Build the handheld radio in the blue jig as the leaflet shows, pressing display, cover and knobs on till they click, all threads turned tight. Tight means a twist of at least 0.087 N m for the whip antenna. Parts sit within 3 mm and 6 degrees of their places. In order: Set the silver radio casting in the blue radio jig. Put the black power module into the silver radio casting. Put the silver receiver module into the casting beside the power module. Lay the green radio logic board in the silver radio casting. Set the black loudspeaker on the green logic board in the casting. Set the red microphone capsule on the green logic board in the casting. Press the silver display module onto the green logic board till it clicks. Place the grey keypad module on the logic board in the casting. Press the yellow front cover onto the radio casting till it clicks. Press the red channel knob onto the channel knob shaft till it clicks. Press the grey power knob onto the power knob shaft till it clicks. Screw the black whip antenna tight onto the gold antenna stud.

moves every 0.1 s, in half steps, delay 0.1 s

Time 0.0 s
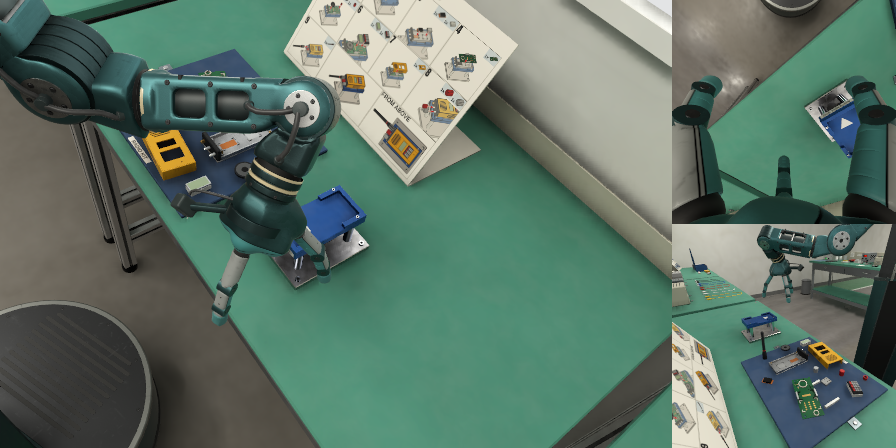C552 R500664357500600500551500586148t500416653i573542653m427542653e443610380

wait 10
R506500502501504496500t500506500i495497500m505497500
R515502504501510488500t500512500i490494500m510494500
R528502506501518478500t500511500i490494500m510494500
R537502508502526471500t500509500i491495500m509495500
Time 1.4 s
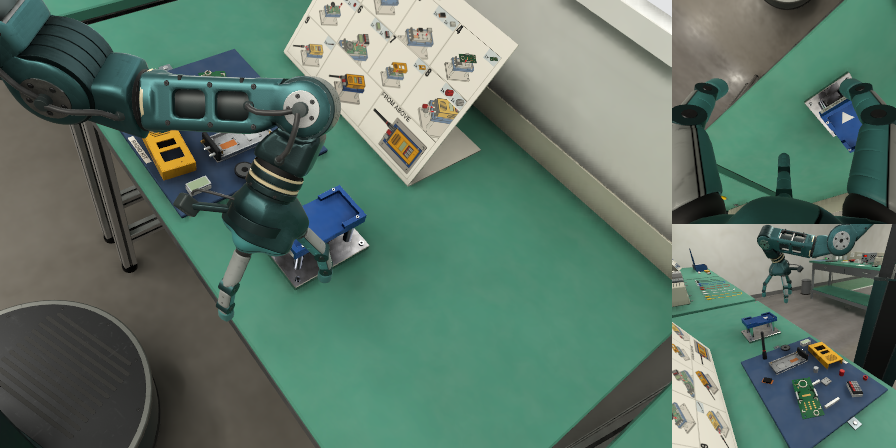C552 R502664357505600501555497583134t500425653i565538653m435538653e443610380

R549498512505536461500t500506500i491495500m509495500
R557496514506546452500t500505500i491495500m509495500
R559490512510552450500t500505500i491495500m509495500
R554486511512556451500t500507500i491495500m509495500
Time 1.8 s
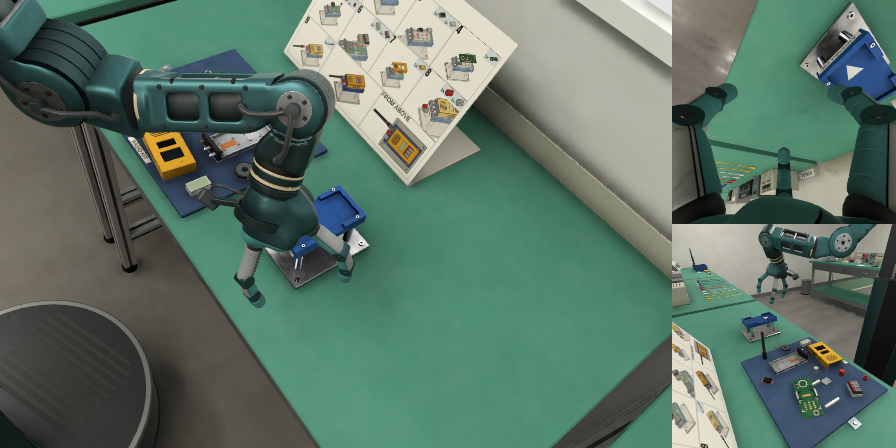C552 R513664360533594498572476565112t500433653i555532653m445532653e442612380

R548480506515556454500t500508500i491495500m509495500
R541482506518554461500t500508500i490494500m510494500
R530482503517546468500t500508499i490494499m510494499
R522484501514536475500t500508500i490494495m510494495
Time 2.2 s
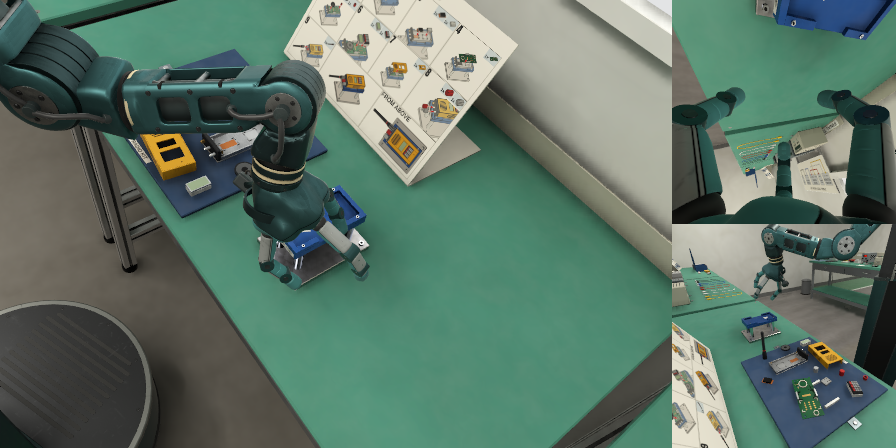C552 R524660361558581489579447531089t500442653i544525653m456525653e439614381

R510490500509524484500t500508500i490494490m510494490
R506494499506516492500t500509500i489494485m511494485
R503498500504508495500t500512494i490494489m510494489
Rt500512489i491495493m509495493
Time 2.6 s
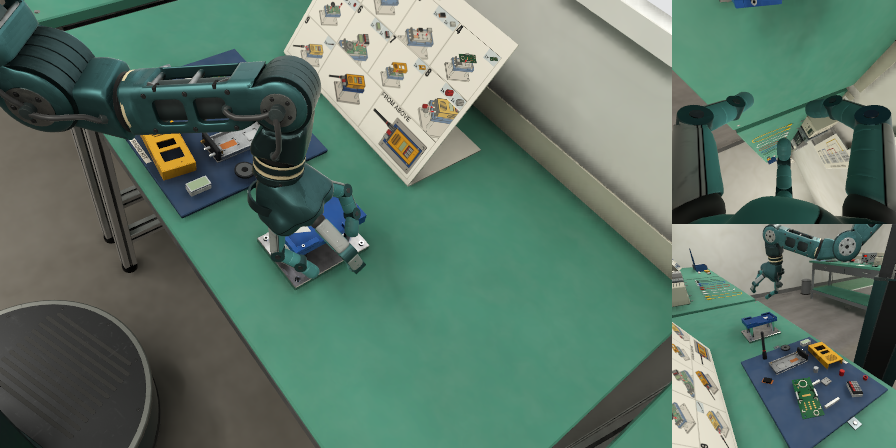C552 R526658361564575484577438514060t500453652i529517640m471517640e438615381

Rt500511487i492495498m508495498
Rt500511489i495497499m505497499
Rt500509494i497498500m503498500
Rt500507497
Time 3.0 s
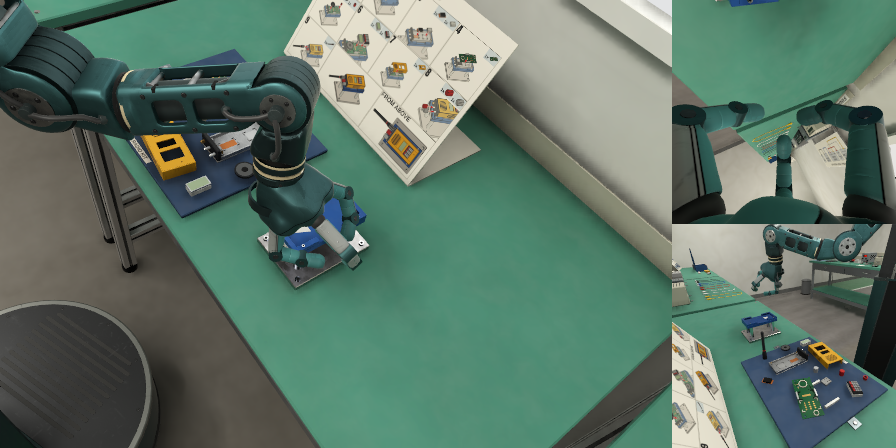C552 R526658361564575484577437514037t500469638i521512636m479512636e438615381

Rt500505499
Rt500498502i498499499m502499499
Rt500501499i490494494m510494494 B500500494
Rt500503500i501500500m499500500 B500500483
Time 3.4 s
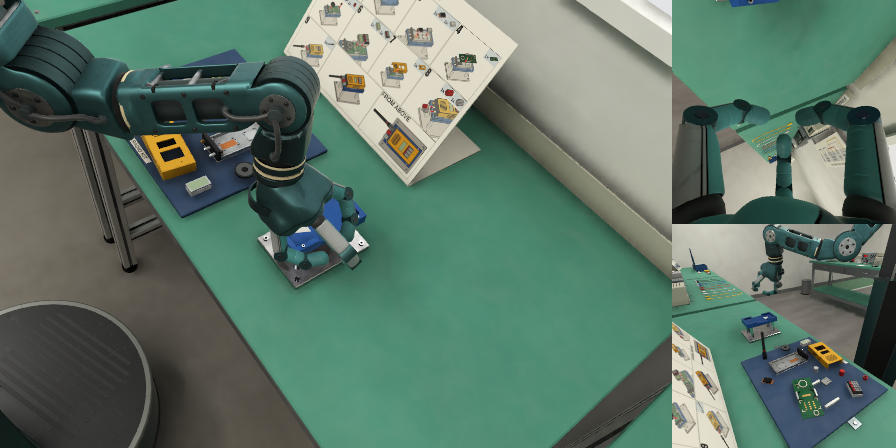C552 R526658361564575484577437514032t500473637i519511636m481511636e438615381

Ri502501501m498501501 B501500467
R500500497i505503503m495503503 B502500453
B502500441
R500500497 B502500432
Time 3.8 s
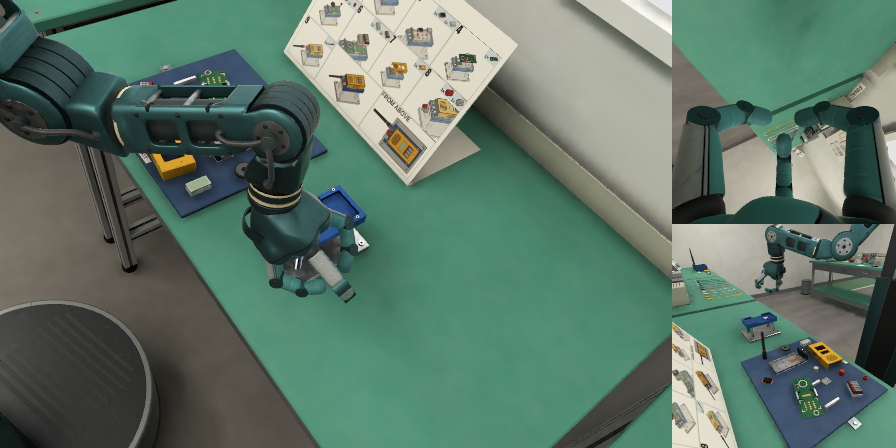C552 R525658346562575477578437506029t500476637i519511636m481511636e439615376

R500500497 B502500425
B502500422
B502500422
B502500425
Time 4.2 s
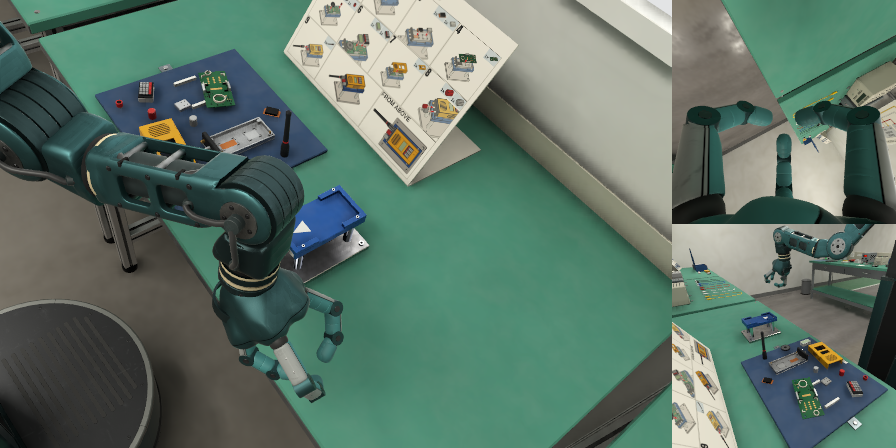C552 R517658315556575465577437489030t500477637i520511636m480511636e439615363

B502500431
B502500440
B501500452
R500500503 B501500465
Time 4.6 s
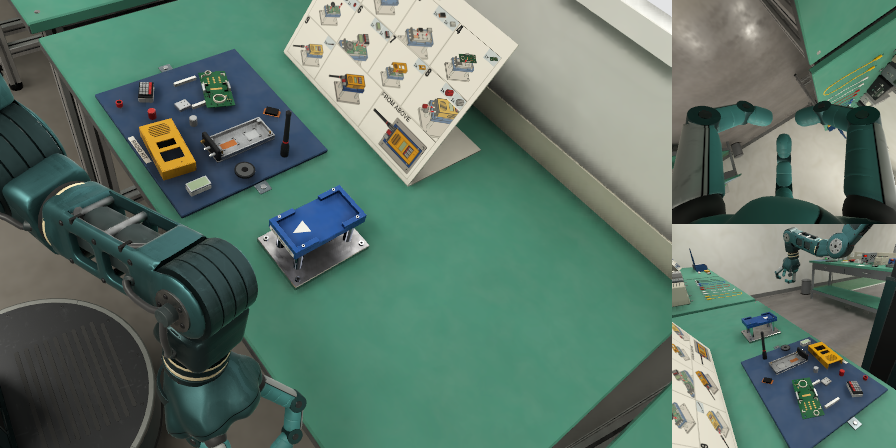C552 R504658290548575455574437475030t500477637i520511636m480511636e437615351

B501500480
R500500503
R502500504
hold
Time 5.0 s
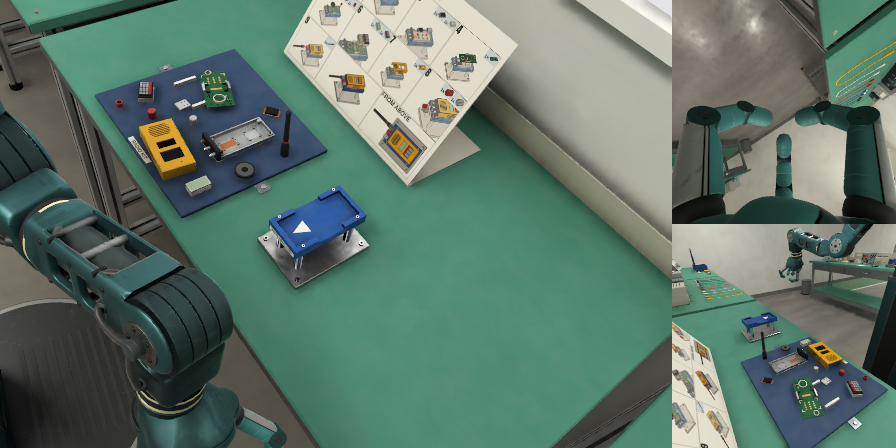C552 R500658284546575453572437471030t500477637i520511636m480511636e436615347

hold
hold
hold
R496496509
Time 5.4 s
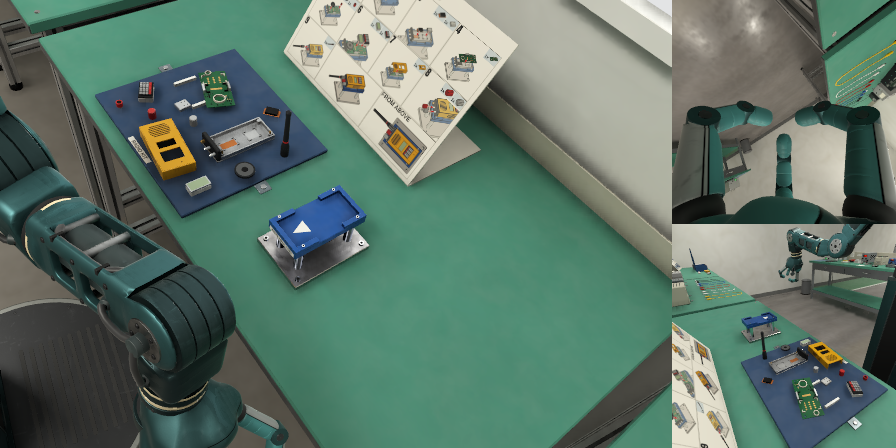C552 R501658285546575453573437471030t500477637i520511636m480511636e436615348

R491492521500502497500
R486494545502506491500
R482498569504508485500
R479504597506512479500
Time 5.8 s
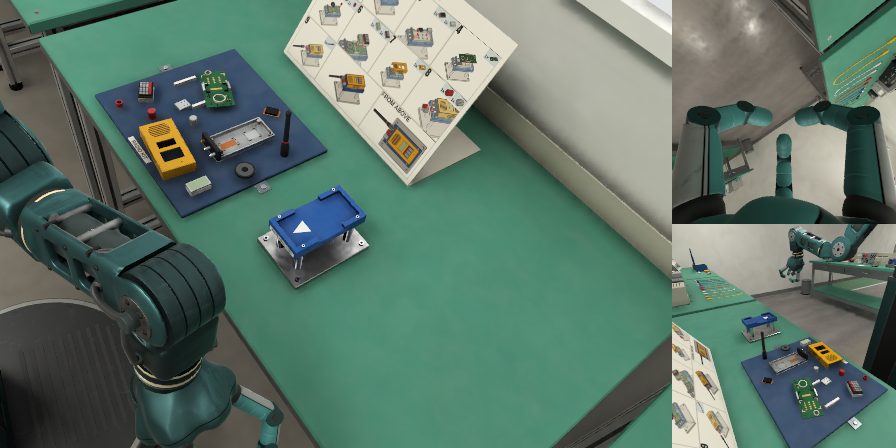C552 R499657291548574452569435469030t500477637i520511636m480511636e433618351

R476508617508516476500
R474512629513518477500
R475514632517518478500
R476516633522518481500
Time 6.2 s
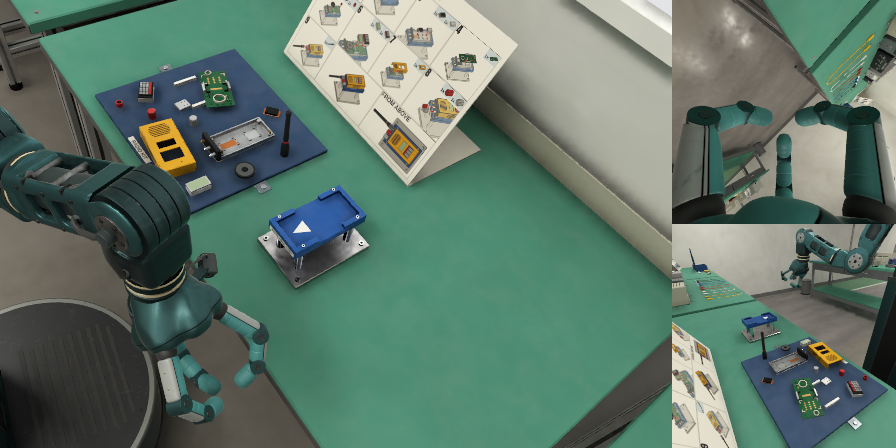C552 R494658315553569451554428457030t500477637i520511636m480511636e421627365

R475516632524518485500
R478516631526518489500
R478516631529518492500
R479516630531518496500
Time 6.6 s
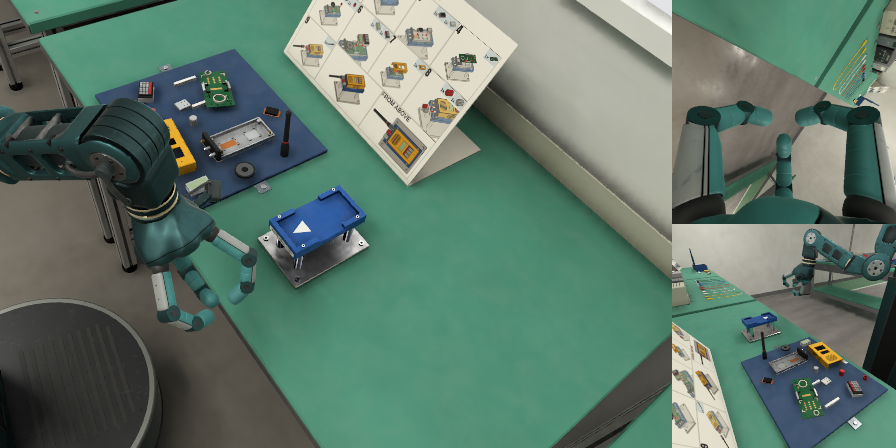C552 R489661342554571455540431439030t500477637i520511636m480511636e408632376

R479516630531518499500
R479516630532518501500
R479518630532518507500
R480518628533516510500
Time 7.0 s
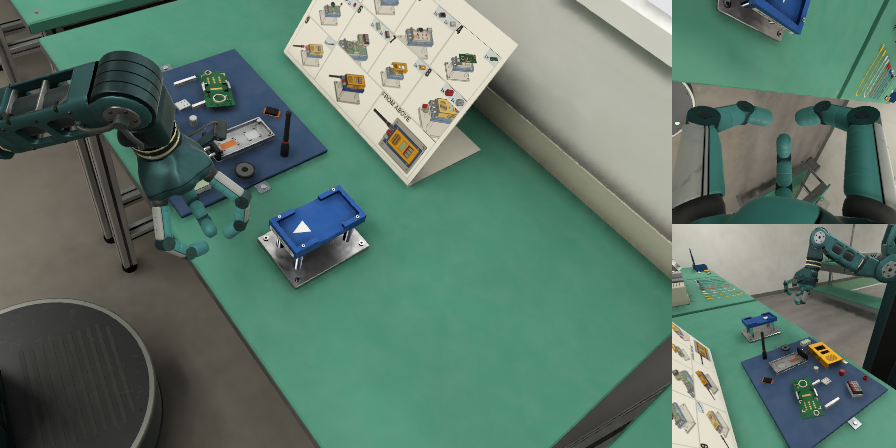C552 R484665369548580464530446421030t500477637i520511636m480511636e400633380

R483518631533516513500
R483520631532518517500
R483520631531518521500
R482520632531516526500
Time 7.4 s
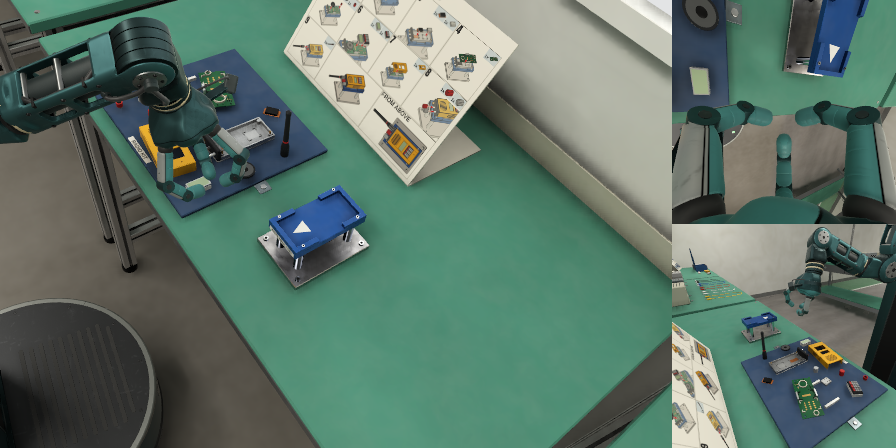C552 R479669396536591477523467408030t500477637i520511636m480511636e401633382

R482522632529514527500
R484524626527514531500
R486524617524514531500
R489522600519512527500
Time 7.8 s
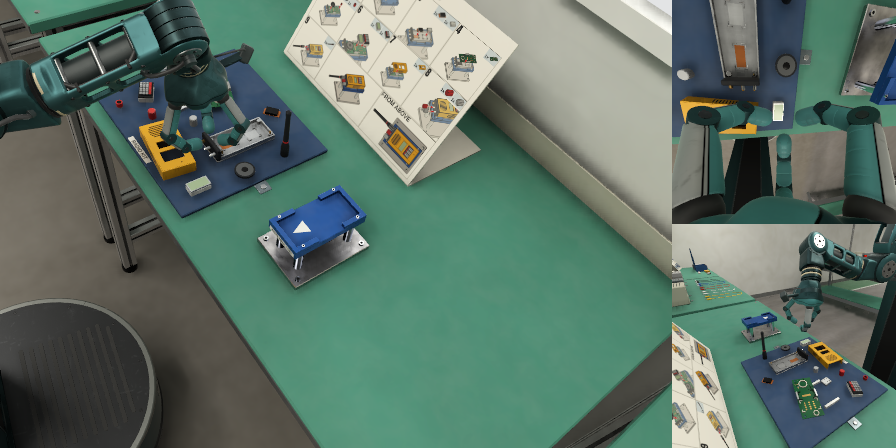C552 R475674423515599492517489402030t500477637i520511636m480511636e409632386

R492520577513508523500
R496518548509504514500
R501516526507502508500
R500510510
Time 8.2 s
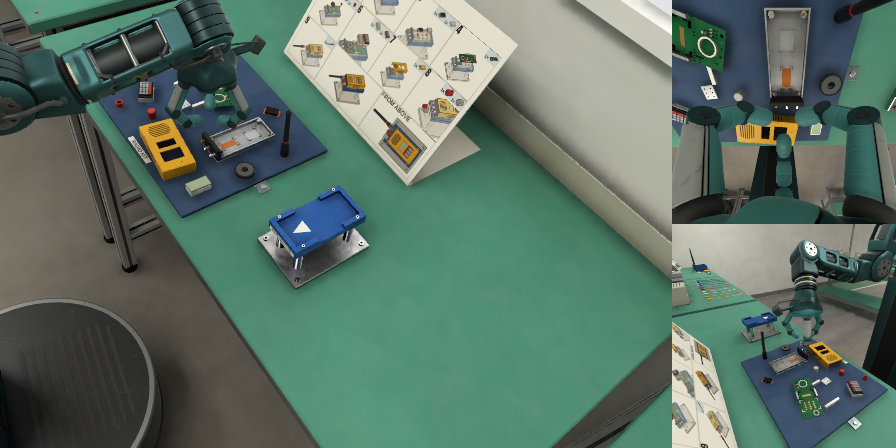C552 R472678437501600499513499401030t500477637i520512636m480511636e416630391

R500504503
hold
hold
R503510500
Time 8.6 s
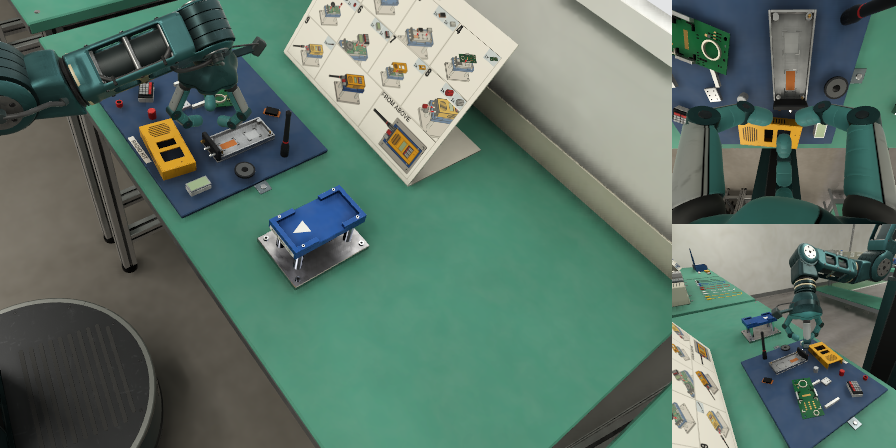C552 R472679437500600500513500401030t500477637i520512636m480511636e416630391

R504520498
R502536497
R501546498
R500548500
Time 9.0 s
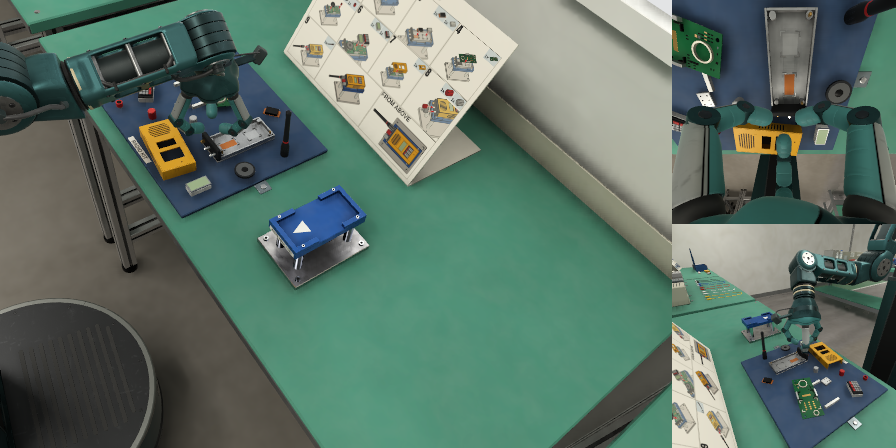C552 R473684437500600500513500401030t500477637i520512636m480511636e416630391

R502540501t500504500i498499500m502499500
R500526500t500506500i496498500m504498500
R500516500t500506500i496497500
Rt500504500i496497500m504497500
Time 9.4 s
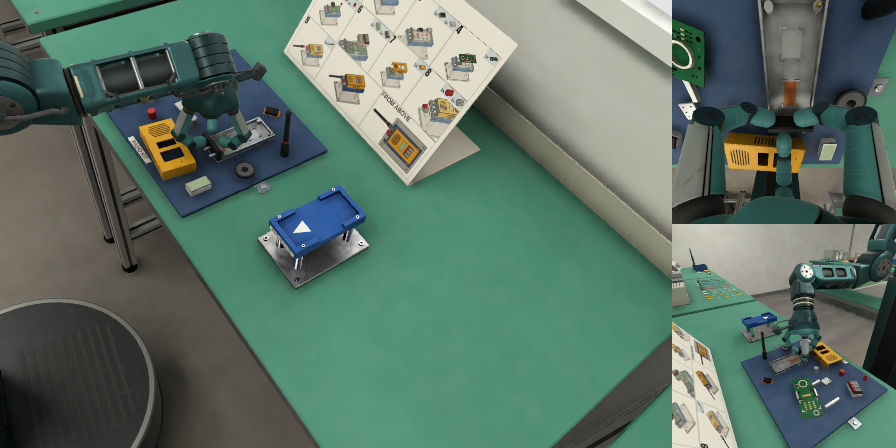C552 R473691437500600500513500401023t500481637i518510637m482510637e416629391

Rt500504500i496497500m504497500
Ri496497500m504497500
R500500500t500504500i496497500m505497500
Rt500504500i496497500m501500500
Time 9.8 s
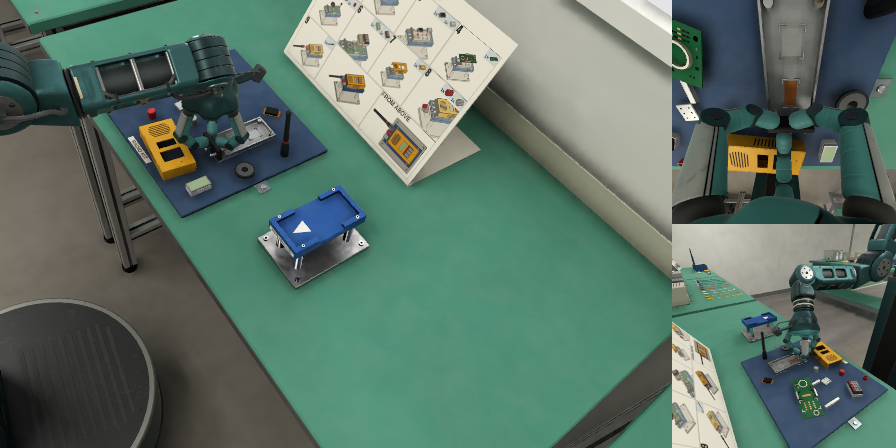C552 R473692437500600500513500401014t500485637i513507637m486508637e416630391

Rt500499500i495497500
Ri495497499
Rt500498499i495497499
Ri494497499
Rt500507496i491495493m510494493
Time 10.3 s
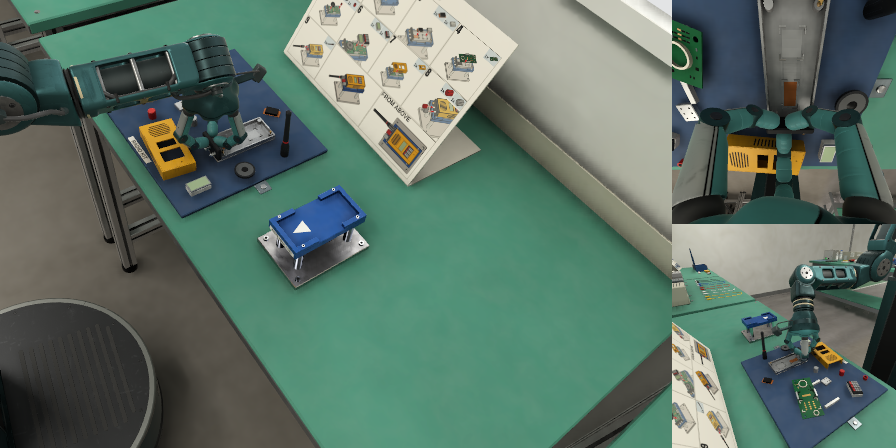C552 R473692437500600500513500401011t500485637i509505638m486508638e416630391

Rt500513491i484491484m518490485
Rt500517488i479488476m524486478
Rt500512491
R500492500
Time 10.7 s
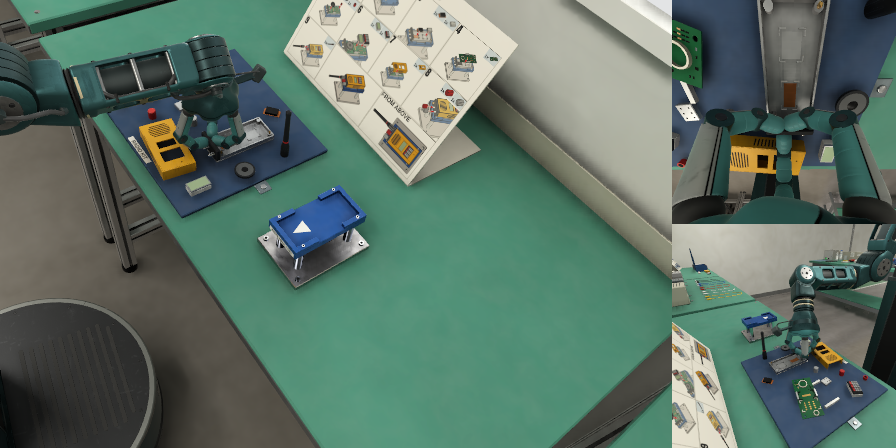C552 R473692437500600500513500401005t500492633i507504637m485508637e416630391

R498482499i480489478
R496464492
R492450484
R493436467
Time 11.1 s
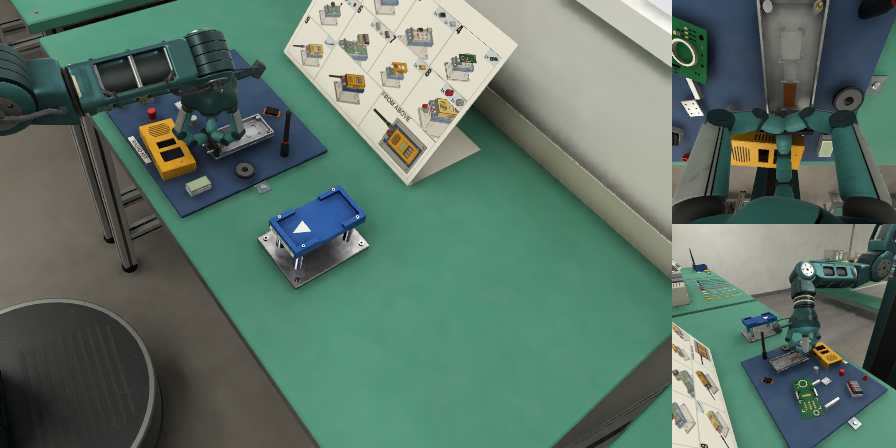C552 R473688437500600500513500401005t500492633i506504636m485508637e415630390

R494430448500498500500
R507430425501498496500
R520438407502498494500
R536452397502500491500
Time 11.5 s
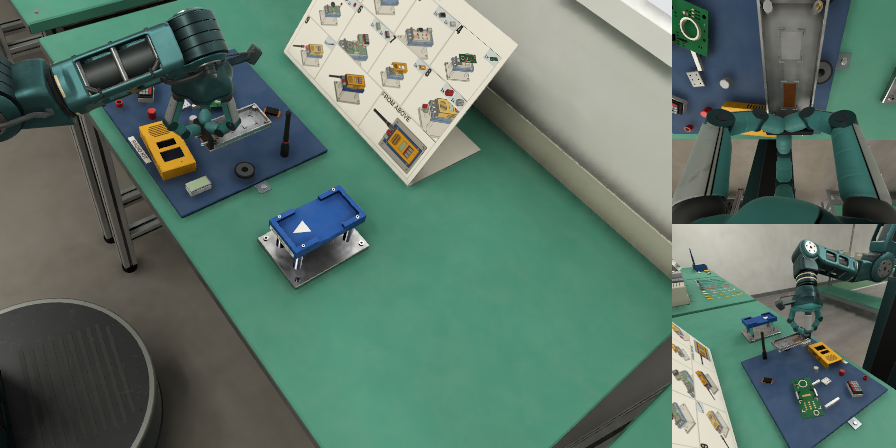C552 R472675427502600501514501401005t500492633i506504636m485508637e413631387

R550462398503500487500
R561472401503498482500
R570480405502498481500
R580490412498498486500
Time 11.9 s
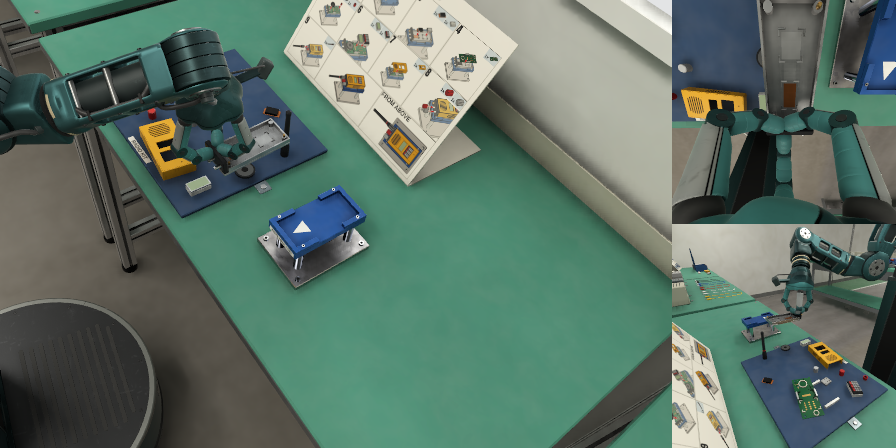C552 R481666406511599504515502401005t500492633i506504636m485508637e415630382

R584498426
R581506446494500508500
R571512466495500519500
R554514486497500520500
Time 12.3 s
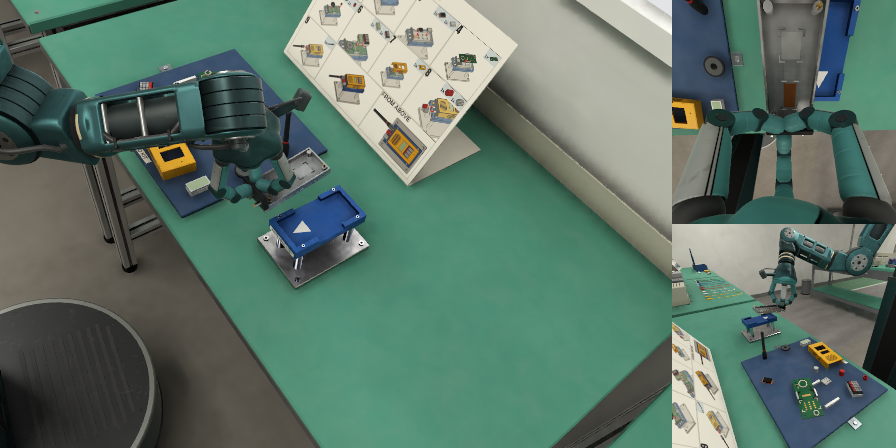C552 R498666391514599503515501401005t500492633i506504636m485508637e429626378

R535516497498500516500
R519516502
R508514503
hold
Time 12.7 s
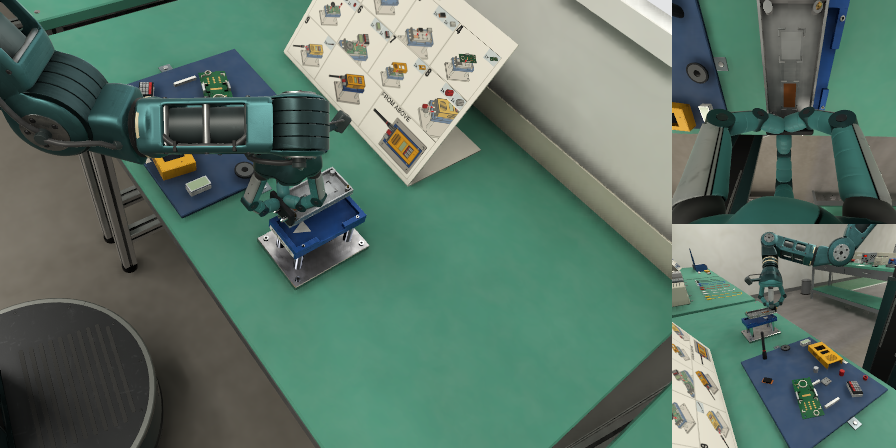C552 R506669389502600501516501401005t500492633i506504636m485508637e442619376

hold
hold
hold
R504500495
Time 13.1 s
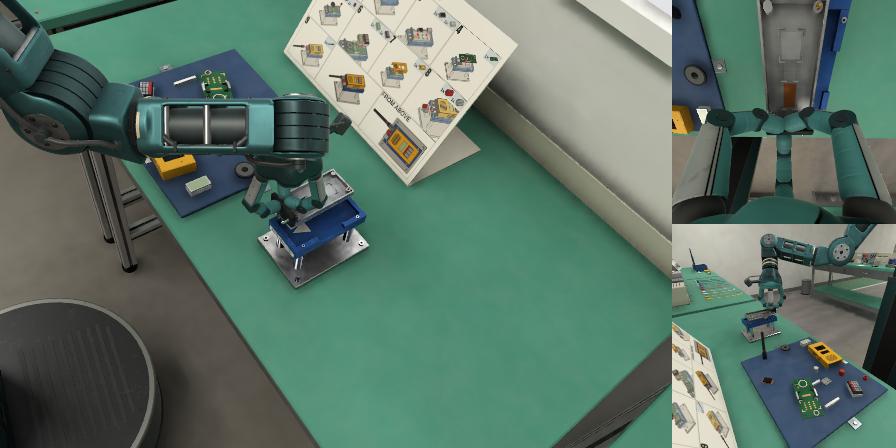C552 R506670389503600501515501401005t500492633i506504636m485508637e442619377

R506500492500502500500
R510502487499502502500
R512504484499502502500
R512504484
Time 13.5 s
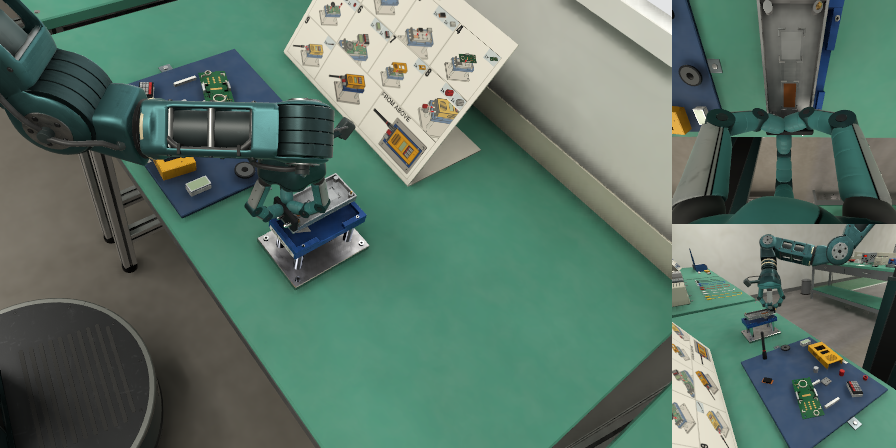C552 R508671387502600501515500401005t500492633i506504636m485508637e443618376

R510506487497502500500
R505508494
R503510500
R499512502
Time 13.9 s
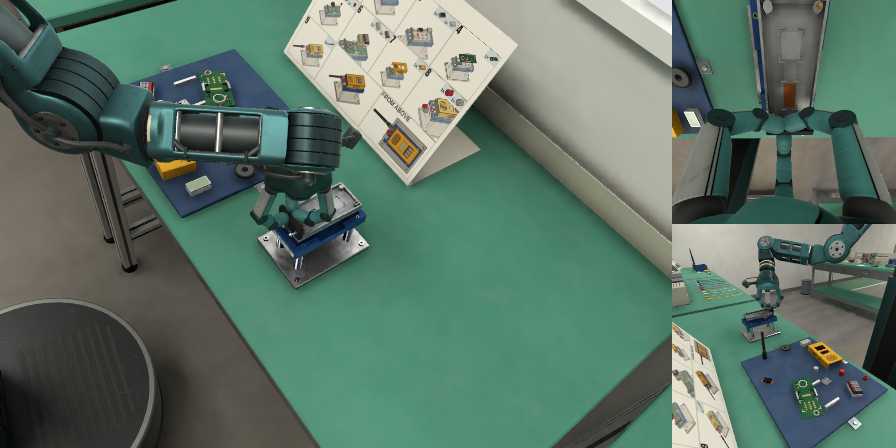C552 R509672385502600500514499401005t500492633i506504636m485508637e445616375

R500512500
R500512500
R500510500
R500508500
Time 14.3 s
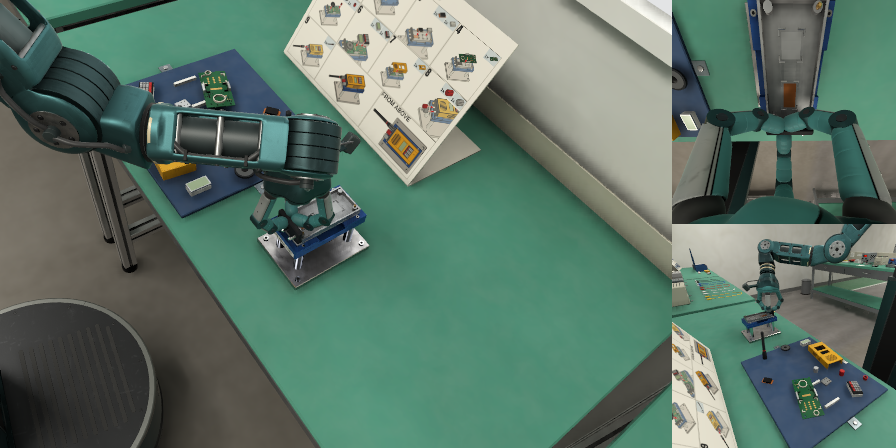C552 R509675385501600499514499401005t500492633i506504636m485508637e445616375

R500508500
hold
R500502500
hold
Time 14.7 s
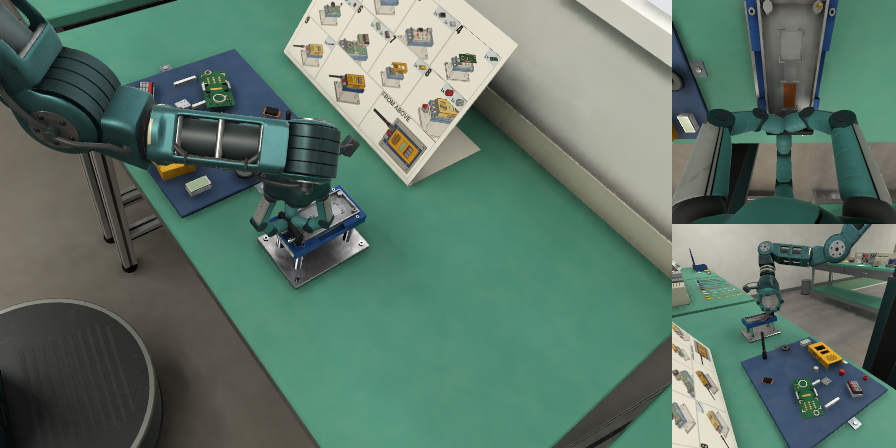C552 R509676385502600499514499401005t500492633i506504636m485508637e445616375

hold
Rt500509492i483490481m522487481
Rt500501498i493496491m513493490
Rt500491502i506503498m502499497
Rt500487504i511506500m497502500
Rt500488504i512507501m496502500
hold
Rt500499500i503502501
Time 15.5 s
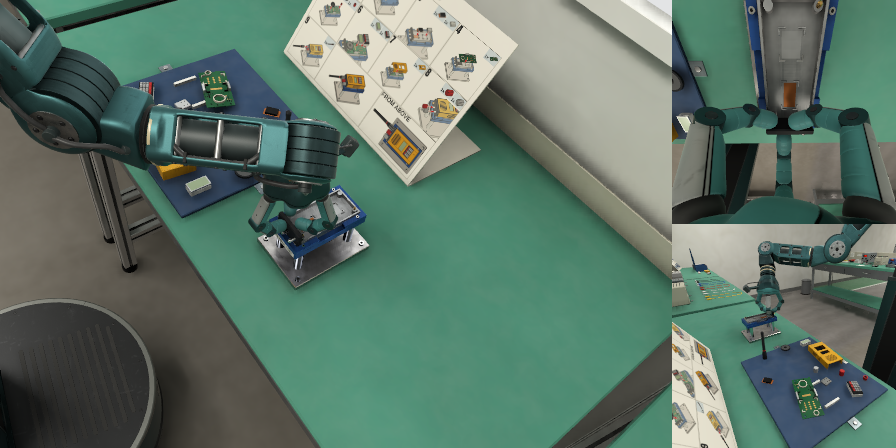C552 R509676385502600500514499401020t500481636i515509636m483510636e445616375

hold
R497494500
R494486501m501500500
R485476506t500496500i502501500m498501500
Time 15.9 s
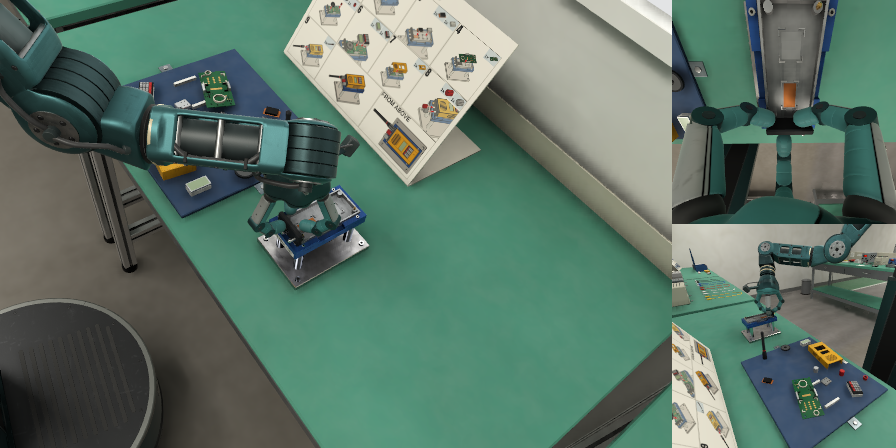C552 R509676385502600499514499401025t500480636i518511637m482511636e445616375

R473468519
R459464544502506501500t500497500i502501500
R451468571502514501500
R450474592502524501500
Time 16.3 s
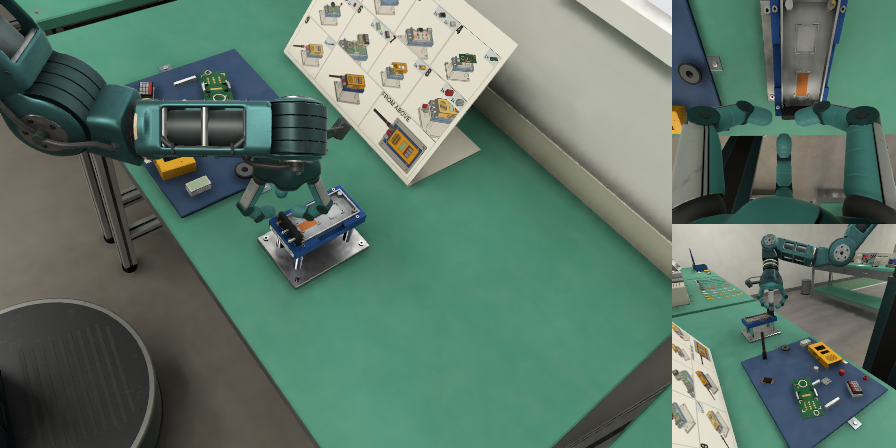C552 R504670389502600500512500401030t500476636i520511637m480511636e440620377

R455482604500532500500
R463488610502538501500
R469494613502540501500
R475498615502540501500
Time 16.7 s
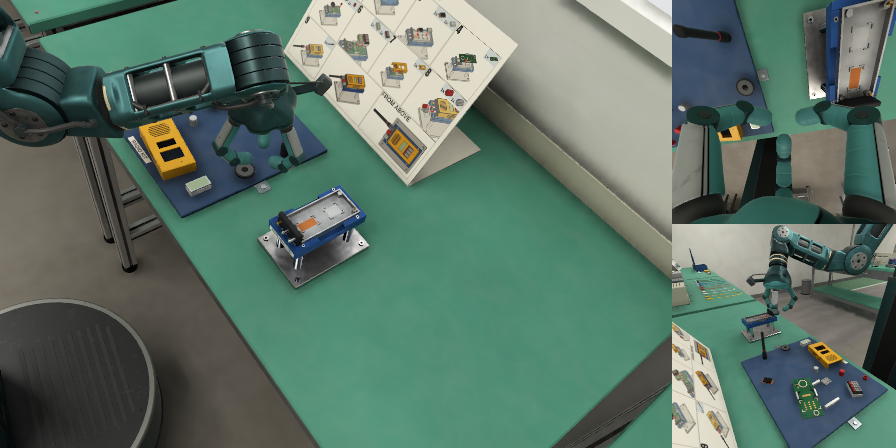C552 R495666410502600500491500400030t500476636i520512637m480512636e430625385

R480504615502538501500
R487508616502538501500
R493514615502540501500
R499524613501540498500
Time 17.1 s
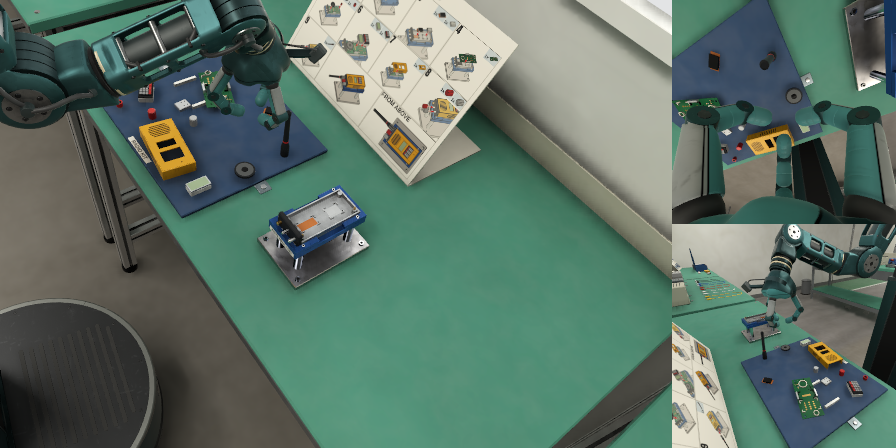C552 R491666433500600499464500407030t500476636i520512637m480512636e426626393

R506534610501538498500
R515546599501532498500
R524558581500524500500
R525564557500514500500
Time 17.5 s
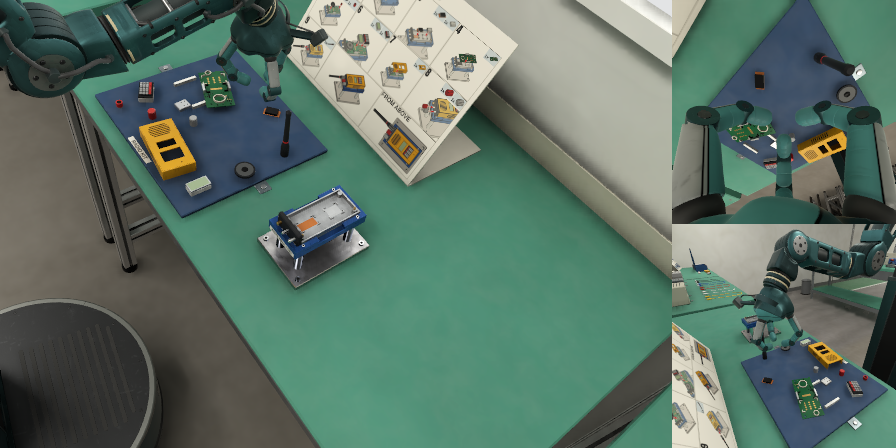C552 R492673456500600499441500419030t500476636i520512637m480512636e428623404

R521562531
R514550511
R507534500
R502518497
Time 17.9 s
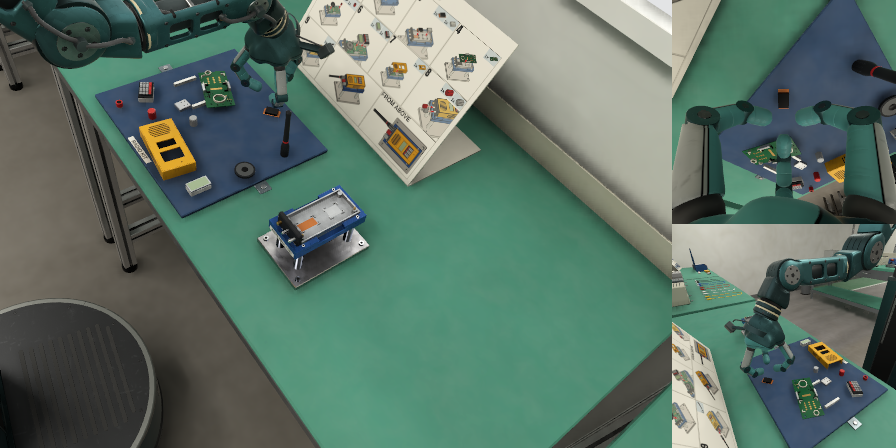C552 R496685464499600499436499423030t500476636i520512637m480512636e434617411

hold
hold
hold
R501508498
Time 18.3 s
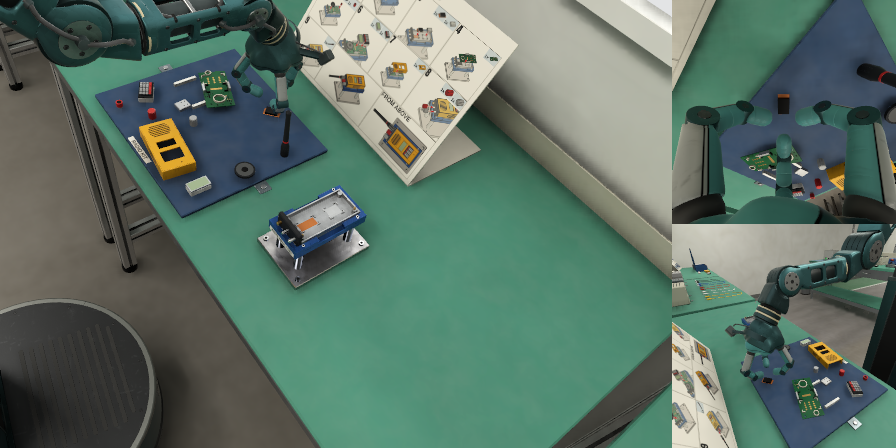C552 R496687464500600499436500423030t500476636i520512637m480512636e434617411

R501514498
R500522500502502501500
R502528501
R500530500
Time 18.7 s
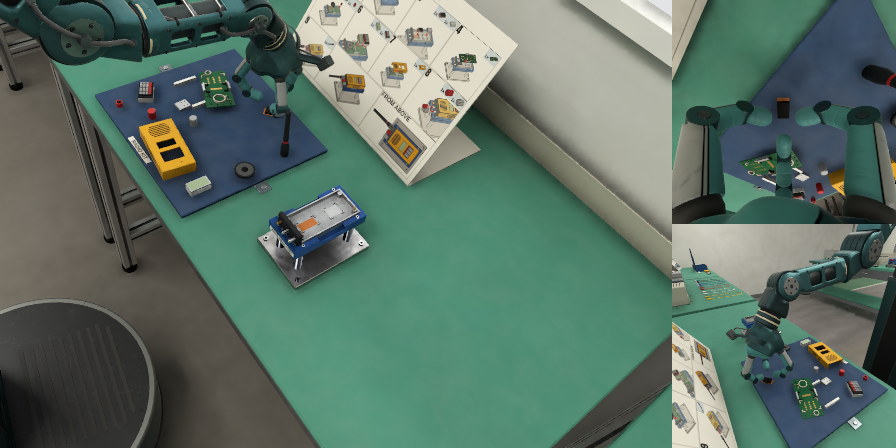C552 R496691464499600500435500424030t500476636i520512637m480512636e435617411

R500524500
R500516500
R500508500
R500504500
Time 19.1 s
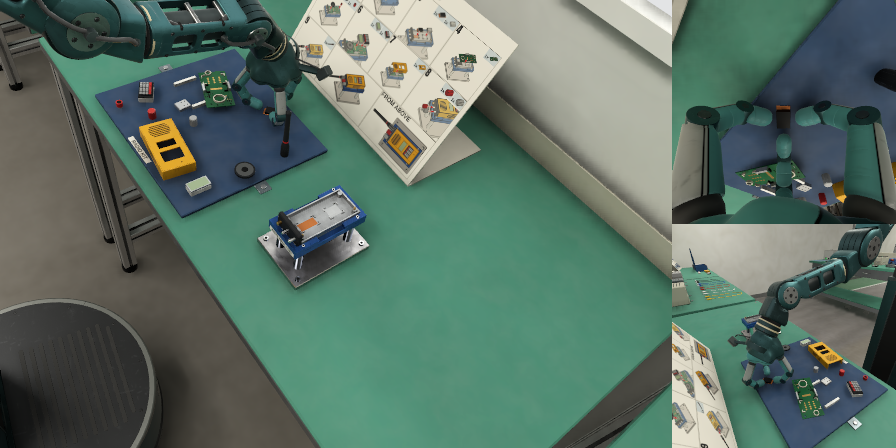C552 R497695464499600500435500424030t500476636i520512637m480512636e436615413

hold
hold
Rt500504500i497499500m502499500
Rt500506500i493496500m507496500
Rm509495500
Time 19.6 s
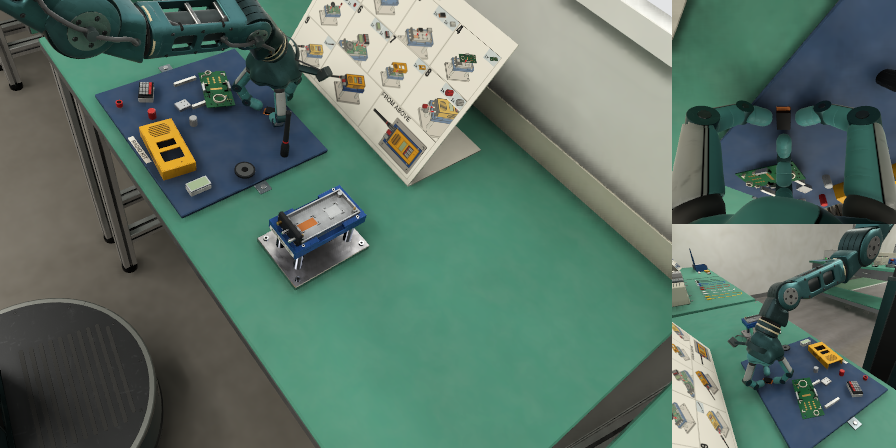C552 R497696464499600500435500424030t500477636i520511637m480511636e437615413

Rt500504500m504497500
Rt500503500i496498500m504498500
Rt500500499i498499498m501499499
Rt500502497i495497496m504498497
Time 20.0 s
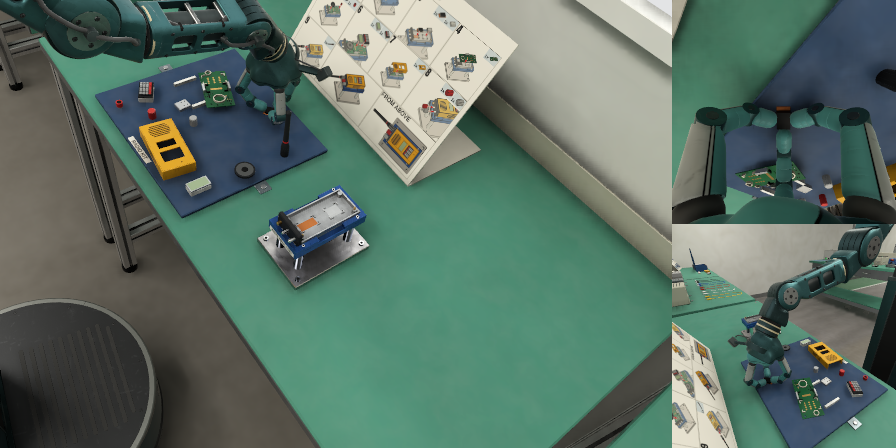C552 R497696464500600500435500424017t500482637i515508637m487508637e437615413

Rt500504496i492496494m506497495
Rt500504497i494496496m504498497
Rt500503498i495497497m502499499
hold
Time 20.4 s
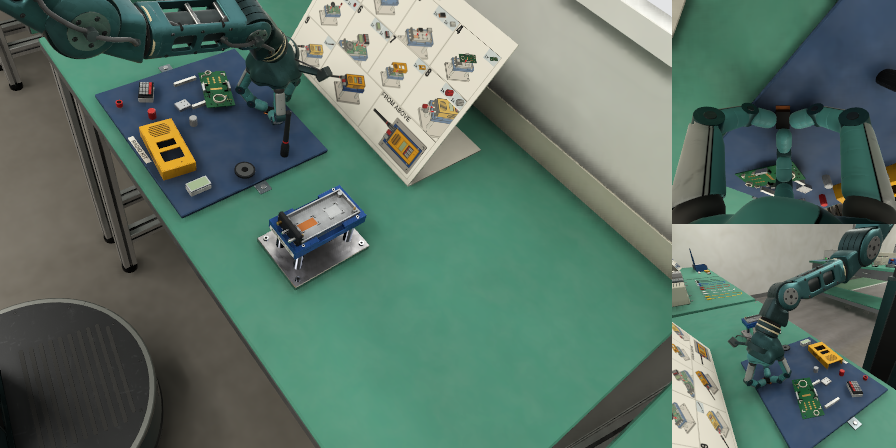C552 R497696464499600500435500424016t500481636i514508637m489507635e437615413

hold
R500492500
R498482499
R495468496501498498500
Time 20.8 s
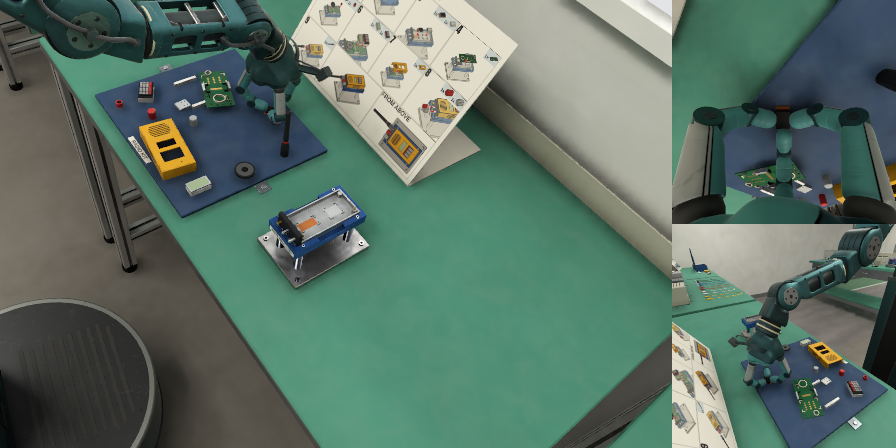C552 R497695464499600500435500424016t500481636i514508637m489507635e436615413

R493454492501496498500
R487438480502482497500
R484430468502466494500t500504497i495496496m502498499
R484438458503450492500i494495495
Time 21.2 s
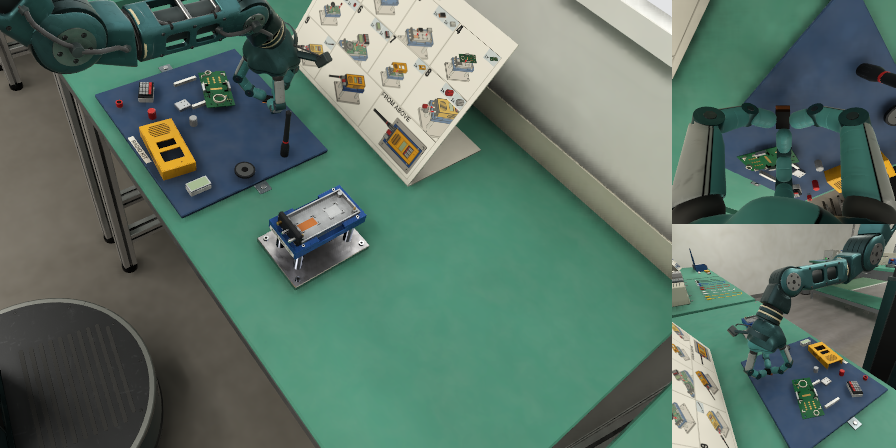C552 R495686463501600501440502420016t500481636i514508637m489507635e432619408

R487450455503436490500t500505497i494495495m503498498
R492462454504428485500i494495495m503498498
R496468456503426482500i494495495m503498498
R498472456501426478500i494495495
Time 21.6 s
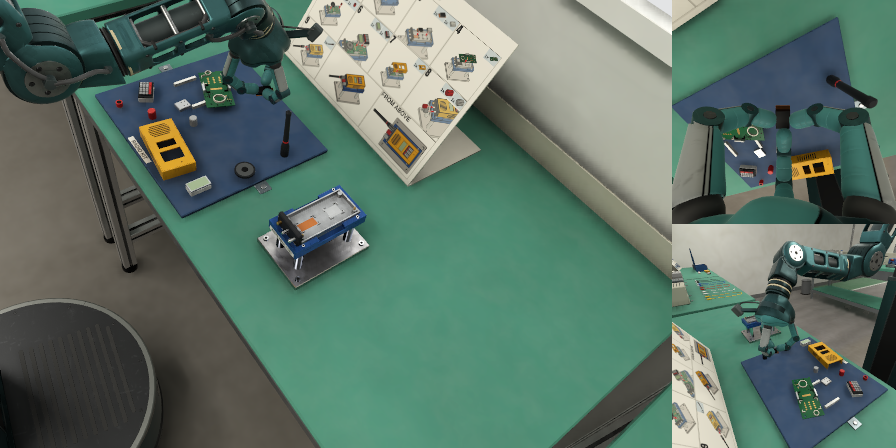C552 R493675454508599506477507403015t500481636i514508636m489506635e427624400

R498474456501426473500i494494495m502498498
R501476456499426469500i494494495m502498499
R501480453495426466500i494494495m502497499
R502482454492430461500i494494495m502497499
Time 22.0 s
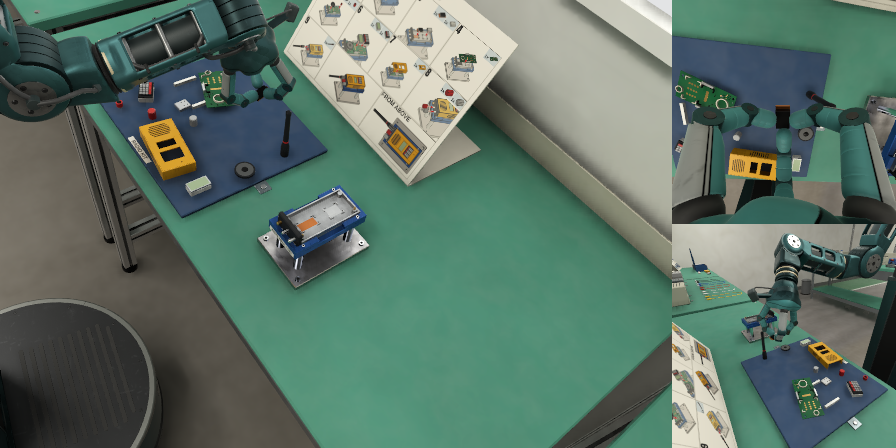C552 R492669445522596514531507405015t500481636i514508637m489506635e425626394

R502484454489434459500i494494495m502497498
R504484455484436455500i494494495m502497498
R507486455481438453500i494494495m502497498
R507488455476444452500i494494495m502497498
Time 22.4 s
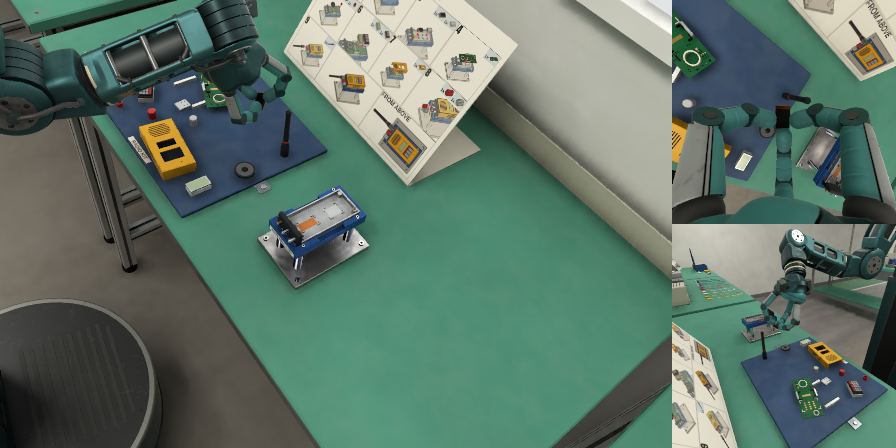C552 R494665436541588523570485430015t500481636i514508637m489506636e422628390

R507490455473446449500i495494495m501498499
R508490456466448449500t500504497i496495495m500499499
R510490454459450451500i496495496m499499500
R511490456453452456500i495494496m500498499
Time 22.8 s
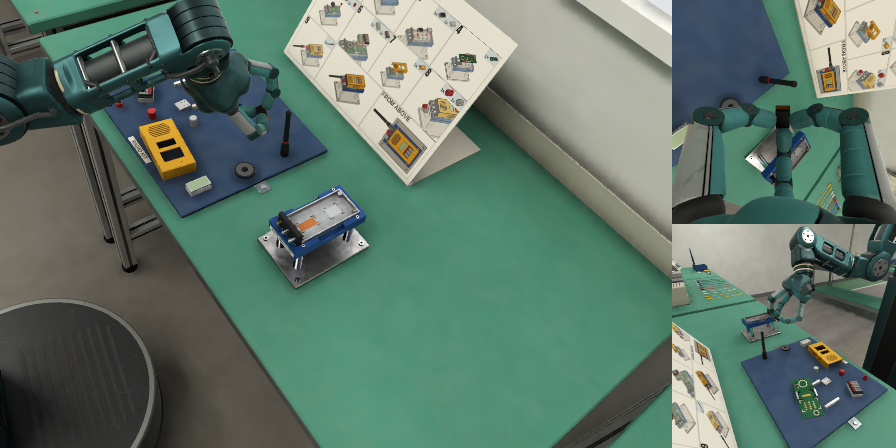C552 R496663426560575528579448467015t500481636i514508636m489506636e414630386

R512492454446452462500t500505497i495494496m501498499
R515492454441452468500i494493495m502497499
R518492453437454474500i494493495m501497499
R520494455432454483500i494493495m501497499
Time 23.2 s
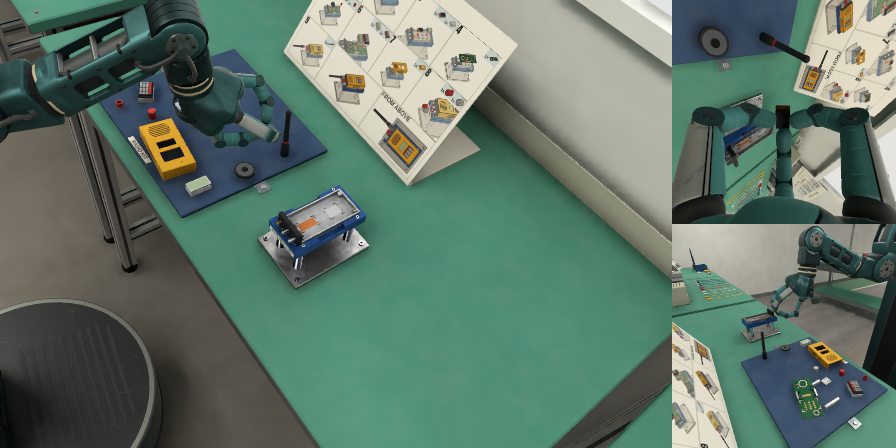C552 R498661416571566526564425517015t500481636i514508636m489506636e410631385

R521496456432454491500i494493495m501497499
R523498457434452500500i494493495m501497499
R523498457437452510500t500506496i494493495m501497499
R526500459441452521500i494493495m501497499
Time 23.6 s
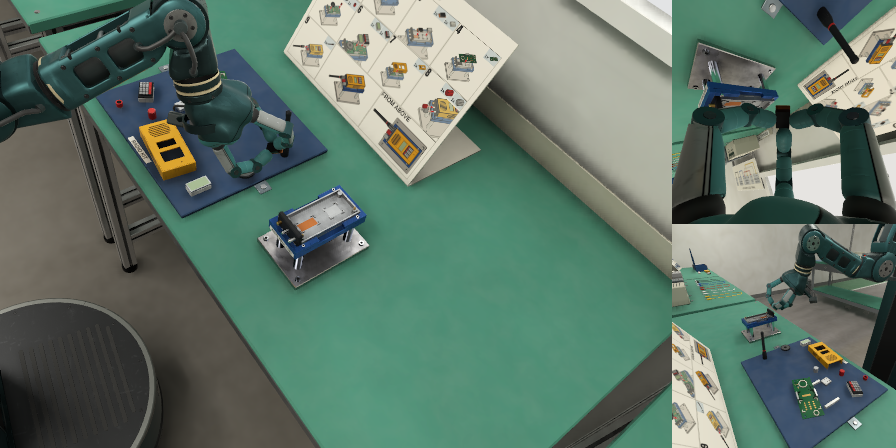C552 R502660407568571518543441568015t500481636i514508636m489506636e412631387

R526504462447452527500i494493495m501497499
R529506462452450534500i494493495m501497499
R530510460458448538500i494493495m501497499
R536520460465448546500i494493495m501497499
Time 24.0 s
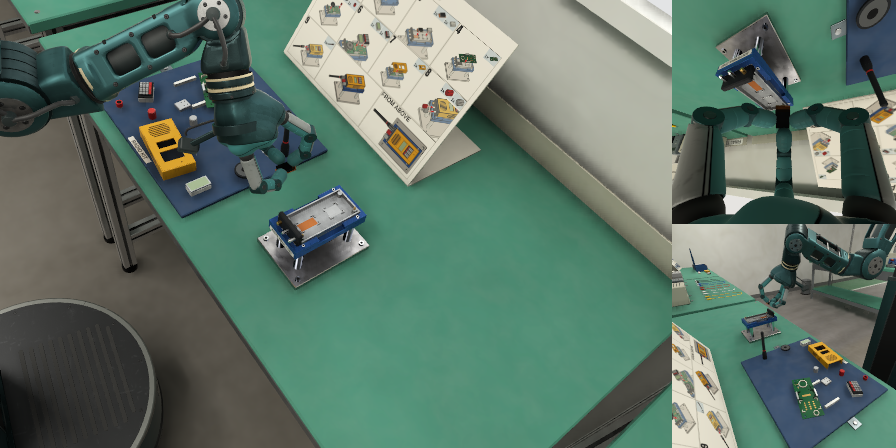C552 R507661398549587509521479596015t500481636i514508636m489506636e423628390

R540530460474452551500i494493495m501497499
R541538469484464548500i494493495m500498499
R536544480491478538500t500505497i494493495m500498499
R522544491497490528500i494493495m500497499
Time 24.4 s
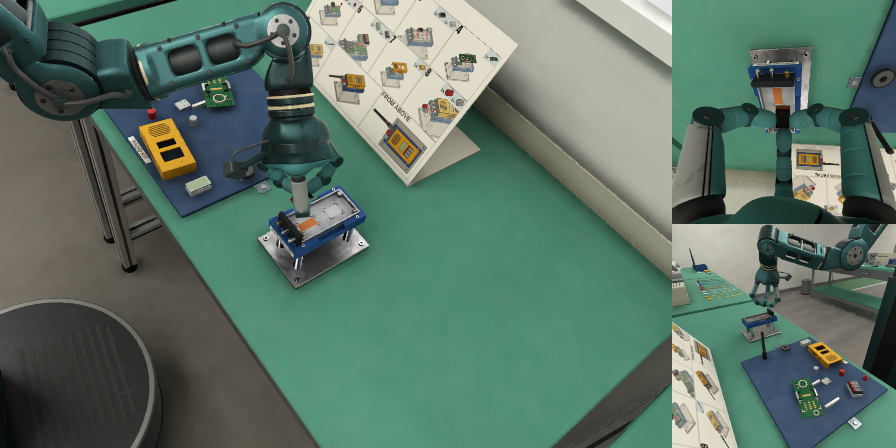C552 R514667390515599502491500600015t500481636i514508636m489506636e440619391

R510538497498498519500i494493495m500497499
R503528500498500509500i495493495m500497499
R502520501i495493495m500497499
Rt500506496i495493495m500497499
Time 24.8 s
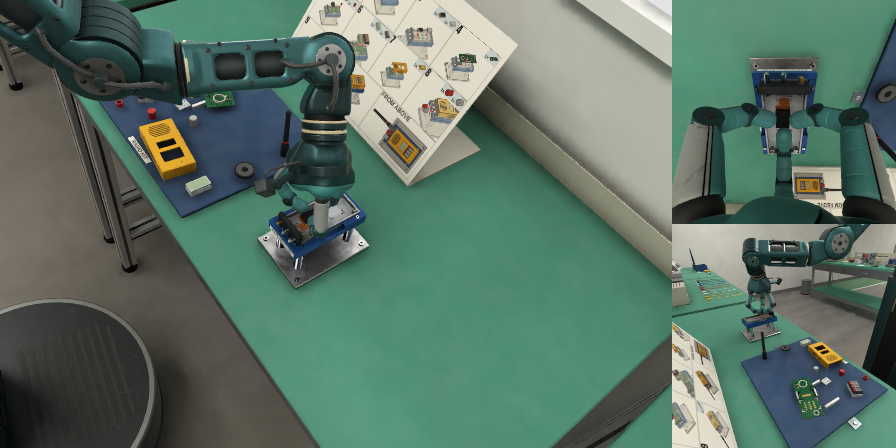C552 R517675389500600500487500599015t500481636i514508636m489506636e450612392

R500504500i495493495m500497499
Ri494493495m500497499
Rt500505497i494493495m500497499
Ri494493495m500497499
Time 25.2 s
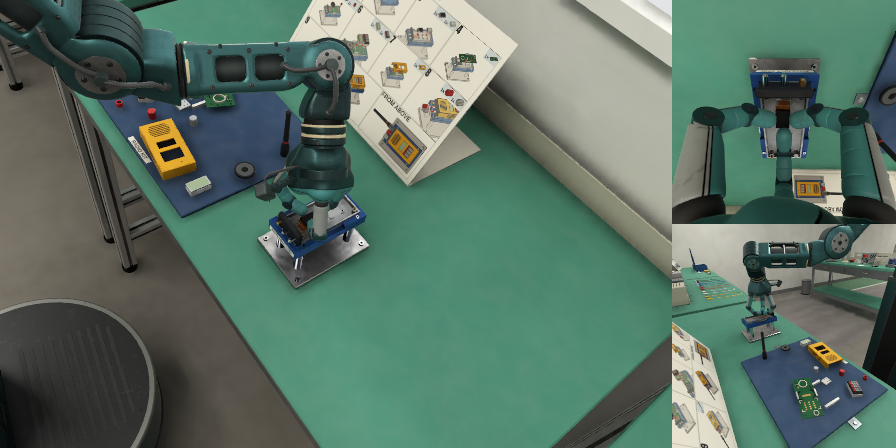C552 R517676389500600500487500599015t500481636i514508636m489506636e450612393

R499500502499496502500i494493495m500497499
R498502503499494502500t500506496i495493495m500497499
R498504503i495493495m500497499
R499506502500498500500i494493495m500497499
R500508500t500505497i494493495m500497499
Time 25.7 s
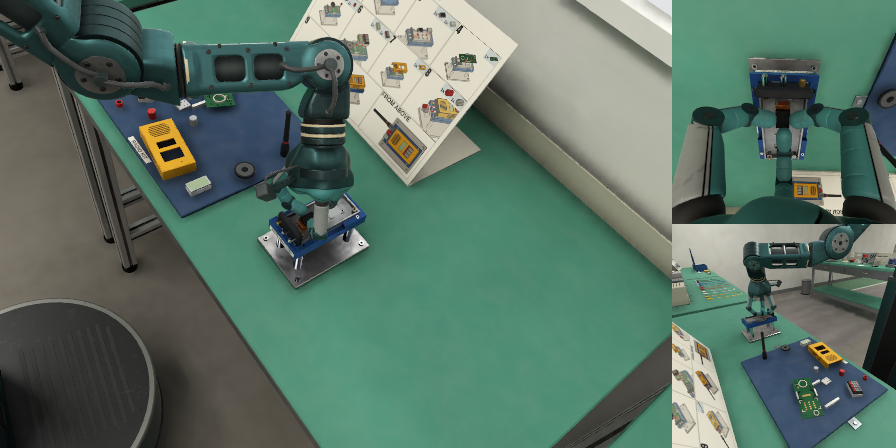C552 R517677389499600500484500599015t500481636i514508636m489506636e450612393

R500508500i494493495m500497499
R500506500i494493495m500497499
R500506500t500506496i494493495m500497499
Ri494493495m500497499
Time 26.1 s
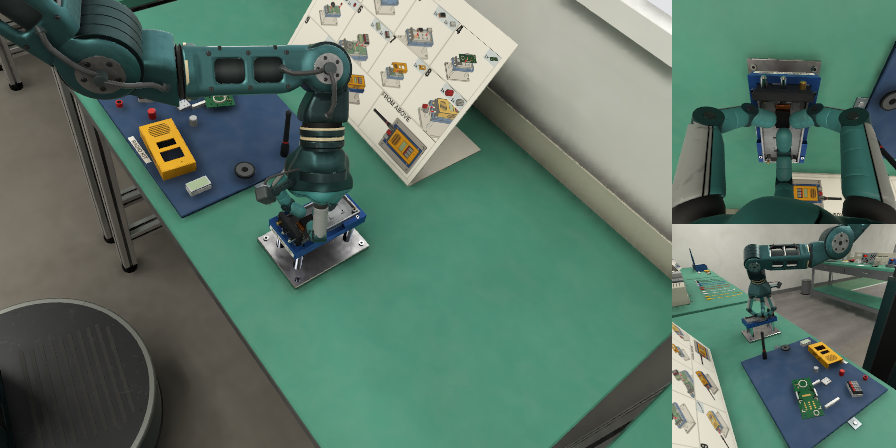C552 R516678389499600500484500599015t500481636i514508636m489506636e450612393

R501502498i494493495m499497499
R500502497t500505497i494493495m499497499
R497502498t500504497i496495496m500498499
Rt500501499i499498499m500499500
Rt500499500i501500500m499500500
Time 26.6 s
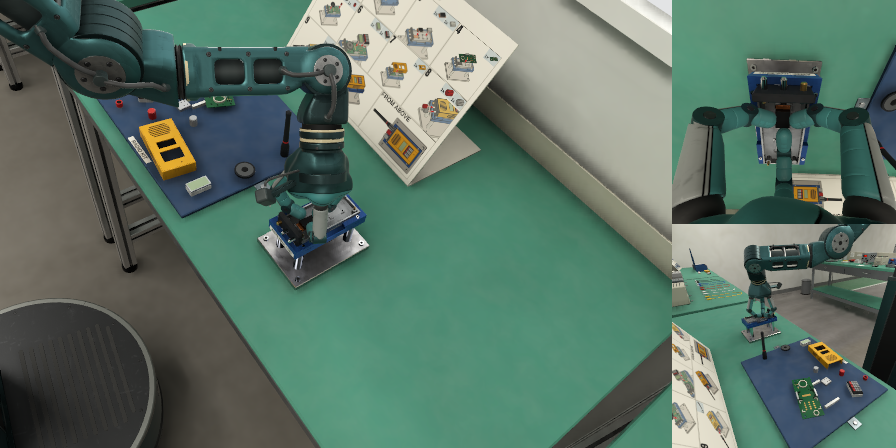C552 R516679389500600500483500599015t500481636i514508636m489506636e450612393

Ri501501500m499501500
Rt500498500i502501500m498501500
Rt500497500i503502500m497502500
R500500500t500496500i504502501
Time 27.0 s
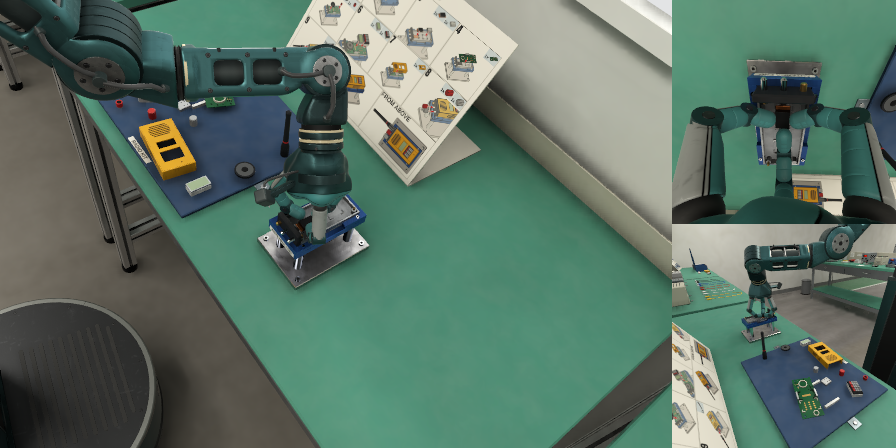C552 R516679389499600500484500599017t500480636i514508636m488507636e450612393

hold
Ri503502501
Rt500498501
hold
Ri502501501
Ri502501502
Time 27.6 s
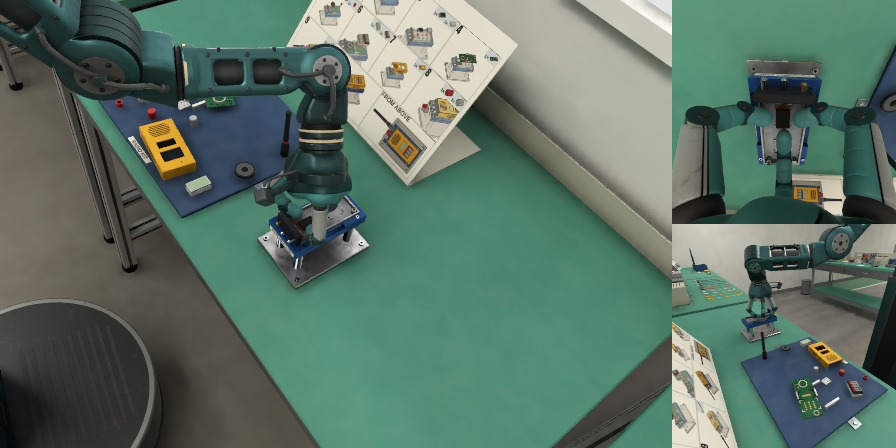C552 R516679389499600500484500599024t500477636i518510636m485508636e450612393

hold
R500500497500504500500
R499498494501508498500
R499500494
R500502497t500499501
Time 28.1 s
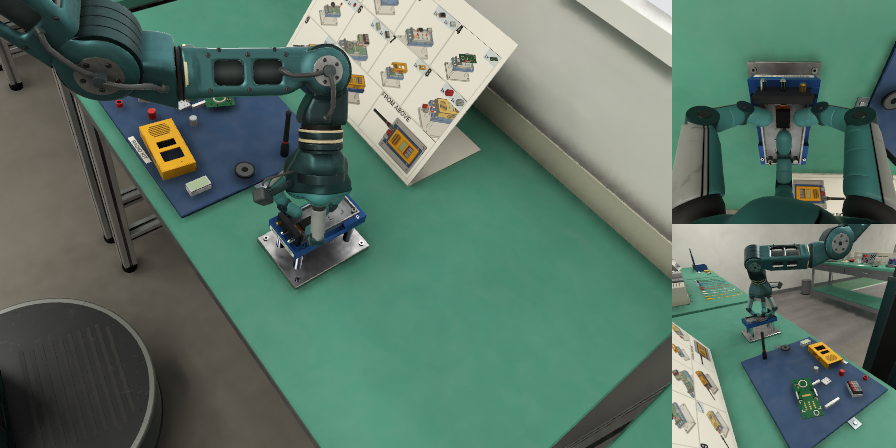C552 R516679388500600500487500599025t500476636i518511637m485508636e450612392

Rt500501500
Rt500506501i496497500m503498501
Rt500511501
Rt500505501i495497500
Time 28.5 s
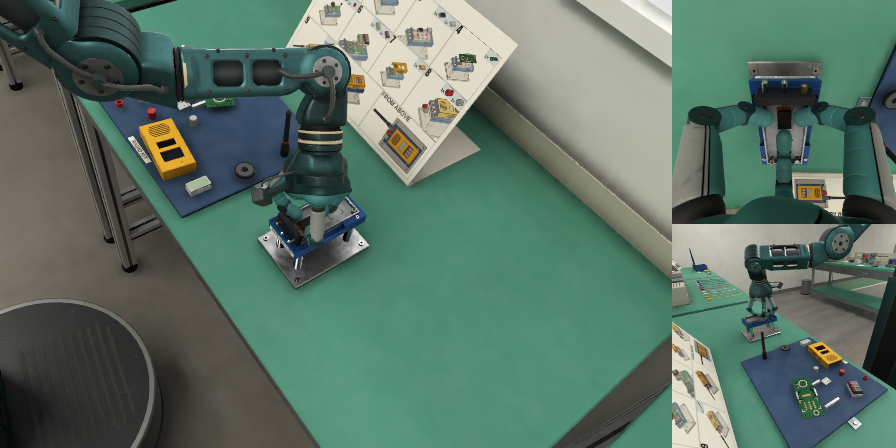C552 R516679388500600500487500599020t500480636i517510637m487508636e450612392

Rt500504500i495497500m501500500
R500502500t500501498i497498498m503498498
Rt500503497i495497496m505497496
Rt500505495i492495493m508496494
hold
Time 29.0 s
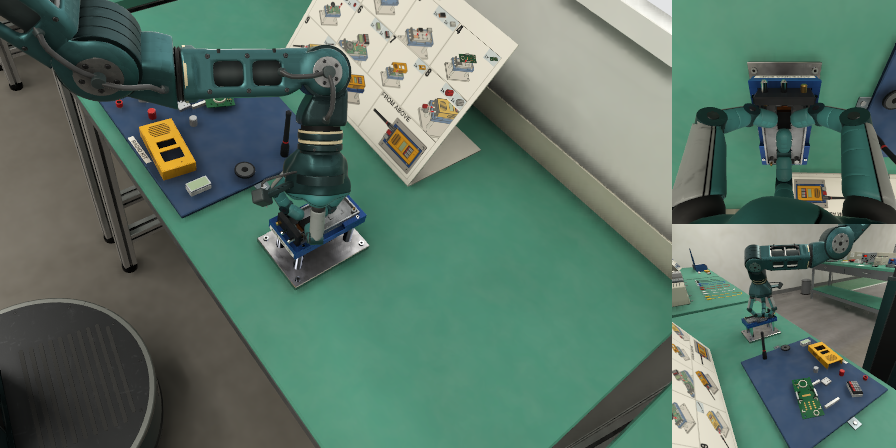C552 R516679388500600500487500599016t500483637i515509637m488507637e450612392

Rm507496495
R497502498
R495502496
R494502495
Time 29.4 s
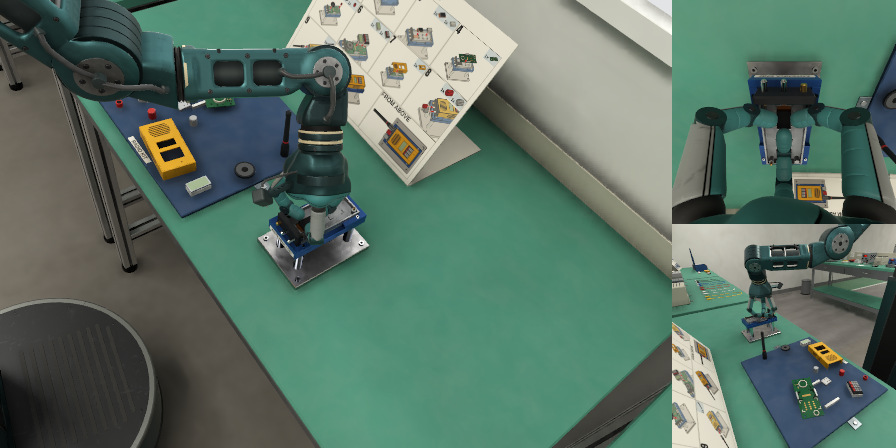C552 R516679388500600500487500599016t500483637i515509637m488507636e450612392

Rt500503498i496498497m503498498
Rt500500499i499500500m501500500
Rt500499500i501500500m499500500
Rt500498500i502501500m498501500
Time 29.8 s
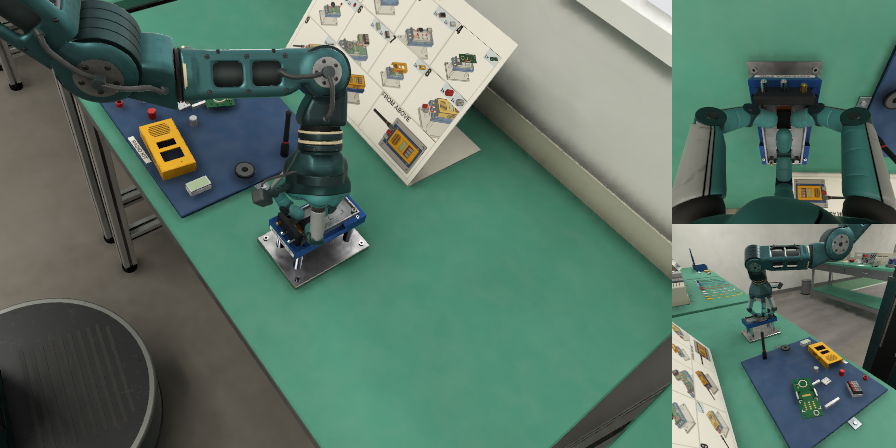C552 R516679388500600500487500599016t500482636i515509637m488507636e449612392

Rt500497500i503502500m498501499
Rt500496500i504502500m498501499
hold
Rt500497501i504502501
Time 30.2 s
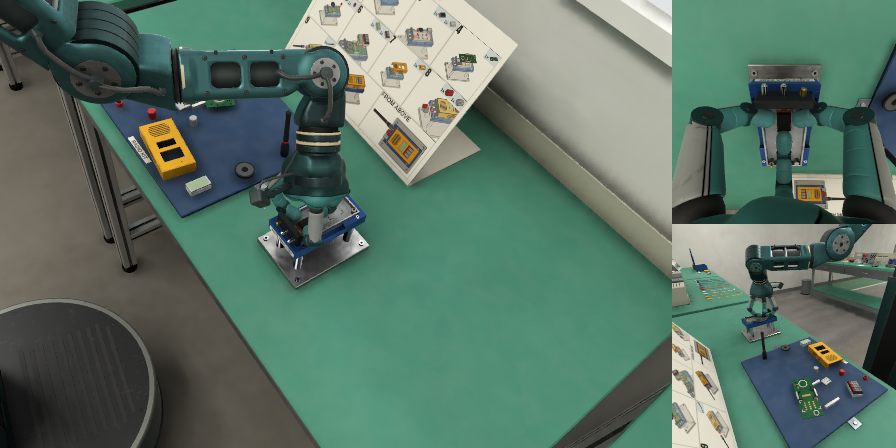C552 R515679388500600500487500599022t500480636i517510636m484509636e449613392

hold
Rt500497501
hold
Ri503501502
Rt500498502
R500496500
R499486502
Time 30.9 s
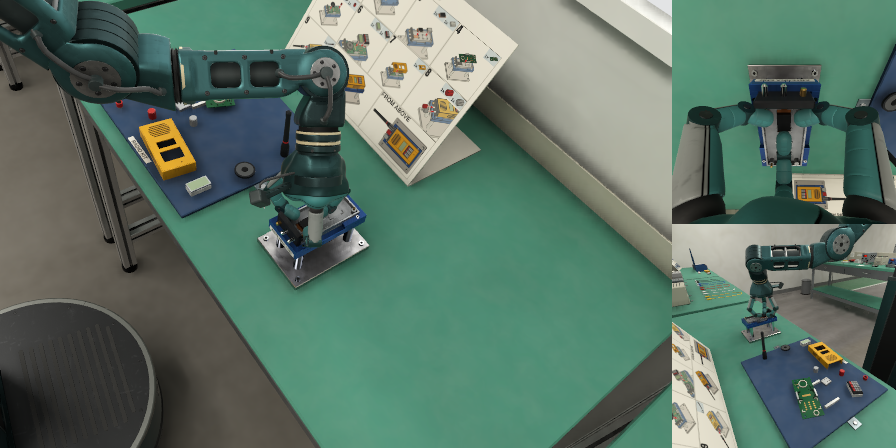C552 R515679388500600500487500599025t500478636i519511636m484509636e449613392

R489474512t500505500i496498500m504498500
R476462532500498500500
R456462554500490500500t500506499i495497499
R438468578497478500500t500505500i495497500
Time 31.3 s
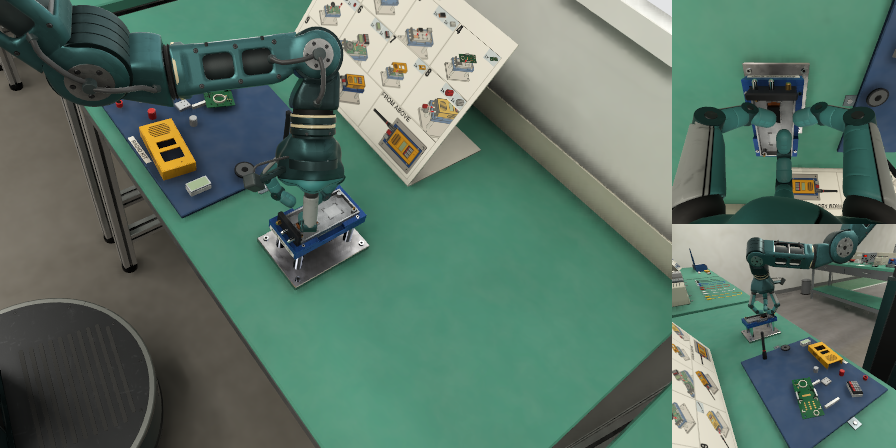C552 R512673392500600500486500599018t500482637i517510637m487507636e446615393

R425476591496464499500i495497500
R422482599493450500500t500499500i499499499m501499500
R420490598493442500500t500502498i496498497m504498498
R420494598492440501500t500501499i499499499m501500500
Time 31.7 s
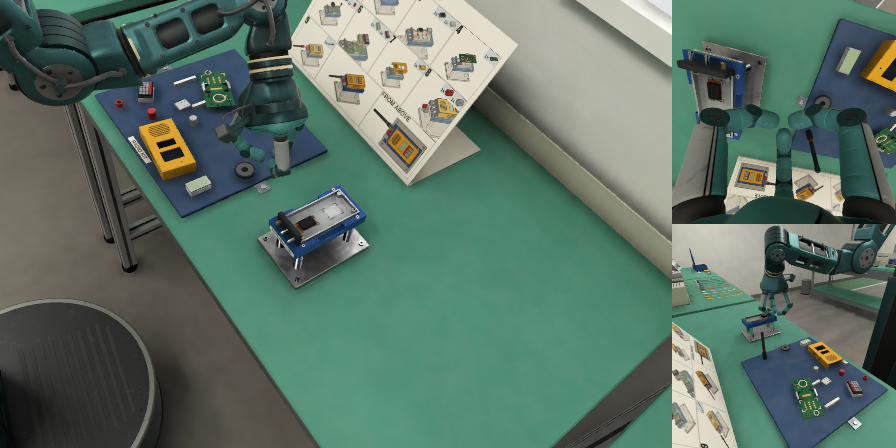C552 R497668410502600496459504591013t500484636i513507636m488507636e433622398

R420498598492442501500t500503499i496498499m502499499
R422502599493442502500t500504498i495497497m504498497
R420506598492442504500t500504498i494497497m505497497
R420510598492442504500t500499502i502501502m498501502
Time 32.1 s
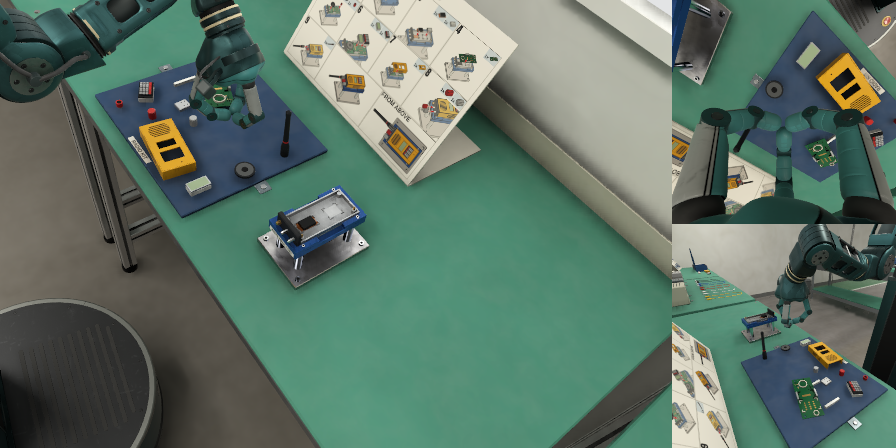C552 R481668430504600491425509566004t500488634i508505634m492505634e420626403

R420516598492442504500i504502503
R422522599491442506500
R426534594492450507500m498501501
R432548586495462504500
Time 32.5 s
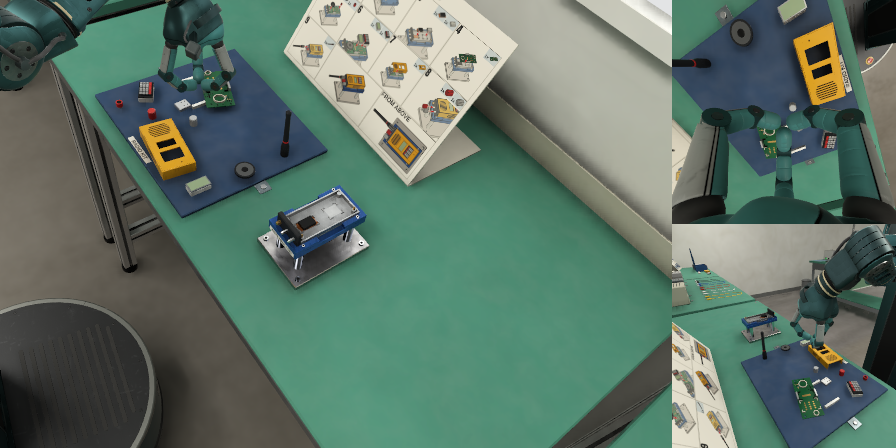C552 R465671450506599485405510530009t500487637i511506636m489506636e412627407

R447560566498476503500
R467562540
R485554519502496501500
R495540506
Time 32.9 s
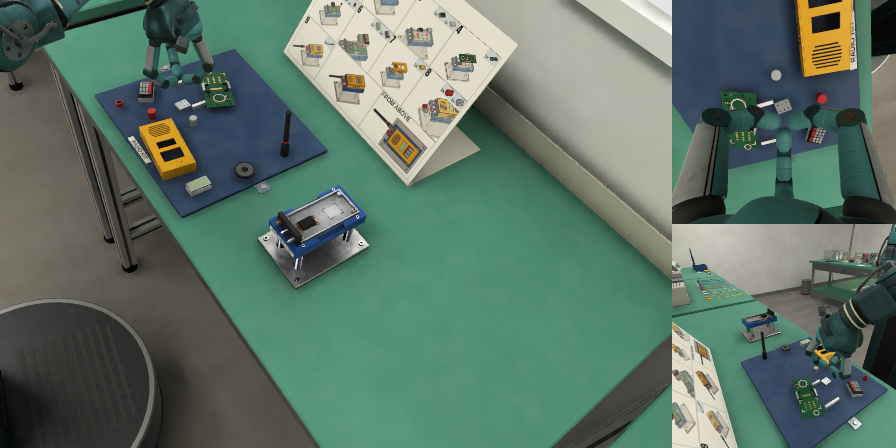C552 R455683462506598483402509515010t500487637i511507636m489507637e409625413

R500522500
hold
hold
hold
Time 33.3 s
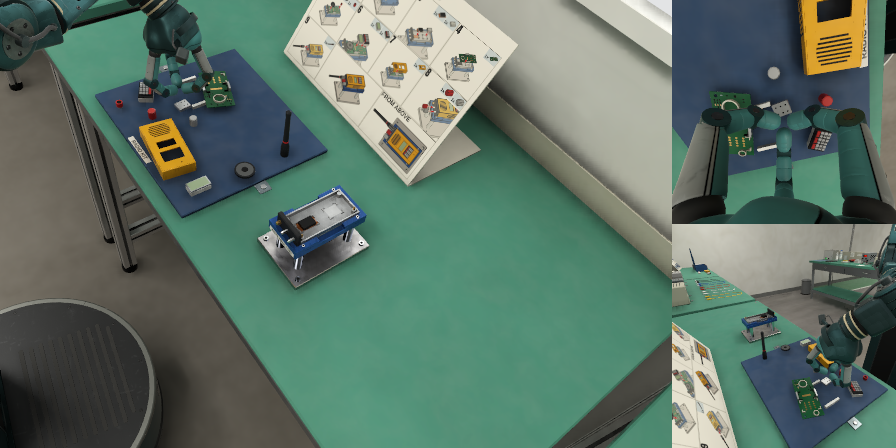C552 R455687462506599484401509514010t500487637i511507636m489507637e409625413

hold
R500504500500504500500
R500508500500510500500
R500512503500516500500
R500516503500520500500
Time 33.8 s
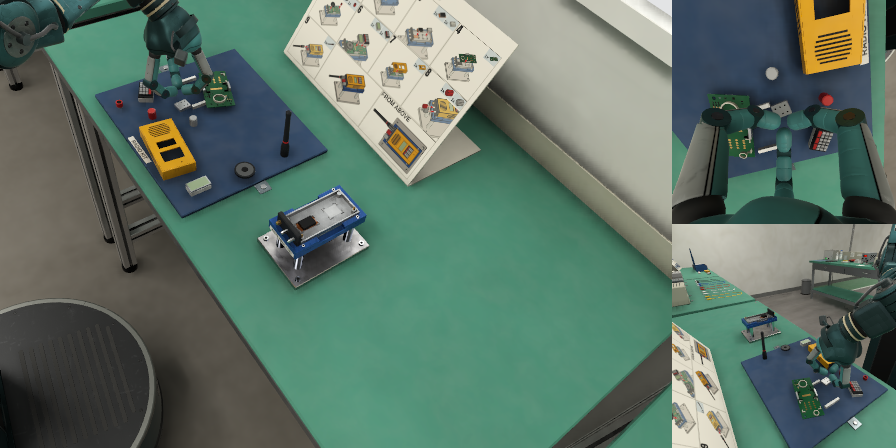C552 R455689463506599484402509519010t500487637i511507636m489507637e409625414

R500522503500516500500
R500524500500508500500
R498520499
R500514500
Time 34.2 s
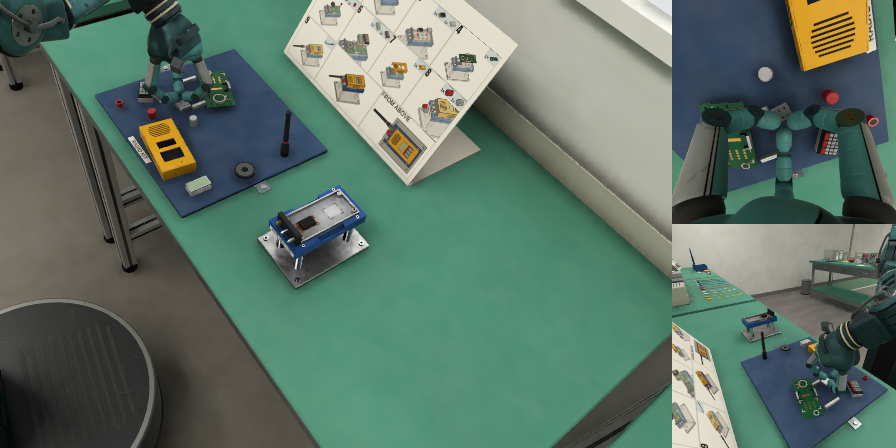C552 R455693463504599483404509528010t500487637i511507636m489507637e411623418

R500510500
R500508500
R500506500
hold
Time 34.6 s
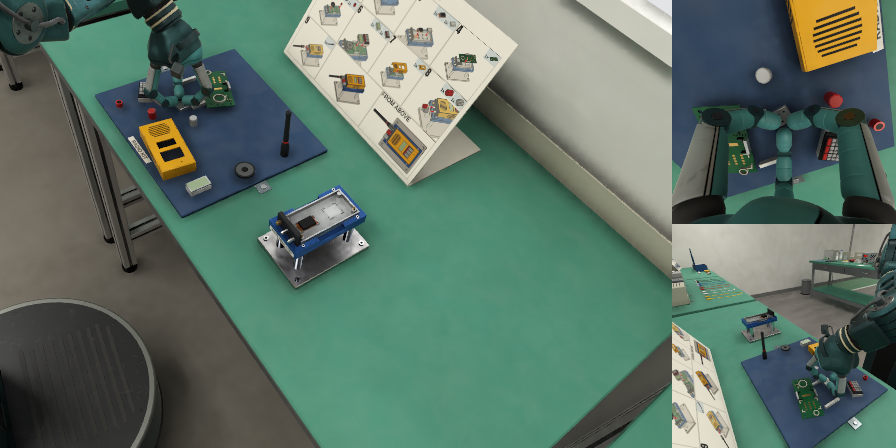C552 R455695463504599484404509528010t500487636i511507636m489507637e411622418

R500504500
hold
R504504495
R504504491
R507502485
R507502485
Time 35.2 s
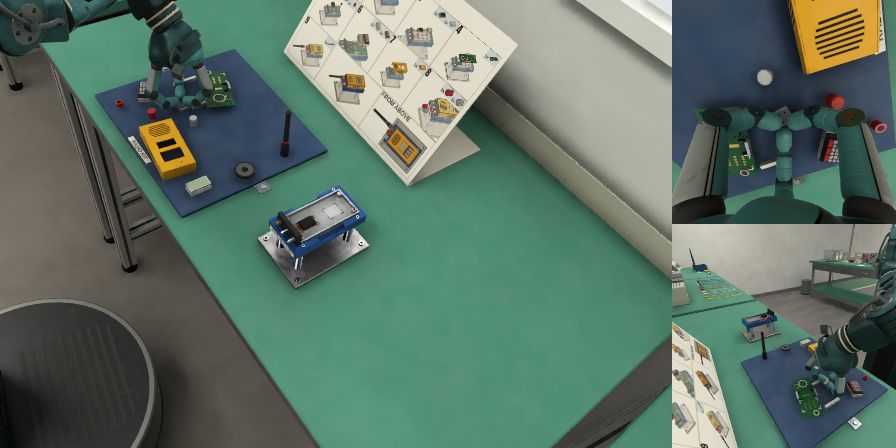C552 R455695462505599484404509528009t500488636i511506636m489507637e411623418

R505502486
R504502491t500498502
R501500496
R500494500i501501501
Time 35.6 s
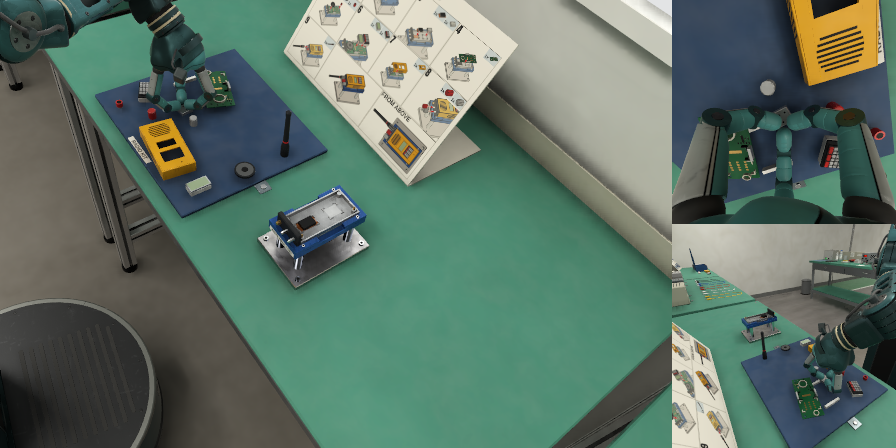C552 R456695460504599484404509527009t500487636i511506636m489507637e411624416

R499490502i500500501
R500486500
R500484500t500501499
R500484500t500498499i502501499m498501500
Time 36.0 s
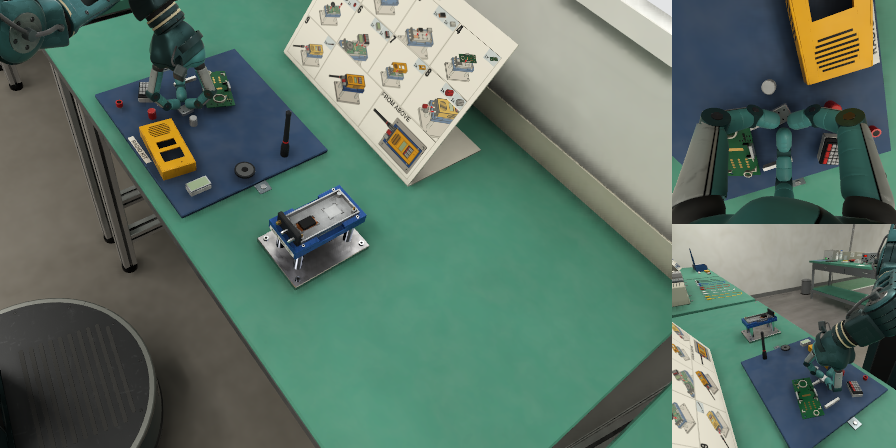C552 R456693460504599484404509527011t500486638i512507637m489507637e411624415

R500478500502502501500t500493499i507504499m493504500
R501472498t500489500i510506500m490506500
R501464496509502502500t500491500
R501464496515500504500i505503500
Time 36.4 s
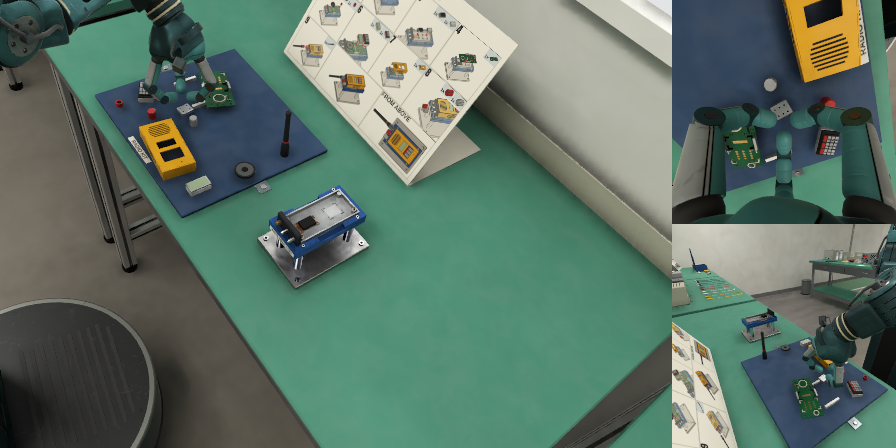C552 R456689460504599485404508528023t500480637i517510636m483510636e410624414

R502472491519502505500
R504488491519502505500
R504508491515502504500
R502522497
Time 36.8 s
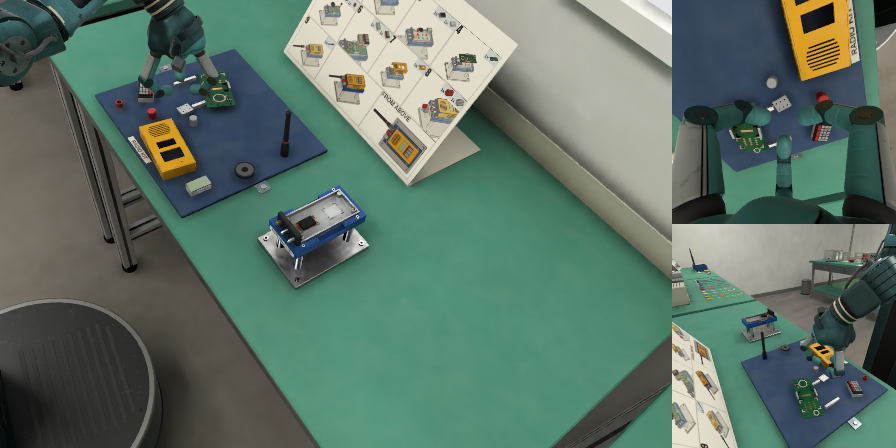C552 R457683459501600497405502530034t500474637i522513636m478512637e409627408

R500524500502500501500
R500516503
hold
hold
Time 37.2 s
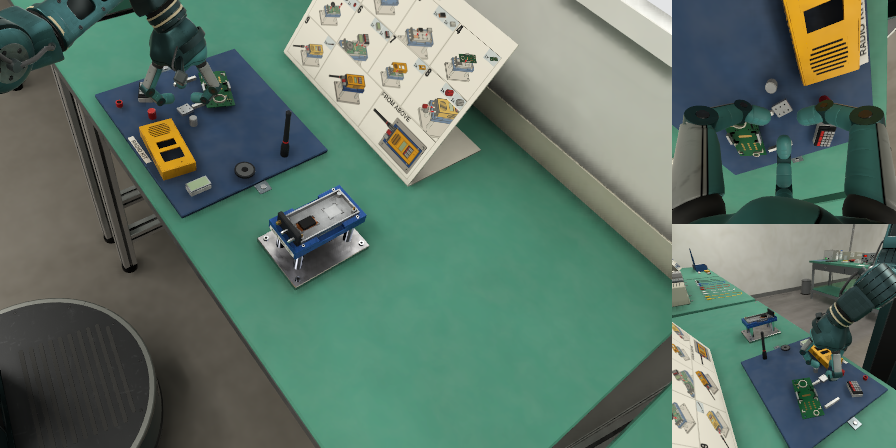C552 R457687459500600500405500530034t500474637i522513636m478513637e409628406

R500500497
hold
R500502500
R500510500
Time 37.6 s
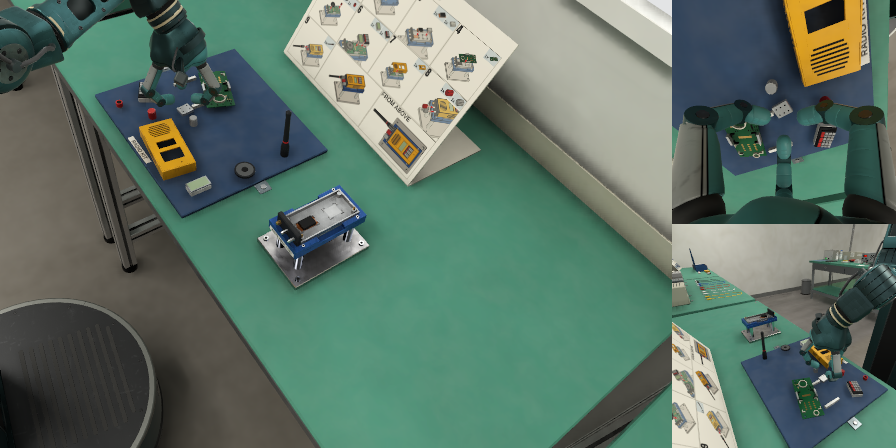C552 R457688458500600500405500530034t500474637i522513636m478513637e409628406

R500522500
R501532498
R501534498
R500528500
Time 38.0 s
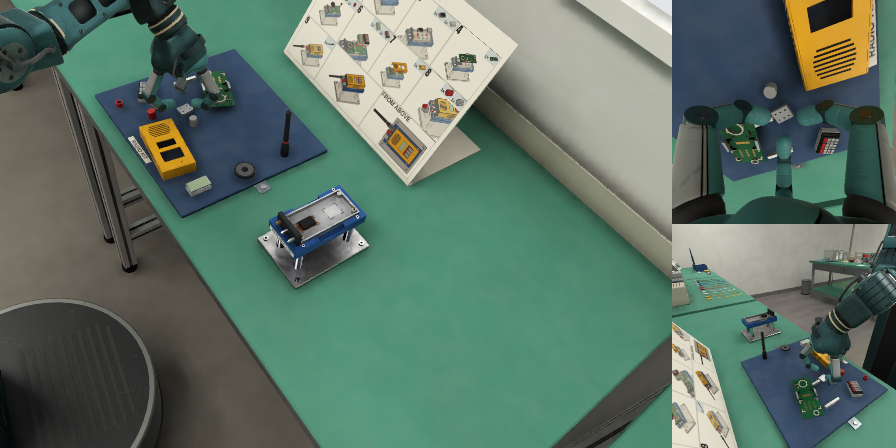C552 R457691458500600500405500530034t500474637i522513636m478513637e409628406

R500518500
hold
hold
hold
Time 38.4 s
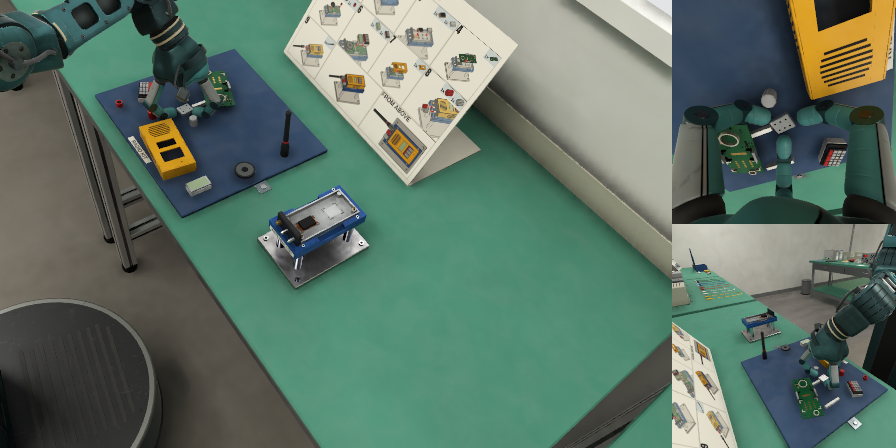C552 R457696458500600500405500530034t500474637i522513636m478513637e409627407

Rt500507500i495497500m505497500
Rt500512500i490494500m510494500
Rt500502499i498499499m502499499
Rt500503498i496498497m505497497
Rt500504496i496497496m507496494
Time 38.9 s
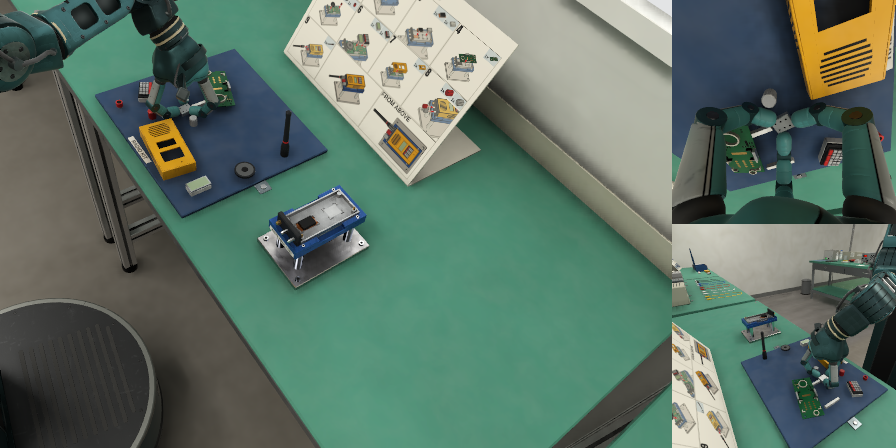C552 R457695458500600500405500530022t500481638i515509636m482510638e409628407

hold
Rt500506497m507496496
hold
hold
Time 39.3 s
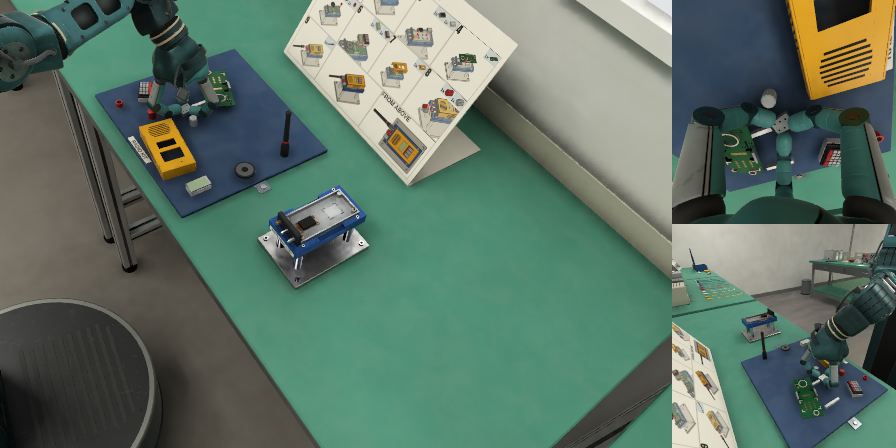C552 R457696458500600500405500530019t500481636i512507633m483510636e409628407

R500492500
R500480500
R505462494
R513448487
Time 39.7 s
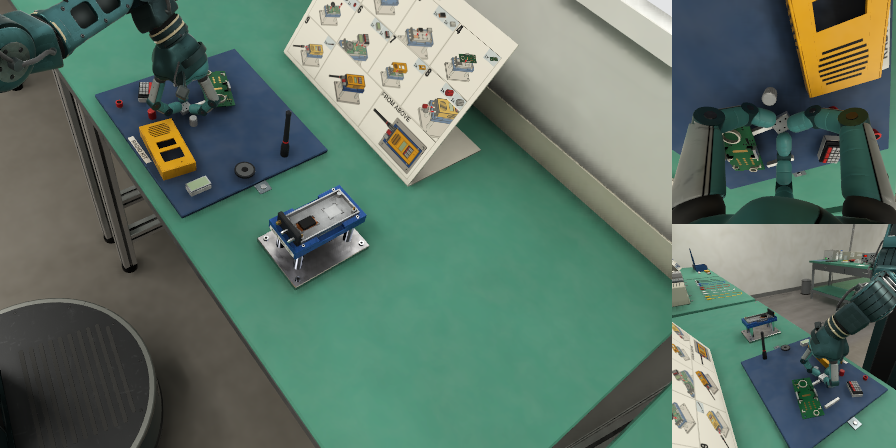C552 R457694458500600500405500530019t500481637i511507633m483510637e409628406

R534438468
R556436450500502500500
R575444431
R585456422500504500500
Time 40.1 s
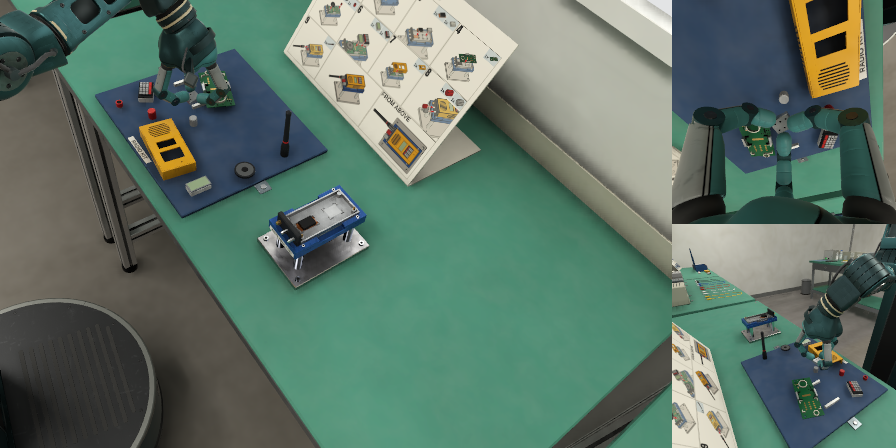C552 R464682452500600500405500531019t500481637i511507633m483510637e410628403

R591466414500504500500
R594472413500504500500
R595478412498504499500
R595482412498504499500
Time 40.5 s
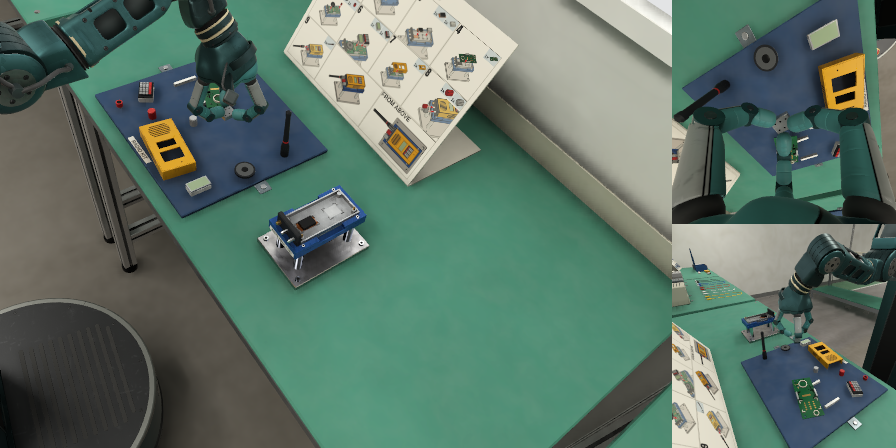C552 R482674435499600501406499533019t500481637i511507633m483510637e416628399

R595486412498504499500
R595490412498506499500
R595494412
R592498412500504497500
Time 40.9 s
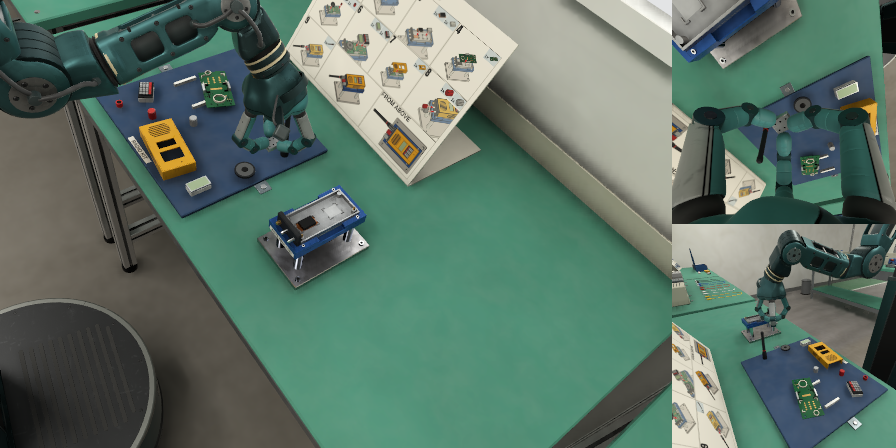C552 R501671417499600500407499536019t500481637i511507633m483510637e427625396

R585504419
R573510430
R558516447
R542520462
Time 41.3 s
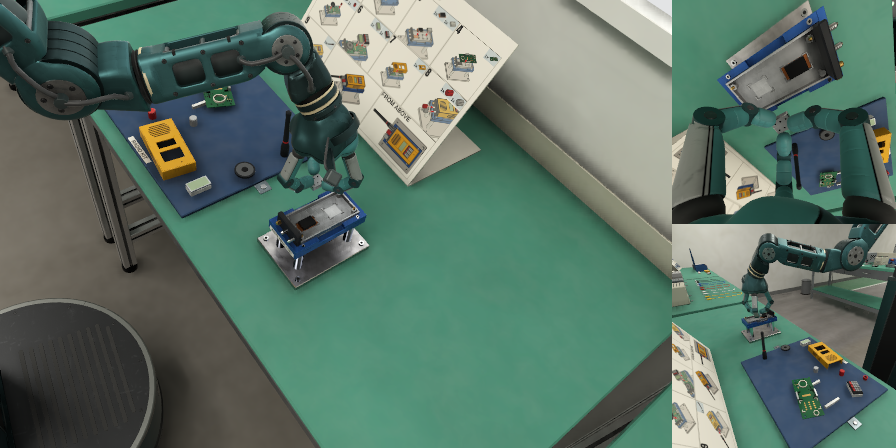C552 R519672400500600500407499538019t500481637i511507633m483510637e439620391

R523520480
R508518493
R500512500500502500500
hold
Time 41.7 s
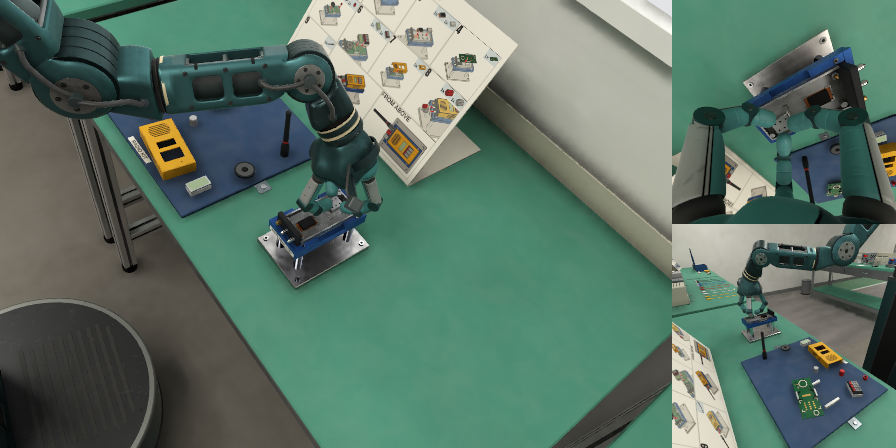C552 R525676395500600500407500538019t500481637i511507633m483510637e443617389

hold
R502500501498500499500
R502502504497502498500
R502504504
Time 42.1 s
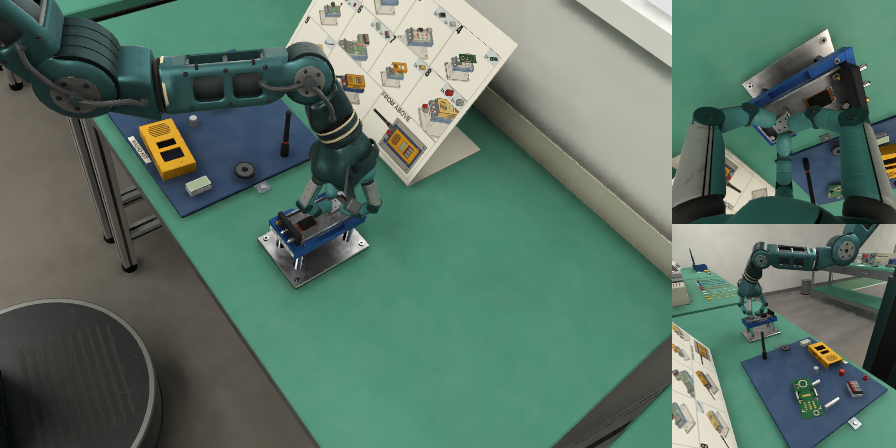C552 R525677395500600500408500539019t500481637i511507633m483510637e444617390

R500504503
R500506500499500502500
R500508500
R500506500
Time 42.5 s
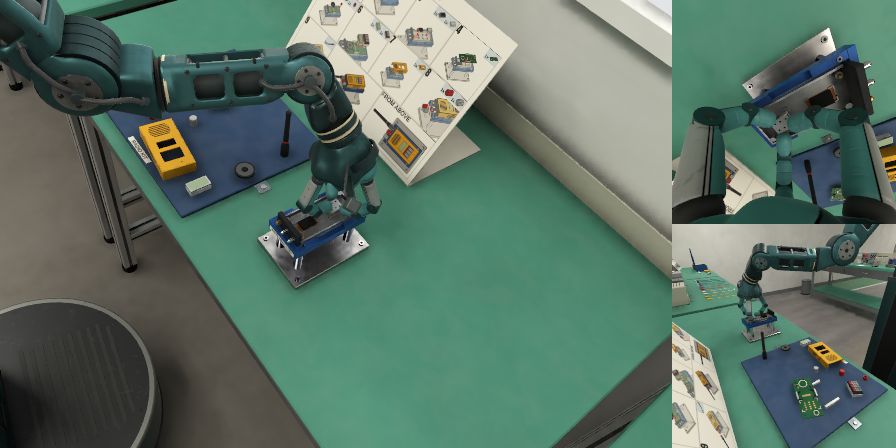C552 R525678395500600498408501539019t500481637i511507633m483510637e444617390

R500504500
hold
R500502500
R502502501
R503502502t500504497m506497497
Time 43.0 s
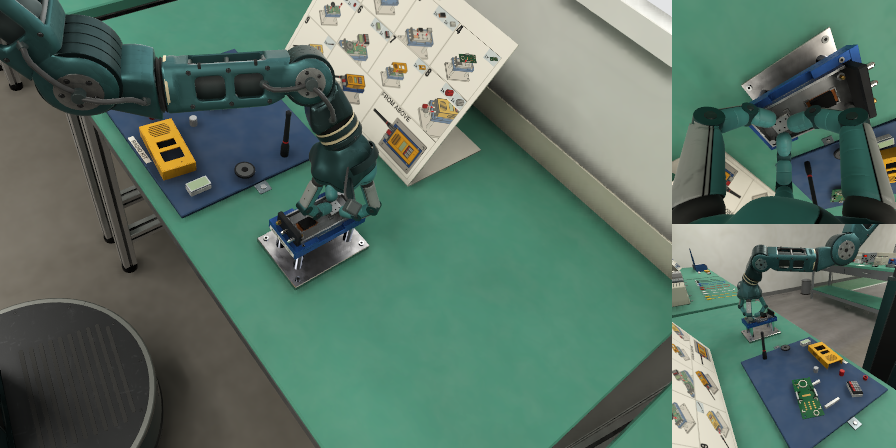C552 R525679395500600498408501539019t500481637i511507633m483510637e444617390

Rt500501499m502499499
Rt500499500m499500500
Rt500498500i501501500m499501500
Rt500498500i502501500m498501500
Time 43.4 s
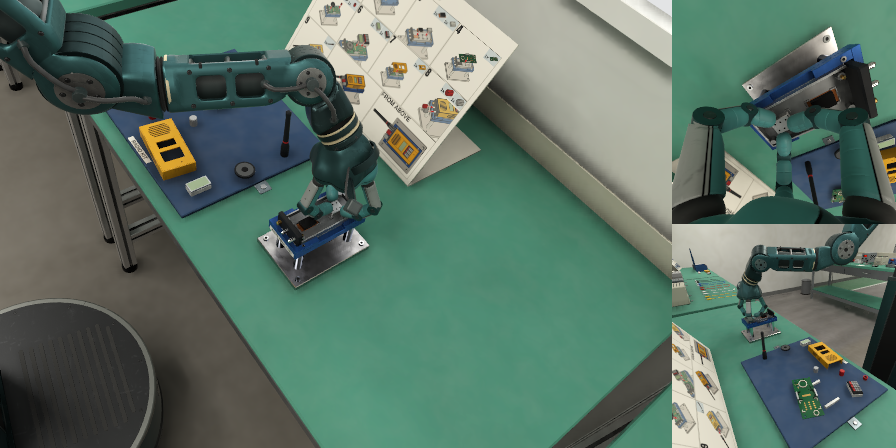C552 R525679395500600499408501539019t500480636i511507633m483510636e445616390

Rt500498500m497502500
Ri502501500m497502501
hold
Rt500499500m498501501
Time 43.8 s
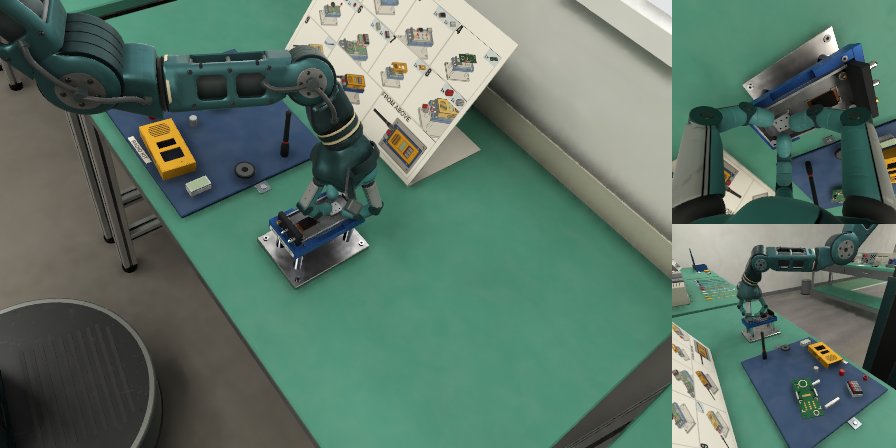C552 R525679395500600499408501539023t500478636i513508633m481511636e445616391

hold
Rt500499501m498501501
hold
Rm497502502
R500500500t500498501
R494494501
R486486502t500503500i501501504m501500501
R467478513t500505500m504498500
R447472527500498500500i500500503
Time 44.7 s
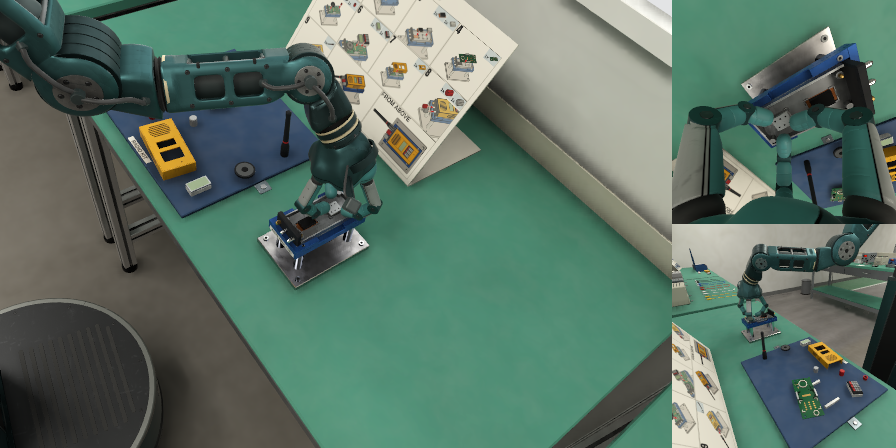C552 R524678396500600498408500539025t500478637i514508633m480512637e443617390

R424472550500490500500t500501500i501500501m502499500
R413474572498482499500t500502498i497498498m503498498
R408480588497470500500t500501500i499500500m502499500
R412484596496460502500t500501499i498499499m502499499
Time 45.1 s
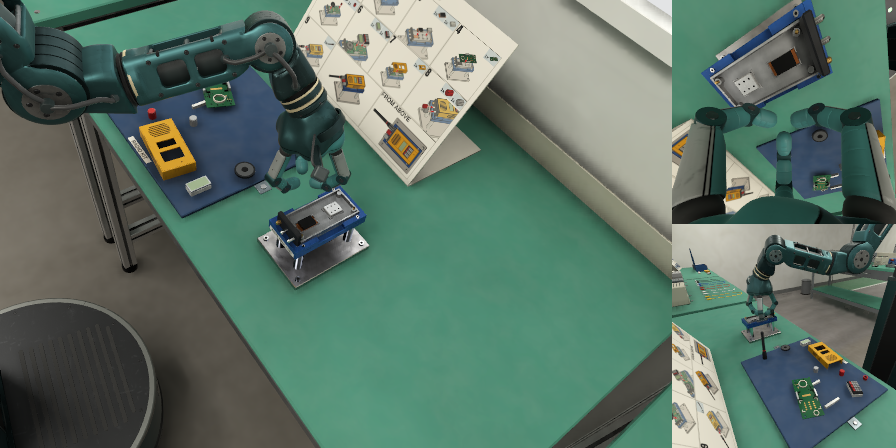C552 R510672405501600498406502533019t500482636i515509636m484509636e431624392

R415488601498456503500t500502499i496498498m504498498
R417490605498454503500t500500501i501500501m500500501
R420492608496454502500
R423494610496454502500t500499501
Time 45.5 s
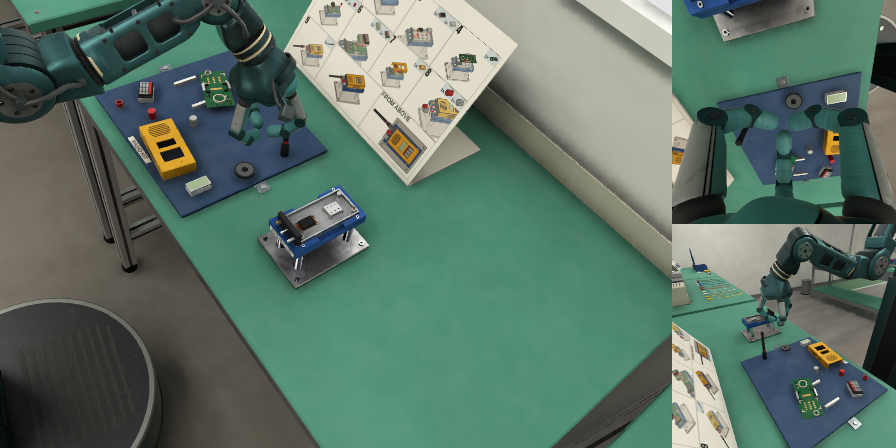C552 R493669425501600496400502504013t500484635i512507635m487508635e419628395

R428498614498454503500
R430502615498454503500
R436508617498454503500
R439512619498454503500
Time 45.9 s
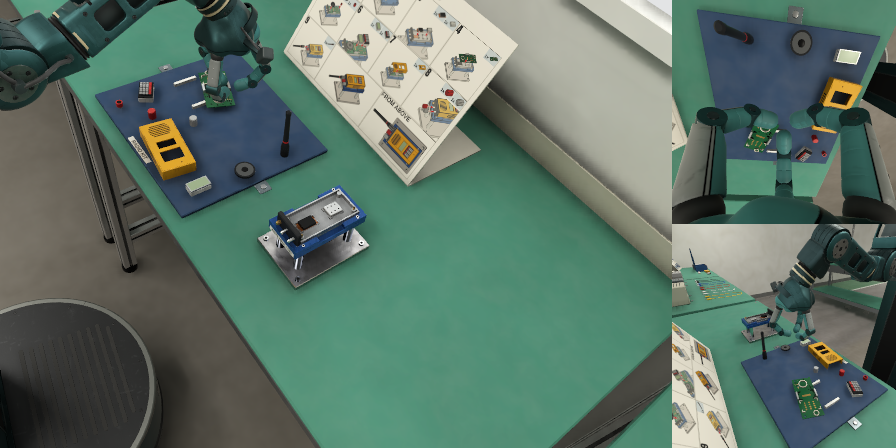C552 R478668448502600493404500472017t500483636i514508637m485508637e415628401

R445520622498456503500
R452530619498462503500
R466544607500472503500
R479558590500482503500
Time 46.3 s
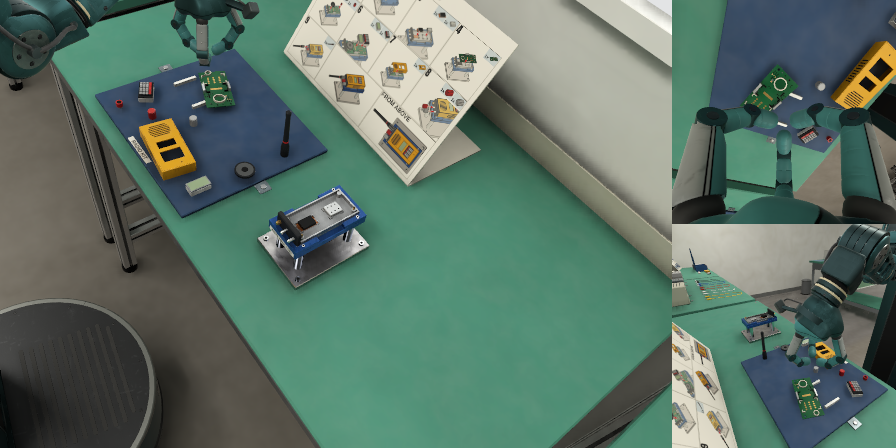C552 R466672472503600491417497444017t500483636i514508637m485508637e415624413

R494562561502490501500
R505558534
R506546512
R505528504
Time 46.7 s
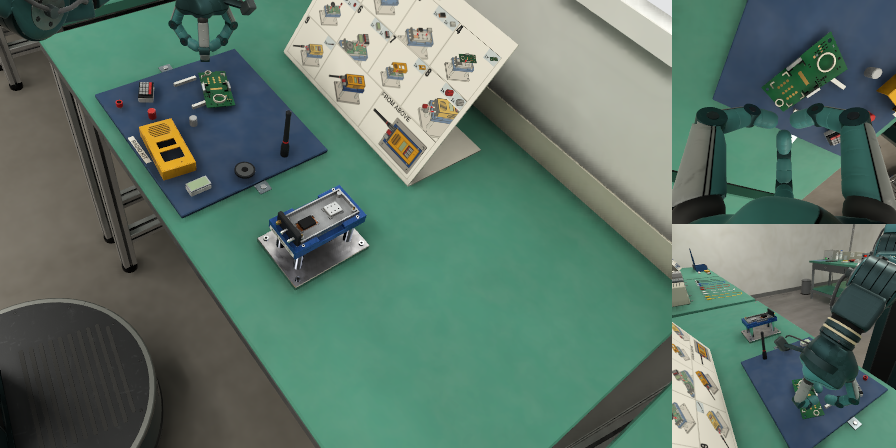C552 R463684486502599490423496437017t500483636i514508637m485508637e418618423

R503514500
hold
hold
hold
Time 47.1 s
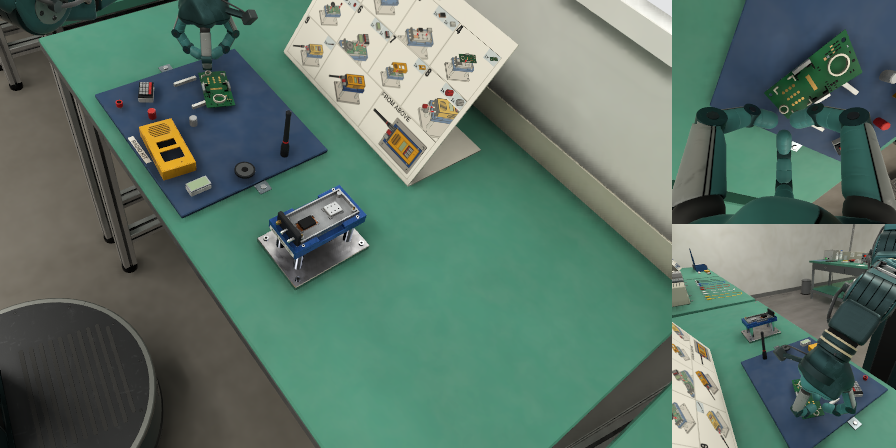C552 R464688487503600491422496437017t500483636i514508637m485508637e418617424

R501506498
R501512498
R500522497
R500528497501502498500
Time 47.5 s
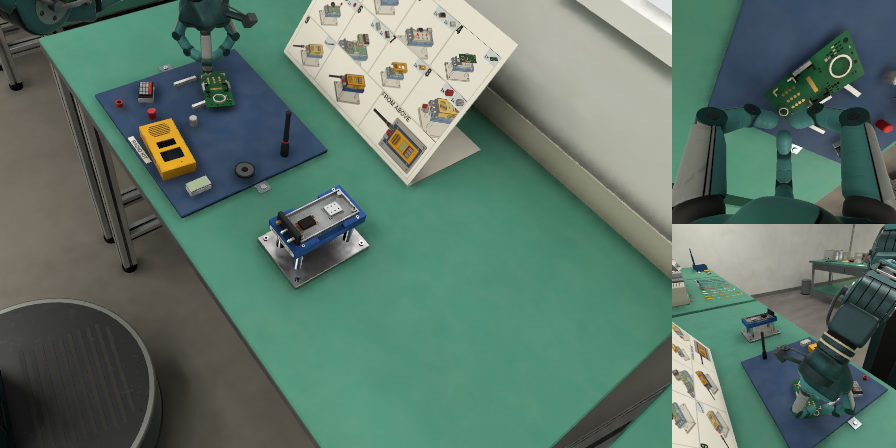C552 R464690487503600491422496437017t500483636i514508637m485508637e418617424

R500528497
R501522498
R503514500
R501510498
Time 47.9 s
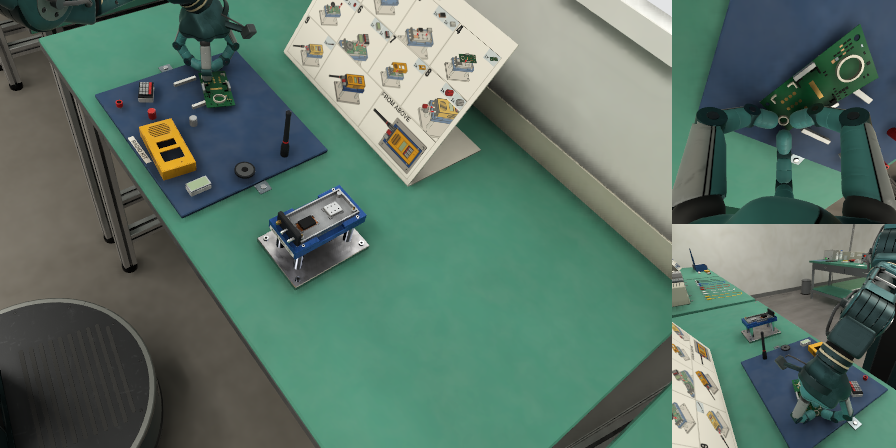C552 R464695486503600492422497438017t500483636i514508637m485508637e419617425

R500504500
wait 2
Rt500505500i496497500m505497500
hold
Rt500505500i495497500
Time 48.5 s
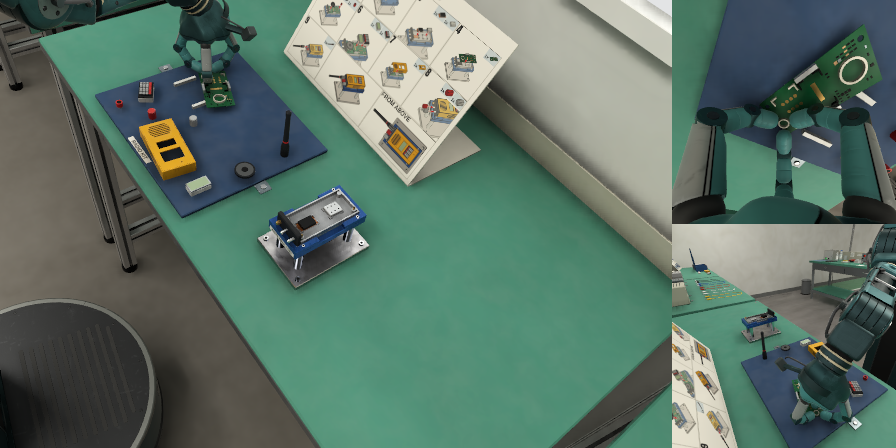C552 R464696486503600492422497438015t500484636i514508637m486508637e419616425

Rt500504500i495497499m505497499
Rt500501499i497498498m503498498
Rt500502498i495497496m505497496
Rt500502497
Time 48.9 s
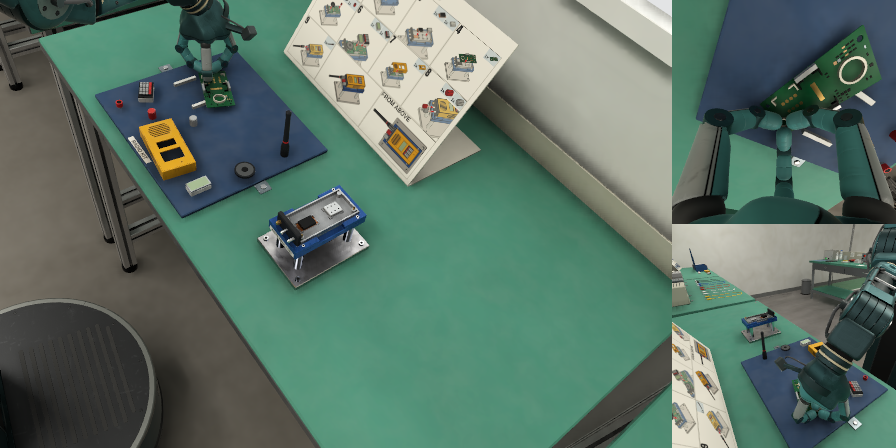C552 R464696486503600492422497438008t500488637i510506637m490506637e419616425

hold
Rt500503498i495497496m506497496
Rt500504497i494497495m506496495
Ri493496495m507496495
Rt500505497i493496494m508495494
Ri492495494
R500498500t500506496i491495493m509495493
R500490500m510494493
R500476497t500507495i490494492m510494492
R499460492i489494491m511493491
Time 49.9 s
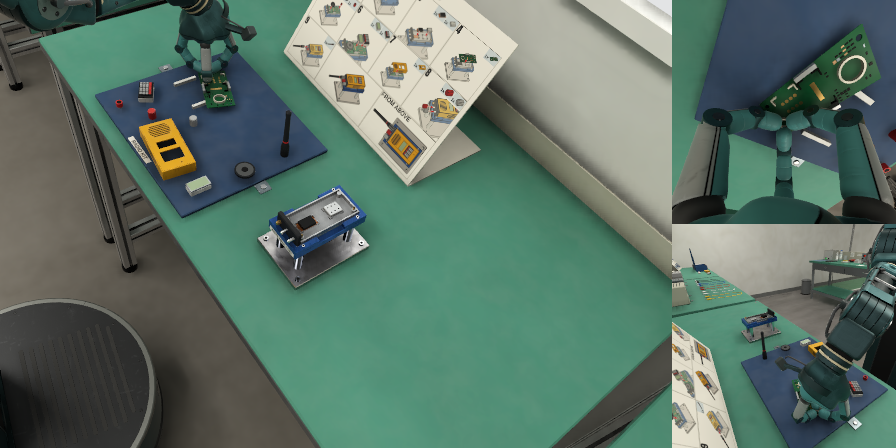C552 R464695486503600492422497438007t500488636i510506637m490506637e419617425

R498446476500502500500
R503436457500506500500t500508494i488493490m512493490
R514434433500514500500
R530438412501526498500t500509494i487492489m513492489
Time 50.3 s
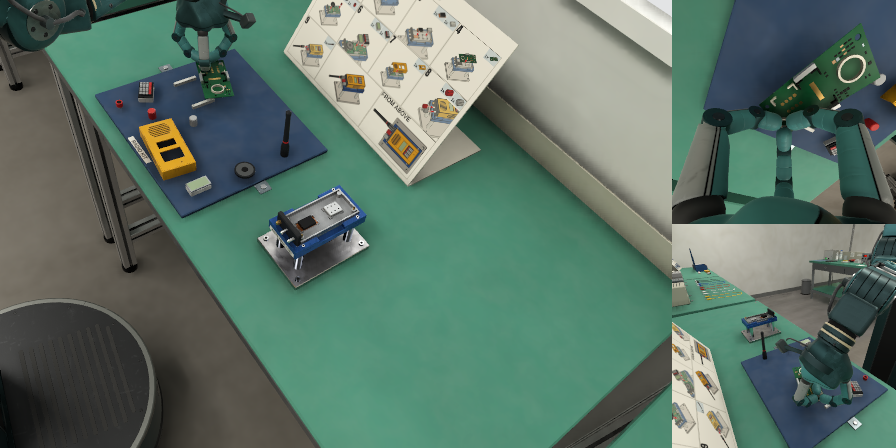C552 R464685482503600492421498439007t500488636i510506636m490506637e416621418

R543448397501538498500t500510493i486492488m514492488
R554458393503546500500
R563466392503550500500i485491487m515491487
R569472394503552500500
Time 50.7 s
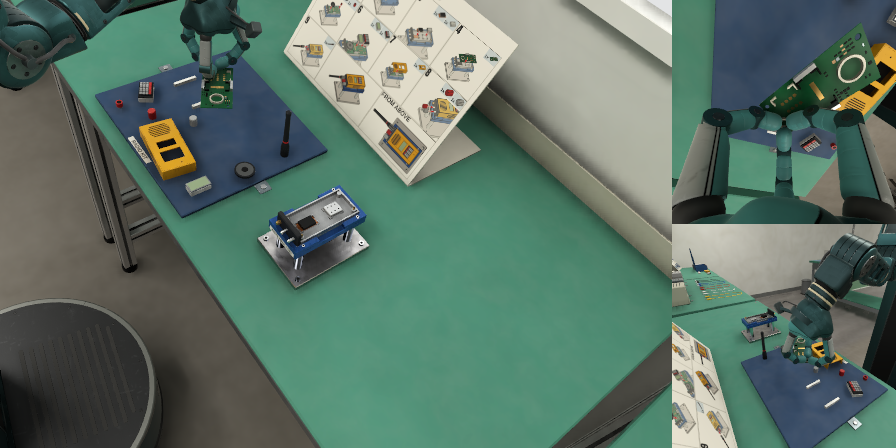C552 R472674462502600494409500459007t500488636i510506636m490506637e415626407

R572476396500550500500
R575480396500550500500
R578482398501550498500
R581486401501550498500
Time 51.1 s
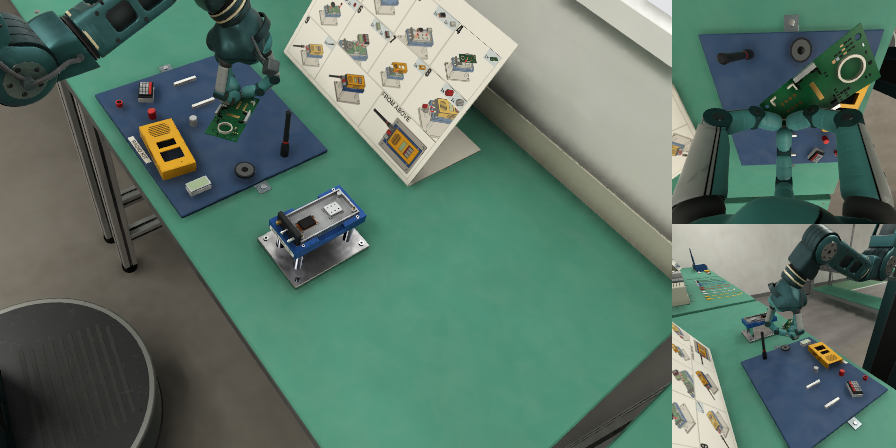C552 R486669441500600496400500494007t500488636i510506636m490506637e419627401

R583490405502548501500
R587494406502548501500
R590496408500546500500
R592500412500540500500
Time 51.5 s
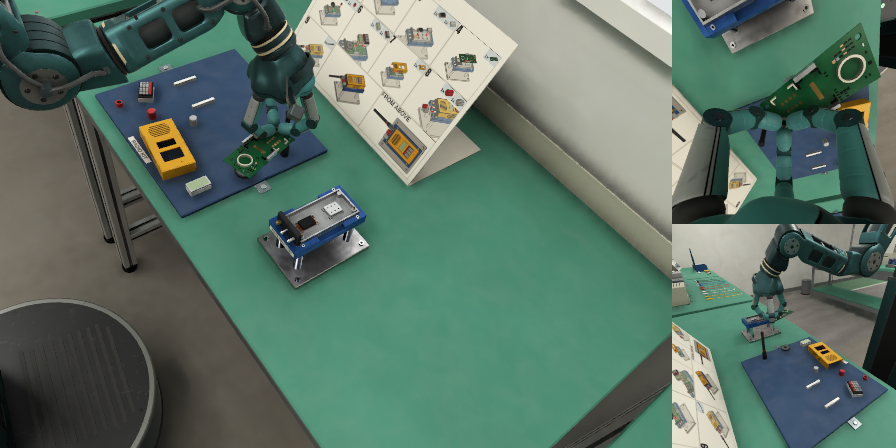C552 R503667421498600498404499529007t500488636i510506636m490506637e429624398

R591502424498530499500
R586508437498520499500
R573514457
R554518476
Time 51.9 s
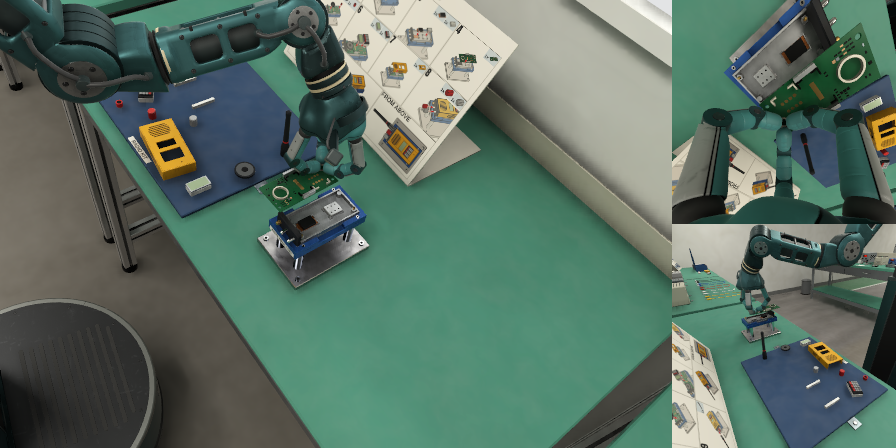C552 R521667404497600498413498550007t500488636i510506636m490506637e444616395

R534518491500500497500
R520516500
R508512503
hold
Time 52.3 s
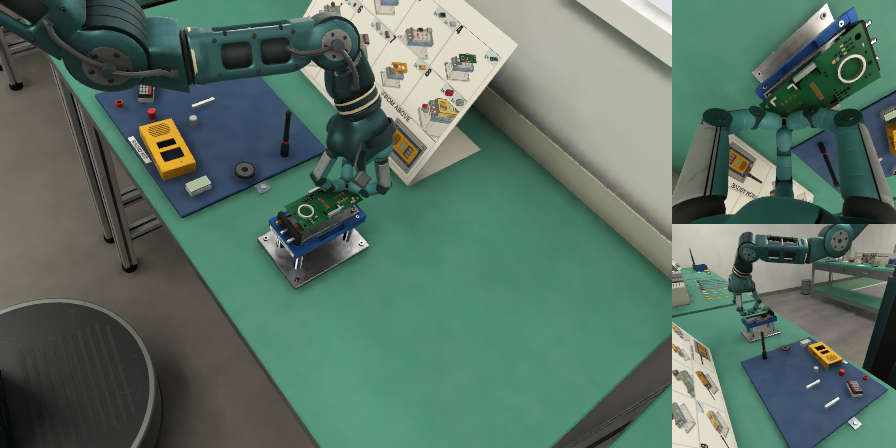C552 R529671401498600498414499551007t500488636i510506636m490506637e452610395

hold
R500500500
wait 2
R498500499502502501500
R496502499
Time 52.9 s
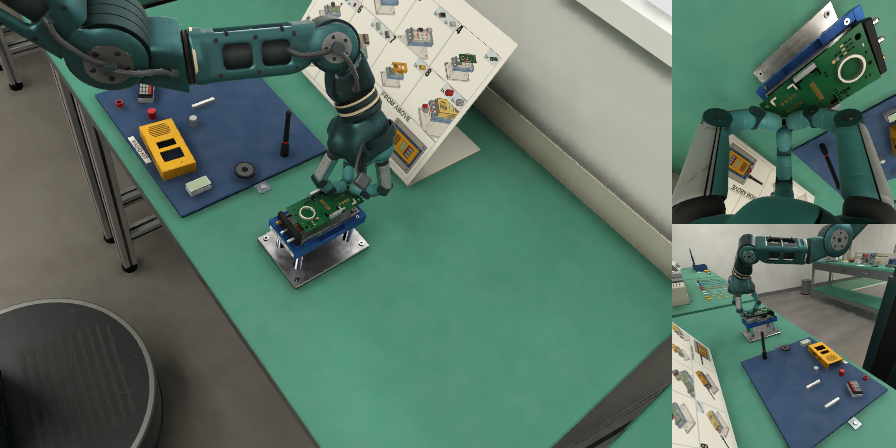C552 R530672401498600498414499551007t500488636i510506636m490506637e452610395

R496502499501502498500
R496506499501502498500
R498510499
R498514499
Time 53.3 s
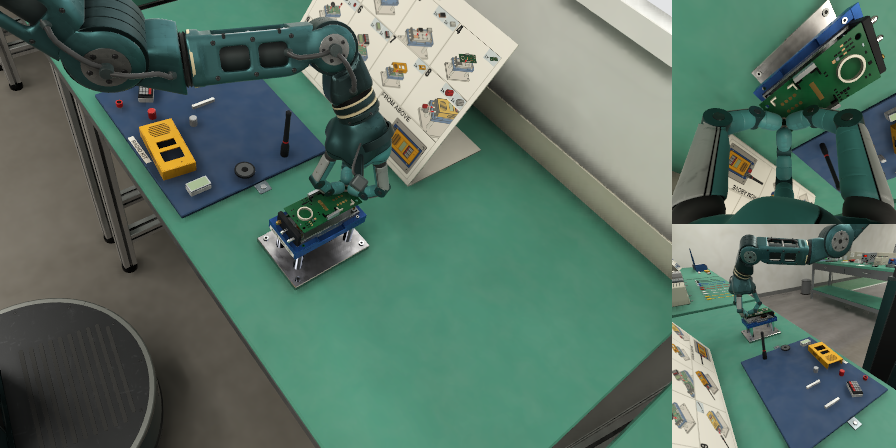C552 R529672401499600499415499552007t500488636i510506636m490506637e451611395

R501514498
R500514500
R500512500
R500510500
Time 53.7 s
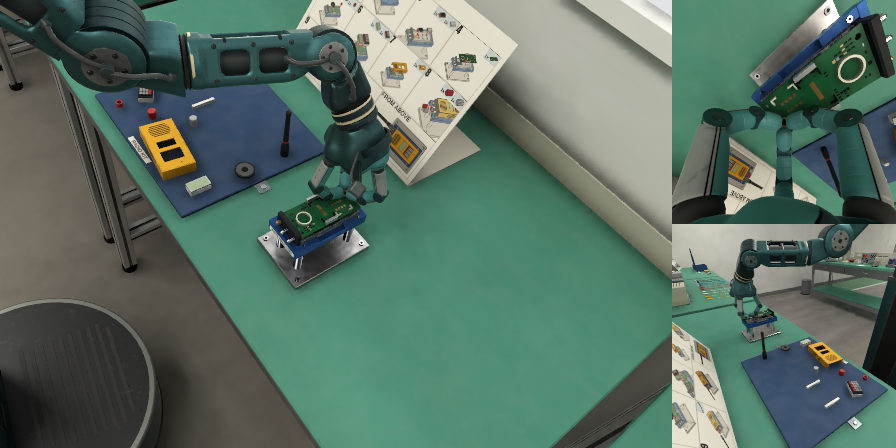C552 R529675401499600500415499553007t500488636i510506636m490506637e451610395

R500508500
R500506500
R500506500
hold
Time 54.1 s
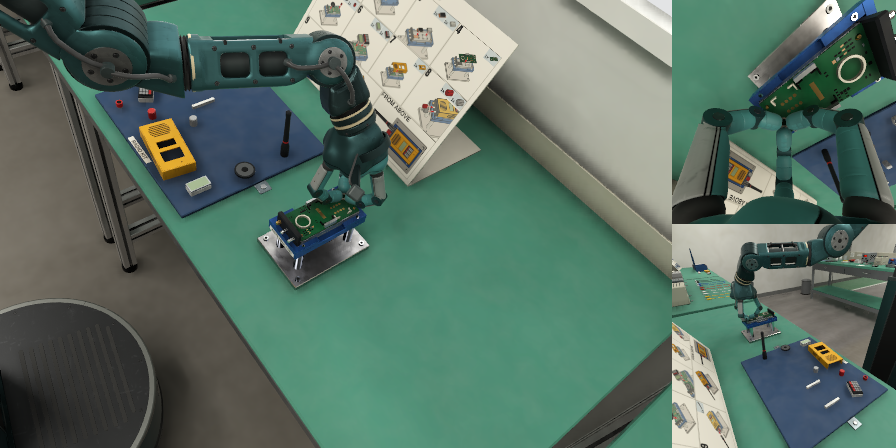C552 R529677401499600500415499553007t500488636i510506636m490506637e451610395

hold
Rt500508495i488493491m512493491
Rt500503498i496497497m504497497
Rt500499500i501500500m499500500
R500500500t500498500i501501500m499501500
Rt500497500i502501500m498501500
Rt500497500i503502500m497502500
hold
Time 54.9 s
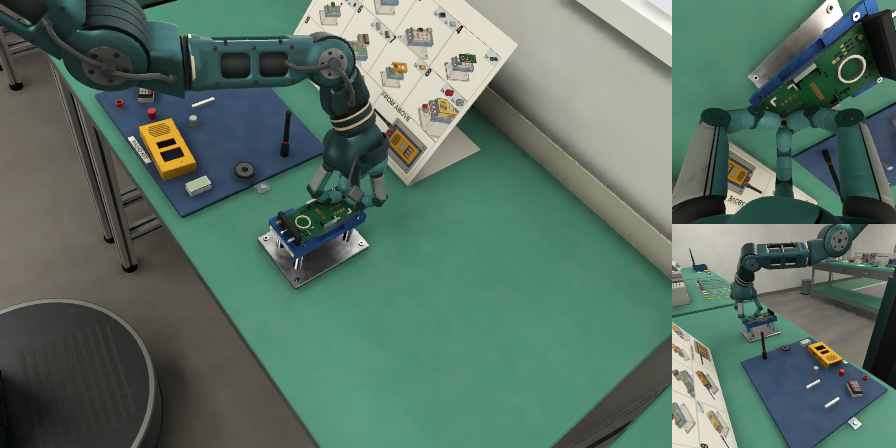C552 R529678401499600500415499553010t500486636i511506637m489506637e451610395

hold
R500498500
R499490502
R492480504t500497500i502501500m498501500
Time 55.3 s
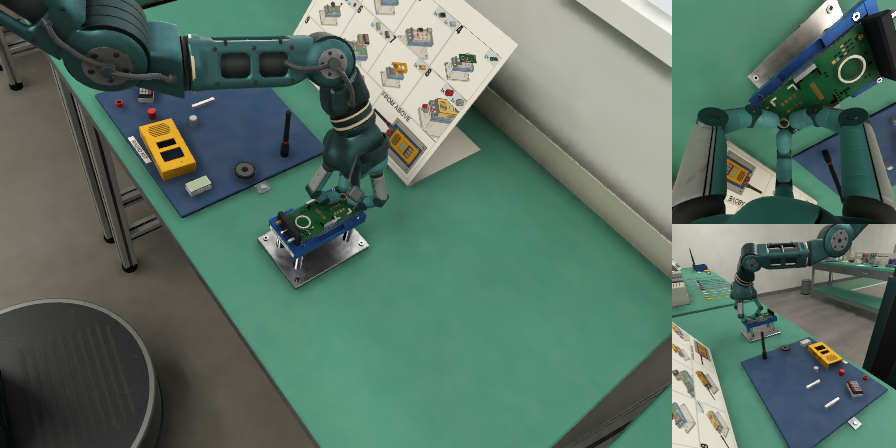C552 R529678401499600500415499553015t500485636i514508636m486508637e451610395

R473474515500502500500t500492501i507504500m493504500
R451474528500504500500t500486502i511507500m489507500
R424480543500514500500t500489501
R405488556500522500500t500494500
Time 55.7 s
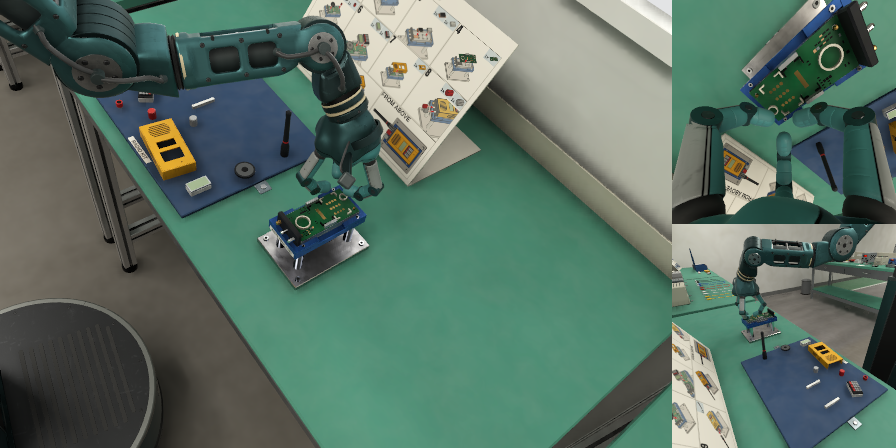C552 R524673404499600500416499554029t500477637i519511636m481511637e446614395

R391500563500528500500
R389512563500532500500t500500499
R395528558500530500500
R407542552499526502500
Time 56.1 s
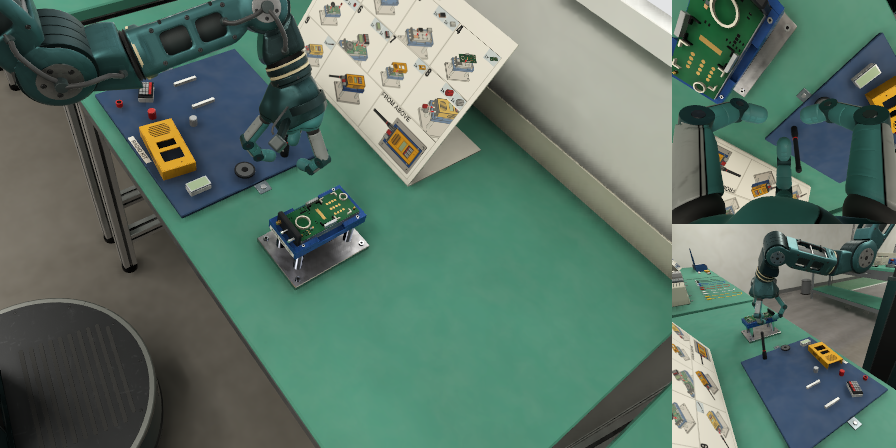C552 R503672416500600500427500568042t500471637i525514637m475514637e432622399

R434556537500518503500
R463560522500510503500
R486548509
R495530504
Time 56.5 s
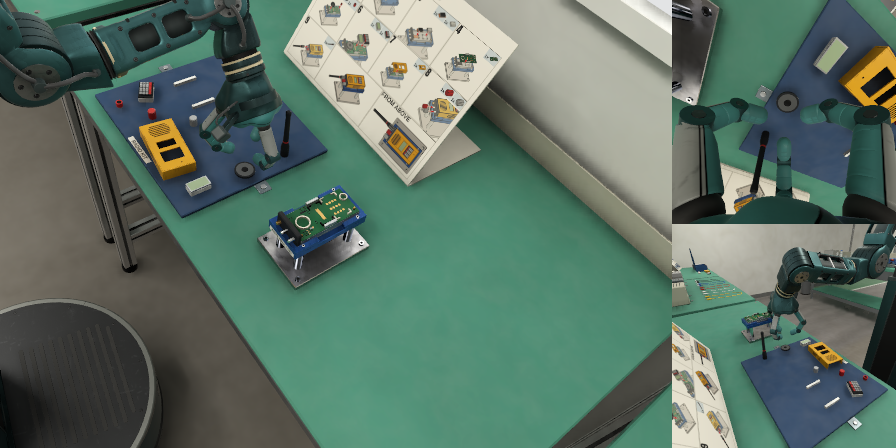C552 R489682424500600500437500578042t500471636i525514637m475514637e424625400

R500514500
hold
hold
hold
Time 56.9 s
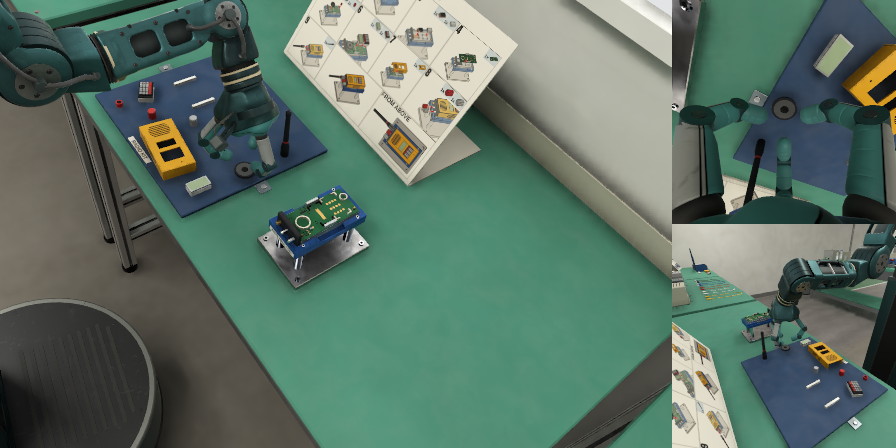C552 R489686424500600500437500578042t500471636i525514637m475514637e423625400

R500510500
R498522499
R498532499
R499534502t500503500i497499500m503498500
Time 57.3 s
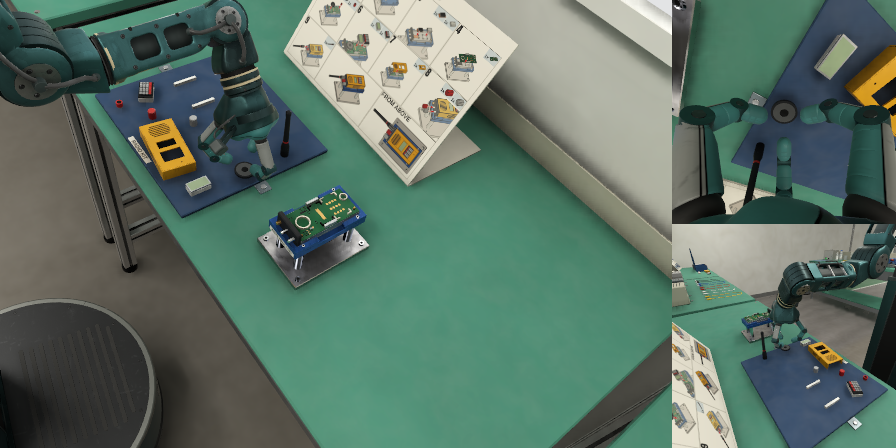C552 R488689424500600500437500578042t500471636i525514637m475514637e423625400

R500528503t500509500i493496500m508496500
R500518500t500501500i499499499m502499499
R500508500501500498500t500502499i496498498m504498498
Rt500501500i497498500m503498500
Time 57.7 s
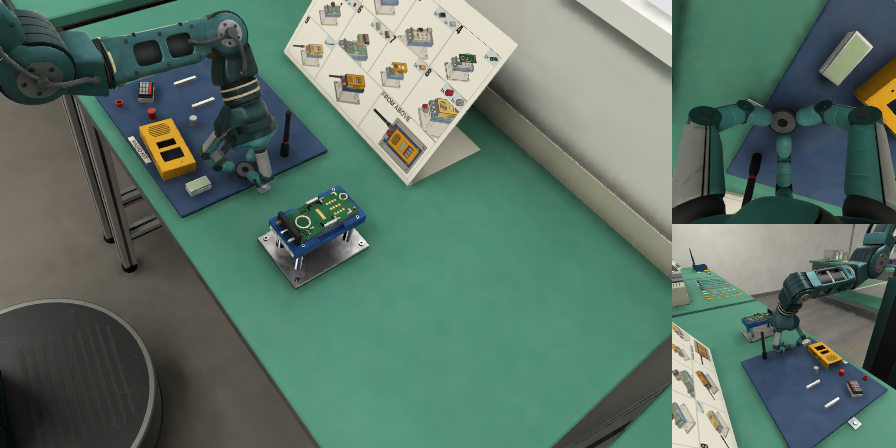C552 R488694424500600500437500578032t500475636i521512636m479512636e424625401

R500500500
Rt500504501i497498501m501500501
Rt500504500i501501500m499501500
Rt500499500i499499499m501499499
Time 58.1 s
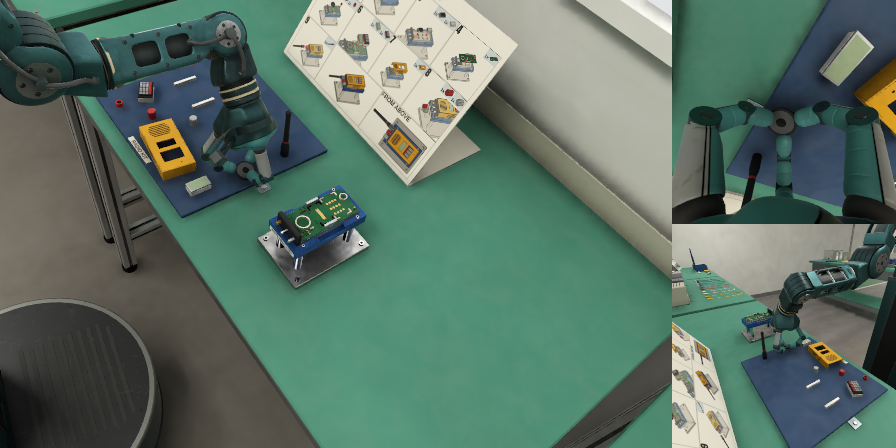C552 R488694424500600500437500578027t500478636i519511637m481511637e424625401

Rt500500499i496498498m504497498
Rt500502498i493496496m507496496
Rt500504498i492496496m508495496
hold
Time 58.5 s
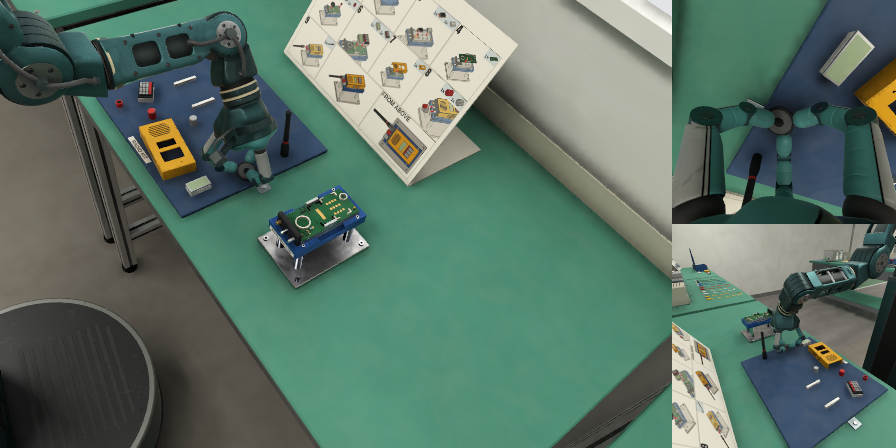C552 R488694424500600500437500578022t500480635i516509635m484510635e424625401

Rt500503499i495497498
Rm505497498
Ri496498499
R501500498t500502500
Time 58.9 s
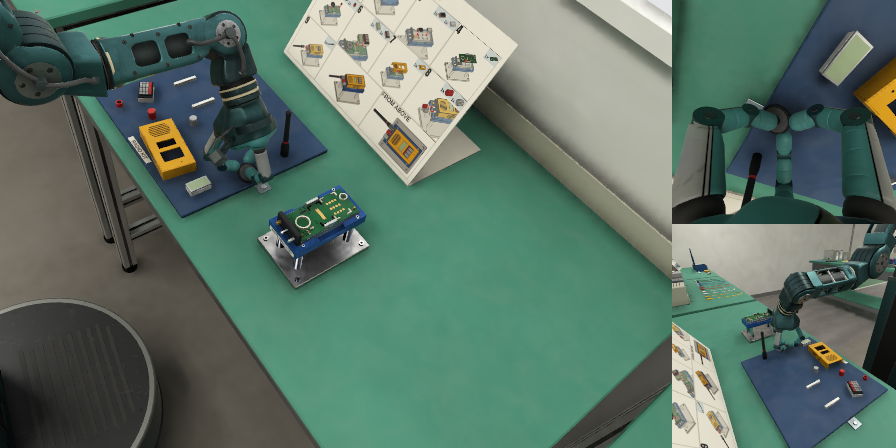C552 R488694424500600500437500578016t500483633i513508634m487508634e424625401

R501494498
R501484498t500500502i498499500m502499500
R502464497t500501502
R505444494500504500500i501501501m499501501
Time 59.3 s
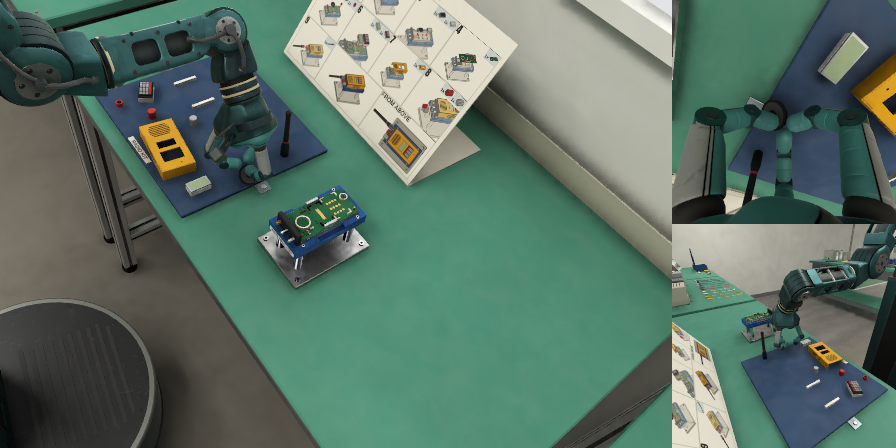C552 R488692424500600500437500578011t500484634i511506633m489506633e424625401

R514426478500514500500t500498502i505503503m495503503
R525420464500524500500
R523446470500520500500
R511480486499510502500
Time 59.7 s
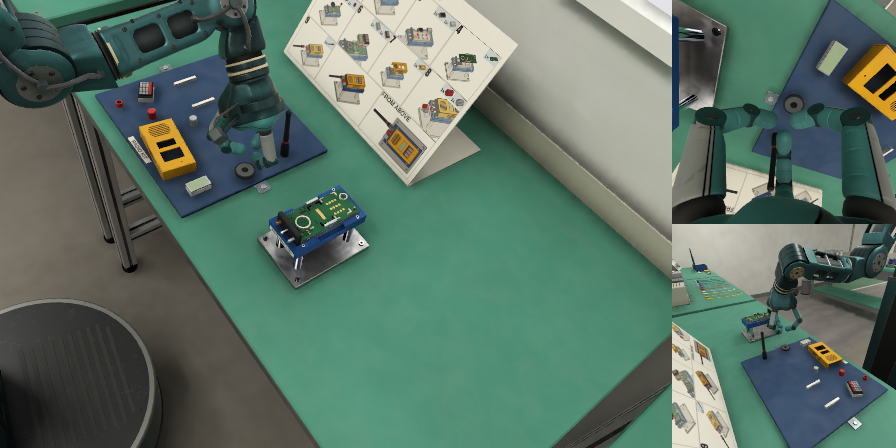C552 R492677419501600501446500584018t500482636i515509636m485508636e425625400

hold
hold
R499494502t500499500m499501500
R499484502t500494500i505503500m494503500
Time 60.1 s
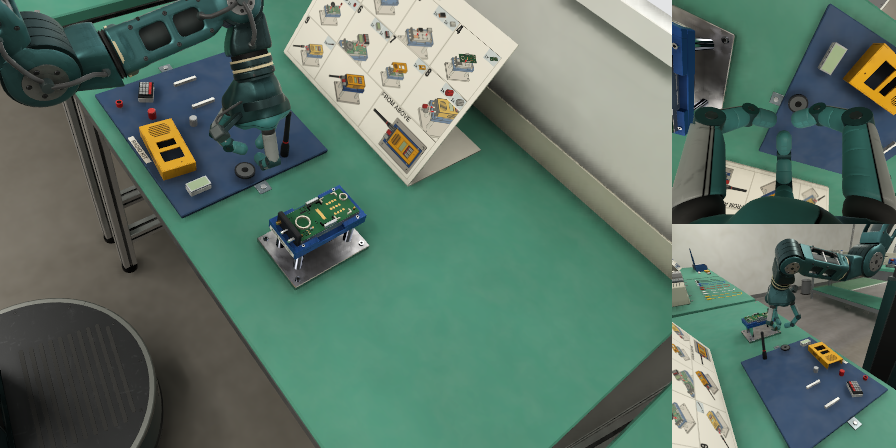C552 R492676418500600500448500585020t500482637i516509636m485509636e427624400

R496472505t500489500i509505500m490506500
R493470510i509505500
R486492522500502500500
R480522530500504500500m498501500
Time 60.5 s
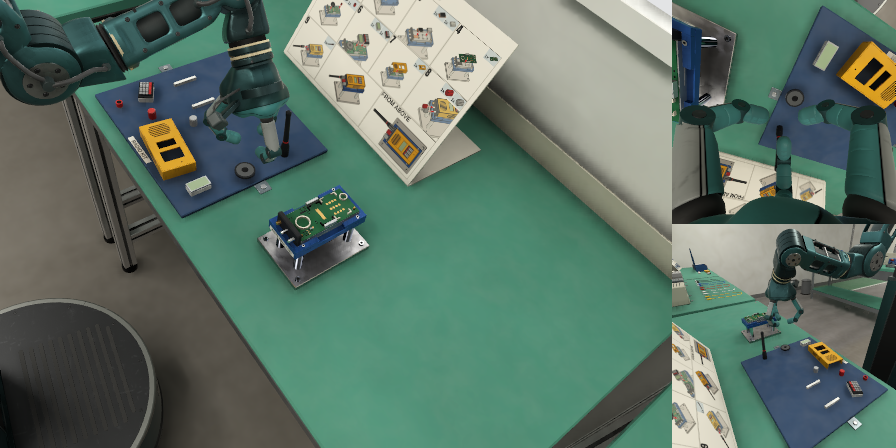C552 R491671420500600500448500585040t500472637i524514636m476514636e427624400

R481548525500506500500
R489558514500506500500
R496556505
R500544500
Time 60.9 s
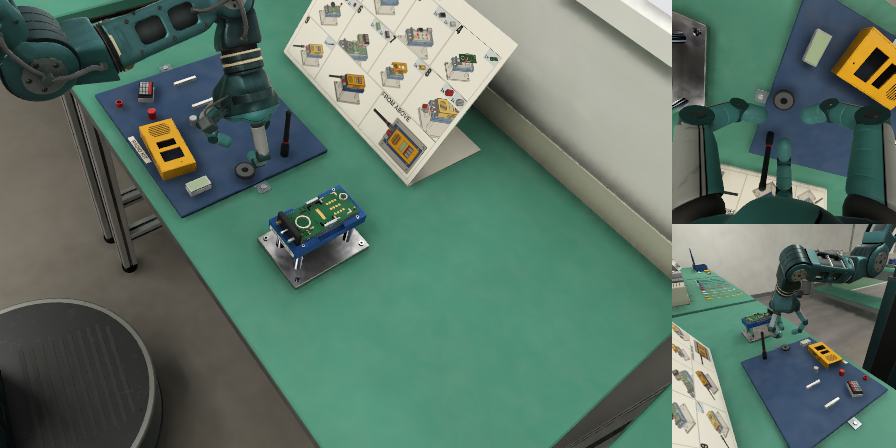C552 R488681424500600500451500587042t500471637i526515636m475515636e426624402

R500530500
R500516500
R500506500
R500502500
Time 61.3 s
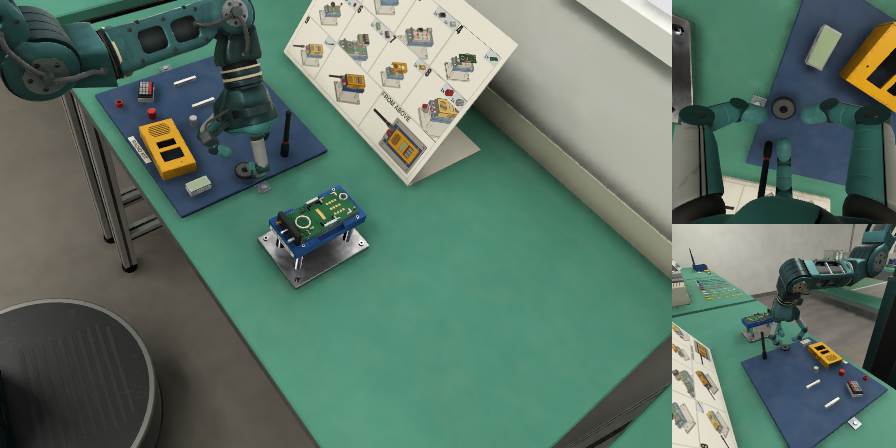C552 R488686424500600500451500587042t500471637i526515636m475515636e426624402

hold
hold
R500504500
R500512500
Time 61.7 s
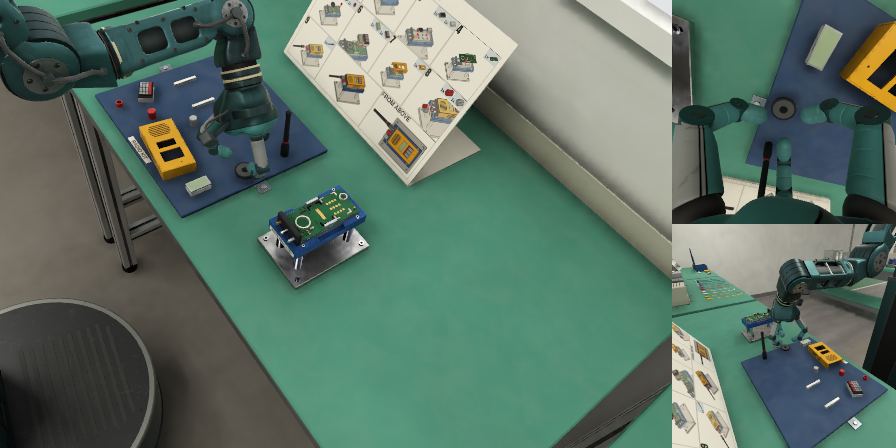C552 R488686424500600500451500587042t500471637i526515636m475515636e426624402

R500522500
R500530500
R500528500
R500524500t500504500i498499500m502499500
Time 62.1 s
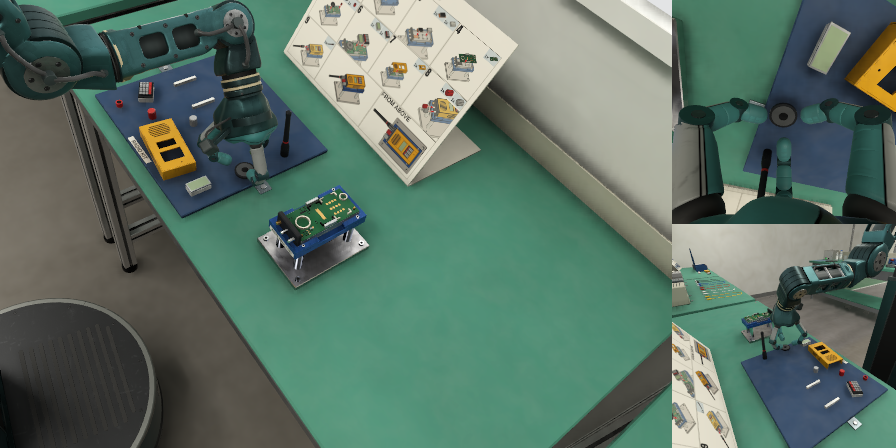C552 R488691424500600500451500587042t500471637i526515636m475515636e426624402

R500516500t500507500i493496500m507496500
R500510500i491495500m509495500
Ri496497500m504498500
Rt500498500i495497500
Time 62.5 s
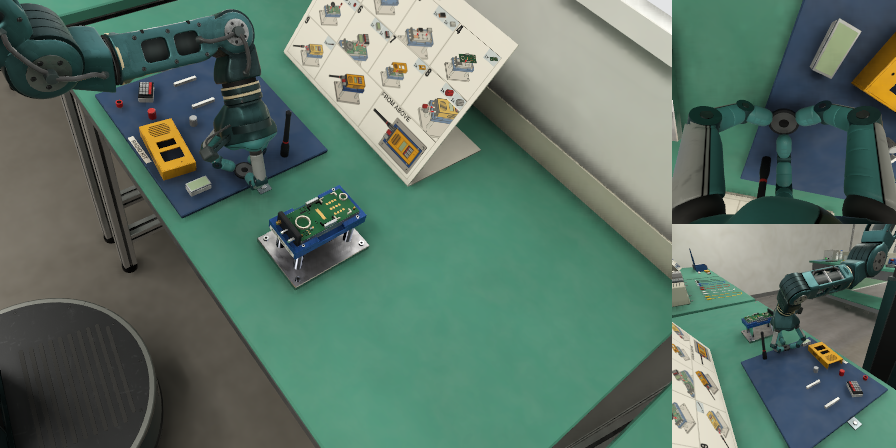C552 R488694424500600500451500587030t500476637i520512637m480512637e427624403

Rt500500499i497498498m503498498
Rt500501498i495497497m505497497
Rt500503498
Rm506496497
Rt500504498i495497497m507496496
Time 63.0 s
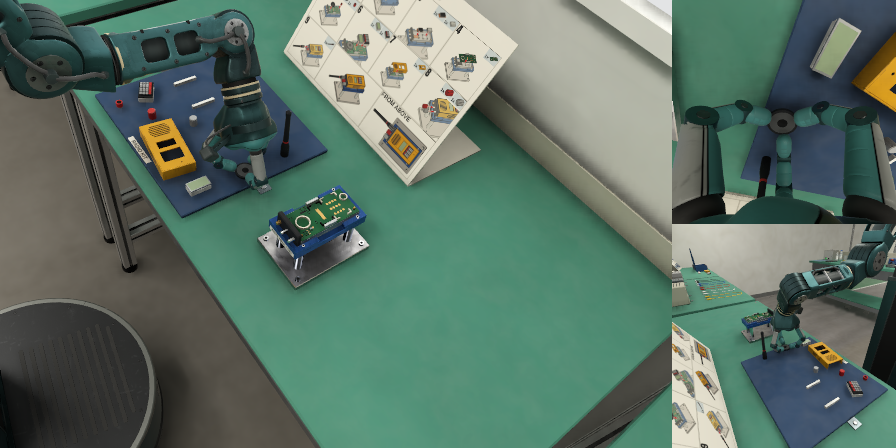C552 R488694424500600500451500587030t500475636i519511637m480512637e427624403

R500492500
R501480498i495497496
R502462497
R505446494500502500500m507495495
R516428479500510500500t500505497i494496496
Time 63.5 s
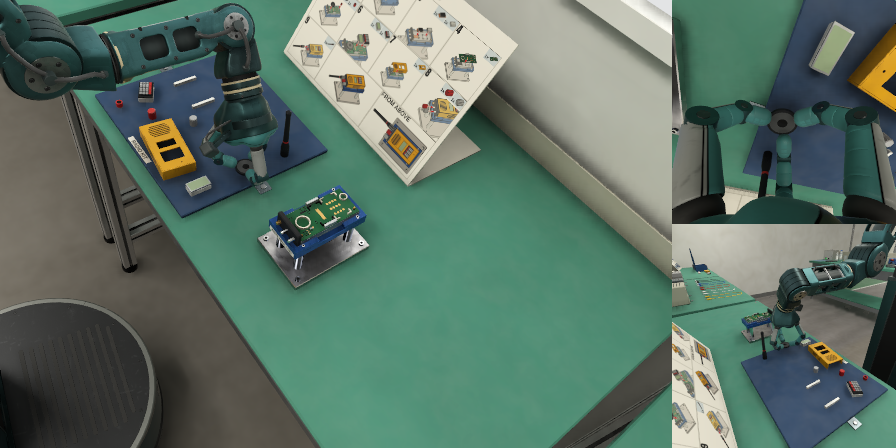C552 R489690424500600500451500587030t500475636i519511636m480512637e426624402

R528416461500518500500
R545420438499526502500
R558432418500530503500
R567450405500532503500
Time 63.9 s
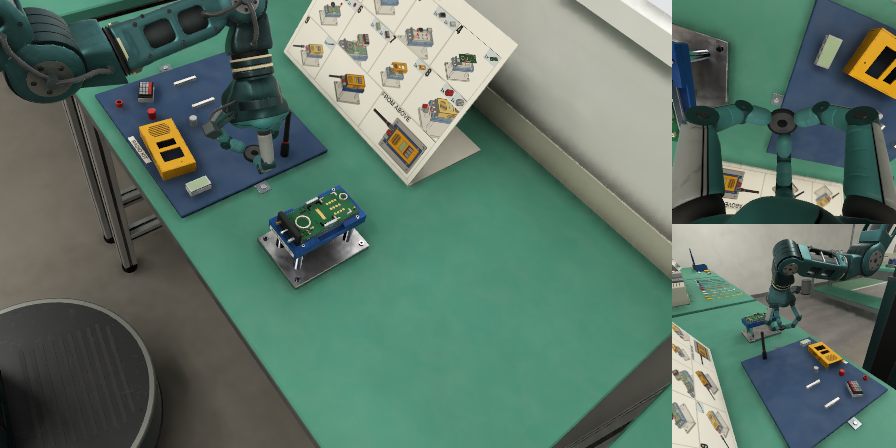C552 R494675417500600500461500592030t500475636i519511636m480512637e430623400

R570466402500530500500
R565484409498524499500
R556498417498518499500
R543514437498512499500
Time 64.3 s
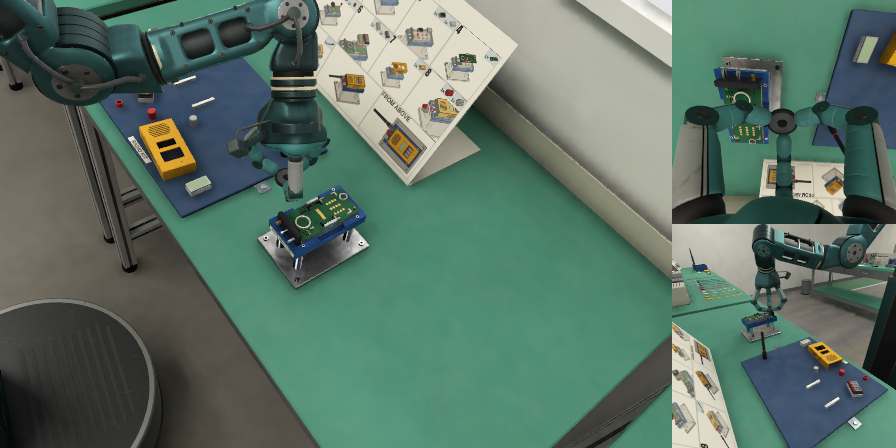C552 R507667397500600501481499598030t500475636i519511636m480512637e442618395

R530522457
R517524478
R506520492
Ri495496497m507495495
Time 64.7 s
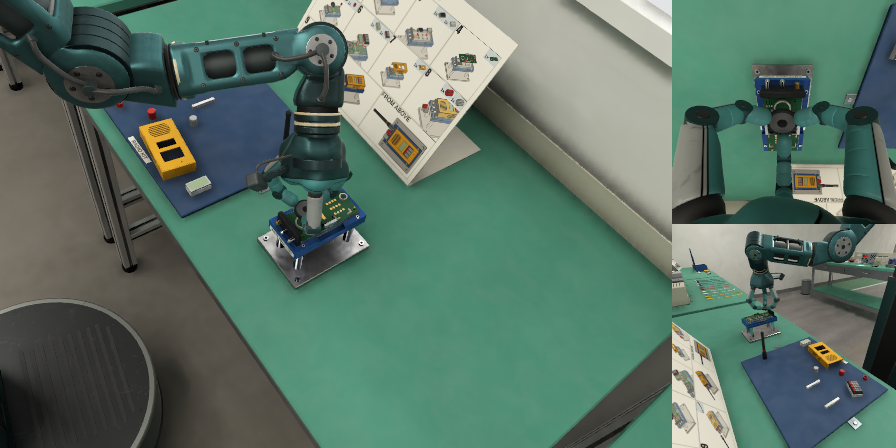C552 R514671387500600500487500599030t500475636i519511636m480512637e447614391

hold
Ri495496497m507494495
hold
hold
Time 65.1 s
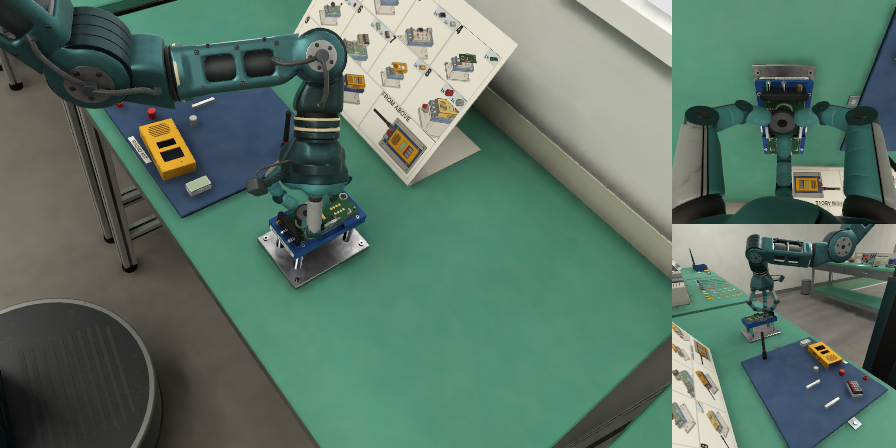C552 R514672387500600500486500599030t500475636i519511636m480512637e447614391

R497502500501502498500i495496497m507494495
R493504500i495496497m507494495
R494506498i495496497m507494495
R498508499i495496497m507494495
R500510500i495496497m507494495
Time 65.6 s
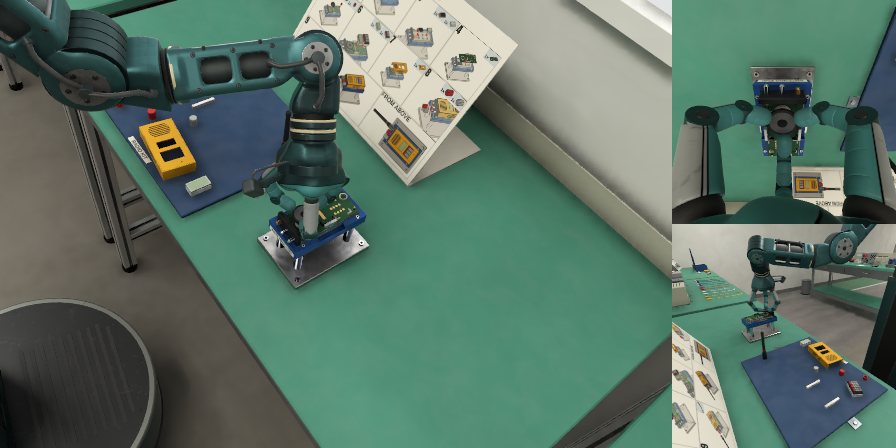C552 R513673387501600501487500599030t500475636i519511636m480512637e446615391

R502510501i495496497m507494495
R502508501500500497500i495496497m507494495
R502506501i495496497m507494495
R497506500500500500500i495496497m507494495
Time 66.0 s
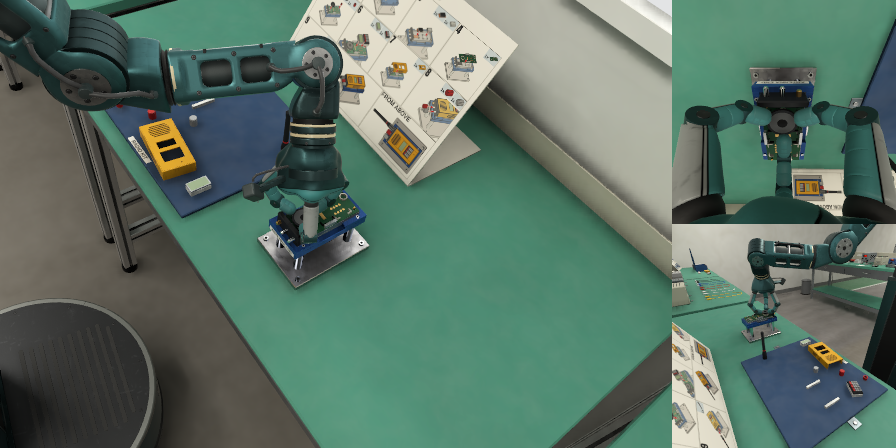C552 R514675387501600500487500599030t500475636i519511636m480512637e446615391

Rm507494495
Rm507494495
Rm507494495
R498504499i495496498m507494495
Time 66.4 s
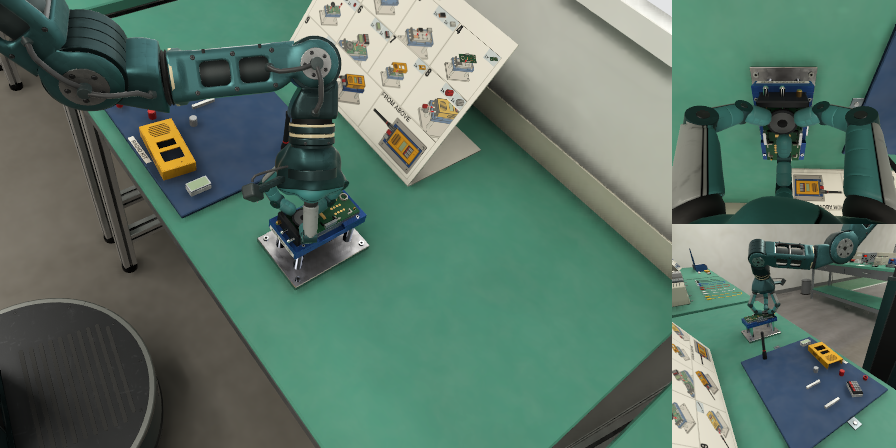C552 R514675387502600500487500599030t500475636i519511636m480512637e446615391

Rt500504498i495496498m507494495
Rt500503498i496497498m506495496
R498502499t500501500i499499499m502498499
Rt500499500i501500500m499500500
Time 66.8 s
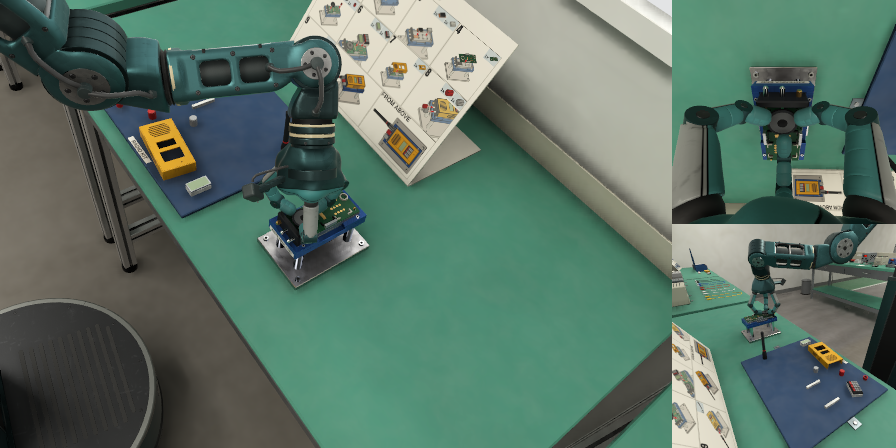C552 R514675387502600500487500599030t500475636i519511637m480511637e446615391

R498500499t500498500i501501500m499501500
Rt500497500i502501500m498501500
Ri503501500m497501500
Rt500497501
R497490500
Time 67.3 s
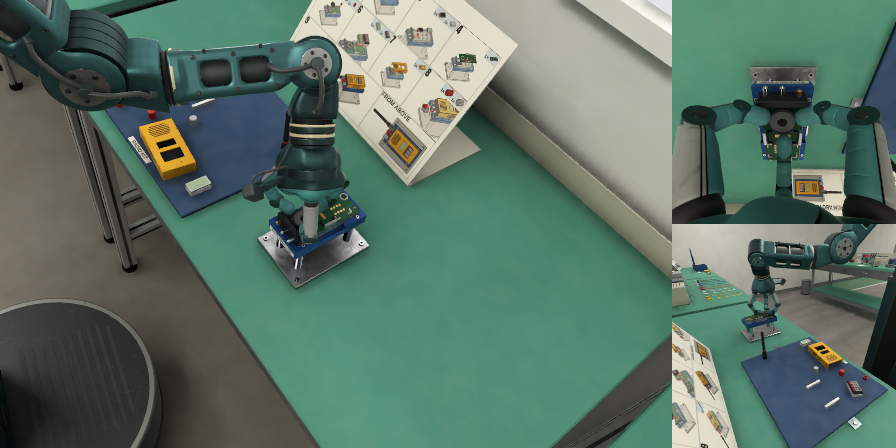C552 R514675387501600500487500599033t500474635i520512636m478512637e446615391

R492480504t500503501i498499500m503498500
R479470517501500496500t500506501i496498500m505497500
R460464532501498496500t500506500
R436466551500490493500t500505500i496498500m504498500
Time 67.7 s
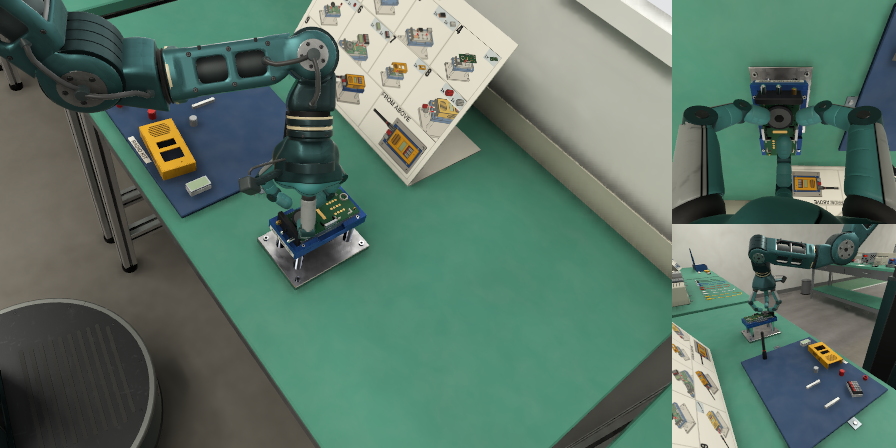C552 R512671388502600501487500599031t500475636i520511636m480512637e444617391

R418472568502482491500t500504500
R405482578500472490500t500500499i498499499m502499499
R401486580500462490500t500502498i495497497m505497497
R398492581502456491500t500499500i499500500m501499500
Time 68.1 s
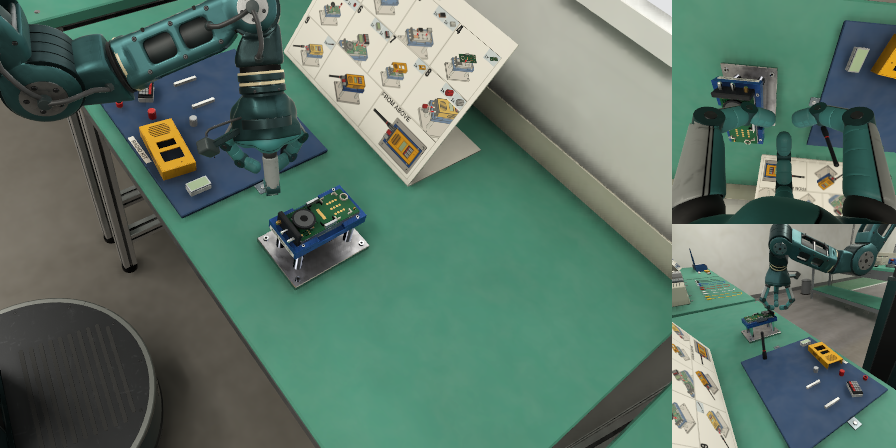C552 R497665401509600501476501597022t500480636i516509636m483510637e428625394

R398494581502454494500t500502500i498499499m503499499
R398498584501454496500t500501501i502501502m498501501
R400502585502454497500
R400506585503454500500i502501501m498501501
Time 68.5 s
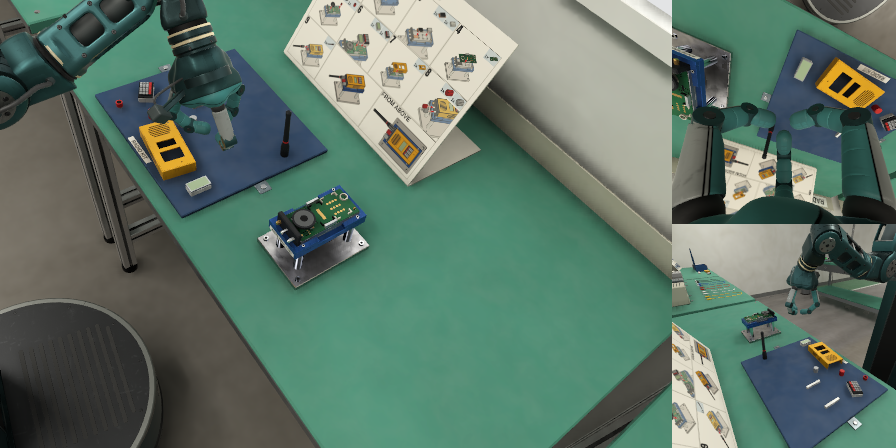C552 R476664418514599505447503585018t500481636i514508635m486508635e410631392

R401508583502454501500
R401512583499454504500
R401518583498454506500
R401526583497456508500
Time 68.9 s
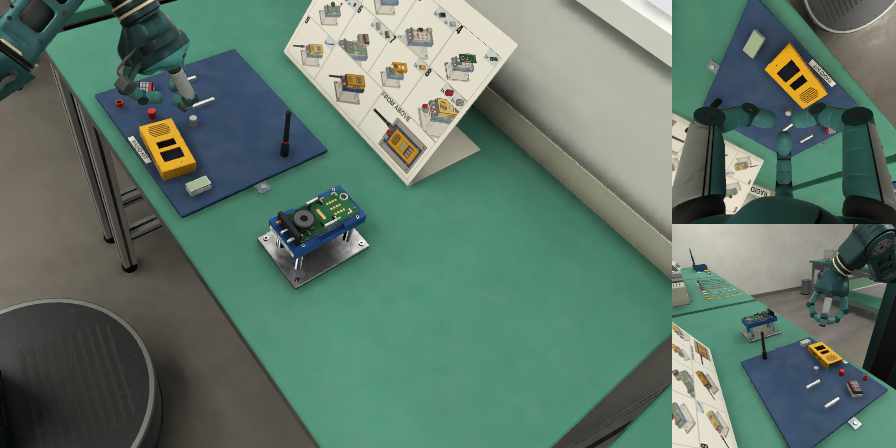C552 R455665435512599509423503564021t500481636i516509636m484509636e401632390

R404534583494460508500
R412548576490468510500
R425560566490478510500
R449566547491488508500
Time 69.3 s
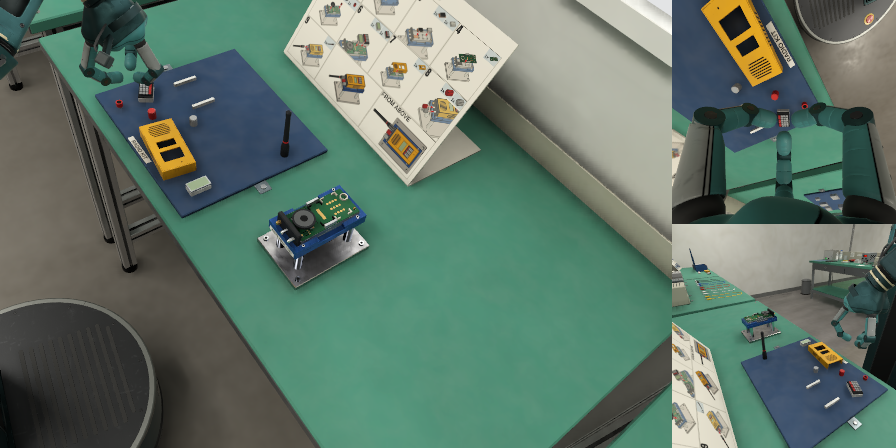C552 R436672450505600506409502541021t500481636i516509636m484509636e399632393

R472562527492494507500
R490548510
R498530503
R500514500
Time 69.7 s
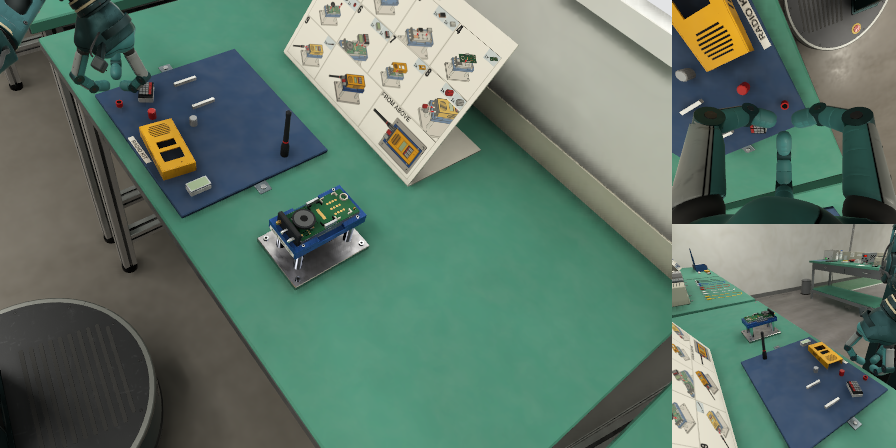C552 R429684457500600500407500535021t500481636i516509636m484509636e399631399

hold
hold
R500500500
R500502500
R500506500
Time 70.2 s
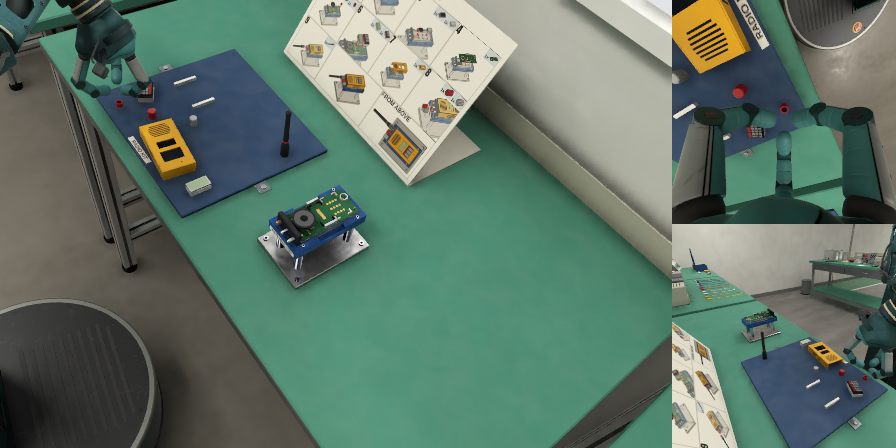C552 R429686457500600500407500536021t500481636i516509636m484509636e399631398

R499512502499500502500
R499522502
R499530502
R500530500
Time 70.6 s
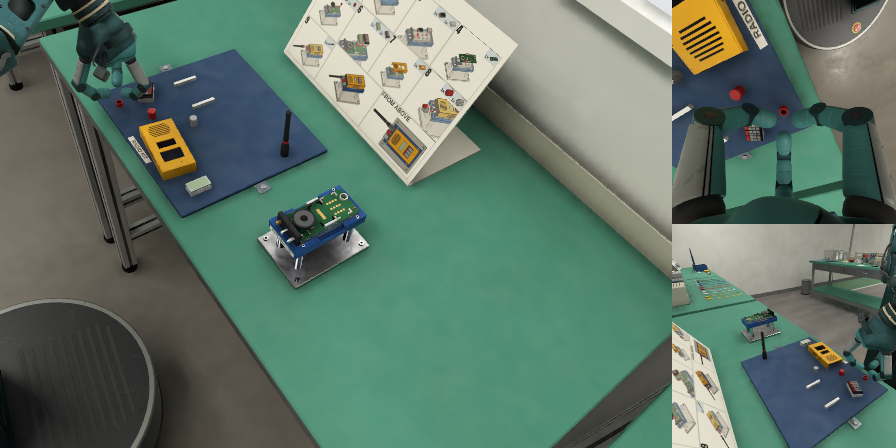C552 R428688457499600500407499535021t500481636i516509636m484509636e399631399

R500524500t500503500i498499500m502499500
R500516500t500505500i496498500m504498500
R500510500t500505500
R500504500t500504500i496498500m504498500
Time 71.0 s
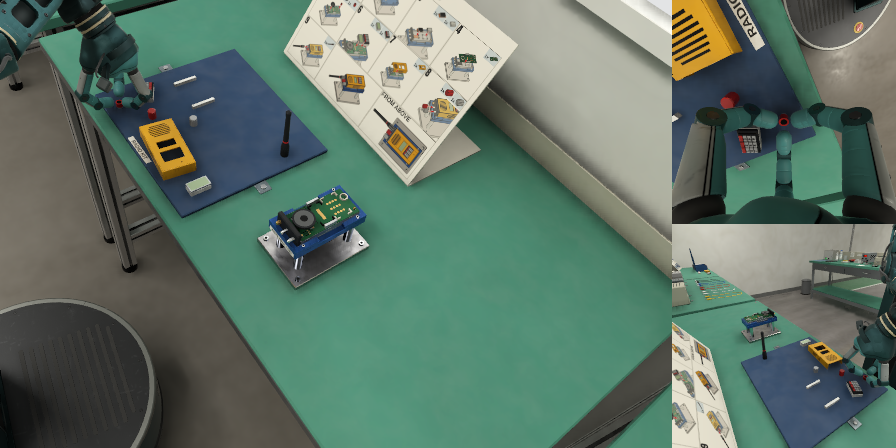C552 R428694457499600500407499535017t500484636i515508636m485508636e399631399

Rt500504500i496498500m504498500
Rt500504500i496498500m504498500
Rt500504500i496498500m504497500
Rt500500499i498499498m502499498
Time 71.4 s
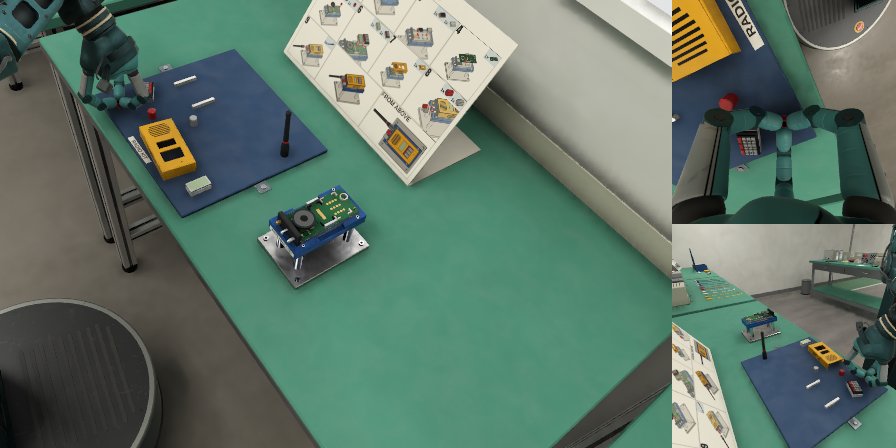C552 R428694457499600500407499536007t500489637i511506637m489506637e399631399

Rt500502497i496498496m504498496
Ri495497496
R500492500t500503498m505497497
R501480498m505497497
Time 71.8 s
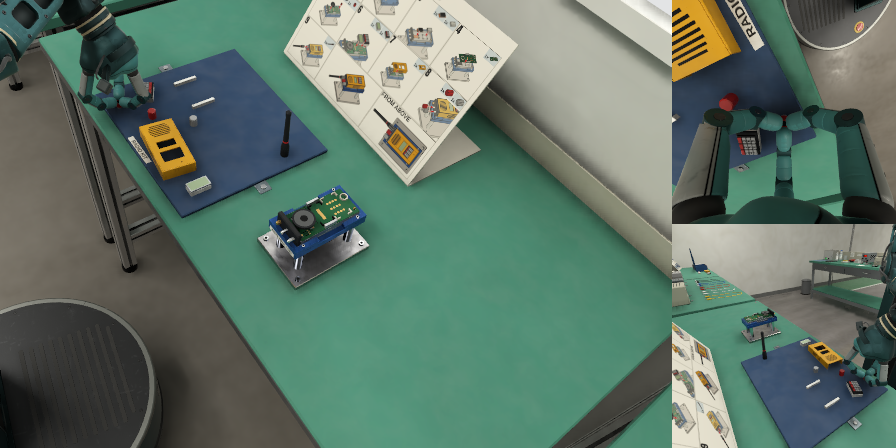C552 R428694457499600500407499536007t500489636i510506636m490506636e399631399

R505462496
R516448492498502499500i495497496
R539438479
R563436467500504500500
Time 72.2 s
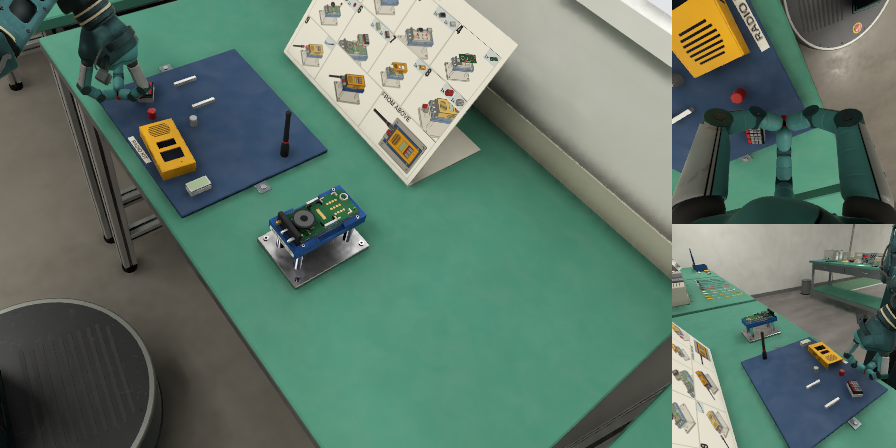C552 R430687456500600500407500536007t500489636i510506636m490506637e399631398

R585444452500508500500
R598454444500512500500
R606464440498514499500
R609470440498516499500
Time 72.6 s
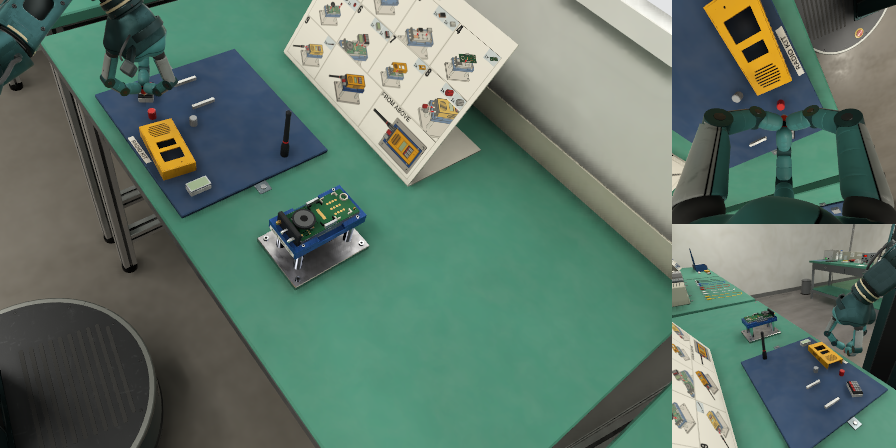C552 R445676447499600500409499541007t500489636i510506636m490506637e402631396

R612474439498516499500
R613478441500516497500
R612484439500514497500
R612486439498514499500
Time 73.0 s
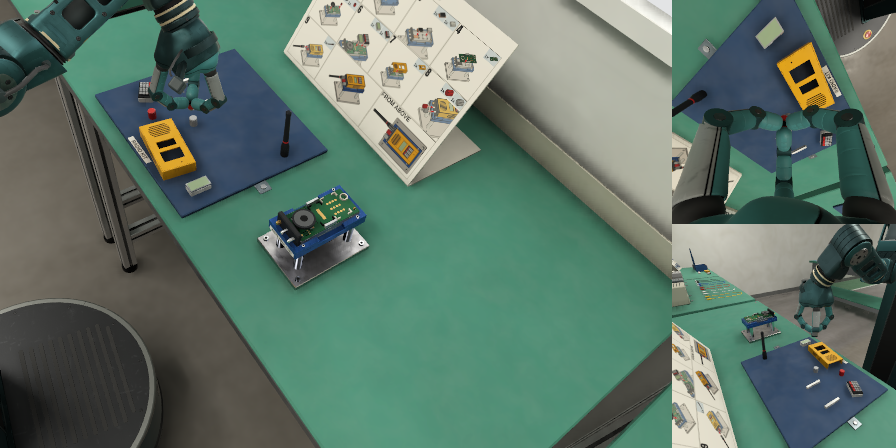C552 R468670435499600500414499551007t500489636i510506636m490506637e410630397

R613488438498516499500
R615490439500516497500
R615494439500516497500
R613496438498514499500
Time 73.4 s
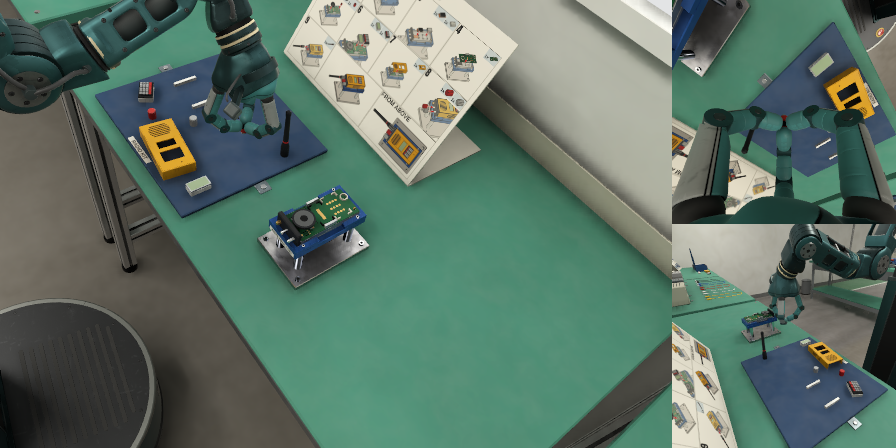C552 R491668422499600500420499560007t500489636i510506636m490506637e423626398

R612500439498514499500
R608502441501512498500
R598506447
R585510454500504497500
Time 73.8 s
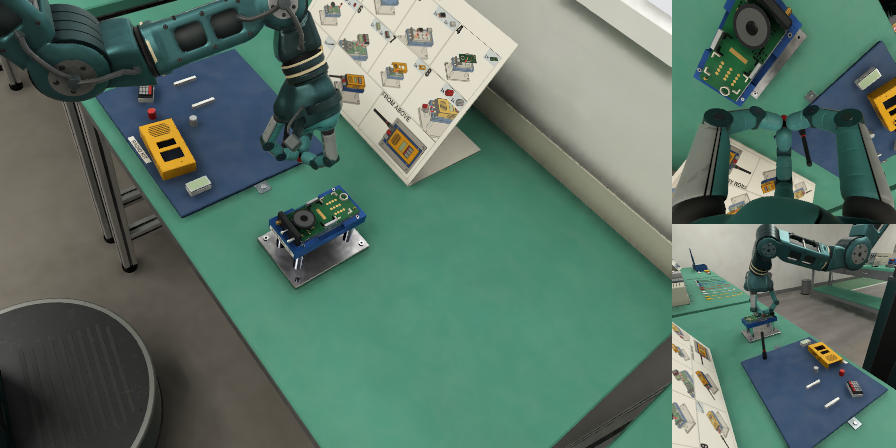C552 R514667409499600500426499567007t500489636i510506636m490506637e440618398

R565516467
R545520477
R526520489
R510516497
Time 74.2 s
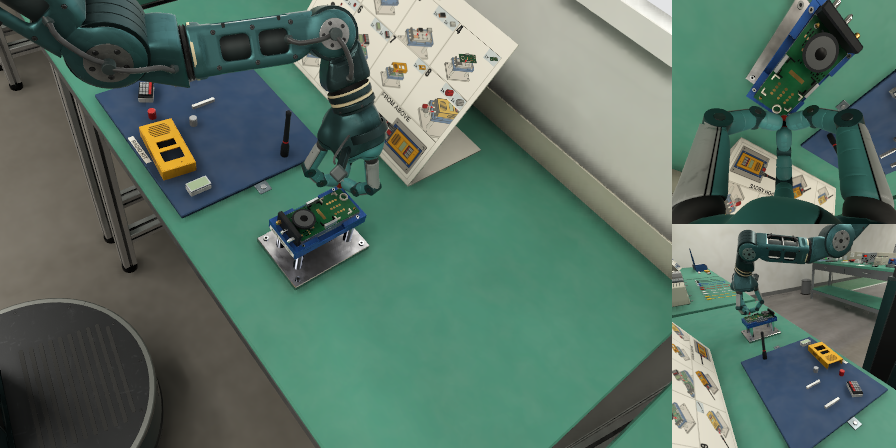C552 R528670401499600500427500568007t500489636i510506636m490506637e452610396

R502510501
hold
hold
hold
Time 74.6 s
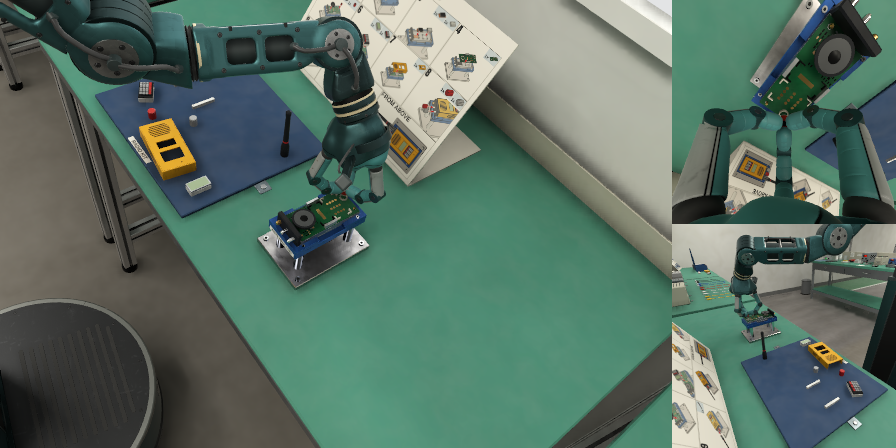C552 R529673401500600500427500568007t500489636i510506636m490506637e453608396

R500502503
R502502504500498500500
R502504501
R500508500
R500510500
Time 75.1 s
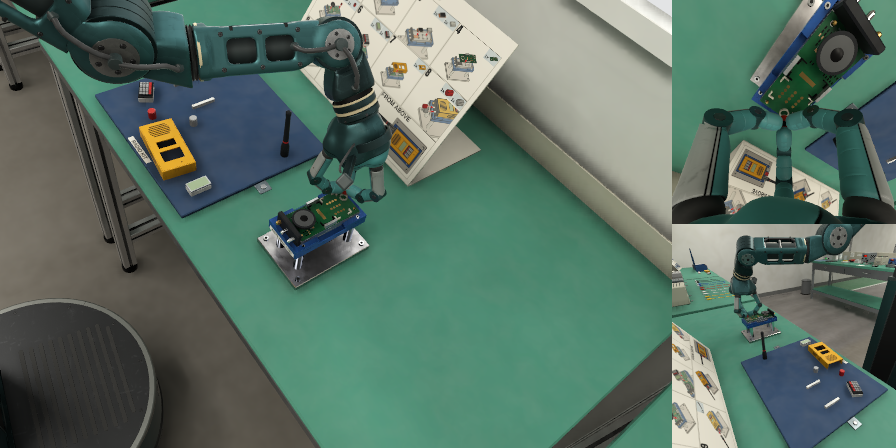C552 R529673401500600500426500568007t500489636i510506636m490506637e453608396

R500508500
R500506500
R500506500
R500504500
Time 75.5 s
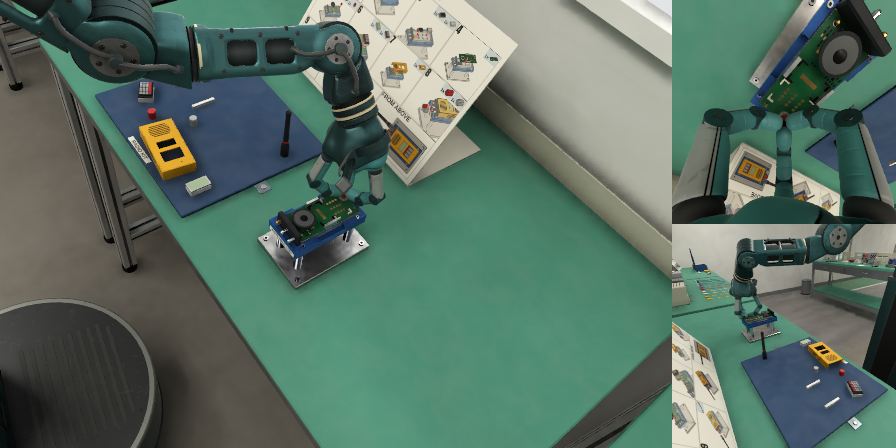C552 R529675401500600500426500568007t500489636i510506636m490506637e453608396

R502502501
hold
R500502500
Ri496496497m505496496
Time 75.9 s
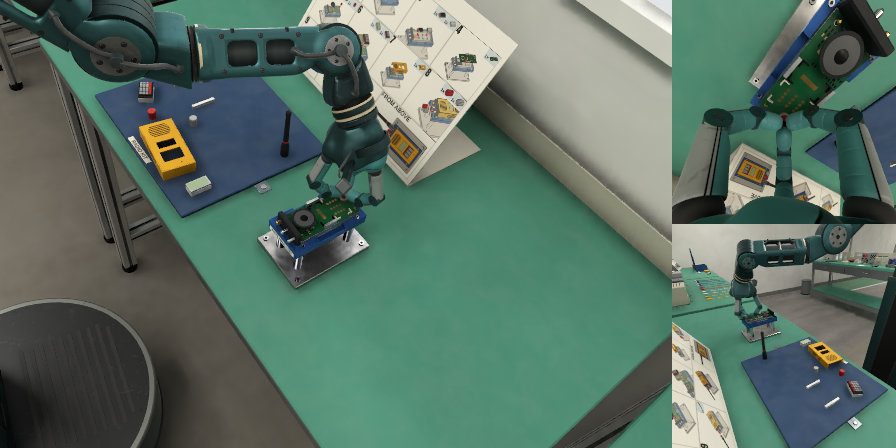C552 R529675401500600500426500568007t500489636i510506636m490506637e453608396

hold
Rt500502498i497497497m503497497
Rt500501499i499499499m501499499
R500500500t500499500i501500500m499500500
Rt500498500i501501500m499501500
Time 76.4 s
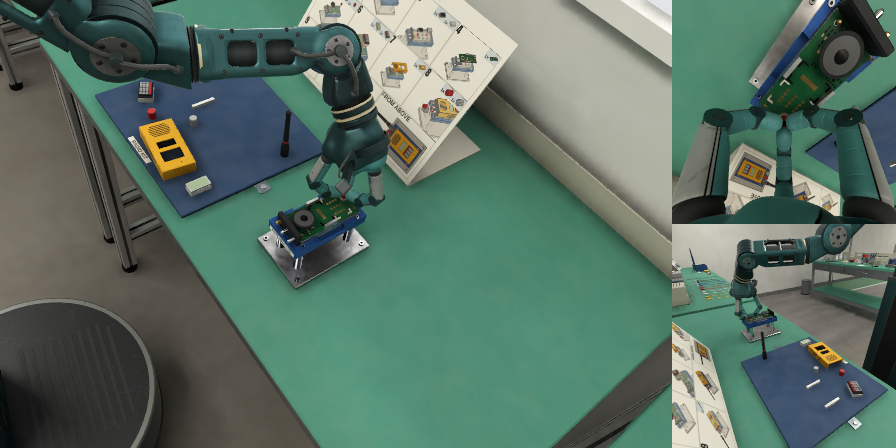C552 R529675401500600500426500568007t500489636i510506636m490506636e453608396

Rt500497500i502501500m498501500
Rt500496500i504502500m496502500
hold
Rt500498500
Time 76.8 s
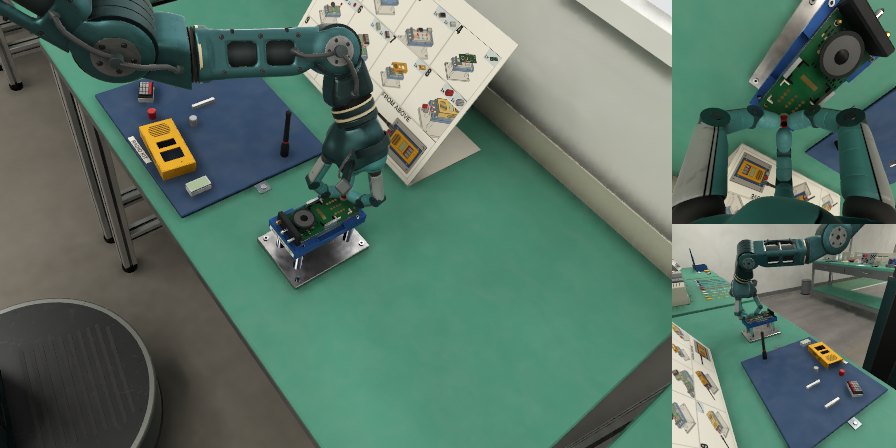C552 R529675401500600500426500568012t500486636i512507636m488507636e453608396

R500498500
R497490500
R490482503t500497500i502501500m497501500
R474476508t500491500i507504500m493504500
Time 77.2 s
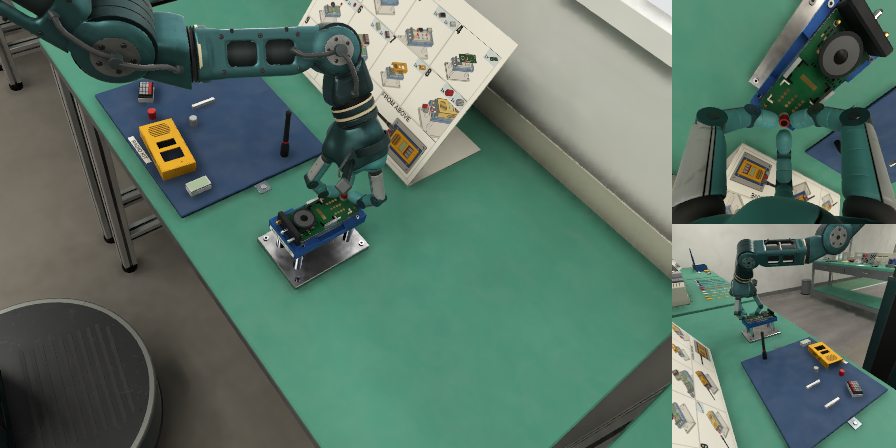C552 R529675401500600500426500568016t500484636i514508636m486508636e453608396

R450476512500504500500i507504500m493504500
R418480518500514500500
R393486524500524500500
R378496528500532500500
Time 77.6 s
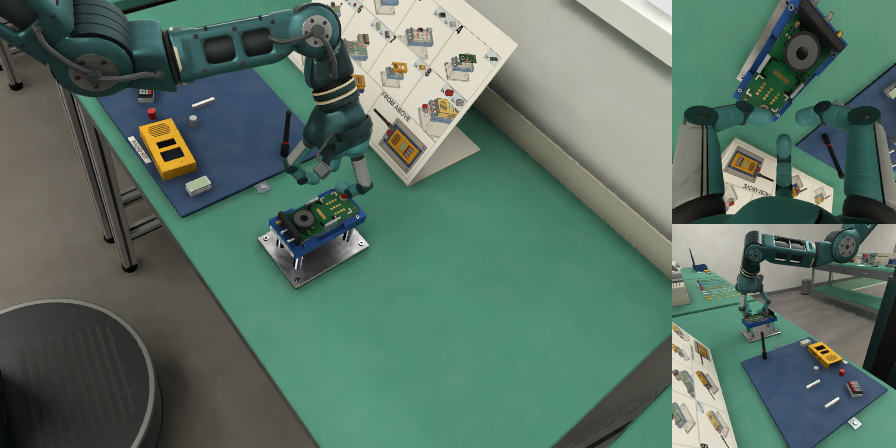C552 R520670403501600500429501571032t500475636i521512636m479512636e444616396

R374504530501536498500
R371514530504538498500
R373522528505538496500
R382536526504536495500
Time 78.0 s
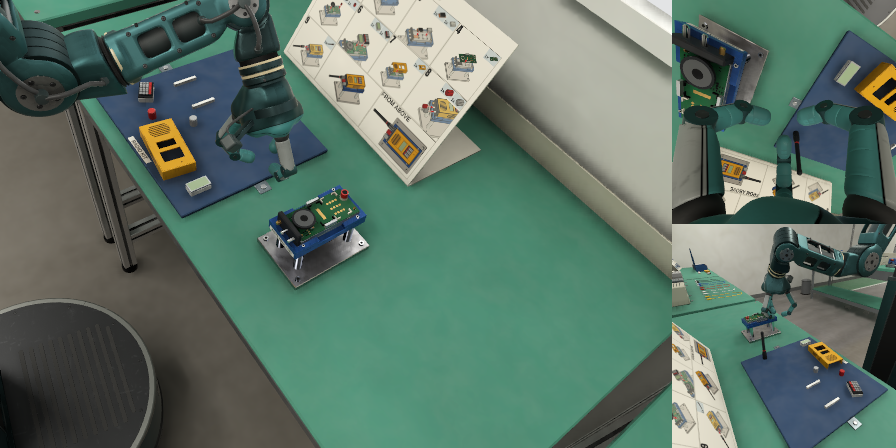C552 R495670409503600501448501585033t500475636i522512636m479512636e425626396

R400550522502530497500
R432560516501518506500
R464560510497508513500
R486548505496504512500
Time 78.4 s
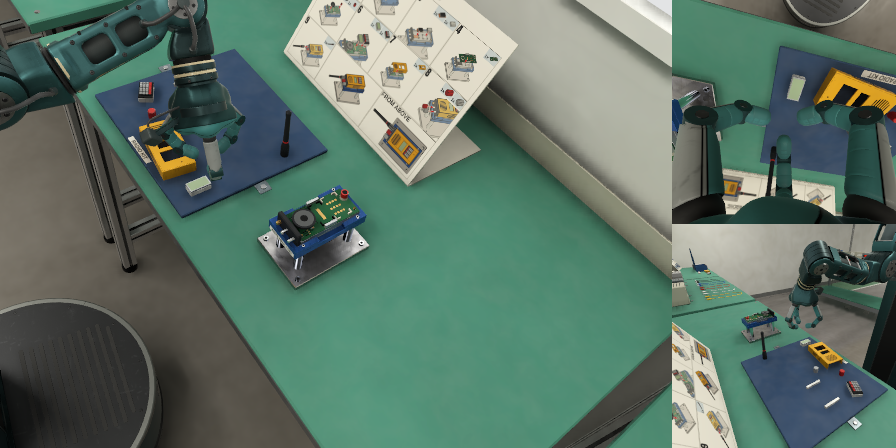C552 R474679414506600502466500594033t500475636i522512636m479512636e412630392

R498530503
R500514500
hold
hold
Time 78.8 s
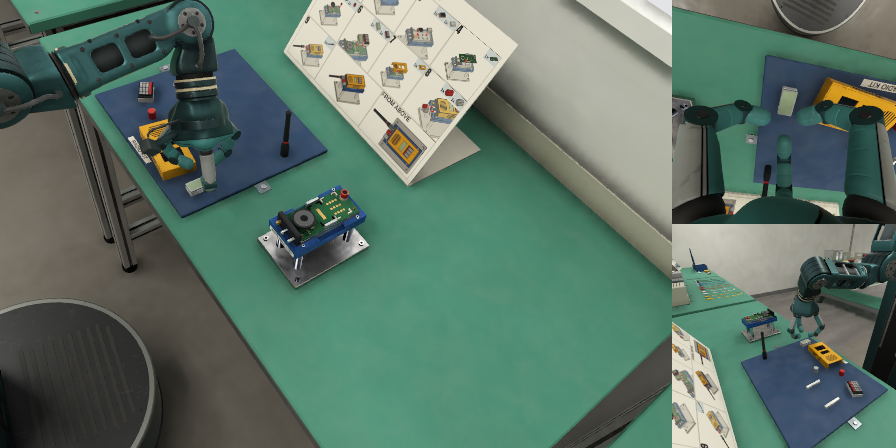C552 R472686415500600500468500595033t500475636i522512636m479512636e413630393

hold
R500510500
R502522501500498500500
R500532500
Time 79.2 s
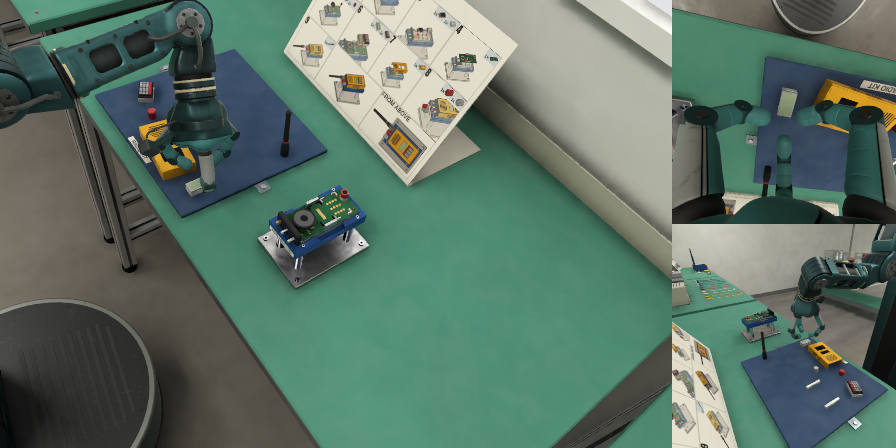C552 R472687415500600500468500595033t500475636i522512636m479512636e412630393

R500534500t500504500i498499500m502499500
R500528500t500506500i496498500m504498500
R500518500
Rt500504500i496498500m504498500
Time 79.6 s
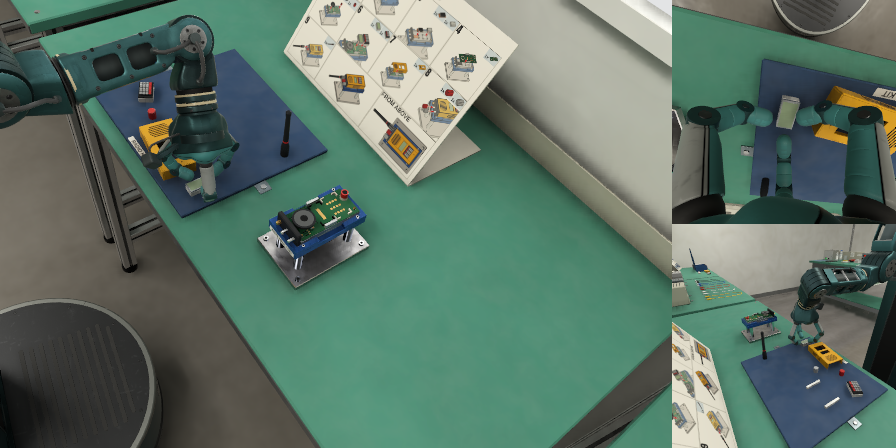C552 R472693415500600500467500594029t500478636i520512636m480512636e413630393

Ri497498501m504498500
Rt500503500i497498501m504498500
Rt500503501i497498502m500500499
Rt500500499i499500500m503499498
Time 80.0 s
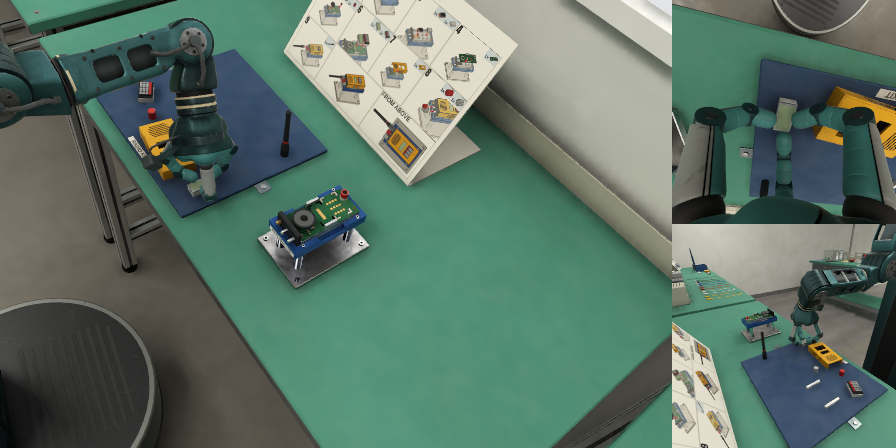C552 R472694415501600500467500594021t500482636i516509635m483510637e413630393

Rt500502497i497498498m506497496
Rt500505495i495497496m509495494
R498494499
R498484499502500497500t500503499i497499499m504498498
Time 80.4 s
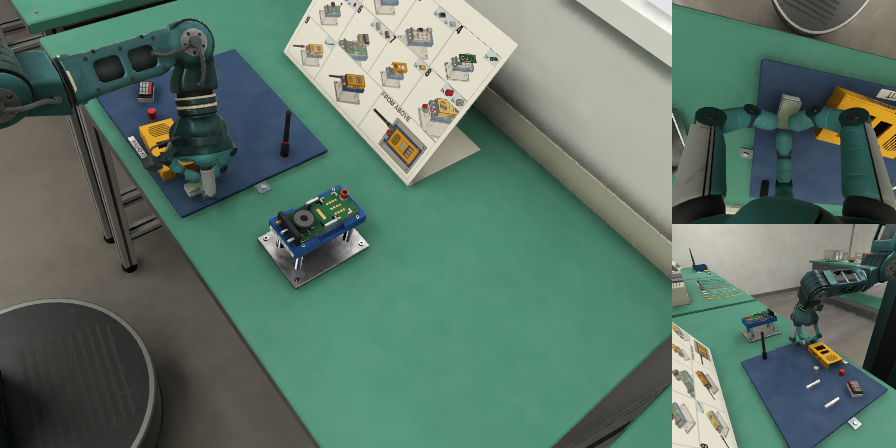C552 R472694415500600500467500594011t500485633i511507633m489506633e413630393

R500470500508502486500t500499502i501500502m499500502
R500462497512506474500t500498504i503502505m496503505
R501458496517520468500t500498503i504502504
R502472497514520478500
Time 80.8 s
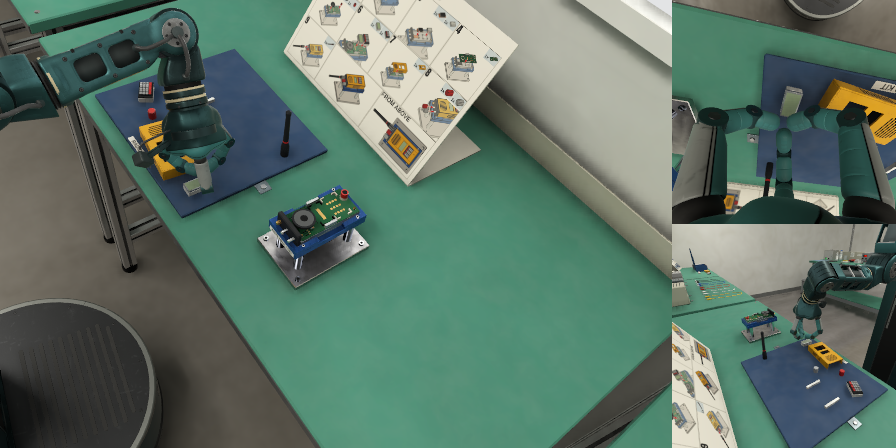C552 R473688414513599506470498595011t500485635i512507635m489506635e408631390

R503488500507512490500
hold
hold
hold
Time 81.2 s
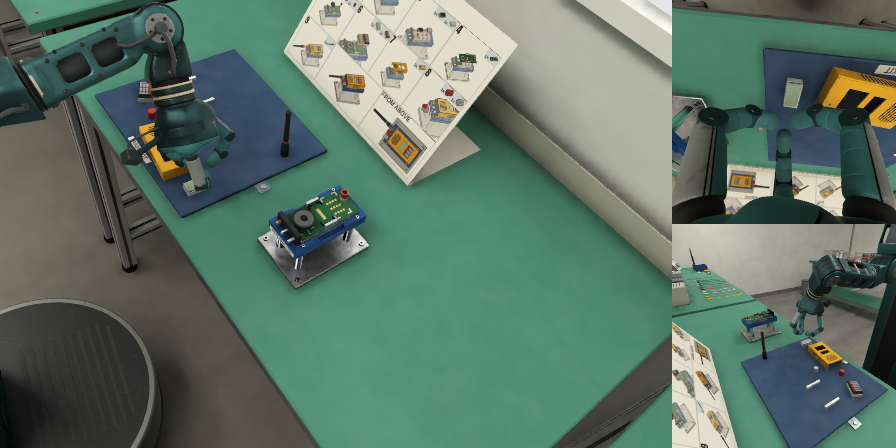C552 R473685414521597510478495597014t500485636i514508636m487507636e404632387

hold
R498492499t500496500i503502500m496502500
R498482499t500490500i508505500m491505500
R497468500499498502500
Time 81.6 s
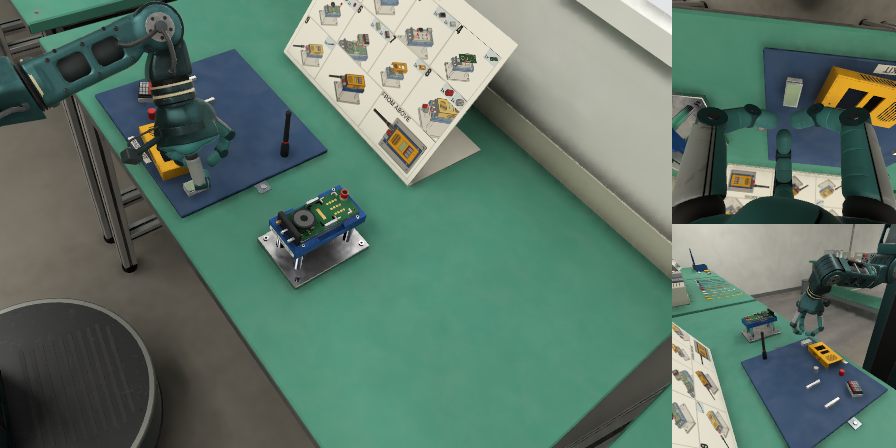C552 R473684414521597510478495597018t500482636i515509636m485508636e404632387

R496464502495494506500
R495484504489490517500
R493512502485490526500
R496528502487492527500
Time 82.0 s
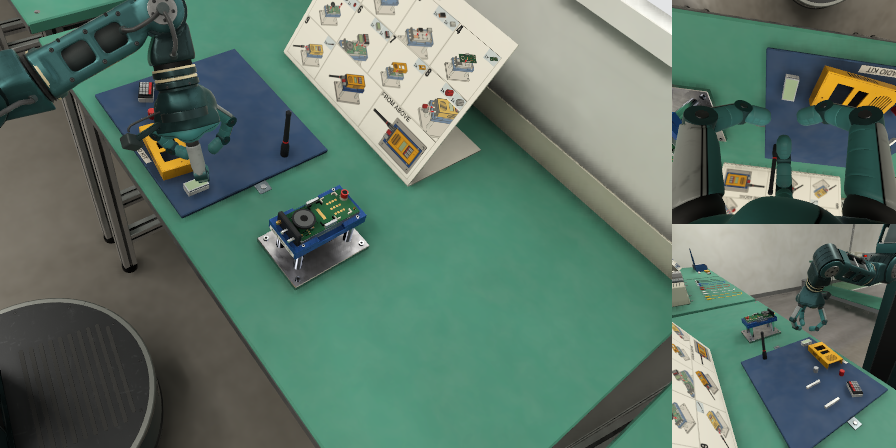C552 R472680414513599506473498596034t500475636i522512637m479512636e406632389

R500530500491494521500
R502526501
R500518500498498503500
R498508499
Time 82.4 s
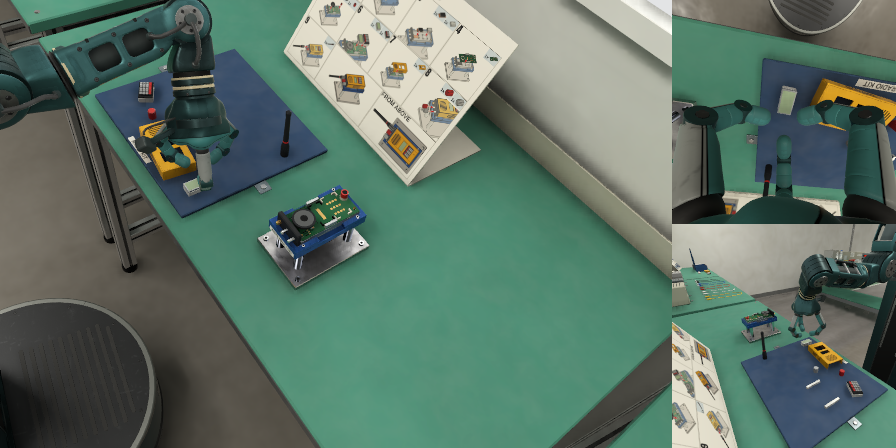C552 R471685415500600500470500595034t500475636i522513637m478512636e412630393

hold
hold
hold
R502506501
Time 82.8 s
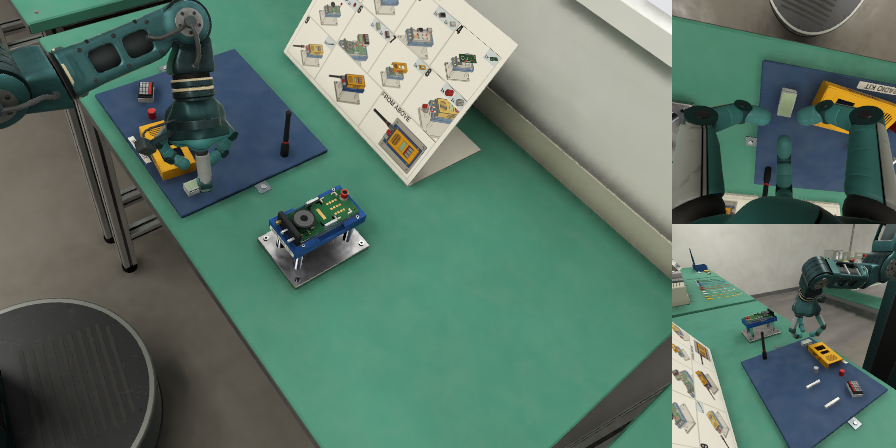C552 R471686414500600500470500595034t500475636i522513637m478512636e412630393

R502514501
R502522501
R502528501
R500530500
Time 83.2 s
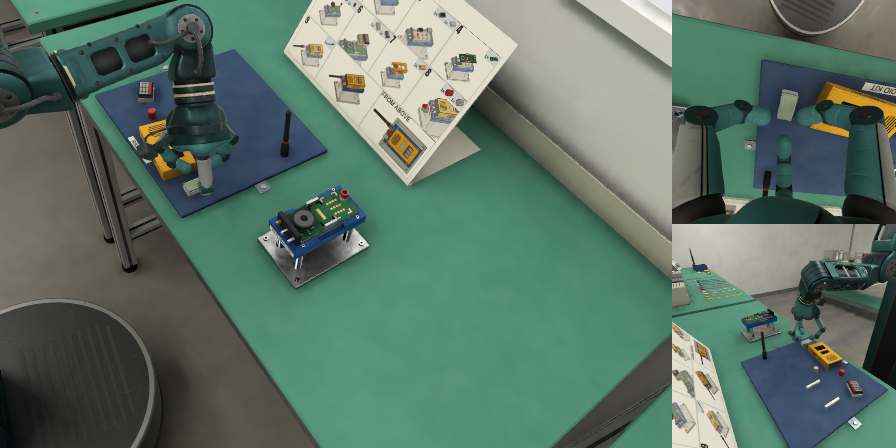C552 R471689414500600500470500595034t500475636i522513637m478512636e412630393

R500524500t500504500i498499500m502499500
R500516500t500506500i496497500m507496500
R500510500m504498500
Rt500504500i496498500m504498500
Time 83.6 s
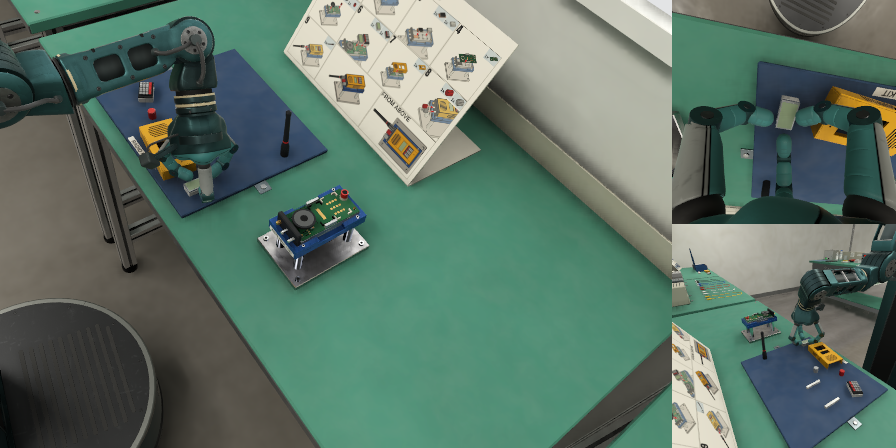C552 R472694415500600500470500595026t500479636i519511636m482511636e413630393

Rt500503500i496498501m504498500
Rt500503500i497498501
Rt500498500i497498501m500500499
Rt500501498i499499499m503498497
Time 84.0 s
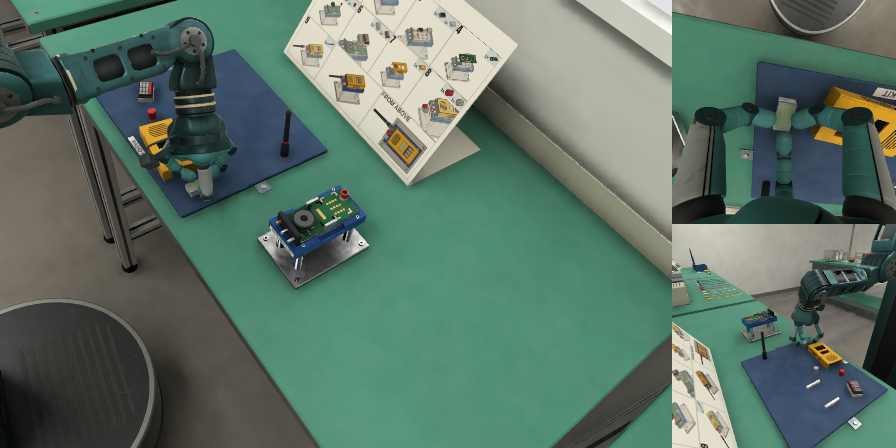C552 R472694415500600500470500595020t500481637i515509635m484509637e413630393

Rt500504497i497498497m506496495
Rt500506496i495497496m509495494
R500500500501500498500m507496496
R500492500t500503499i497498499
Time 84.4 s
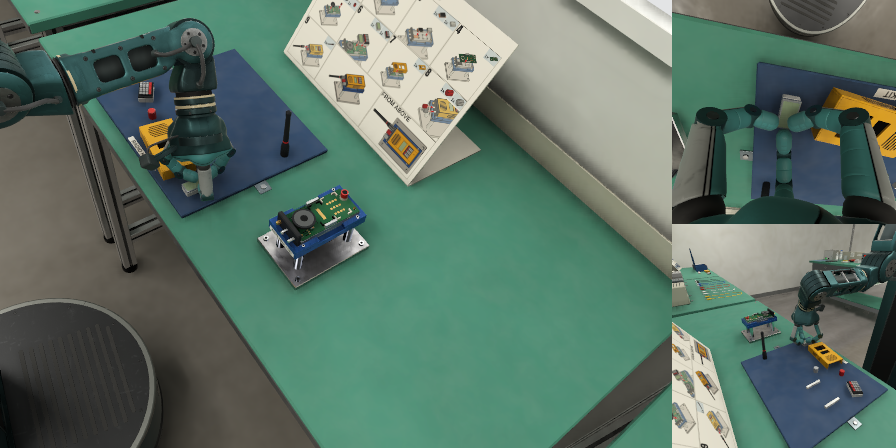C552 R471694415500600500470500595009t500485633i511506632m490506632e413630393

R500482500504500495500t500503500i497498500m503498500
R498472499505502486500t500497504i504502505m496502505
R498480499505502486500t500497504m495503505
R498492499t500497503
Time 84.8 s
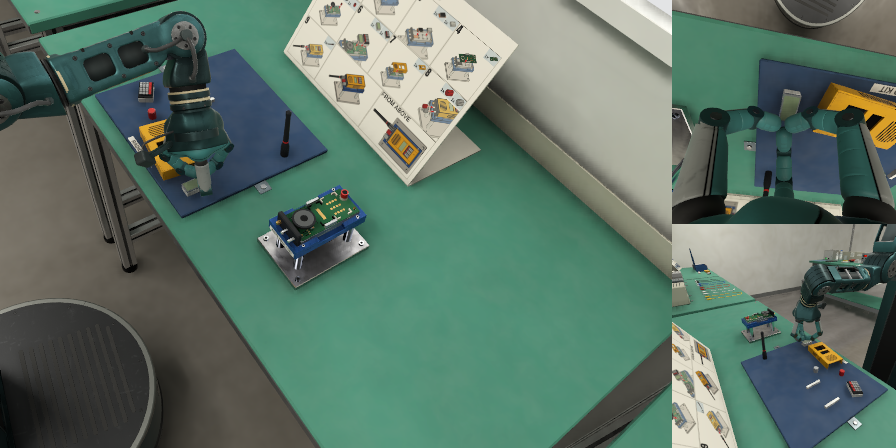C552 R472690415506600503471499596008t500486635i510506634m491505634e410631392

hold
Rm498501501
R502494501t500494500i506503500m494504500
R500482500t500490500i509505500m491505500
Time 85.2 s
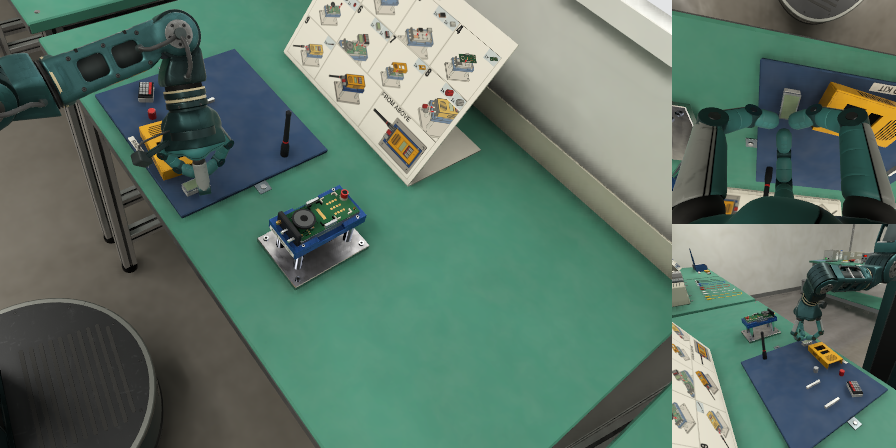C552 R472690415508600503471499596014t500484637i513508636m487508636e409631391

R498464499
R498452499
R500444500
R502444501
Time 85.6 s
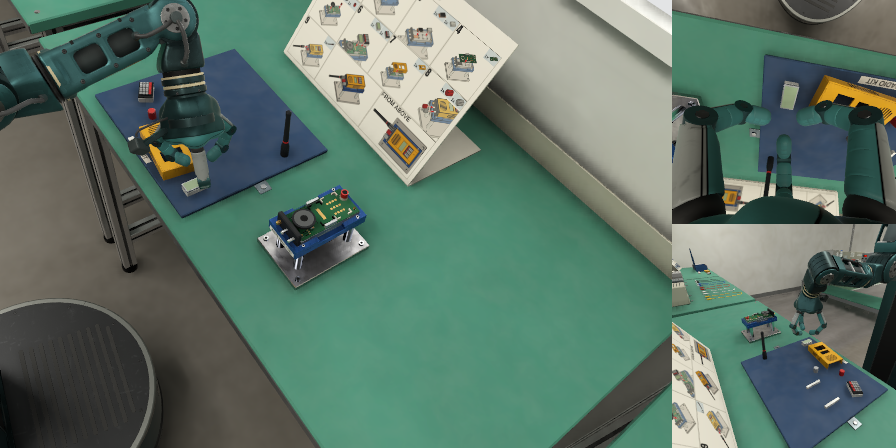C552 R471682414508600503471499596033t500475637i521512636m479512636e409631391

R502452501
R500464500
R500480500
R500492500
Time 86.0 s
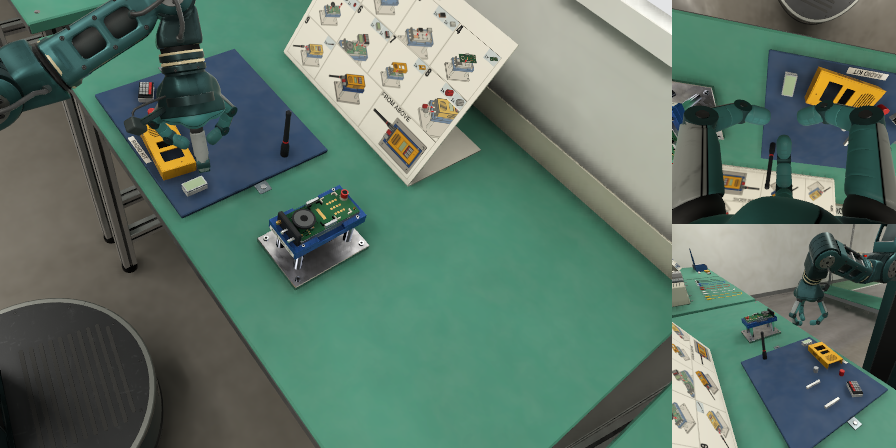C552 R472673415508600503471499596034t500474637i522513636m479512636e410631392

hold
hold
R500494500502500494500
R498488499506500489500
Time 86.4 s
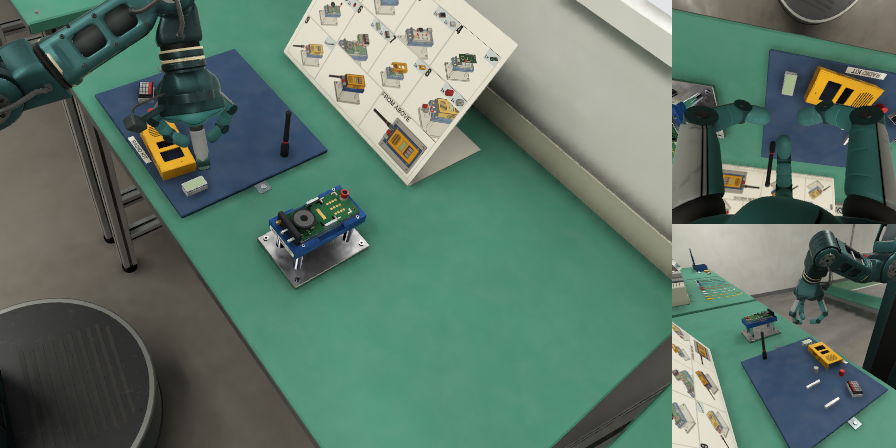C552 R472672415508600503471499596034t500474637i522513636m479512636e410631392

R496478499507500485500
R494478498507498485500
R496518499498496503500
R500564500489496524500
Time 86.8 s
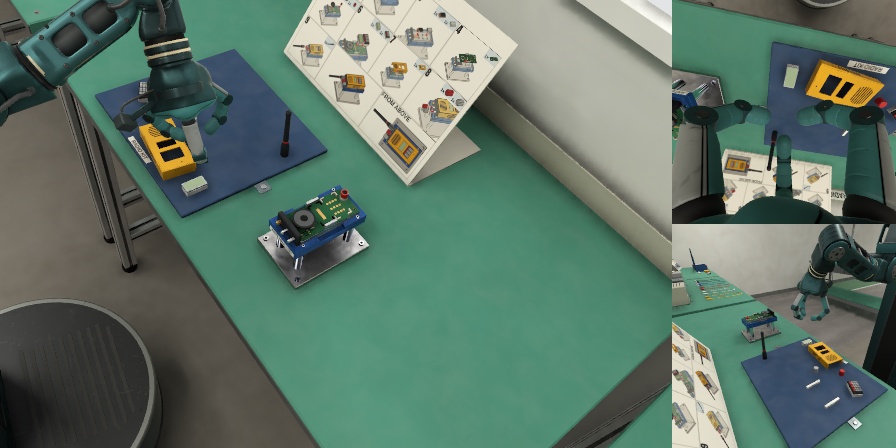C552 R471669414517598508470498595034t500474637i522513636m478512636e406632389

R503580502487496527500
R503568502491496518500
R502548501496498509500
R498528499
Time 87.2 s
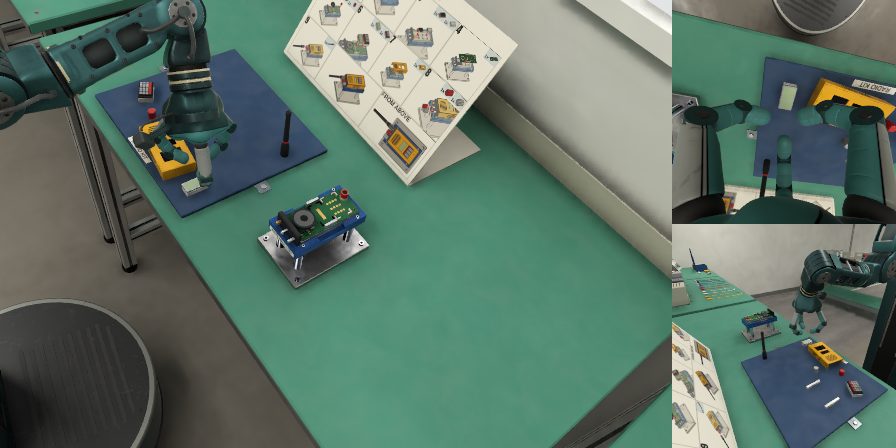C552 R471684415501600500467500594034t500474637i522513636m478512636e411630392

R497512498
hold
hold
R502500501
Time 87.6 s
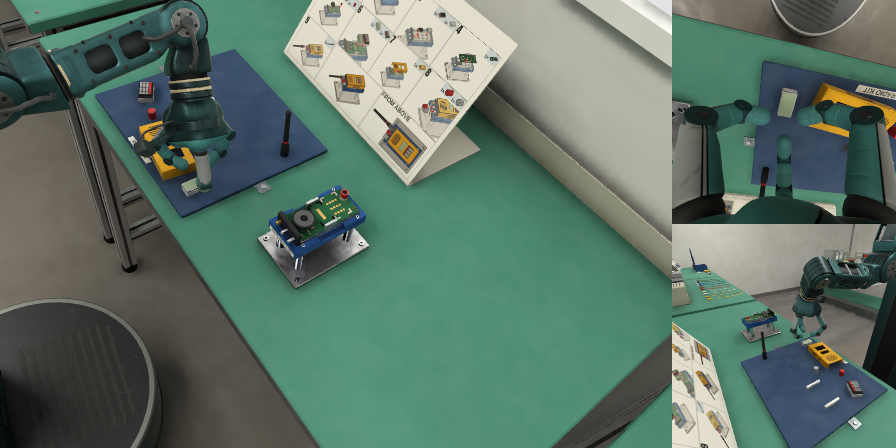C552 R471686414500600500467500594034t500474637i522513636m478512636e411630392

hold
hold
R499510502
R499520502
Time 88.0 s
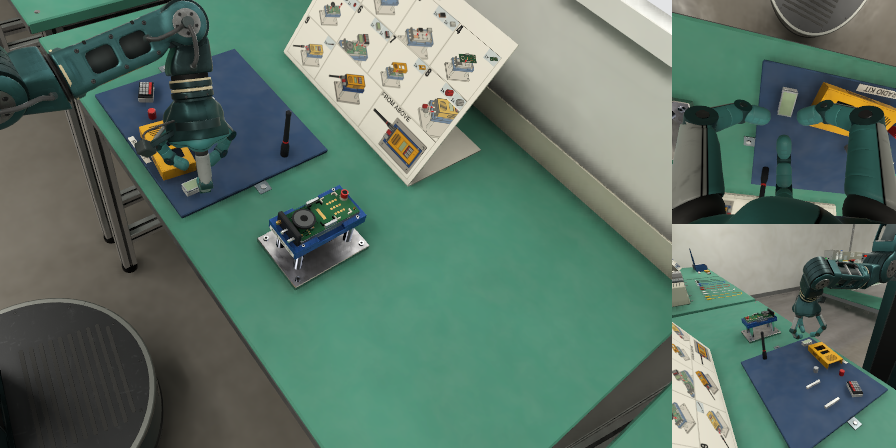C552 R471686414500600500467500594034t500474637i522513636m479512636e411630392

R500530500
R502534501502500501500t500504500i498499500m502499500
R500528500t500506500i493496500m504498500
R500516500t500506500i496498500
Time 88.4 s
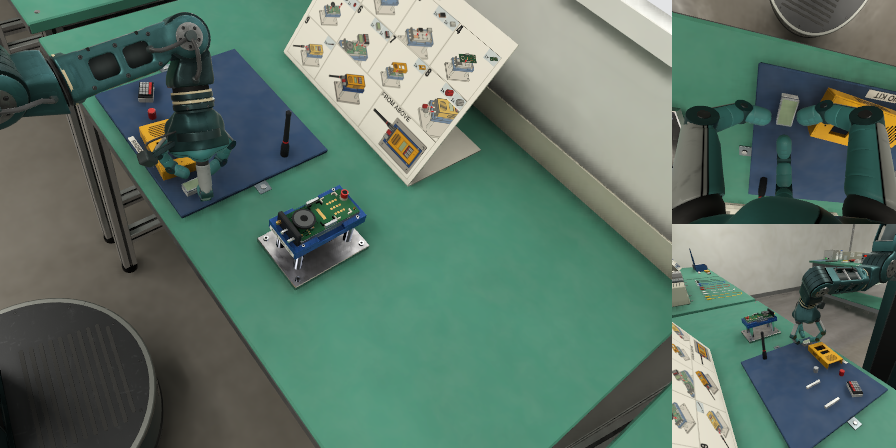C552 R471693415500600500467500594031t500476637i521512636m479512636e412630393

R500508500t500504500i496498500m504498500
R500504500t500503500i496498501m504498500
Rt500503500i497498501m504498500
Rt500499500i501500501m501500500
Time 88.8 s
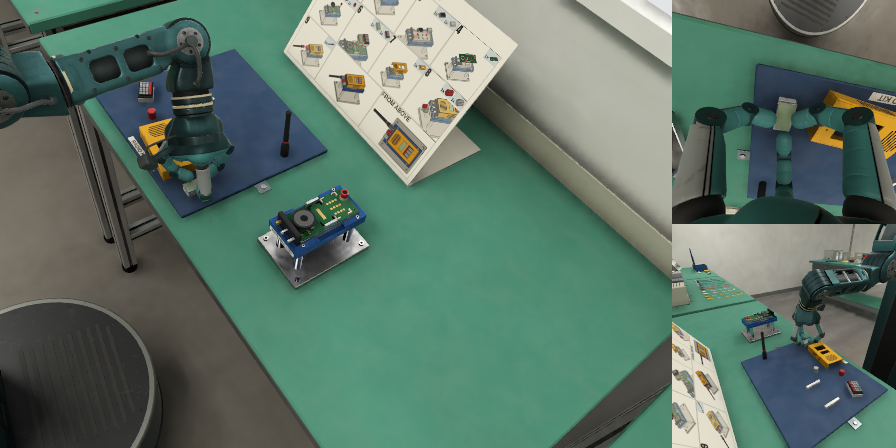C552 R470694415500600501467499595020t500481637i515509635m484509637e412630393

Rt500502497i499499498m503498497
Rt500504496i496498497m506496495
R500500500t500507496i492495496m509495494
R498492499500500497500t500504499i496498499m505497498
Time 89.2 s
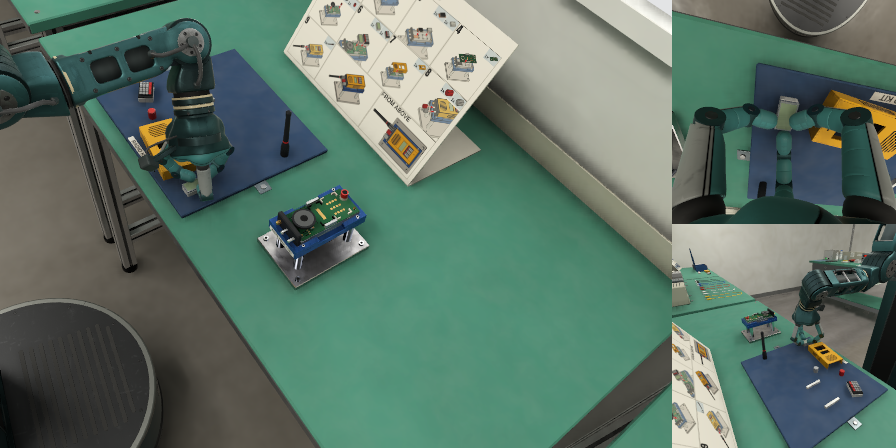C552 R471694415500600500467499595014t500484634i513507633m487507634e412630393

R498482499502500494500t500502500i497499500m503498500
R498470499507502485500t500502500i498499500m502499500
R500470497509504482500t500498503i504502504m496502504
Rm495503504
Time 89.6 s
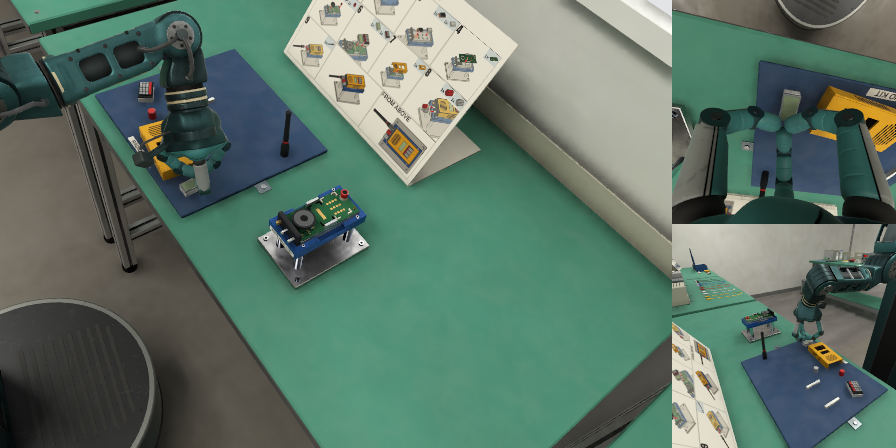C552 R471690415507600503468499595004t500488634i508505633m492505633e409631391

hold
hold
R502494501t500496500i504502500m497502500
R500486500t500491500i508505500m492504500
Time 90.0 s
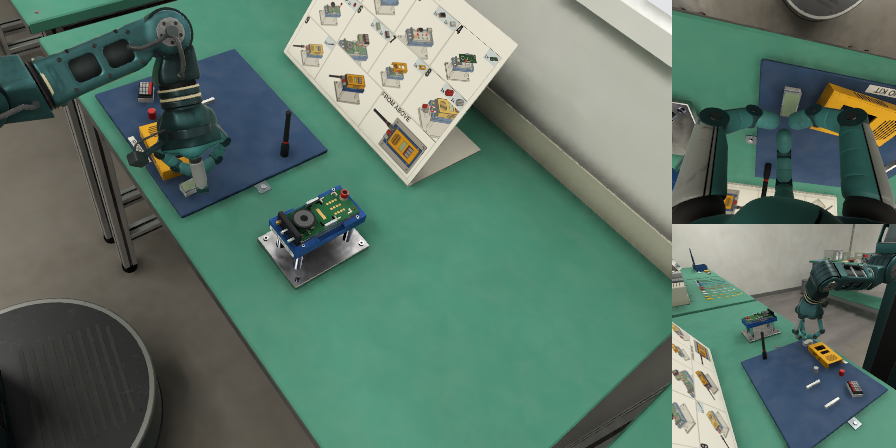C552 R471689414510599505469499595013t500485637i513507636m487508637e407632389

R498474499t500490500i509505500m492505500
R497466500499498502500
R497472500497494508500
R496484502493494512500
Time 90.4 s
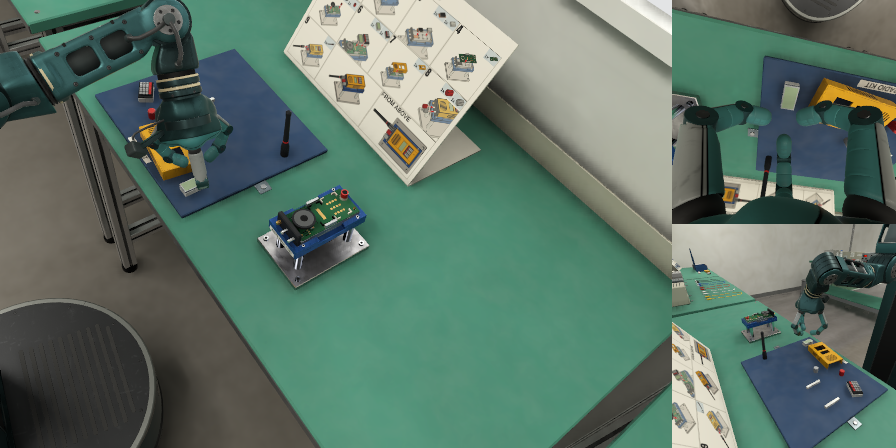C552 R471683414509600504468499595033t500475637i521512636m479512636e407631389

R499506502492496514500
R500522503494496511500
R500524500498498506500
R498516499
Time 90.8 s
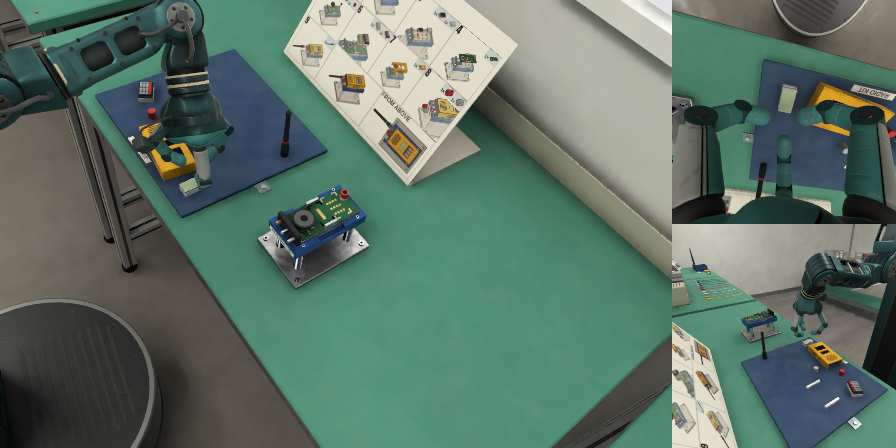C552 R470685415500600500465500594034t500474637i522513636m478512637e410631392

hold
hold
hold
hold
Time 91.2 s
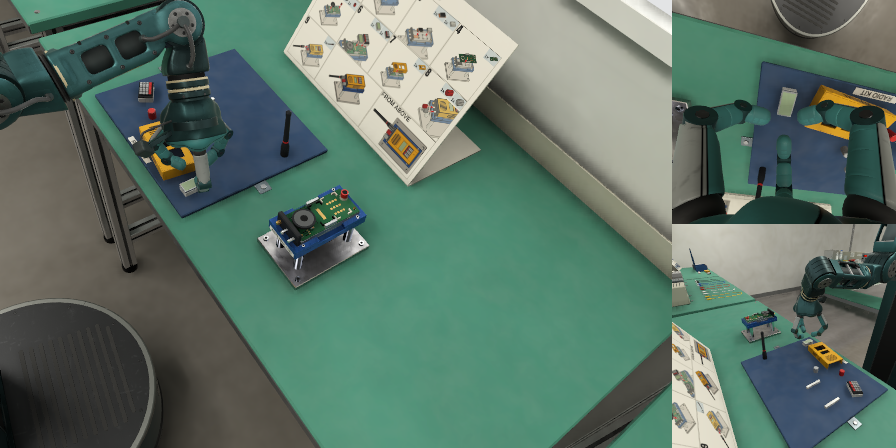C552 R470686414500600500465500594034t500474637i522513636m478512637e410631392

R502510501
R500522500
R500532500
R500534500t500505500i498499500m503499500
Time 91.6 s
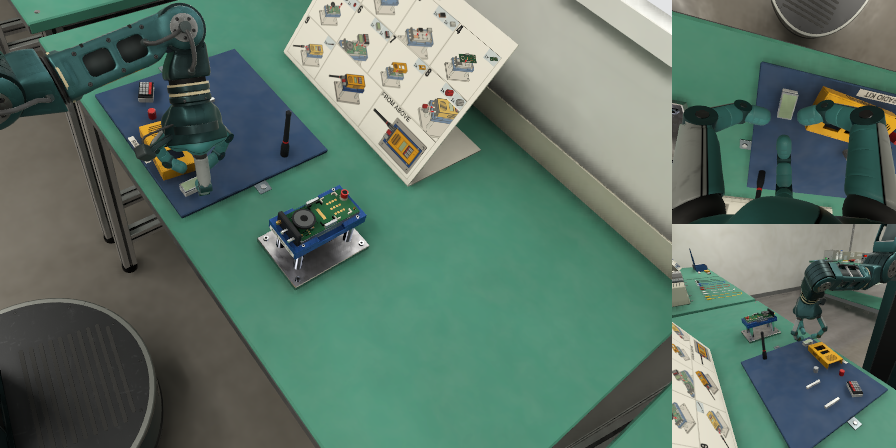C552 R470689414500600500465500594034t500474637i522513636m478512637e410631392

R500528500t500507500i493496500m504497500
R500518500i491495500
Rt500504500i496498500m505497500
R500504500t500503500i497498501m505497500
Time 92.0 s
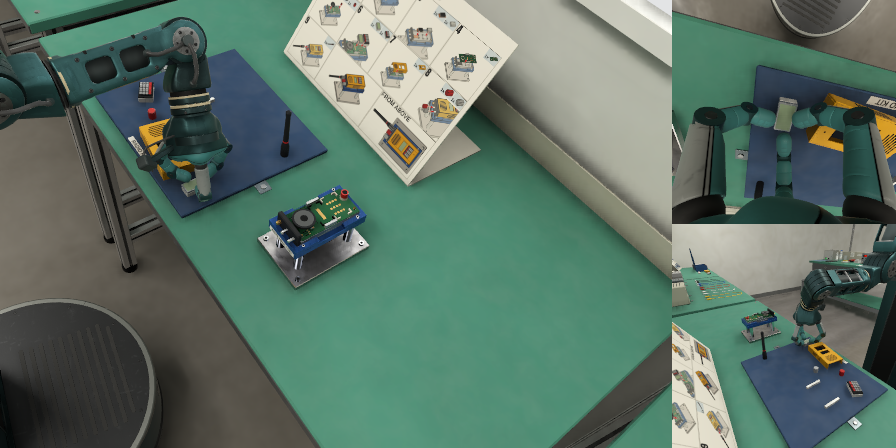C552 R470694414500600500465500594022t500481637i515509635m482510637e411631392

Rt500499499i500500501m501499499
Rt500501497i497498498m504498496
Rt500504496i494497496m507496494
Rt500505497i493496496m508495494
Rt500503499i497498499m504497498
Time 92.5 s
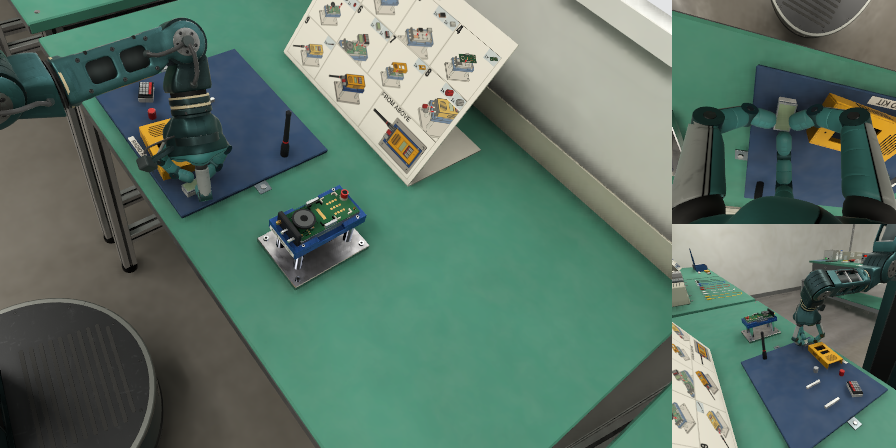C552 R470694415500600500465500594016t500482635i512507633m486508635e411631392

Rt500501501i499499501m501499501
Rt500502500i499499501m501499501
R500494500t500492503i511506504m490506504
R500486500t500489502i513508503m488507503
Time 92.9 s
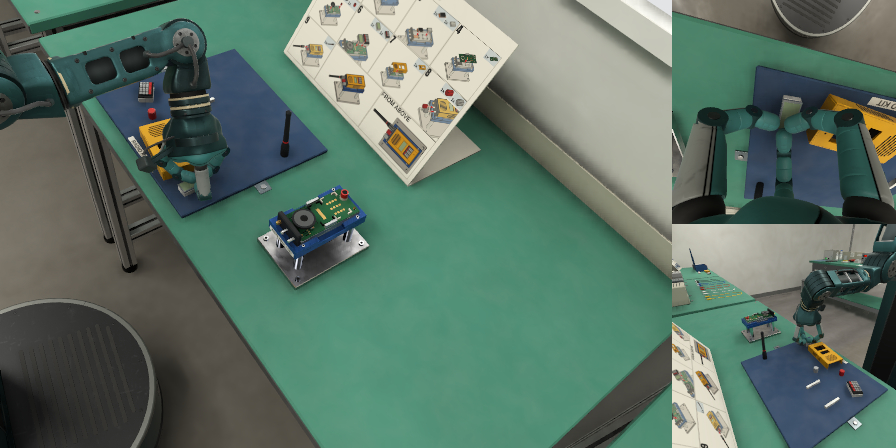C552 R470694414500600500465500594007t500486634i508505633m490506633e411631392

R500474500t500490502i512507503
R500460500
R500450500
R500442500
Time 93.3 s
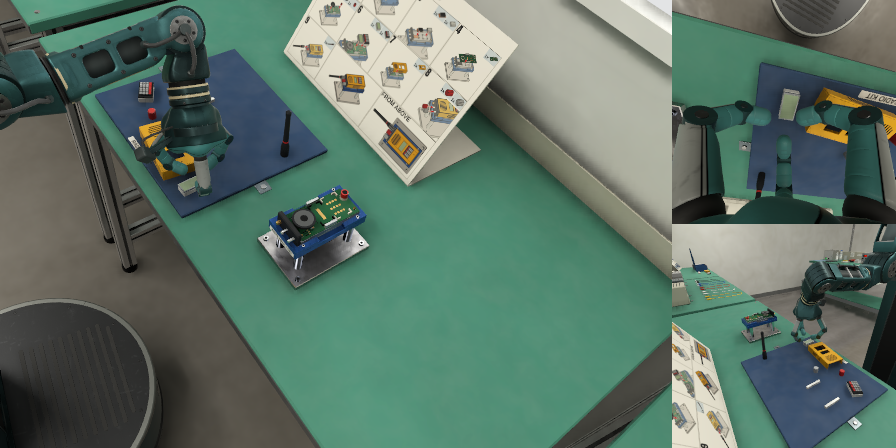C552 R470688414500600500465500594033t500475636i521512636m479512636e410631392

R502442501
R502444501
R500456500
R501468498
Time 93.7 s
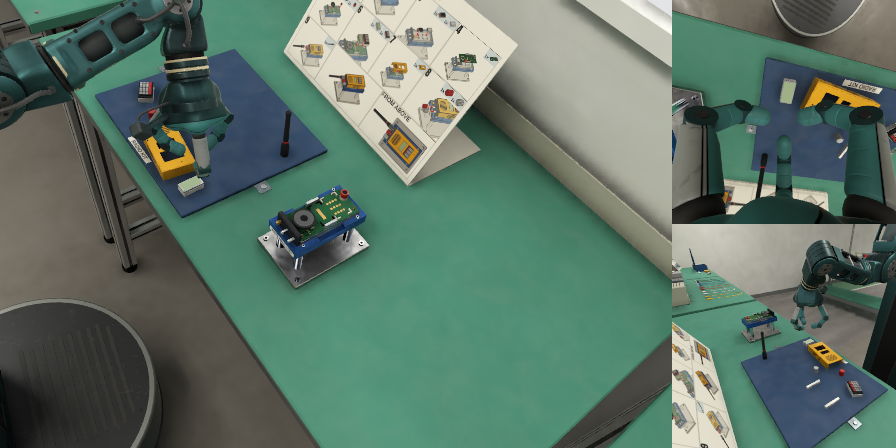C552 R470676415500600500465500594034t500475636i522512636m478513636e411630392

R503482500500498500500
hold
hold
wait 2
R498494499501500496500t500504500i498499500m502499500
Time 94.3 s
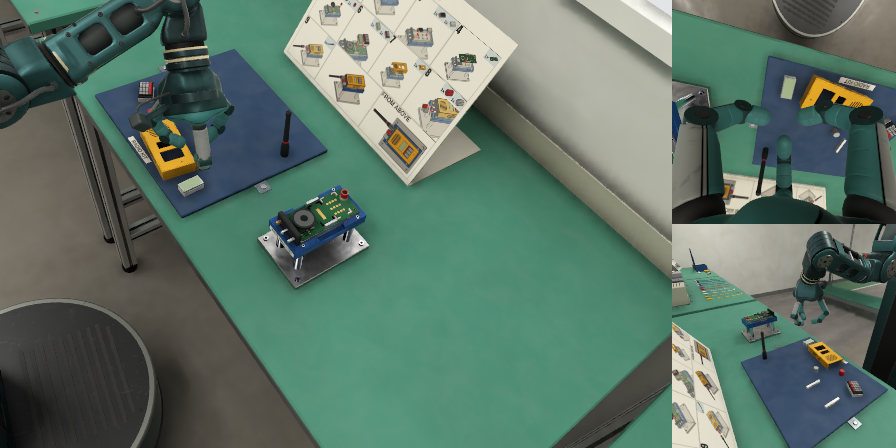C552 R470673414500600500464500593034t500475636i522512636m478513636e412630393

R496486499504502491500t500509500i493496500m507496500
R491476498508500483500t500509500i492496500m508496500
R489472494509494479500t500501499i497498499m502499499
R478492486501476486500t500499500i499499500m501499500
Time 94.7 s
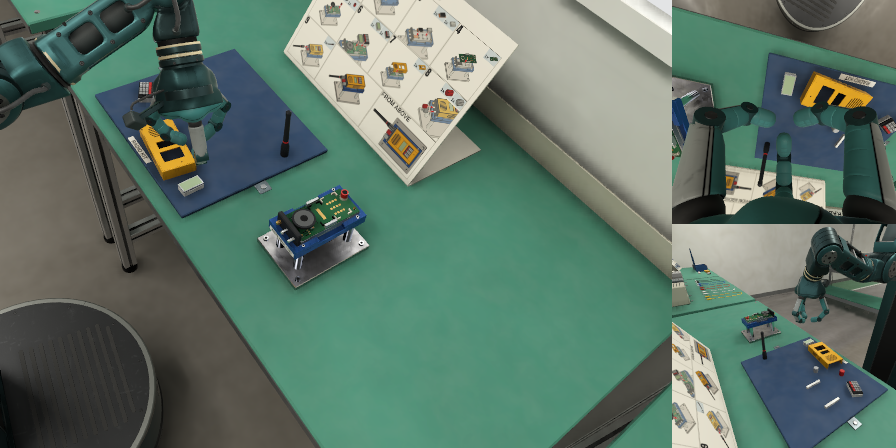C552 R470670414507600503464499593021t500482636i517510637m483510636e409631391

R470522480494456495500t500502500i496498500m504498500
R475550483492446497500m504498501
R484562491493448492500t500504500m504498500
R492562497496460492500t500501500i498499499m502499499
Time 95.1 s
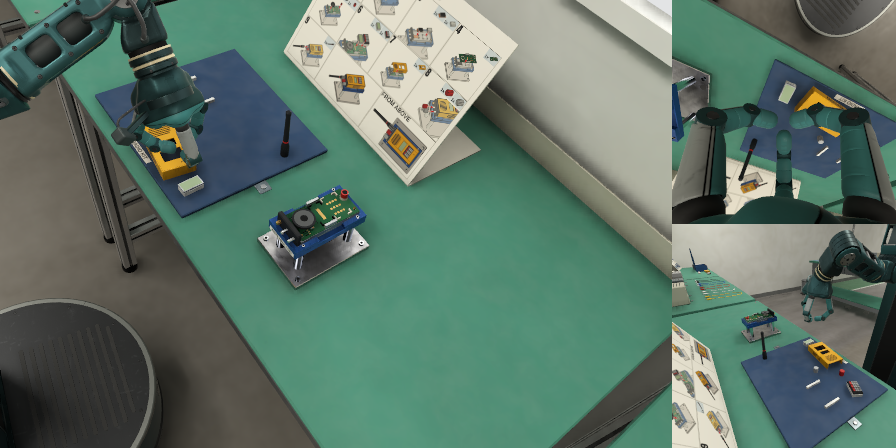C552 R465673411512599504442504581015t500484636i513508636m486508636e398633383

R496556499498474493500t500504498i495497497m505497497
R500542500t500500499i499500500m501500500
R500526500500496497500t500502498i497498498m503498498
R500512500t500500502i502501502m498501502
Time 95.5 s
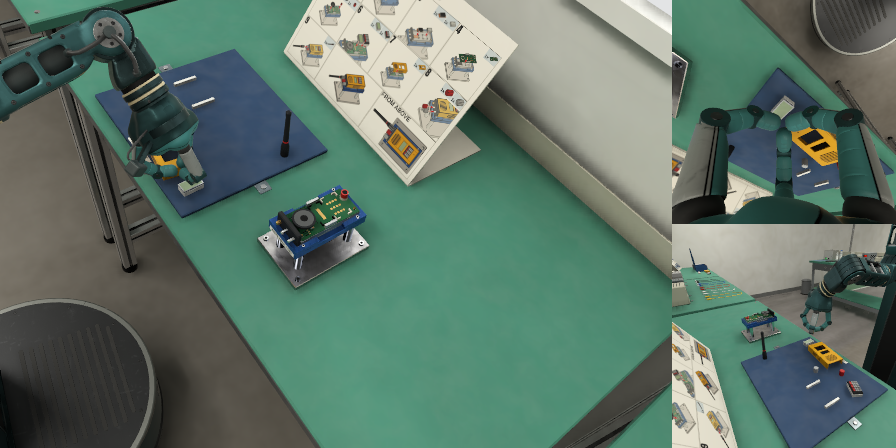C552 R464685411516599505426508567007t500487635i509505635m490506635e392633378

hold
hold
hold
R500508500
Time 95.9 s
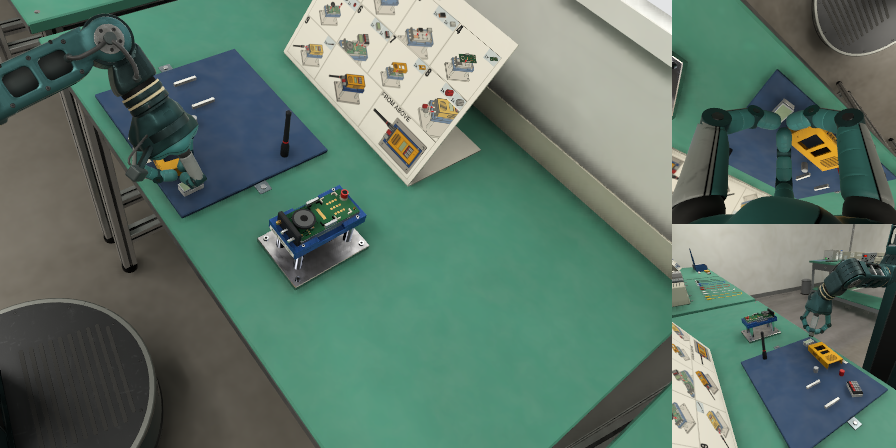C552 R464686411516599505426509567010t500487637i511506636m488507637e391633377

R500516500
R500526500
R500530500502500501500
R500524500
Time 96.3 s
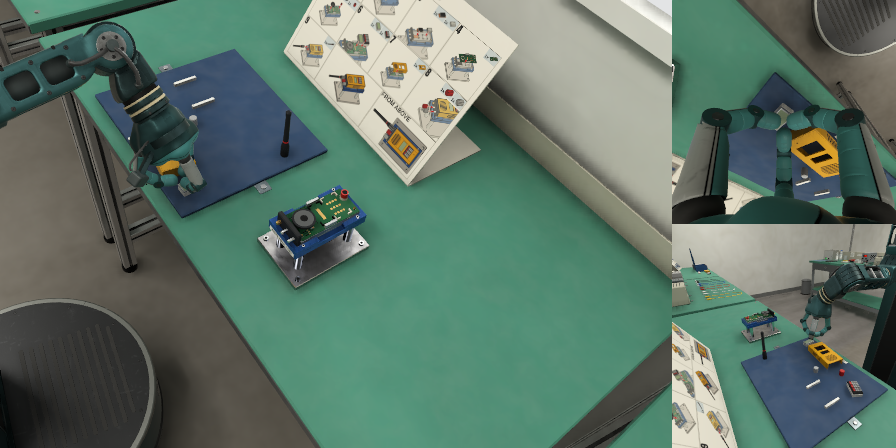C552 R464689411516599505426509567010t500487637i511506637m488507637e391633377

R500516500
R500510500
R500508500
R500506500
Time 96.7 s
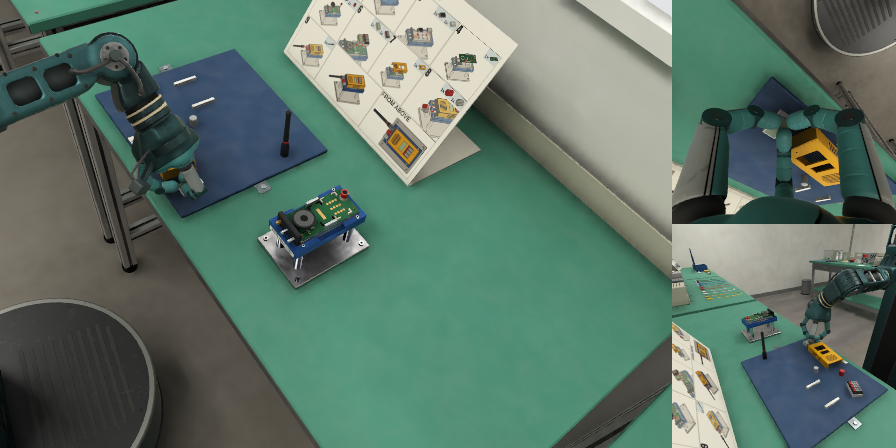C552 R464693411516599506426508567010t500487637i511506637m488507637e391633378

hold
R500504500t500499500
R502504501
R505504504
R511504506
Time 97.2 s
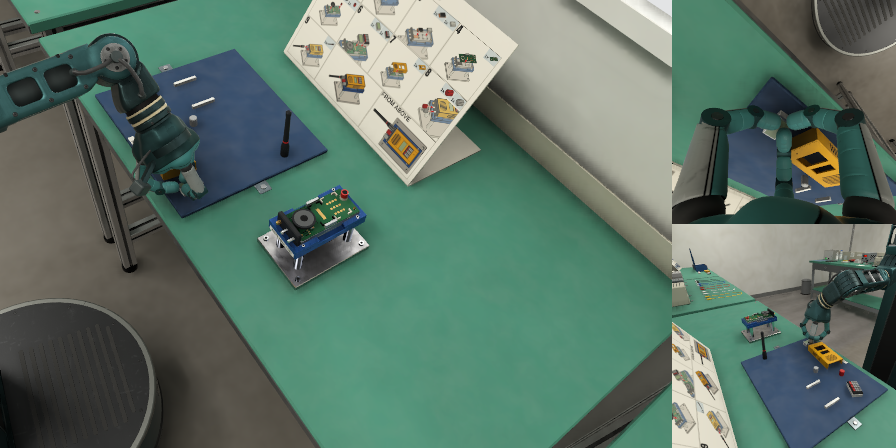C552 R464694411516599506426508567010t500487636i511506637m488507636e391633378

R517504511
R522502514
R523502515t500499502
R523502515
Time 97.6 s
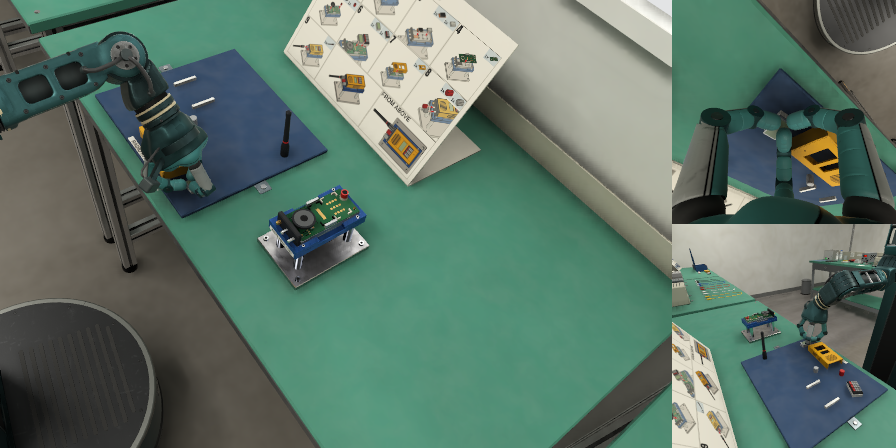C552 R468694413516599506426508567009t500487635i511506637m489506636e394633380

R522502514
R519504512
R513504510
R508502506
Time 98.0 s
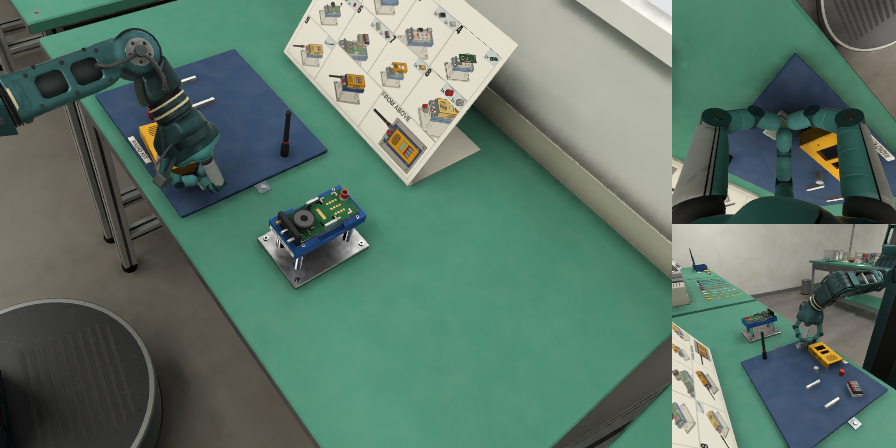C552 R472694416516599506426508567009t500487636i511506637m489507636e398633383

R503500502m499501502
R500496500
R498490499t500498502
R500484500t500499501
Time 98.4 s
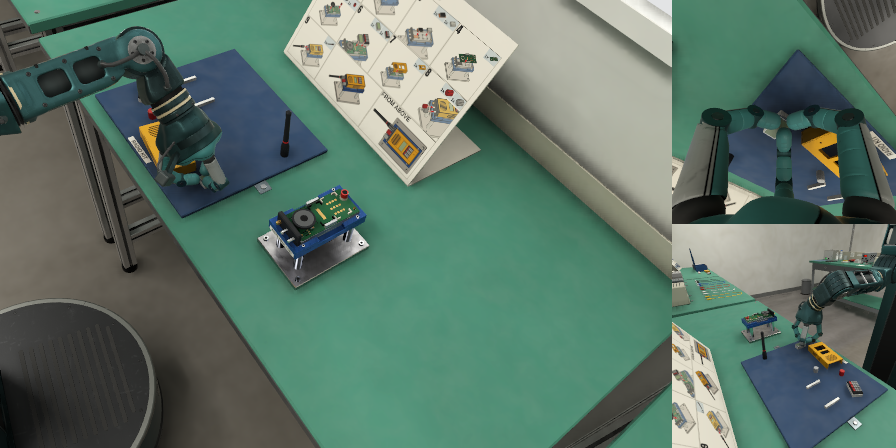C552 R472693416516599506426508567010t500486637i511506637m488507637e398633383

R500482500t500500499m500500499
R500480500t500499499i502501500m499501499
R500474500499494502500t500493499i507504500m494504499
R502468501496486505500t500489500i511506500m490506500
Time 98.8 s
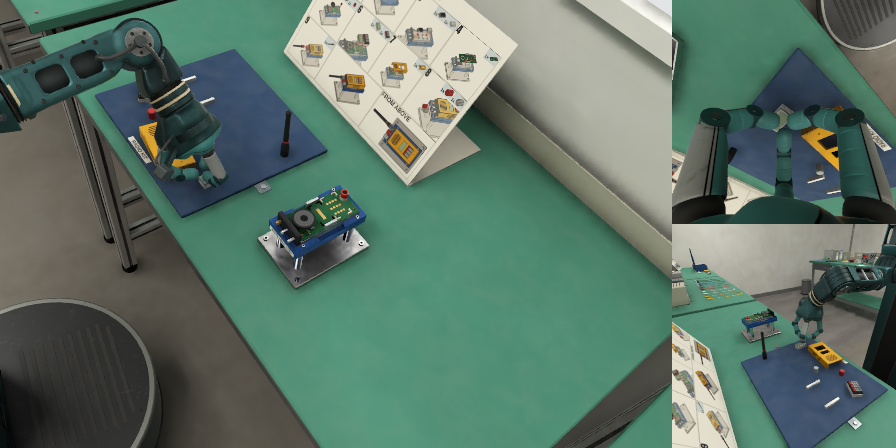C552 R472689416516599506426508567012t500485637i512507637m487507637e398633383

R503466500493476510500
R506466502490468513500m495503500
R506474505492462514500
R506486505492464514500
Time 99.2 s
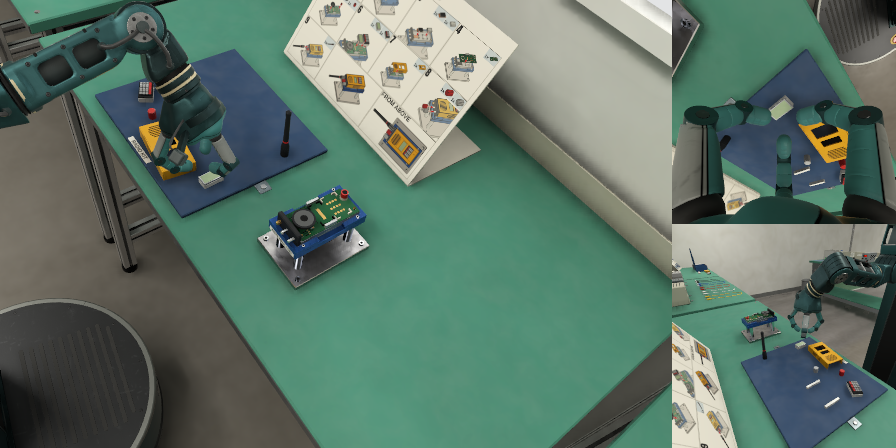C552 R472682416508600503415505552033t500475637i522512637m478512637e400633384

R505508504494470511500
R503524502497480508500
R499526502499490504500
R500518500
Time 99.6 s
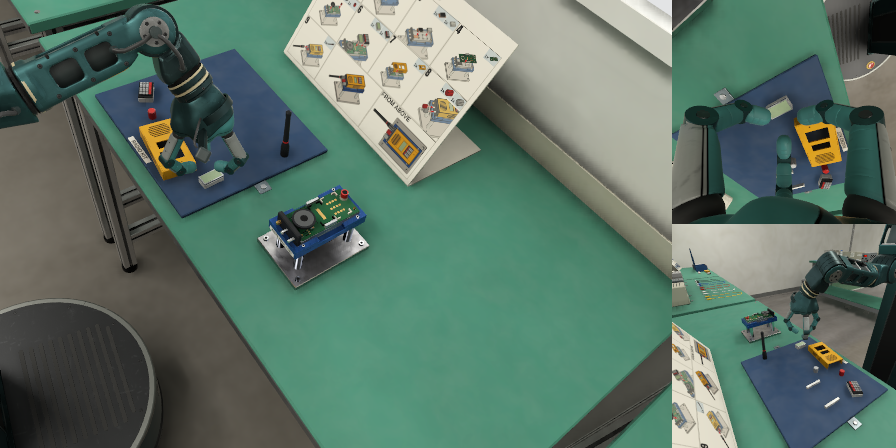C552 R473684417500600500406500534034t500475637i522513637m478513637e402632385

R500510500
R500504500500500500500
hold
hold
R500510500
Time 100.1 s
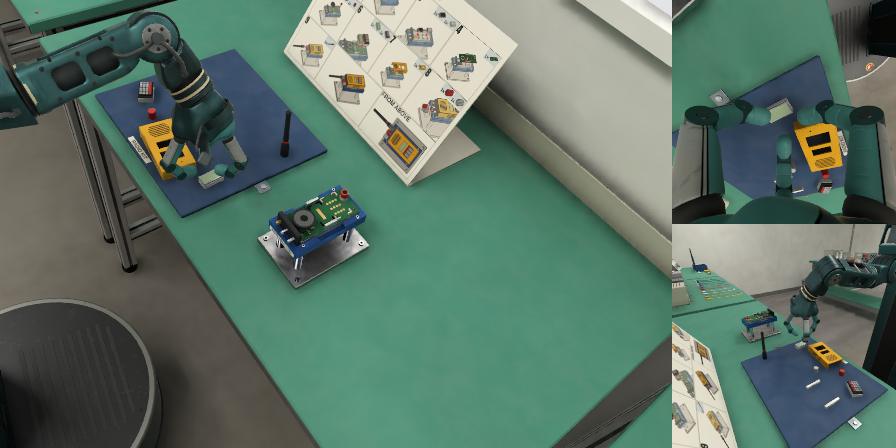C552 R473686417500600500406500534034t500475637i522513637m478513637e402632386

R500522500
R500532500
R502534501t500504500i497498500m503498500
R500528500t500506500i495497500m505497500
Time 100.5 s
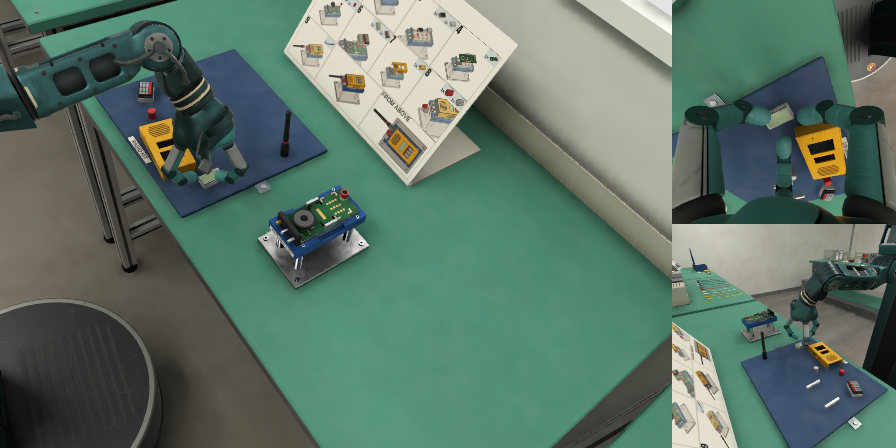C552 R473691417500600500406500534034t500475637i522513637m478513637e402632386

R500518500
Rt500504500i495497500m505497500
Rt500503500i495497500m505497500
Rt500499499i499499499m502499499
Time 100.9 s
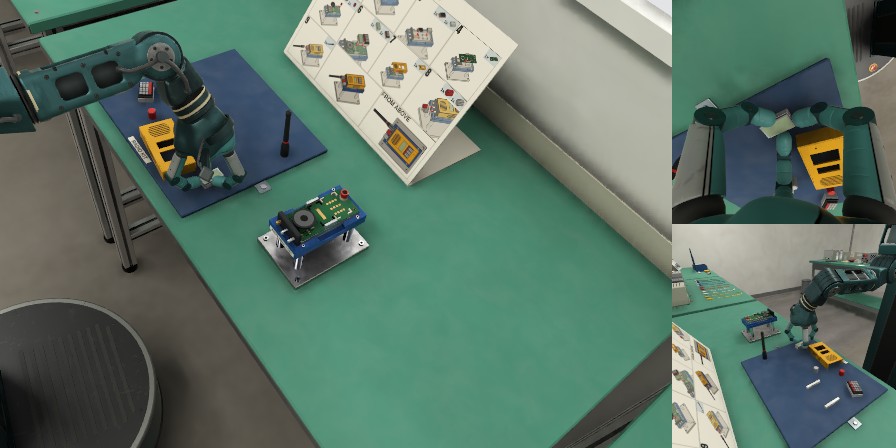C552 R473694417500600500406500534022t500480637i516509637m483510637e402632386

Rt500502497i497498497m505497496
Rt500505495i495497495m508496493
Rt500507496i494496495m508495494
Rt500506496i496497497m506496495
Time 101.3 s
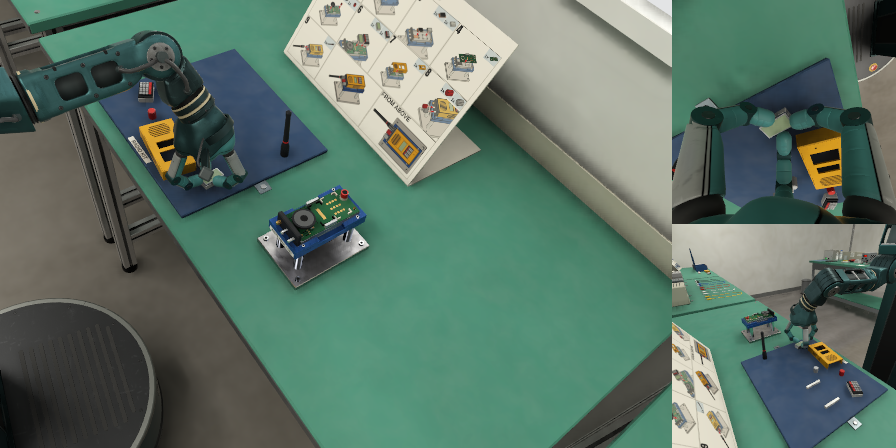C552 R473694417500600500406500534021t500479636i514508635m484509636e402632386

R500490500t500504497i497498498m505497496
R500480500501500498500i498499499
R501462498504506495500
R505448496504516491500
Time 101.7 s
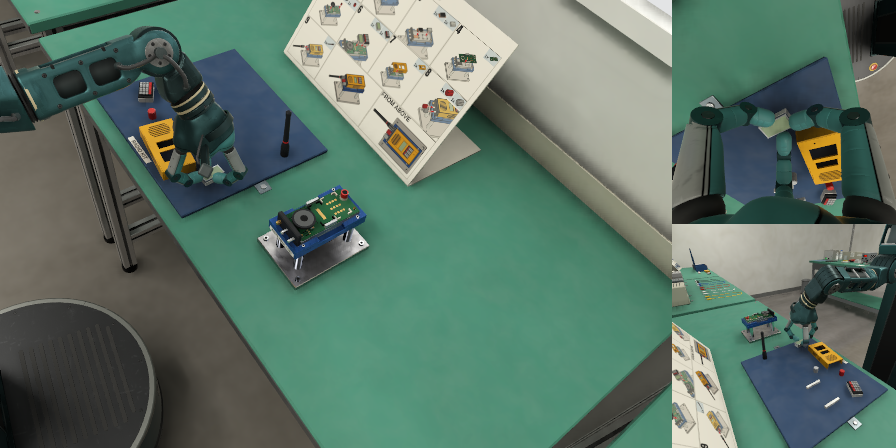C552 R473691417501600501406501534020t500479636i513508634m484509636e402632385

R510446493508536486500
R514454491512556484500t500505497i498498499m506496496
R516464489516570482500t500506497i497497498m507495496
R518472489521576483500t500507496i496497497m507495495
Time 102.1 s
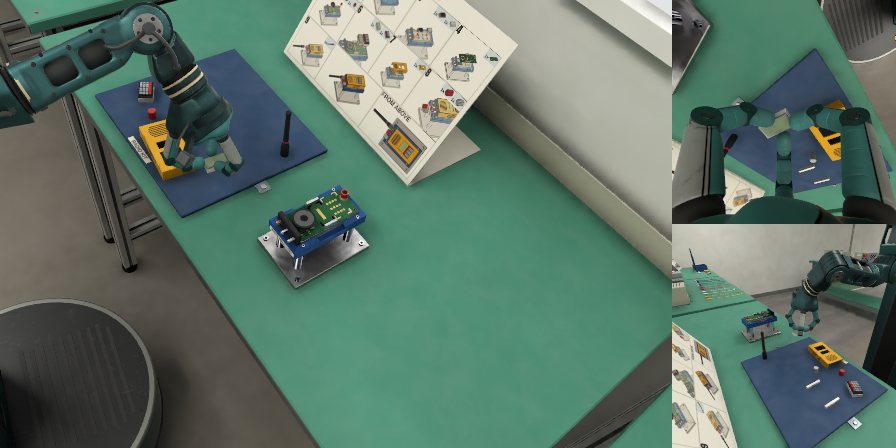C552 R476681415512599506421506561020t500479636i513508634m484509636e401632385

R518478489523578483500i496497497m507495495
R518480489528578483500i496497498m507495495
R517482488529576485500i496497498m507494495
R520484487532576484500i497497498m507494495
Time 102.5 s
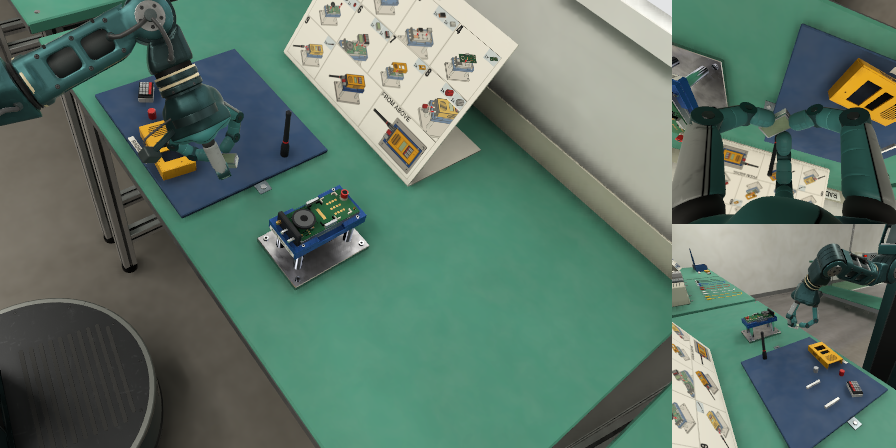C552 R480676413529595512465499594020t500479636i513508634m484509636e403632386

R520486487537574485500i497496497m507494495
R520486487539572485500i497496497m507494495
R520488487544570486500i497496497m507494495
R520488487545568487500i497496497m507494494
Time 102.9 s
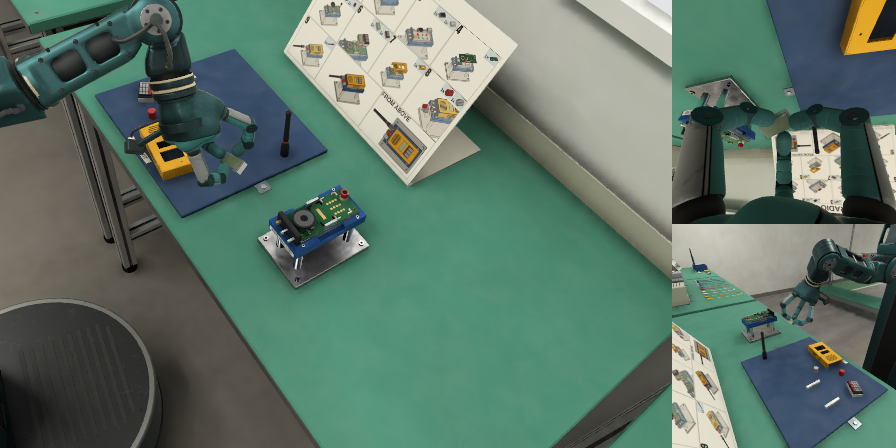C552 R484673411547587516515474596020t500479636i513508635m484509636e404632386

R521490486548568489500i497496497m507494494
R524490485550568493500i497496497m507494494
R524490485554566496500i497496498m507494495
R527490485554566498500i497496498m507494495
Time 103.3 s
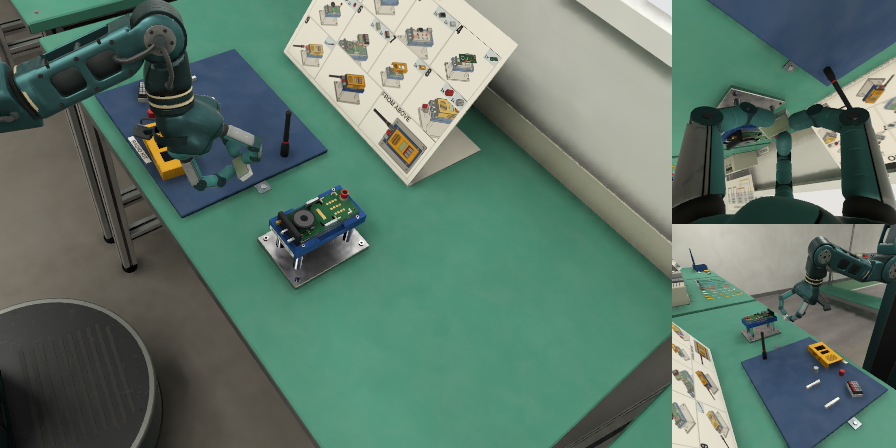C552 R489671408561577518552443564020t500480636i513508634m484509636e403632384

R525492484553566503500i497496498m507494495
R527492485554566508500i497496497m507493494
R527492485555564514500i497496497m507493494
R528492486555564517500i497496497m507493494
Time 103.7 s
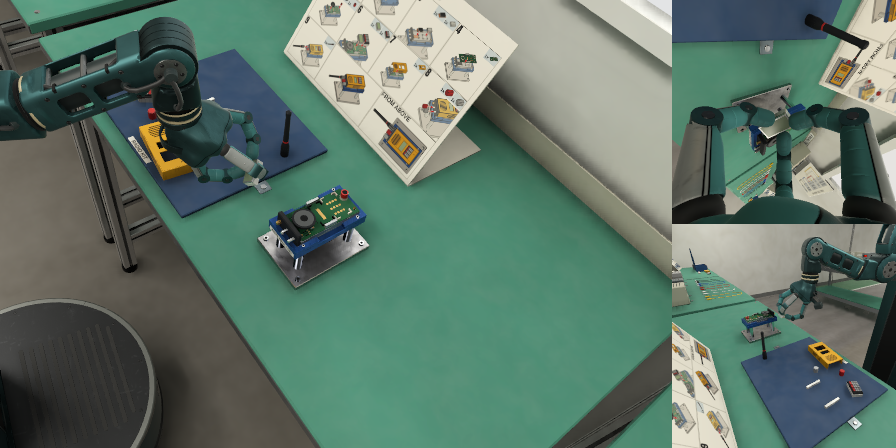C552 R494669405567572516572431509020t500480636i513508635m484509636e405632383

R528492486551564522500i497496497m507493494
R528492486547564528500i497496497m507493494
R528494486541564532500i497496498m507493495
R528494486539564535500i497496498m507493495
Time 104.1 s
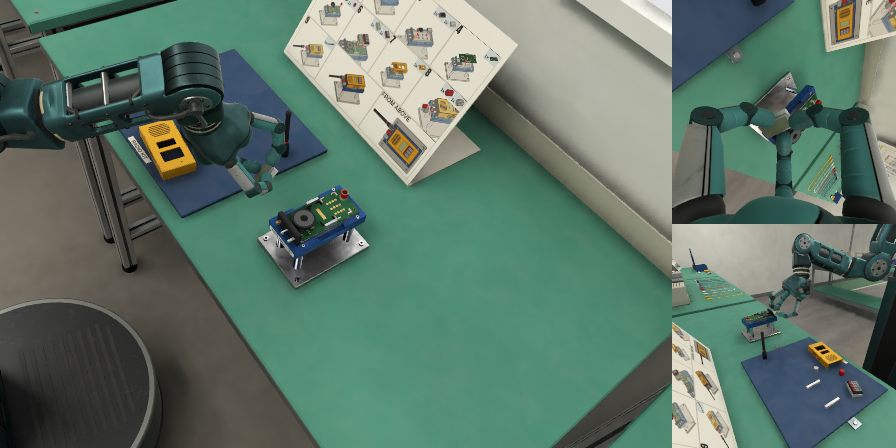C552 R500668402561578512573450453020t500480636i513508634m484509636e413631382

R527494485536566535500i498496498m507493495
R527496485532568534500i498496497m507493494
R525496487530570533500i498496497m507493494
R527496488527570533500i498496497m507493494
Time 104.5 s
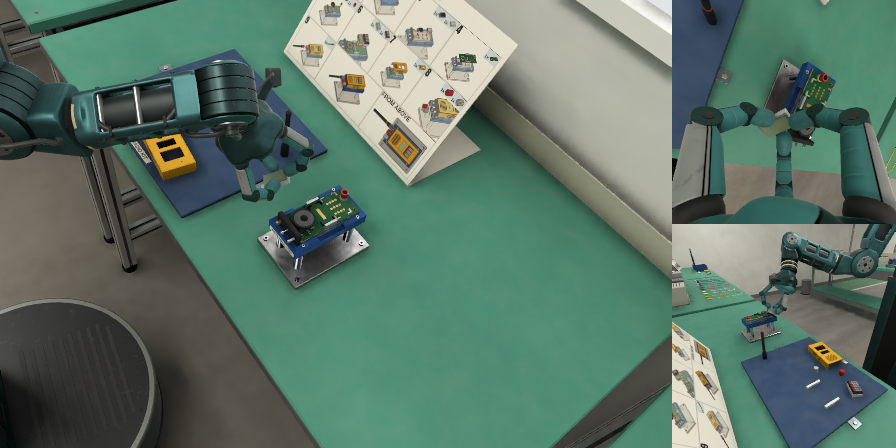C552 R505667399545589507548482414020t500480636i513508634m484509636e422628381

R528496486524572531500i498496498m506493495
R529498485520574530500i498496498m506493494
R531500483516576532500i498496498m506493494
R535500481511574531500i498496498m506493494
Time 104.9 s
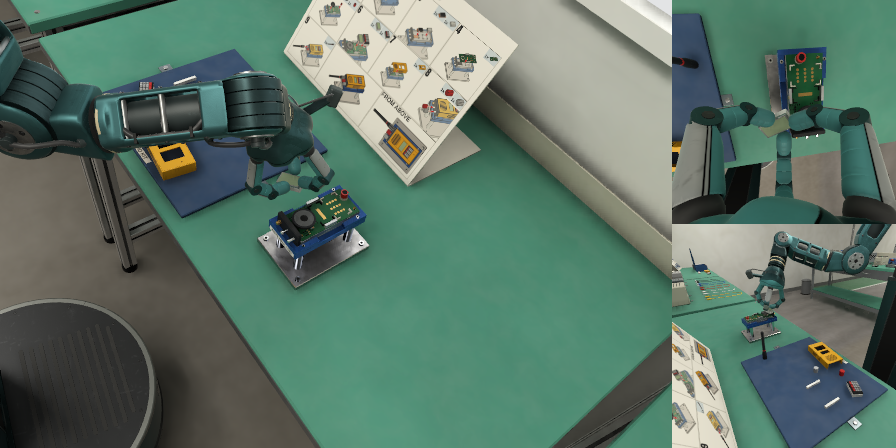C552 R511667396527596503500503400020t500480636i513508634m484509636e430625379

R540502480507564530500i498496498m506493494
R544508478503552530500i498496498m506493494
R541514479500534523500i498496498m506493495
R533520483498516516500t500507495i498496498m506493495
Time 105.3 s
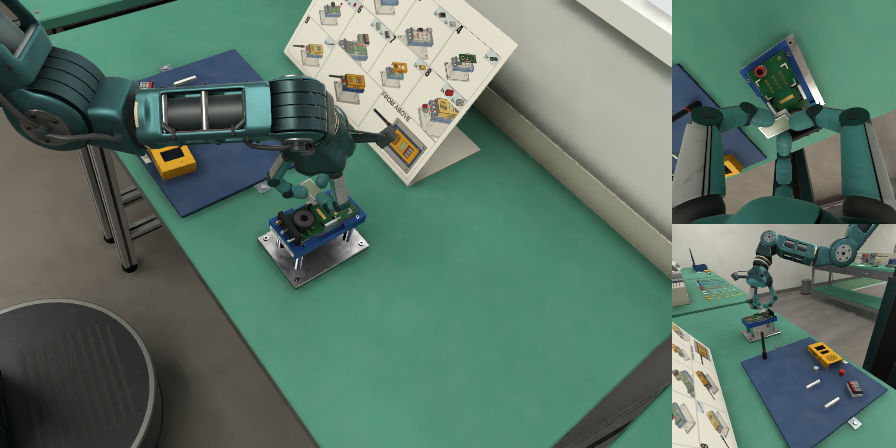C552 R518668392505600501458503409020t500480636i513508634m484509636e441619379

R518522489500504507500i498496498m506493495
R508518496i498496498m506493495
R498510499t500506496i500496499m505494496
Rt500505497i501497500m503494497
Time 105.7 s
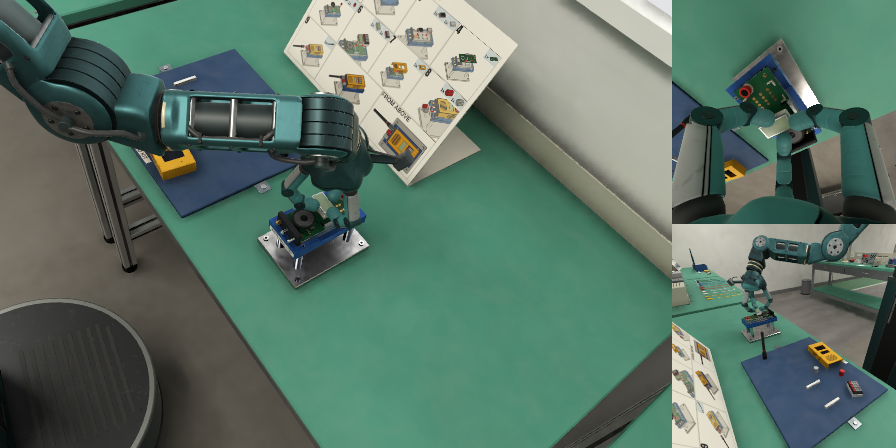C552 R522672390500600500454500411020t500480636i513508634m484509636e448614378

Ri501497500m503494497
Rt500506496i501497500m503494497
Ri501497500m504494497
R502502501500498500500i501497500m504494497
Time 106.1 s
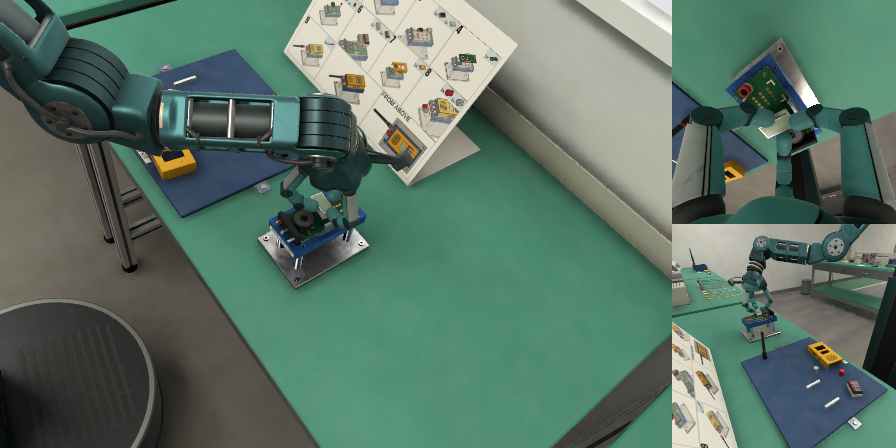C552 R522672390500600500455500411020t500480636i513508634m483510636e448615378

R502500501497494500500i501497500m504494496
R502500501497492500500i501497500m505494496
R502502501500492500500i500497499m505493495
R500506500i500497499m505493495
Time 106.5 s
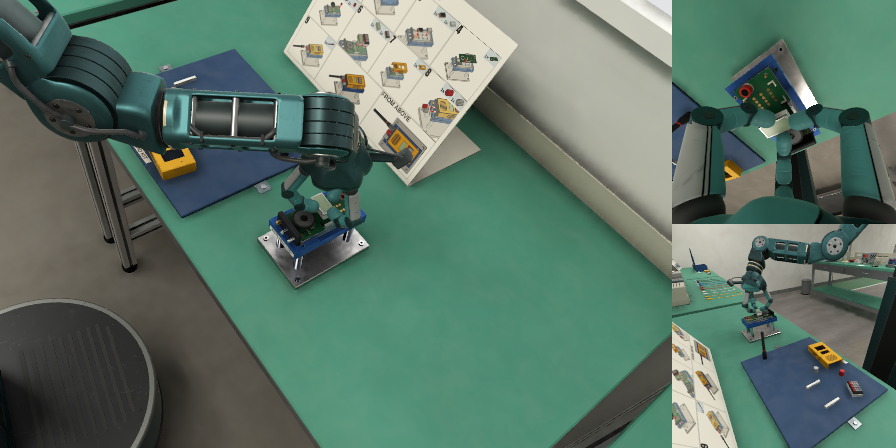C552 R522672390500600499458499409020t500480636i513508635m483510637e448614378

R500508500i500497499m505493495
R500510500i500497499m506493495
R500510500i500496499m506493495
R500508500i500496499m506493495
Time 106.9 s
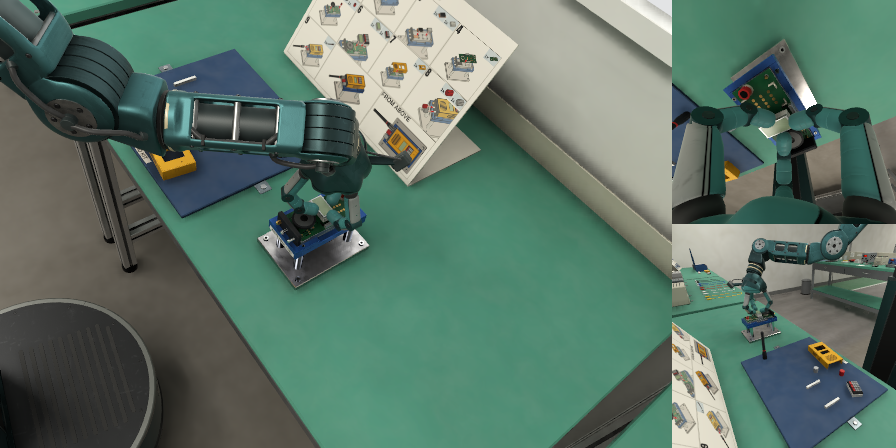C552 R522674390500600500459500409020t500480636i513507635m483510637e449614378

R500506500t500506497i500496499m506492495
R500504500i499496498m506492494
R500504500i499496498m506492494
Ri499496498m506492494
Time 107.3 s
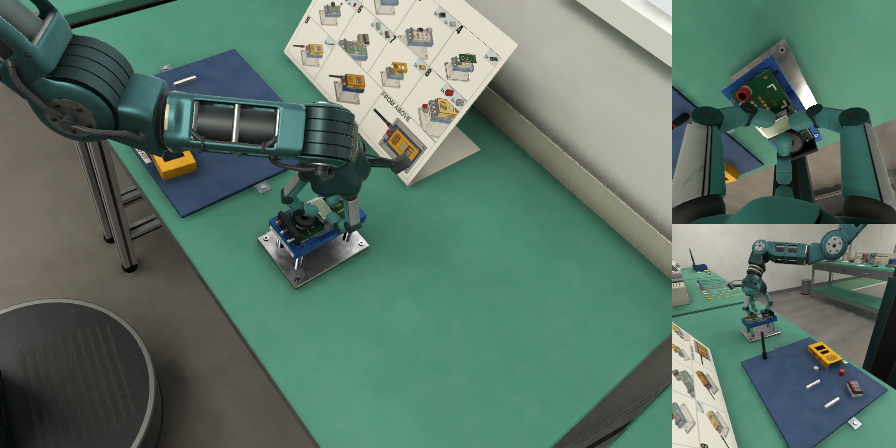C552 R522675390500600500459500409020t500480636i513507635m483510636e449614378

Ri499496498m507492494
Rt500507496i499496498m507492494
Ri499496498m507492494
Rt500506496i499496498m507492494
Rt500504498i499497499m505494496
Rt500502499i500499500m502498499
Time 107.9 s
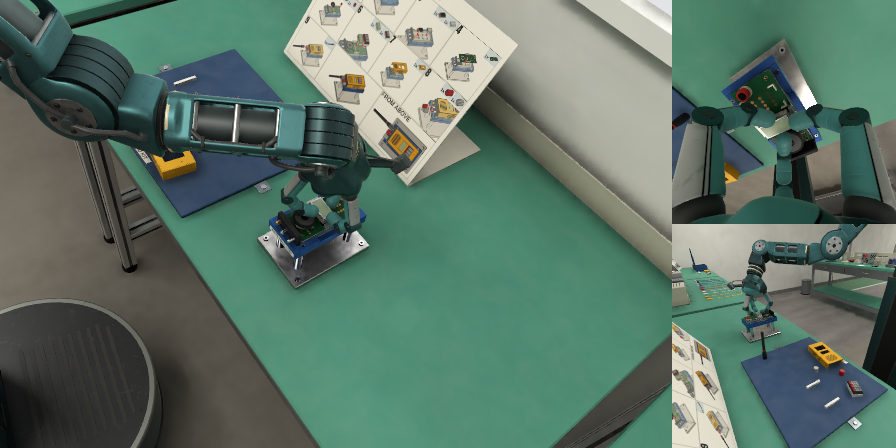C552 R522675390500600500459500409020t500480636i513507634m483510636e449614378

Rt500499500i501500500m499500500
Rt500498500i501501500m499501500
Rt500497500i502501500m498501500
Ri503502500m497502500
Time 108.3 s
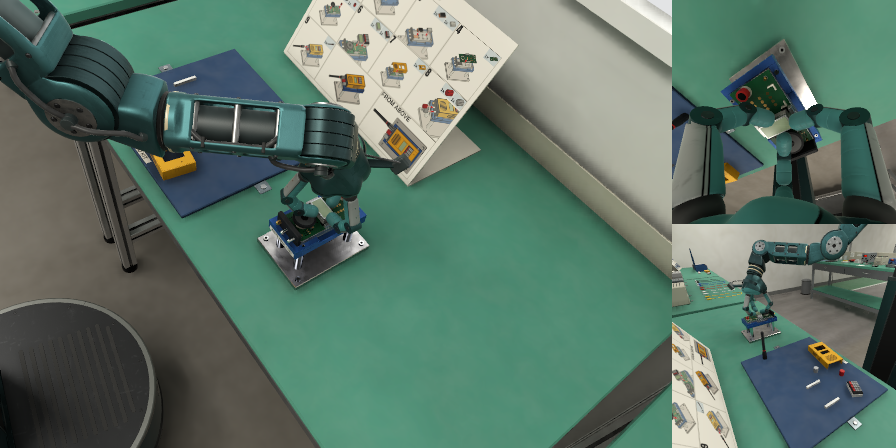C552 R522675390500600500459500409021t500479636i514508634m483510636e449614378

Rm497502501
Rm497502501
hold
R500494500m497502502
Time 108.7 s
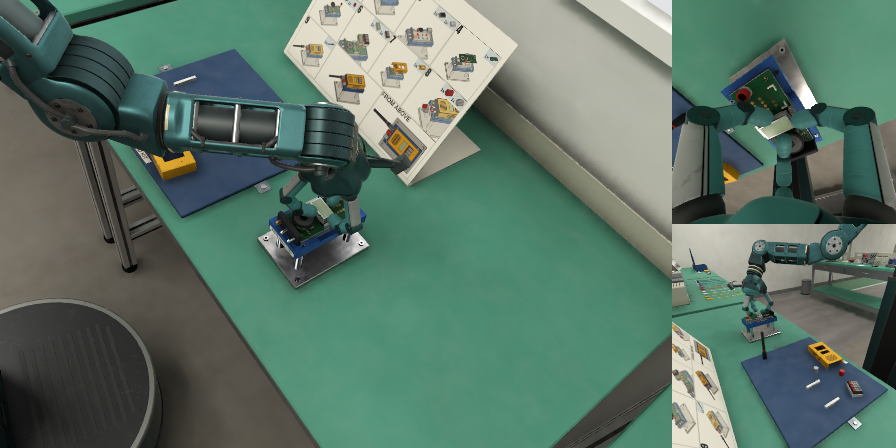C552 R522675390500600500459500409026t500477636i516509634m481511635e449614378

R500488500t500504501i500500502m500500502
R498490503t500506501i498499502m504498501
R494496508
R493500510t500505499i496498500m505497499
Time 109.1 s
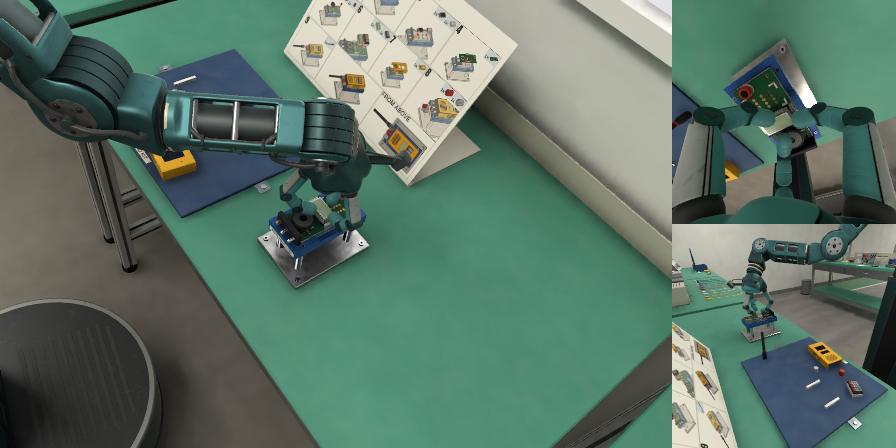C552 R522674390500600500459500409022t500481637i516509636m482511637e449614378

R496500509m505497499
R496504505t500501499i498499499m503498498
R499508502t500501500i499499500m502499500
R500512500i498499499m502499499
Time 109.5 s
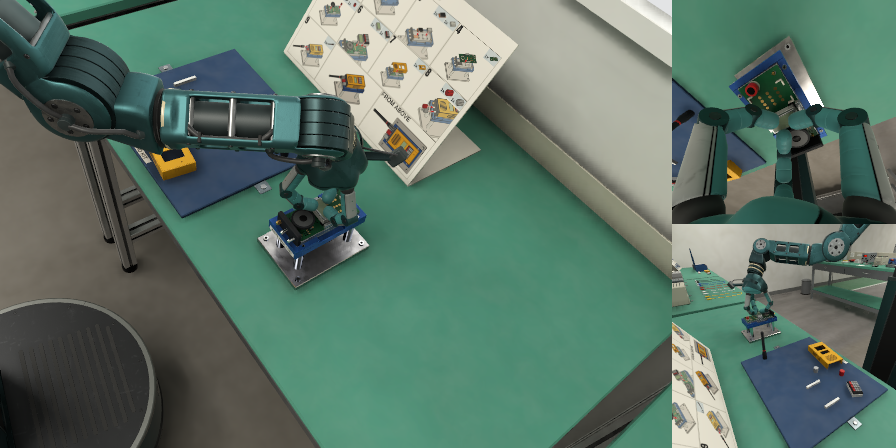C552 R521674392500600500459500409014t500485636i513507636m487508636e448615378

R500512500t500503498i495497497m505497497
R497518500t500505497i492496495m508496495
R499522502
R498524499
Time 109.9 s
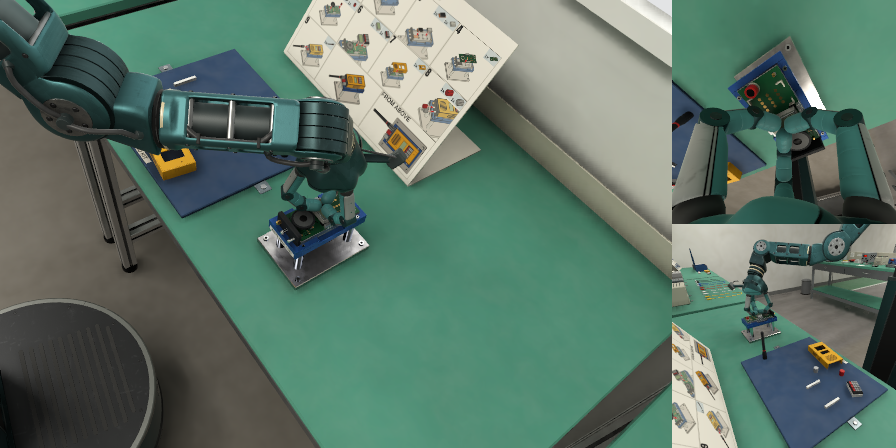C552 R521675392501600500459500409004t500488633i507504632m491505632e448615378

R497526498499500502500t500501501i498499500m503498500
Rt500500502i499499501m502499501
R497524498t500499502
Ri500500502m501499502
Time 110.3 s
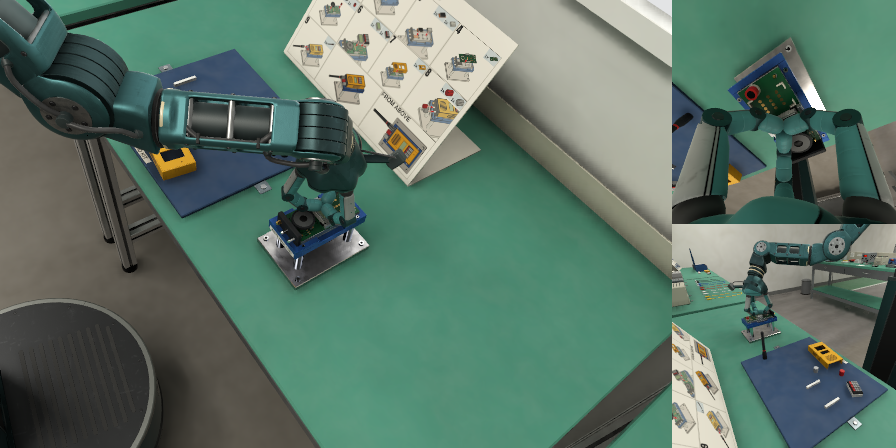C552 R521676392501600500459500409002t500490632i507504632m491505631e448614379

Rt500498503i501500502m500500502
R497522498
R498510499i502501503m499500503
R500498500
R498490503t500498503
R491484508t500498502i502501502
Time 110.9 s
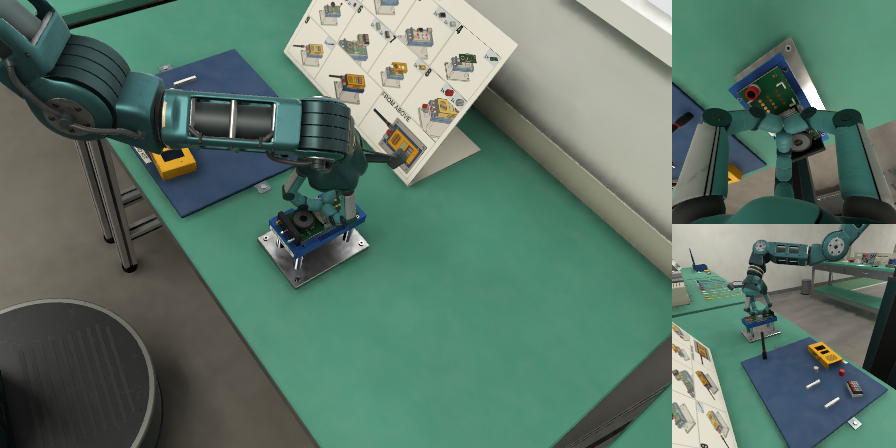C552 R521675392500600499459500409004t500489634i508505634m491505634e448615379

R475478523t500496501i504503501m496502501
R457476540500498500500t500491502i509505502m491505502
R434480560500494500500t500488502i512507502m488507502
R421486573500492500500t500490501i510506501
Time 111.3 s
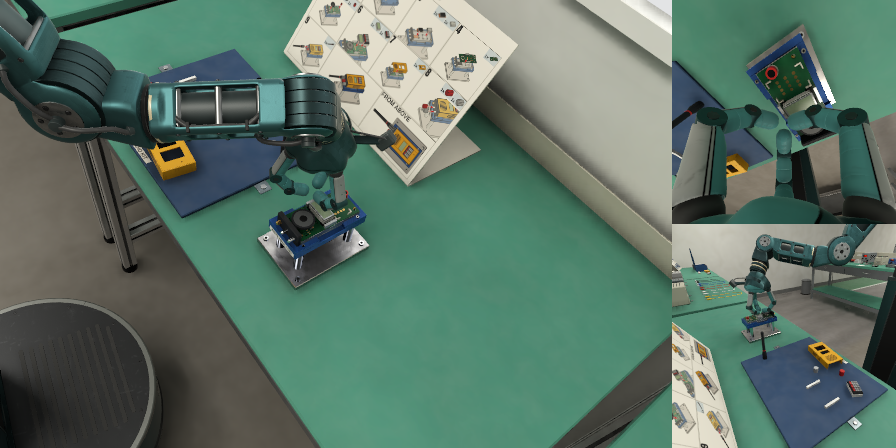C552 R515671398500600499460500408017t500482636i514508636m486508635e443618381

R412492582500486500500
R410494585499480502500
R406496587500478503500
R406498587502476501500
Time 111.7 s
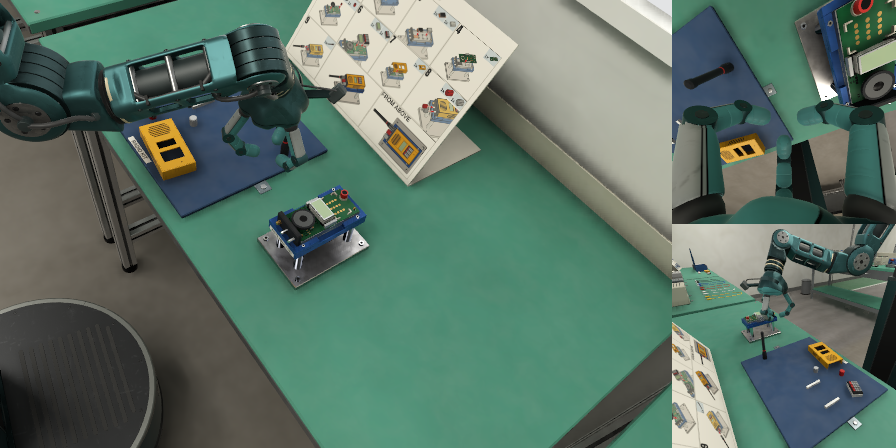C552 R497669415501600499471499404034t500474637i522513636m478513636e430625386

R406502587502476501500
R406504587502476501500
R407506585502478501500
R407506585502478501500
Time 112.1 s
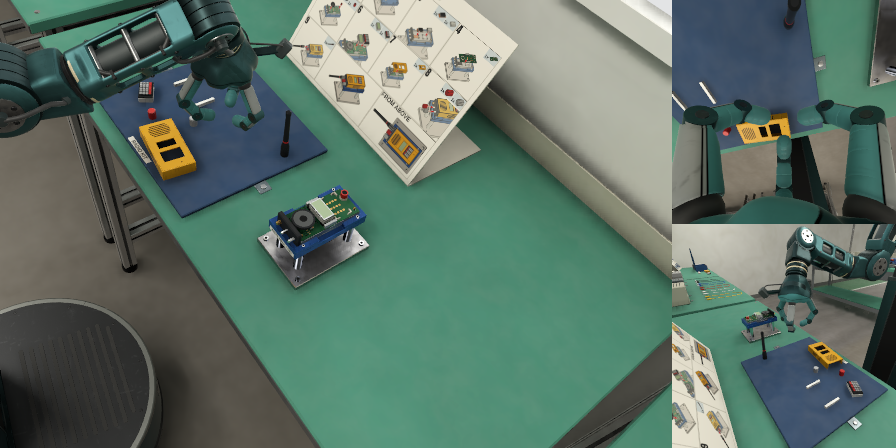C552 R477669433501600499487499401035t500474637i522513636m478513637e418629390

R407508585500476503500
R407512585500476503500
R409516586502478501500
R408522584502480501500
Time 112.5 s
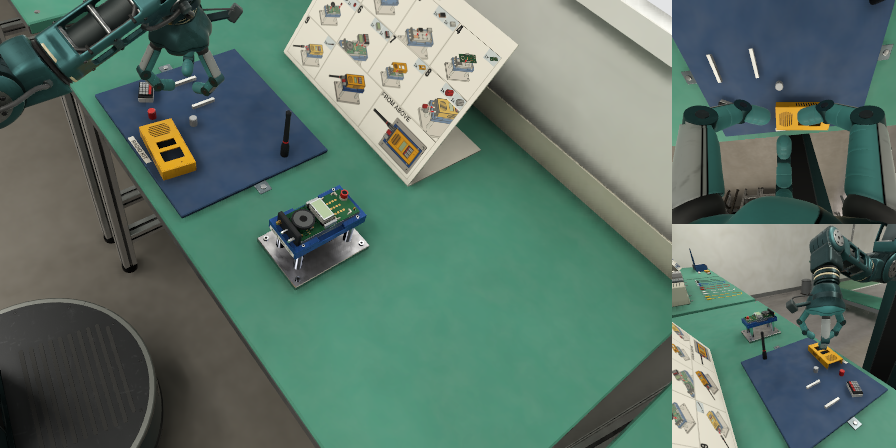C552 R458671450500600499504499400035t500474637i522513636m478513637e410631392

R415530578502484501500
R423538572502490501500
R444546553
R465550533
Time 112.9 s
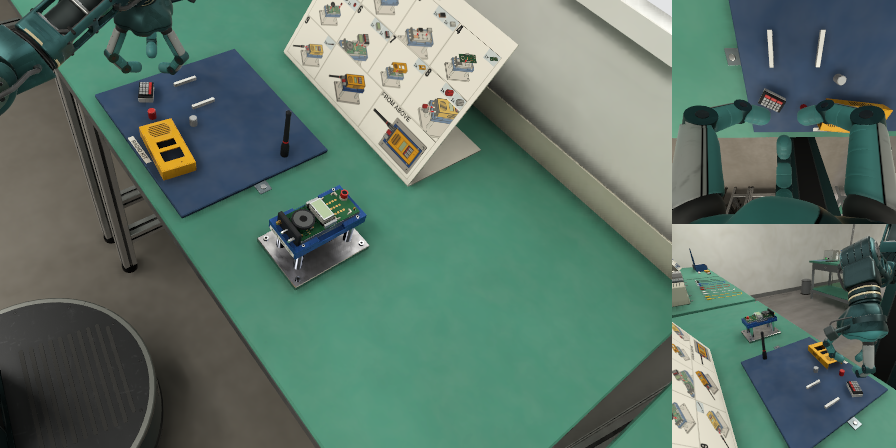C552 R441678466500600499514499401035t500474637i522513636m478513637e406631396

R483542515
R496528505
R502512501
hold
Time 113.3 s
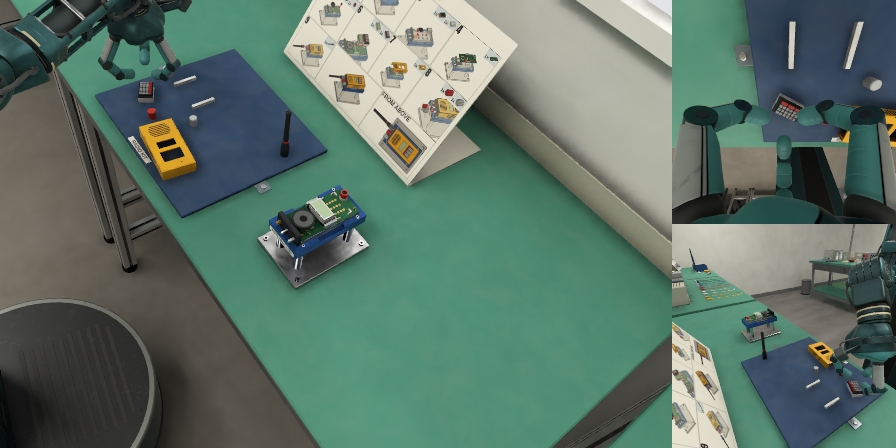C552 R438685469500600499513499401035t500474637i522513636m478513637e405631396

R500500500
hold
R500502500
R500510500502498501500
R500520497503496500500
R500530497
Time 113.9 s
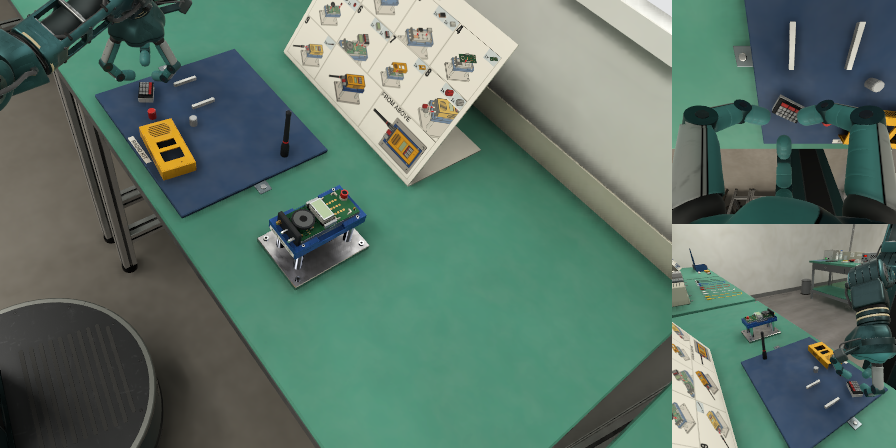C552 R438686469500600500514500401035t500474637i522513636m478513637e405631396

R500534500t500504500i498499500m502499500
R500528500t500507500i493496500m504497500
R500518500i491495500
R500508500t500504500i496498500m504497500
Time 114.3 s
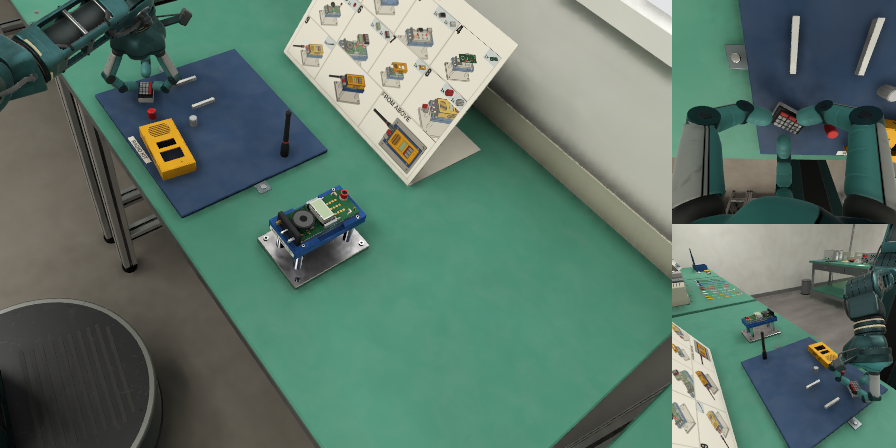C552 R438692469500600501515501401030t500478637i520512636m480512637e405631396

Rt500503500i499500500m501500500
Rt500503500
R500502500t500499499i498499499m502499499
Rt500500498i495497497m504497497
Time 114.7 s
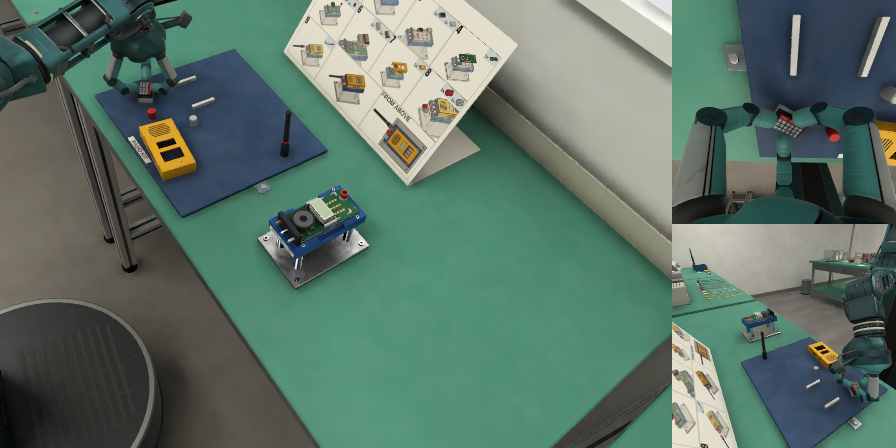C552 R438693469500600501515501401023t500483637i517510637m481511637e405631396

Rt500502497i492496495m507496495
Rt500505497i490494494m510494494
hold
Ri490494494
R500500500
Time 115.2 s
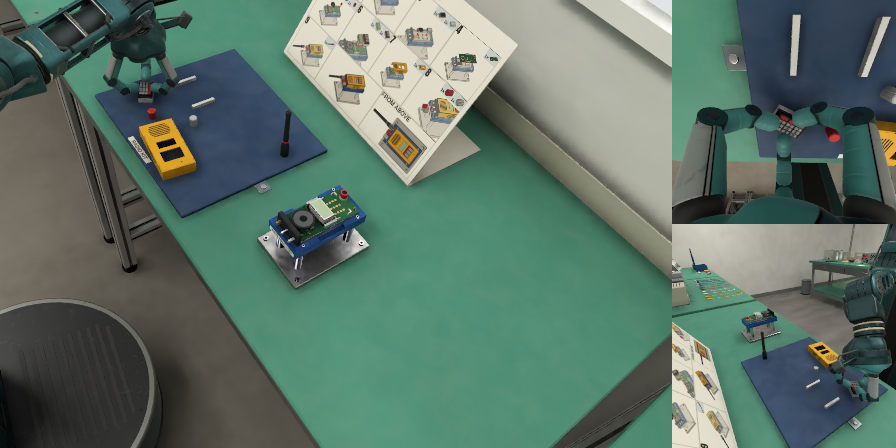C552 R438693469500600501515501401021t500485634i517510637m481511637e405631396

R500492500
R501480498
R506462495501498498500
R508458493504498498500
R506474495
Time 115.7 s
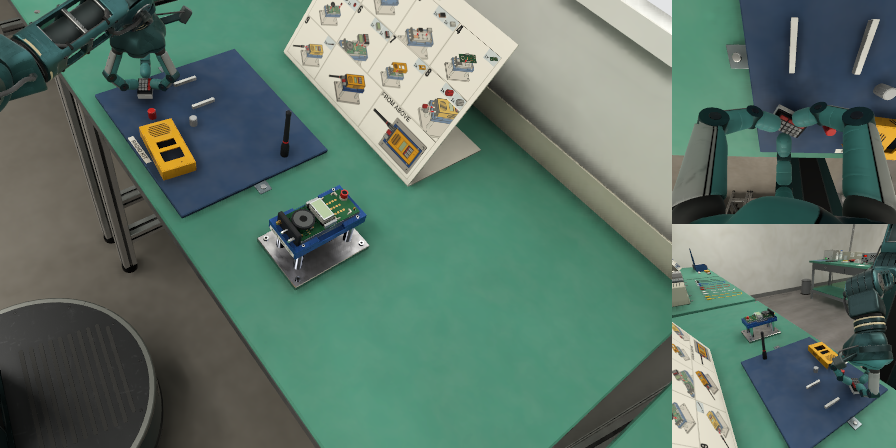C552 R439689468500600501515501401020t500487633i517510637m481511637e405631395

hold
R500500500
hold
R500500500
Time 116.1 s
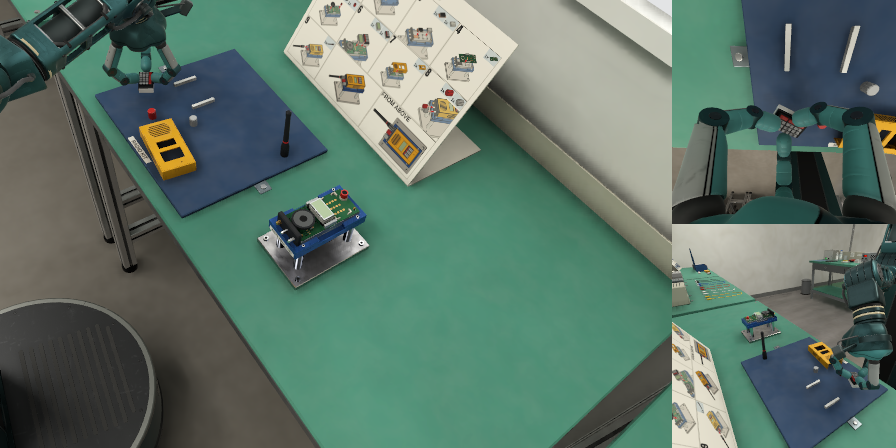C552 R439686468501600503516502401020t500487633i517510637m481511637e404631394

hold
hold
R500498500
R500490500
R503480500
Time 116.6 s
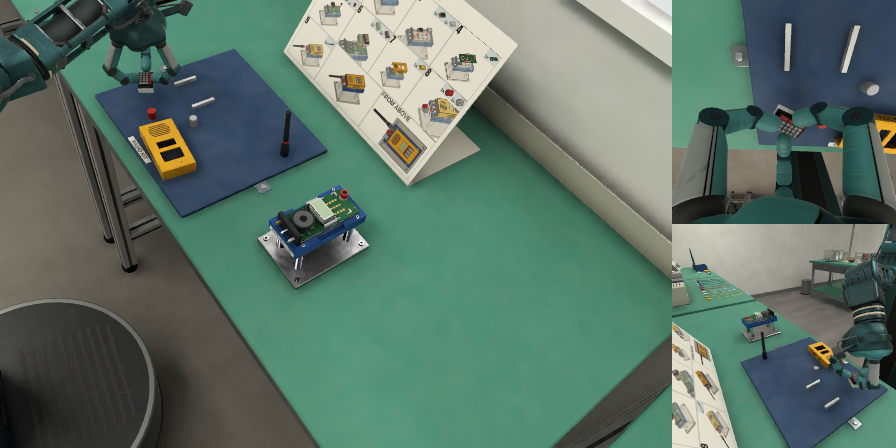C552 R439686468501600503516502401020t500487633i517510637m481511637e404631394

R510466490504498498500
R522454481508496496500
R538452464513484490500
R552458454516470482500
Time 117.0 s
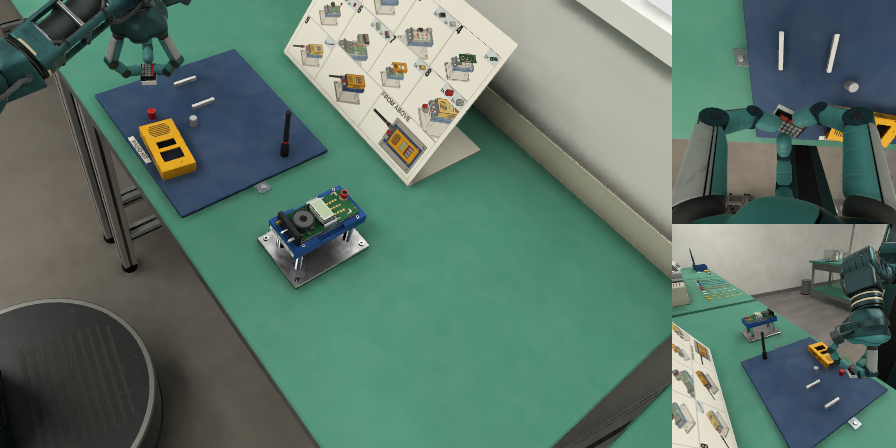C552 R442678465503600507518506402020t500487633i517510637m481511637e404631393

R556470450517456478500
R552478454513446473500
R547484458510440467500
R545488461506436462500
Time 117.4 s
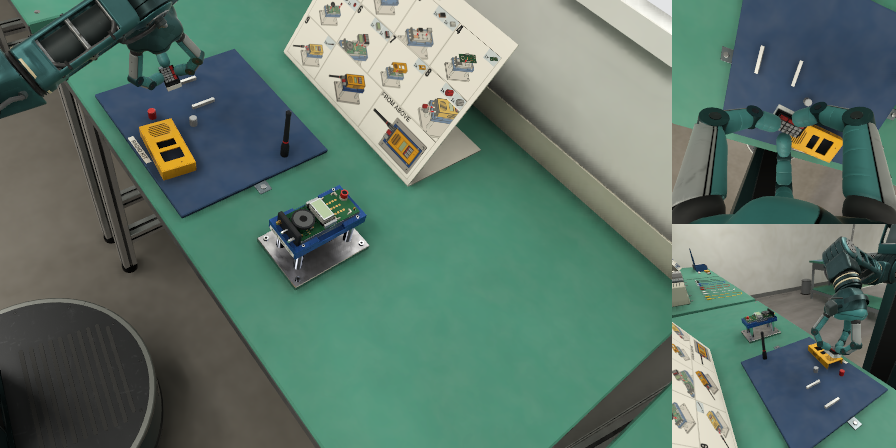C552 R454672456515597521550511414020t500487633i517510637m481511637e404632388

R544490463502436458500
R541490463498438456500
R541492463492442454500
R541494463488444450500
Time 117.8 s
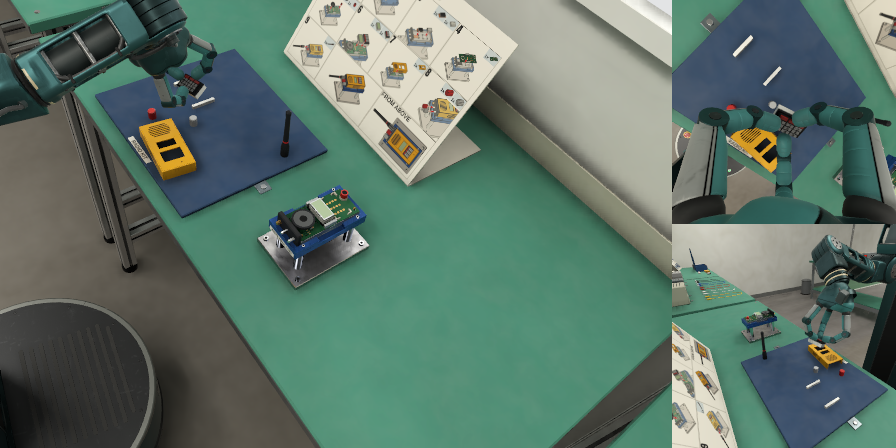C552 R463670448531589533583491445020t500487633i517510637m481511637e404632386

R542494464484446448500
R542494464483446447500
R542494464476448446500
R544494463468450446500
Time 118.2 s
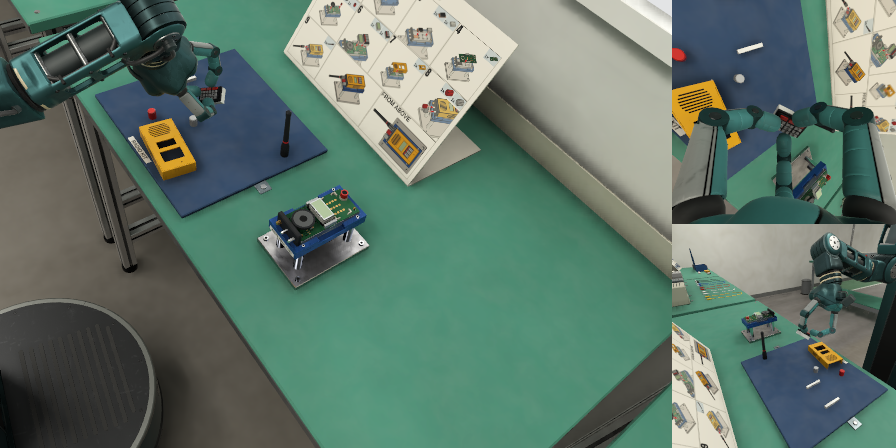C552 R472668441548578540588455482020t500487633i517510637m481511637e403632385

R545494461460452450500
R546494462454452455500
R548494464448452460500
R549496462443452466500
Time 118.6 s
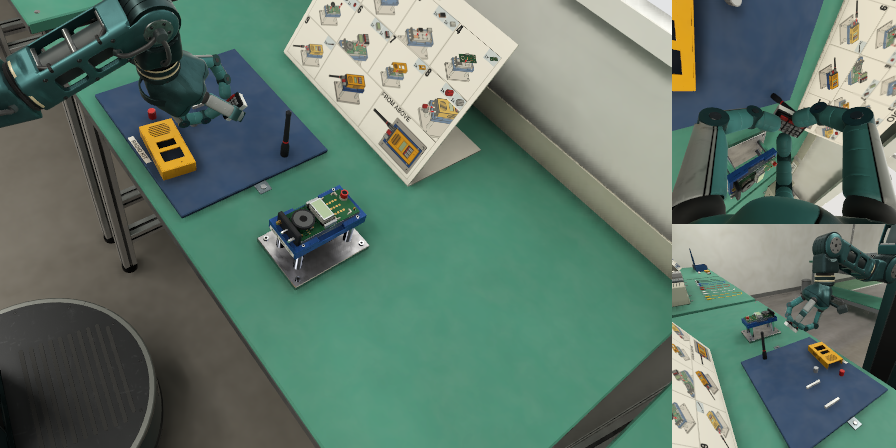C552 R481667433560571538566430527020t500487633i517510637m481511637e403632385

R549494462441452475500
R551494463441452482500
R550494465439450491500
R548496466440450499500
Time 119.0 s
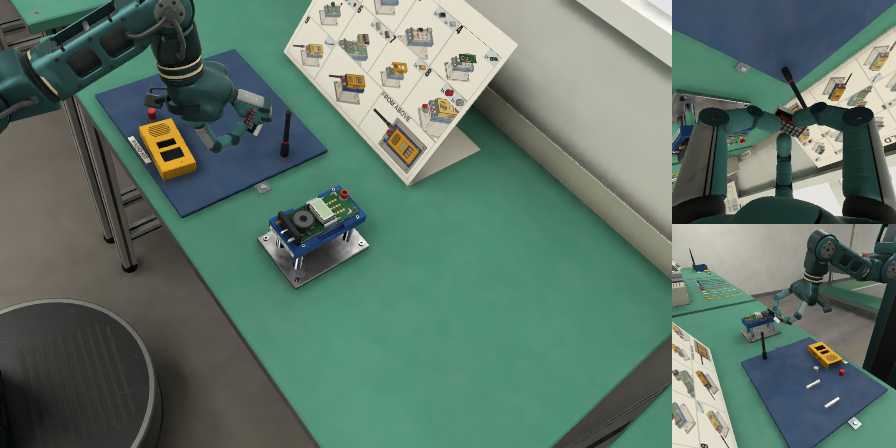C552 R491666424559575529537442573020t500487633i517510637m481511637e408631388

R548496466442448506500
R548496466444446510500
R548496464449444514500
R548498464455442516500
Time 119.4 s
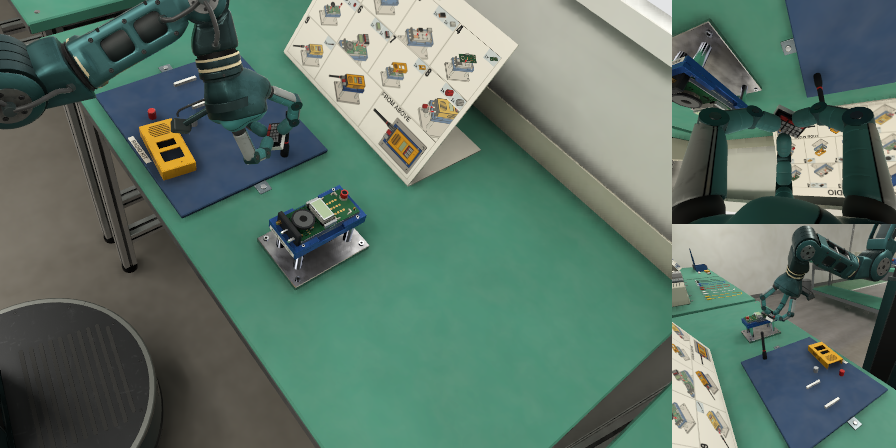C552 R500666418548586519510473596020t500487633i517510637m481511637e418629393

R549500462460440520500
R552500462463438522500
R560500455468438526500
R566502450474444531500
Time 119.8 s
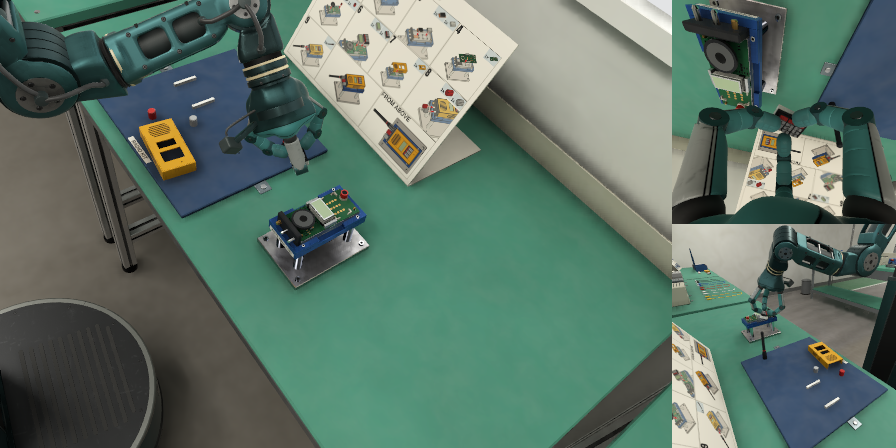C552 R511666408527596508465502593020t500487633i517510637m481511637e428625395

R568508447481458531500
R564510449489472527500
R552514459494486521500
R537518471497496513500
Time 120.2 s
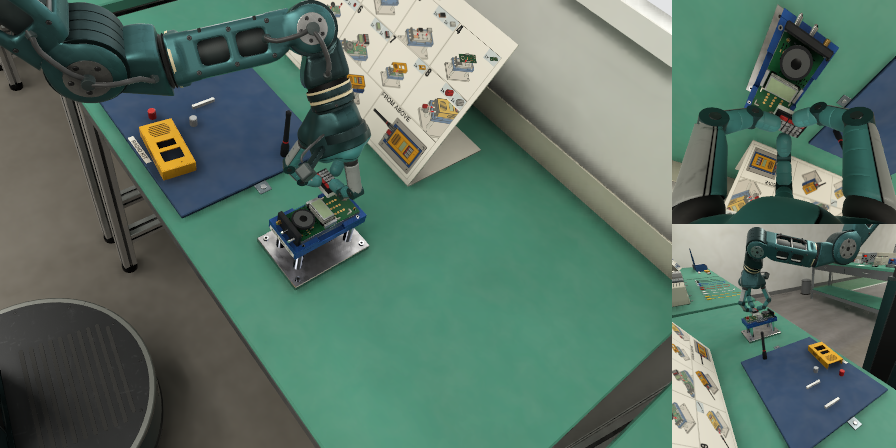C552 R524668398504600501440502580020t500487633i517510637m481511637e445615395

R519518485
R505516494
R500510500500500500500
R499504502500500500500
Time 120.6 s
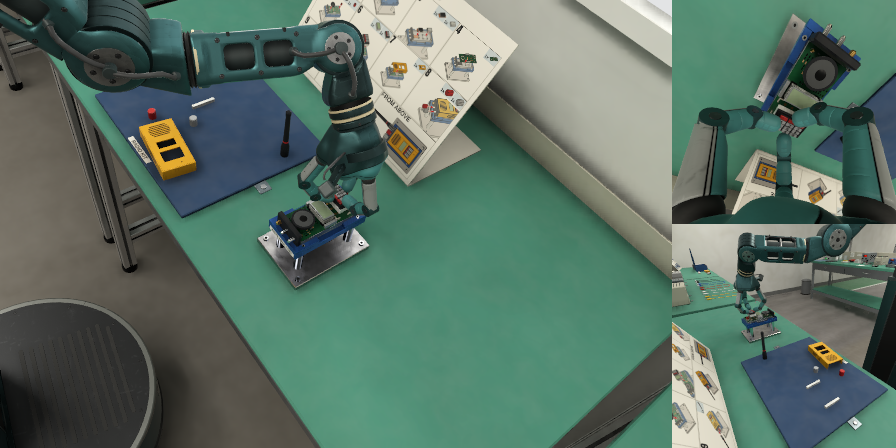C552 R527671394500600500439500580020t500487633i517510637m481511637e452609394

hold
R500500500
hold
hold
hold
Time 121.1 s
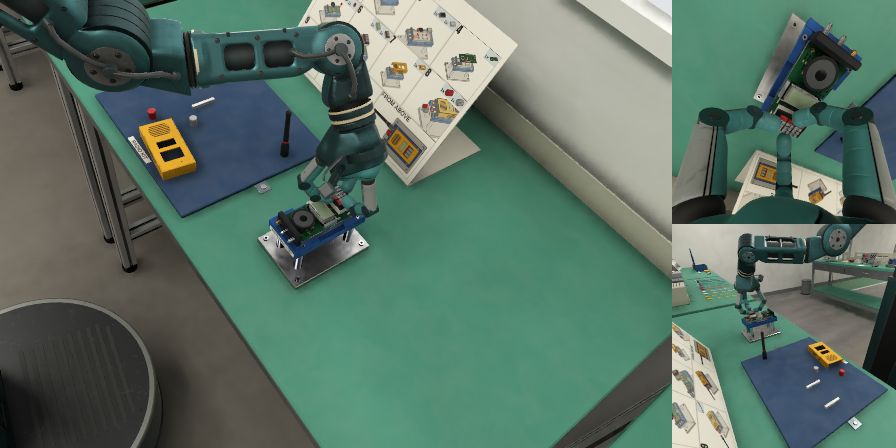C552 R527672395500600500439500579020t500487633i517510637m481511637e452609394

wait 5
R497500500501502498500
R496502499501504496500
R497506500
R500508500
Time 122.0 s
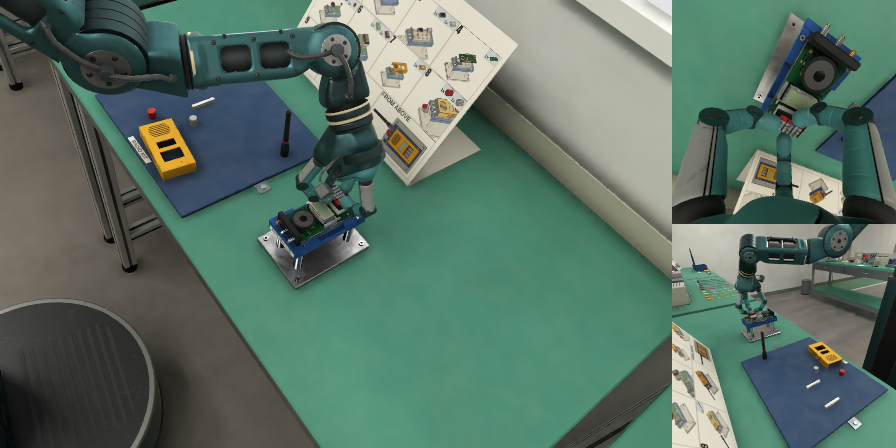C552 R527672394502600500441501580020t500487633i517510637m481511637e451610394

R500510500
R500510500
R500508500
R500506500
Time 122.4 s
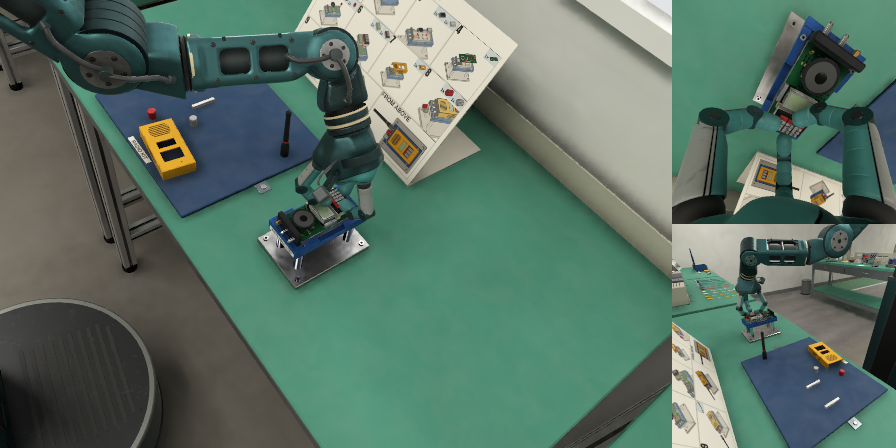C552 R527674394502600500441501581020t500487633i517510637m481511637e451610394

R500504500
hold
hold
hold
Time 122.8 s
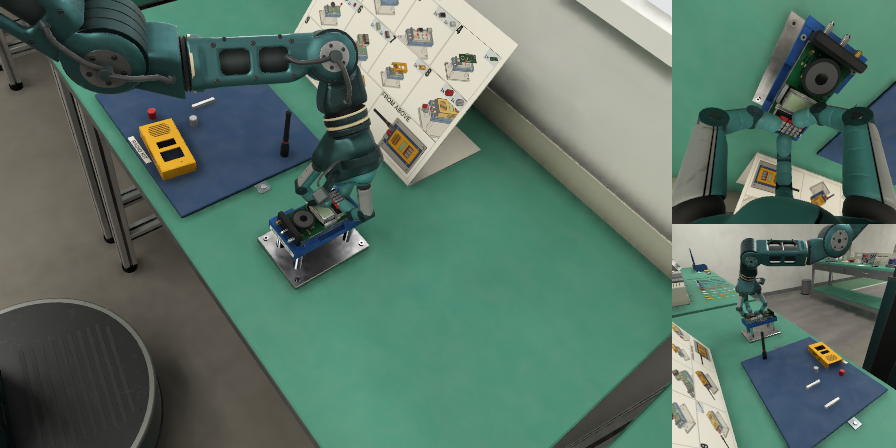C552 R527674394502600500441501581020t500487633i517510637m481511637e451610394

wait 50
R500500500t500498501i493496495m508495495
Rt500493502i499499497m503498497
Rt500490503i504502499m499501499
Rt500491503i505503500m498501499
Ri505503501m497502500
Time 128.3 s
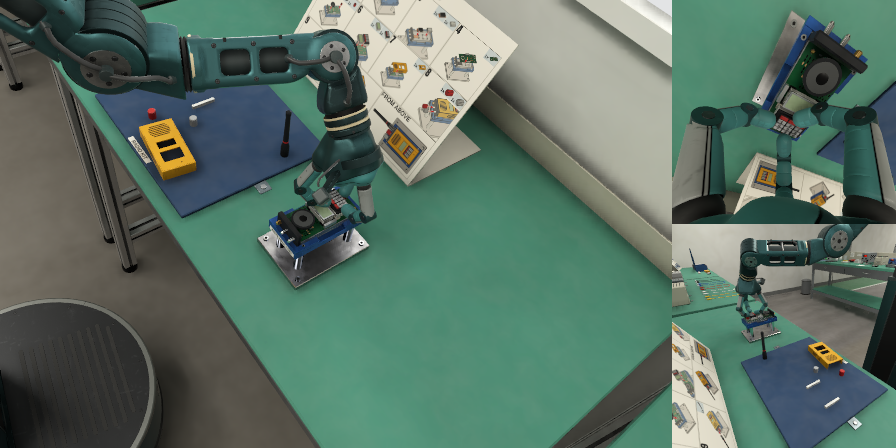C552 R527674394502600500441501581026t500479635i518511636m481511636e451610394

R499492502i503501501
R495484504t500498500
R479480511t500493500i505503500m494503500
R461480521500498500500t500489504i510506506m490506506
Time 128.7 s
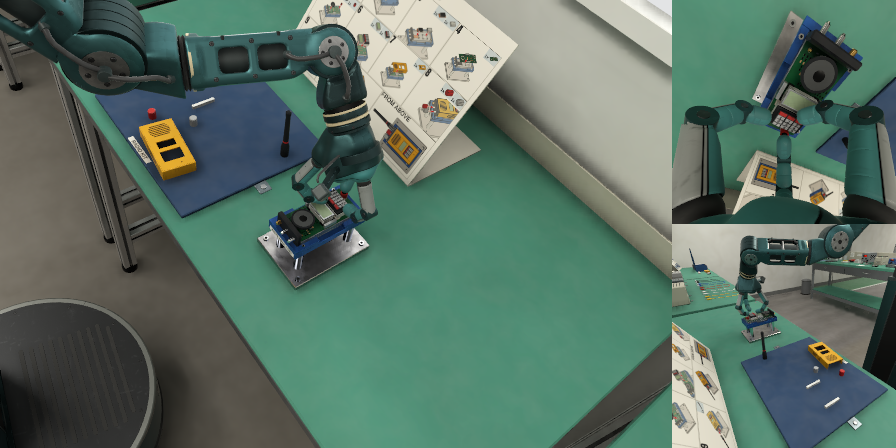C552 R526672395502600500441501581034t500475637i522513637m478513636e451611394

R442480533500496500500t500486511i514508513m486508513
R426482541499492502500t500484515i512507513m484509515
R415490546500488503500t500484511i516509510m484509510
R412494549500482503500t500485505i514508504m487507504
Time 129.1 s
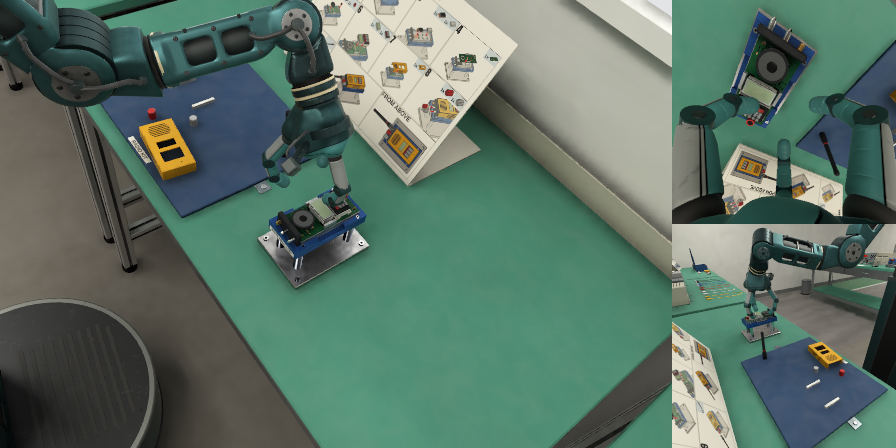C552 R513668402502600500438501578071t500457650i537521649m461523650e441618395

R411498550500480503500i510506502
R411500550499480502500
R408502551499480502500t500497500
R408504551500480503500
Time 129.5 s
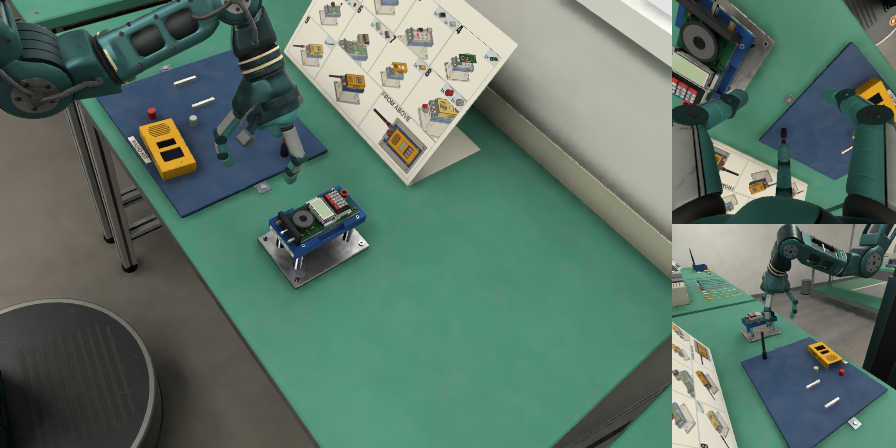C552 R495668412502600500427501569095t500445652i549528653m451528652e426626396

R410508552500480503500
R410512552500480503500
R411516550500480503500
R412520549502482501500
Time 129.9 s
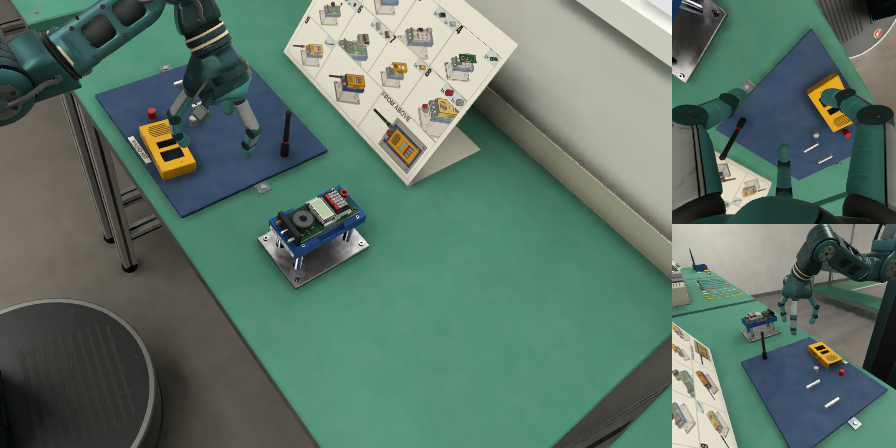C552 R476670423501600500418501558097t500443653i549528653m451528652e413630394

R418530545502486501500
R428538541502490501500
R450544530
R468546519
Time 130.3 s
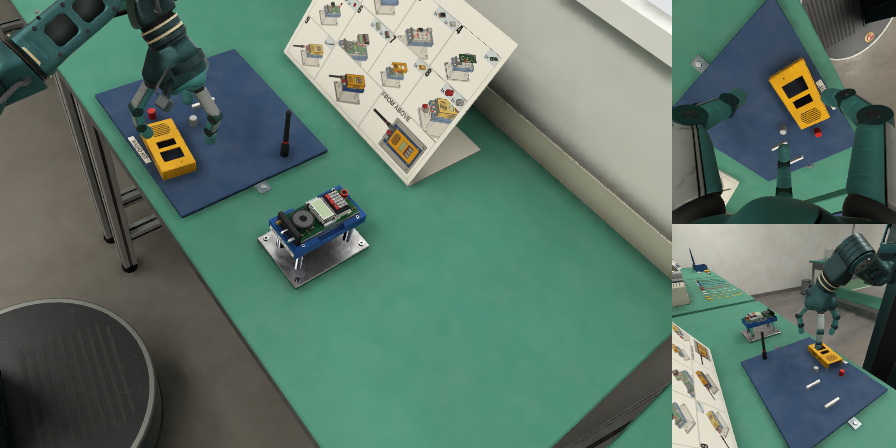C552 R460676432501600500413501550097t500443653i549528653m451528652e404632391

R487536507
R496524502
R500510500
R500504500
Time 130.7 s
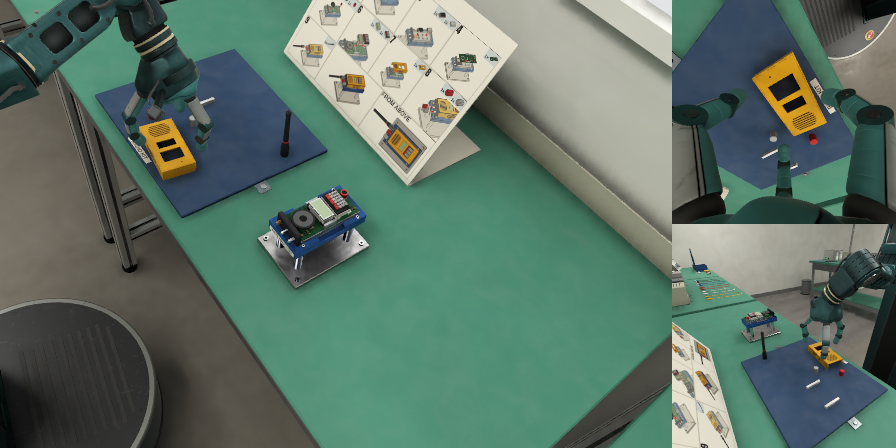C552 R458683434500600500413500550097t500443653i549528653m451528652e402632390

hold
hold
R500506500
R499514502499498502500
R497526500
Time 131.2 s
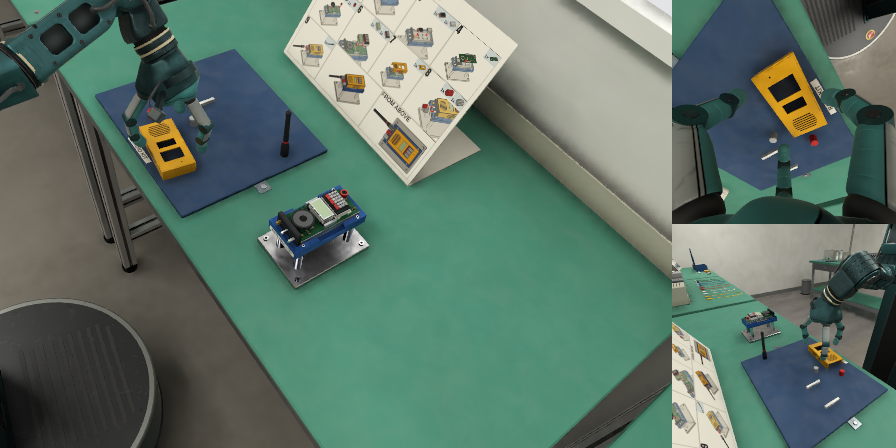C552 R458684434500600500413500550097t500443653i549528653m451528652e402632390

R499532502
R500532500
R500526500t500503500i498499500m503499500
R500518500t500508500i493496500m507496500
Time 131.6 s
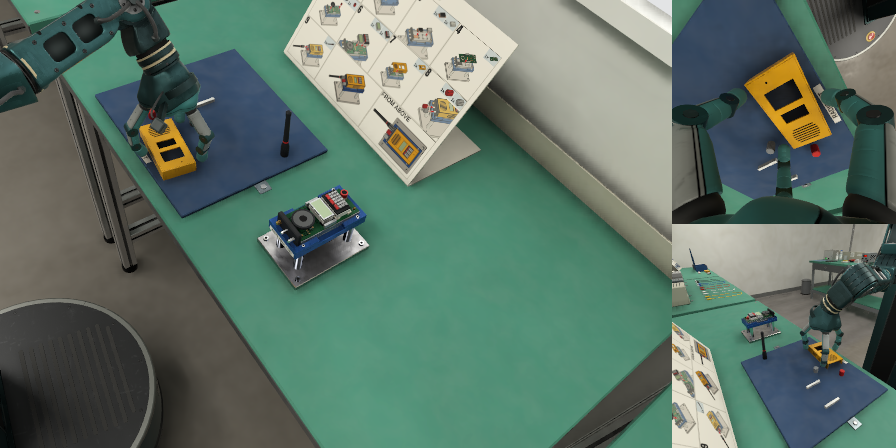C552 R457690434500600500413500549097t500443653i549528653m451528652e402632390

R500510500t500512500i490494500m510494500
R500504500t500501500i499500500m501499500
Rt500506499i492495499m509495499
Rt500514497i481489496m519489496
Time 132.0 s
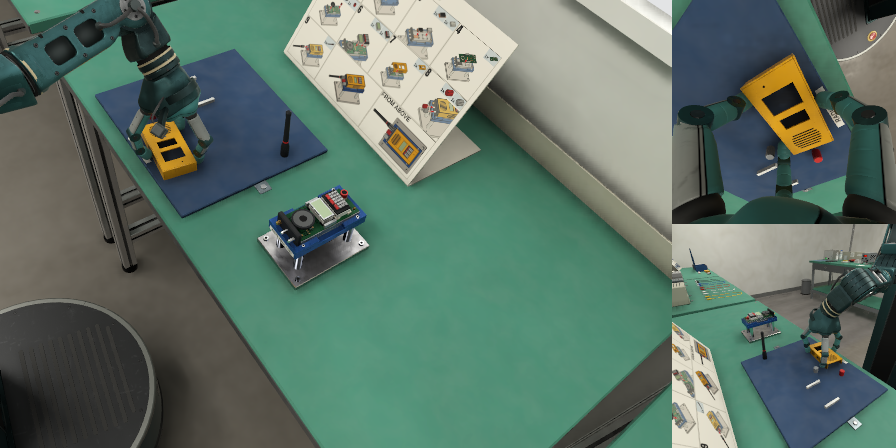C552 R457692434500600500413500549083t500451653i544525653m457525652e402632390

Rt500524494i470483491m529483491
Ri470483491m526485492
Rt500516496i472484492m518490494
Rt500510498i472484493m512493496
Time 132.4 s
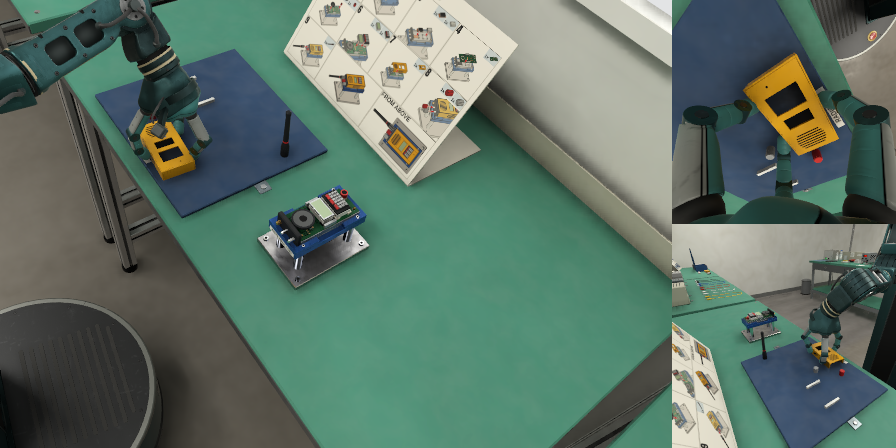C552 R457692434500600500413500549064t500463650i545526652m472516650e402632390

Rt500507499i472484493m509495497
Rt500506499
R500492500501500498500
R500480500502500497500t500508498i471483493m511494496
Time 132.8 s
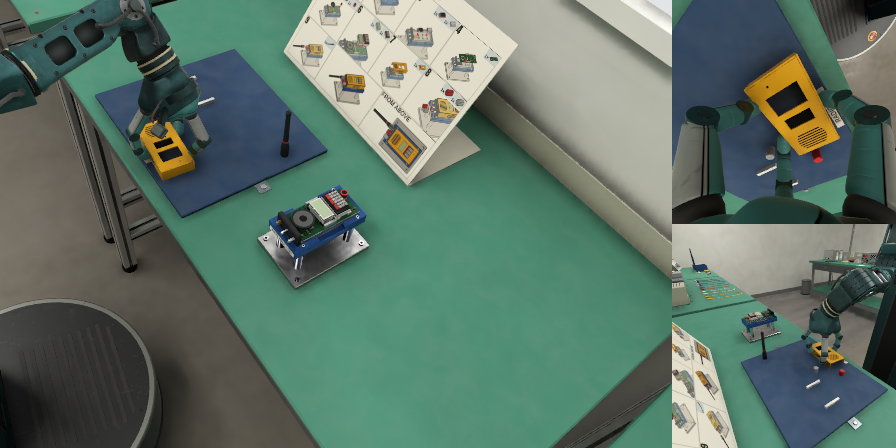C552 R457692434500600500413500549064t500464651i545526653m472516650e402632390

R502460497506504492500
R508446493513512487500t500509497i469482492m512493495
R514442488520530480500
R521446483525548477500
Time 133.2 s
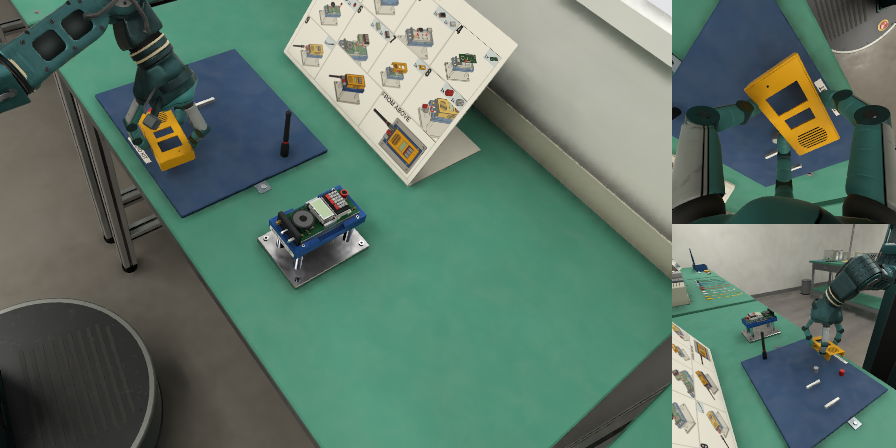C552 R459683433507600506416503554064t500464650i546526653m472516650e400632388

R525456481531564479500
R525466481536572482500
R526474482538576486500
R526478482541576489500t500508498i470483492m511494496
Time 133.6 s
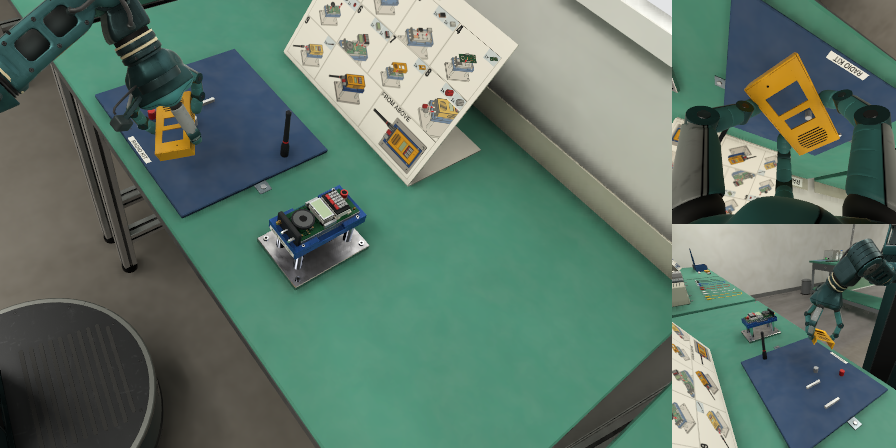C552 R464674430528594521449496586064t500464650i546526653m473516650e398633384

R526482482543574490500
R525484481546572492500
R527486481549570495500
R530486480551570496500
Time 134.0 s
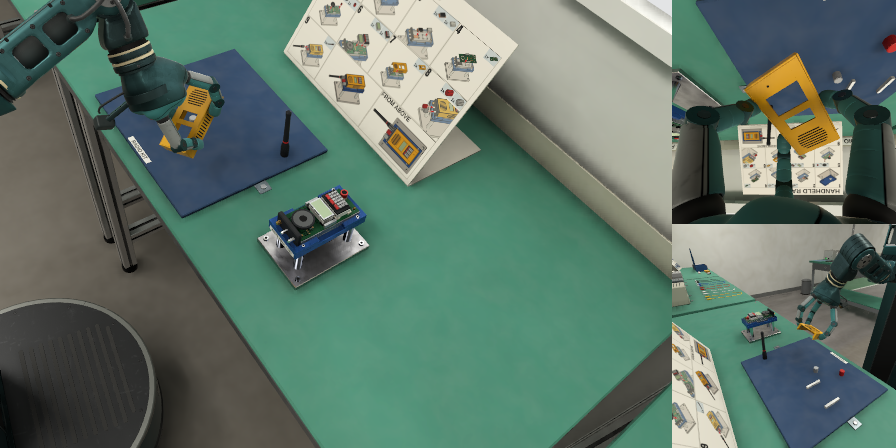C552 R470670426547583529497468595064t500464650i546526652m473516650e396633382

R530486480552568502500
R530488480554568506500
R533488480556568510500
R534488478555568514500
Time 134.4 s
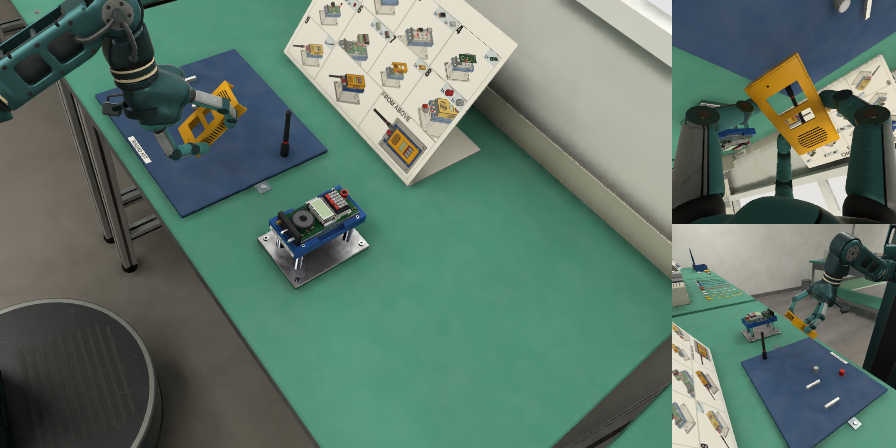C552 R476667422562572532539437567064t500464650i546526652m473516650e395633381

R537488478557568518500
R537490478555566520500
R536490480555566524500
R536490480552566527500
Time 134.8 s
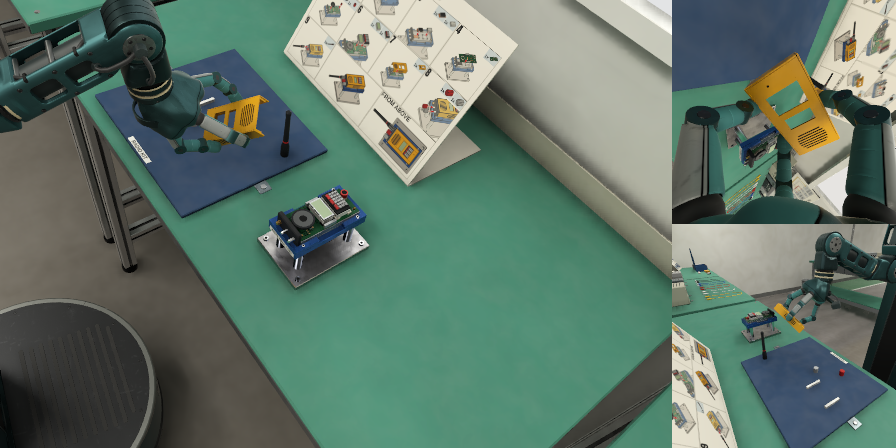C552 R484665418567568528568428513064t500464650i546526652m473516650e398633382

R536492480549566532500
R536492480545566534500
R537492481540566536500
R536494482536566538500
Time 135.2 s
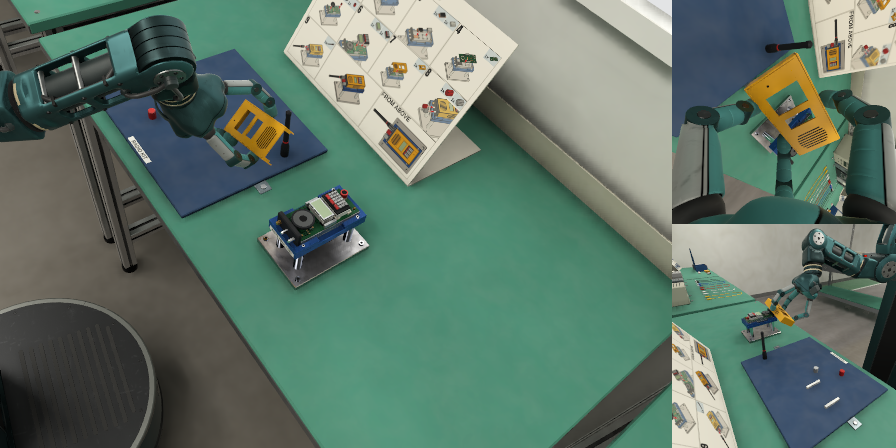C552 R491663413563575521575450456064t500464650i546526652m473516650e405632383

R535494481532566540500
R533494480530568540500
R535494481528570539500
R535496481525572537500
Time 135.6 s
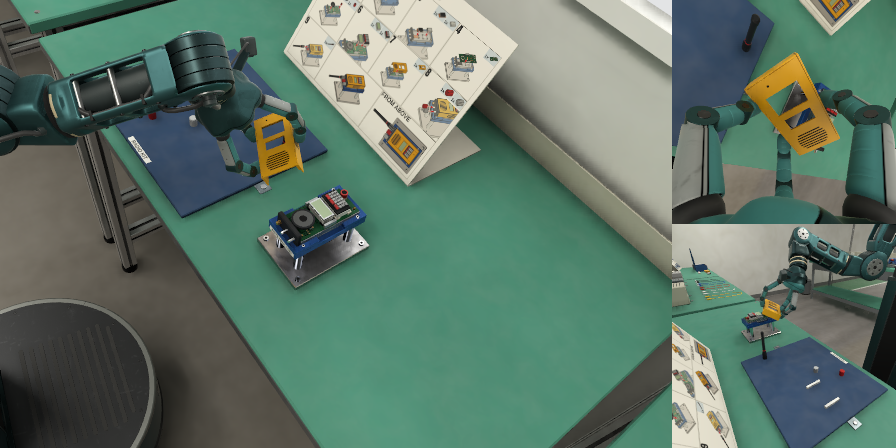C552 R498663409548587513552484416064t500464650i546526652m473516650e416630382

R535498481522574537500
R536498480519574535500
R540498478515576534500
R544500476509574534500
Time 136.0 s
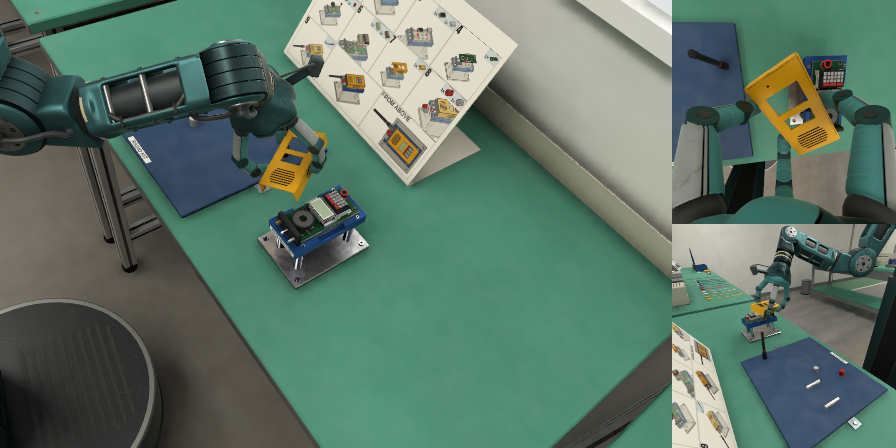C552 R505662405529596506504505400064t500464650i546526652m473516650e425627382

R551502473503564535500
R556506470500550533500
R552514472498530526500
R540520478498514516500
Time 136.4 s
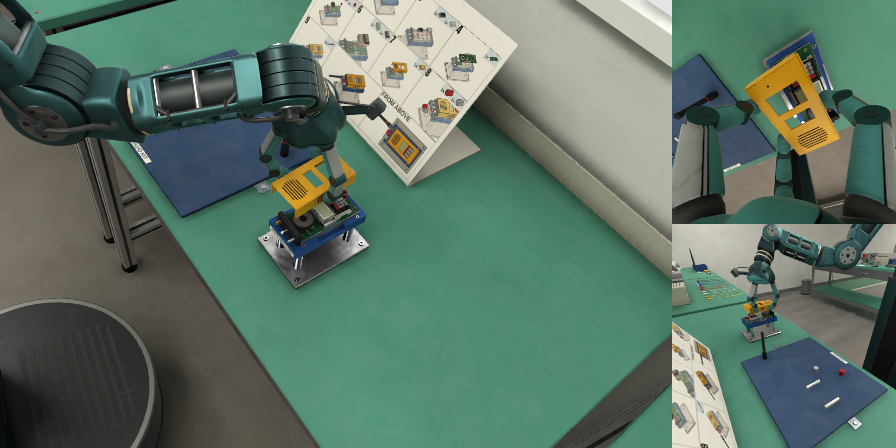C552 R515663399505600501462503408064t500464650i546526652m473516650e438621381

R521520486
R508518493499500502500
hold
hold
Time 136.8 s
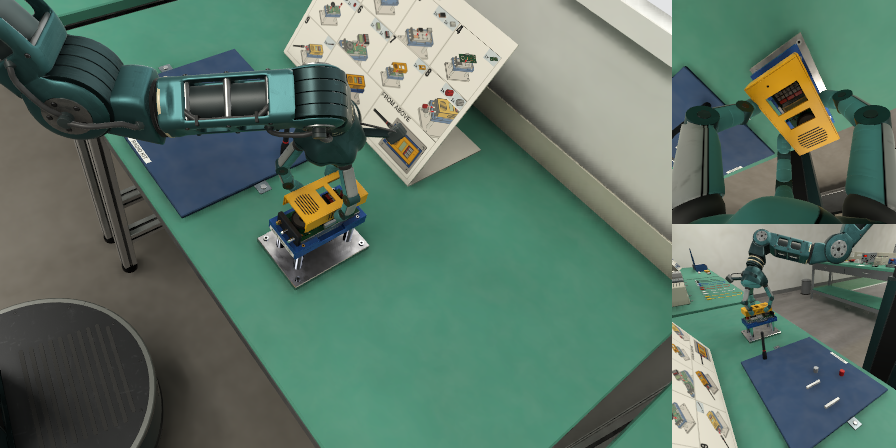C552 R519668396499600500458500409064t500464650i546526652m473516650e446616381

hold
hold
R500502500500500497500
R498502499498500496500
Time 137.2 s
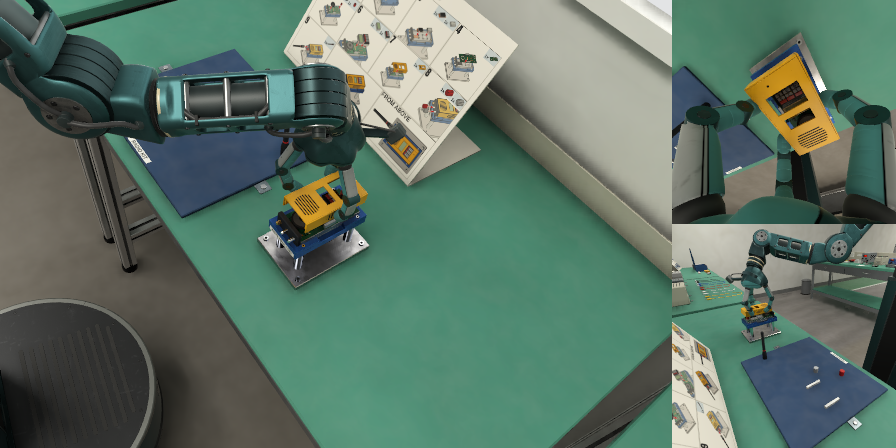C552 R519668397500600500459500409064t500464650i546526652m473516650e446616381

R497502498496500495500
R497502498496500495500
R498508499
R500516500
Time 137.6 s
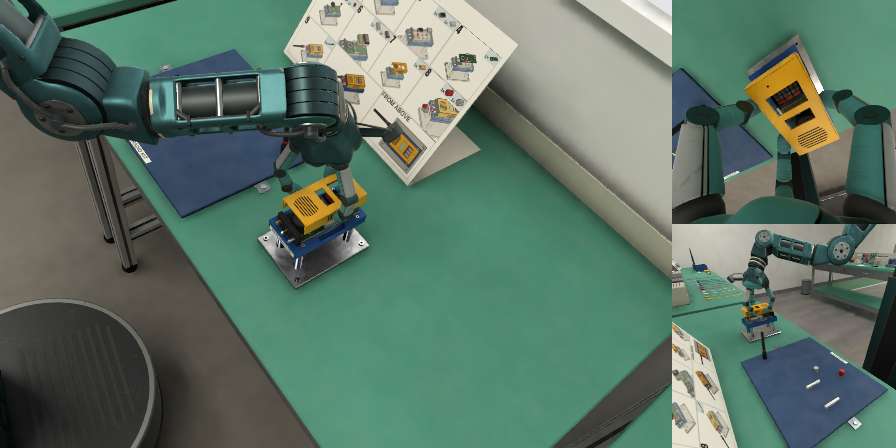C552 R519668396504600498459499409064t500464650i546526652m473516650e444618381

R500518500
R500518500
R500516500
R500514500
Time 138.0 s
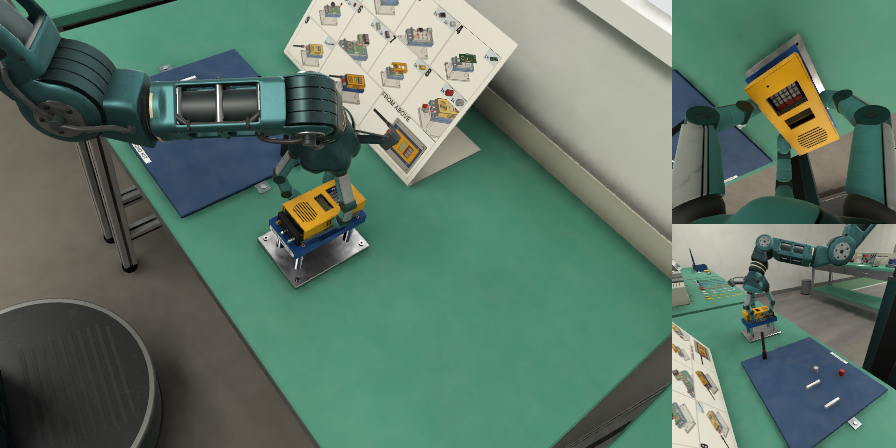C552 R519672396503600498459499409064t500464650i546526652m473516650e443618381

R500510500
R500510500
R500508500
R500504500
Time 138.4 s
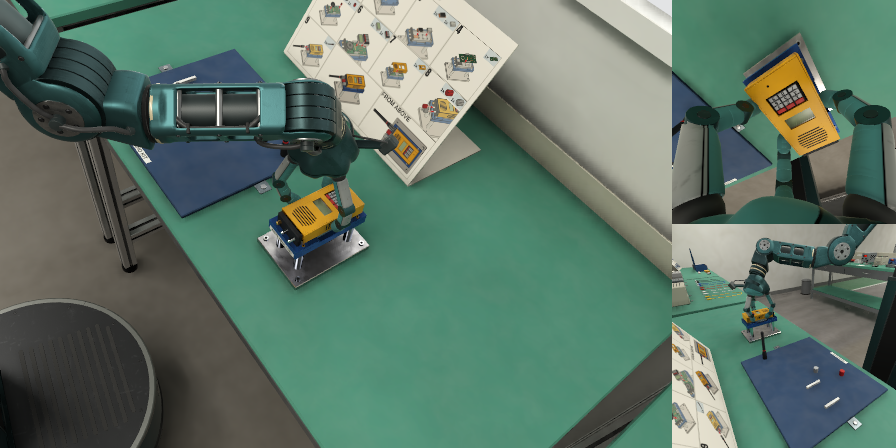C552 R519674396503600498459499409064t500464650i546526652m473516650e443618381

R500502500
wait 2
R500506500
R500510500
R500514500
R500518500
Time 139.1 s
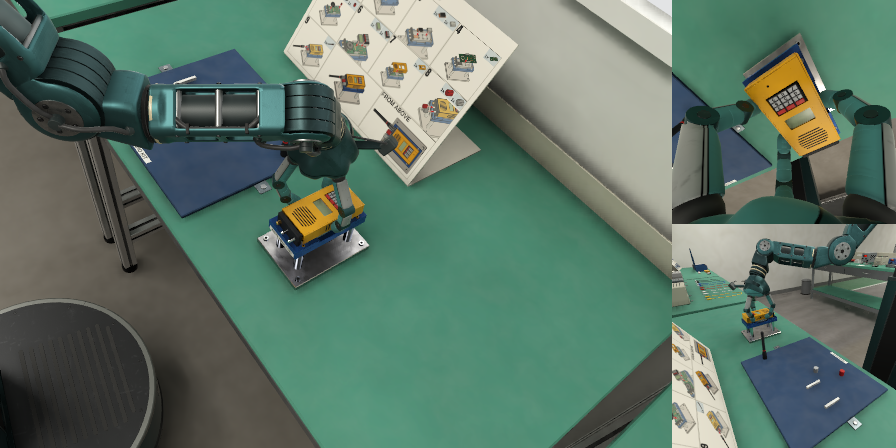C552 R519675396504600498459499409064t500464650i546526652m473516650e443618381

R500520500
R500524500
R500528500t500507498i471483493m510494497
R498528499
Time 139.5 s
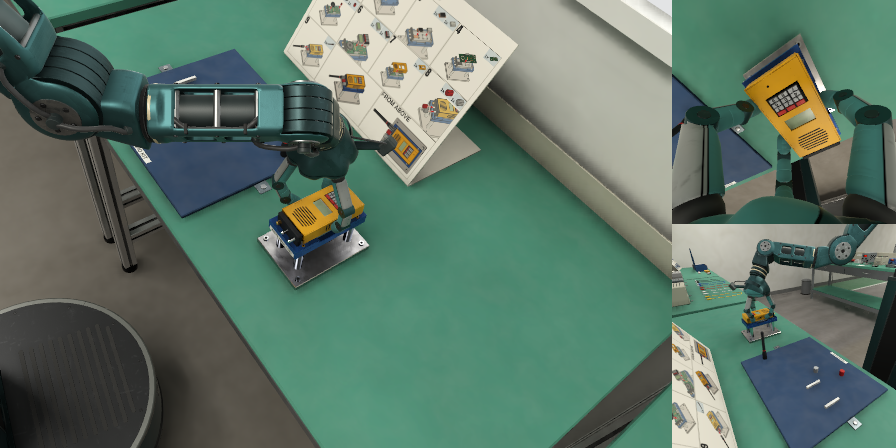C552 R519675396505600497458500409064t500464650i546526652m473516649e443618381

R498528499t500506499i472484494m509495498
hold
Rt500505500i473484495m507496499
hold
R501524498t500504499i474485495
R501514498t500499501i480488498m501500501
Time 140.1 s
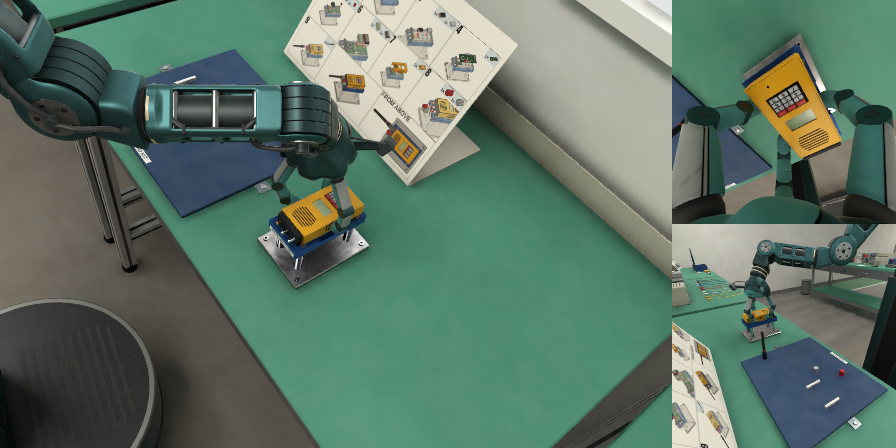C552 R519675396506600497458500409064t500464650i546527652m473516649e443618381

R501504498t500489502i492495500m489506503
R500502500t500483502i500500501m481511503
Rt500482501i501501500m480512502
Rt500487500m482510501
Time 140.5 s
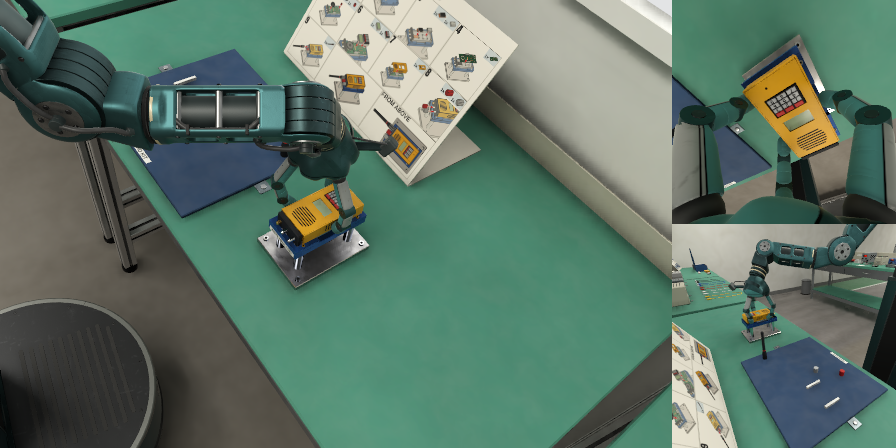C552 R519675396504600497458499409079t500452652i546526652m463521651e443618381

R496502499t500496500m485508501
R498492499m497502500
R500480500t500503500i497498500m503498500
R502462501t500509500i492496500m510494500
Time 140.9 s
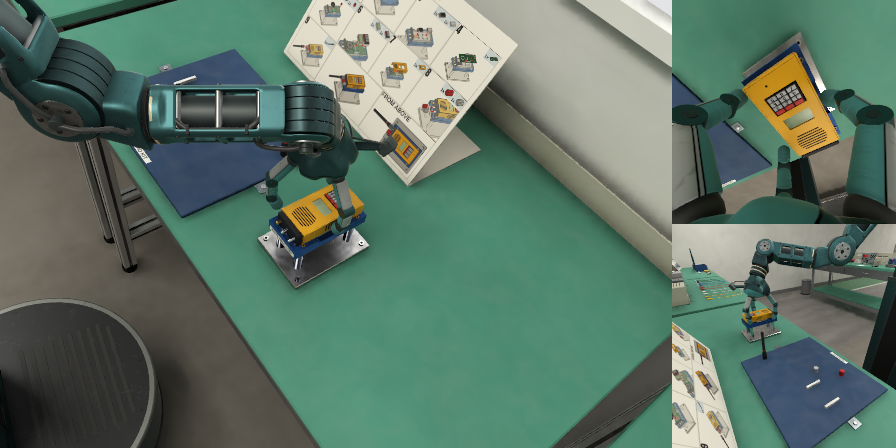C552 R518674396504600498459499409096t500444652i547527652m449529652e443618381

R496450505t500512498i489494497m511494500
R471452521t500512495i501500500m510494497
R443466542500496500500t500511491m510494492
R425480556500484500500t500511488m510494488
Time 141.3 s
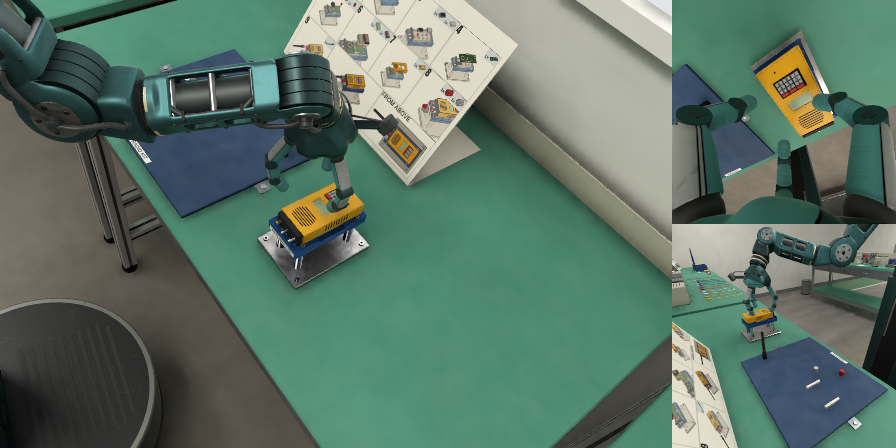C552 R515665399504600498459500409074t500458649i542524651m461522651e442619382

R421492561499472502500t500513489m511494487
R422500559499460502500m510494491
R423504557499452502500m509495496
R428506555500448500500m509495499
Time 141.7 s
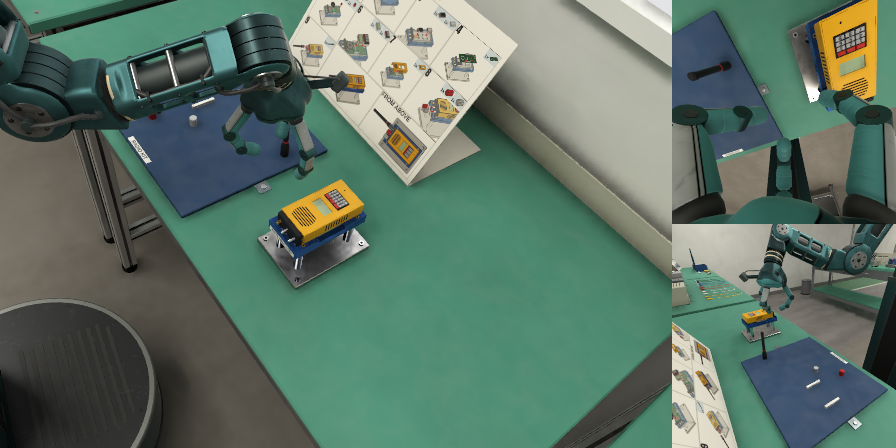C552 R499664411505600498480499402058t500472637i546527652m475515637e431624385

R426508557501446498500m505497500
R425510556502446497500t500501500m505497500
R423510555502448497500t500502500
R426512554504448495500t500503500
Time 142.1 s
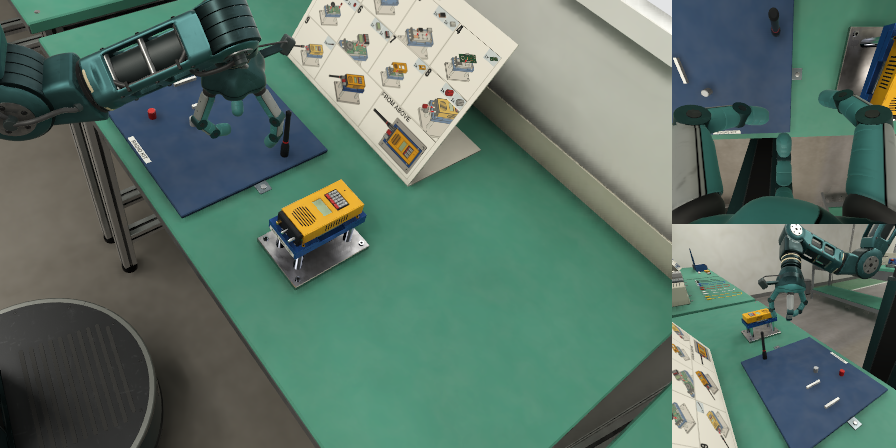C552 R484665422507600500518499402051t500473636i546527652m482511637e423628388

R428514555503448492500
R428516555503448492500t500502500
R427516553504448491500
R427518553507448490500t500501500
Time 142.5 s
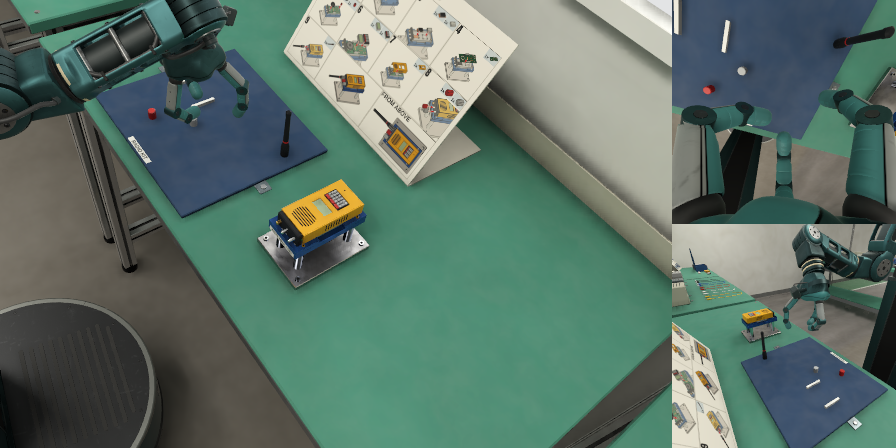C552 R469668434512599506552499415048t500476636i546527652m483510637e415630389

R427522553507450490500t500501500
R427528553504452495500
R430534552499458502500t500491503i496498500m502499499
R437542550490468510500t500495501i486492499m508496495
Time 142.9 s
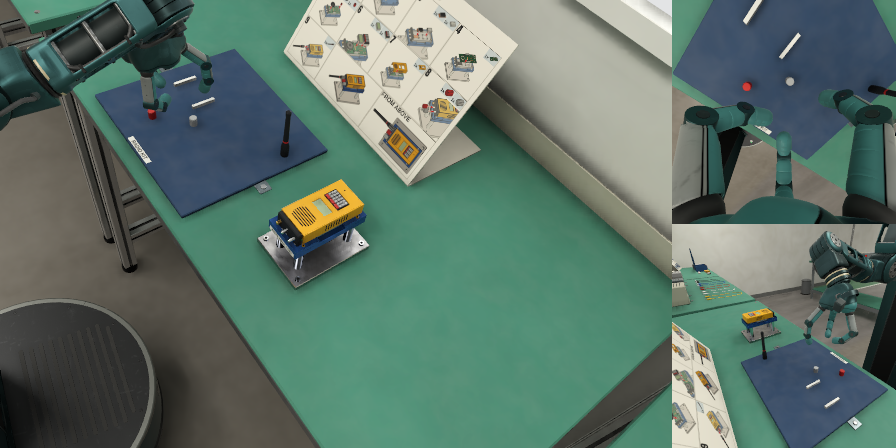C552 R454673445514598514579497438048t500477636i546527652m483510637e408631389

R448548546482480517500t500495499i496498500m499500500
R466548532481492518500t500505498i495497498m498501501
R482542517483498515500t500506499i494497491
R494532505491500508500t500506500i488493485
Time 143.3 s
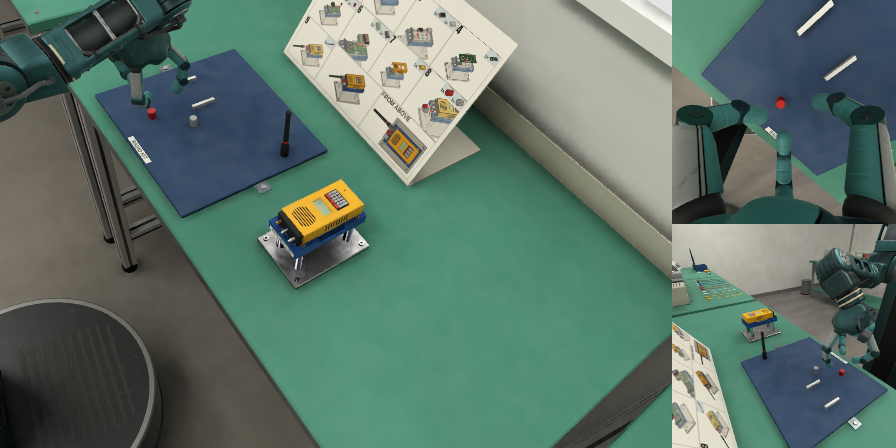C552 R444683453503600503586499449043t500473636i538522651m484509636e410630395

R500522500495500504500i490494487
R501510498t500504500i491495492
Ri491495497
Ri491495499
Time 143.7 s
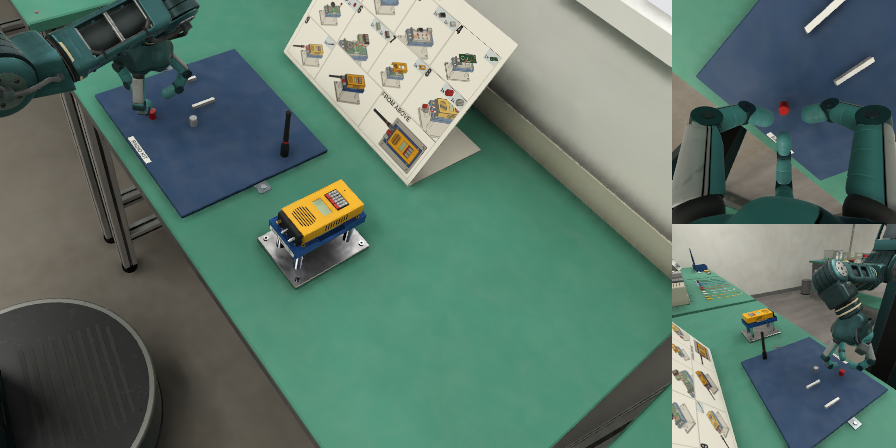C552 R444687453500600499586500449029t500479636i525514637m484509636e412629398

Rt500503498i494497497m506497497
Rt500501500i499499500m499500500
R500502500t500499500i499499500m501500500
R500506500t500503498i493496497m505497497
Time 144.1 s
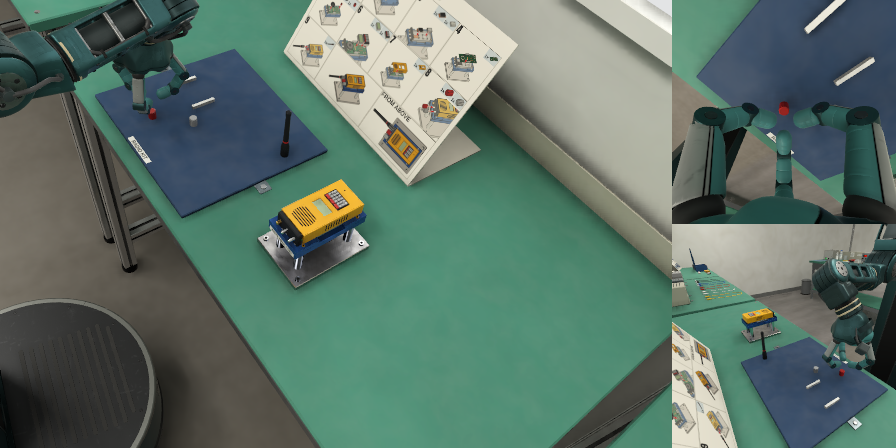C552 R444687453500600499586500449021t500482636i518511635m486508635e412629398

R500510500t500499501i499500501m498501501
R500514500i500500501
R500516500
R500518500
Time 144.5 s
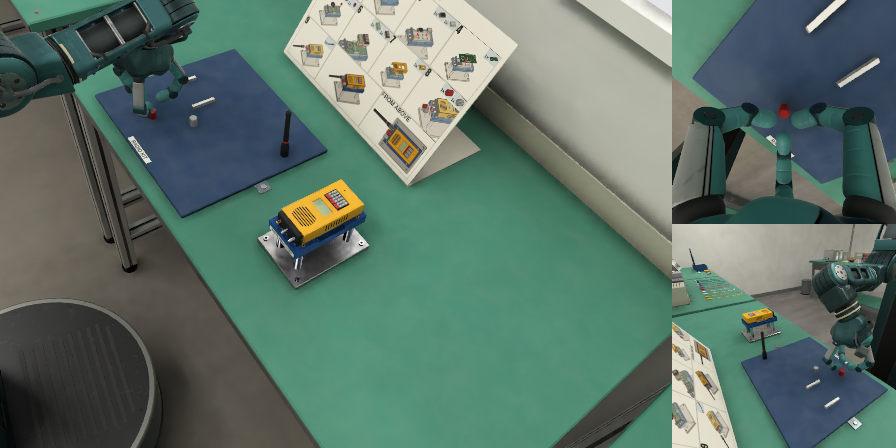C552 R444689453500600499586500449021t500481637i516510636m485509636e412629398

R500518500i500500501
R502516501503500500500
R500512500
R500508500t500503500i498499500m502499500
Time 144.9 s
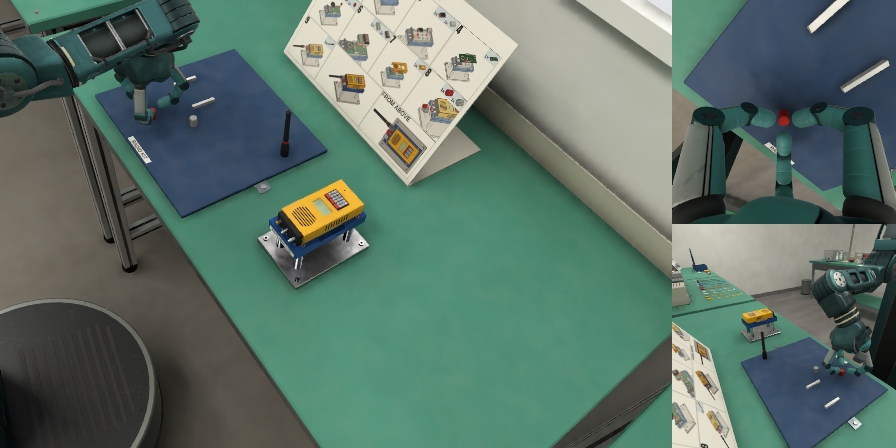C552 R444692453500600500586500449022t500480637i517510637m483510636e412629398

R500506500t500506500i495497500m504498500
hold
R500502500t500505500i495497500m504498500
Rt500505500i495497500m504498500
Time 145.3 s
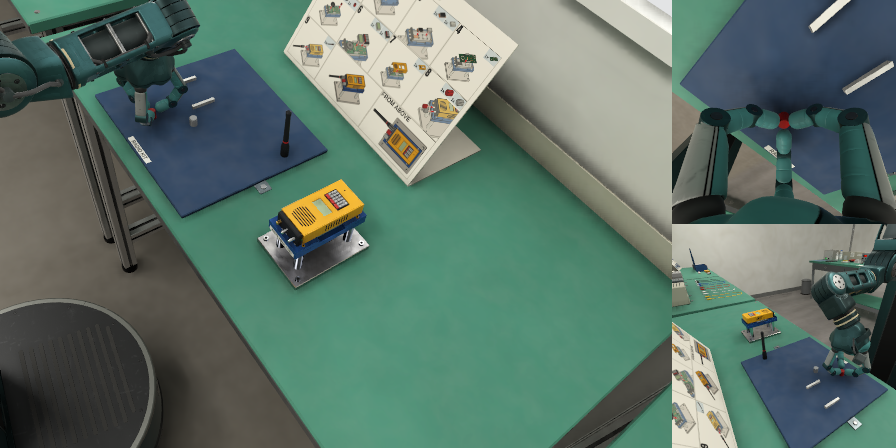C552 R444693453500600500586500449013t500486637i513507637m487508636e412629398

Rt500505500i495497500m504498500
Rt500500499i499499499m501499499
Rt500503497i495497496m505497496
Ri495497495
R501500498
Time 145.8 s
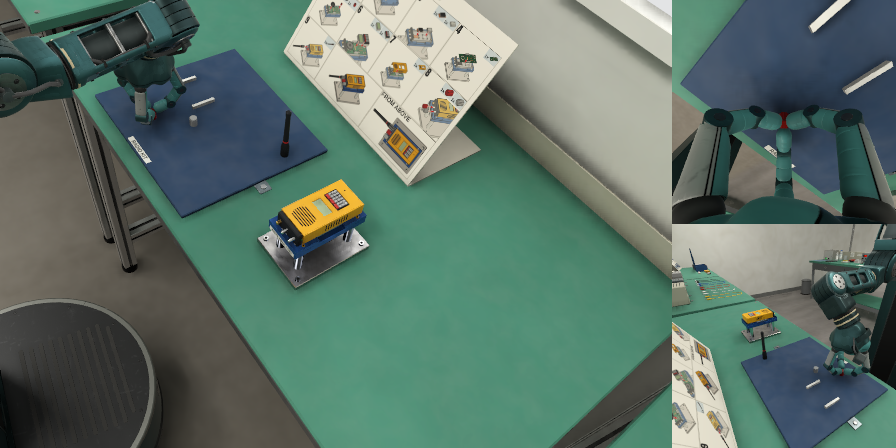C552 R444693453500600501586500449009t500488637i510506637m488507637e412629398

R501494496m505497496
R504488491504498498500t500503497i494497495m506497495
R511480478513496493500t500504497i493496495m507496495
R520476465523494487500
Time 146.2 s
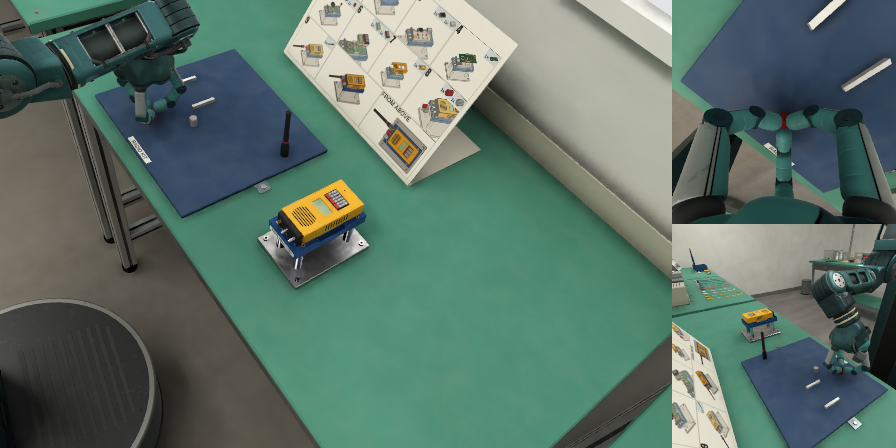C552 R444692452501600501586500449009t500488636i510506637m488507636e412630397

R527474445530492480500t500505497i492496494m508495494
R534472433536490472500
R538472424538490464500t500506496i491495493m509495493
R539476422536490460500i490494492m510494492
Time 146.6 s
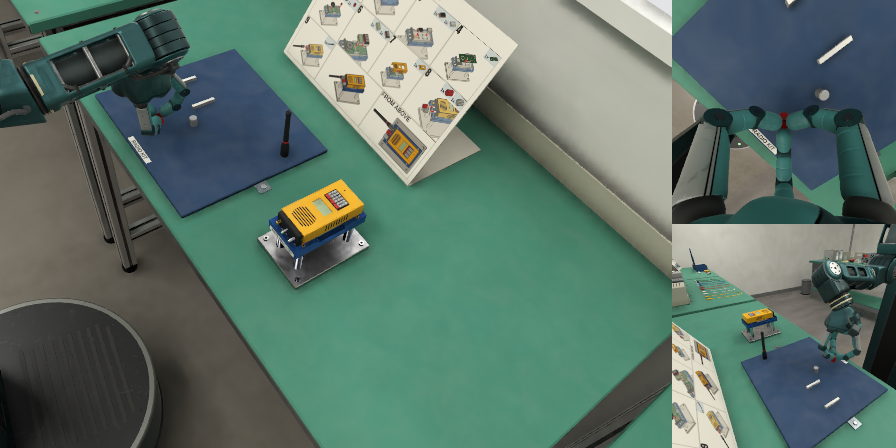C552 R450687443513597522589499454009t500488636i510506637m488507636e403632386

R541480423533490457500
R541482426530490455500t500507495i489494491m511493491
R542482429525490451500t500508494i488493490
R541484430520492447500
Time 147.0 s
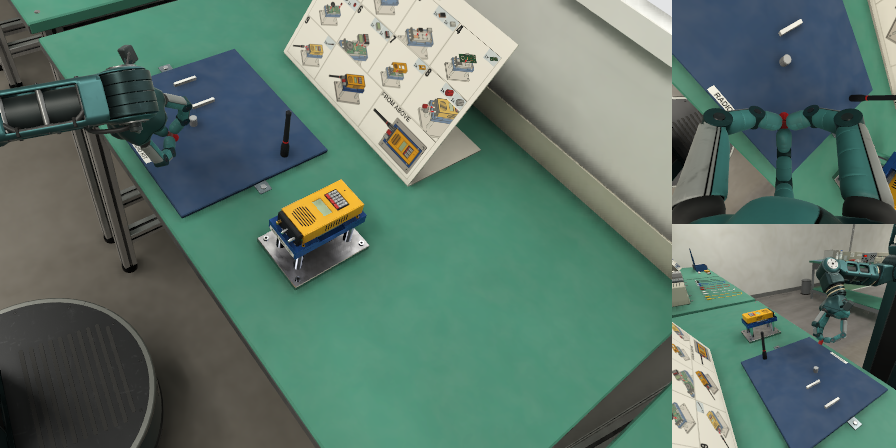C552 R459682428537580547589483458009t500488636i510506637m488507636e389632379

R541486430516494447500
R542488429511494446500
R545488428507494445500
R546492430502494444500
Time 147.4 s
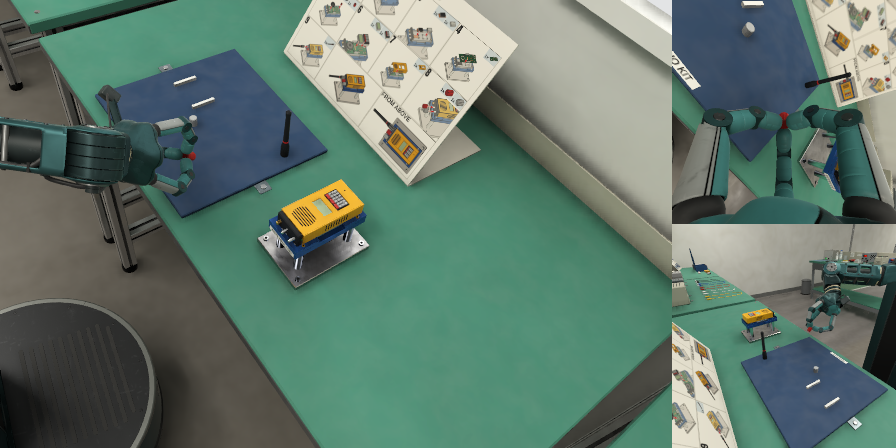C552 R468677414559555559581457459009t500488636i510506637m488507636e383632383

R547492428497494442500
R550492428493496440500
R551494426486496439500
R554496426481498440500
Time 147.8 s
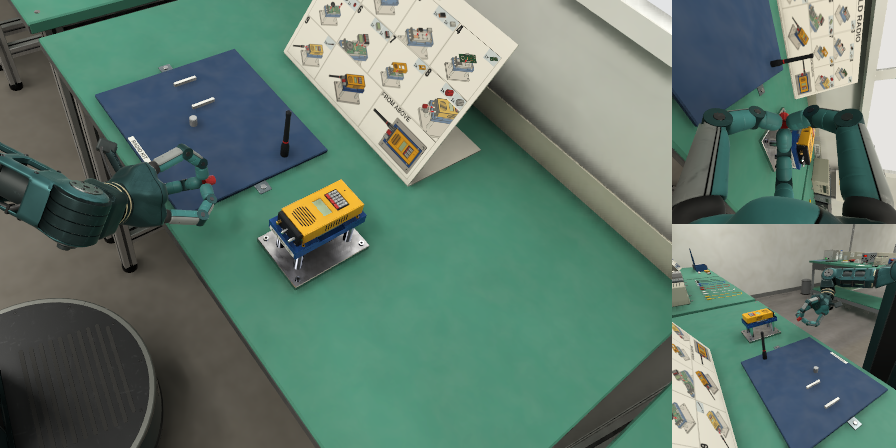C552 R477674399574527562558428463009t500488636i510506637m488507636e387632385

R556498427474498442500
R559500429468498443500t500508495m512493490
R559504439465498450500
R558510451465500460500
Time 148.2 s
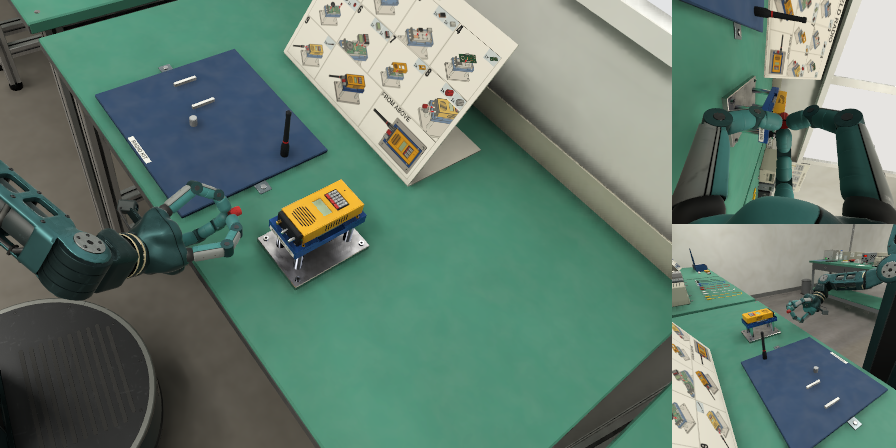C552 R489673384579505561523405478008t500488636i510506637m488507636e396633380

R553516470472502474500
R546516490481502483500
R533512503489502492500
R521506509
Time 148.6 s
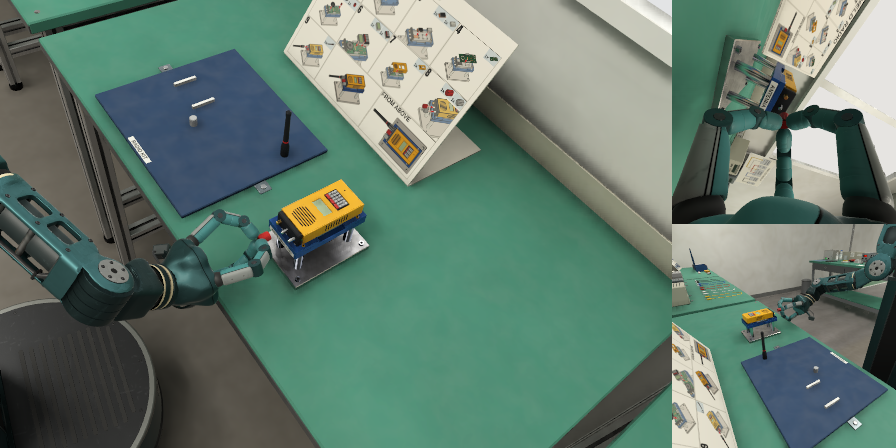C552 R500676377579499561501400497008t500488636i510506637m488507636e404632375

hold
hold
R500500500
hold
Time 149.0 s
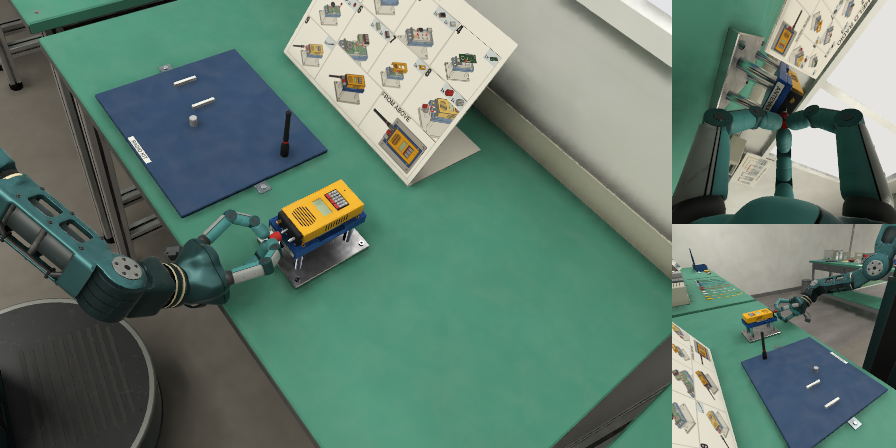C552 R503677378580500561500400500008t500488636i510506637m488507636e406632374

hold
R499500502
R499500504
R501500506
R505500506
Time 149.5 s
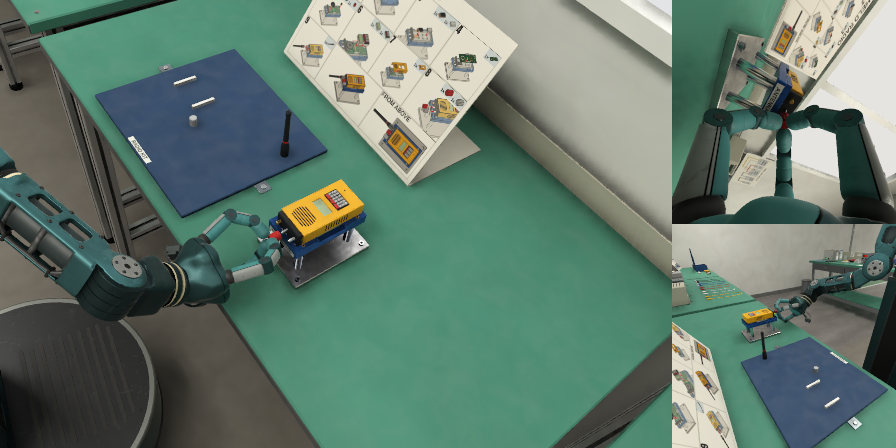C552 R503677378580500560500400500008t500488636i510506637m488507636e405632374

R506500505
R506500505
R505500504
R505500504
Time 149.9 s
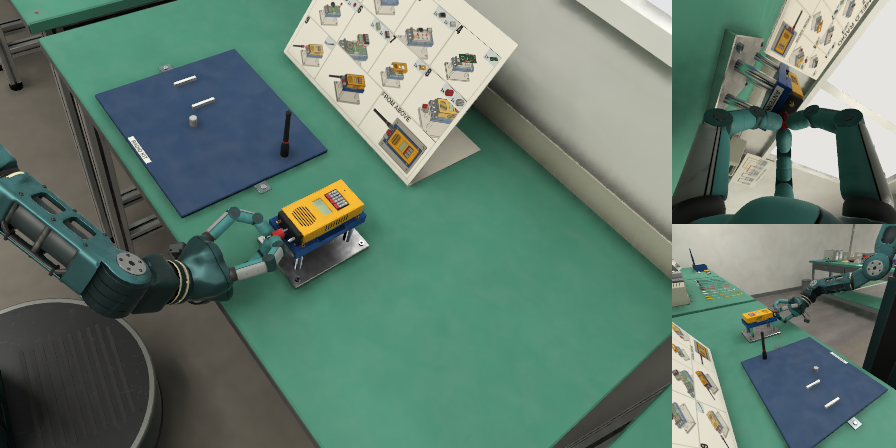C552 R504677379580500560500400500008t500488636i510506637m488507636e406632374

hold
hold
hold
R505500504
R508500506
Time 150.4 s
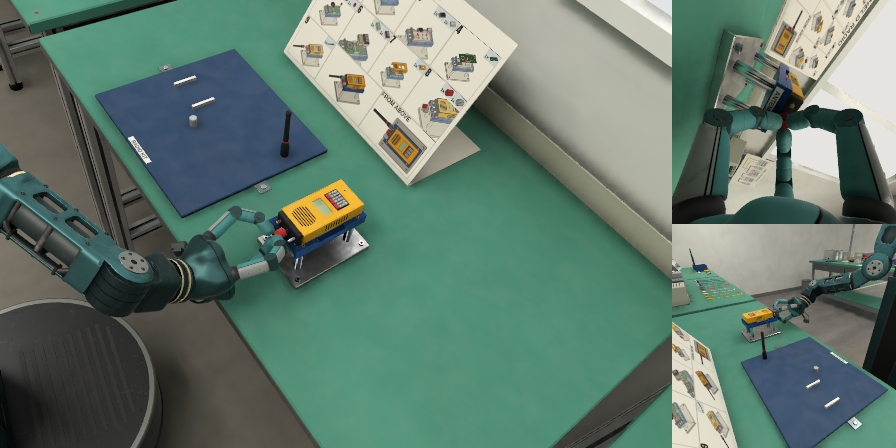C552 R504677380580500560500400500008t500488637i510506637m488507636e406632374

R510500507
R508502506
R506502505
hold
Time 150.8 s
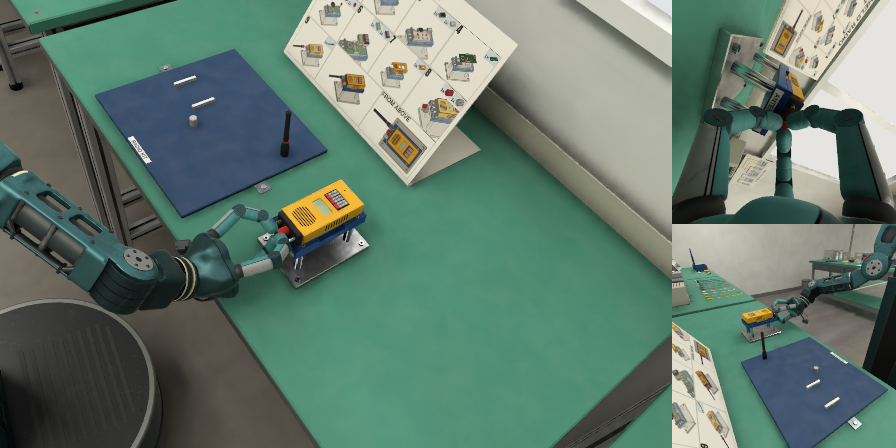C552 R506677381580500560500400500009t500488636i511506636m488507636e407632374

hold
R503502502t500504497i493497495m507496495
R500502500t500500501i499500500m501500500
Rt500499500i501500500m499500500
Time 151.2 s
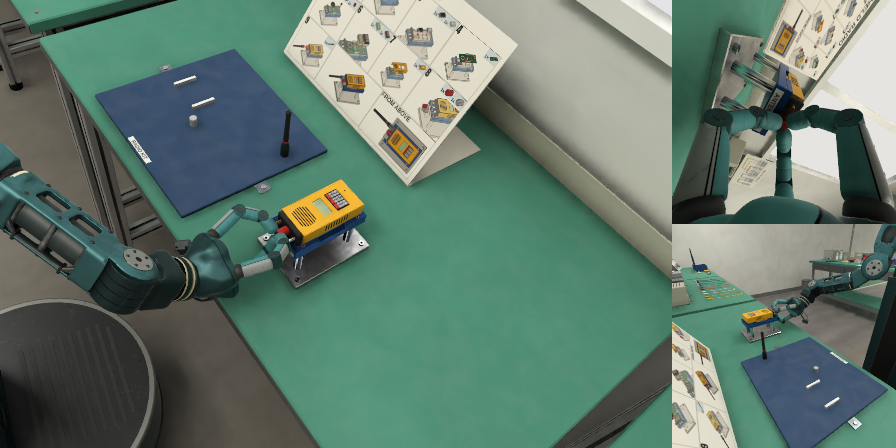C552 R506677381580500560500400500009t500488636i511506636m488507636e407632374

Rt500498500i502501500m498501500
Rt500497500i502501500m497501500
R500500500t500496500i503502500m497502500
R491500496498498499500t500495500i504502500m497502500
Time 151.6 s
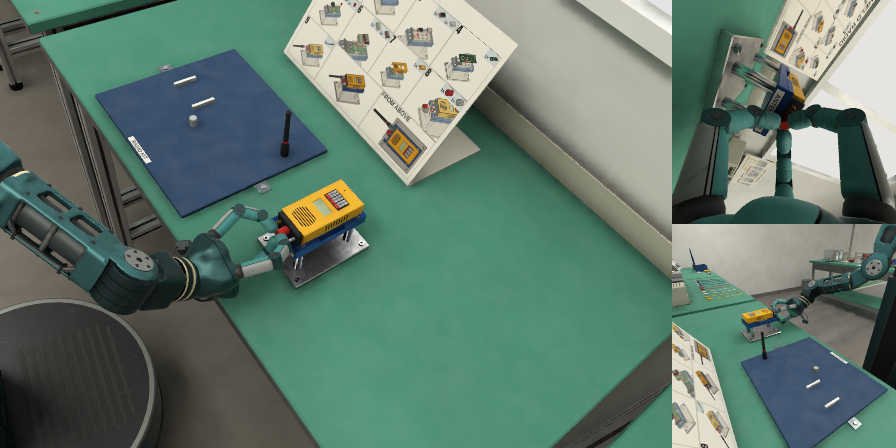C552 R506677381580500560500400500013t500486637i512507637m486508636e407632374

R479500491497494500500t500497500i502501500m499500500
R466500499491480506500t500497500i503502500m498501500
R457498513483466512500
R455498533474450518500
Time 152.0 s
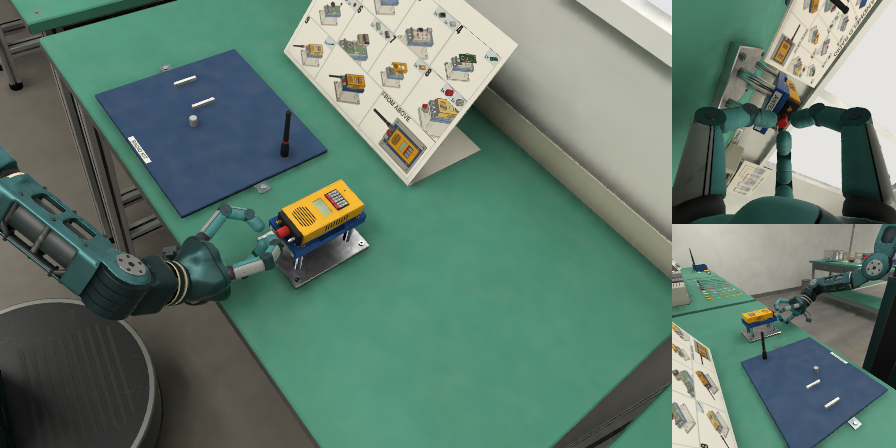C552 R500677381574505568502400504020t500482636i515509637m484509636e406632374

R454500553466438522500
R458500568460430522500
R458500578456430522500
R458500584453432519500
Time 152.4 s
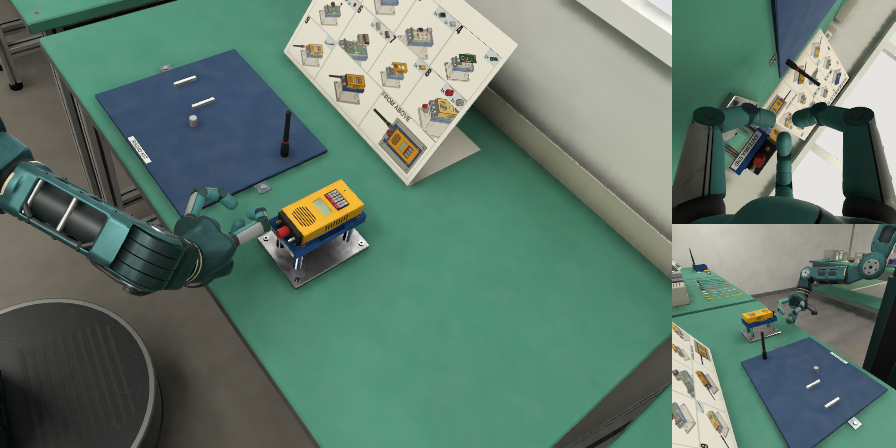C552 R490678392537533587510406531022t500481637i517510637m483510636e410631374

R459500590449434517500
R461500594446438512500
R461502594442440506500
R460502598443444499500
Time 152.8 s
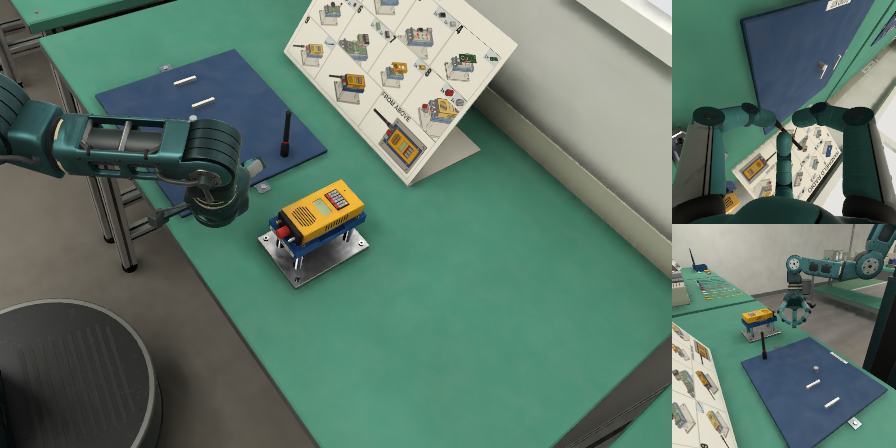C552 R481679410494566575496425566022t500481637i517510637m483510636e417630379

R459504600442448493500
R457506603444452485500
R455508604446456479500
R454510603451460472500
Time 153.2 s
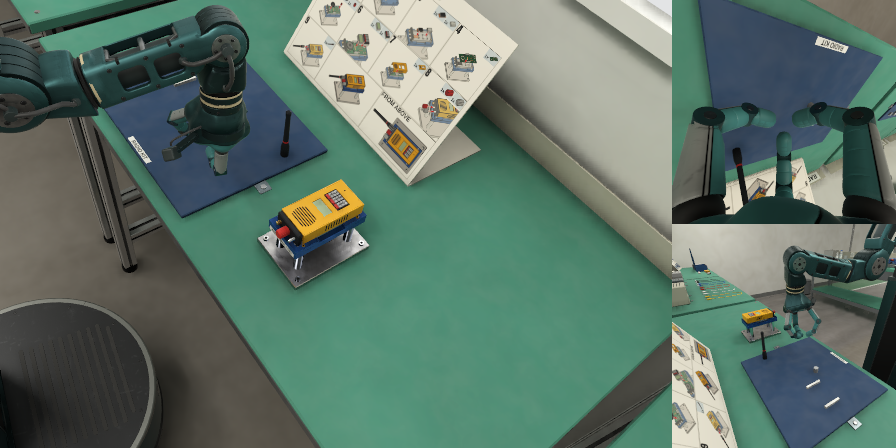C552 R472681430479591536465458584022t500481637i517510637m483510636e420628391

R456512597456464469500
R462514582467472470500
R473516565477478475500
R482518539488486483500
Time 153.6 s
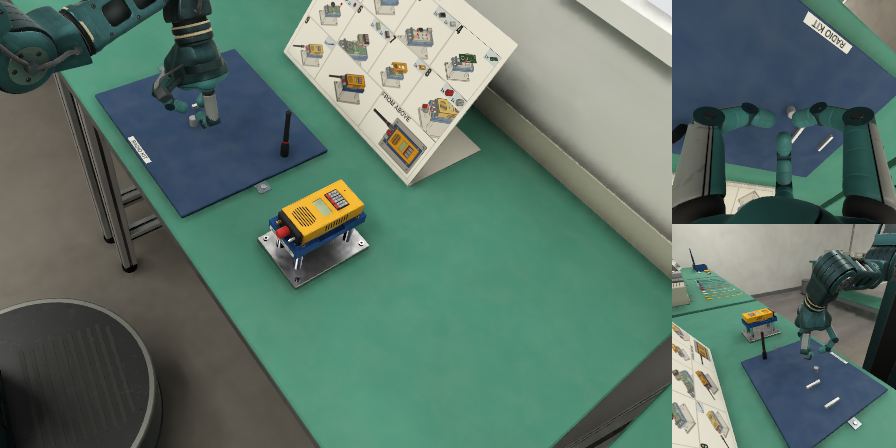C552 R464684447494600505441493580022t500481637i517510637m483510636e416626406

R491516521494494491500
hold
hold
R500500500
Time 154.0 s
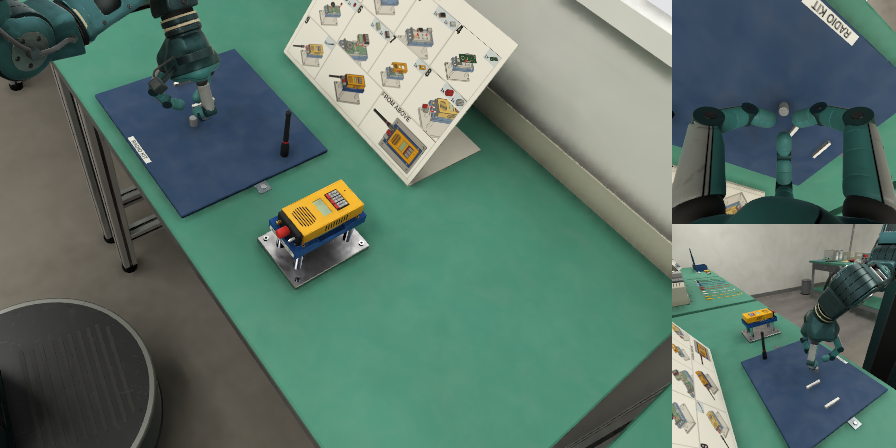C552 R462686451500600500437500578022t500481637i517510637m483510636e415625410

hold
R500502500
R500510500
R500518500
R500526500
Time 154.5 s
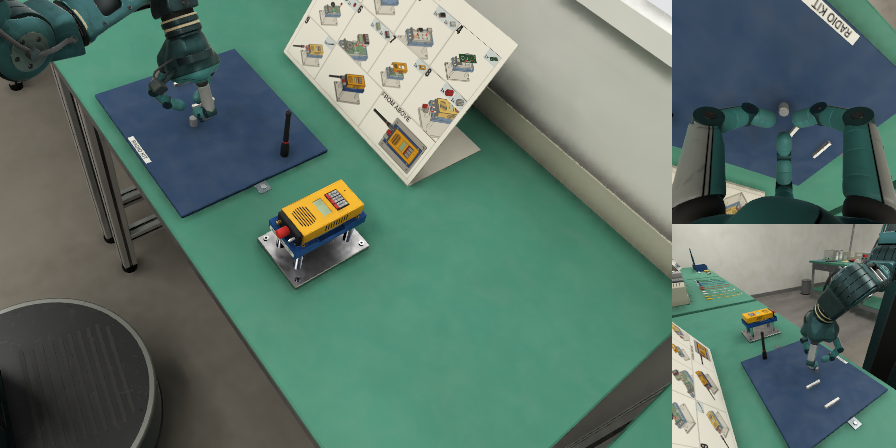C552 R462687451500600500437500578022t500481637i517510637m483510636e415625410

R500530500t500504500i497499500m502499500
R500524500t500506500i496497500m504498500
R500514500m504498500
R500506500t500504500i495497500m504497500
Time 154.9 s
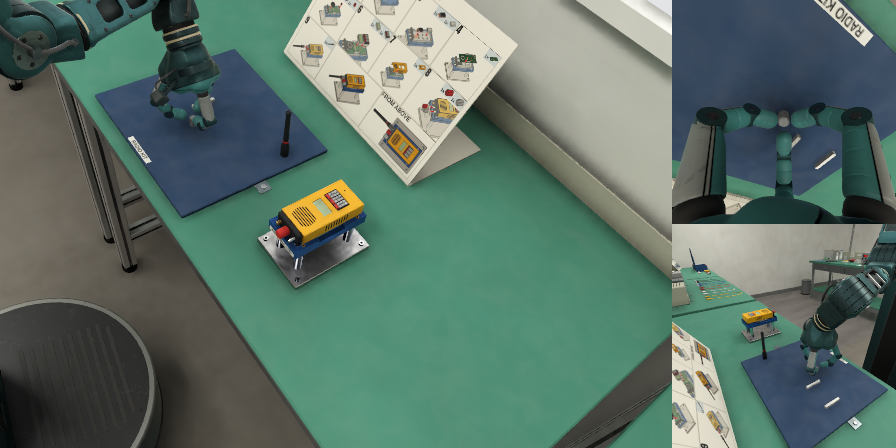C552 R462693451500600500437500578018t500484637i515509637m484509637e415625411

Rt500504500i495497500m504497500
Rt500504500m504497500
Rt500500499i499499499m501499499
Rt500502497i495497496m505497496
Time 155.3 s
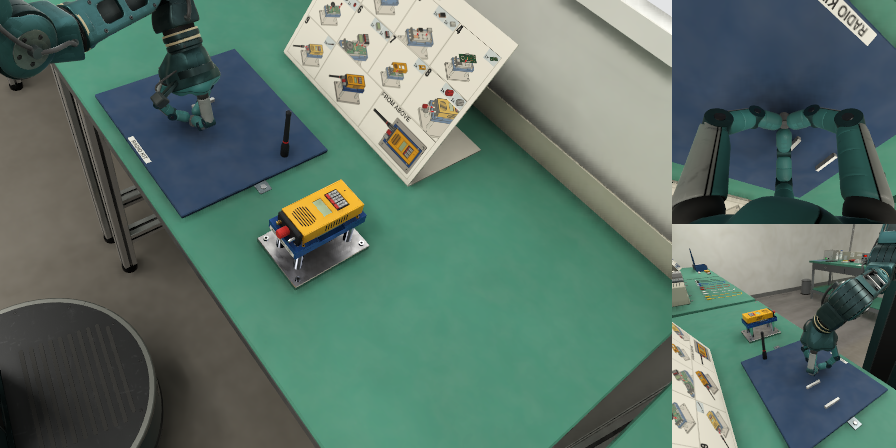C552 R462693451500600500437500578009t500488637i511506638m488507637e415625411

Ri495497495
Rt500504498i494497496
Rm506497496
R501498498t500505498i493496496m507496496
R501490496502502501500t500505497i492496495m507496495
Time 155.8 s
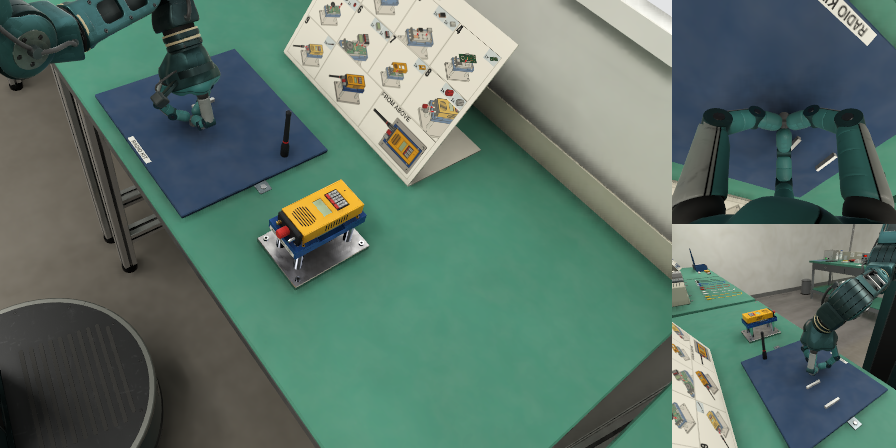C552 R462693451500600500437500578009t500488636i511506637m488507637e415625411

R507482485505508506500i492495494m508495494
R512476471512518511500t500506496i491495493m509495494
R519474452517528518500
R525472434523538523500
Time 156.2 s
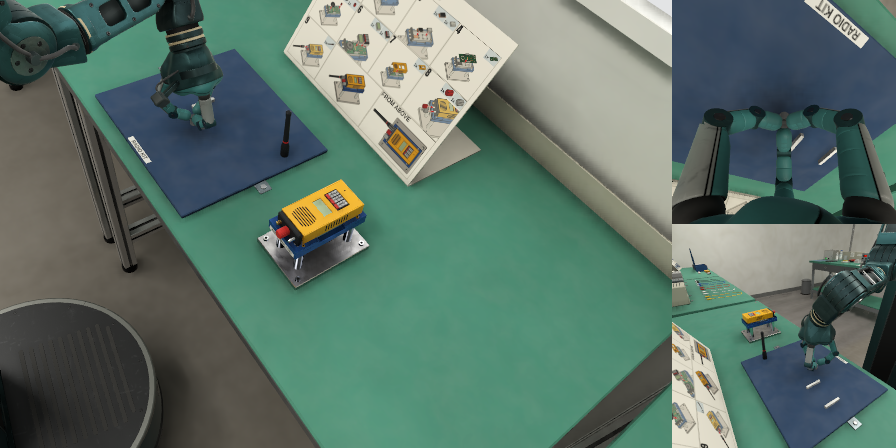C552 R463690448496600504442494581008t500488637i511506637m488507637e416626408

R532470421531544526500
R534472413538550526500
R536474410542552524500
R535476408544552521500
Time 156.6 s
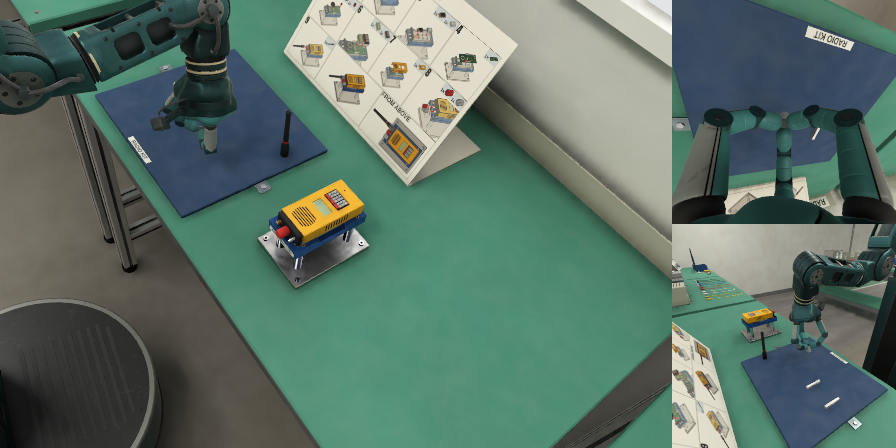C552 R469684434484595528472468590008t500488637i511506637m488507637e419628397

R534476410544552518500
R534478410545552517500
R535482411546554515500t500507495i490494492m510494492
R535486411546554512500
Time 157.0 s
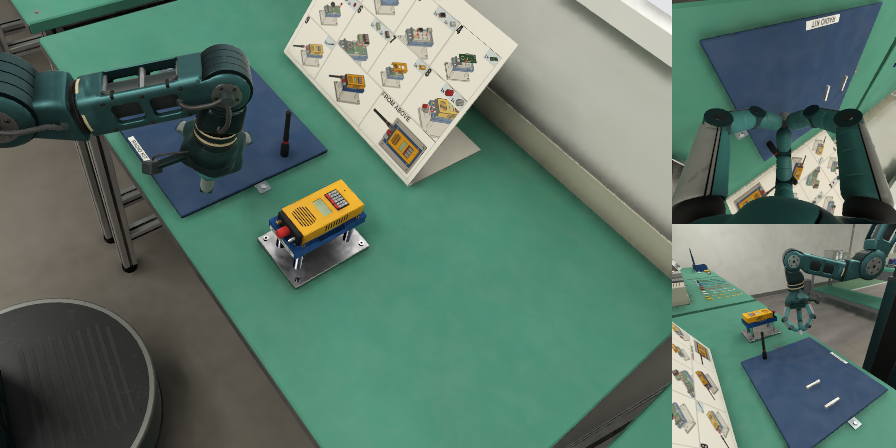C552 R476679416489578562510439578008t500488637i511506637m488507637e420629384

R535486411546556510500i489493491m511494491
R536486414547556508500t500509494i487493490m512493490
R536490417548558504500m513493490
R536494420547560498500
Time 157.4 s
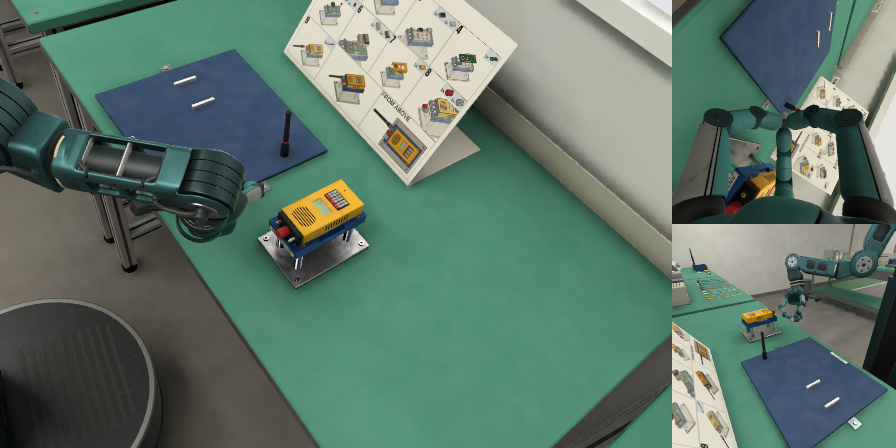C552 R484675399513552584541420543008t500488637i511506637m488507637e420629374

R537496422545560494500i487492489
R537500425544562491500
R540504435541560489500
R541510446535556487500
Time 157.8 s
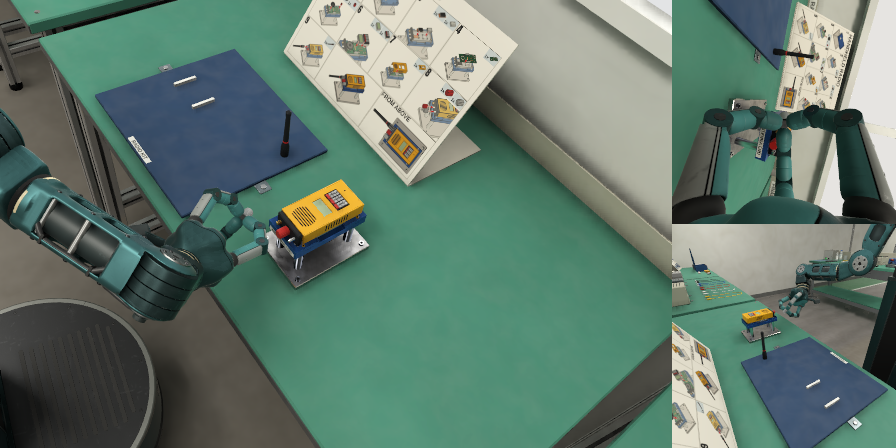C552 R493673383551522583546411495008t500489637i511506637m488507637e417629367

R541514463526546489500
R539520482518534493500
R534518495511520496500
R525510507504510498500
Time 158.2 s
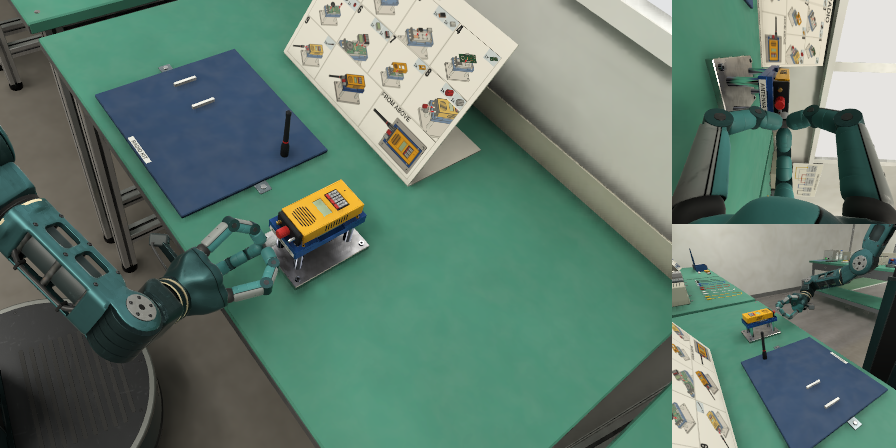C552 R502675374577502564533413464008t500489637i511506637m488507637e416629365

R514504508
hold
hold
hold
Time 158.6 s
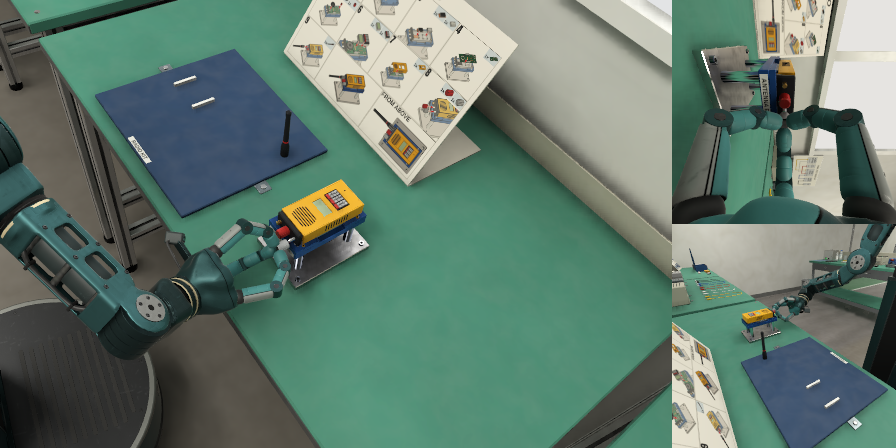C552 R506677375580500561530413460008t500489637i511506637m488507637e418628365

R500500503
R502502504
R504502505
R504500505503500500500
R505498504
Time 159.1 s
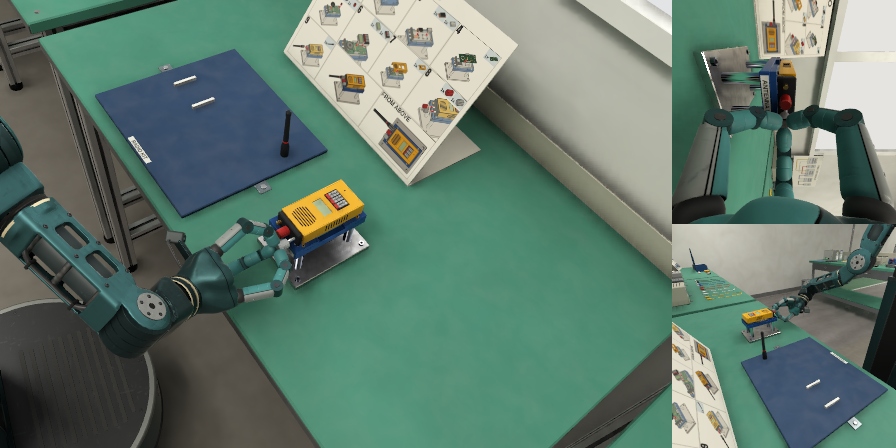C552 R506677375580500561530413461008t500489637i511506637m488507637e418628365

R505500504
R505500504
R505500504
hold
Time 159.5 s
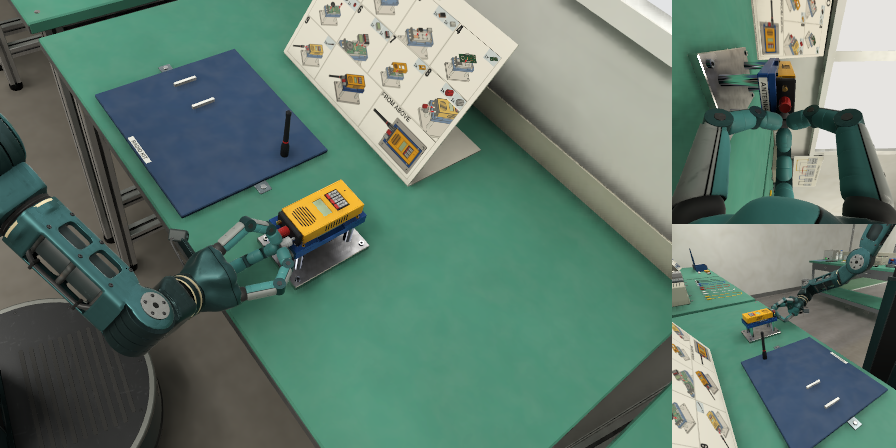C552 R507677376580499561530414459008t500489637i511506637m488507637e419628365

R503500502
hold
hold
hold
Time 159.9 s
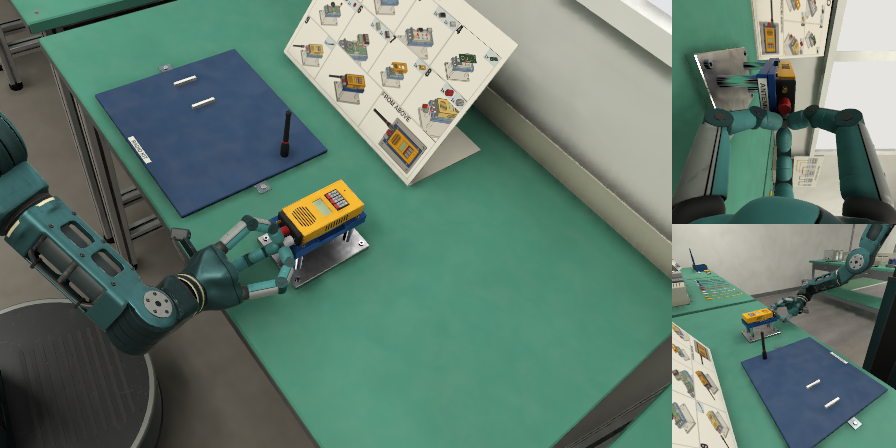C552 R507677377580499561530414460008t500489637i511506637m488507637e419628365

R503500502
R506500505
R510502507
R510502507
hold
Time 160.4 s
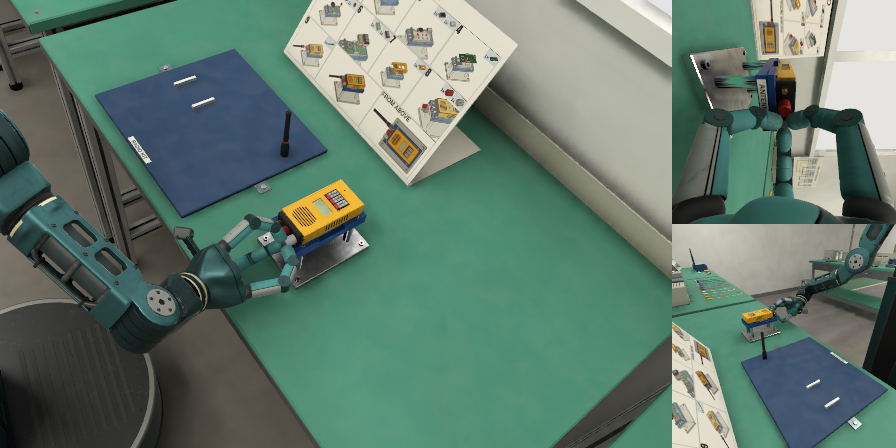C552 R508677377580499561530414459008t500489637i511506637m488507637e420628365

R508502506
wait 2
R503502502t500505497i493496495m507496495
R502502501t500501500i499500500m501500500
R502502501t500499500i501500500m499500500
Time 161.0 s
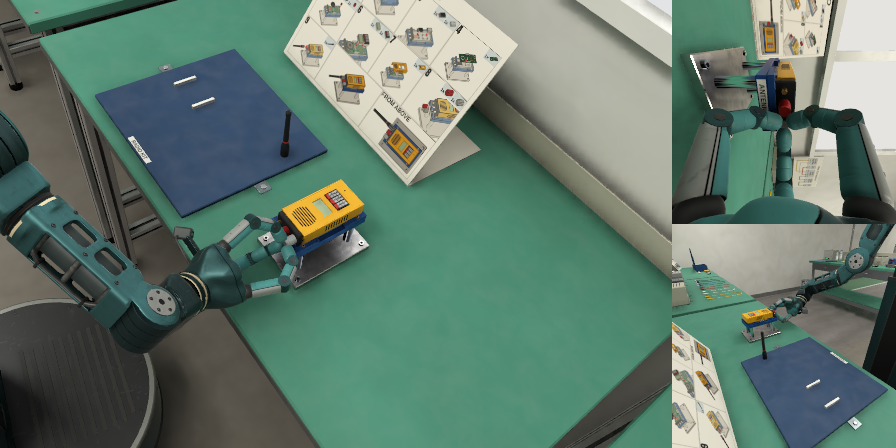C552 R508677377580499560530414459008t500489637i511506637m488507637e420627365

Rt500498500i502501500m498501500
Rt500497500i502501500m497502500
R499500502t500496500i503502500m497502500
R491500496t500495500i505503500m497502500
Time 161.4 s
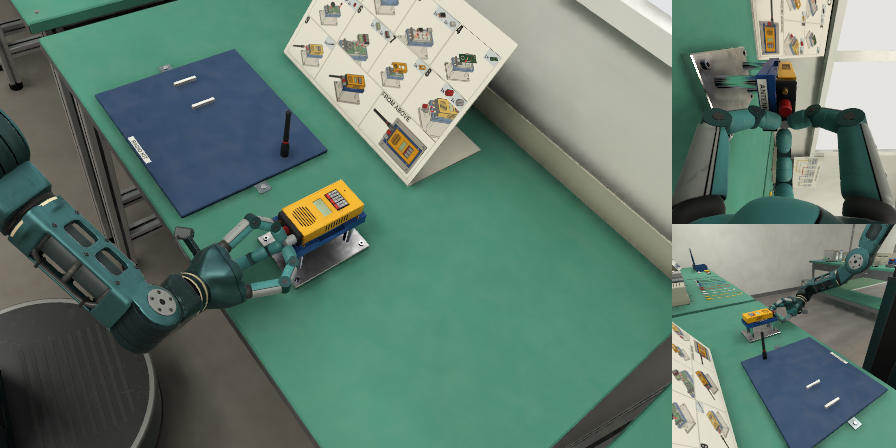C552 R509677377580499561530414460012t500487637i512507637m487508637e420627365

R480496487497498500500t500498500i503502500m499500500
R465486480493490500500t500494500i505503500m495503500
R455474480486480499500m496502500
R459464501471462498500
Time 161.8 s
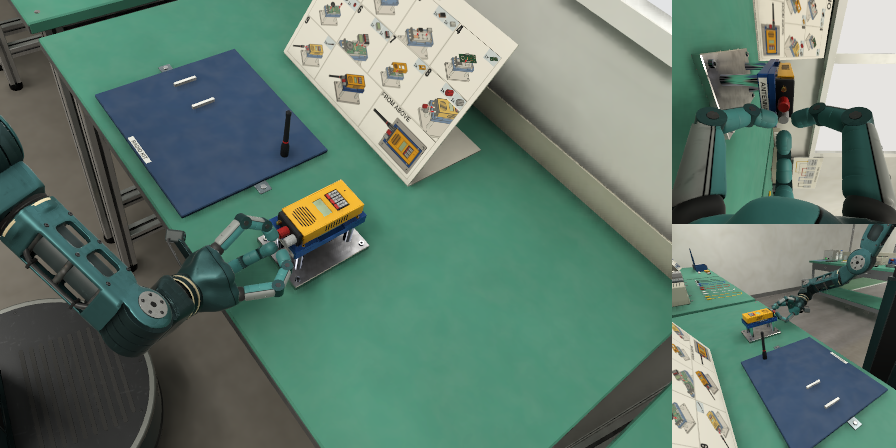C552 R505676375578501563531413462020t500482637i516509637m484509637e417628365

R471458525458446498500
R488460546448436498500
R498466559447434497500
R505472566445436496500
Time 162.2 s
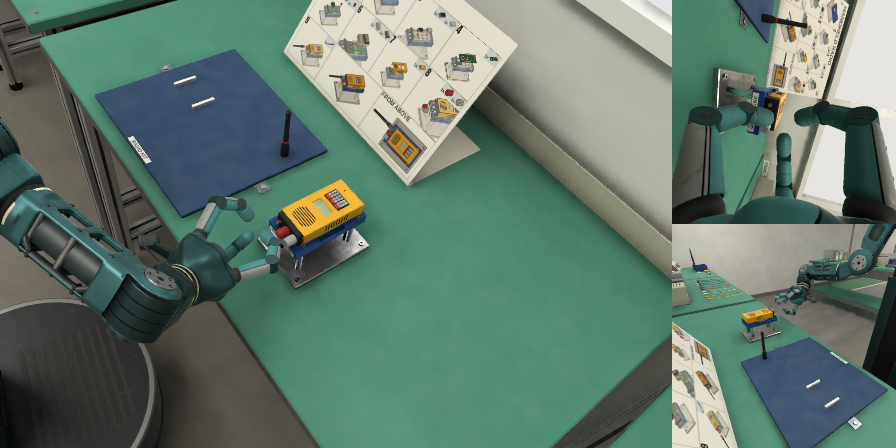C552 R497669379554520582537407498028t500478637i519511637m481511637e418628366

R507474570445436493500
R509478574446436492500
R512480580447438490500
R514482581447440487500
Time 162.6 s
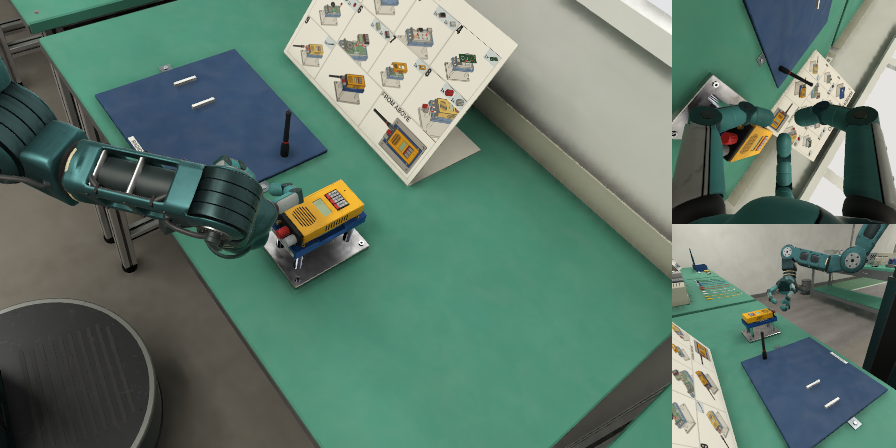C552 R497665393516552584523415548028t500478637i519511637m481511637e429625371

R514484584447440484500
R514488587448440483500
R513490588449440481500
R513494588451442478500
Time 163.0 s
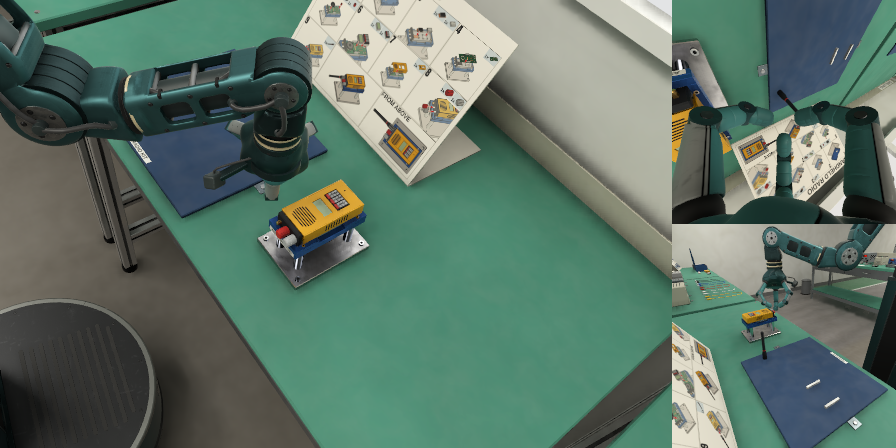C552 R499662410491580559487440579028t500478637i519511637m481511637e438621384

R515496589451442475500
R514498587452444474500
R514502581458448473500
R511506568465458476500
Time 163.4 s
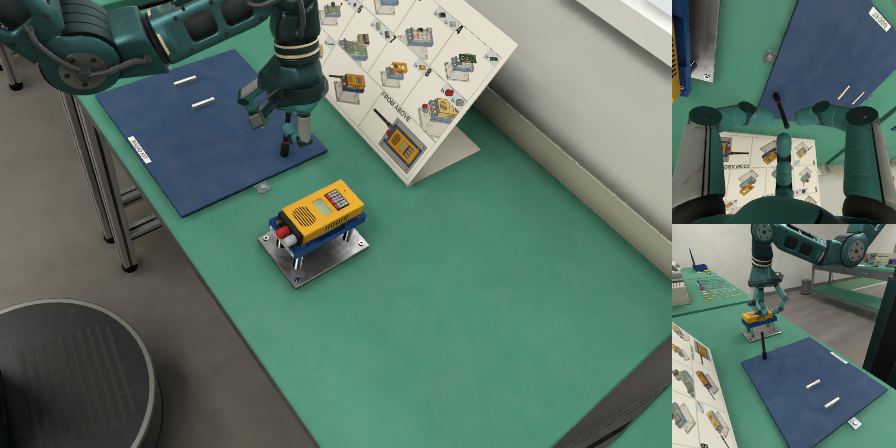C552 R502662427488597523445474580028t500478637i519511637m481511637e441616401

R509510554475468481500
R506512535484480488500
R503516515493490492500
R502512504498496496500
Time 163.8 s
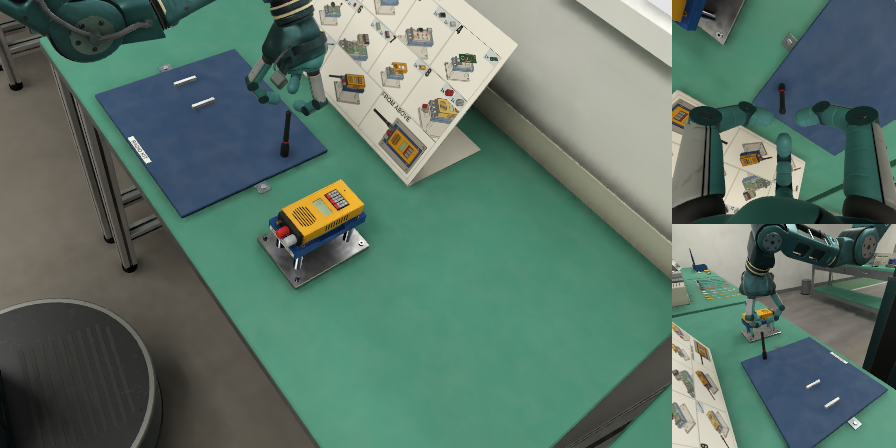C552 R504664438498600501425498567028t500478637i519511637m481511637e439614411

hold
R500500500
hold
hold
R500508500
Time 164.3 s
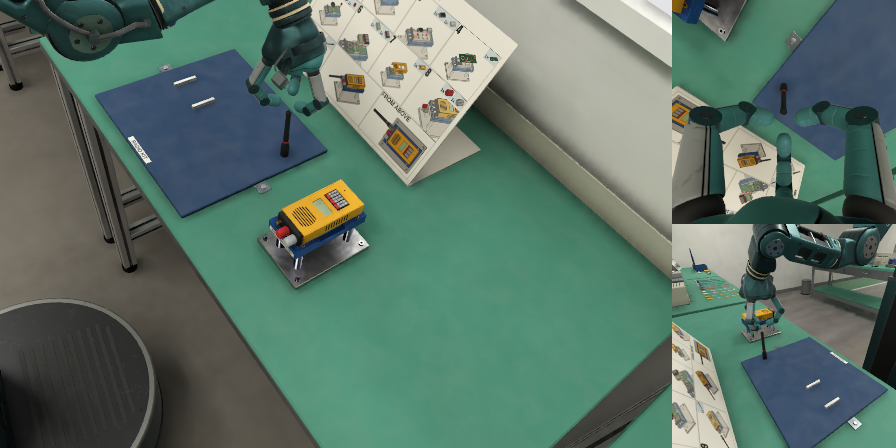C552 R505665438500600500424500565028t500478637i519511637m481511637e438614411

R500518500
R500534500
R500546500
R500558500
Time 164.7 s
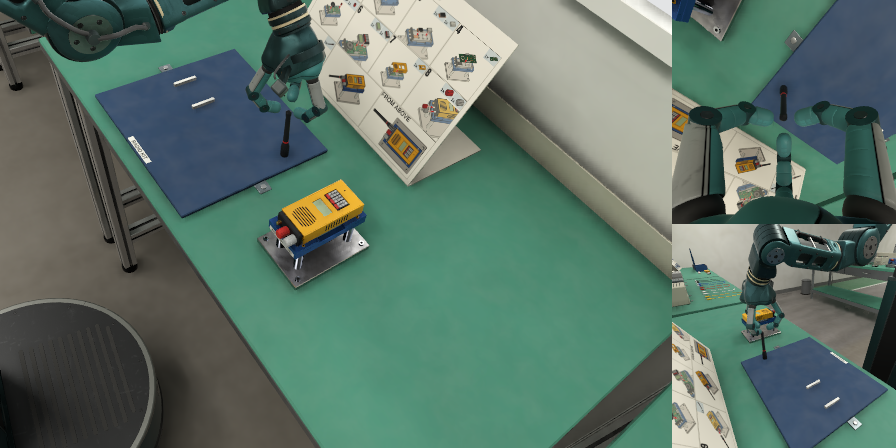C552 R505670438500600500424500565028t500478637i519511637m481511637e438615411

R500564500
R500558500
R500550500
R500538500
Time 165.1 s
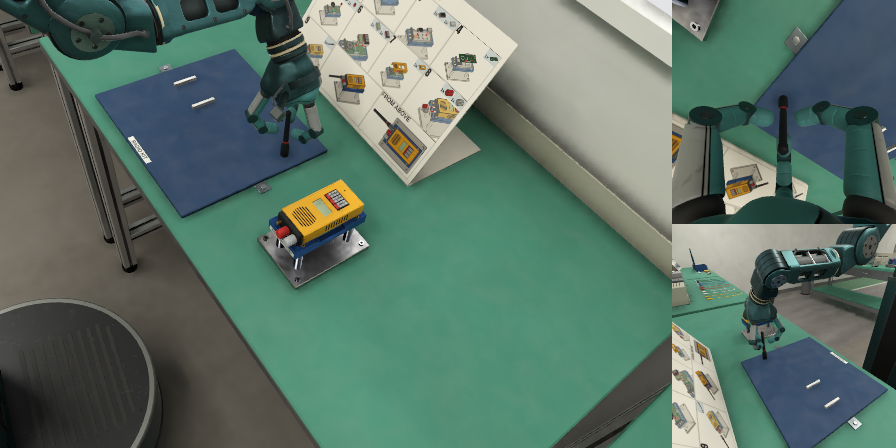C552 R505682438500600500424500565028t500478637i519511637m481511637e438614412

R500528500t500504500i497498500m503498500
R500518500t500506500i495497500m505497500
R500512500t500506500
Rt500505500i495497500m505497500
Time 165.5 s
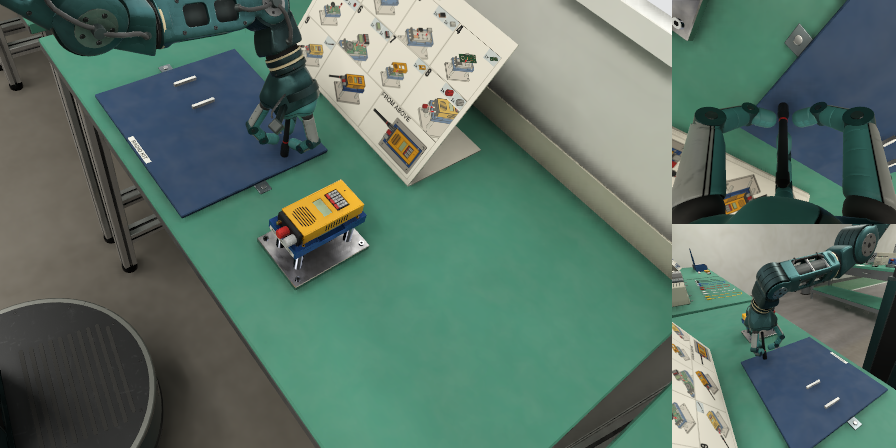C552 R505688438500600500424500565020t500482637i516509637m484509637e439613412

Rt500504500i495497500m505497500
Rt500504500i495497500m505497500
Rt500504499i495497499m505497499
Rt500505499i495497499m505497499
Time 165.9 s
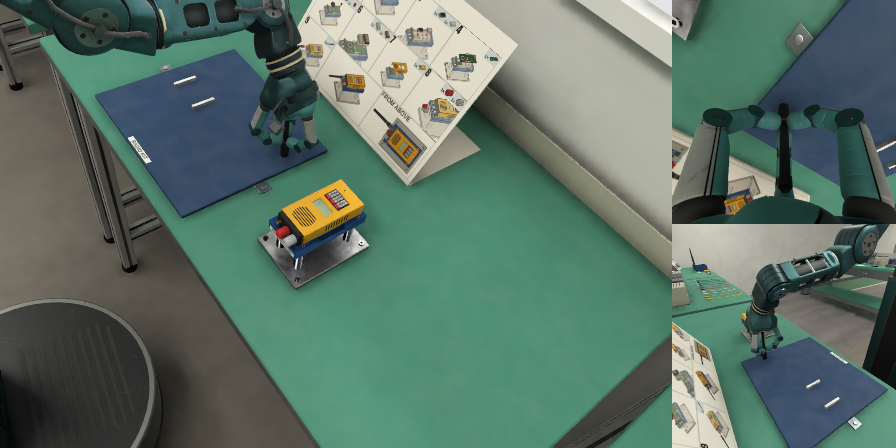C552 R505688438500600500424500565008t500487637i511506637m489506637e440613413

Rt500501498i497498497m503498497
Rt500504496i493496494m507496494
Rt500506494i490494491m510494491
Rt500507495
hold
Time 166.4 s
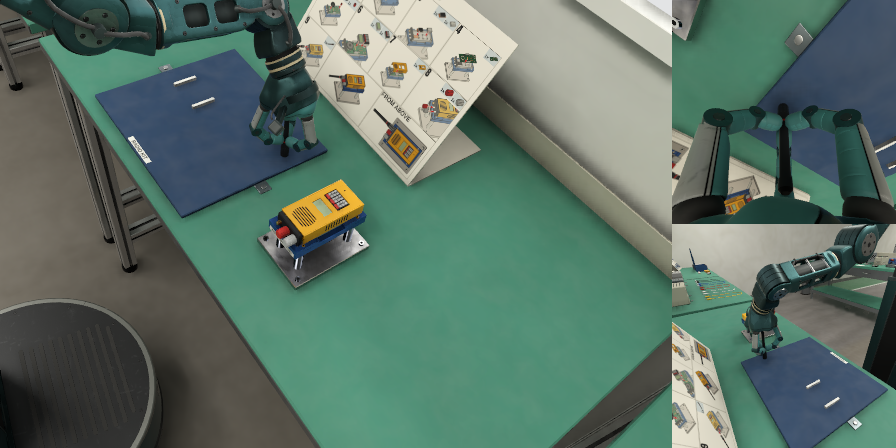C552 R505688438500600500424500565005t500489636i509505636m491505636e440613413

hold
R500494497500502500500t500506496
R498486493503504502500
R495480481510510507500
R490476464516518512500
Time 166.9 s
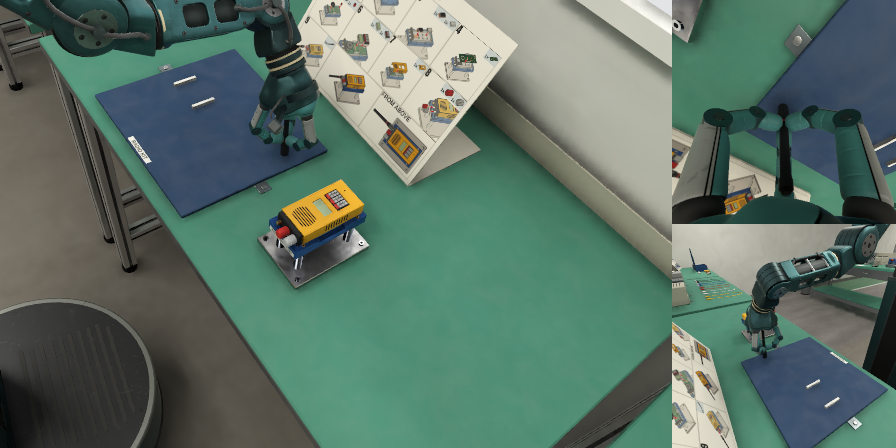C552 R505687438500600501425499566005t500489635i509505636m491505636e439614412

R484474445525528517500
R478474430535536520500
R472474418543542520500
R470474411549544518500
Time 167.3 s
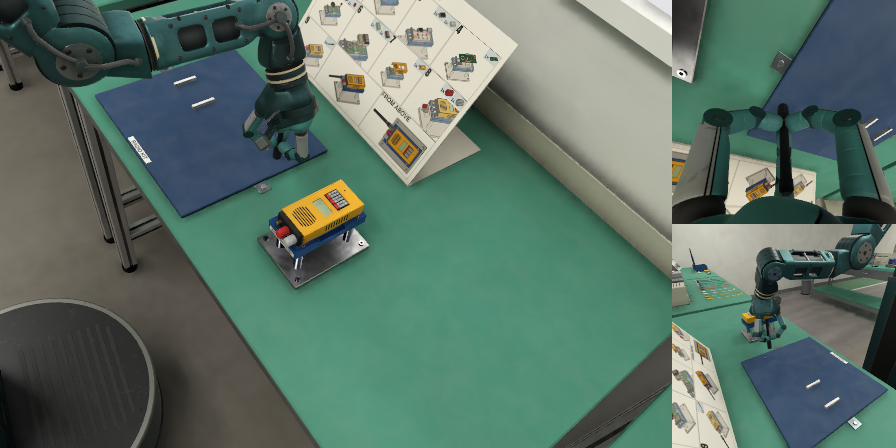C552 R501682428491598519439480577005t500489635i509505636m491505636e437619401

R469476409553546513500
R469480409555546507500
R469484409556546500500
R470486411556544495500
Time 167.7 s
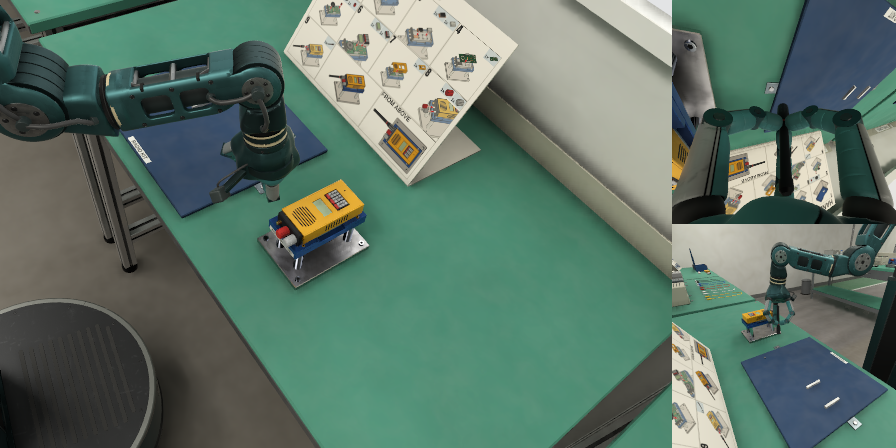C552 R495676411495583556468446578005t500489635i509505636m491505636e427626385

R470488414555546487500
R473492417553548480500
R474496419551550476500
R478498423549550472500
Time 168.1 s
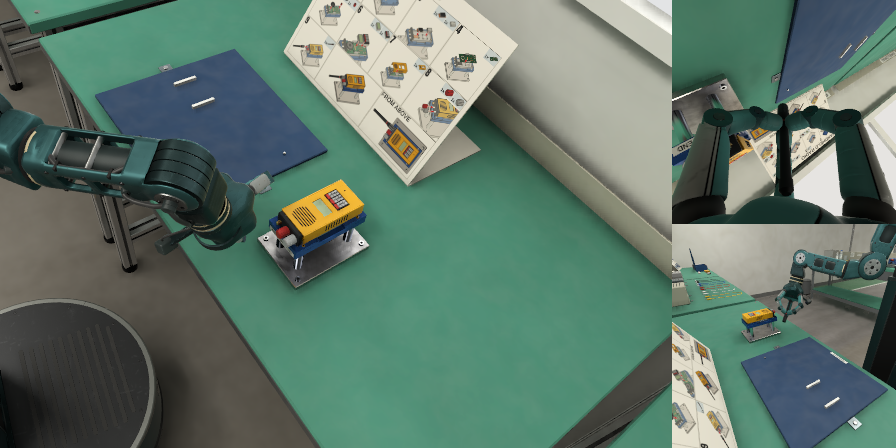C552 R490673394524554580485420559005t500489635i509505636m491505636e410631376

R485504431544552468500
R493510440540554465500
R506518459533552467500
R520522477525544474500
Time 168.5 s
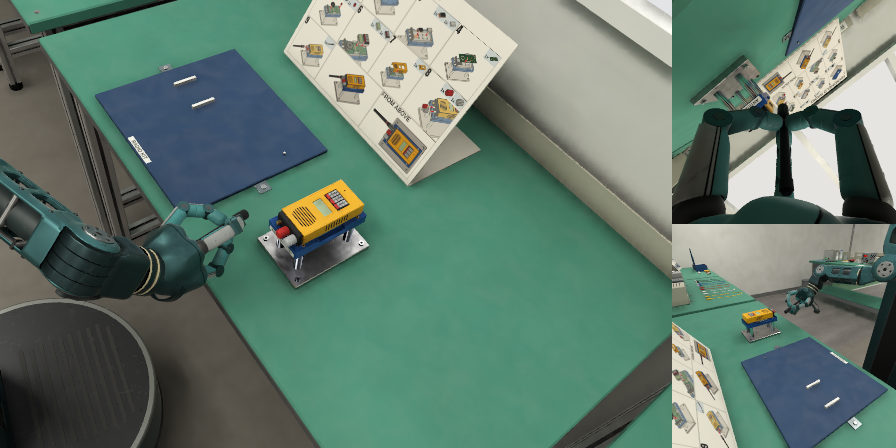C552 R488672379562518577483408536005t500489635i509505636m491505636e397633379

R532522501515530484500
R538518516508516493500
R533510520
R522504514500502500500
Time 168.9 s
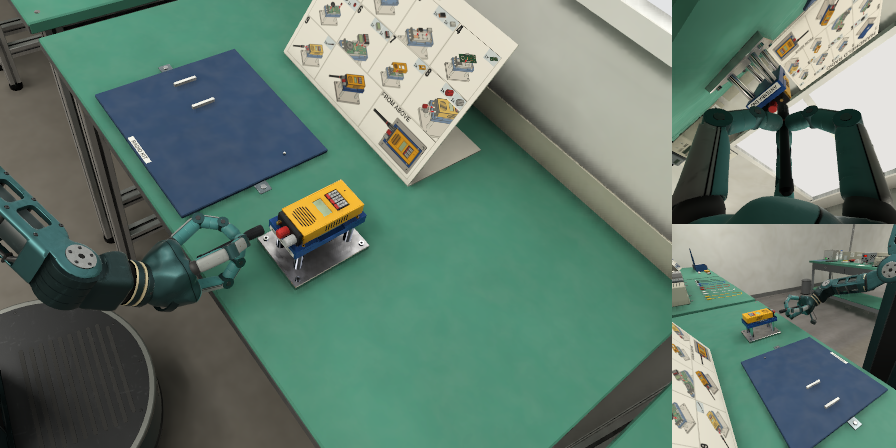C552 R494676377579500561478407528005t500489635i509505636m491505636e395633381

R510500507
R502500504
hold
hold
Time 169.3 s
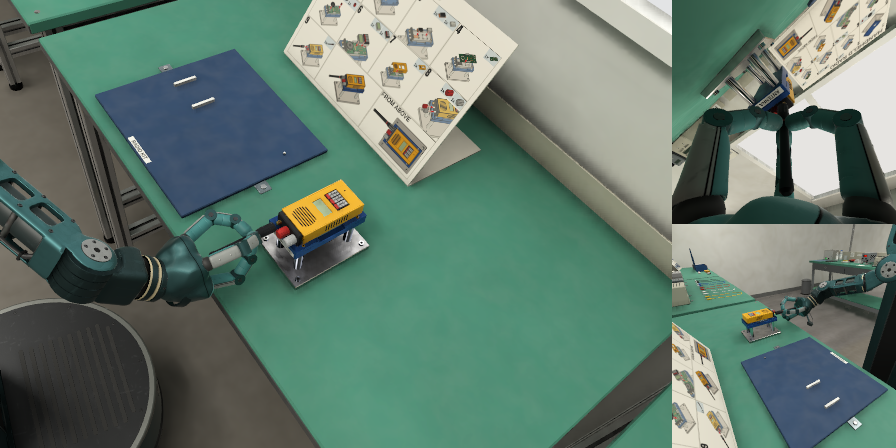C552 R497676379580500561478407528005t500489635i509505636m491505636e396633380

R502500501502498497500
R503500502505496494500
R506500505
R508500506
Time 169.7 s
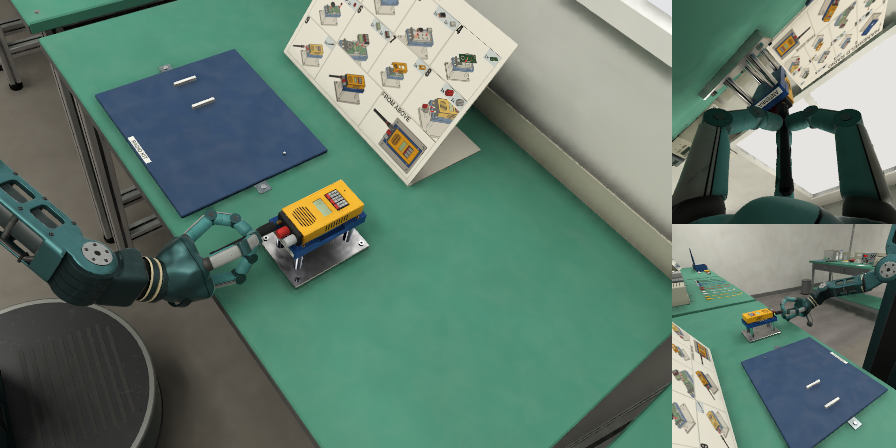C552 R497676379579497562476407527005t500489635i509505636m491505636e397633380

R508500506
R508500506
R508500506
R506500505
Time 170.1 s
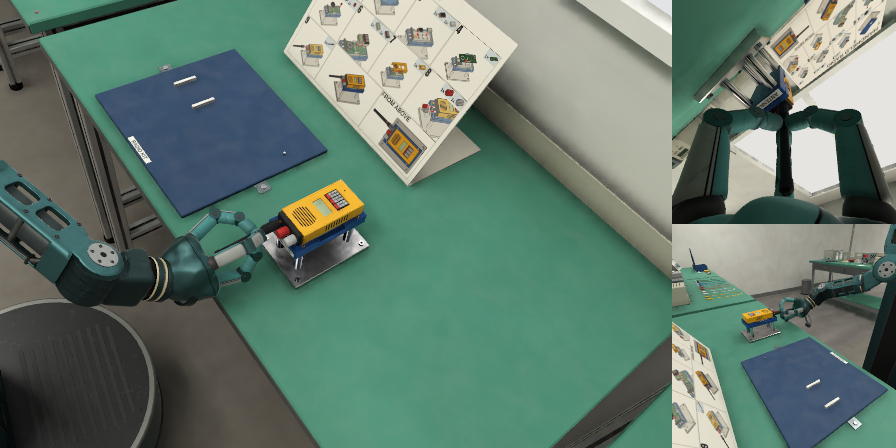C552 R498676381578496562475407526005t500489635i509505636m491505636e398633379

hold
R505500504
hold
hold
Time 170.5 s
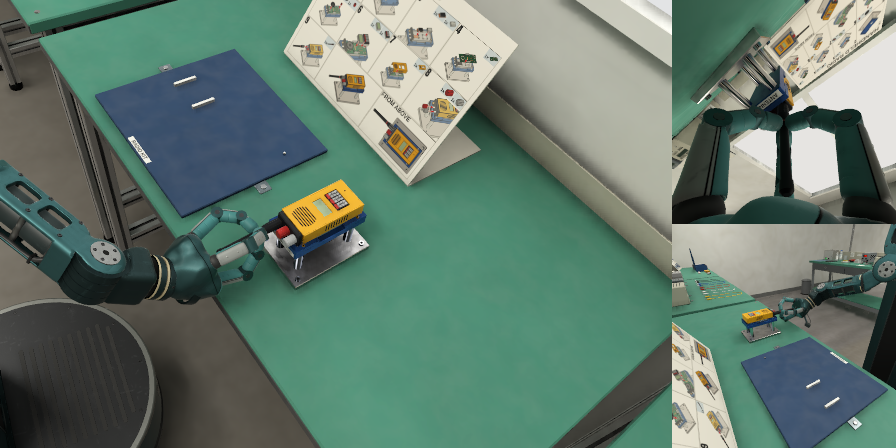C552 R499676381578496562475407526005t500489635i509505636m491505636e398633379

R505502504t500507496i489493491m511493491
R506504502506500505500i488493491m512493491
R506502502531500529500
R506502502559500555500i488492490m512492490
R506504502576500568500i488492490m512492490
R505504504582498570500i488492490m512492490
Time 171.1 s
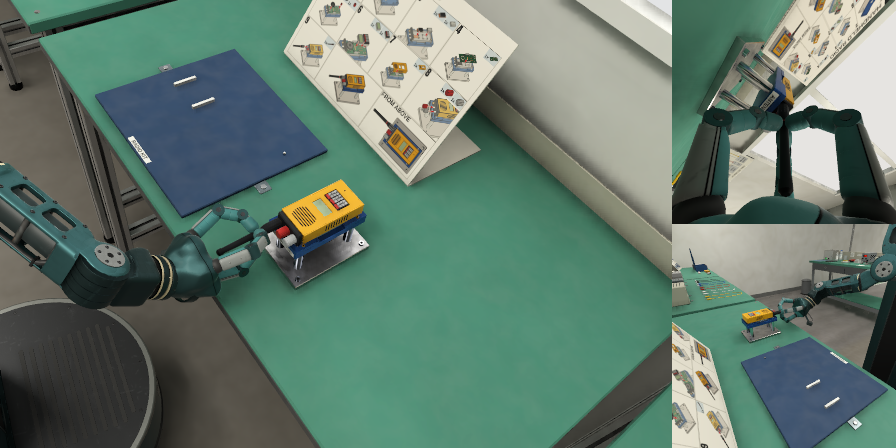C552 R499676381579498561493400506005t500489635i509505636m491505636e401632377

R505504504585498570500
R505504504586498568500t500506497i491494493m509494493
R505504504583498566500t500502499i497498498m503498498
R505504504575498560500t500499500i501500500m499500500
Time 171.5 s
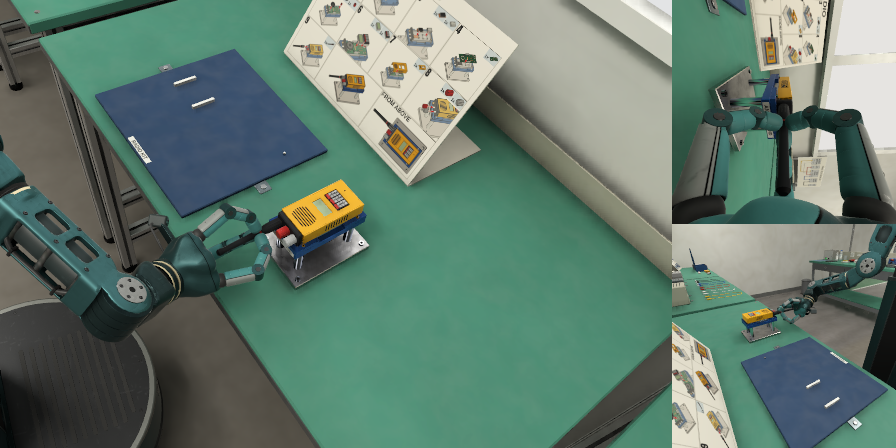C552 R499676381579500561537421451005t500489635i509505636m491505636e412630369

R505502504527500523500t500498500
R503502502471500478500t500497500i501501500m498501500
R502502504432500448500t500497500i501501500m497502500
R500500503419500438500i502501500
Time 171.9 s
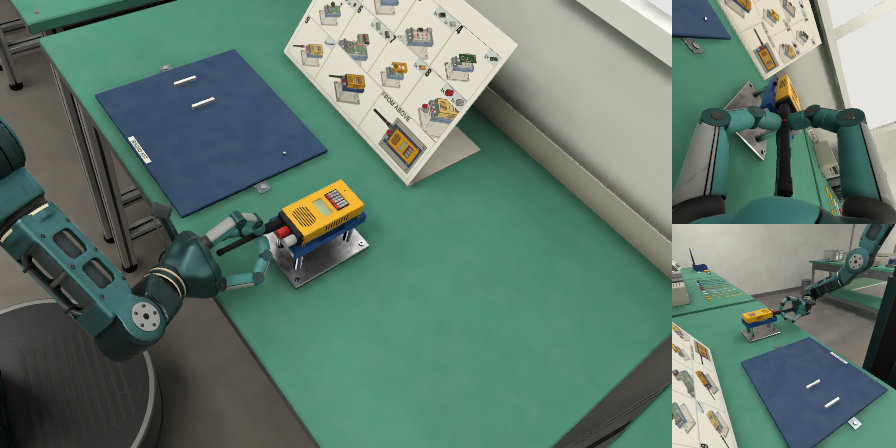C552 R500677381579500561549440436009t500487636i512507636m490506636e418628365

R499500502417500434500
R500500500415500433500t500500501m500500501
R500500500416500436500t500504501i496498501m503498501
R500498500416502436500
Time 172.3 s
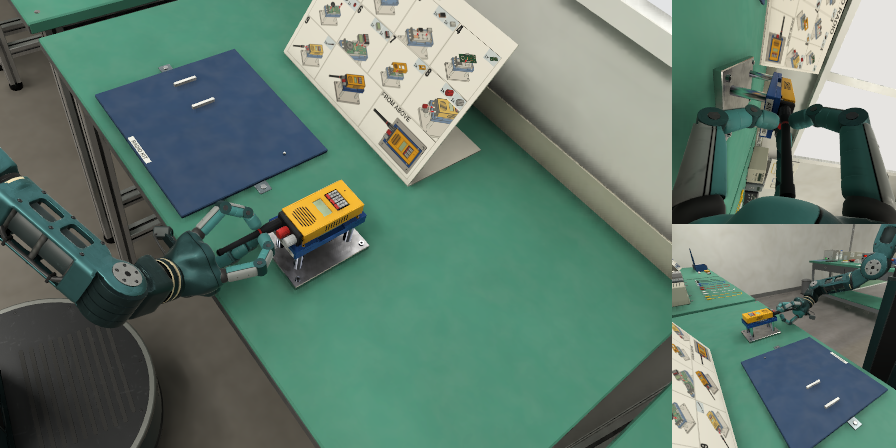C552 R500677381579499562517404477014t500485636i513508636m487507636e405632374

R498498499457502467500t500505500i496498500m504497500
R497500500522502517500t500505500i501500500m500500499
R500502500568502552500t500500499i498499498m502499498
R501502498584500564500t500503497i493496495m507496495
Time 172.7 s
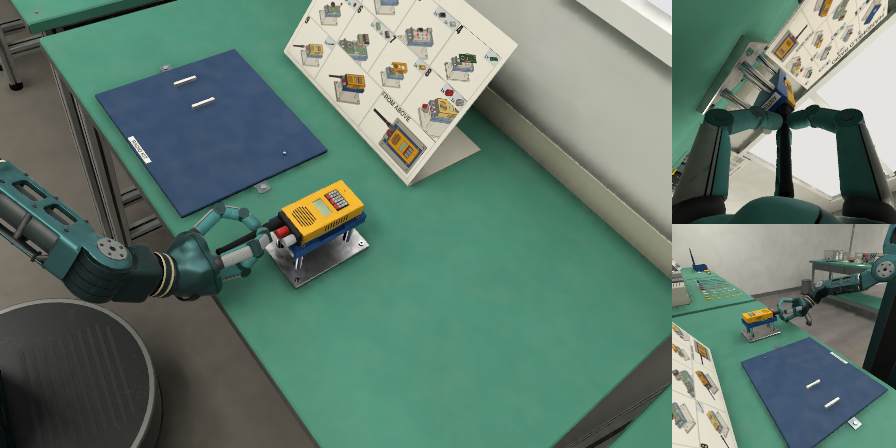C552 R499677381579500561490401512007t500489637i511506637m489506637e400633378

R501500498585500567500t500506494i487493491m512493492
R501500498585498567500t500508494i486492489m513493490
R500500500583498563500t500503498i493496496m506496496
R500500500581498562500t500499501i501500500m499500500
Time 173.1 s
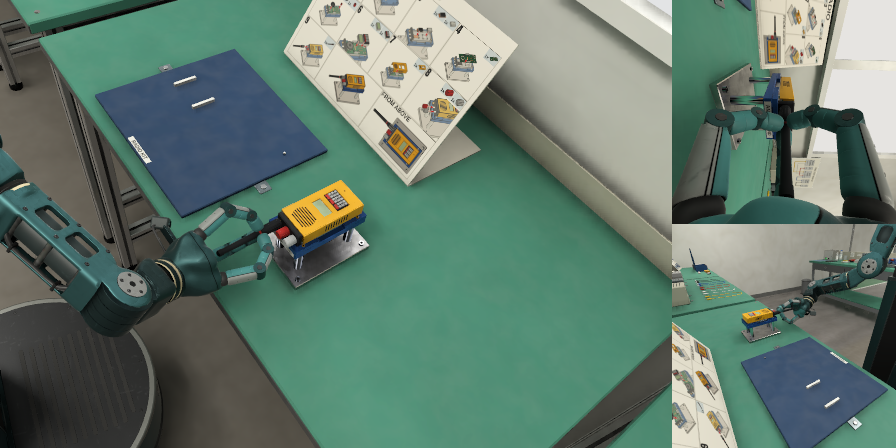C552 R500677381579500561534417455006t500490635i511506637m490506637e411630370

R500500500550498540500t500498501
R500500500492500494500t500497500i502501500m498501500
R502500501444500455500t500497500i502501500m497502500
R499500502421500439500t500496500i503502500m497502500
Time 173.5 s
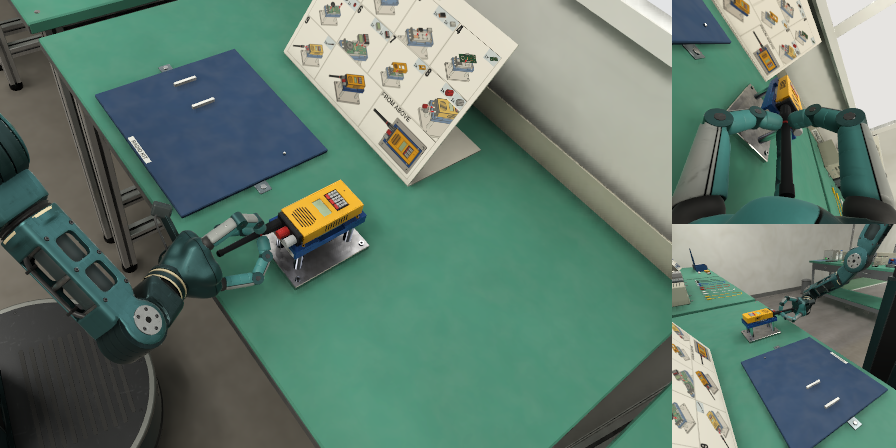C552 R500677381579500561551445434010t500488637i513507637m489506637e419628364

R499498502416500436500
R499498502417500434500i501501499
R500500500417500434500t500505500i495497499m504498500
R500500500416502436500m505497500
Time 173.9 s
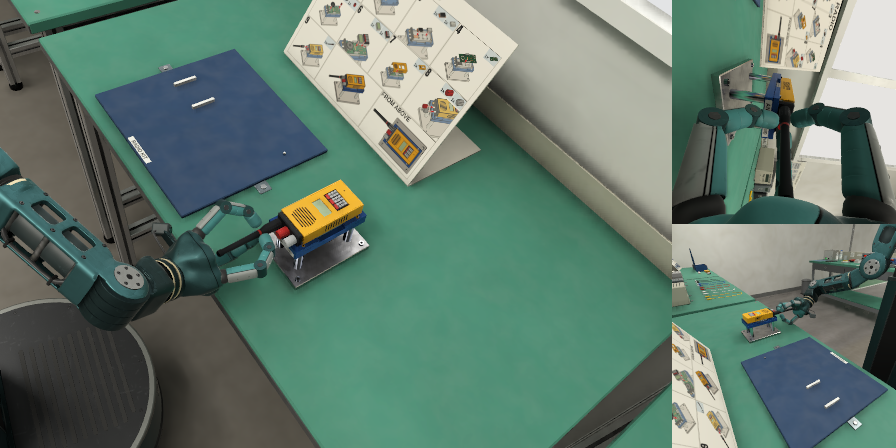C552 R500677381579500562516403479016t500484637i515509637m486508637e406632374

R498500499435502450500t500505500
R499500502495502496500t500505500i495497500
R500500500552502540500t500502498i496498497m504498497
R501502498581502562500t500505495i492495493m509495492
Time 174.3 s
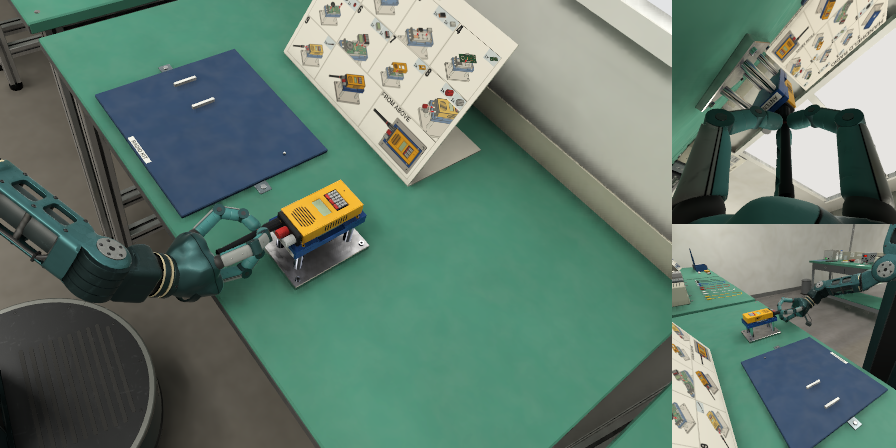C552 R499677381579500562487402517007t500489637i511506637m489506638e399633378

R501502498585500567500t500508492i488493488m514492488
R501502498586498568500i487493489
R500502500585498567500t500506496i491495493m509495493
R500502500581500565500t500501499i498499499m502499499
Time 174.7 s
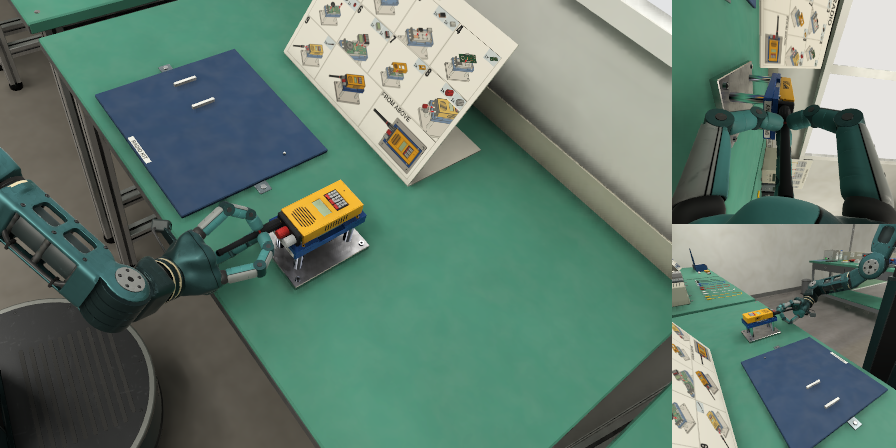C552 R500677381579500561530413461007t500490636i511506637m490506637e410631371

R500502500573500559500t500499500i501500500m499500500
R501500498548498536500t500498500i501501500m498501500
R501500498519498515500t500497500i502501500
Rt500497500i502501500m497502500
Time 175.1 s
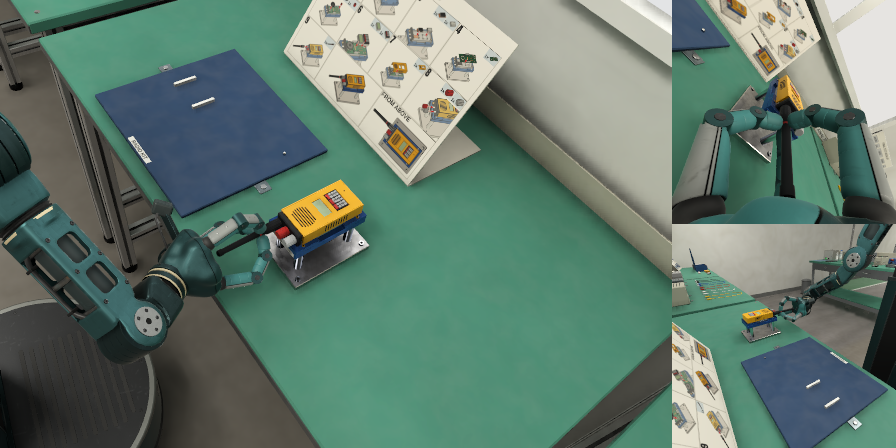C552 R500677381579500561555457428009t500489636i512507637m489506637e423626362

R499500502500500500500t500497500i503502500m497502500
R499498502495500496500t500497500i502501500
R499500502470500477500i500500499
R500500500442500453500
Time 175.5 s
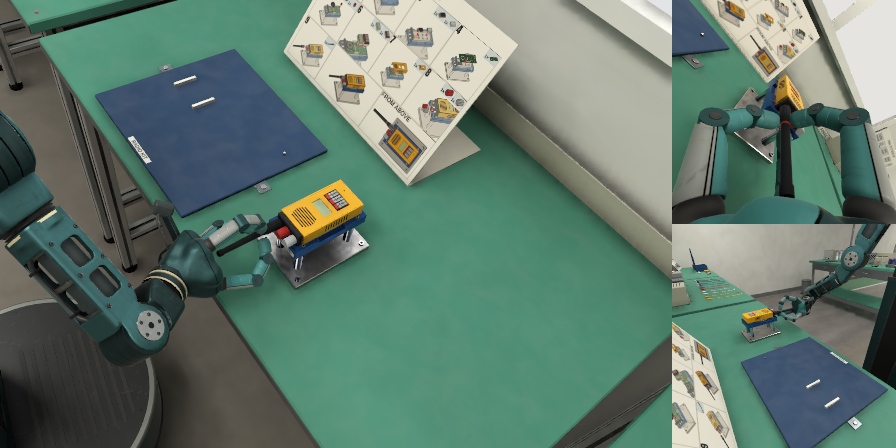C552 R500677381579500561556458428016t500485636i515509637m486508637e423626361

R500500500425500440500
R500500500420500436500m501500499
R499500502416502436500
R500498500416502436500t500502500i499499500m502499500
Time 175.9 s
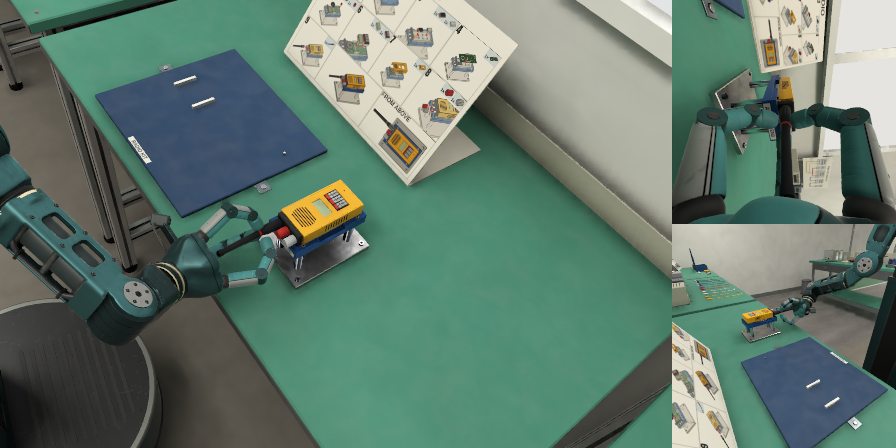C552 R500677381579500562536419454017t500484636i514508636m485508637e411631370

R500498500417502434500t500505500i496498500m504498500
R498500499422502438500m504498500
R497502500470502477500t500504500i496498500m505497500
R500500500533502525500t500504500i496497500m502499500
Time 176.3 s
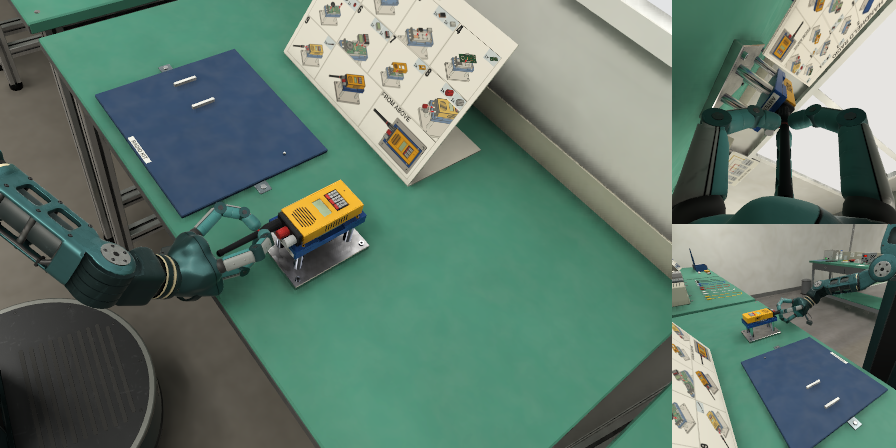C552 R500677381579500562486402517010t500488636i512507636m488507637e399633378

R501500498575502557500t500500499i499500500
R501502498583500566500t500503497i496497496m505497495
R503502500585498567500t500506495i491495492m510494492
R500502500585498567500t500507495i489494491m511494491
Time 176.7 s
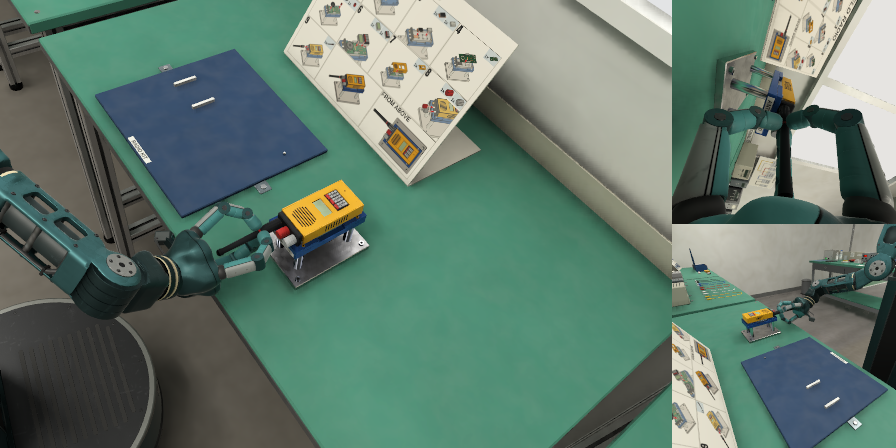C552 R500677381579500561515403480007t500489636i511506637m489506637e405632374

R500502500583498566500t500502499i495497498m504497498
R500502500581500562500t500498501i500500501m499500501
R500500500541500532500t500497501i501501501m498501501
R500500500483498487500t500497500i502501500m497501500
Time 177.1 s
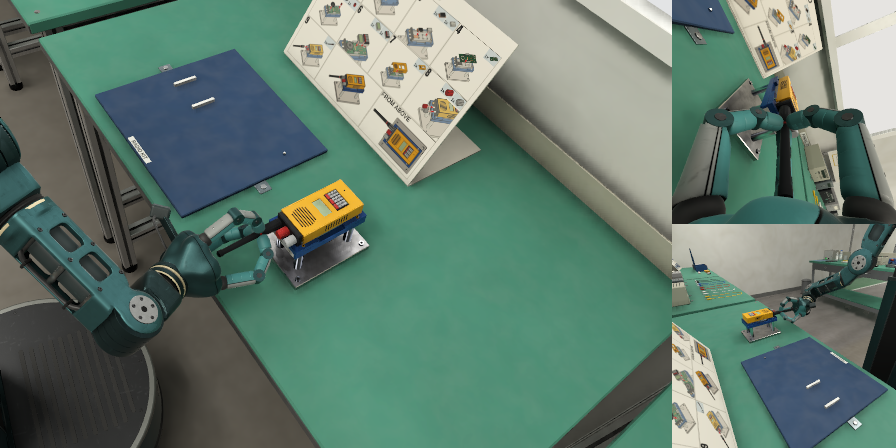C552 R499677381579500561550444434007t500489636i511506637m489506637e419628364

R502500501438498453500t500497500i502501500m497502500
R499500502421500439500t500497500i503502499m497502500
R499498502419500435500
R499500502417500434500
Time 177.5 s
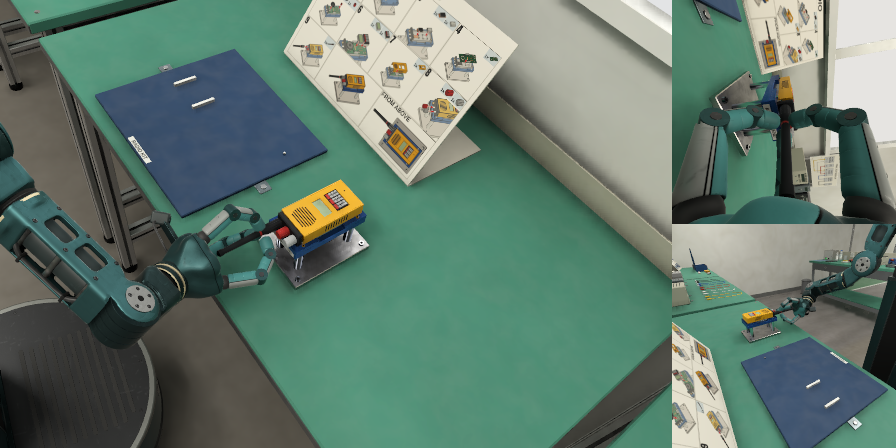C552 R500677381579500561539423449013t500486636i513508637m487508637e412630369

R500500500417502434500t500505500i495497500m505497499
R500500500417502434500i495497500
R498500499446502459500t500505500m505497499
R499500502510502507500t500504500i495497500
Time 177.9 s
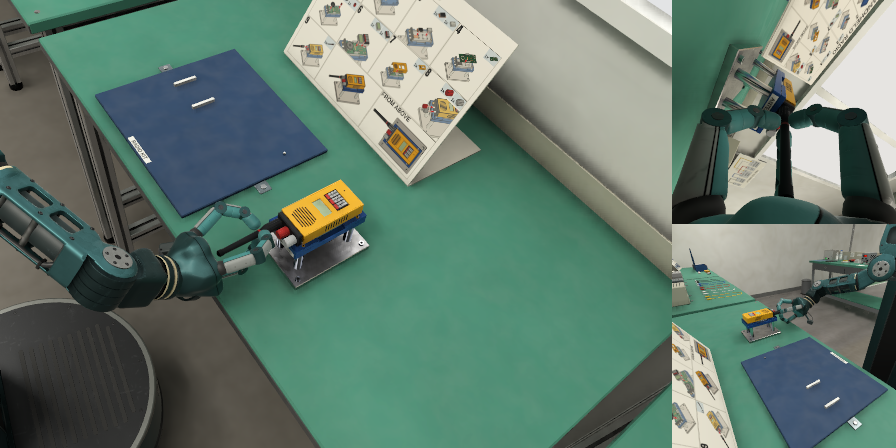C552 R500677381578500562490401512009t500488636i512507637m488507637e400633378

R500500500562502547500t500502498i496497497m504497497
R501502498581502565500t500505495i491495493m509495493
R501502498585500567500t500509492i487493488m514492488
R501502498585498567500m513492489
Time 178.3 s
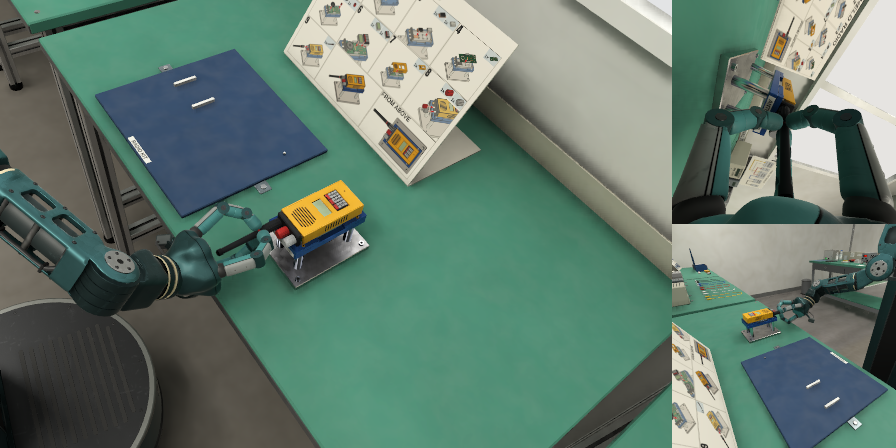C552 R500677381579500561510401486007t500489636i510506637m489506637e404632375

R500502500585498567500t500505496i493496494m508496494
R500502500581500565500t500501500i499499500m501500500
R500502500562500547500t500499500i501500500m499500500
R501502498506498505500t500498500i501501500m498501500
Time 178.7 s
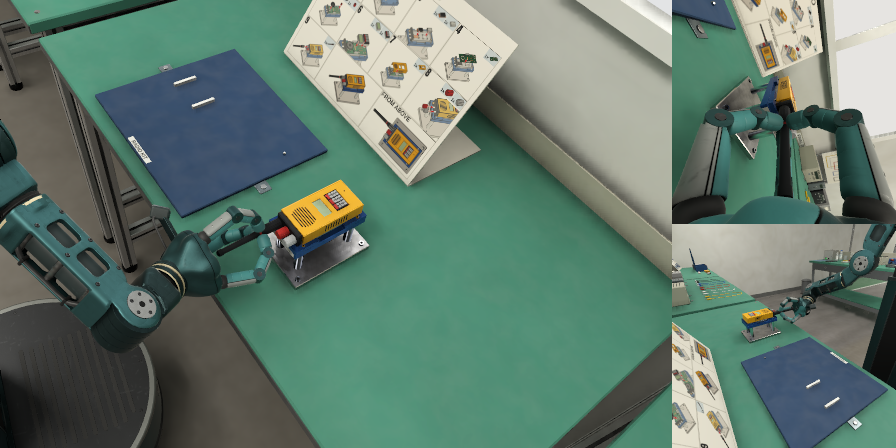C552 R500677381579500561548439437007t500490636i511506637m489506637e417628366

R500500500454498465500t500497500i502501500m497501500
R499500502424500442500t500497500i502501499m497502500
R499500502419500435500t500497500i502501499
R499498502417500434500
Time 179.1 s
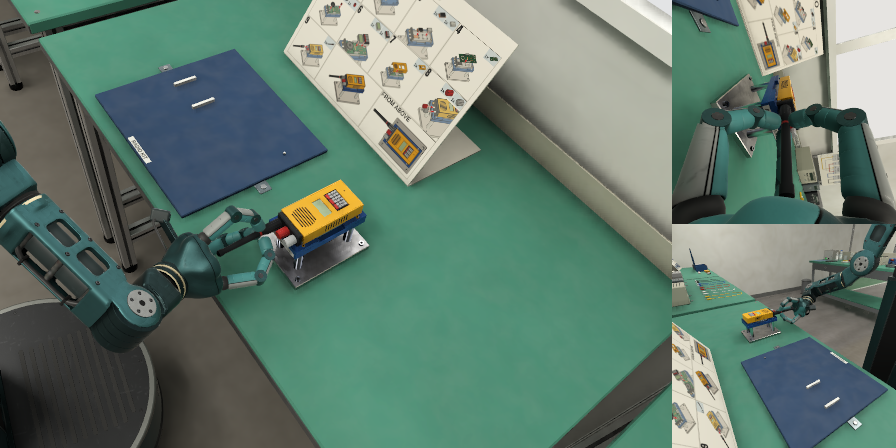C552 R500677381579500561539422450013t500487636i513508638m487507637e413630369

R500498500417502434500t500503500i497498499m503498499
R500500500417502434500t500505500i495497499m505497499
R500500500427502444500t500505500i495497500m505497500
R499500502483502487500t500504500i496498500m504498500
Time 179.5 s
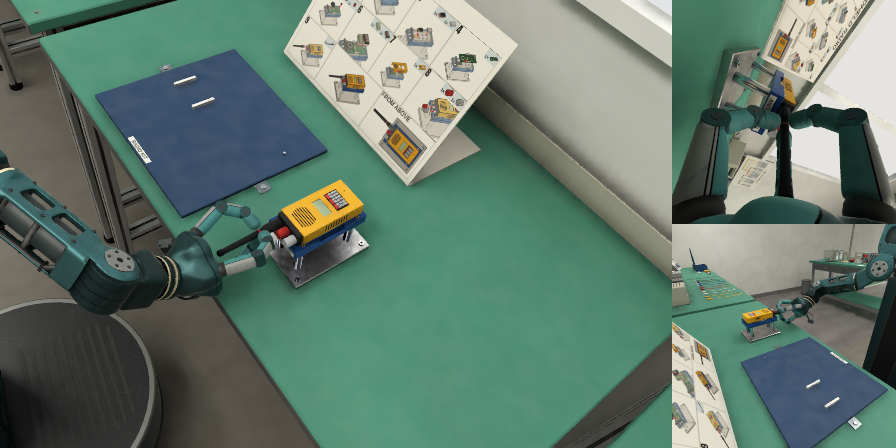C552 R500677381579499562495400506010t500488636i512507636m488507636e401632377

R500500500543502533500t500501499i498499498m502499498
R501502498578502559500t500505496i493496494m507496494
R501502498585500567500t500508493i489494490m511493490
R500502500586498568500t500509493i488493490m512493490
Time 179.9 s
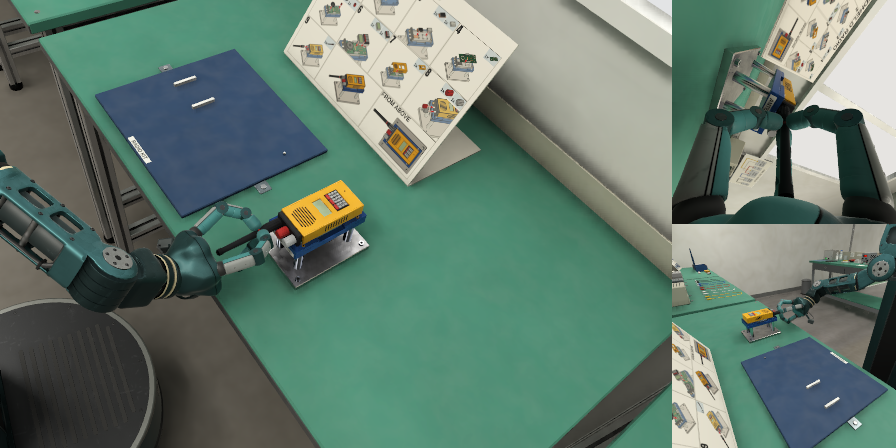C552 R500677381579499561505400492007t500489636i510506636m490506637e403632376

R500502500585498567500t500506495i491495492m509495492
R500502500581498565500t500502499i497498498m503498498
R500502500577498561500t500499500i501500500m499500500
R500500500554500541500t500498500i501501500m499501500
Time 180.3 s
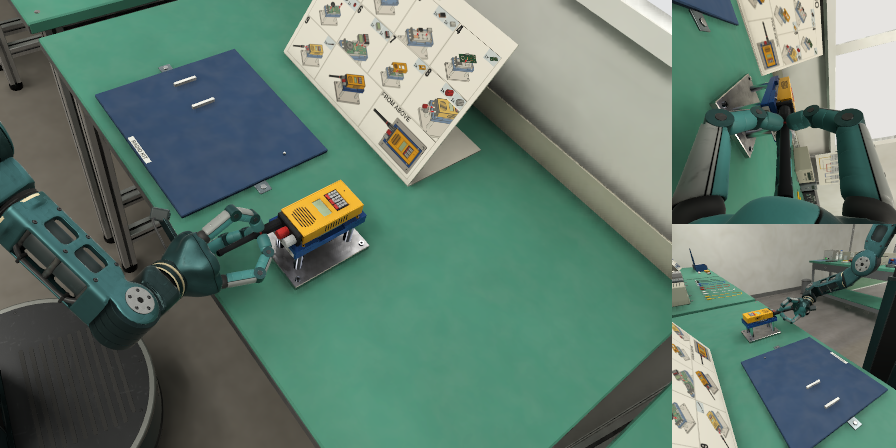C552 R500677381579500561542427445007t500490636i511506636m490506636e416629366

R501500498524500518500t500497500i502501500m498501500
Rt500497500i502501500m497502500
Rt500497500i502501500
R499500502498500499500t500497500
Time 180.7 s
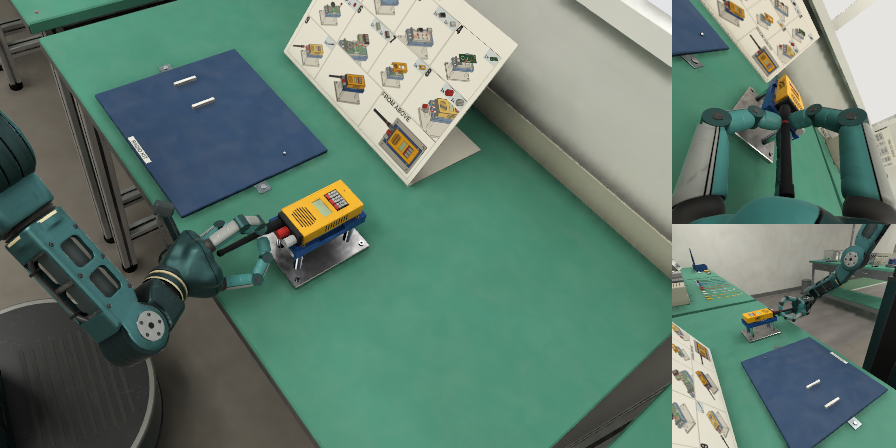C552 R500677381579500561556459428012t500487636i513508637m488507636e423626361

R500500500476500482500
R500500500448500460500
R499500502427500441500
R499498502419500435500
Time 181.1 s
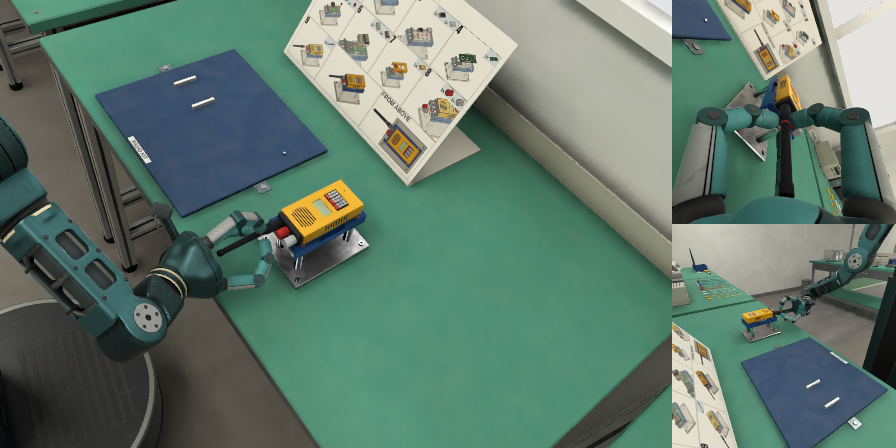C552 R500677381579500561549440437016t500484636i514508637m486508636e418628365

R499500502416500436500
R500500500416502436500t500501500i499500500
R500500500417502434500t500505500i495497500m504498500
R500500500419502435500
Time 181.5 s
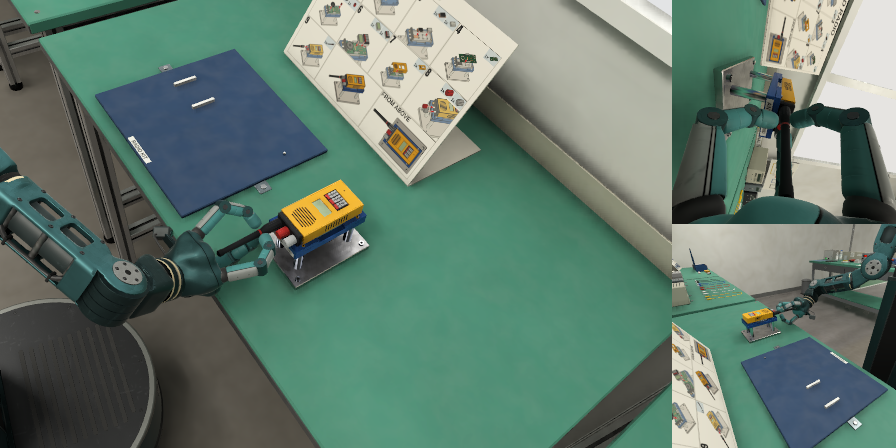C552 R500677381579500562511402486016t500484636i514508637m486508636e405632375

R498500499459502468500t500505500i495497500m504497500
R498500499522502517500t500504500i495497499m502499500
R501500498568502552500t500500499i498499499m501499499
R501502498583500566500t500503497i494497495m506497495
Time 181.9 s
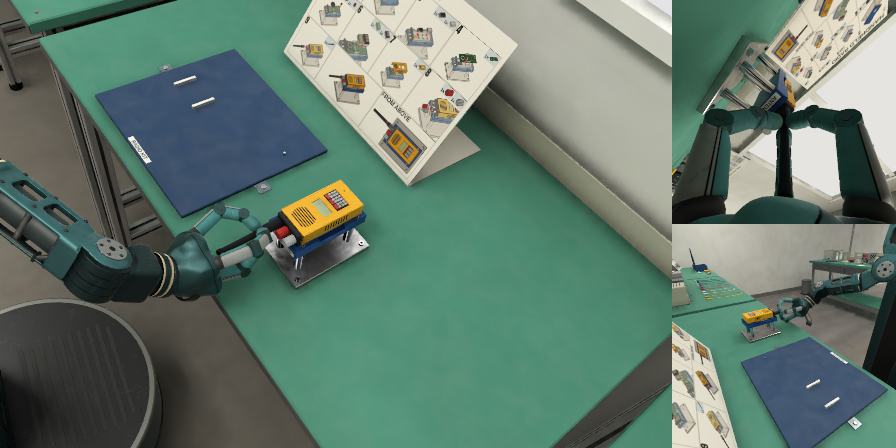C552 R499677381579500561490401512007t500489637i510506638m489507637e400633378

R501502498586500568500t500507494i489494490m511494491
R501502498586500568500t500509494i487493489m513493490
R501502498586500566500t500503498i493496496m506496496
R501502498581498562500t500499500i500500501m500500501
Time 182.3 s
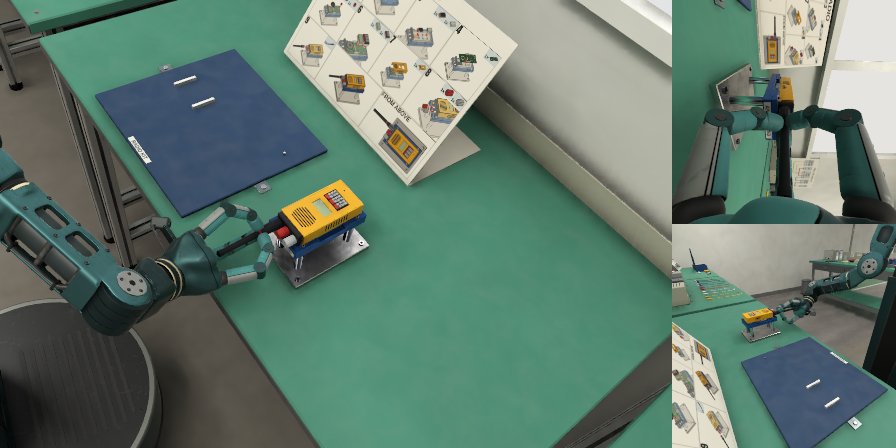C552 R500677381579500561534417456007t500490636i510506637m489506637e411631370

R501502498552498540500t500498500i501500500m499501500
R501502498494498498500t500497500i502501500m498501500
R500500500446500459500t500497500i502501499m497502499
R498500503422500441500t500496500i502501499m496502500
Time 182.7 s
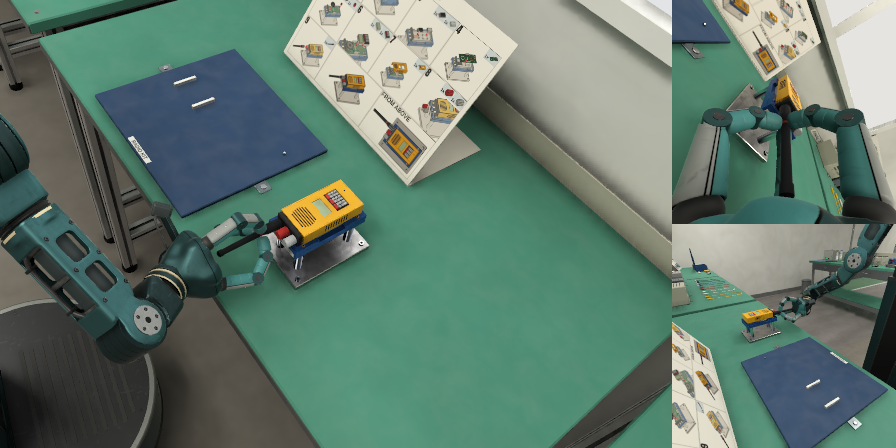C552 R500677381579500561551445434010t500488636i512507638m488507637e419627364

R498498503417500434500m498501500
R500498500415500433500
R501500498417502434500t500504501i495497499m504498500
R500500500417502437500m505497500
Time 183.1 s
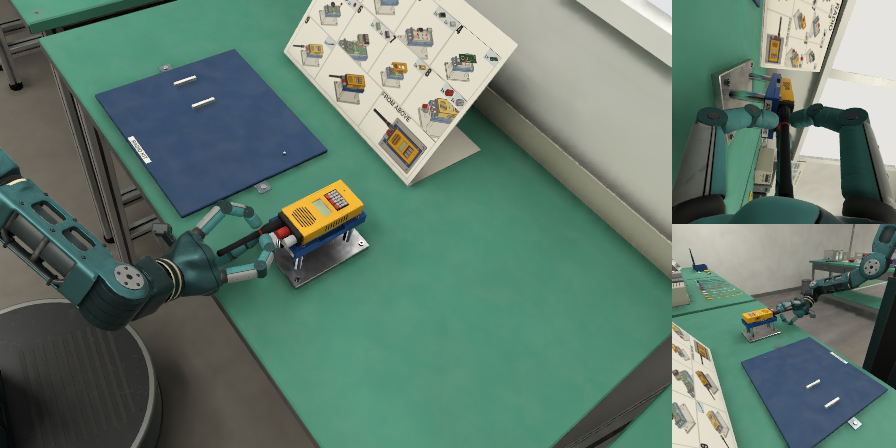C552 R500677381579500562515403480016t500484636i514508637m485508637e406632374

R499500502436502451500t500505500i495497499
R499500502495502496500t500505500i500500499m505497500
R500502500552502540500t500501499i498499498m502499498
R501502498581500562500t500504496i493496494m507496494
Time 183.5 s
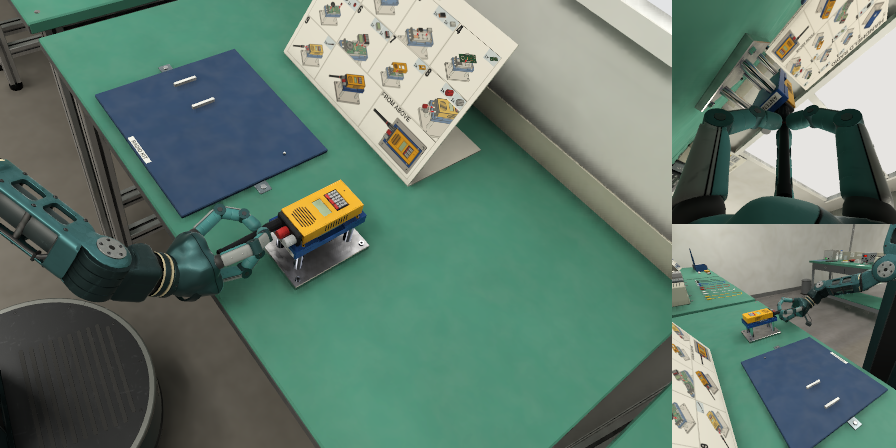C552 R499677381579500562487402517007t500489637i510506637m489506638e399633378

R501502498585500567500t500507493i488493491m511494490
R501502498586500568500t500509493i486492489m513493489
R500502500585498567500t500505497i491495494m509495494
R500502500583498563500t500501500i498499499m502499499
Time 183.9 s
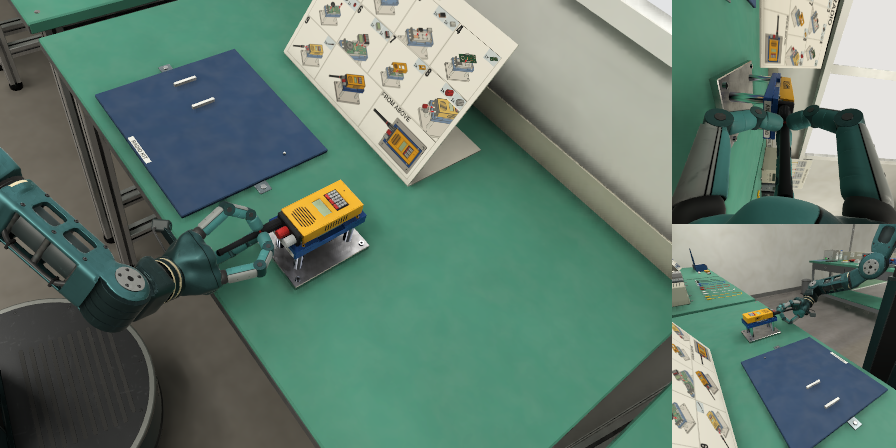C552 R500677381580500561530413461006t500489636i511506636m490506637e410631371

R500502500570498553500t500499500i501500500m499500500
R500502500517500513500t500498500i501501500m498501500
R501500498460500470500t500497500i502501500m498501500
R499500502427500444500t500497500i502501500m497502500
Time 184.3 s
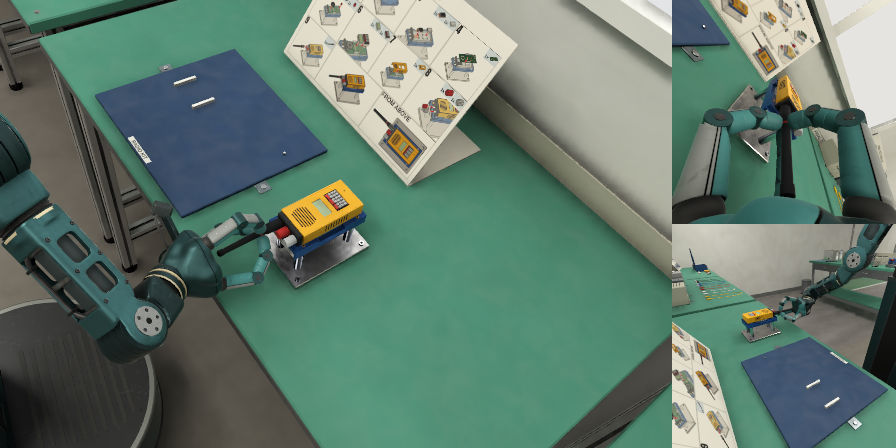C552 R500677381579500561552449432009t500488636i512507637m489506637e420627363

R499498502419500438500t500497500i502501499
R499498502416500436500m498501500
R500498500415500433500t500502500i498499500m502499500
R500500500417500434500t500505500i496498500m505497500
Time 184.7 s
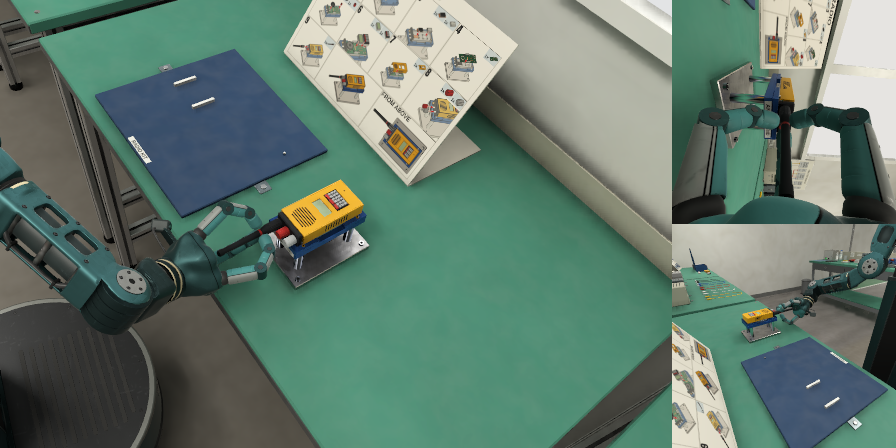C552 R500677381579500561520406474015t500485636i514508636m486508637e408631373

R500500500422502438500
R497500500470502477500t500505500i496497500m505497500
R497502500533502525500t500500499i499499499m502499498
R501502498575502557500t500504496i494497495m507496494
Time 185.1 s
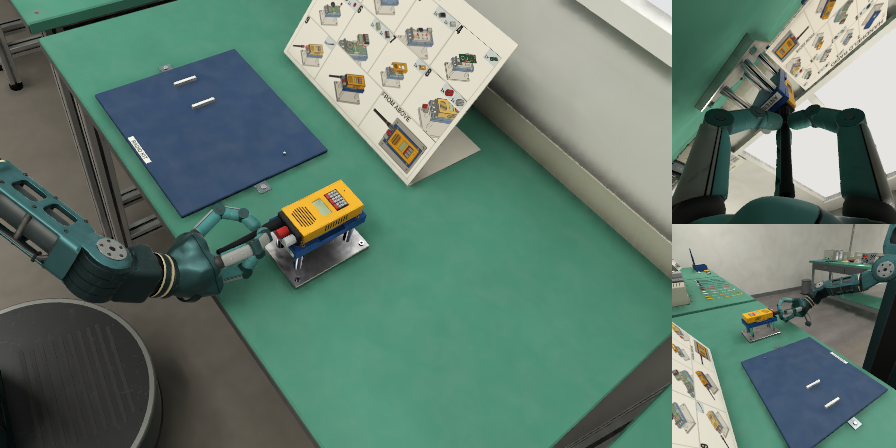C552 R499677381579500562484403520008t500489637i511507637m490506638e399633379

R503502500585500567500t500507494i490494491m511493490
R500502500585500567500t500509494i488493490m513492489
R500502500585500567500t500507495i489494492m511493491
R500502500583498566500t500503498i495497497m505497497
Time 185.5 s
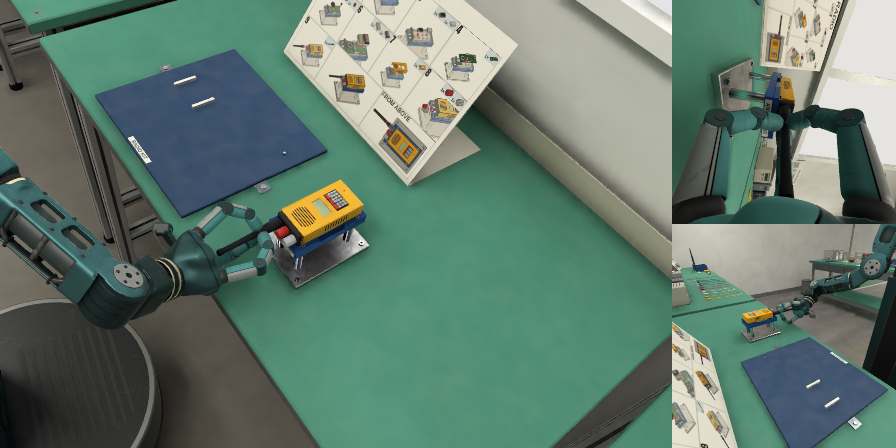C552 R500677381579500561526410466006t500490636i511506636m490506637e409631372

R500500500579498561500t500499500i501500500m499500500
R500500500559498545500t500498500
R500500500530498523500t500498500i502501500m498501500
Rt500497500i502501500m498501500
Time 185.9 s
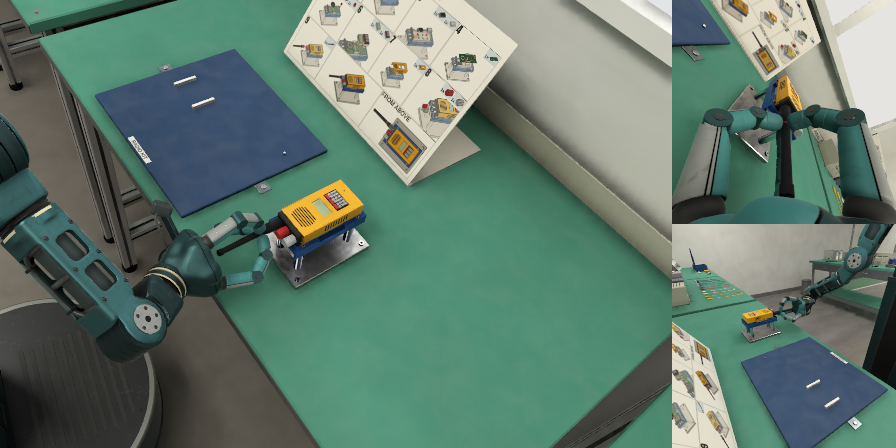C552 R500677381579500561554455429008t500489636i512507637m489506637e422626362

Rt500497500i502501500m497502500
hold
R500500500481500485500t500498500
R501500498451500462500
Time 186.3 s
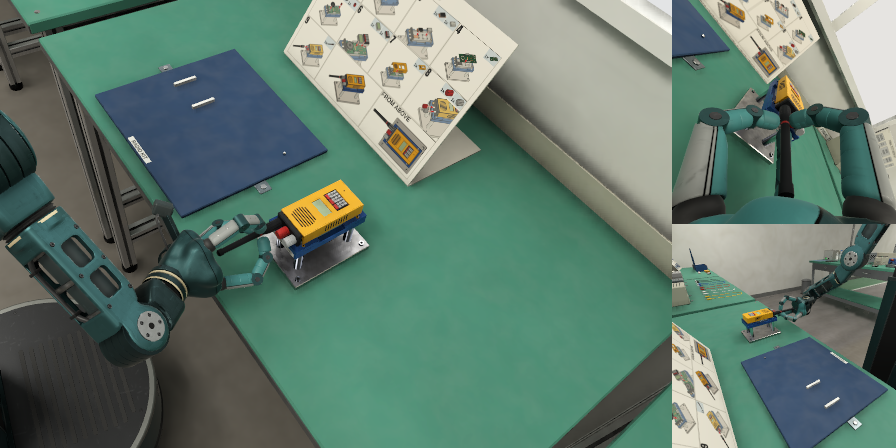C552 R499677381579500561556459428014t500485636i514508637m487508637e424625361

R500500500428500445500
R499500502420502436500
R499500502419502435500
R497500500417502434500
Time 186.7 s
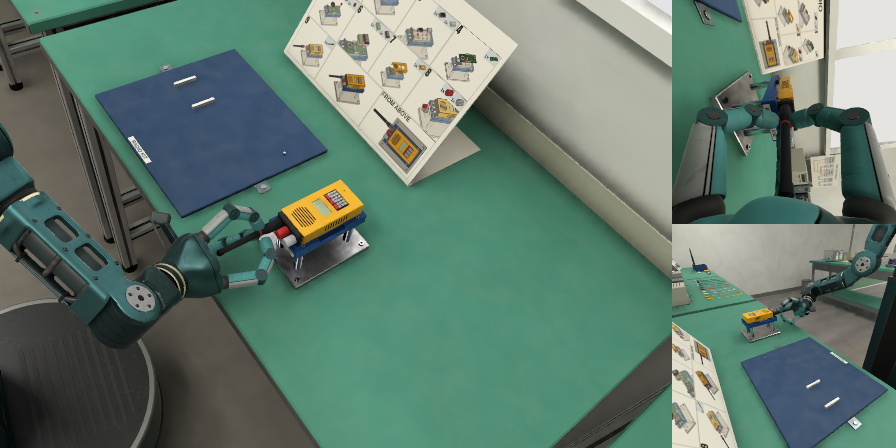C552 R500677381579500562535418455016t500484636i514508637m486508637e412630369

R500498500417500434500t500505501i496497500m505497500
R500500500416500436500
R501500498446502459500i495497500
R499502502510502507500t500505500i495497500m501499499
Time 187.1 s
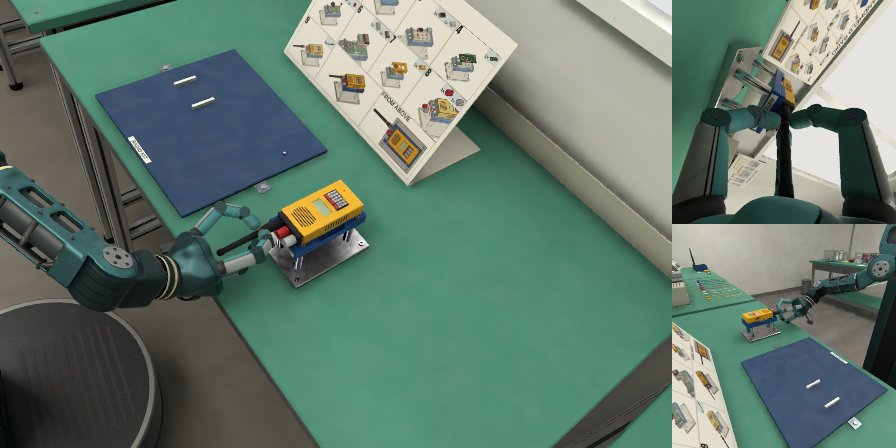C552 R500677381578500562490401512009t500488637i512507637m489506637e400633378

R500502500562502547500t500501499i498499498m503498498
R501502498581502565500t500505496i493496494m508495493
R501500498585500567500t500508493i489494490m513492490
R500500500586498568500t500509493i487492489m514492489
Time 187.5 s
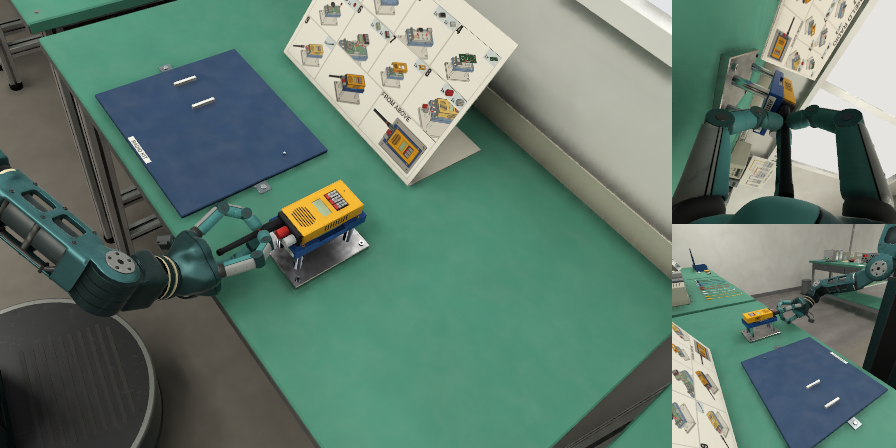C552 R500677381579500561510401486007t500489637i511506637m490506637e404632375

R500502500586498566500t500505496i492496494m508495494
R500502500583500563500t500501500i499500500m501500500
R501500498559500548500t500499500i501500500m499501500
R501500498504498505500t500498500i502501500m498501500
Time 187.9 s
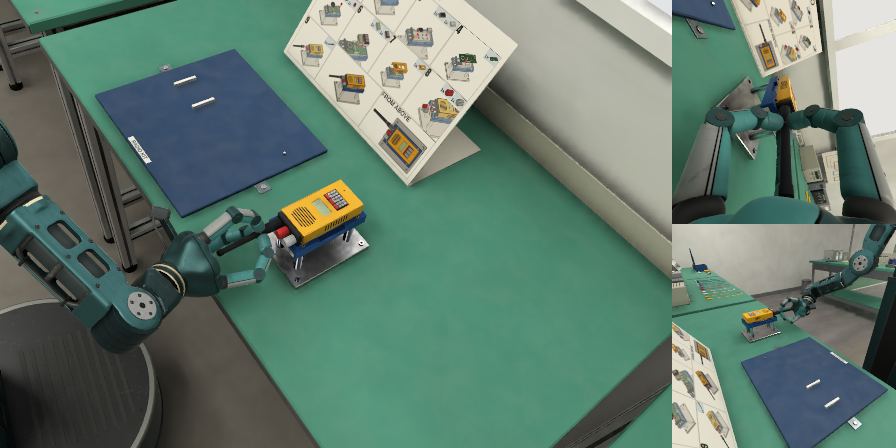C552 R500677381579499561548439437007t500490636i511506637m490506637e418628365

R500500500452498464500t500497500i502501500m498501500
R499500502427500441500t500497500i502501500m497502500
R499498502419500435500t500496500i503502500m497502500
R499498502417500434500
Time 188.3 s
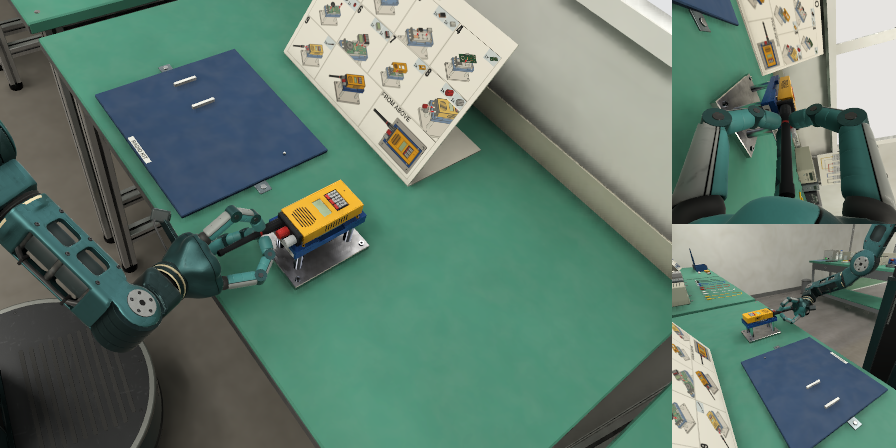C552 R500677381579500561539422450012t500487637i513508637m488507637e413630369

R500500500416500436500t500504500i496498499m504498499
R500500500416502436500m505497499
R498500499428502443500t500505500i495497499
R497500500483502487500t500505500i495497500m505497500
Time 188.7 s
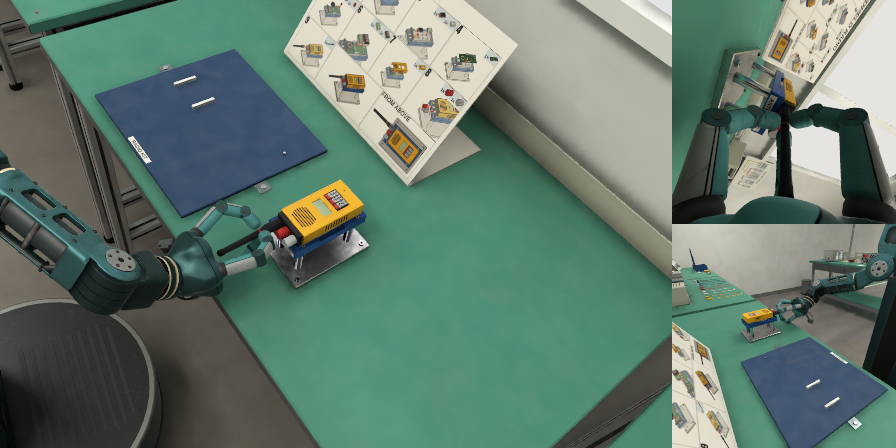C552 R500677381579500562495400506010t500488637i512507637m489507637e401632377

R500500500543502533500t500502498i497499498m503498498
R501500498578502559500t500505496i493496495m507496494
R501502498585500567500t500508493i489494490m511493489
R500502500586498568500t500509492i487493489m513493488
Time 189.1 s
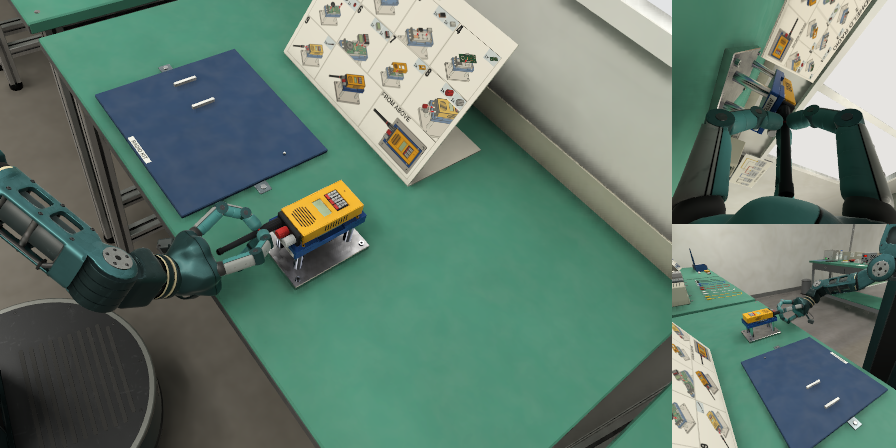C552 R500677381579499561505400492007t500489637i511506637m490506637e403632376

R500502500585498567500t500507495i490494492m510494492
R500502500581500565500t500502499i496498498m504498498
R500502500575500560500t500499500i501500500m499500500
R500500500530500523500t500498500i501501500m499501500
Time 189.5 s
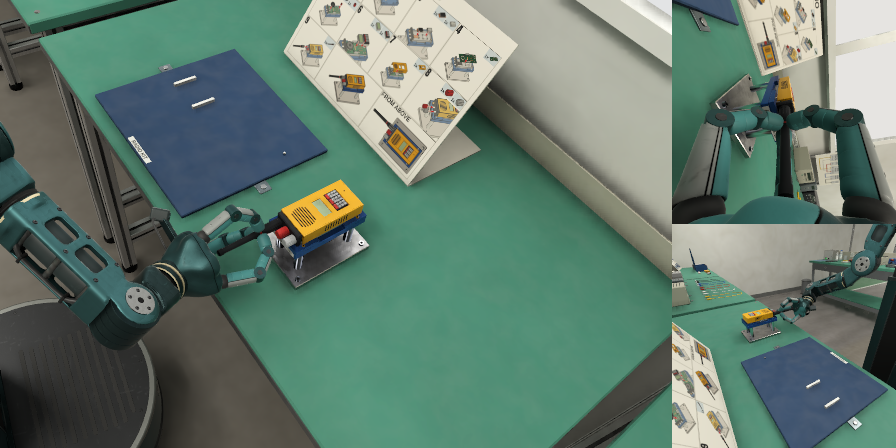C552 R500677381579500561546434441006t500490637i511506637m490506637e416629367

R501500498471498478500t500497500i502501500m498501500
R500500500433498446500t500497500i502501500m497502500
R499500502420500436500t500496500i503502500m496502500
R498500503417500434500
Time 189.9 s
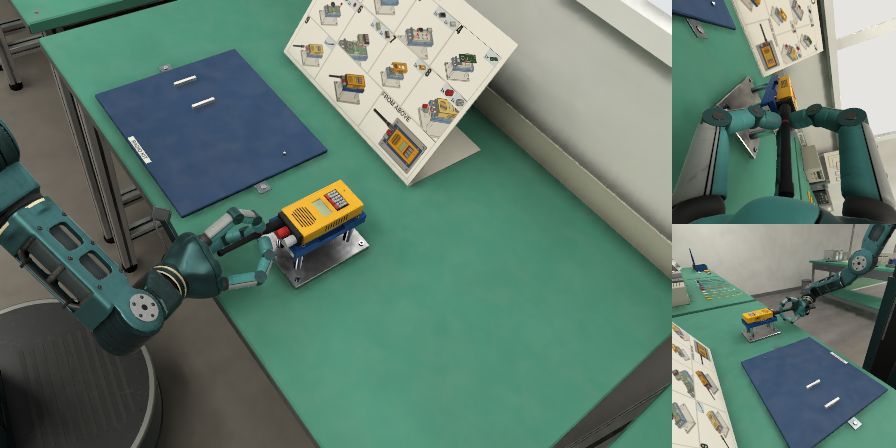C552 R500677381579500561542427446012t500487637i513508637m488507637e415629367

R499498502416502436500t500501499i499499499m501499499
R500498500416502436500t500506499i495497499m505497499
R500500500417502434500t500506500m505497500
R498502499457500467500i495497500m504498500
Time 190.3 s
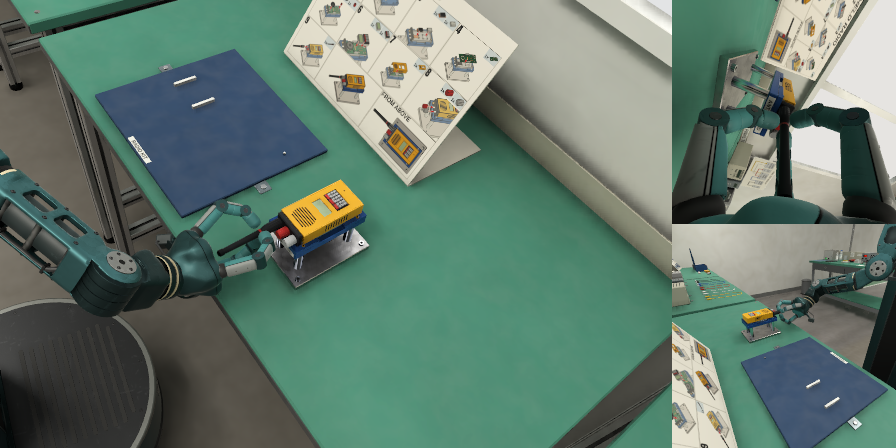C552 R500677381579500562500400500012t500486636i513508637m487507636e402632376

R498500499522502517500t500499500i499500500m501500500
R501500498570502553500t500503497i495497496m506497495
R503502500583502566500t500507494i491495492m510494491
R501502498585500567500t500510493i488493490m513492489
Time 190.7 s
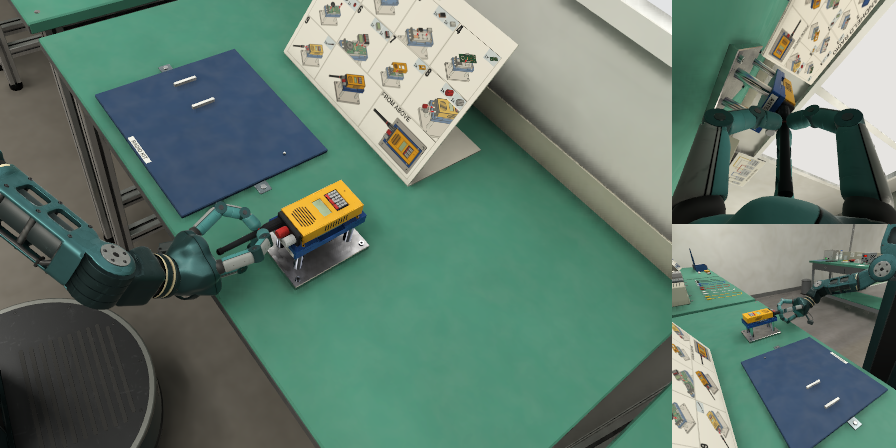C552 R499677381579499561501400498008t500488637i511506637m489506637e402632376

R500502500586498566500t500508495m512493491
R500502500584498564500t500504498i494497496m506497496
R500502500581498565500t500499500i499500500m500500501
R501500498566498553500i501501500m499501500
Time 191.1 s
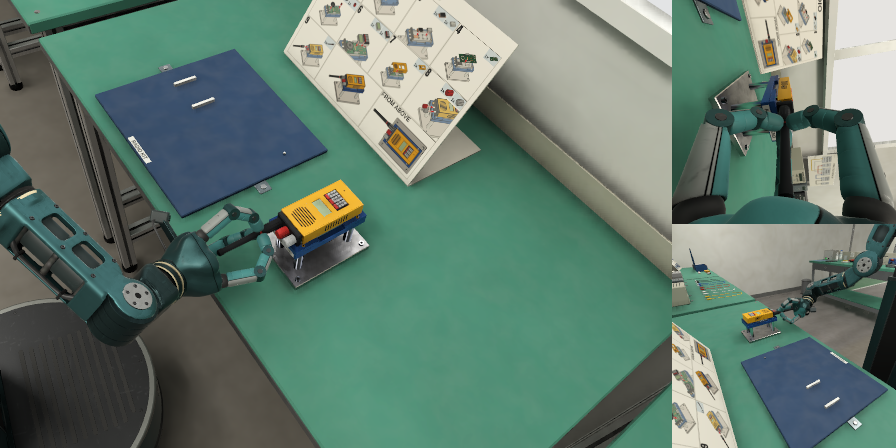C552 R500677381579499561542428445006t500490636i510506636m490506636e415629367

R501500498537500528500t500498500i502501500m498501500
Rt500497499i502501499m498501499
Rt500497500i502501500m497502500
Ri502501500
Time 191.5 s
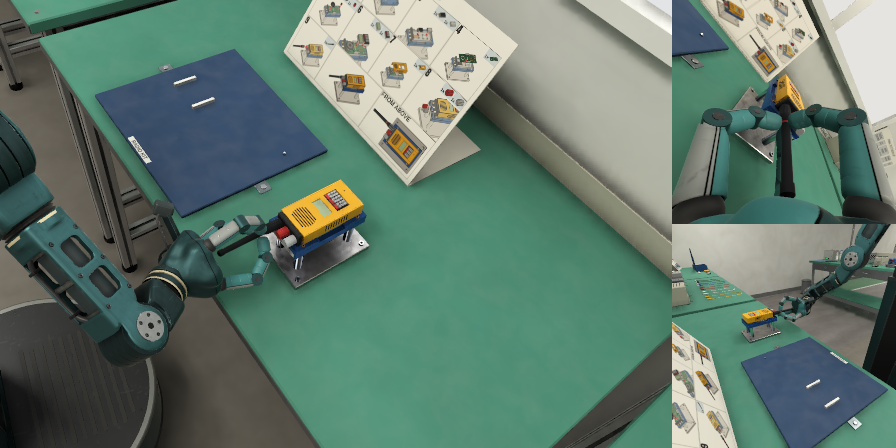C552 R500677381579500561555459427011t500488636i513507637m488507636e423626361

R499500502486498489500t500498500i501500500
R500500500459500468500
R499500502433500449500t500499500
R499500502421500439500
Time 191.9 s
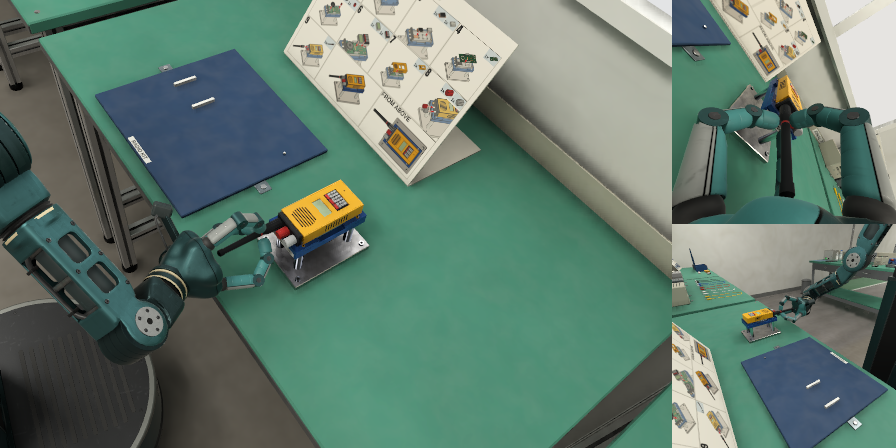C552 R500677381579500561551446434015t500485636i514508636m486508637e420627364

R499498502417500434500t500499501
R500498500417502434500
R500500500417502434500t500503500i497498500m504498500
R500500500416502436500t500505500i496498500
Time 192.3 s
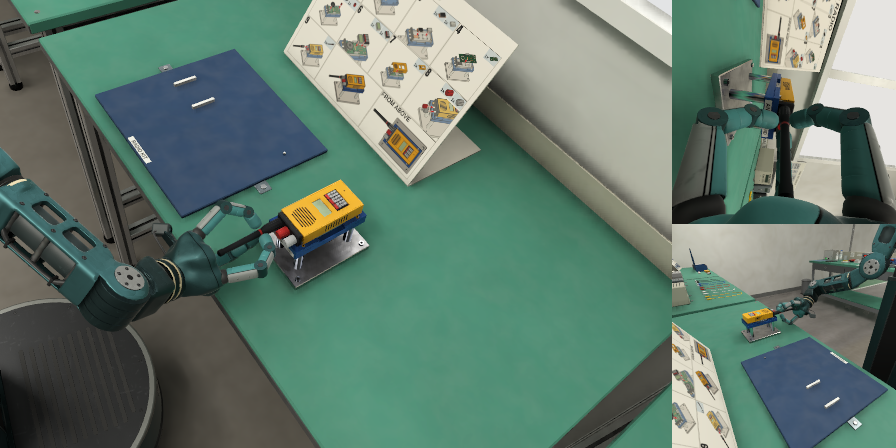C552 R500677381579500562516403479016t500484636i514508636m486508637e406632374

R498502499435502450500t500505500i496498500m505497500
R497502500495502496500t500504500i496497500m505497500
R500502500554502541500t500504500i499500500m500500499
R501502498581500565500t500502498i496498497m505497496
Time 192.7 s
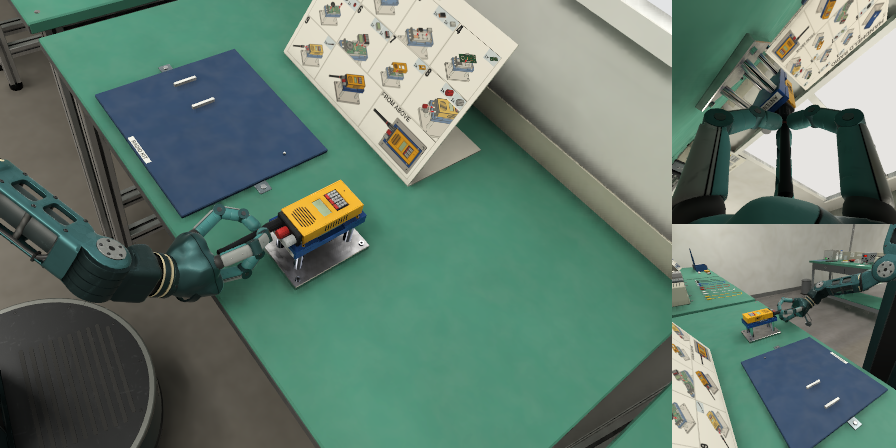C552 R499677381579500562486402517008t500489637i511506637m489506638e399633378

R501502498585500567500t500505495i492495493m509495492
R501500498585500567500t500508493i487492489m514492489
R500500500586500566500t500505496i491495493m509495493
R500500500583498563500t500501500i498499499m502499499
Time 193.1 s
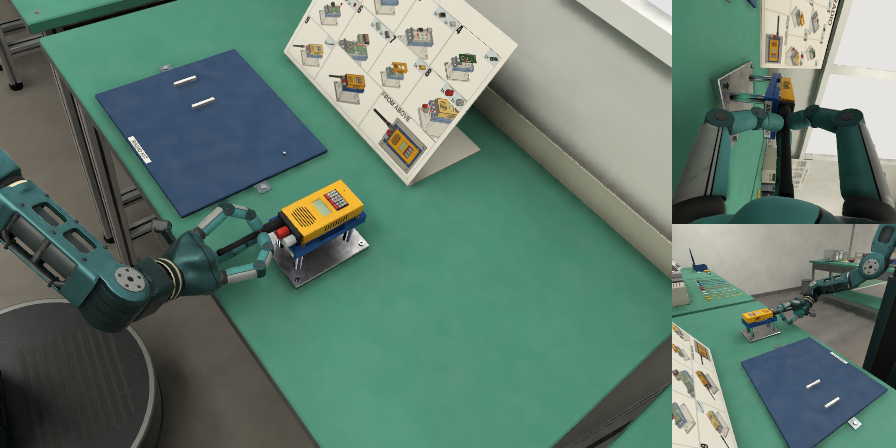C552 R500677381579500561530413461006t500490635i511506637m490506637e410631371

R501500498570498553500t500498501i501500500m499501500
R501500498517498513500t500498501i502501500m498501500
R500500500460500470500t500497500i502501500m497502500
R499500502427500444500t500497500i502501500m497502500
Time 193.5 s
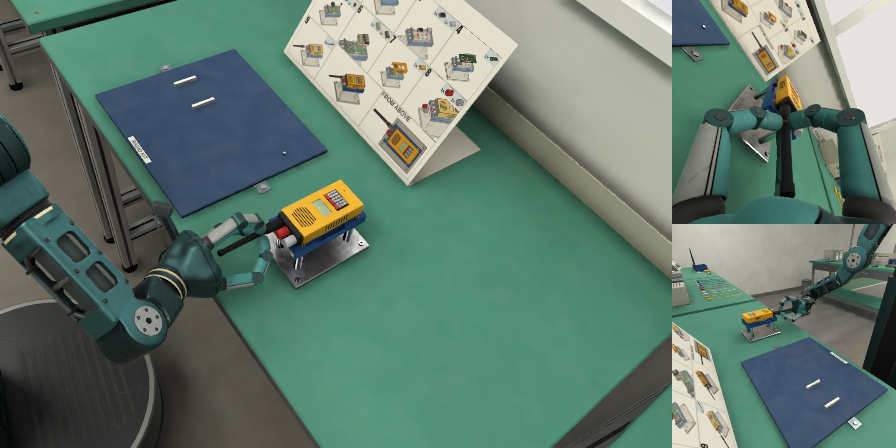C552 R500677381579500561552449432009t500488637i512507637m489506637e420627363

R499498502417500437500t500496500i503502500m497502500
R499498502416500436500i502501500
R500500500417500434500t500502500i498499499m502499500
R500500500417500434500t500505500i495497499m505497500
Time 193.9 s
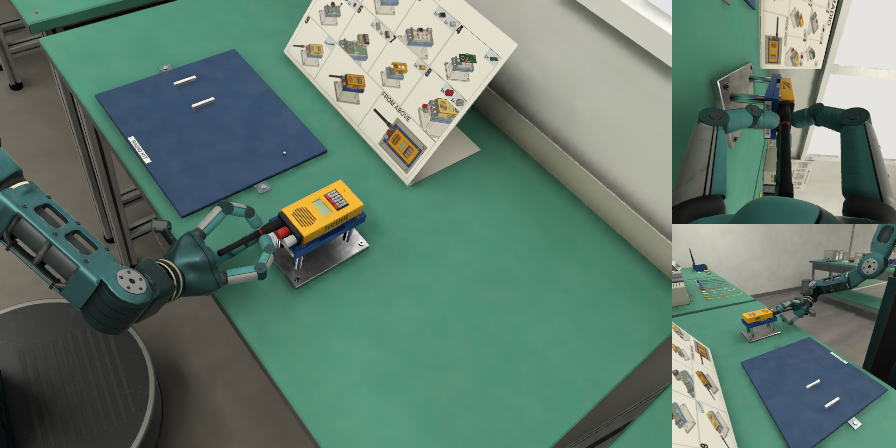C552 R500677381579500561521406474017t500484637i515509637m486508637e408631373

R500500500420502436500t500505500
R500500500468502476500t500505500i496497500m505497500
R497500500533502525500t500500499i499500500m501499499
R501500498575502557500t500502497i496498496m505497495
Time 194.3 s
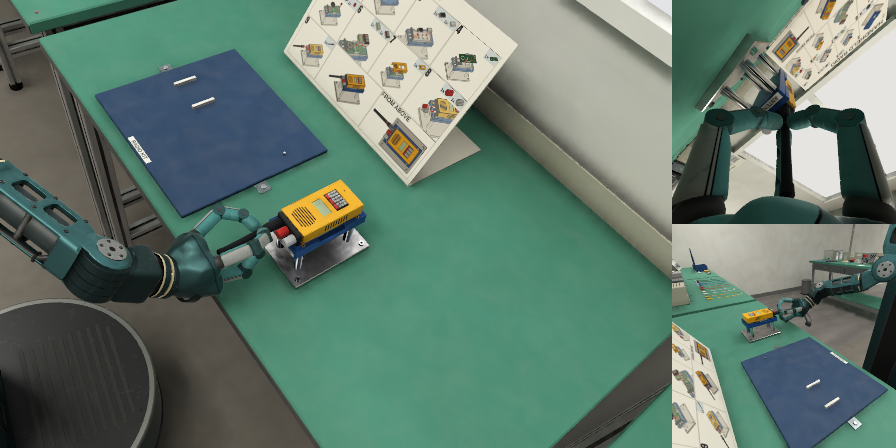C552 R499677381579500562484403520008t500489637i511506637m489506638e399633379

R501502498585500567500t500506495i491495493m509495492
R501502498585500567500t500510493i488493490m513493489
R498502499585500567500t500507495i490494492m511494492
R500500500581498565500t500503498i495497497m505497497
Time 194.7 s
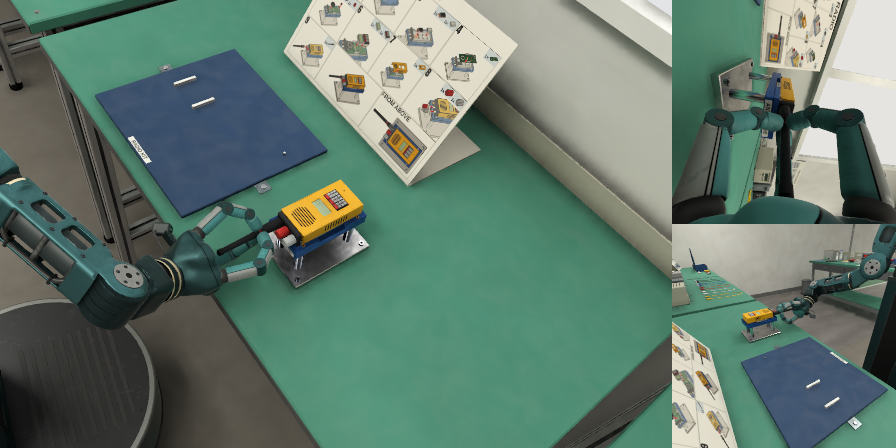C552 R500677381579500561526410466006t500490636i511506636m490506636e409631372

R500500500581498562500t500499500i501500500m499500500
R500500500541498532500t500498500m499501500
R501500498481500485500t500497500i502501500m498501500
R500500500436500451500t500497500i502501500m498501500
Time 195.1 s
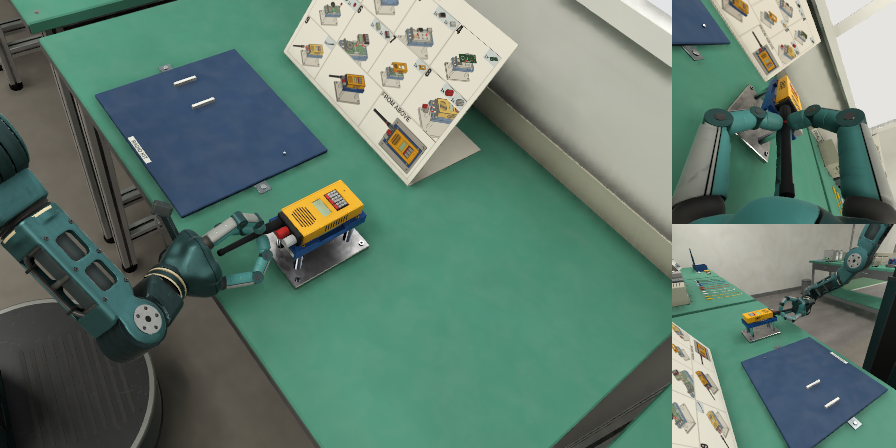C552 R500677381579500561553451431008t500489636i512507636m489506637e421627363

R496500502420500436500t500497500i502501500m497502500
R498498503417500434500i502501499m498501500
R500500500416500436500i501500500
R501500498416502436500t500505500i496498500m504498500
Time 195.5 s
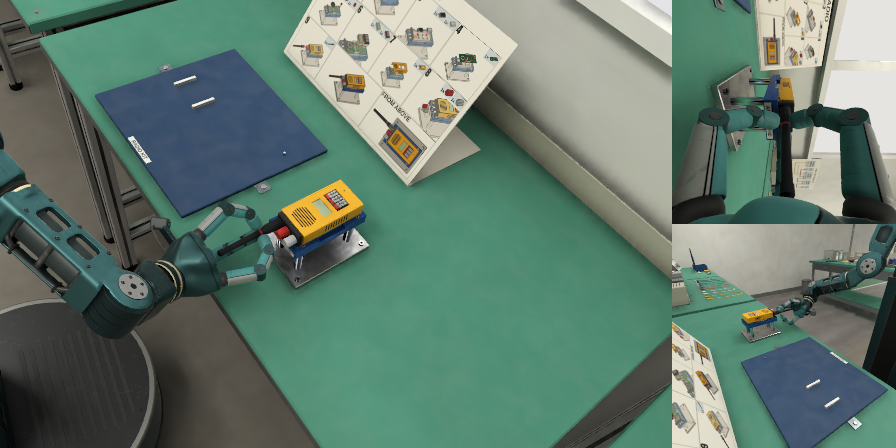C552 R499677381579500561524408468014t500485636i514508636m487508636e409631372

R501500498417502434500
R500500500447502457500m504498500
R499500502508502506500i496498500m500500499
R500500500560502546500t500502498i496498497m504497496
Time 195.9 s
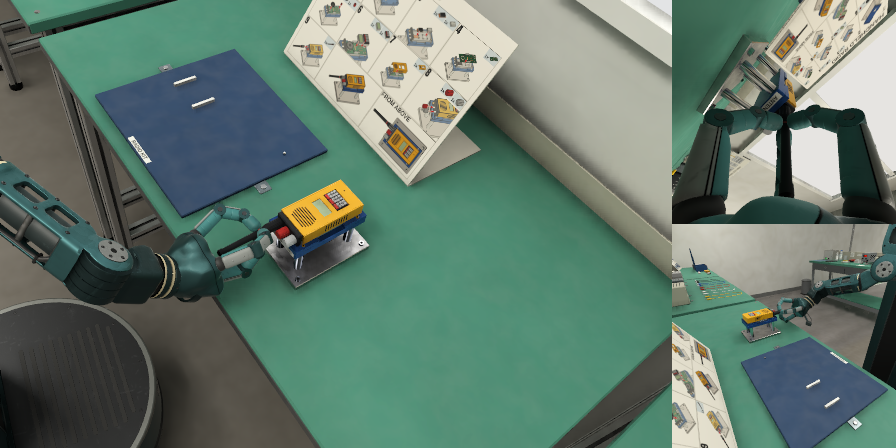C552 R500677381579500562484403520008t500489636i511507637m489506637e399633378

R501502498581500565500t500506495i492495493m509495492
R501502498586498568500t500509493i488493489m513492489
R500500497586498568500i488493490m512493491
R498500499583500566500t500504497i493496495m507496495
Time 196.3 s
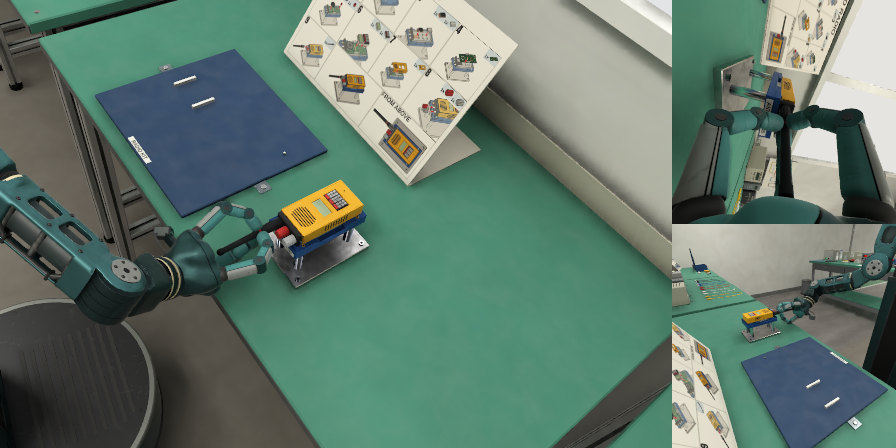C552 R500677381579500561521407472006t500490635i511506636m490506636e408631373

R498502499580500564500t500500499i499500500m501500500
R498500499570500553500t500499500i501500500m499501500
R501500498543498533500t500498500i501501500m498501500
R501500498t500497500i502501500m498501500
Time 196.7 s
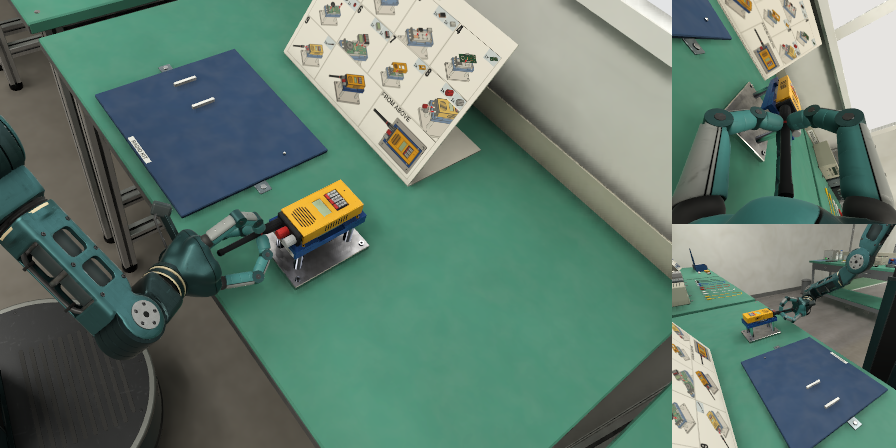C552 R499677381579500561553451431008t500489636i511507637m489506636e420627363

Rt500497500i502501500m497501500
R499500502500500500500m498501500
Rt500498500
hold
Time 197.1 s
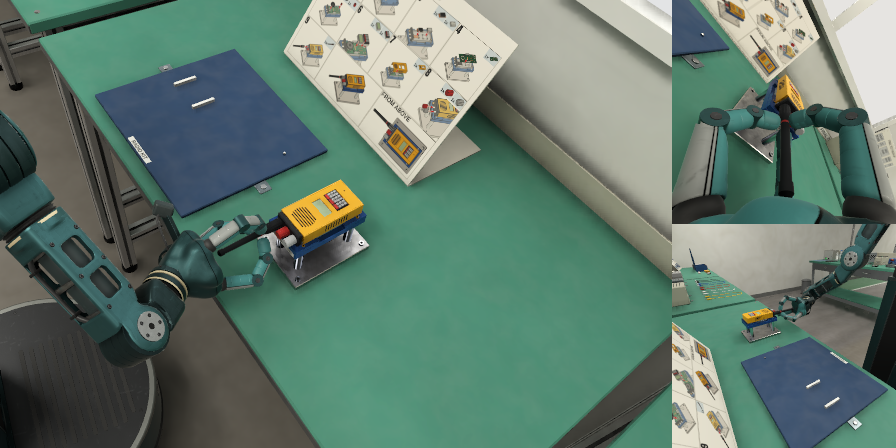C552 R500677381579500561556459428013t500486636i514508637m487508636e423625361

R500500500490500493500
R500500500463500472500t500499501
R500500500438500453500
R499498502423500439500
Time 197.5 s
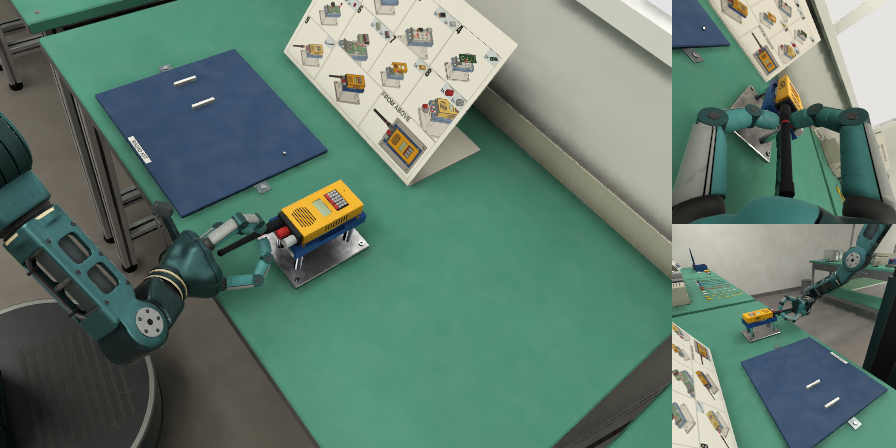C552 R500677381579500561552448433015t500485636i514508637m486508636e420627363

R499498502419500435500
R499500502417500434500
R500500500417502434500t500503500i497498500m502499501
R500500500417502434500t500505500i495497500m504498501
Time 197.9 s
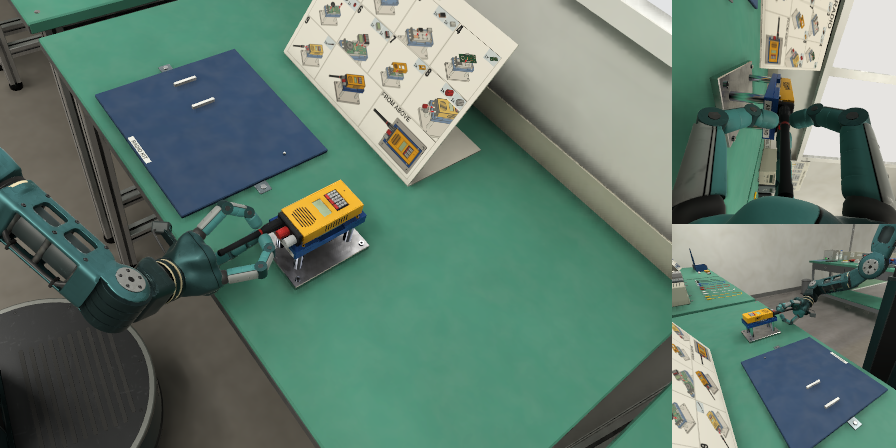C552 R500677381579500562518404477015t500484637i514508637m486508636e407632373

R498500499427502444500t500505500m504498500
R498500499483502487500t500505500i495497500m505497500
R500502500545502534500t500500499i499499499m501499499
R501502498578502562500t500503497i494497495m506497495
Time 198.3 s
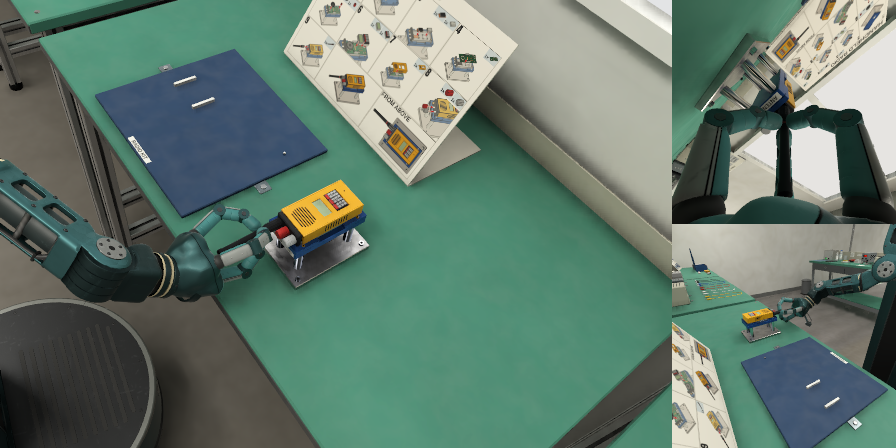C552 R499677381578500562483404522008t500488637i510506638m489506637e399633378

R501502498585500567500t500507494i489494490m510494491
R501502498585500567500t500509493i487492488m513492488
R501502498585500567500t500506495i490494492m510494492
R500502500583498566500t500502499i496498498m504498498
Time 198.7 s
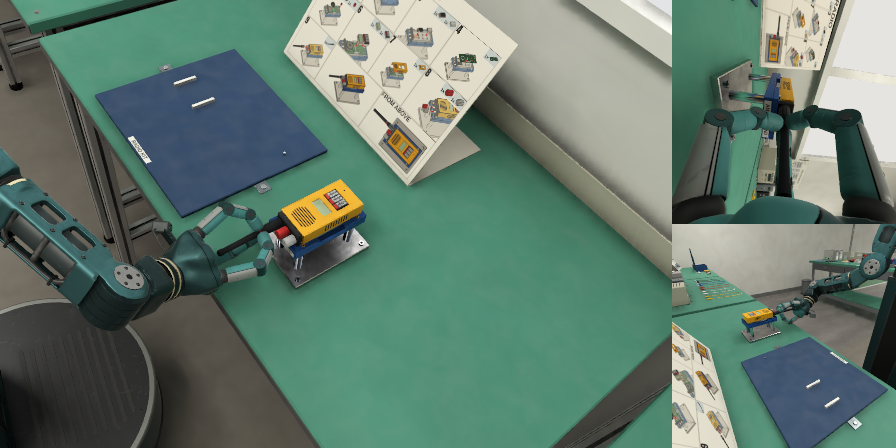C552 R500677381579500561527411464006t500490636i510506637m490506637e409631372

R498502499578498559500t500499500i501500500m499500500
R500502497530498523500t500498500i501501500m499501500
R501502498471500478500t500497500i502501500m498501500
R499500502432500448500t500497500i502501499m497502500
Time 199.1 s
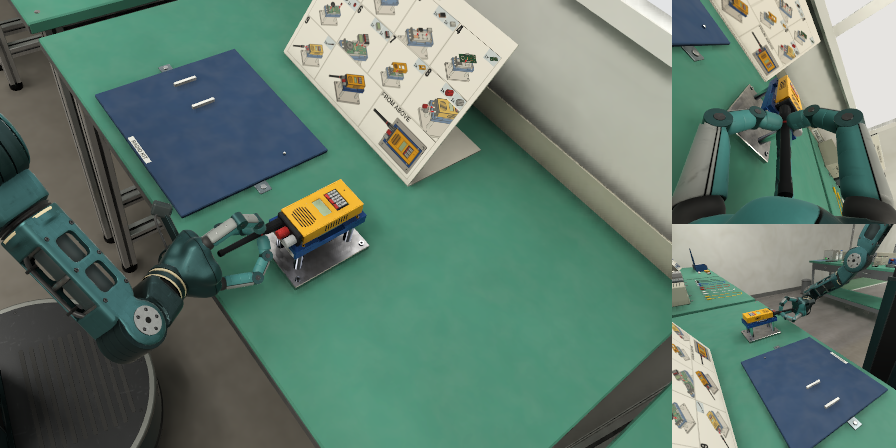C552 R500677381579500561553450432009t500488636i512507638m489506637e421627363

R498498503419500438500t500497500i502501499
R498498503416500436500
R500500500417500434500t500500501i499500500m501500500
R501500498417500434500t500505501i495497500m505497500
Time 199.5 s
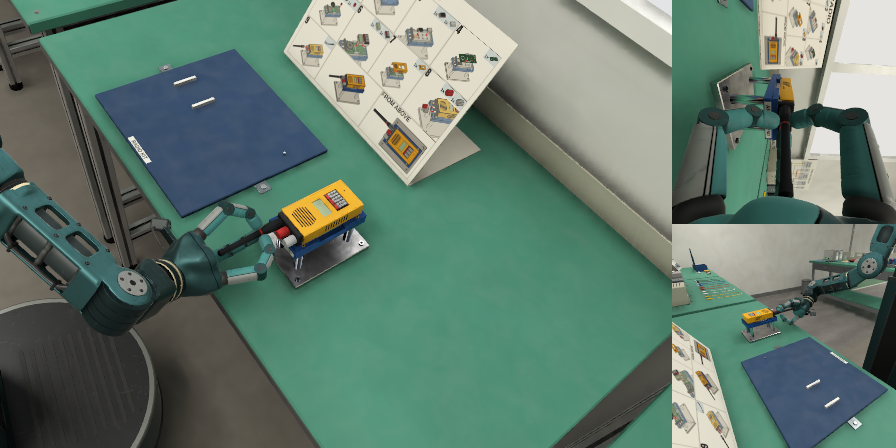C552 R499677381579500561522407471015t500485636i514508637m486508637e408631372

R501500498417502434500
R500500500459502468500t500505500i495497500m505497500
R499500502522502517500t500501499i499499499m501499499
R500500500568502552500t500504497i494497495m506496495
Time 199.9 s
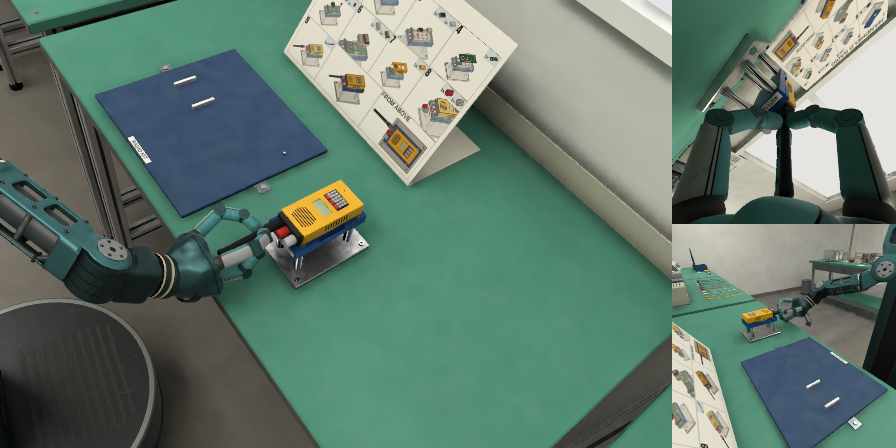C552 R500677381579500562484403521007t500489637i511506638m489506638e399633379

R501502498583500566500t500507494i489494491m511494491
R501502498586500568500t500510492i487492488m513492488
R501502498585500567500t500508494i487493490m512493490
R500502500584498564500t500504498i494496496m506496496
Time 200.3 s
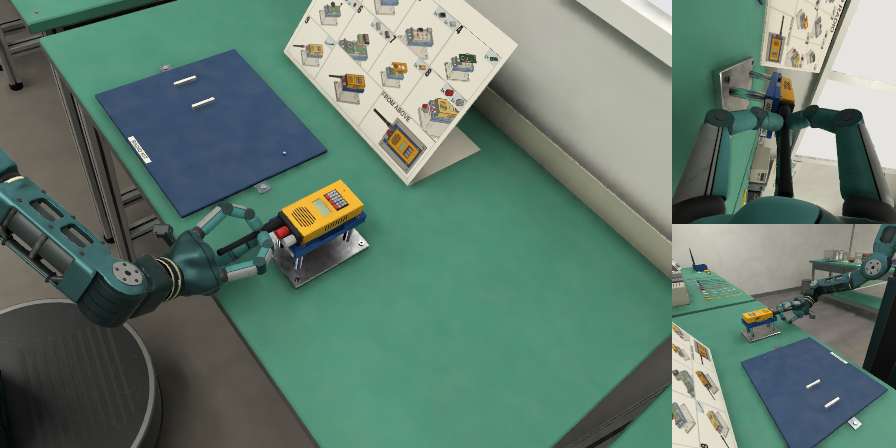C552 R500677381579500561524408469006t500490636i510506637m490506637e408631372

R500502500581498562500t500499500i500500501m500500501
R500502500550498540500i501501500m499501500
R500500500492500497500t500498500i502501500m498501500
R500500500444500458500t500497500i502501499m498501499
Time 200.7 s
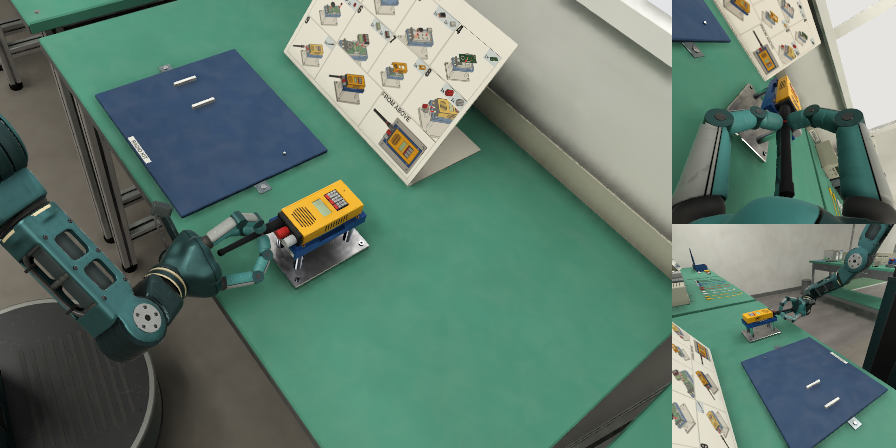C552 R500677381579500561553450431008t500489637i512507638m490506637e421627363

R499500502423500439500t500496500i502501499m497502500
R499498502417500434500i502501499m497502500
R499498502415500433500t500498500
R500500500416500436500t500505500i496498500m504497500
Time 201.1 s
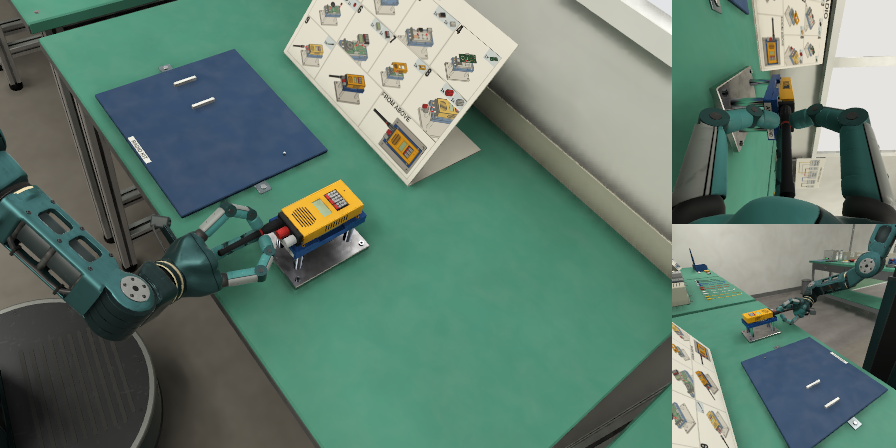C552 R500677381579500561527410465015t500485637i514508637m487508637e409631371

R500500500416502436500
R498500499436502449500t500505500
R497500500495502496500t500505500i495497500m501499499
R500500500554502541500t500502498i496498497m504498497
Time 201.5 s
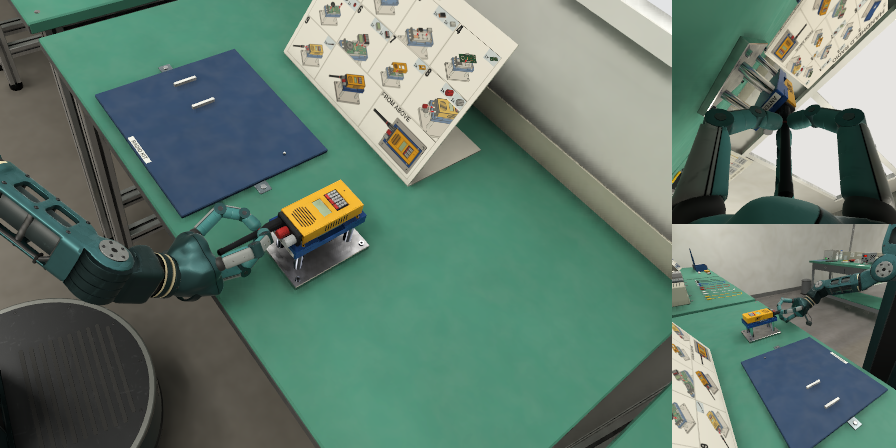C552 R500677381579500562485403520008t500489637i511507637m489506638e399633379

R501502498581500562500t500506495i492496494m509495493
R501502498585500567500t500508492i488493489m514492488
R501500498585500567500t500509493
R500500500583498566500t500505496i492495493m509495493
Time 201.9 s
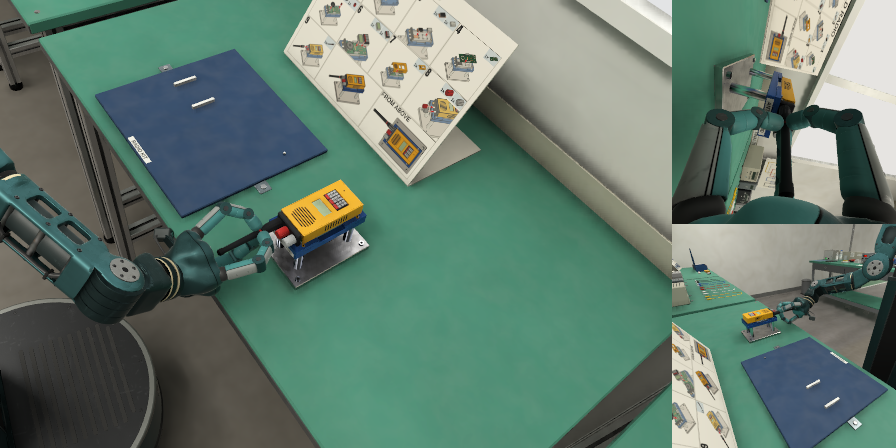C552 R500677381579500561519405474006t500490636i511506637m490506637e407632373

R500502500583498563500t500501500i498499499m502499499
R500502500576498558500t500499500i501500500m499500500
R501500498548500536500t500498500i501501500m498501500
R501498498t500497500i501501500m498501500
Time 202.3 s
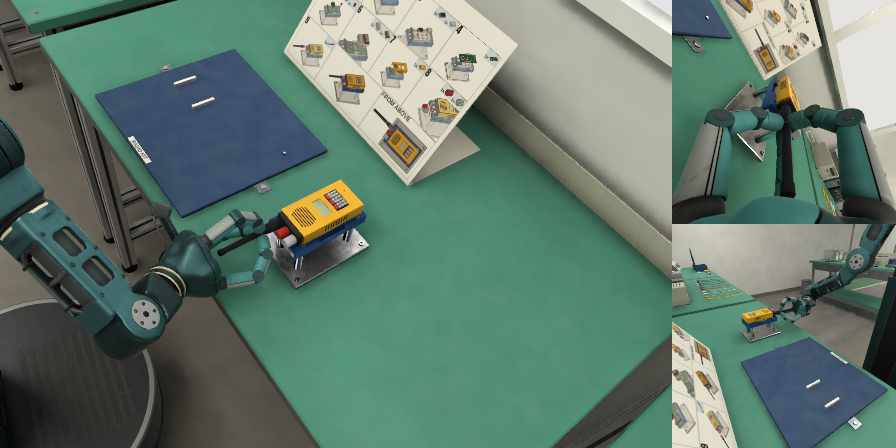C552 R499677381579500561553450431007t500490636i512507637m490506637e421627363

R500498500503498502500t500497500i502501500m497502500
Rt500496500i503502500m497502500
R500500500500500500500i502501500
R500502500495500496500
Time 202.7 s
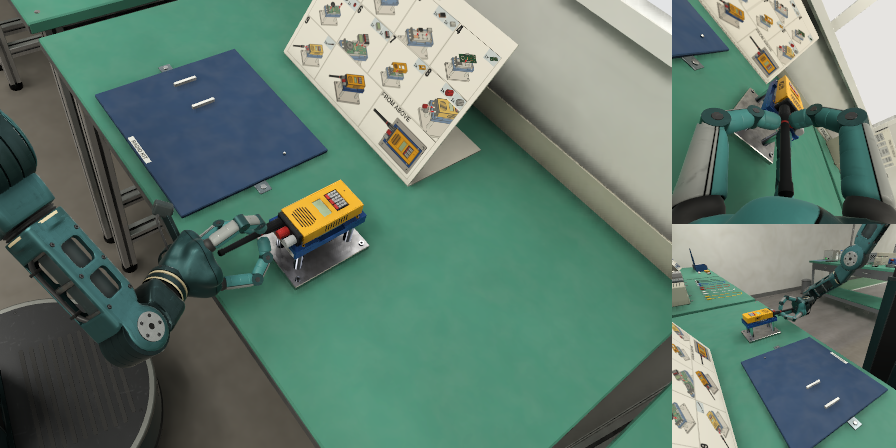C552 R500677381579500561556460428014t500486636i514508637m487508637e424625361

R500502500470500477500t500499500i500500499
R500500500441500455500
R499498502424500442500
R499498502419500435500
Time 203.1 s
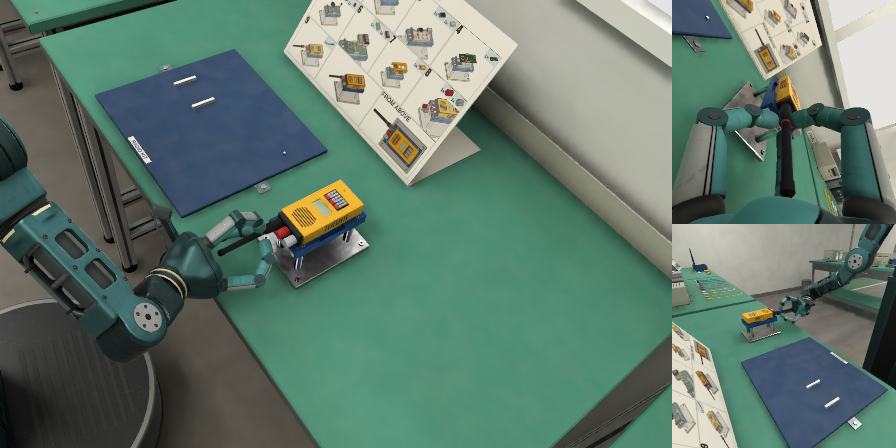C552 R500677381579500561548438438017t500484636i515508636m485508637e418628365

R499500502417502434500
R500500500417502434500t500502500i499499500m502499499
R500500500417502434500t500505500i496498500m505497499
R500500500419502438500m505497500
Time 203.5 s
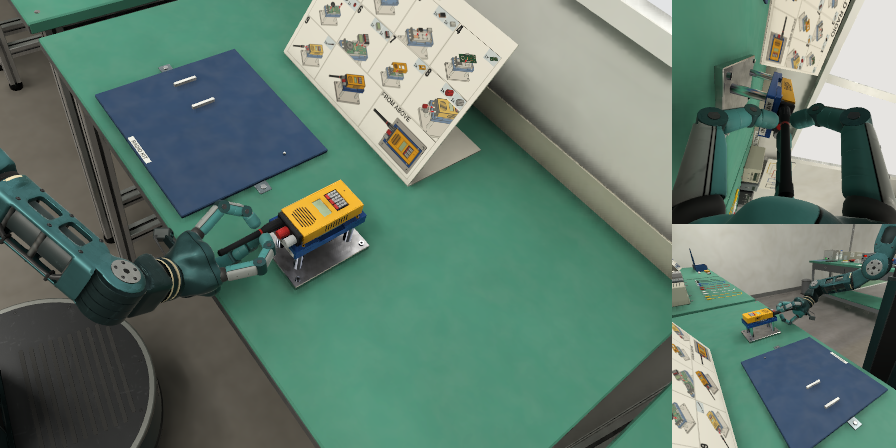C552 R500677381579500562509401488016t500484636i514508636m486508637e405632375

R497500500470502477500t500504500i496498500
R498500499535502527500t500504500i496498500m499500500
R501502498575502557500t500500499i499499499m502499498
R503502500583500566500t500504496i495497495m507496494
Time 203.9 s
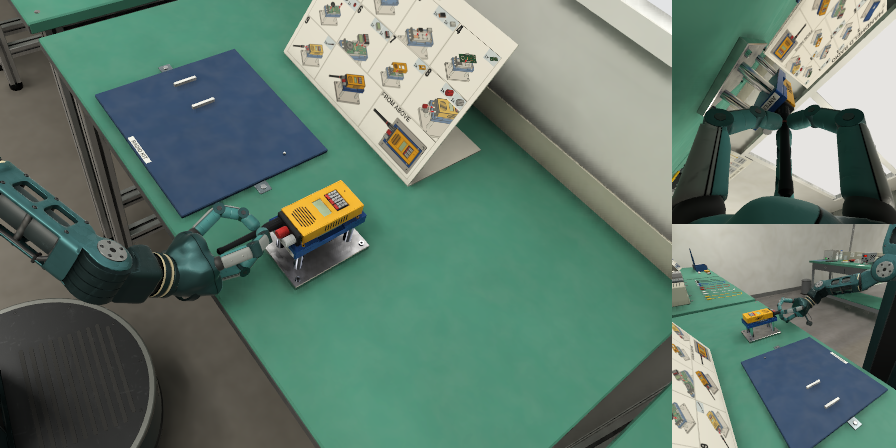C552 R499677381579500561492401509008t500489637i511506637m489506637e400633378

R503500500585500567500t500507494i490494491m512493491
R500500500585500567500
R500500500584498564500t500502499i496498498m504497498
R500502500581498562500t500498501i501500501m499501501
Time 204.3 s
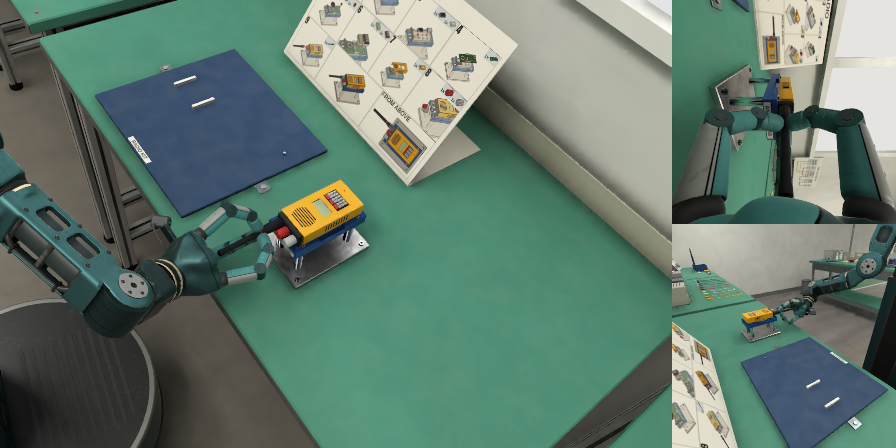C552 R500677381580500560535419454006t500490635i510506635m490506636e412630370

R501500498560498546500t500497501i501501501m498501501
R501500498530500523500i502501500m497502500
Rt500497500i502501500m497502500
Rt500497500i502501500
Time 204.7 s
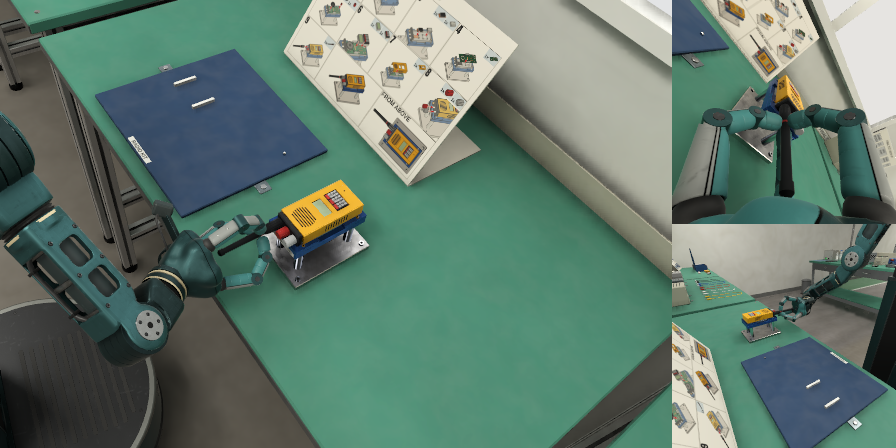C552 R500677381579500561555459428010t500488636i512507637m488507637e423626361

Ri502501500
R500500500481498485500t500498500i501500500
R500500500452498464500
R499500502428500445500
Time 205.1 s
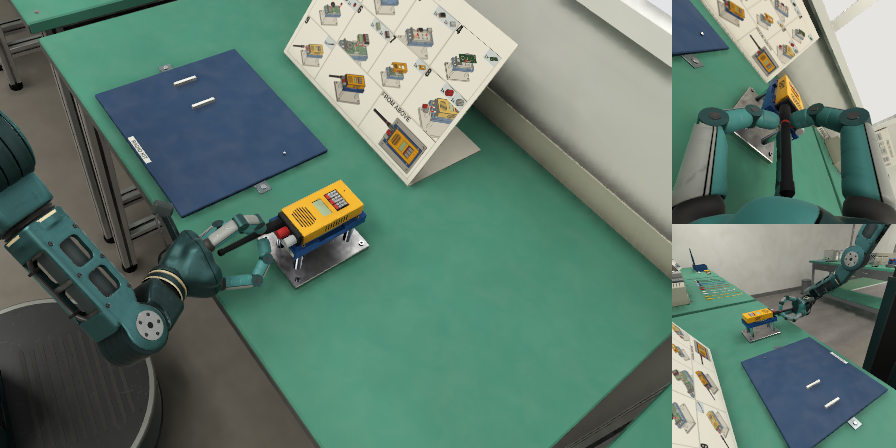C552 R500677381579500561554454429016t500485636i514508637m486508637e422626362

R499498502420502436500
R499498502417502434500
R500500500416502436500
R500500500416502436500t500505501i495497500m505497500
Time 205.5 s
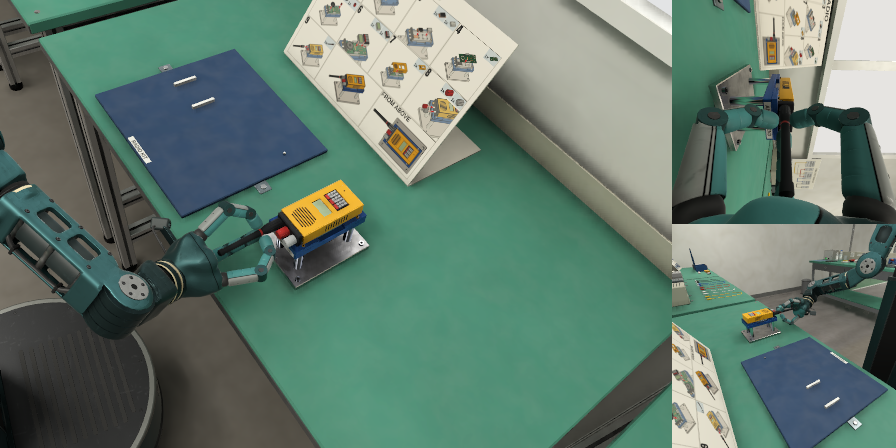C552 R500677381579499561524408468016t500484636i514508637m486508637e409631372

R500500500417500434500
R500500500444500458500t500505500
R500502500503502502500t500505500i495497500m501500500
R500502500551502539500t500504496i493496494m507496494
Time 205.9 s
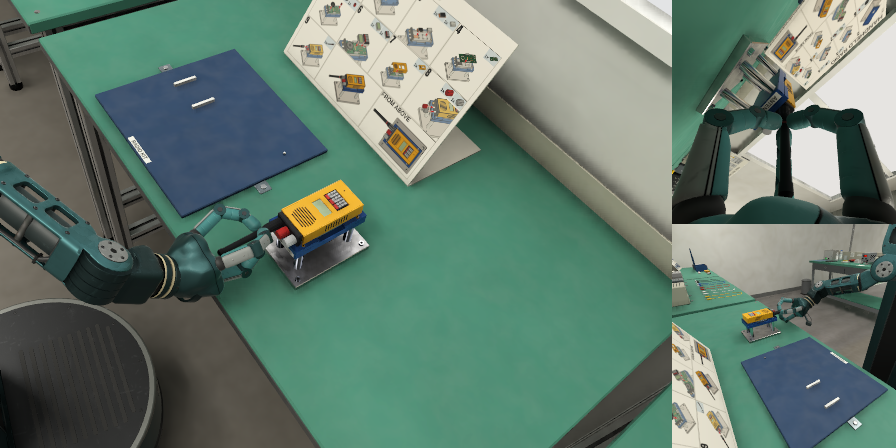C552 R500677381578500562484403521008t500489637i511506637m489506637e399633378

R501500498570502556500t500509492i486492488m514492488
R501500498573500559500t500514487i481489480m521488480
R501502498573500559500t500513489i481489482m520488482
R500502500575500557500
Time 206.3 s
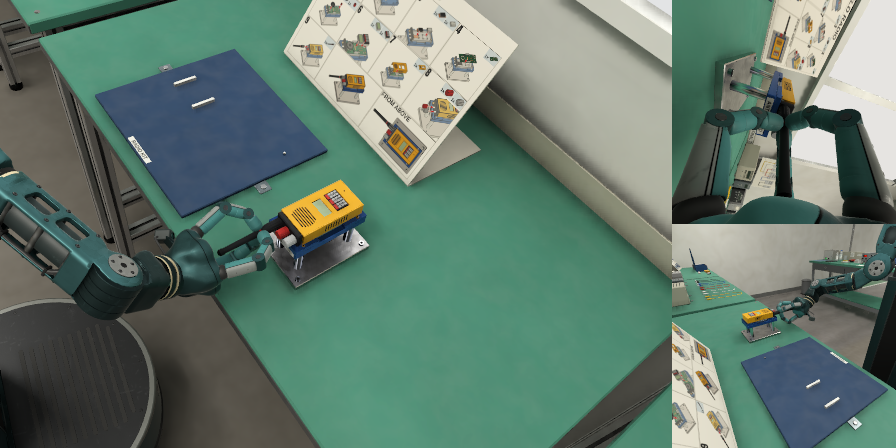C552 R500677381579500561516403480006t500490636i510506636m489506636e406632374

R500502500575500557500
R500502500567498554500
R500502500551498542500
R500502500535498530500
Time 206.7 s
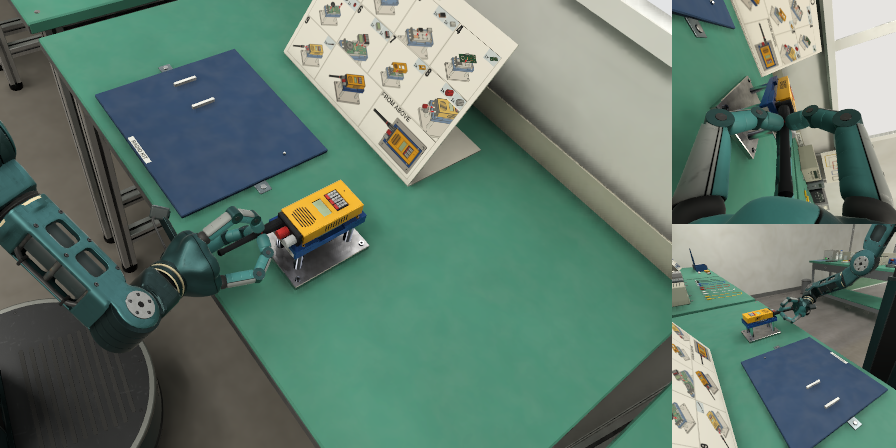C552 R499677381579500561547437438005t500490636i510506636m490506636e417629366

R500502500525500519500
R500502500517500513500
hold
hold
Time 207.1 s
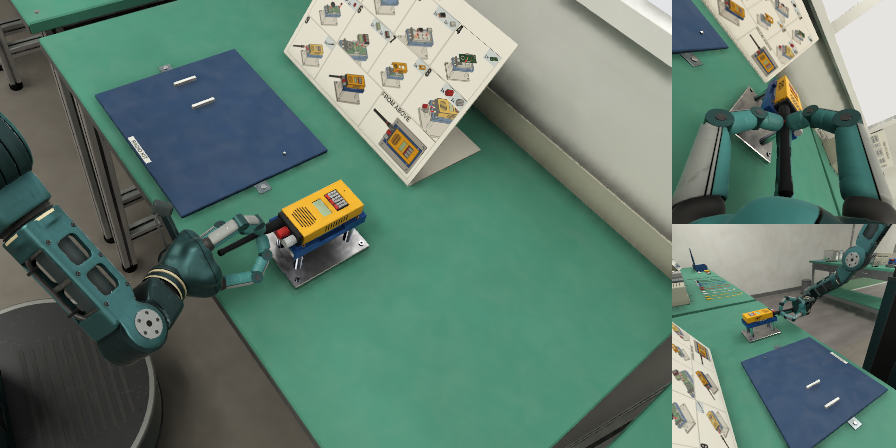C552 R500676381579499561555457428005t500490636i510506637m490506636e423626362

hold
R500500500500500500500
hold
hold
hold
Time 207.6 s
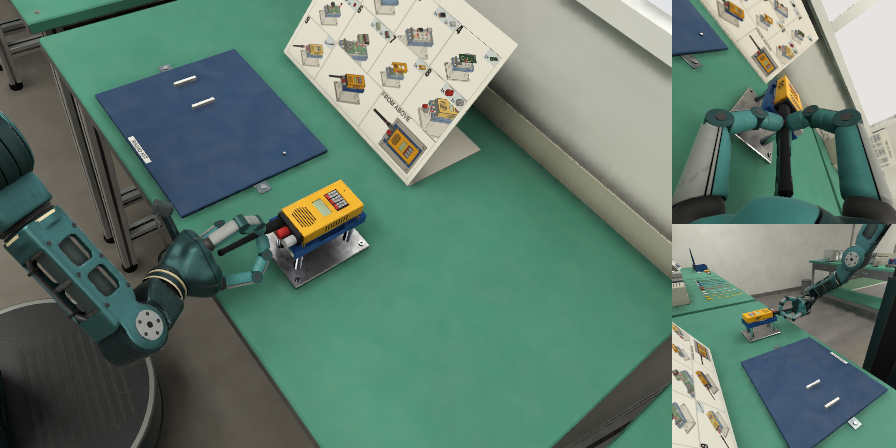C552 R500676381579499561555458428005t500490636i510506637m490506636e423626362

R500500500500500500500
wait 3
Rt500510492i485492487m515492487
Rt500504497i494497496m506497496
Rt500499500i500500501m500500501
Rt500498500i501501500m499501500
Rt500498500i502501500m498501500
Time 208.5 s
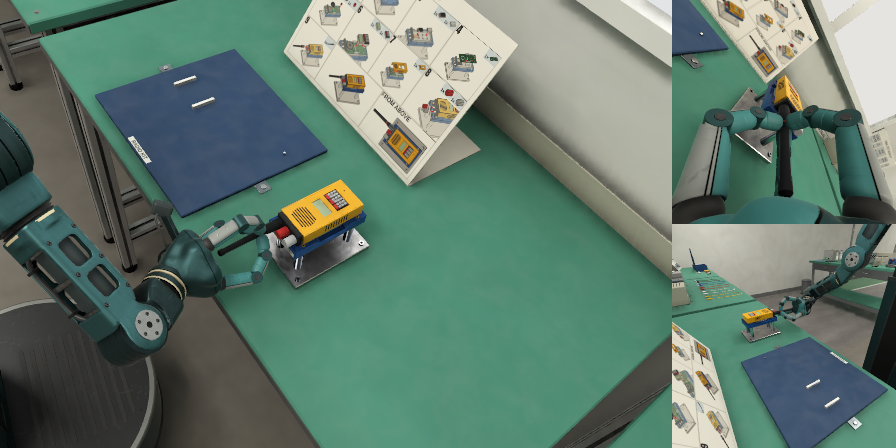C552 R499676381579499561555458428007t500489636i510506637m490506637e423626362

Rt500498499i502501499m498501499
Rt500495499i505503499m495503499
Rt500494500
Ri504502500
hold
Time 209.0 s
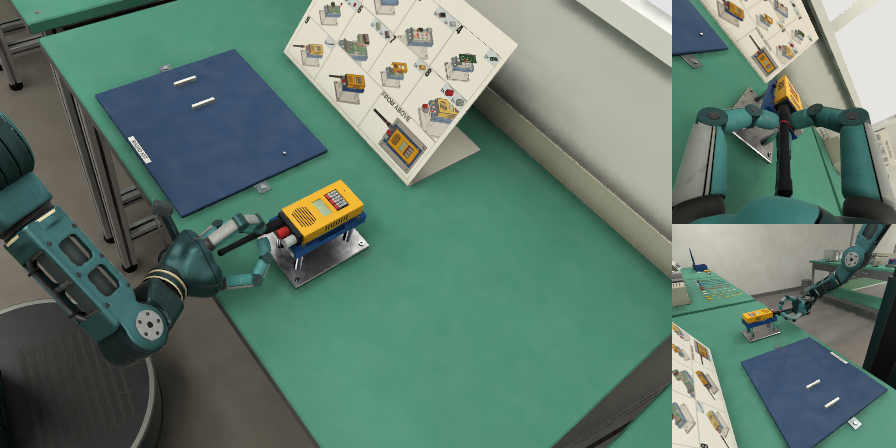C552 R500676381579499561555458428017t500483636i514508636m485508636e423626361

hold
hold
R495502496502500501500t500497500i502501500m498501500
R487502490502500504500t500494500i506503500m494503500
R475498481t500494500
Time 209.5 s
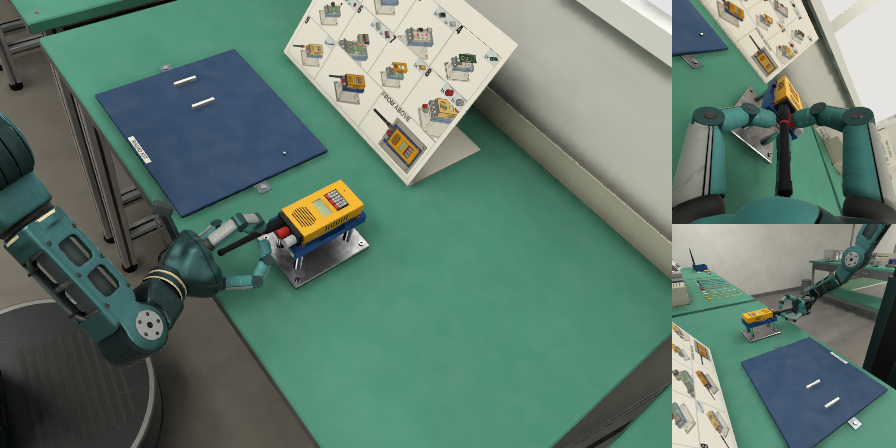C552 R499677381579499561555458428022t500481636i517510636m484509636e423626361

R465492473
R455478466
R452464461500502500500
R457450464500514500500
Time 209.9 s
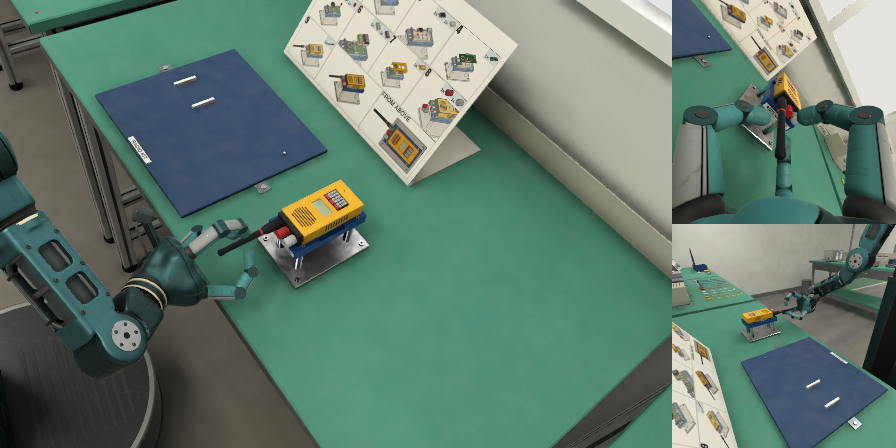C552 R493675376579500561556460428034t500475636i522513636m478512636e417628362

R468436473501526498500
R477424485501534498500
R484416491501534498500
R491420496501528498500
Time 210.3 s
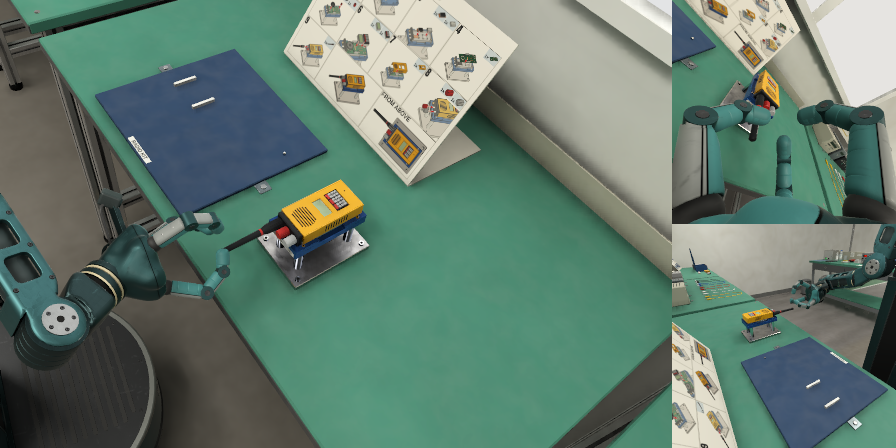C552 R486662369587501548545459420034t500475636i522513636m478513636e402632373

R497432498502518497500
R500452497
R501472498501504498500
R500486500
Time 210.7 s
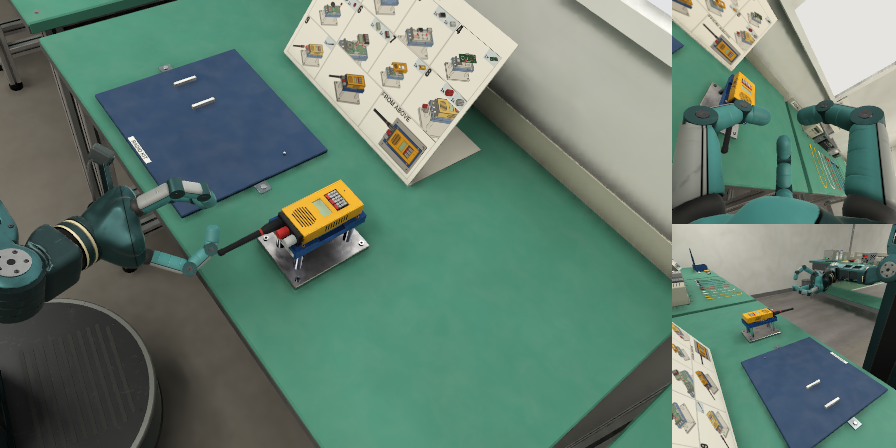C552 R484649368593501536533460415034t500475636i522513636m478513636e394633382

hold
hold
hold
hold
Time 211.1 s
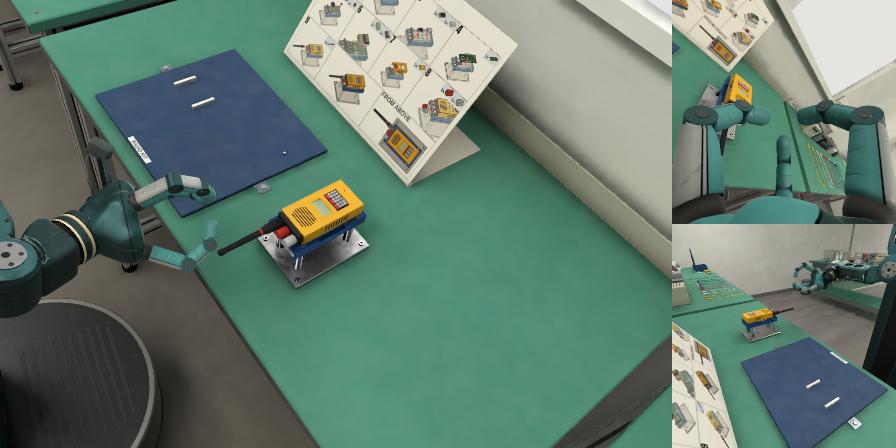C552 R484647368594500535532460414034t500475636i522513636m478513636e393633383

hold
hold
hold
hold
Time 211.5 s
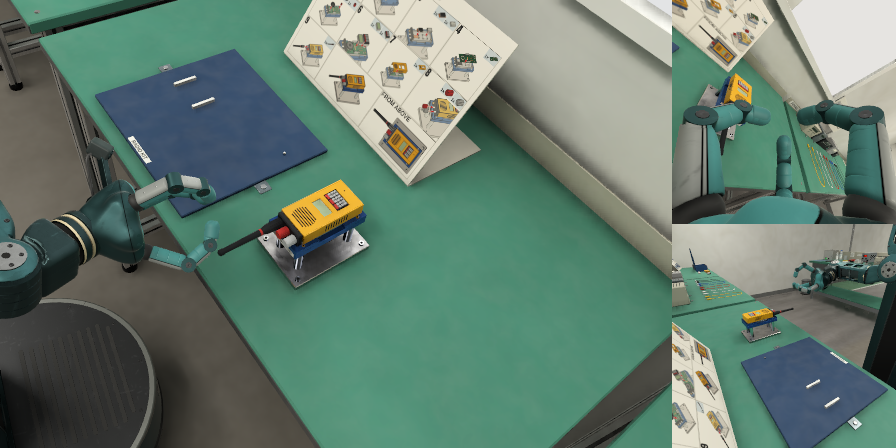C552 R484647368594500535532460414034t500475636i522513636m478513636e393633383

hold
hold
hold
hold
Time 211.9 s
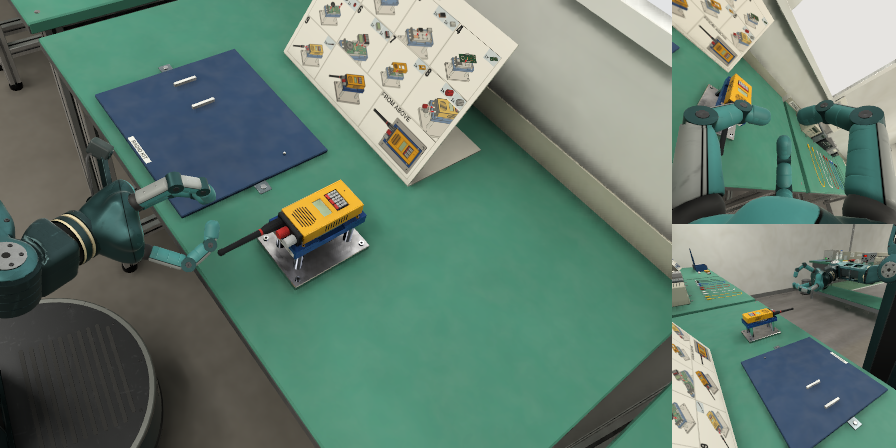C552 R484647368594500535532460414034t500475636i522513636m478513636e393633383

hold
hold
hold
hold
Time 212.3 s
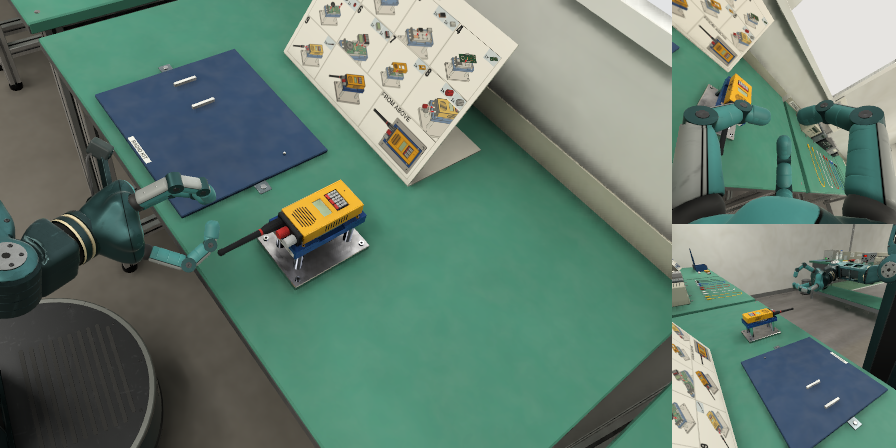C552 R484647368594500535532460414034t500475636i522513636m478513636e393633383

done
